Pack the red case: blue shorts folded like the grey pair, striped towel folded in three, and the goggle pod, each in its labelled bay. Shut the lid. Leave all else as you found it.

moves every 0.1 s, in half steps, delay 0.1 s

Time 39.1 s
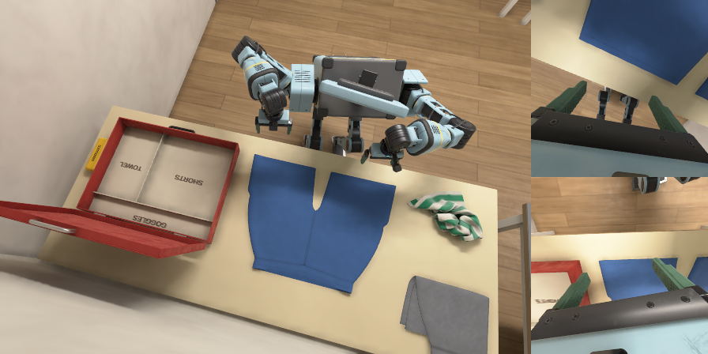C570 R506774394500600499600500495110e480740465 L612791366500600501400500505110e682762384

hold
R500496500 L500496500
R500488503e496492499 L499486502e496502495
R500476503e494480501 L500474503e493500492
R500466503e496466502 L500466503e492488497
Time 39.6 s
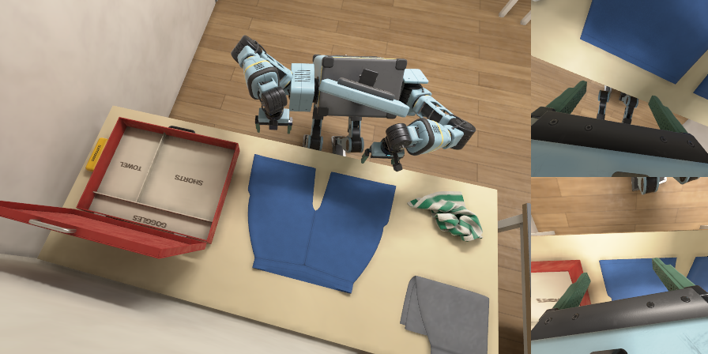C570 R506772395500600499600500495110e480739464 L612788366500600501400500505110e681763384

R500456503e498458503 L500458503e490478500
R499450502e500454503 L499450502e489472502
R500450500498500499500e502454501 L500448500498500499500e489470504
R501456498e500456503 L501456498e494466505
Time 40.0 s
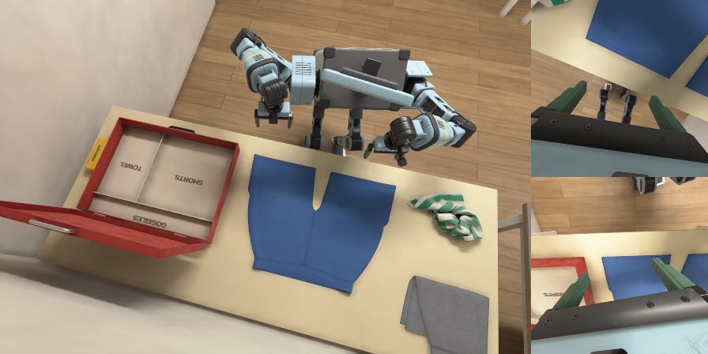C570 R506762395500600499600500494110e480731465 L612778367500600500400500505110e679758384

R500460500e500456503 L500462500e497464508
R500460500e502456501 L500462500e498462509
R500458500e502456501 L500458500e498460509
R500458500e502456501 L500458500e498458509
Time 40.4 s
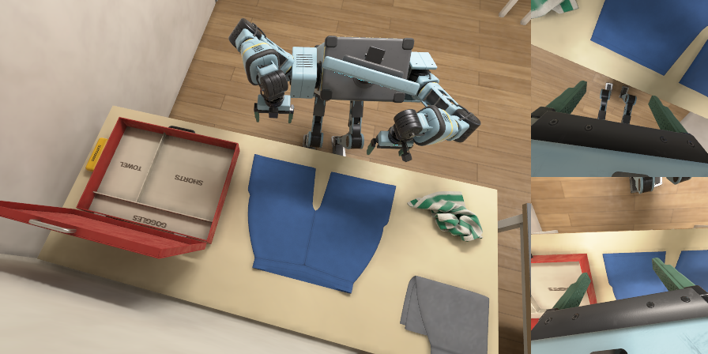C570 R506752395501600499600499495110e480721465 L612769367501600500400501505110e678750386

R498460499e503456500 L498458499e500456510
R498464499e502458501 L500462497e501460508
R501460498e503458500 L501460498e500460507
R501458498e503458500 L500458500e498460509
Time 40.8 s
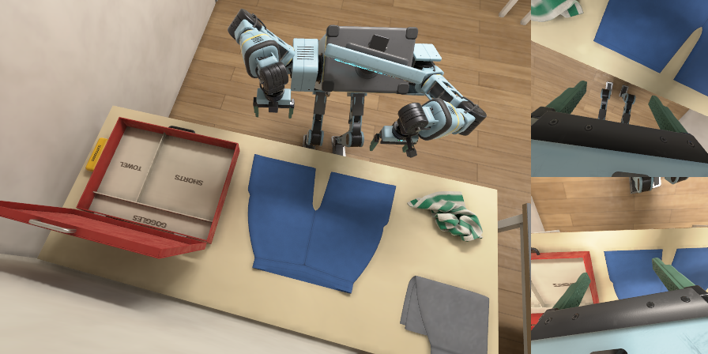C570 R506743395501600499600499495110e481711466 L612760367501600500400501505110e677740388

R500460500e503460500 L500460500e500460507
R500462500e503462500 L500464500e500462507
R501464498e503462500 L498464499e500464507
R501462498e501462498 L498462499e498462506
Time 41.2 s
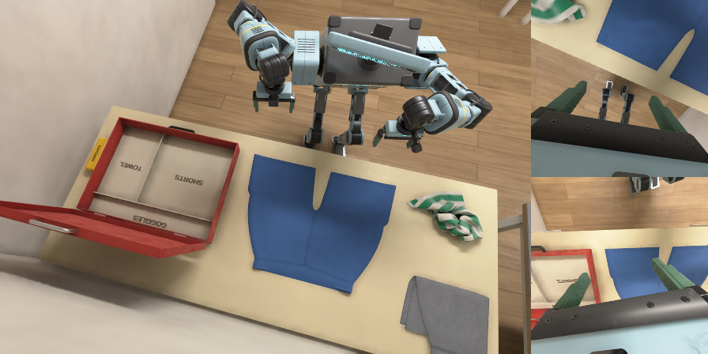C570 R506734395501600499600499495110e481702466 L612751367501600500400501505110e676732389

R498460499e501462498 L500460500e500460507
R498462499e501462498 L501462498502500501500e500462507
R500470500502500501500e500464497 L500470497e501466506
R501480498e497472498 L500482497e502474504
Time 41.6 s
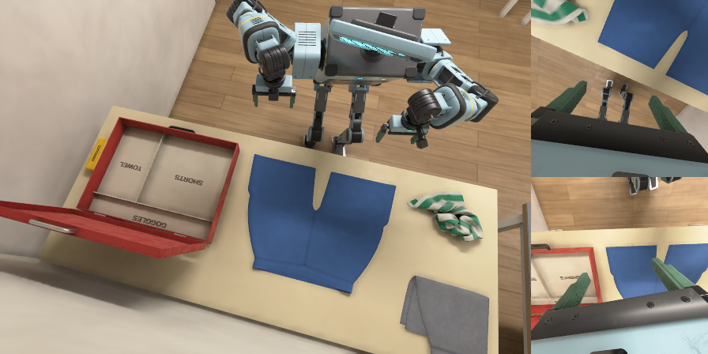C570 R506726395501600499600499495110e482693465 L612742366500600501400500505110e676723391

R500492497e497488498
hold
L500498500
hold
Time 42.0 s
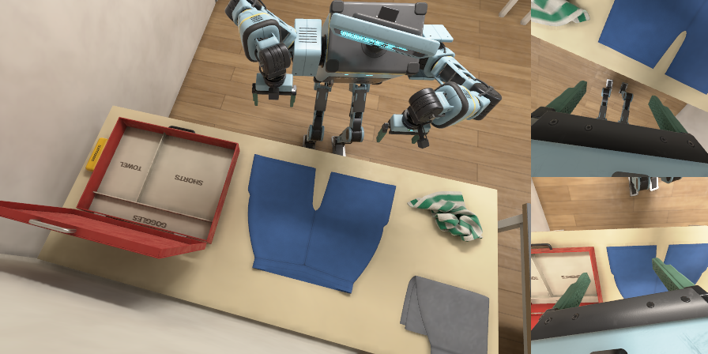C570 R506725394500600499600500495110e481690465 L612741366500600501400500505110e676720391

hold
L510506493500504500460e512494504
L522514484500508500460e524490508
L531518478500512500460e530490510
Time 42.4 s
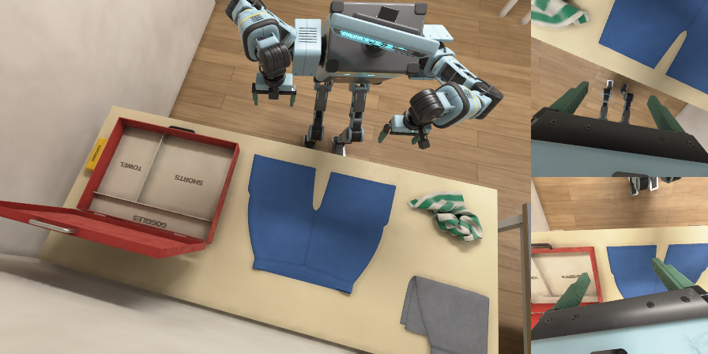C570 R506724394500600499600500495110e481690465 L614742365501600501400501507097e677719392

L534520478500514500460e532490511
L538522473500514500472e533492512
L542524471500516500500e533498510
L544526468500518500500e533496512
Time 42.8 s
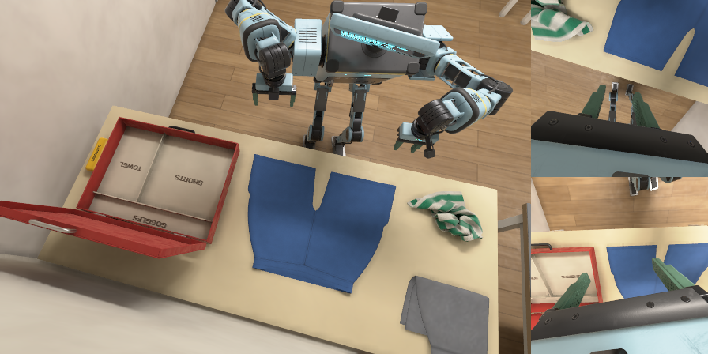C570 R506724394500600499600500495110e481690465 L622747360501600501402500518047e684717394

L547528468499518502500e533502510
L548530466497518500500e532516504
L549532465498518499500e527522500
L551532463500520500500
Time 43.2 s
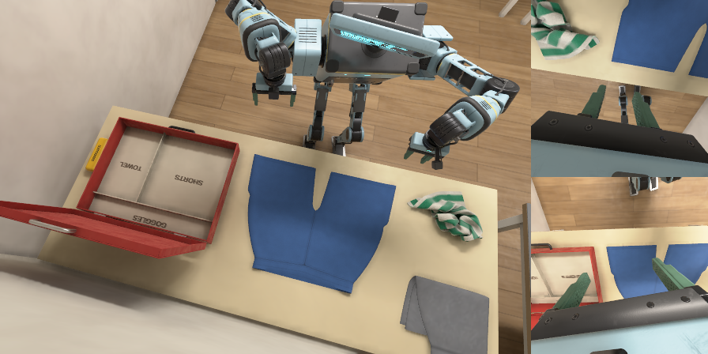C570 R506724394500600499600500495110e481690465 L632754352500600500405500532047e691719396

L552532464500520500500
L552532464500520500500
L552532464498520499500
L551532466498520499500
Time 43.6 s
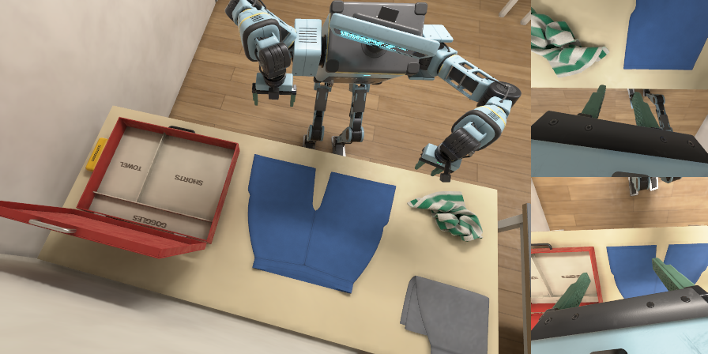C570 R506724394500600499600500495110e481690465 L644761344500600501411500546047e697724396

L551530466500520500500
L548530466500520500500e513514502
L548530466498518499500e512514501
L544528468498516499500e510514503
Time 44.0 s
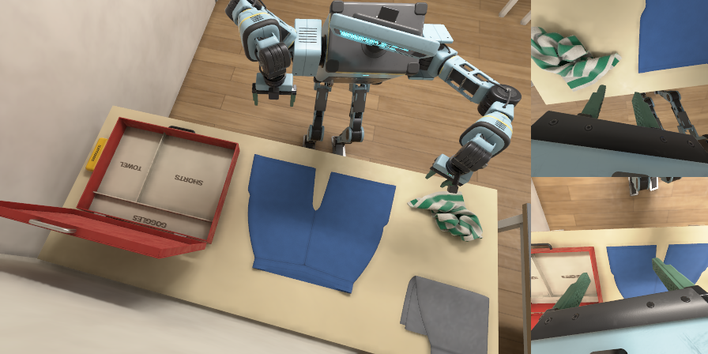C570 R506724394500600499600500495110e481690465 L655768337500600500419500559047e701729396

L540526470500516500500
L539524472500514500500
L536522475498514499500
L530520480498512499500
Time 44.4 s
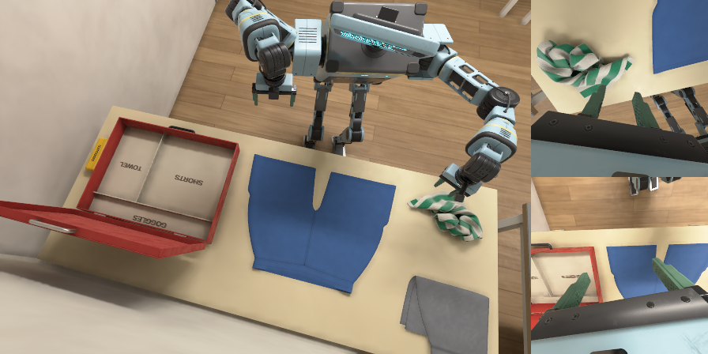C570 R506724394500600499600500495110e481690465 L664774330500600501427500568047e702732396

L525516484500510500500
L516508489
hold
hold
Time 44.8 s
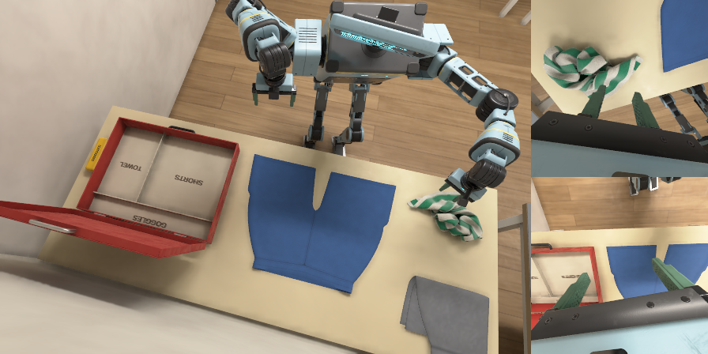C570 R506724394500600499600500495110e481690465 L669777327500600501431500573047e702734395

hold
hold
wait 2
R501502498498502499500
R504502498497502498500
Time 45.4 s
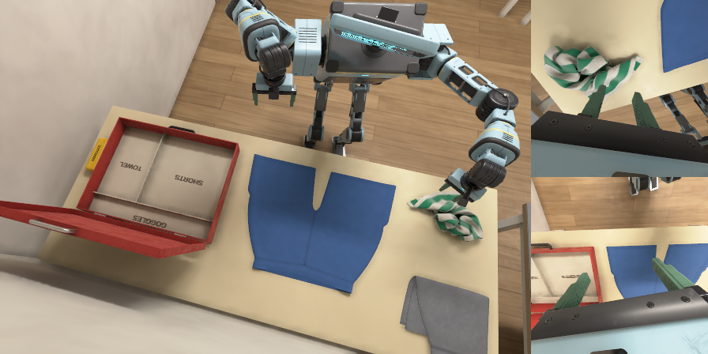C570 R506724394500600499600500494110e481690465 L668777327500600500431500572047e702734395

R504502498494504495500
R505502496493506492500e484514505
R508504496492506491500
R509504494490506490500e480520507
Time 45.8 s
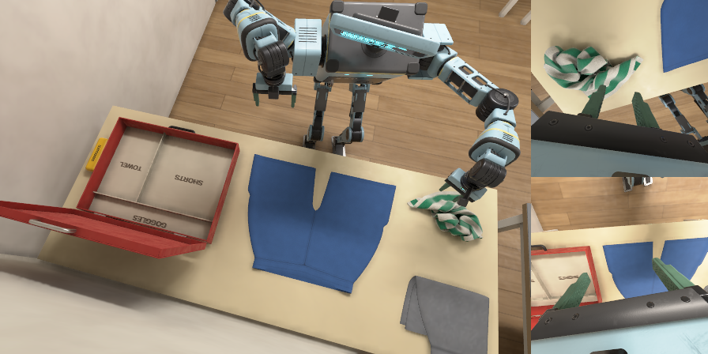C570 R507725394505600494599495491110e479692466 L669777328500600500431500572047e702734395

R512502494488508489500e477526508
R515502494486510485500e474528508
R516502495486512482500e473530512
R519498494483512480500e472534514
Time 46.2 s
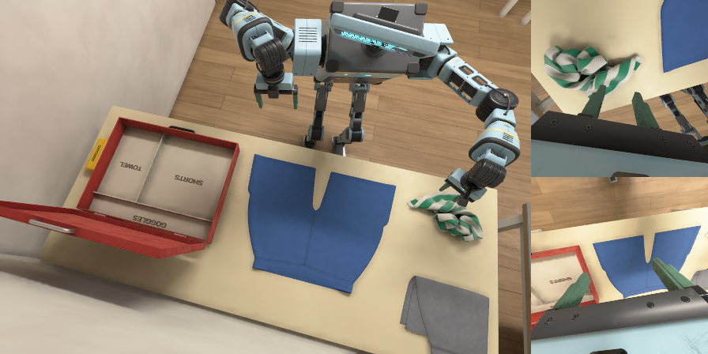C570 R510725392514598484598484485110e474697467 L669777327500600500431500572047e702734395

R521496496482514477500e470540513
R522492497482516474500e469544512
R525490496482516471500e469548512
R527484498481516468500e469552512
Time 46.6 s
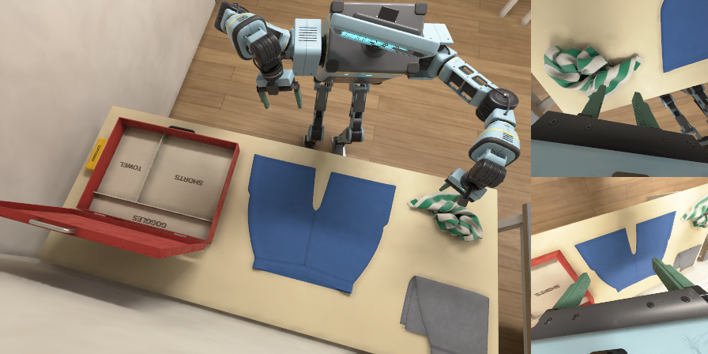C570 R515724391529591469591464478110e468705470 L669777327500600500431500572047e702734395

R529480502481516466500e470556513
R528474506481516463500e470562513
R528468509481516458500e472568511
R528464513482514454500e474572511
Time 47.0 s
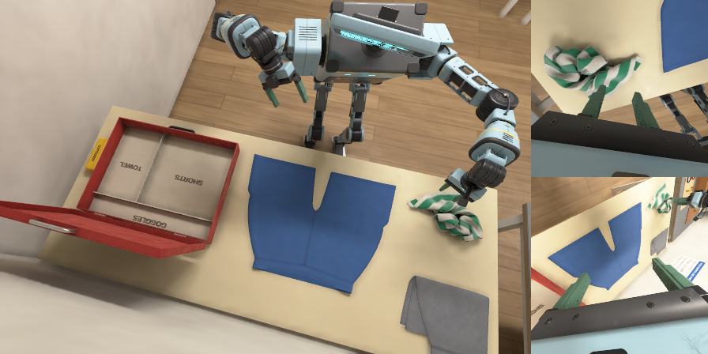C570 R521719392547574452574437475110e461718473 L669777328500600500431500572047e702734395

R526458519482514451500e477576510
R524452525484512448500e480582507
R522448534485510444500
R515448539486508442500
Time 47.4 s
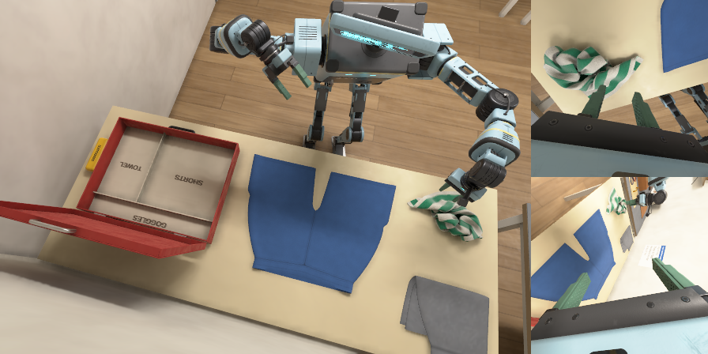C570 R527708398566541437536409479110e455739475 L669777328500600500431500572047e702734395

R502458534491506443500
R480496510505506454500
R466536482520506470500e504570481
R467558465528504483500e505560474
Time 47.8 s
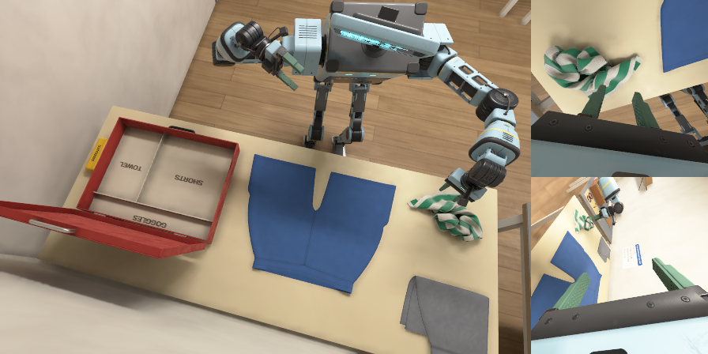C570 R525705401572518434504403478110e455753476 L668777328500600500431500572047e702734395

R477562460530502487500e507550468
R489566462530500487500e511548463
R498566463530496490500e513546457
R508568463532494491500e515542454
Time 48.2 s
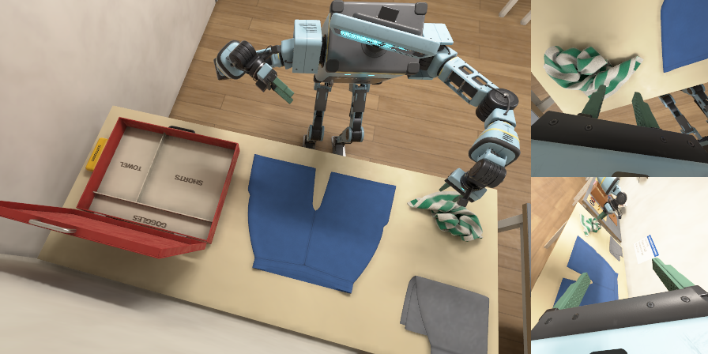C570 R521719393575525438493410457110e456766468 L669777328500600500431500572047e702734395

R521568466530494493500e519538449
R532566467530492497500e520536447
R540564470530488500500e523526440 L500500500
R548562473529488502500e527524438
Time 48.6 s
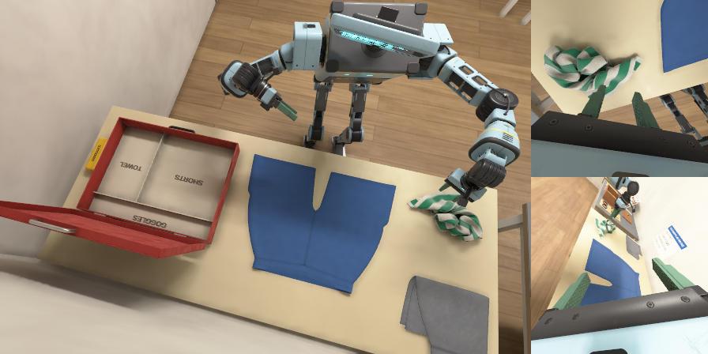C570 R526734385579535450493423436110e460775457 L668777327500600500431500572047e702734395

R556558475528488506500e528518436
R563554480526486509500e531508433
R566552485525484514500e532506434
R568552489525486516500e536500432
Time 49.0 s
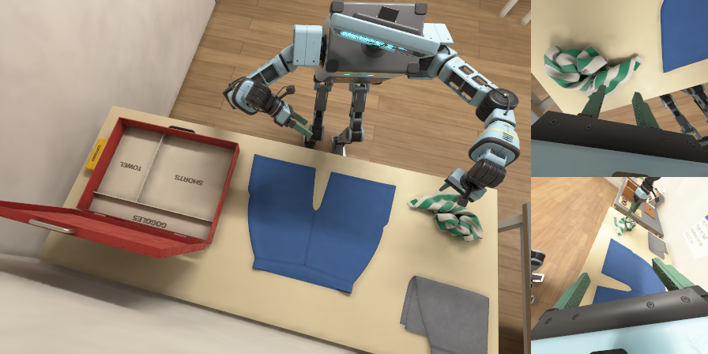C570 R539747380582548468505439421110e467779443 L668777327500600500431500572047e702734395

R570548493523486520500
R570544497519486522500
R567540501516486525500
R575530507513484522500e544476435
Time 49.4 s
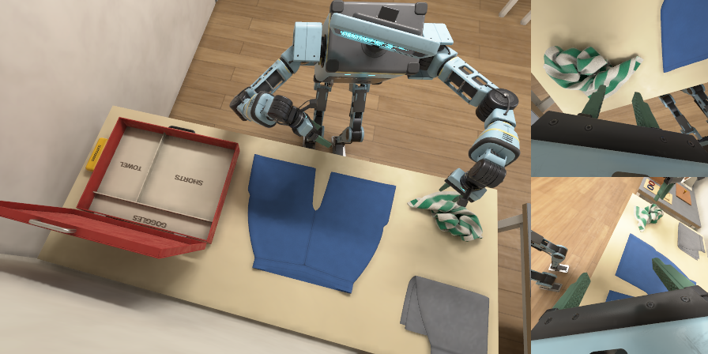C570 R555757379575564486523455414110e475778428 L668777327500600500431500572047e702734395

R595512514512482517500e553468430
R609498522510480513500e565462427
R614492531509478512500e574456428
R609494538506480515500e577452435
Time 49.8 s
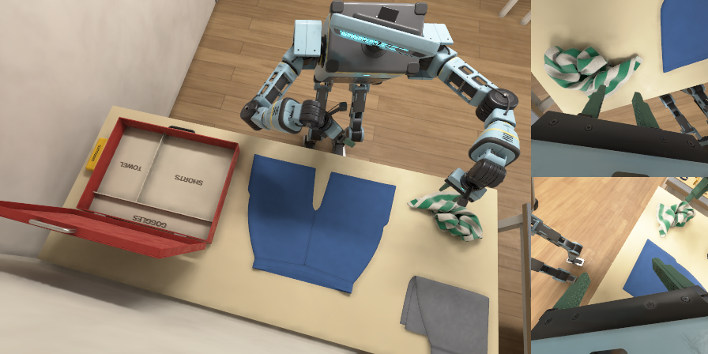C570 R577760383567574503541467415110e488771412 L668777327500600500431500572047e702734395

R601498541506482519500e575446444
R591504546503484520500e575442454
R581510546500486523500e571444463
R571514546499488524500e570440470
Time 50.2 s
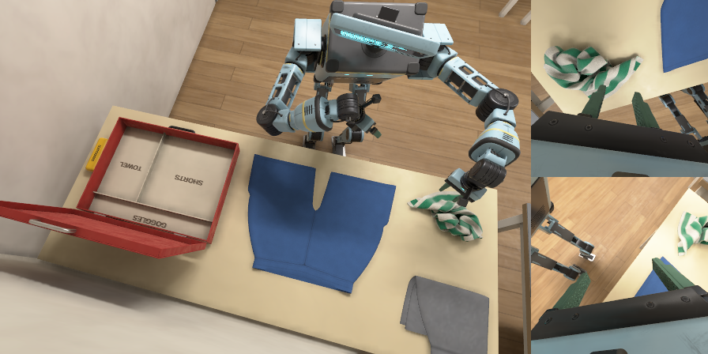C570 R599760392553583514556477420110e505759399 L668777327500600500431500572047e702734395

R562518544496490525500e568444476
R553522540495492524500e568444483
R543524535494494525500e563444490
R536524532492494524500e562448494
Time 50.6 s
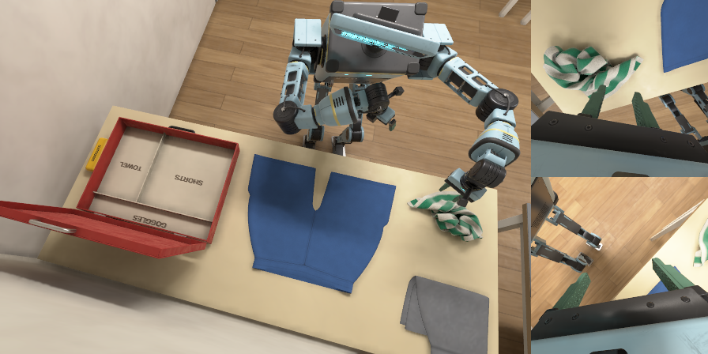C570 R612765401535593515565487425110e520746394 L668777327500600500431500572047e702734395

R530526527493496522500e555454497
R523526522492498521500e549456502
R518524519490500520500e545462504
R514522515491500518500e541464506
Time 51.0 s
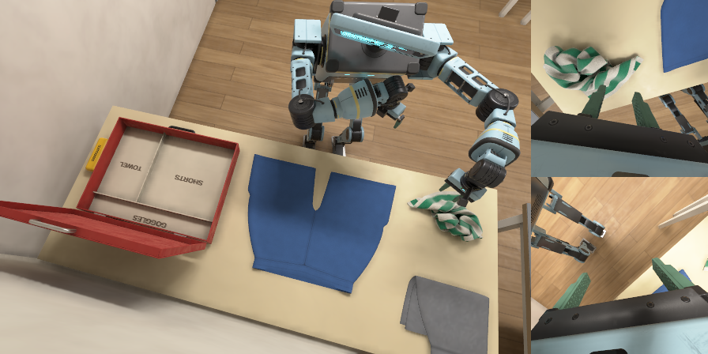C570 R618770407518598509569495428110e533735393 L668777327500600500431500572047e702734395

R510520513492500517500e535470507
R507518510492500514500e532474507
R505518506493500512500e524482505
R504512505494500508500e521484506
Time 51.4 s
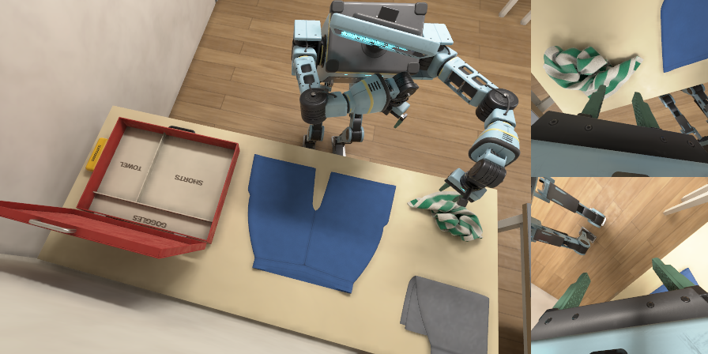C570 R620775410504600503569499428110e542728395 L668777327500600500431500572047e702734395

R502510504495502506500e516488505
R500506503496502505500e512490504
R502504501498500503500e510494503
R500502500e504498501
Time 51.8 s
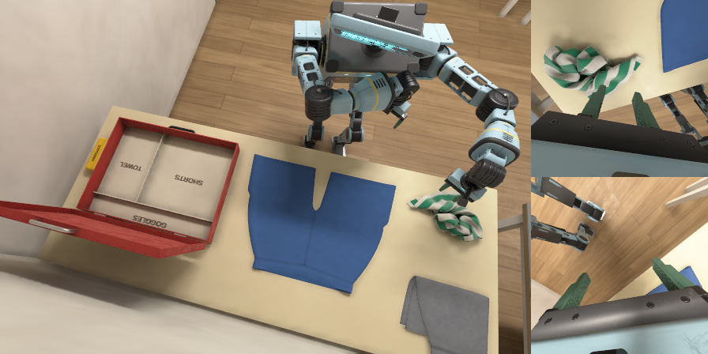C570 R621777411501600500568500427110e545726396 L668777327500600500431500572047e702734395

hold
hold
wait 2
B500501499
B501503496
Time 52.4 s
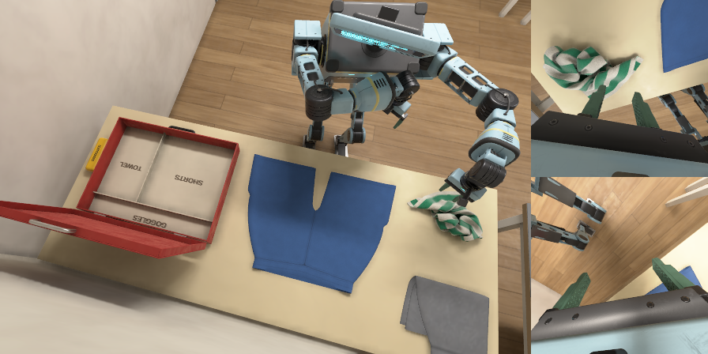C570 R621777411500600500569500427110e545726396 L668777327500600500431500572047e702734395

B502506493
B503510489
B504512486
B504514484
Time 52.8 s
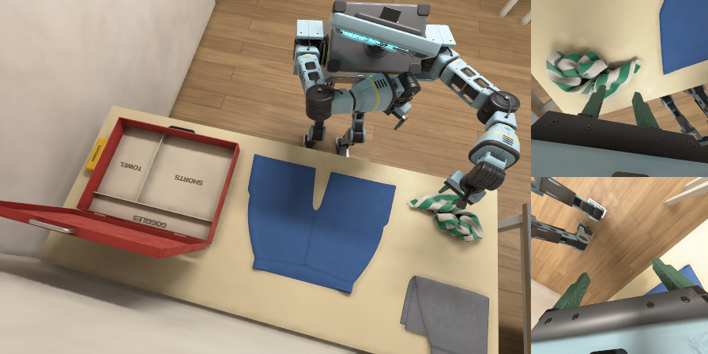C570 R622777409500600500567500425110e546726396 L667777325500600500433500574047e703734392

B505517481
B506519478
B507521476
B507523473
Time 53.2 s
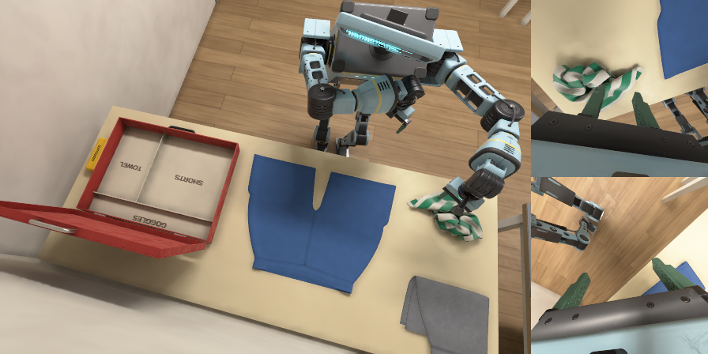C570 R624777405500600500562500421110e547726397 L664777318500600500438500578047e704734384

B508526470
B509528468
B510529466
B510531464
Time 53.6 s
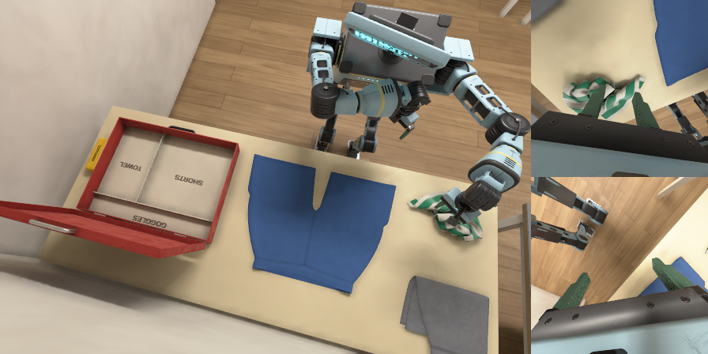C570 R627777399500600500554500416110e550726398 L659777308500600500445500584047e705734371

B511532463
B511534461
B512535459
B512536458
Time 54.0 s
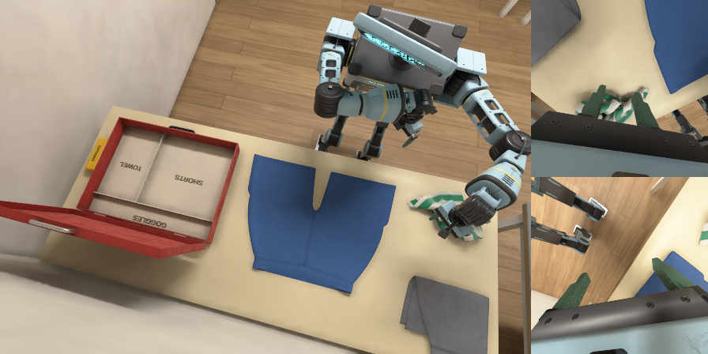C570 R630777390500600500544500410110e553726398 L651777297500600500456500590047e704734354

B512537457
B512538456
B513538455
B513538455
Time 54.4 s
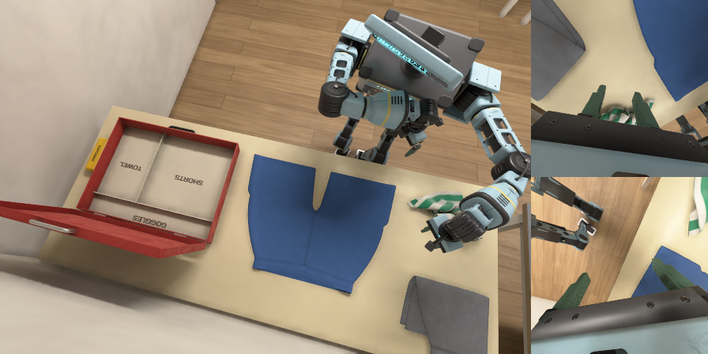C570 R633777381500600500531500405110e557726399 L641777285500600500468500595047e701734335

B513539455
B513539456
B513538456
B513538456
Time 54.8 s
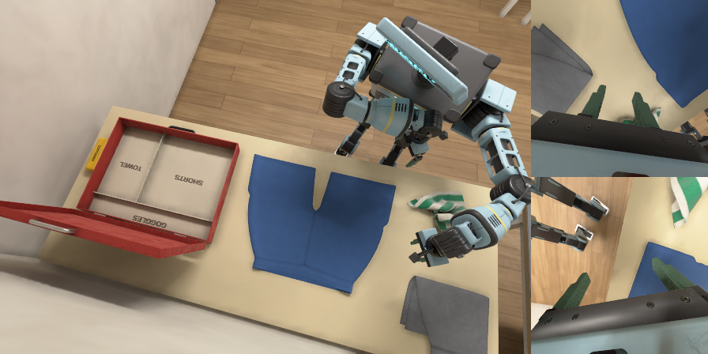C570 R634777370500600500518500402110e562726399 L629777274501600500482500598047e695734315

B513537456
B512536458
B511535459
B511534460
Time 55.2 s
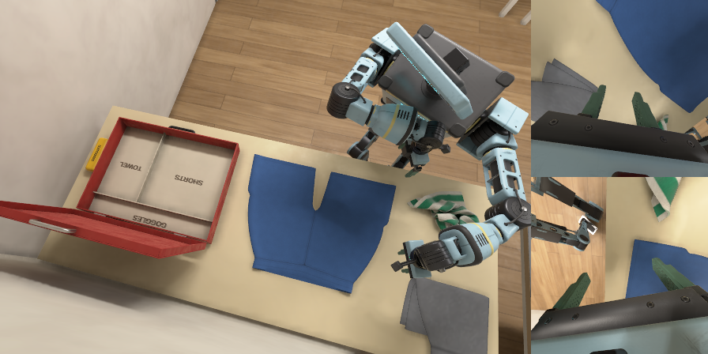C570 R633777359500600500503500400110e567726398 L614777265501600500496500600047e684734294

B511534461
B511532463
B510530465
B509528468
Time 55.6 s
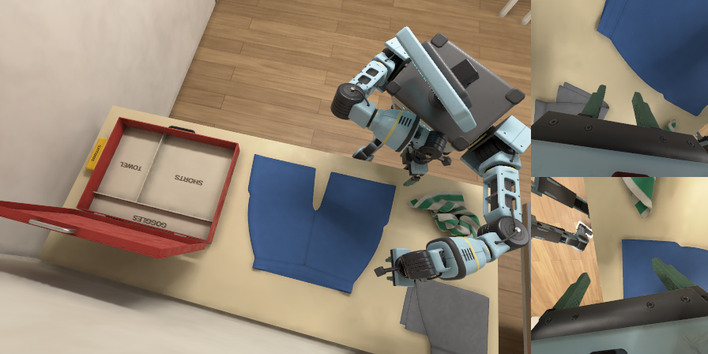C570 R632777350500600500492500400110e570726397 L602777259501600500508500600047e674734279

B508527470
B508524472
B507522474
B506520477
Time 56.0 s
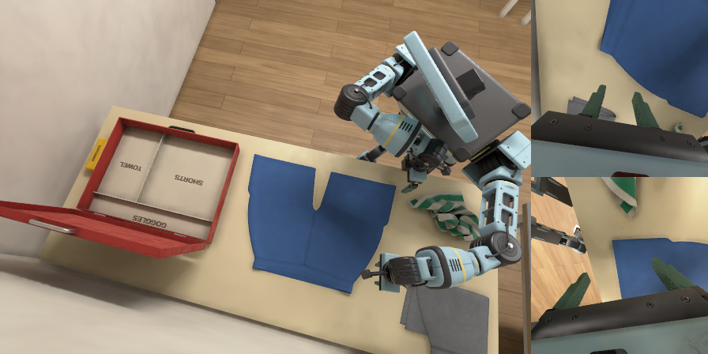C570 R630777344500600500484500401110e572726396 L593777256501600500516500599047e668734272

B505518479
B505515482
B504513485
B503510489
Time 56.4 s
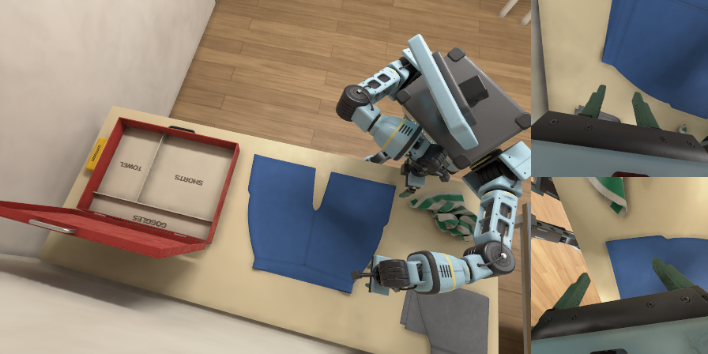C570 R628777340500600500477500403110e574726395 L585777254501600500522500597047e660734264

B502507492
B502505495
B501503497
hold
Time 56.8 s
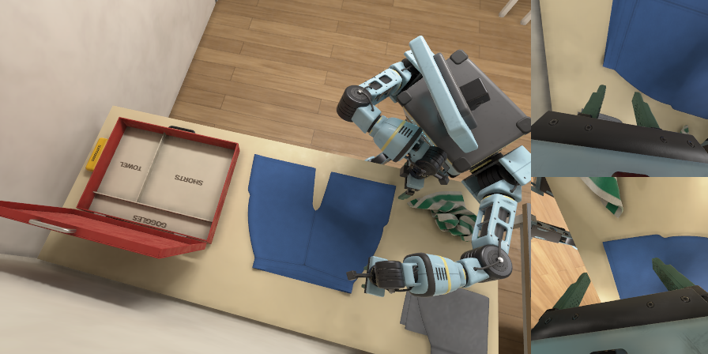C570 R628777339500600500475500403110e574726394 L583777254501600500524500597047e659734262

hold
R502510501500500500489 L497510500
R504524501500500500478 L495524496
R506532499 L492534494
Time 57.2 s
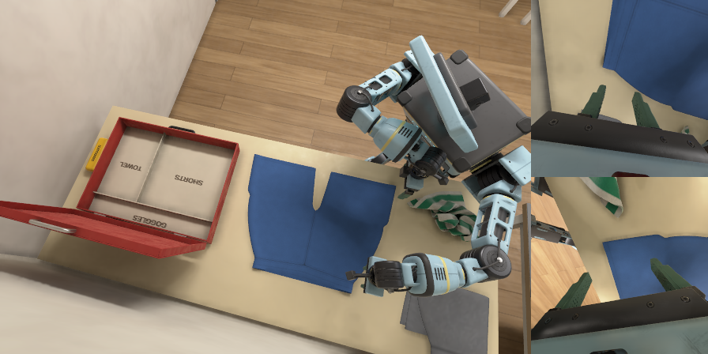C570 R628779339500600500475500403097e574726394 L583778254500600500524500597047e658734262

R506536499500500500486 L490536493
R506540499 L491540496
R506544499500500500489 L491542496
R504546501 L494548495
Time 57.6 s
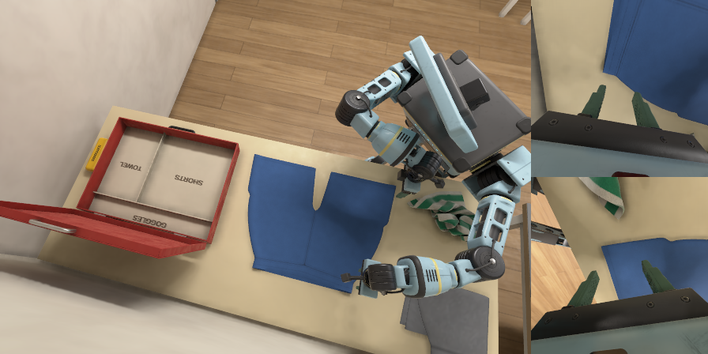C570 R629787338500600500475500403069e574730393 L581787252501600500524500597047e657738262

R504548501500500500489 L494548495
R503548500 L495548496
R503548500501500498494 L494548498e499516502
R503546500 L497548498
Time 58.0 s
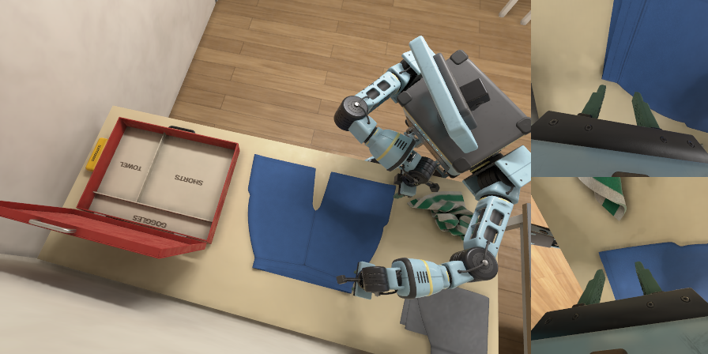C570 R630799338500600500475500403048e574737391 L580799251501600500524500597047e656744262

R502546501 L498546499
R500544500 L500544500
R500538500 L500538500
R500532500 L500534500
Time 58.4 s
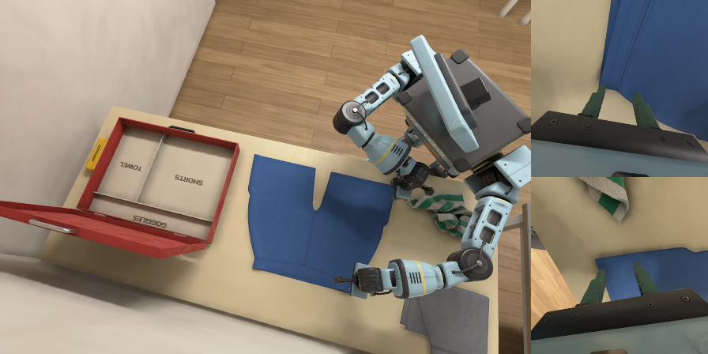C570 R630808338500600501475501403048e574741390 L580808251501600500524500597047e655748262

R500526500 L500528500
R500514500 L498514499
L500504500
R500500500
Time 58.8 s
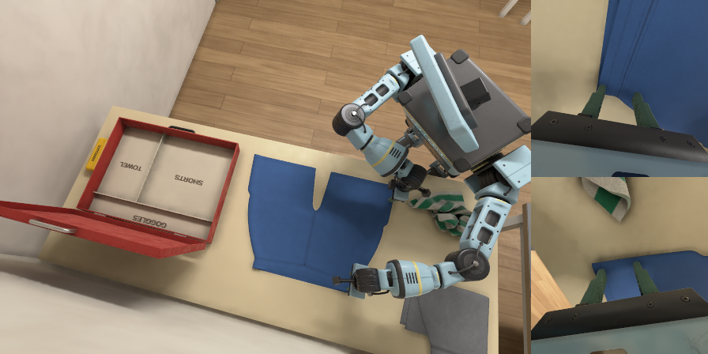C570 R630812339500600501475501403048e574745389 L579812251501600500524500597047e655751262

hold
hold
R500502500 L500504500
R500504500 L500506500
R500506500 L500506500
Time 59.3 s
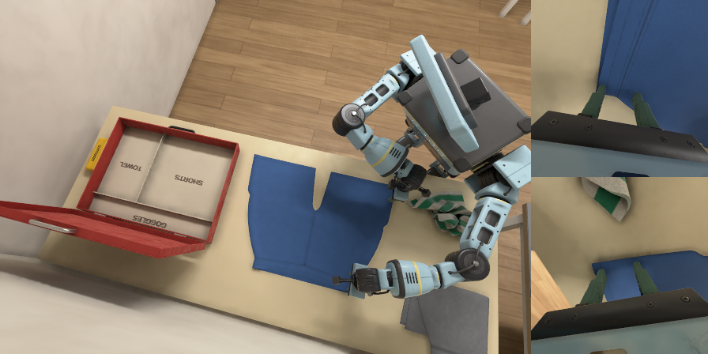C570 R630813339500600501475501403048e574745389 L580813251501600500524500597047e655751262

R500506500 L500506500
R500506500 L500506500
R500504500 L500506500
R500504500 L500506500
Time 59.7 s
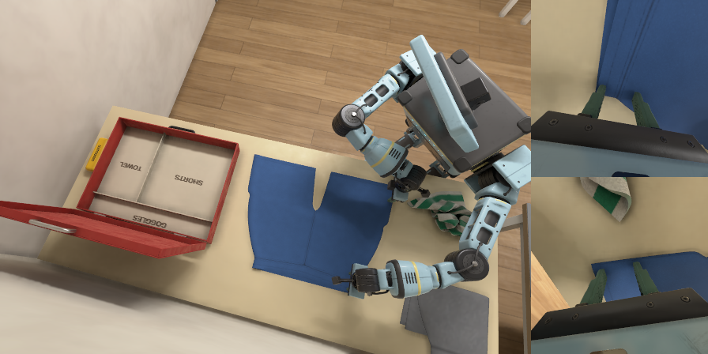C570 R630814339500600501475501403048e574745389 L580814251501600500524500597047e655752262

R500506500 L500506500
R500506500 L498506499
R500506500 L498506499
R500506500 L500508500
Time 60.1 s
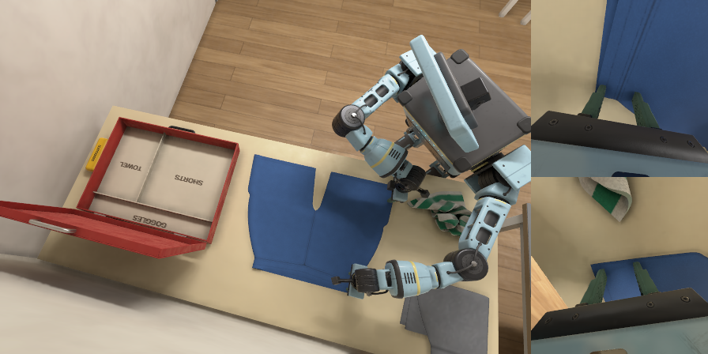C570 R630815339500600501475501403048e574746389 L580816251501600500524500597047e655752262

hold
L500504500
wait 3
R500506500 L500504500
L500506500
hold
R500504500 L500506500
L500508500
R500506500
hold
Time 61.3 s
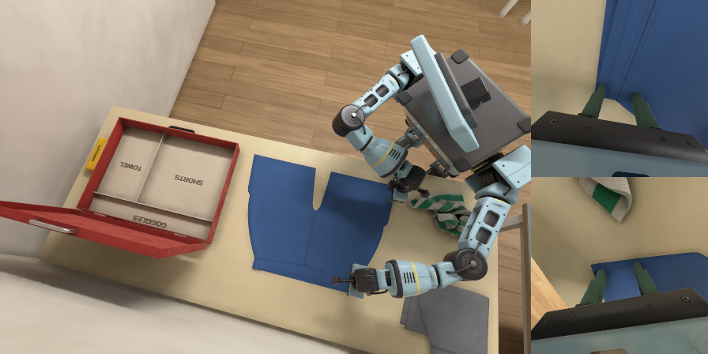C570 R630815339500600500475500403048e574746389 L580816251500600500524500597047e655753262

R500506500500500500494 L500508500502500501494
R500504497 L500508503
R500504497500498500490 L502508504501500498495
R498506496 L502508504
R498506496500500500494 L502508507500500500494
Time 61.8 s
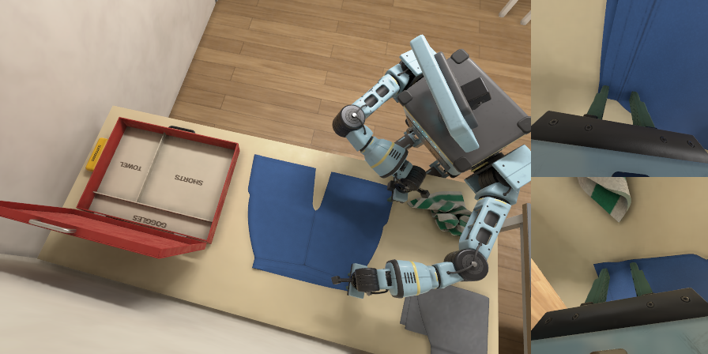C570 R630815338500600500476500403038e574746389 L580816251500600500524500597037e655753262

R499506494
R499506494501500498495 L504506505501500498495
R499504494 L502508507
R499504494498500499495 L501508506501500498494
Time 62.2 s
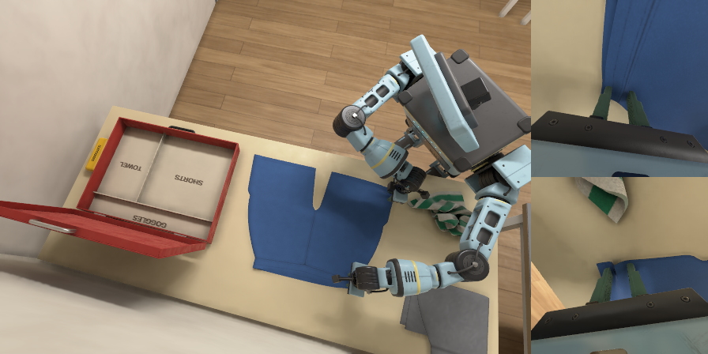C570 R630815337500600500476500403027e575746389 L580816252500600499524501597027e656753262

R498506493 L502508507
R498506496500500500495 L502508507501502498495
R498506496
R499506494500500500494 L502508504501500498494
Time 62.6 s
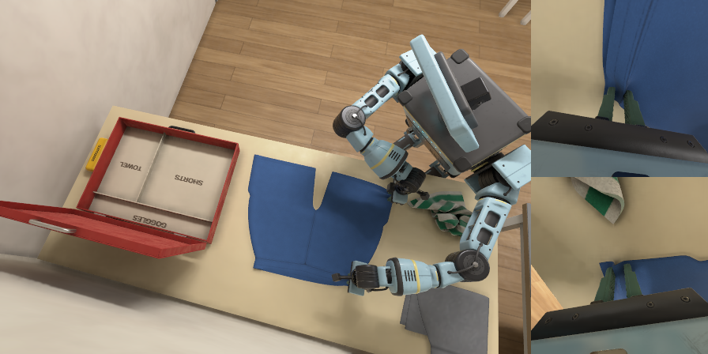C570 R630815336500600500476500403018e575747388 L580816254500600499524501597017e656753261

R498506493 L502508507
R498504493500500500494 L502508507503500500494
R498506493500500500494 L502508507503500500494
R498506493 L504508508
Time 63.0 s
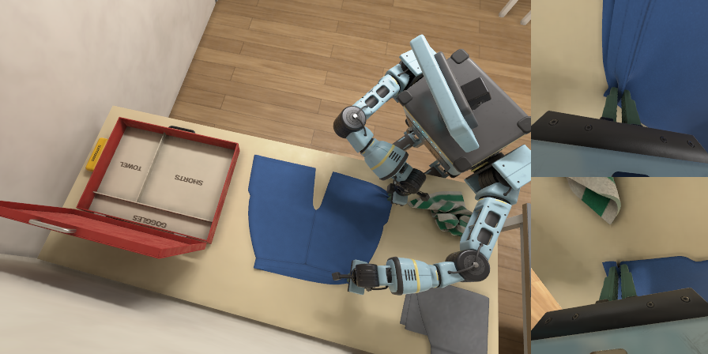C570 R629815335500600500476500403005e575747388 L580816255500600500524500597009e657753261

R498506493 L504508508
R499506494
hold
L502508501
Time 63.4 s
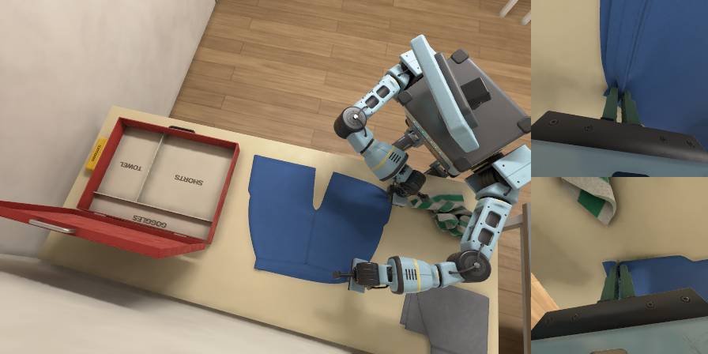C570 R629815334500600500475500403005e576747387 L581816256499600500524500597008e657753261

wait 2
R498492499500500497500 L502502501500502497500
R496478499 L500496503
R494466501500502497500 L499488502500502497500
R494460501 L499480502500502497500
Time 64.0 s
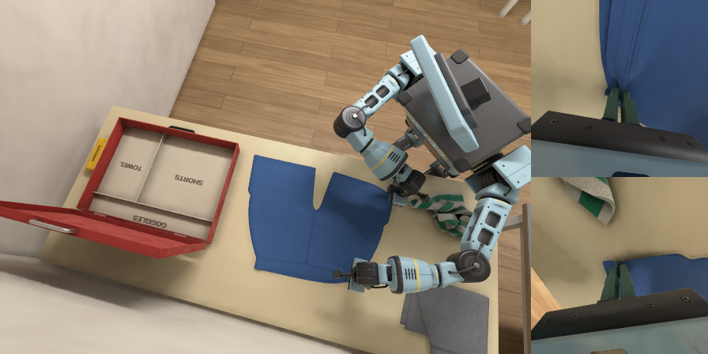C570 R629813334501600500475500403005e575746388 L581816256501600500525500597006e657753261

R492456501500502497500 L499476502500502497500
R489454502500502497500 L497476500500502497500
R488452503500504497500 L496476502500504497500
R485450504500504497500 L498476503500504497500
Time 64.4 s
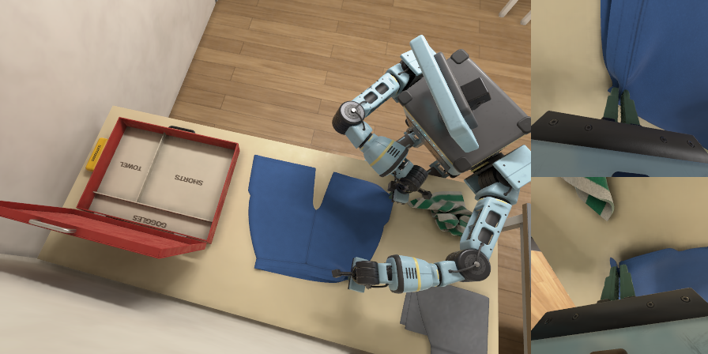C570 R627803334503600500474500404005e573742391 L580811256503600499526500596006e655751262

R482450504500504497500 L496476502500504497500
R482450504500506497500 L494476501501504496500
R478452506500506497500 L494476501499506494500
R475454506501506496500 L493476502498506496500
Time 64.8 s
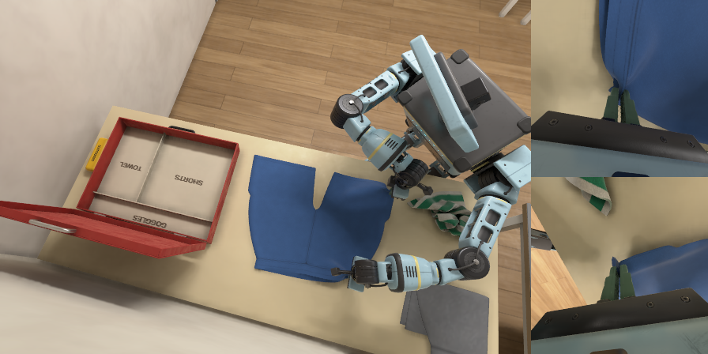C570 R623792335505600499470500405005e571737395 L579806257505600499529499596006e653748263

R472454507501506496500 L493478502500506497500
R472456507500504497500e490478523 L492478501500506497500
R472460507500504497500e490476527 L490480503500506497500
R470462507500504497500e492480524 L490482503498504496500
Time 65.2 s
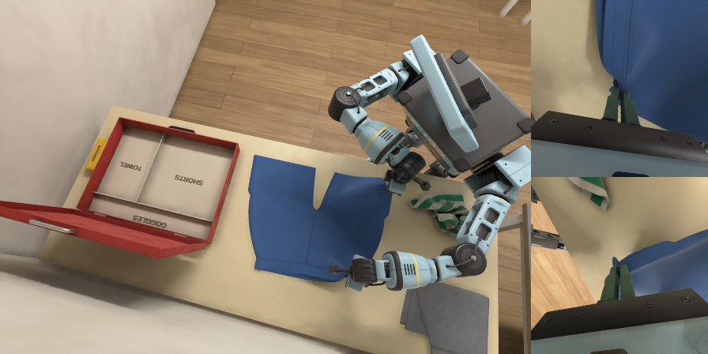C570 R616781337508600498466501406005e568732401 L577800257508600498535499594006e649746266

R472466507500504497500e492488521 L490484503498504496500
R472468507500504497500e491494518 L492482501498504499500
R475476506501504498500e492494517 L493488502500504500500
R479482504501504498500 L494492501500504497500
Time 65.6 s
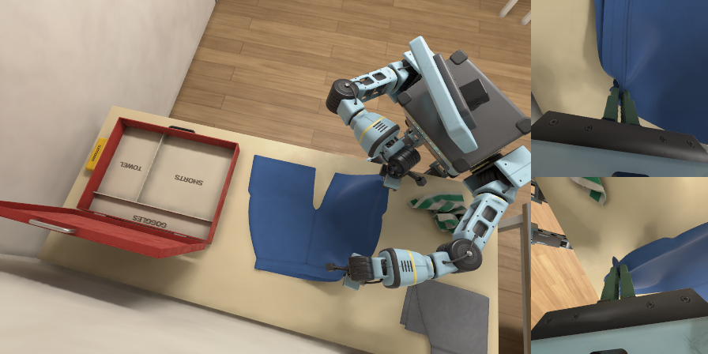C570 R611774338510599497464501407005e566730405 L575797258510599497537499593006e646744268

R489488502
hold
R502500501
hold
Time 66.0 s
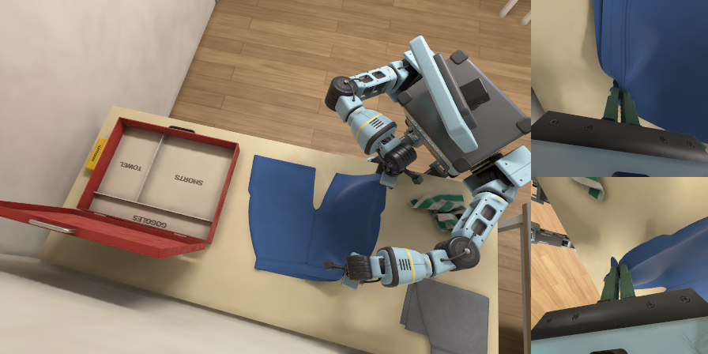C570 R608771339511599498462502408005e566729407 L575796258511599497539498592006e645744270

hold
hold
B502498501
R500500500 B504495502
B505491503
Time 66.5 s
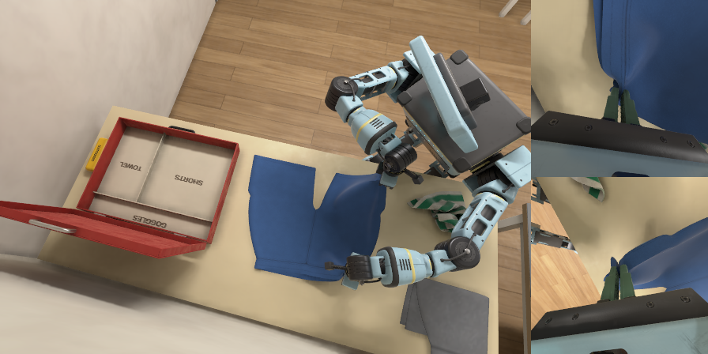C570 R608771339511599498462502408005e565729407 L575796258511599497538498592006e645744270

B507488505
B509485506
B511483507
B513480508
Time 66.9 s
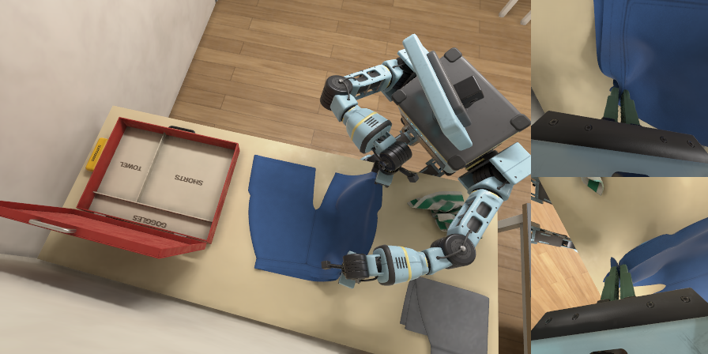C570 R604771341511599498463502407005e560729408 L572796259511599497537498593006e641744272

B514478509
B516475510
B517473511
B518471513
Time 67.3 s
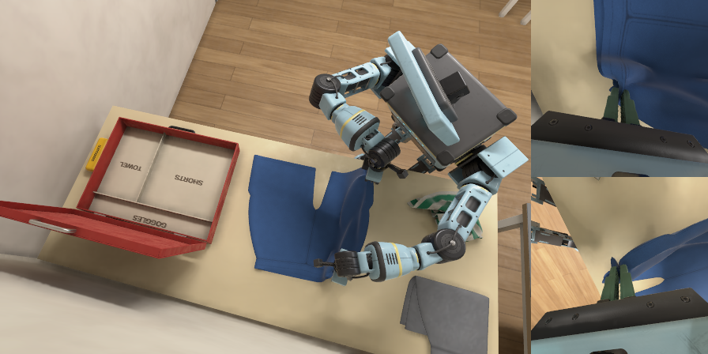C570 R595771344511599498466502406005e549729410 L565796261511599498535498594006e635744276

B520469513
B521467513
B522466514
B523464515
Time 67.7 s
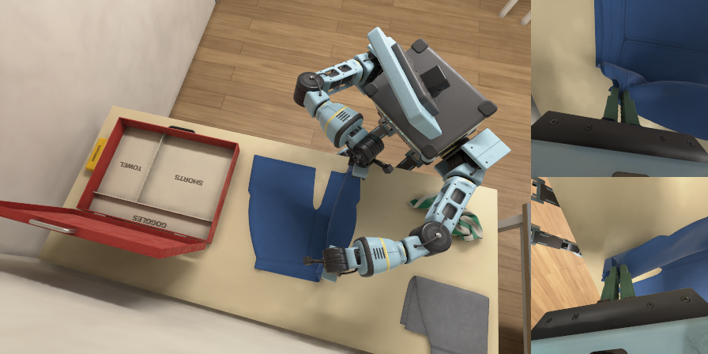C570 R583771348511599499470502405005e535729412 L556796264511599498531498595006e625744282

B523463515
B524463516
B525463516
B525462516
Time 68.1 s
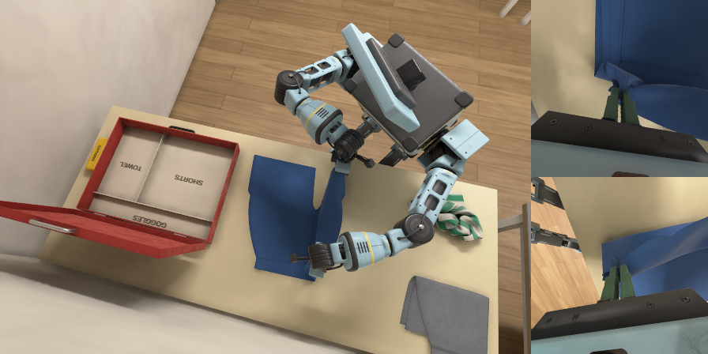C570 R568771352511599499474502403005e517729414 L545796268511599498526498596006e613744288

B524462516
B524462515
B524462515
B524463515
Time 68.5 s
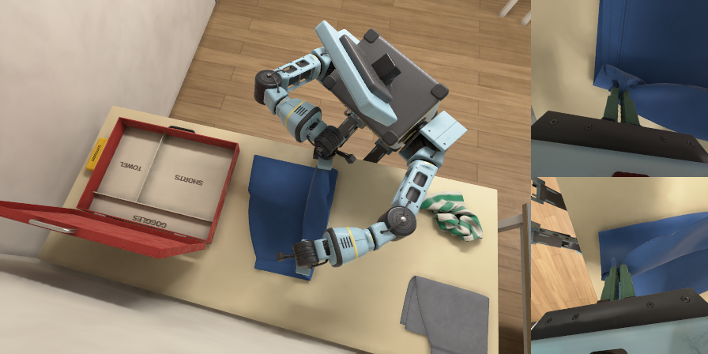C570 R552771356511599500479502402005e499729415 L534796270511599499522498598006e601744294

B523464515
B522466515
B521467514
B520468513
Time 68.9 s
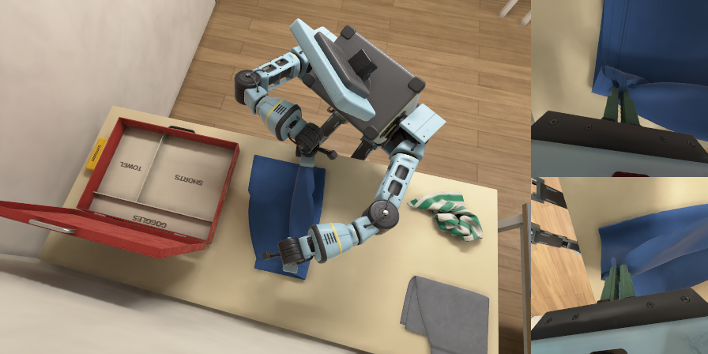C570 R537772358511599500484502401005e481729415 L523796272512599500517498599006e589744299

B519470512
B518472512
B517474511
B515477510
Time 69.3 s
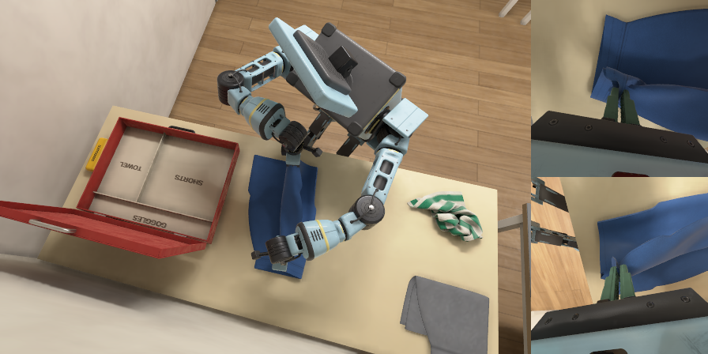C570 R525772360511599501487502401005e466729414 L514796273512599500513498599006e579744303

B513479508
B511482507
B510485506
B508488505
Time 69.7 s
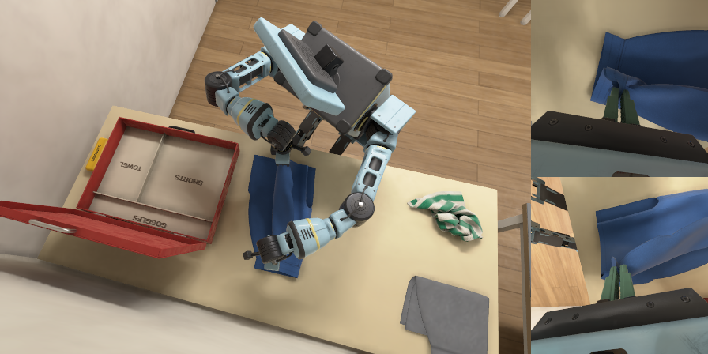C570 R516772361511599501490502401005e456729414 L507796274512599500511498599006e571744306

B506490504
B504493503
hold
hold
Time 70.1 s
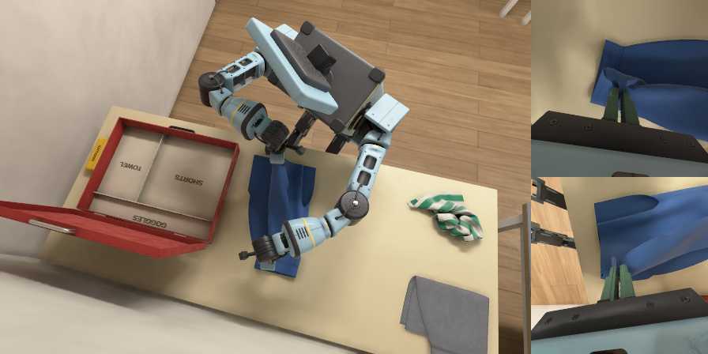C570 R512772361511599501491502400005e451729413 L504796274512599501509498600006e568744307

hold
hold
hold
hold
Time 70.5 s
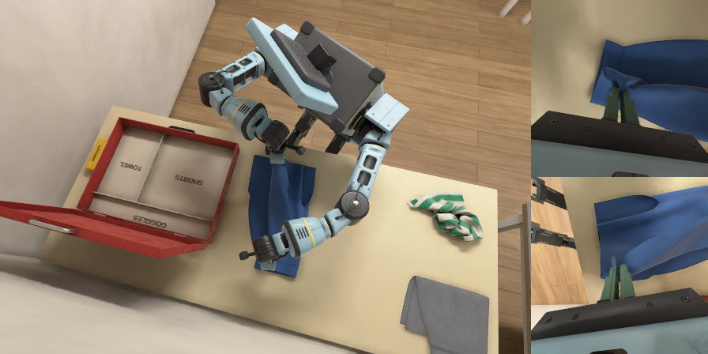C570 R512772361511599501491502400005e451729413 L505796274511599501509498600006e568744307

hold
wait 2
R495502504498500496500 L499502502498500499500
R489504504497502490500 L497504500495502496500
R485506506498502489500 L494506501494502495500
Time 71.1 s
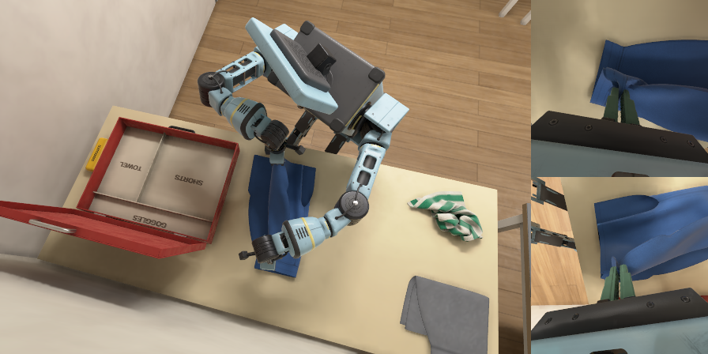C570 R512772361512599500491501400005e450730414 L504796274512599500509499600006e568744307

R484508508497502488500 L494504501495502494500
R484508508495502486500 L496506502495504494500
R481510508495502486500 L496506502492504494500
R481512508495502484500 L494508501492504494500
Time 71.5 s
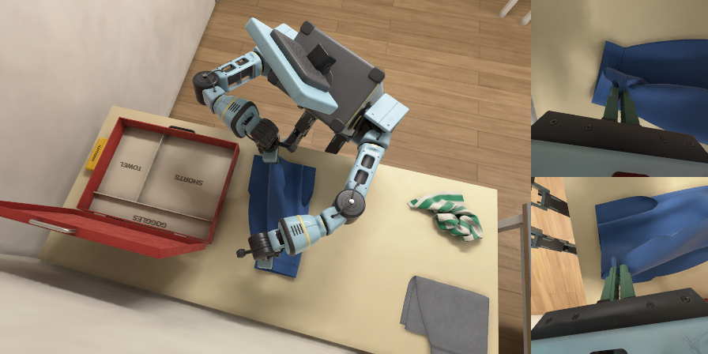C570 R508773363521598498490500401005e444734419 L503797274516599496512503599006e565744308

R481512508496504482500 L493508502493504492500
R481514508496504482500 L493508502492504491500
R482514507494502481500 L493508502490504493500
R482516507494502481500 L494508501490504493500
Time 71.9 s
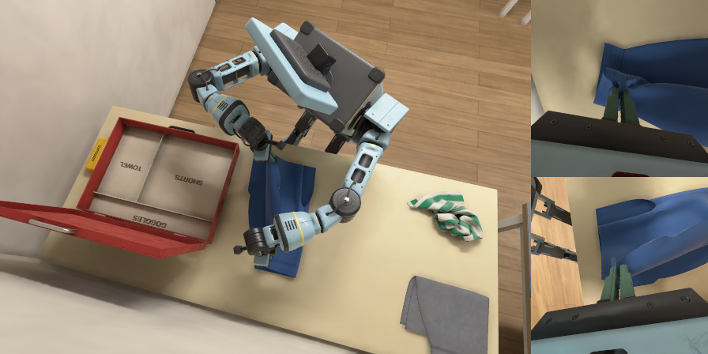C570 R504776365534594493487498401005e438742427 L502799275522597489515508599006e562744309

R482518507494502481500 L493508502492504491500
R484518505494502481500 L493508502492504491500
R485520506496502482500 L493508502492504491500
R485520506497502480500 L493508502492504491500
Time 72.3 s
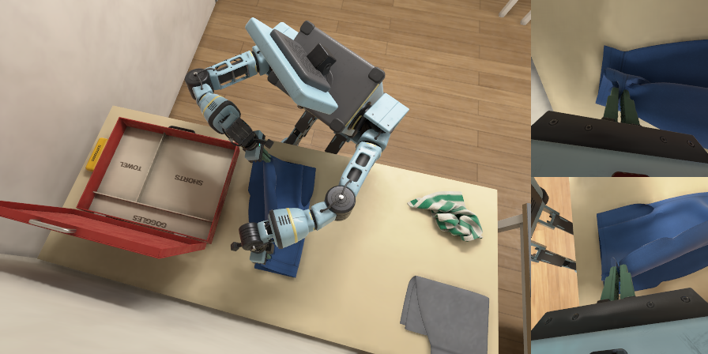C570 R500780366547587488485495401005e433750435 L501801275527595482519513597006e558745311

R486522505497502480500 L494508501490504493500
R486524505498502483500 L494508501490504493500
R489522504498502483500 L494506501490504493500
R489522504496502485500 L494506501493504492500
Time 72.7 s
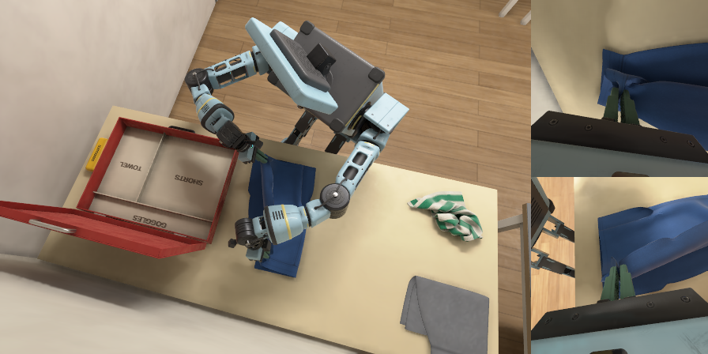C570 R497785367559580486483495402005e431759442 L499802276532591475523519596006e555746314

R490522503496502485500 L493506502493504492500
R493522502496500485500 L496506502492502494500
R493522502498500486500 L496504502494502495500
R493518502498502489500 L494504501494504495500
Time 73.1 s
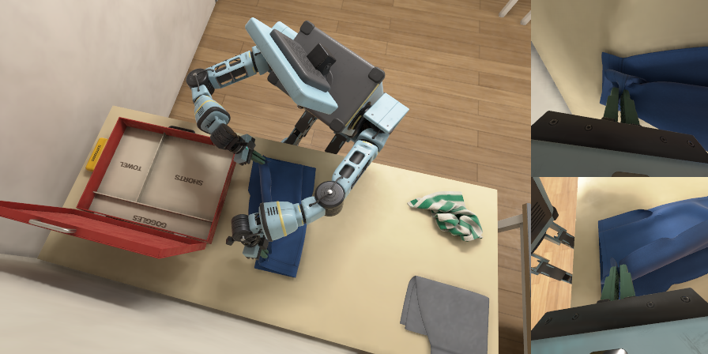C570 R495790368568572483481495402005e430766448 L498804276536588469526523594006e551747316

R496514502499502492500 L496504499495502496500
R497508500
hold
L500500500500502500500
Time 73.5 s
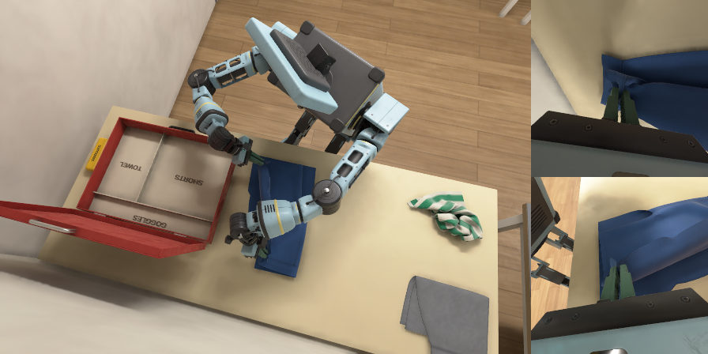C570 R494793368572567482480495402005e431770450 L497804276538586466528525593006e550747317

R500500500
hold
R501498498498500499500
R504492498498500496500 L503496500500500497500
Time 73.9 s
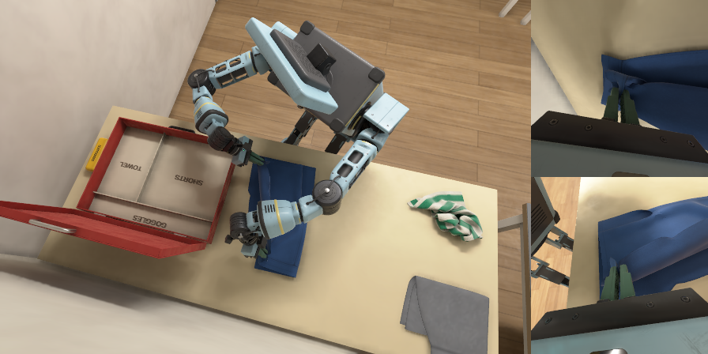C570 R494793368572567482480495402005e430770450 L497804276538586465529525593006e550747317

R508484499499500494500e500494497 L507490500499500494500
R511478498500500493500e499490494 L508486499498500493500
R512474497499500492500 L510486497498502493500
R514474495498500489500 L512486497498502493500
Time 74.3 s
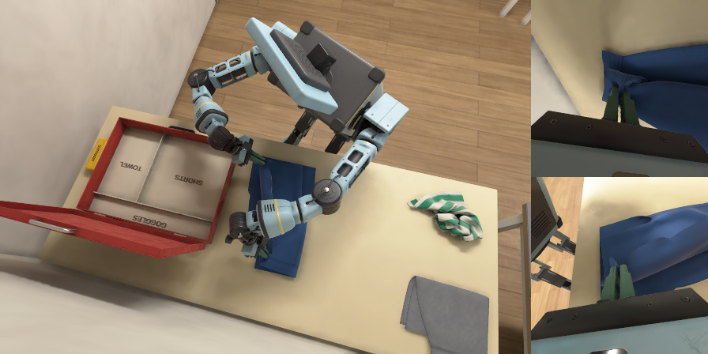C570 R495790368574564481480495402005e430769450 L498803276541584465529524592006e549747317

R516472495498500489500 L512484497498500493500
R519470494498500489500 L512482497498500493500
R521468496497500488500 L514482498499502492500
R522470494497500488500 L517482498497502490500
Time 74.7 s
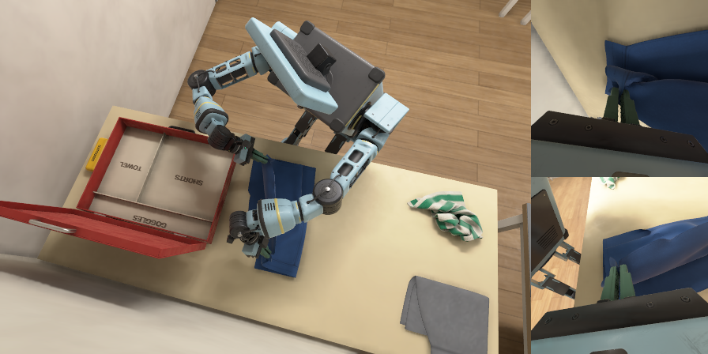C570 R499783366580557480479495402005e431769448 L501799275545581463532524592006e550744317

R523468492497500488500 L515482496497502490500
R525466494498500486500 L516482495497502490500
R528468493498500486500 L518482496497500490500e503484500
R529468492498500486500 L518482496497500490500e504480501
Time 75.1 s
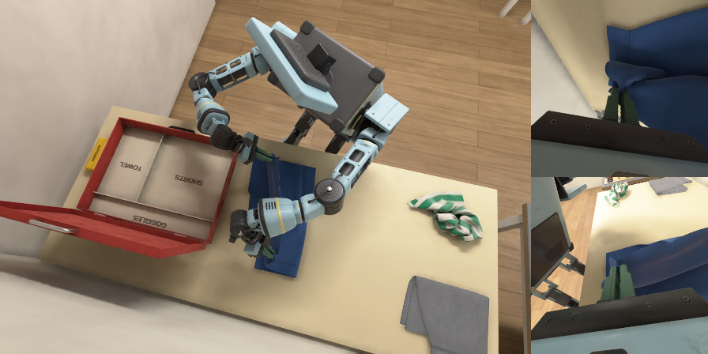C570 R504777365585549479479496402005e432770446 L505795275550577461535523591006e551743316

R529468492498500486500 L518482496496502489500e506484499
R532470491496500485500 L521482496496502489500e505486496
R532468491496502485500 L522482494498502489500e504482498
R532470491496502485500 L521484496498502489500
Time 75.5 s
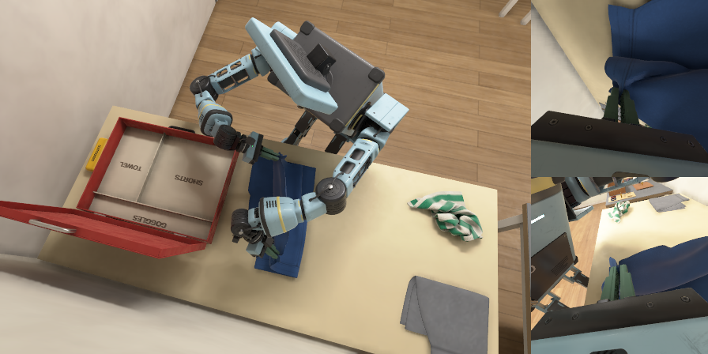C570 R511770363589540478478496402005e433772443 L509791274555572458537523590006e552739316

R534472491496500485500 L521484496497502490500
R536474489498500483500 L521484496496502489500
R538474489498500483500 L522486494497502488500e504484501
R537474491498500483500 L521488496498500489500e503482502
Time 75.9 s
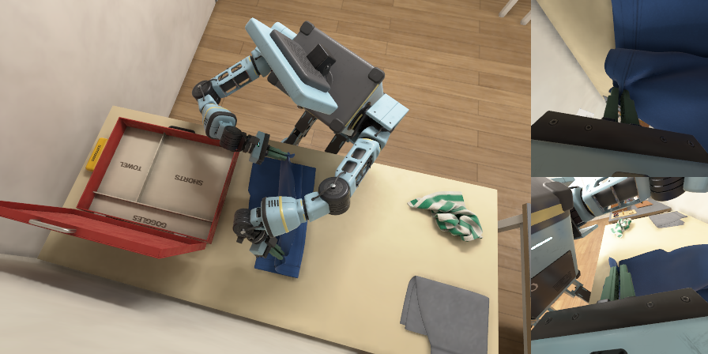C570 R518763361593528477477496403005e436775439 L514788273560567456540522589006e554737315

R538474489496500482500 L521486496497500490500e506486499
R541478489496500482500 L522490494498502489500e511488498
R538478489498500483500 L522488494497502490500
R524484495 L512490497
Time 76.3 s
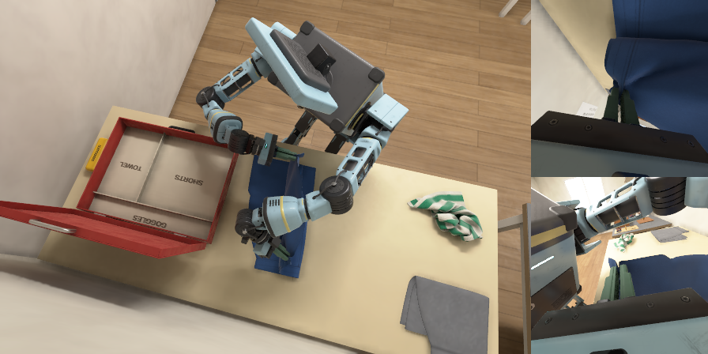C570 R527758359596515477477497403005e439779434 L518785272565561455543519588006e555733315

L504500501500500497500
L500500500
hold
hold
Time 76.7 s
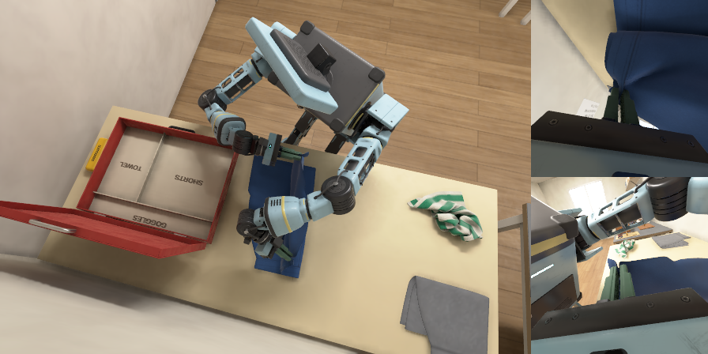C570 R530756358597511477477498403005e441780432 L520784271567558454544519588006e556732315

hold
hold
hold
hold
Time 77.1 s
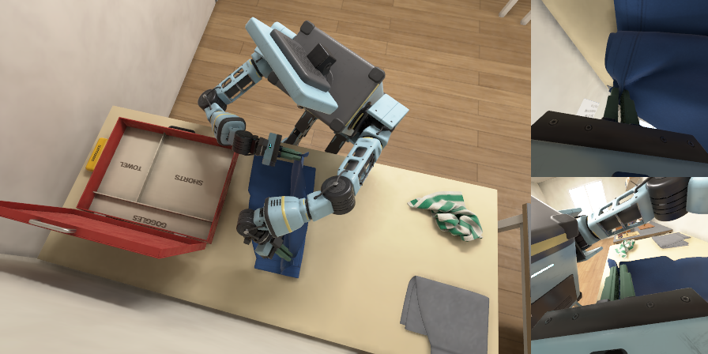C570 R530756358597511477477498403005e441780432 L520784271567558454544519588006e556732315

hold
hold
hold
hold
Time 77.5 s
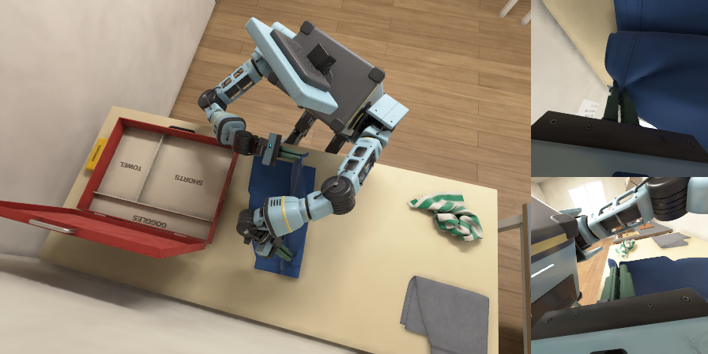C570 R530756358597511477477498403005e441780432 L520784271567558454544519588006e556732315

hold
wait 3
Re492484501
R501500498e482462504
Re481454506
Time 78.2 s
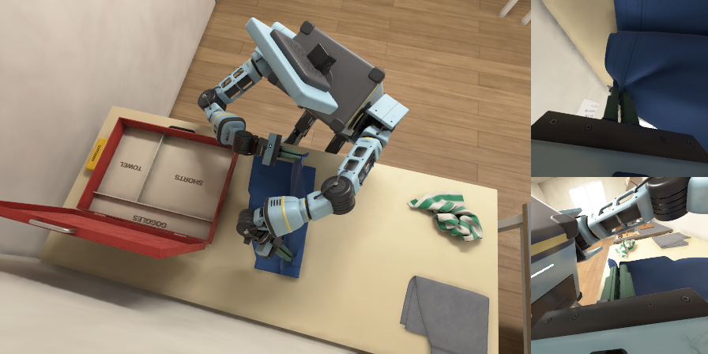C570 R530756358597511477477498403005e440778432 L520784271567558454544519588006e556733315

Re482454507
Re485458506
Re489470504
hold
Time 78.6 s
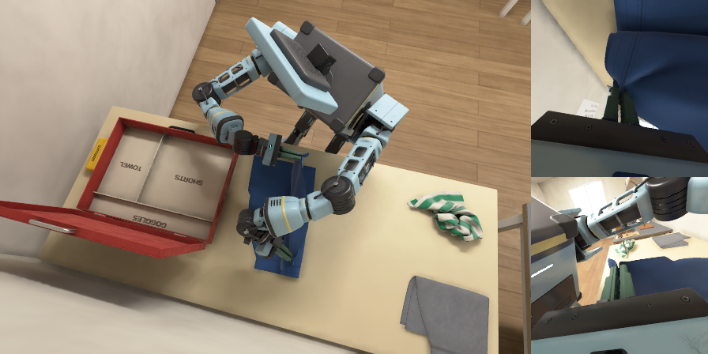C570 R530756358597511477477498403005e436768433 L520784271567558454544519588006e556732315

hold
hold
hold
R507496500501500496500 L503498500
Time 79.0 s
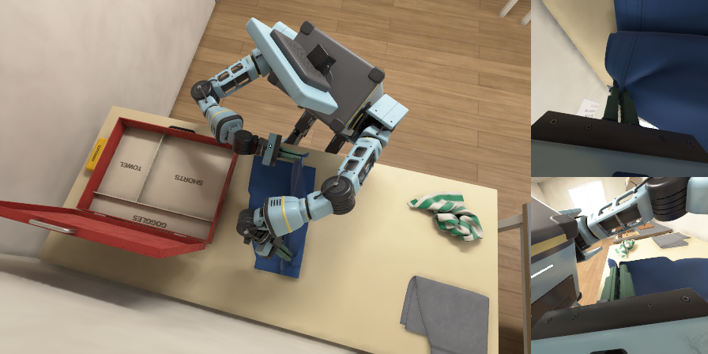C570 R530756358597511476476498403005e436767434 L520784271567558454544519588006e556733315

R514490498500500493500 L507498498500502497500
R518486496499500492500e512522487 L511496496499502494500
R519484494497500490500e516532485 L514496495499500494500
R523482492498500489500e520536483 L515494496499500494500
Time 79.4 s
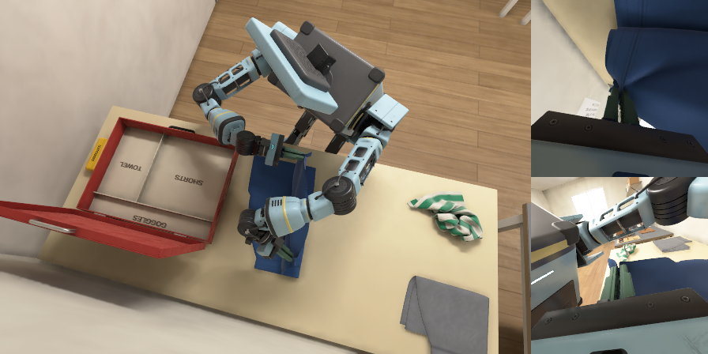C570 R533754357597506476476499403005e437769432 L522783271568557453545519587006e557732314

R526482492498502486500e524536481 L515494496499502494500
R529484492498502486500e524532481 L516494495498502493500
R532486491498500486500 L518494496498502493500
R534488491498500489500 L517494498498502493500
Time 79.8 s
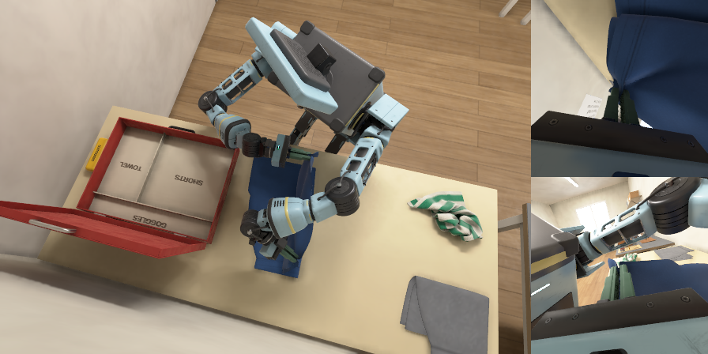C570 R539750355597497476476500403005e442777428 L525782270570553452547517587006e559731313

R534490491498500489500 L516494495499500492500e504492501
R534492491498500489500 L516494495500500493500e504490501
R533494490497500490500 L515494496499502494500e506488499
R532494491496500492500 L515494496499502494500
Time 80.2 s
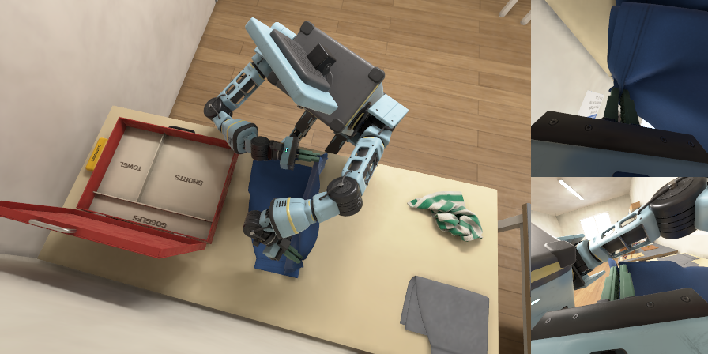C570 R547748353596488476476500403005e447781423 L529781269572549451548515586006e560729313

R530496493498500493500 L512494497499500494500
R526498492499502494500 L511496496498500496500
R523498492499500494500 L508498496498502496500
L506498499
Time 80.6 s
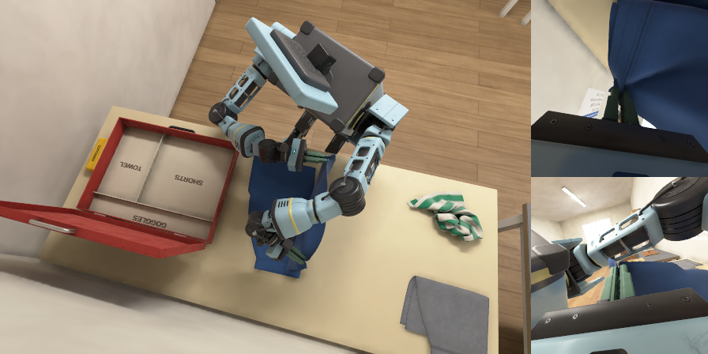C570 R553748351596483476476500403005e452784419 L532780268573546450549515586006e562728312

hold
hold
hold
hold
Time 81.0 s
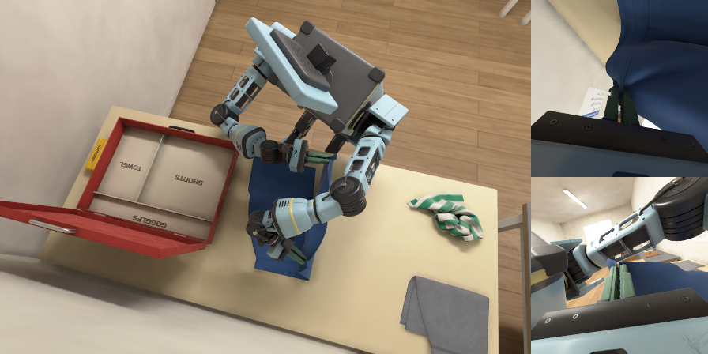C570 R554748351596482476476500403005e454785418 L532780268574545449550514585006e562728312

hold
hold
hold
hold
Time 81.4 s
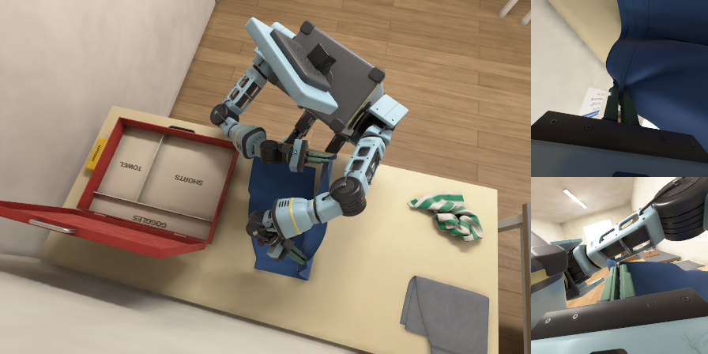C570 R554748351596482476476500403005e454785418 L532780268574545449550514585006e562728312

hold
hold
hold
hold
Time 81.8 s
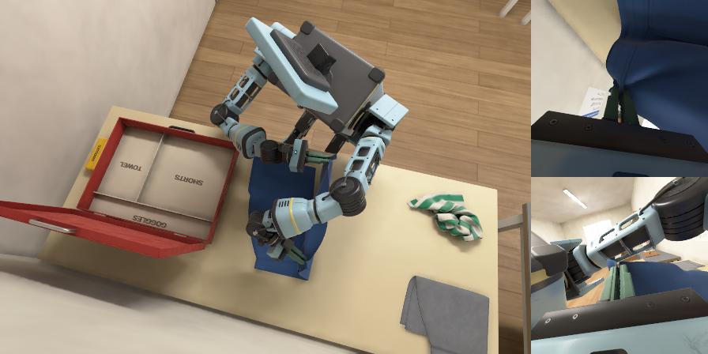C570 R554748351596482476476500403005e454785418 L532780268574545449550514585006e562728312

hold
hold
hold
hold
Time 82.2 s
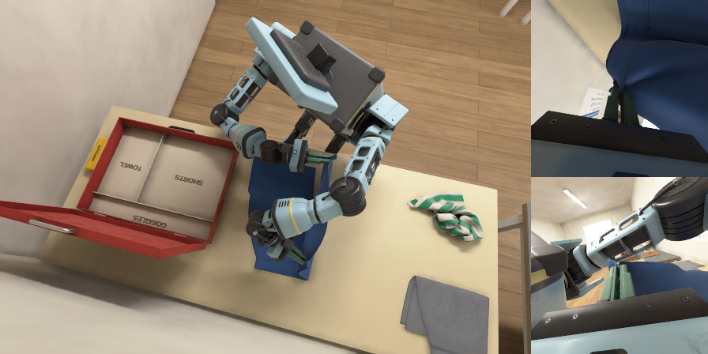C570 R554748351596482476476500403005e454785418 L532780268574545449550514585006e562728312

hold
hold
hold
hold
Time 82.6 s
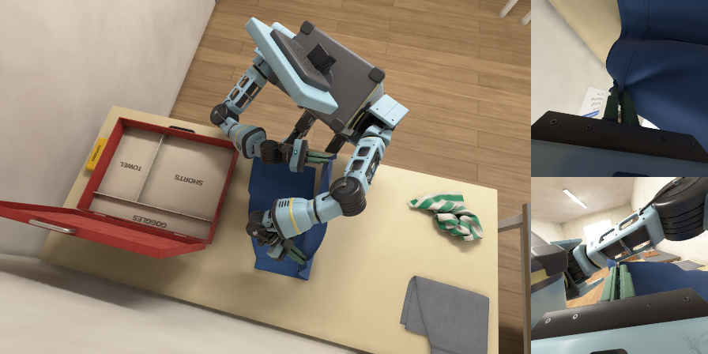C570 R554748351596482476476500403005e454785418 L532780268574545449550514585006e562728312

hold
hold
hold
hold
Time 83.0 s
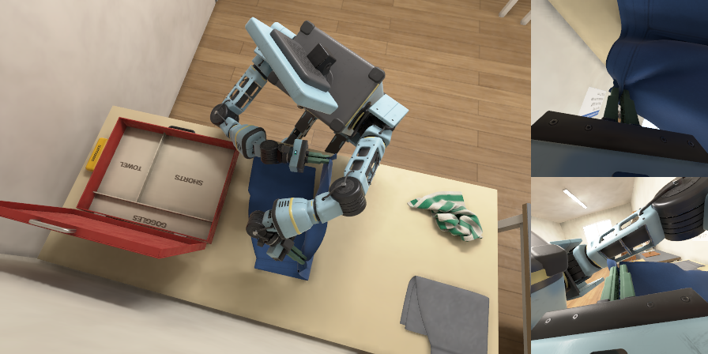C570 R554748351596482476476500403005e454785418 L532780268574545449550514585006e562728312

hold
R496502502 L496500502500500503500
R489506504 L493502502502498507500
R484510505500500503500 L490502503502498507500
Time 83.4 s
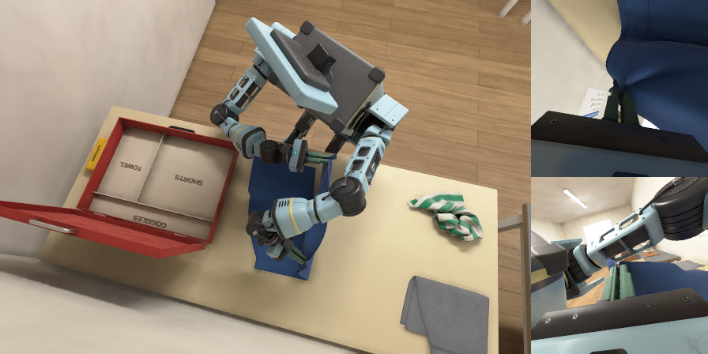C570 R553748351596482476476500403005e454785418 L532780268573546450550515586006e562728312

R482510504 L490504503502500507500
R481510506500500503500 L489504504503500510500
R479512504500500503500 L489506504504498511500e499496502
R478512506502500504500 L488506503504498511500e499498502
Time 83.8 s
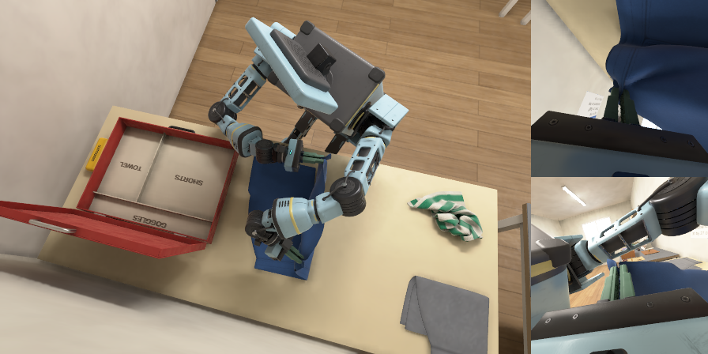C570 R549751352596485476476500403005e451786421 L529781269570552452548516586006e562728312

R475514506 L485506504504498511500e499500502
R474514505500500503500 L485506504503498512500
R472516507499500504500 L484508505503500512500
R471516508501500506500 L485510506506500512500
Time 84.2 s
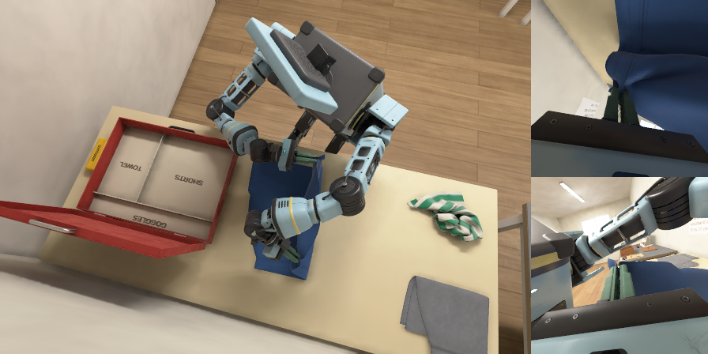C570 R544754354596487476476500403005e449786425 L526782270566559454545518588006e562728312

R471516508502500504500 L484510505503498512500
R470516507500500503500 L482510504502498511500
R467516508500500503500 L481512506503498510500
R467516508502500504500 L481514506501498508500
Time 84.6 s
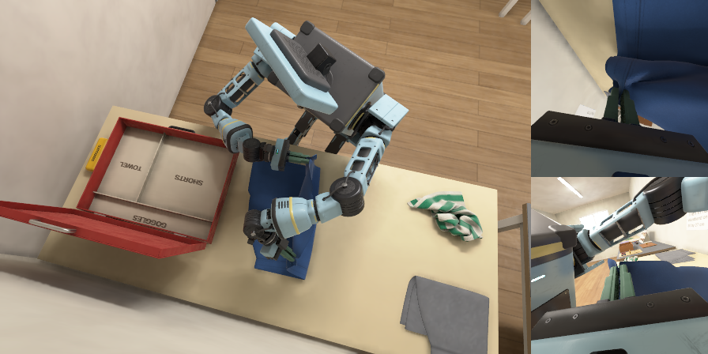C570 R537757355597490476476500403005e446787430 L522784271561566457542519589006e562729312

R466516509501500506500 L482518504500500510500
R466516509 L480520503500500510500
R465518506502500504500 L479520504501498508500
R468518506502500504500e486492522 L481522506501498508500
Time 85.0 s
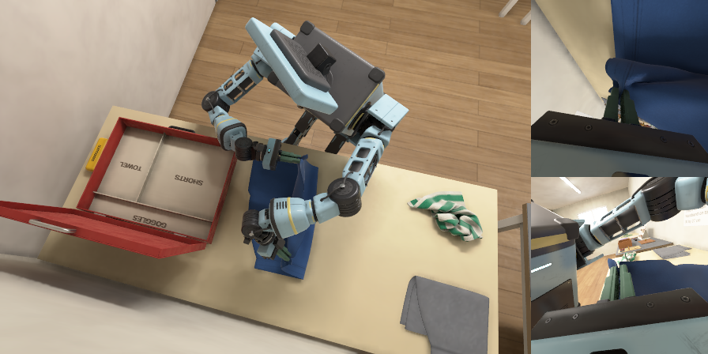C570 R529761357597494476476500403005e443788436 L518789272557571458540522589006e561731312

R470516507499500504500e487492520 L482522504500498510500
R472516507499500504500e491498518 L482522504501498508500
R474516505499500504500 L484522505501498508500
R475514506499500504500 L482522507501500508500
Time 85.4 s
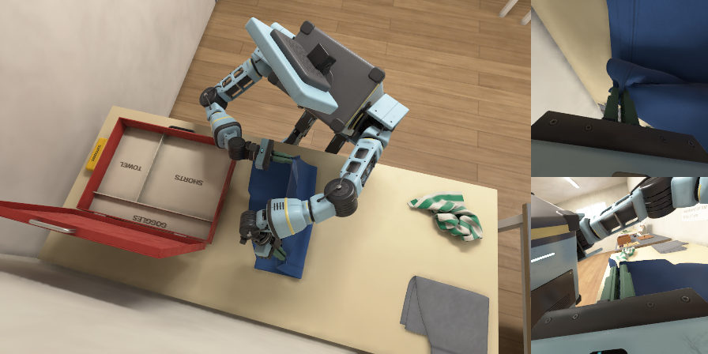C570 R522765359597497475475499403005e440787441 L514794273552575459536524590006e558734313

R478514506499500504500 L484522505502500507500
R479514504 L485522504501498506500
R479514504500498503500 L485522504501498506500
R482514504499500504500 L486522505501498506500
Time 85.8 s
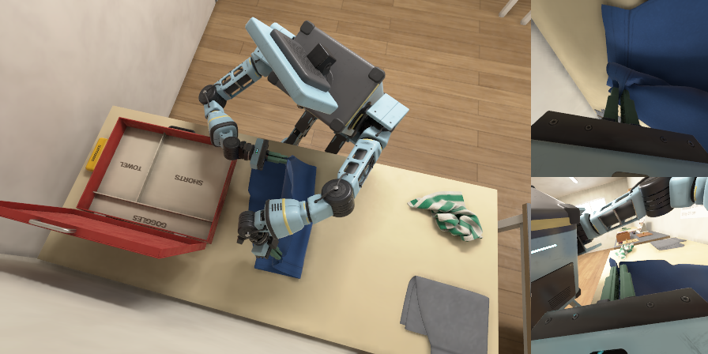C570 R517768360597499475475498403005e439787444 L511798274549577460534525591006e557737313

R485512504499500504500 L489520504501498506500
R488512503 L489518504501498506500
R488510503500500503500 L489518502501500506500
R489510502 L490518503501500506500e496502502
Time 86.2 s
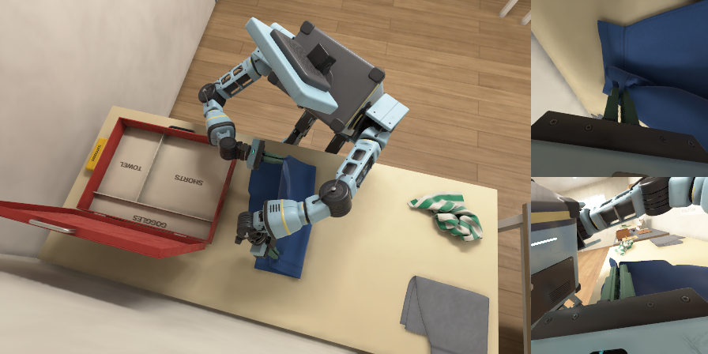C570 R514771361597502476476498403005e439787446 L508803275547580462532525591006e555739314

R492508501499500502500 L493514502
R496504502499500502500 L496506502500500503500
hold
hold
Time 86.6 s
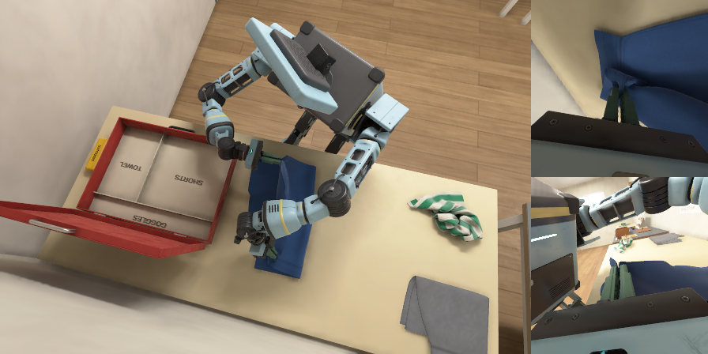C570 R513772361597503475475497403005e438787447 L507805275544581462531526591006e555740314

hold
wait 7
L500500500500498500514
hold
hold
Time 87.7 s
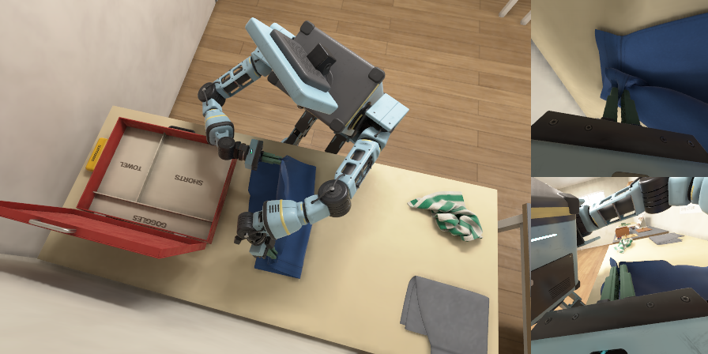C570 R513772361597503475476497403005e438787447 L507805275545581462531526592014e555740314

hold
L500500500500500500515
hold
hold
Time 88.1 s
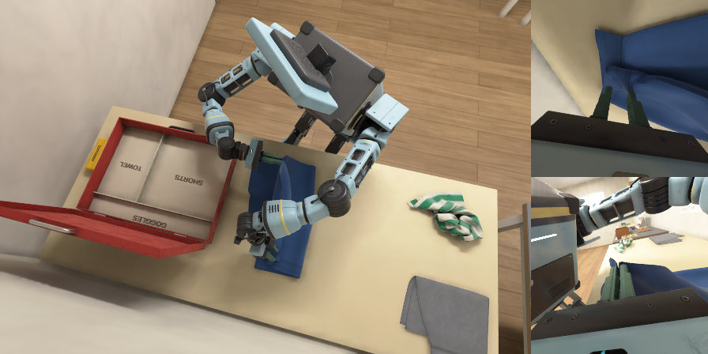C570 R513772361597503475476497403005e438787447 L507805275545581462531526592034e555740314

hold
L500500500500500500510
hold
hold
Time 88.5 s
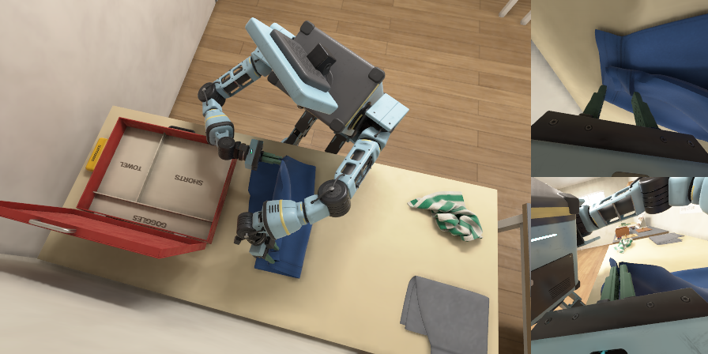C570 R513772361597503475476497403005e438787447 L507805275545581462531526592045e554740314

hold
L496496502
L491484506
L488472509
L489468512
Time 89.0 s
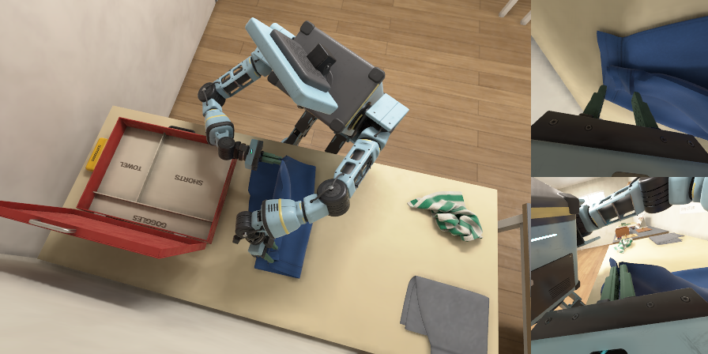C570 R513772361597503475476497403005e438787447 L505803276545581462531526592045e554740315

L492468511502500501500
L494472508505500506500
L497474508509500512500
L500476507510500513500
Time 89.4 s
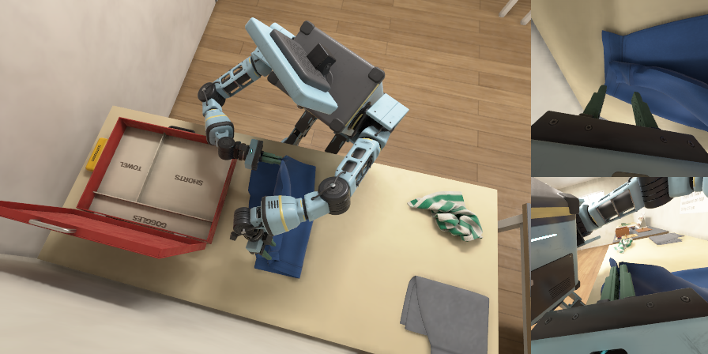C570 R513772361597503475476497403005e438787447 L504796278542584465530524592045e554736315

L504476505510500513500
L506478505509498514500
L508480506509498514500
L512484504510500513500
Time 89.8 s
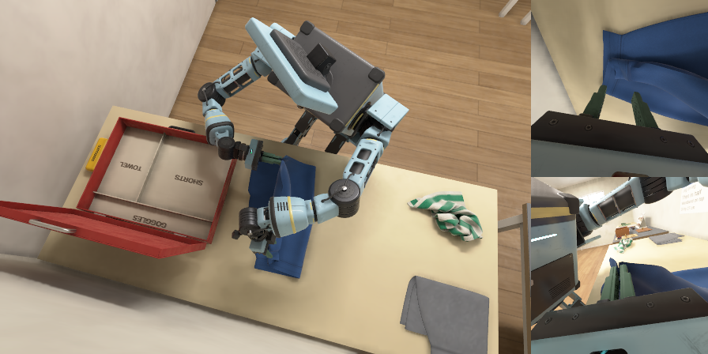C570 R513772361597503475476497403005e438787447 L505791280533590471527520594045e560733312

L513488502510500513500e538484486
L517492500509498512500
L519494502507498510500
L520496503507500510500
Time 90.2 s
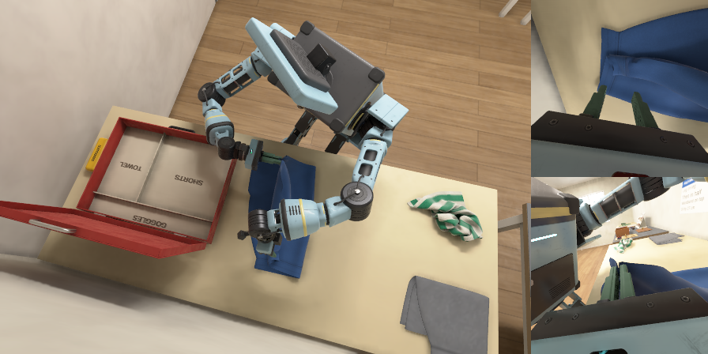C570 R513772361597503475476497403005e438787447 L508789280524594478524516596045e569730309

L517498500505500506500
L507500500503500502500
L502500501
hold
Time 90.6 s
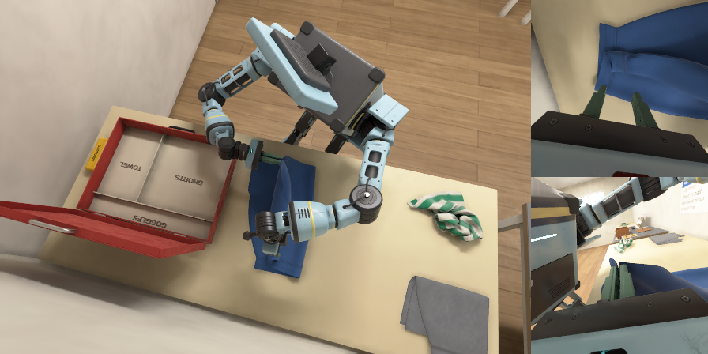C570 R513772361597503475476497403005e438787447 L511788280520596481524514596045e575730306

hold
L509502502502496504540
L519504504505492506500
L528506503507490508500
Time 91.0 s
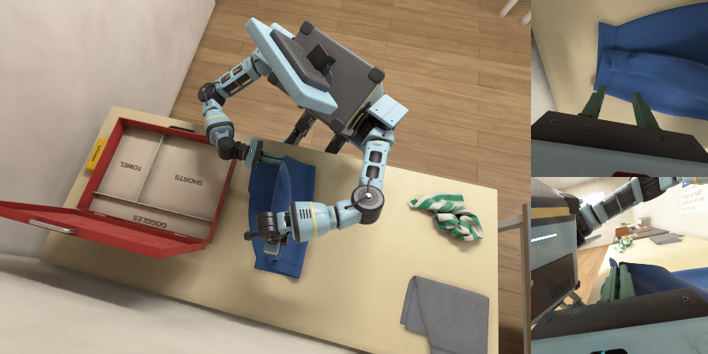C570 R513772361597503475476497403005e438787447 L512789281519597482522514597055e576730306

L529512504507490510500
L528518506509488512500
L527524508510488513500
L524530508510488513500
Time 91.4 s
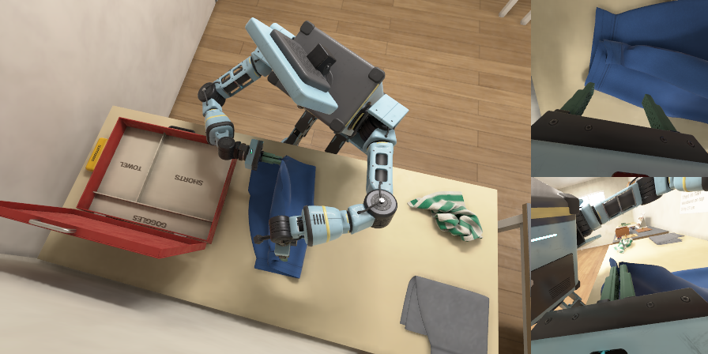C570 R513772361597503475476497403005e438787447 L518792282512599489512509599085e586732303

L521534508510486513500
L517536508510486513500
L512540507509488512500
L506544505506492509500e518518496
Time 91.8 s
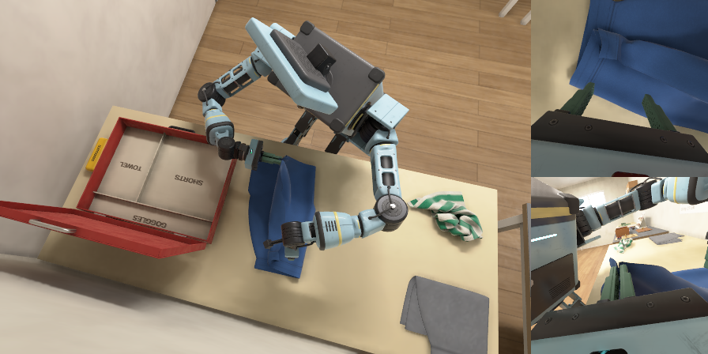C570 R513772361597503475476497403005e438787447 L523799284503600498501502600085e595737301

L505548504504496505500e511516496
L502548504e504518498
L500546503
L494528501
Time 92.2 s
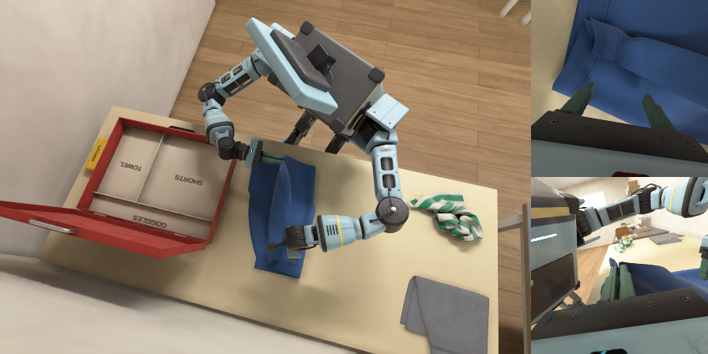C570 R513772361597503475476497403005e438787447 L523810285500600500498500600085e598741300

L487510500
L483500500
L480500500
L477502500
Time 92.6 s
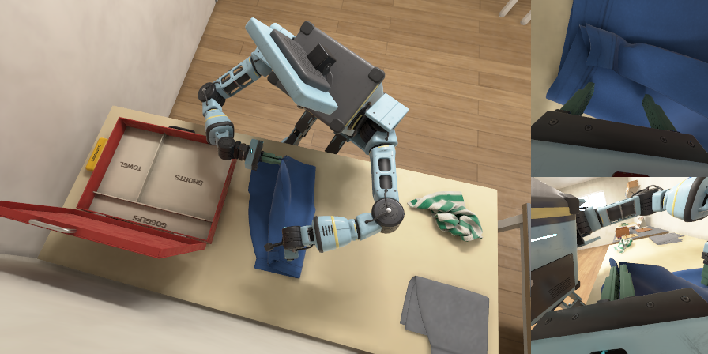C570 R513772361597503475476497403005e438787447 L521812285500600500499500600085e595743300

L476502499
L474502501
L473502500
L472502501
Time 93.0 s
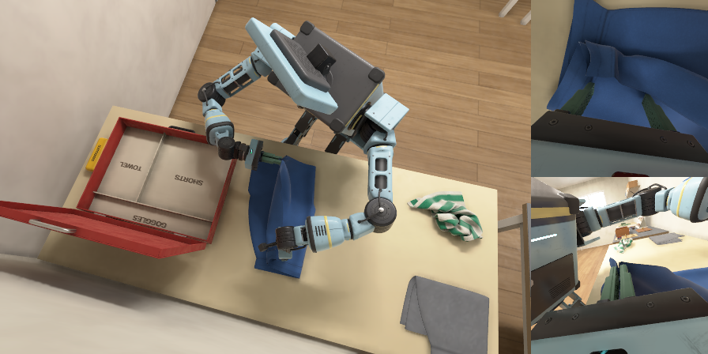C570 R513772361597503475476497403005e438787447 L515813285500600500499500600085e590743300

L470502500
L470500500
L467500500
L467500500
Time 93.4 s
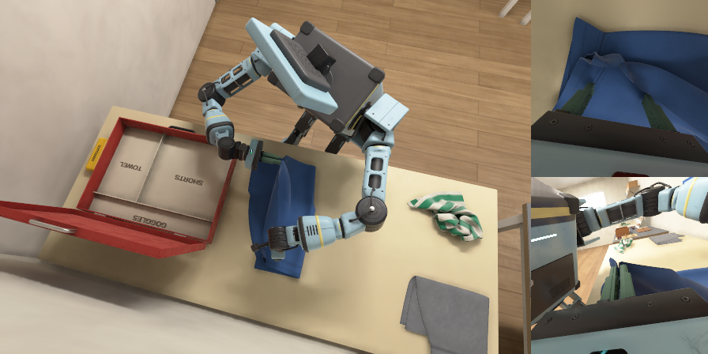C570 R513772361597503475476497403005e438787447 L508813285500600500499500600085e583744302

L467502500
L468500499
L468500499e469498512
L469500502e466498512
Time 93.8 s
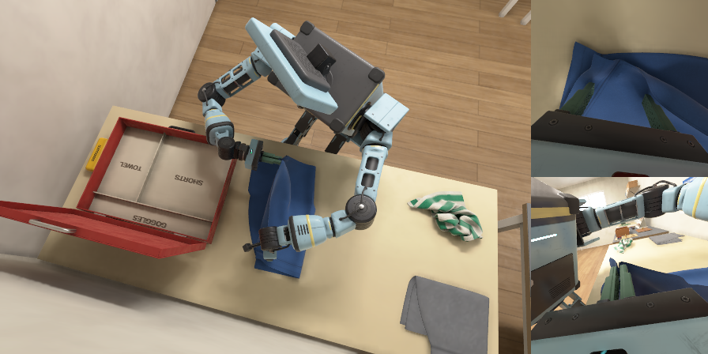C570 R513772361597503475476497403005e438787447 L501813285500600500499500600085e576745304

L467500500e465502513
L467500500
L470500500
L473500500
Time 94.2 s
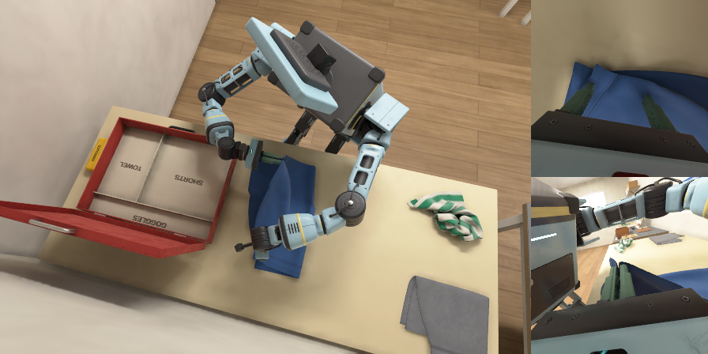C570 R513772361597503475476497403005e438787447 L494813285500600500499500600085e568746307

L473500500
L474500501
L474500501
L476500502
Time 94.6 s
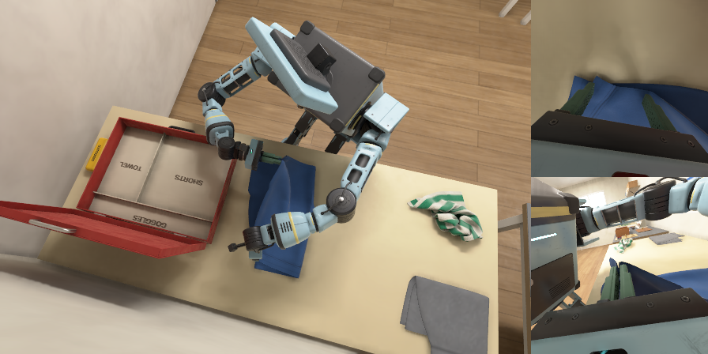C570 R513772361597503475476497403005e438787447 L488813285500600500499500600085e561747310

L479500502
L481500498
L486500499
L492500501
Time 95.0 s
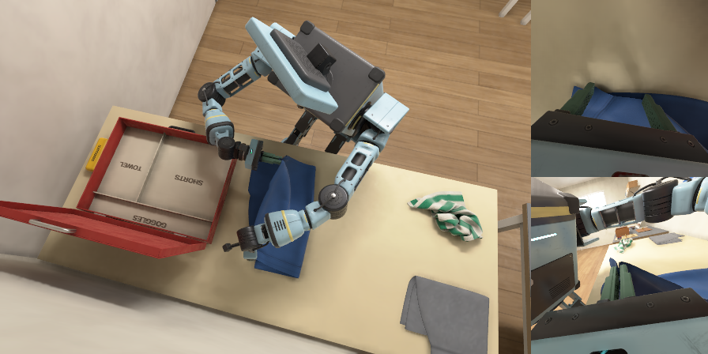C570 R513772361597503475476497403005e438787447 L484813285500600500499500600085e555748313

L497500500
hold
hold
hold
R494506501500500503500 L500486500
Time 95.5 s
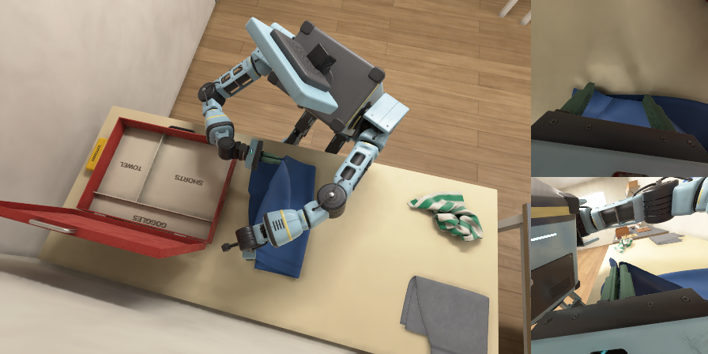C570 R513772361597503475476497403005e438787447 L483814285500600500499500600085e554749314

R488512503501500506500 L500470503
R486516505501500508500 L504460505500498500500
R486518505503500510500 L507458508
R484520505503500510500 L508458506500502500500
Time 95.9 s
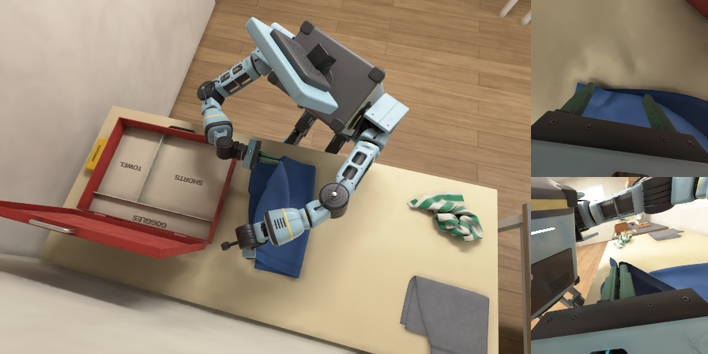C570 R510775362597508476476496403005e437786448 L483807285500600500498500600085e555746314

R482522504503500510500 L510462507e515470494
R482524504503500512500 L511462508501506498500
R482524504503500512500 L516464509503508500500
R482524504503500512500 L521466508500508500500
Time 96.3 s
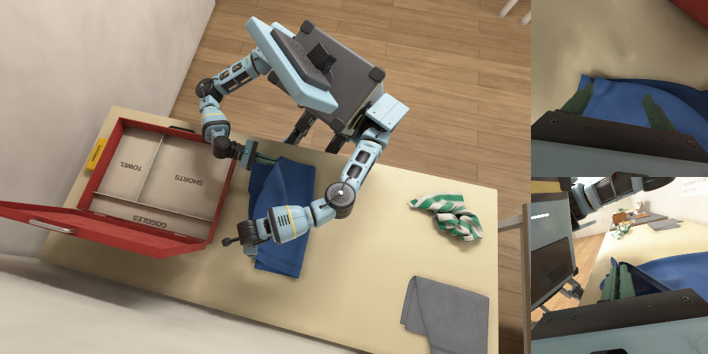C570 R506780363595517476476497403005e436783450 L486798287500600500501500600085e558740312

R484524505502498514500 L524464508500510500500
R485524504504498515500 L528464509500510500500
R485524504505500516500 L533468510500508500500
R486524505504500518500 L534472508500508500500
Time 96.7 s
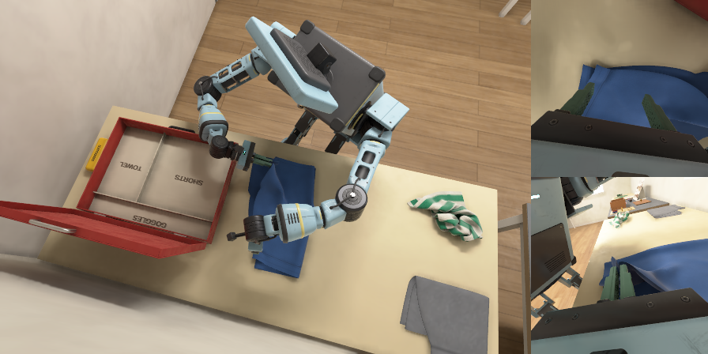C570 R502786364593529477477497403005e434780451 L492789289500600500509500600085e567734308

R488522503504500518500 L537476508501510498500
R488520503505500516500 L538480509501510498500
R488518503504500515500 L538484509500508500500e543484490
R489516502502500514500e492484501 L537488508500506500500
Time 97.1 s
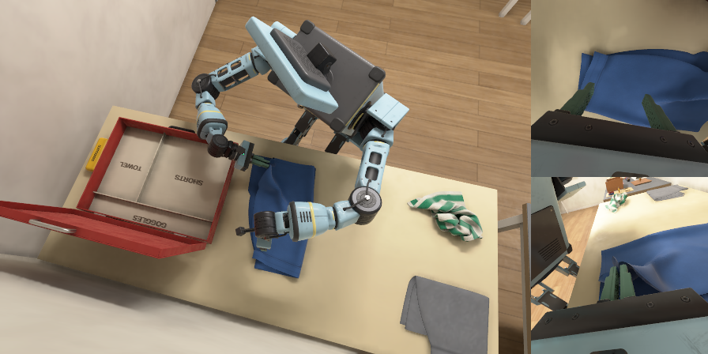C570 R500790364589540478477497403005e433777451 L500785291500600500515500599085e574732306

R492516501503500512500e493482500 L535490507502506501500
R493512500503500512500 L534492505502506501500
R496512502503500510500 L529498504501504498500
L515498504
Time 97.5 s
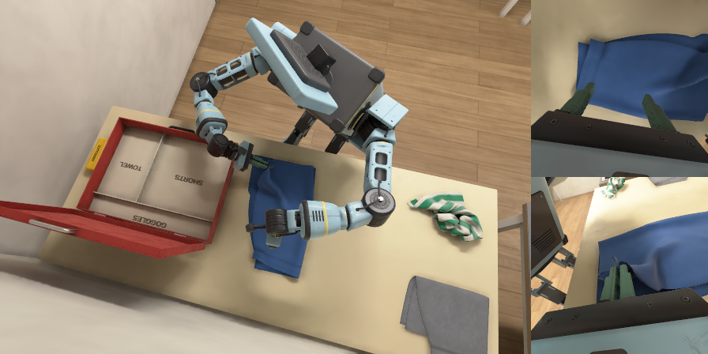C570 R498793365585549479478497403005e432774450 L507783292499600500520500598085e583730304

hold
hold
hold
L500502500500502500500
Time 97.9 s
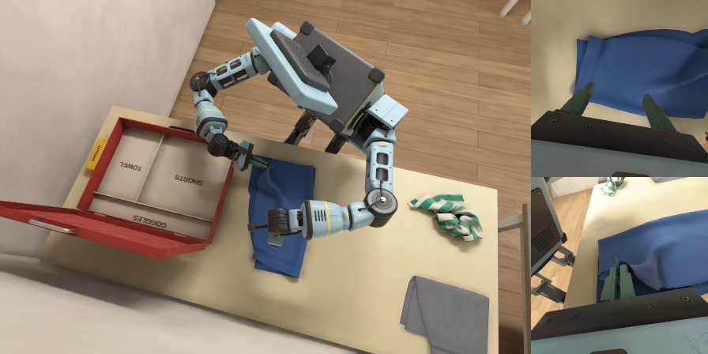C570 R498794365584550479477497403005e431774450 L508783293500600500520500598085e585730303

R499502502
R498502506
R497502510499500502500
R496502512499498502500
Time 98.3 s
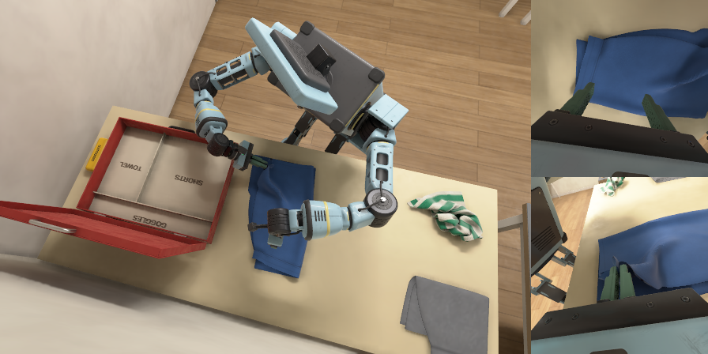C570 R498794366584550479477496403005e431774452 L508783293500600500521500598085e585730303

R498502513497498500500
R498502513
R496502515499498502500
R498502513499498502500
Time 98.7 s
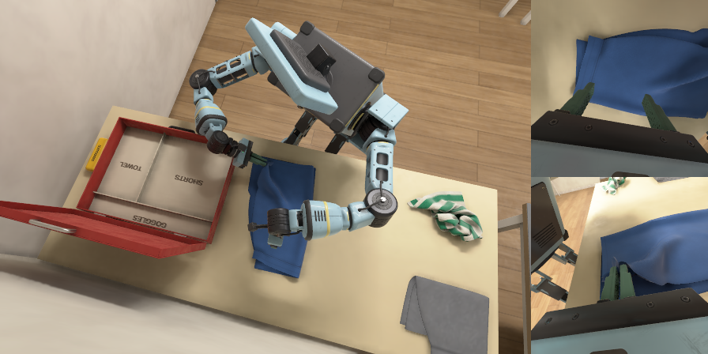C570 R497795369584550479478495402005e431774454 L508783293500600500521500598085e585730303

R498502509497500500520
hold
R499500502
hold
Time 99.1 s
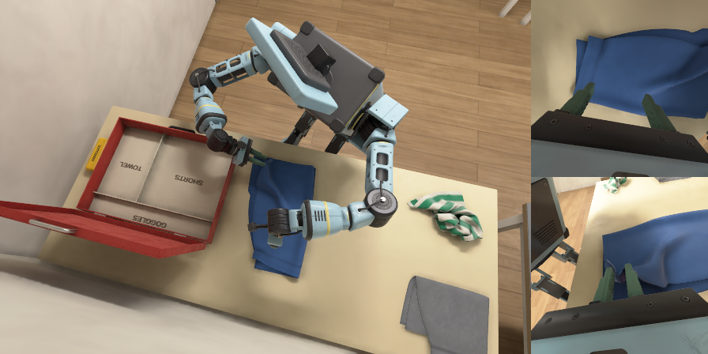C570 R497795370584550478479494402025e431774456 L508783293500600500521500598085e585730303

R500500500501498498520
hold
R500500500500500500500
hold
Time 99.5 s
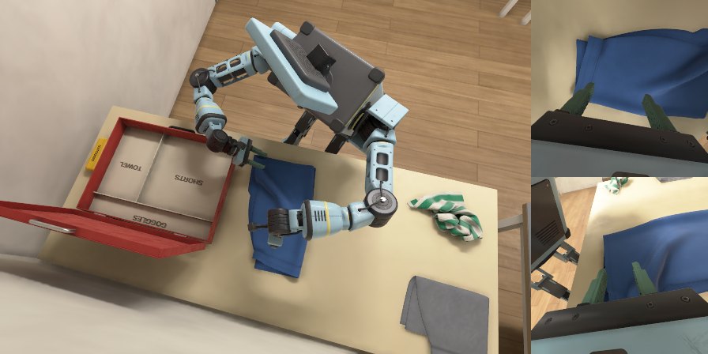C570 R497795370584550479480494402045e431774456 L508783293500600500521500598085e585730303

R499498502500500503515
R493490502502500507500
R489484502503500510500
R488480503504500515500
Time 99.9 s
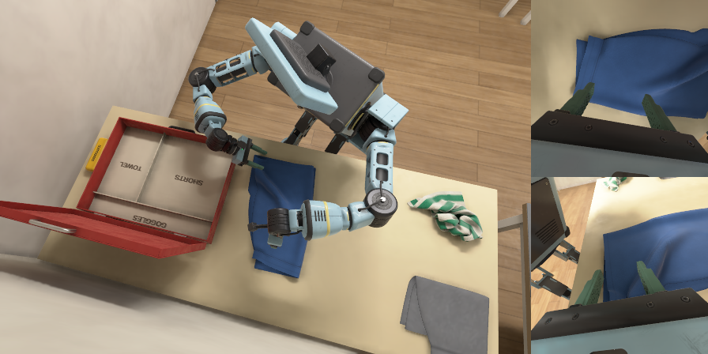C570 R496793371582553480480494402060e430773456 L508783293500600500521500598085e585730303

R488480503504500518500
R492480501504500521500
R496484502505498524500
R497484500504496525500
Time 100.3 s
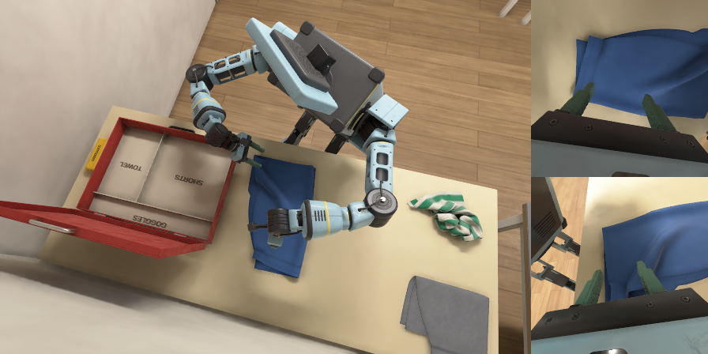C570 R493789371574565482481494402060e429766454 L508783293500600500521500598085e585730303

R500484500504496528500
R502484497506496529500
R505484496506496529500
R508486496504496528500e508450466
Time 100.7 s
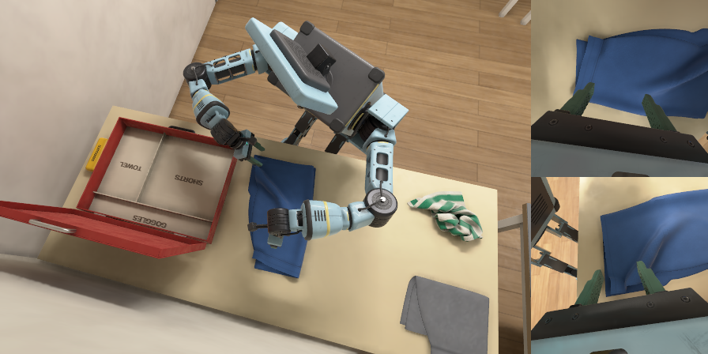C570 R494785371559580486485494401060e429757448 L508783293500600500521500598085e585730303

R512488494504496528500
R515490494504496528500
R518494493505496526500
R520494493504496525500
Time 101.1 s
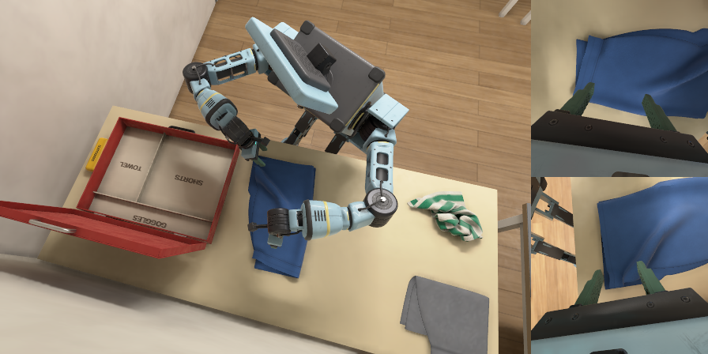C570 R497783370541591491489495401060e431747439 L508783293500600500521500598085e585730303

R520496493502496521500
R519498494502498517500
R515498494502498514500
R508500496
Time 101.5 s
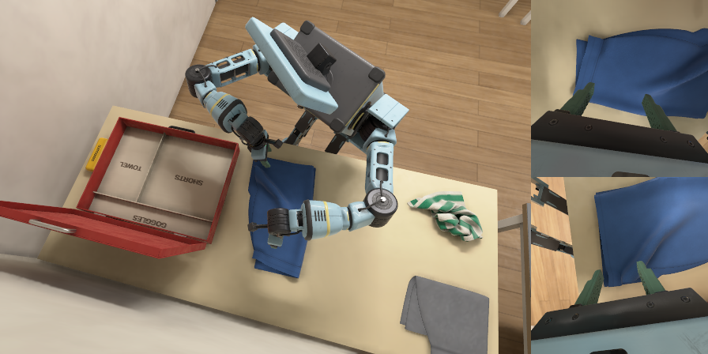C570 R501782368527596494492496400060e436740431 L508783293500600500521500598085e585730303

R503500500500500503500
R500500500
hold
hold
R496500482502502501510 L517500510500500500485
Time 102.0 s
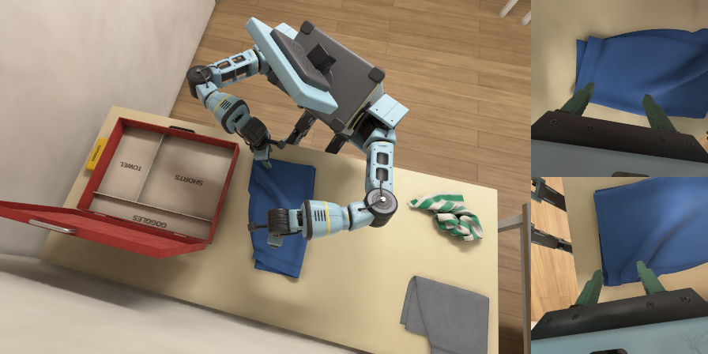C570 R502782368525597494492496400060e438738428 L508783293500600500521500598085e585730303

R492502461502504504500 L535502524
R490502450501504506500 L546504529
R490504447502504507500 L548506533
R487508445502504507500 L549508537500502500500
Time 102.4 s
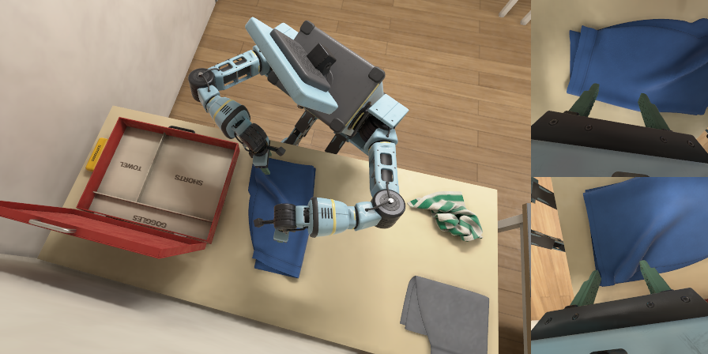C570 R500782361522597494490497401070e440738424 L515784297500600500521500598070e592730302

R486510442501506508500 L552510537e554500498
R485514441503506510500 L552514537e550500500
R486516442503506510500e536492462 L551520536501502498500e547504501
R485520446503508510500 L548524533e543512500
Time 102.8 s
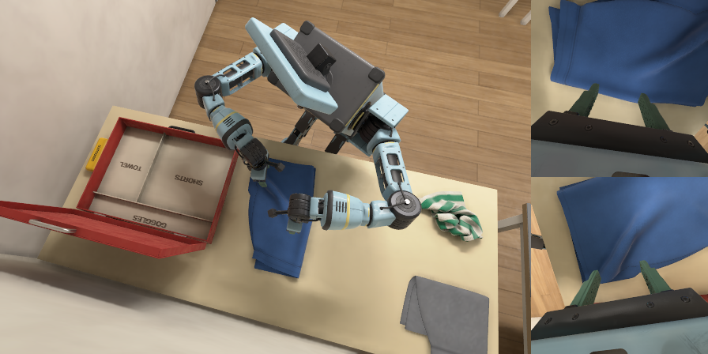C570 R497785348516599496487498401070e447738415 L526786305499600500522501598070e603731302

R487520450502508511500 L543526530e537514501
R488524456502506511500 L538528526
R490528460503506510500 L533530522501502498500
R491530466501508508500 L525532516
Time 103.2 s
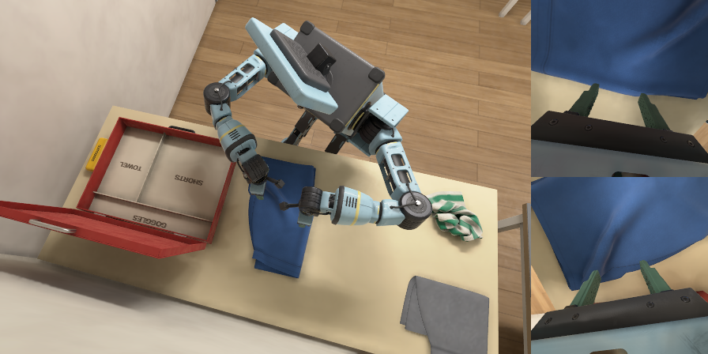C570 R494789337508600498481500402070e455737407 L536792312500600500523500597070e612734302

R492530474501506508500 L518532513500502500500
R493534480501504508500 L513534510
R495538484501504506500 L509538504
R497546488 L506544502
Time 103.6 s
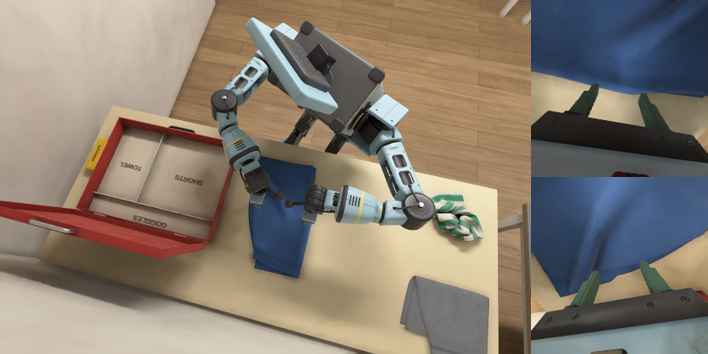C570 R492796331502600500477500403070e461741402 L540799315500600500524500597070e616737302

R497552490 L503546502
R499552494 L502542501
R500546497 L502536501e497510498
R500526497 L502522501e497500500
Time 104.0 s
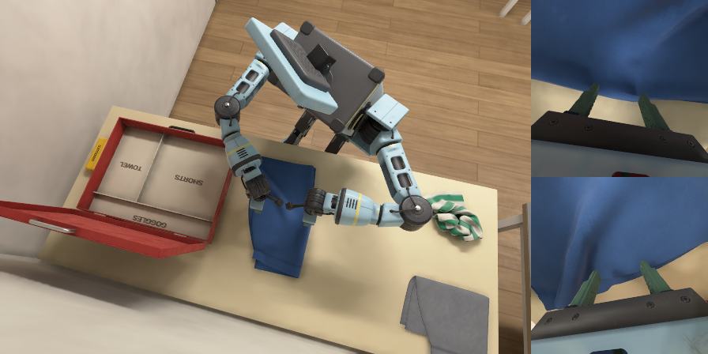C570 R492807329501600500476500403070e463747400 L541809316500600500524500597070e616742301

R501508498
R500500500
hold
hold
R500502500 L498502499
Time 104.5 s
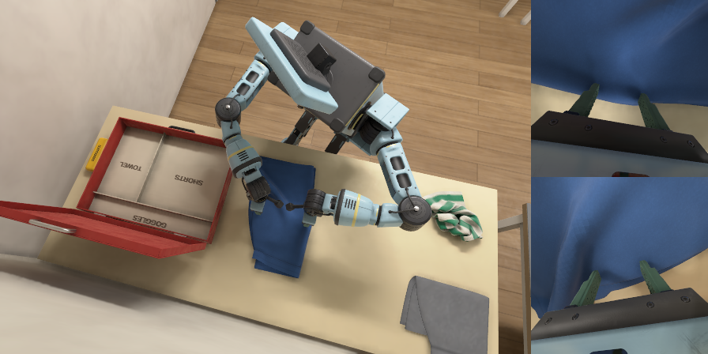C570 R492811328501600500476500403070e463749400 L541811316500600500524500597070e616742301

R500506500 L500506500
R500508500 L500508500
R500506500 L500506500
R500506500 L500506500
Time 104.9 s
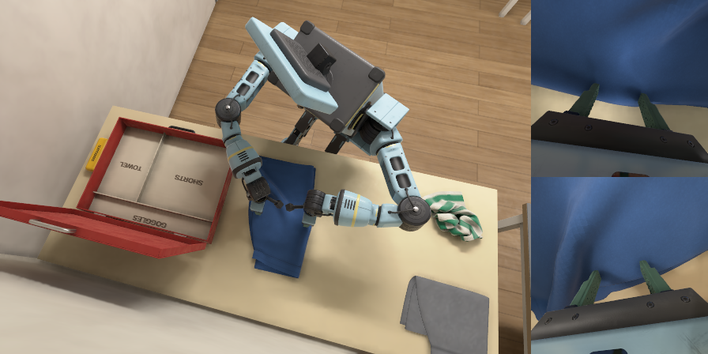C570 R492812328501600500476500403070e463749400 L541813316500600500524500597070e615742301

R500508500 L500506500
R500508500 L500506500
R500508500 L500506500
R500508500 L500508500
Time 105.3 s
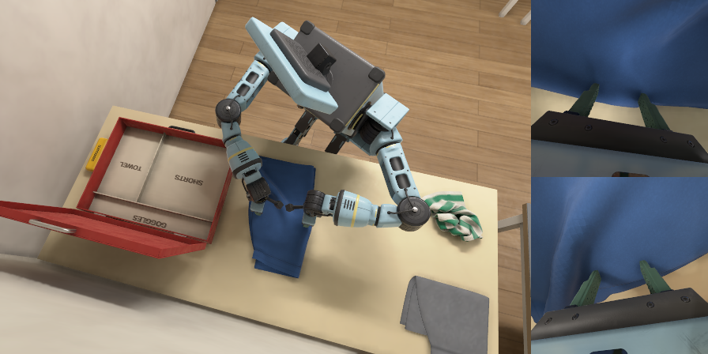C570 R492814328501600500476500403070e463750400 L541814316500600500524500597070e615743301

R500508500 L500508500
R500506500 L500506500
R500506500 L498506499
hold
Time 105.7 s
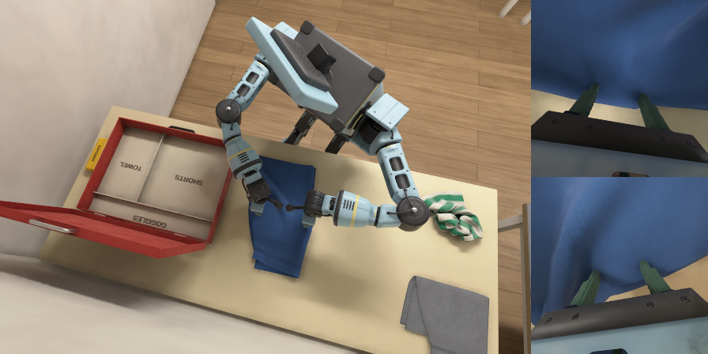C570 R492815328501600500476500403070e463751400 L541815316500600500524500597070e615743301

L500504500
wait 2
R500506500
hold
L500506500
R500508500
L500506500
hold
R500506500502500501494 L500508500500500500493
hold
R500508500500500500500
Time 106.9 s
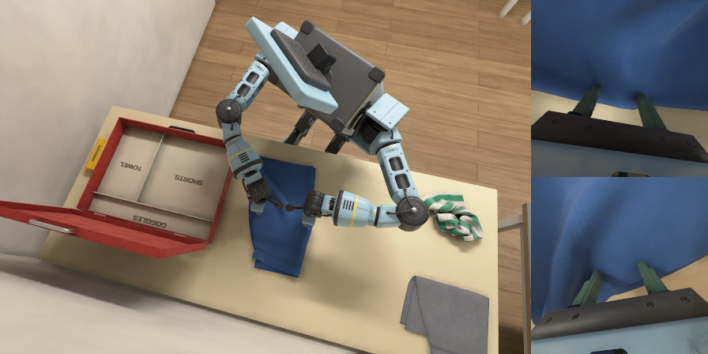C570 R492815328500600500476500403064e464751400 L541815316500600500524500597063e615743301

L500506497
R500508500500500500494 L500506497500500500496
hold
hold
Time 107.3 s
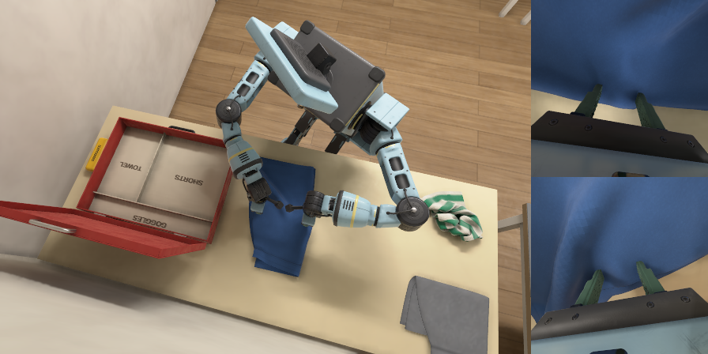C570 R492815328500600499476500403059e464751400 L541815316500600500524500597060e615743301

R500506500
R500506500500500500495 L500508500500500500494
hold
R498508499 L501506498
hold
R500508500500500500495 L500506500500500500495
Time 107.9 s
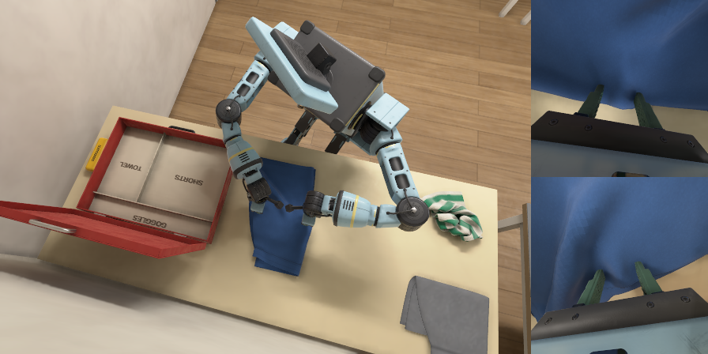C570 R492815328500600499476499403054e463751400 L541815316500600500524500597054e615744301

L500508500
R498506499
hold
R498508499500500500494 L501506498500500500494
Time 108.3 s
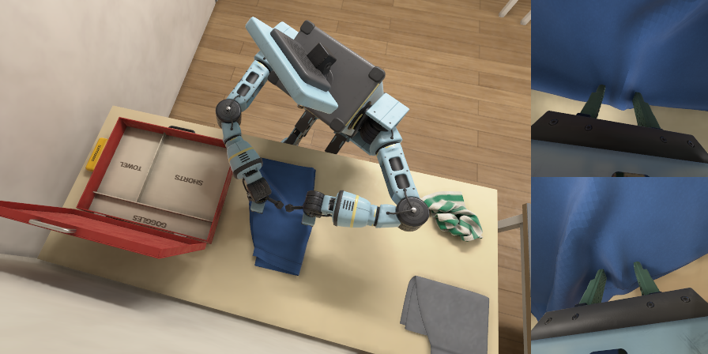C570 R492815328500600499476499403050e463751400 L541815316500600500524500597049e615744301

hold
hold
hold
R500508500502500501495 L500508497500500500495
hold
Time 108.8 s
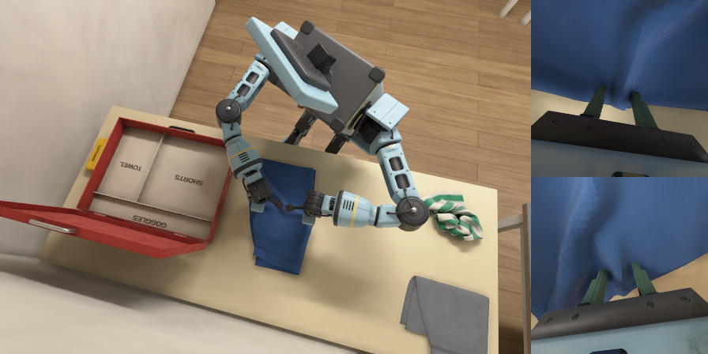C570 R492815328500600499476499403044e463751400 L541815316500600500524500597044e615744301

hold
hold
R498508499501500498494 L500506500500500500494
hold
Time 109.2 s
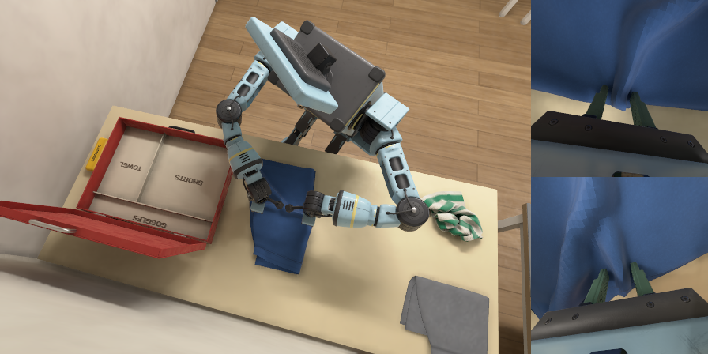C570 R492815328500600500476500403035e464751400 L541815316500600500524500597034e615744301

R500506500500500500500 L501508498
hold
R498508499500500500495 L501506498500500500495
hold
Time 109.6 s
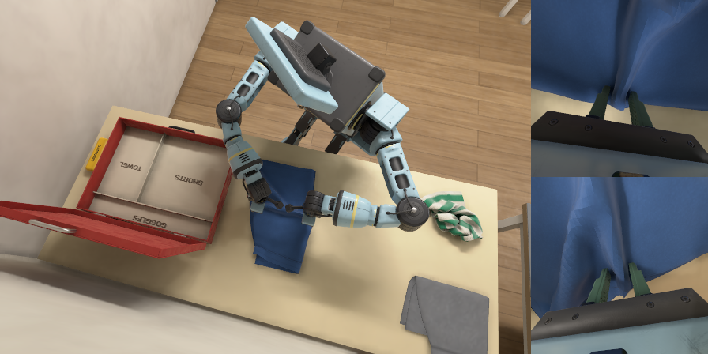C570 R492815328500600500475500403030e464751400 L541815316500600500524500597030e615744301

hold
L500508497
R500508500500500500494 L500508497500500500494
hold
hold
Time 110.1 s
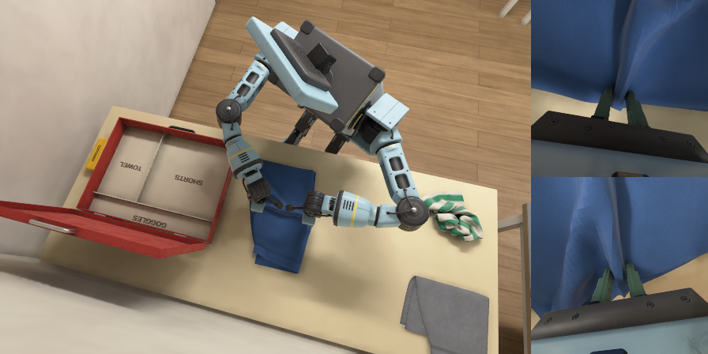C570 R492815328501600500475500403025e464751400 L541815316500600500524500597024e615744301

hold
R498508499500498500494 L501506498498500499494
hold
L500508497
hold
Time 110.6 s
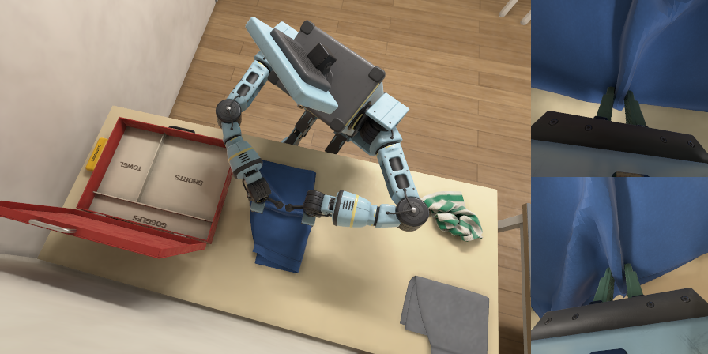C570 R492815328501600500476500403020e463751400 L541815316500600500524500597020e615744301

R498508499500500500494 L501508498500500500494
hold
L501506498
hold
R498508499500500500492 L500508497500500500492
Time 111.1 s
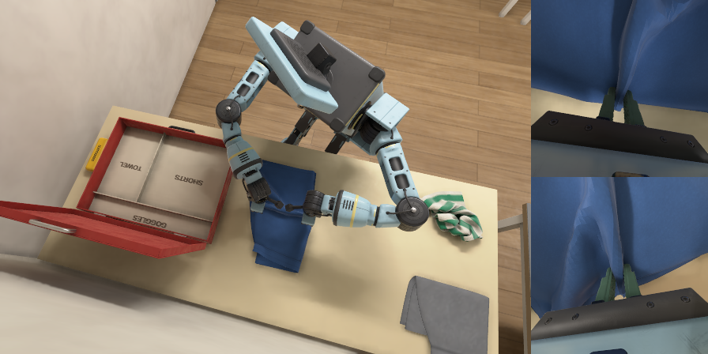C570 R492815328501600500476500403016e463751400 L541815316500600500524500597016e615744301

R498506499500500500492 L500508497500500500492
R498508499502500501494 L501508498500500500495
R498508499502500501494 L501508498500500500495
R498508499500500500494
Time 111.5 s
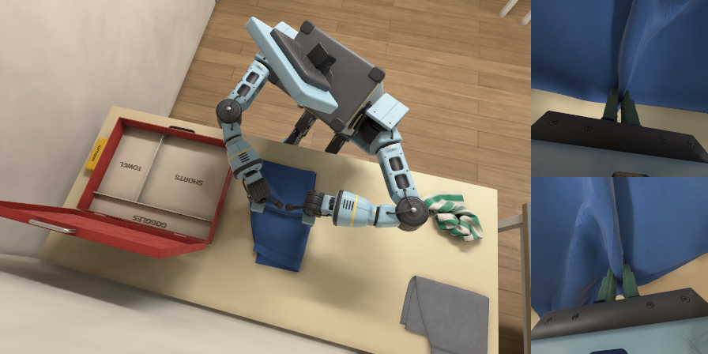C570 R492815328500600500476500403013e464751400 L541815316500600500524500597007e615744301

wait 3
L501506498
hold
L501508498
hold
hold
R498500499 L501500498
R498492499 L503494500
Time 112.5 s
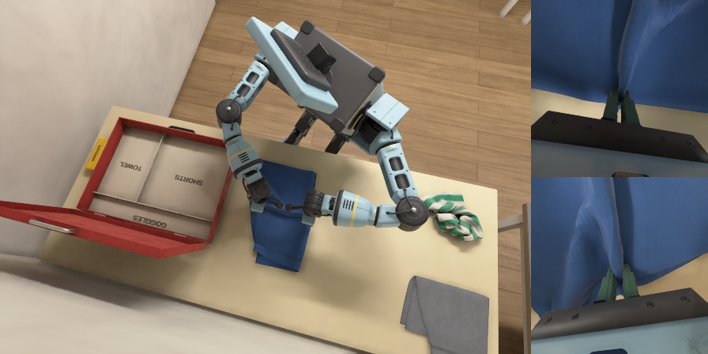C570 R492815329501600500476500403012e464751400 L541815316500600500524500597007e615744301

R498486499 L503486500
R499480502 L503480500
R499476502 L502478501
R499476502 L502476501
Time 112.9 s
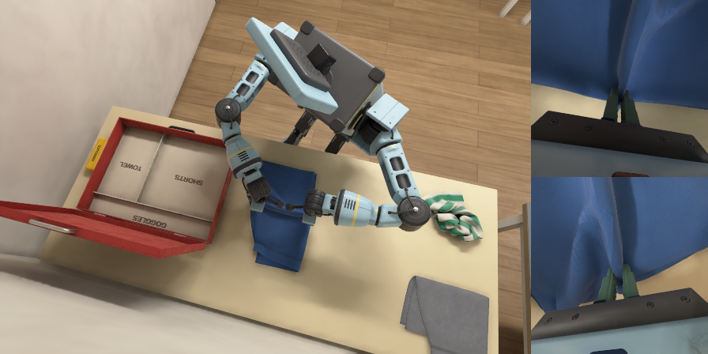C570 R492810328501600500476500403012e463749400 L541811316500600500524500597007e616742301

R499474502 L502472501
R499472502 L502472501
R499470502 L502470501
R499470502 L502468501
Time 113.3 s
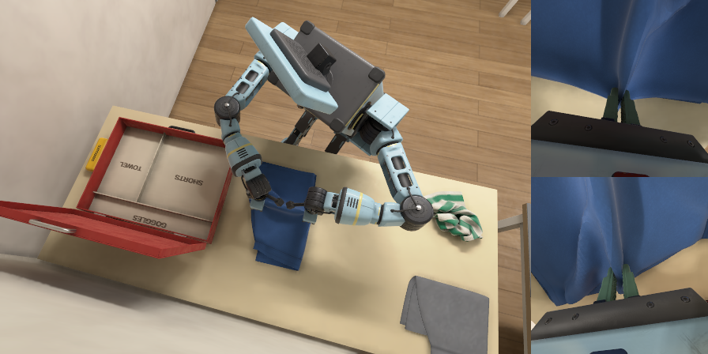C570 R492804329501600500476500403012e463746400 L541805316500600500524500597007e617740302

R499470502 L500468500
R499468502 L502468501
R499468502 L502468501
R499468502500502503500 L502468501
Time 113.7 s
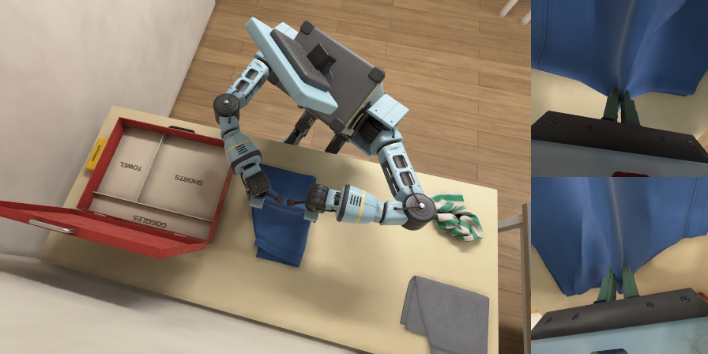C570 R492798329501600500476500403012e463744401 L541798316500600500524500597007e617738302

R499468502e502474501 L502468501e500480503
R499466502500500500500 L502466501
R499466502 L502466501
R499468502 L502466501501500498500
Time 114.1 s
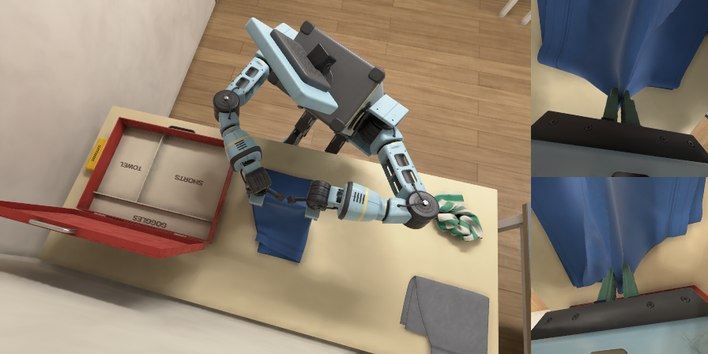C570 R492791329500600500476500403012e463739401 L542791317500600500524500597007e617735302

R499470502 L502468501
R499470502 L502468501
R499470502 L502470501
R499470502 L503470500
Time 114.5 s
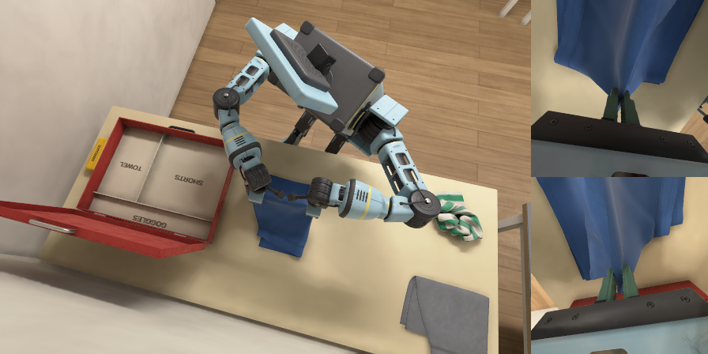C570 R492784330500600500476500403012e463736401 L542784317500600500524500597007e617733303

R499472502 L502472501
R499474502 L502474501
R497478500 L502478501
R497480500 L502478501
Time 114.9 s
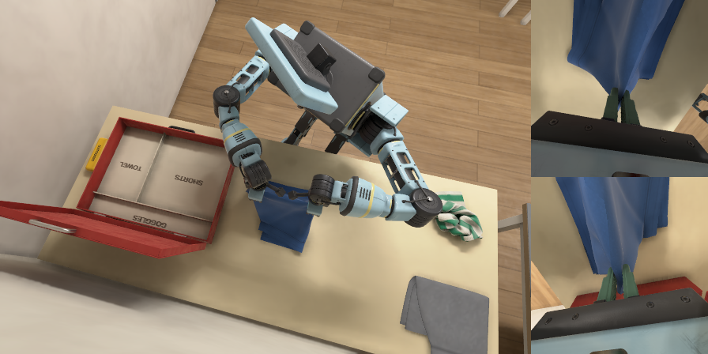C570 R492778330501600500476500403012e464733401 L542778317500600500524500597007e617731303

R499480502 L502480501
R499484502 L503484500
R497490500 Le500490503
L500498500
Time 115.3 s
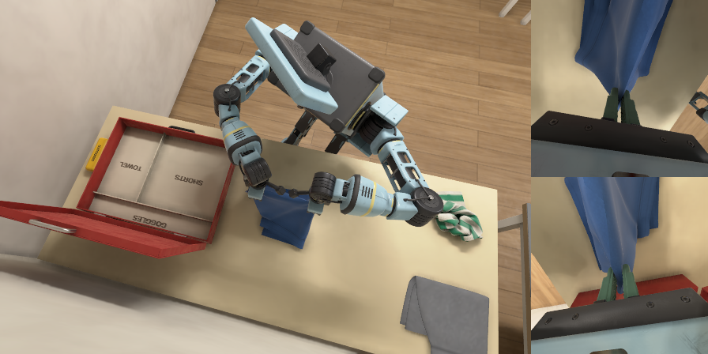C570 R492774330501600500476500403012e465731402 L542774317500600500524500597007e617729304

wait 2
L501500498
hold
R497494500500502503500 L500494500e497504498
R497482500e502500497 L502484501e496510495
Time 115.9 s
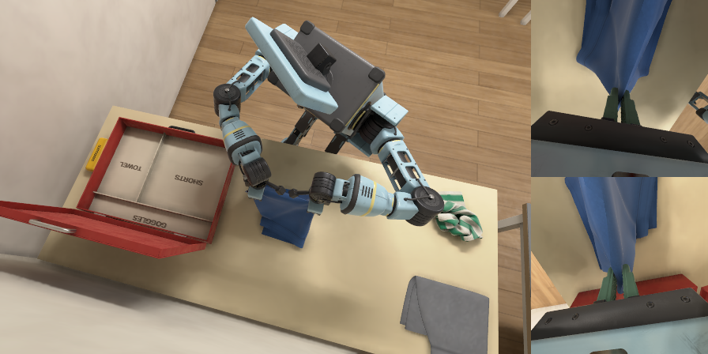C570 R492774330501600500476500403012e465731402 L542774317500600500524500597007e617728304

R500470500499500502500e502500497 L503472500e495506494
R500462500e505490496 L501462498e494494495
R497452500e510480497 L500452500e492484497
R497444500e512474497 L502444501499500502500e493478500
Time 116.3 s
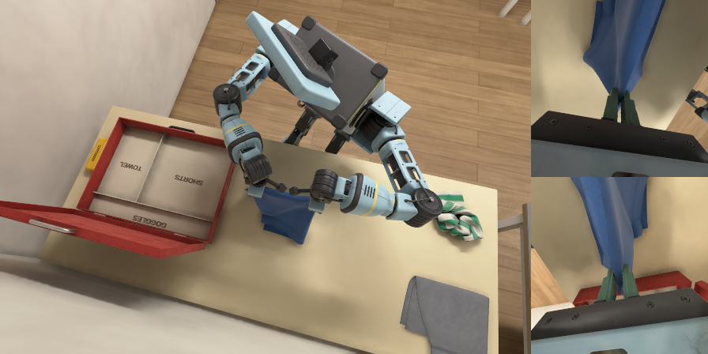C570 R492767330500600499476499403012e466729401 L542768317500600500524500597007e616728303

R498446499499500502500e514470498 L503446500e494476501
R500450500e513468500 L501450498e493472502
R499454502e512466501 L501454498498500499500e495468504
R497460500e512468501 L500460500e496470505
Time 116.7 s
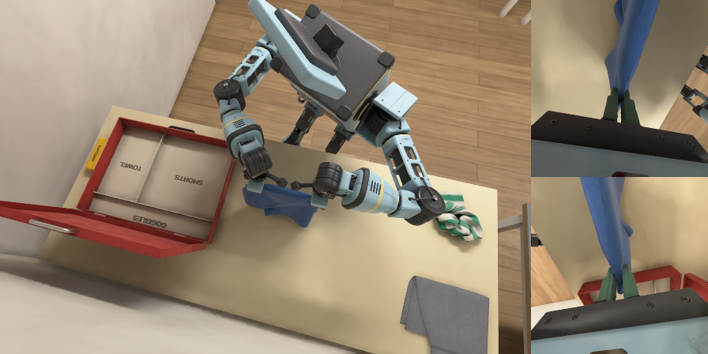C570 R492754330499600499476498403012e469720401 L542754317499600500524501597007e615721303

R497466500e512474501 L502466501e498474503
R500466500499502502500e513474502 L503466500e499474504
R500460500e515466504 L501462498e500468507
R497456500e519462504 L500458500e500464507
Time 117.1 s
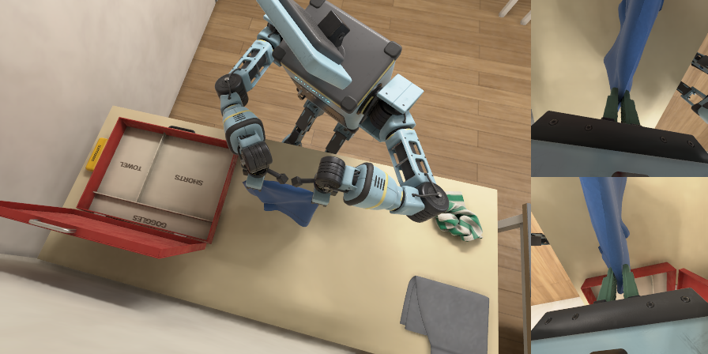C570 R492747330499600498475498403012e471716401 L542747318499600499524501597007e614716304

R499460502e522462504 L502460501e500466510
R500458500e526458505 L502456501e502464511
R498458499e531460506 L501458498e500466513
R497462500e532464507 L501464498e502468514
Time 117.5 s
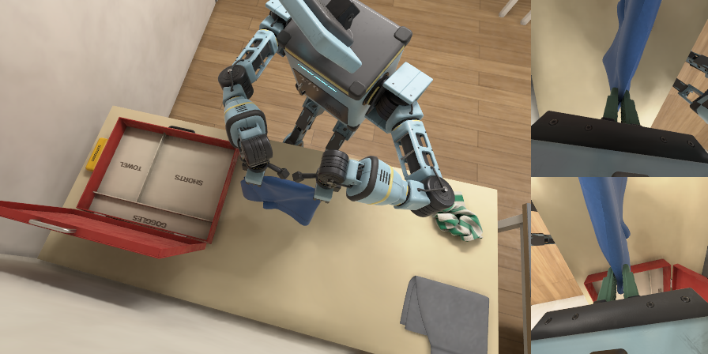C570 R492736330499600498475498403012e476706402 L542737318499600499524501597007e614708306

R498468499e537464508 L500468500e501470516
R498476499e544466508 L500472500e500476517
R498486499503500500500e554468508 L500484497e502482521
R498500499e548480503 L498498496501500498500e498496516
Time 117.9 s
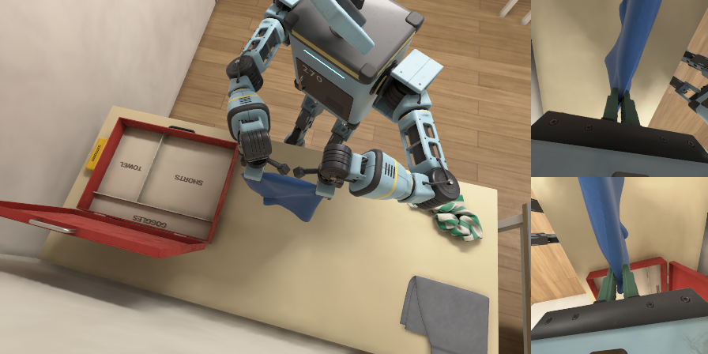C570 R492728330499600498475498403012e484698404 L542729318499600499524501597007e614701310

R497514498503500500500e526502499 L500510497502500497500e492512507
R497512498501500498500e505510496
hold
R499488502
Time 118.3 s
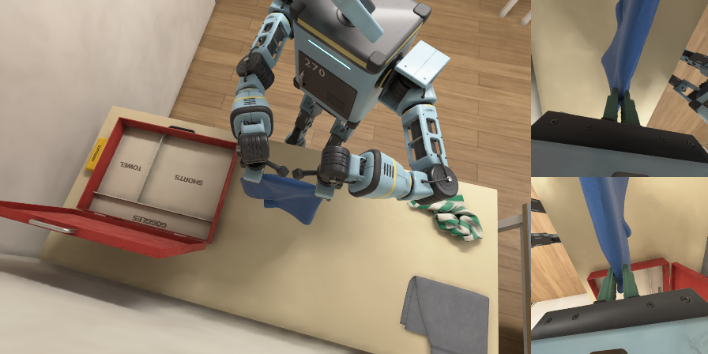C570 R492731330501600500475501403012e491697404 L542730317501600501524499597007e613702312

hold
hold
hold
hold
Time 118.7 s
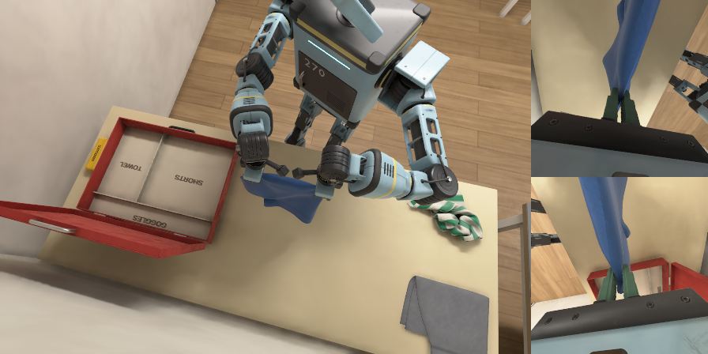C570 R492730330500600500475500403012e491697404 L542729317500600500524500597007e613701312

hold
hold
hold
hold
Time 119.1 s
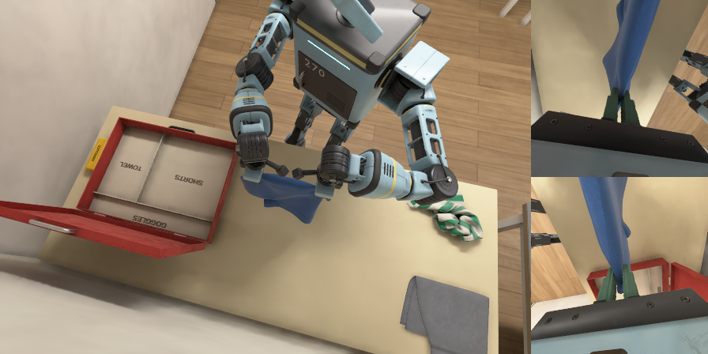C570 R492730330500600500475500403012e491697404 L542729317500600500524500597007e613701312

hold
hold
hold
hold
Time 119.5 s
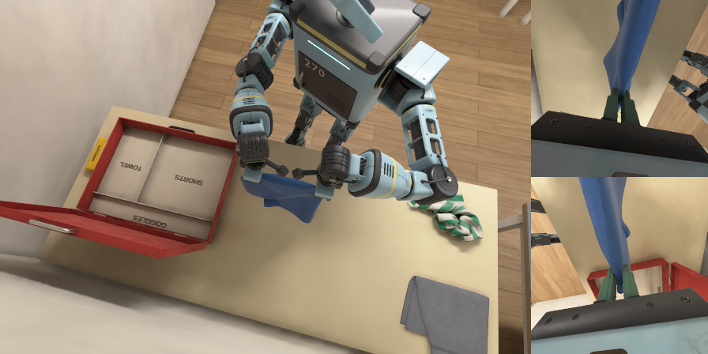C570 R492730330500600500475500403012e491697404 L542729317500600500524500597007e613701312

hold
hold
hold
hold
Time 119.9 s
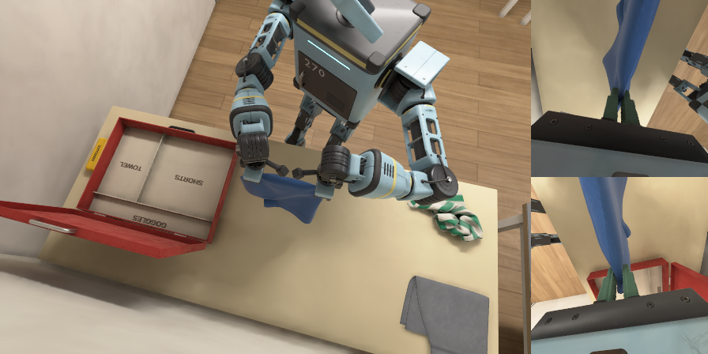C570 R492730330500600500475500403012e491697404 L542729317500600500524500597007e613701312

hold
hold
hold
hold
hold
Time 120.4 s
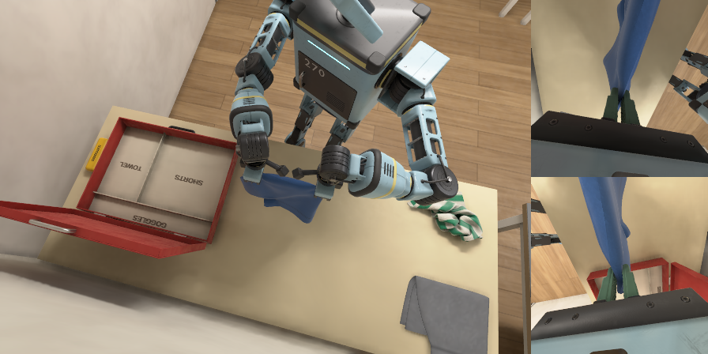C570 R492730330500600500475500403012e491697404 L542729317500600500524500597007e613701312

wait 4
B501497501
B503494502
B505490503
R494496501 L497500500 B506487504
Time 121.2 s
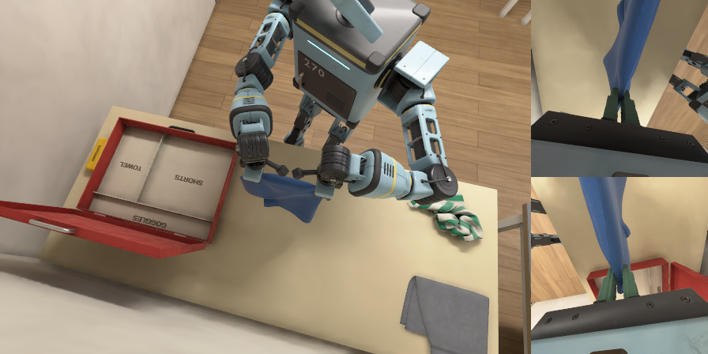C570 R491730330500600500476500403012e490697404 L541729318500600500524500597007e613701312

B507485504
B509482505
B510479506
B511477507
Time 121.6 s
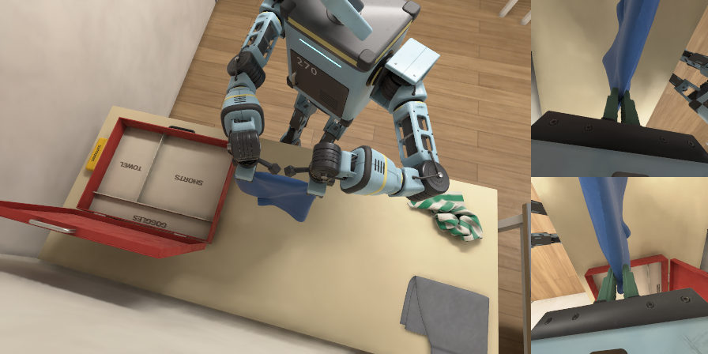C570 R486730331500600500477500403012e483696406 L536729320500600500523500597007e607701315

B513475508
B514472508
B514470509
B515469509
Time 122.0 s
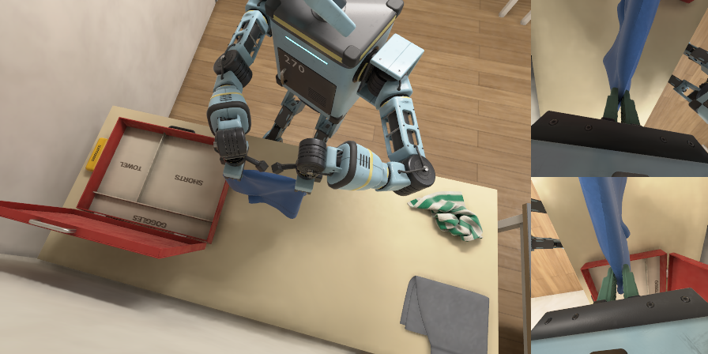C570 R476730333500600500479500402012e472696407 L527729322500600500521500598007e598701320

B516467510
B517465510
B518464511
B518463511
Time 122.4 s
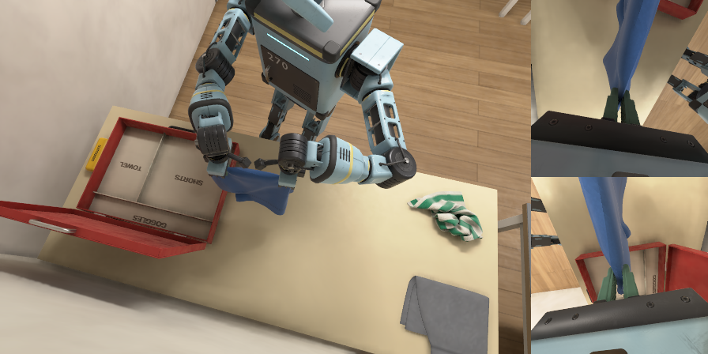C570 R464730335500600500482500402012e457696409 L515729326500600500518500598007e586701326

B518463511
B519462511
B519461512
B519461512
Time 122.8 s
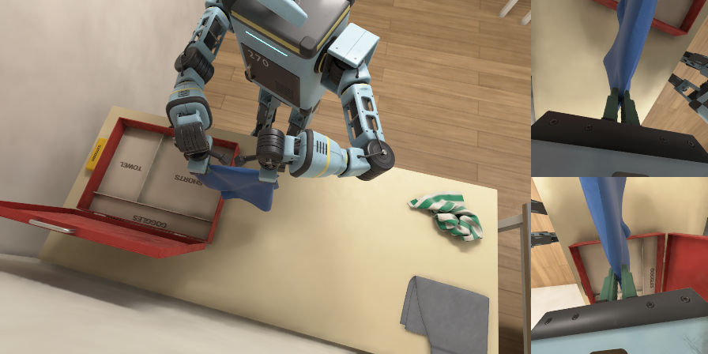C570 R450730337500600500485500401009e441696411 L501729330500600500514500599007e572701332

B519462511
B519463511
B518464511
B517464511
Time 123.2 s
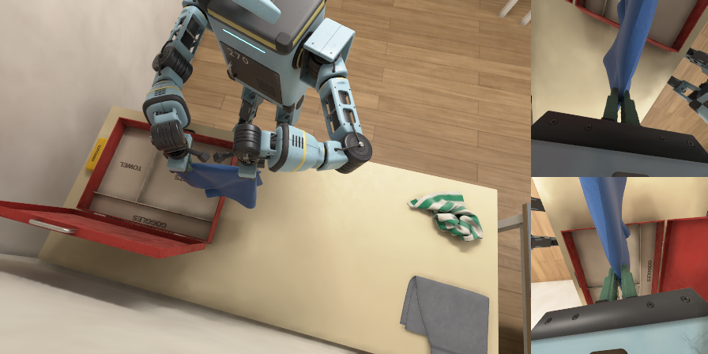C570 R435729338500600500489500401009e424696412 L486729333500600500511500599007e558701337

B517465510
B517466510
B516468510
B514470509
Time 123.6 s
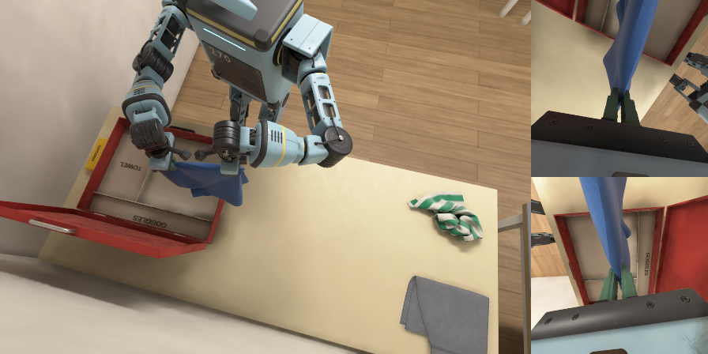C570 R422729339500600500492500400009e408696412 L473729335500600500507500600007e545701342

B513472508
B513474507
B512477507
B510479506
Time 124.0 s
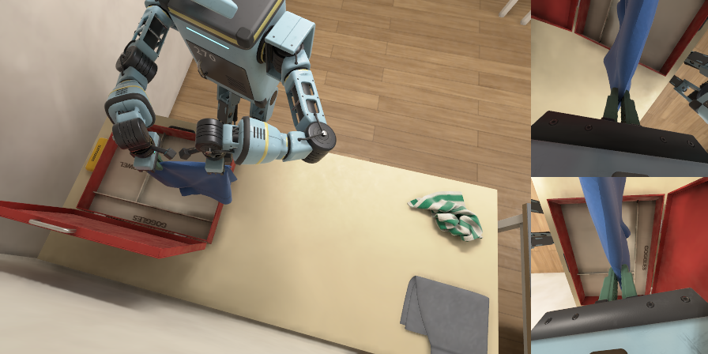C570 R411729340500600500495500400009e395696412 L463729337500600500505500600007e534701346

B509481506
B507484505
B506488504
B505491503
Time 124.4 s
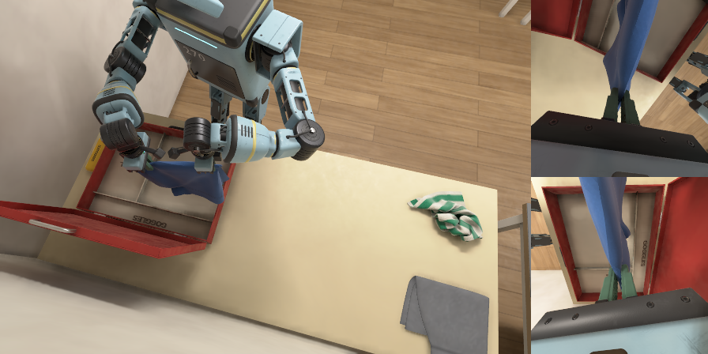C570 R404729340500600500497500400009e387696412 L455729338500600500503500600007e527701348

B503493502
hold
hold
hold
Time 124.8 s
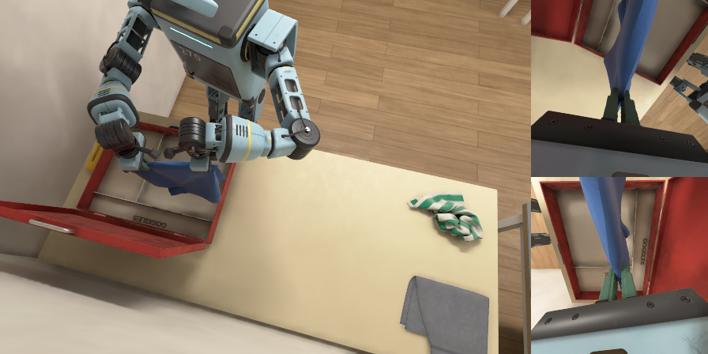C570 R401729339500600500497500400009e384696412 L453729338500600500502500600007e524701349

hold
hold
hold
hold
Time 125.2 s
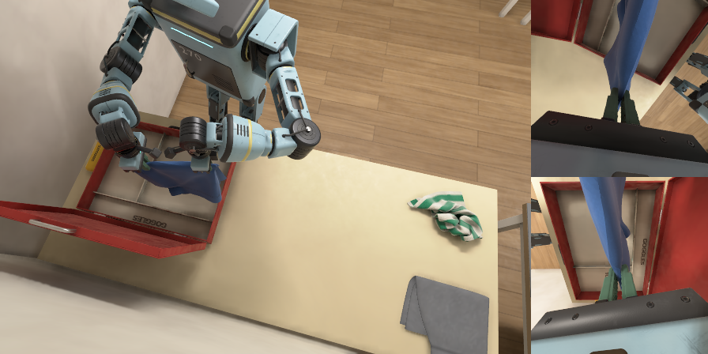C570 R402729339500600500497500400009e384696412 L453729338500600500502500600007e524701349

hold
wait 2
R500500500 L500500500
hold
hold
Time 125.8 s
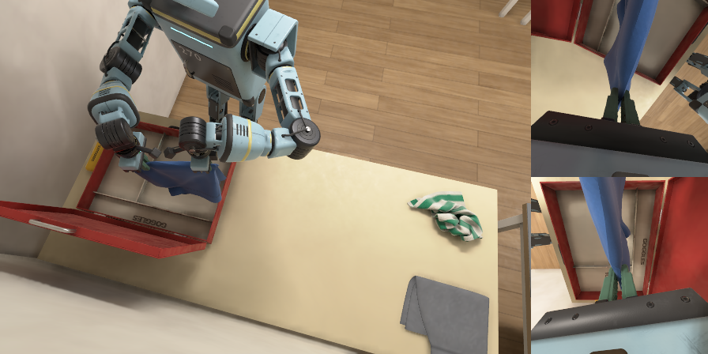C570 R401729340500600500497500400009e384696412 L453729338500600500502500600007e524701349

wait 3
L498498499
R492500497497502500500 L493500492497502500500
R486500492 L488500483e491488498
R484500491497504500500 L483500480497504500500e490482497
R486500489494504501500e488492503 L481500478494504501500e488484499
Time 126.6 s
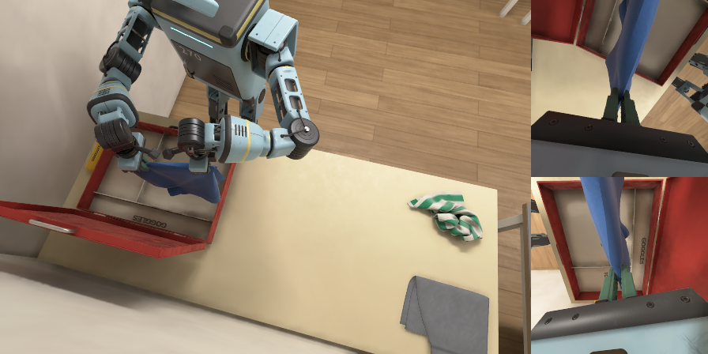C570 R400730339500600499496499400009e384696412 L452730336500600499504501600007e523700348

R483502490494504501500 L482502477494504501500e488484499
R481500488494506501500 L481498476493504502500e490478500
R484504488494506501500 L481504476494506501500e487486498
R484506488494504501500 L481504476493506500500
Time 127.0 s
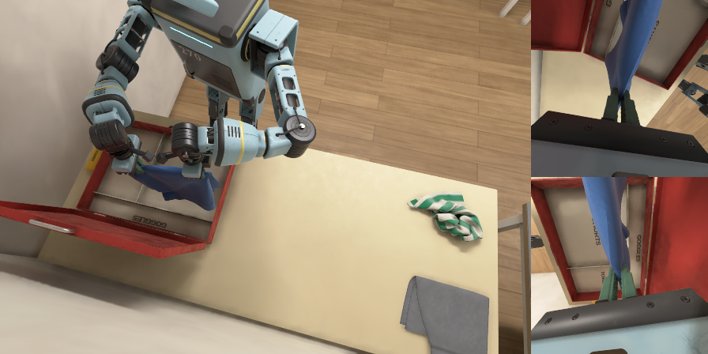C570 R396730336499600495492495400009e382695412 L447730331499600495507505600007e520696348

R482506487494504501500 L481506476492506501500
R482506487492506501500 L479504474492506501500
R482508487492506501500 L481508476493506502500
R482510487494506501500 L481510476493506502500
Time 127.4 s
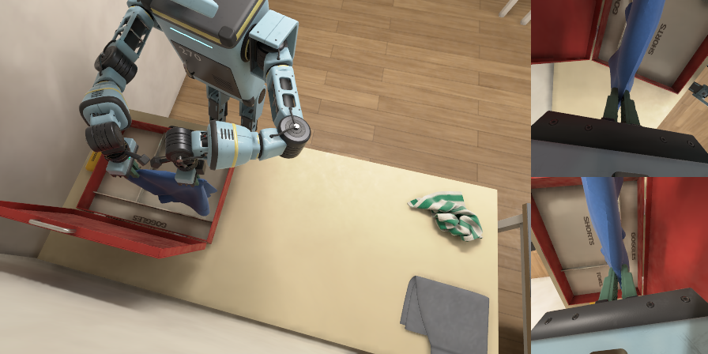C570 R393731333498599490488489401009e380696412 L443731325499600490512510599007e516696347

R485510486493506500500 L482510474492506501500
R485510486492506501500 L484510475492506501500
R485512486492508501500 L482512477492506501500
R487512488492508501500 L484512478492506501500
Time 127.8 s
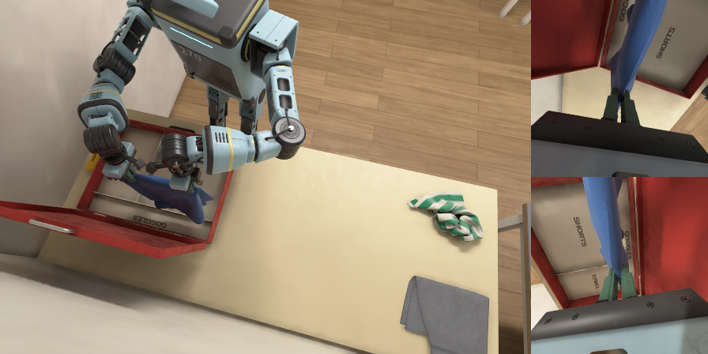C570 R389734330497599484484484403008e378698413 L439734320497599485517515597007e513697347

R488514486492506501500 L487514478492508501500
R491514486492506501500 L491514478492508501500
R494516485492506501500 L493516480490506503500
R494518485492504501500 L494518481490504503500
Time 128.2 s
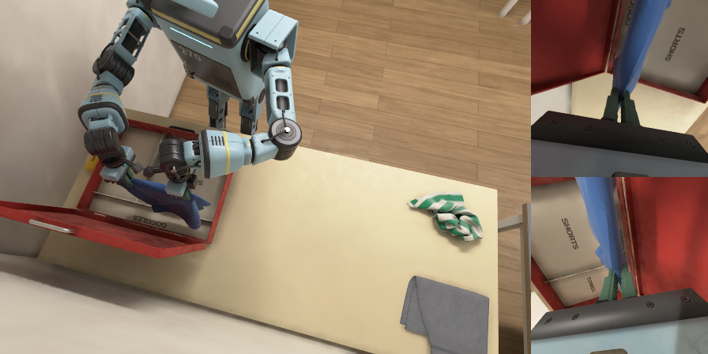C570 R386737327495598479479478405008e376701413 L436737315495598480522521595007e511698347

R494522485493504502500 L495522484492502501500
R495524484493502502500 L496524482492500501500
R496530482492500501500 L494528481490500503500
R496534482490500503500 L496534482490500503500
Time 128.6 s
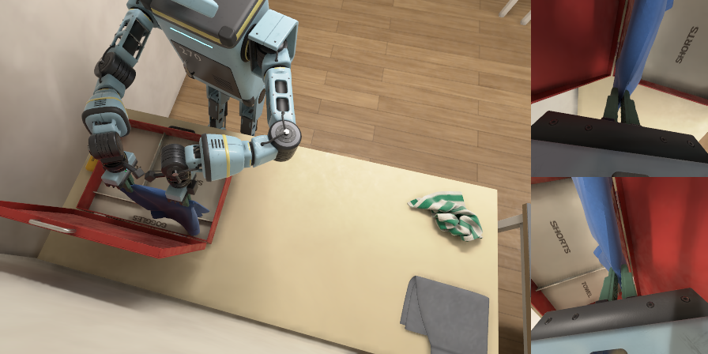C570 R385742324493596473476472407008e376704413 L435742311493596473523527593007e511701346

R496536485490500503500 L495536486492500501500
R497536488492500501500 L497536488492500501500
R497538490492500501500 L499538492490500503500
R499536494490500503500 L499536494490500503500
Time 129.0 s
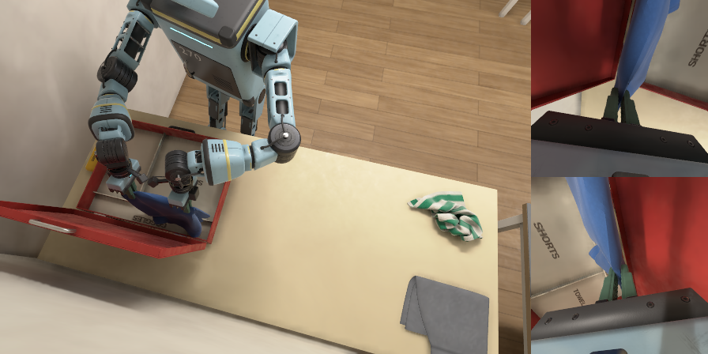C570 R384750320492594467477466409008e375709413 L434750307492594467523533591007e512705347

R502536501493500502500 L500536503493500502500
R503536510494500501500 L503536510493500502500
R504536518494500501500 L504536518493500502500
R505534524493500502500 L505534524493500502500
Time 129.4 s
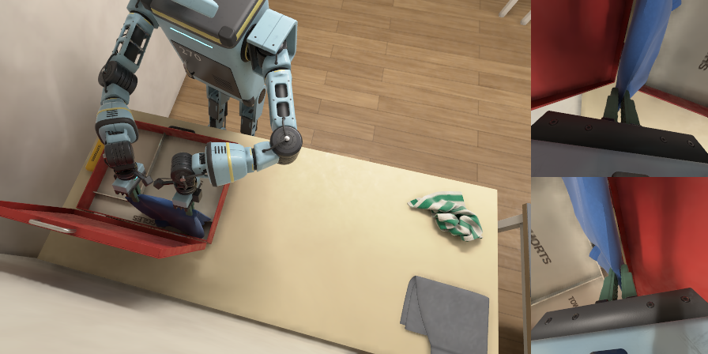C570 R385758320491592462477461411008e371717416 L434758308490592462522539589007e514709347

R507534528494500501500 L507534528493500502500
R508534529494500501500 L508534526494500501500
R507534528 L508534526
R507534528 L507534528497500500500
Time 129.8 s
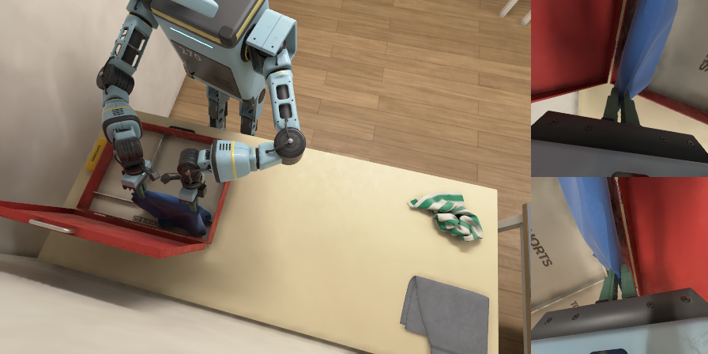C570 R386766326489590457478456413008e364726421 L435766313489590458522544587006e517713348

R506532529499500502500e480522520 L508532529
R507530530e479520522 L507530530
R509528532498500499500e480522523 L509530532497500500500
R507530530498500499500 L507530530
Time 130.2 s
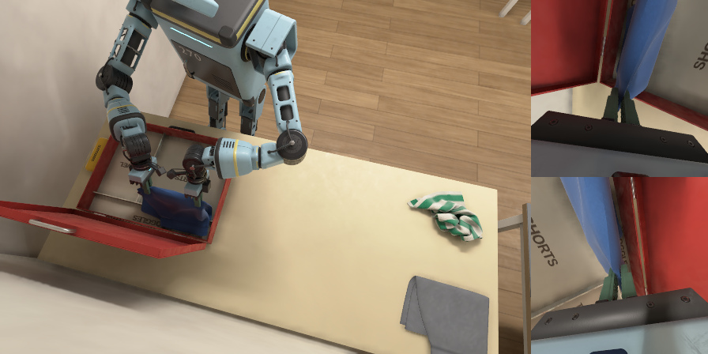C570 R388774333489589456478455413008e358733426 L437774321489589456522545587006e520718349

R504516518 L504516518
hold
hold
hold
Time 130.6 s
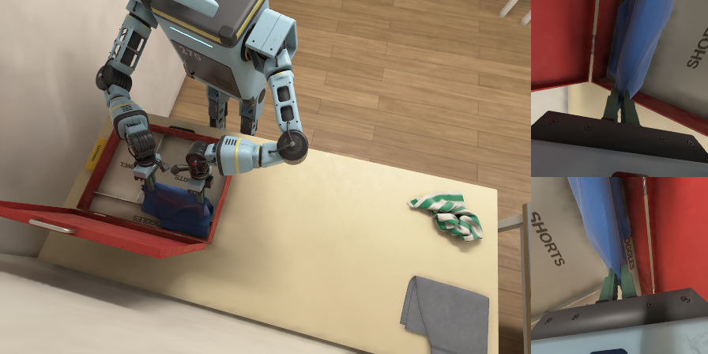C570 R388777337489589456478454414008e357735428 L438777324489589456522546586006e521719350

R502500501
L500500500
R500500500
hold
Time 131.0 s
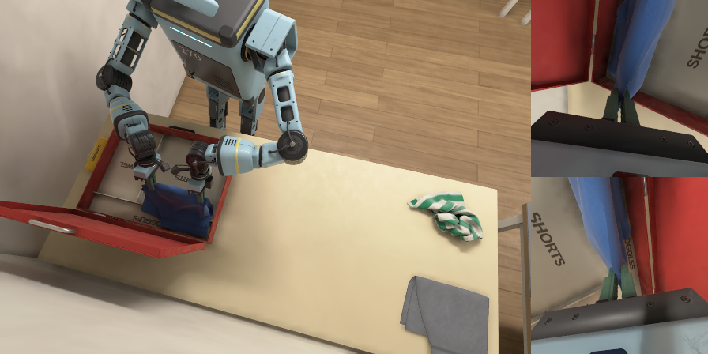C570 R388777337489589456478454414008e357735428 L438777324489589456522546586006e521719350

hold
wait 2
R501504508 L502504507
R504508515 L505508516
R504510521 L506512522
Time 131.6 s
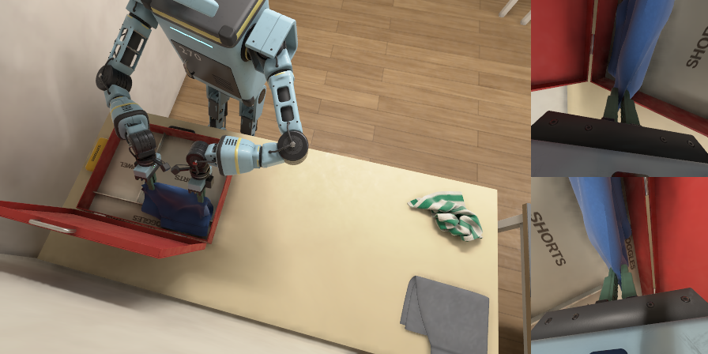C570 R389778338489589456478454414008e357735428 L438778325489589456522546586006e521719350

R506510525 L506512522
R505514526503500500500 L508512523
R506514525 L508514526503500500500
R508516526 L507516528
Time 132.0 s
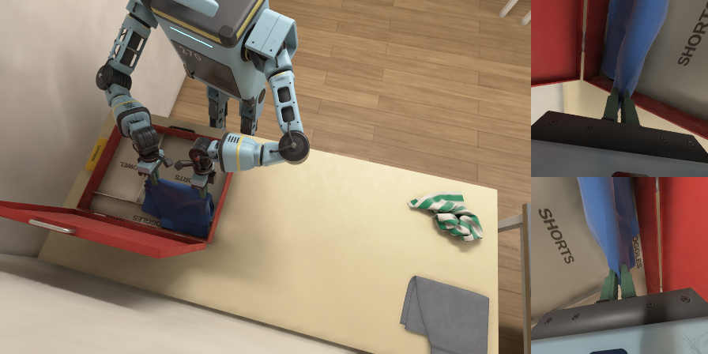C570 R390781343489589457478455413007e355738431 L440781330489589456522545586006e522721350

R507516530 L507516530
R506516532 L507518530
R509518532503500500500e489510514 L507518530
R507520530e489508514 L509520532503500500500
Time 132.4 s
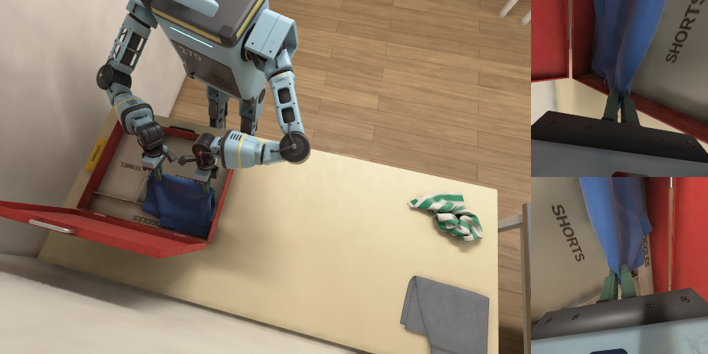C570 R392784350489590457478456413007e353742435 L441785337489590457522544587006e523723351

R509520532 L509522532
R509522532503500500500 L509524532501500498500
R508524533 L508524533503500500500
R508524533504500498500 L507522530503500500500e499508502
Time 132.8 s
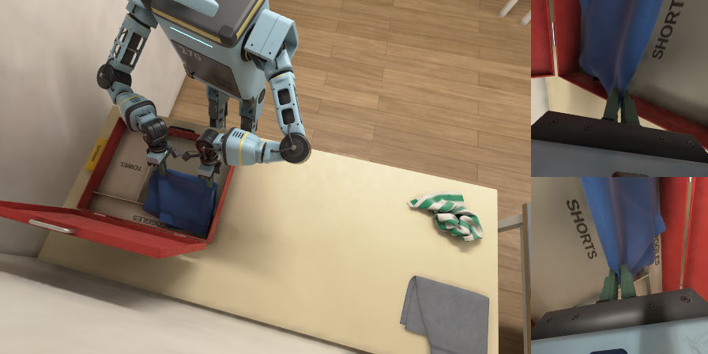C570 R394789356489590459478457412007e351744438 L443789344489590458522543588006e523726352

R508524533 L509524532504500498500
R507522530503500500500 L509522532
R509522532504500501500 L509524532503500500500
R509522532 L508524533503500500500
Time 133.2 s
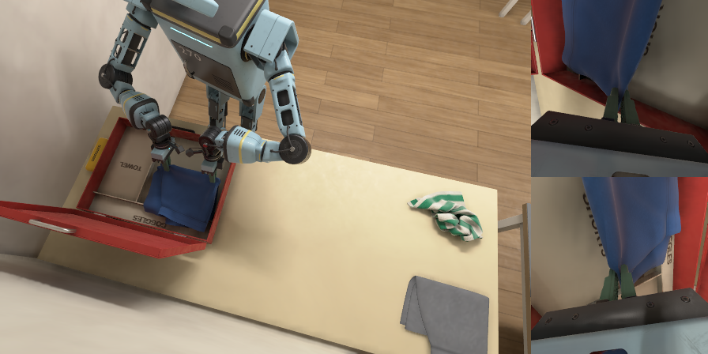C570 R395795364490591461478459411007e349748442 L445795351490591461522541589006e523729353

R507522530504500498500e491508516 L507520530503500500500
R506520532504500498500 L507518530504500498500
R507516530504500498500 L507518530504500498500
R507516530506498499500 L507518530504500498500
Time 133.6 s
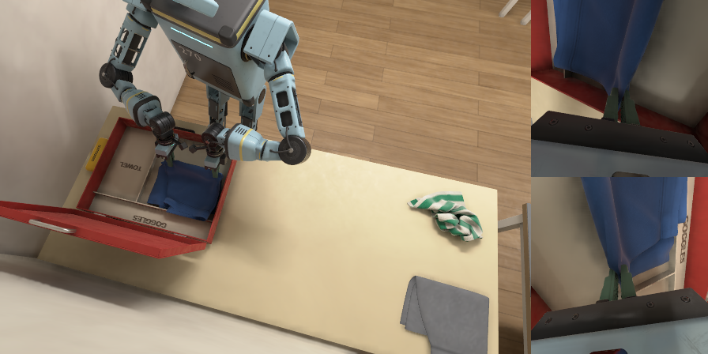C570 R397799371491593463477462410007e348750445 L447799358491593463523538590006e523732354

R506516529506500499500 L508516529506500499500
R507516528 L508516529
R507514528504500498500 L508514526504500498500
R508512526506500499500 L506514525504500498500
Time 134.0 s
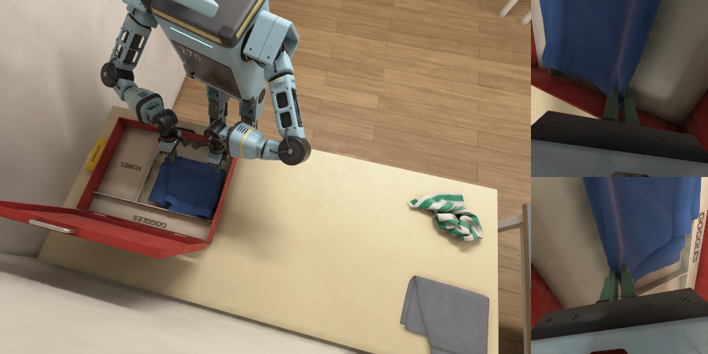C570 R399803377491594466477465409007e348753449 L448803365491594466523535591006e523735355

R506510522 L505512524503498500500
R506510522503500500500 L506510522503500500500
R504510521504500498500e494500508 L506508519504500498500
R504508518 L504508518
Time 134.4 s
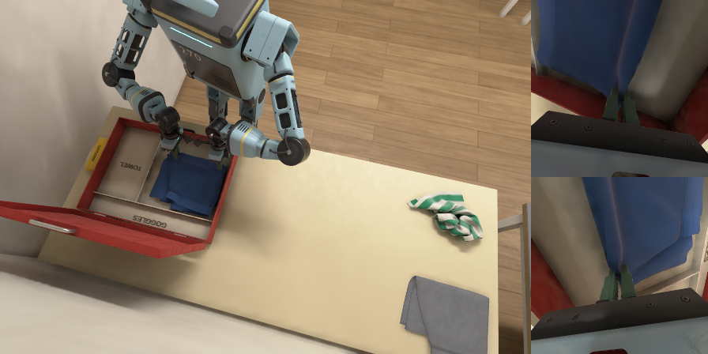C570 R400805382492595469477468408007e348755451 L450805369492595469523532592006e523737356

R504506515503500500500 L504508515503500500500
R502506511 L503504510
Le498494496
hold
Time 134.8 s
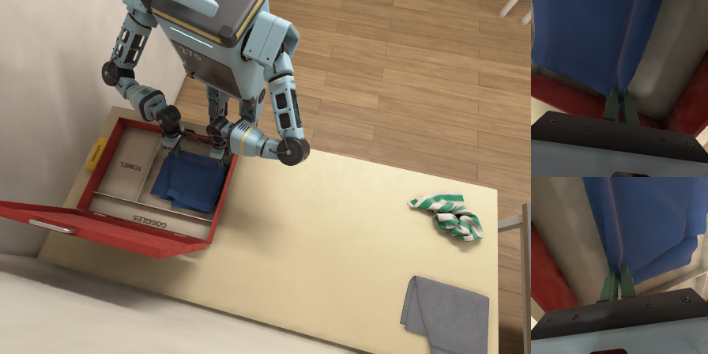C570 R400806385492595470477469408007e347755452 L450806372493595470523531592006e523738357

L500500500
hold
R500500500500500500515 L500500500500500500515
hold
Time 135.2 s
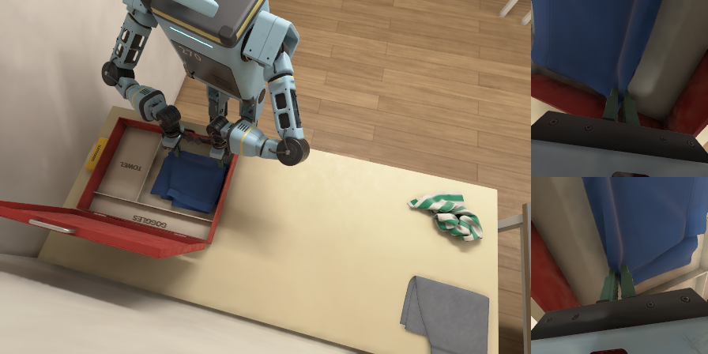C570 R400806385492595470477469408010e347755452 L450806372493595470523531592011e522738356

hold
hold
R501498498500500500514 L500500500500500500514
hold
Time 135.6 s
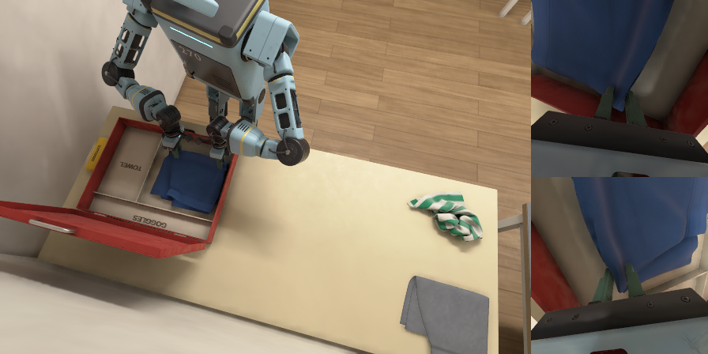C570 R400807385492595470477469408029e347755452 L450806372493595470523531592028e522738356

R500500500
hold
R500500503503500500504 L502500501503500500504
R502500504506500499500 L502500504506500499500
R502498507507500498500 L501500506507500498500
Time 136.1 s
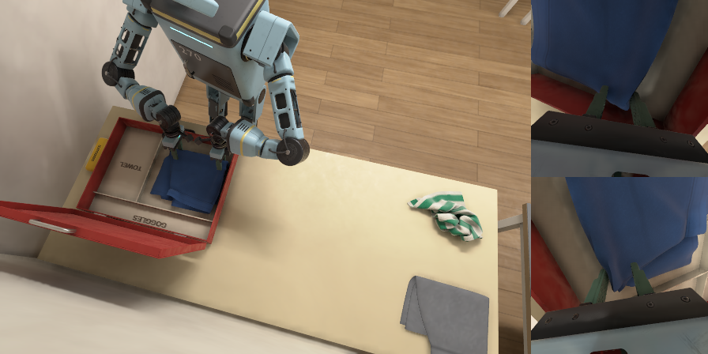C570 R400806385493595471477470407040e347755452 L450806372493595471523530593040e522738356

R503498510507500498500 L501500508508500499500
R503498510510500497500 L502498511510500497500
R504498511512500497500 L505498514511500496500
R504498515512500497500 L504498515511500498500
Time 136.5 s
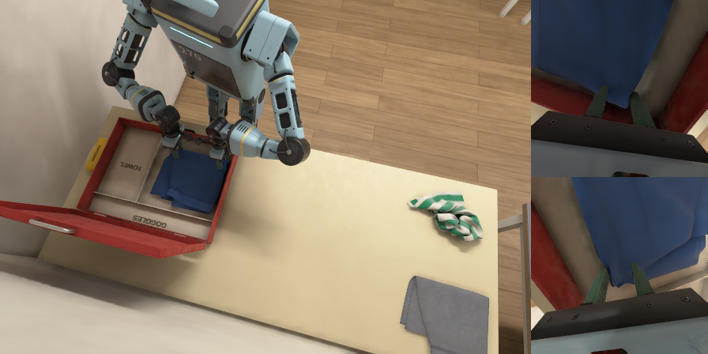C570 R401806387494597477476476406040e348755452 L451806374494597477523524594040e523737356

R504498518511500498500 L505498516511500498500
R504496521511500498500 L506496519512500497500
R506496522510500497500 L505496524512500497500
R506496525510500497500 L505496526510500497500
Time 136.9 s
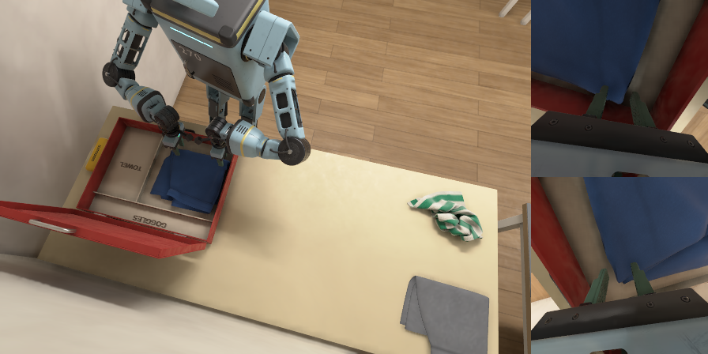C570 R402805391496599486476485404040e348755451 L452806378496599486524515596040e523737356

R505496526512500497500e496496499 L507496528510500497500
R505494524512500497500 L506494522510500497500
R505490516510500497500 L505492516510500497500
R504484511507500498500 L503484512510500497500
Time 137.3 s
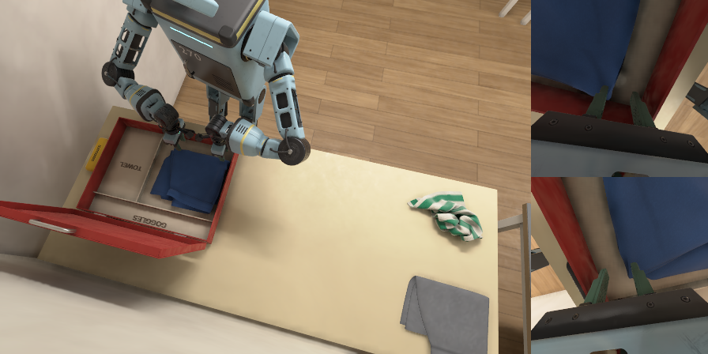C570 R403804396498600494476494403040e347755451 L453805384498600493524507597040e523737356

R501474506506500499500 L501472508
R501464506506500499500 L502464504504500498500
R499458504 L502460501504500498500
R502456501503500500500 L502458501503500500500
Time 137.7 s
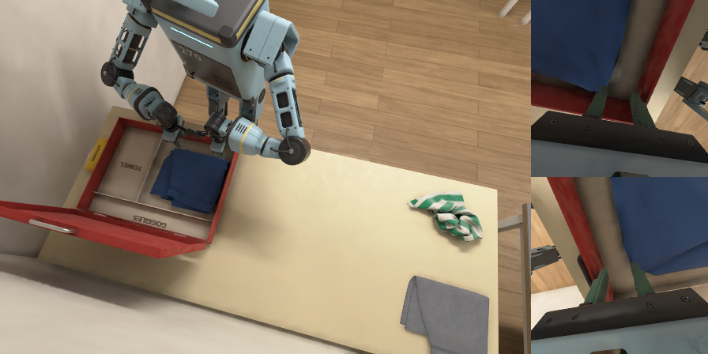C570 R404799398500600499476499403040e347753450 L454799385500600498524502597040e523735355

R501460498 L502458501
R501462496 L501460498
R502462494 L502462494
R502464491e499480482 L500464490e503472492
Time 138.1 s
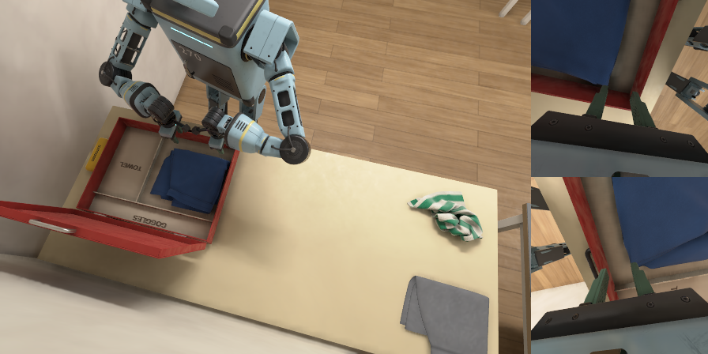C570 R404788398500600500476500403040e347750446 L454789385500600499524501597040e524730353

R501464488 L501464488
R501466486 L501464486
R502468484e496468475 L502468484
R503466482e489452472 L503468482
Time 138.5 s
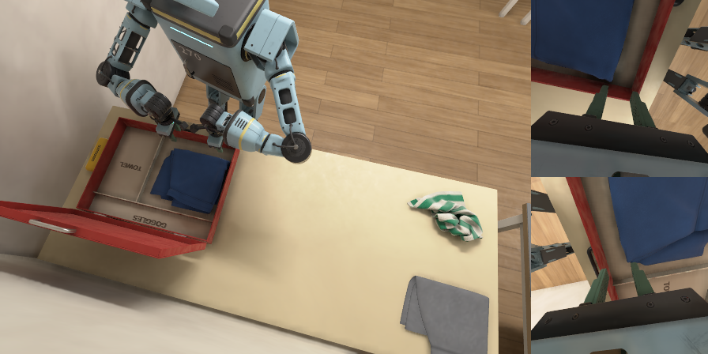C570 R404781395500600500476500403040e347747443 L454781383500600499524501597040e524725352

R502468484e489450474 L503468482502500501500
R502470484e494458478 L502470484
R500474483e500472483 L502474484
R500476483e504480485 L500476483
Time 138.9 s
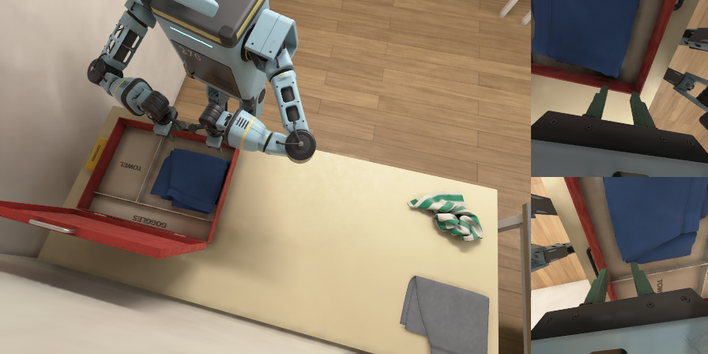C570 R405774392500600500476500403040e345737437 L455775379499600500524500597040e527721352

R502478484e502478484 L502478484
R503484490e501480488 L501484488
L501492496
hold
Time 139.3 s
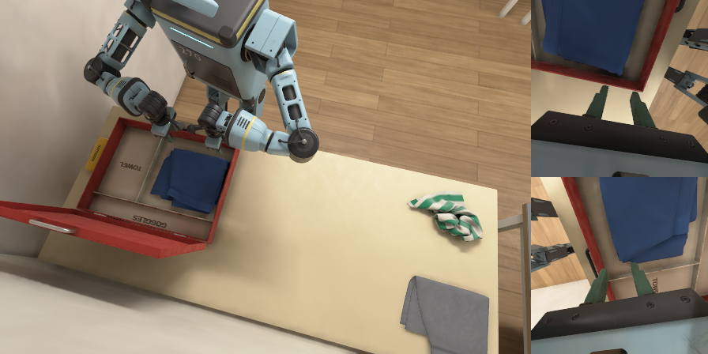C570 R405770388500600500476500403040e346732434 L455770376500600500524500597040e528718351

L500502500
R498500499
hold
hold
hold
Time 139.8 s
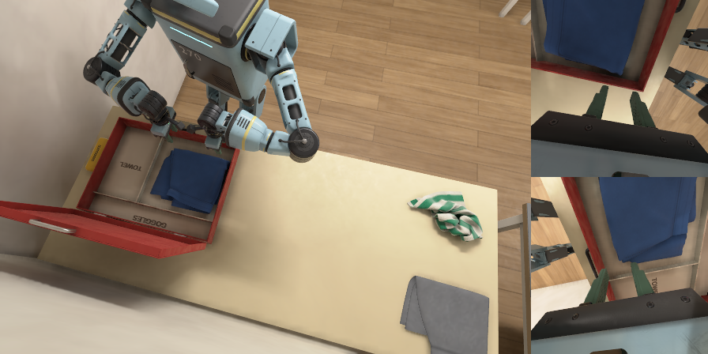C570 R405769388500600500476500403040e346732434 L455770376500600500524500597040e528718351

R500500497
hold
hold
hold
R497500500500486500510 L496500499500502500497
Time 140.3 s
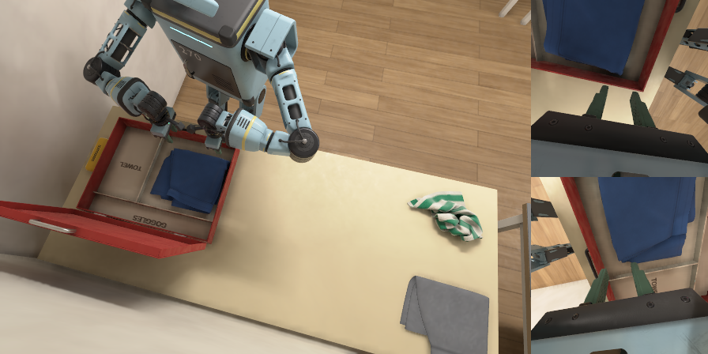C570 R405769388500600500476500403040e346732434 L455770376500600500524500597040e528718351

R494500501502472501500e488478499 L492500497
R493500500502468501500e484464498 L491500496500502500500
R491500498500468500500 L490500497500502500500
R492500501500468500500 L490500497500502500500
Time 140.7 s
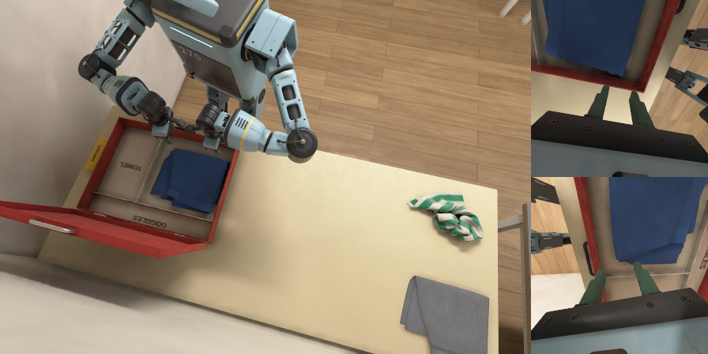C570 R404769388499600500495500400050e344727434 L453770375500600500526500597037e527718351

R490502500500468500500 L488500496500504500500
R491500498500468500500 L488500496
R491500498501468498500 L486500495500502500500
R488500499501468498500 L485500496500504500500
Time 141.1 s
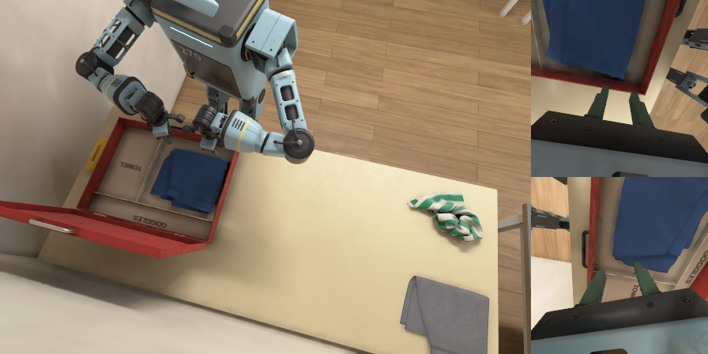C570 R402769387500600500520500402050e343726435 L451770374500600500528500596037e524719350

R488502499500468500500 L485500496500504500500
R488502499500468500500 L486500495498504499500
R488500499500468500500 L486500495498504499500
R488500499500470500500e490486503 L484500495500504500500
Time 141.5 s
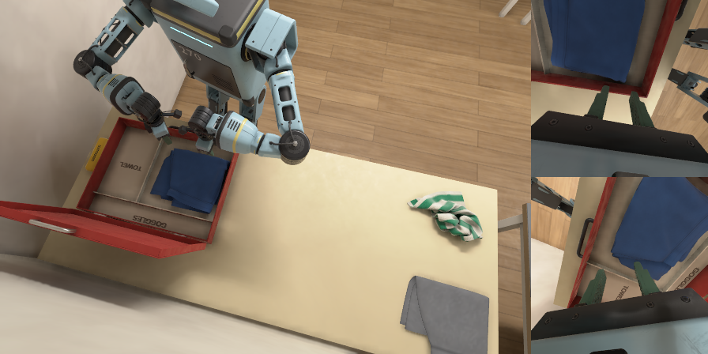C570 R399770387500600500544500410050e341725436 L448770373500600500531500595037e521719350

R488500499500470500500 L484500495500504500500
R487500498500468500500 L484500495500504500500
R487500498500468500500 L482500494500504500500
R487500498500468500500 L482500494500504500500
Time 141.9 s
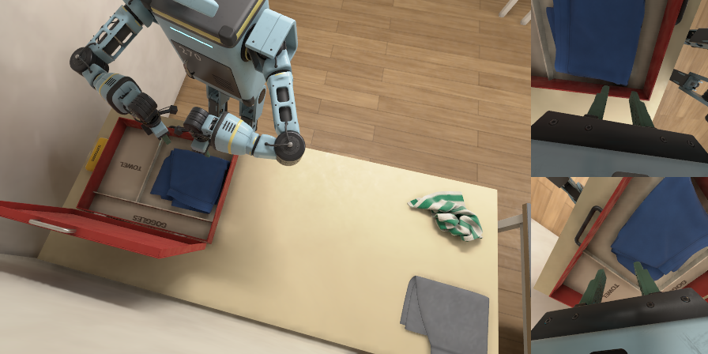C570 R397770387500600500564500423050e339723437 L444770372500600500534500594037e517719349

R487500500500468500500 L482500494500504500500
R487500500500468500500 L482502494500504500500
R487500498500468500500 L481502496500506500500
R485502496500468500500 L482500494
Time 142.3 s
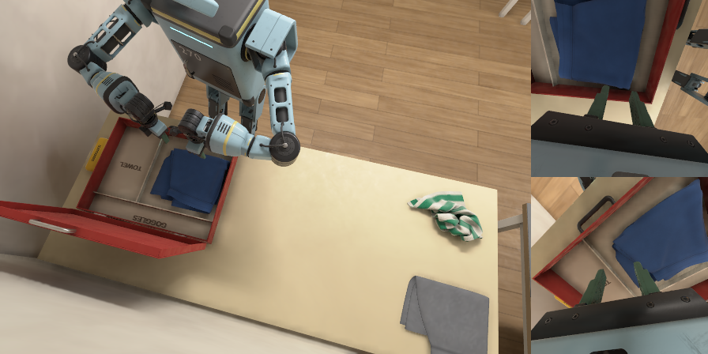C570 R394770387500600500581500442050e337722438 L440770371501600500537500593037e514719349

R484502498500470500500 L482500494500504500500
R486500499500470500500 L481500496499506502500
R487500498500468500500 L482500494
R487502498500468500500 L482500494500504500500
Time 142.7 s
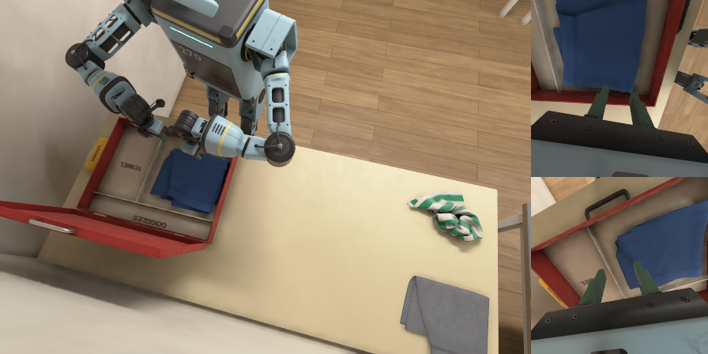C570 R390770386500600500593500463050e336721440 L436770370500600500540500592037e510719348

R486502499500468500500 L482500494500506500500
R484500498500468500500 L482500494500506500500
R486500499500468500500 L480500493500504500500
R486500499500468500500 L481500496500504500500
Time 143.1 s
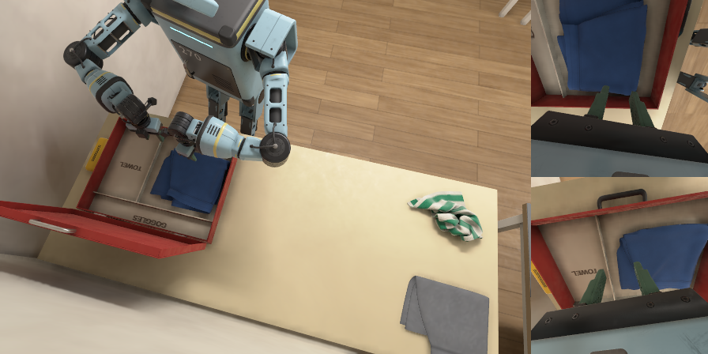C570 R387770386500600500599500487050e334720441 L432770368500600500544500590037e506719348

R487500498500468500500e494488505 L482500494500504500500
R487500498500470500500 L482500494500504500500
R487500498500470500500 L482500494500504500500
R487502500500468500500 L484502495500504500500
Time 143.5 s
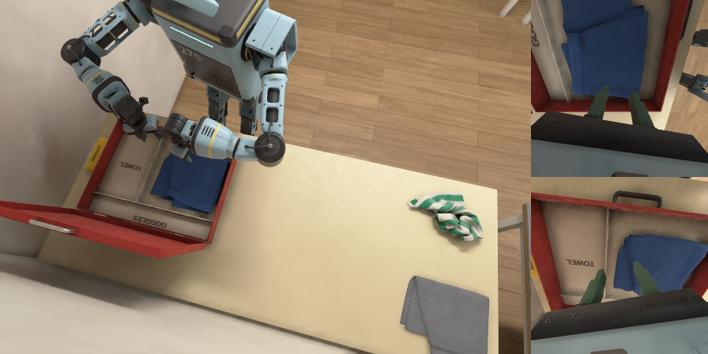C570 R384770385500600500599500511050e333718442 L427770367501600500546500589037e502719348

R486502499500468500500 L482500494499504502500
R487500498500468500500 L482500494499504502500
R488500499500468500500 L484500495500504500500
R488500499500468500500 L484500495500504500500
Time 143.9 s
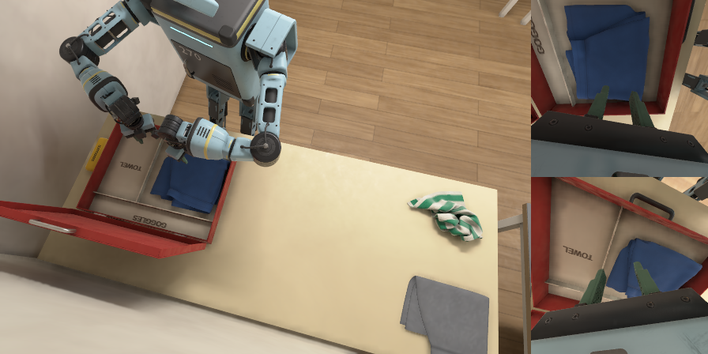C570 R381770385500600500593500536050e332717444 L424771366500600500549500587037e499719348

R488502499500470500500 L484502495500504500500
R488500499500468500500 L485502496500504500500
R488500499500468500500 L485500496500504500500
R490500497500468500500 L485500496500504500500
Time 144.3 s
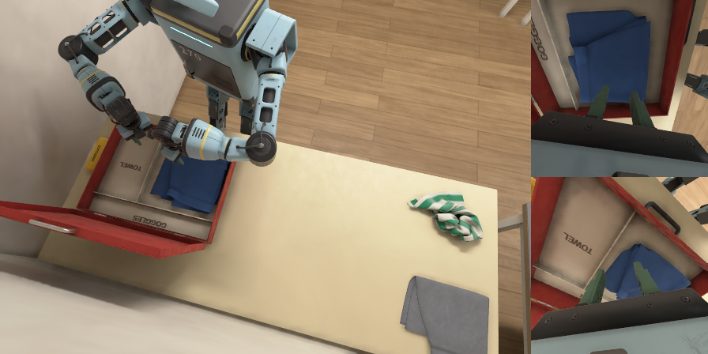C570 R379770385500600500582500558050e331717445 L420771365500600500552500585037e496719349

R491500498500468500500 L488500496500504500500
R491500498500470500500 L488500496
R490500500500470500500 L488500496500502500500
R490500500500468500500e496490502 L488500496500502500500
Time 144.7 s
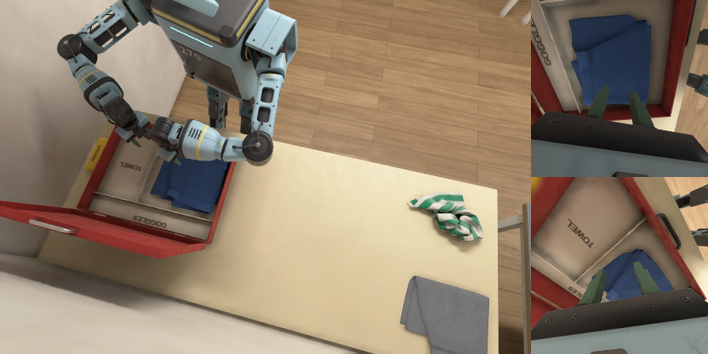C570 R377771384500600500566500576050e330716445 L417771364500600500554500584037e493719349

R491500498500468500500 L490500497500504500500
R494500498500468500500 L492500497
R496502499500470500500 L492500497
R497500500500482500500
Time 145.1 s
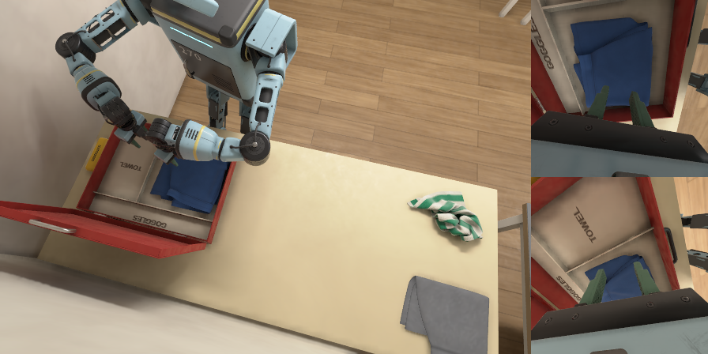C570 R375771384500600500545500589050e329715446 L415771363501600500556499583037e491719349

R497500500
hold
L500500500
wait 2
R502500501
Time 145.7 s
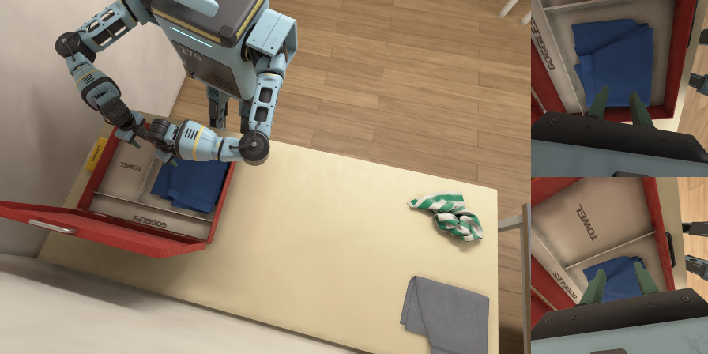C570 R374771384500600500540500591050e329715446 L415771363500600500556500583037e490719349

hold
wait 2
B500501500
B499503501
B497506501
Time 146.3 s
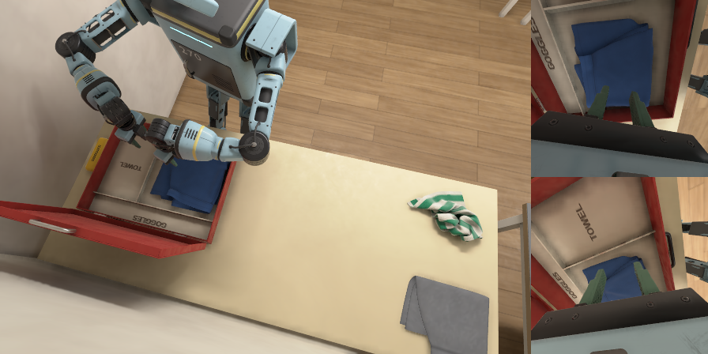C570 R375771384500600500540500591050e329715446 L415771363501600500556499583037e490719349

R503500500 B496510502
B495514503
B493517504
B492519504
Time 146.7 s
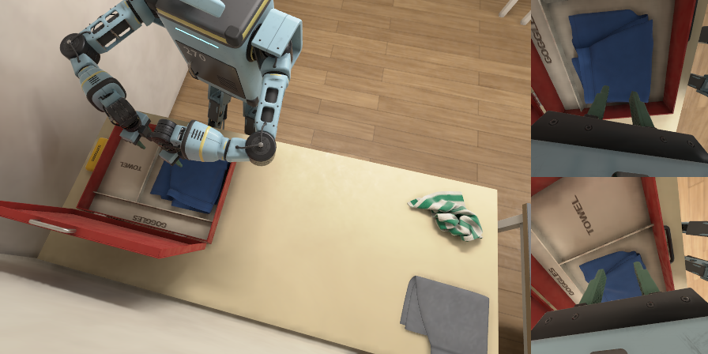C570 R381771383500600500540500592050e334715445 L421771362501600500555499583037e495719349

B491522505
B490525506
B489527506
B489529506
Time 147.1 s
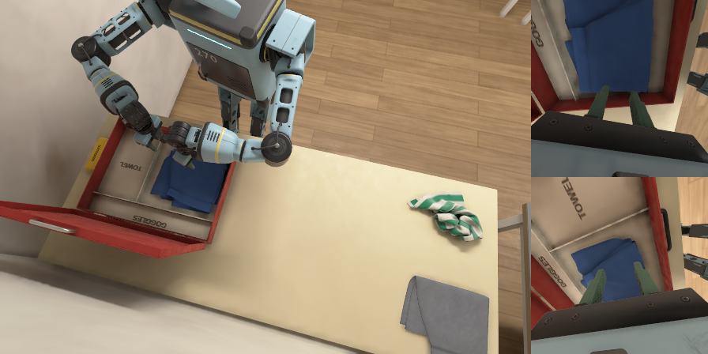C570 R395771380500600500538500593050e348715440 L436771359501600500553499584037e511719348

B488532507
B487534507
B486535508
B485536508
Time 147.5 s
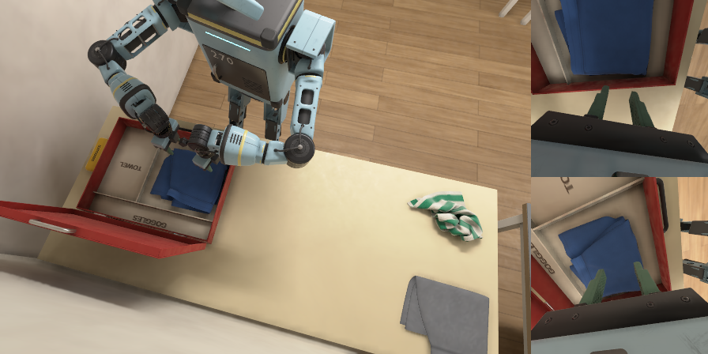C570 R410771376500600500536500593050e360715437 L451771357501600500552499585037e525719347

B485537508
B485538508
B485538508
B485538509
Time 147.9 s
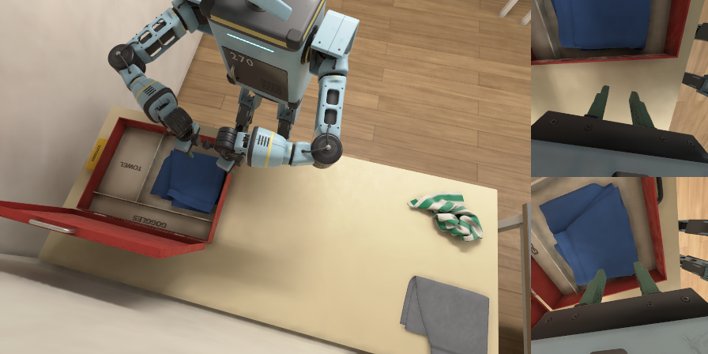C570 R430771373500600500534500594050e378715432 L471771354500600500550500587037e545719346

B485538509
B485537508
B485536508
B486535508
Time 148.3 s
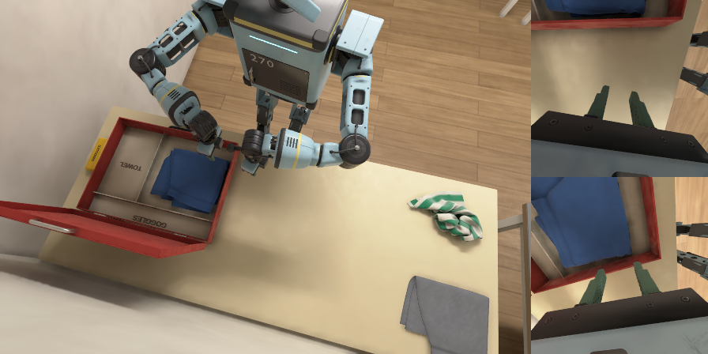C570 R453771369500600500531500595050e401715426 L495771352500600500547500588037e571719346

B487534507
B487533507
B488530507
B489528506
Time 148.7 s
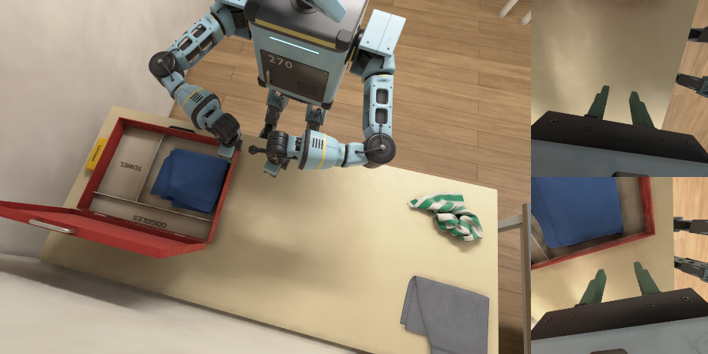C570 R468771367500600500529500596050e414715424 L511771350500600500545499589037e585719346

B490526505
B491523505
B492520505
B493517504
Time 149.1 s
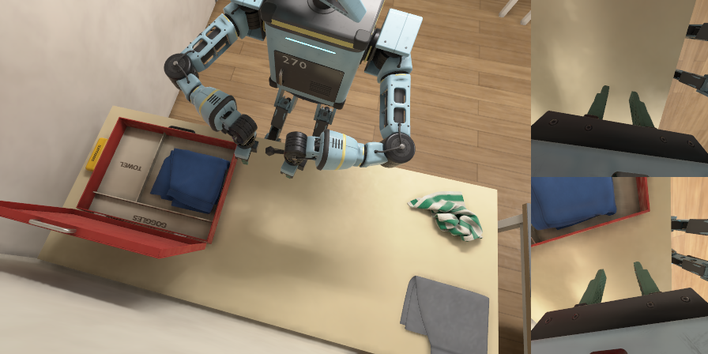C570 R482771366500600500528500596050e427715421 L524771350500600500544500590037e599719347

B495514503
B496510502
B497507501
B498504501
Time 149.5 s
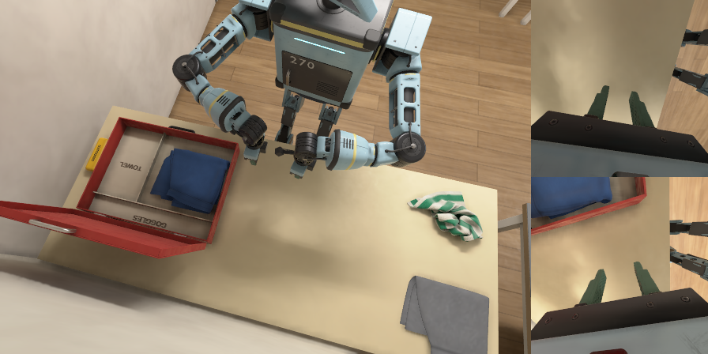C570 R489771365500600500527500596050e435715420 L532771349500600500543500590037e608719347

hold
B500502501
B500505503
B500508505
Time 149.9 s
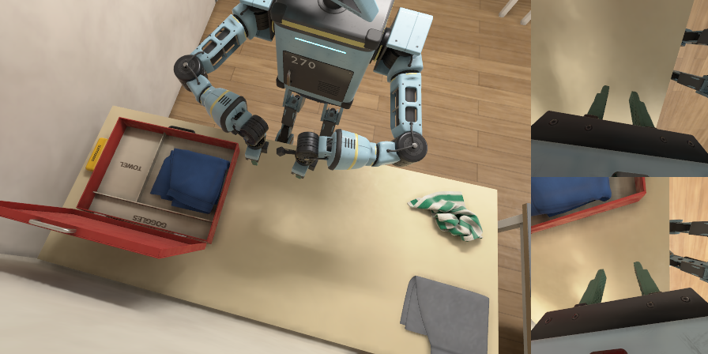C570 R490771365500600500526500596050e435715419 L532771349501600500543500590037e609719347

B499511506
B499514507
B499516508
B499519510
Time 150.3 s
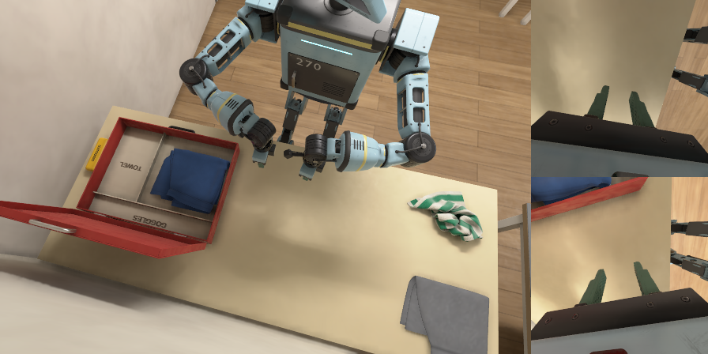C570 R497771362500600500525500597050e440715416 L540771347500600500541500591037e615719347

B499521512
B499523513
B498525514
B498528515
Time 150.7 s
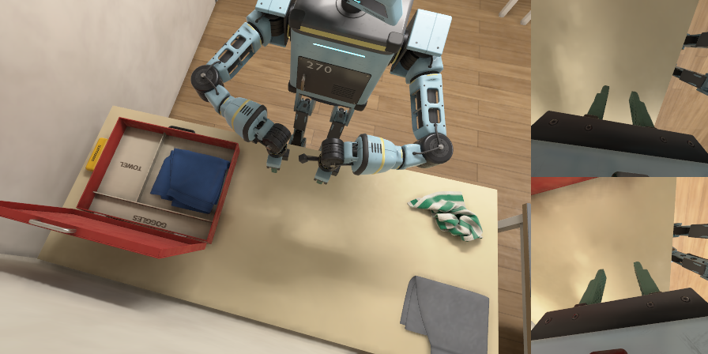C570 R509771356500600500521500598050e450715409 L553771344500600500538499593037e628719346

B498529516
B498531517
B498533518
B498534519
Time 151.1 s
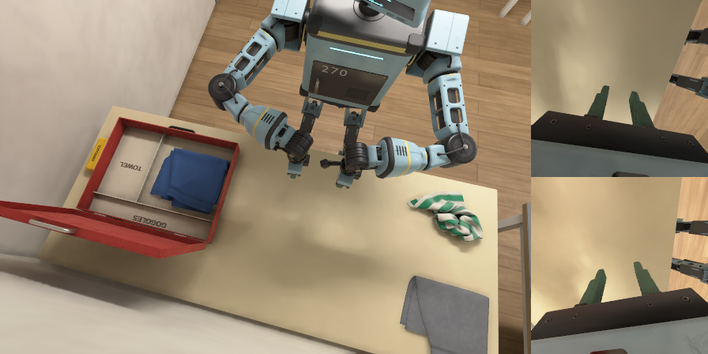C570 R527771350500600500516500599050e465715400 L571771340500600500533499594037e645719346

B497535520
B497536520
B497537520
B498539521
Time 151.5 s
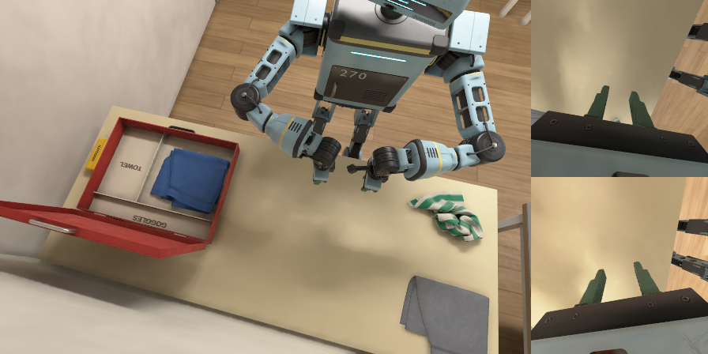C570 R549771344500600500510500600050e484715390 L593771336500600500527500596037e666719347

B498539521
B497539522
B497539522
B497539521
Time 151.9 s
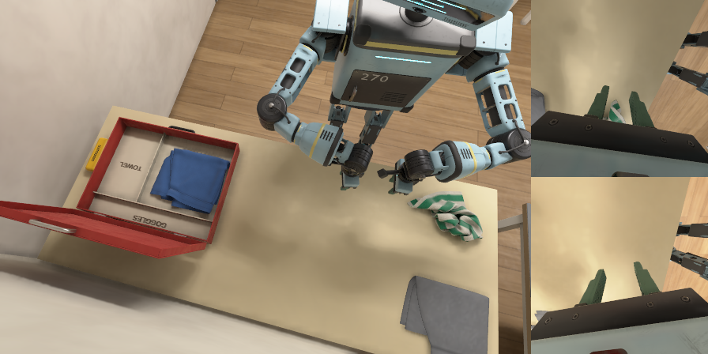C570 R573771339500600500503500600050e504715380 L618771334500600501520499598037e690719349

B497538521
B497538521
B498537521
B498536520
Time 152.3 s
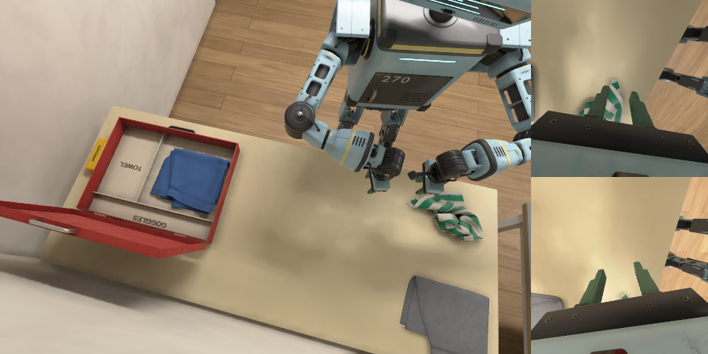C570 R597771335500600500497500600050e526715372 L642771333500600500514499599037e713719353

B497535520
B497534519
B498533518
B498531517
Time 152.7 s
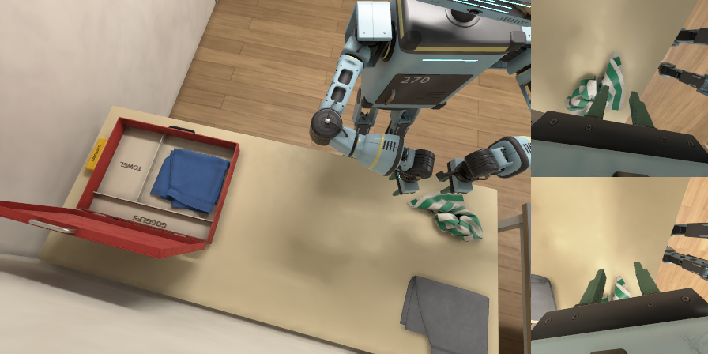C570 R619771333500600500490500600050e546715365 L664771334500600500508500600037e734719359

B498529516
B498528515
B499526514
B499523513
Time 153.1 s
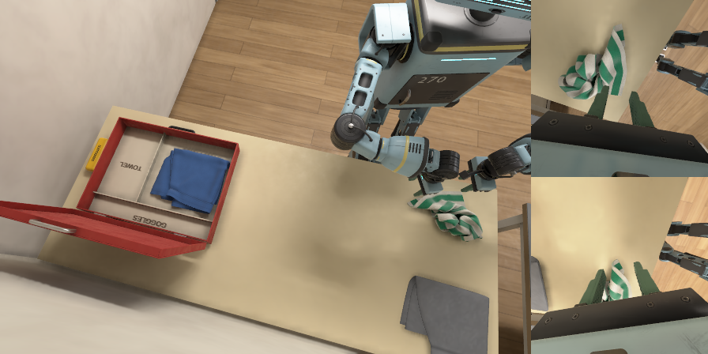C570 R637771333500600500486500599050e564715361 L682771336500600500503500600037e752719364

B499521511
B499518510
B499516509
B499513508
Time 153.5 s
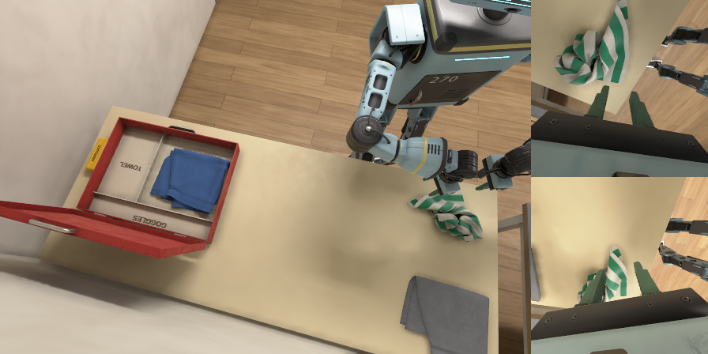C570 R650771333500600500482500598050e576715358 L695771337500600500500500600037e764719368

B499511506
B499508504
B500505503
hold
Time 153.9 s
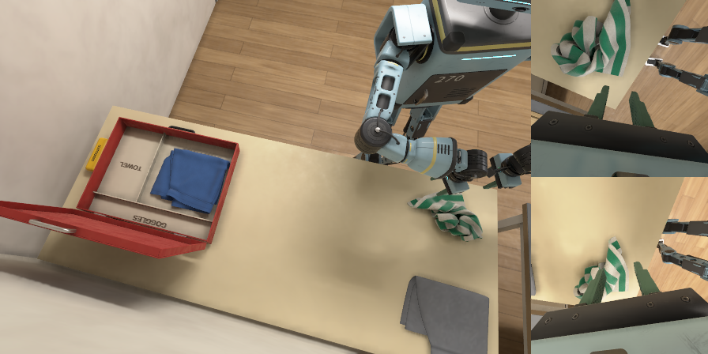C570 R656771333500600500481500598050e582715357 L701771338500600500498500600037e770719370

hold
L498500499
hold
hold
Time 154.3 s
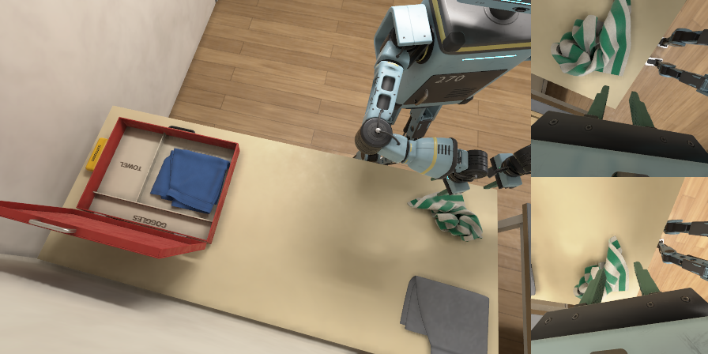C570 R656771333500600500480500598050e583715357 L701771338500600501498499600037e771719371

hold
hold
R493500500500502497484 L500506500500500500497
R486500499500504493500 L503514500
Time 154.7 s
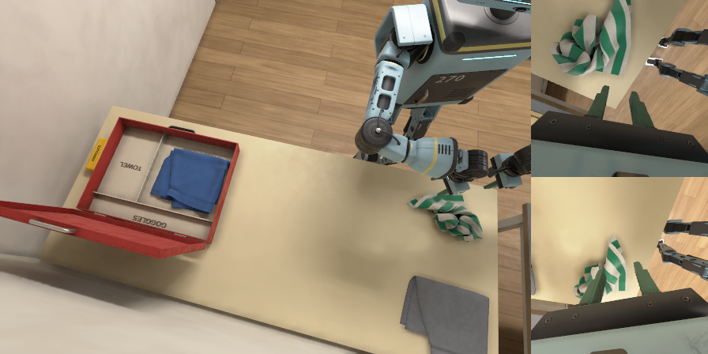C570 R656771333500600500481500598050e583715357 L701771338500600500498500600037e771719371

R481502498500506490500 L503520500
R481504498500508490500 L503522500
R481506498498508489500 L503524500
R481506498500508487500 L504524501
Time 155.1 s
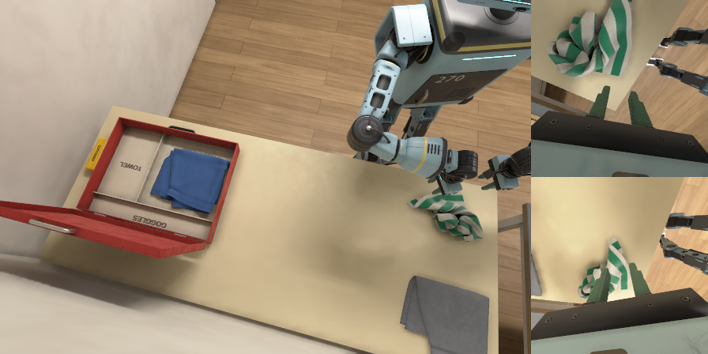C570 R652771332507600500486501599034e577716360 L702775338500600501498499600034e771721371

R482510497500510487500 L503524500
R484512495500510487500 L504528498
R484516495501510486500 L504530498
R485520496499510484500 L504530498
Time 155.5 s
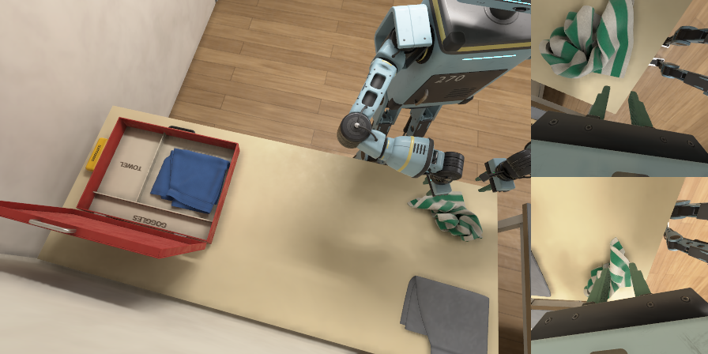C570 R648774332519598499494503600034e568719365 L703782338500600501498499600034e771724372

R488520496499510484500 L503530500
R491522496500512483500 L503532500
R493526492500512483500 L502532497
R495528494499512484500 L501534498
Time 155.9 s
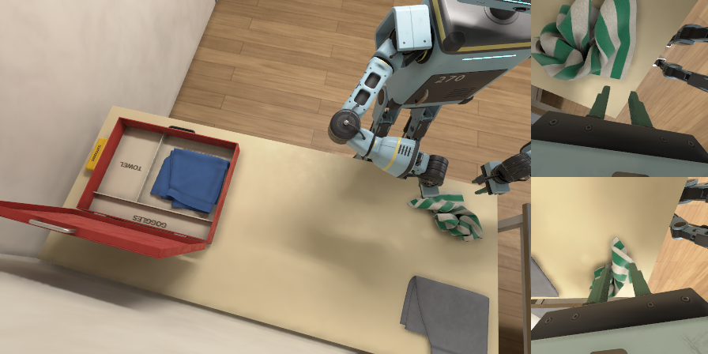C570 R646778331529596497502503600034e563722369 L704788338500600501498499600034e771727373

R496530495499512484500 L500534500
R498532493498512483500 L501532498
R499532492499510482500 L501532498
R500532493500510483500 L501532498
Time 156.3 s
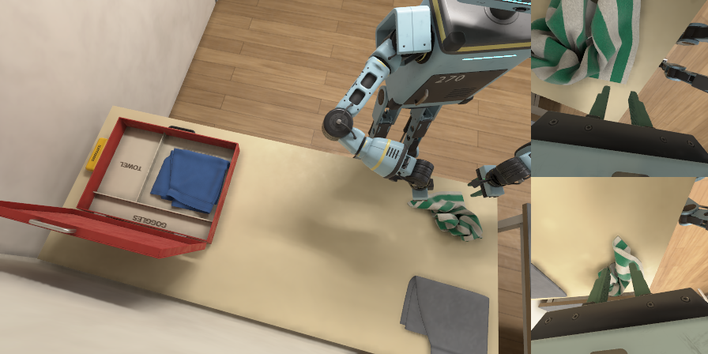C570 R645785329541591493511503599034e559727374 L704796338500600501498499600034e770730374

R502534494499512484500 L501532498
R502532494499512484500 L501530498
R502532494499510484500 L501530498
R502532494500510487500 L500528497
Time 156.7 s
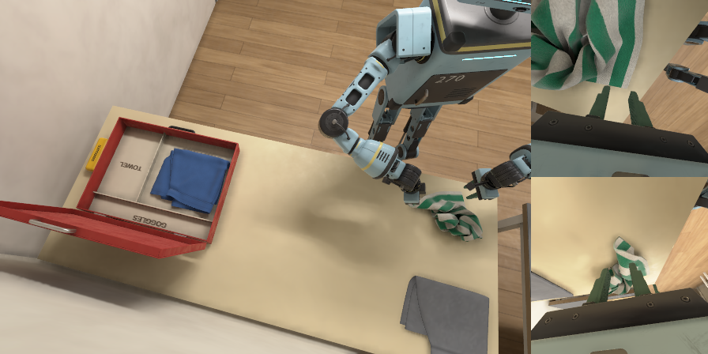C570 R645793328551586489520501598034e557732379 L704803337500600501498499600034e769734375

R504532495500508490500 L500526497e497506500
R506532495499504494500e506512502 L500524497e497504500
R512536494e514512495 L500522497
R515536494e520516493 L498522499
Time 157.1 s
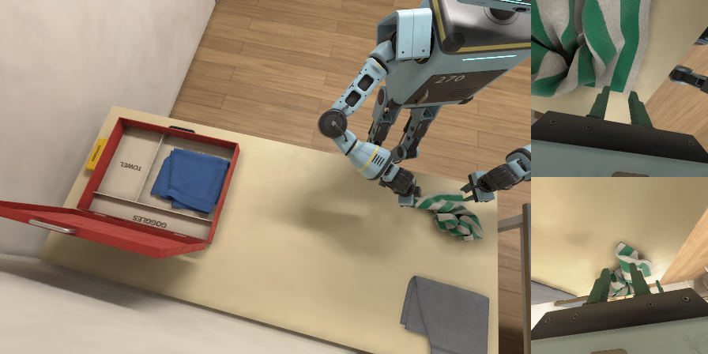C570 R646800326555582486524500597034e557736381 L704808337500600501498499600034e768736375

R517538498501500498500e519520494 L498520499
R515532496 L500516497
R510518497 L501510498
hold
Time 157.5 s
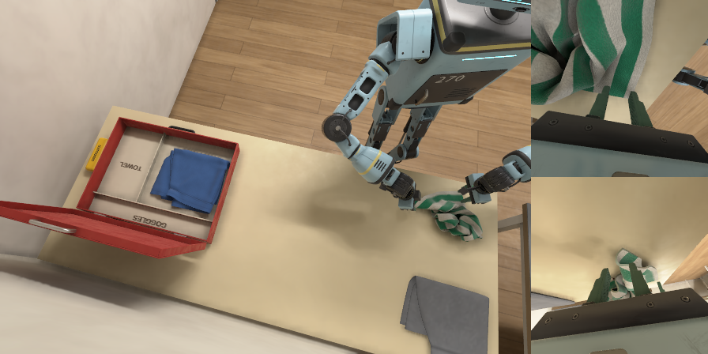C570 R650808326556582486524499597034e561740379 L704812336500600501498499600034e767738375

hold
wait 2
R499504502
R499506502
R500508500 L500502500499498502500
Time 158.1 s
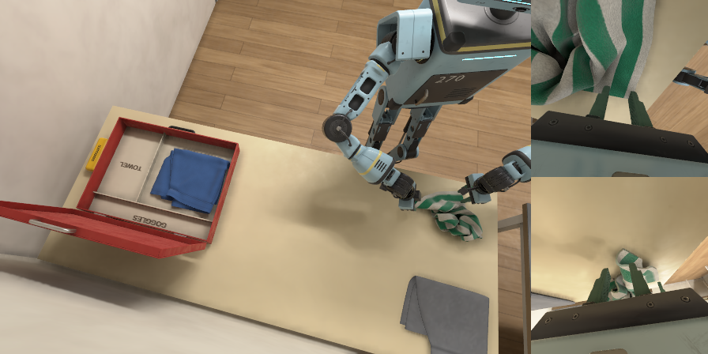C570 R650808326556582486524500597034e561740379 L704812336500600501498499600034e767738376

R502510501
R502512501 L500502500
R500510500499500502500 L498502499
R500508500
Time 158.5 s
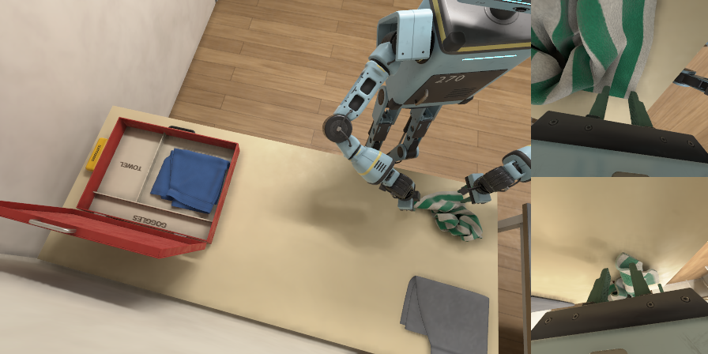C570 R650810326556582486524500597034e562741379 L704813336500600500497500600034e767738376

R502508501 L500502500
R503508500 L500504500
R503506500
R506504499
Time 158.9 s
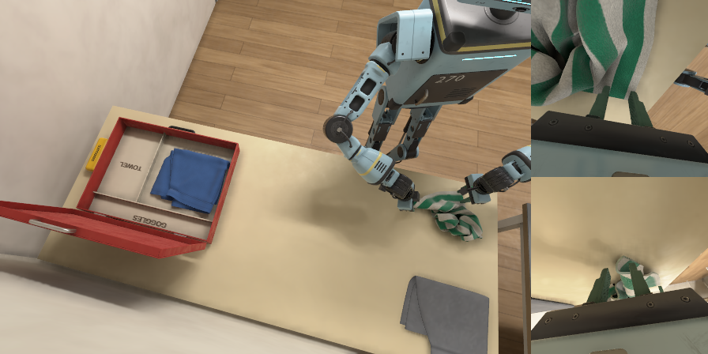C570 R650812326555582486524500597034e563742379 L704813336500600500497500600034e767738376

R508504499 L500502500
R510504497
R510502497 L499502502
R510502497
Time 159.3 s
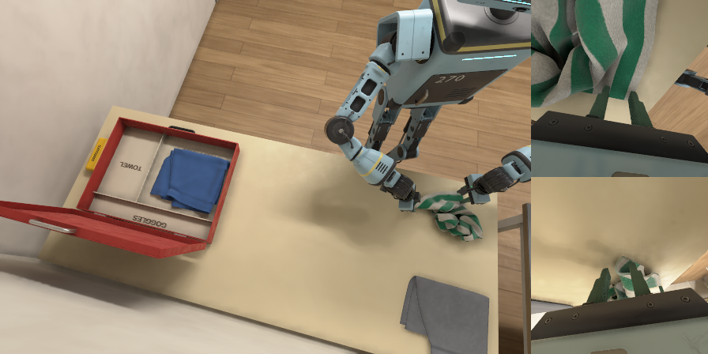C570 R652813325555582486524500597034e564743379 L704814336500600500497500600034e767739376

R508500496 L498502499
R504500498
L500500500
hold
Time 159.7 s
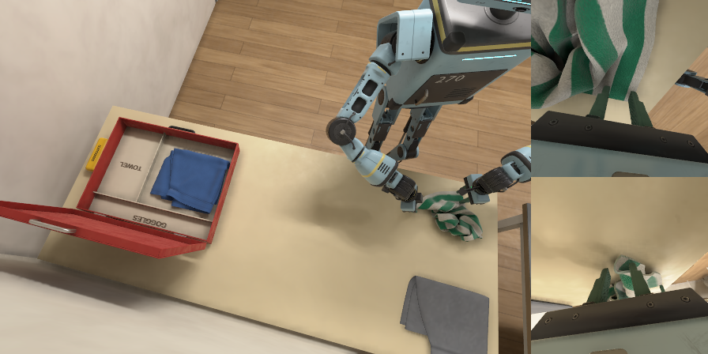C570 R653813325555582486524500597034e566743378 L703814336500600500497500600034e766739376

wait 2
L500502500
L500506500
L500508500
L500506500
L500506500
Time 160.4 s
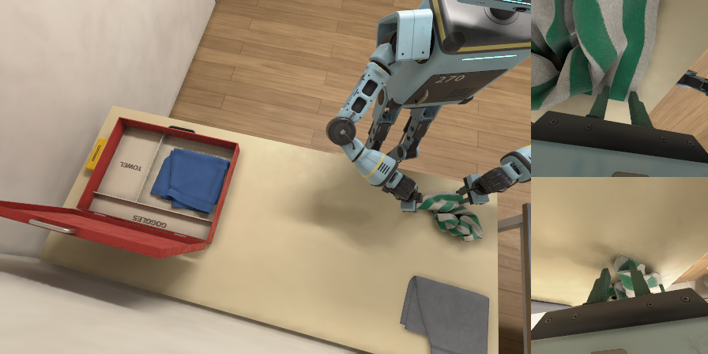C570 R653813325555582486524500597034e566743378 L703815336500600500497500600034e766739376

L500506500
L500508500
L500508500
hold
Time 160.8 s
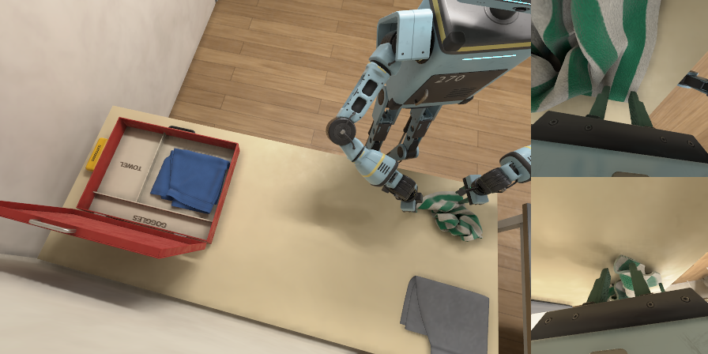C570 R653813325555582486524500597034e566743378 L703816336500600500497500600034e766740376

L500506500
hold
L500506500498500499494
hold
L500504500500500500500
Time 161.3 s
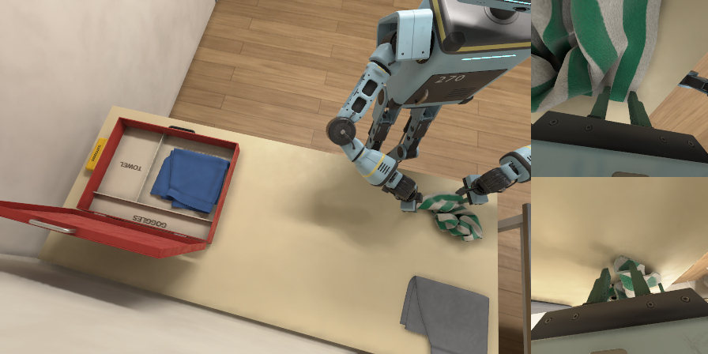C570 R653813325555582486524500597034e566743378 L703816336500600499497501600028e766740376

hold
L500506500500500500495
hold
L502506501500500500494
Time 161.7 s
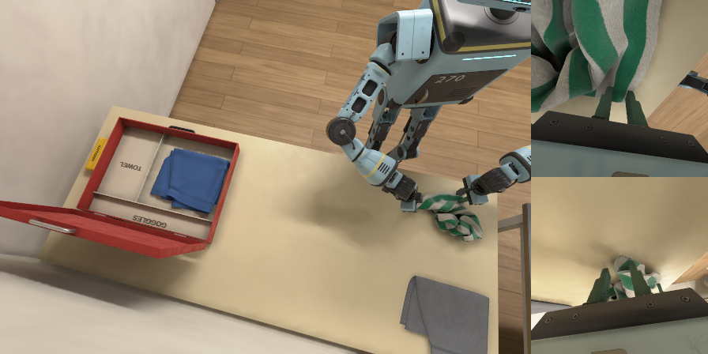C570 R653813325555582486524500597034e566743378 L703816336500600500497500600023e766740376

hold
L502506501500500500495
hold
L500506500500500500493
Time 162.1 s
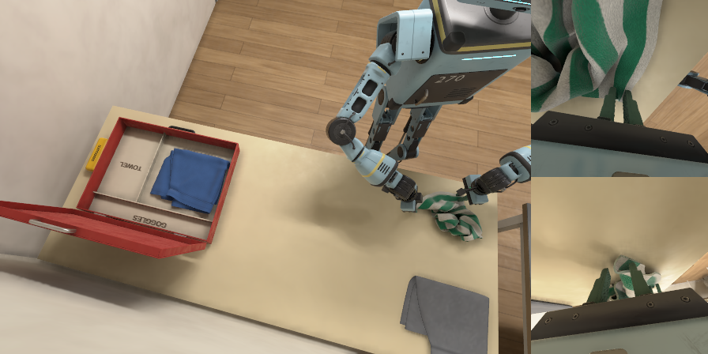C570 R653813325555582486524500597034e566743378 L703816336500600499497501600014e766740376

L500506500500500500493
L502506501
hold
hold
hold
L502508501
hold
L502506501
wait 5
L502508501
hold
L502506501
hold
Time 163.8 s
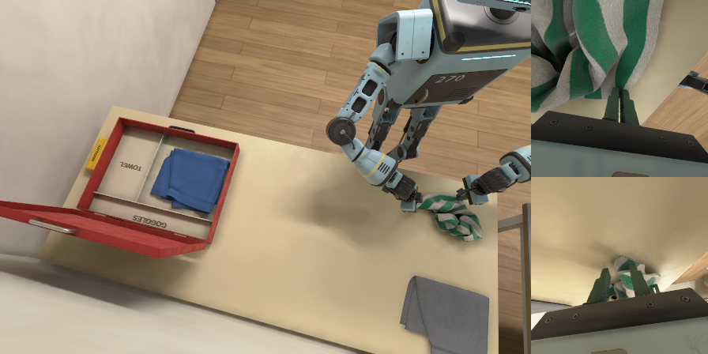C570 R653813325555582486524500597034e566743378 L703816336499600499497501600005e766740376

hold
hold
L502508501
hold
L502506501
hold
hold
hold
L502508501
hold
hold
L502506501
hold
hold
L502508501
hold
L502506501
hold
hold
hold
L502508501
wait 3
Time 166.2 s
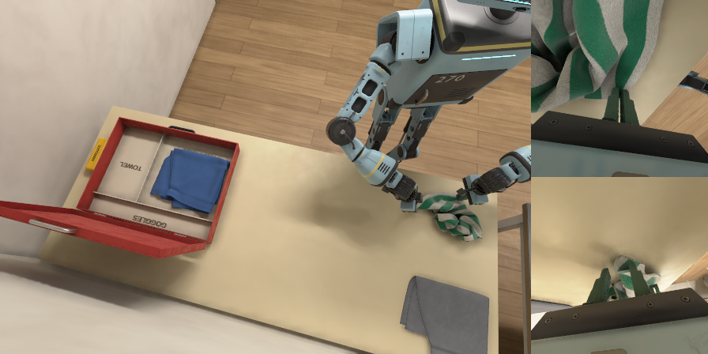C570 R653813325555582486524500597034e566743378 L703816336499600499497501600005e766740376

L502506501
hold
hold
hold
L502508501
hold
hold
hold
L502506501
hold
hold
L502508501
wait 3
R501502498500500500495
hold
R502502497500500500495
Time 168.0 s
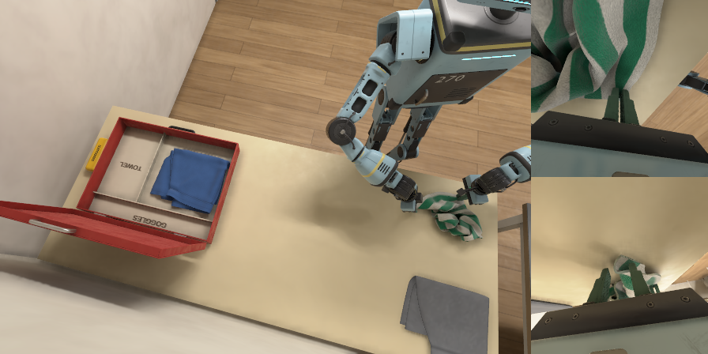C570 R653813325555582486524500597029e566743378 L703816336499600499497501600005e766740376

R501502496
R501502496501500498495
hold
R500502497500500500500
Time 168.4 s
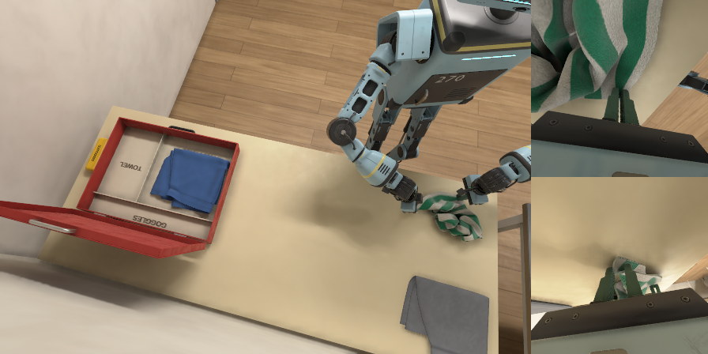C570 R654813324556582486524500597019e566744378 L703816336499600499497501600005e766740376

hold
R500502500500500500494
R500500500
hold
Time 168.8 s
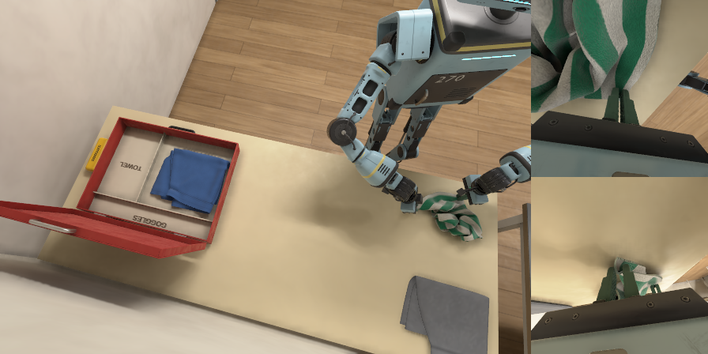C570 R654814324556582486524500597013e566744378 L703816336499600499497501600005e766740376

hold
R500502500500500500494
R500502500500500500494
R498500499500500500495
hold
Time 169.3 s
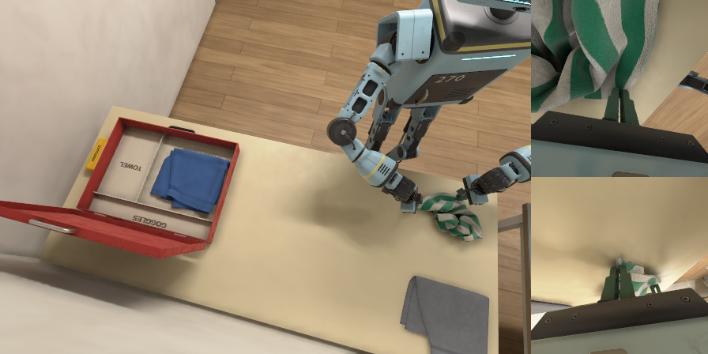C570 R654814324556582486524500597005e566744378 L703816336499600499497501600005e766740376

R501502498
hold
hold
R500500500
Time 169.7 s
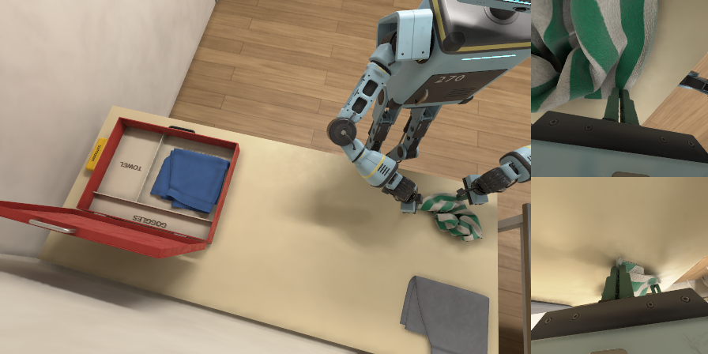C570 R654813324556582486524500597003e566744378 L703816336499600499497501600005e766740376

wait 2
R498494499502498504500 L503500500
R498486499504494508500 L501492498
R498480499504492508500 L502486497
R497478500504492511500 L504480495501498498500
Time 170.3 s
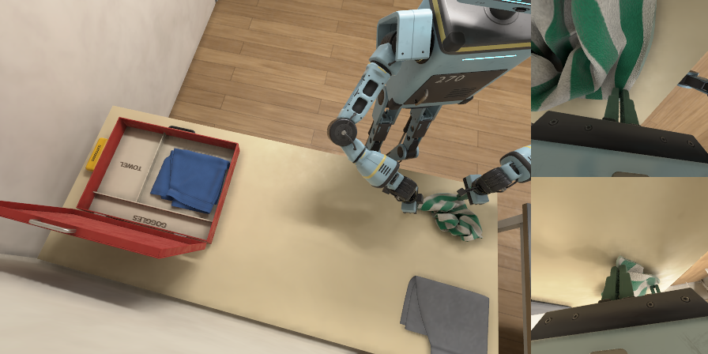C570 R653811324553584489522499598003e567742376 L703815336499600499497501600005e766739376

R496476499504492511500 L504478495
R496474499504492511500 L501476496500500500495
R497472500506490512500 L501474496
R497470500508490513500 L502470494
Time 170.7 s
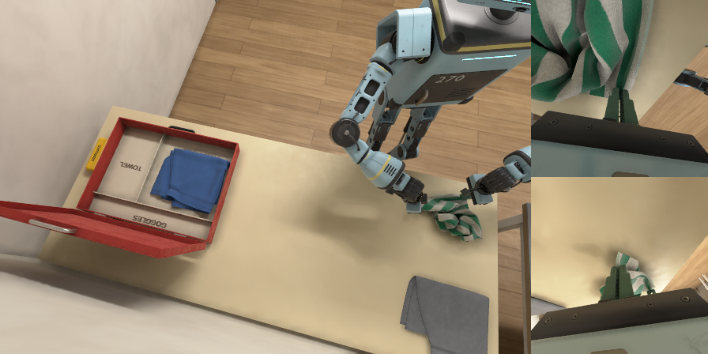C570 R653806324548588494517498599003e568739373 L704810335500600500496500600003e767737375

R496466499508490513500 L503468492501498498500
R496464499505490514500 L502466494
R497462498499492514500e508468479 L502464494497498500500
R497458498495492514500 L504462491493498500500
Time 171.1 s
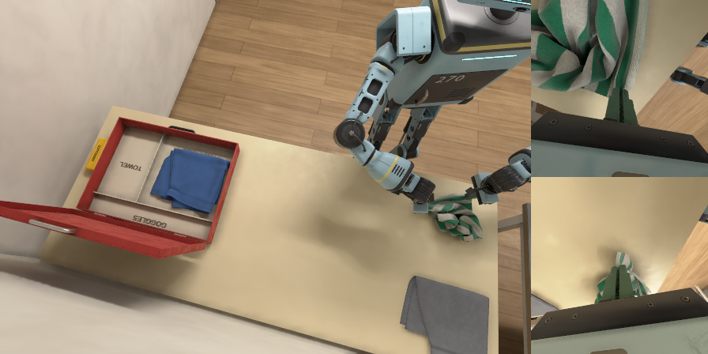C570 R652799323539592501510495599003e570734369 L704803333501600500496500600003e768734374

R497452498491492516500 L504458488491500498500
R495450496488494516500 L502454487490500500500
R496448495487494518500 L502450487490498500500
R496444495487494518500 L505448486488498499500
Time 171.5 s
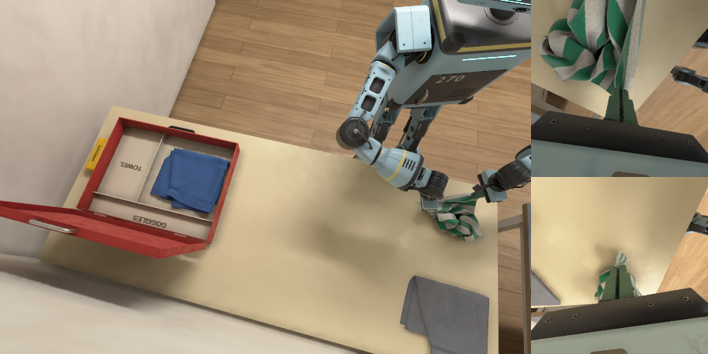C570 R651788323528596496505502600003e571727366 L705793331501600493495507600003e770730374

R496440495485494516500 L504444485488498499500e511466496
R496438495485494516500 L505444486488498499500
R495438496486494519500 L504442488488498499500
R495440496486494519500 L503442490488498499500
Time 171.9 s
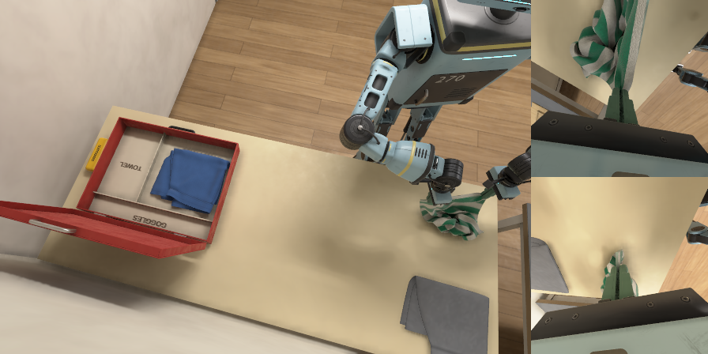C570 R650775322516598486500514599003e572719363 L706781328502599485494515599003e773723373

R496436495484494518500 L503442490488498499500
R495436494484496518500e511454488 L503442492486498499500
R496438495482498511500 L502440494484500498500
R498438496479498504500 L504440495481500498500
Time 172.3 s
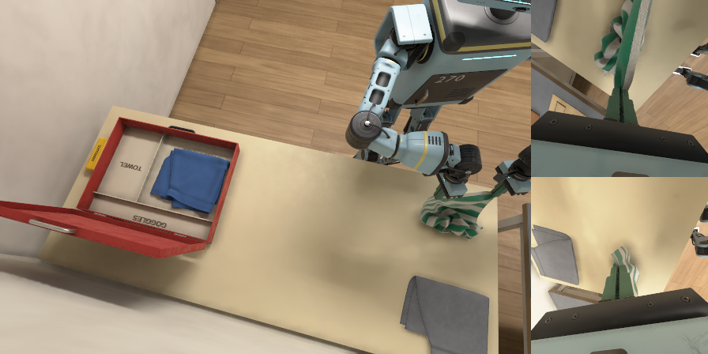C570 R650761321504597475493525597003e575710360 L706768325502597475492525597003e774718372

R496438495480500500500 L504442495480500497500
R496436495478500499500 L502440494478498496500
R496436495478500499500 L501440496478498496500
R498436496478500499500 L502440497480500497500
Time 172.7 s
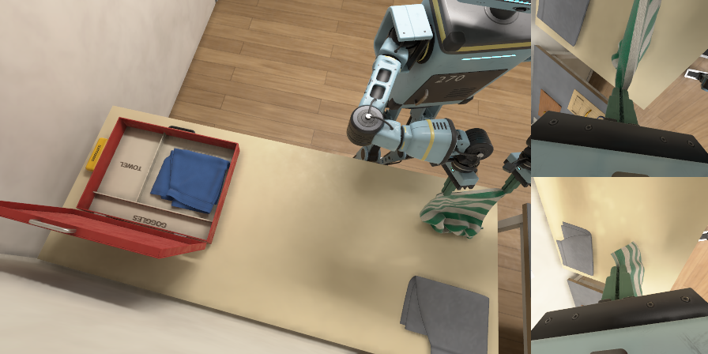C570 R650747320503592460492540591003e573703360 L706754324503592461493539592003e776712372

R499438494478502499500 L504440495480500497500e507466500
R498440496480502500500 L504440495480500497500
R496438495478500499500e492468507 L502440497480500497500
R495438496478500499500 L501440496477500498500
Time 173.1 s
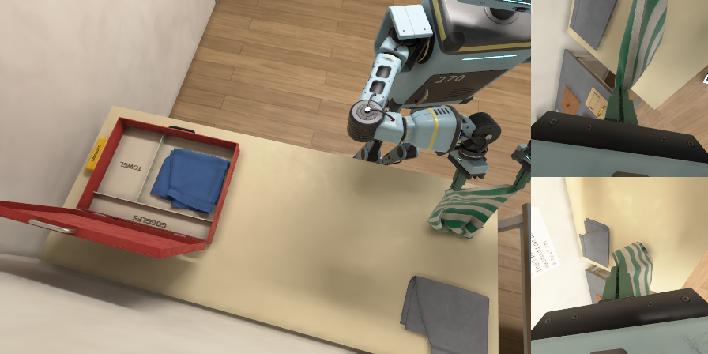C570 R650733319504584446493554584003e572698361 L706741323504585447494553584003e778705372

R497440498480500500500 L501442496480498497500
R497442498481500498500 L502444497480498497500
R497442498481502498500 L501442498480500497500
R497444498480502500500 L501444498482500497500
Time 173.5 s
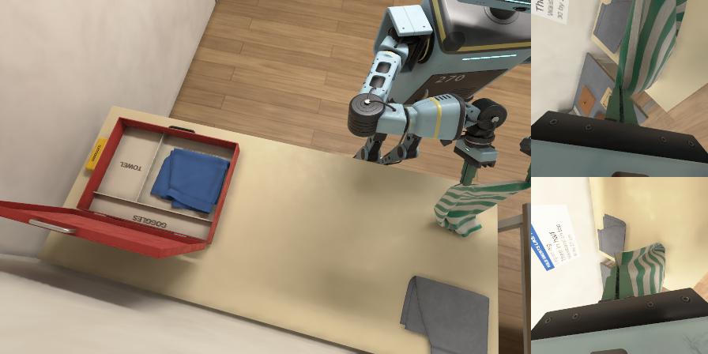C570 R649718318506574433493567574003e571690363 L706726323505574432494568573003e778698373

R498444499480500500500 L501444498482498497500
R497446498481500498500 L503448500481498498500
R496448499481502498500 L502448501481500498500
R496452499483502500500 L500450500482500497500
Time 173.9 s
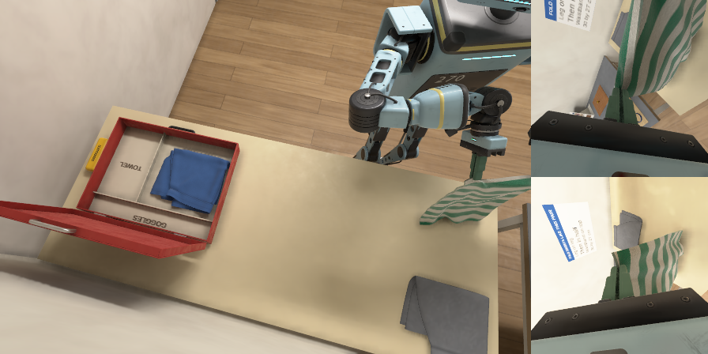C570 R649707318506565424494576565003e570687363 L706715322506565424495576565003e778694373

R497454498484500498500e497478508 L500452500485500496500
R497454498484500498500 L502454501484498498500e499472504
R497458500486500499500 L502456501484498498500
R497458500486500499500 L502458501487500498500
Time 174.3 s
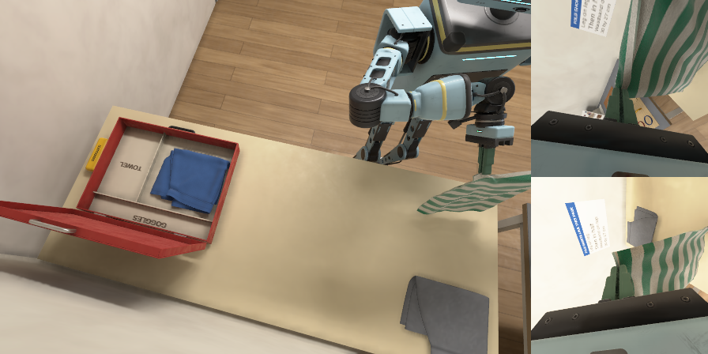C570 R649697318507555417495583555003e570683365 L706704323506555417496583555003e777689373

R496464499487502500500 L500464500488500499500
R496466499488502499500 L500464500488498499500
R497468500488500499500 L502466501488498499500
R497470500488500499500 L502472501490500497500
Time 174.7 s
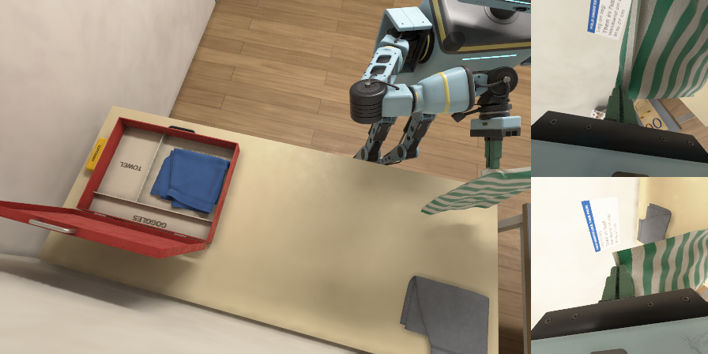C570 R649688319507547412496588547003e570680366 L705696323507547412496588547003e777685374

R497482500 L502484501494500498500
hold
hold
hold
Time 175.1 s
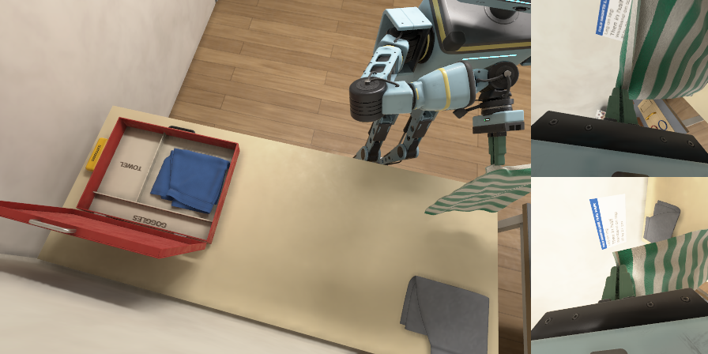C570 R649684319508542410496591542003e569679366 L705692323507543410497590543003e777684374

hold
hold
hold
hold
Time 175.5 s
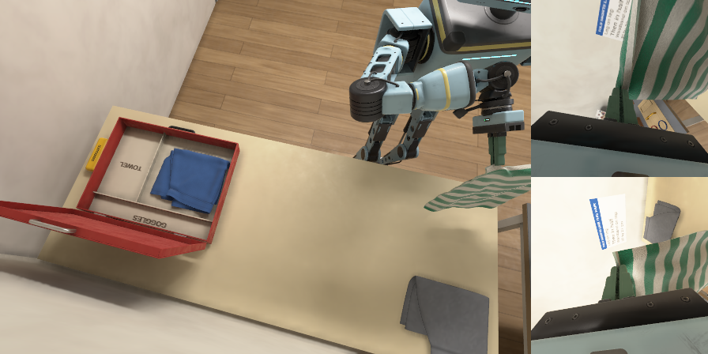C570 R649684319508542410496591542003e569679366 L705692323507543410497590543003e777684374

hold
hold
hold
hold
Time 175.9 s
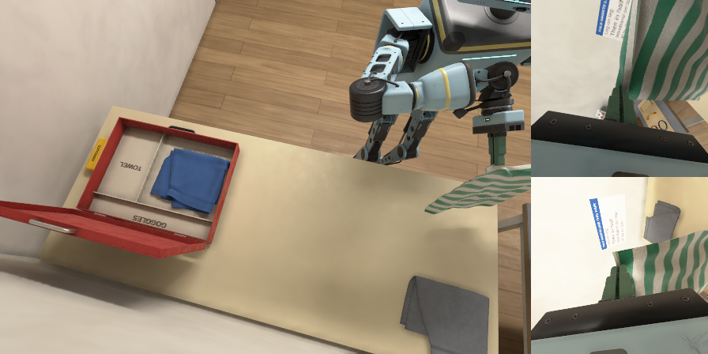C570 R649684319508542410496591542003e569679366 L705692323507543410497590543003e777684374

hold
hold
hold
hold
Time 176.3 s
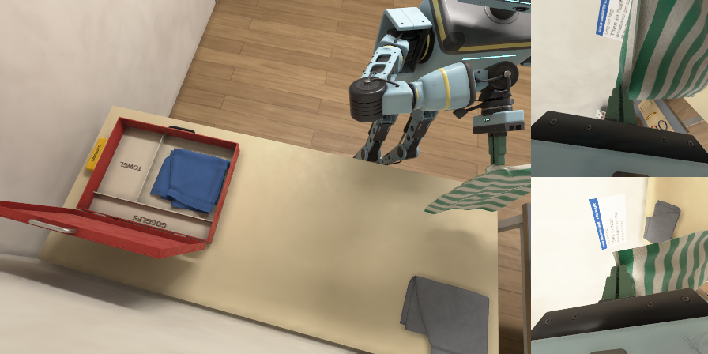C570 R649684319508542410496591542003e569679366 L705692323507543410497590543003e777683374

hold
hold
hold
hold
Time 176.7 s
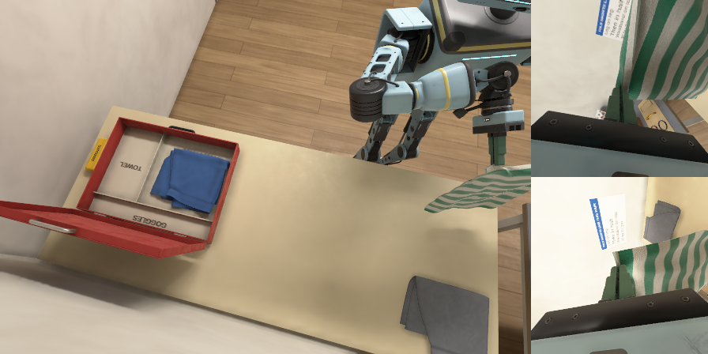C570 R649684319508542410496591542003e569679366 L705692323507543410497590543003e777683374

hold
hold
hold
hold
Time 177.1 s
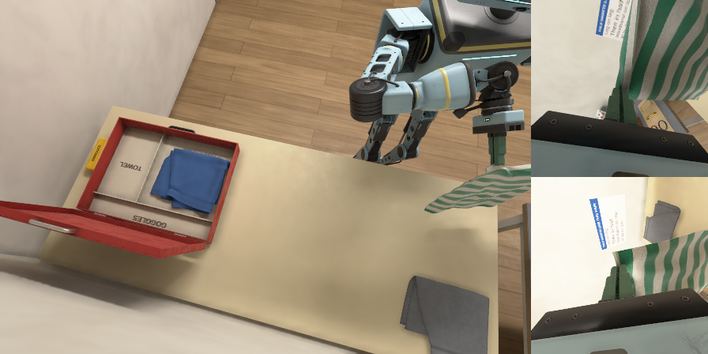C570 R649684319508542410496591542003e569679366 L705692323507543410497590543003e777684374

hold
hold
hold
hold
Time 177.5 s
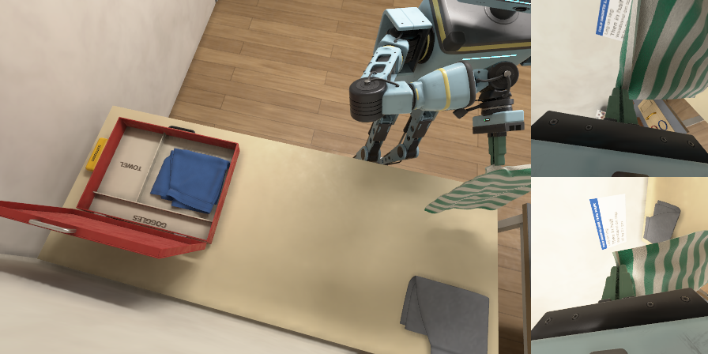C570 R649684319508542410496591542003e569679366 L705692323507543410497590543003e777684374

hold
B500498499
B501494496
B502489494
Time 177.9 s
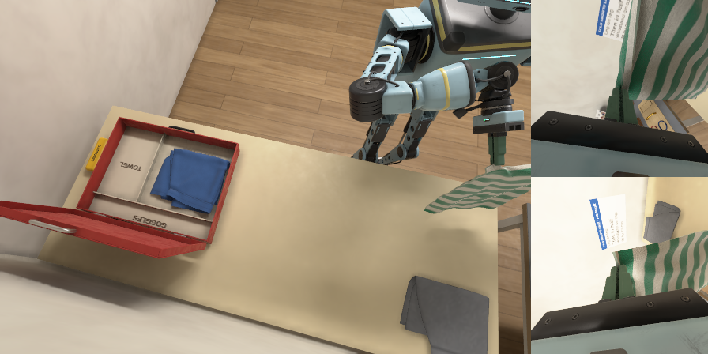C570 R648684319508542410496591542003e569679367 L705692323506543410497590543003e776684374

B503486492
B503482490
B503479487
B504475485
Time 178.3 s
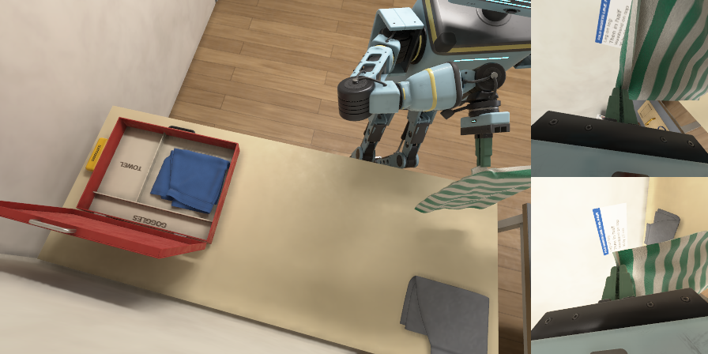C570 R638684318505543410497591542003e561679368 L694692320504543410498590543003e769684370

B505473484
B505470483
B505468481
B505466480
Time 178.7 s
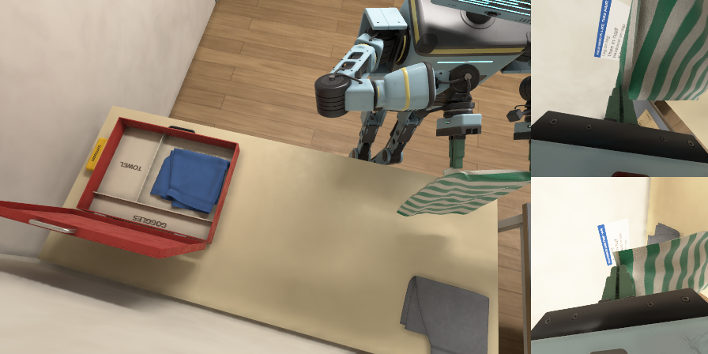C570 R619684317500543409499591542003e546679370 L676692317499543410500590543003e753684363

R496500499 B505464479
B506463478
B506463478
B506463478
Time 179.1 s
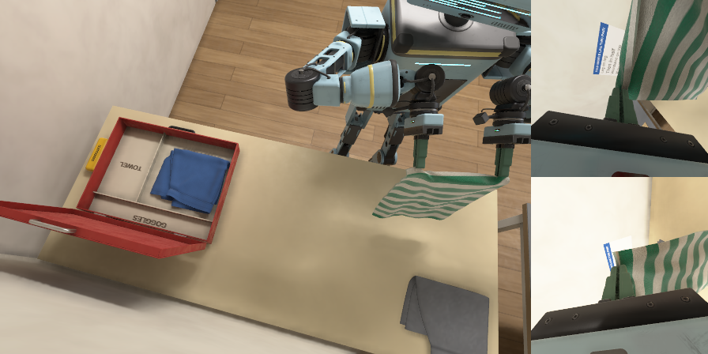C570 R595684318494542410502591542003e526679375 L651691313493543410503590542003e732684354

B506462478
B506463478
B505464479
B505466480
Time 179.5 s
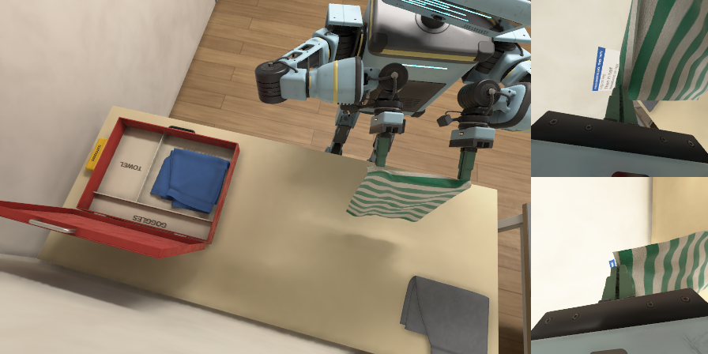C570 R570684319488542410505591542003e505679382 L626692311487543410506590542003e710684347

B505468481
B505470482
B505473484
B504476486
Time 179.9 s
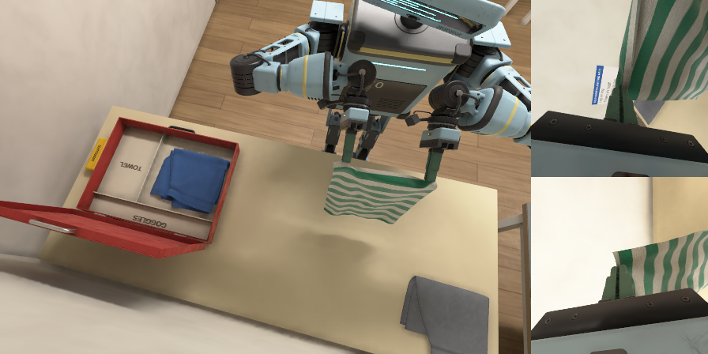C570 R549684322483542411508591542003e488679389 L605692311482543411509590542003e690684341

B503479488
B503482489
B503486492
B502490494
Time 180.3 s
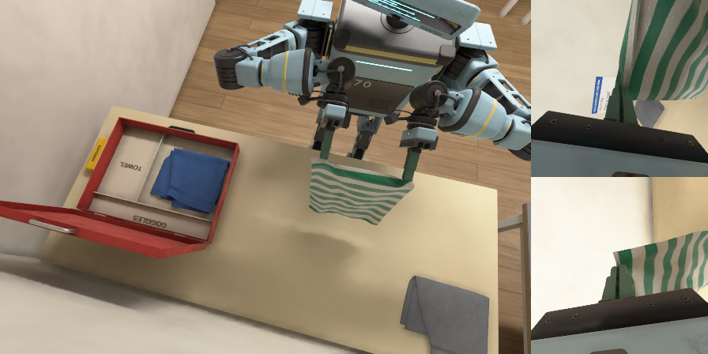C570 R536684325480542412509591541003e476679394 L591691312479543412510591541003e676684339

B501494496
hold
hold
hold
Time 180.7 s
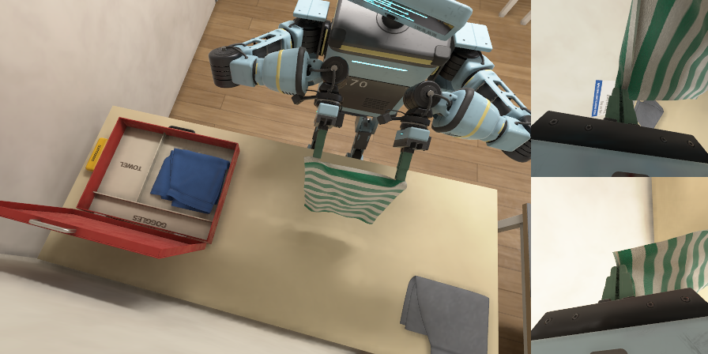C570 R533684326479542412509591541003e472679396 L588691312478543412510590541003e672684338

hold
hold
hold
hold
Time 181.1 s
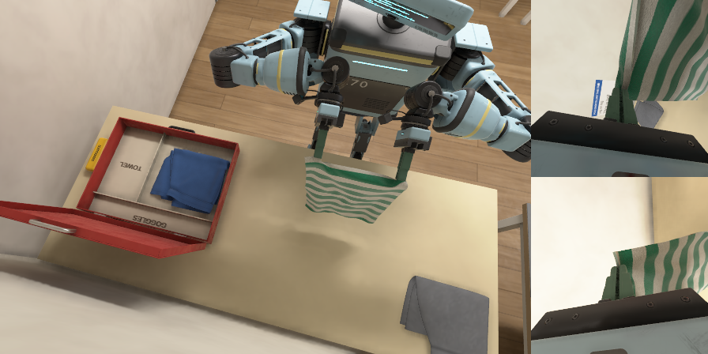C570 R533684326479542412509591541003e473679396 L588692312478543412510590541003e672684338

hold
R500500500500500500500 L500500500500500500500
hold
hold
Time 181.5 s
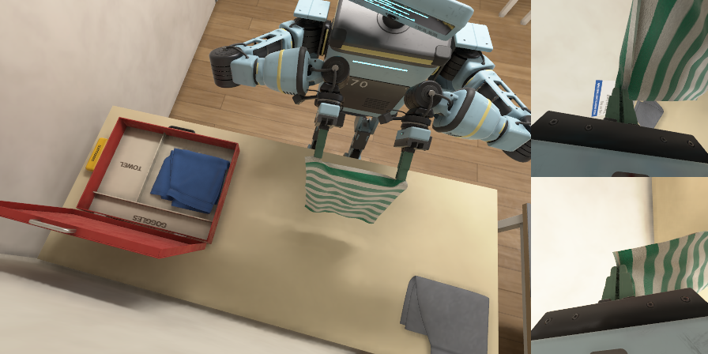C570 R533684326479542412509591541003e473679396 L588691312478542412510591541003e672684338

hold
hold
hold
hold
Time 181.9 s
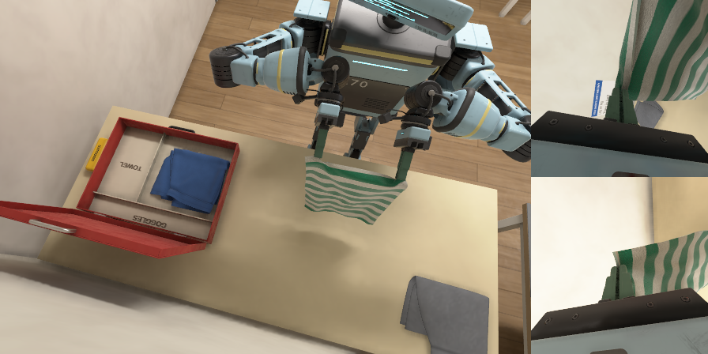C570 R533684326479542412509591541003e473679396 L588691312478542412510591541003e672684338

hold
hold
hold
hold
hold
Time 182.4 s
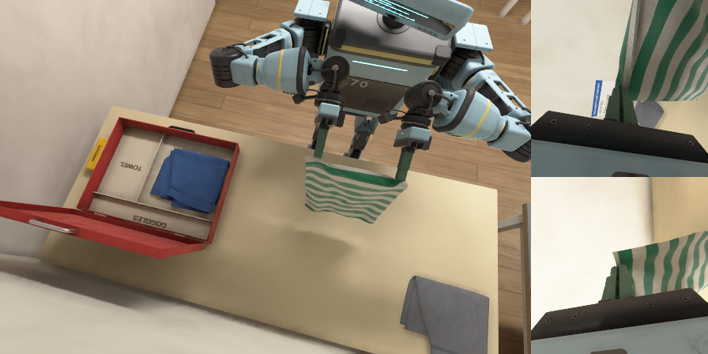C570 R533684326479542412509591541003e473679396 L588691312478542412510591541003e672684338

hold
hold
hold
hold
hold
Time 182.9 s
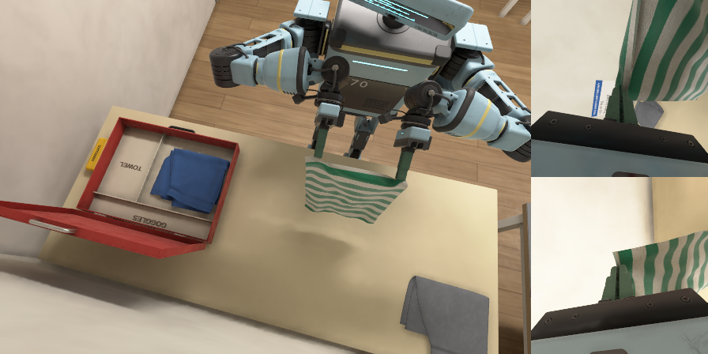C570 R533684326479542412509591541003e473679396 L588691312478542412510591541003e672684338

hold
R495502486 L498504486
R492502474 L495504474
R492504467 L492506467501500498500
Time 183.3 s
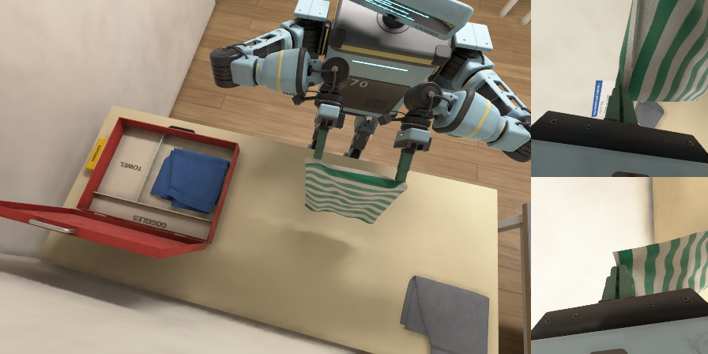C570 R533684324479542412509591541003e473679395 L587692310478543412510591541003e672684338

R491502466 L491506466
R491502466503500500500 L491508466
R491504466 L491508466501500498500
R491506463 L491510463
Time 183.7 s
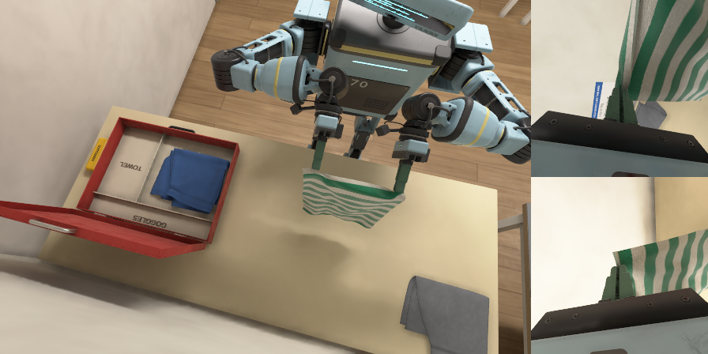C570 R531685317479544412509590543003e474680394 L585693303478543413510590542003e671685337

R490508460501502498500 L490510460
R489510459 L489512459501500498500
R490510457 L489512459
R490510457 L489514459
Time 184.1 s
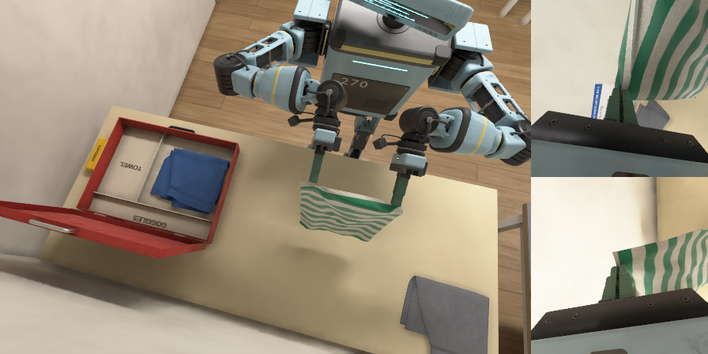C570 R529686308479544413510590543003e475682392 L583695295478544413511590543003e670687337

R490510457501500498500 L487514458
R488512456e510502490 L488516456503500500500
R488512456 L488516456
R488512456501500498500 L488516456e488504499
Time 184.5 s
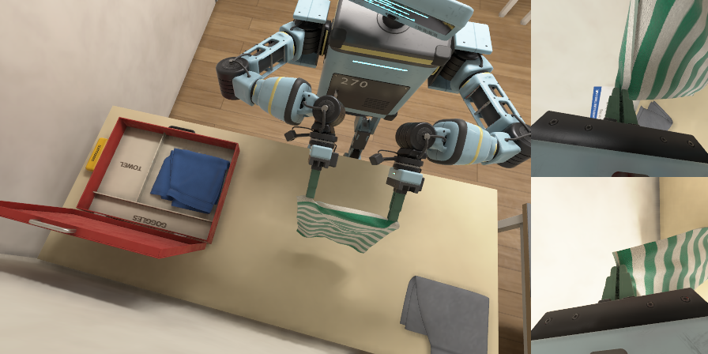C570 R526688299479545413510589544003e477683389 L581698285479545414511589544003e668690336

R488514456503502500500 L489518454
R489514454 L489518454501500498500
R489518454 L488522453
R488516456501500498500 L486520452
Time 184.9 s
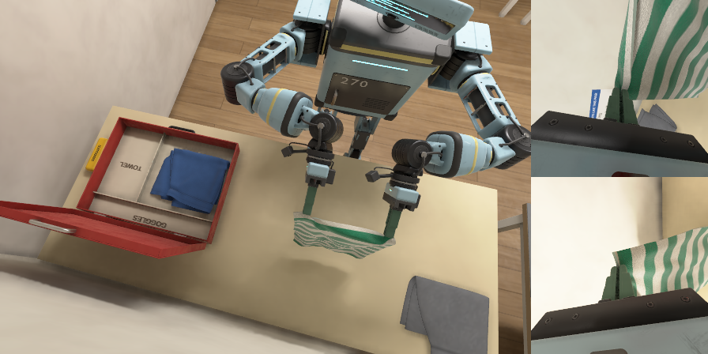C570 R524692289478546414511589545003e480685386 L578701275479546414511589545003e664691335

R488518453 L486520452503502500500
R489520449501500498500 L487524450
R488524446 L487526445503500500500
R487528448503500500500 L487530445
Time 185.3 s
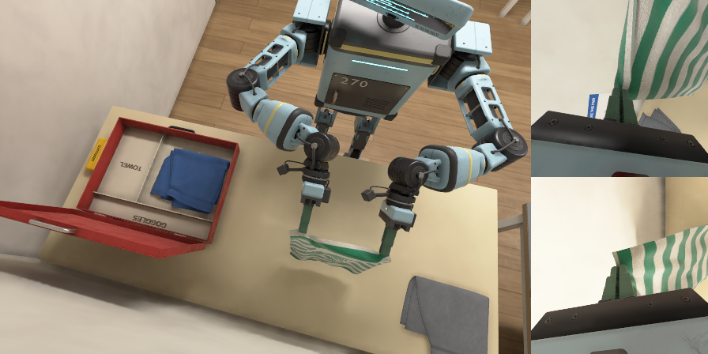C570 R522696278479548415511588546003e484688382 L575706264478548415511588546003e660694335

R486532449 L486532449501500498500
R489532462501500498500 L489534462501500498500
R494530475501502498500 L492532474503500500500
R497518488 L497520488
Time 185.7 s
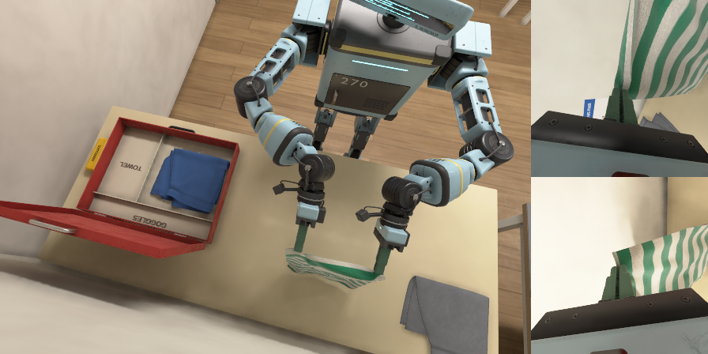C570 R519703268479550416512587548003e489691378 L573713254479549416512587548003e653697334

R500504497500500500500 L500506497
hold
hold
R501518508504500498500 L502518507502502497500e507498498
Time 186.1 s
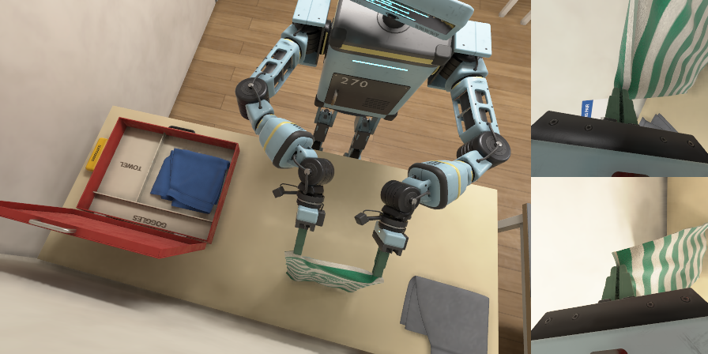C570 R519704267479550416512587548003e490692377 L572715253479550416512587548003e652698334

R504532518508502496500e489504504 L505532516505502496500
R506538529510502497500e484504508 L508538526508500496500
R509532537508500499500 L511534536510500497500
R510536540510500497500 L511536538510500497500
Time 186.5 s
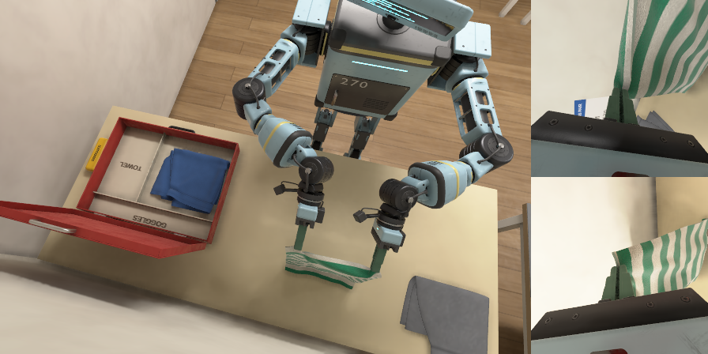C570 R520711272479554419513584553003e488693378 L574721258479554418514584552003e654699334

R510538540510500497500 L509538537510500497500
R510536540510500497500 L511538536510500497500
R509536542510500497500 L511536538511500496500
R510536543511500498500 L511536541512500497500
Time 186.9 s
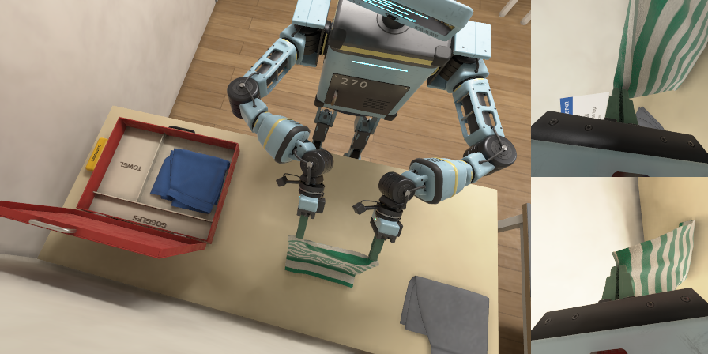C570 R522719281481560422515580558003e483696381 L576729266480559422515580558003e659703334

R512536544512502497500 L510538543512500497500
R511534546512502497500 L513536542511500496500
R511534546512500497500 L512536544511500496500
R511536546511500498500e486504512 L511536546512498497500
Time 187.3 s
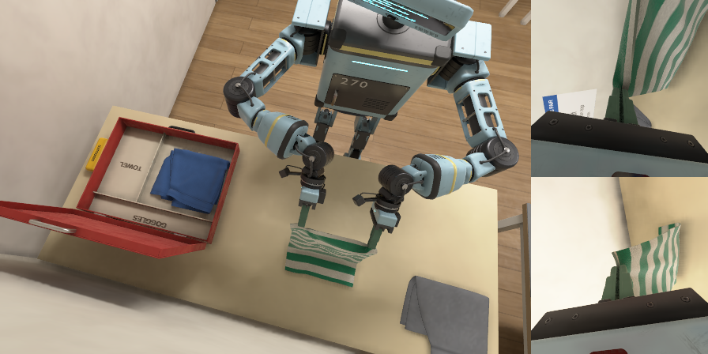C570 R525727291482567428517575564003e480699383 L578737276481566427517575564003e663706334

R509536547511500498500 L512536547512498497500
R511534548512500497500 L513534545510500497500
R513534550512500497500 L513536545510500497500e515508504
R512532547510500497500 L513536545512500497500
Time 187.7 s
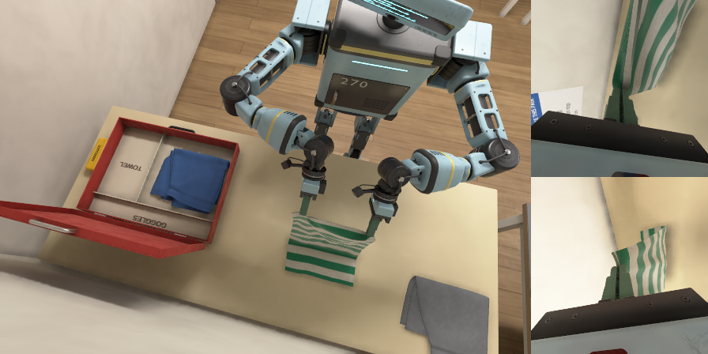C570 R527735301483573433518569570003e477701386 L581745286483572433518569570003e666709335

R512534547510500497500 L511534546512500497500
R511536546512500497500 L511538546511500496500
R509532544511500498500 L512536544511500496500
R511534546511500498500 L513534542512500497500
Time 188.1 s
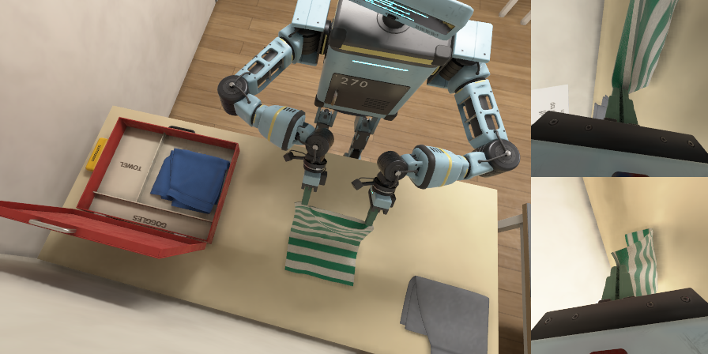C570 R530742311485578439519563575003e475703388 L584753297485577439520563575003e668711336

R512534544511500498500 L511534541511500498500
R510532543512500497500 L510532540510500497500
R509532542512502497500 L511532541511500496500
R509532542512502497500 L510534540512498497500
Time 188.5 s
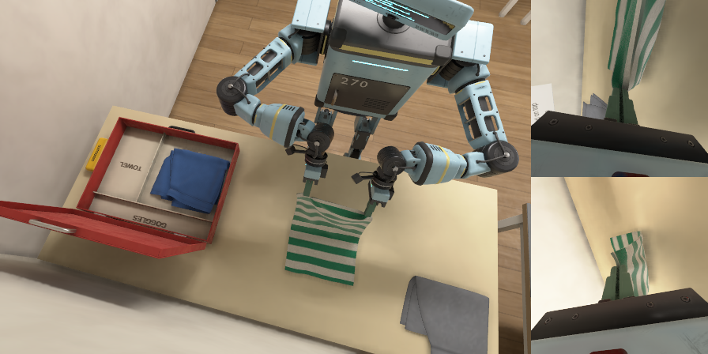C570 R533749321487583446520556580003e473706390 L586760306486582445521557580003e670715336

R510532540511500498500e496506505 L511534538512498497500
R511532538511500498500e496506505 L511532538511500496500
R511530538512500497500e496510505 L512532537511500496500
R508530539512500497500e496512505 L511532536512500497500
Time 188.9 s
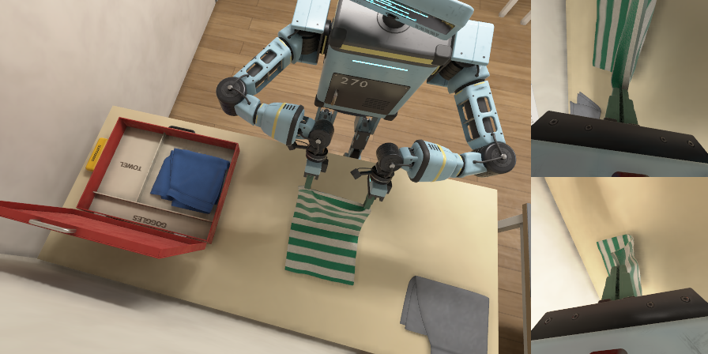C570 R535757331489588454522548585003e473709391 L589768316488587453522548585003e672719338

R507530538511500498500 L509530537512500497500
R508530536511500498500 L511528536510500497500e502508501
R508528536510500497500 L510530533510500497500
R508526536510500497500 L509528532511500496500
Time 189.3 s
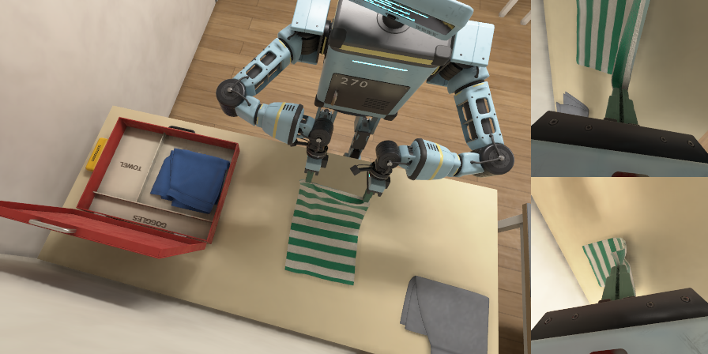C570 R537763338490591460523541588003e472712392 L590774323490591459523542588003e673721338

R509526534510500497500 L509526534511500496500
R509526532510500497500 L508528533510500497500
R507524530508500499500 L508526529508500499500
R507524530510500500500 L508524529510500497500
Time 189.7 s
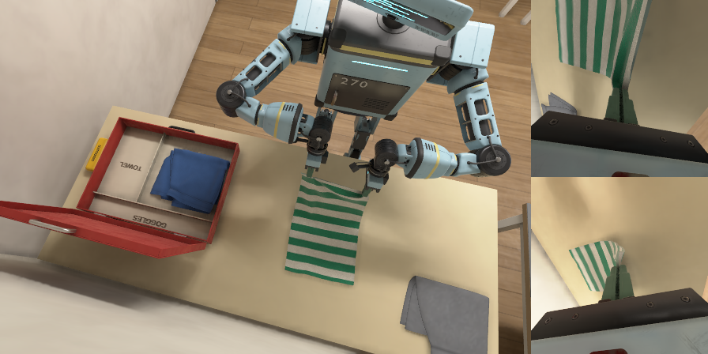C570 R539769346492594466523535591003e472715393 L592780330491594466523535591003e673725339

R507524530508500499500 L508524529510500497500
R507522530510500497500 L508524529508500496500
R507522528510500497500 L508524526507500498500
R506520525508500499500 L506520525507500498500
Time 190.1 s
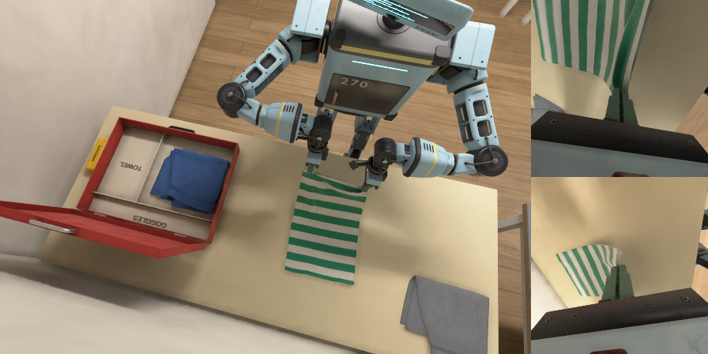C570 R540774352494596472524529593003e472718394 L594785336493596472524529593003e674728340

R506520525508500499500 L508520523507500498500
R505518524 L508520523507500498500
R503516522506500499500 L506518522507500498500
R504516521507500498500 L506516519507500498500
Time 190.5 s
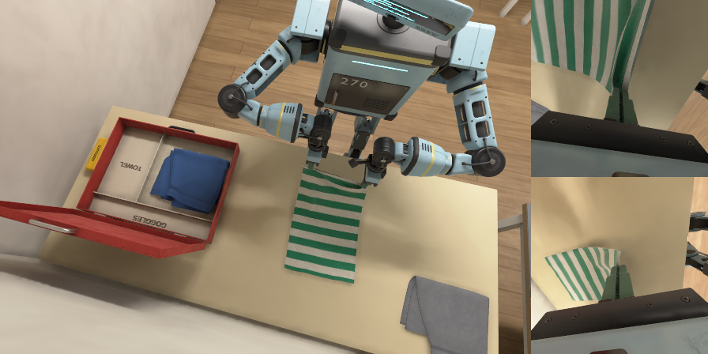C570 R542778357495597477524524594003e472721394 L595789342494597476524524594003e674731341

R504516518507500498500 L505514516507500498500
R502510511 L504510511
R500502503502500501500
hold
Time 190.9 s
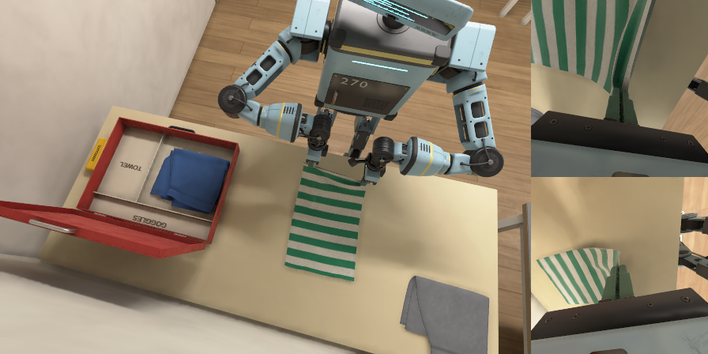C570 R543781360496598480524521595003e472723395 L596792345495598480525521595003e674733342

hold
R500504500 L501504498
R500508500503500500500e501496498 L500506497503498500500
R500512500 L500510497
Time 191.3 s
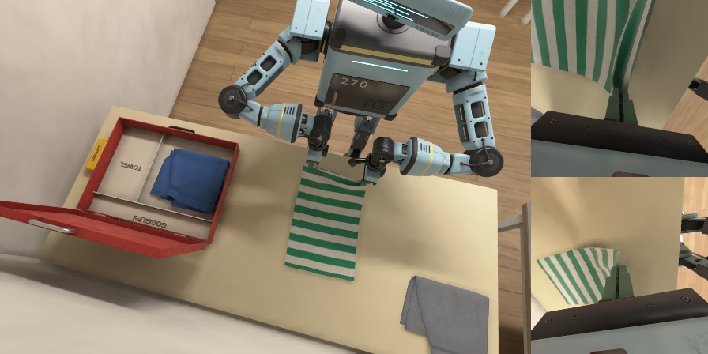C570 R543782360495598480524520595003e472723395 L596792345495598480524521595003e674733342

R498514499503500500500 L501512496504500498500
R500518500504500501500 L501514496
R500518500504500501500 L498514496503500500500
R500518500 L501514496506500499500
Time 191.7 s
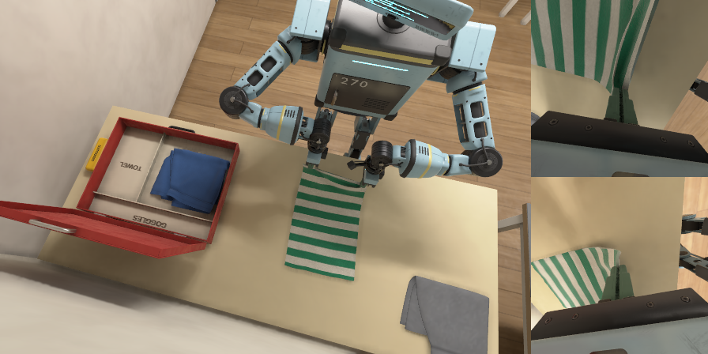C570 R543785360496598483524518595003e473723395 L596795344496598482524518595003e674734342

R500518500504500498500 L501514496
R500516500 L501512496503500500500
R498514499504500501500 L500512497504500498500
R500512500 L501510496
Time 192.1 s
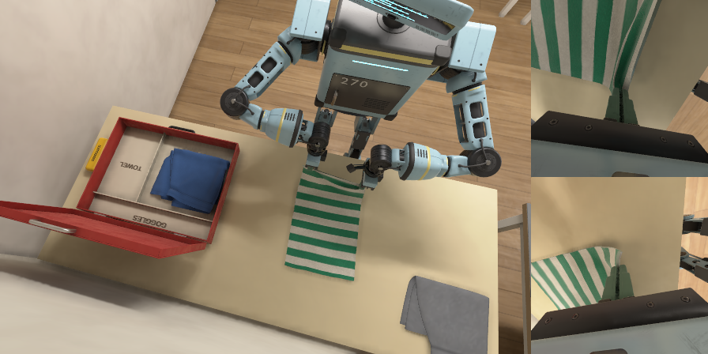C570 R543789360496599485524516596003e473725395 L596798343496599485524515596003e674735343

R500512500503500500500 L500508497503500500500
L501506498
L501502498
hold
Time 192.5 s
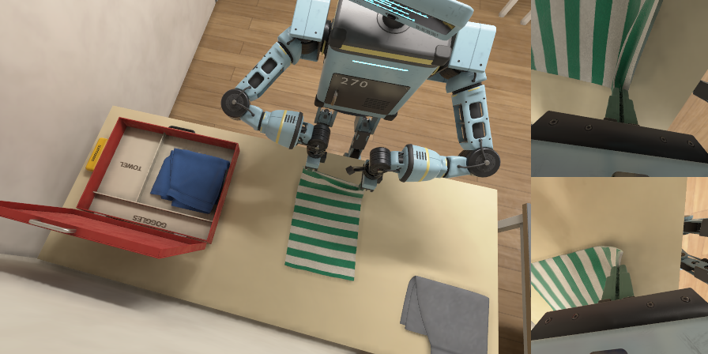C570 R543791360497599486524514596003e474726395 L596799342496599487524514596003e674735343

hold
B502500500
B511501500
B525501500
B534502500
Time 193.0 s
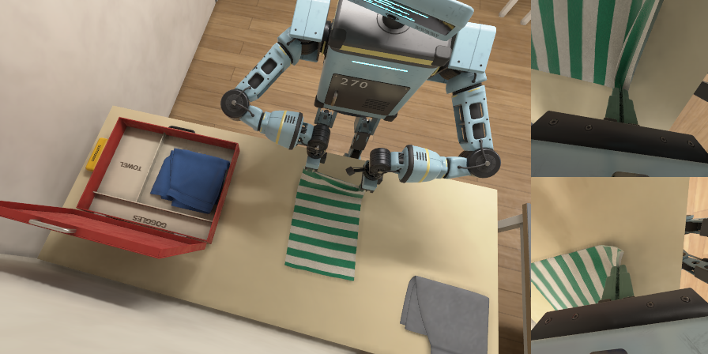C570 R542790358496599486524515596003e473726393 L595799340496599486524514596003e674735341

B533502500
R500502497 B522501500
hold
hold
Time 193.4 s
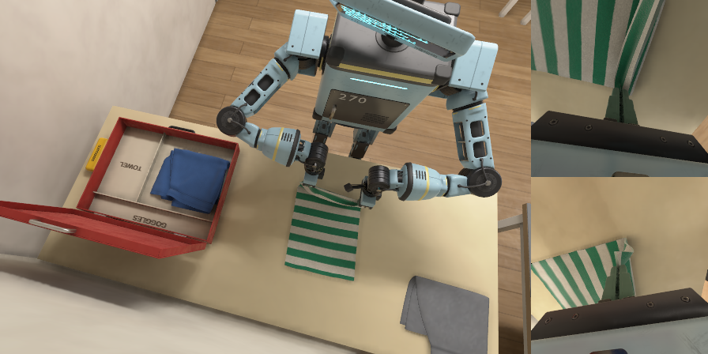C570 R540791343497599487524513596003e471726380 L593800326497599487524513596003e671735328

hold
hold
hold
hold
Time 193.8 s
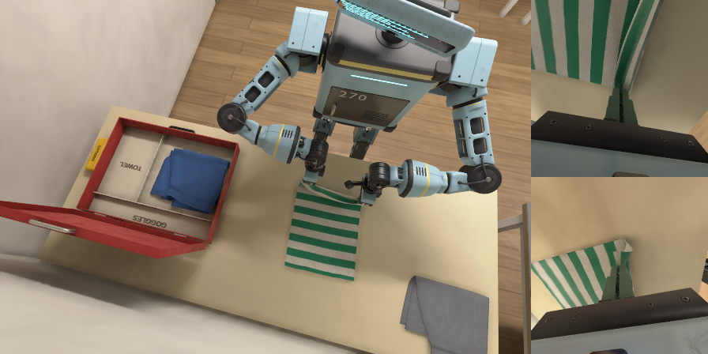C570 R540791346496599486524514596003e471726381 L593799328496599487524514596003e671735329

hold
hold
hold
hold
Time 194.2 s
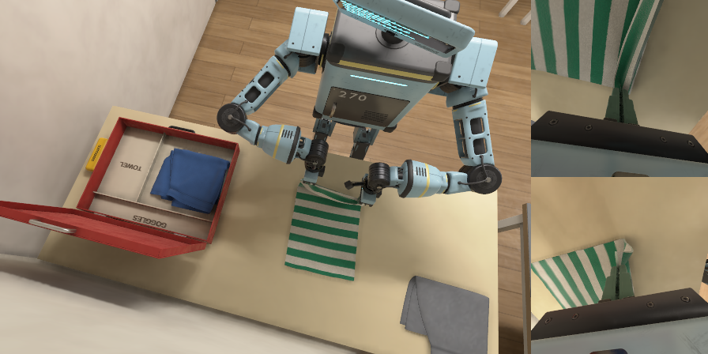C570 R540791346496599486524514596003e471726381 L593799328496599487524514596003e671735329

R498500493503500500500 L500500497503500500500
R497500488506500499500 L498500493507500498500
R496500482507500498500 L497500490510500497500
R496500479507500498500 L498500489511500498500
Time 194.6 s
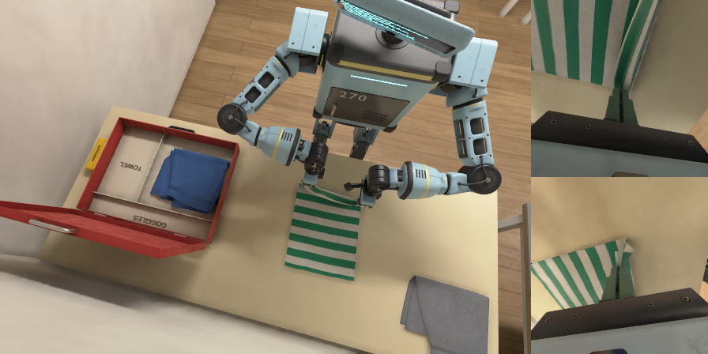C570 R540791344497599489524512596003e471726380 L593799327497599490524510596003e671735329

R496500479508500499500 L498500489512500497500
R496502479511500498500 L498500489514500495500
R494502475511500498500 L498500486514500495500
R495500474510500497500 L498500486515500496500
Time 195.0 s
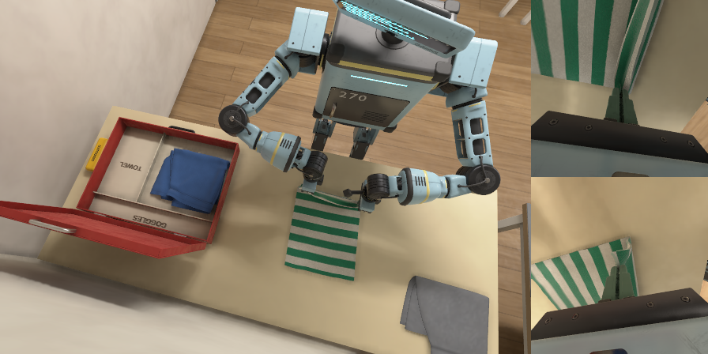C570 R539791339499600496525504597003e472725378 L592799324500600499524501597003e669734328

R495500474511500496500 L498500486515500496500
R493502472512500497500 L498500486515500496500
R493502472512500497500 L498500486516500495500
R494500471512500497500 L496500485516500495500
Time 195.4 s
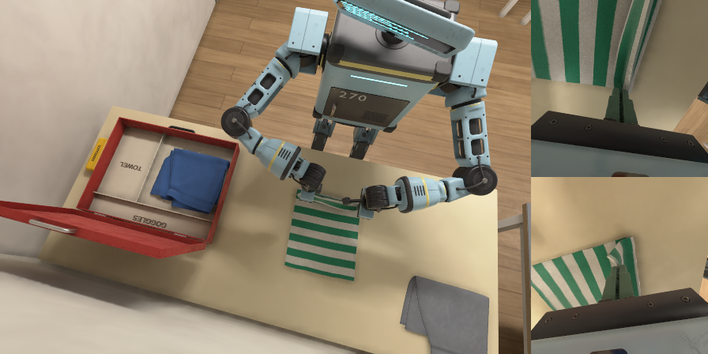C570 R537791333501600504524495597003e475725376 L592800321503599511524488596003e666734327

R494500471512500497500 L496500485516500495500
R496502472512500497500 L498500486518500496500
R495506474511498498500 L499500484518500496500
R493508472511498498500 L498502483516498495500
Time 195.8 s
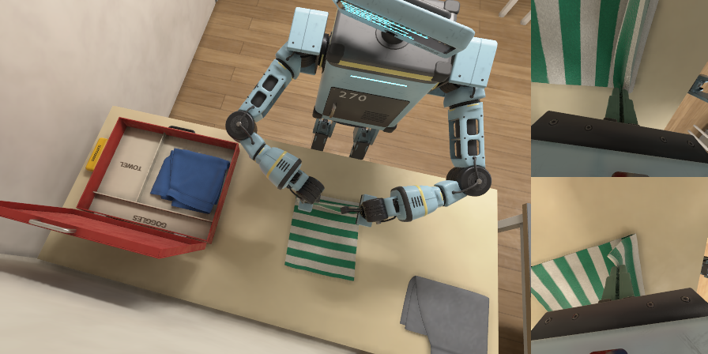C570 R536792326504599514524486596003e479725372 L591800318506597524524475594003e661734327

R493512472511500498500 L496506485515498494500
R495518474510500497500 L496510485516498495500
R495522474510498497500 L498514486515498496500
R496522475510498497500 L498516486514500495500
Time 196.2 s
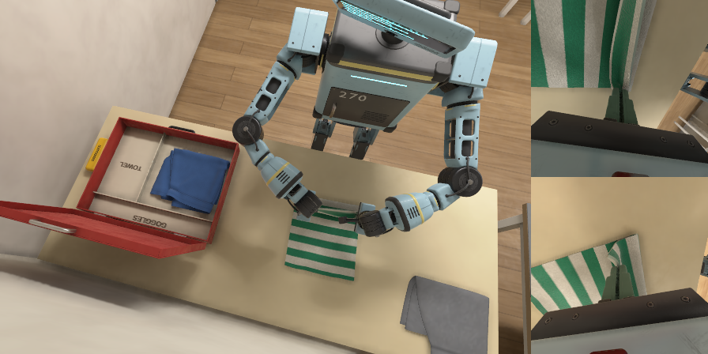C570 R535795320506597522523477595003e484727368 L591801314509593536521463590003e655735326

R497524478510498497500 L498516486514500495500
R496528479510498497500 L498516486514498495500
R496528479508498499500 L498518489514498495500
R496526479508500499500 L498518489512500497500
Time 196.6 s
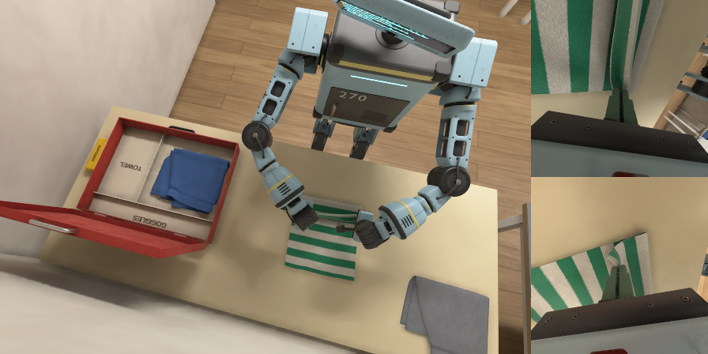C570 R534801315508595529521470593003e492729365 L590805311511588546519452586003e647736327

R496526482507500498500 L498516489510500497500
R496524485507498498500 L498514489510500497500
R498522486506498499500 L499512492510500497500
R497518488504500501500 L499510494508498496500
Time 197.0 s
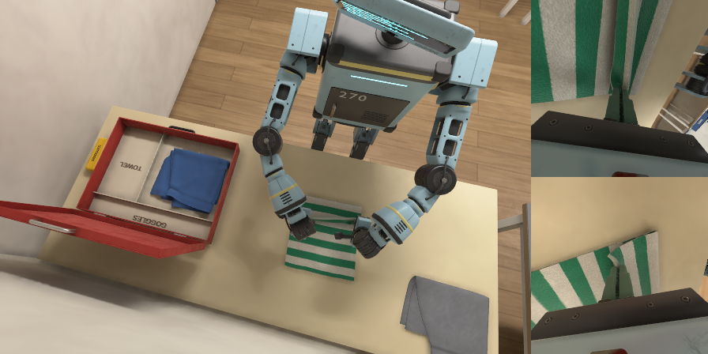C570 R533806311509593535520464591003e501732361 L590808309513583554518445582003e637737329

R498510493503500500500 L501506496
hold
R500500500
hold
hold
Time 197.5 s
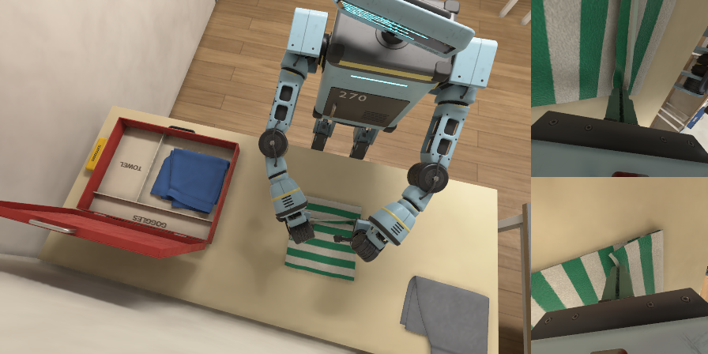C570 R533808310509593536519463591003e506733360 L590809308514582556516443580003e631737331

R498502499 L500502497
R498502499499500502500 L498502493497502500500
R500502497496498502500 L497500490
R498500496 L498500489497500500500
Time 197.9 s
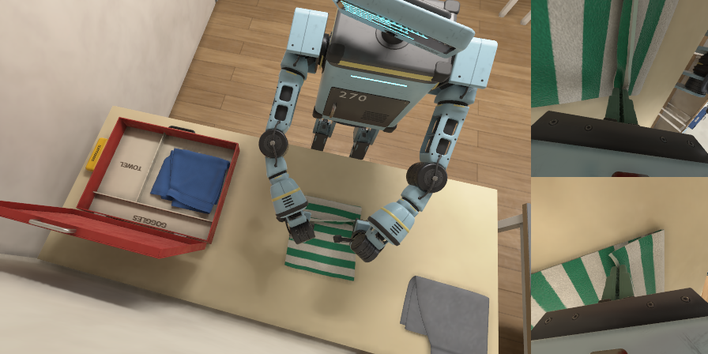C570 R533808310509593535520464591003e506733360 L589810307514583554517444581003e630737331

R498500496497500500500 L497500490497500500500
R500502497497500500516 L498500493497500500515
L498500496
hold
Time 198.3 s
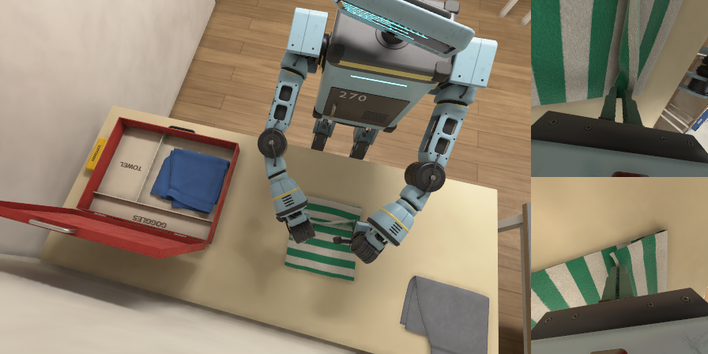C570 R533809309508594533519466592018e505733360 L589810305513584553517446582018e628736331

hold
R500500500500500500511 L500500500500500500512
hold
R500500500500500500504 L500502500500500500504
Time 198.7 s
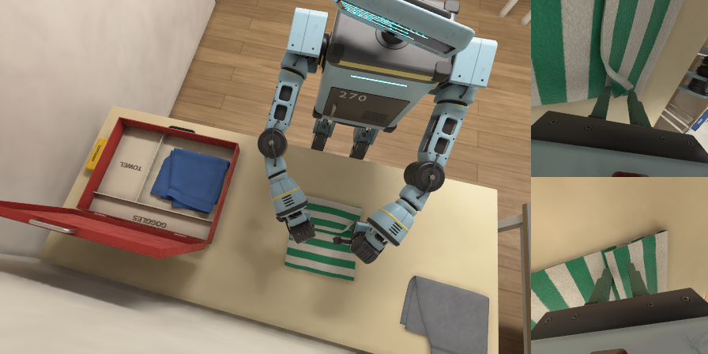C570 R533809309508594533519466592030e505733360 L589810305513584553517446582030e628736331

R501500498497500500500 L500502500494500501500
R500502497494500501500 L500502497490500503500
R500502497493500502500 L501504496488500503500
R500502497493500502500 L498504496485500504500
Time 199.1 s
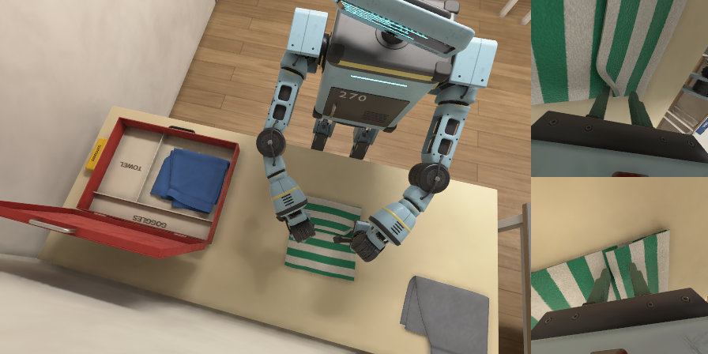C570 R533809309507595531519468593034e504733361 L589810305513587549518450585034e631736330

R498504496492500501500e482494504 L499504494485500504500e538494489
R498504496492500501500 L500502493484500505500
R498502496490500503500 L498502493482500507500
R499502494489502502500 L498502493481500506500
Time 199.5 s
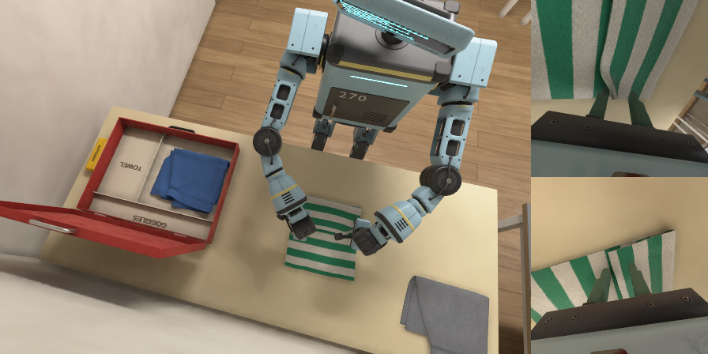C570 R532810308506597525520475595034e501732362 L588811304510592537519462590034e640736328

R499502494489500502500 L499502492481500506500
R499504494490500503500 L498504489481500506500
R498504493490500503500 L497504488481500506500
R497502490489500502500 L497502488481500506500
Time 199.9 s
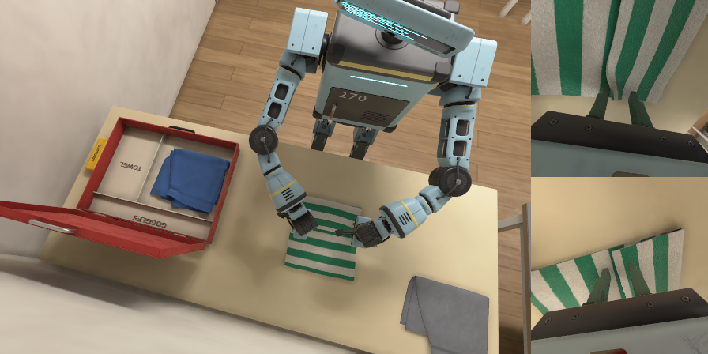C570 R532810306504599516520484597034e497732363 L588812301505598521521478595034e649735327

R497502490490500503500 L496500485485500504500
R497502488490500503500 L497500480489500502500
R496502485492500501500 L495502476490500503500
R496502482493500502500 L495502474490500503500
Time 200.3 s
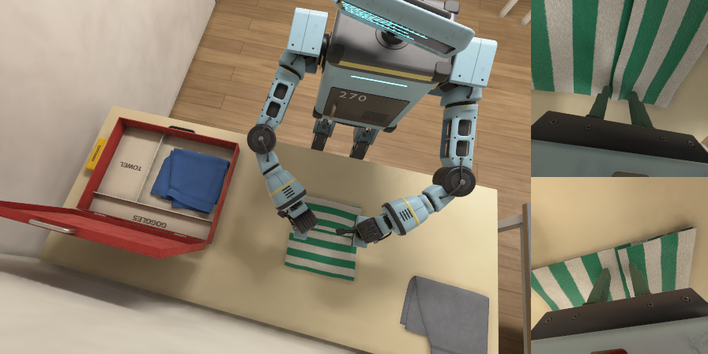C570 R532811304502600509521491597034e496732364 L587812298503599512521488597034e650735327

R496500482493500502500 L493500470490500503500
R494500481492500501500 L493500470490500503500
R494502478492500501500 L493500470489500502500
R496500479493500502500 L493500470490500503500
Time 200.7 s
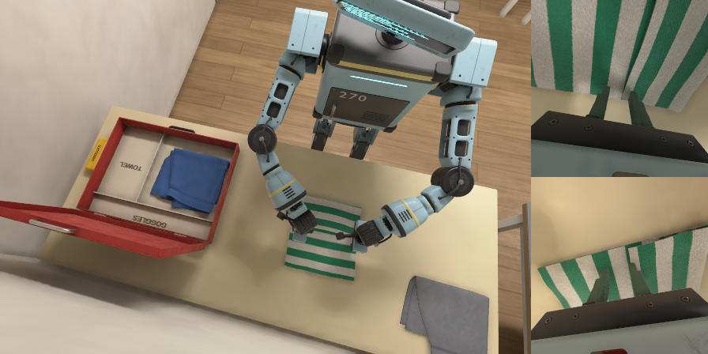C570 R530811300501600503521497598034e496732363 L586812291501600505521495598034e649735326

R496496479494500501500 L493496472493500502500
R496492479 L495490474
R494484481 L494480475
R493476480499500502500 L494474475
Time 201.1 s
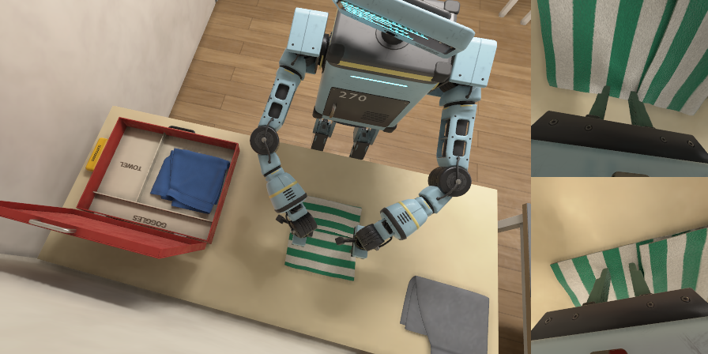C570 R529809295500600500521500598034e499731362 L584810284500600501521499598034e645733326

R494472481 L494468478
R496472485 L496466482
R496472489 L498468486
R496472492 L498470489
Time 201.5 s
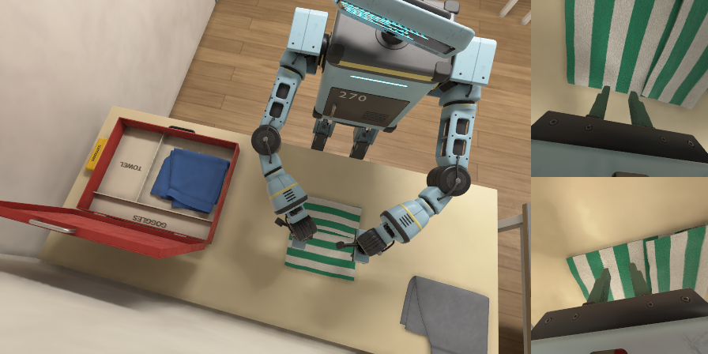C570 R528804292500600500521500598034e500729361 L583804280500600500521499598034e643730325

R498470493e496478495 L499470492e500478493
R499468494 L498468493
R498468496 L499468494
R498472499 L501472496
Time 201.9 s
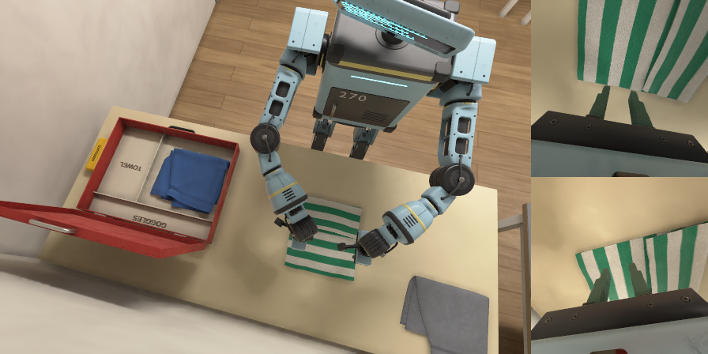C570 R528797290500600500521500598034e499725360 L583797278500600500521500598034e643726324

R498472499 L501474496
R498474499 L500476497
R500486500 L500486500
hold
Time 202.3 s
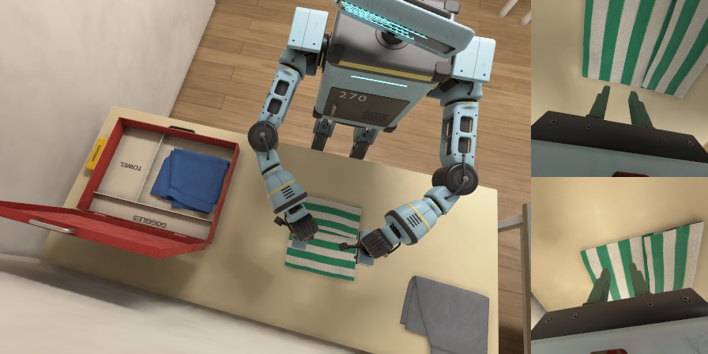C570 R527791290500600500521501598034e497722359 L583791278500600500521500598034e644723323

R500500500
hold
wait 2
R500498500 L500496500
R498496499e492500497 Le508500493
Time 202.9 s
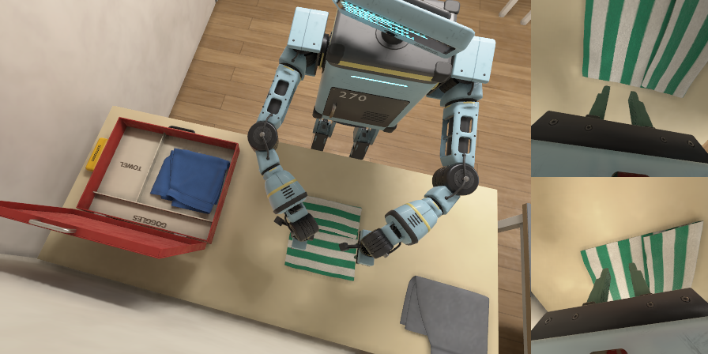C570 R527791290500600500521500598034e497722359 L583791278500600500521500598034e644723323

R498496499e482504494 L498496499499500502500e515506484
R500500500e473512490 Le520516477
R501494498e468516489 Le520518473
Re467520488 L501494498e520522473
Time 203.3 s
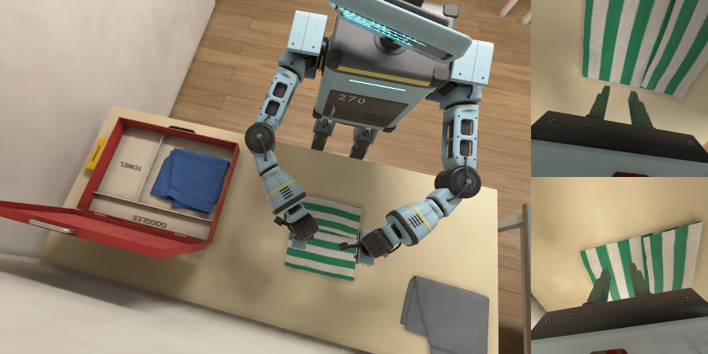C570 R528791290500600500521500598034e494723358 L583791278500600500521500598034e646725320

Re470524487 Le519526472
Re472526487 Le515528474
Re475528486 L500496500e512530477
R498498499e478528489 L500498500e510530477
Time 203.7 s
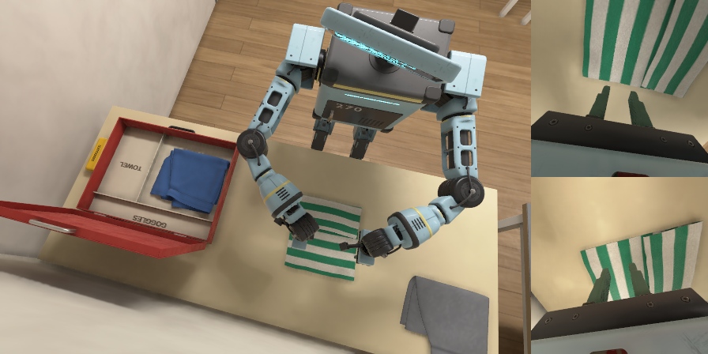C570 R528791290500600500521500598034e487729355 L583791278500600500521500598034e651731314

Re481530488 Le507530480
R500498500e484528491 L500498500e506528482
R502500501e489524492 L499500502501500498500e504526485
Re490520493 Le501522488
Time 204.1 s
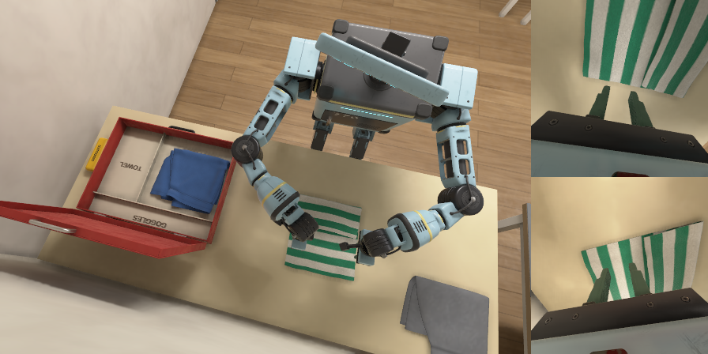C570 R527791290500600500521500598034e483735353 L583791278500600500521500598034e653738310

R500502500e495516494 L500502500e502516491
Re498514496 Le502512494
R500502500
hold
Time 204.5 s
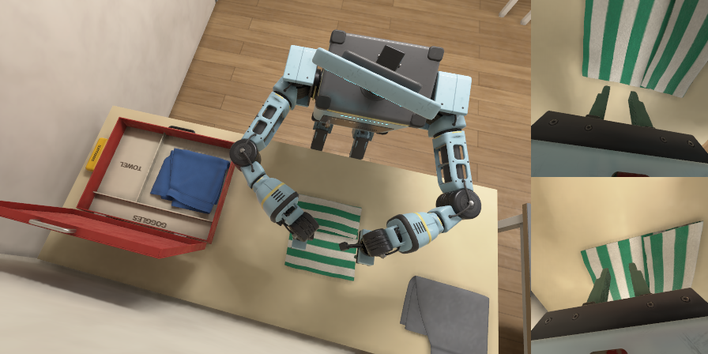C570 R528791290500600500521500598034e481739352 L583791278500600500521500598034e653742308

hold
hold
hold
hold
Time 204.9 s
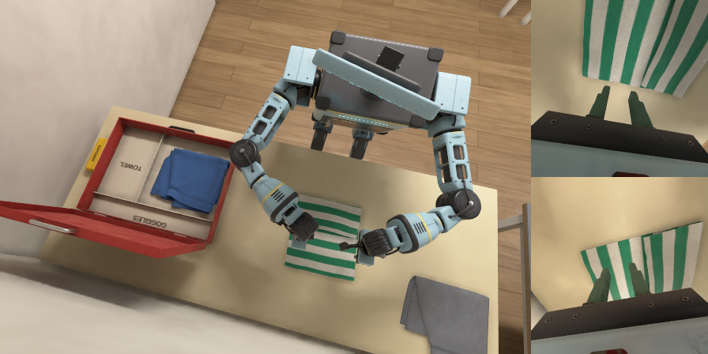C570 R528791290500600500521500598034e481739352 L583791278500600500521500598034e653741308

R496506489 L500506490
R492510477 L498512479
R490514470 L496516472
R487516468 L493518470
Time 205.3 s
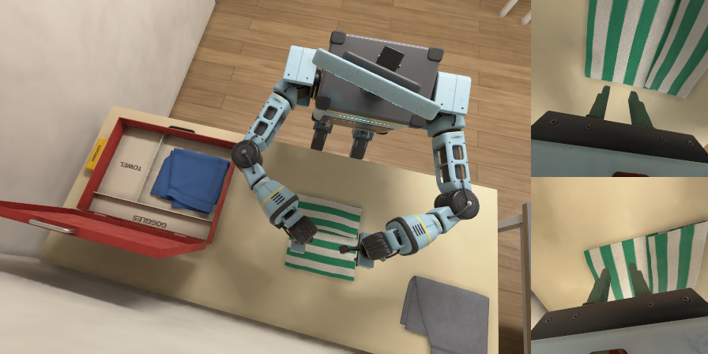C570 R526792287500600500521500598034e483739351 L583792275500600500521500598034e652742308

R487518468 L494522468
R488522466 L497524468
R490526467 L496528469
R488528469 L496530472
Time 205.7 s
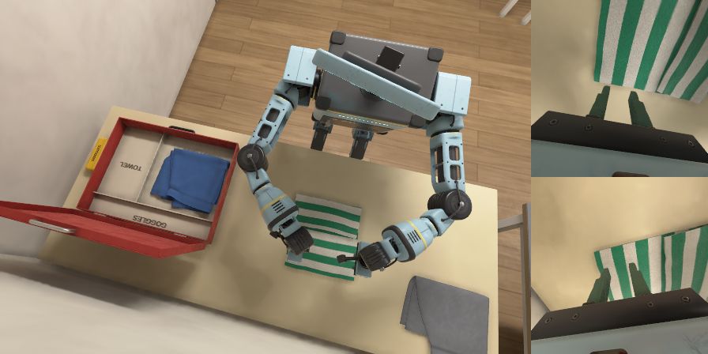C570 R524796279500600500521500598034e488741348 L582797268500600501521499598034e647743308

R490530473 L495532476
R491532478500500500500 L497532480
R493534482 L499532484
R495532486 L500532487
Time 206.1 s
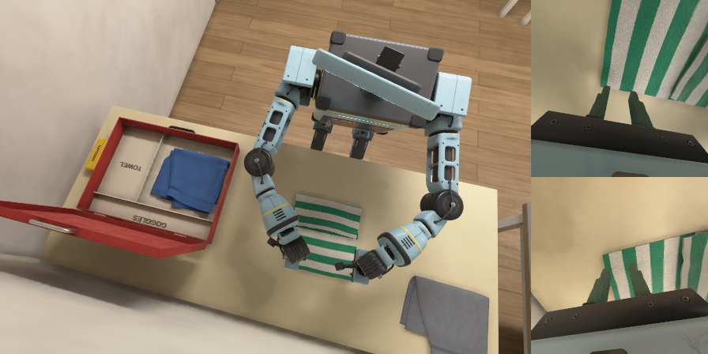C570 R521803274500600501521499598034e493743346 L581804263500600501521499598034e642745309

R496532489 L499532492
R498532493 L498532493
R498530496 L499528494
R498524496 L500524497
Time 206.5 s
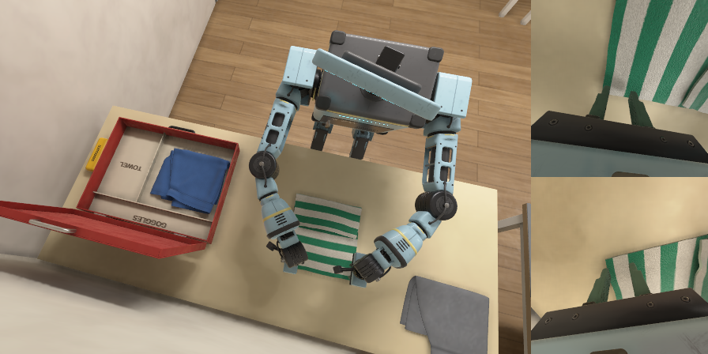C570 R521810272500600500521500598034e497746345 L581811261500600501521499598034e639748310

R500514497 L500514500
L500506500499500502500
hold
hold
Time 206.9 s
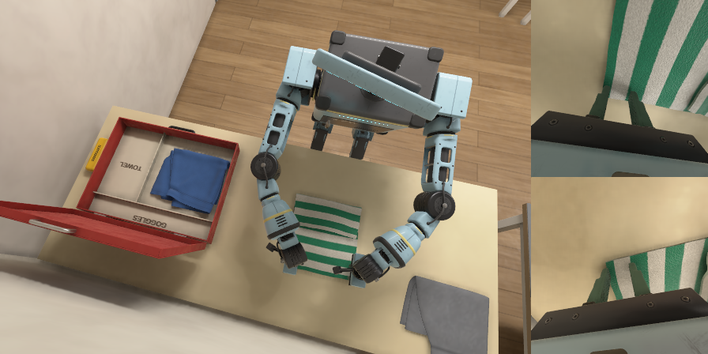C570 R521813271500600500521500598034e499748344 L581814261500600500521500598034e639750310

hold
R500504503 L500502500
R502506504 L500504500
R500508503 L500506500
R500506500 L500508500
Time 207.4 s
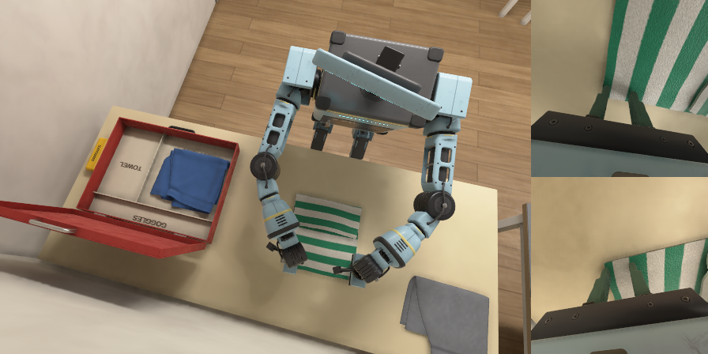C570 R521814272500600500521500598034e498748345 L581814261500600500521500598034e639750310

R500506500 L500508500
R500506500 L500506500
R500506500 L500506500
R500508500 L500508500
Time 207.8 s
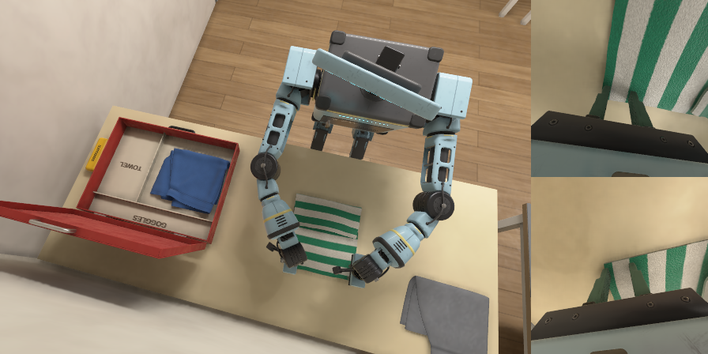C570 R521815272500600500521500598034e499749345 L581816261500600500521500598034e639751311

L500508500
L500508500
R500508500
L500508500
hold
R500508500500500500494 L500508500500500500494
R500508503 L499508502
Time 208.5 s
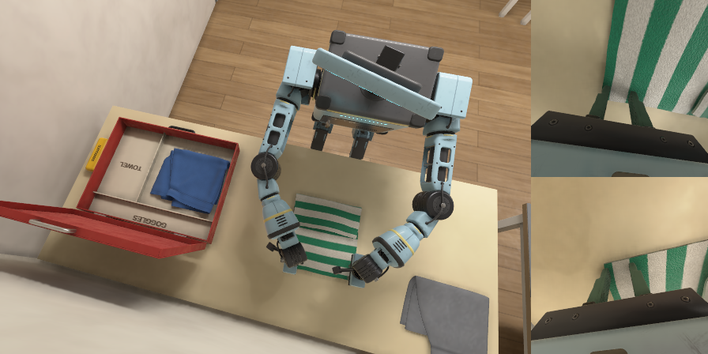C570 R521815272500600500521500598034e499749345 L581816261500600500521500598034e638751311

R502508504500500500490 L500508503500500500494
R501508506 L502508504
R501508506501500498496 L504508505501500498495
R501508506 L502508507
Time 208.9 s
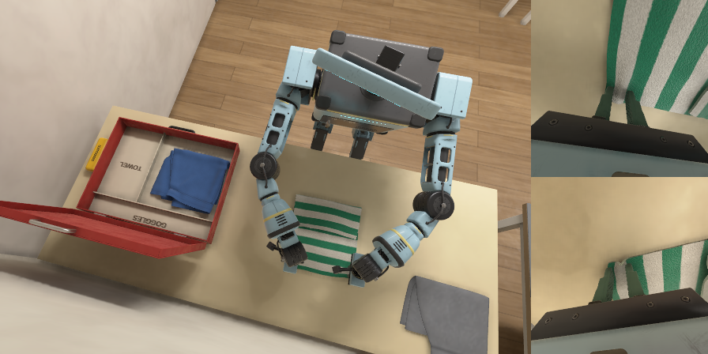C570 R521815272500600500521501598022e498749345 L581816261499600500522501598023e639752311

R501508506502500501494 L502508504500498500495
R502508507 L504508505
R502508507500500500493 L504508505500500500493
R501508508500500500493 L504508508501500498493
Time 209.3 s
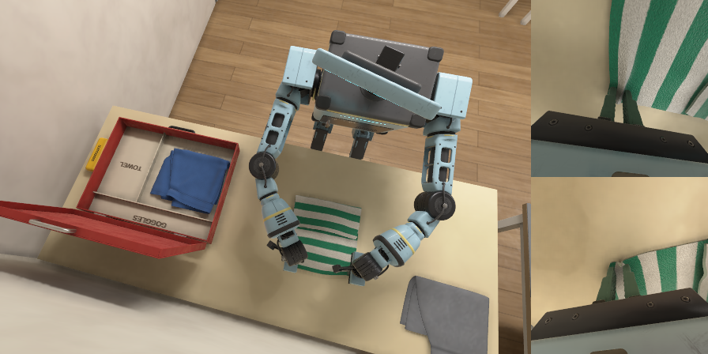C570 R521815273500600500521500598014e497750346 L581816262499600500521501598013e640752311

R500508510503500500495 L504508508
R500508510503500500495 L504508508
hold
R499508504 L502508504
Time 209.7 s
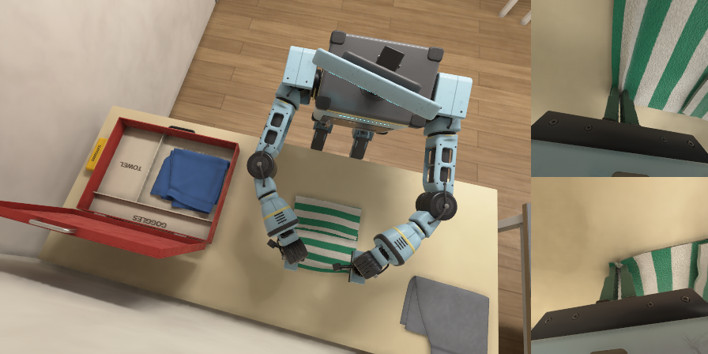C570 R522815275500600500520500598007e495750346 L581816264500600500521501598005e642752310

hold
hold
R501498506500502500500 L504498505500500500500
R500488510499502502500 L503488510
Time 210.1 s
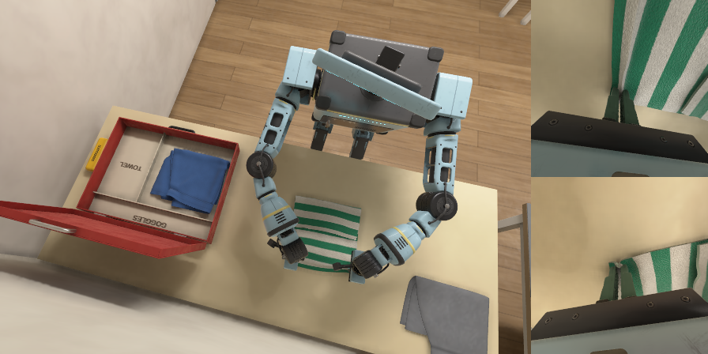C570 R522815275500600500521500598007e495750347 L581816264500600499521501598005e642752311

R502478511 L503478510497500500490
R502472511497500500500 L503470510
R503470512494500501500 L503470512497500500500
R502470514 L503470512496500502500
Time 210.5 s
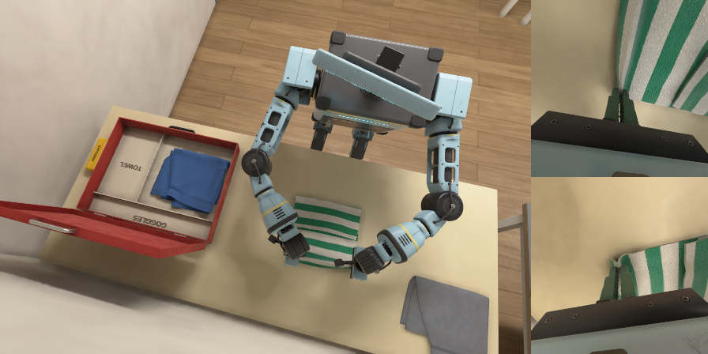C570 R522810277499600498521503598007e491749348 L582811266499600498521502598004e646751310

R504470515497500500500 L504470515496500502500
R505472516494500501500 L505472516496500499500
R504476518493500502500 L504476518494502501500
R504480521493500502500 L503480520493500502500
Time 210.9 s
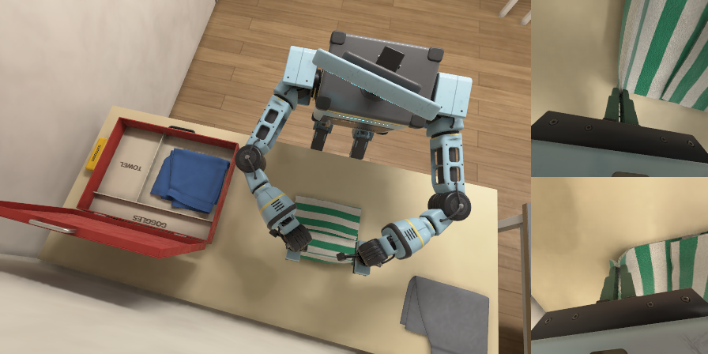C570 R523803281498600493521507598007e485746351 L583804270499600494521506598004e651749309

R505480524492500501500 L506480522492500501500
R505480526492500501500 L506480525489500502500
R505482526490500503500 L504480528490500503500
R506482529490500503500 L506482529490500503500
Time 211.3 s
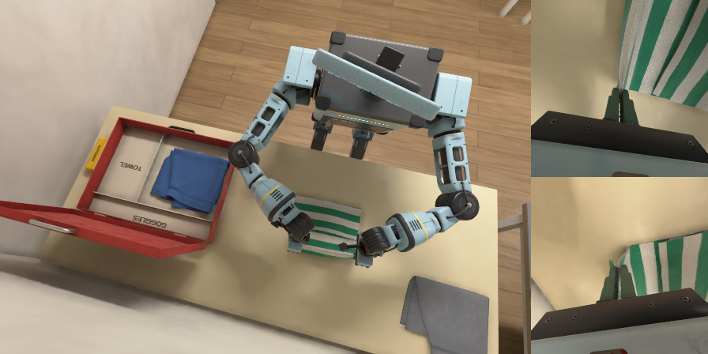C570 R524798287496599485521515597007e478745355 L584799276497599486521515597004e658748309

R506482532489500502500e473490520 L507484530489500502500
R508484533489500502500e473490520 L509484532489500502500
R508486533489500502500 L508486533489500502500e524492501
R508488533489500502500 L508490533488500503500
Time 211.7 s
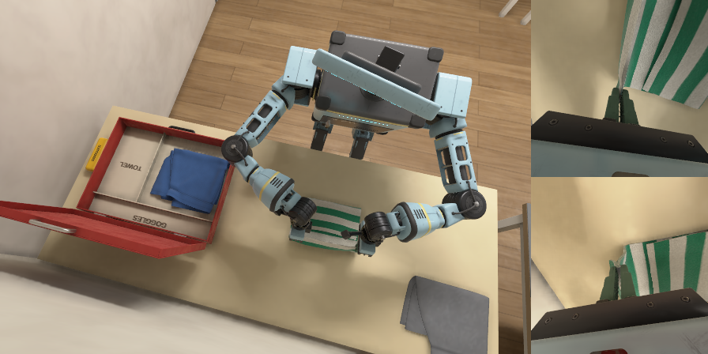C570 R526795293495597478521523595007e474744358 L585796282495598478521522595004e662748310

R508492533490500503500 L506492532488500503500
R508496533489500504500 L507496530489500502500
R506500532488500503500 L507500530488500503500
R504504531488500503500 L507504530488500503500
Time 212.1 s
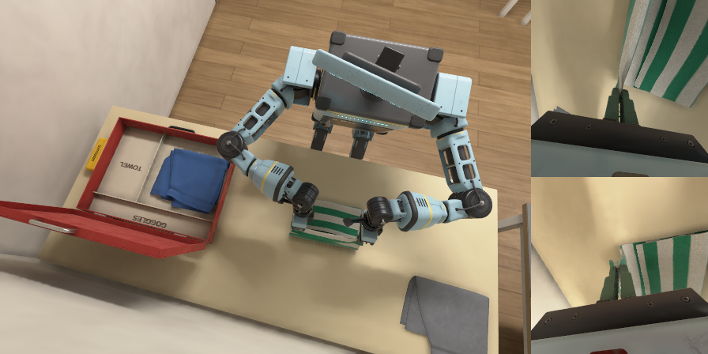C570 R527793301493595469520532593007e469744362 L587794289493595469520531593004e666747310

R507508530488500503500 L507508530486500502500
R507510530488500503500 L506510529486500502500
R506512529488500503500 L507510528486500502500
R506512529486500502500 L507512528486500502500
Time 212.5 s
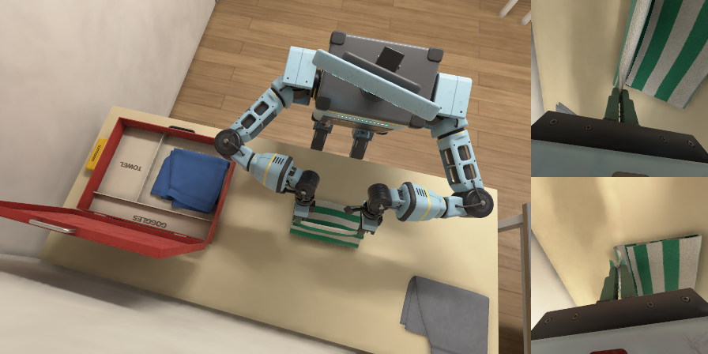C570 R529795307491591460519541589007e466746366 L588796295491591460519541589004e669749312

R507514528486500502500 L507514528488500503500
R505514526489500502500 L505516526488500503500
R506514525489500502500 L505516524488500503500
R505514524488500503500 L505516524488500503500
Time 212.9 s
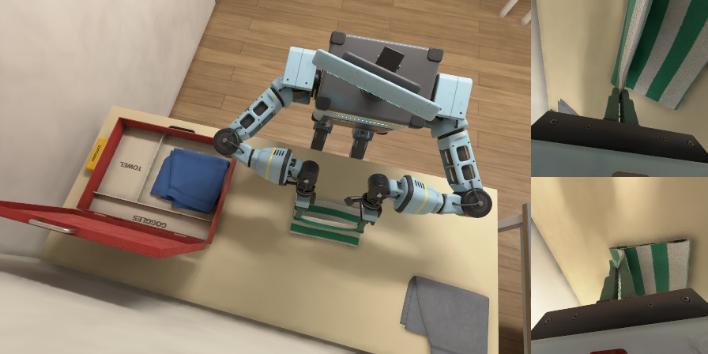C570 R530798313489586451518550585007e465749369 L590799301489587451518550585004e671753313

R505514524489502504500 L506514522488500503500
R505516524490502503500 L504516521489500502500
R506518519492500501500e498510506 L504518521489500502500
R503518520492500501500 L503518520490500503500
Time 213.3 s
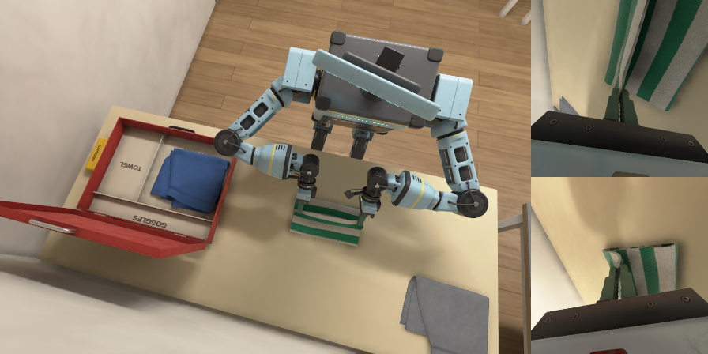C570 R531801319487582444517558580007e464753371 L591802306488582444517558580004e671756314

R502518517490500503500 L502518517492500501500
R502518517492500501500 L504516515492500501500
R504516515493500502500 L504516515492500501500e496508502
R502516514493500502500 L503516512492500501500
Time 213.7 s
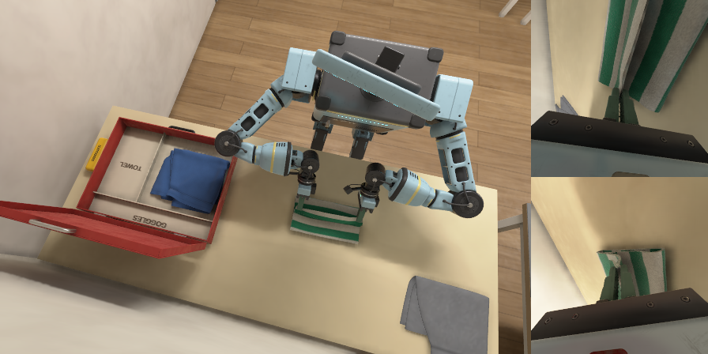C570 R532805322486578439517563576007e464756373 L591806310487578439517563576004e670760315

R503514512494500501500 L502514511493500502500
R502512511494500501500 L502514511494500501500
R502508507 L502508507
hold
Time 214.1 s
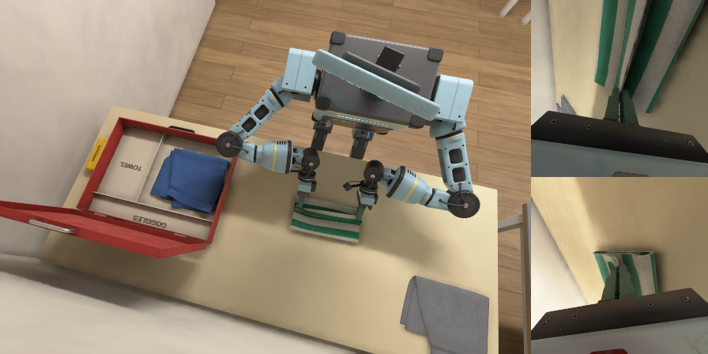C570 R532808325486575435516566573003e465759374 L592809313486575435516566573004e669763316

hold
L501500498
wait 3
R499500502 L502500501
R498500503503500500500 L500500503
R498500506 L501502506503498500500
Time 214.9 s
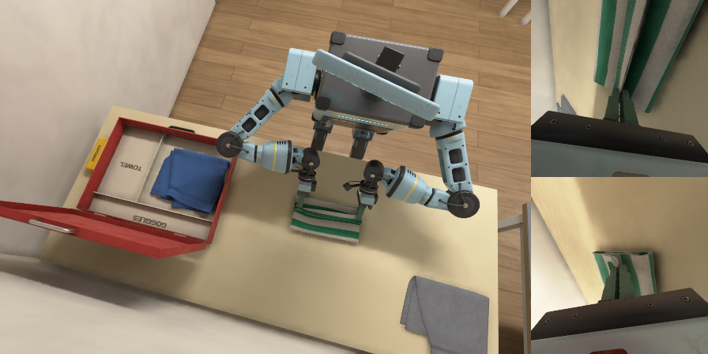C570 R533808325486575435516566573003e465760374 L592809313486575435516566573004e669763316

R499500504503500500500
R499502504 L502500504
R499500504503500500515 L502500504503500500514
L500500503
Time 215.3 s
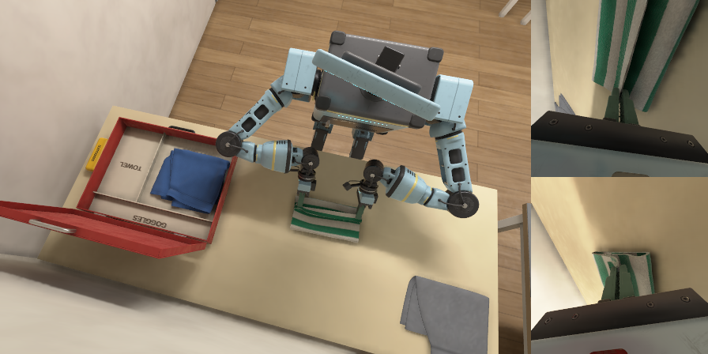C570 R533808326486576437516565575003e464760375 L592809314486576437516565574004e669763316

hold
hold
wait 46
R500500500500500500512 L500500500500500500512
hold
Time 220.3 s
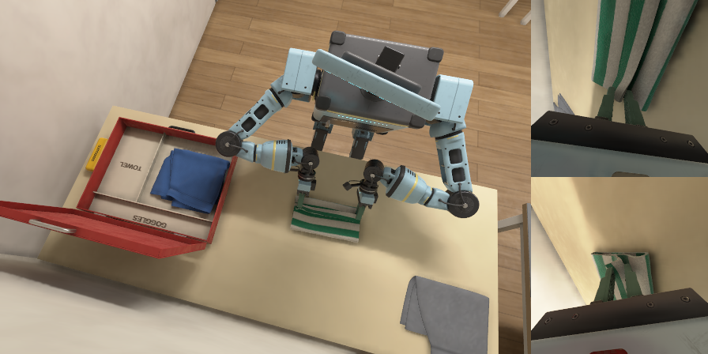C570 R532808327486577437516564575018e464759375 L592809314487577437516564575018e669763316

hold
hold
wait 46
R500500500500500500504 L500500500500500500504
R500502503506500499500 L499500502506500499500
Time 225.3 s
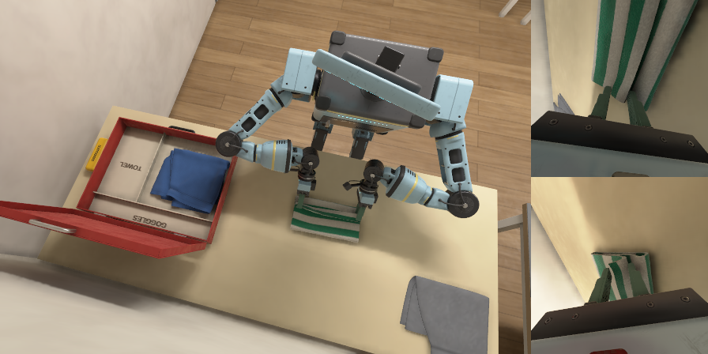C570 R532808327486577437516564575030e464759375 L592809314487577437516564575030e669763316

R500502503511500498500 L500502503511500498500
R500502503514500498500 L500502503514500498500
R502502504515500496500 L502502504515500496500
R502500504516500495500 L502500504516500495500
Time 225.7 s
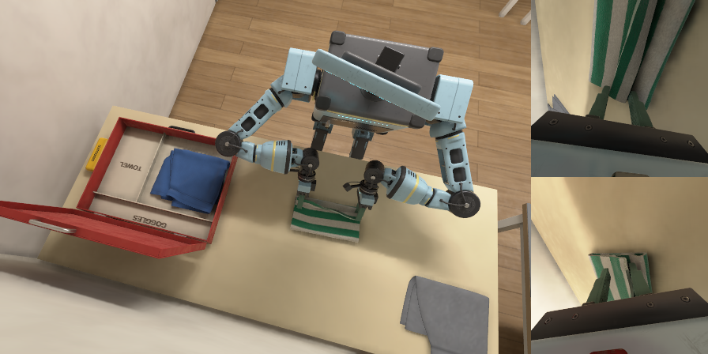C570 R532809327487581443517559579034e464758374 L592810315487581443516559579034e670763316

R501502506518500496500 L501502506518500496500
R500502507521500496500 L501502506520500497500
R501502508521500496500 L502502507521500496500
R501500508522500497500 L501500508524500495500
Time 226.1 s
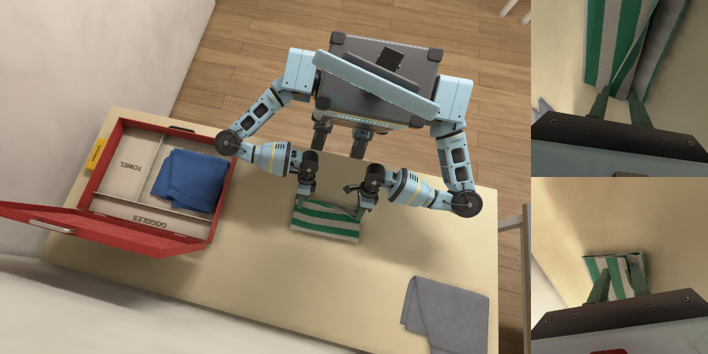C570 R533809329490589455519546587034e464756374 L592810316490588454518547587034e671761316

R503502510524500495500 L500500510524500495500
R501502508525500494500e500484493 L503502510524500495500
R502502511524500495500 L502502511524500495500
R503500512518500496500 L503500512518500496500
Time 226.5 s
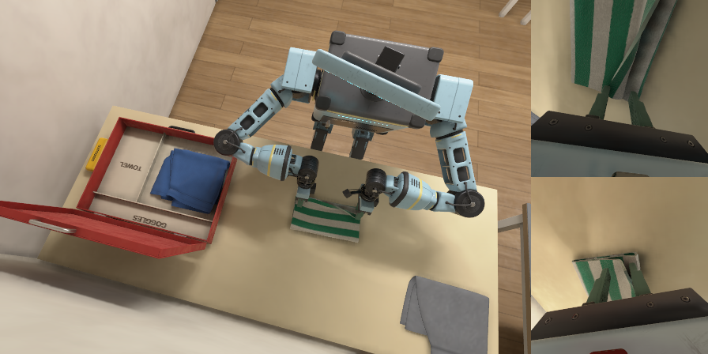C570 R533809330494596471520529593034e464754372 L593810318493595471520530593034e671760316

R504500515512500497500 L502500517512500497500
R504500521512500497500 L504500521512500497500
R505500526512500497500 L504500525512500497500
R507500528511500498500 L505500526512500497500e500498497
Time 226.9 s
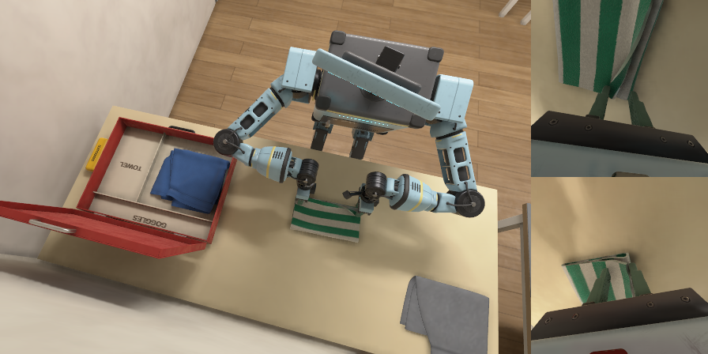C570 R534809334496598483521518596034e464753372 L593810322496598483520518596034e671760316

R507500528513500500500 L505500526512500497500
R505498524514500498500 L506500525512500497500
R504496521512500497500 L506498522511500498500
R504494515510498497500 L507494518510500497500
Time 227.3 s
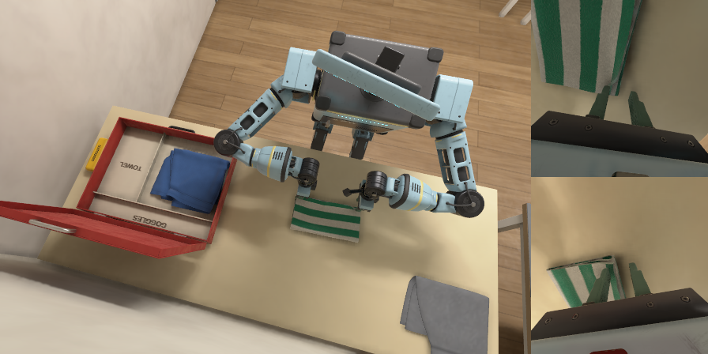C570 R535809340498600492521508597034e464754371 L594810327498600492520508598034e670761316

R502486511507498498500 L509488512508500499500
R501474508506498499500 L508476509
R501464506503496500500 L510464507503500500500
R502460504503496500500 L511458506504500498500
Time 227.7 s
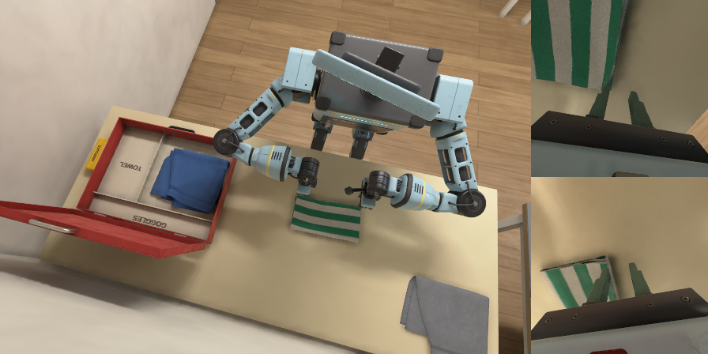C570 R536806343499600498520502598034e464752371 L596807330499600498521502598034e672760316

R502462501503494500500 L513458502504498498500
R500466497503486500500 L516460499503492500500
R499470492502478501500 L518460496500484500500e518462493
R498474486500476500500 L522462494500482500500e523450492
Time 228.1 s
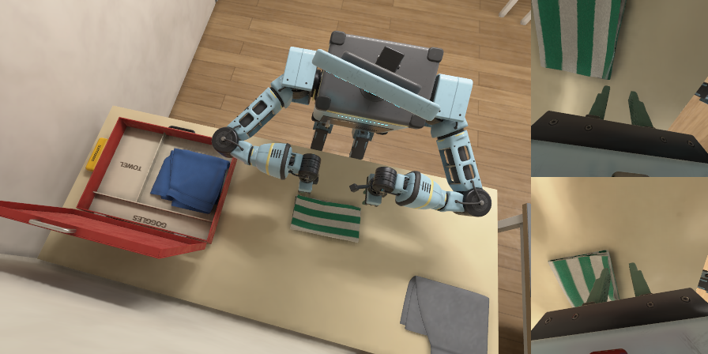C570 R536797343500600500513500599034e464748370 L599798331500600500518500598034e673755314

R497476480500474500500 L524462491500482500500e527458498
R497478478500476500500 L527462488500482500500
R498480473500478500500 L528462486500484500500
R496482469500478500500 L529464484500486500500
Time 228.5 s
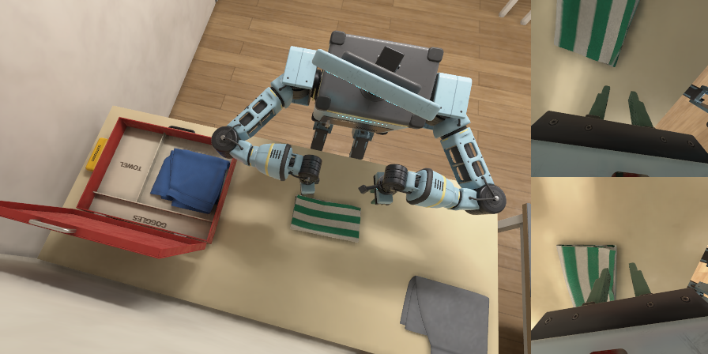C570 R536792339500600500494500600034e464744368 L604789329499600499504501600034e679746314

R496484469500480500500 L529464482500486500500
R496484469500482500500 L528466483501486498500
R497486470500484500500e506482489 L528468483501488498500
R498488473500484500500 L525470484500490500500
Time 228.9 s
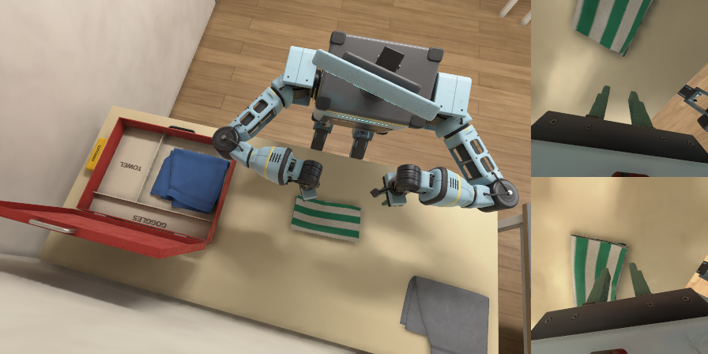C570 R535788332500600500479500598034e466742366 L611781325500600500493500600034e686742316

R495490476500486500500 L524474485500490500500e527472510
R496494485 L513486492e518476506
L504496498
L500500500500500500500
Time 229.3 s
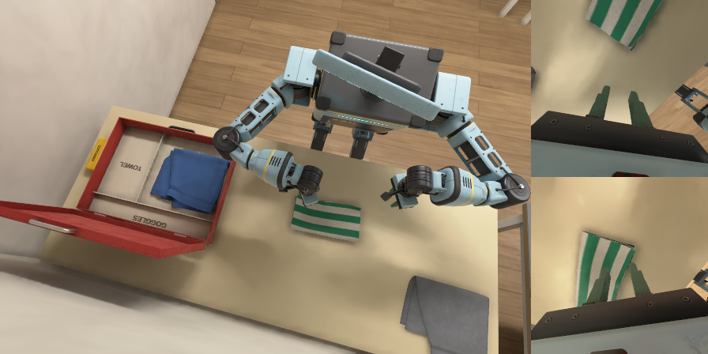C570 R534786327500600500469500595034e467739364 L615776323500600500486500599034e691737318

hold
R500500500500498500516
R500502497500494500500
R502504494500488500500
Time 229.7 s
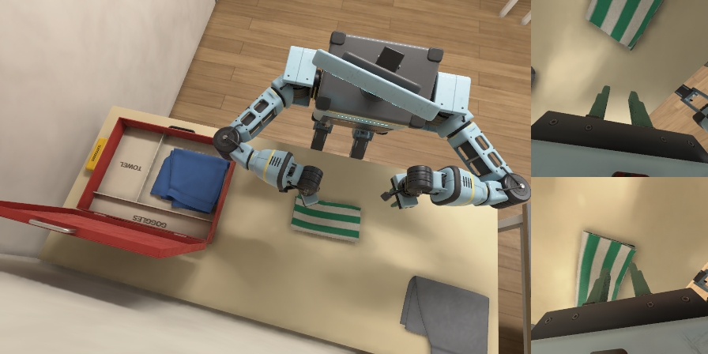C570 R534786327500600500468500595034e467739364 L615776323500600500486500599034e691737318

R503506492500482500500
R503506490499480502500
R503508490499480502500
R503510490500478500500
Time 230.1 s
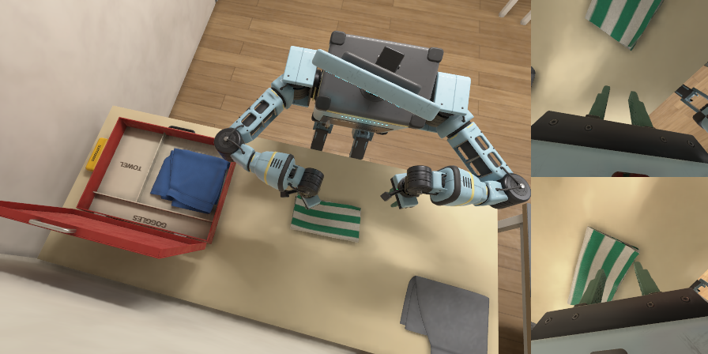C570 R535787325499600500454500589050e468740363 L615776323500600500486500599034e691737318

R503512490500474500500
R503514490500474500500
R503516490500472500500
R503518490500472500500
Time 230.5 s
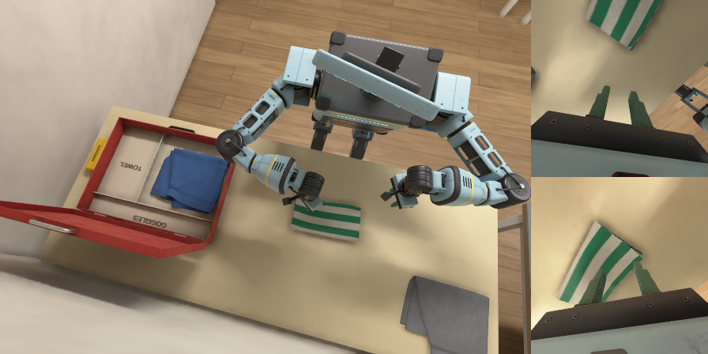C570 R535790323499600500437500578050e469741362 L615776323500600500486500599034e691737318

R504518491498472499500
R503520492498470499500
R502522491500470500500
R502524491500470500500
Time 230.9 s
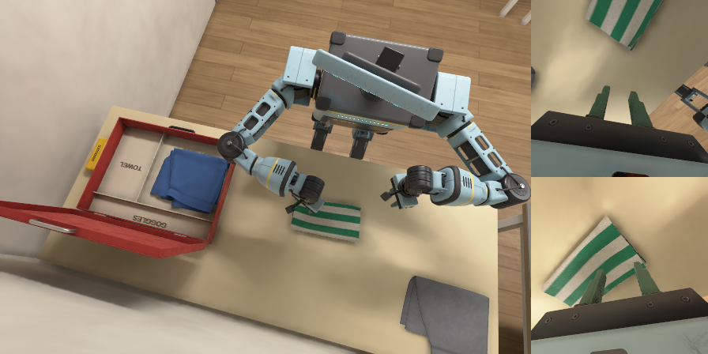C570 R536794321500600499423500564050e470743361 L615776323500600500486500599034e691737318

R503524492500470500500
R502524494500472500500
R501524496500474500500
R501524496500476500500
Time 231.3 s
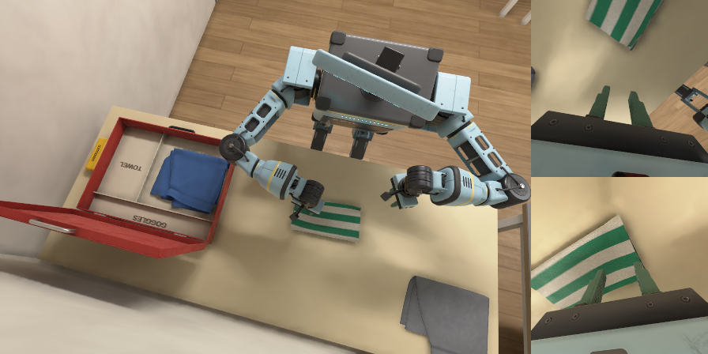C570 R536800319500600500411500545050e471745361 L615776323500600500486500599034e691737318

R501524496500480500500
R502526497500484500500
R501528498500486500500e503504500
R501526498500486500500
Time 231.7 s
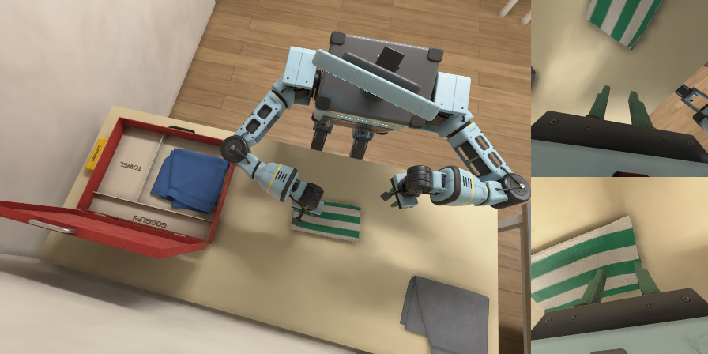C570 R537805319500600500405500531050e472747361 L615776323500600500486500599034e691737318

R500522497498488499500
R500520500500490500500
R498512499500494500500
hold
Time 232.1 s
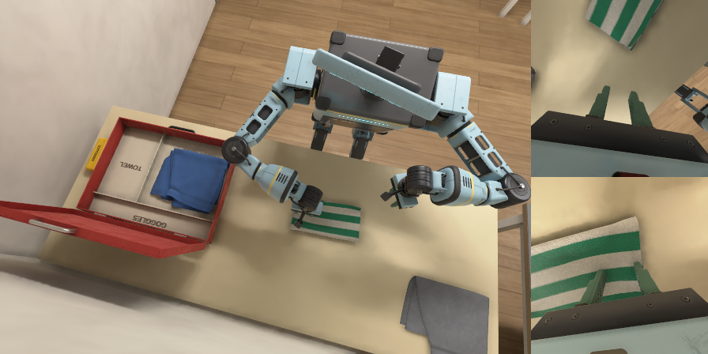C570 R536810318500600500403500522050e473749361 L615776323500600500486500599034e691736318

R500500500
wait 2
R500502500
R500506500
R500508500
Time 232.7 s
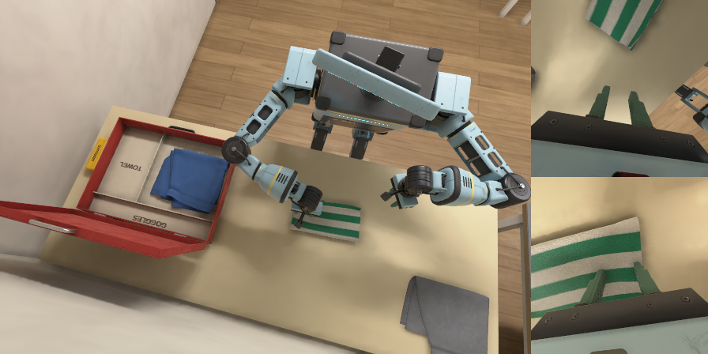C570 R536810318500600500403500522050e472749361 L615776323500600500486500599034e691736318

R500506500
R500506500
R500506500
R500508500
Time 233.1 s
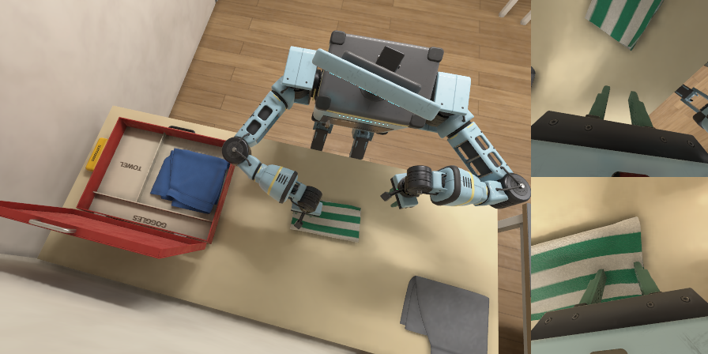C570 R536812318500600500403500522050e473750361 L615776323500600500486500599034e691736318

R500508500
R500506500
R500506500
hold
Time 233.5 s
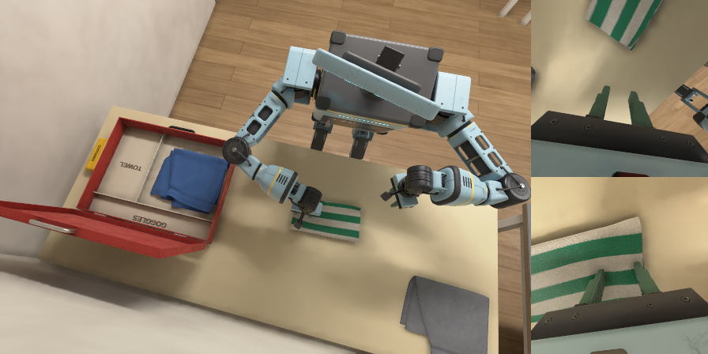C570 R536813318500600499403500522050e473750361 L615776323500600500486500599034e691736318

R500506500
hold
R500506500500500500493
R503506500
R503506500500500500490
R503508500
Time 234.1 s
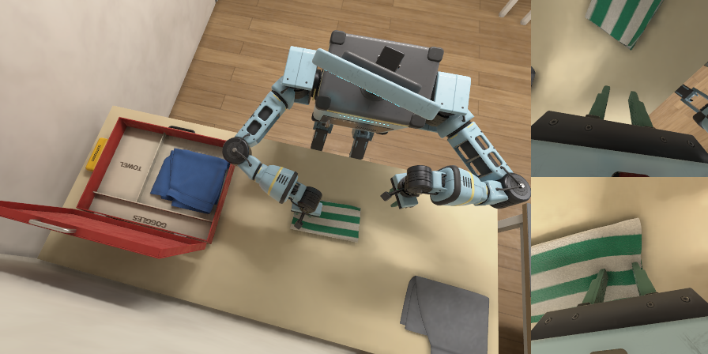C570 R537813318500600499403500522044e473751361 L615776323500600500486500599034e691736318

R503506500500500500493
R503506500
R503508500500500500495
R504508501
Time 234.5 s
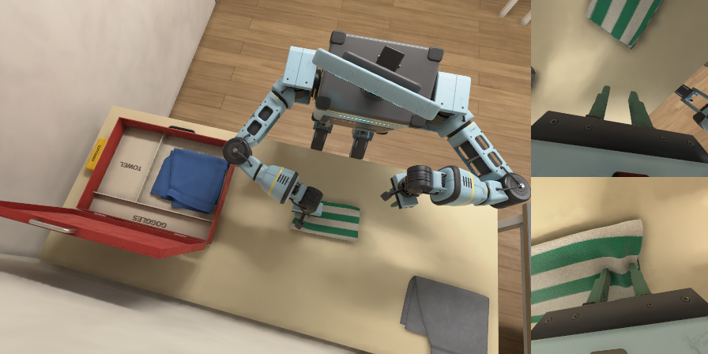C570 R537813318500600499403500522034e473751361 L615776323500600500486500599034e691736318

R504506501502500501493
hold
R503508500501500498495
R504508501
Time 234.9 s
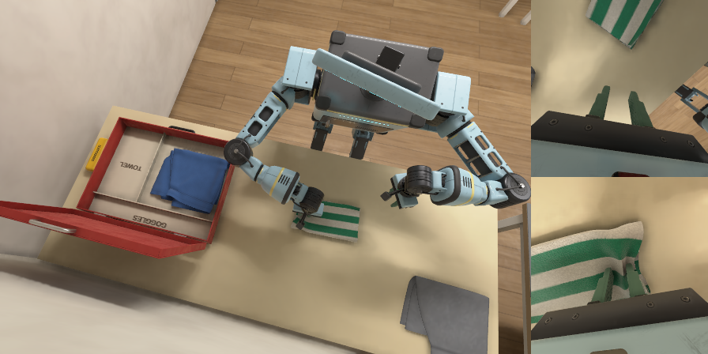C570 R538813318499600499403499522024e474751360 L615776323500600500486500599034e691736318

R504506501500500500493
hold
R503508500500500500492
R506508499500500500492
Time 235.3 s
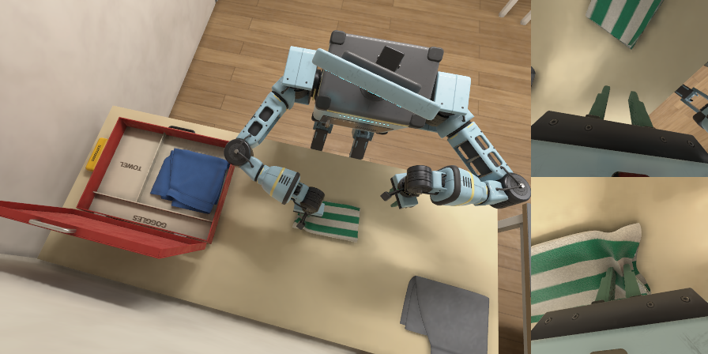C570 R539813318499600499403500522016e474751360 L615776323500600500486500599034e691736318

R506508499500500500494
R504508498501500498495
R504508498501500498495
R503506500500500500495
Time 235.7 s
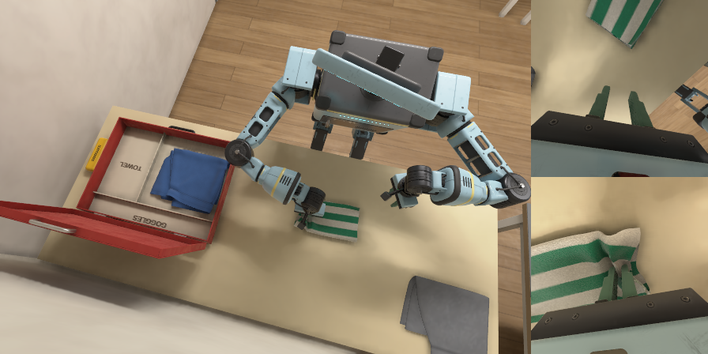C570 R539813317500600499403500523009e475751359 L615776323500600500486500599034e691736318

hold
R503508500
hold
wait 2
R504498501 L508500499500498500500
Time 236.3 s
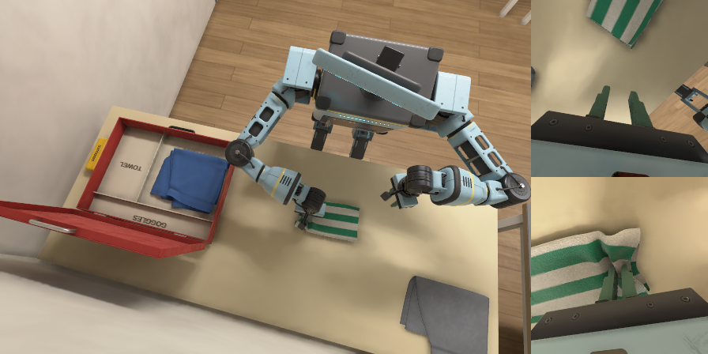C570 R540813317500600499403500523009e475751359 L615776323500600500486500599034e691736318

R508490499 L514500501500496500500
R511482498 L519500502500496500500
R511476498 L520500503500496500500
R511472498500498500500 L523500502500494500500
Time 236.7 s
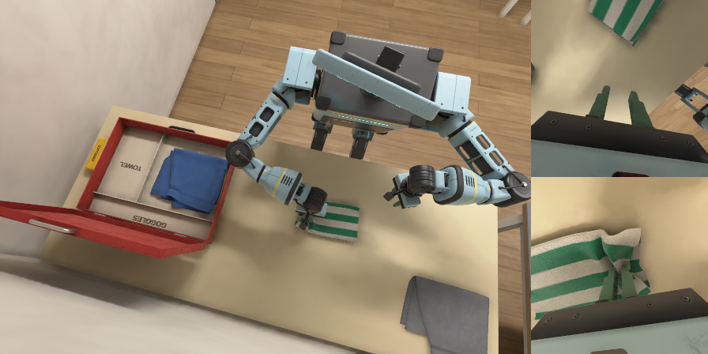C570 R541811317500600499403500523009e476750358 L618776323500600500484500599034e693736319

R510470497 L523500502500494500500
R512468497503498500500 L525500504500494500500
R514466498 L528498503500492500500
R515464496 L529498502503492500500
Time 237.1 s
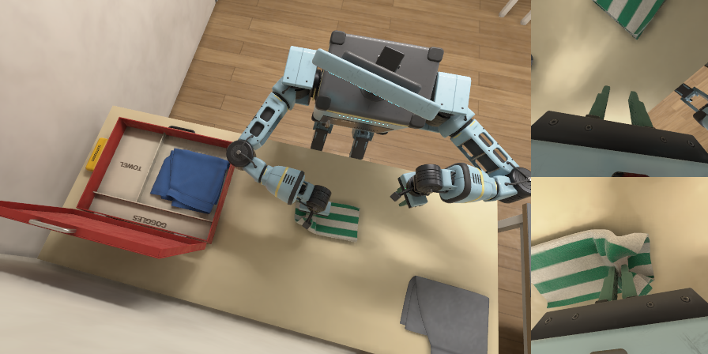C570 R544804317500600500402500522009e477747356 L623776323500600499479501598034e699736323

R515464496 L530500503503494500500
R515462496 L530500503500492500500
R516458495 L532498504498492499500
R518456496 L532498504500492500500
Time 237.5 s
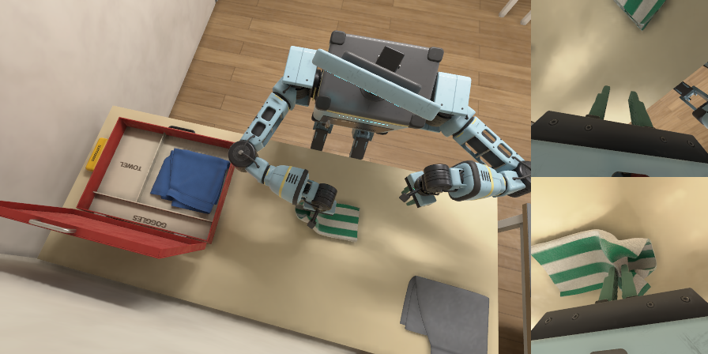C570 R547796316500600500402500522009e480744354 L630775324500600500474500596034e705735328

R519456494 L533498502500492500500
R519456494 L535500504500492500500
R519454494 L535500504500492500500
R518454496 L535498504500492500500
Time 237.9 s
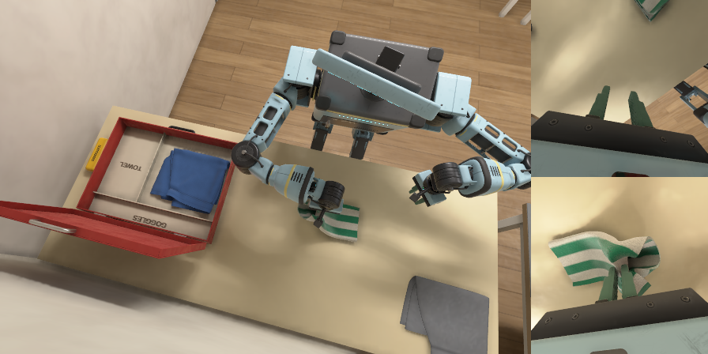C570 R551786315500600500402500522009e483739350 L637775325500600500468500595034e712734335

R516456495e514470488 L535498504500492500500
R512458497 L535498504500490500500
R511460498497500500500 L535498504500490500500
R507462498494500501500 L535500504500492500500
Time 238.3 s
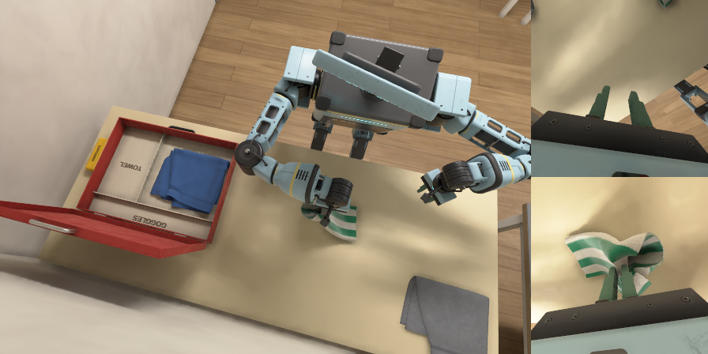C570 R555776314500600500402500522009e487733348 L645775326500600500461500592034e719733344

R507464498493500502500 L535500504501492498500
R507464498493502502500 L535498504501492498500
R504464498492502501500e502460501 L535498504500492500500
R503468500492502501500e496450505 L535498504500492500500
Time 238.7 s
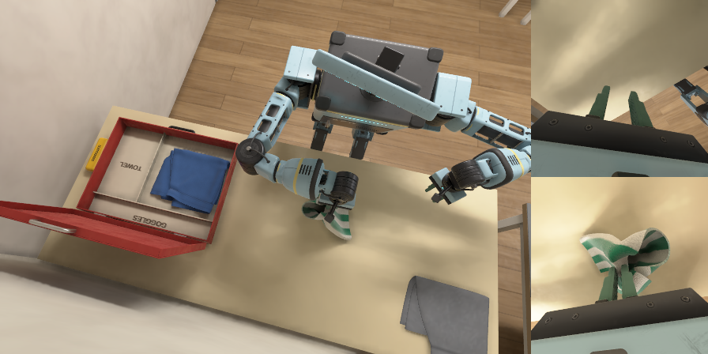C570 R556768313499600496403500523009e488728347 L653774327500600500455500590034e724731353

R503468500493502502500e500460503 L532498504500492500500
R504470498493500502500 L530500503500492500500
R504470498492500501500 L529498502500492500500
R503474500494502501500 L529498502500492500500
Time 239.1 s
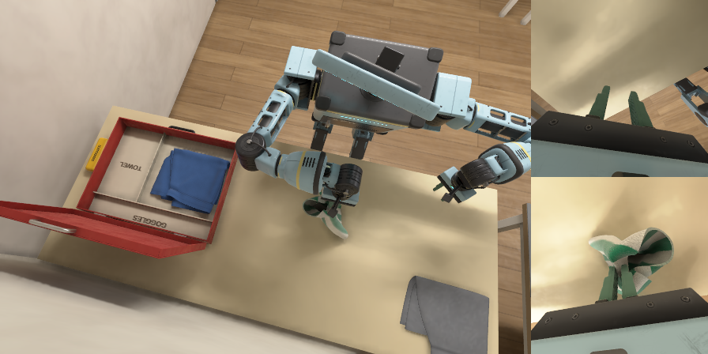C570 R557761313497599490403500524009e488720347 L660774327500600500450500587034e728729362

R501476498494502501500 L528500503500494500500
R501478498493502502500 L526500505500494500500
R502478501493502502500 L525498504500494500500
R502480501494500501500 L523498502500494500500
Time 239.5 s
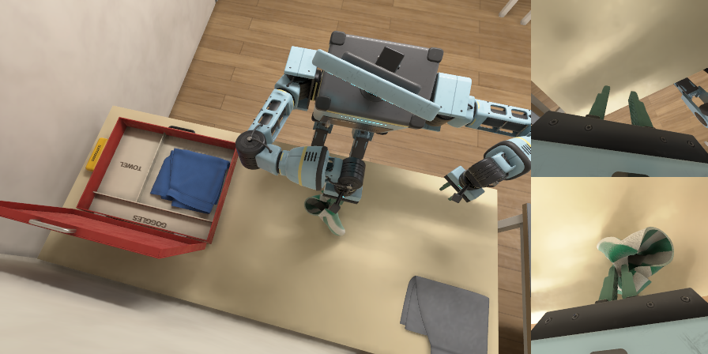C570 R558755313496599485403500526009e489717348 L666774328500600500445500584034e731727370

R500482500494500501500 L522500501500494500500
R500486500e499482504 L519500502
R500488500497502500500e498476506 L516500502500496500500e502498517
R500492500e496486505 L509500502
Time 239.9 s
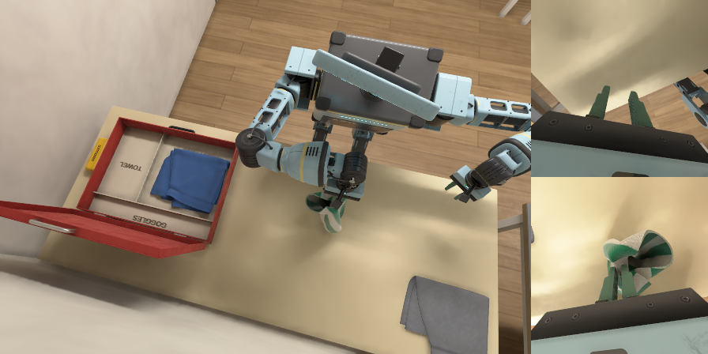C570 R558751313495598481403501526009e489714348 L671773329500600500442500582034e732725376

Re499496502 L503500500
hold
hold
hold
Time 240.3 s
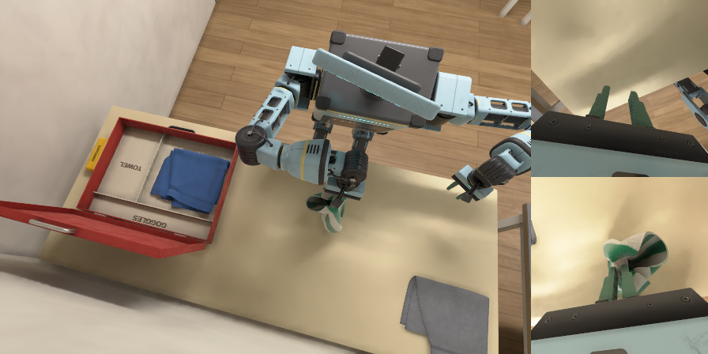C570 R558750313495598480404501527009e489711349 L672773329500600500441500581034e732725377

R500500500
hold
hold
hold
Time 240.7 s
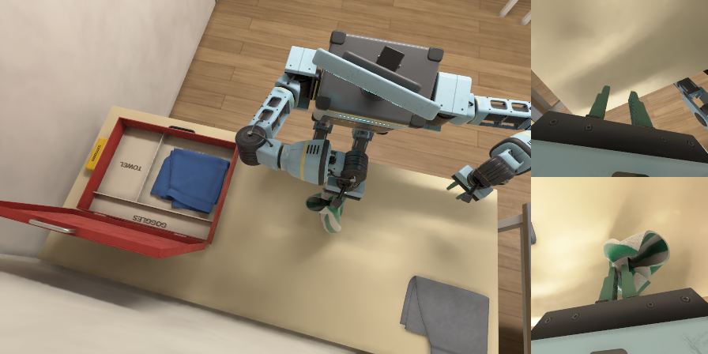C570 R558750313495598480404501527009e489711349 L672773329500600500441500581034e732725377

hold
hold
hold
hold
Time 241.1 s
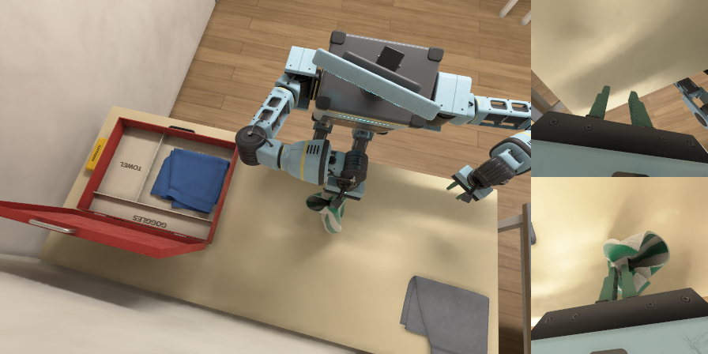C570 R558750313495598480404501527009e489711349 L672773329500600500441500581034e732725377

hold
hold
hold
hold
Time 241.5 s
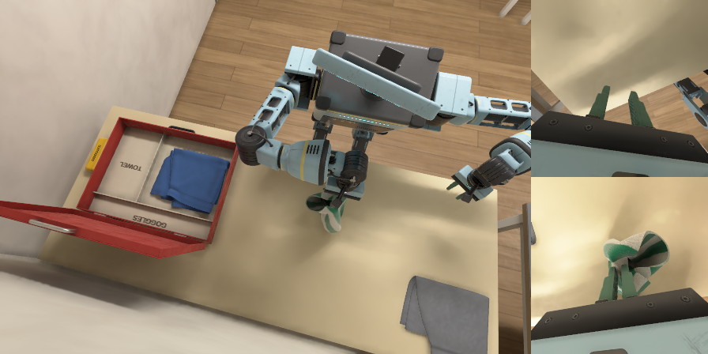C570 R558750313495598480404501527009e489712349 L672773329500600500441500581034e732725377

hold
R500496500 L500498500
R500484500497500500500e502506497 L500486500e500478503
R500466500e507504498 L500468500498500499500e502452504
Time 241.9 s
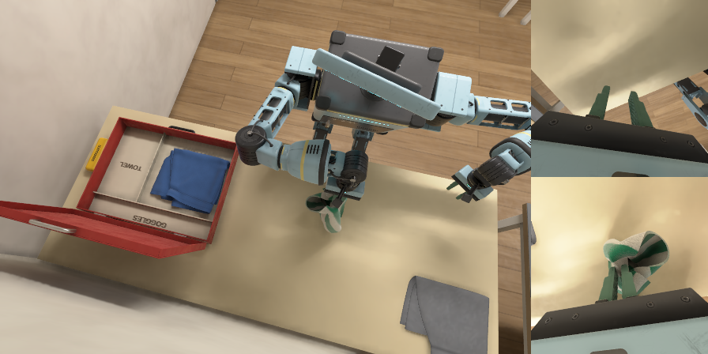C570 R558750313495598480404501527009e489711349 L672773329500600500441500581034e732725377

R500450503497500500500e510486503 L500454500497500500500e501440506
R500442503497500500500e511472508 L500444500e501436506
R502444501e512468511 L500444500e500440503
R500448500e510464513 L500450500500500500500e500450500
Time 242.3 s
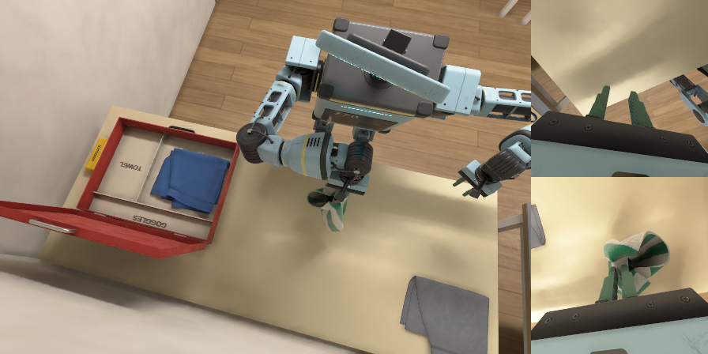C570 R558738314495597478404501527009e491709349 L672762329500600499441501581034e732713378

R500458500e509468514 L500460500e502460501
R500466500e510472517 L500466500e501468498
R500464500e512470521 L500462500e501470498
R500470500e512474524 L500468500e501476496
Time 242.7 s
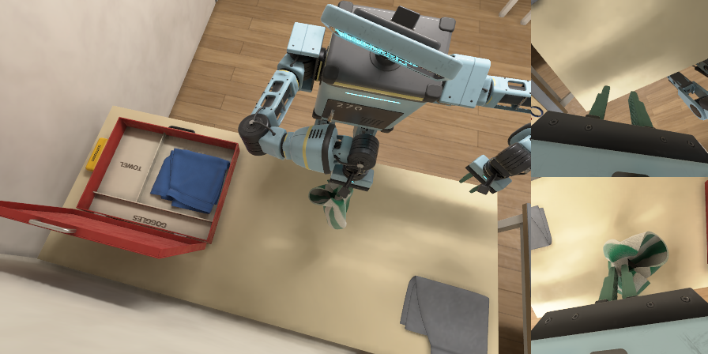C570 R558728314495597478404501527009e493701352 L672752329499600498441501581034e733703378

R500492497503500500500e512490524 L500486500503500500500e498490493
R501508496e509508512 L500502500504500498500
R500510497 L500506500
hold
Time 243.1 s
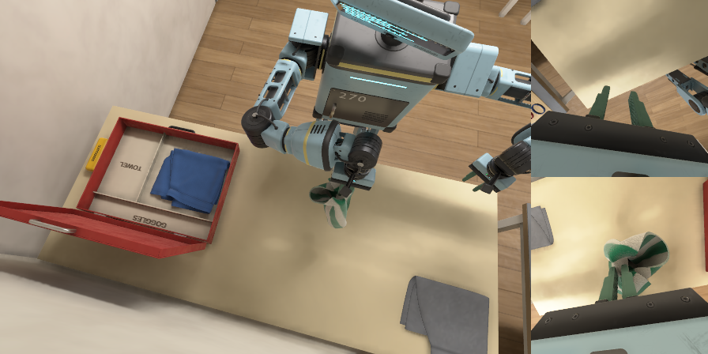C570 R558727313495598480404501527009e496698357 L672750329500600501441500581034e732701377

hold
R502492501500500500500
R502498501
B500499500
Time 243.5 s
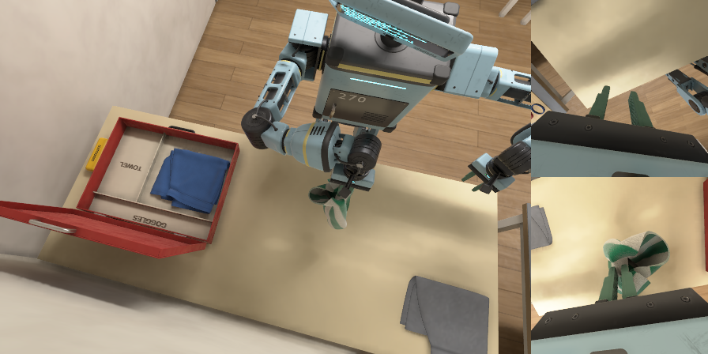C570 R558727313495598480404501527009e496699357 L672750329500600500441500581034e732701377

B500498500
B500496500
B500493500
B500491500
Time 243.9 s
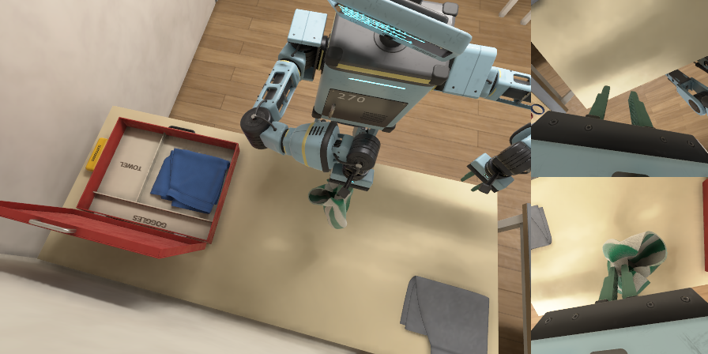C570 R557727313495598480404500527009e495699357 L671750329500600500441500581034e731701377

B499490500
B499488500
B500486500
B500485500
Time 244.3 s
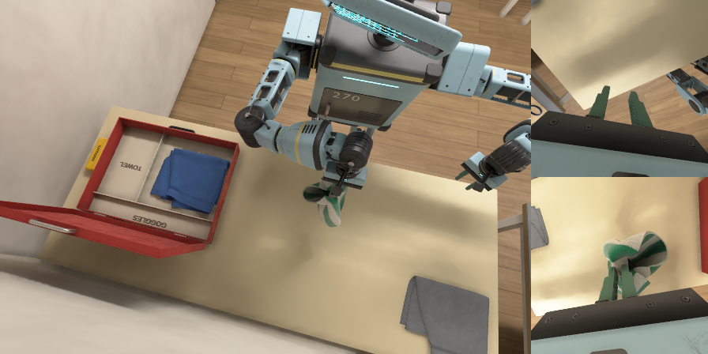C570 R552727315495598480404500527009e490699358 L667750330500600500441500581034e727701378

B500483500
B500481500
B499479500
B499478500
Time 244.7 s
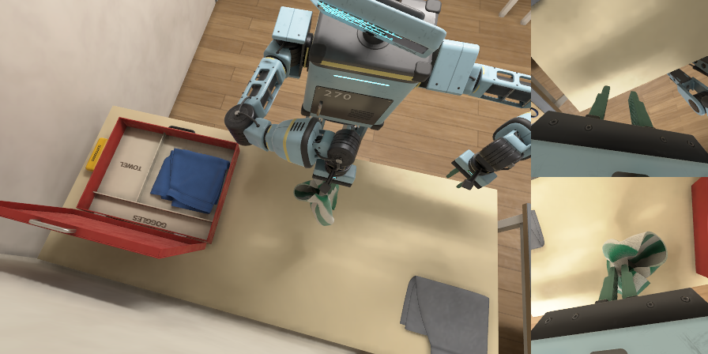C570 R543727317495598480404500527009e481699361 L658750333500600500441500581034e717701381

B500476500
B500475500
B499473501
B499472501
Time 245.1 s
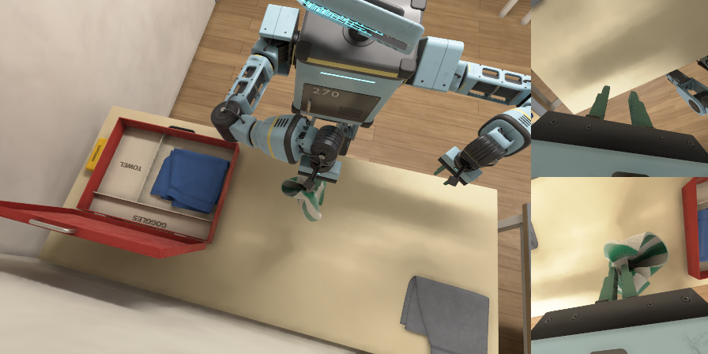C570 R534727319495598480404500527009e473699363 L648750335500600500441500581034e710701383

B500470500
B500469500
B499468500
B499467500
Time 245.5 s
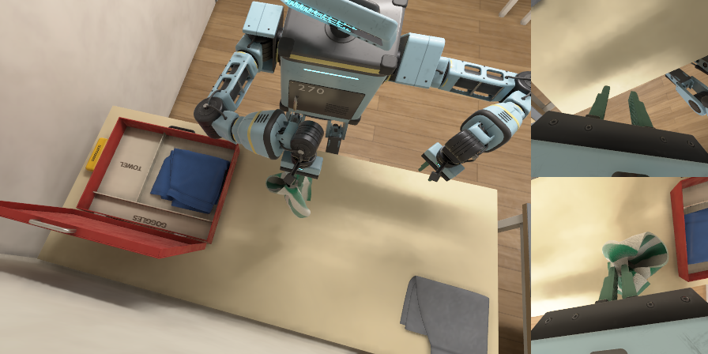C570 R521727323495598480404501527009e460699366 L636750339500600500441500581034e697701386

B499466500
B499465500
B499464500
B500463500
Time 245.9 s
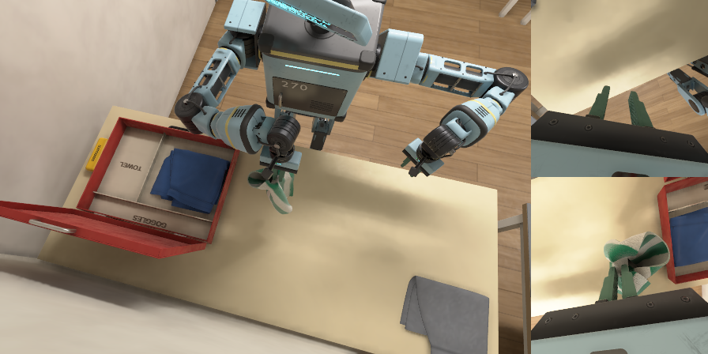C570 R506727327495598480404500527009e446699370 L621750343500600500441500581034e682701390

B500463500
B499462500
B499462500
B499461501
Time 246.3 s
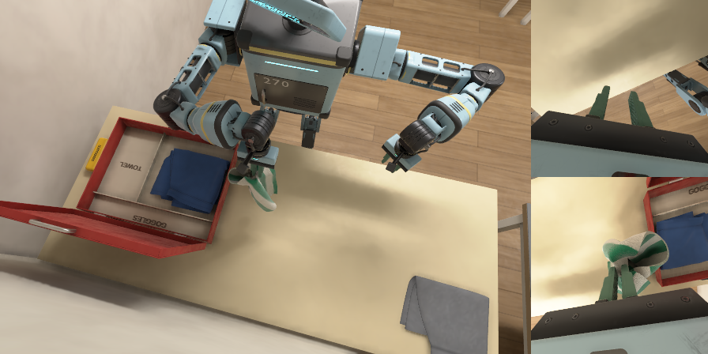C570 R490727331495598480404501527009e430699374 L604750347500600500441500581034e666701394

B499460501
B499460500
B499460500
B499460500
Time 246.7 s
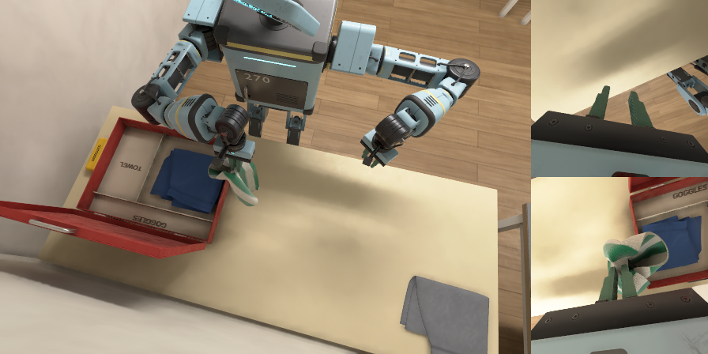C570 R471727336495598480404501527009e409699380 L585750352500600500441500581034e645701400

B500460500
B500461500
B499461500
B499461500
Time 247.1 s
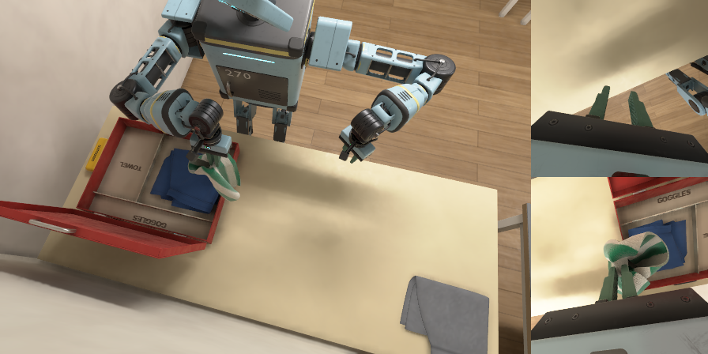C570 R456727340495598480404501527009e396699383 L570750356500600500441500581034e632701404

B499461500
B499461501
B499462501
B499462500
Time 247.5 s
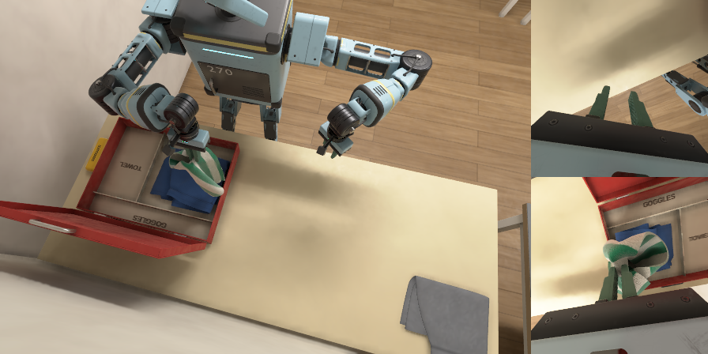C570 R439727345495598480404501527009e379699387 L554750361500600500441500581034e615701408

B500463500
B500464500
B499465500
B499466500
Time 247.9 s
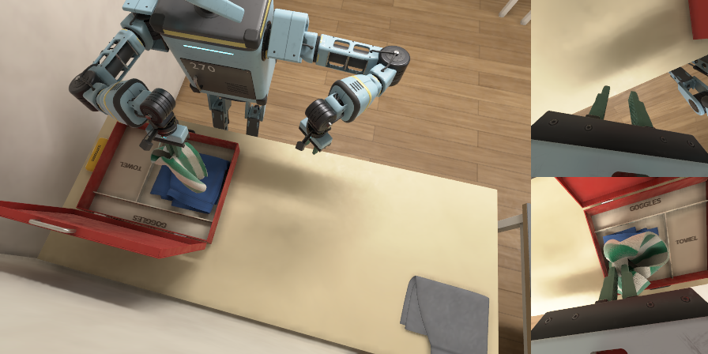C570 R423727349495598480404501527009e363699391 L538750365500600500441500581034e599701413

B499467500
B499468500
B500469500
B500471500
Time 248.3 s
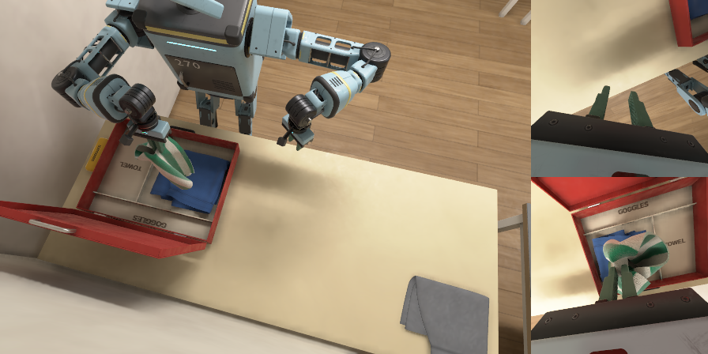C570 R409727353495598480404501527009e349699395 L524750369500600500441500581034e585701416

B499472500
B499474500
B500475500
B500476500
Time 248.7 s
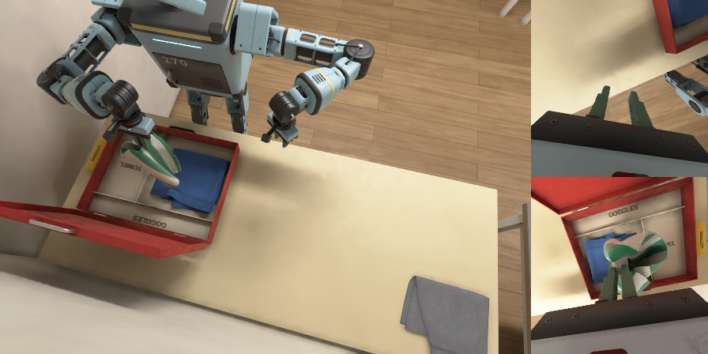C570 R397727356495598480404501527009e337699398 L512750372500600500441500581034e573701420

B499478501
B499480501
B500481500
B500483500
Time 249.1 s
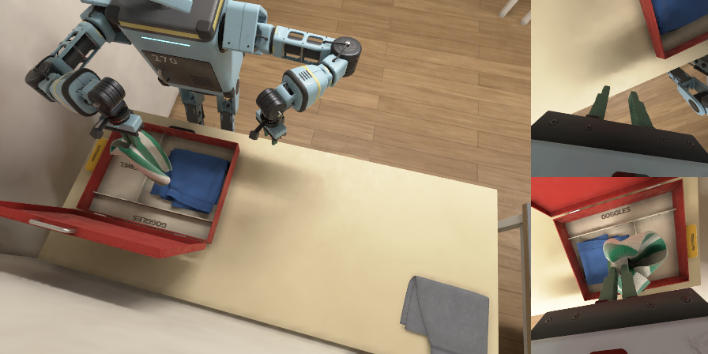C570 R387727359495598480404501527009e325699401 L502750375500600500441500581034e561701423

B500484500
B500486500
B500488500
B499490500
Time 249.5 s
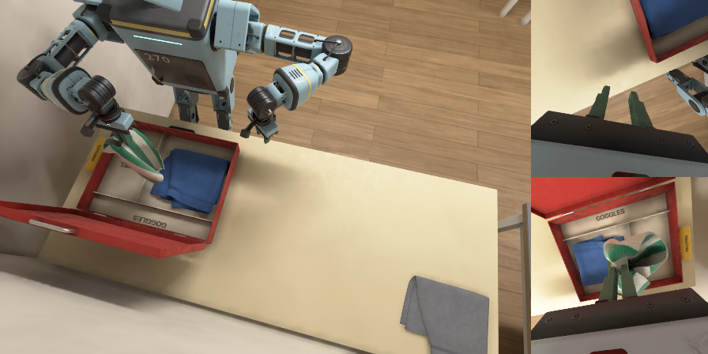C570 R381727360495598480404501527009e320699403 L496750376500600500441500581034e556701424

B499492500
B500494500
B500496500
hold
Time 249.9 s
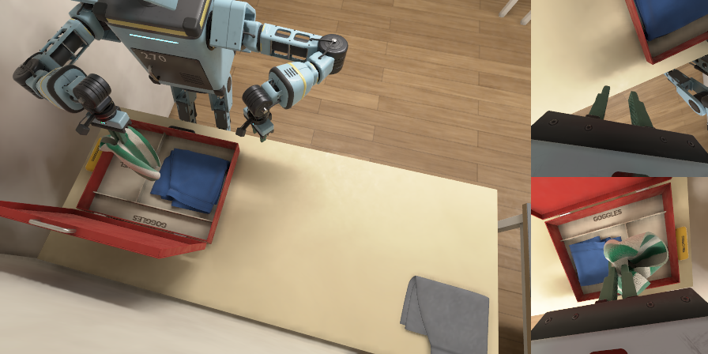C570 R378727361495598480404501527009e317699404 L493749377500600500441500581034e553701425

hold
hold
hold
hold
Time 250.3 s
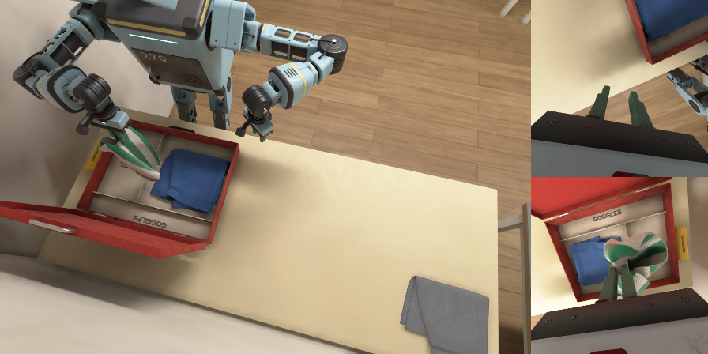C570 R379727361495598480404501527009e316699404 L493750377500600500441500581034e553701425

hold
hold
hold
hold
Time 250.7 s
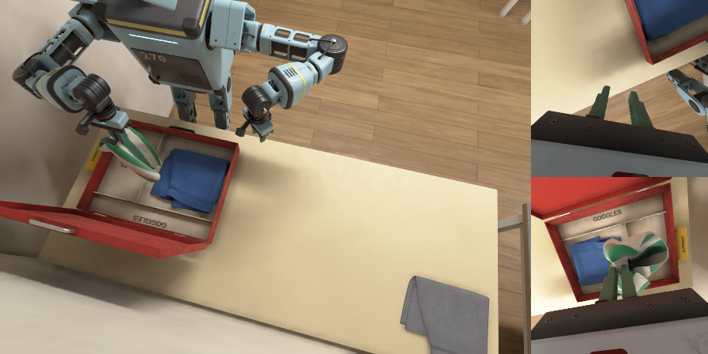C570 R378727361495598480404501527009e316699404 L493750377500600500441500581034e553701425

hold
hold
hold
hold
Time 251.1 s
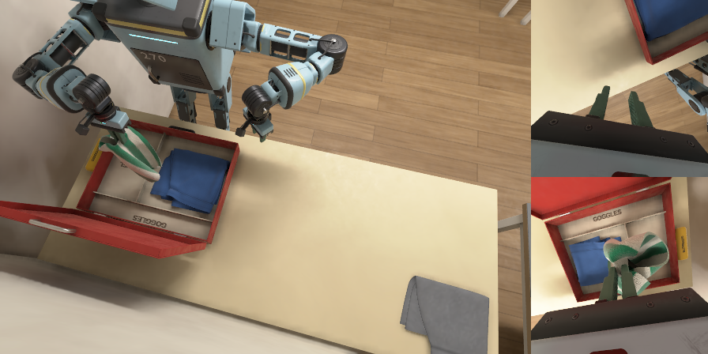C570 R378727361495598480404501527009e316699404 L493750377500600500441500581034e553701425

hold
hold
hold
hold
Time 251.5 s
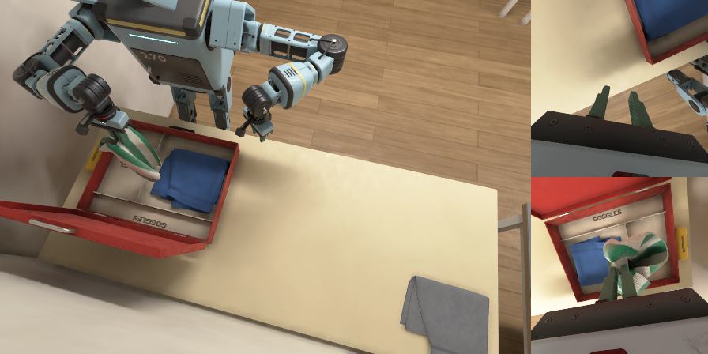C570 R378727361495598480404501527009e316699404 L493750377500600500441500581034e553701425

hold
hold
hold
R497500500 B500501500
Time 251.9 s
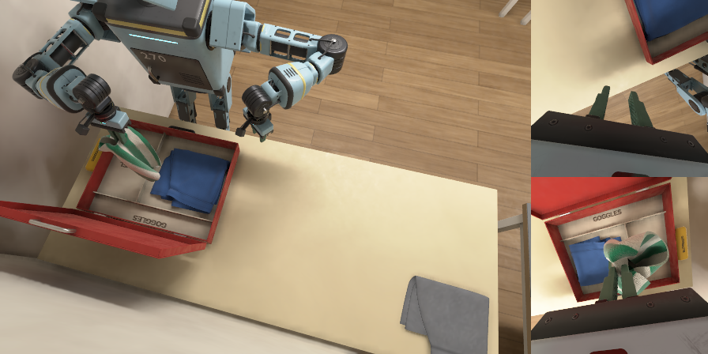C570 R378727361495598480404501527009e316699404 L493750377500600500441500581034e553701425

R494500501 B500503500
R492500501 B500504500
R492500501 B499506500
R489500502 B499507499
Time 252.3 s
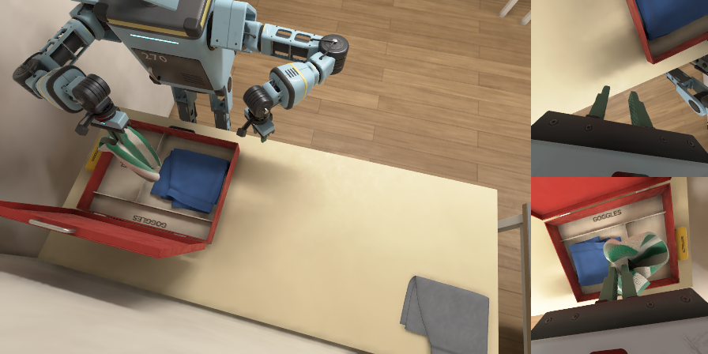C570 R378727361495598480404501527009e316699404 L494750377500600500441500581034e554701425

R485498504 B499508499
R480498503 B499509500
R479500502 B499511500
R479500502 B499512499
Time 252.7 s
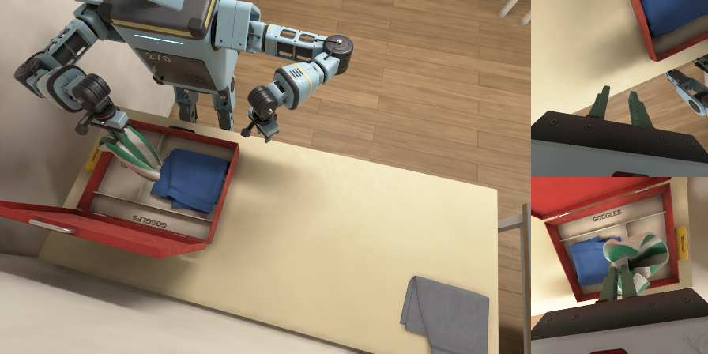C570 R378727361495598480404501527009e317700405 L498750376500600500441500581034e557701424

R478500503 B499512499
R476500505 B499513499
R472498504 B499514499
R472498504 B499515499
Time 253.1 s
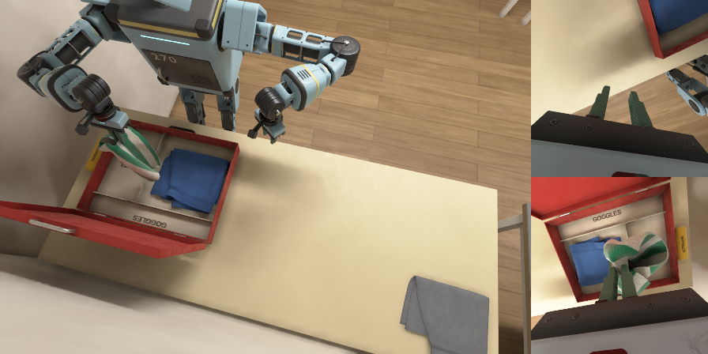C570 R378727361495598480404501527009e318700407 L503750375500600500441500581034e562701423

R472500504 B498516500
R472500504500498500500 B498516500
R469500504 B498516499
R469500504 B499516499
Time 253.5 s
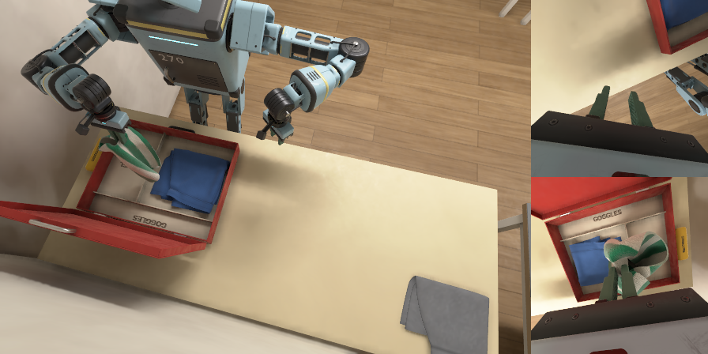C570 R379727361495598480404501526009e320701409 L510750374500600500441500581034e569701422

R469500504 B499516499
R470500503 B499516499
R469500504 B498516499
R469500504 B498516499
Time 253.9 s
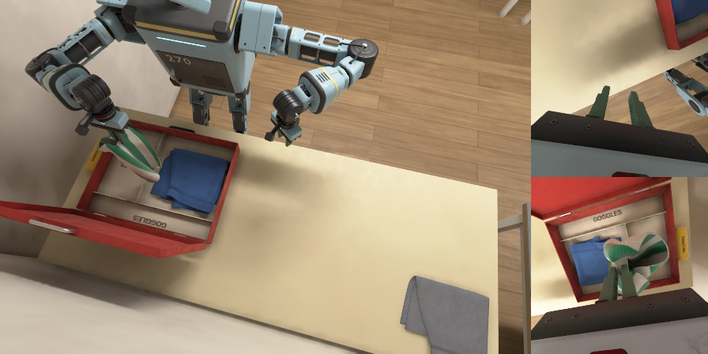C570 R378727361495598480404501527009e322702412 L517750372500600500441500581034e576701420

R472500504 B499515499
R472500504 B499515499
R473500502 B499514499
R475498504 B499513500
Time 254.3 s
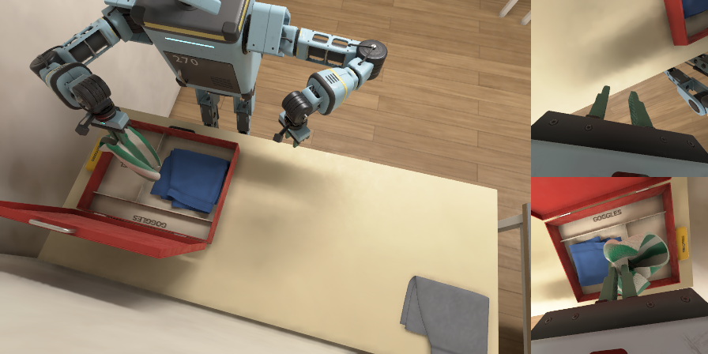C570 R378727361495598480404501527009e324703415 L523750371500600500442500581034e583701419

R478498503500498500500 B498512500
R478500503 B498511499
R480500503 B499511499
R483500502 B500509500
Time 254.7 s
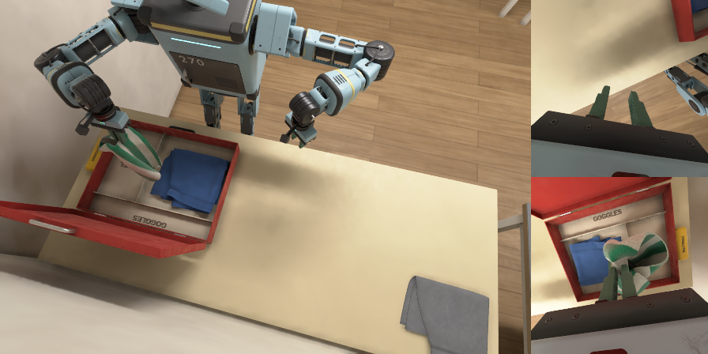C570 R378727361495598480404501526009e327703418 L529750371500600500442500581034e588701418

R486500502 B500508500
R486500502 B499507499
R489500502 B499505499
R493500502 B499504500
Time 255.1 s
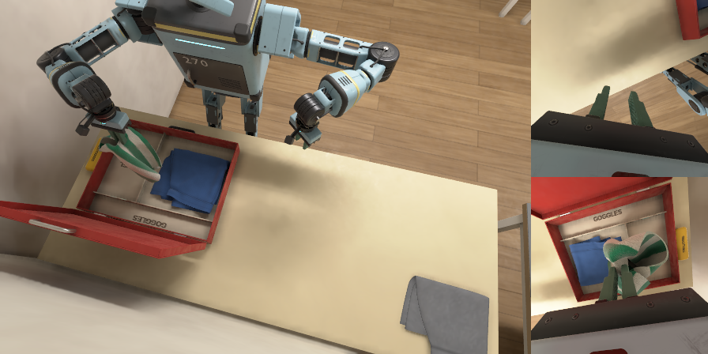C570 R378727361495598480404501526009e328703419 L532750370500600500442500581034e592701417

R494500501
hold
hold
hold
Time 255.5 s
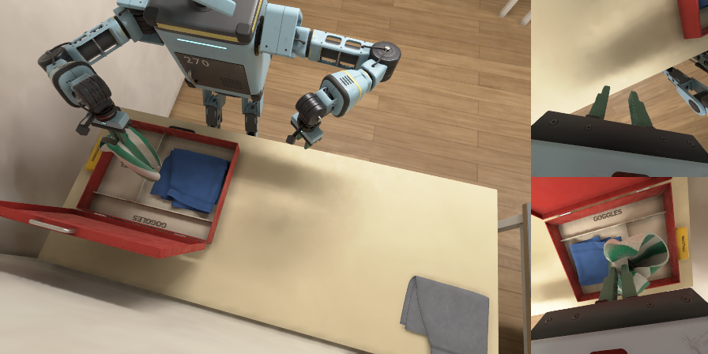C570 R379727361495598480404501526009e329703420 L533750370500600500442500581034e593701417

hold
hold
R494500498500506500500
R487500498500512497500e493490510
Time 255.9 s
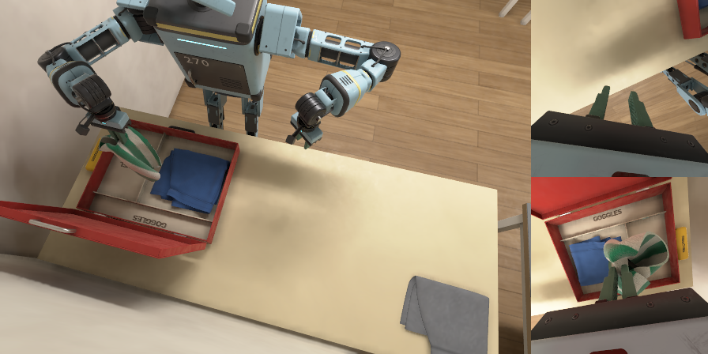C570 R378727361495598480404501527009e329703420 L533750370500600500442500581034e593701417

R482500497498514496500e489484514
R481500496498516496500e489486514
R481502496500518497500e490484513
R479500494500520497500e489480514
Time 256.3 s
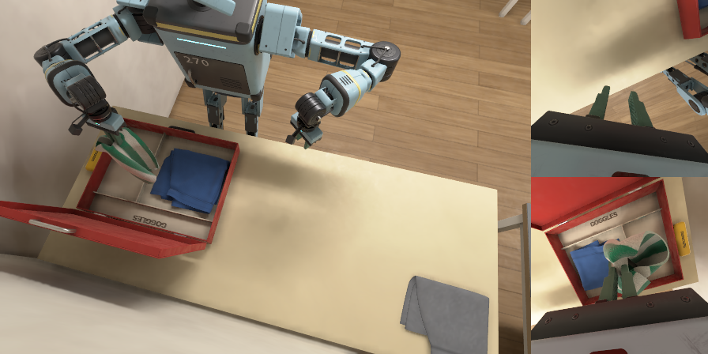C570 R374727360495598480407503538009e327701422 L533750370500600500442500581034e593701417

R478500493499522494500e490488513
R476502495499522494500e492498511
R475502494498522496500
R475502494498524496500
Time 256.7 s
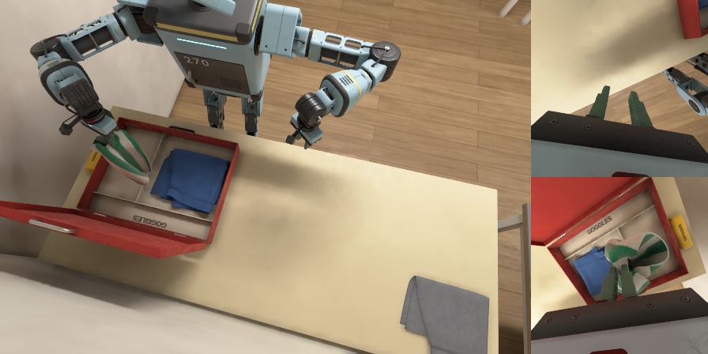C570 R369727359495598480414506551009e325698425 L533750370500600500442500581034e593701417

R475504494499526494500
R474504491499526494500
R474504491498526496500
R473504492496528495500
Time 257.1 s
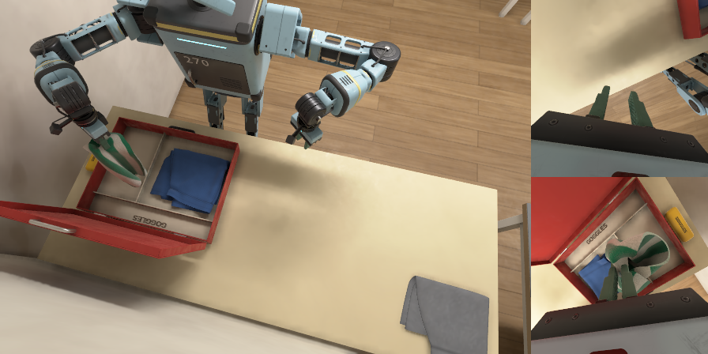C570 R364728357495598480426510567009e324699426 L533750370500600500442500581034e593701417

R473506492498528493500
R474506491499528494500
R476506489498528496500
R476506489498528496500
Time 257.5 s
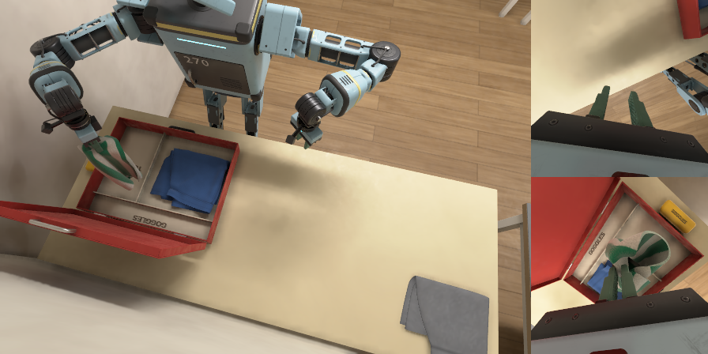C570 R358730355495598480442513580009e323700428 L533750370500600500442500581034e593701417

R477506490498528493500
R477508490498528493500
R477510490499528494500
R477512490501528496500
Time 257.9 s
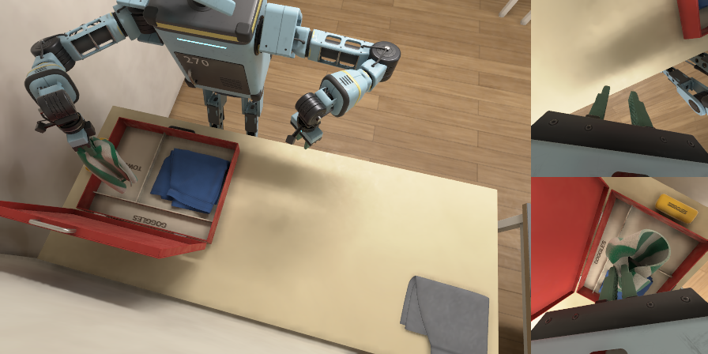C570 R353731353495598480461517590009e322702429 L533750370500600500442500581034e593701417

R477514490501528496500
R480516490499526494500
R480518490499526494500
R480520490499524494500
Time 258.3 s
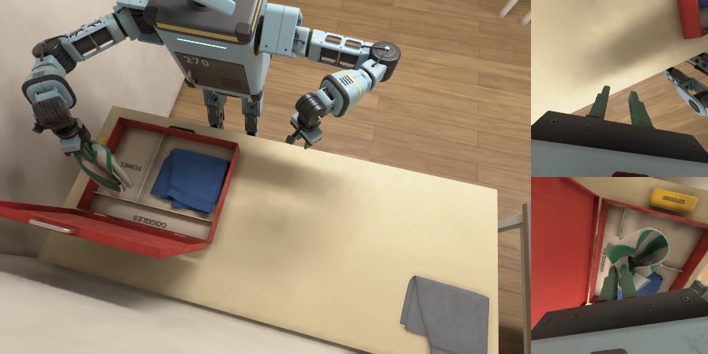C570 R348735350495598481480518596009e322703429 L533750370500600500442500581034e593701417

R483520490501524496500e500502500
R483518490500524497500
R486518489498522496500
R486522492499522494500
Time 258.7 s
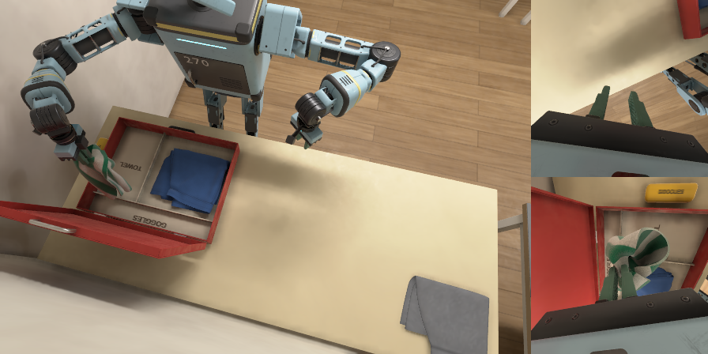C570 R343740348495598482500518598008e322705429 L533750370500600500442500581034e593701417

R486520492501522496500
R487518490500520497500
R489518492500518497500
R490518493500516497500
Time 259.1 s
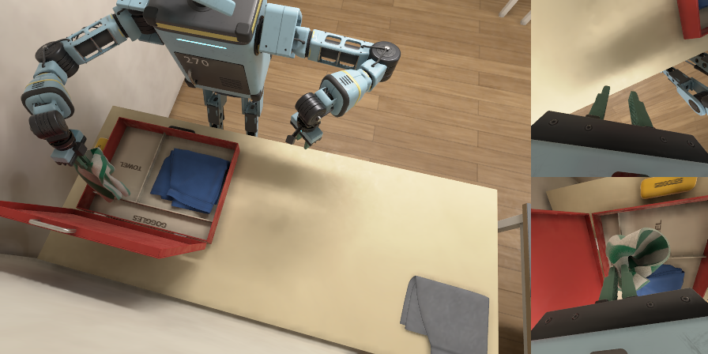C570 R341744346495598483514518597008e322706428 L533750370500600500442500581034e593701417

R492516494500514497500
R492512494500512497500
R495506496500508497500
hold
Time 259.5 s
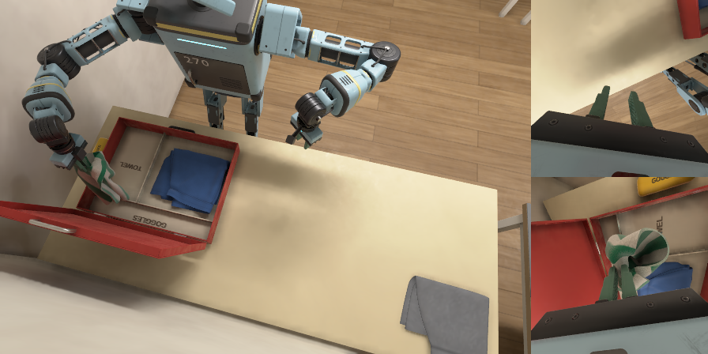C570 R339747345496598483523518596008e323708427 L533750370500600500442500581034e593701417

R500500500500502500500
hold
hold
R499506504
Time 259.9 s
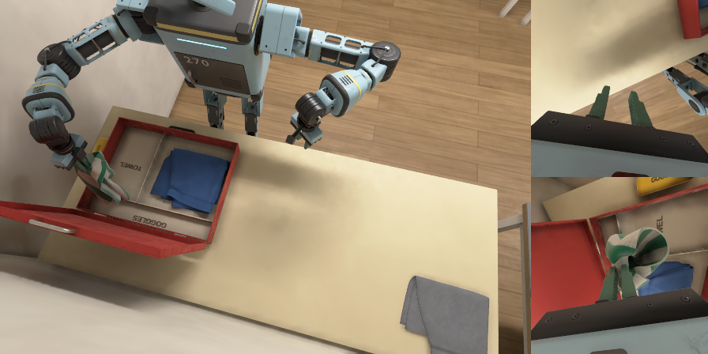C570 R339747345496598483524517596008e323708427 L533750370500600500442500581034e593701417

R501512508
R503516510503502500500
R503518510
R504520511503500500500
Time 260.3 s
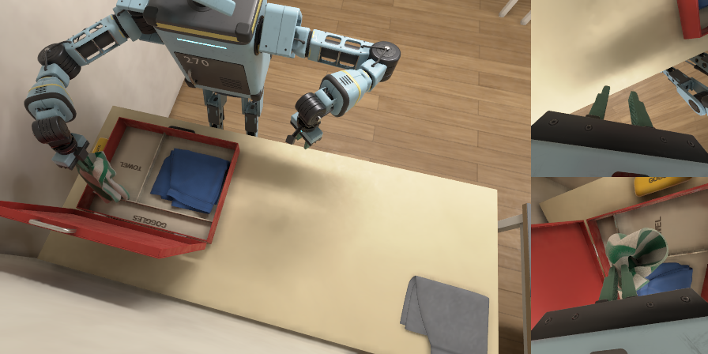C570 R339750346496599484524516596008e322709428 L533750370500600500442500581034e593701417

R502520514504500498500
R502520514
R504522515501502498500
R504522518503502500500
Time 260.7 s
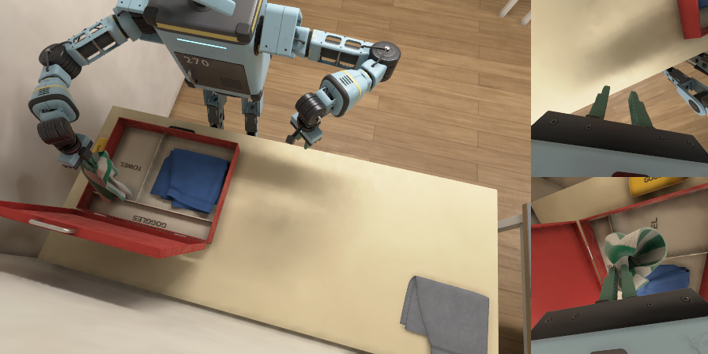C570 R340754349496599486524515596008e321711430 L533750370500600500442500581034e593701417

R504522521
R506524522501500498500
R505524524
R506524525503502500500
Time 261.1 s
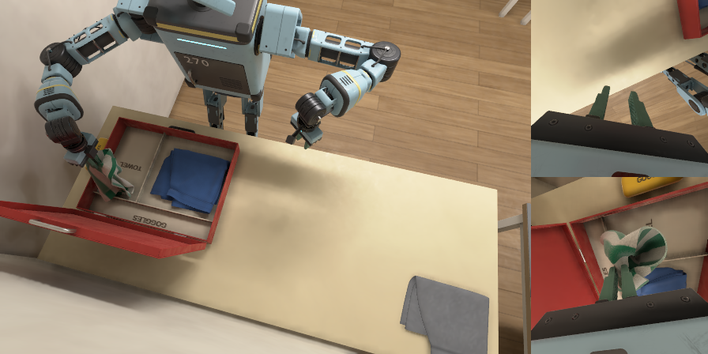C570 R341760354497599487524514596008e320713434 L533750370500600500442500581034e593701417

R507524528
R507526530503500500500e489502522
R507524530
R507526530502500497500
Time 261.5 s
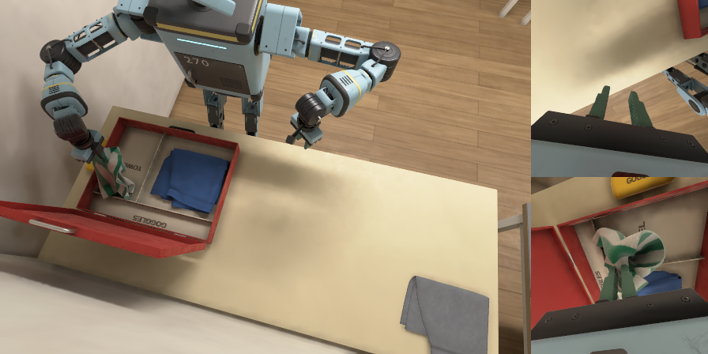C570 R342765360496599488524512596008e318715438 L533750370500600500442500581034e593701417

R509526532
R507526530503502500500
R508526529
R508528529503500500500
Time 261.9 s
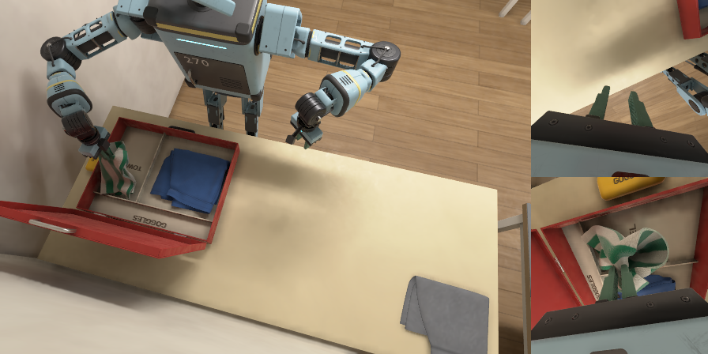C570 R344771367497599489524511596008e315717443 L533750370500600500442500581034e593701417

R508530529504500498500
R506530529
R507530528503500500500
R508530526503500500500
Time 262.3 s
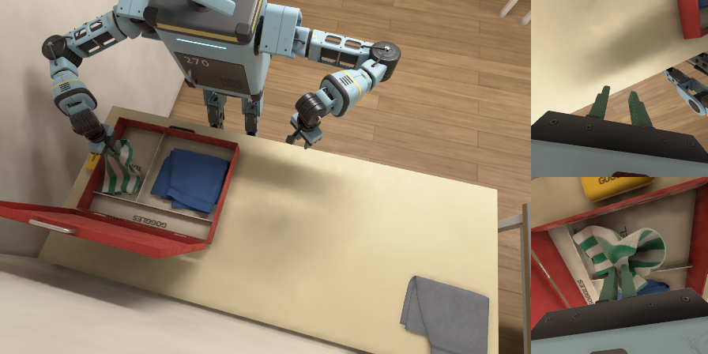C570 R346778373498600491524509597008e314719447 L533750370500600500442500581034e593701417

R508528526
R505528526504502498500
R505528526
R506530525504500498500
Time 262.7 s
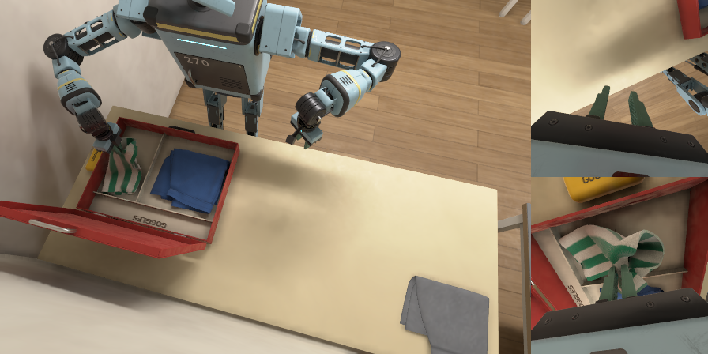C570 R347784379498600493525507597008e313720451 L533750370500600500442500581034e593701417

R506530525
R506528525503500500500
R506526522
R506526522503500500500
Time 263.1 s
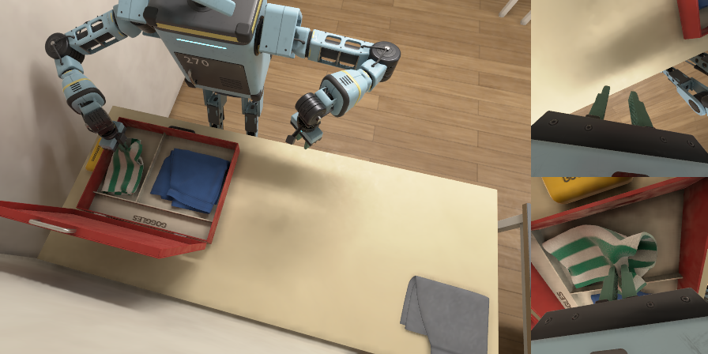C570 R349791384499600494524506597008e313722454 L533750370500600500442500581034e593701417

R506526522504500498500
R504524521
R506524519504500501500
R504522518504500501500
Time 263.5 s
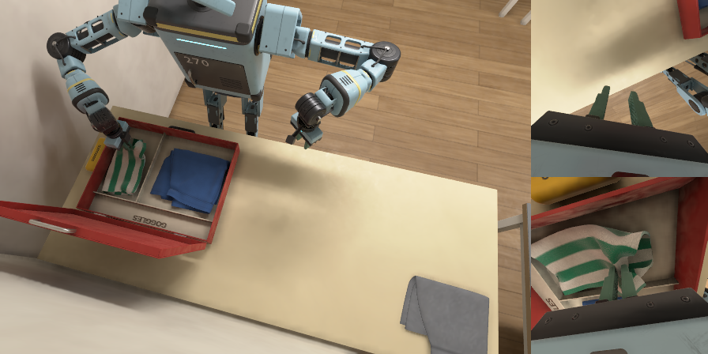C570 R350796389499600496524504597008e313724456 L533750370500600500442500581034e593701417

R505520516504500498500
R505520516
R505520516503500500500
R504518515503500500500
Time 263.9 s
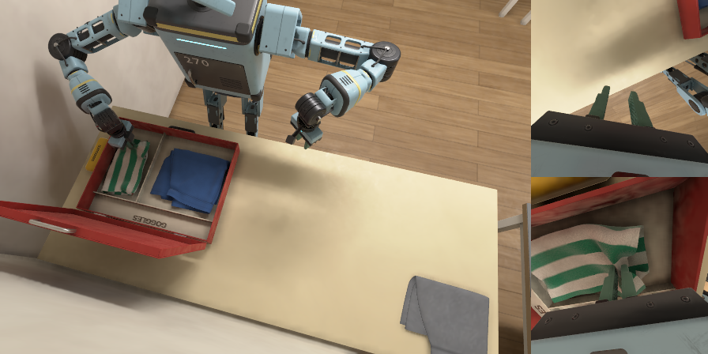C570 R351801393500600498524502597008e313725457 L533750370500600500442500581034e593701417

R503518512
R502516511503502500500e500498500
R503512510
R502506504
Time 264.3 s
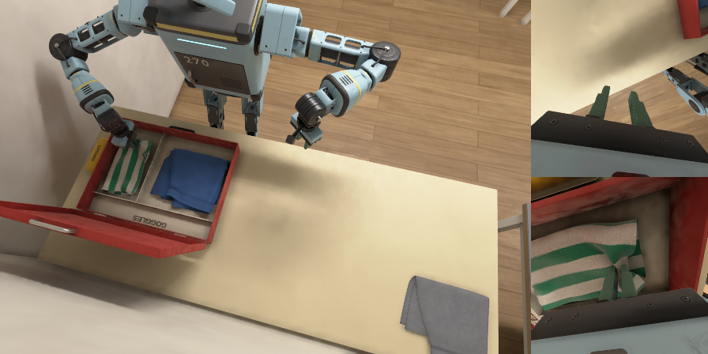C570 R351805395500600500525501597008e313726458 L533749370500600500442500581034e593701417

R502504504
hold
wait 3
R500502500
R499506502
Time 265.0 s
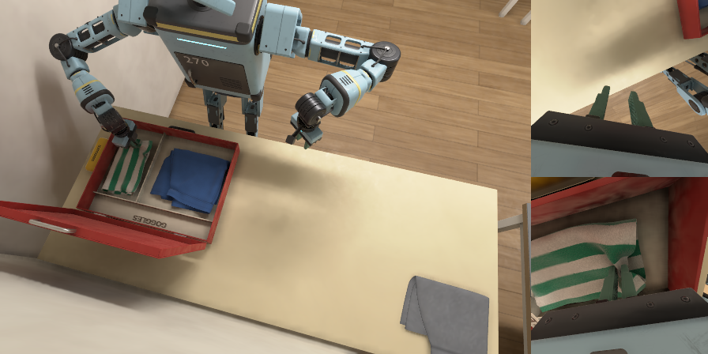C570 R352805396500600500525500597008e313726458 L533750370500600500442500581034e593701417

R500508503
R500508503
R500508503
R500510503501498498500
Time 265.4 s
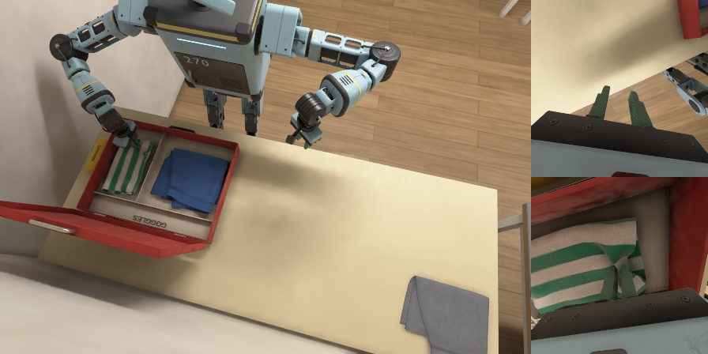C570 R351807396500600500525500597008e313726458 L533750370500600500442500581034e593701417

R502512504
R502512504
R500500500
hold
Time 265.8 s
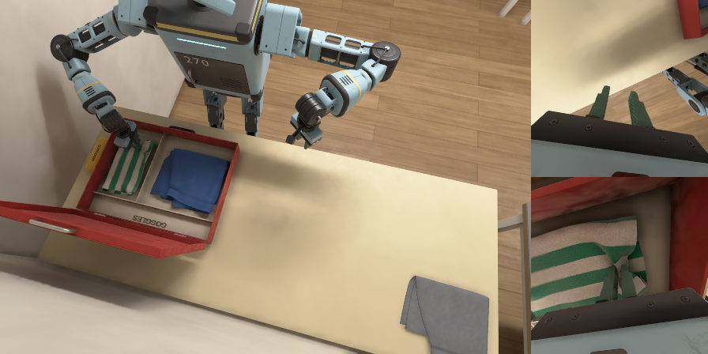C570 R352809397500600500524500597008e313727458 L533750370500600500442500581034e593701417

hold
hold
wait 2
R500500503502502501510
R501500506502502501514
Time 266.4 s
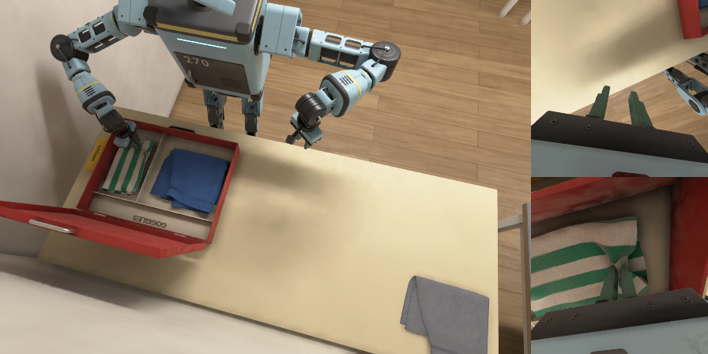C570 R352808397500600500524500597008e313727458 L533750370500600500442500581034e593701417

R503500510
R502500511500500500522
R503500510
R503500510501500498530
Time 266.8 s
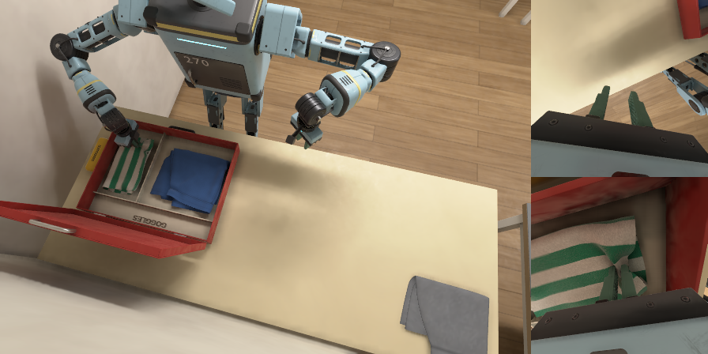C570 R352808399500600500525500597013e313727459 L533750370500600500442500581034e593701417

R501500508
R501500508500500500512
R503500510
R503500510500500500508
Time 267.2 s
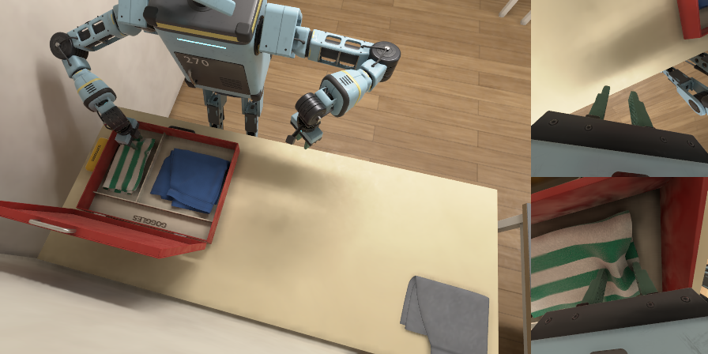C570 R352808401500600500524500597046e313726461 L533750370500600500442500581034e593701417

R501500508
R502500507500500500504
R502500507
R501498506
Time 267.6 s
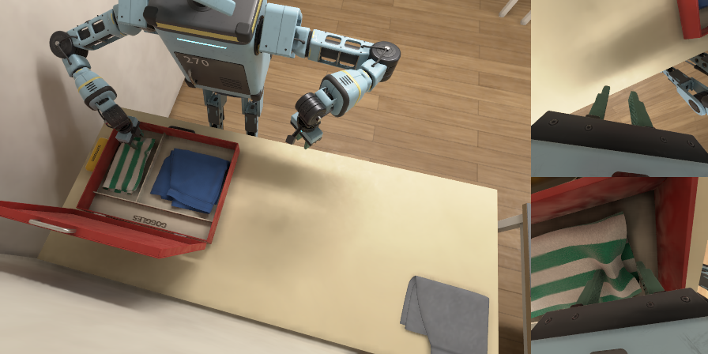C570 R353808402500600500525500597058e312726462 L533750370500600500442500581034e593701417

R502490504
R500480503
R499472502
R500470503
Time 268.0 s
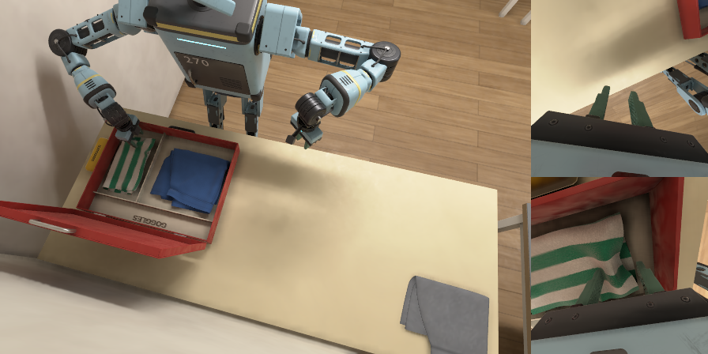C570 R353804403500600500525500597058e312724463 L533750370500600500442500581034e593701417

R502468501
R500466500
R499468502502502501500
R500470500500504500500
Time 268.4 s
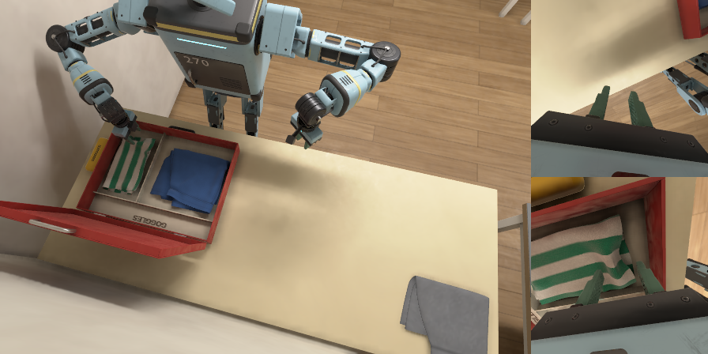C570 R353798404500600500525500597058e311722464 L533750370500600500442500581034e593701417

R500470497500508500500
R497470498500510500505
R495470496500508500500
R494470495500508500507
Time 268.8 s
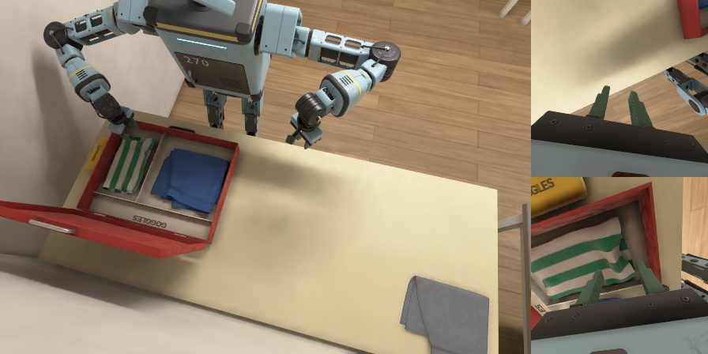C570 R353791403500600500530500595063e310720465 L533750370500600500442500581034e593701417

R492472494500510500500
R492472491500510500500
R490474490500508500500
R488476489502508501505
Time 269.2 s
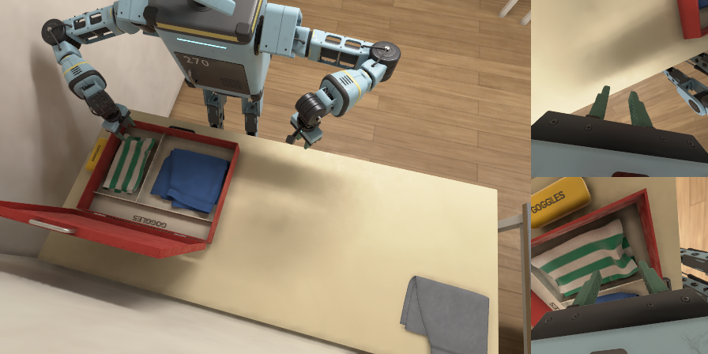C570 R351785401500600500537500593066e310718466 L533750370500600500442500581034e593701417

R488478489500508500500
R488480489500508500503
R488484489500508500500
R490486487500508500503
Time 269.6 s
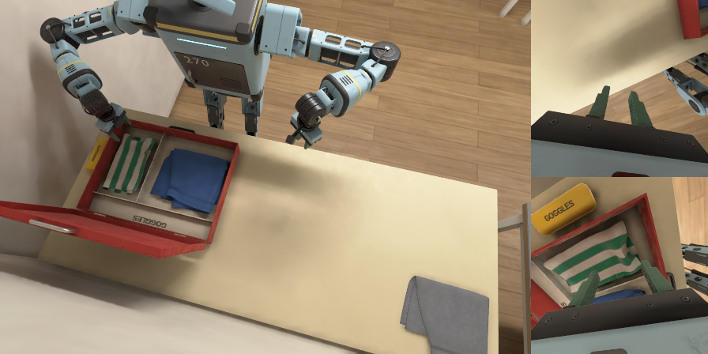C570 R348780399500600500543500590074e310716465 L533750370500600500442500581034e593701417

R487488488500508500500
R488490489500506500503
R490492490500504500500
R492494491500504500500
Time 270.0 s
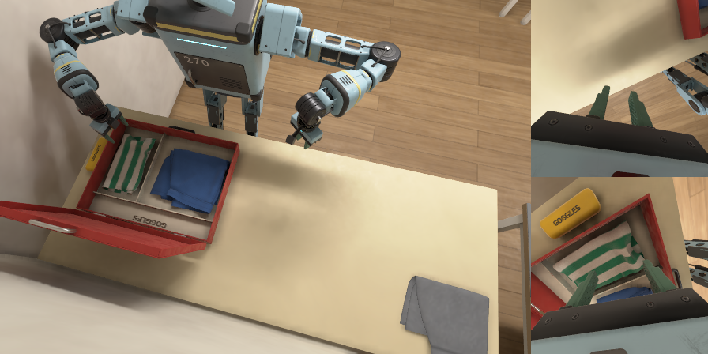C570 R346777397500600500547500588080e310716464 L533750370500600500442500581034e593701417

R495498494
hold
hold
hold
R501504496500508500460
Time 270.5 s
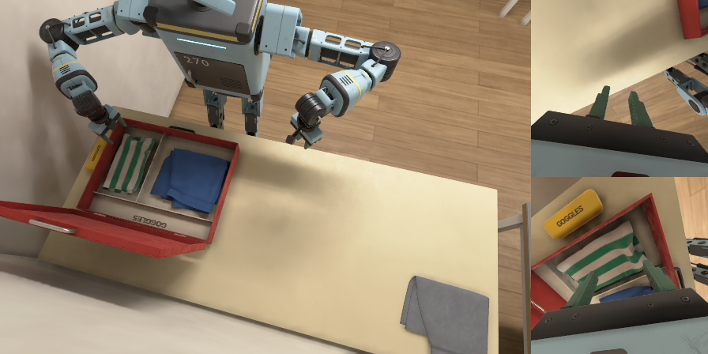C570 R345777395500600500549500587080e310716464 L533750370500600500442500581034e593701417

R502508491500516500460
R504510488500522500460
R505512486500524500470
R505514486500526500500e503502482
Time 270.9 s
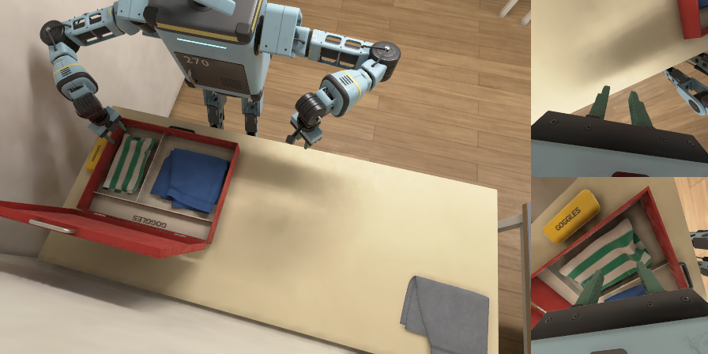C570 R345778394500600500558500582052e310717462 L533750370500600500442500581034e593701417

R505516486500528500500
R504516485500530500500
R504520485500532500500
R505522486500534500500
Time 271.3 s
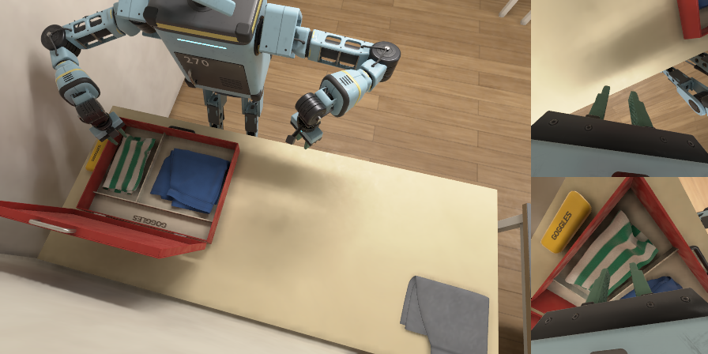C570 R347782391500600500574500567036e311718458 L533750370500600500442500581034e593701417

R505524486500536500500
R505524486500536500500
R504526488500536500500
R503528490500536500500
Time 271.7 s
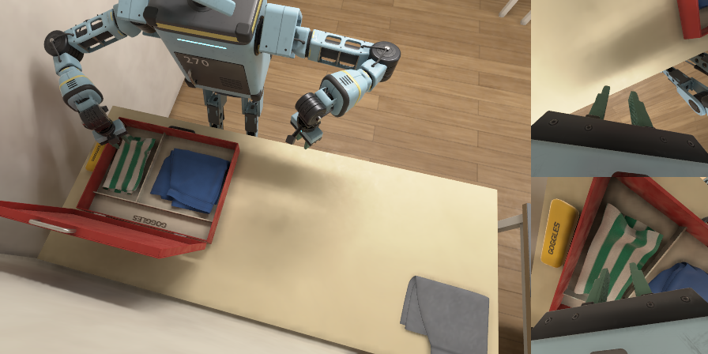C570 R348787388500600501589500545036e313722455 L533750370500600500442500581034e593701417

R504528491499536502500
R505528494500534500500
R502530494500532500500
R501530496500530500500
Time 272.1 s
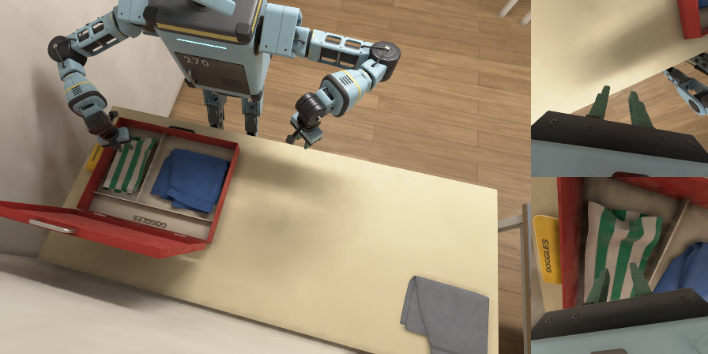C570 R349794386500600501598500519036e314725453 L533750370500600500442500581034e593701417

R502532497500530500500
R501530496499528502500
R502530497500524500500
R502528497498522499500
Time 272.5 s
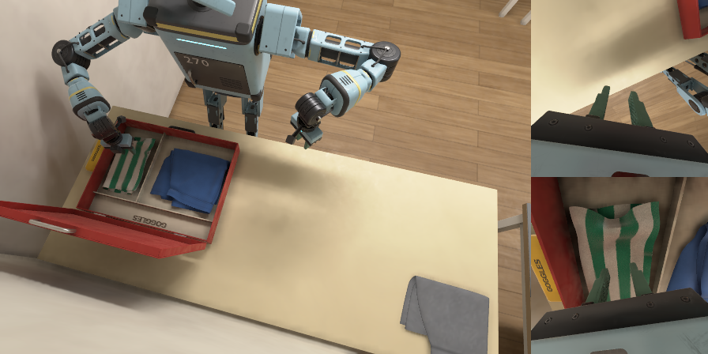C570 R349800385500600501600500496036e315729452 L533750370500600500442500581034e593701417

R501526498500522500500
R500524500500520500500
R500520500500516500500
R501514506e500498500
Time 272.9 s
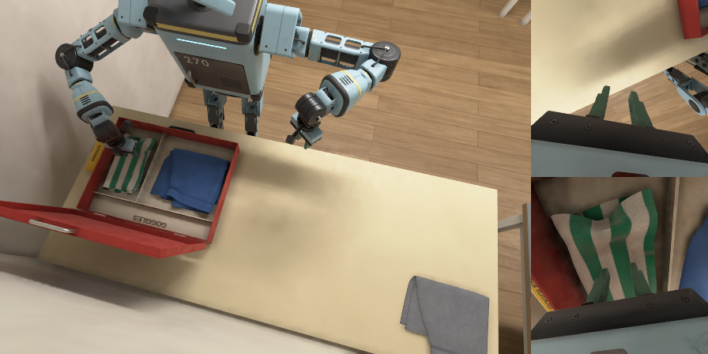C570 R349806384500600500598500479036e317732451 L533750370500600500442500581034e593701417

R503506510
R503504512
R505508516500500500500
R504506518
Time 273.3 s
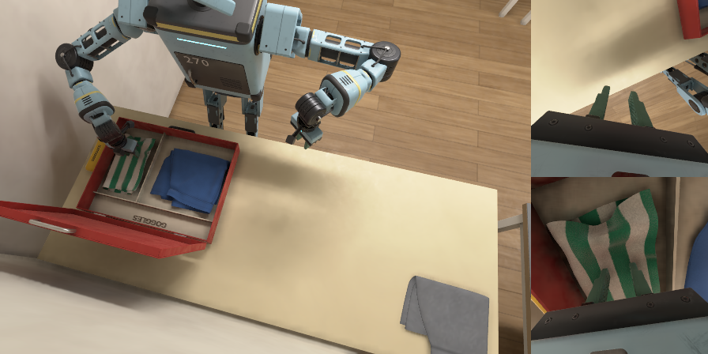C570 R350808386500600501597500476036e317732452 L533750370500600500442500581034e593701417

R504504518
R506504519
R506504522
R505502524
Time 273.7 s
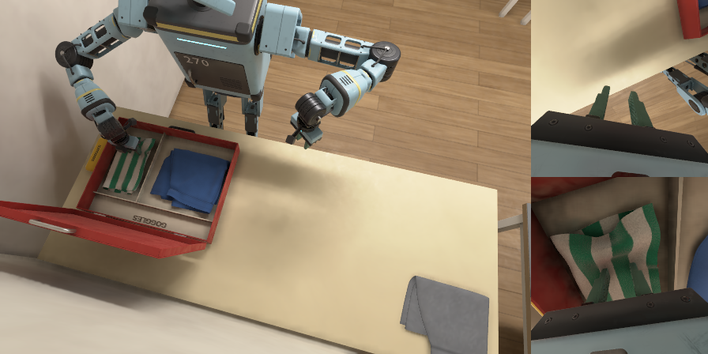C570 R351810390500600500597500476036e316731455 L533750370500600500442500581034e593701417

R506502522
R506502522
R506500525
R506500525
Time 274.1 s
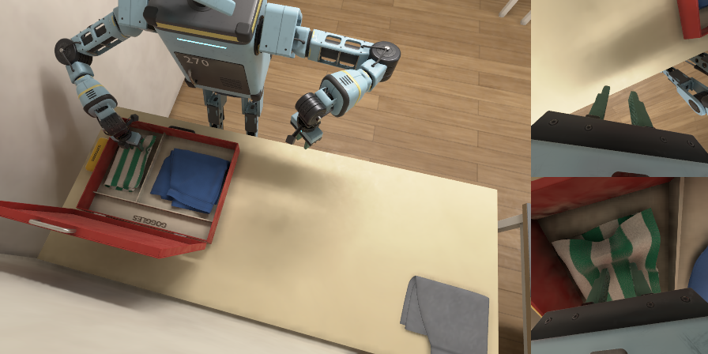C570 R352810395500600500597500476036e315731458 L533750370500600500442500581034e593701417

R506502525
R505502524
R506500522
R508500523
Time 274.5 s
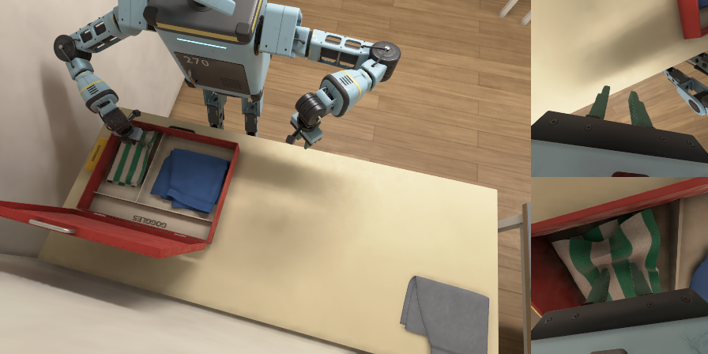C570 R353810401500600500597500476036e314730462 L533750370500600500442500581034e593701417

R505502524
R504502521
R506500519
R506500519
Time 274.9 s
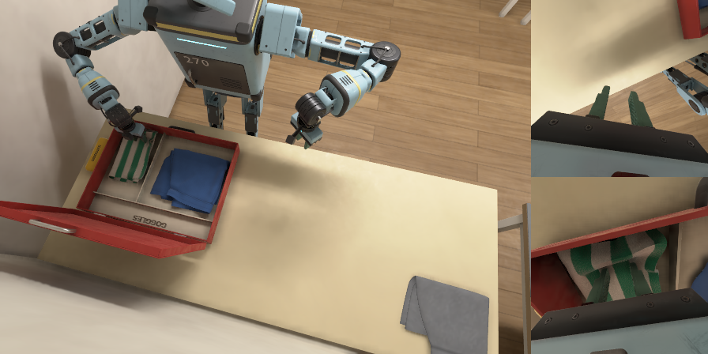C570 R354810405500600500597500476036e313729465 L533750370500600500442500581034e593701417

R504500518
R504500515
R503500512
R501500508
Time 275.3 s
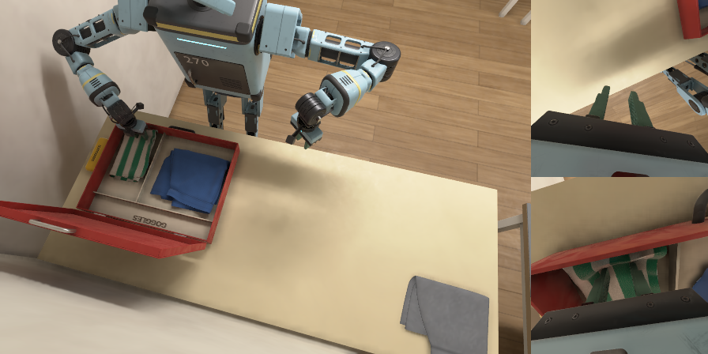C570 R355810409500600500597500476036e312728467 L533750370500600500442500581034e593701417

hold
hold
hold
R500490500
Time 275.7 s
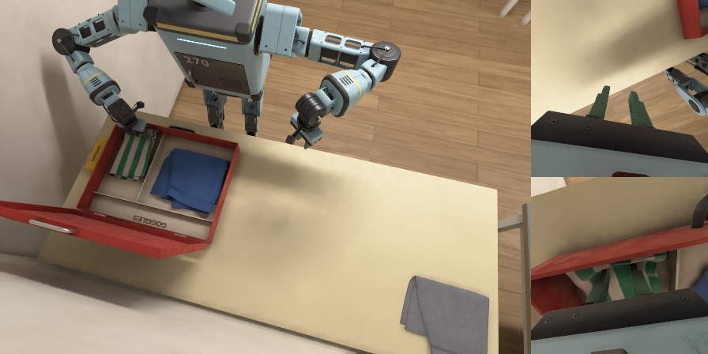C570 R356810410500600500597500476036e312728468 L533750370500600500442500581034e593701417

R500478500500500500503
R500470500
R498468499
R497466498
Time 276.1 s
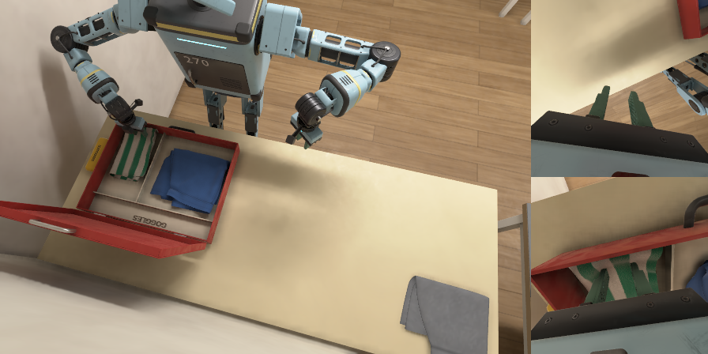C570 R355805410500600500597500476039e312726468 L533750370500600500442500581034e593701417

R497466498500500500505
R497466498
R497466498500500500503
R491466496
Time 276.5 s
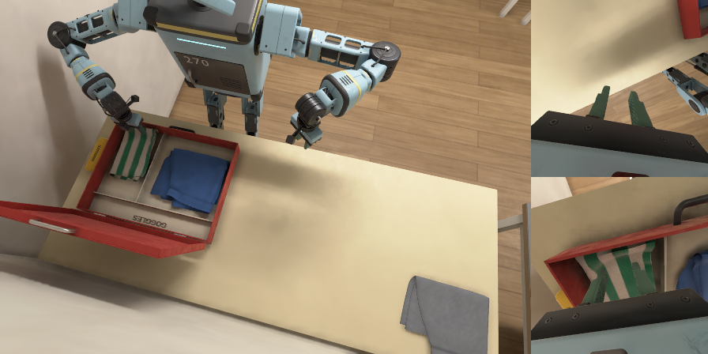C570 R355798410500600500597500476047e311723469 L533750370500600500442500581034e593701417

R486468495
R482468491
R474466488500500500505
R466466485
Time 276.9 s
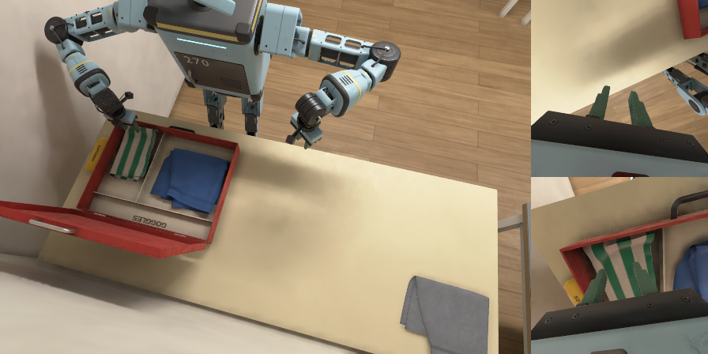C570 R351790408500600500597500476052e310720471 L533750370500600500442500581034e593701417

R460468483500500500503
R456470479
R454472478
R454478478
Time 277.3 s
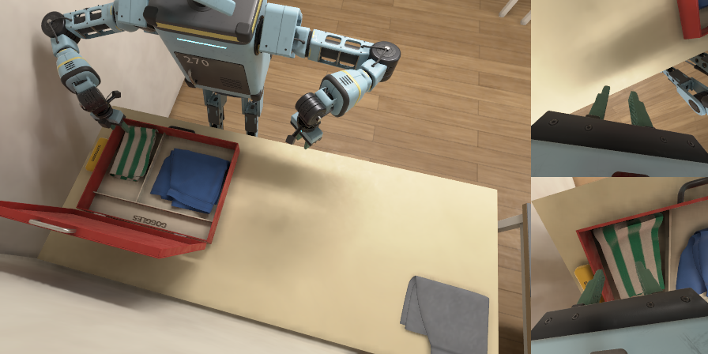C570 R342783404500600500597500476055e309716473 L533750370500600500442500581034e593701417

R452484477500500500505
R454490478
R458494479500500500503
R460498480
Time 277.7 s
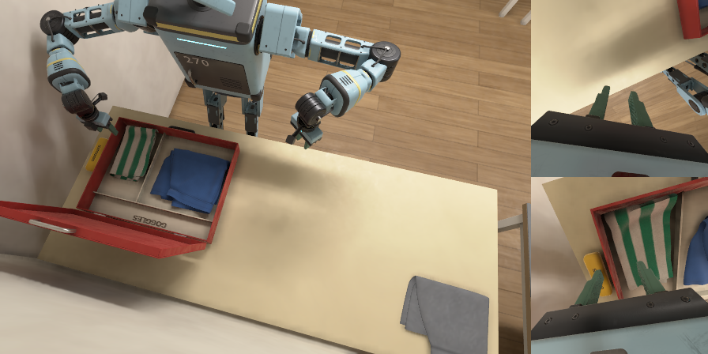C570 R331780399501600500597499476063e309715472 L533750370500600500442500581034e593701417

R460500480e500496490
R463502479e500496487
R463502479499500502505
R464504481
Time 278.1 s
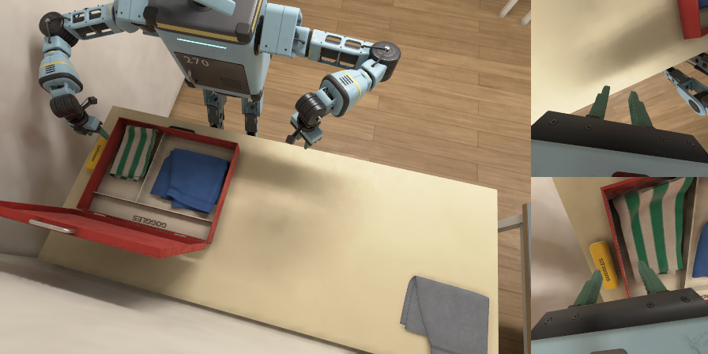C570 R324780395501600500597499476068e309714470 L533750370500600500442500581034e593701417

R464504481499500502503
R466506482
R469506482
R470508483
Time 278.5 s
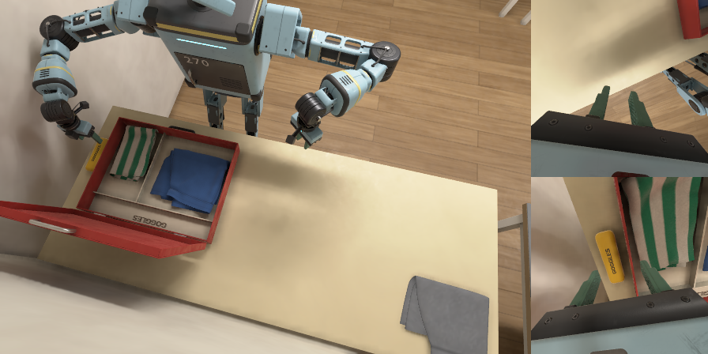C570 R316781390500600500597500476071e309716467 L533750370500600500442500581034e593701417

R472510484500502500505
R475508486
R480508487
R488504493
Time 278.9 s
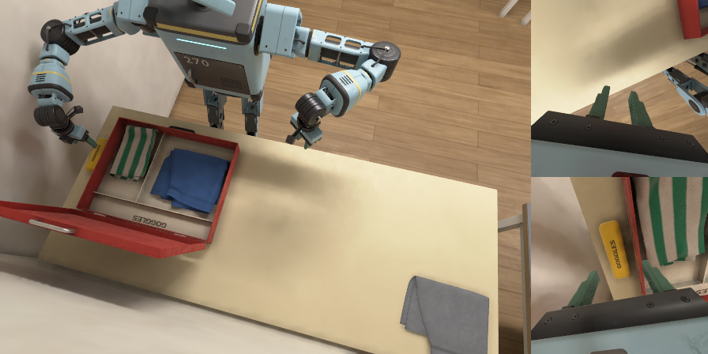C570 R310783387500600500597500475076e310717464 L533750370500600500442500581034e593701417

R497502498
hold
hold
R510500497
R519500494
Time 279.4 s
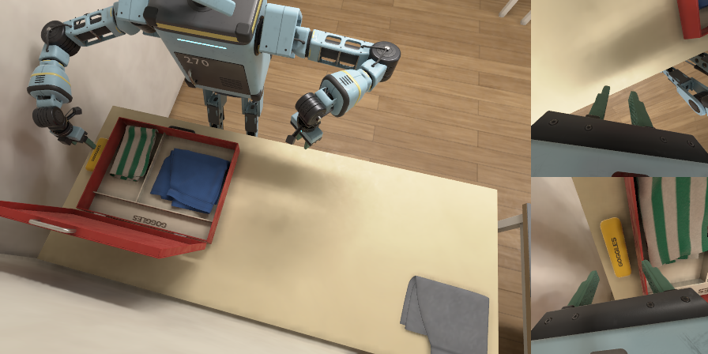C570 R309783386500600500597500475076e310718463 L533750370500600500442500581034e593701417

R524500491
R527500490500498500500
R528500489
R531502488
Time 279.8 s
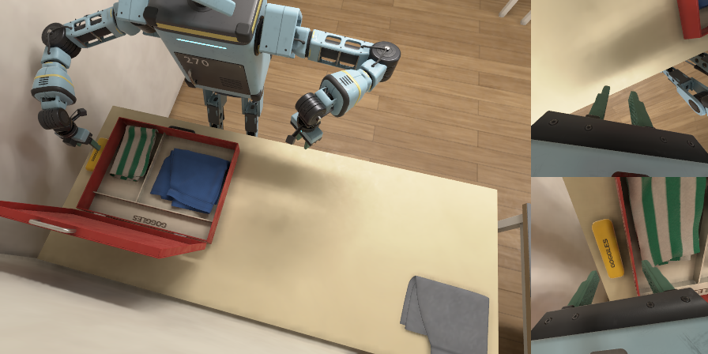C570 R315783385500600500597500476076e311719461 L533750370500600500442500581034e593701417

R534502488
R535502487
R535502487
R535504487
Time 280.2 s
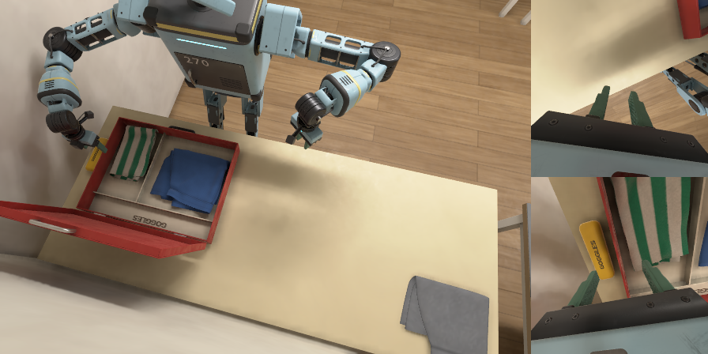C570 R322784382500600500597500476076e311720458 L533750370500600500442500581034e593701417

R535504487
R536504485
R540508483
R542514481502500501500e512508471
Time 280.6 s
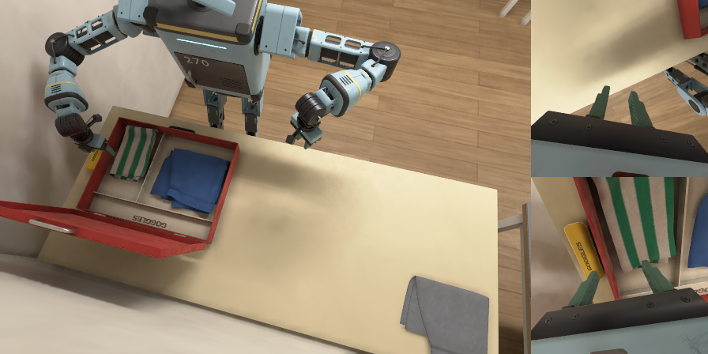C570 R330785378500600500597500476076e313722454 L533750370500600500442500581034e593701417

R542520481e513510470
R540524480e513514472
R536530485
R531530486
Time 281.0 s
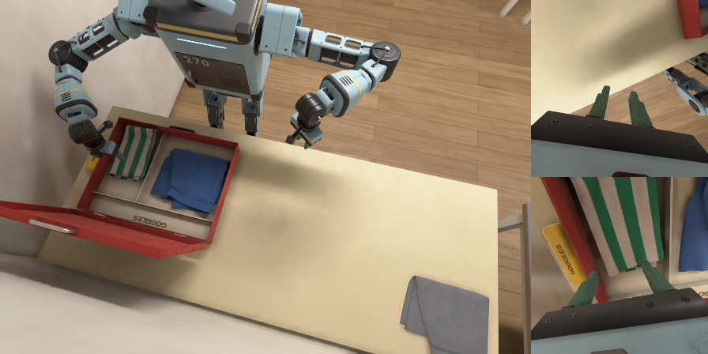C570 R340790374500600501597501476076e316725447 L533750370500600500442500581034e593701417

R524530488
R514532491
R506532495
R502532497
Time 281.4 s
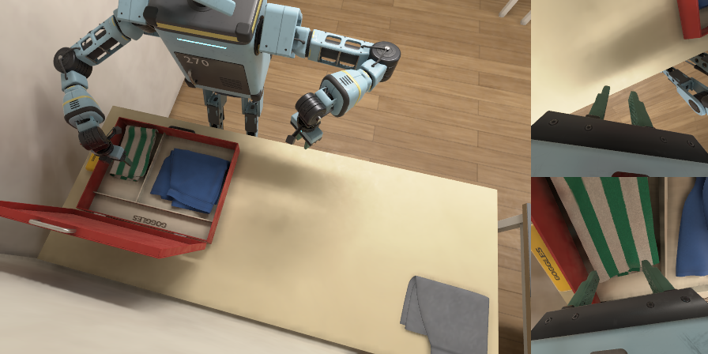C570 R344797372499600501597501476076e319729443 L533750370500600500442500581034e593701417

R501532498
R500534500
R501534498
R501532498
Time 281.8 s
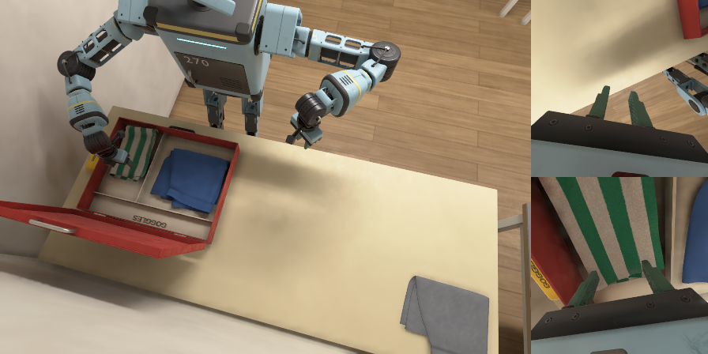C570 R344804371499600501597501476076e320732443 L533750370500600500442500581034e593701417

R500528500
R500524500
R500514500
hold
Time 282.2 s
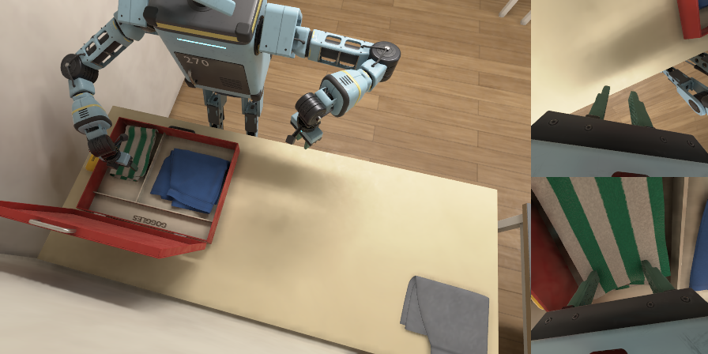C570 R344810371499600501597501476076e322735442 L533750370500600500442500581034e593701417

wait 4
R500502500
hold
R500502500
R500502500
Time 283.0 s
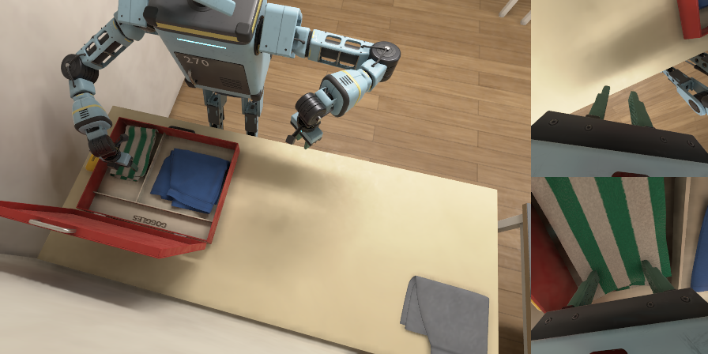C570 R344810371499600500597501476076e322735442 L533750370500600500442500581034e593701417

hold
R500502500
hold
R500502500
R500502500
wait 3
R500502497
R499502494
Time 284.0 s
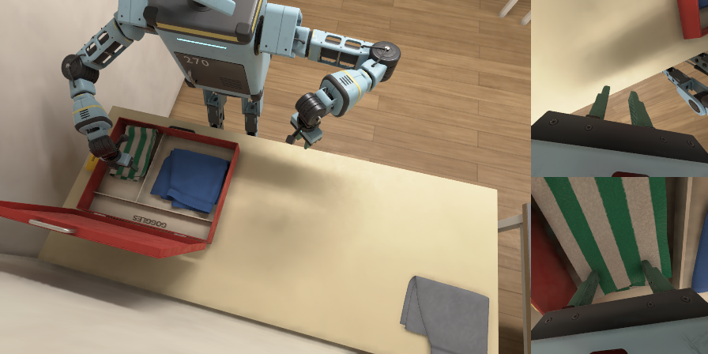C570 R344811371499600500597501476076e322735442 L533750370500600500442500581034e593701417

R499500492
R497500490
R497502490
R497502490
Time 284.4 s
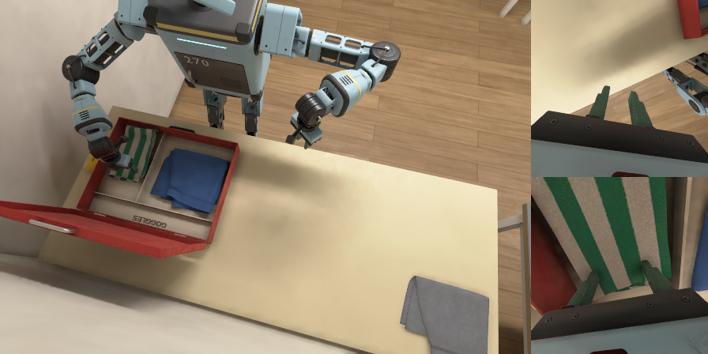C570 R344811370500600500597501476076e323736441 L533750370500600500442500581034e593701417

R497500488
R497502488
R497502488
R497500488
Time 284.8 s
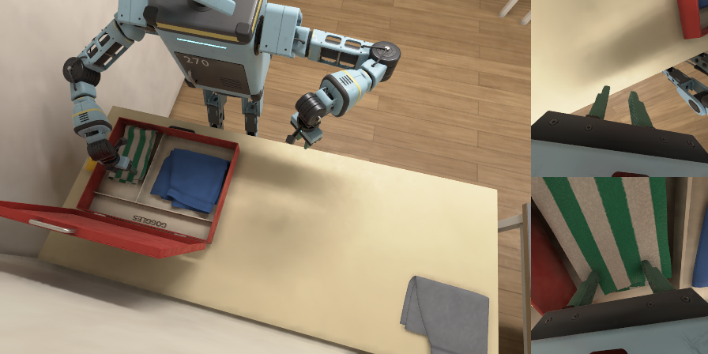C570 R343811368500600501597501476076e324736439 L533750370500600500442500581034e593701417

R497500488
R497502488
R498502486
R498500486
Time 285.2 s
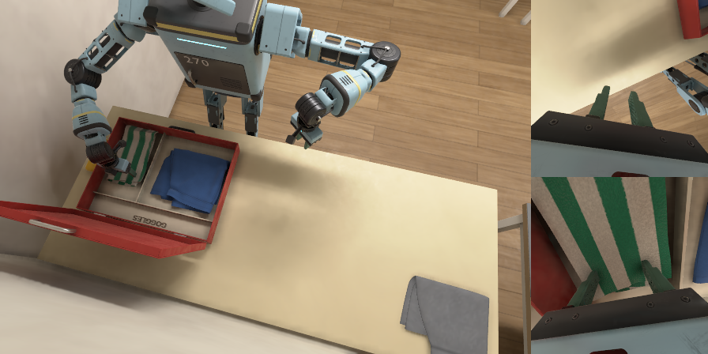C570 R343811365500600501597501476076e325736437 L533750370500600500442500581034e593701417

R496502489
R496502489
R497502490
R497502490
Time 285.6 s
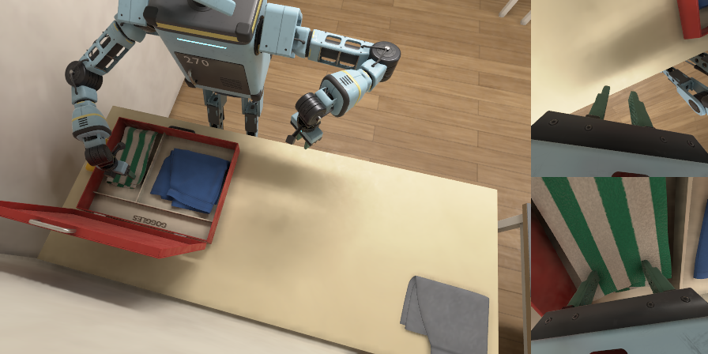C570 R342811362500600501597501476076e326736435 L533750370500600500442500581034e593701417

R499502492
R498500493
R498502496
hold
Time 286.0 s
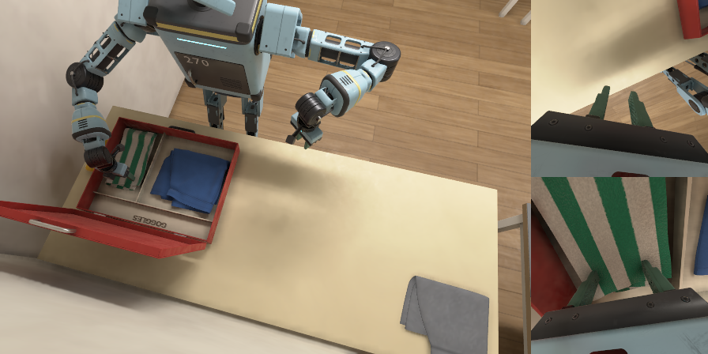C570 R342811361500600501597501476076e327737433 L533750370500600500442500581034e593701417

hold
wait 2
R499502494
R499502492
R497500490
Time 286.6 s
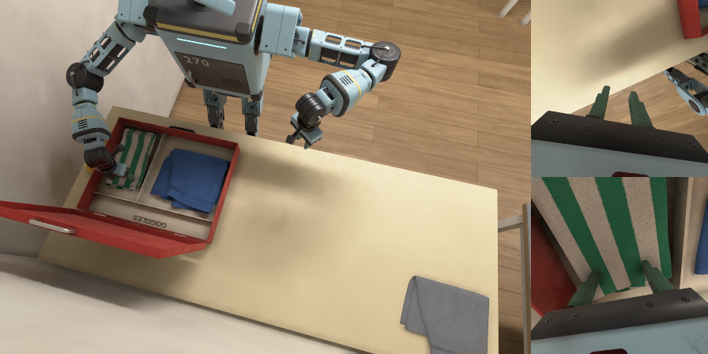C570 R341811360499600500597501476076e328737433 L533750370500600500442500581034e593701417

R497500490
R498502489
R497502488
R497500488
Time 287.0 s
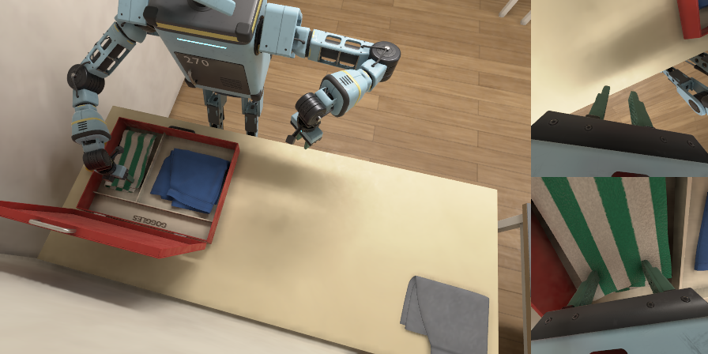C570 R341811358500600501597501476076e329737431 L533750370500600500442500581034e593701417

R497502490
R497502490
R497502490
R498502493
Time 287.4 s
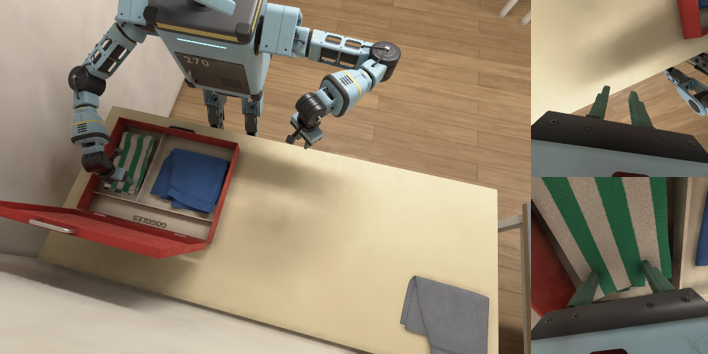C570 R341811356500600501597501476076e330737429 L533750370500600500442500581034e593701417

R499502494
hold
hold
hold
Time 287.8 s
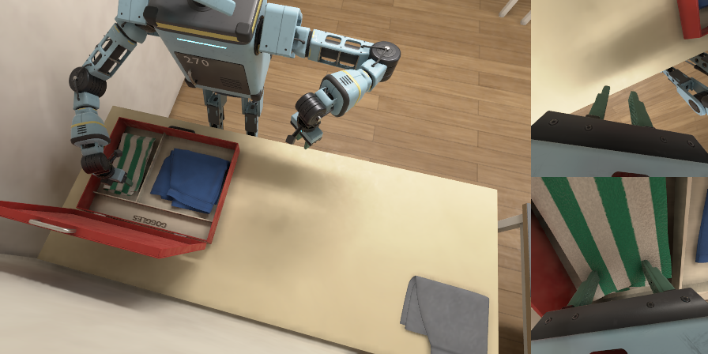C570 R340811355499600501597501476076e331737428 L533750370500600500442500581034e593701417

R500490500
R500480500
R498474499
R497472500498500499500
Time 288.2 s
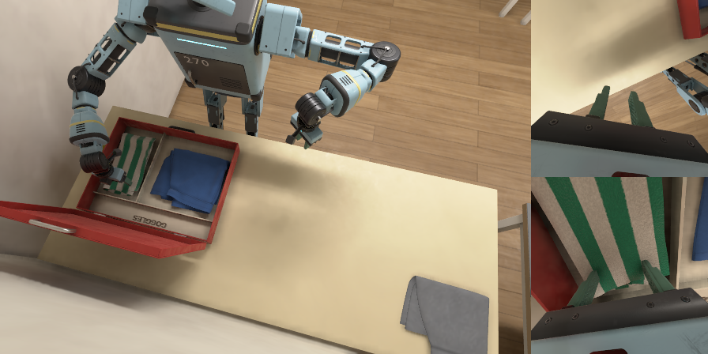C570 R340809355499600500597501476076e330736429 L533750370500600500442500581034e593701417

R499470502
R499470502
R499468502
R498470503
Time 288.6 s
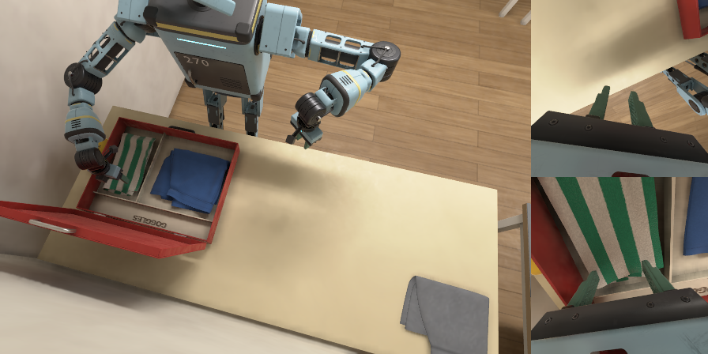C570 R340802355500600499597500476076e328734430 L533750370500600500442500581034e593701417

R494470505
R491468506
R486466512
R480468520
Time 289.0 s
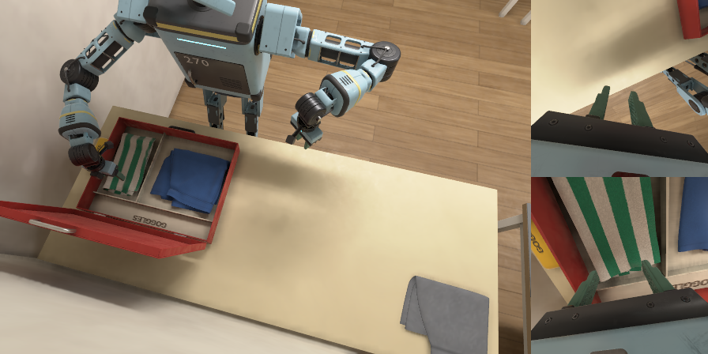C570 R338795356500600499597500476076e326731431 L533750370500600500442500581034e593701417

R475468524
R471470528
R469472532
R469478532
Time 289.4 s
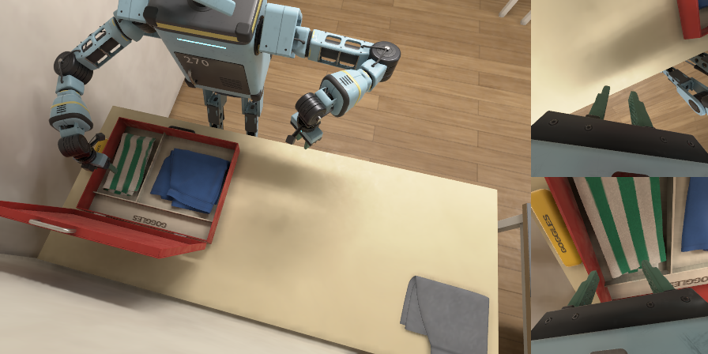C570 R333788362500600499597500476076e321727437 L533750370500600500442500581034e593701417

R469486532
R470492530
R471498528
R471500528e487486528
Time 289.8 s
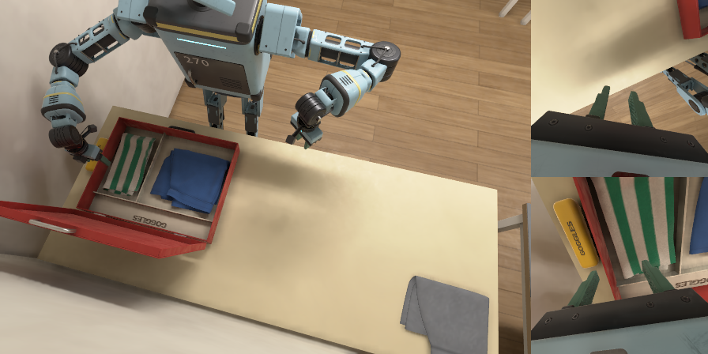C570 R326785368500600499597500476076e317725444 L533750370500600500442500581034e593701417

R471502528
R471502528
R473506530
R472504527
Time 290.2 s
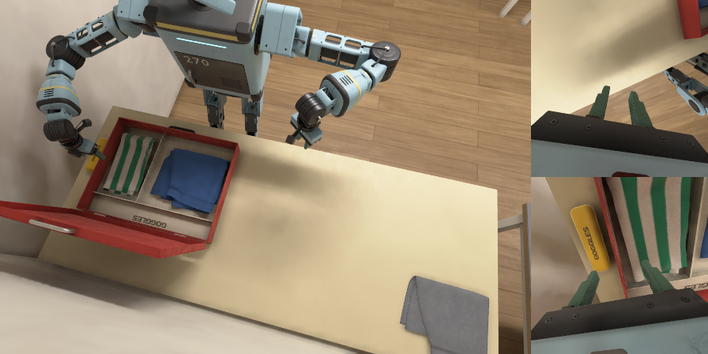C570 R319785375500600500597500476076e314723451 L533750370500600500442500581034e593701417

R474506525
R475506526
R475508526
R476510525
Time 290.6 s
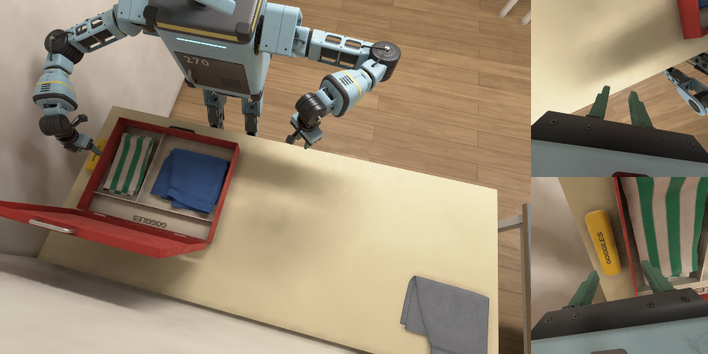C570 R313786381500600500597500476076e312721457 L533750370500600500442500581034e593701417

R479510522
R480510520
R481510518
R484510515
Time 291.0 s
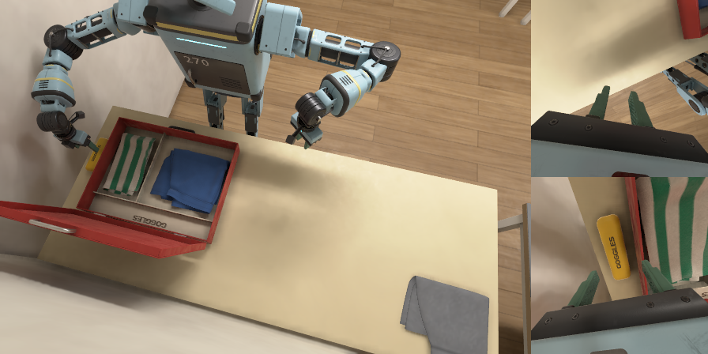C570 R309789386500600500597500476076e311721461 L533750370500600500442500581034e593701417

R491506508
R498502503
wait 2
R500504500500500500486
R500508500
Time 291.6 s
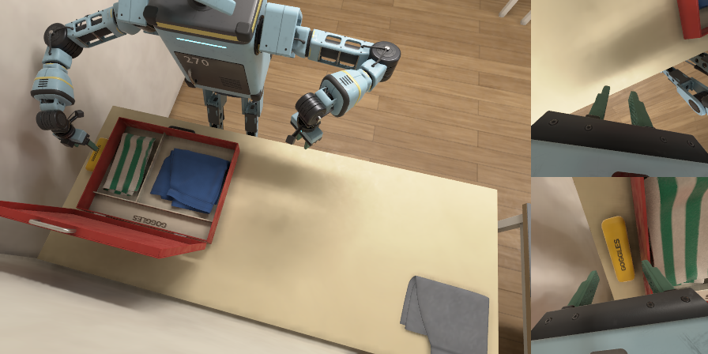C570 R307790387500600500597500476076e311720463 L533750370500600500442500581034e593701417

R499512502
R499514502
R499516502
R500516503
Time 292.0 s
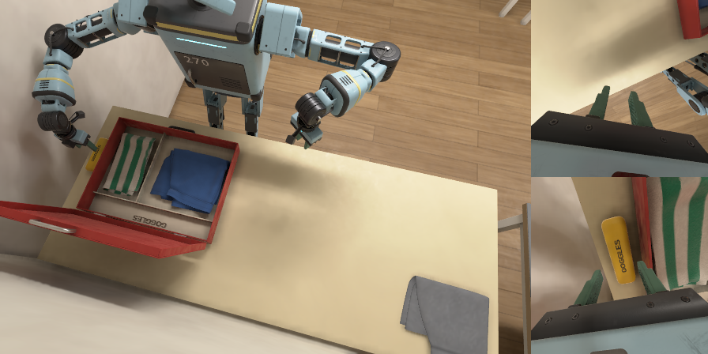C570 R307792387500600500597500476062e311721463 L533750370500600500442500581034e593701417

R502516501
R500516500
R500516500
R499516502
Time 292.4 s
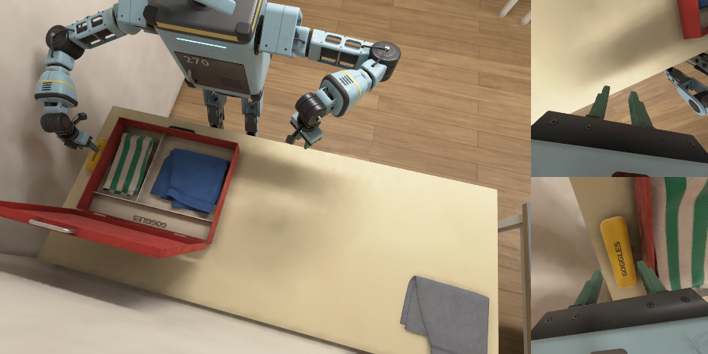C570 R307796388500600500597500476062e311723463 L533750370500600500442500581034e593701417

R499512502
R502510501
hold
R500502500
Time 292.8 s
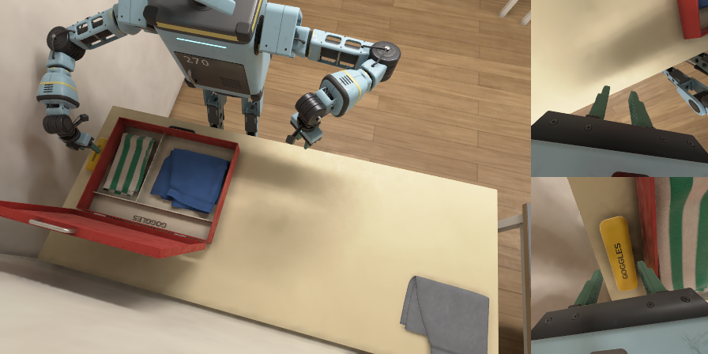C570 R307799388500600500597500476062e312723462 L533750370500600500442500581034e593701417

hold
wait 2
R500504500
R500508500
R502510501
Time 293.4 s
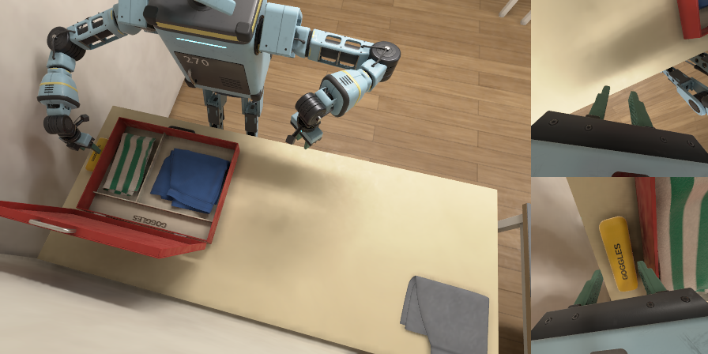C570 R307799388500600500597500476062e312724462 L533750370500600500442500581034e593701417

R503510500501502498500
R501510498
R500510500
R500512500
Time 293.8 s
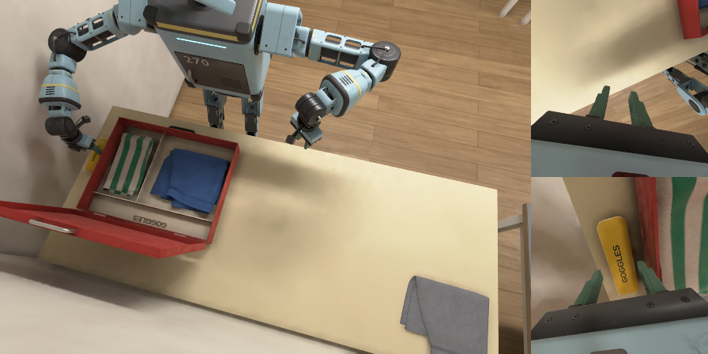C570 R307801388501600500597499475062e312725462 L533750370500600500442500581034e593701417

R502512501
R503512500
R501512498
R500512500
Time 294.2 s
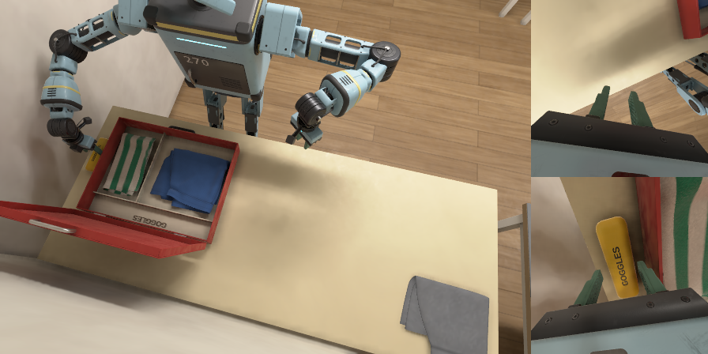C570 R307804388501600500597499475062e312726461 L533750370500600500442500581034e593701417

R500510500
R500510500
R500510500
R500512500
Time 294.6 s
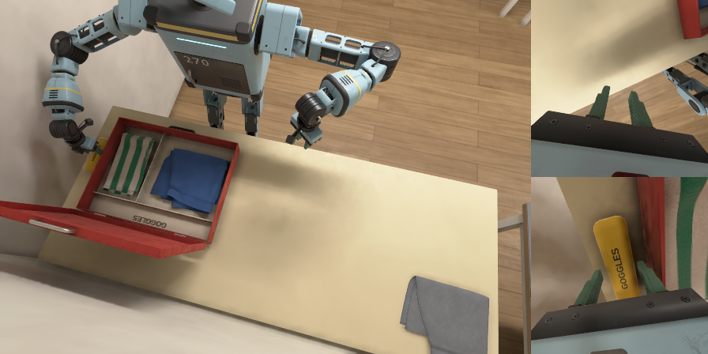C570 R308806388501600500597499475062e313727461 L533750370500600500442500581034e593701417

R498512499
R500512500
R500510500
R500510500
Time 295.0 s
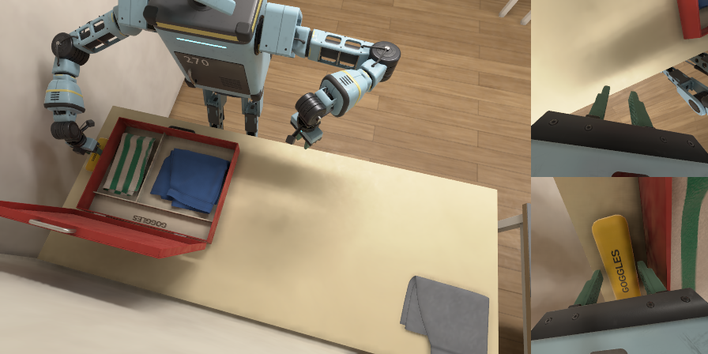C570 R307809388501600500597499475062e313728460 L533750370500600500442500581034e593701417

R500510500
hold
R500502500
hold
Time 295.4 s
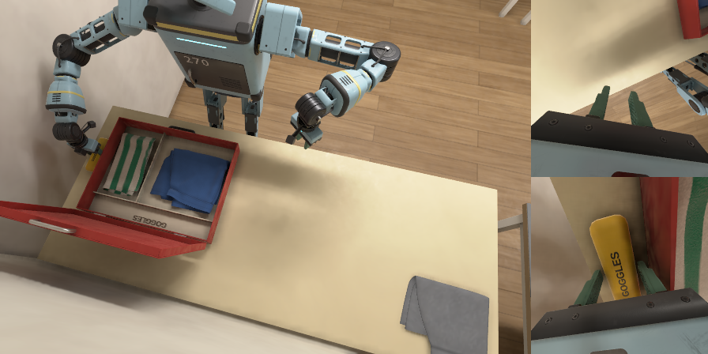C570 R308811388501600500597499475062e314729460 L533750370500600500442500581034e593701417

hold
R500500500502500501495
hold
R500500500500500500495
hold
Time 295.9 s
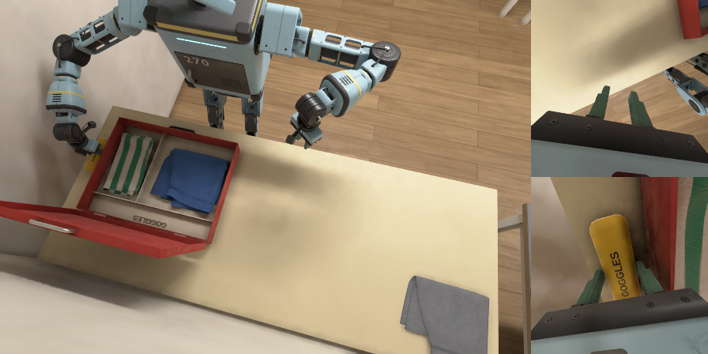C570 R308811388500600501597500475052e314729459 L533750370500600500442500581034e593701417

R499500502500500500495
hold
R500500500500500500495
R500500500500500500504
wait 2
R500478500e493484502
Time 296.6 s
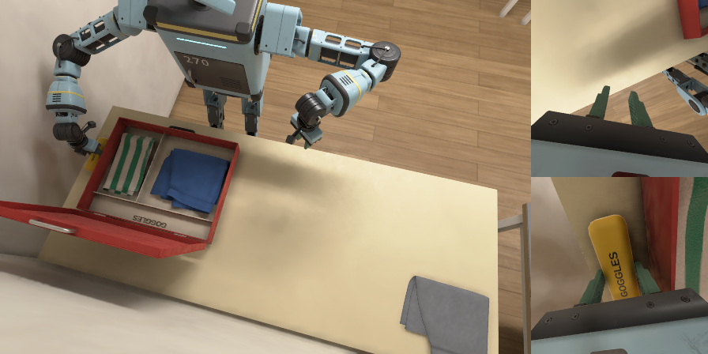C570 R307811388500600501597500475052e314729459 L533750370500600500442500581034e593701417

R500456500
R500446500
R501444498
R500444497
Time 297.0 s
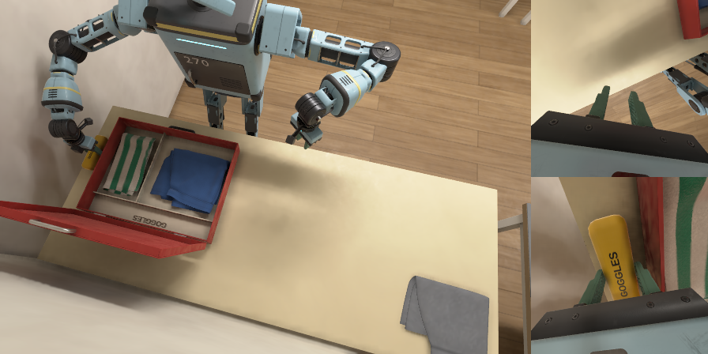C570 R307803388500600500597500475052e312725461 L533750370500600500442500581034e593701417

R500446497500498500500
R501448496498496499500
R502452494500492500500
R507454490500488500500
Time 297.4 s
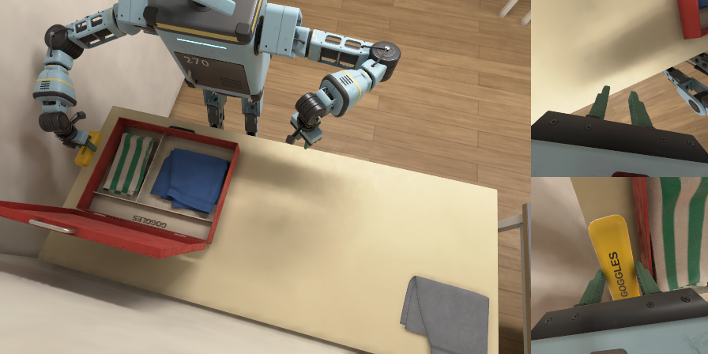C570 R308791387500600500597500477052e311721463 L533750370500600500442500581034e593701417

R515454484500486500500
R522454477500484500500
R529460472500482500500
R533464470500482500500
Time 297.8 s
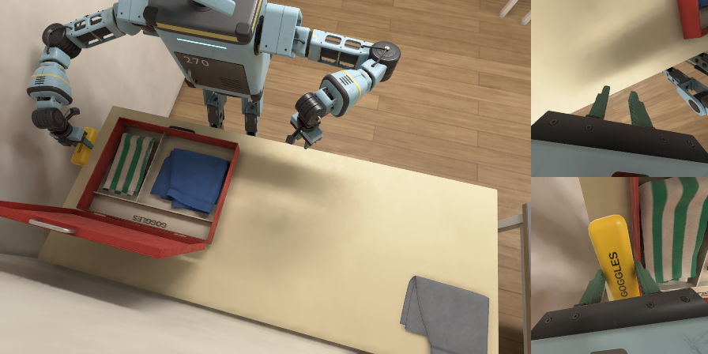C570 R311780383500600500599500489052e311719459 L533750370500600500442500581034e593701417

R534470468500482500500
R532480467500480500500
R530490470500478500500
R530494470500476500500e508498469
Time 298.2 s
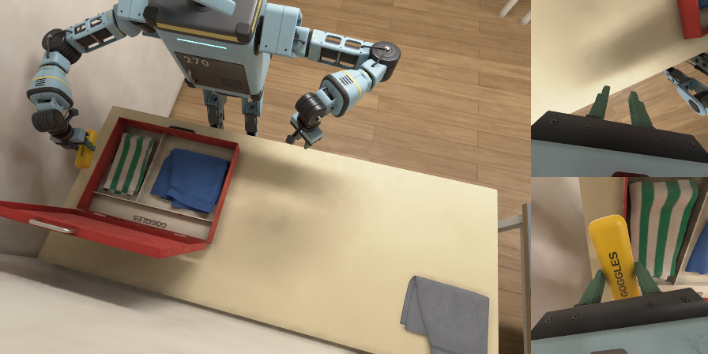C570 R318775377500600500600500502052e312719454 L533750370500600500442500581034e593701417

R530496470500474500500
R530496470500474500500
R530496470500474500500
R530496470499474502500
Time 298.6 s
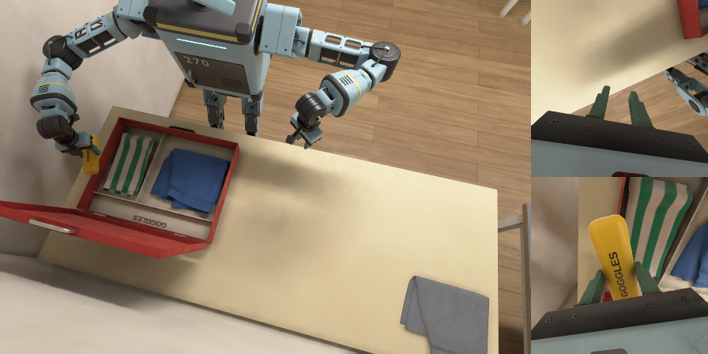C570 R325774370500600500598500521052e315719447 L533750370500600500442500581034e593701417

R531498468499472502500
R531498468500472500500
R531496468500472500500
R531496468500474500500
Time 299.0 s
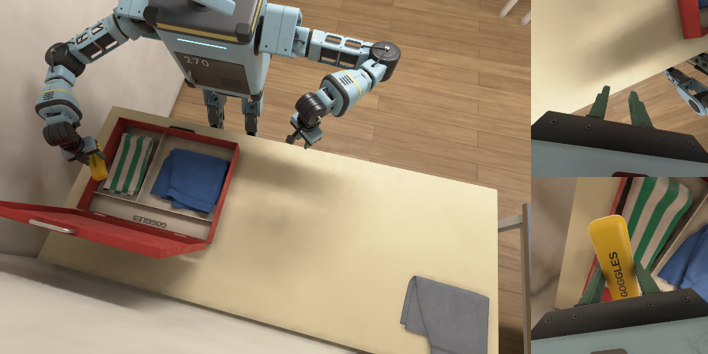C570 R331773363500600500591500541052e318720439 L533750370500600500442500581034e593701417

R532498467500474500500
R532498467500472500500
R531496468500472500500
R530498470498474499500
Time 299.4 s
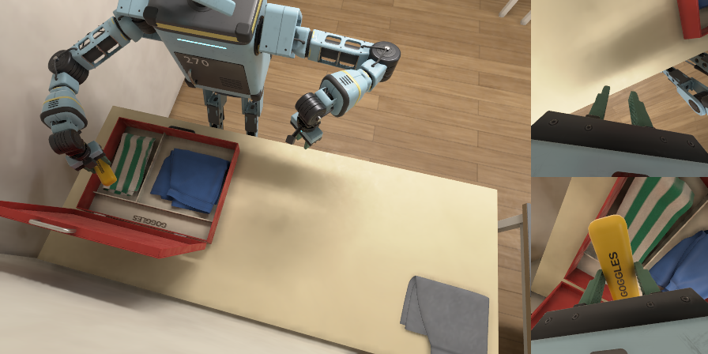C570 R339773356500600500580500560052e323721431 L533750370500600500442500581034e593701417

R533498470498476499500
R533498470499476502500
R530498470499476502500
R529498472500476500500
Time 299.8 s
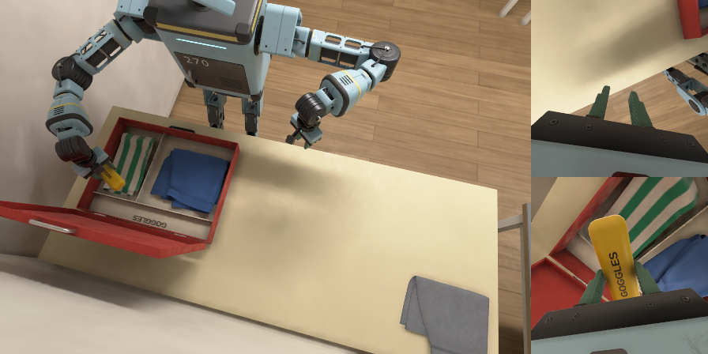C570 R346772349500600500567500574052e327721424 L533750370500600500442500581034e593701417

R529498472500476500500
R529500472500476500500
R528500473500478500500e526490472
R525498474500480500500
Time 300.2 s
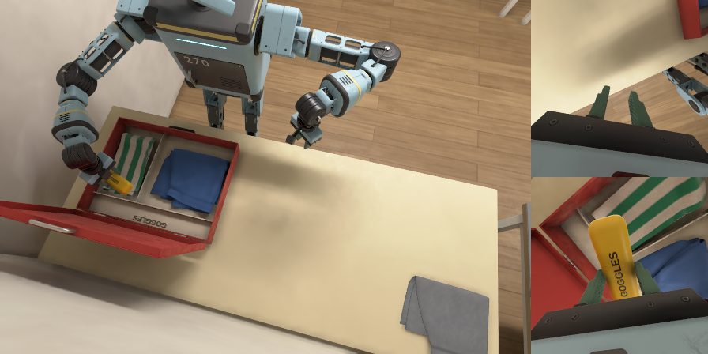C570 R353772342500600500550500586052e335720416 L533750370500600500442500581034e593701417

R525498474500480500500
R525502476500482500500
R522498477499484502500
R521498478500484500500
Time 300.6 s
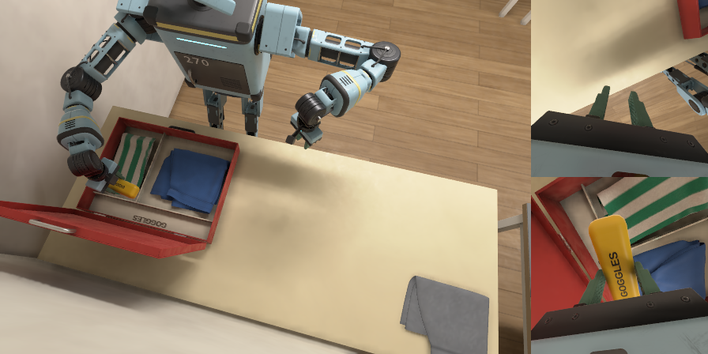C570 R358772337500600500539500592052e339719412 L533750370500600500442500581034e593701417

R522500481500484500500
R518500483500486500500
R514498485500488500500
R509498492
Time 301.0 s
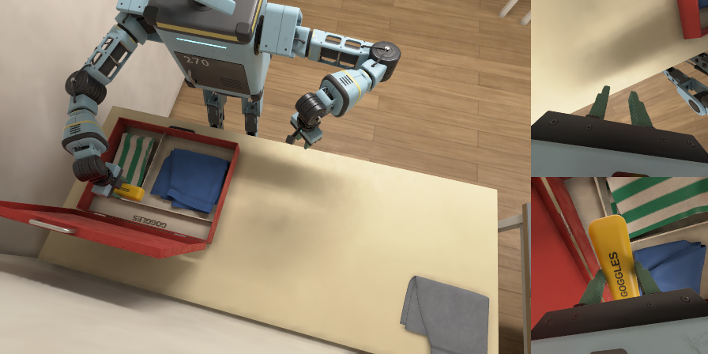C570 R362772333500600500527500596052e344718408 L533750370500600500442500581034e593701417

hold
R500500500
hold
R500504500500498500500 L500502500
R502522501501498498500e495530496 L500516500503500500500e500504497
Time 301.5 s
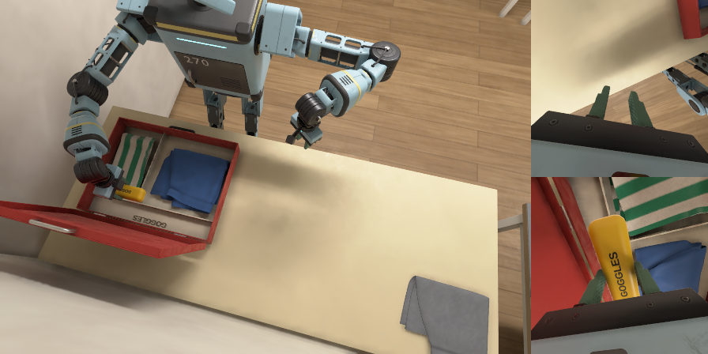C570 R363772332500600500525500597052e346718407 L533750370500600500442500581034e593701417

R500544503504500498500e490568493 L500534500e499508494
R499562504e484594491 L500550500503500500500e498504496
R498550499e483590492 L500550500e498494503
R498540499e488580493 L499546502e495488504
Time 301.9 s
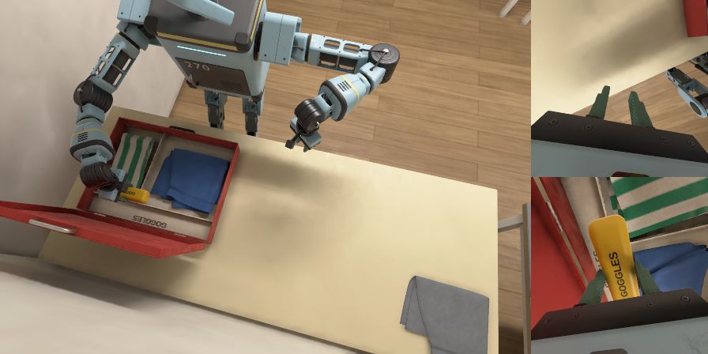C570 R363783332501600503524497597052e343736405 L533759370501600503442498581034e592702416

R500530500e488568493 L500536500e492488507
R500528497497500500500e490566493 L500534500e490486510
R500522497e493564492 L501530498497500500500e488484513
R500508497496500502500e496552492 L500516500496500502500e487484518
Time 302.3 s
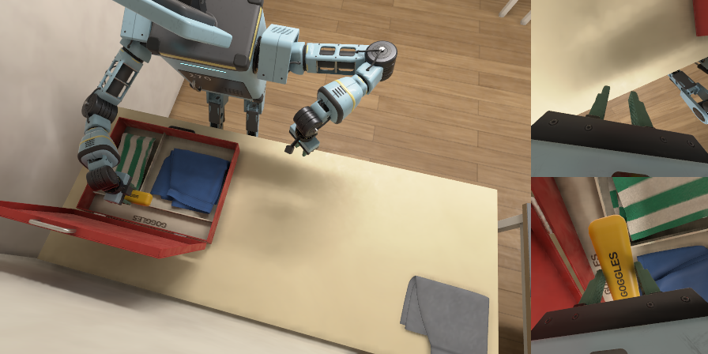C570 R363790332501600501524498597052e342748404 L533767370501600502442499581034e591700417

R500492497e499526494 L500500500e491484516
Le496490505
R500500500
hold
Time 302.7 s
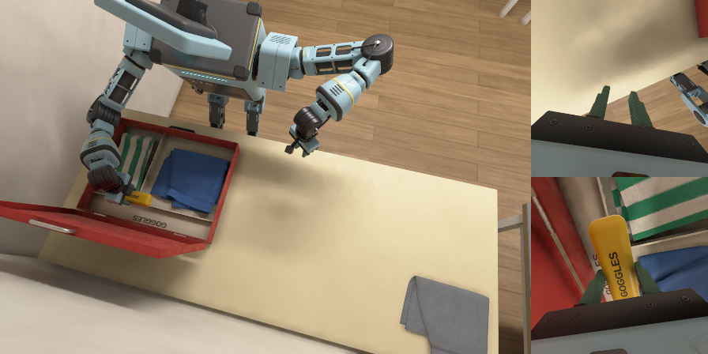C570 R363790332500600499524501597052e341755403 L533768370500600500442500582034e589697420

hold
R500502497
R499504492
R498506489e499486492
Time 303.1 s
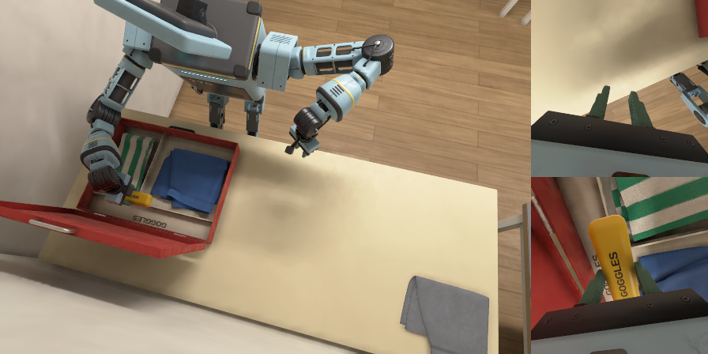C570 R363791331500600500524500597052e341755403 L533768370500600500442500581034e589697420

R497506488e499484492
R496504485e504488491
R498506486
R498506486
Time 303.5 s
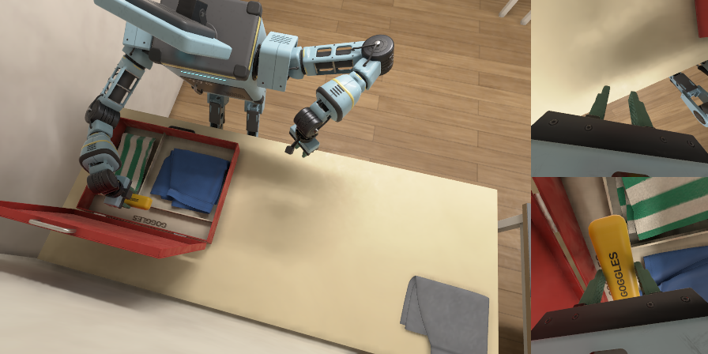C570 R362792328500600500524500597052e342752401 L533768370500600500442500581034e589697420

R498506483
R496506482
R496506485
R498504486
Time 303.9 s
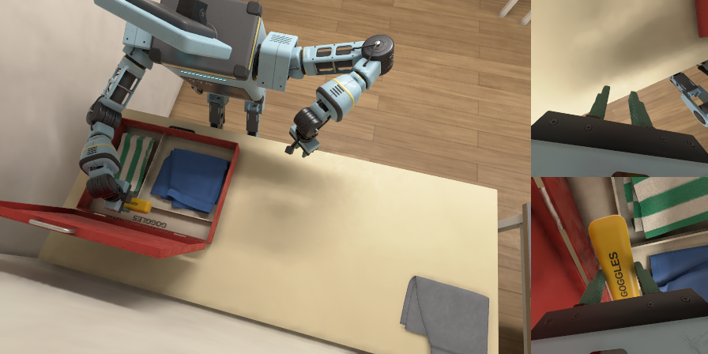C570 R362793325500600500524500597052e345751399 L533768370500600500442500581034e589697420

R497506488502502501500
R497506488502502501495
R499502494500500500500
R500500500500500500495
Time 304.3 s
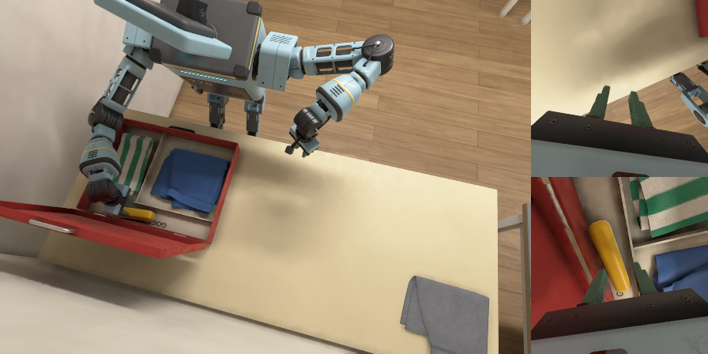C570 R361794322500600501525500597043e347750397 L533768370500600500442500581034e589697420

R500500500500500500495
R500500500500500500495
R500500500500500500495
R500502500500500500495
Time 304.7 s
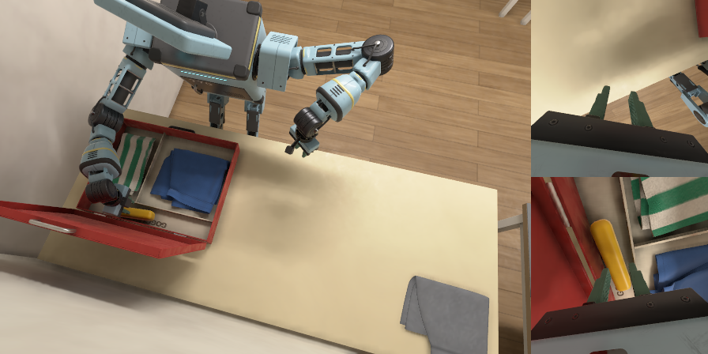C570 R361794322500600500525500597033e347749397 L533768370500600500442500581034e589697420

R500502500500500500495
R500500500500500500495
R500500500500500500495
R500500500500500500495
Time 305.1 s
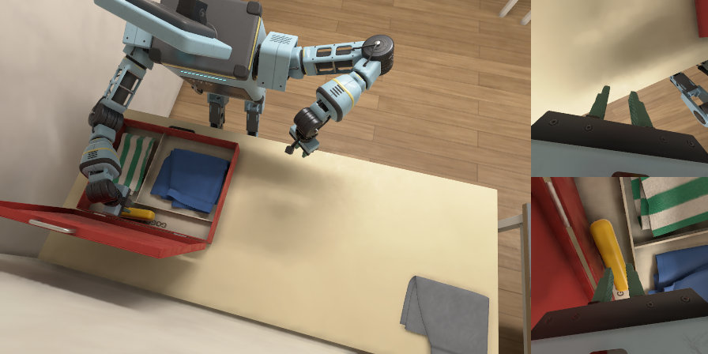C570 R361794322500600500525500597023e347749397 L533768370500600500442500581034e589697420

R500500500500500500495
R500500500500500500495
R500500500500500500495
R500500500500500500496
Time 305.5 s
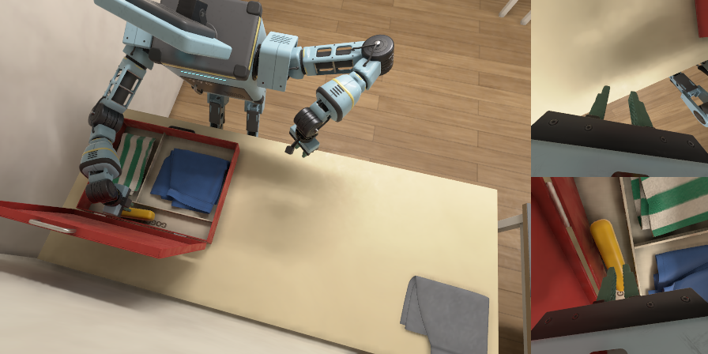C570 R361794322500600500525500597013e347749397 L533768370500600500442500581034e589697420

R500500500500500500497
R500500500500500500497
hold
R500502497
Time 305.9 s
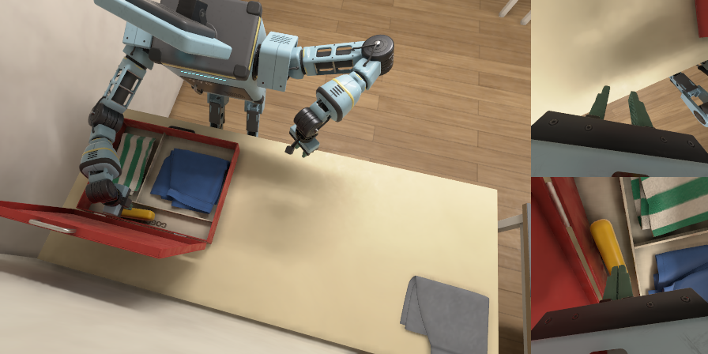C570 R361794322500600500525500597000e347749397 L533768370500600500442500581034e589697420

R498504496
R499506494
R499508492
R499508492
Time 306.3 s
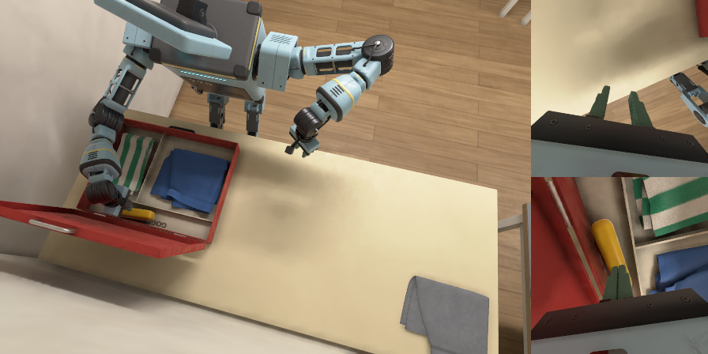C570 R361795321500600500525500597000e348749396 L533768370500600500442500581034e589697420

R499508492
R497510490
R498510489
R498510489
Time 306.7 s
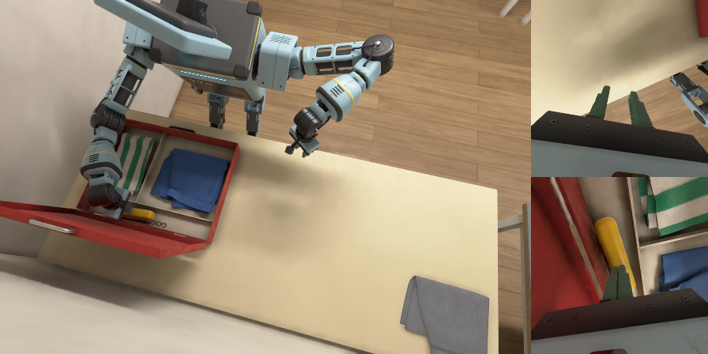C570 R361797319500600501525500597000e350749395 L533768370500600500442500581034e589697420

R499508492
R498506493
R498506493
R499504494
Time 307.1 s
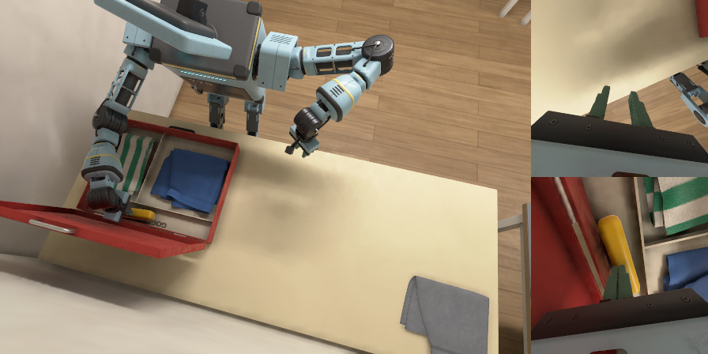C570 R360799317500600501525500597000e353748393 L533768370500600500442500581034e589697420

hold
hold
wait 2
R500502500
R500504500
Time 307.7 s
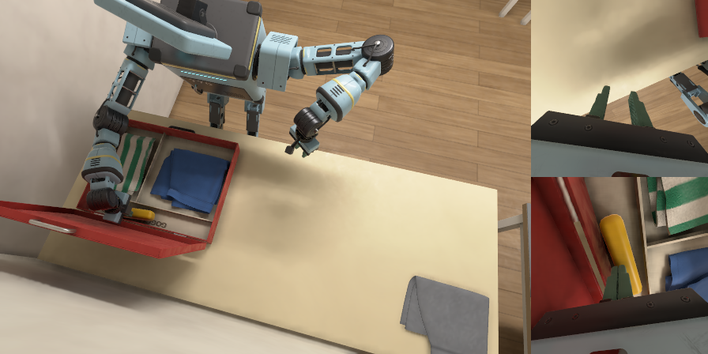C570 R360799316500600500525500597000e353748393 L533768370500600500442500581034e589697420

hold
R500502500
hold
R500502500
R500502500
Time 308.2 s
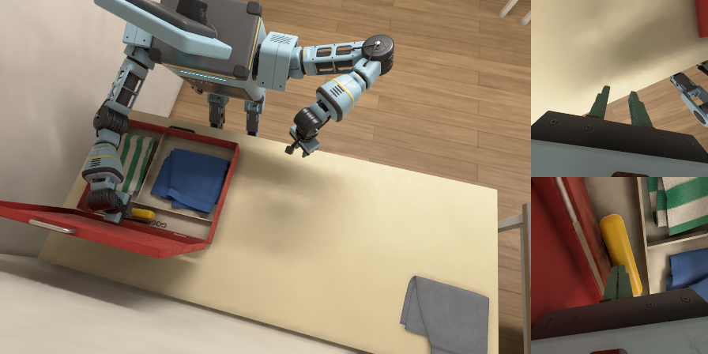C570 R360800316500600500525500597000e353748393 L533768370500600500442500581034e589697420

R500502500
R500502500
R500502500
hold
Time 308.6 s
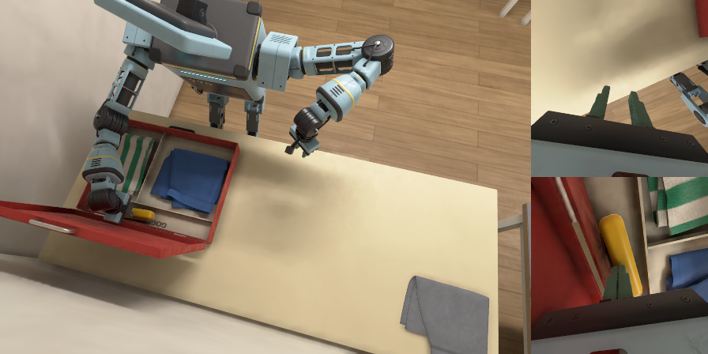C570 R360800316500600500525500597000e353748393 L533768370500600500442500581034e589697420

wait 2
R502500501
R500502503
R499502504
R501502506
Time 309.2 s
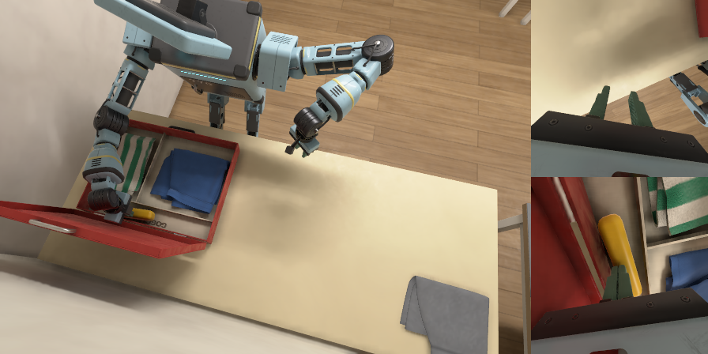C570 R360801317500600500525500597000e353749393 L533768370500600500442500581034e589697420

R504502505
R501504506
R501502506
R502502507
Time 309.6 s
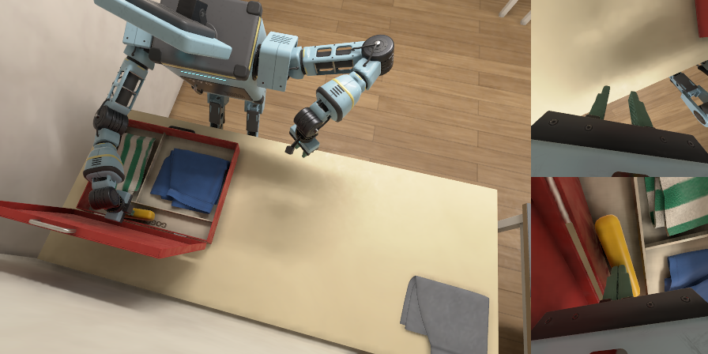C570 R361801318500600500525500597000e352750394 L533768370500600500442500581034e589697420

R501502508
R501502508
R502502507
R502502507
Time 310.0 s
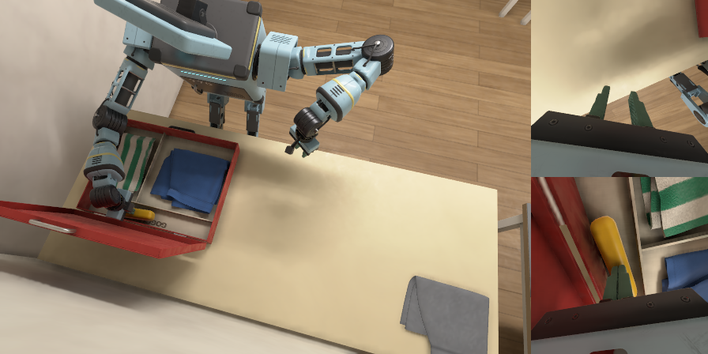C570 R361802320500600500525500597000e351751396 L533768370500600500442500581034e589697420

R501504508
R501504508
R501504508
R502502507
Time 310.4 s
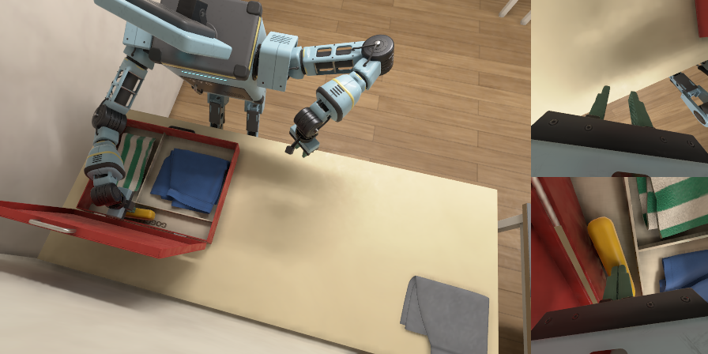C570 R361802321500600500525500597000e349752397 L533768370500600500442500581034e589697420

R502502507
R502502507
R502502507
R501502506
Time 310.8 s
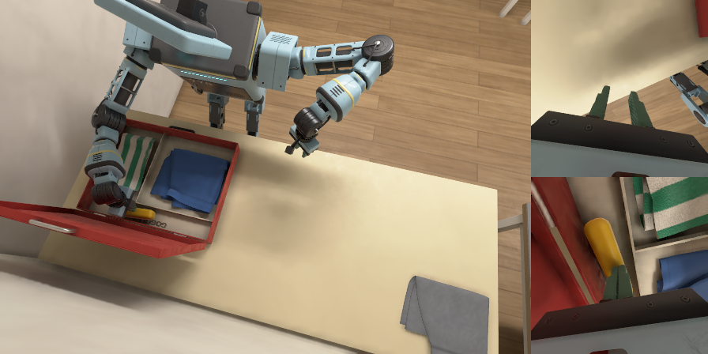C570 R362802323500600500525500597000e348753398 L533768370500600500442500581034e589697420

R501500506
R501502506
R501502506
hold
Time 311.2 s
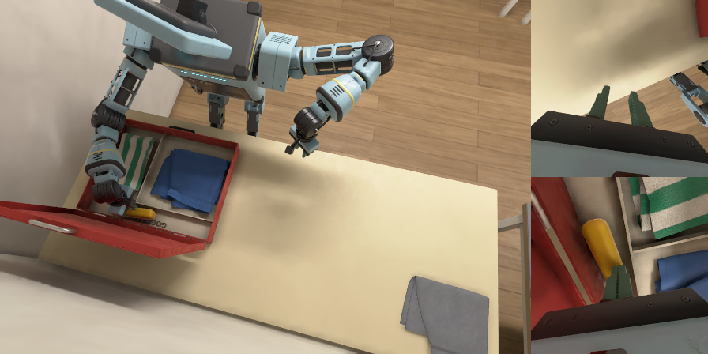C570 R362802324500600500525500597001e347754399 L533768370500600500442500581034e589697420

hold
R500500500
R500498500
R500494497498500499500
R500492497
R499492494
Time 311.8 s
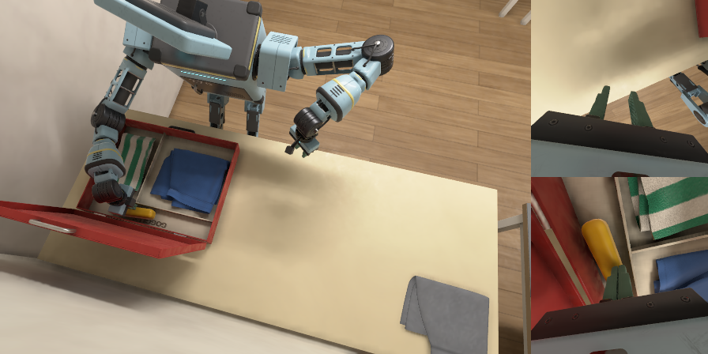C570 R362801324500600500525500597000e347754399 L533768370500600500442500581034e589697420

R498494493500498500500
R499498492
R498500489
R498500486
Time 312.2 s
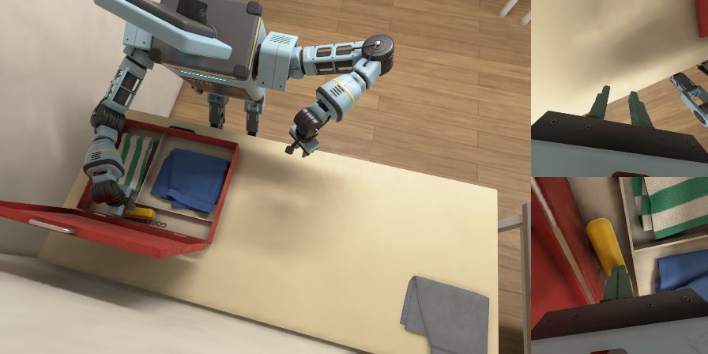C570 R362800323500600500524500597000e347753398 L533768370500600500442500581034e589697420

R495500486
R495500486
R498500486
R497500488
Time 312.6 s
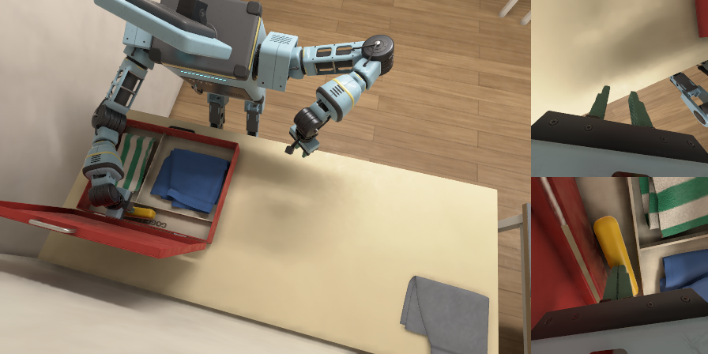C570 R361800320500600500524500597000e350751396 L533768370500600500442500581034e589697420

R497502490
R499506492
R499508494
R498506496
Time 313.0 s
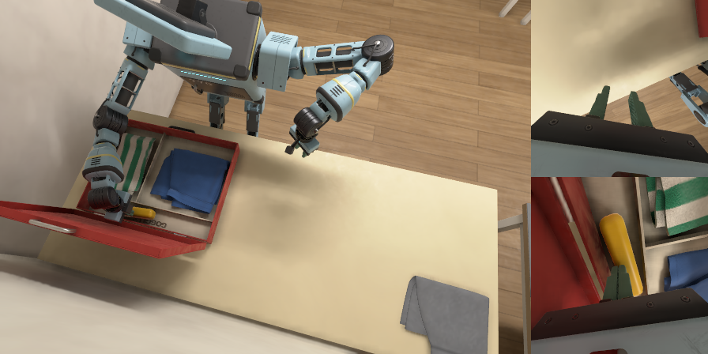C570 R361801317500600500524500597000e352750394 L533768370500600500442500581034e589697420

hold
hold
hold
R500502500
hold
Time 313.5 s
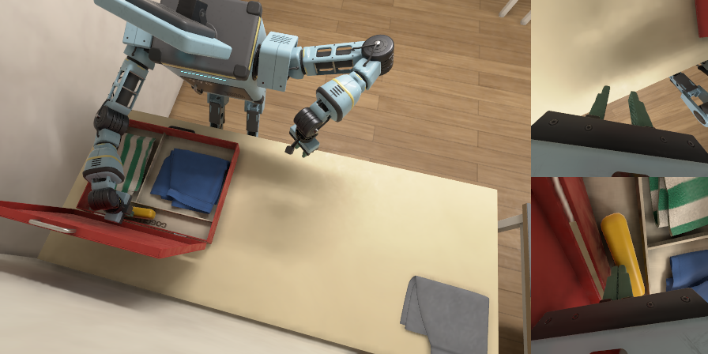C570 R360801317500600500524500597000e353750394 L533768370500600500442500581034e589697420

R500504500
hold
R500504500
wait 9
R502502501
hold
R500504503
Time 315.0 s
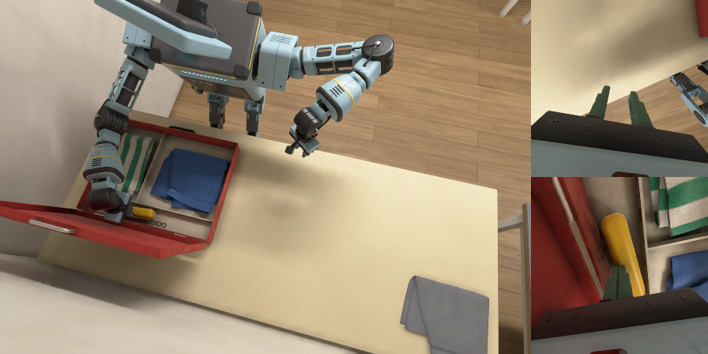C570 R360802317500600500524500597000e353750394 L533768370500600500442500581034e589697420

R501504506
R502504507
R501502506
R501502506
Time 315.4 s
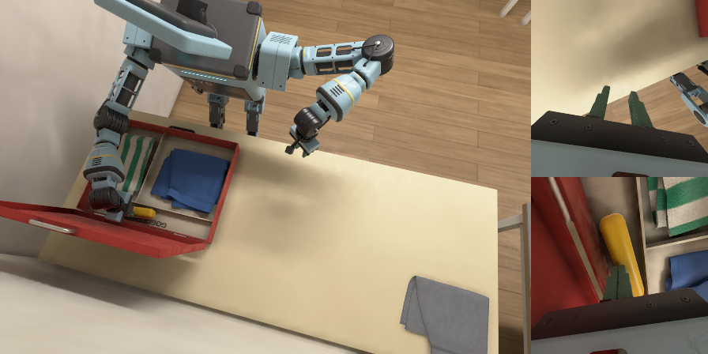C570 R361802318500600500524500597000e352751395 L533768370500600500442500581034e589697420

R500502507
R501502508
R501504508
R502502507
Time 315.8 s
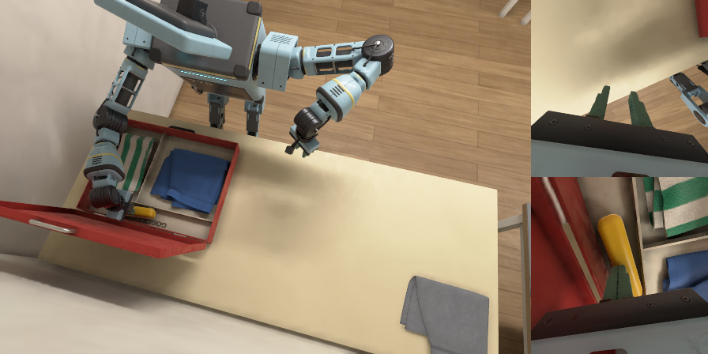C570 R361802319500600500524500597000e351751396 L533768370500600500442500581034e589697420

R501502508
R501504508
R501502508
R502502507
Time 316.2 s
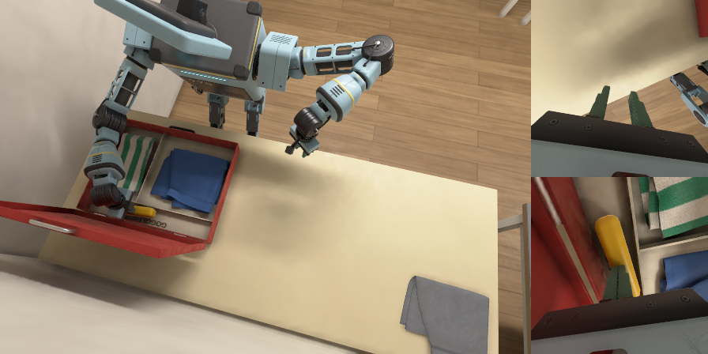C570 R361802321500600500524500597000e349752397 L533768370500600500442500581034e589697420

R501502506
R502502507
R502502507
R502502507
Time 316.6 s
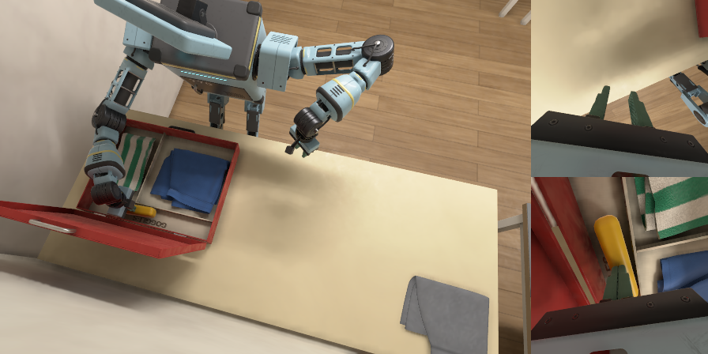C570 R362802322500600500524500597000e348753398 L533768370500600500442500581034e589697420

R501502506
R501502506
R501502506
R501504506
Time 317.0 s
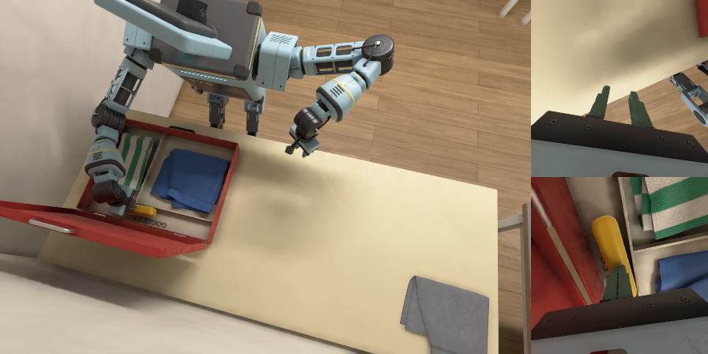C570 R362802323500600500524500597000e347754399 L533768370500600500442500581034e589697420

R501502506
hold
hold
hold
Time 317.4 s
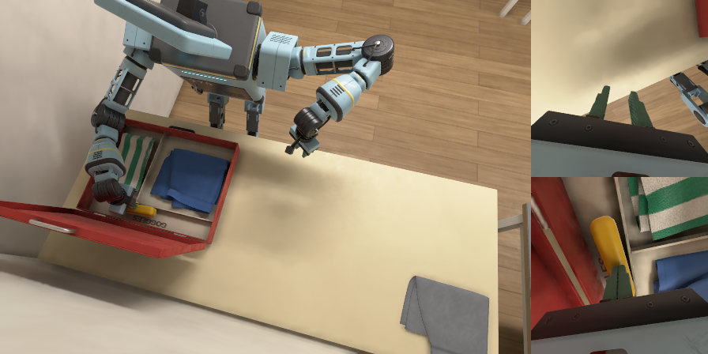C570 R362802325500600500524500597000e346755400 L533768370500600500442500581034e589697420

R500498500
R500496500500500500520
R500492497
R500490497500502500539
R501490496
R499492494500500500524
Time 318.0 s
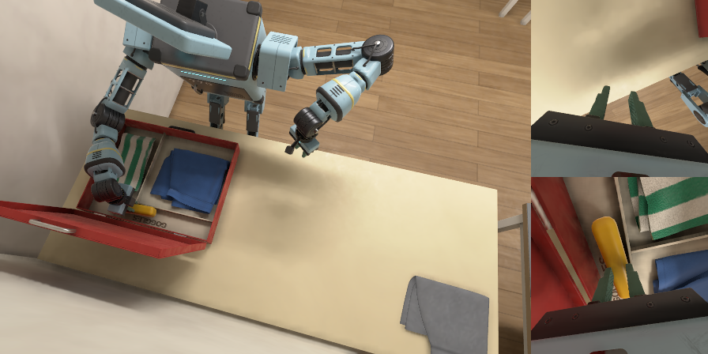C570 R362800324500600500524500597031e346754399 L533768370500600500442500581034e589697420

R499494494
R499498494
R498498493
R498498493
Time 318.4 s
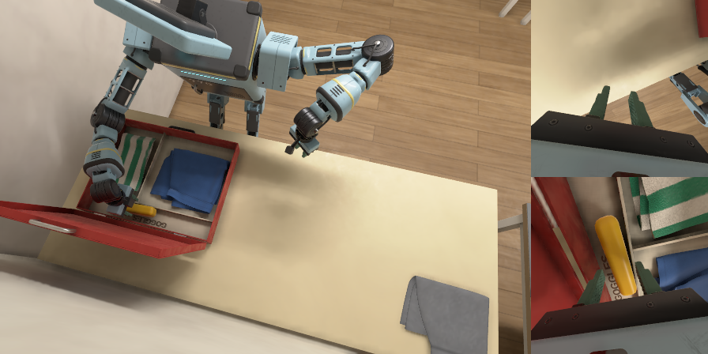C570 R362799323500600500524500597055e347753398 L533768370500600500442500581034e589697420

hold
hold
hold
R500502500
R500506500
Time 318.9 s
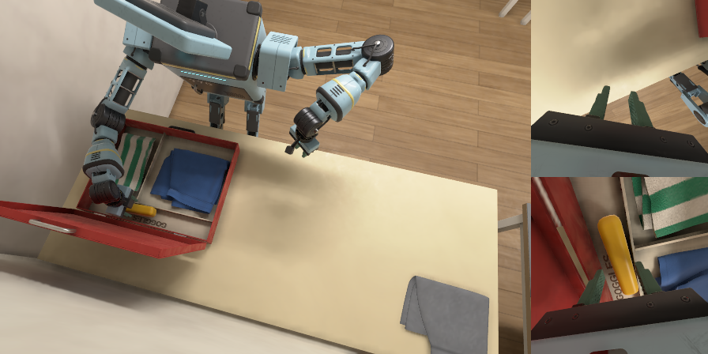C570 R362799322500600500524500597055e348752398 L533768370500600500442500581034e589697420

R500510500
R500512500
R500512500
R500512500
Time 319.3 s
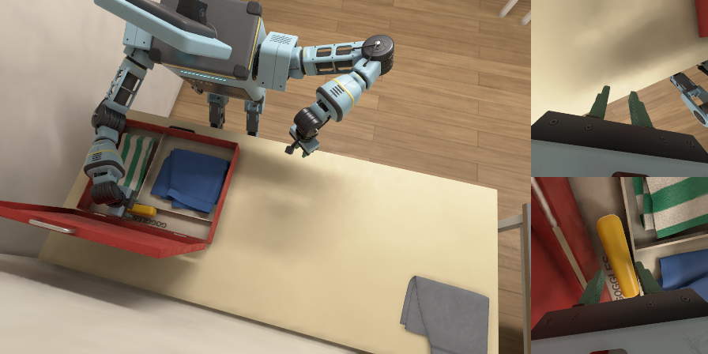C570 R362801322500600500524500597055e348753398 L533768370500600500442500581034e589697420

R500510500500498500500
R500510500
R500512500
R500512500
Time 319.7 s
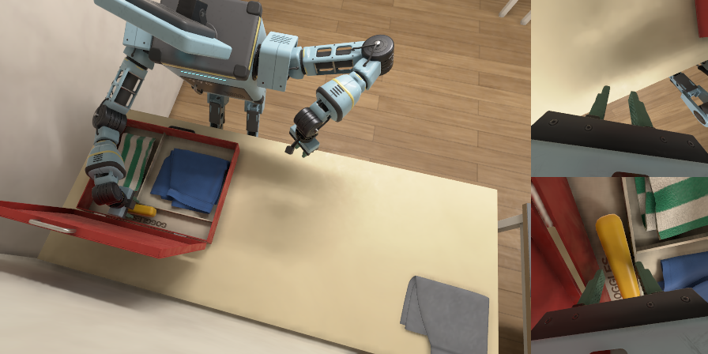C570 R362803322500600500524500597055e348754398 L533768370500600500442500581034e589697420

R500512500
R500512500
R500512500
R500510500500498500500
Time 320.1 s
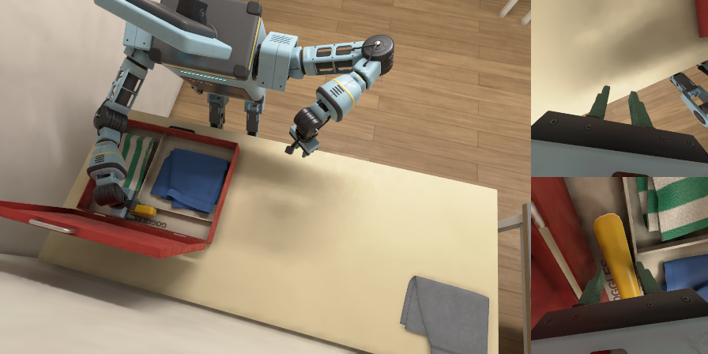C570 R362806322500600500524500597055e349755398 L533768370500600500442500581034e589697420

R500510500
R500508500
hold
hold
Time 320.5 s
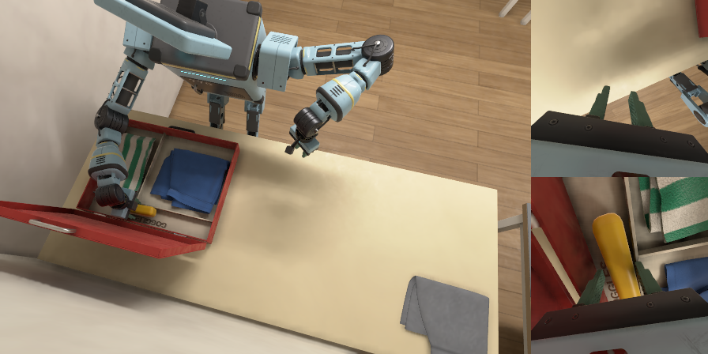C570 R361808322500600500523500597055e349756398 L533768370500600500442500581034e589697420

R500500500500500500492
hold
hold
R500500500500500500492
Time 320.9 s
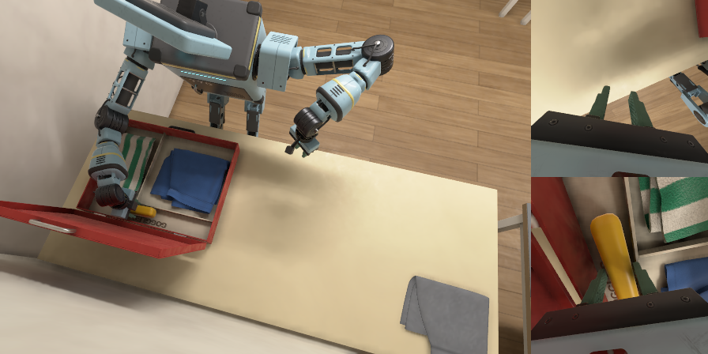C570 R361808322500600500523500597047e349756398 L533768370500600500442500581034e589697420

hold
R500500500500500500492
hold
R500500500500500500492
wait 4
R501494498497500500500
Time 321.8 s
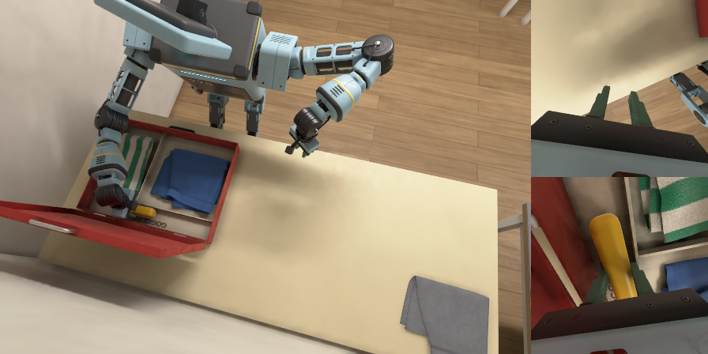C570 R361808322500600500523500597040e349756398 L533768370500600500442500581034e589697420

R500486497
R500482497494502501500
R500482497493502502500
R500486497490502503500
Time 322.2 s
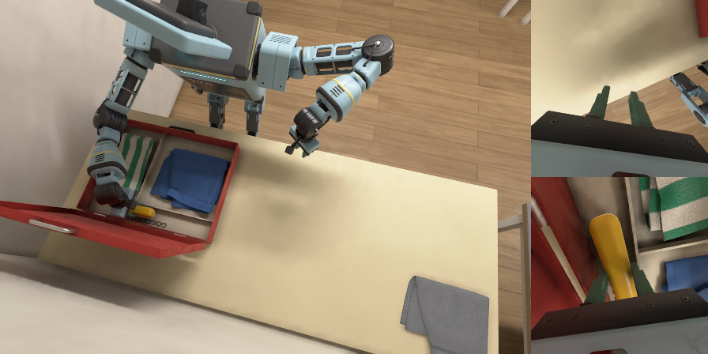C570 R362805322499600497523504597040e348755399 L533768370500600500442500581034e589697420

R500488497489502502500
R500492497486500502500
R498494496482500504500
R499496494481500506500
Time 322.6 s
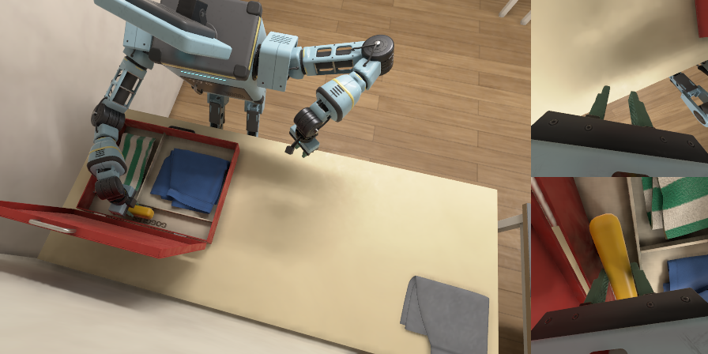C570 R361803321497599487524514596040e345757402 L533768370500600500442500581034e589697420

R499496494478500506500
R499496494478500506500
R496496495478500506500
R499496494476500505500
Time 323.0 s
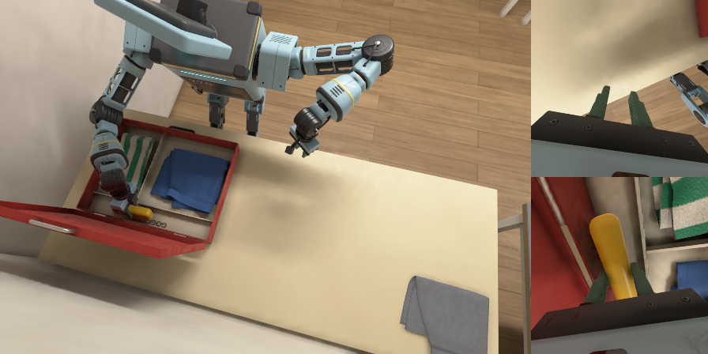C570 R361802319492595469523532592040e339761408 L533768370500600500442500581034e589697420

R499498494476500505500
R499498494479500504500
R500498497481500506500
R500500497481500506500
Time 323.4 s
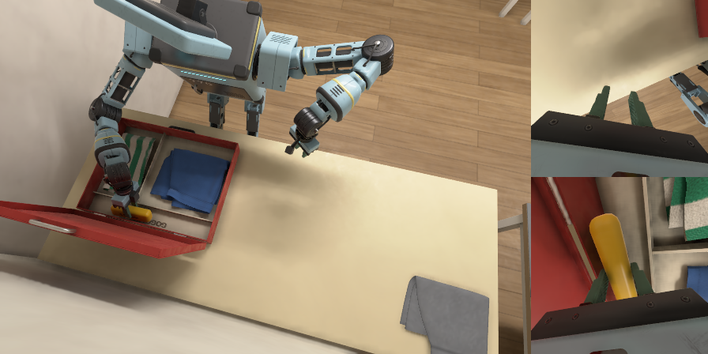C570 R361801318489589455522546586040e337763413 L533768370500600500442500581034e589697420

R498504496482500504500
R498504496482500504500
R498504496482500504500
R498506496482500504500
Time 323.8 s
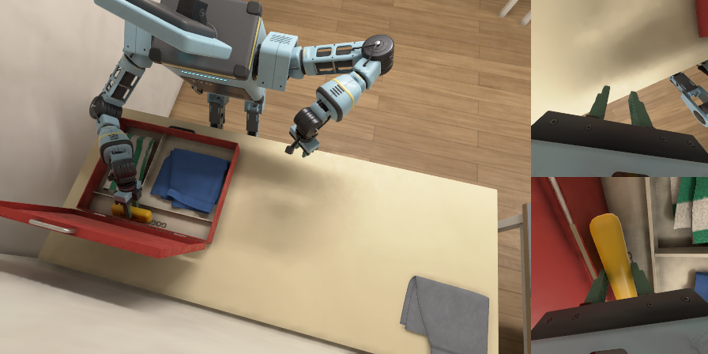C570 R361802318485581443520559579040e335766417 L533768370500600500442500581034e589697420

R498506496485498504500
R499506494488498503500
R499506494488498503500
R499506494488498503500
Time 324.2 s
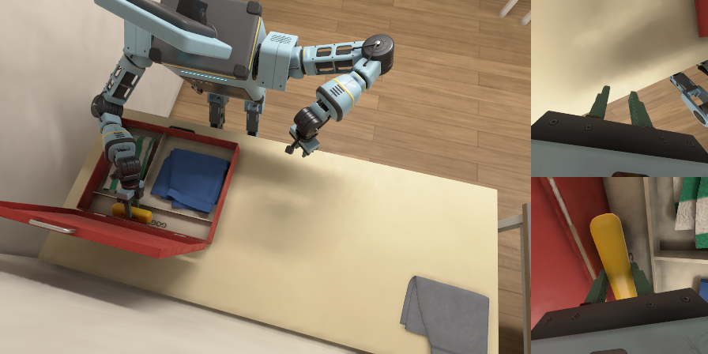C570 R361803318483574435519567572040e334769421 L533768370500600500442500581034e589697420

R498506496489498502500
hold
hold
R499502494
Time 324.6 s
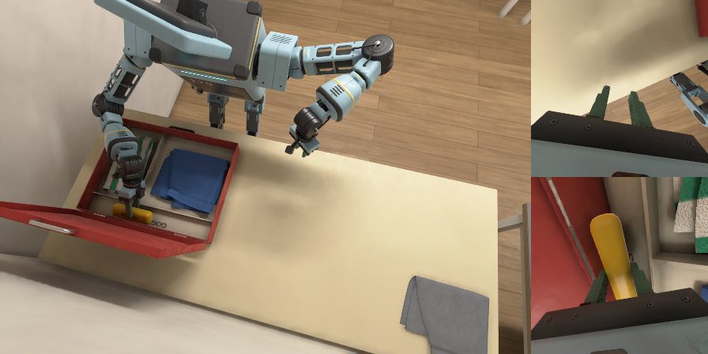C570 R361804318483570431518571568040e334771423 L533768370500600500442500581034e589697420

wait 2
R500502497499498502500e496494499
R500502500
R500502500
R500502503
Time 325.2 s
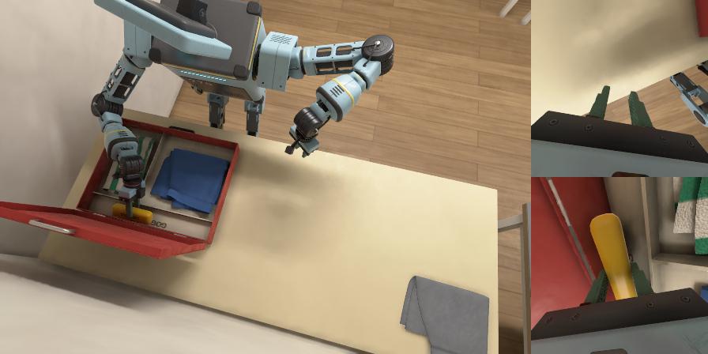C570 R361804318482569430517572567040e333770423 L533768370500600500442500581034e589697420

hold
hold
R500500500499500502500
hold
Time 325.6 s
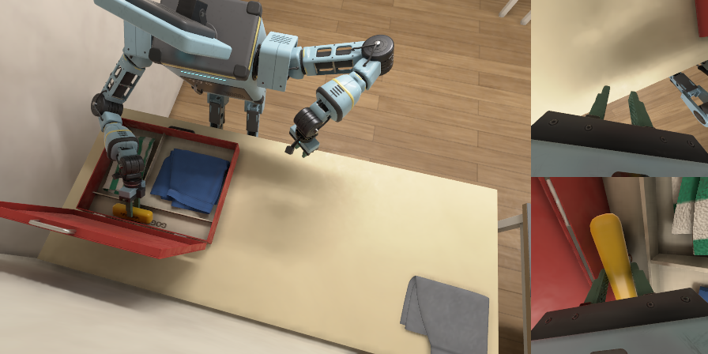C570 R361805318483569430516572567040e333770424 L533768370500600500442500581034e589697420

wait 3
R500502500
R500504500
R499506502
R500506503500500497500
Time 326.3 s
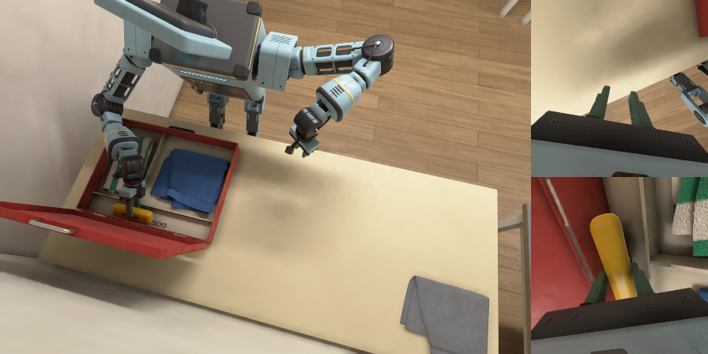C570 R361805318482569430516572567040e333771424 L533768370500600500442500581034e589697420

hold
R500504500
R500504500
R502506501
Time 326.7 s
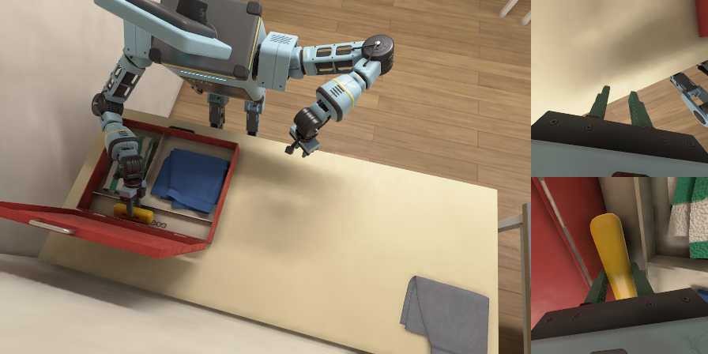C570 R361806318483569430517572567040e333771425 L533768370500600500442500581034e589697420

R500508503502502501500
R500500500502500501500
hold
hold
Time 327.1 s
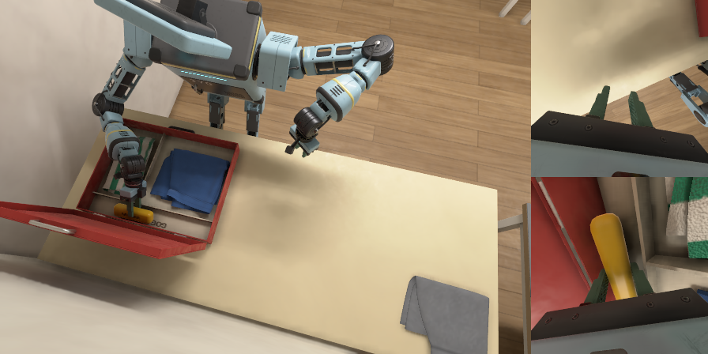C570 R361806319483569429518573567040e333771425 L533768370500600500442500581034e589697420

hold
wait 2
R500498500502500501510
R500496500502500501509
hold
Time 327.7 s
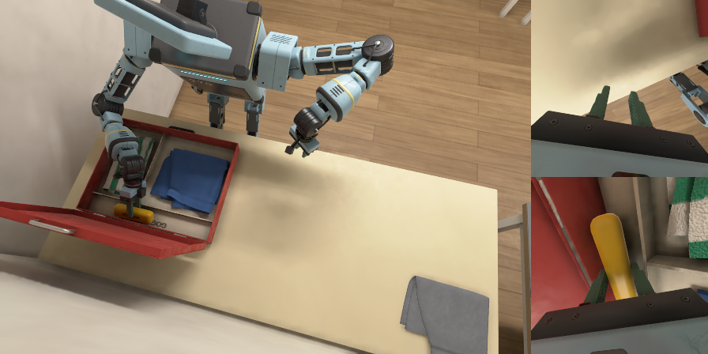C570 R361806319483569430517572567048e333771425 L533768370500600500442500581034e589697420

hold
R501496506
R503490510
R503488512
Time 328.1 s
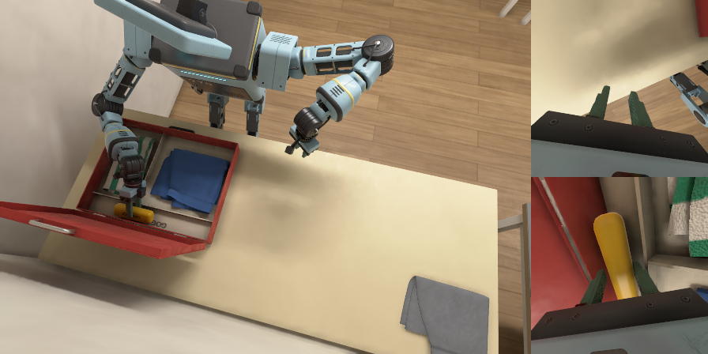C570 R361805319483569430517572567049e333771425 L533768370500600500442500581034e589697420

R502486514
R502484514
R504482515
R504480515
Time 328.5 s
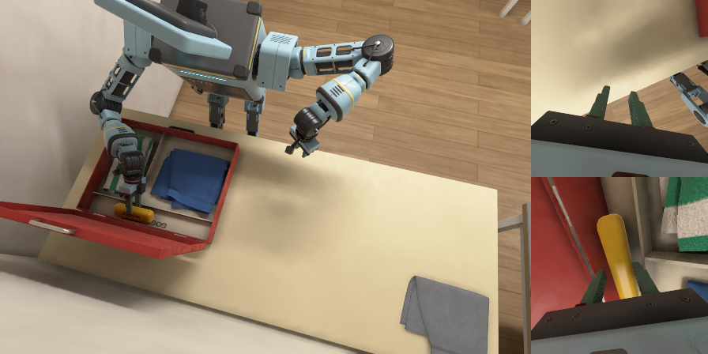C570 R362802322483569430517572567049e331770426 L533768370500600500442500581034e589697420

R502480517
R502478517
R505476516
R505474516
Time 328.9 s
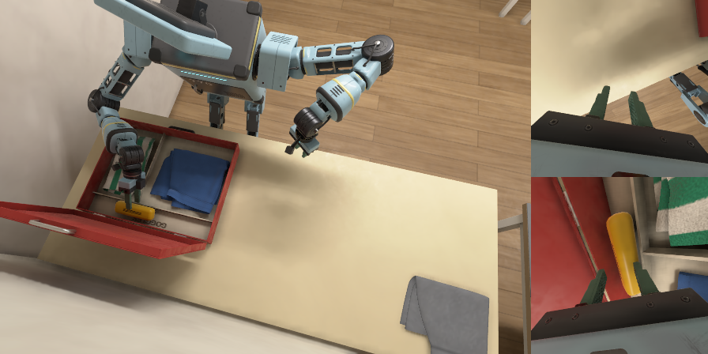C570 R362798326483569430517572567049e329769428 L533768370500600500442500581034e589697420

R505476516
R505476516
R505474516
R505474516499500502500
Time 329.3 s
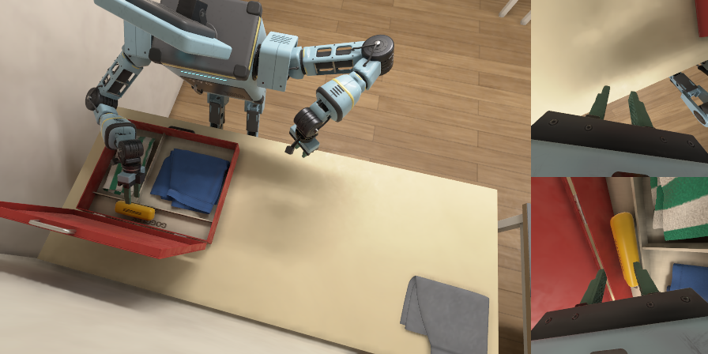C570 R364792329483569430517572567049e327767429 L533768370500600500442500581034e589697420

R505476516
R504476515
R504476515498502499500
R505476514
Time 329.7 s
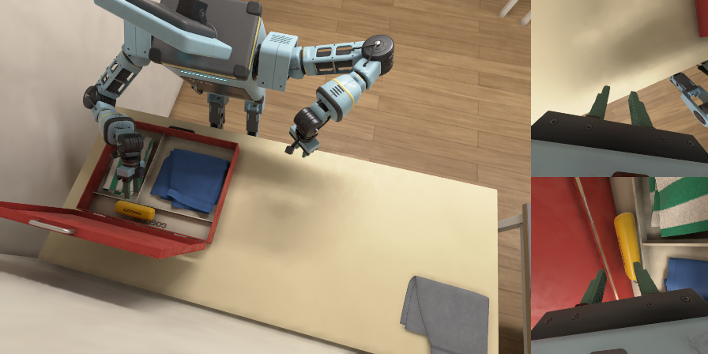C570 R365786333482569430516573567049e326766429 L533768370500600500442500581034e589697420

R506476515499500502500
R505478514
R505480514
R504480511
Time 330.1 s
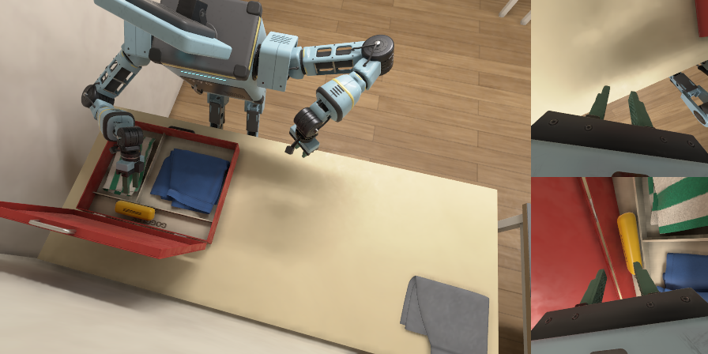C570 R366781336482568429517573566049e325764430 L533768370500600500442500581034e589697420

R504482511499500502500
R504482511
R503484510
R502486507
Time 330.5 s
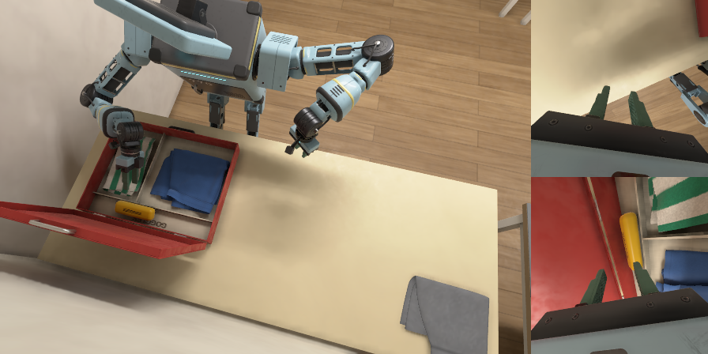C570 R367777339481567429516574566049e324763429 L533768370500600500442500581034e589697420

R504488505
hold
R502498501
hold
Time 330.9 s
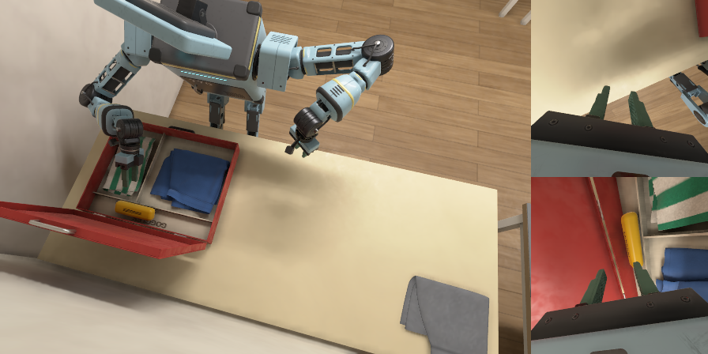C570 R367774340481567429516574565049e324763429 L533768370500600500442500581034e589697420

hold
R497506490503500500460
R493510480506500499460
R492514474507500498460
R492518474508500496469
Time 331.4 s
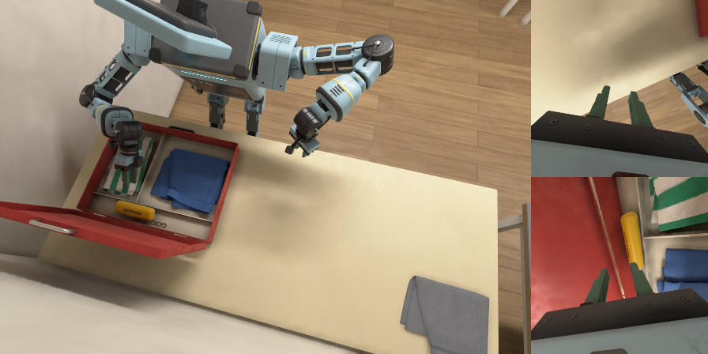C570 R367776338482569430516572567032e325762428 L533768370500600500442500581034e589697420

R492520471511500496500
R490522470512500497500
R492524471512500497500
R492528471512500497500
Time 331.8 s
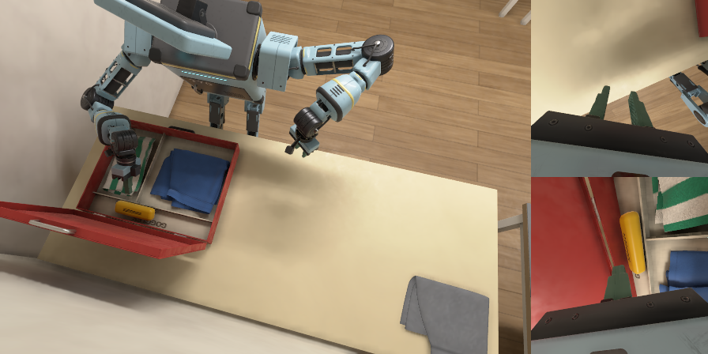C570 R365780332484575436518566573000e327762424 L533768370500600500442500581034e589697420

R493528472512500497500
R494530475512500497500
R494530478512500497500
R494530481512500497500
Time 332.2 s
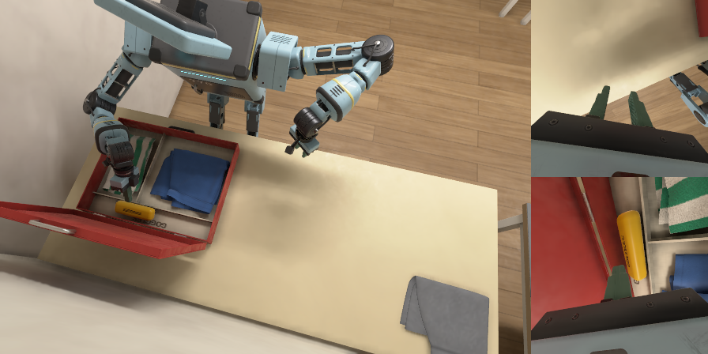C570 R363786325485581443520558579000e331762419 L533768370500600500442500581034e589697420

R495530484512500497500
R495530486512500497500
R497530488511500496500
R499528492510500497500
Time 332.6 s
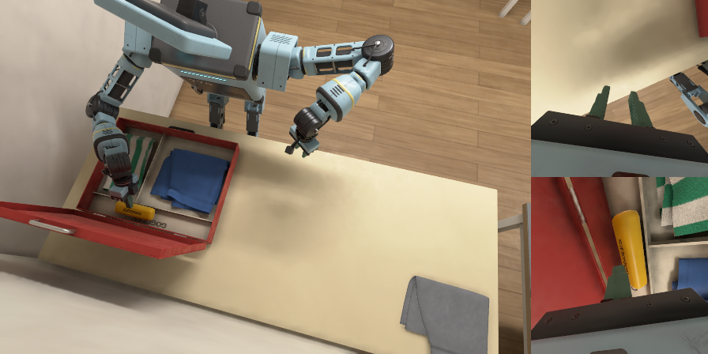C570 R362793322488587452521550584000e334763415 L533768370500600500442500581034e589697420

R499524494510500497500
R499520494508500499500
R500512497
hold
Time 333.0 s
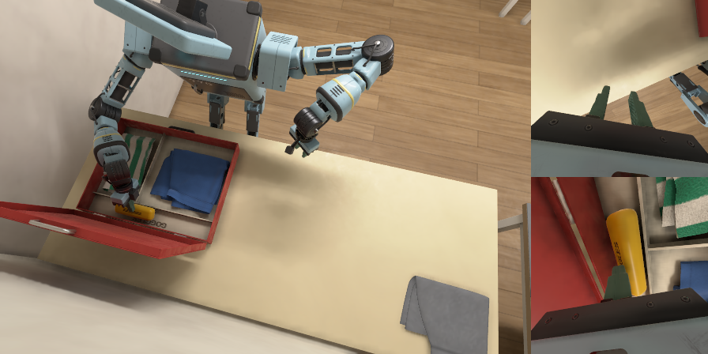C570 R362799320489590458522543587000e337763412 L533768370500600500442500581034e589697420

hold
hold
R500502500501500498500
hold
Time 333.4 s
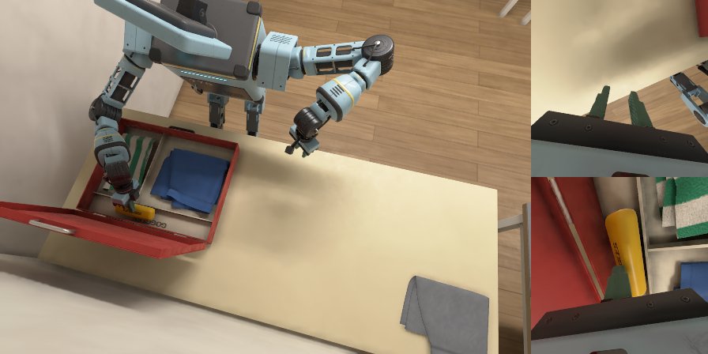C570 R362799320489590459522543588000e337763412 L533768370500600500442500581034e589697420

R499504502
R499504502
R500506503
R502508501
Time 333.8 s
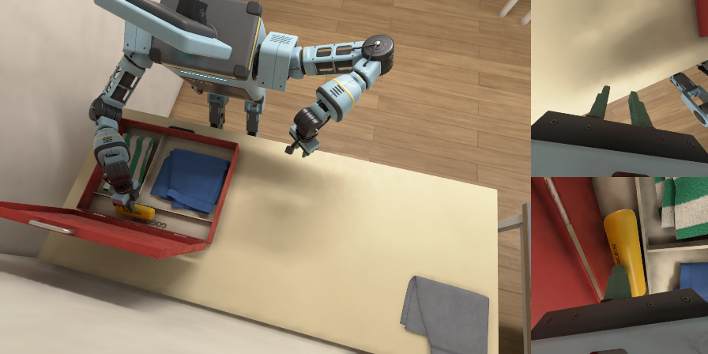C570 R361800320490591459523542588000e337763413 L533768370500600500442500581034e589697420

R500510503
R500500500500500500500
hold
hold
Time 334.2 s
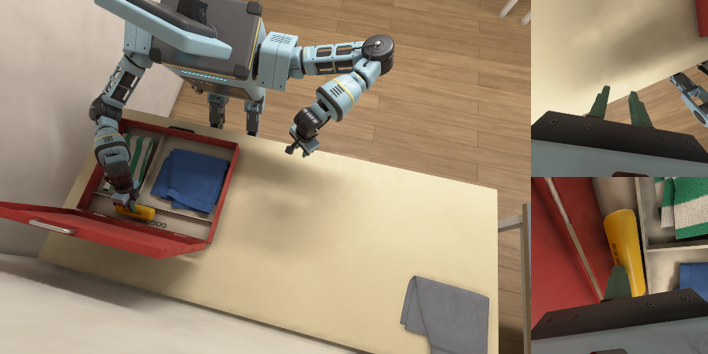C570 R362800320490590458522543587000e337763413 L533768370500600500442500581034e589697420

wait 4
R500502500
R500502503
hold
R499502504
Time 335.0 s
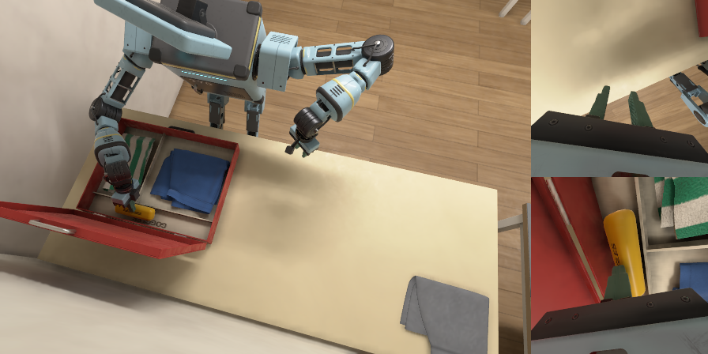C570 R362800321490590458522543587000e337763413 L533768370500600500442500581034e589697420

R501504506
R501504506503500500500
R501504506
R502500504
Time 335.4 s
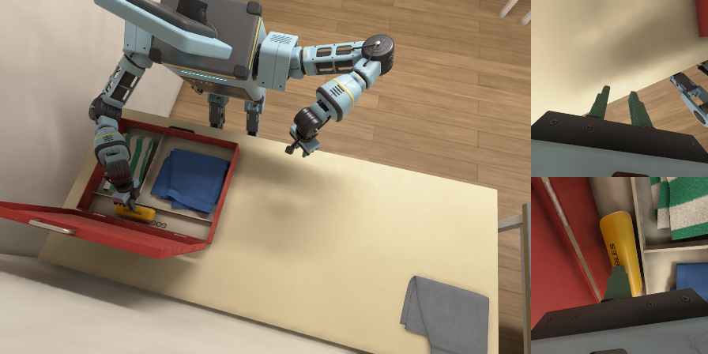C570 R362800322490591459522542588000e336764413 L533768370500600500442500581034e589697420

R501496506
R501500506
R501502506
R502502507
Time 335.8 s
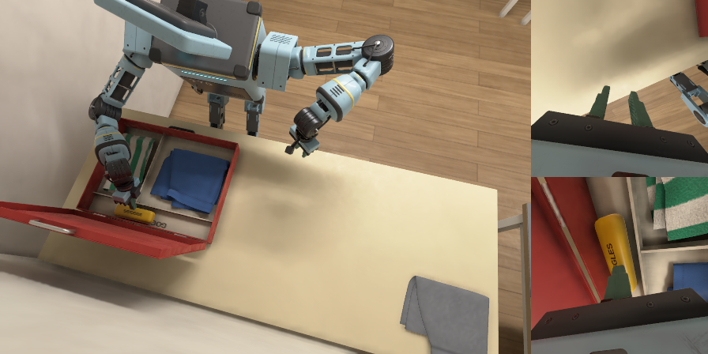C570 R362800323490591459523542588000e336764414 L533768370500600500442500581034e589697420

R502502507
R502502504
R502502504
R501502506
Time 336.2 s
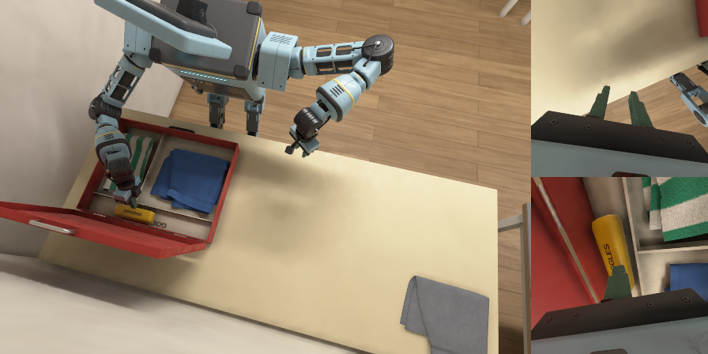C570 R363801324490591459522542588000e335764415 L533768370500600500442500581034e589697420

R501502506
R502502504
R502502504
R500502503
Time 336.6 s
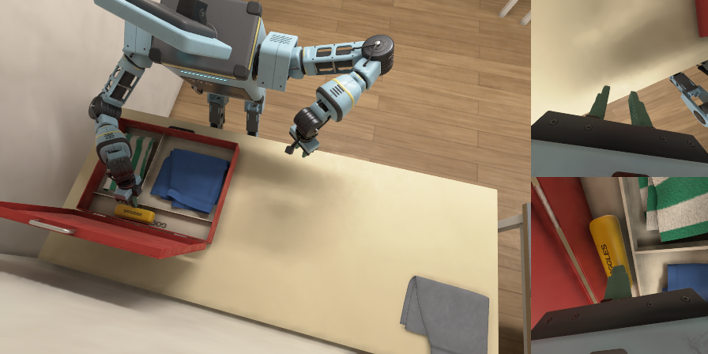C570 R363801325490591459522542588000e335765416 L533768370500600500442500581034e589697420

R499502502
hold
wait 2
R500488500497500500500e503494502 L500490500e500490503
R500468497e508478503 L500474500497500500500e500474503
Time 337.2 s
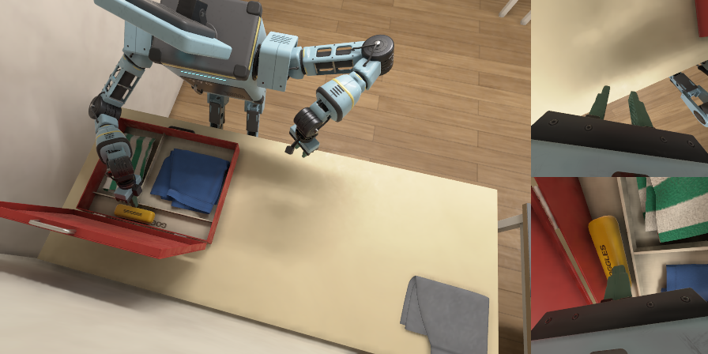C570 R363801326490591459522542588000e335765416 L533768370500600500442500582034e589696420

R501448496497500500500e512458504 L500456500e504462505
R500440497e514450505 L500446500497500500500e505464504
R500440500499500502500e515450506 L500446500e508470503
R500450500e516452509 L500454500e508482499
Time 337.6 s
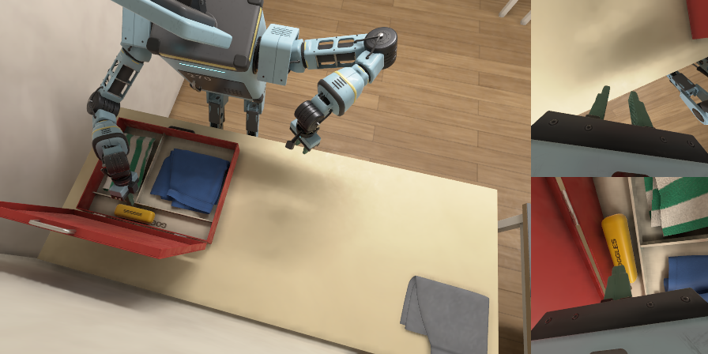C570 R363790325490590457522544587000e337757417 L533759370500600498442501582034e590690421

R500462500e517454510 L500462500e511494496
R502472501e519456512 L500468500e512508494
R502480501501500498500e523458512 L500472500e513530490
R502498504504500498500e529466514 L500486500503500500500e509574482
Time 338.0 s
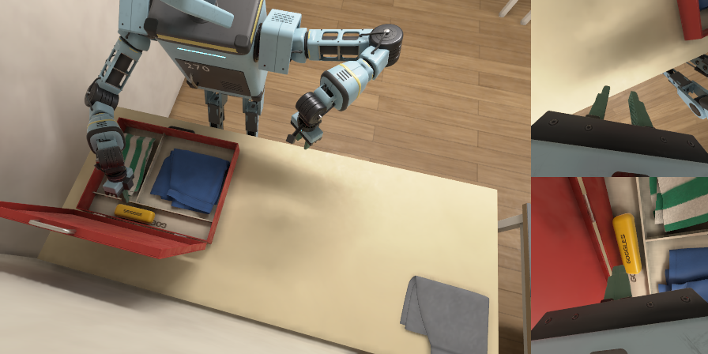C570 R363780325489590457522545587000e341746419 L533750370499600498442501581034e592688420

R501514506e523490510 L500502500506500499500
R500516503503500500500
R500510503 L500504500
hold
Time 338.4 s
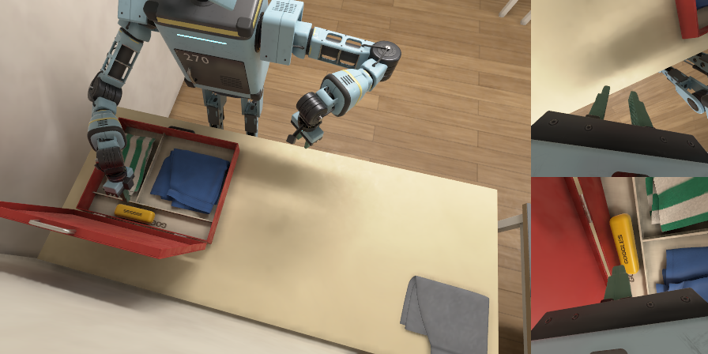C570 R363783326490591460523541588000e345743421 L533749370500600501442499581034e593701417

hold
R503486502497500500500
R505472506496500502510
R506464509493500502507
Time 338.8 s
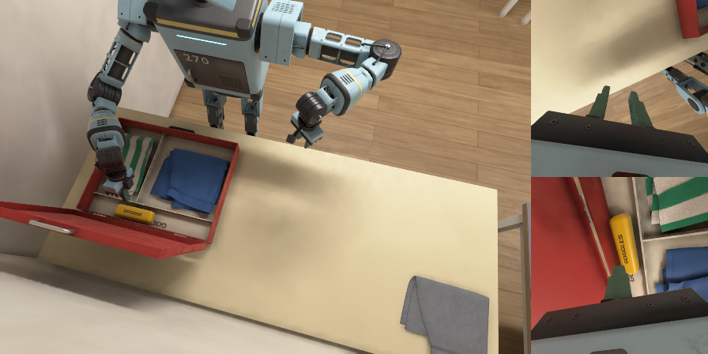C570 R363781326490590458523543588000e345743421 L533748370500600500442500582034e593699418

R506460509493500502506
R506458509493500502500
R507456508493500502504
R510454507492498501500
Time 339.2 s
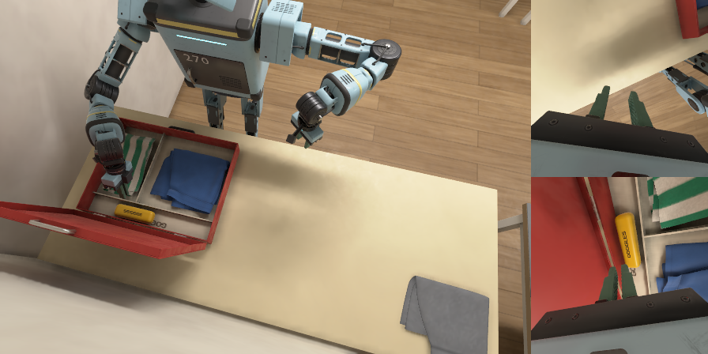C570 R364772328488588454522548585009e342742422 L533748370500600500442500582034e593699418

R510450507492500501504
R508448506492500501500
R508446506490500503505
R509444504490500503500
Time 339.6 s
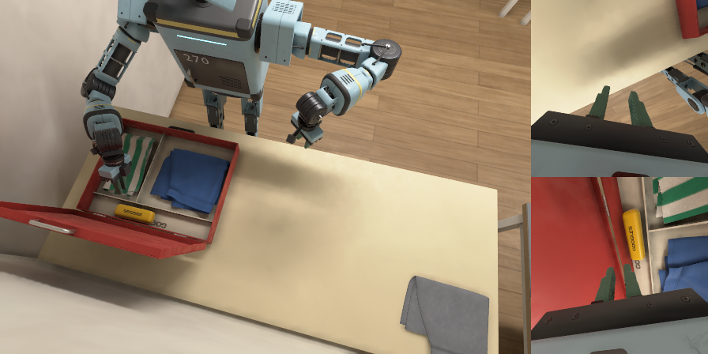C570 R366762330487585448521553582017e340740423 L533748370500600500442500582034e593699418

R510442503490500503504
R509440502490500503500
R507440500490500503504
R507438500490500503500
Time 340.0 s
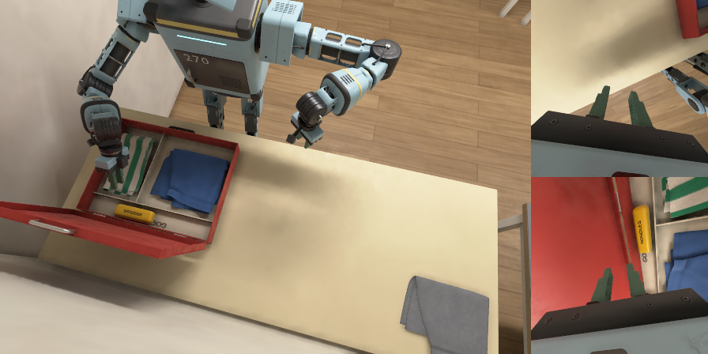C570 R368749330485580442520560578026e339736422 L533748370500600500442500582034e593699418

R508436499490500503500
R509432494489500502500
R508432493489500502500
R507432490489500504500
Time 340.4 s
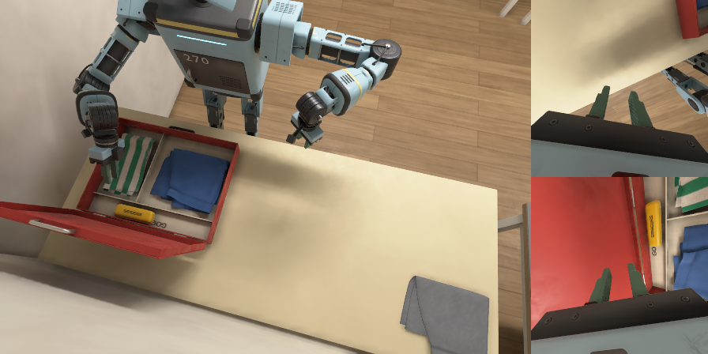C570 R370735330484575436518566573030e339731419 L533748370500600500442500582034e593699418

R508430486489500504500
R508428483490500503500
R508428483490500503500
R507430480489500502500
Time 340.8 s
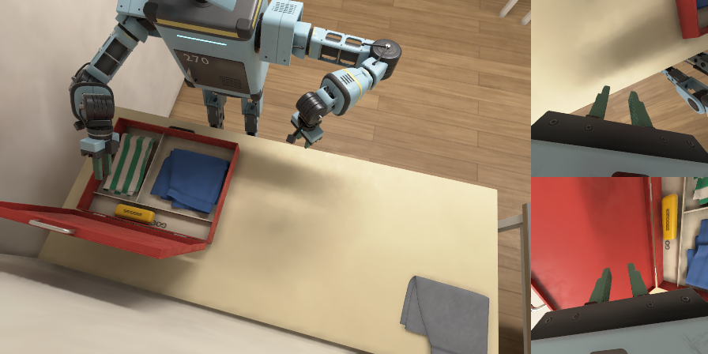C570 R372719327482569430517572567030e341724414 L533748370500600500442500582034e593699418

R507432478489500502500
R506434475490500503500
R505436474489500504500
R503440472488500503500
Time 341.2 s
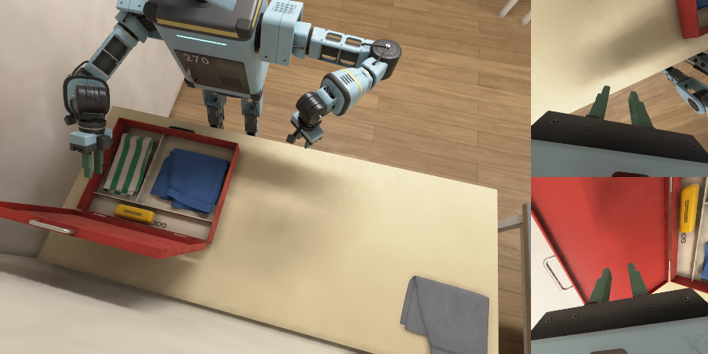C570 R373704322481564425516577562030e344716409 L533748370500600500442500582034e593699418

R500444473489500502500
R499448474490500503500
R498454473490500503500
R498460469492500501500
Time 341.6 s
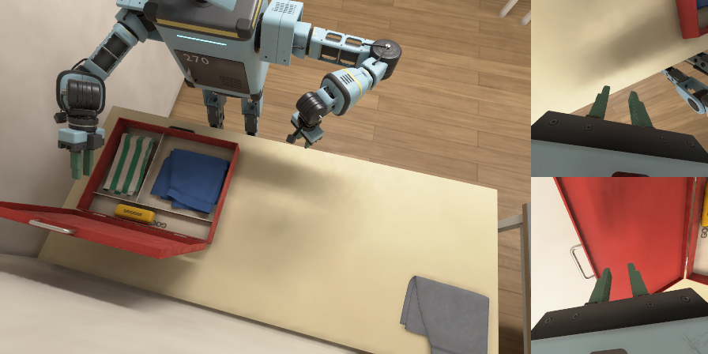C570 R374691316480557420514582555030e347709406 L533748370500600500442500582034e593699418

R498462463494500501500
R494464458493500502500
R494468455493500502500
R492472454494500501500
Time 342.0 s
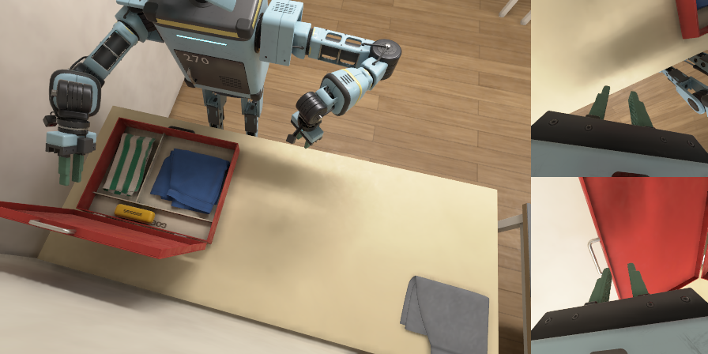C570 R373682307479552417513585550030e353702402 L533748370500600500442500582034e593699418

R491474456494500501500
R493476457494500501500
R491480458494500501500
R493482460496498502500
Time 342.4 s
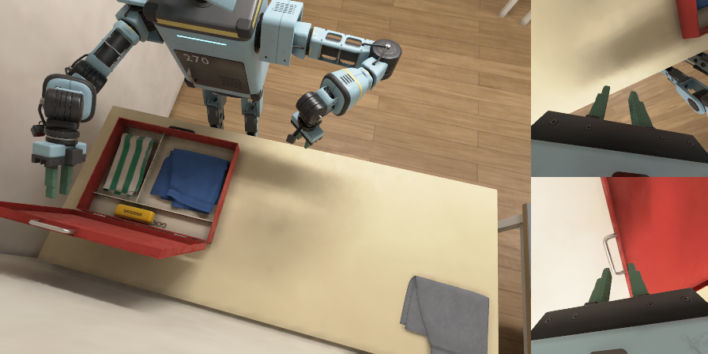C570 R371677298479549416512587548030e358697400 L533748370500600500442500582034e593699418

R494484465496500502500
R496492482
R499498494
hold
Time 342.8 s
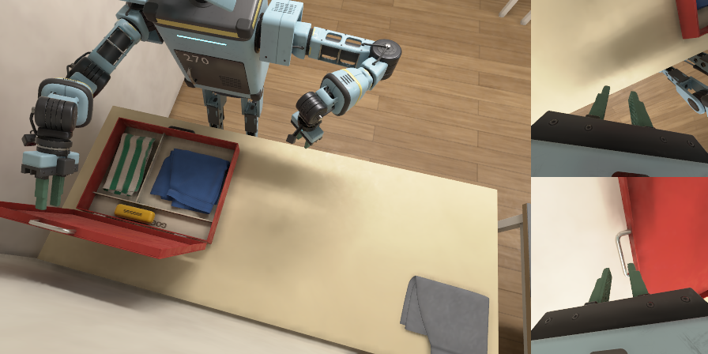C570 R370674291478547414511588546030e363692398 L533748370500600500442500582034e593699418

hold
R500500500500500500491
R500502497
R499504494
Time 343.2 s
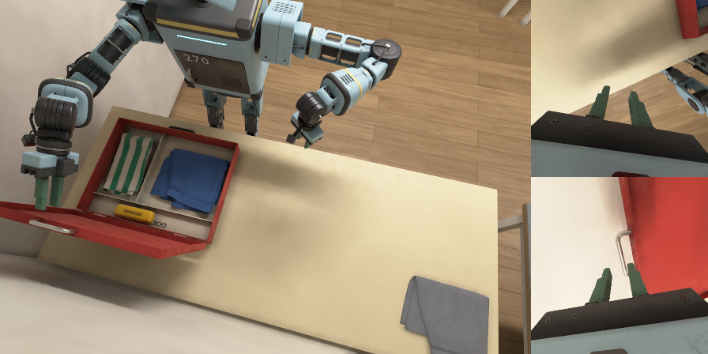C570 R369674291478547414511588546022e363692398 L533748370500600500442500582034e593699418

R498506493
R497506490
R497508490
R499506492
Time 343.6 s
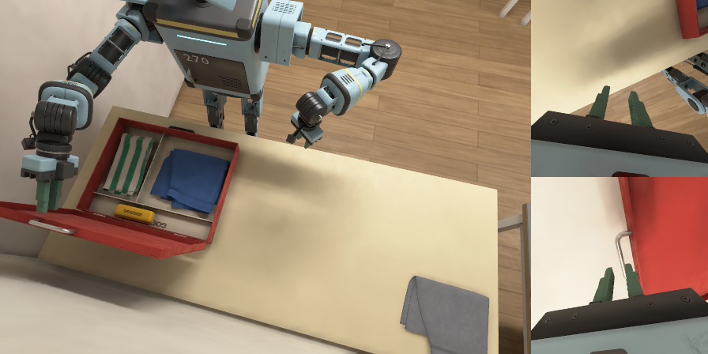C570 R369675289478547414511588546021e364692398 L533748370500600500442500582034e593699418

R499506492
R499506492
R497506490
R497506490
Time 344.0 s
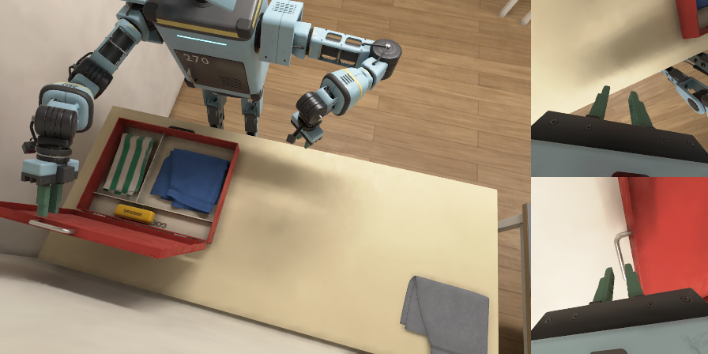C570 R369677287478547414511588546021e365692398 L533748370500600500442500582034e593699418

R499504492498498499500
R499506492
R497506490
R497506490
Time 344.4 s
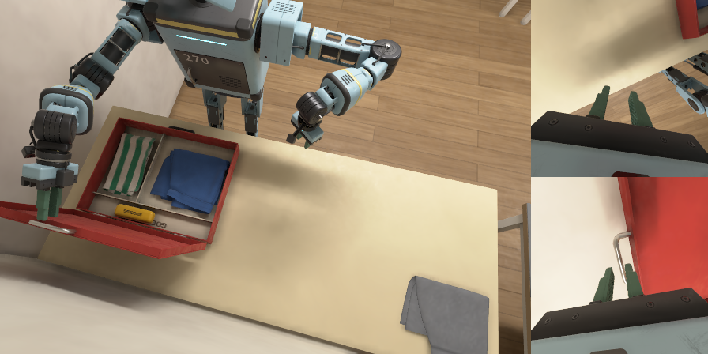C570 R368678285479547414511588545021e366692397 L533748370500600500442500582034e593699418

R497506490
R499506492
R499504492
R497504490
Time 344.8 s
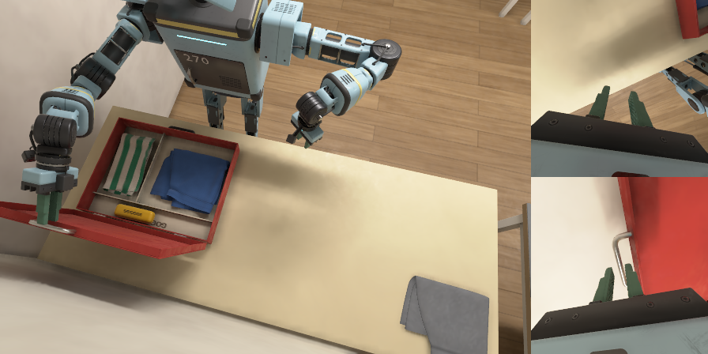C570 R368679283479547414511588545021e368691397 L533748370500600500442500582034e593699418

R497504490
R497504490
R497506490
R497506490
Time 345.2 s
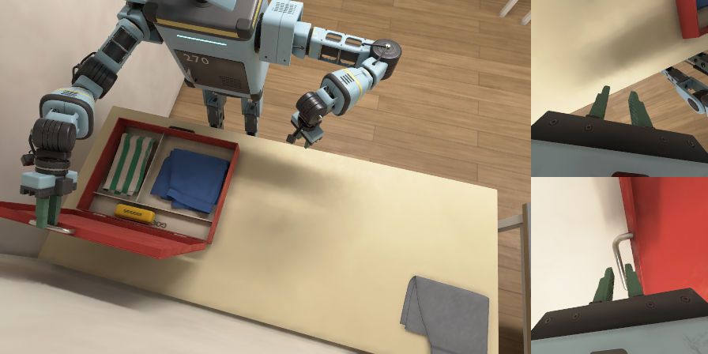C570 R367680281479547414511588545021e370690396 L533748370500600500442500582034e593699418

R497506490
R499504492
R500504490
R499504492
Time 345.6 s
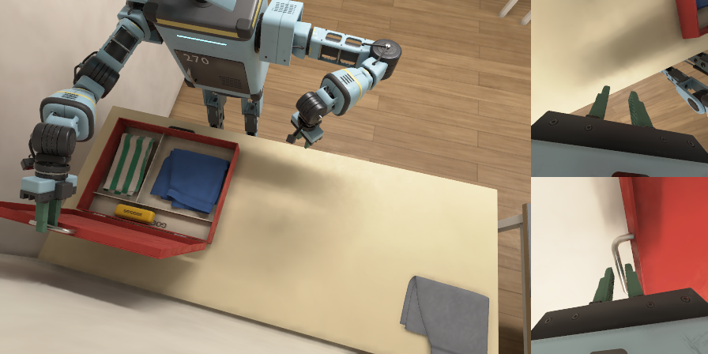C570 R367682279479547414511588545021e372689396 L533748370500600500442500582034e593699418

R498502493
hold
hold
hold
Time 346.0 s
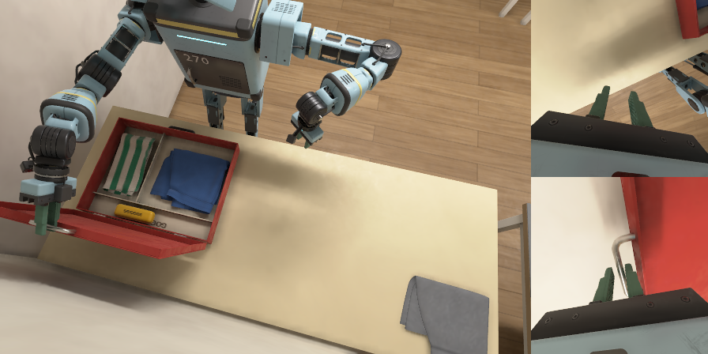C570 R366682278479547414511588545021e375687396 L533748370500600500442500582034e593699418

R500502500500500500495
R500500503
R500498503500500500496
R501496506
R501492506499500502496
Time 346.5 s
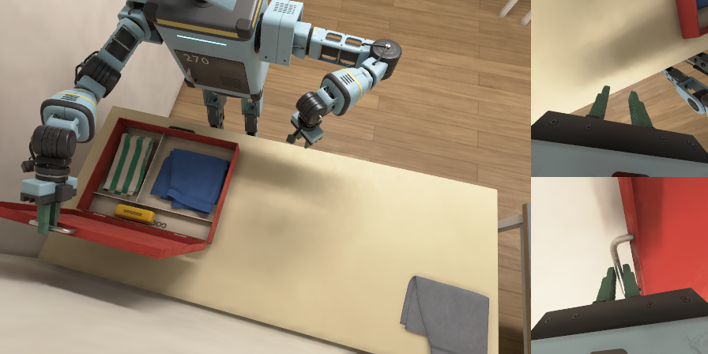C570 R366683278479547414512588546014e373688396 L533748370500600500442500582034e593699418

hold
R500490503499500502497
hold
hold
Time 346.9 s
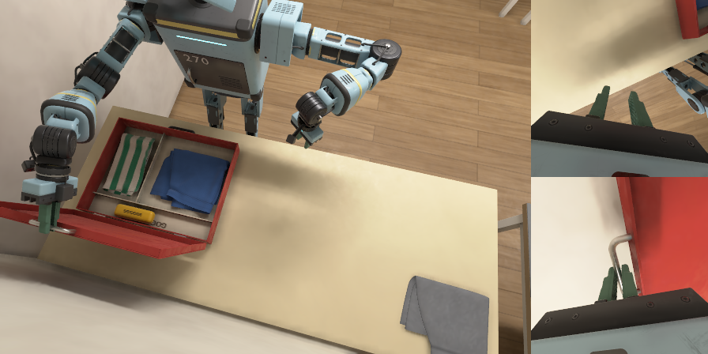C570 R366683278479547414512588546010e373688396 L533748370500600500442500582034e593699418

R503488510496500502500 L500502503
R504486515496502502500
R505490516
R507490520498500503500
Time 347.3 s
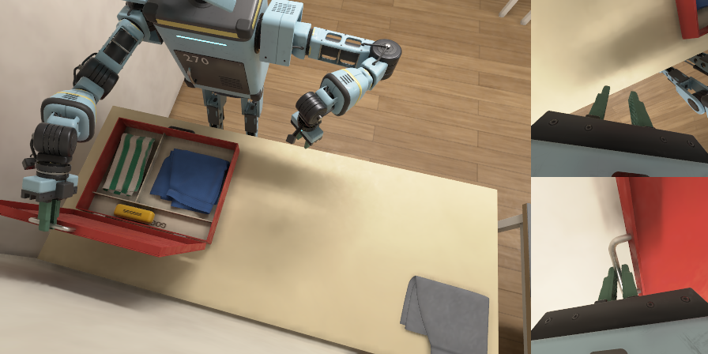C570 R367682280478547414512589545010e371690396 L533748370500600500442500582034e593699418

R509486524
R508486526
R508488526496500502500
R508492529
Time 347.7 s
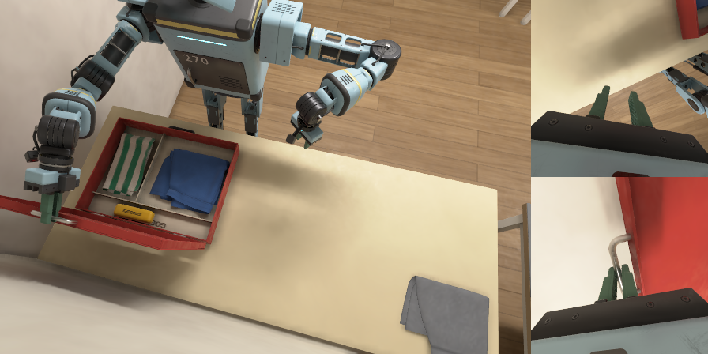C570 R368680284478546414511589544010e366694397 L532748370500600500442500582034e593699418

R508492529
R508490529
R509490532496500502500
R509492532
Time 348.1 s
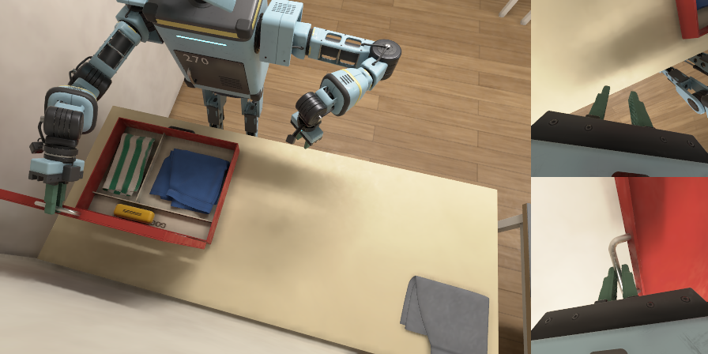C570 R369680290478545413511590543010e361698399 L532748370500600500442500582034e593699418

R509494532
R509492532
R507494530497500500500e477510510
R507492530496498502500e477508510
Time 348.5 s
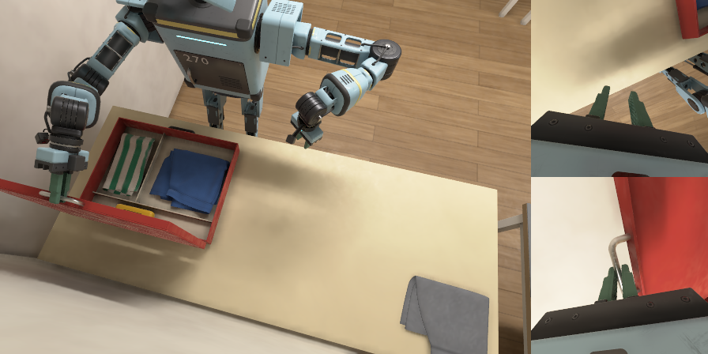C570 R371680296478543413511590542010e356702401 L533748370500600500442500582034e593699418

R507494530e483510510
R507492530e486508509
R507496528499500502500e487508508
R508496526e487508508
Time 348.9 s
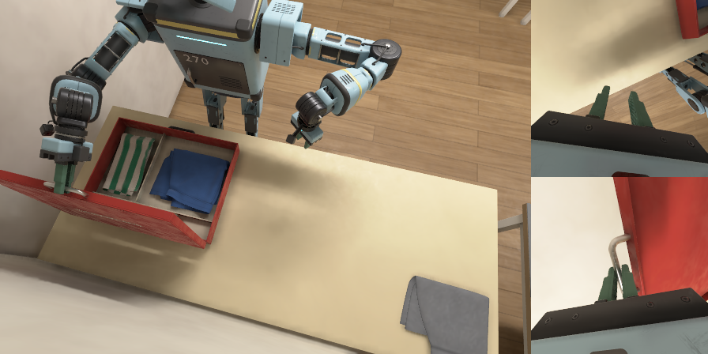C570 R372679302478542412510591540010e352704403 L533748370500600500442500582034e593699418

R506492525498500503500e490506507
R506492525498500503500e490506507
R506494522e491504506
R504496518e494504505
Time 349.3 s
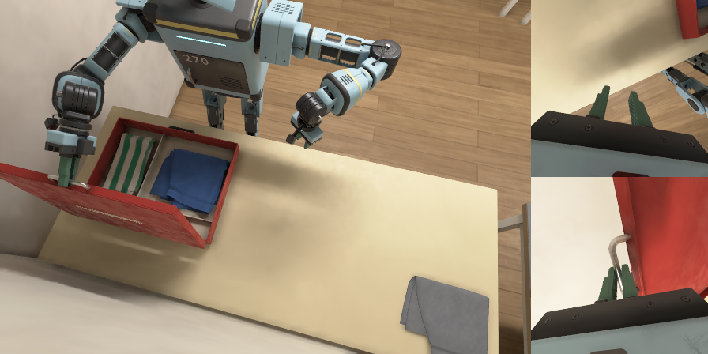C570 R374679307478540411510592539010e350706404 L533748370500600500442500582034e593699418

R503494512e496500502
R502490507e499498502
Re499498502
hold
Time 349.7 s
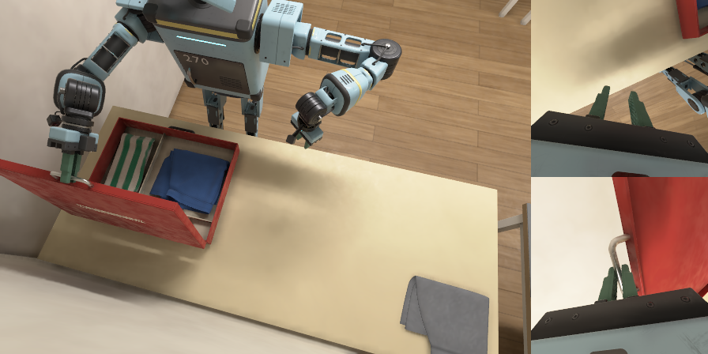C570 R374680309478541411510591539010e349707404 L533748370500600500442500582034e593699418

R502492507498500503500
R504494511
R505496516
R506498522
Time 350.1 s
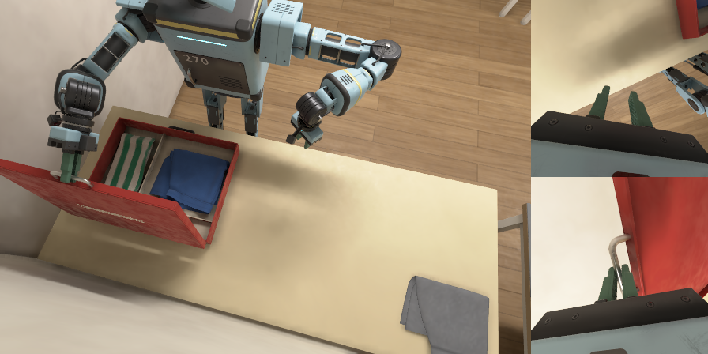C570 R374680309478540411510592539010e349707405 L533748370500600500442500582034e593699418

R508498526
R507498528
R508498529
R507500530498502503500
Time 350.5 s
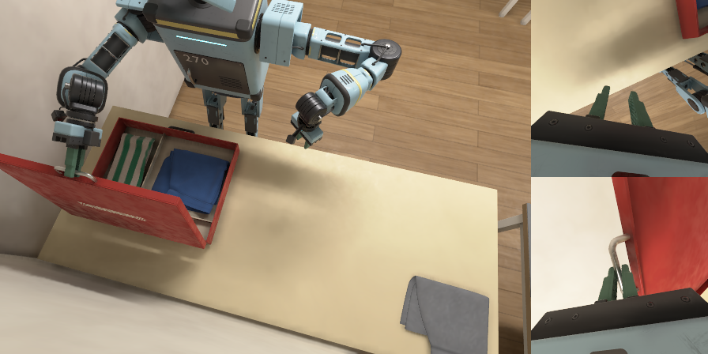C570 R375681314478540411510592538010e347709406 L533748370500600500442500582034e593699418

R509500532
R509500532
R509502532
R509504534
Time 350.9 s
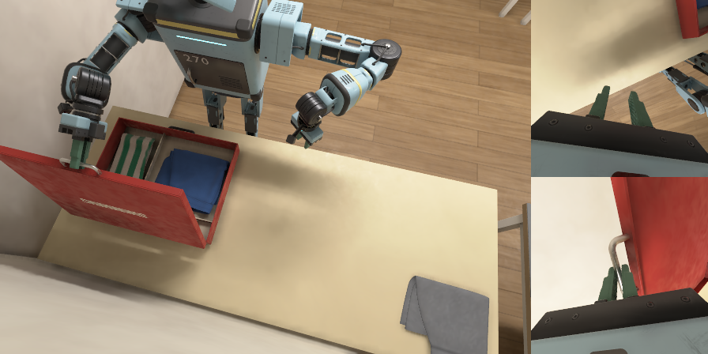C570 R377682319477538411510592537010e345711407 L533748370500600500442500582034e593699418

R509504534
R509504534500500503500
R509508532
R509508532
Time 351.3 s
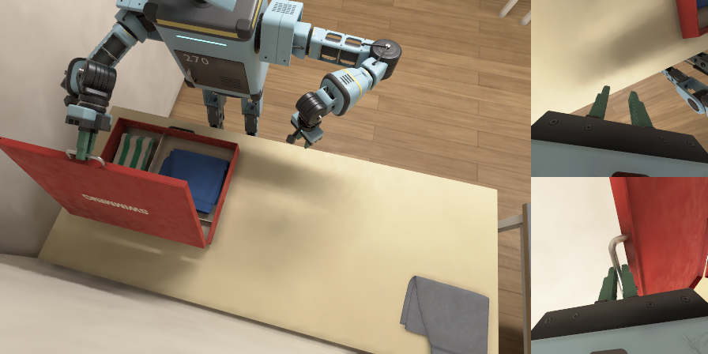C570 R379683326477538410509592537010e343712409 L533749370500600500442500582034e593699418

R507508530500500503500
R507508528
R507508528500500503500
R506508525
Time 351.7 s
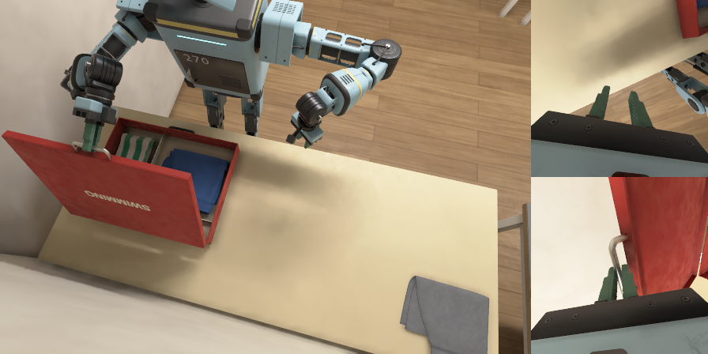C570 R380685333477537410509593536010e342714411 L533749370500600500442500582034e593699418

R505508524
R506508522
R506508519
R502508517500500503500
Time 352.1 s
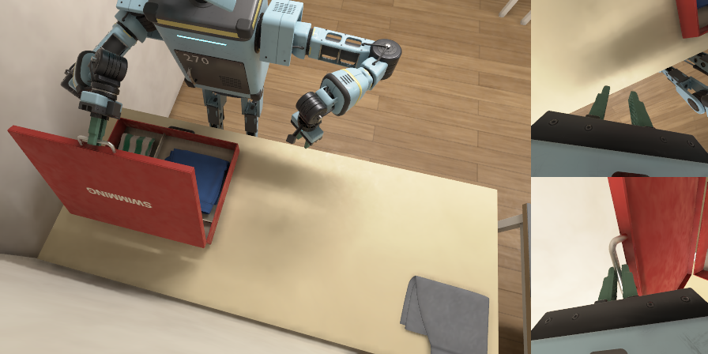C570 R382687338477537410509593536010e340716412 L533749370500600500442500582034e593699418

R502506514
hold
R499502502
hold
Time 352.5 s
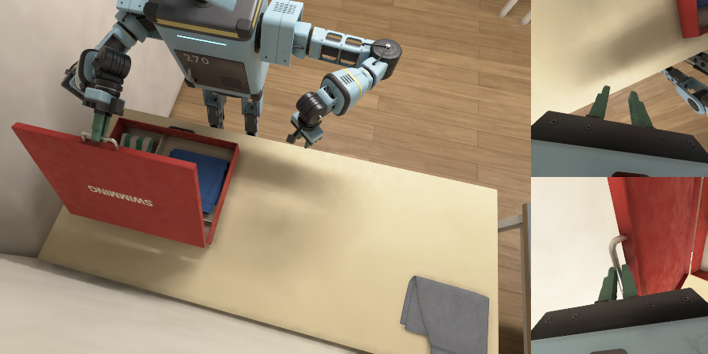C570 R382688341477536410508593535010e340717413 L533749370500600500442500582034e593699418

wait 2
R498500496
R498500493 B498500500
R496500492 B497500500
R498502493 B496500500
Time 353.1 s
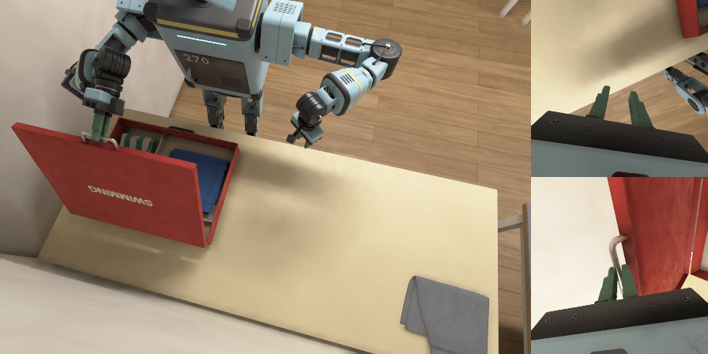C570 R382688341477536410508593535010e340717413 L533748370500600500442500582034e593699418

R497502490 B495500500
R495500486 B494500500
R495500484 B493500500
R496500482 B492500500
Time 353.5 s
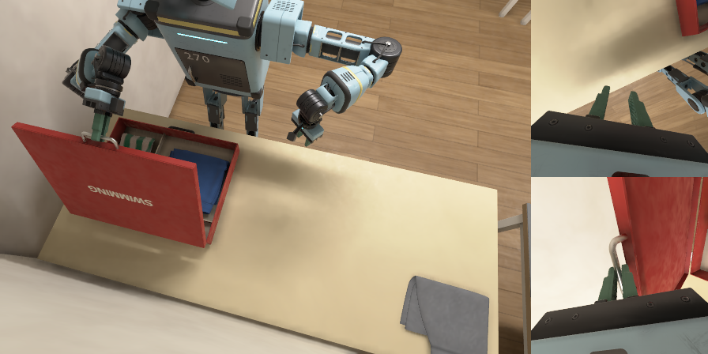C570 R382688341477536410508593535010e341717415 L533748372500600500442500582034e594699420

R494500481 B491500500
R494502481 B490500501
R494502478 B489500501
R495502476 B489500500
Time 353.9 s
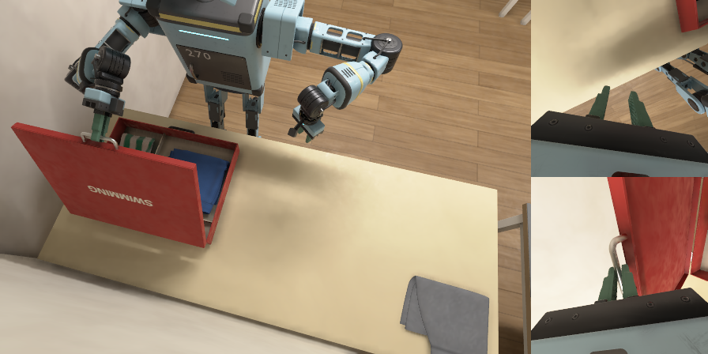C570 R382688341477536410508593535010e342717418 L534748376500600500442500581034e595699424

R495502474 B488500500
R494500471 B487500500
R494502471 B486500500
R494502471 B486500501
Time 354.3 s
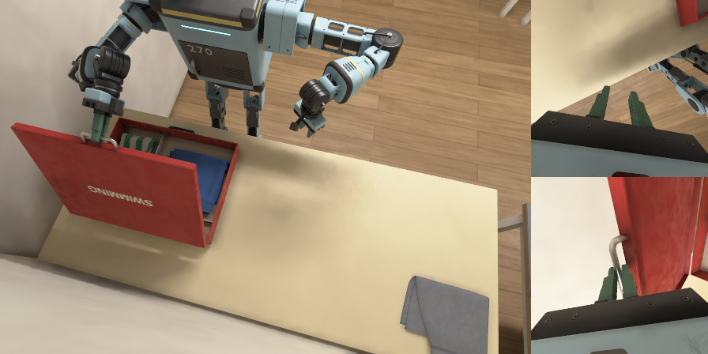C570 R382688341477536410508593535010e344716422 L536748381500600500442500581034e596699429

R493502470 B485500501
R495502466 B484500500
R495502466 B484500500
R495502466 B484500501
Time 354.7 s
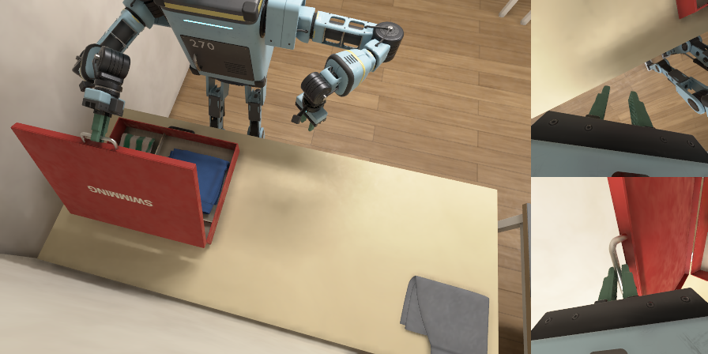C570 R382688341477536410508593535010e348715429 L538748389500600500442500581034e598699438

R494500465 B484500501
R497502465 B484500500
R497502465 B483500500
R497502465 B483500500
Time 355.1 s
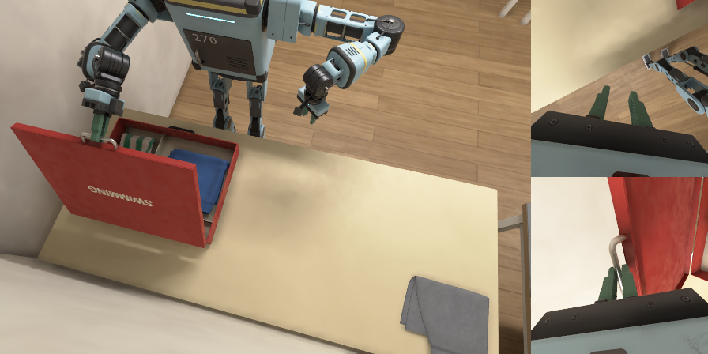C570 R382688341477536410508593535010e351715433 L539748395500600500442500581034e599699443

R497502465 B483500500
R497502465 B483500501
R497502465 B484500501
R498502466 B484500500
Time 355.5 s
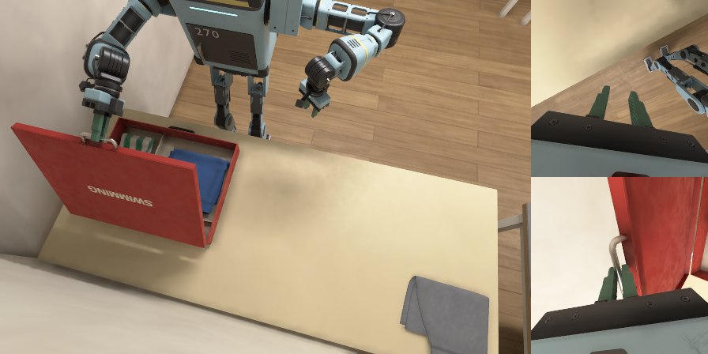C570 R382688341477536410508593535010e356713438 L541748403500600500442500581034e601699451

R499502464 B484500500
R500502467 B485500501
R500502470 B485500501
R501502468 B485500500
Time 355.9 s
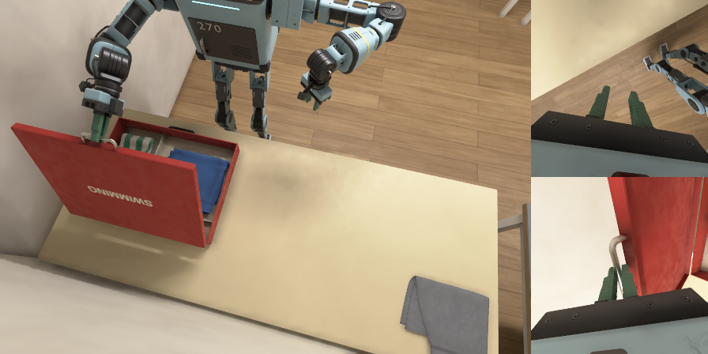C570 R382688341477536410508593535010e360711443 L543748410500600500442500581034e603699457

R503502470 B486500500
R502502471 B487500500
R503502472500498500500 B488500500
R503502472 B488500500
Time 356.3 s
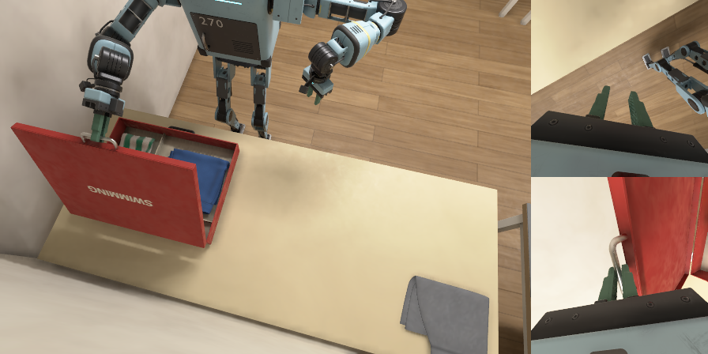C570 R382688341477536410508593535010e364710447 L545748416500600500442500581034e605699464

R502502474 B489500501
R504502478 B490500501
R506502479 B491500500
R507502480 B492500500
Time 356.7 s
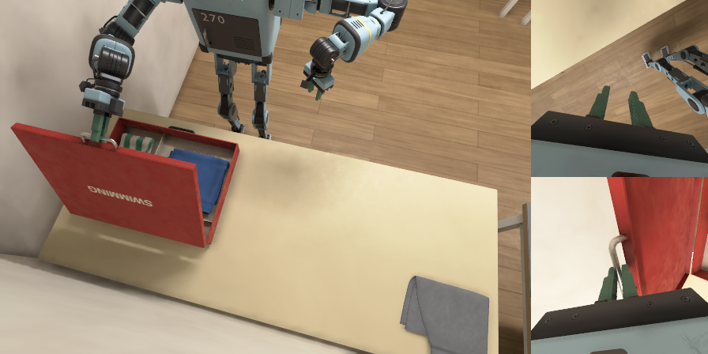C570 R382688341477536410509593535010e368708450 L546748421500600500441500581034e606699469

R506502482 B493500500
R508502483 B494500500
R508502486 B495500500
R508502489 B496500500
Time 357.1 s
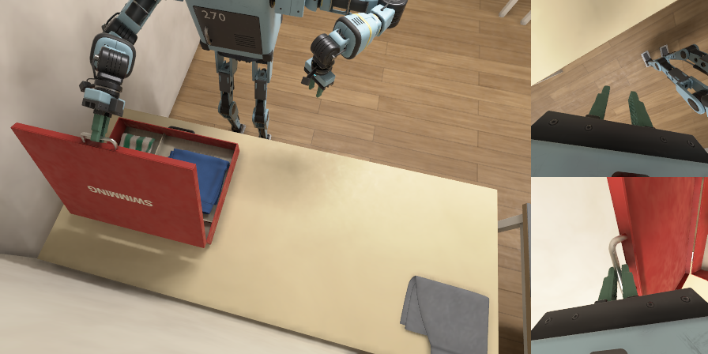C570 R382688341477536410509593535010e371706452 L547748424500600500441500581034e607699472

R510502490 B497500500
R509502492
hold
hold
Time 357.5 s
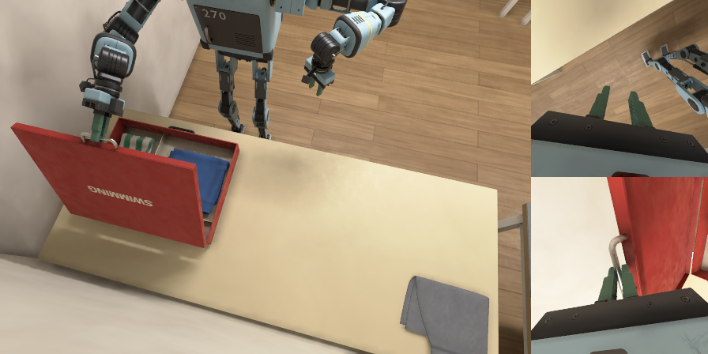C570 R382688341477536410509593535010e372706453 L547748425500600500441500581034e607699473

R504504508
R504508521
R505512526499500502500
R508512529
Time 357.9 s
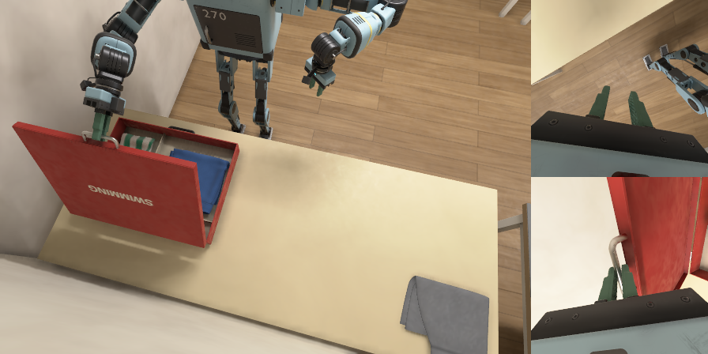C570 R383688343477536410508593535010e370708454 L547748425500600500441500581034e607699473

R509516532
R509518534
R508520536499500502500
R508520539
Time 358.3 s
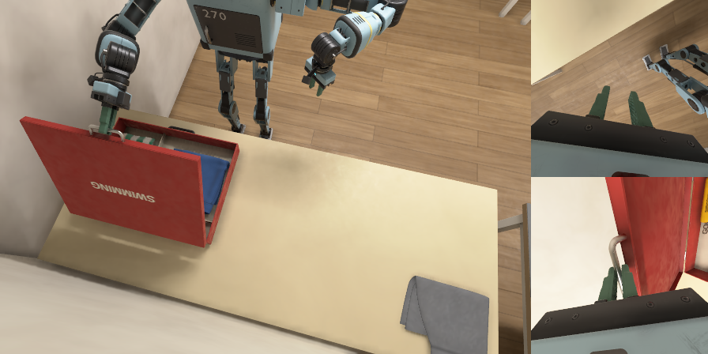C570 R384692350477535409509594534010e365713457 L547748425500600500441500581034e607699473

R509524542
R509524542500500503500
R509526542
R509528542499500502500
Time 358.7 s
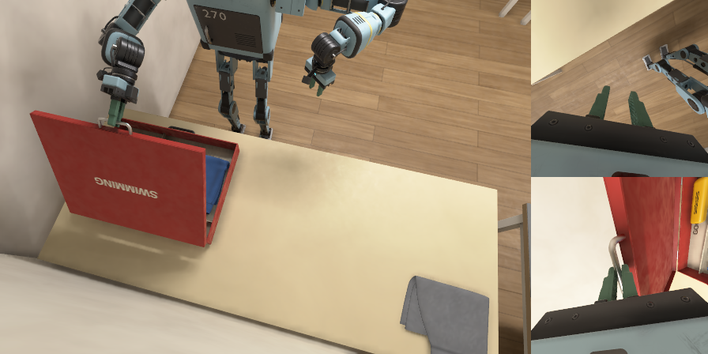C570 R387697360477534409508594533010e360721463 L547748425500600500441500581034e607699473

R507530543
R507532543
R507532540500500503500
R507534540
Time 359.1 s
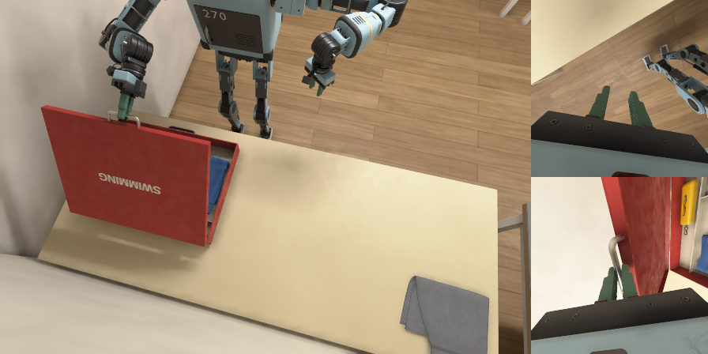C570 R389703368477533408508595532010e357726466 L547748425500600500441500581034e607699473

R505534539
R505534536499502502500
R505536536
R505536536
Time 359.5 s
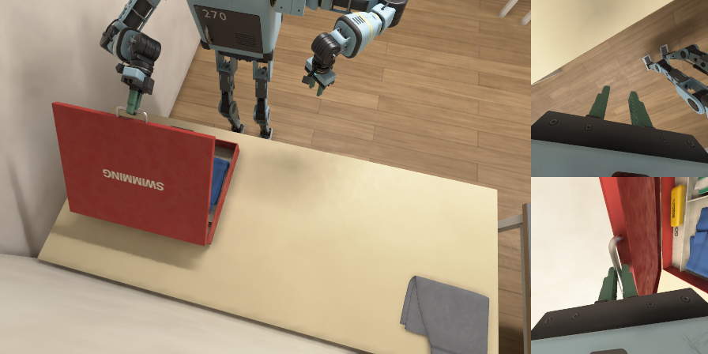C570 R392710377477531408507595530010e354732472 L547748425500600500441500581034e607699473

R503534532500500503500
R503534530
R502532527499502502500
R501532526
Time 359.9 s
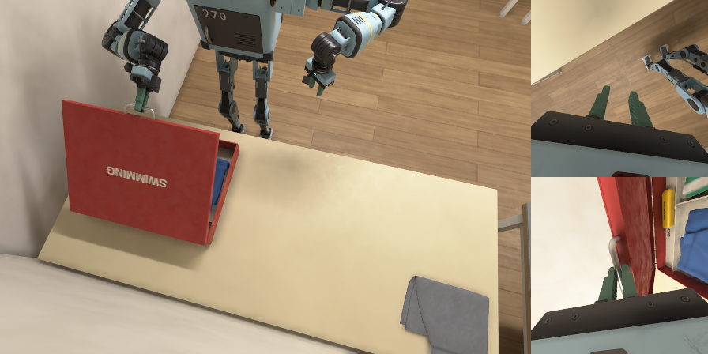C570 R393718384478530407507595530010e352738477 L547748425500600500441500581034e607699473

R500530523
R500526520
R500524517
R499520514
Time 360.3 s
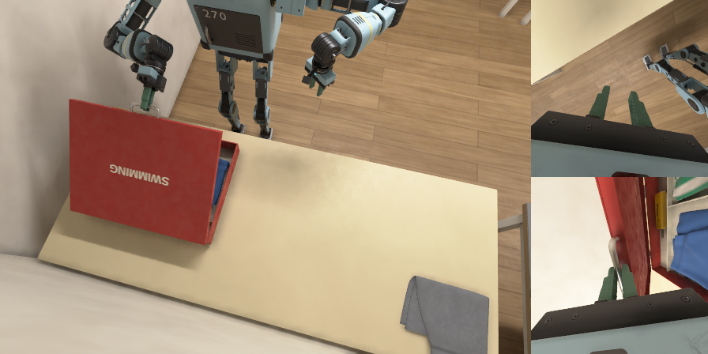C570 R395725390477530407507595529010e351742481 L547748425500600500441500581034e607699473

R497510508
R496502502499500502500
hold
hold
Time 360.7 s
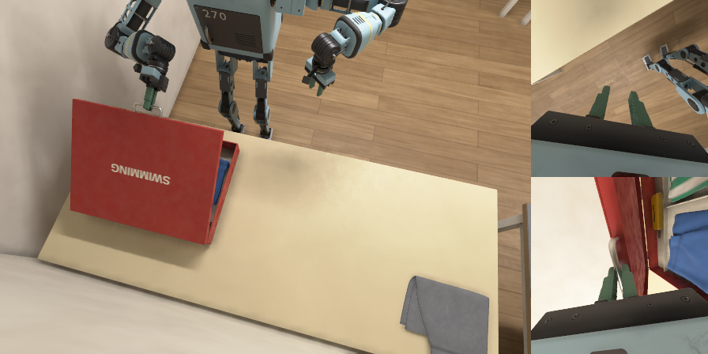C570 R395727392477529407507596529010e350743483 L547748425500600500441500581034e607699473

R494506505500502500500
R492514511
R492518514
R493518512499502502500
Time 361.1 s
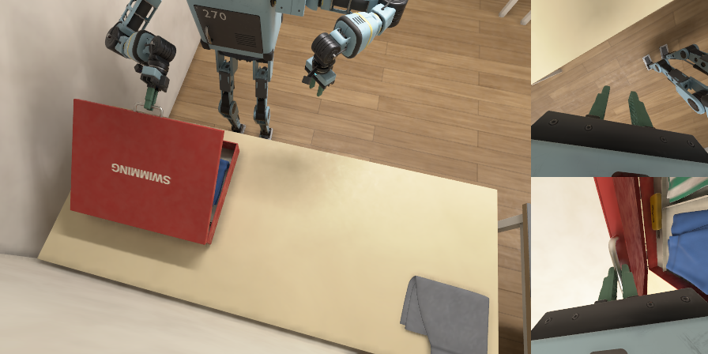C570 R395729393477529407507596529010e350744484 L547748425500600500441500581034e607699473

R496522515
R496524515
R498528516
R498528516
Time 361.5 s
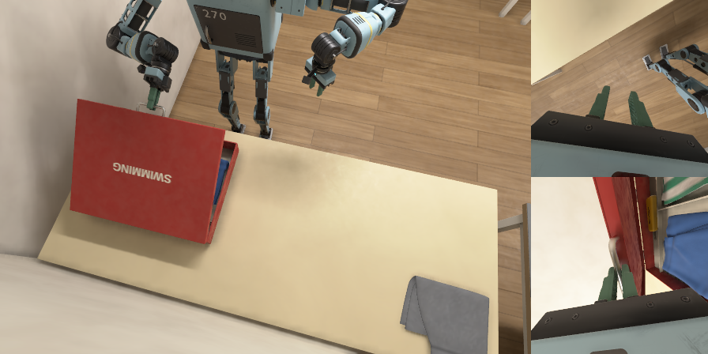C570 R396734396477529407506596528010e349747488 L547748425500600500441500581034e607699473

R498530516499502502500e496510519
R498532516e494510521
R500534517e496514522
R501536516e499516522
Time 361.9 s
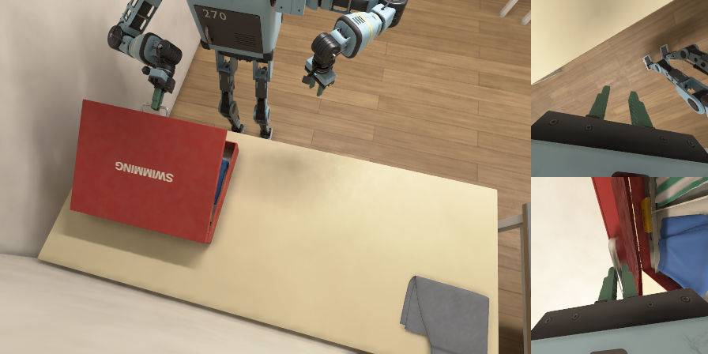C570 R397741400477528407506596527010e348750492 L547748425500600500441500581034e607699473

R501536516e499514522
R501538516498502499500e498514523
R499538514
R499540514
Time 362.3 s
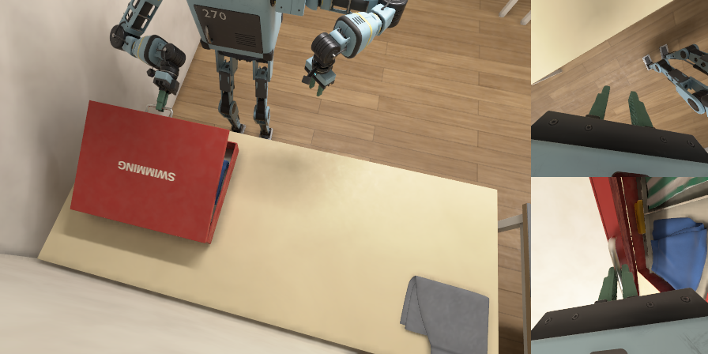C570 R398749404476527407506596527010e348753497 L547748425500600500441500581034e607699473

R500540513499500502500
R499540512
R499540512
R500540510498502499500
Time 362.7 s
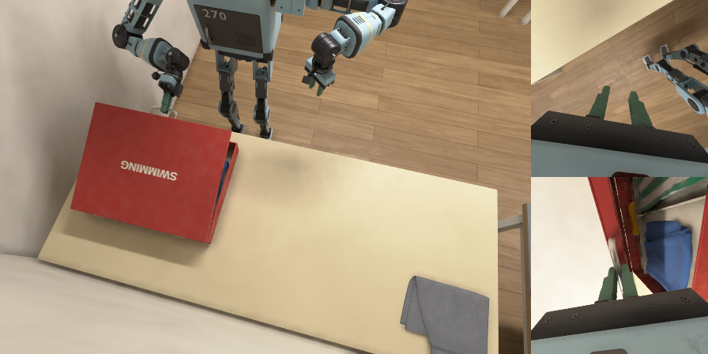C570 R398758408476527407506596526010e349757502 L547748425500600500441500581034e607699473

R498538509
R498538509
R498538506
R498538506
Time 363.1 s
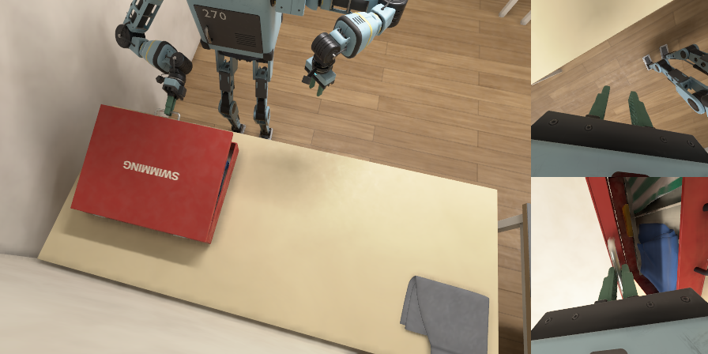C570 R399767410476526406506597525010e350760506 L547748425500600500441500581034e607699473

R499534504497500500500
R498534503
R498532503e501504508
R498530503e501504506
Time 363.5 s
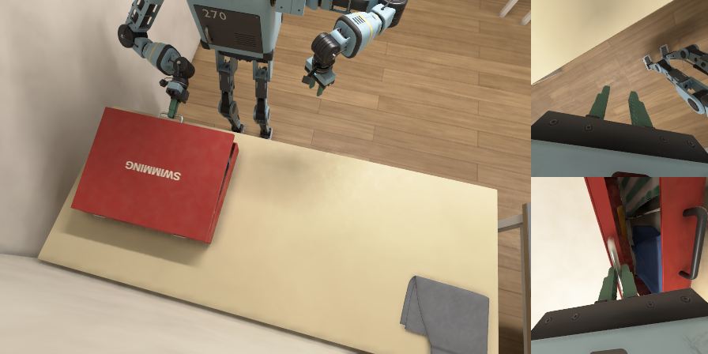C570 R399775412476525406505597524010e351762510 L547748425500600500441500581034e607699473

R497526500e504506505
R497526500e505506506
R497522500498502499500e504504505
R497518500
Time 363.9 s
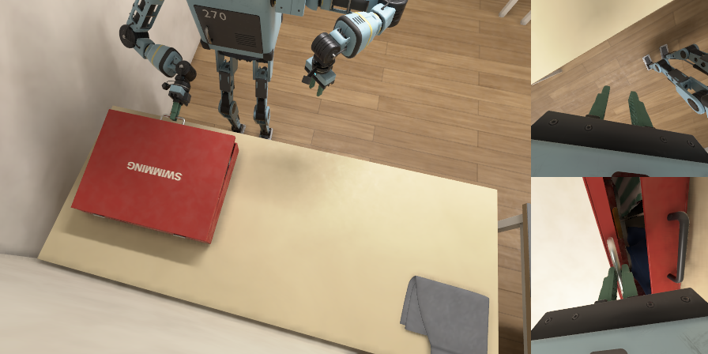C570 R400781413476525406505597524010e352763511 L547748425500600500441500581034e607699473

R497510498
R497502498
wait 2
R498500496
R500504497500500497500
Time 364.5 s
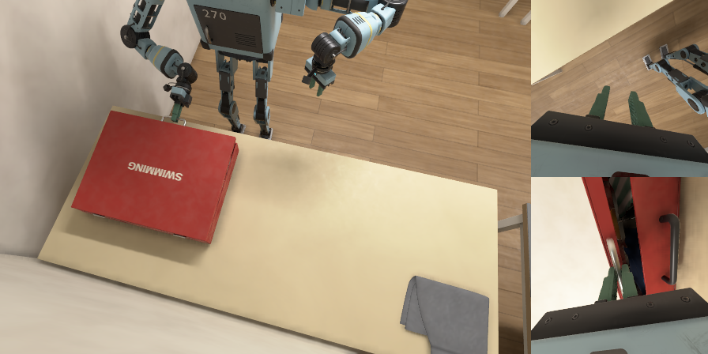C570 R400784413476525406505597524010e352764512 L547748425500600500441500581034e607699473

R500506497
R500506497
R500506497
R500506497
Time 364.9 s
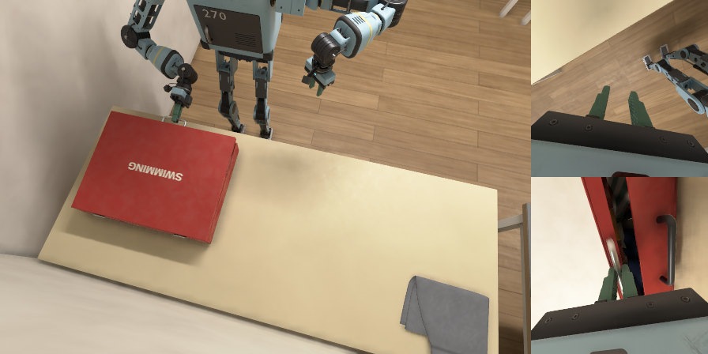C570 R400785413476525406505597524010e353764512 L547748425500600500441500581034e607699473

R500508497
R500508497
R500506497
R500506497
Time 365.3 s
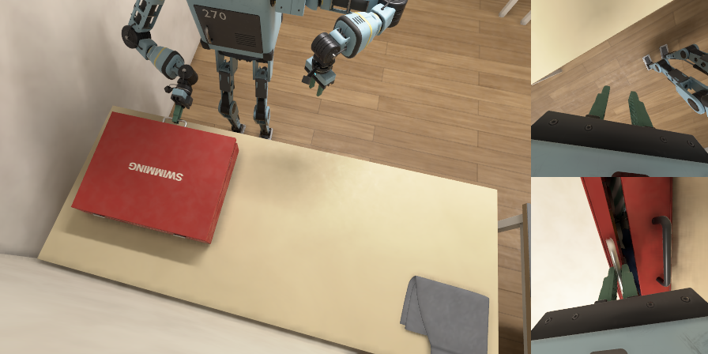C570 R400787414476525406505597524010e353765513 L547748425500600500441500581034e607699473

R501508496
R501508496
R501506496
R501506496
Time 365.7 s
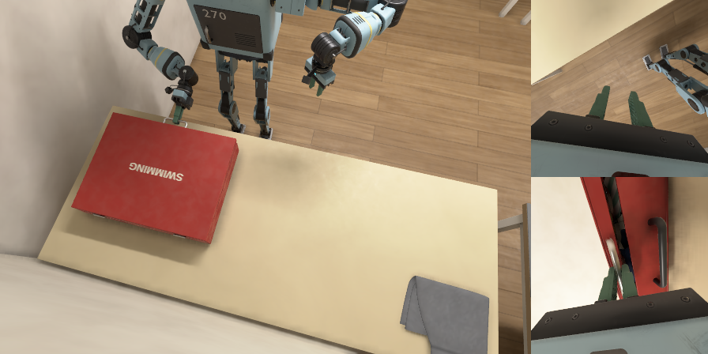C570 R400789414476525406505597524010e354765513 L547748425500600500441500581034e607699473

R501506496
R501506496
R501506496
R501504496
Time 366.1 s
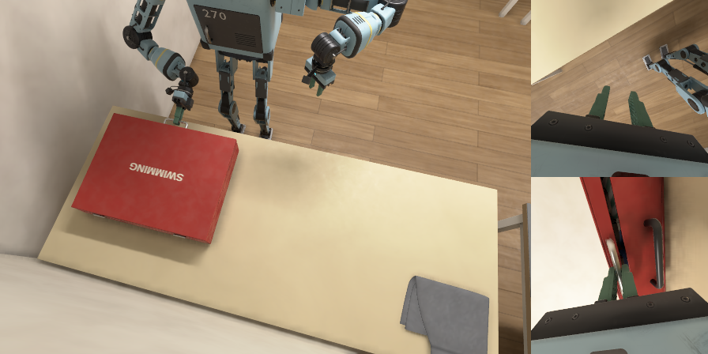C570 R400791414475525406505597524010e354766513 L547748425500600500441500581034e607699473

R501504496
R501506496
R501506496
R501506496
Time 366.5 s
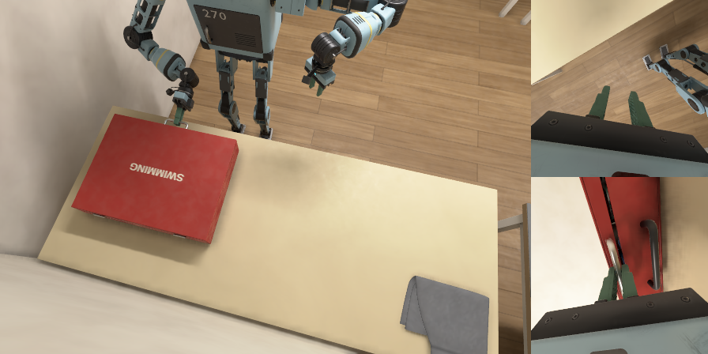C570 R400793414475525406505597524010e355766514 L547748425500600500441500581034e607699473

R501506496
R501506496
R501504496
R500498500500500503500
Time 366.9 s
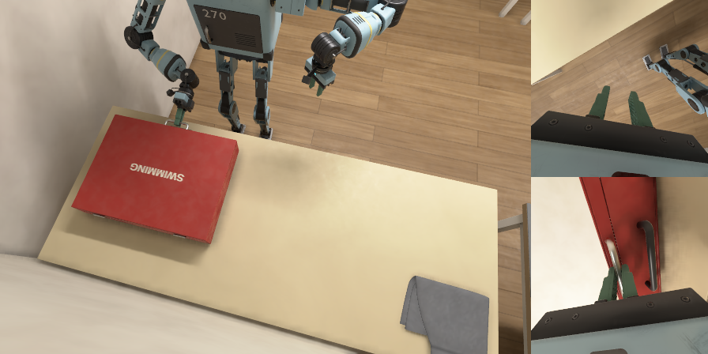C570 R400794414476524406505597524010e355766514 L547748425500600500441500581034e607699473

R500498497500500500500
hold
hold
hold
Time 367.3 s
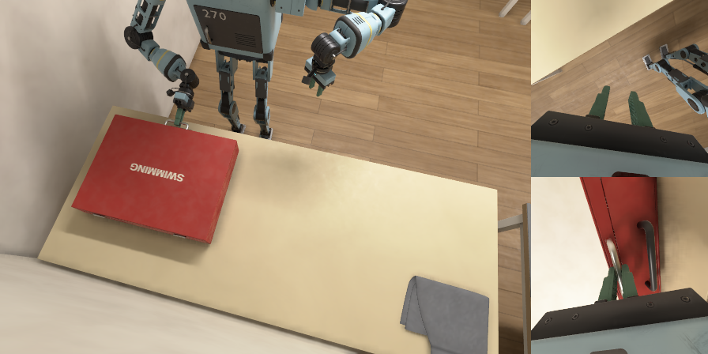C570 R400794414476524406505597524010e355767514 L547748425500600500441500581034e607699473

hold
R501498496500500497500
R501500496498500496500
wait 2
R501502496
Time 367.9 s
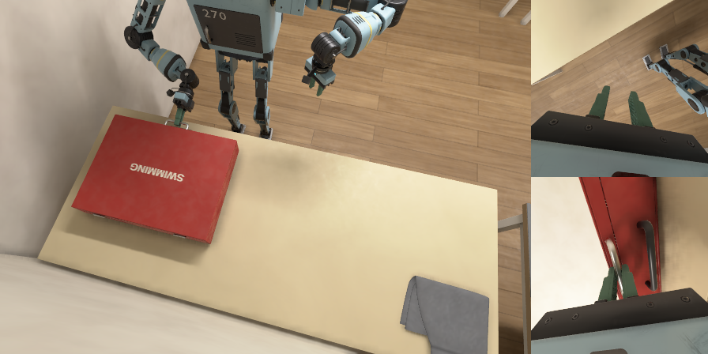C570 R400794414476524406505597523010e355767514 L547748425500600500441500581034e607699473

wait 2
R500498500500500503500
hold
R500498500500500500500
hold
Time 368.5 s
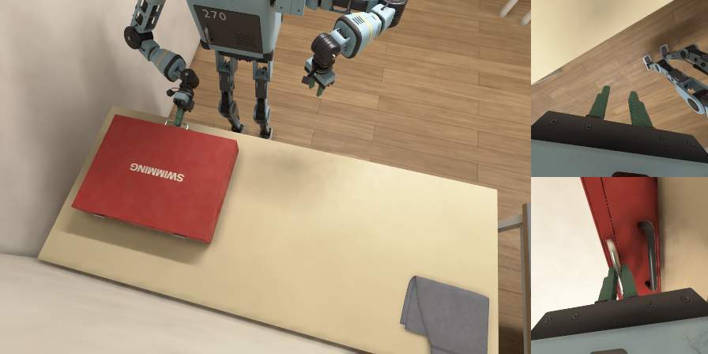C570 R400794414476524406504597524010e355767514 L547748425500600500441500581034e607699473

R500498500500500503500
hold
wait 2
R500500500498500499510 L500500500500500500540
L500500500500500500540
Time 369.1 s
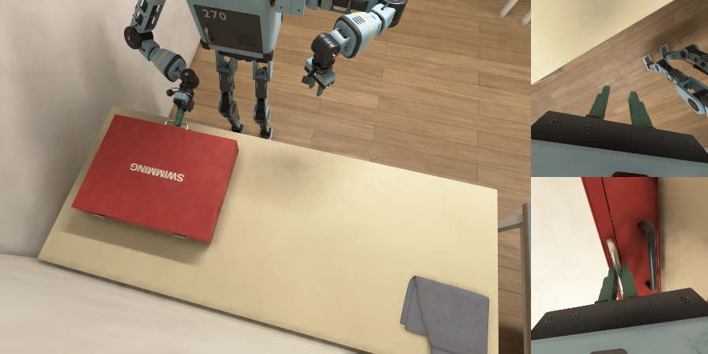C570 R400794414476524406504597524013e355767514 L547748425500600500441500581034e607699473

L500500500500500500540
L500500500500500500540
L500500500500500500540
L500500500500500500527
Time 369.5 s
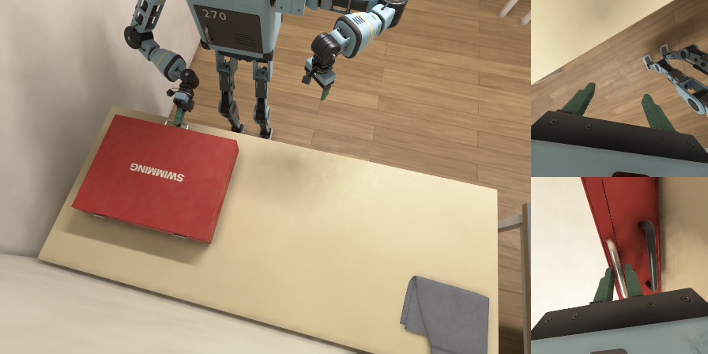C570 R400794414476524406504597523020e355767514 L547748425500600500441500581090e607699473

hold
hold
R500500500500500500508
hold
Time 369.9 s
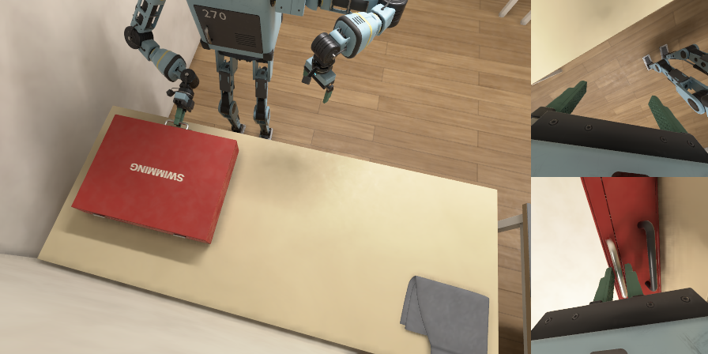C570 R400794414476524406504597523020e355767514 L547748425500600500441500581110e607699473

hold
hold
R500500503501500498500
R504500511499500494500
R507498520499500494500
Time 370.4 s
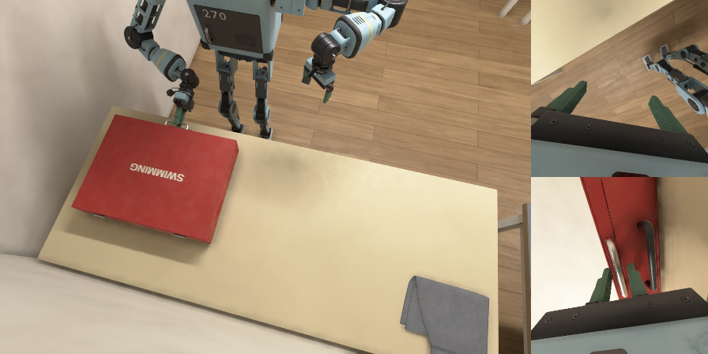C570 R400794414476524406505597524028e355767514 L547748425500600500441500581110e607699473

R510496527
R509492532
R508490533
R506488532
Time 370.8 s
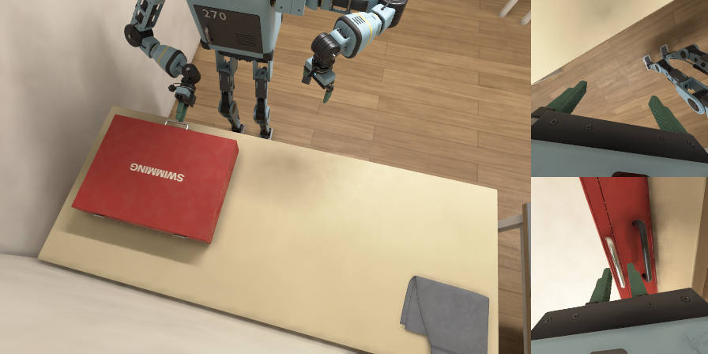C570 R402793421477524406507597523028e354767518 L547748425500600500441500581110e607699473

R503490530504500498500
R500490527507500498500
R497488528508500499500
R494486528508500499512
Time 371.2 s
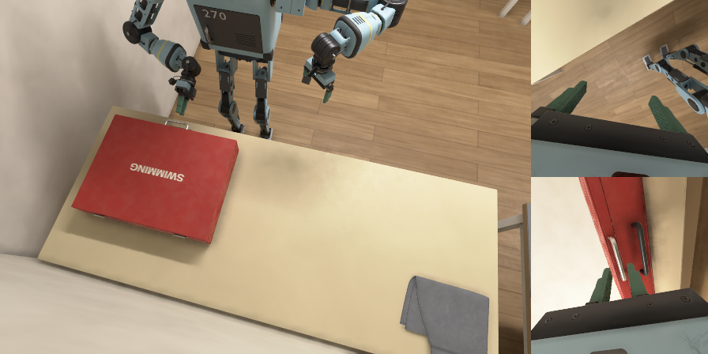C570 R402790427477528407508596527028e353766522 L547748425500600500441500581110e607699473

R492486527510500497500
R490486527510500497518e477480508
R488484526510500497500
R485482524508500499512
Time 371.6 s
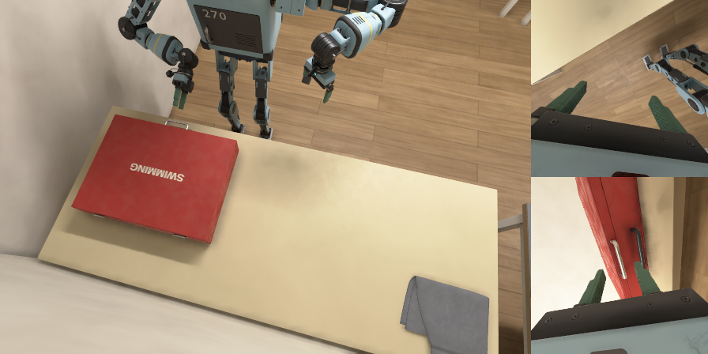C570 R401787434478535409510594534052e348763524 L547748425500600500441500581110e607699473

R483482522508498499500
R480484523508500496512
R478484519508500496500
R476484515508500499511
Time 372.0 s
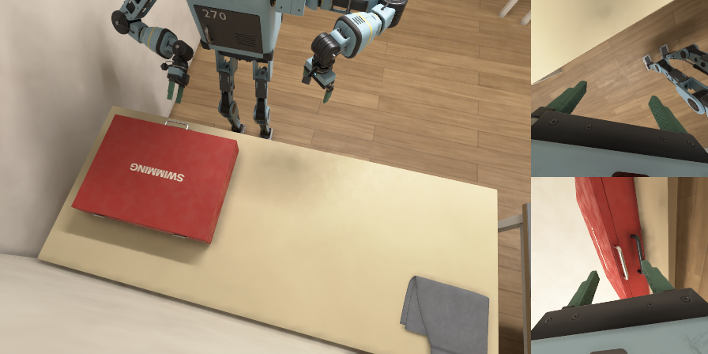C570 R397783439479542412512591540076e343757527 L547748425500600500441500581110e607699473

R474482511508500499500
R474482511507500498512
R474484508507500498500
R475486506506500499511
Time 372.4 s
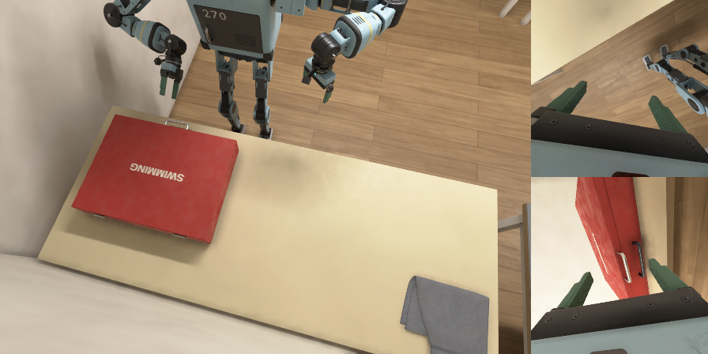C570 R391779441479547414513588545099e338751529 L547748425500600500441500581110e607699473

R483492502503500500500
R490496500501500498500
R496498499
hold
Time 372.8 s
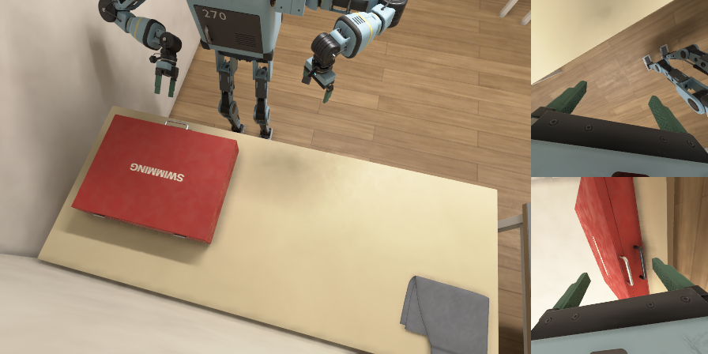C570 R387778442480549415514587547110e334746531 L547748425500600500441500581110e607699473

hold
hold
hold
hold
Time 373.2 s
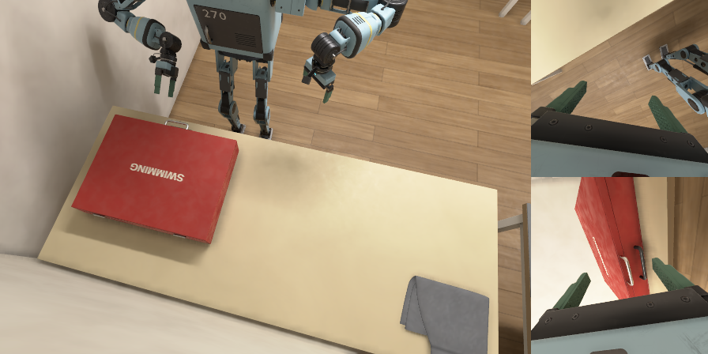C570 R387778442480549415514587547110e334745531 L547748425500600500441500581110e607699473

hold
hold
hold
hold
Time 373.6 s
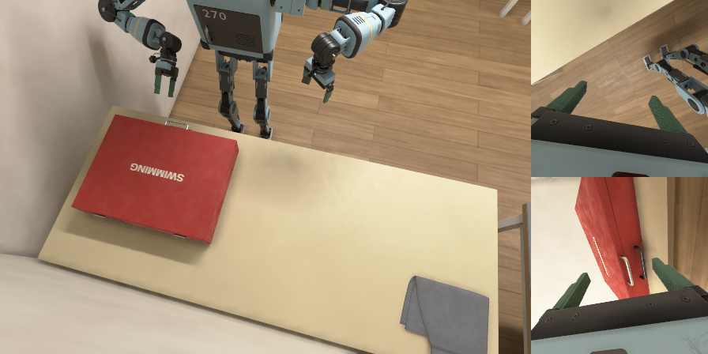C570 R388778442480549415514587547110e334745531 L547748425500600500441500581110e607699473

done
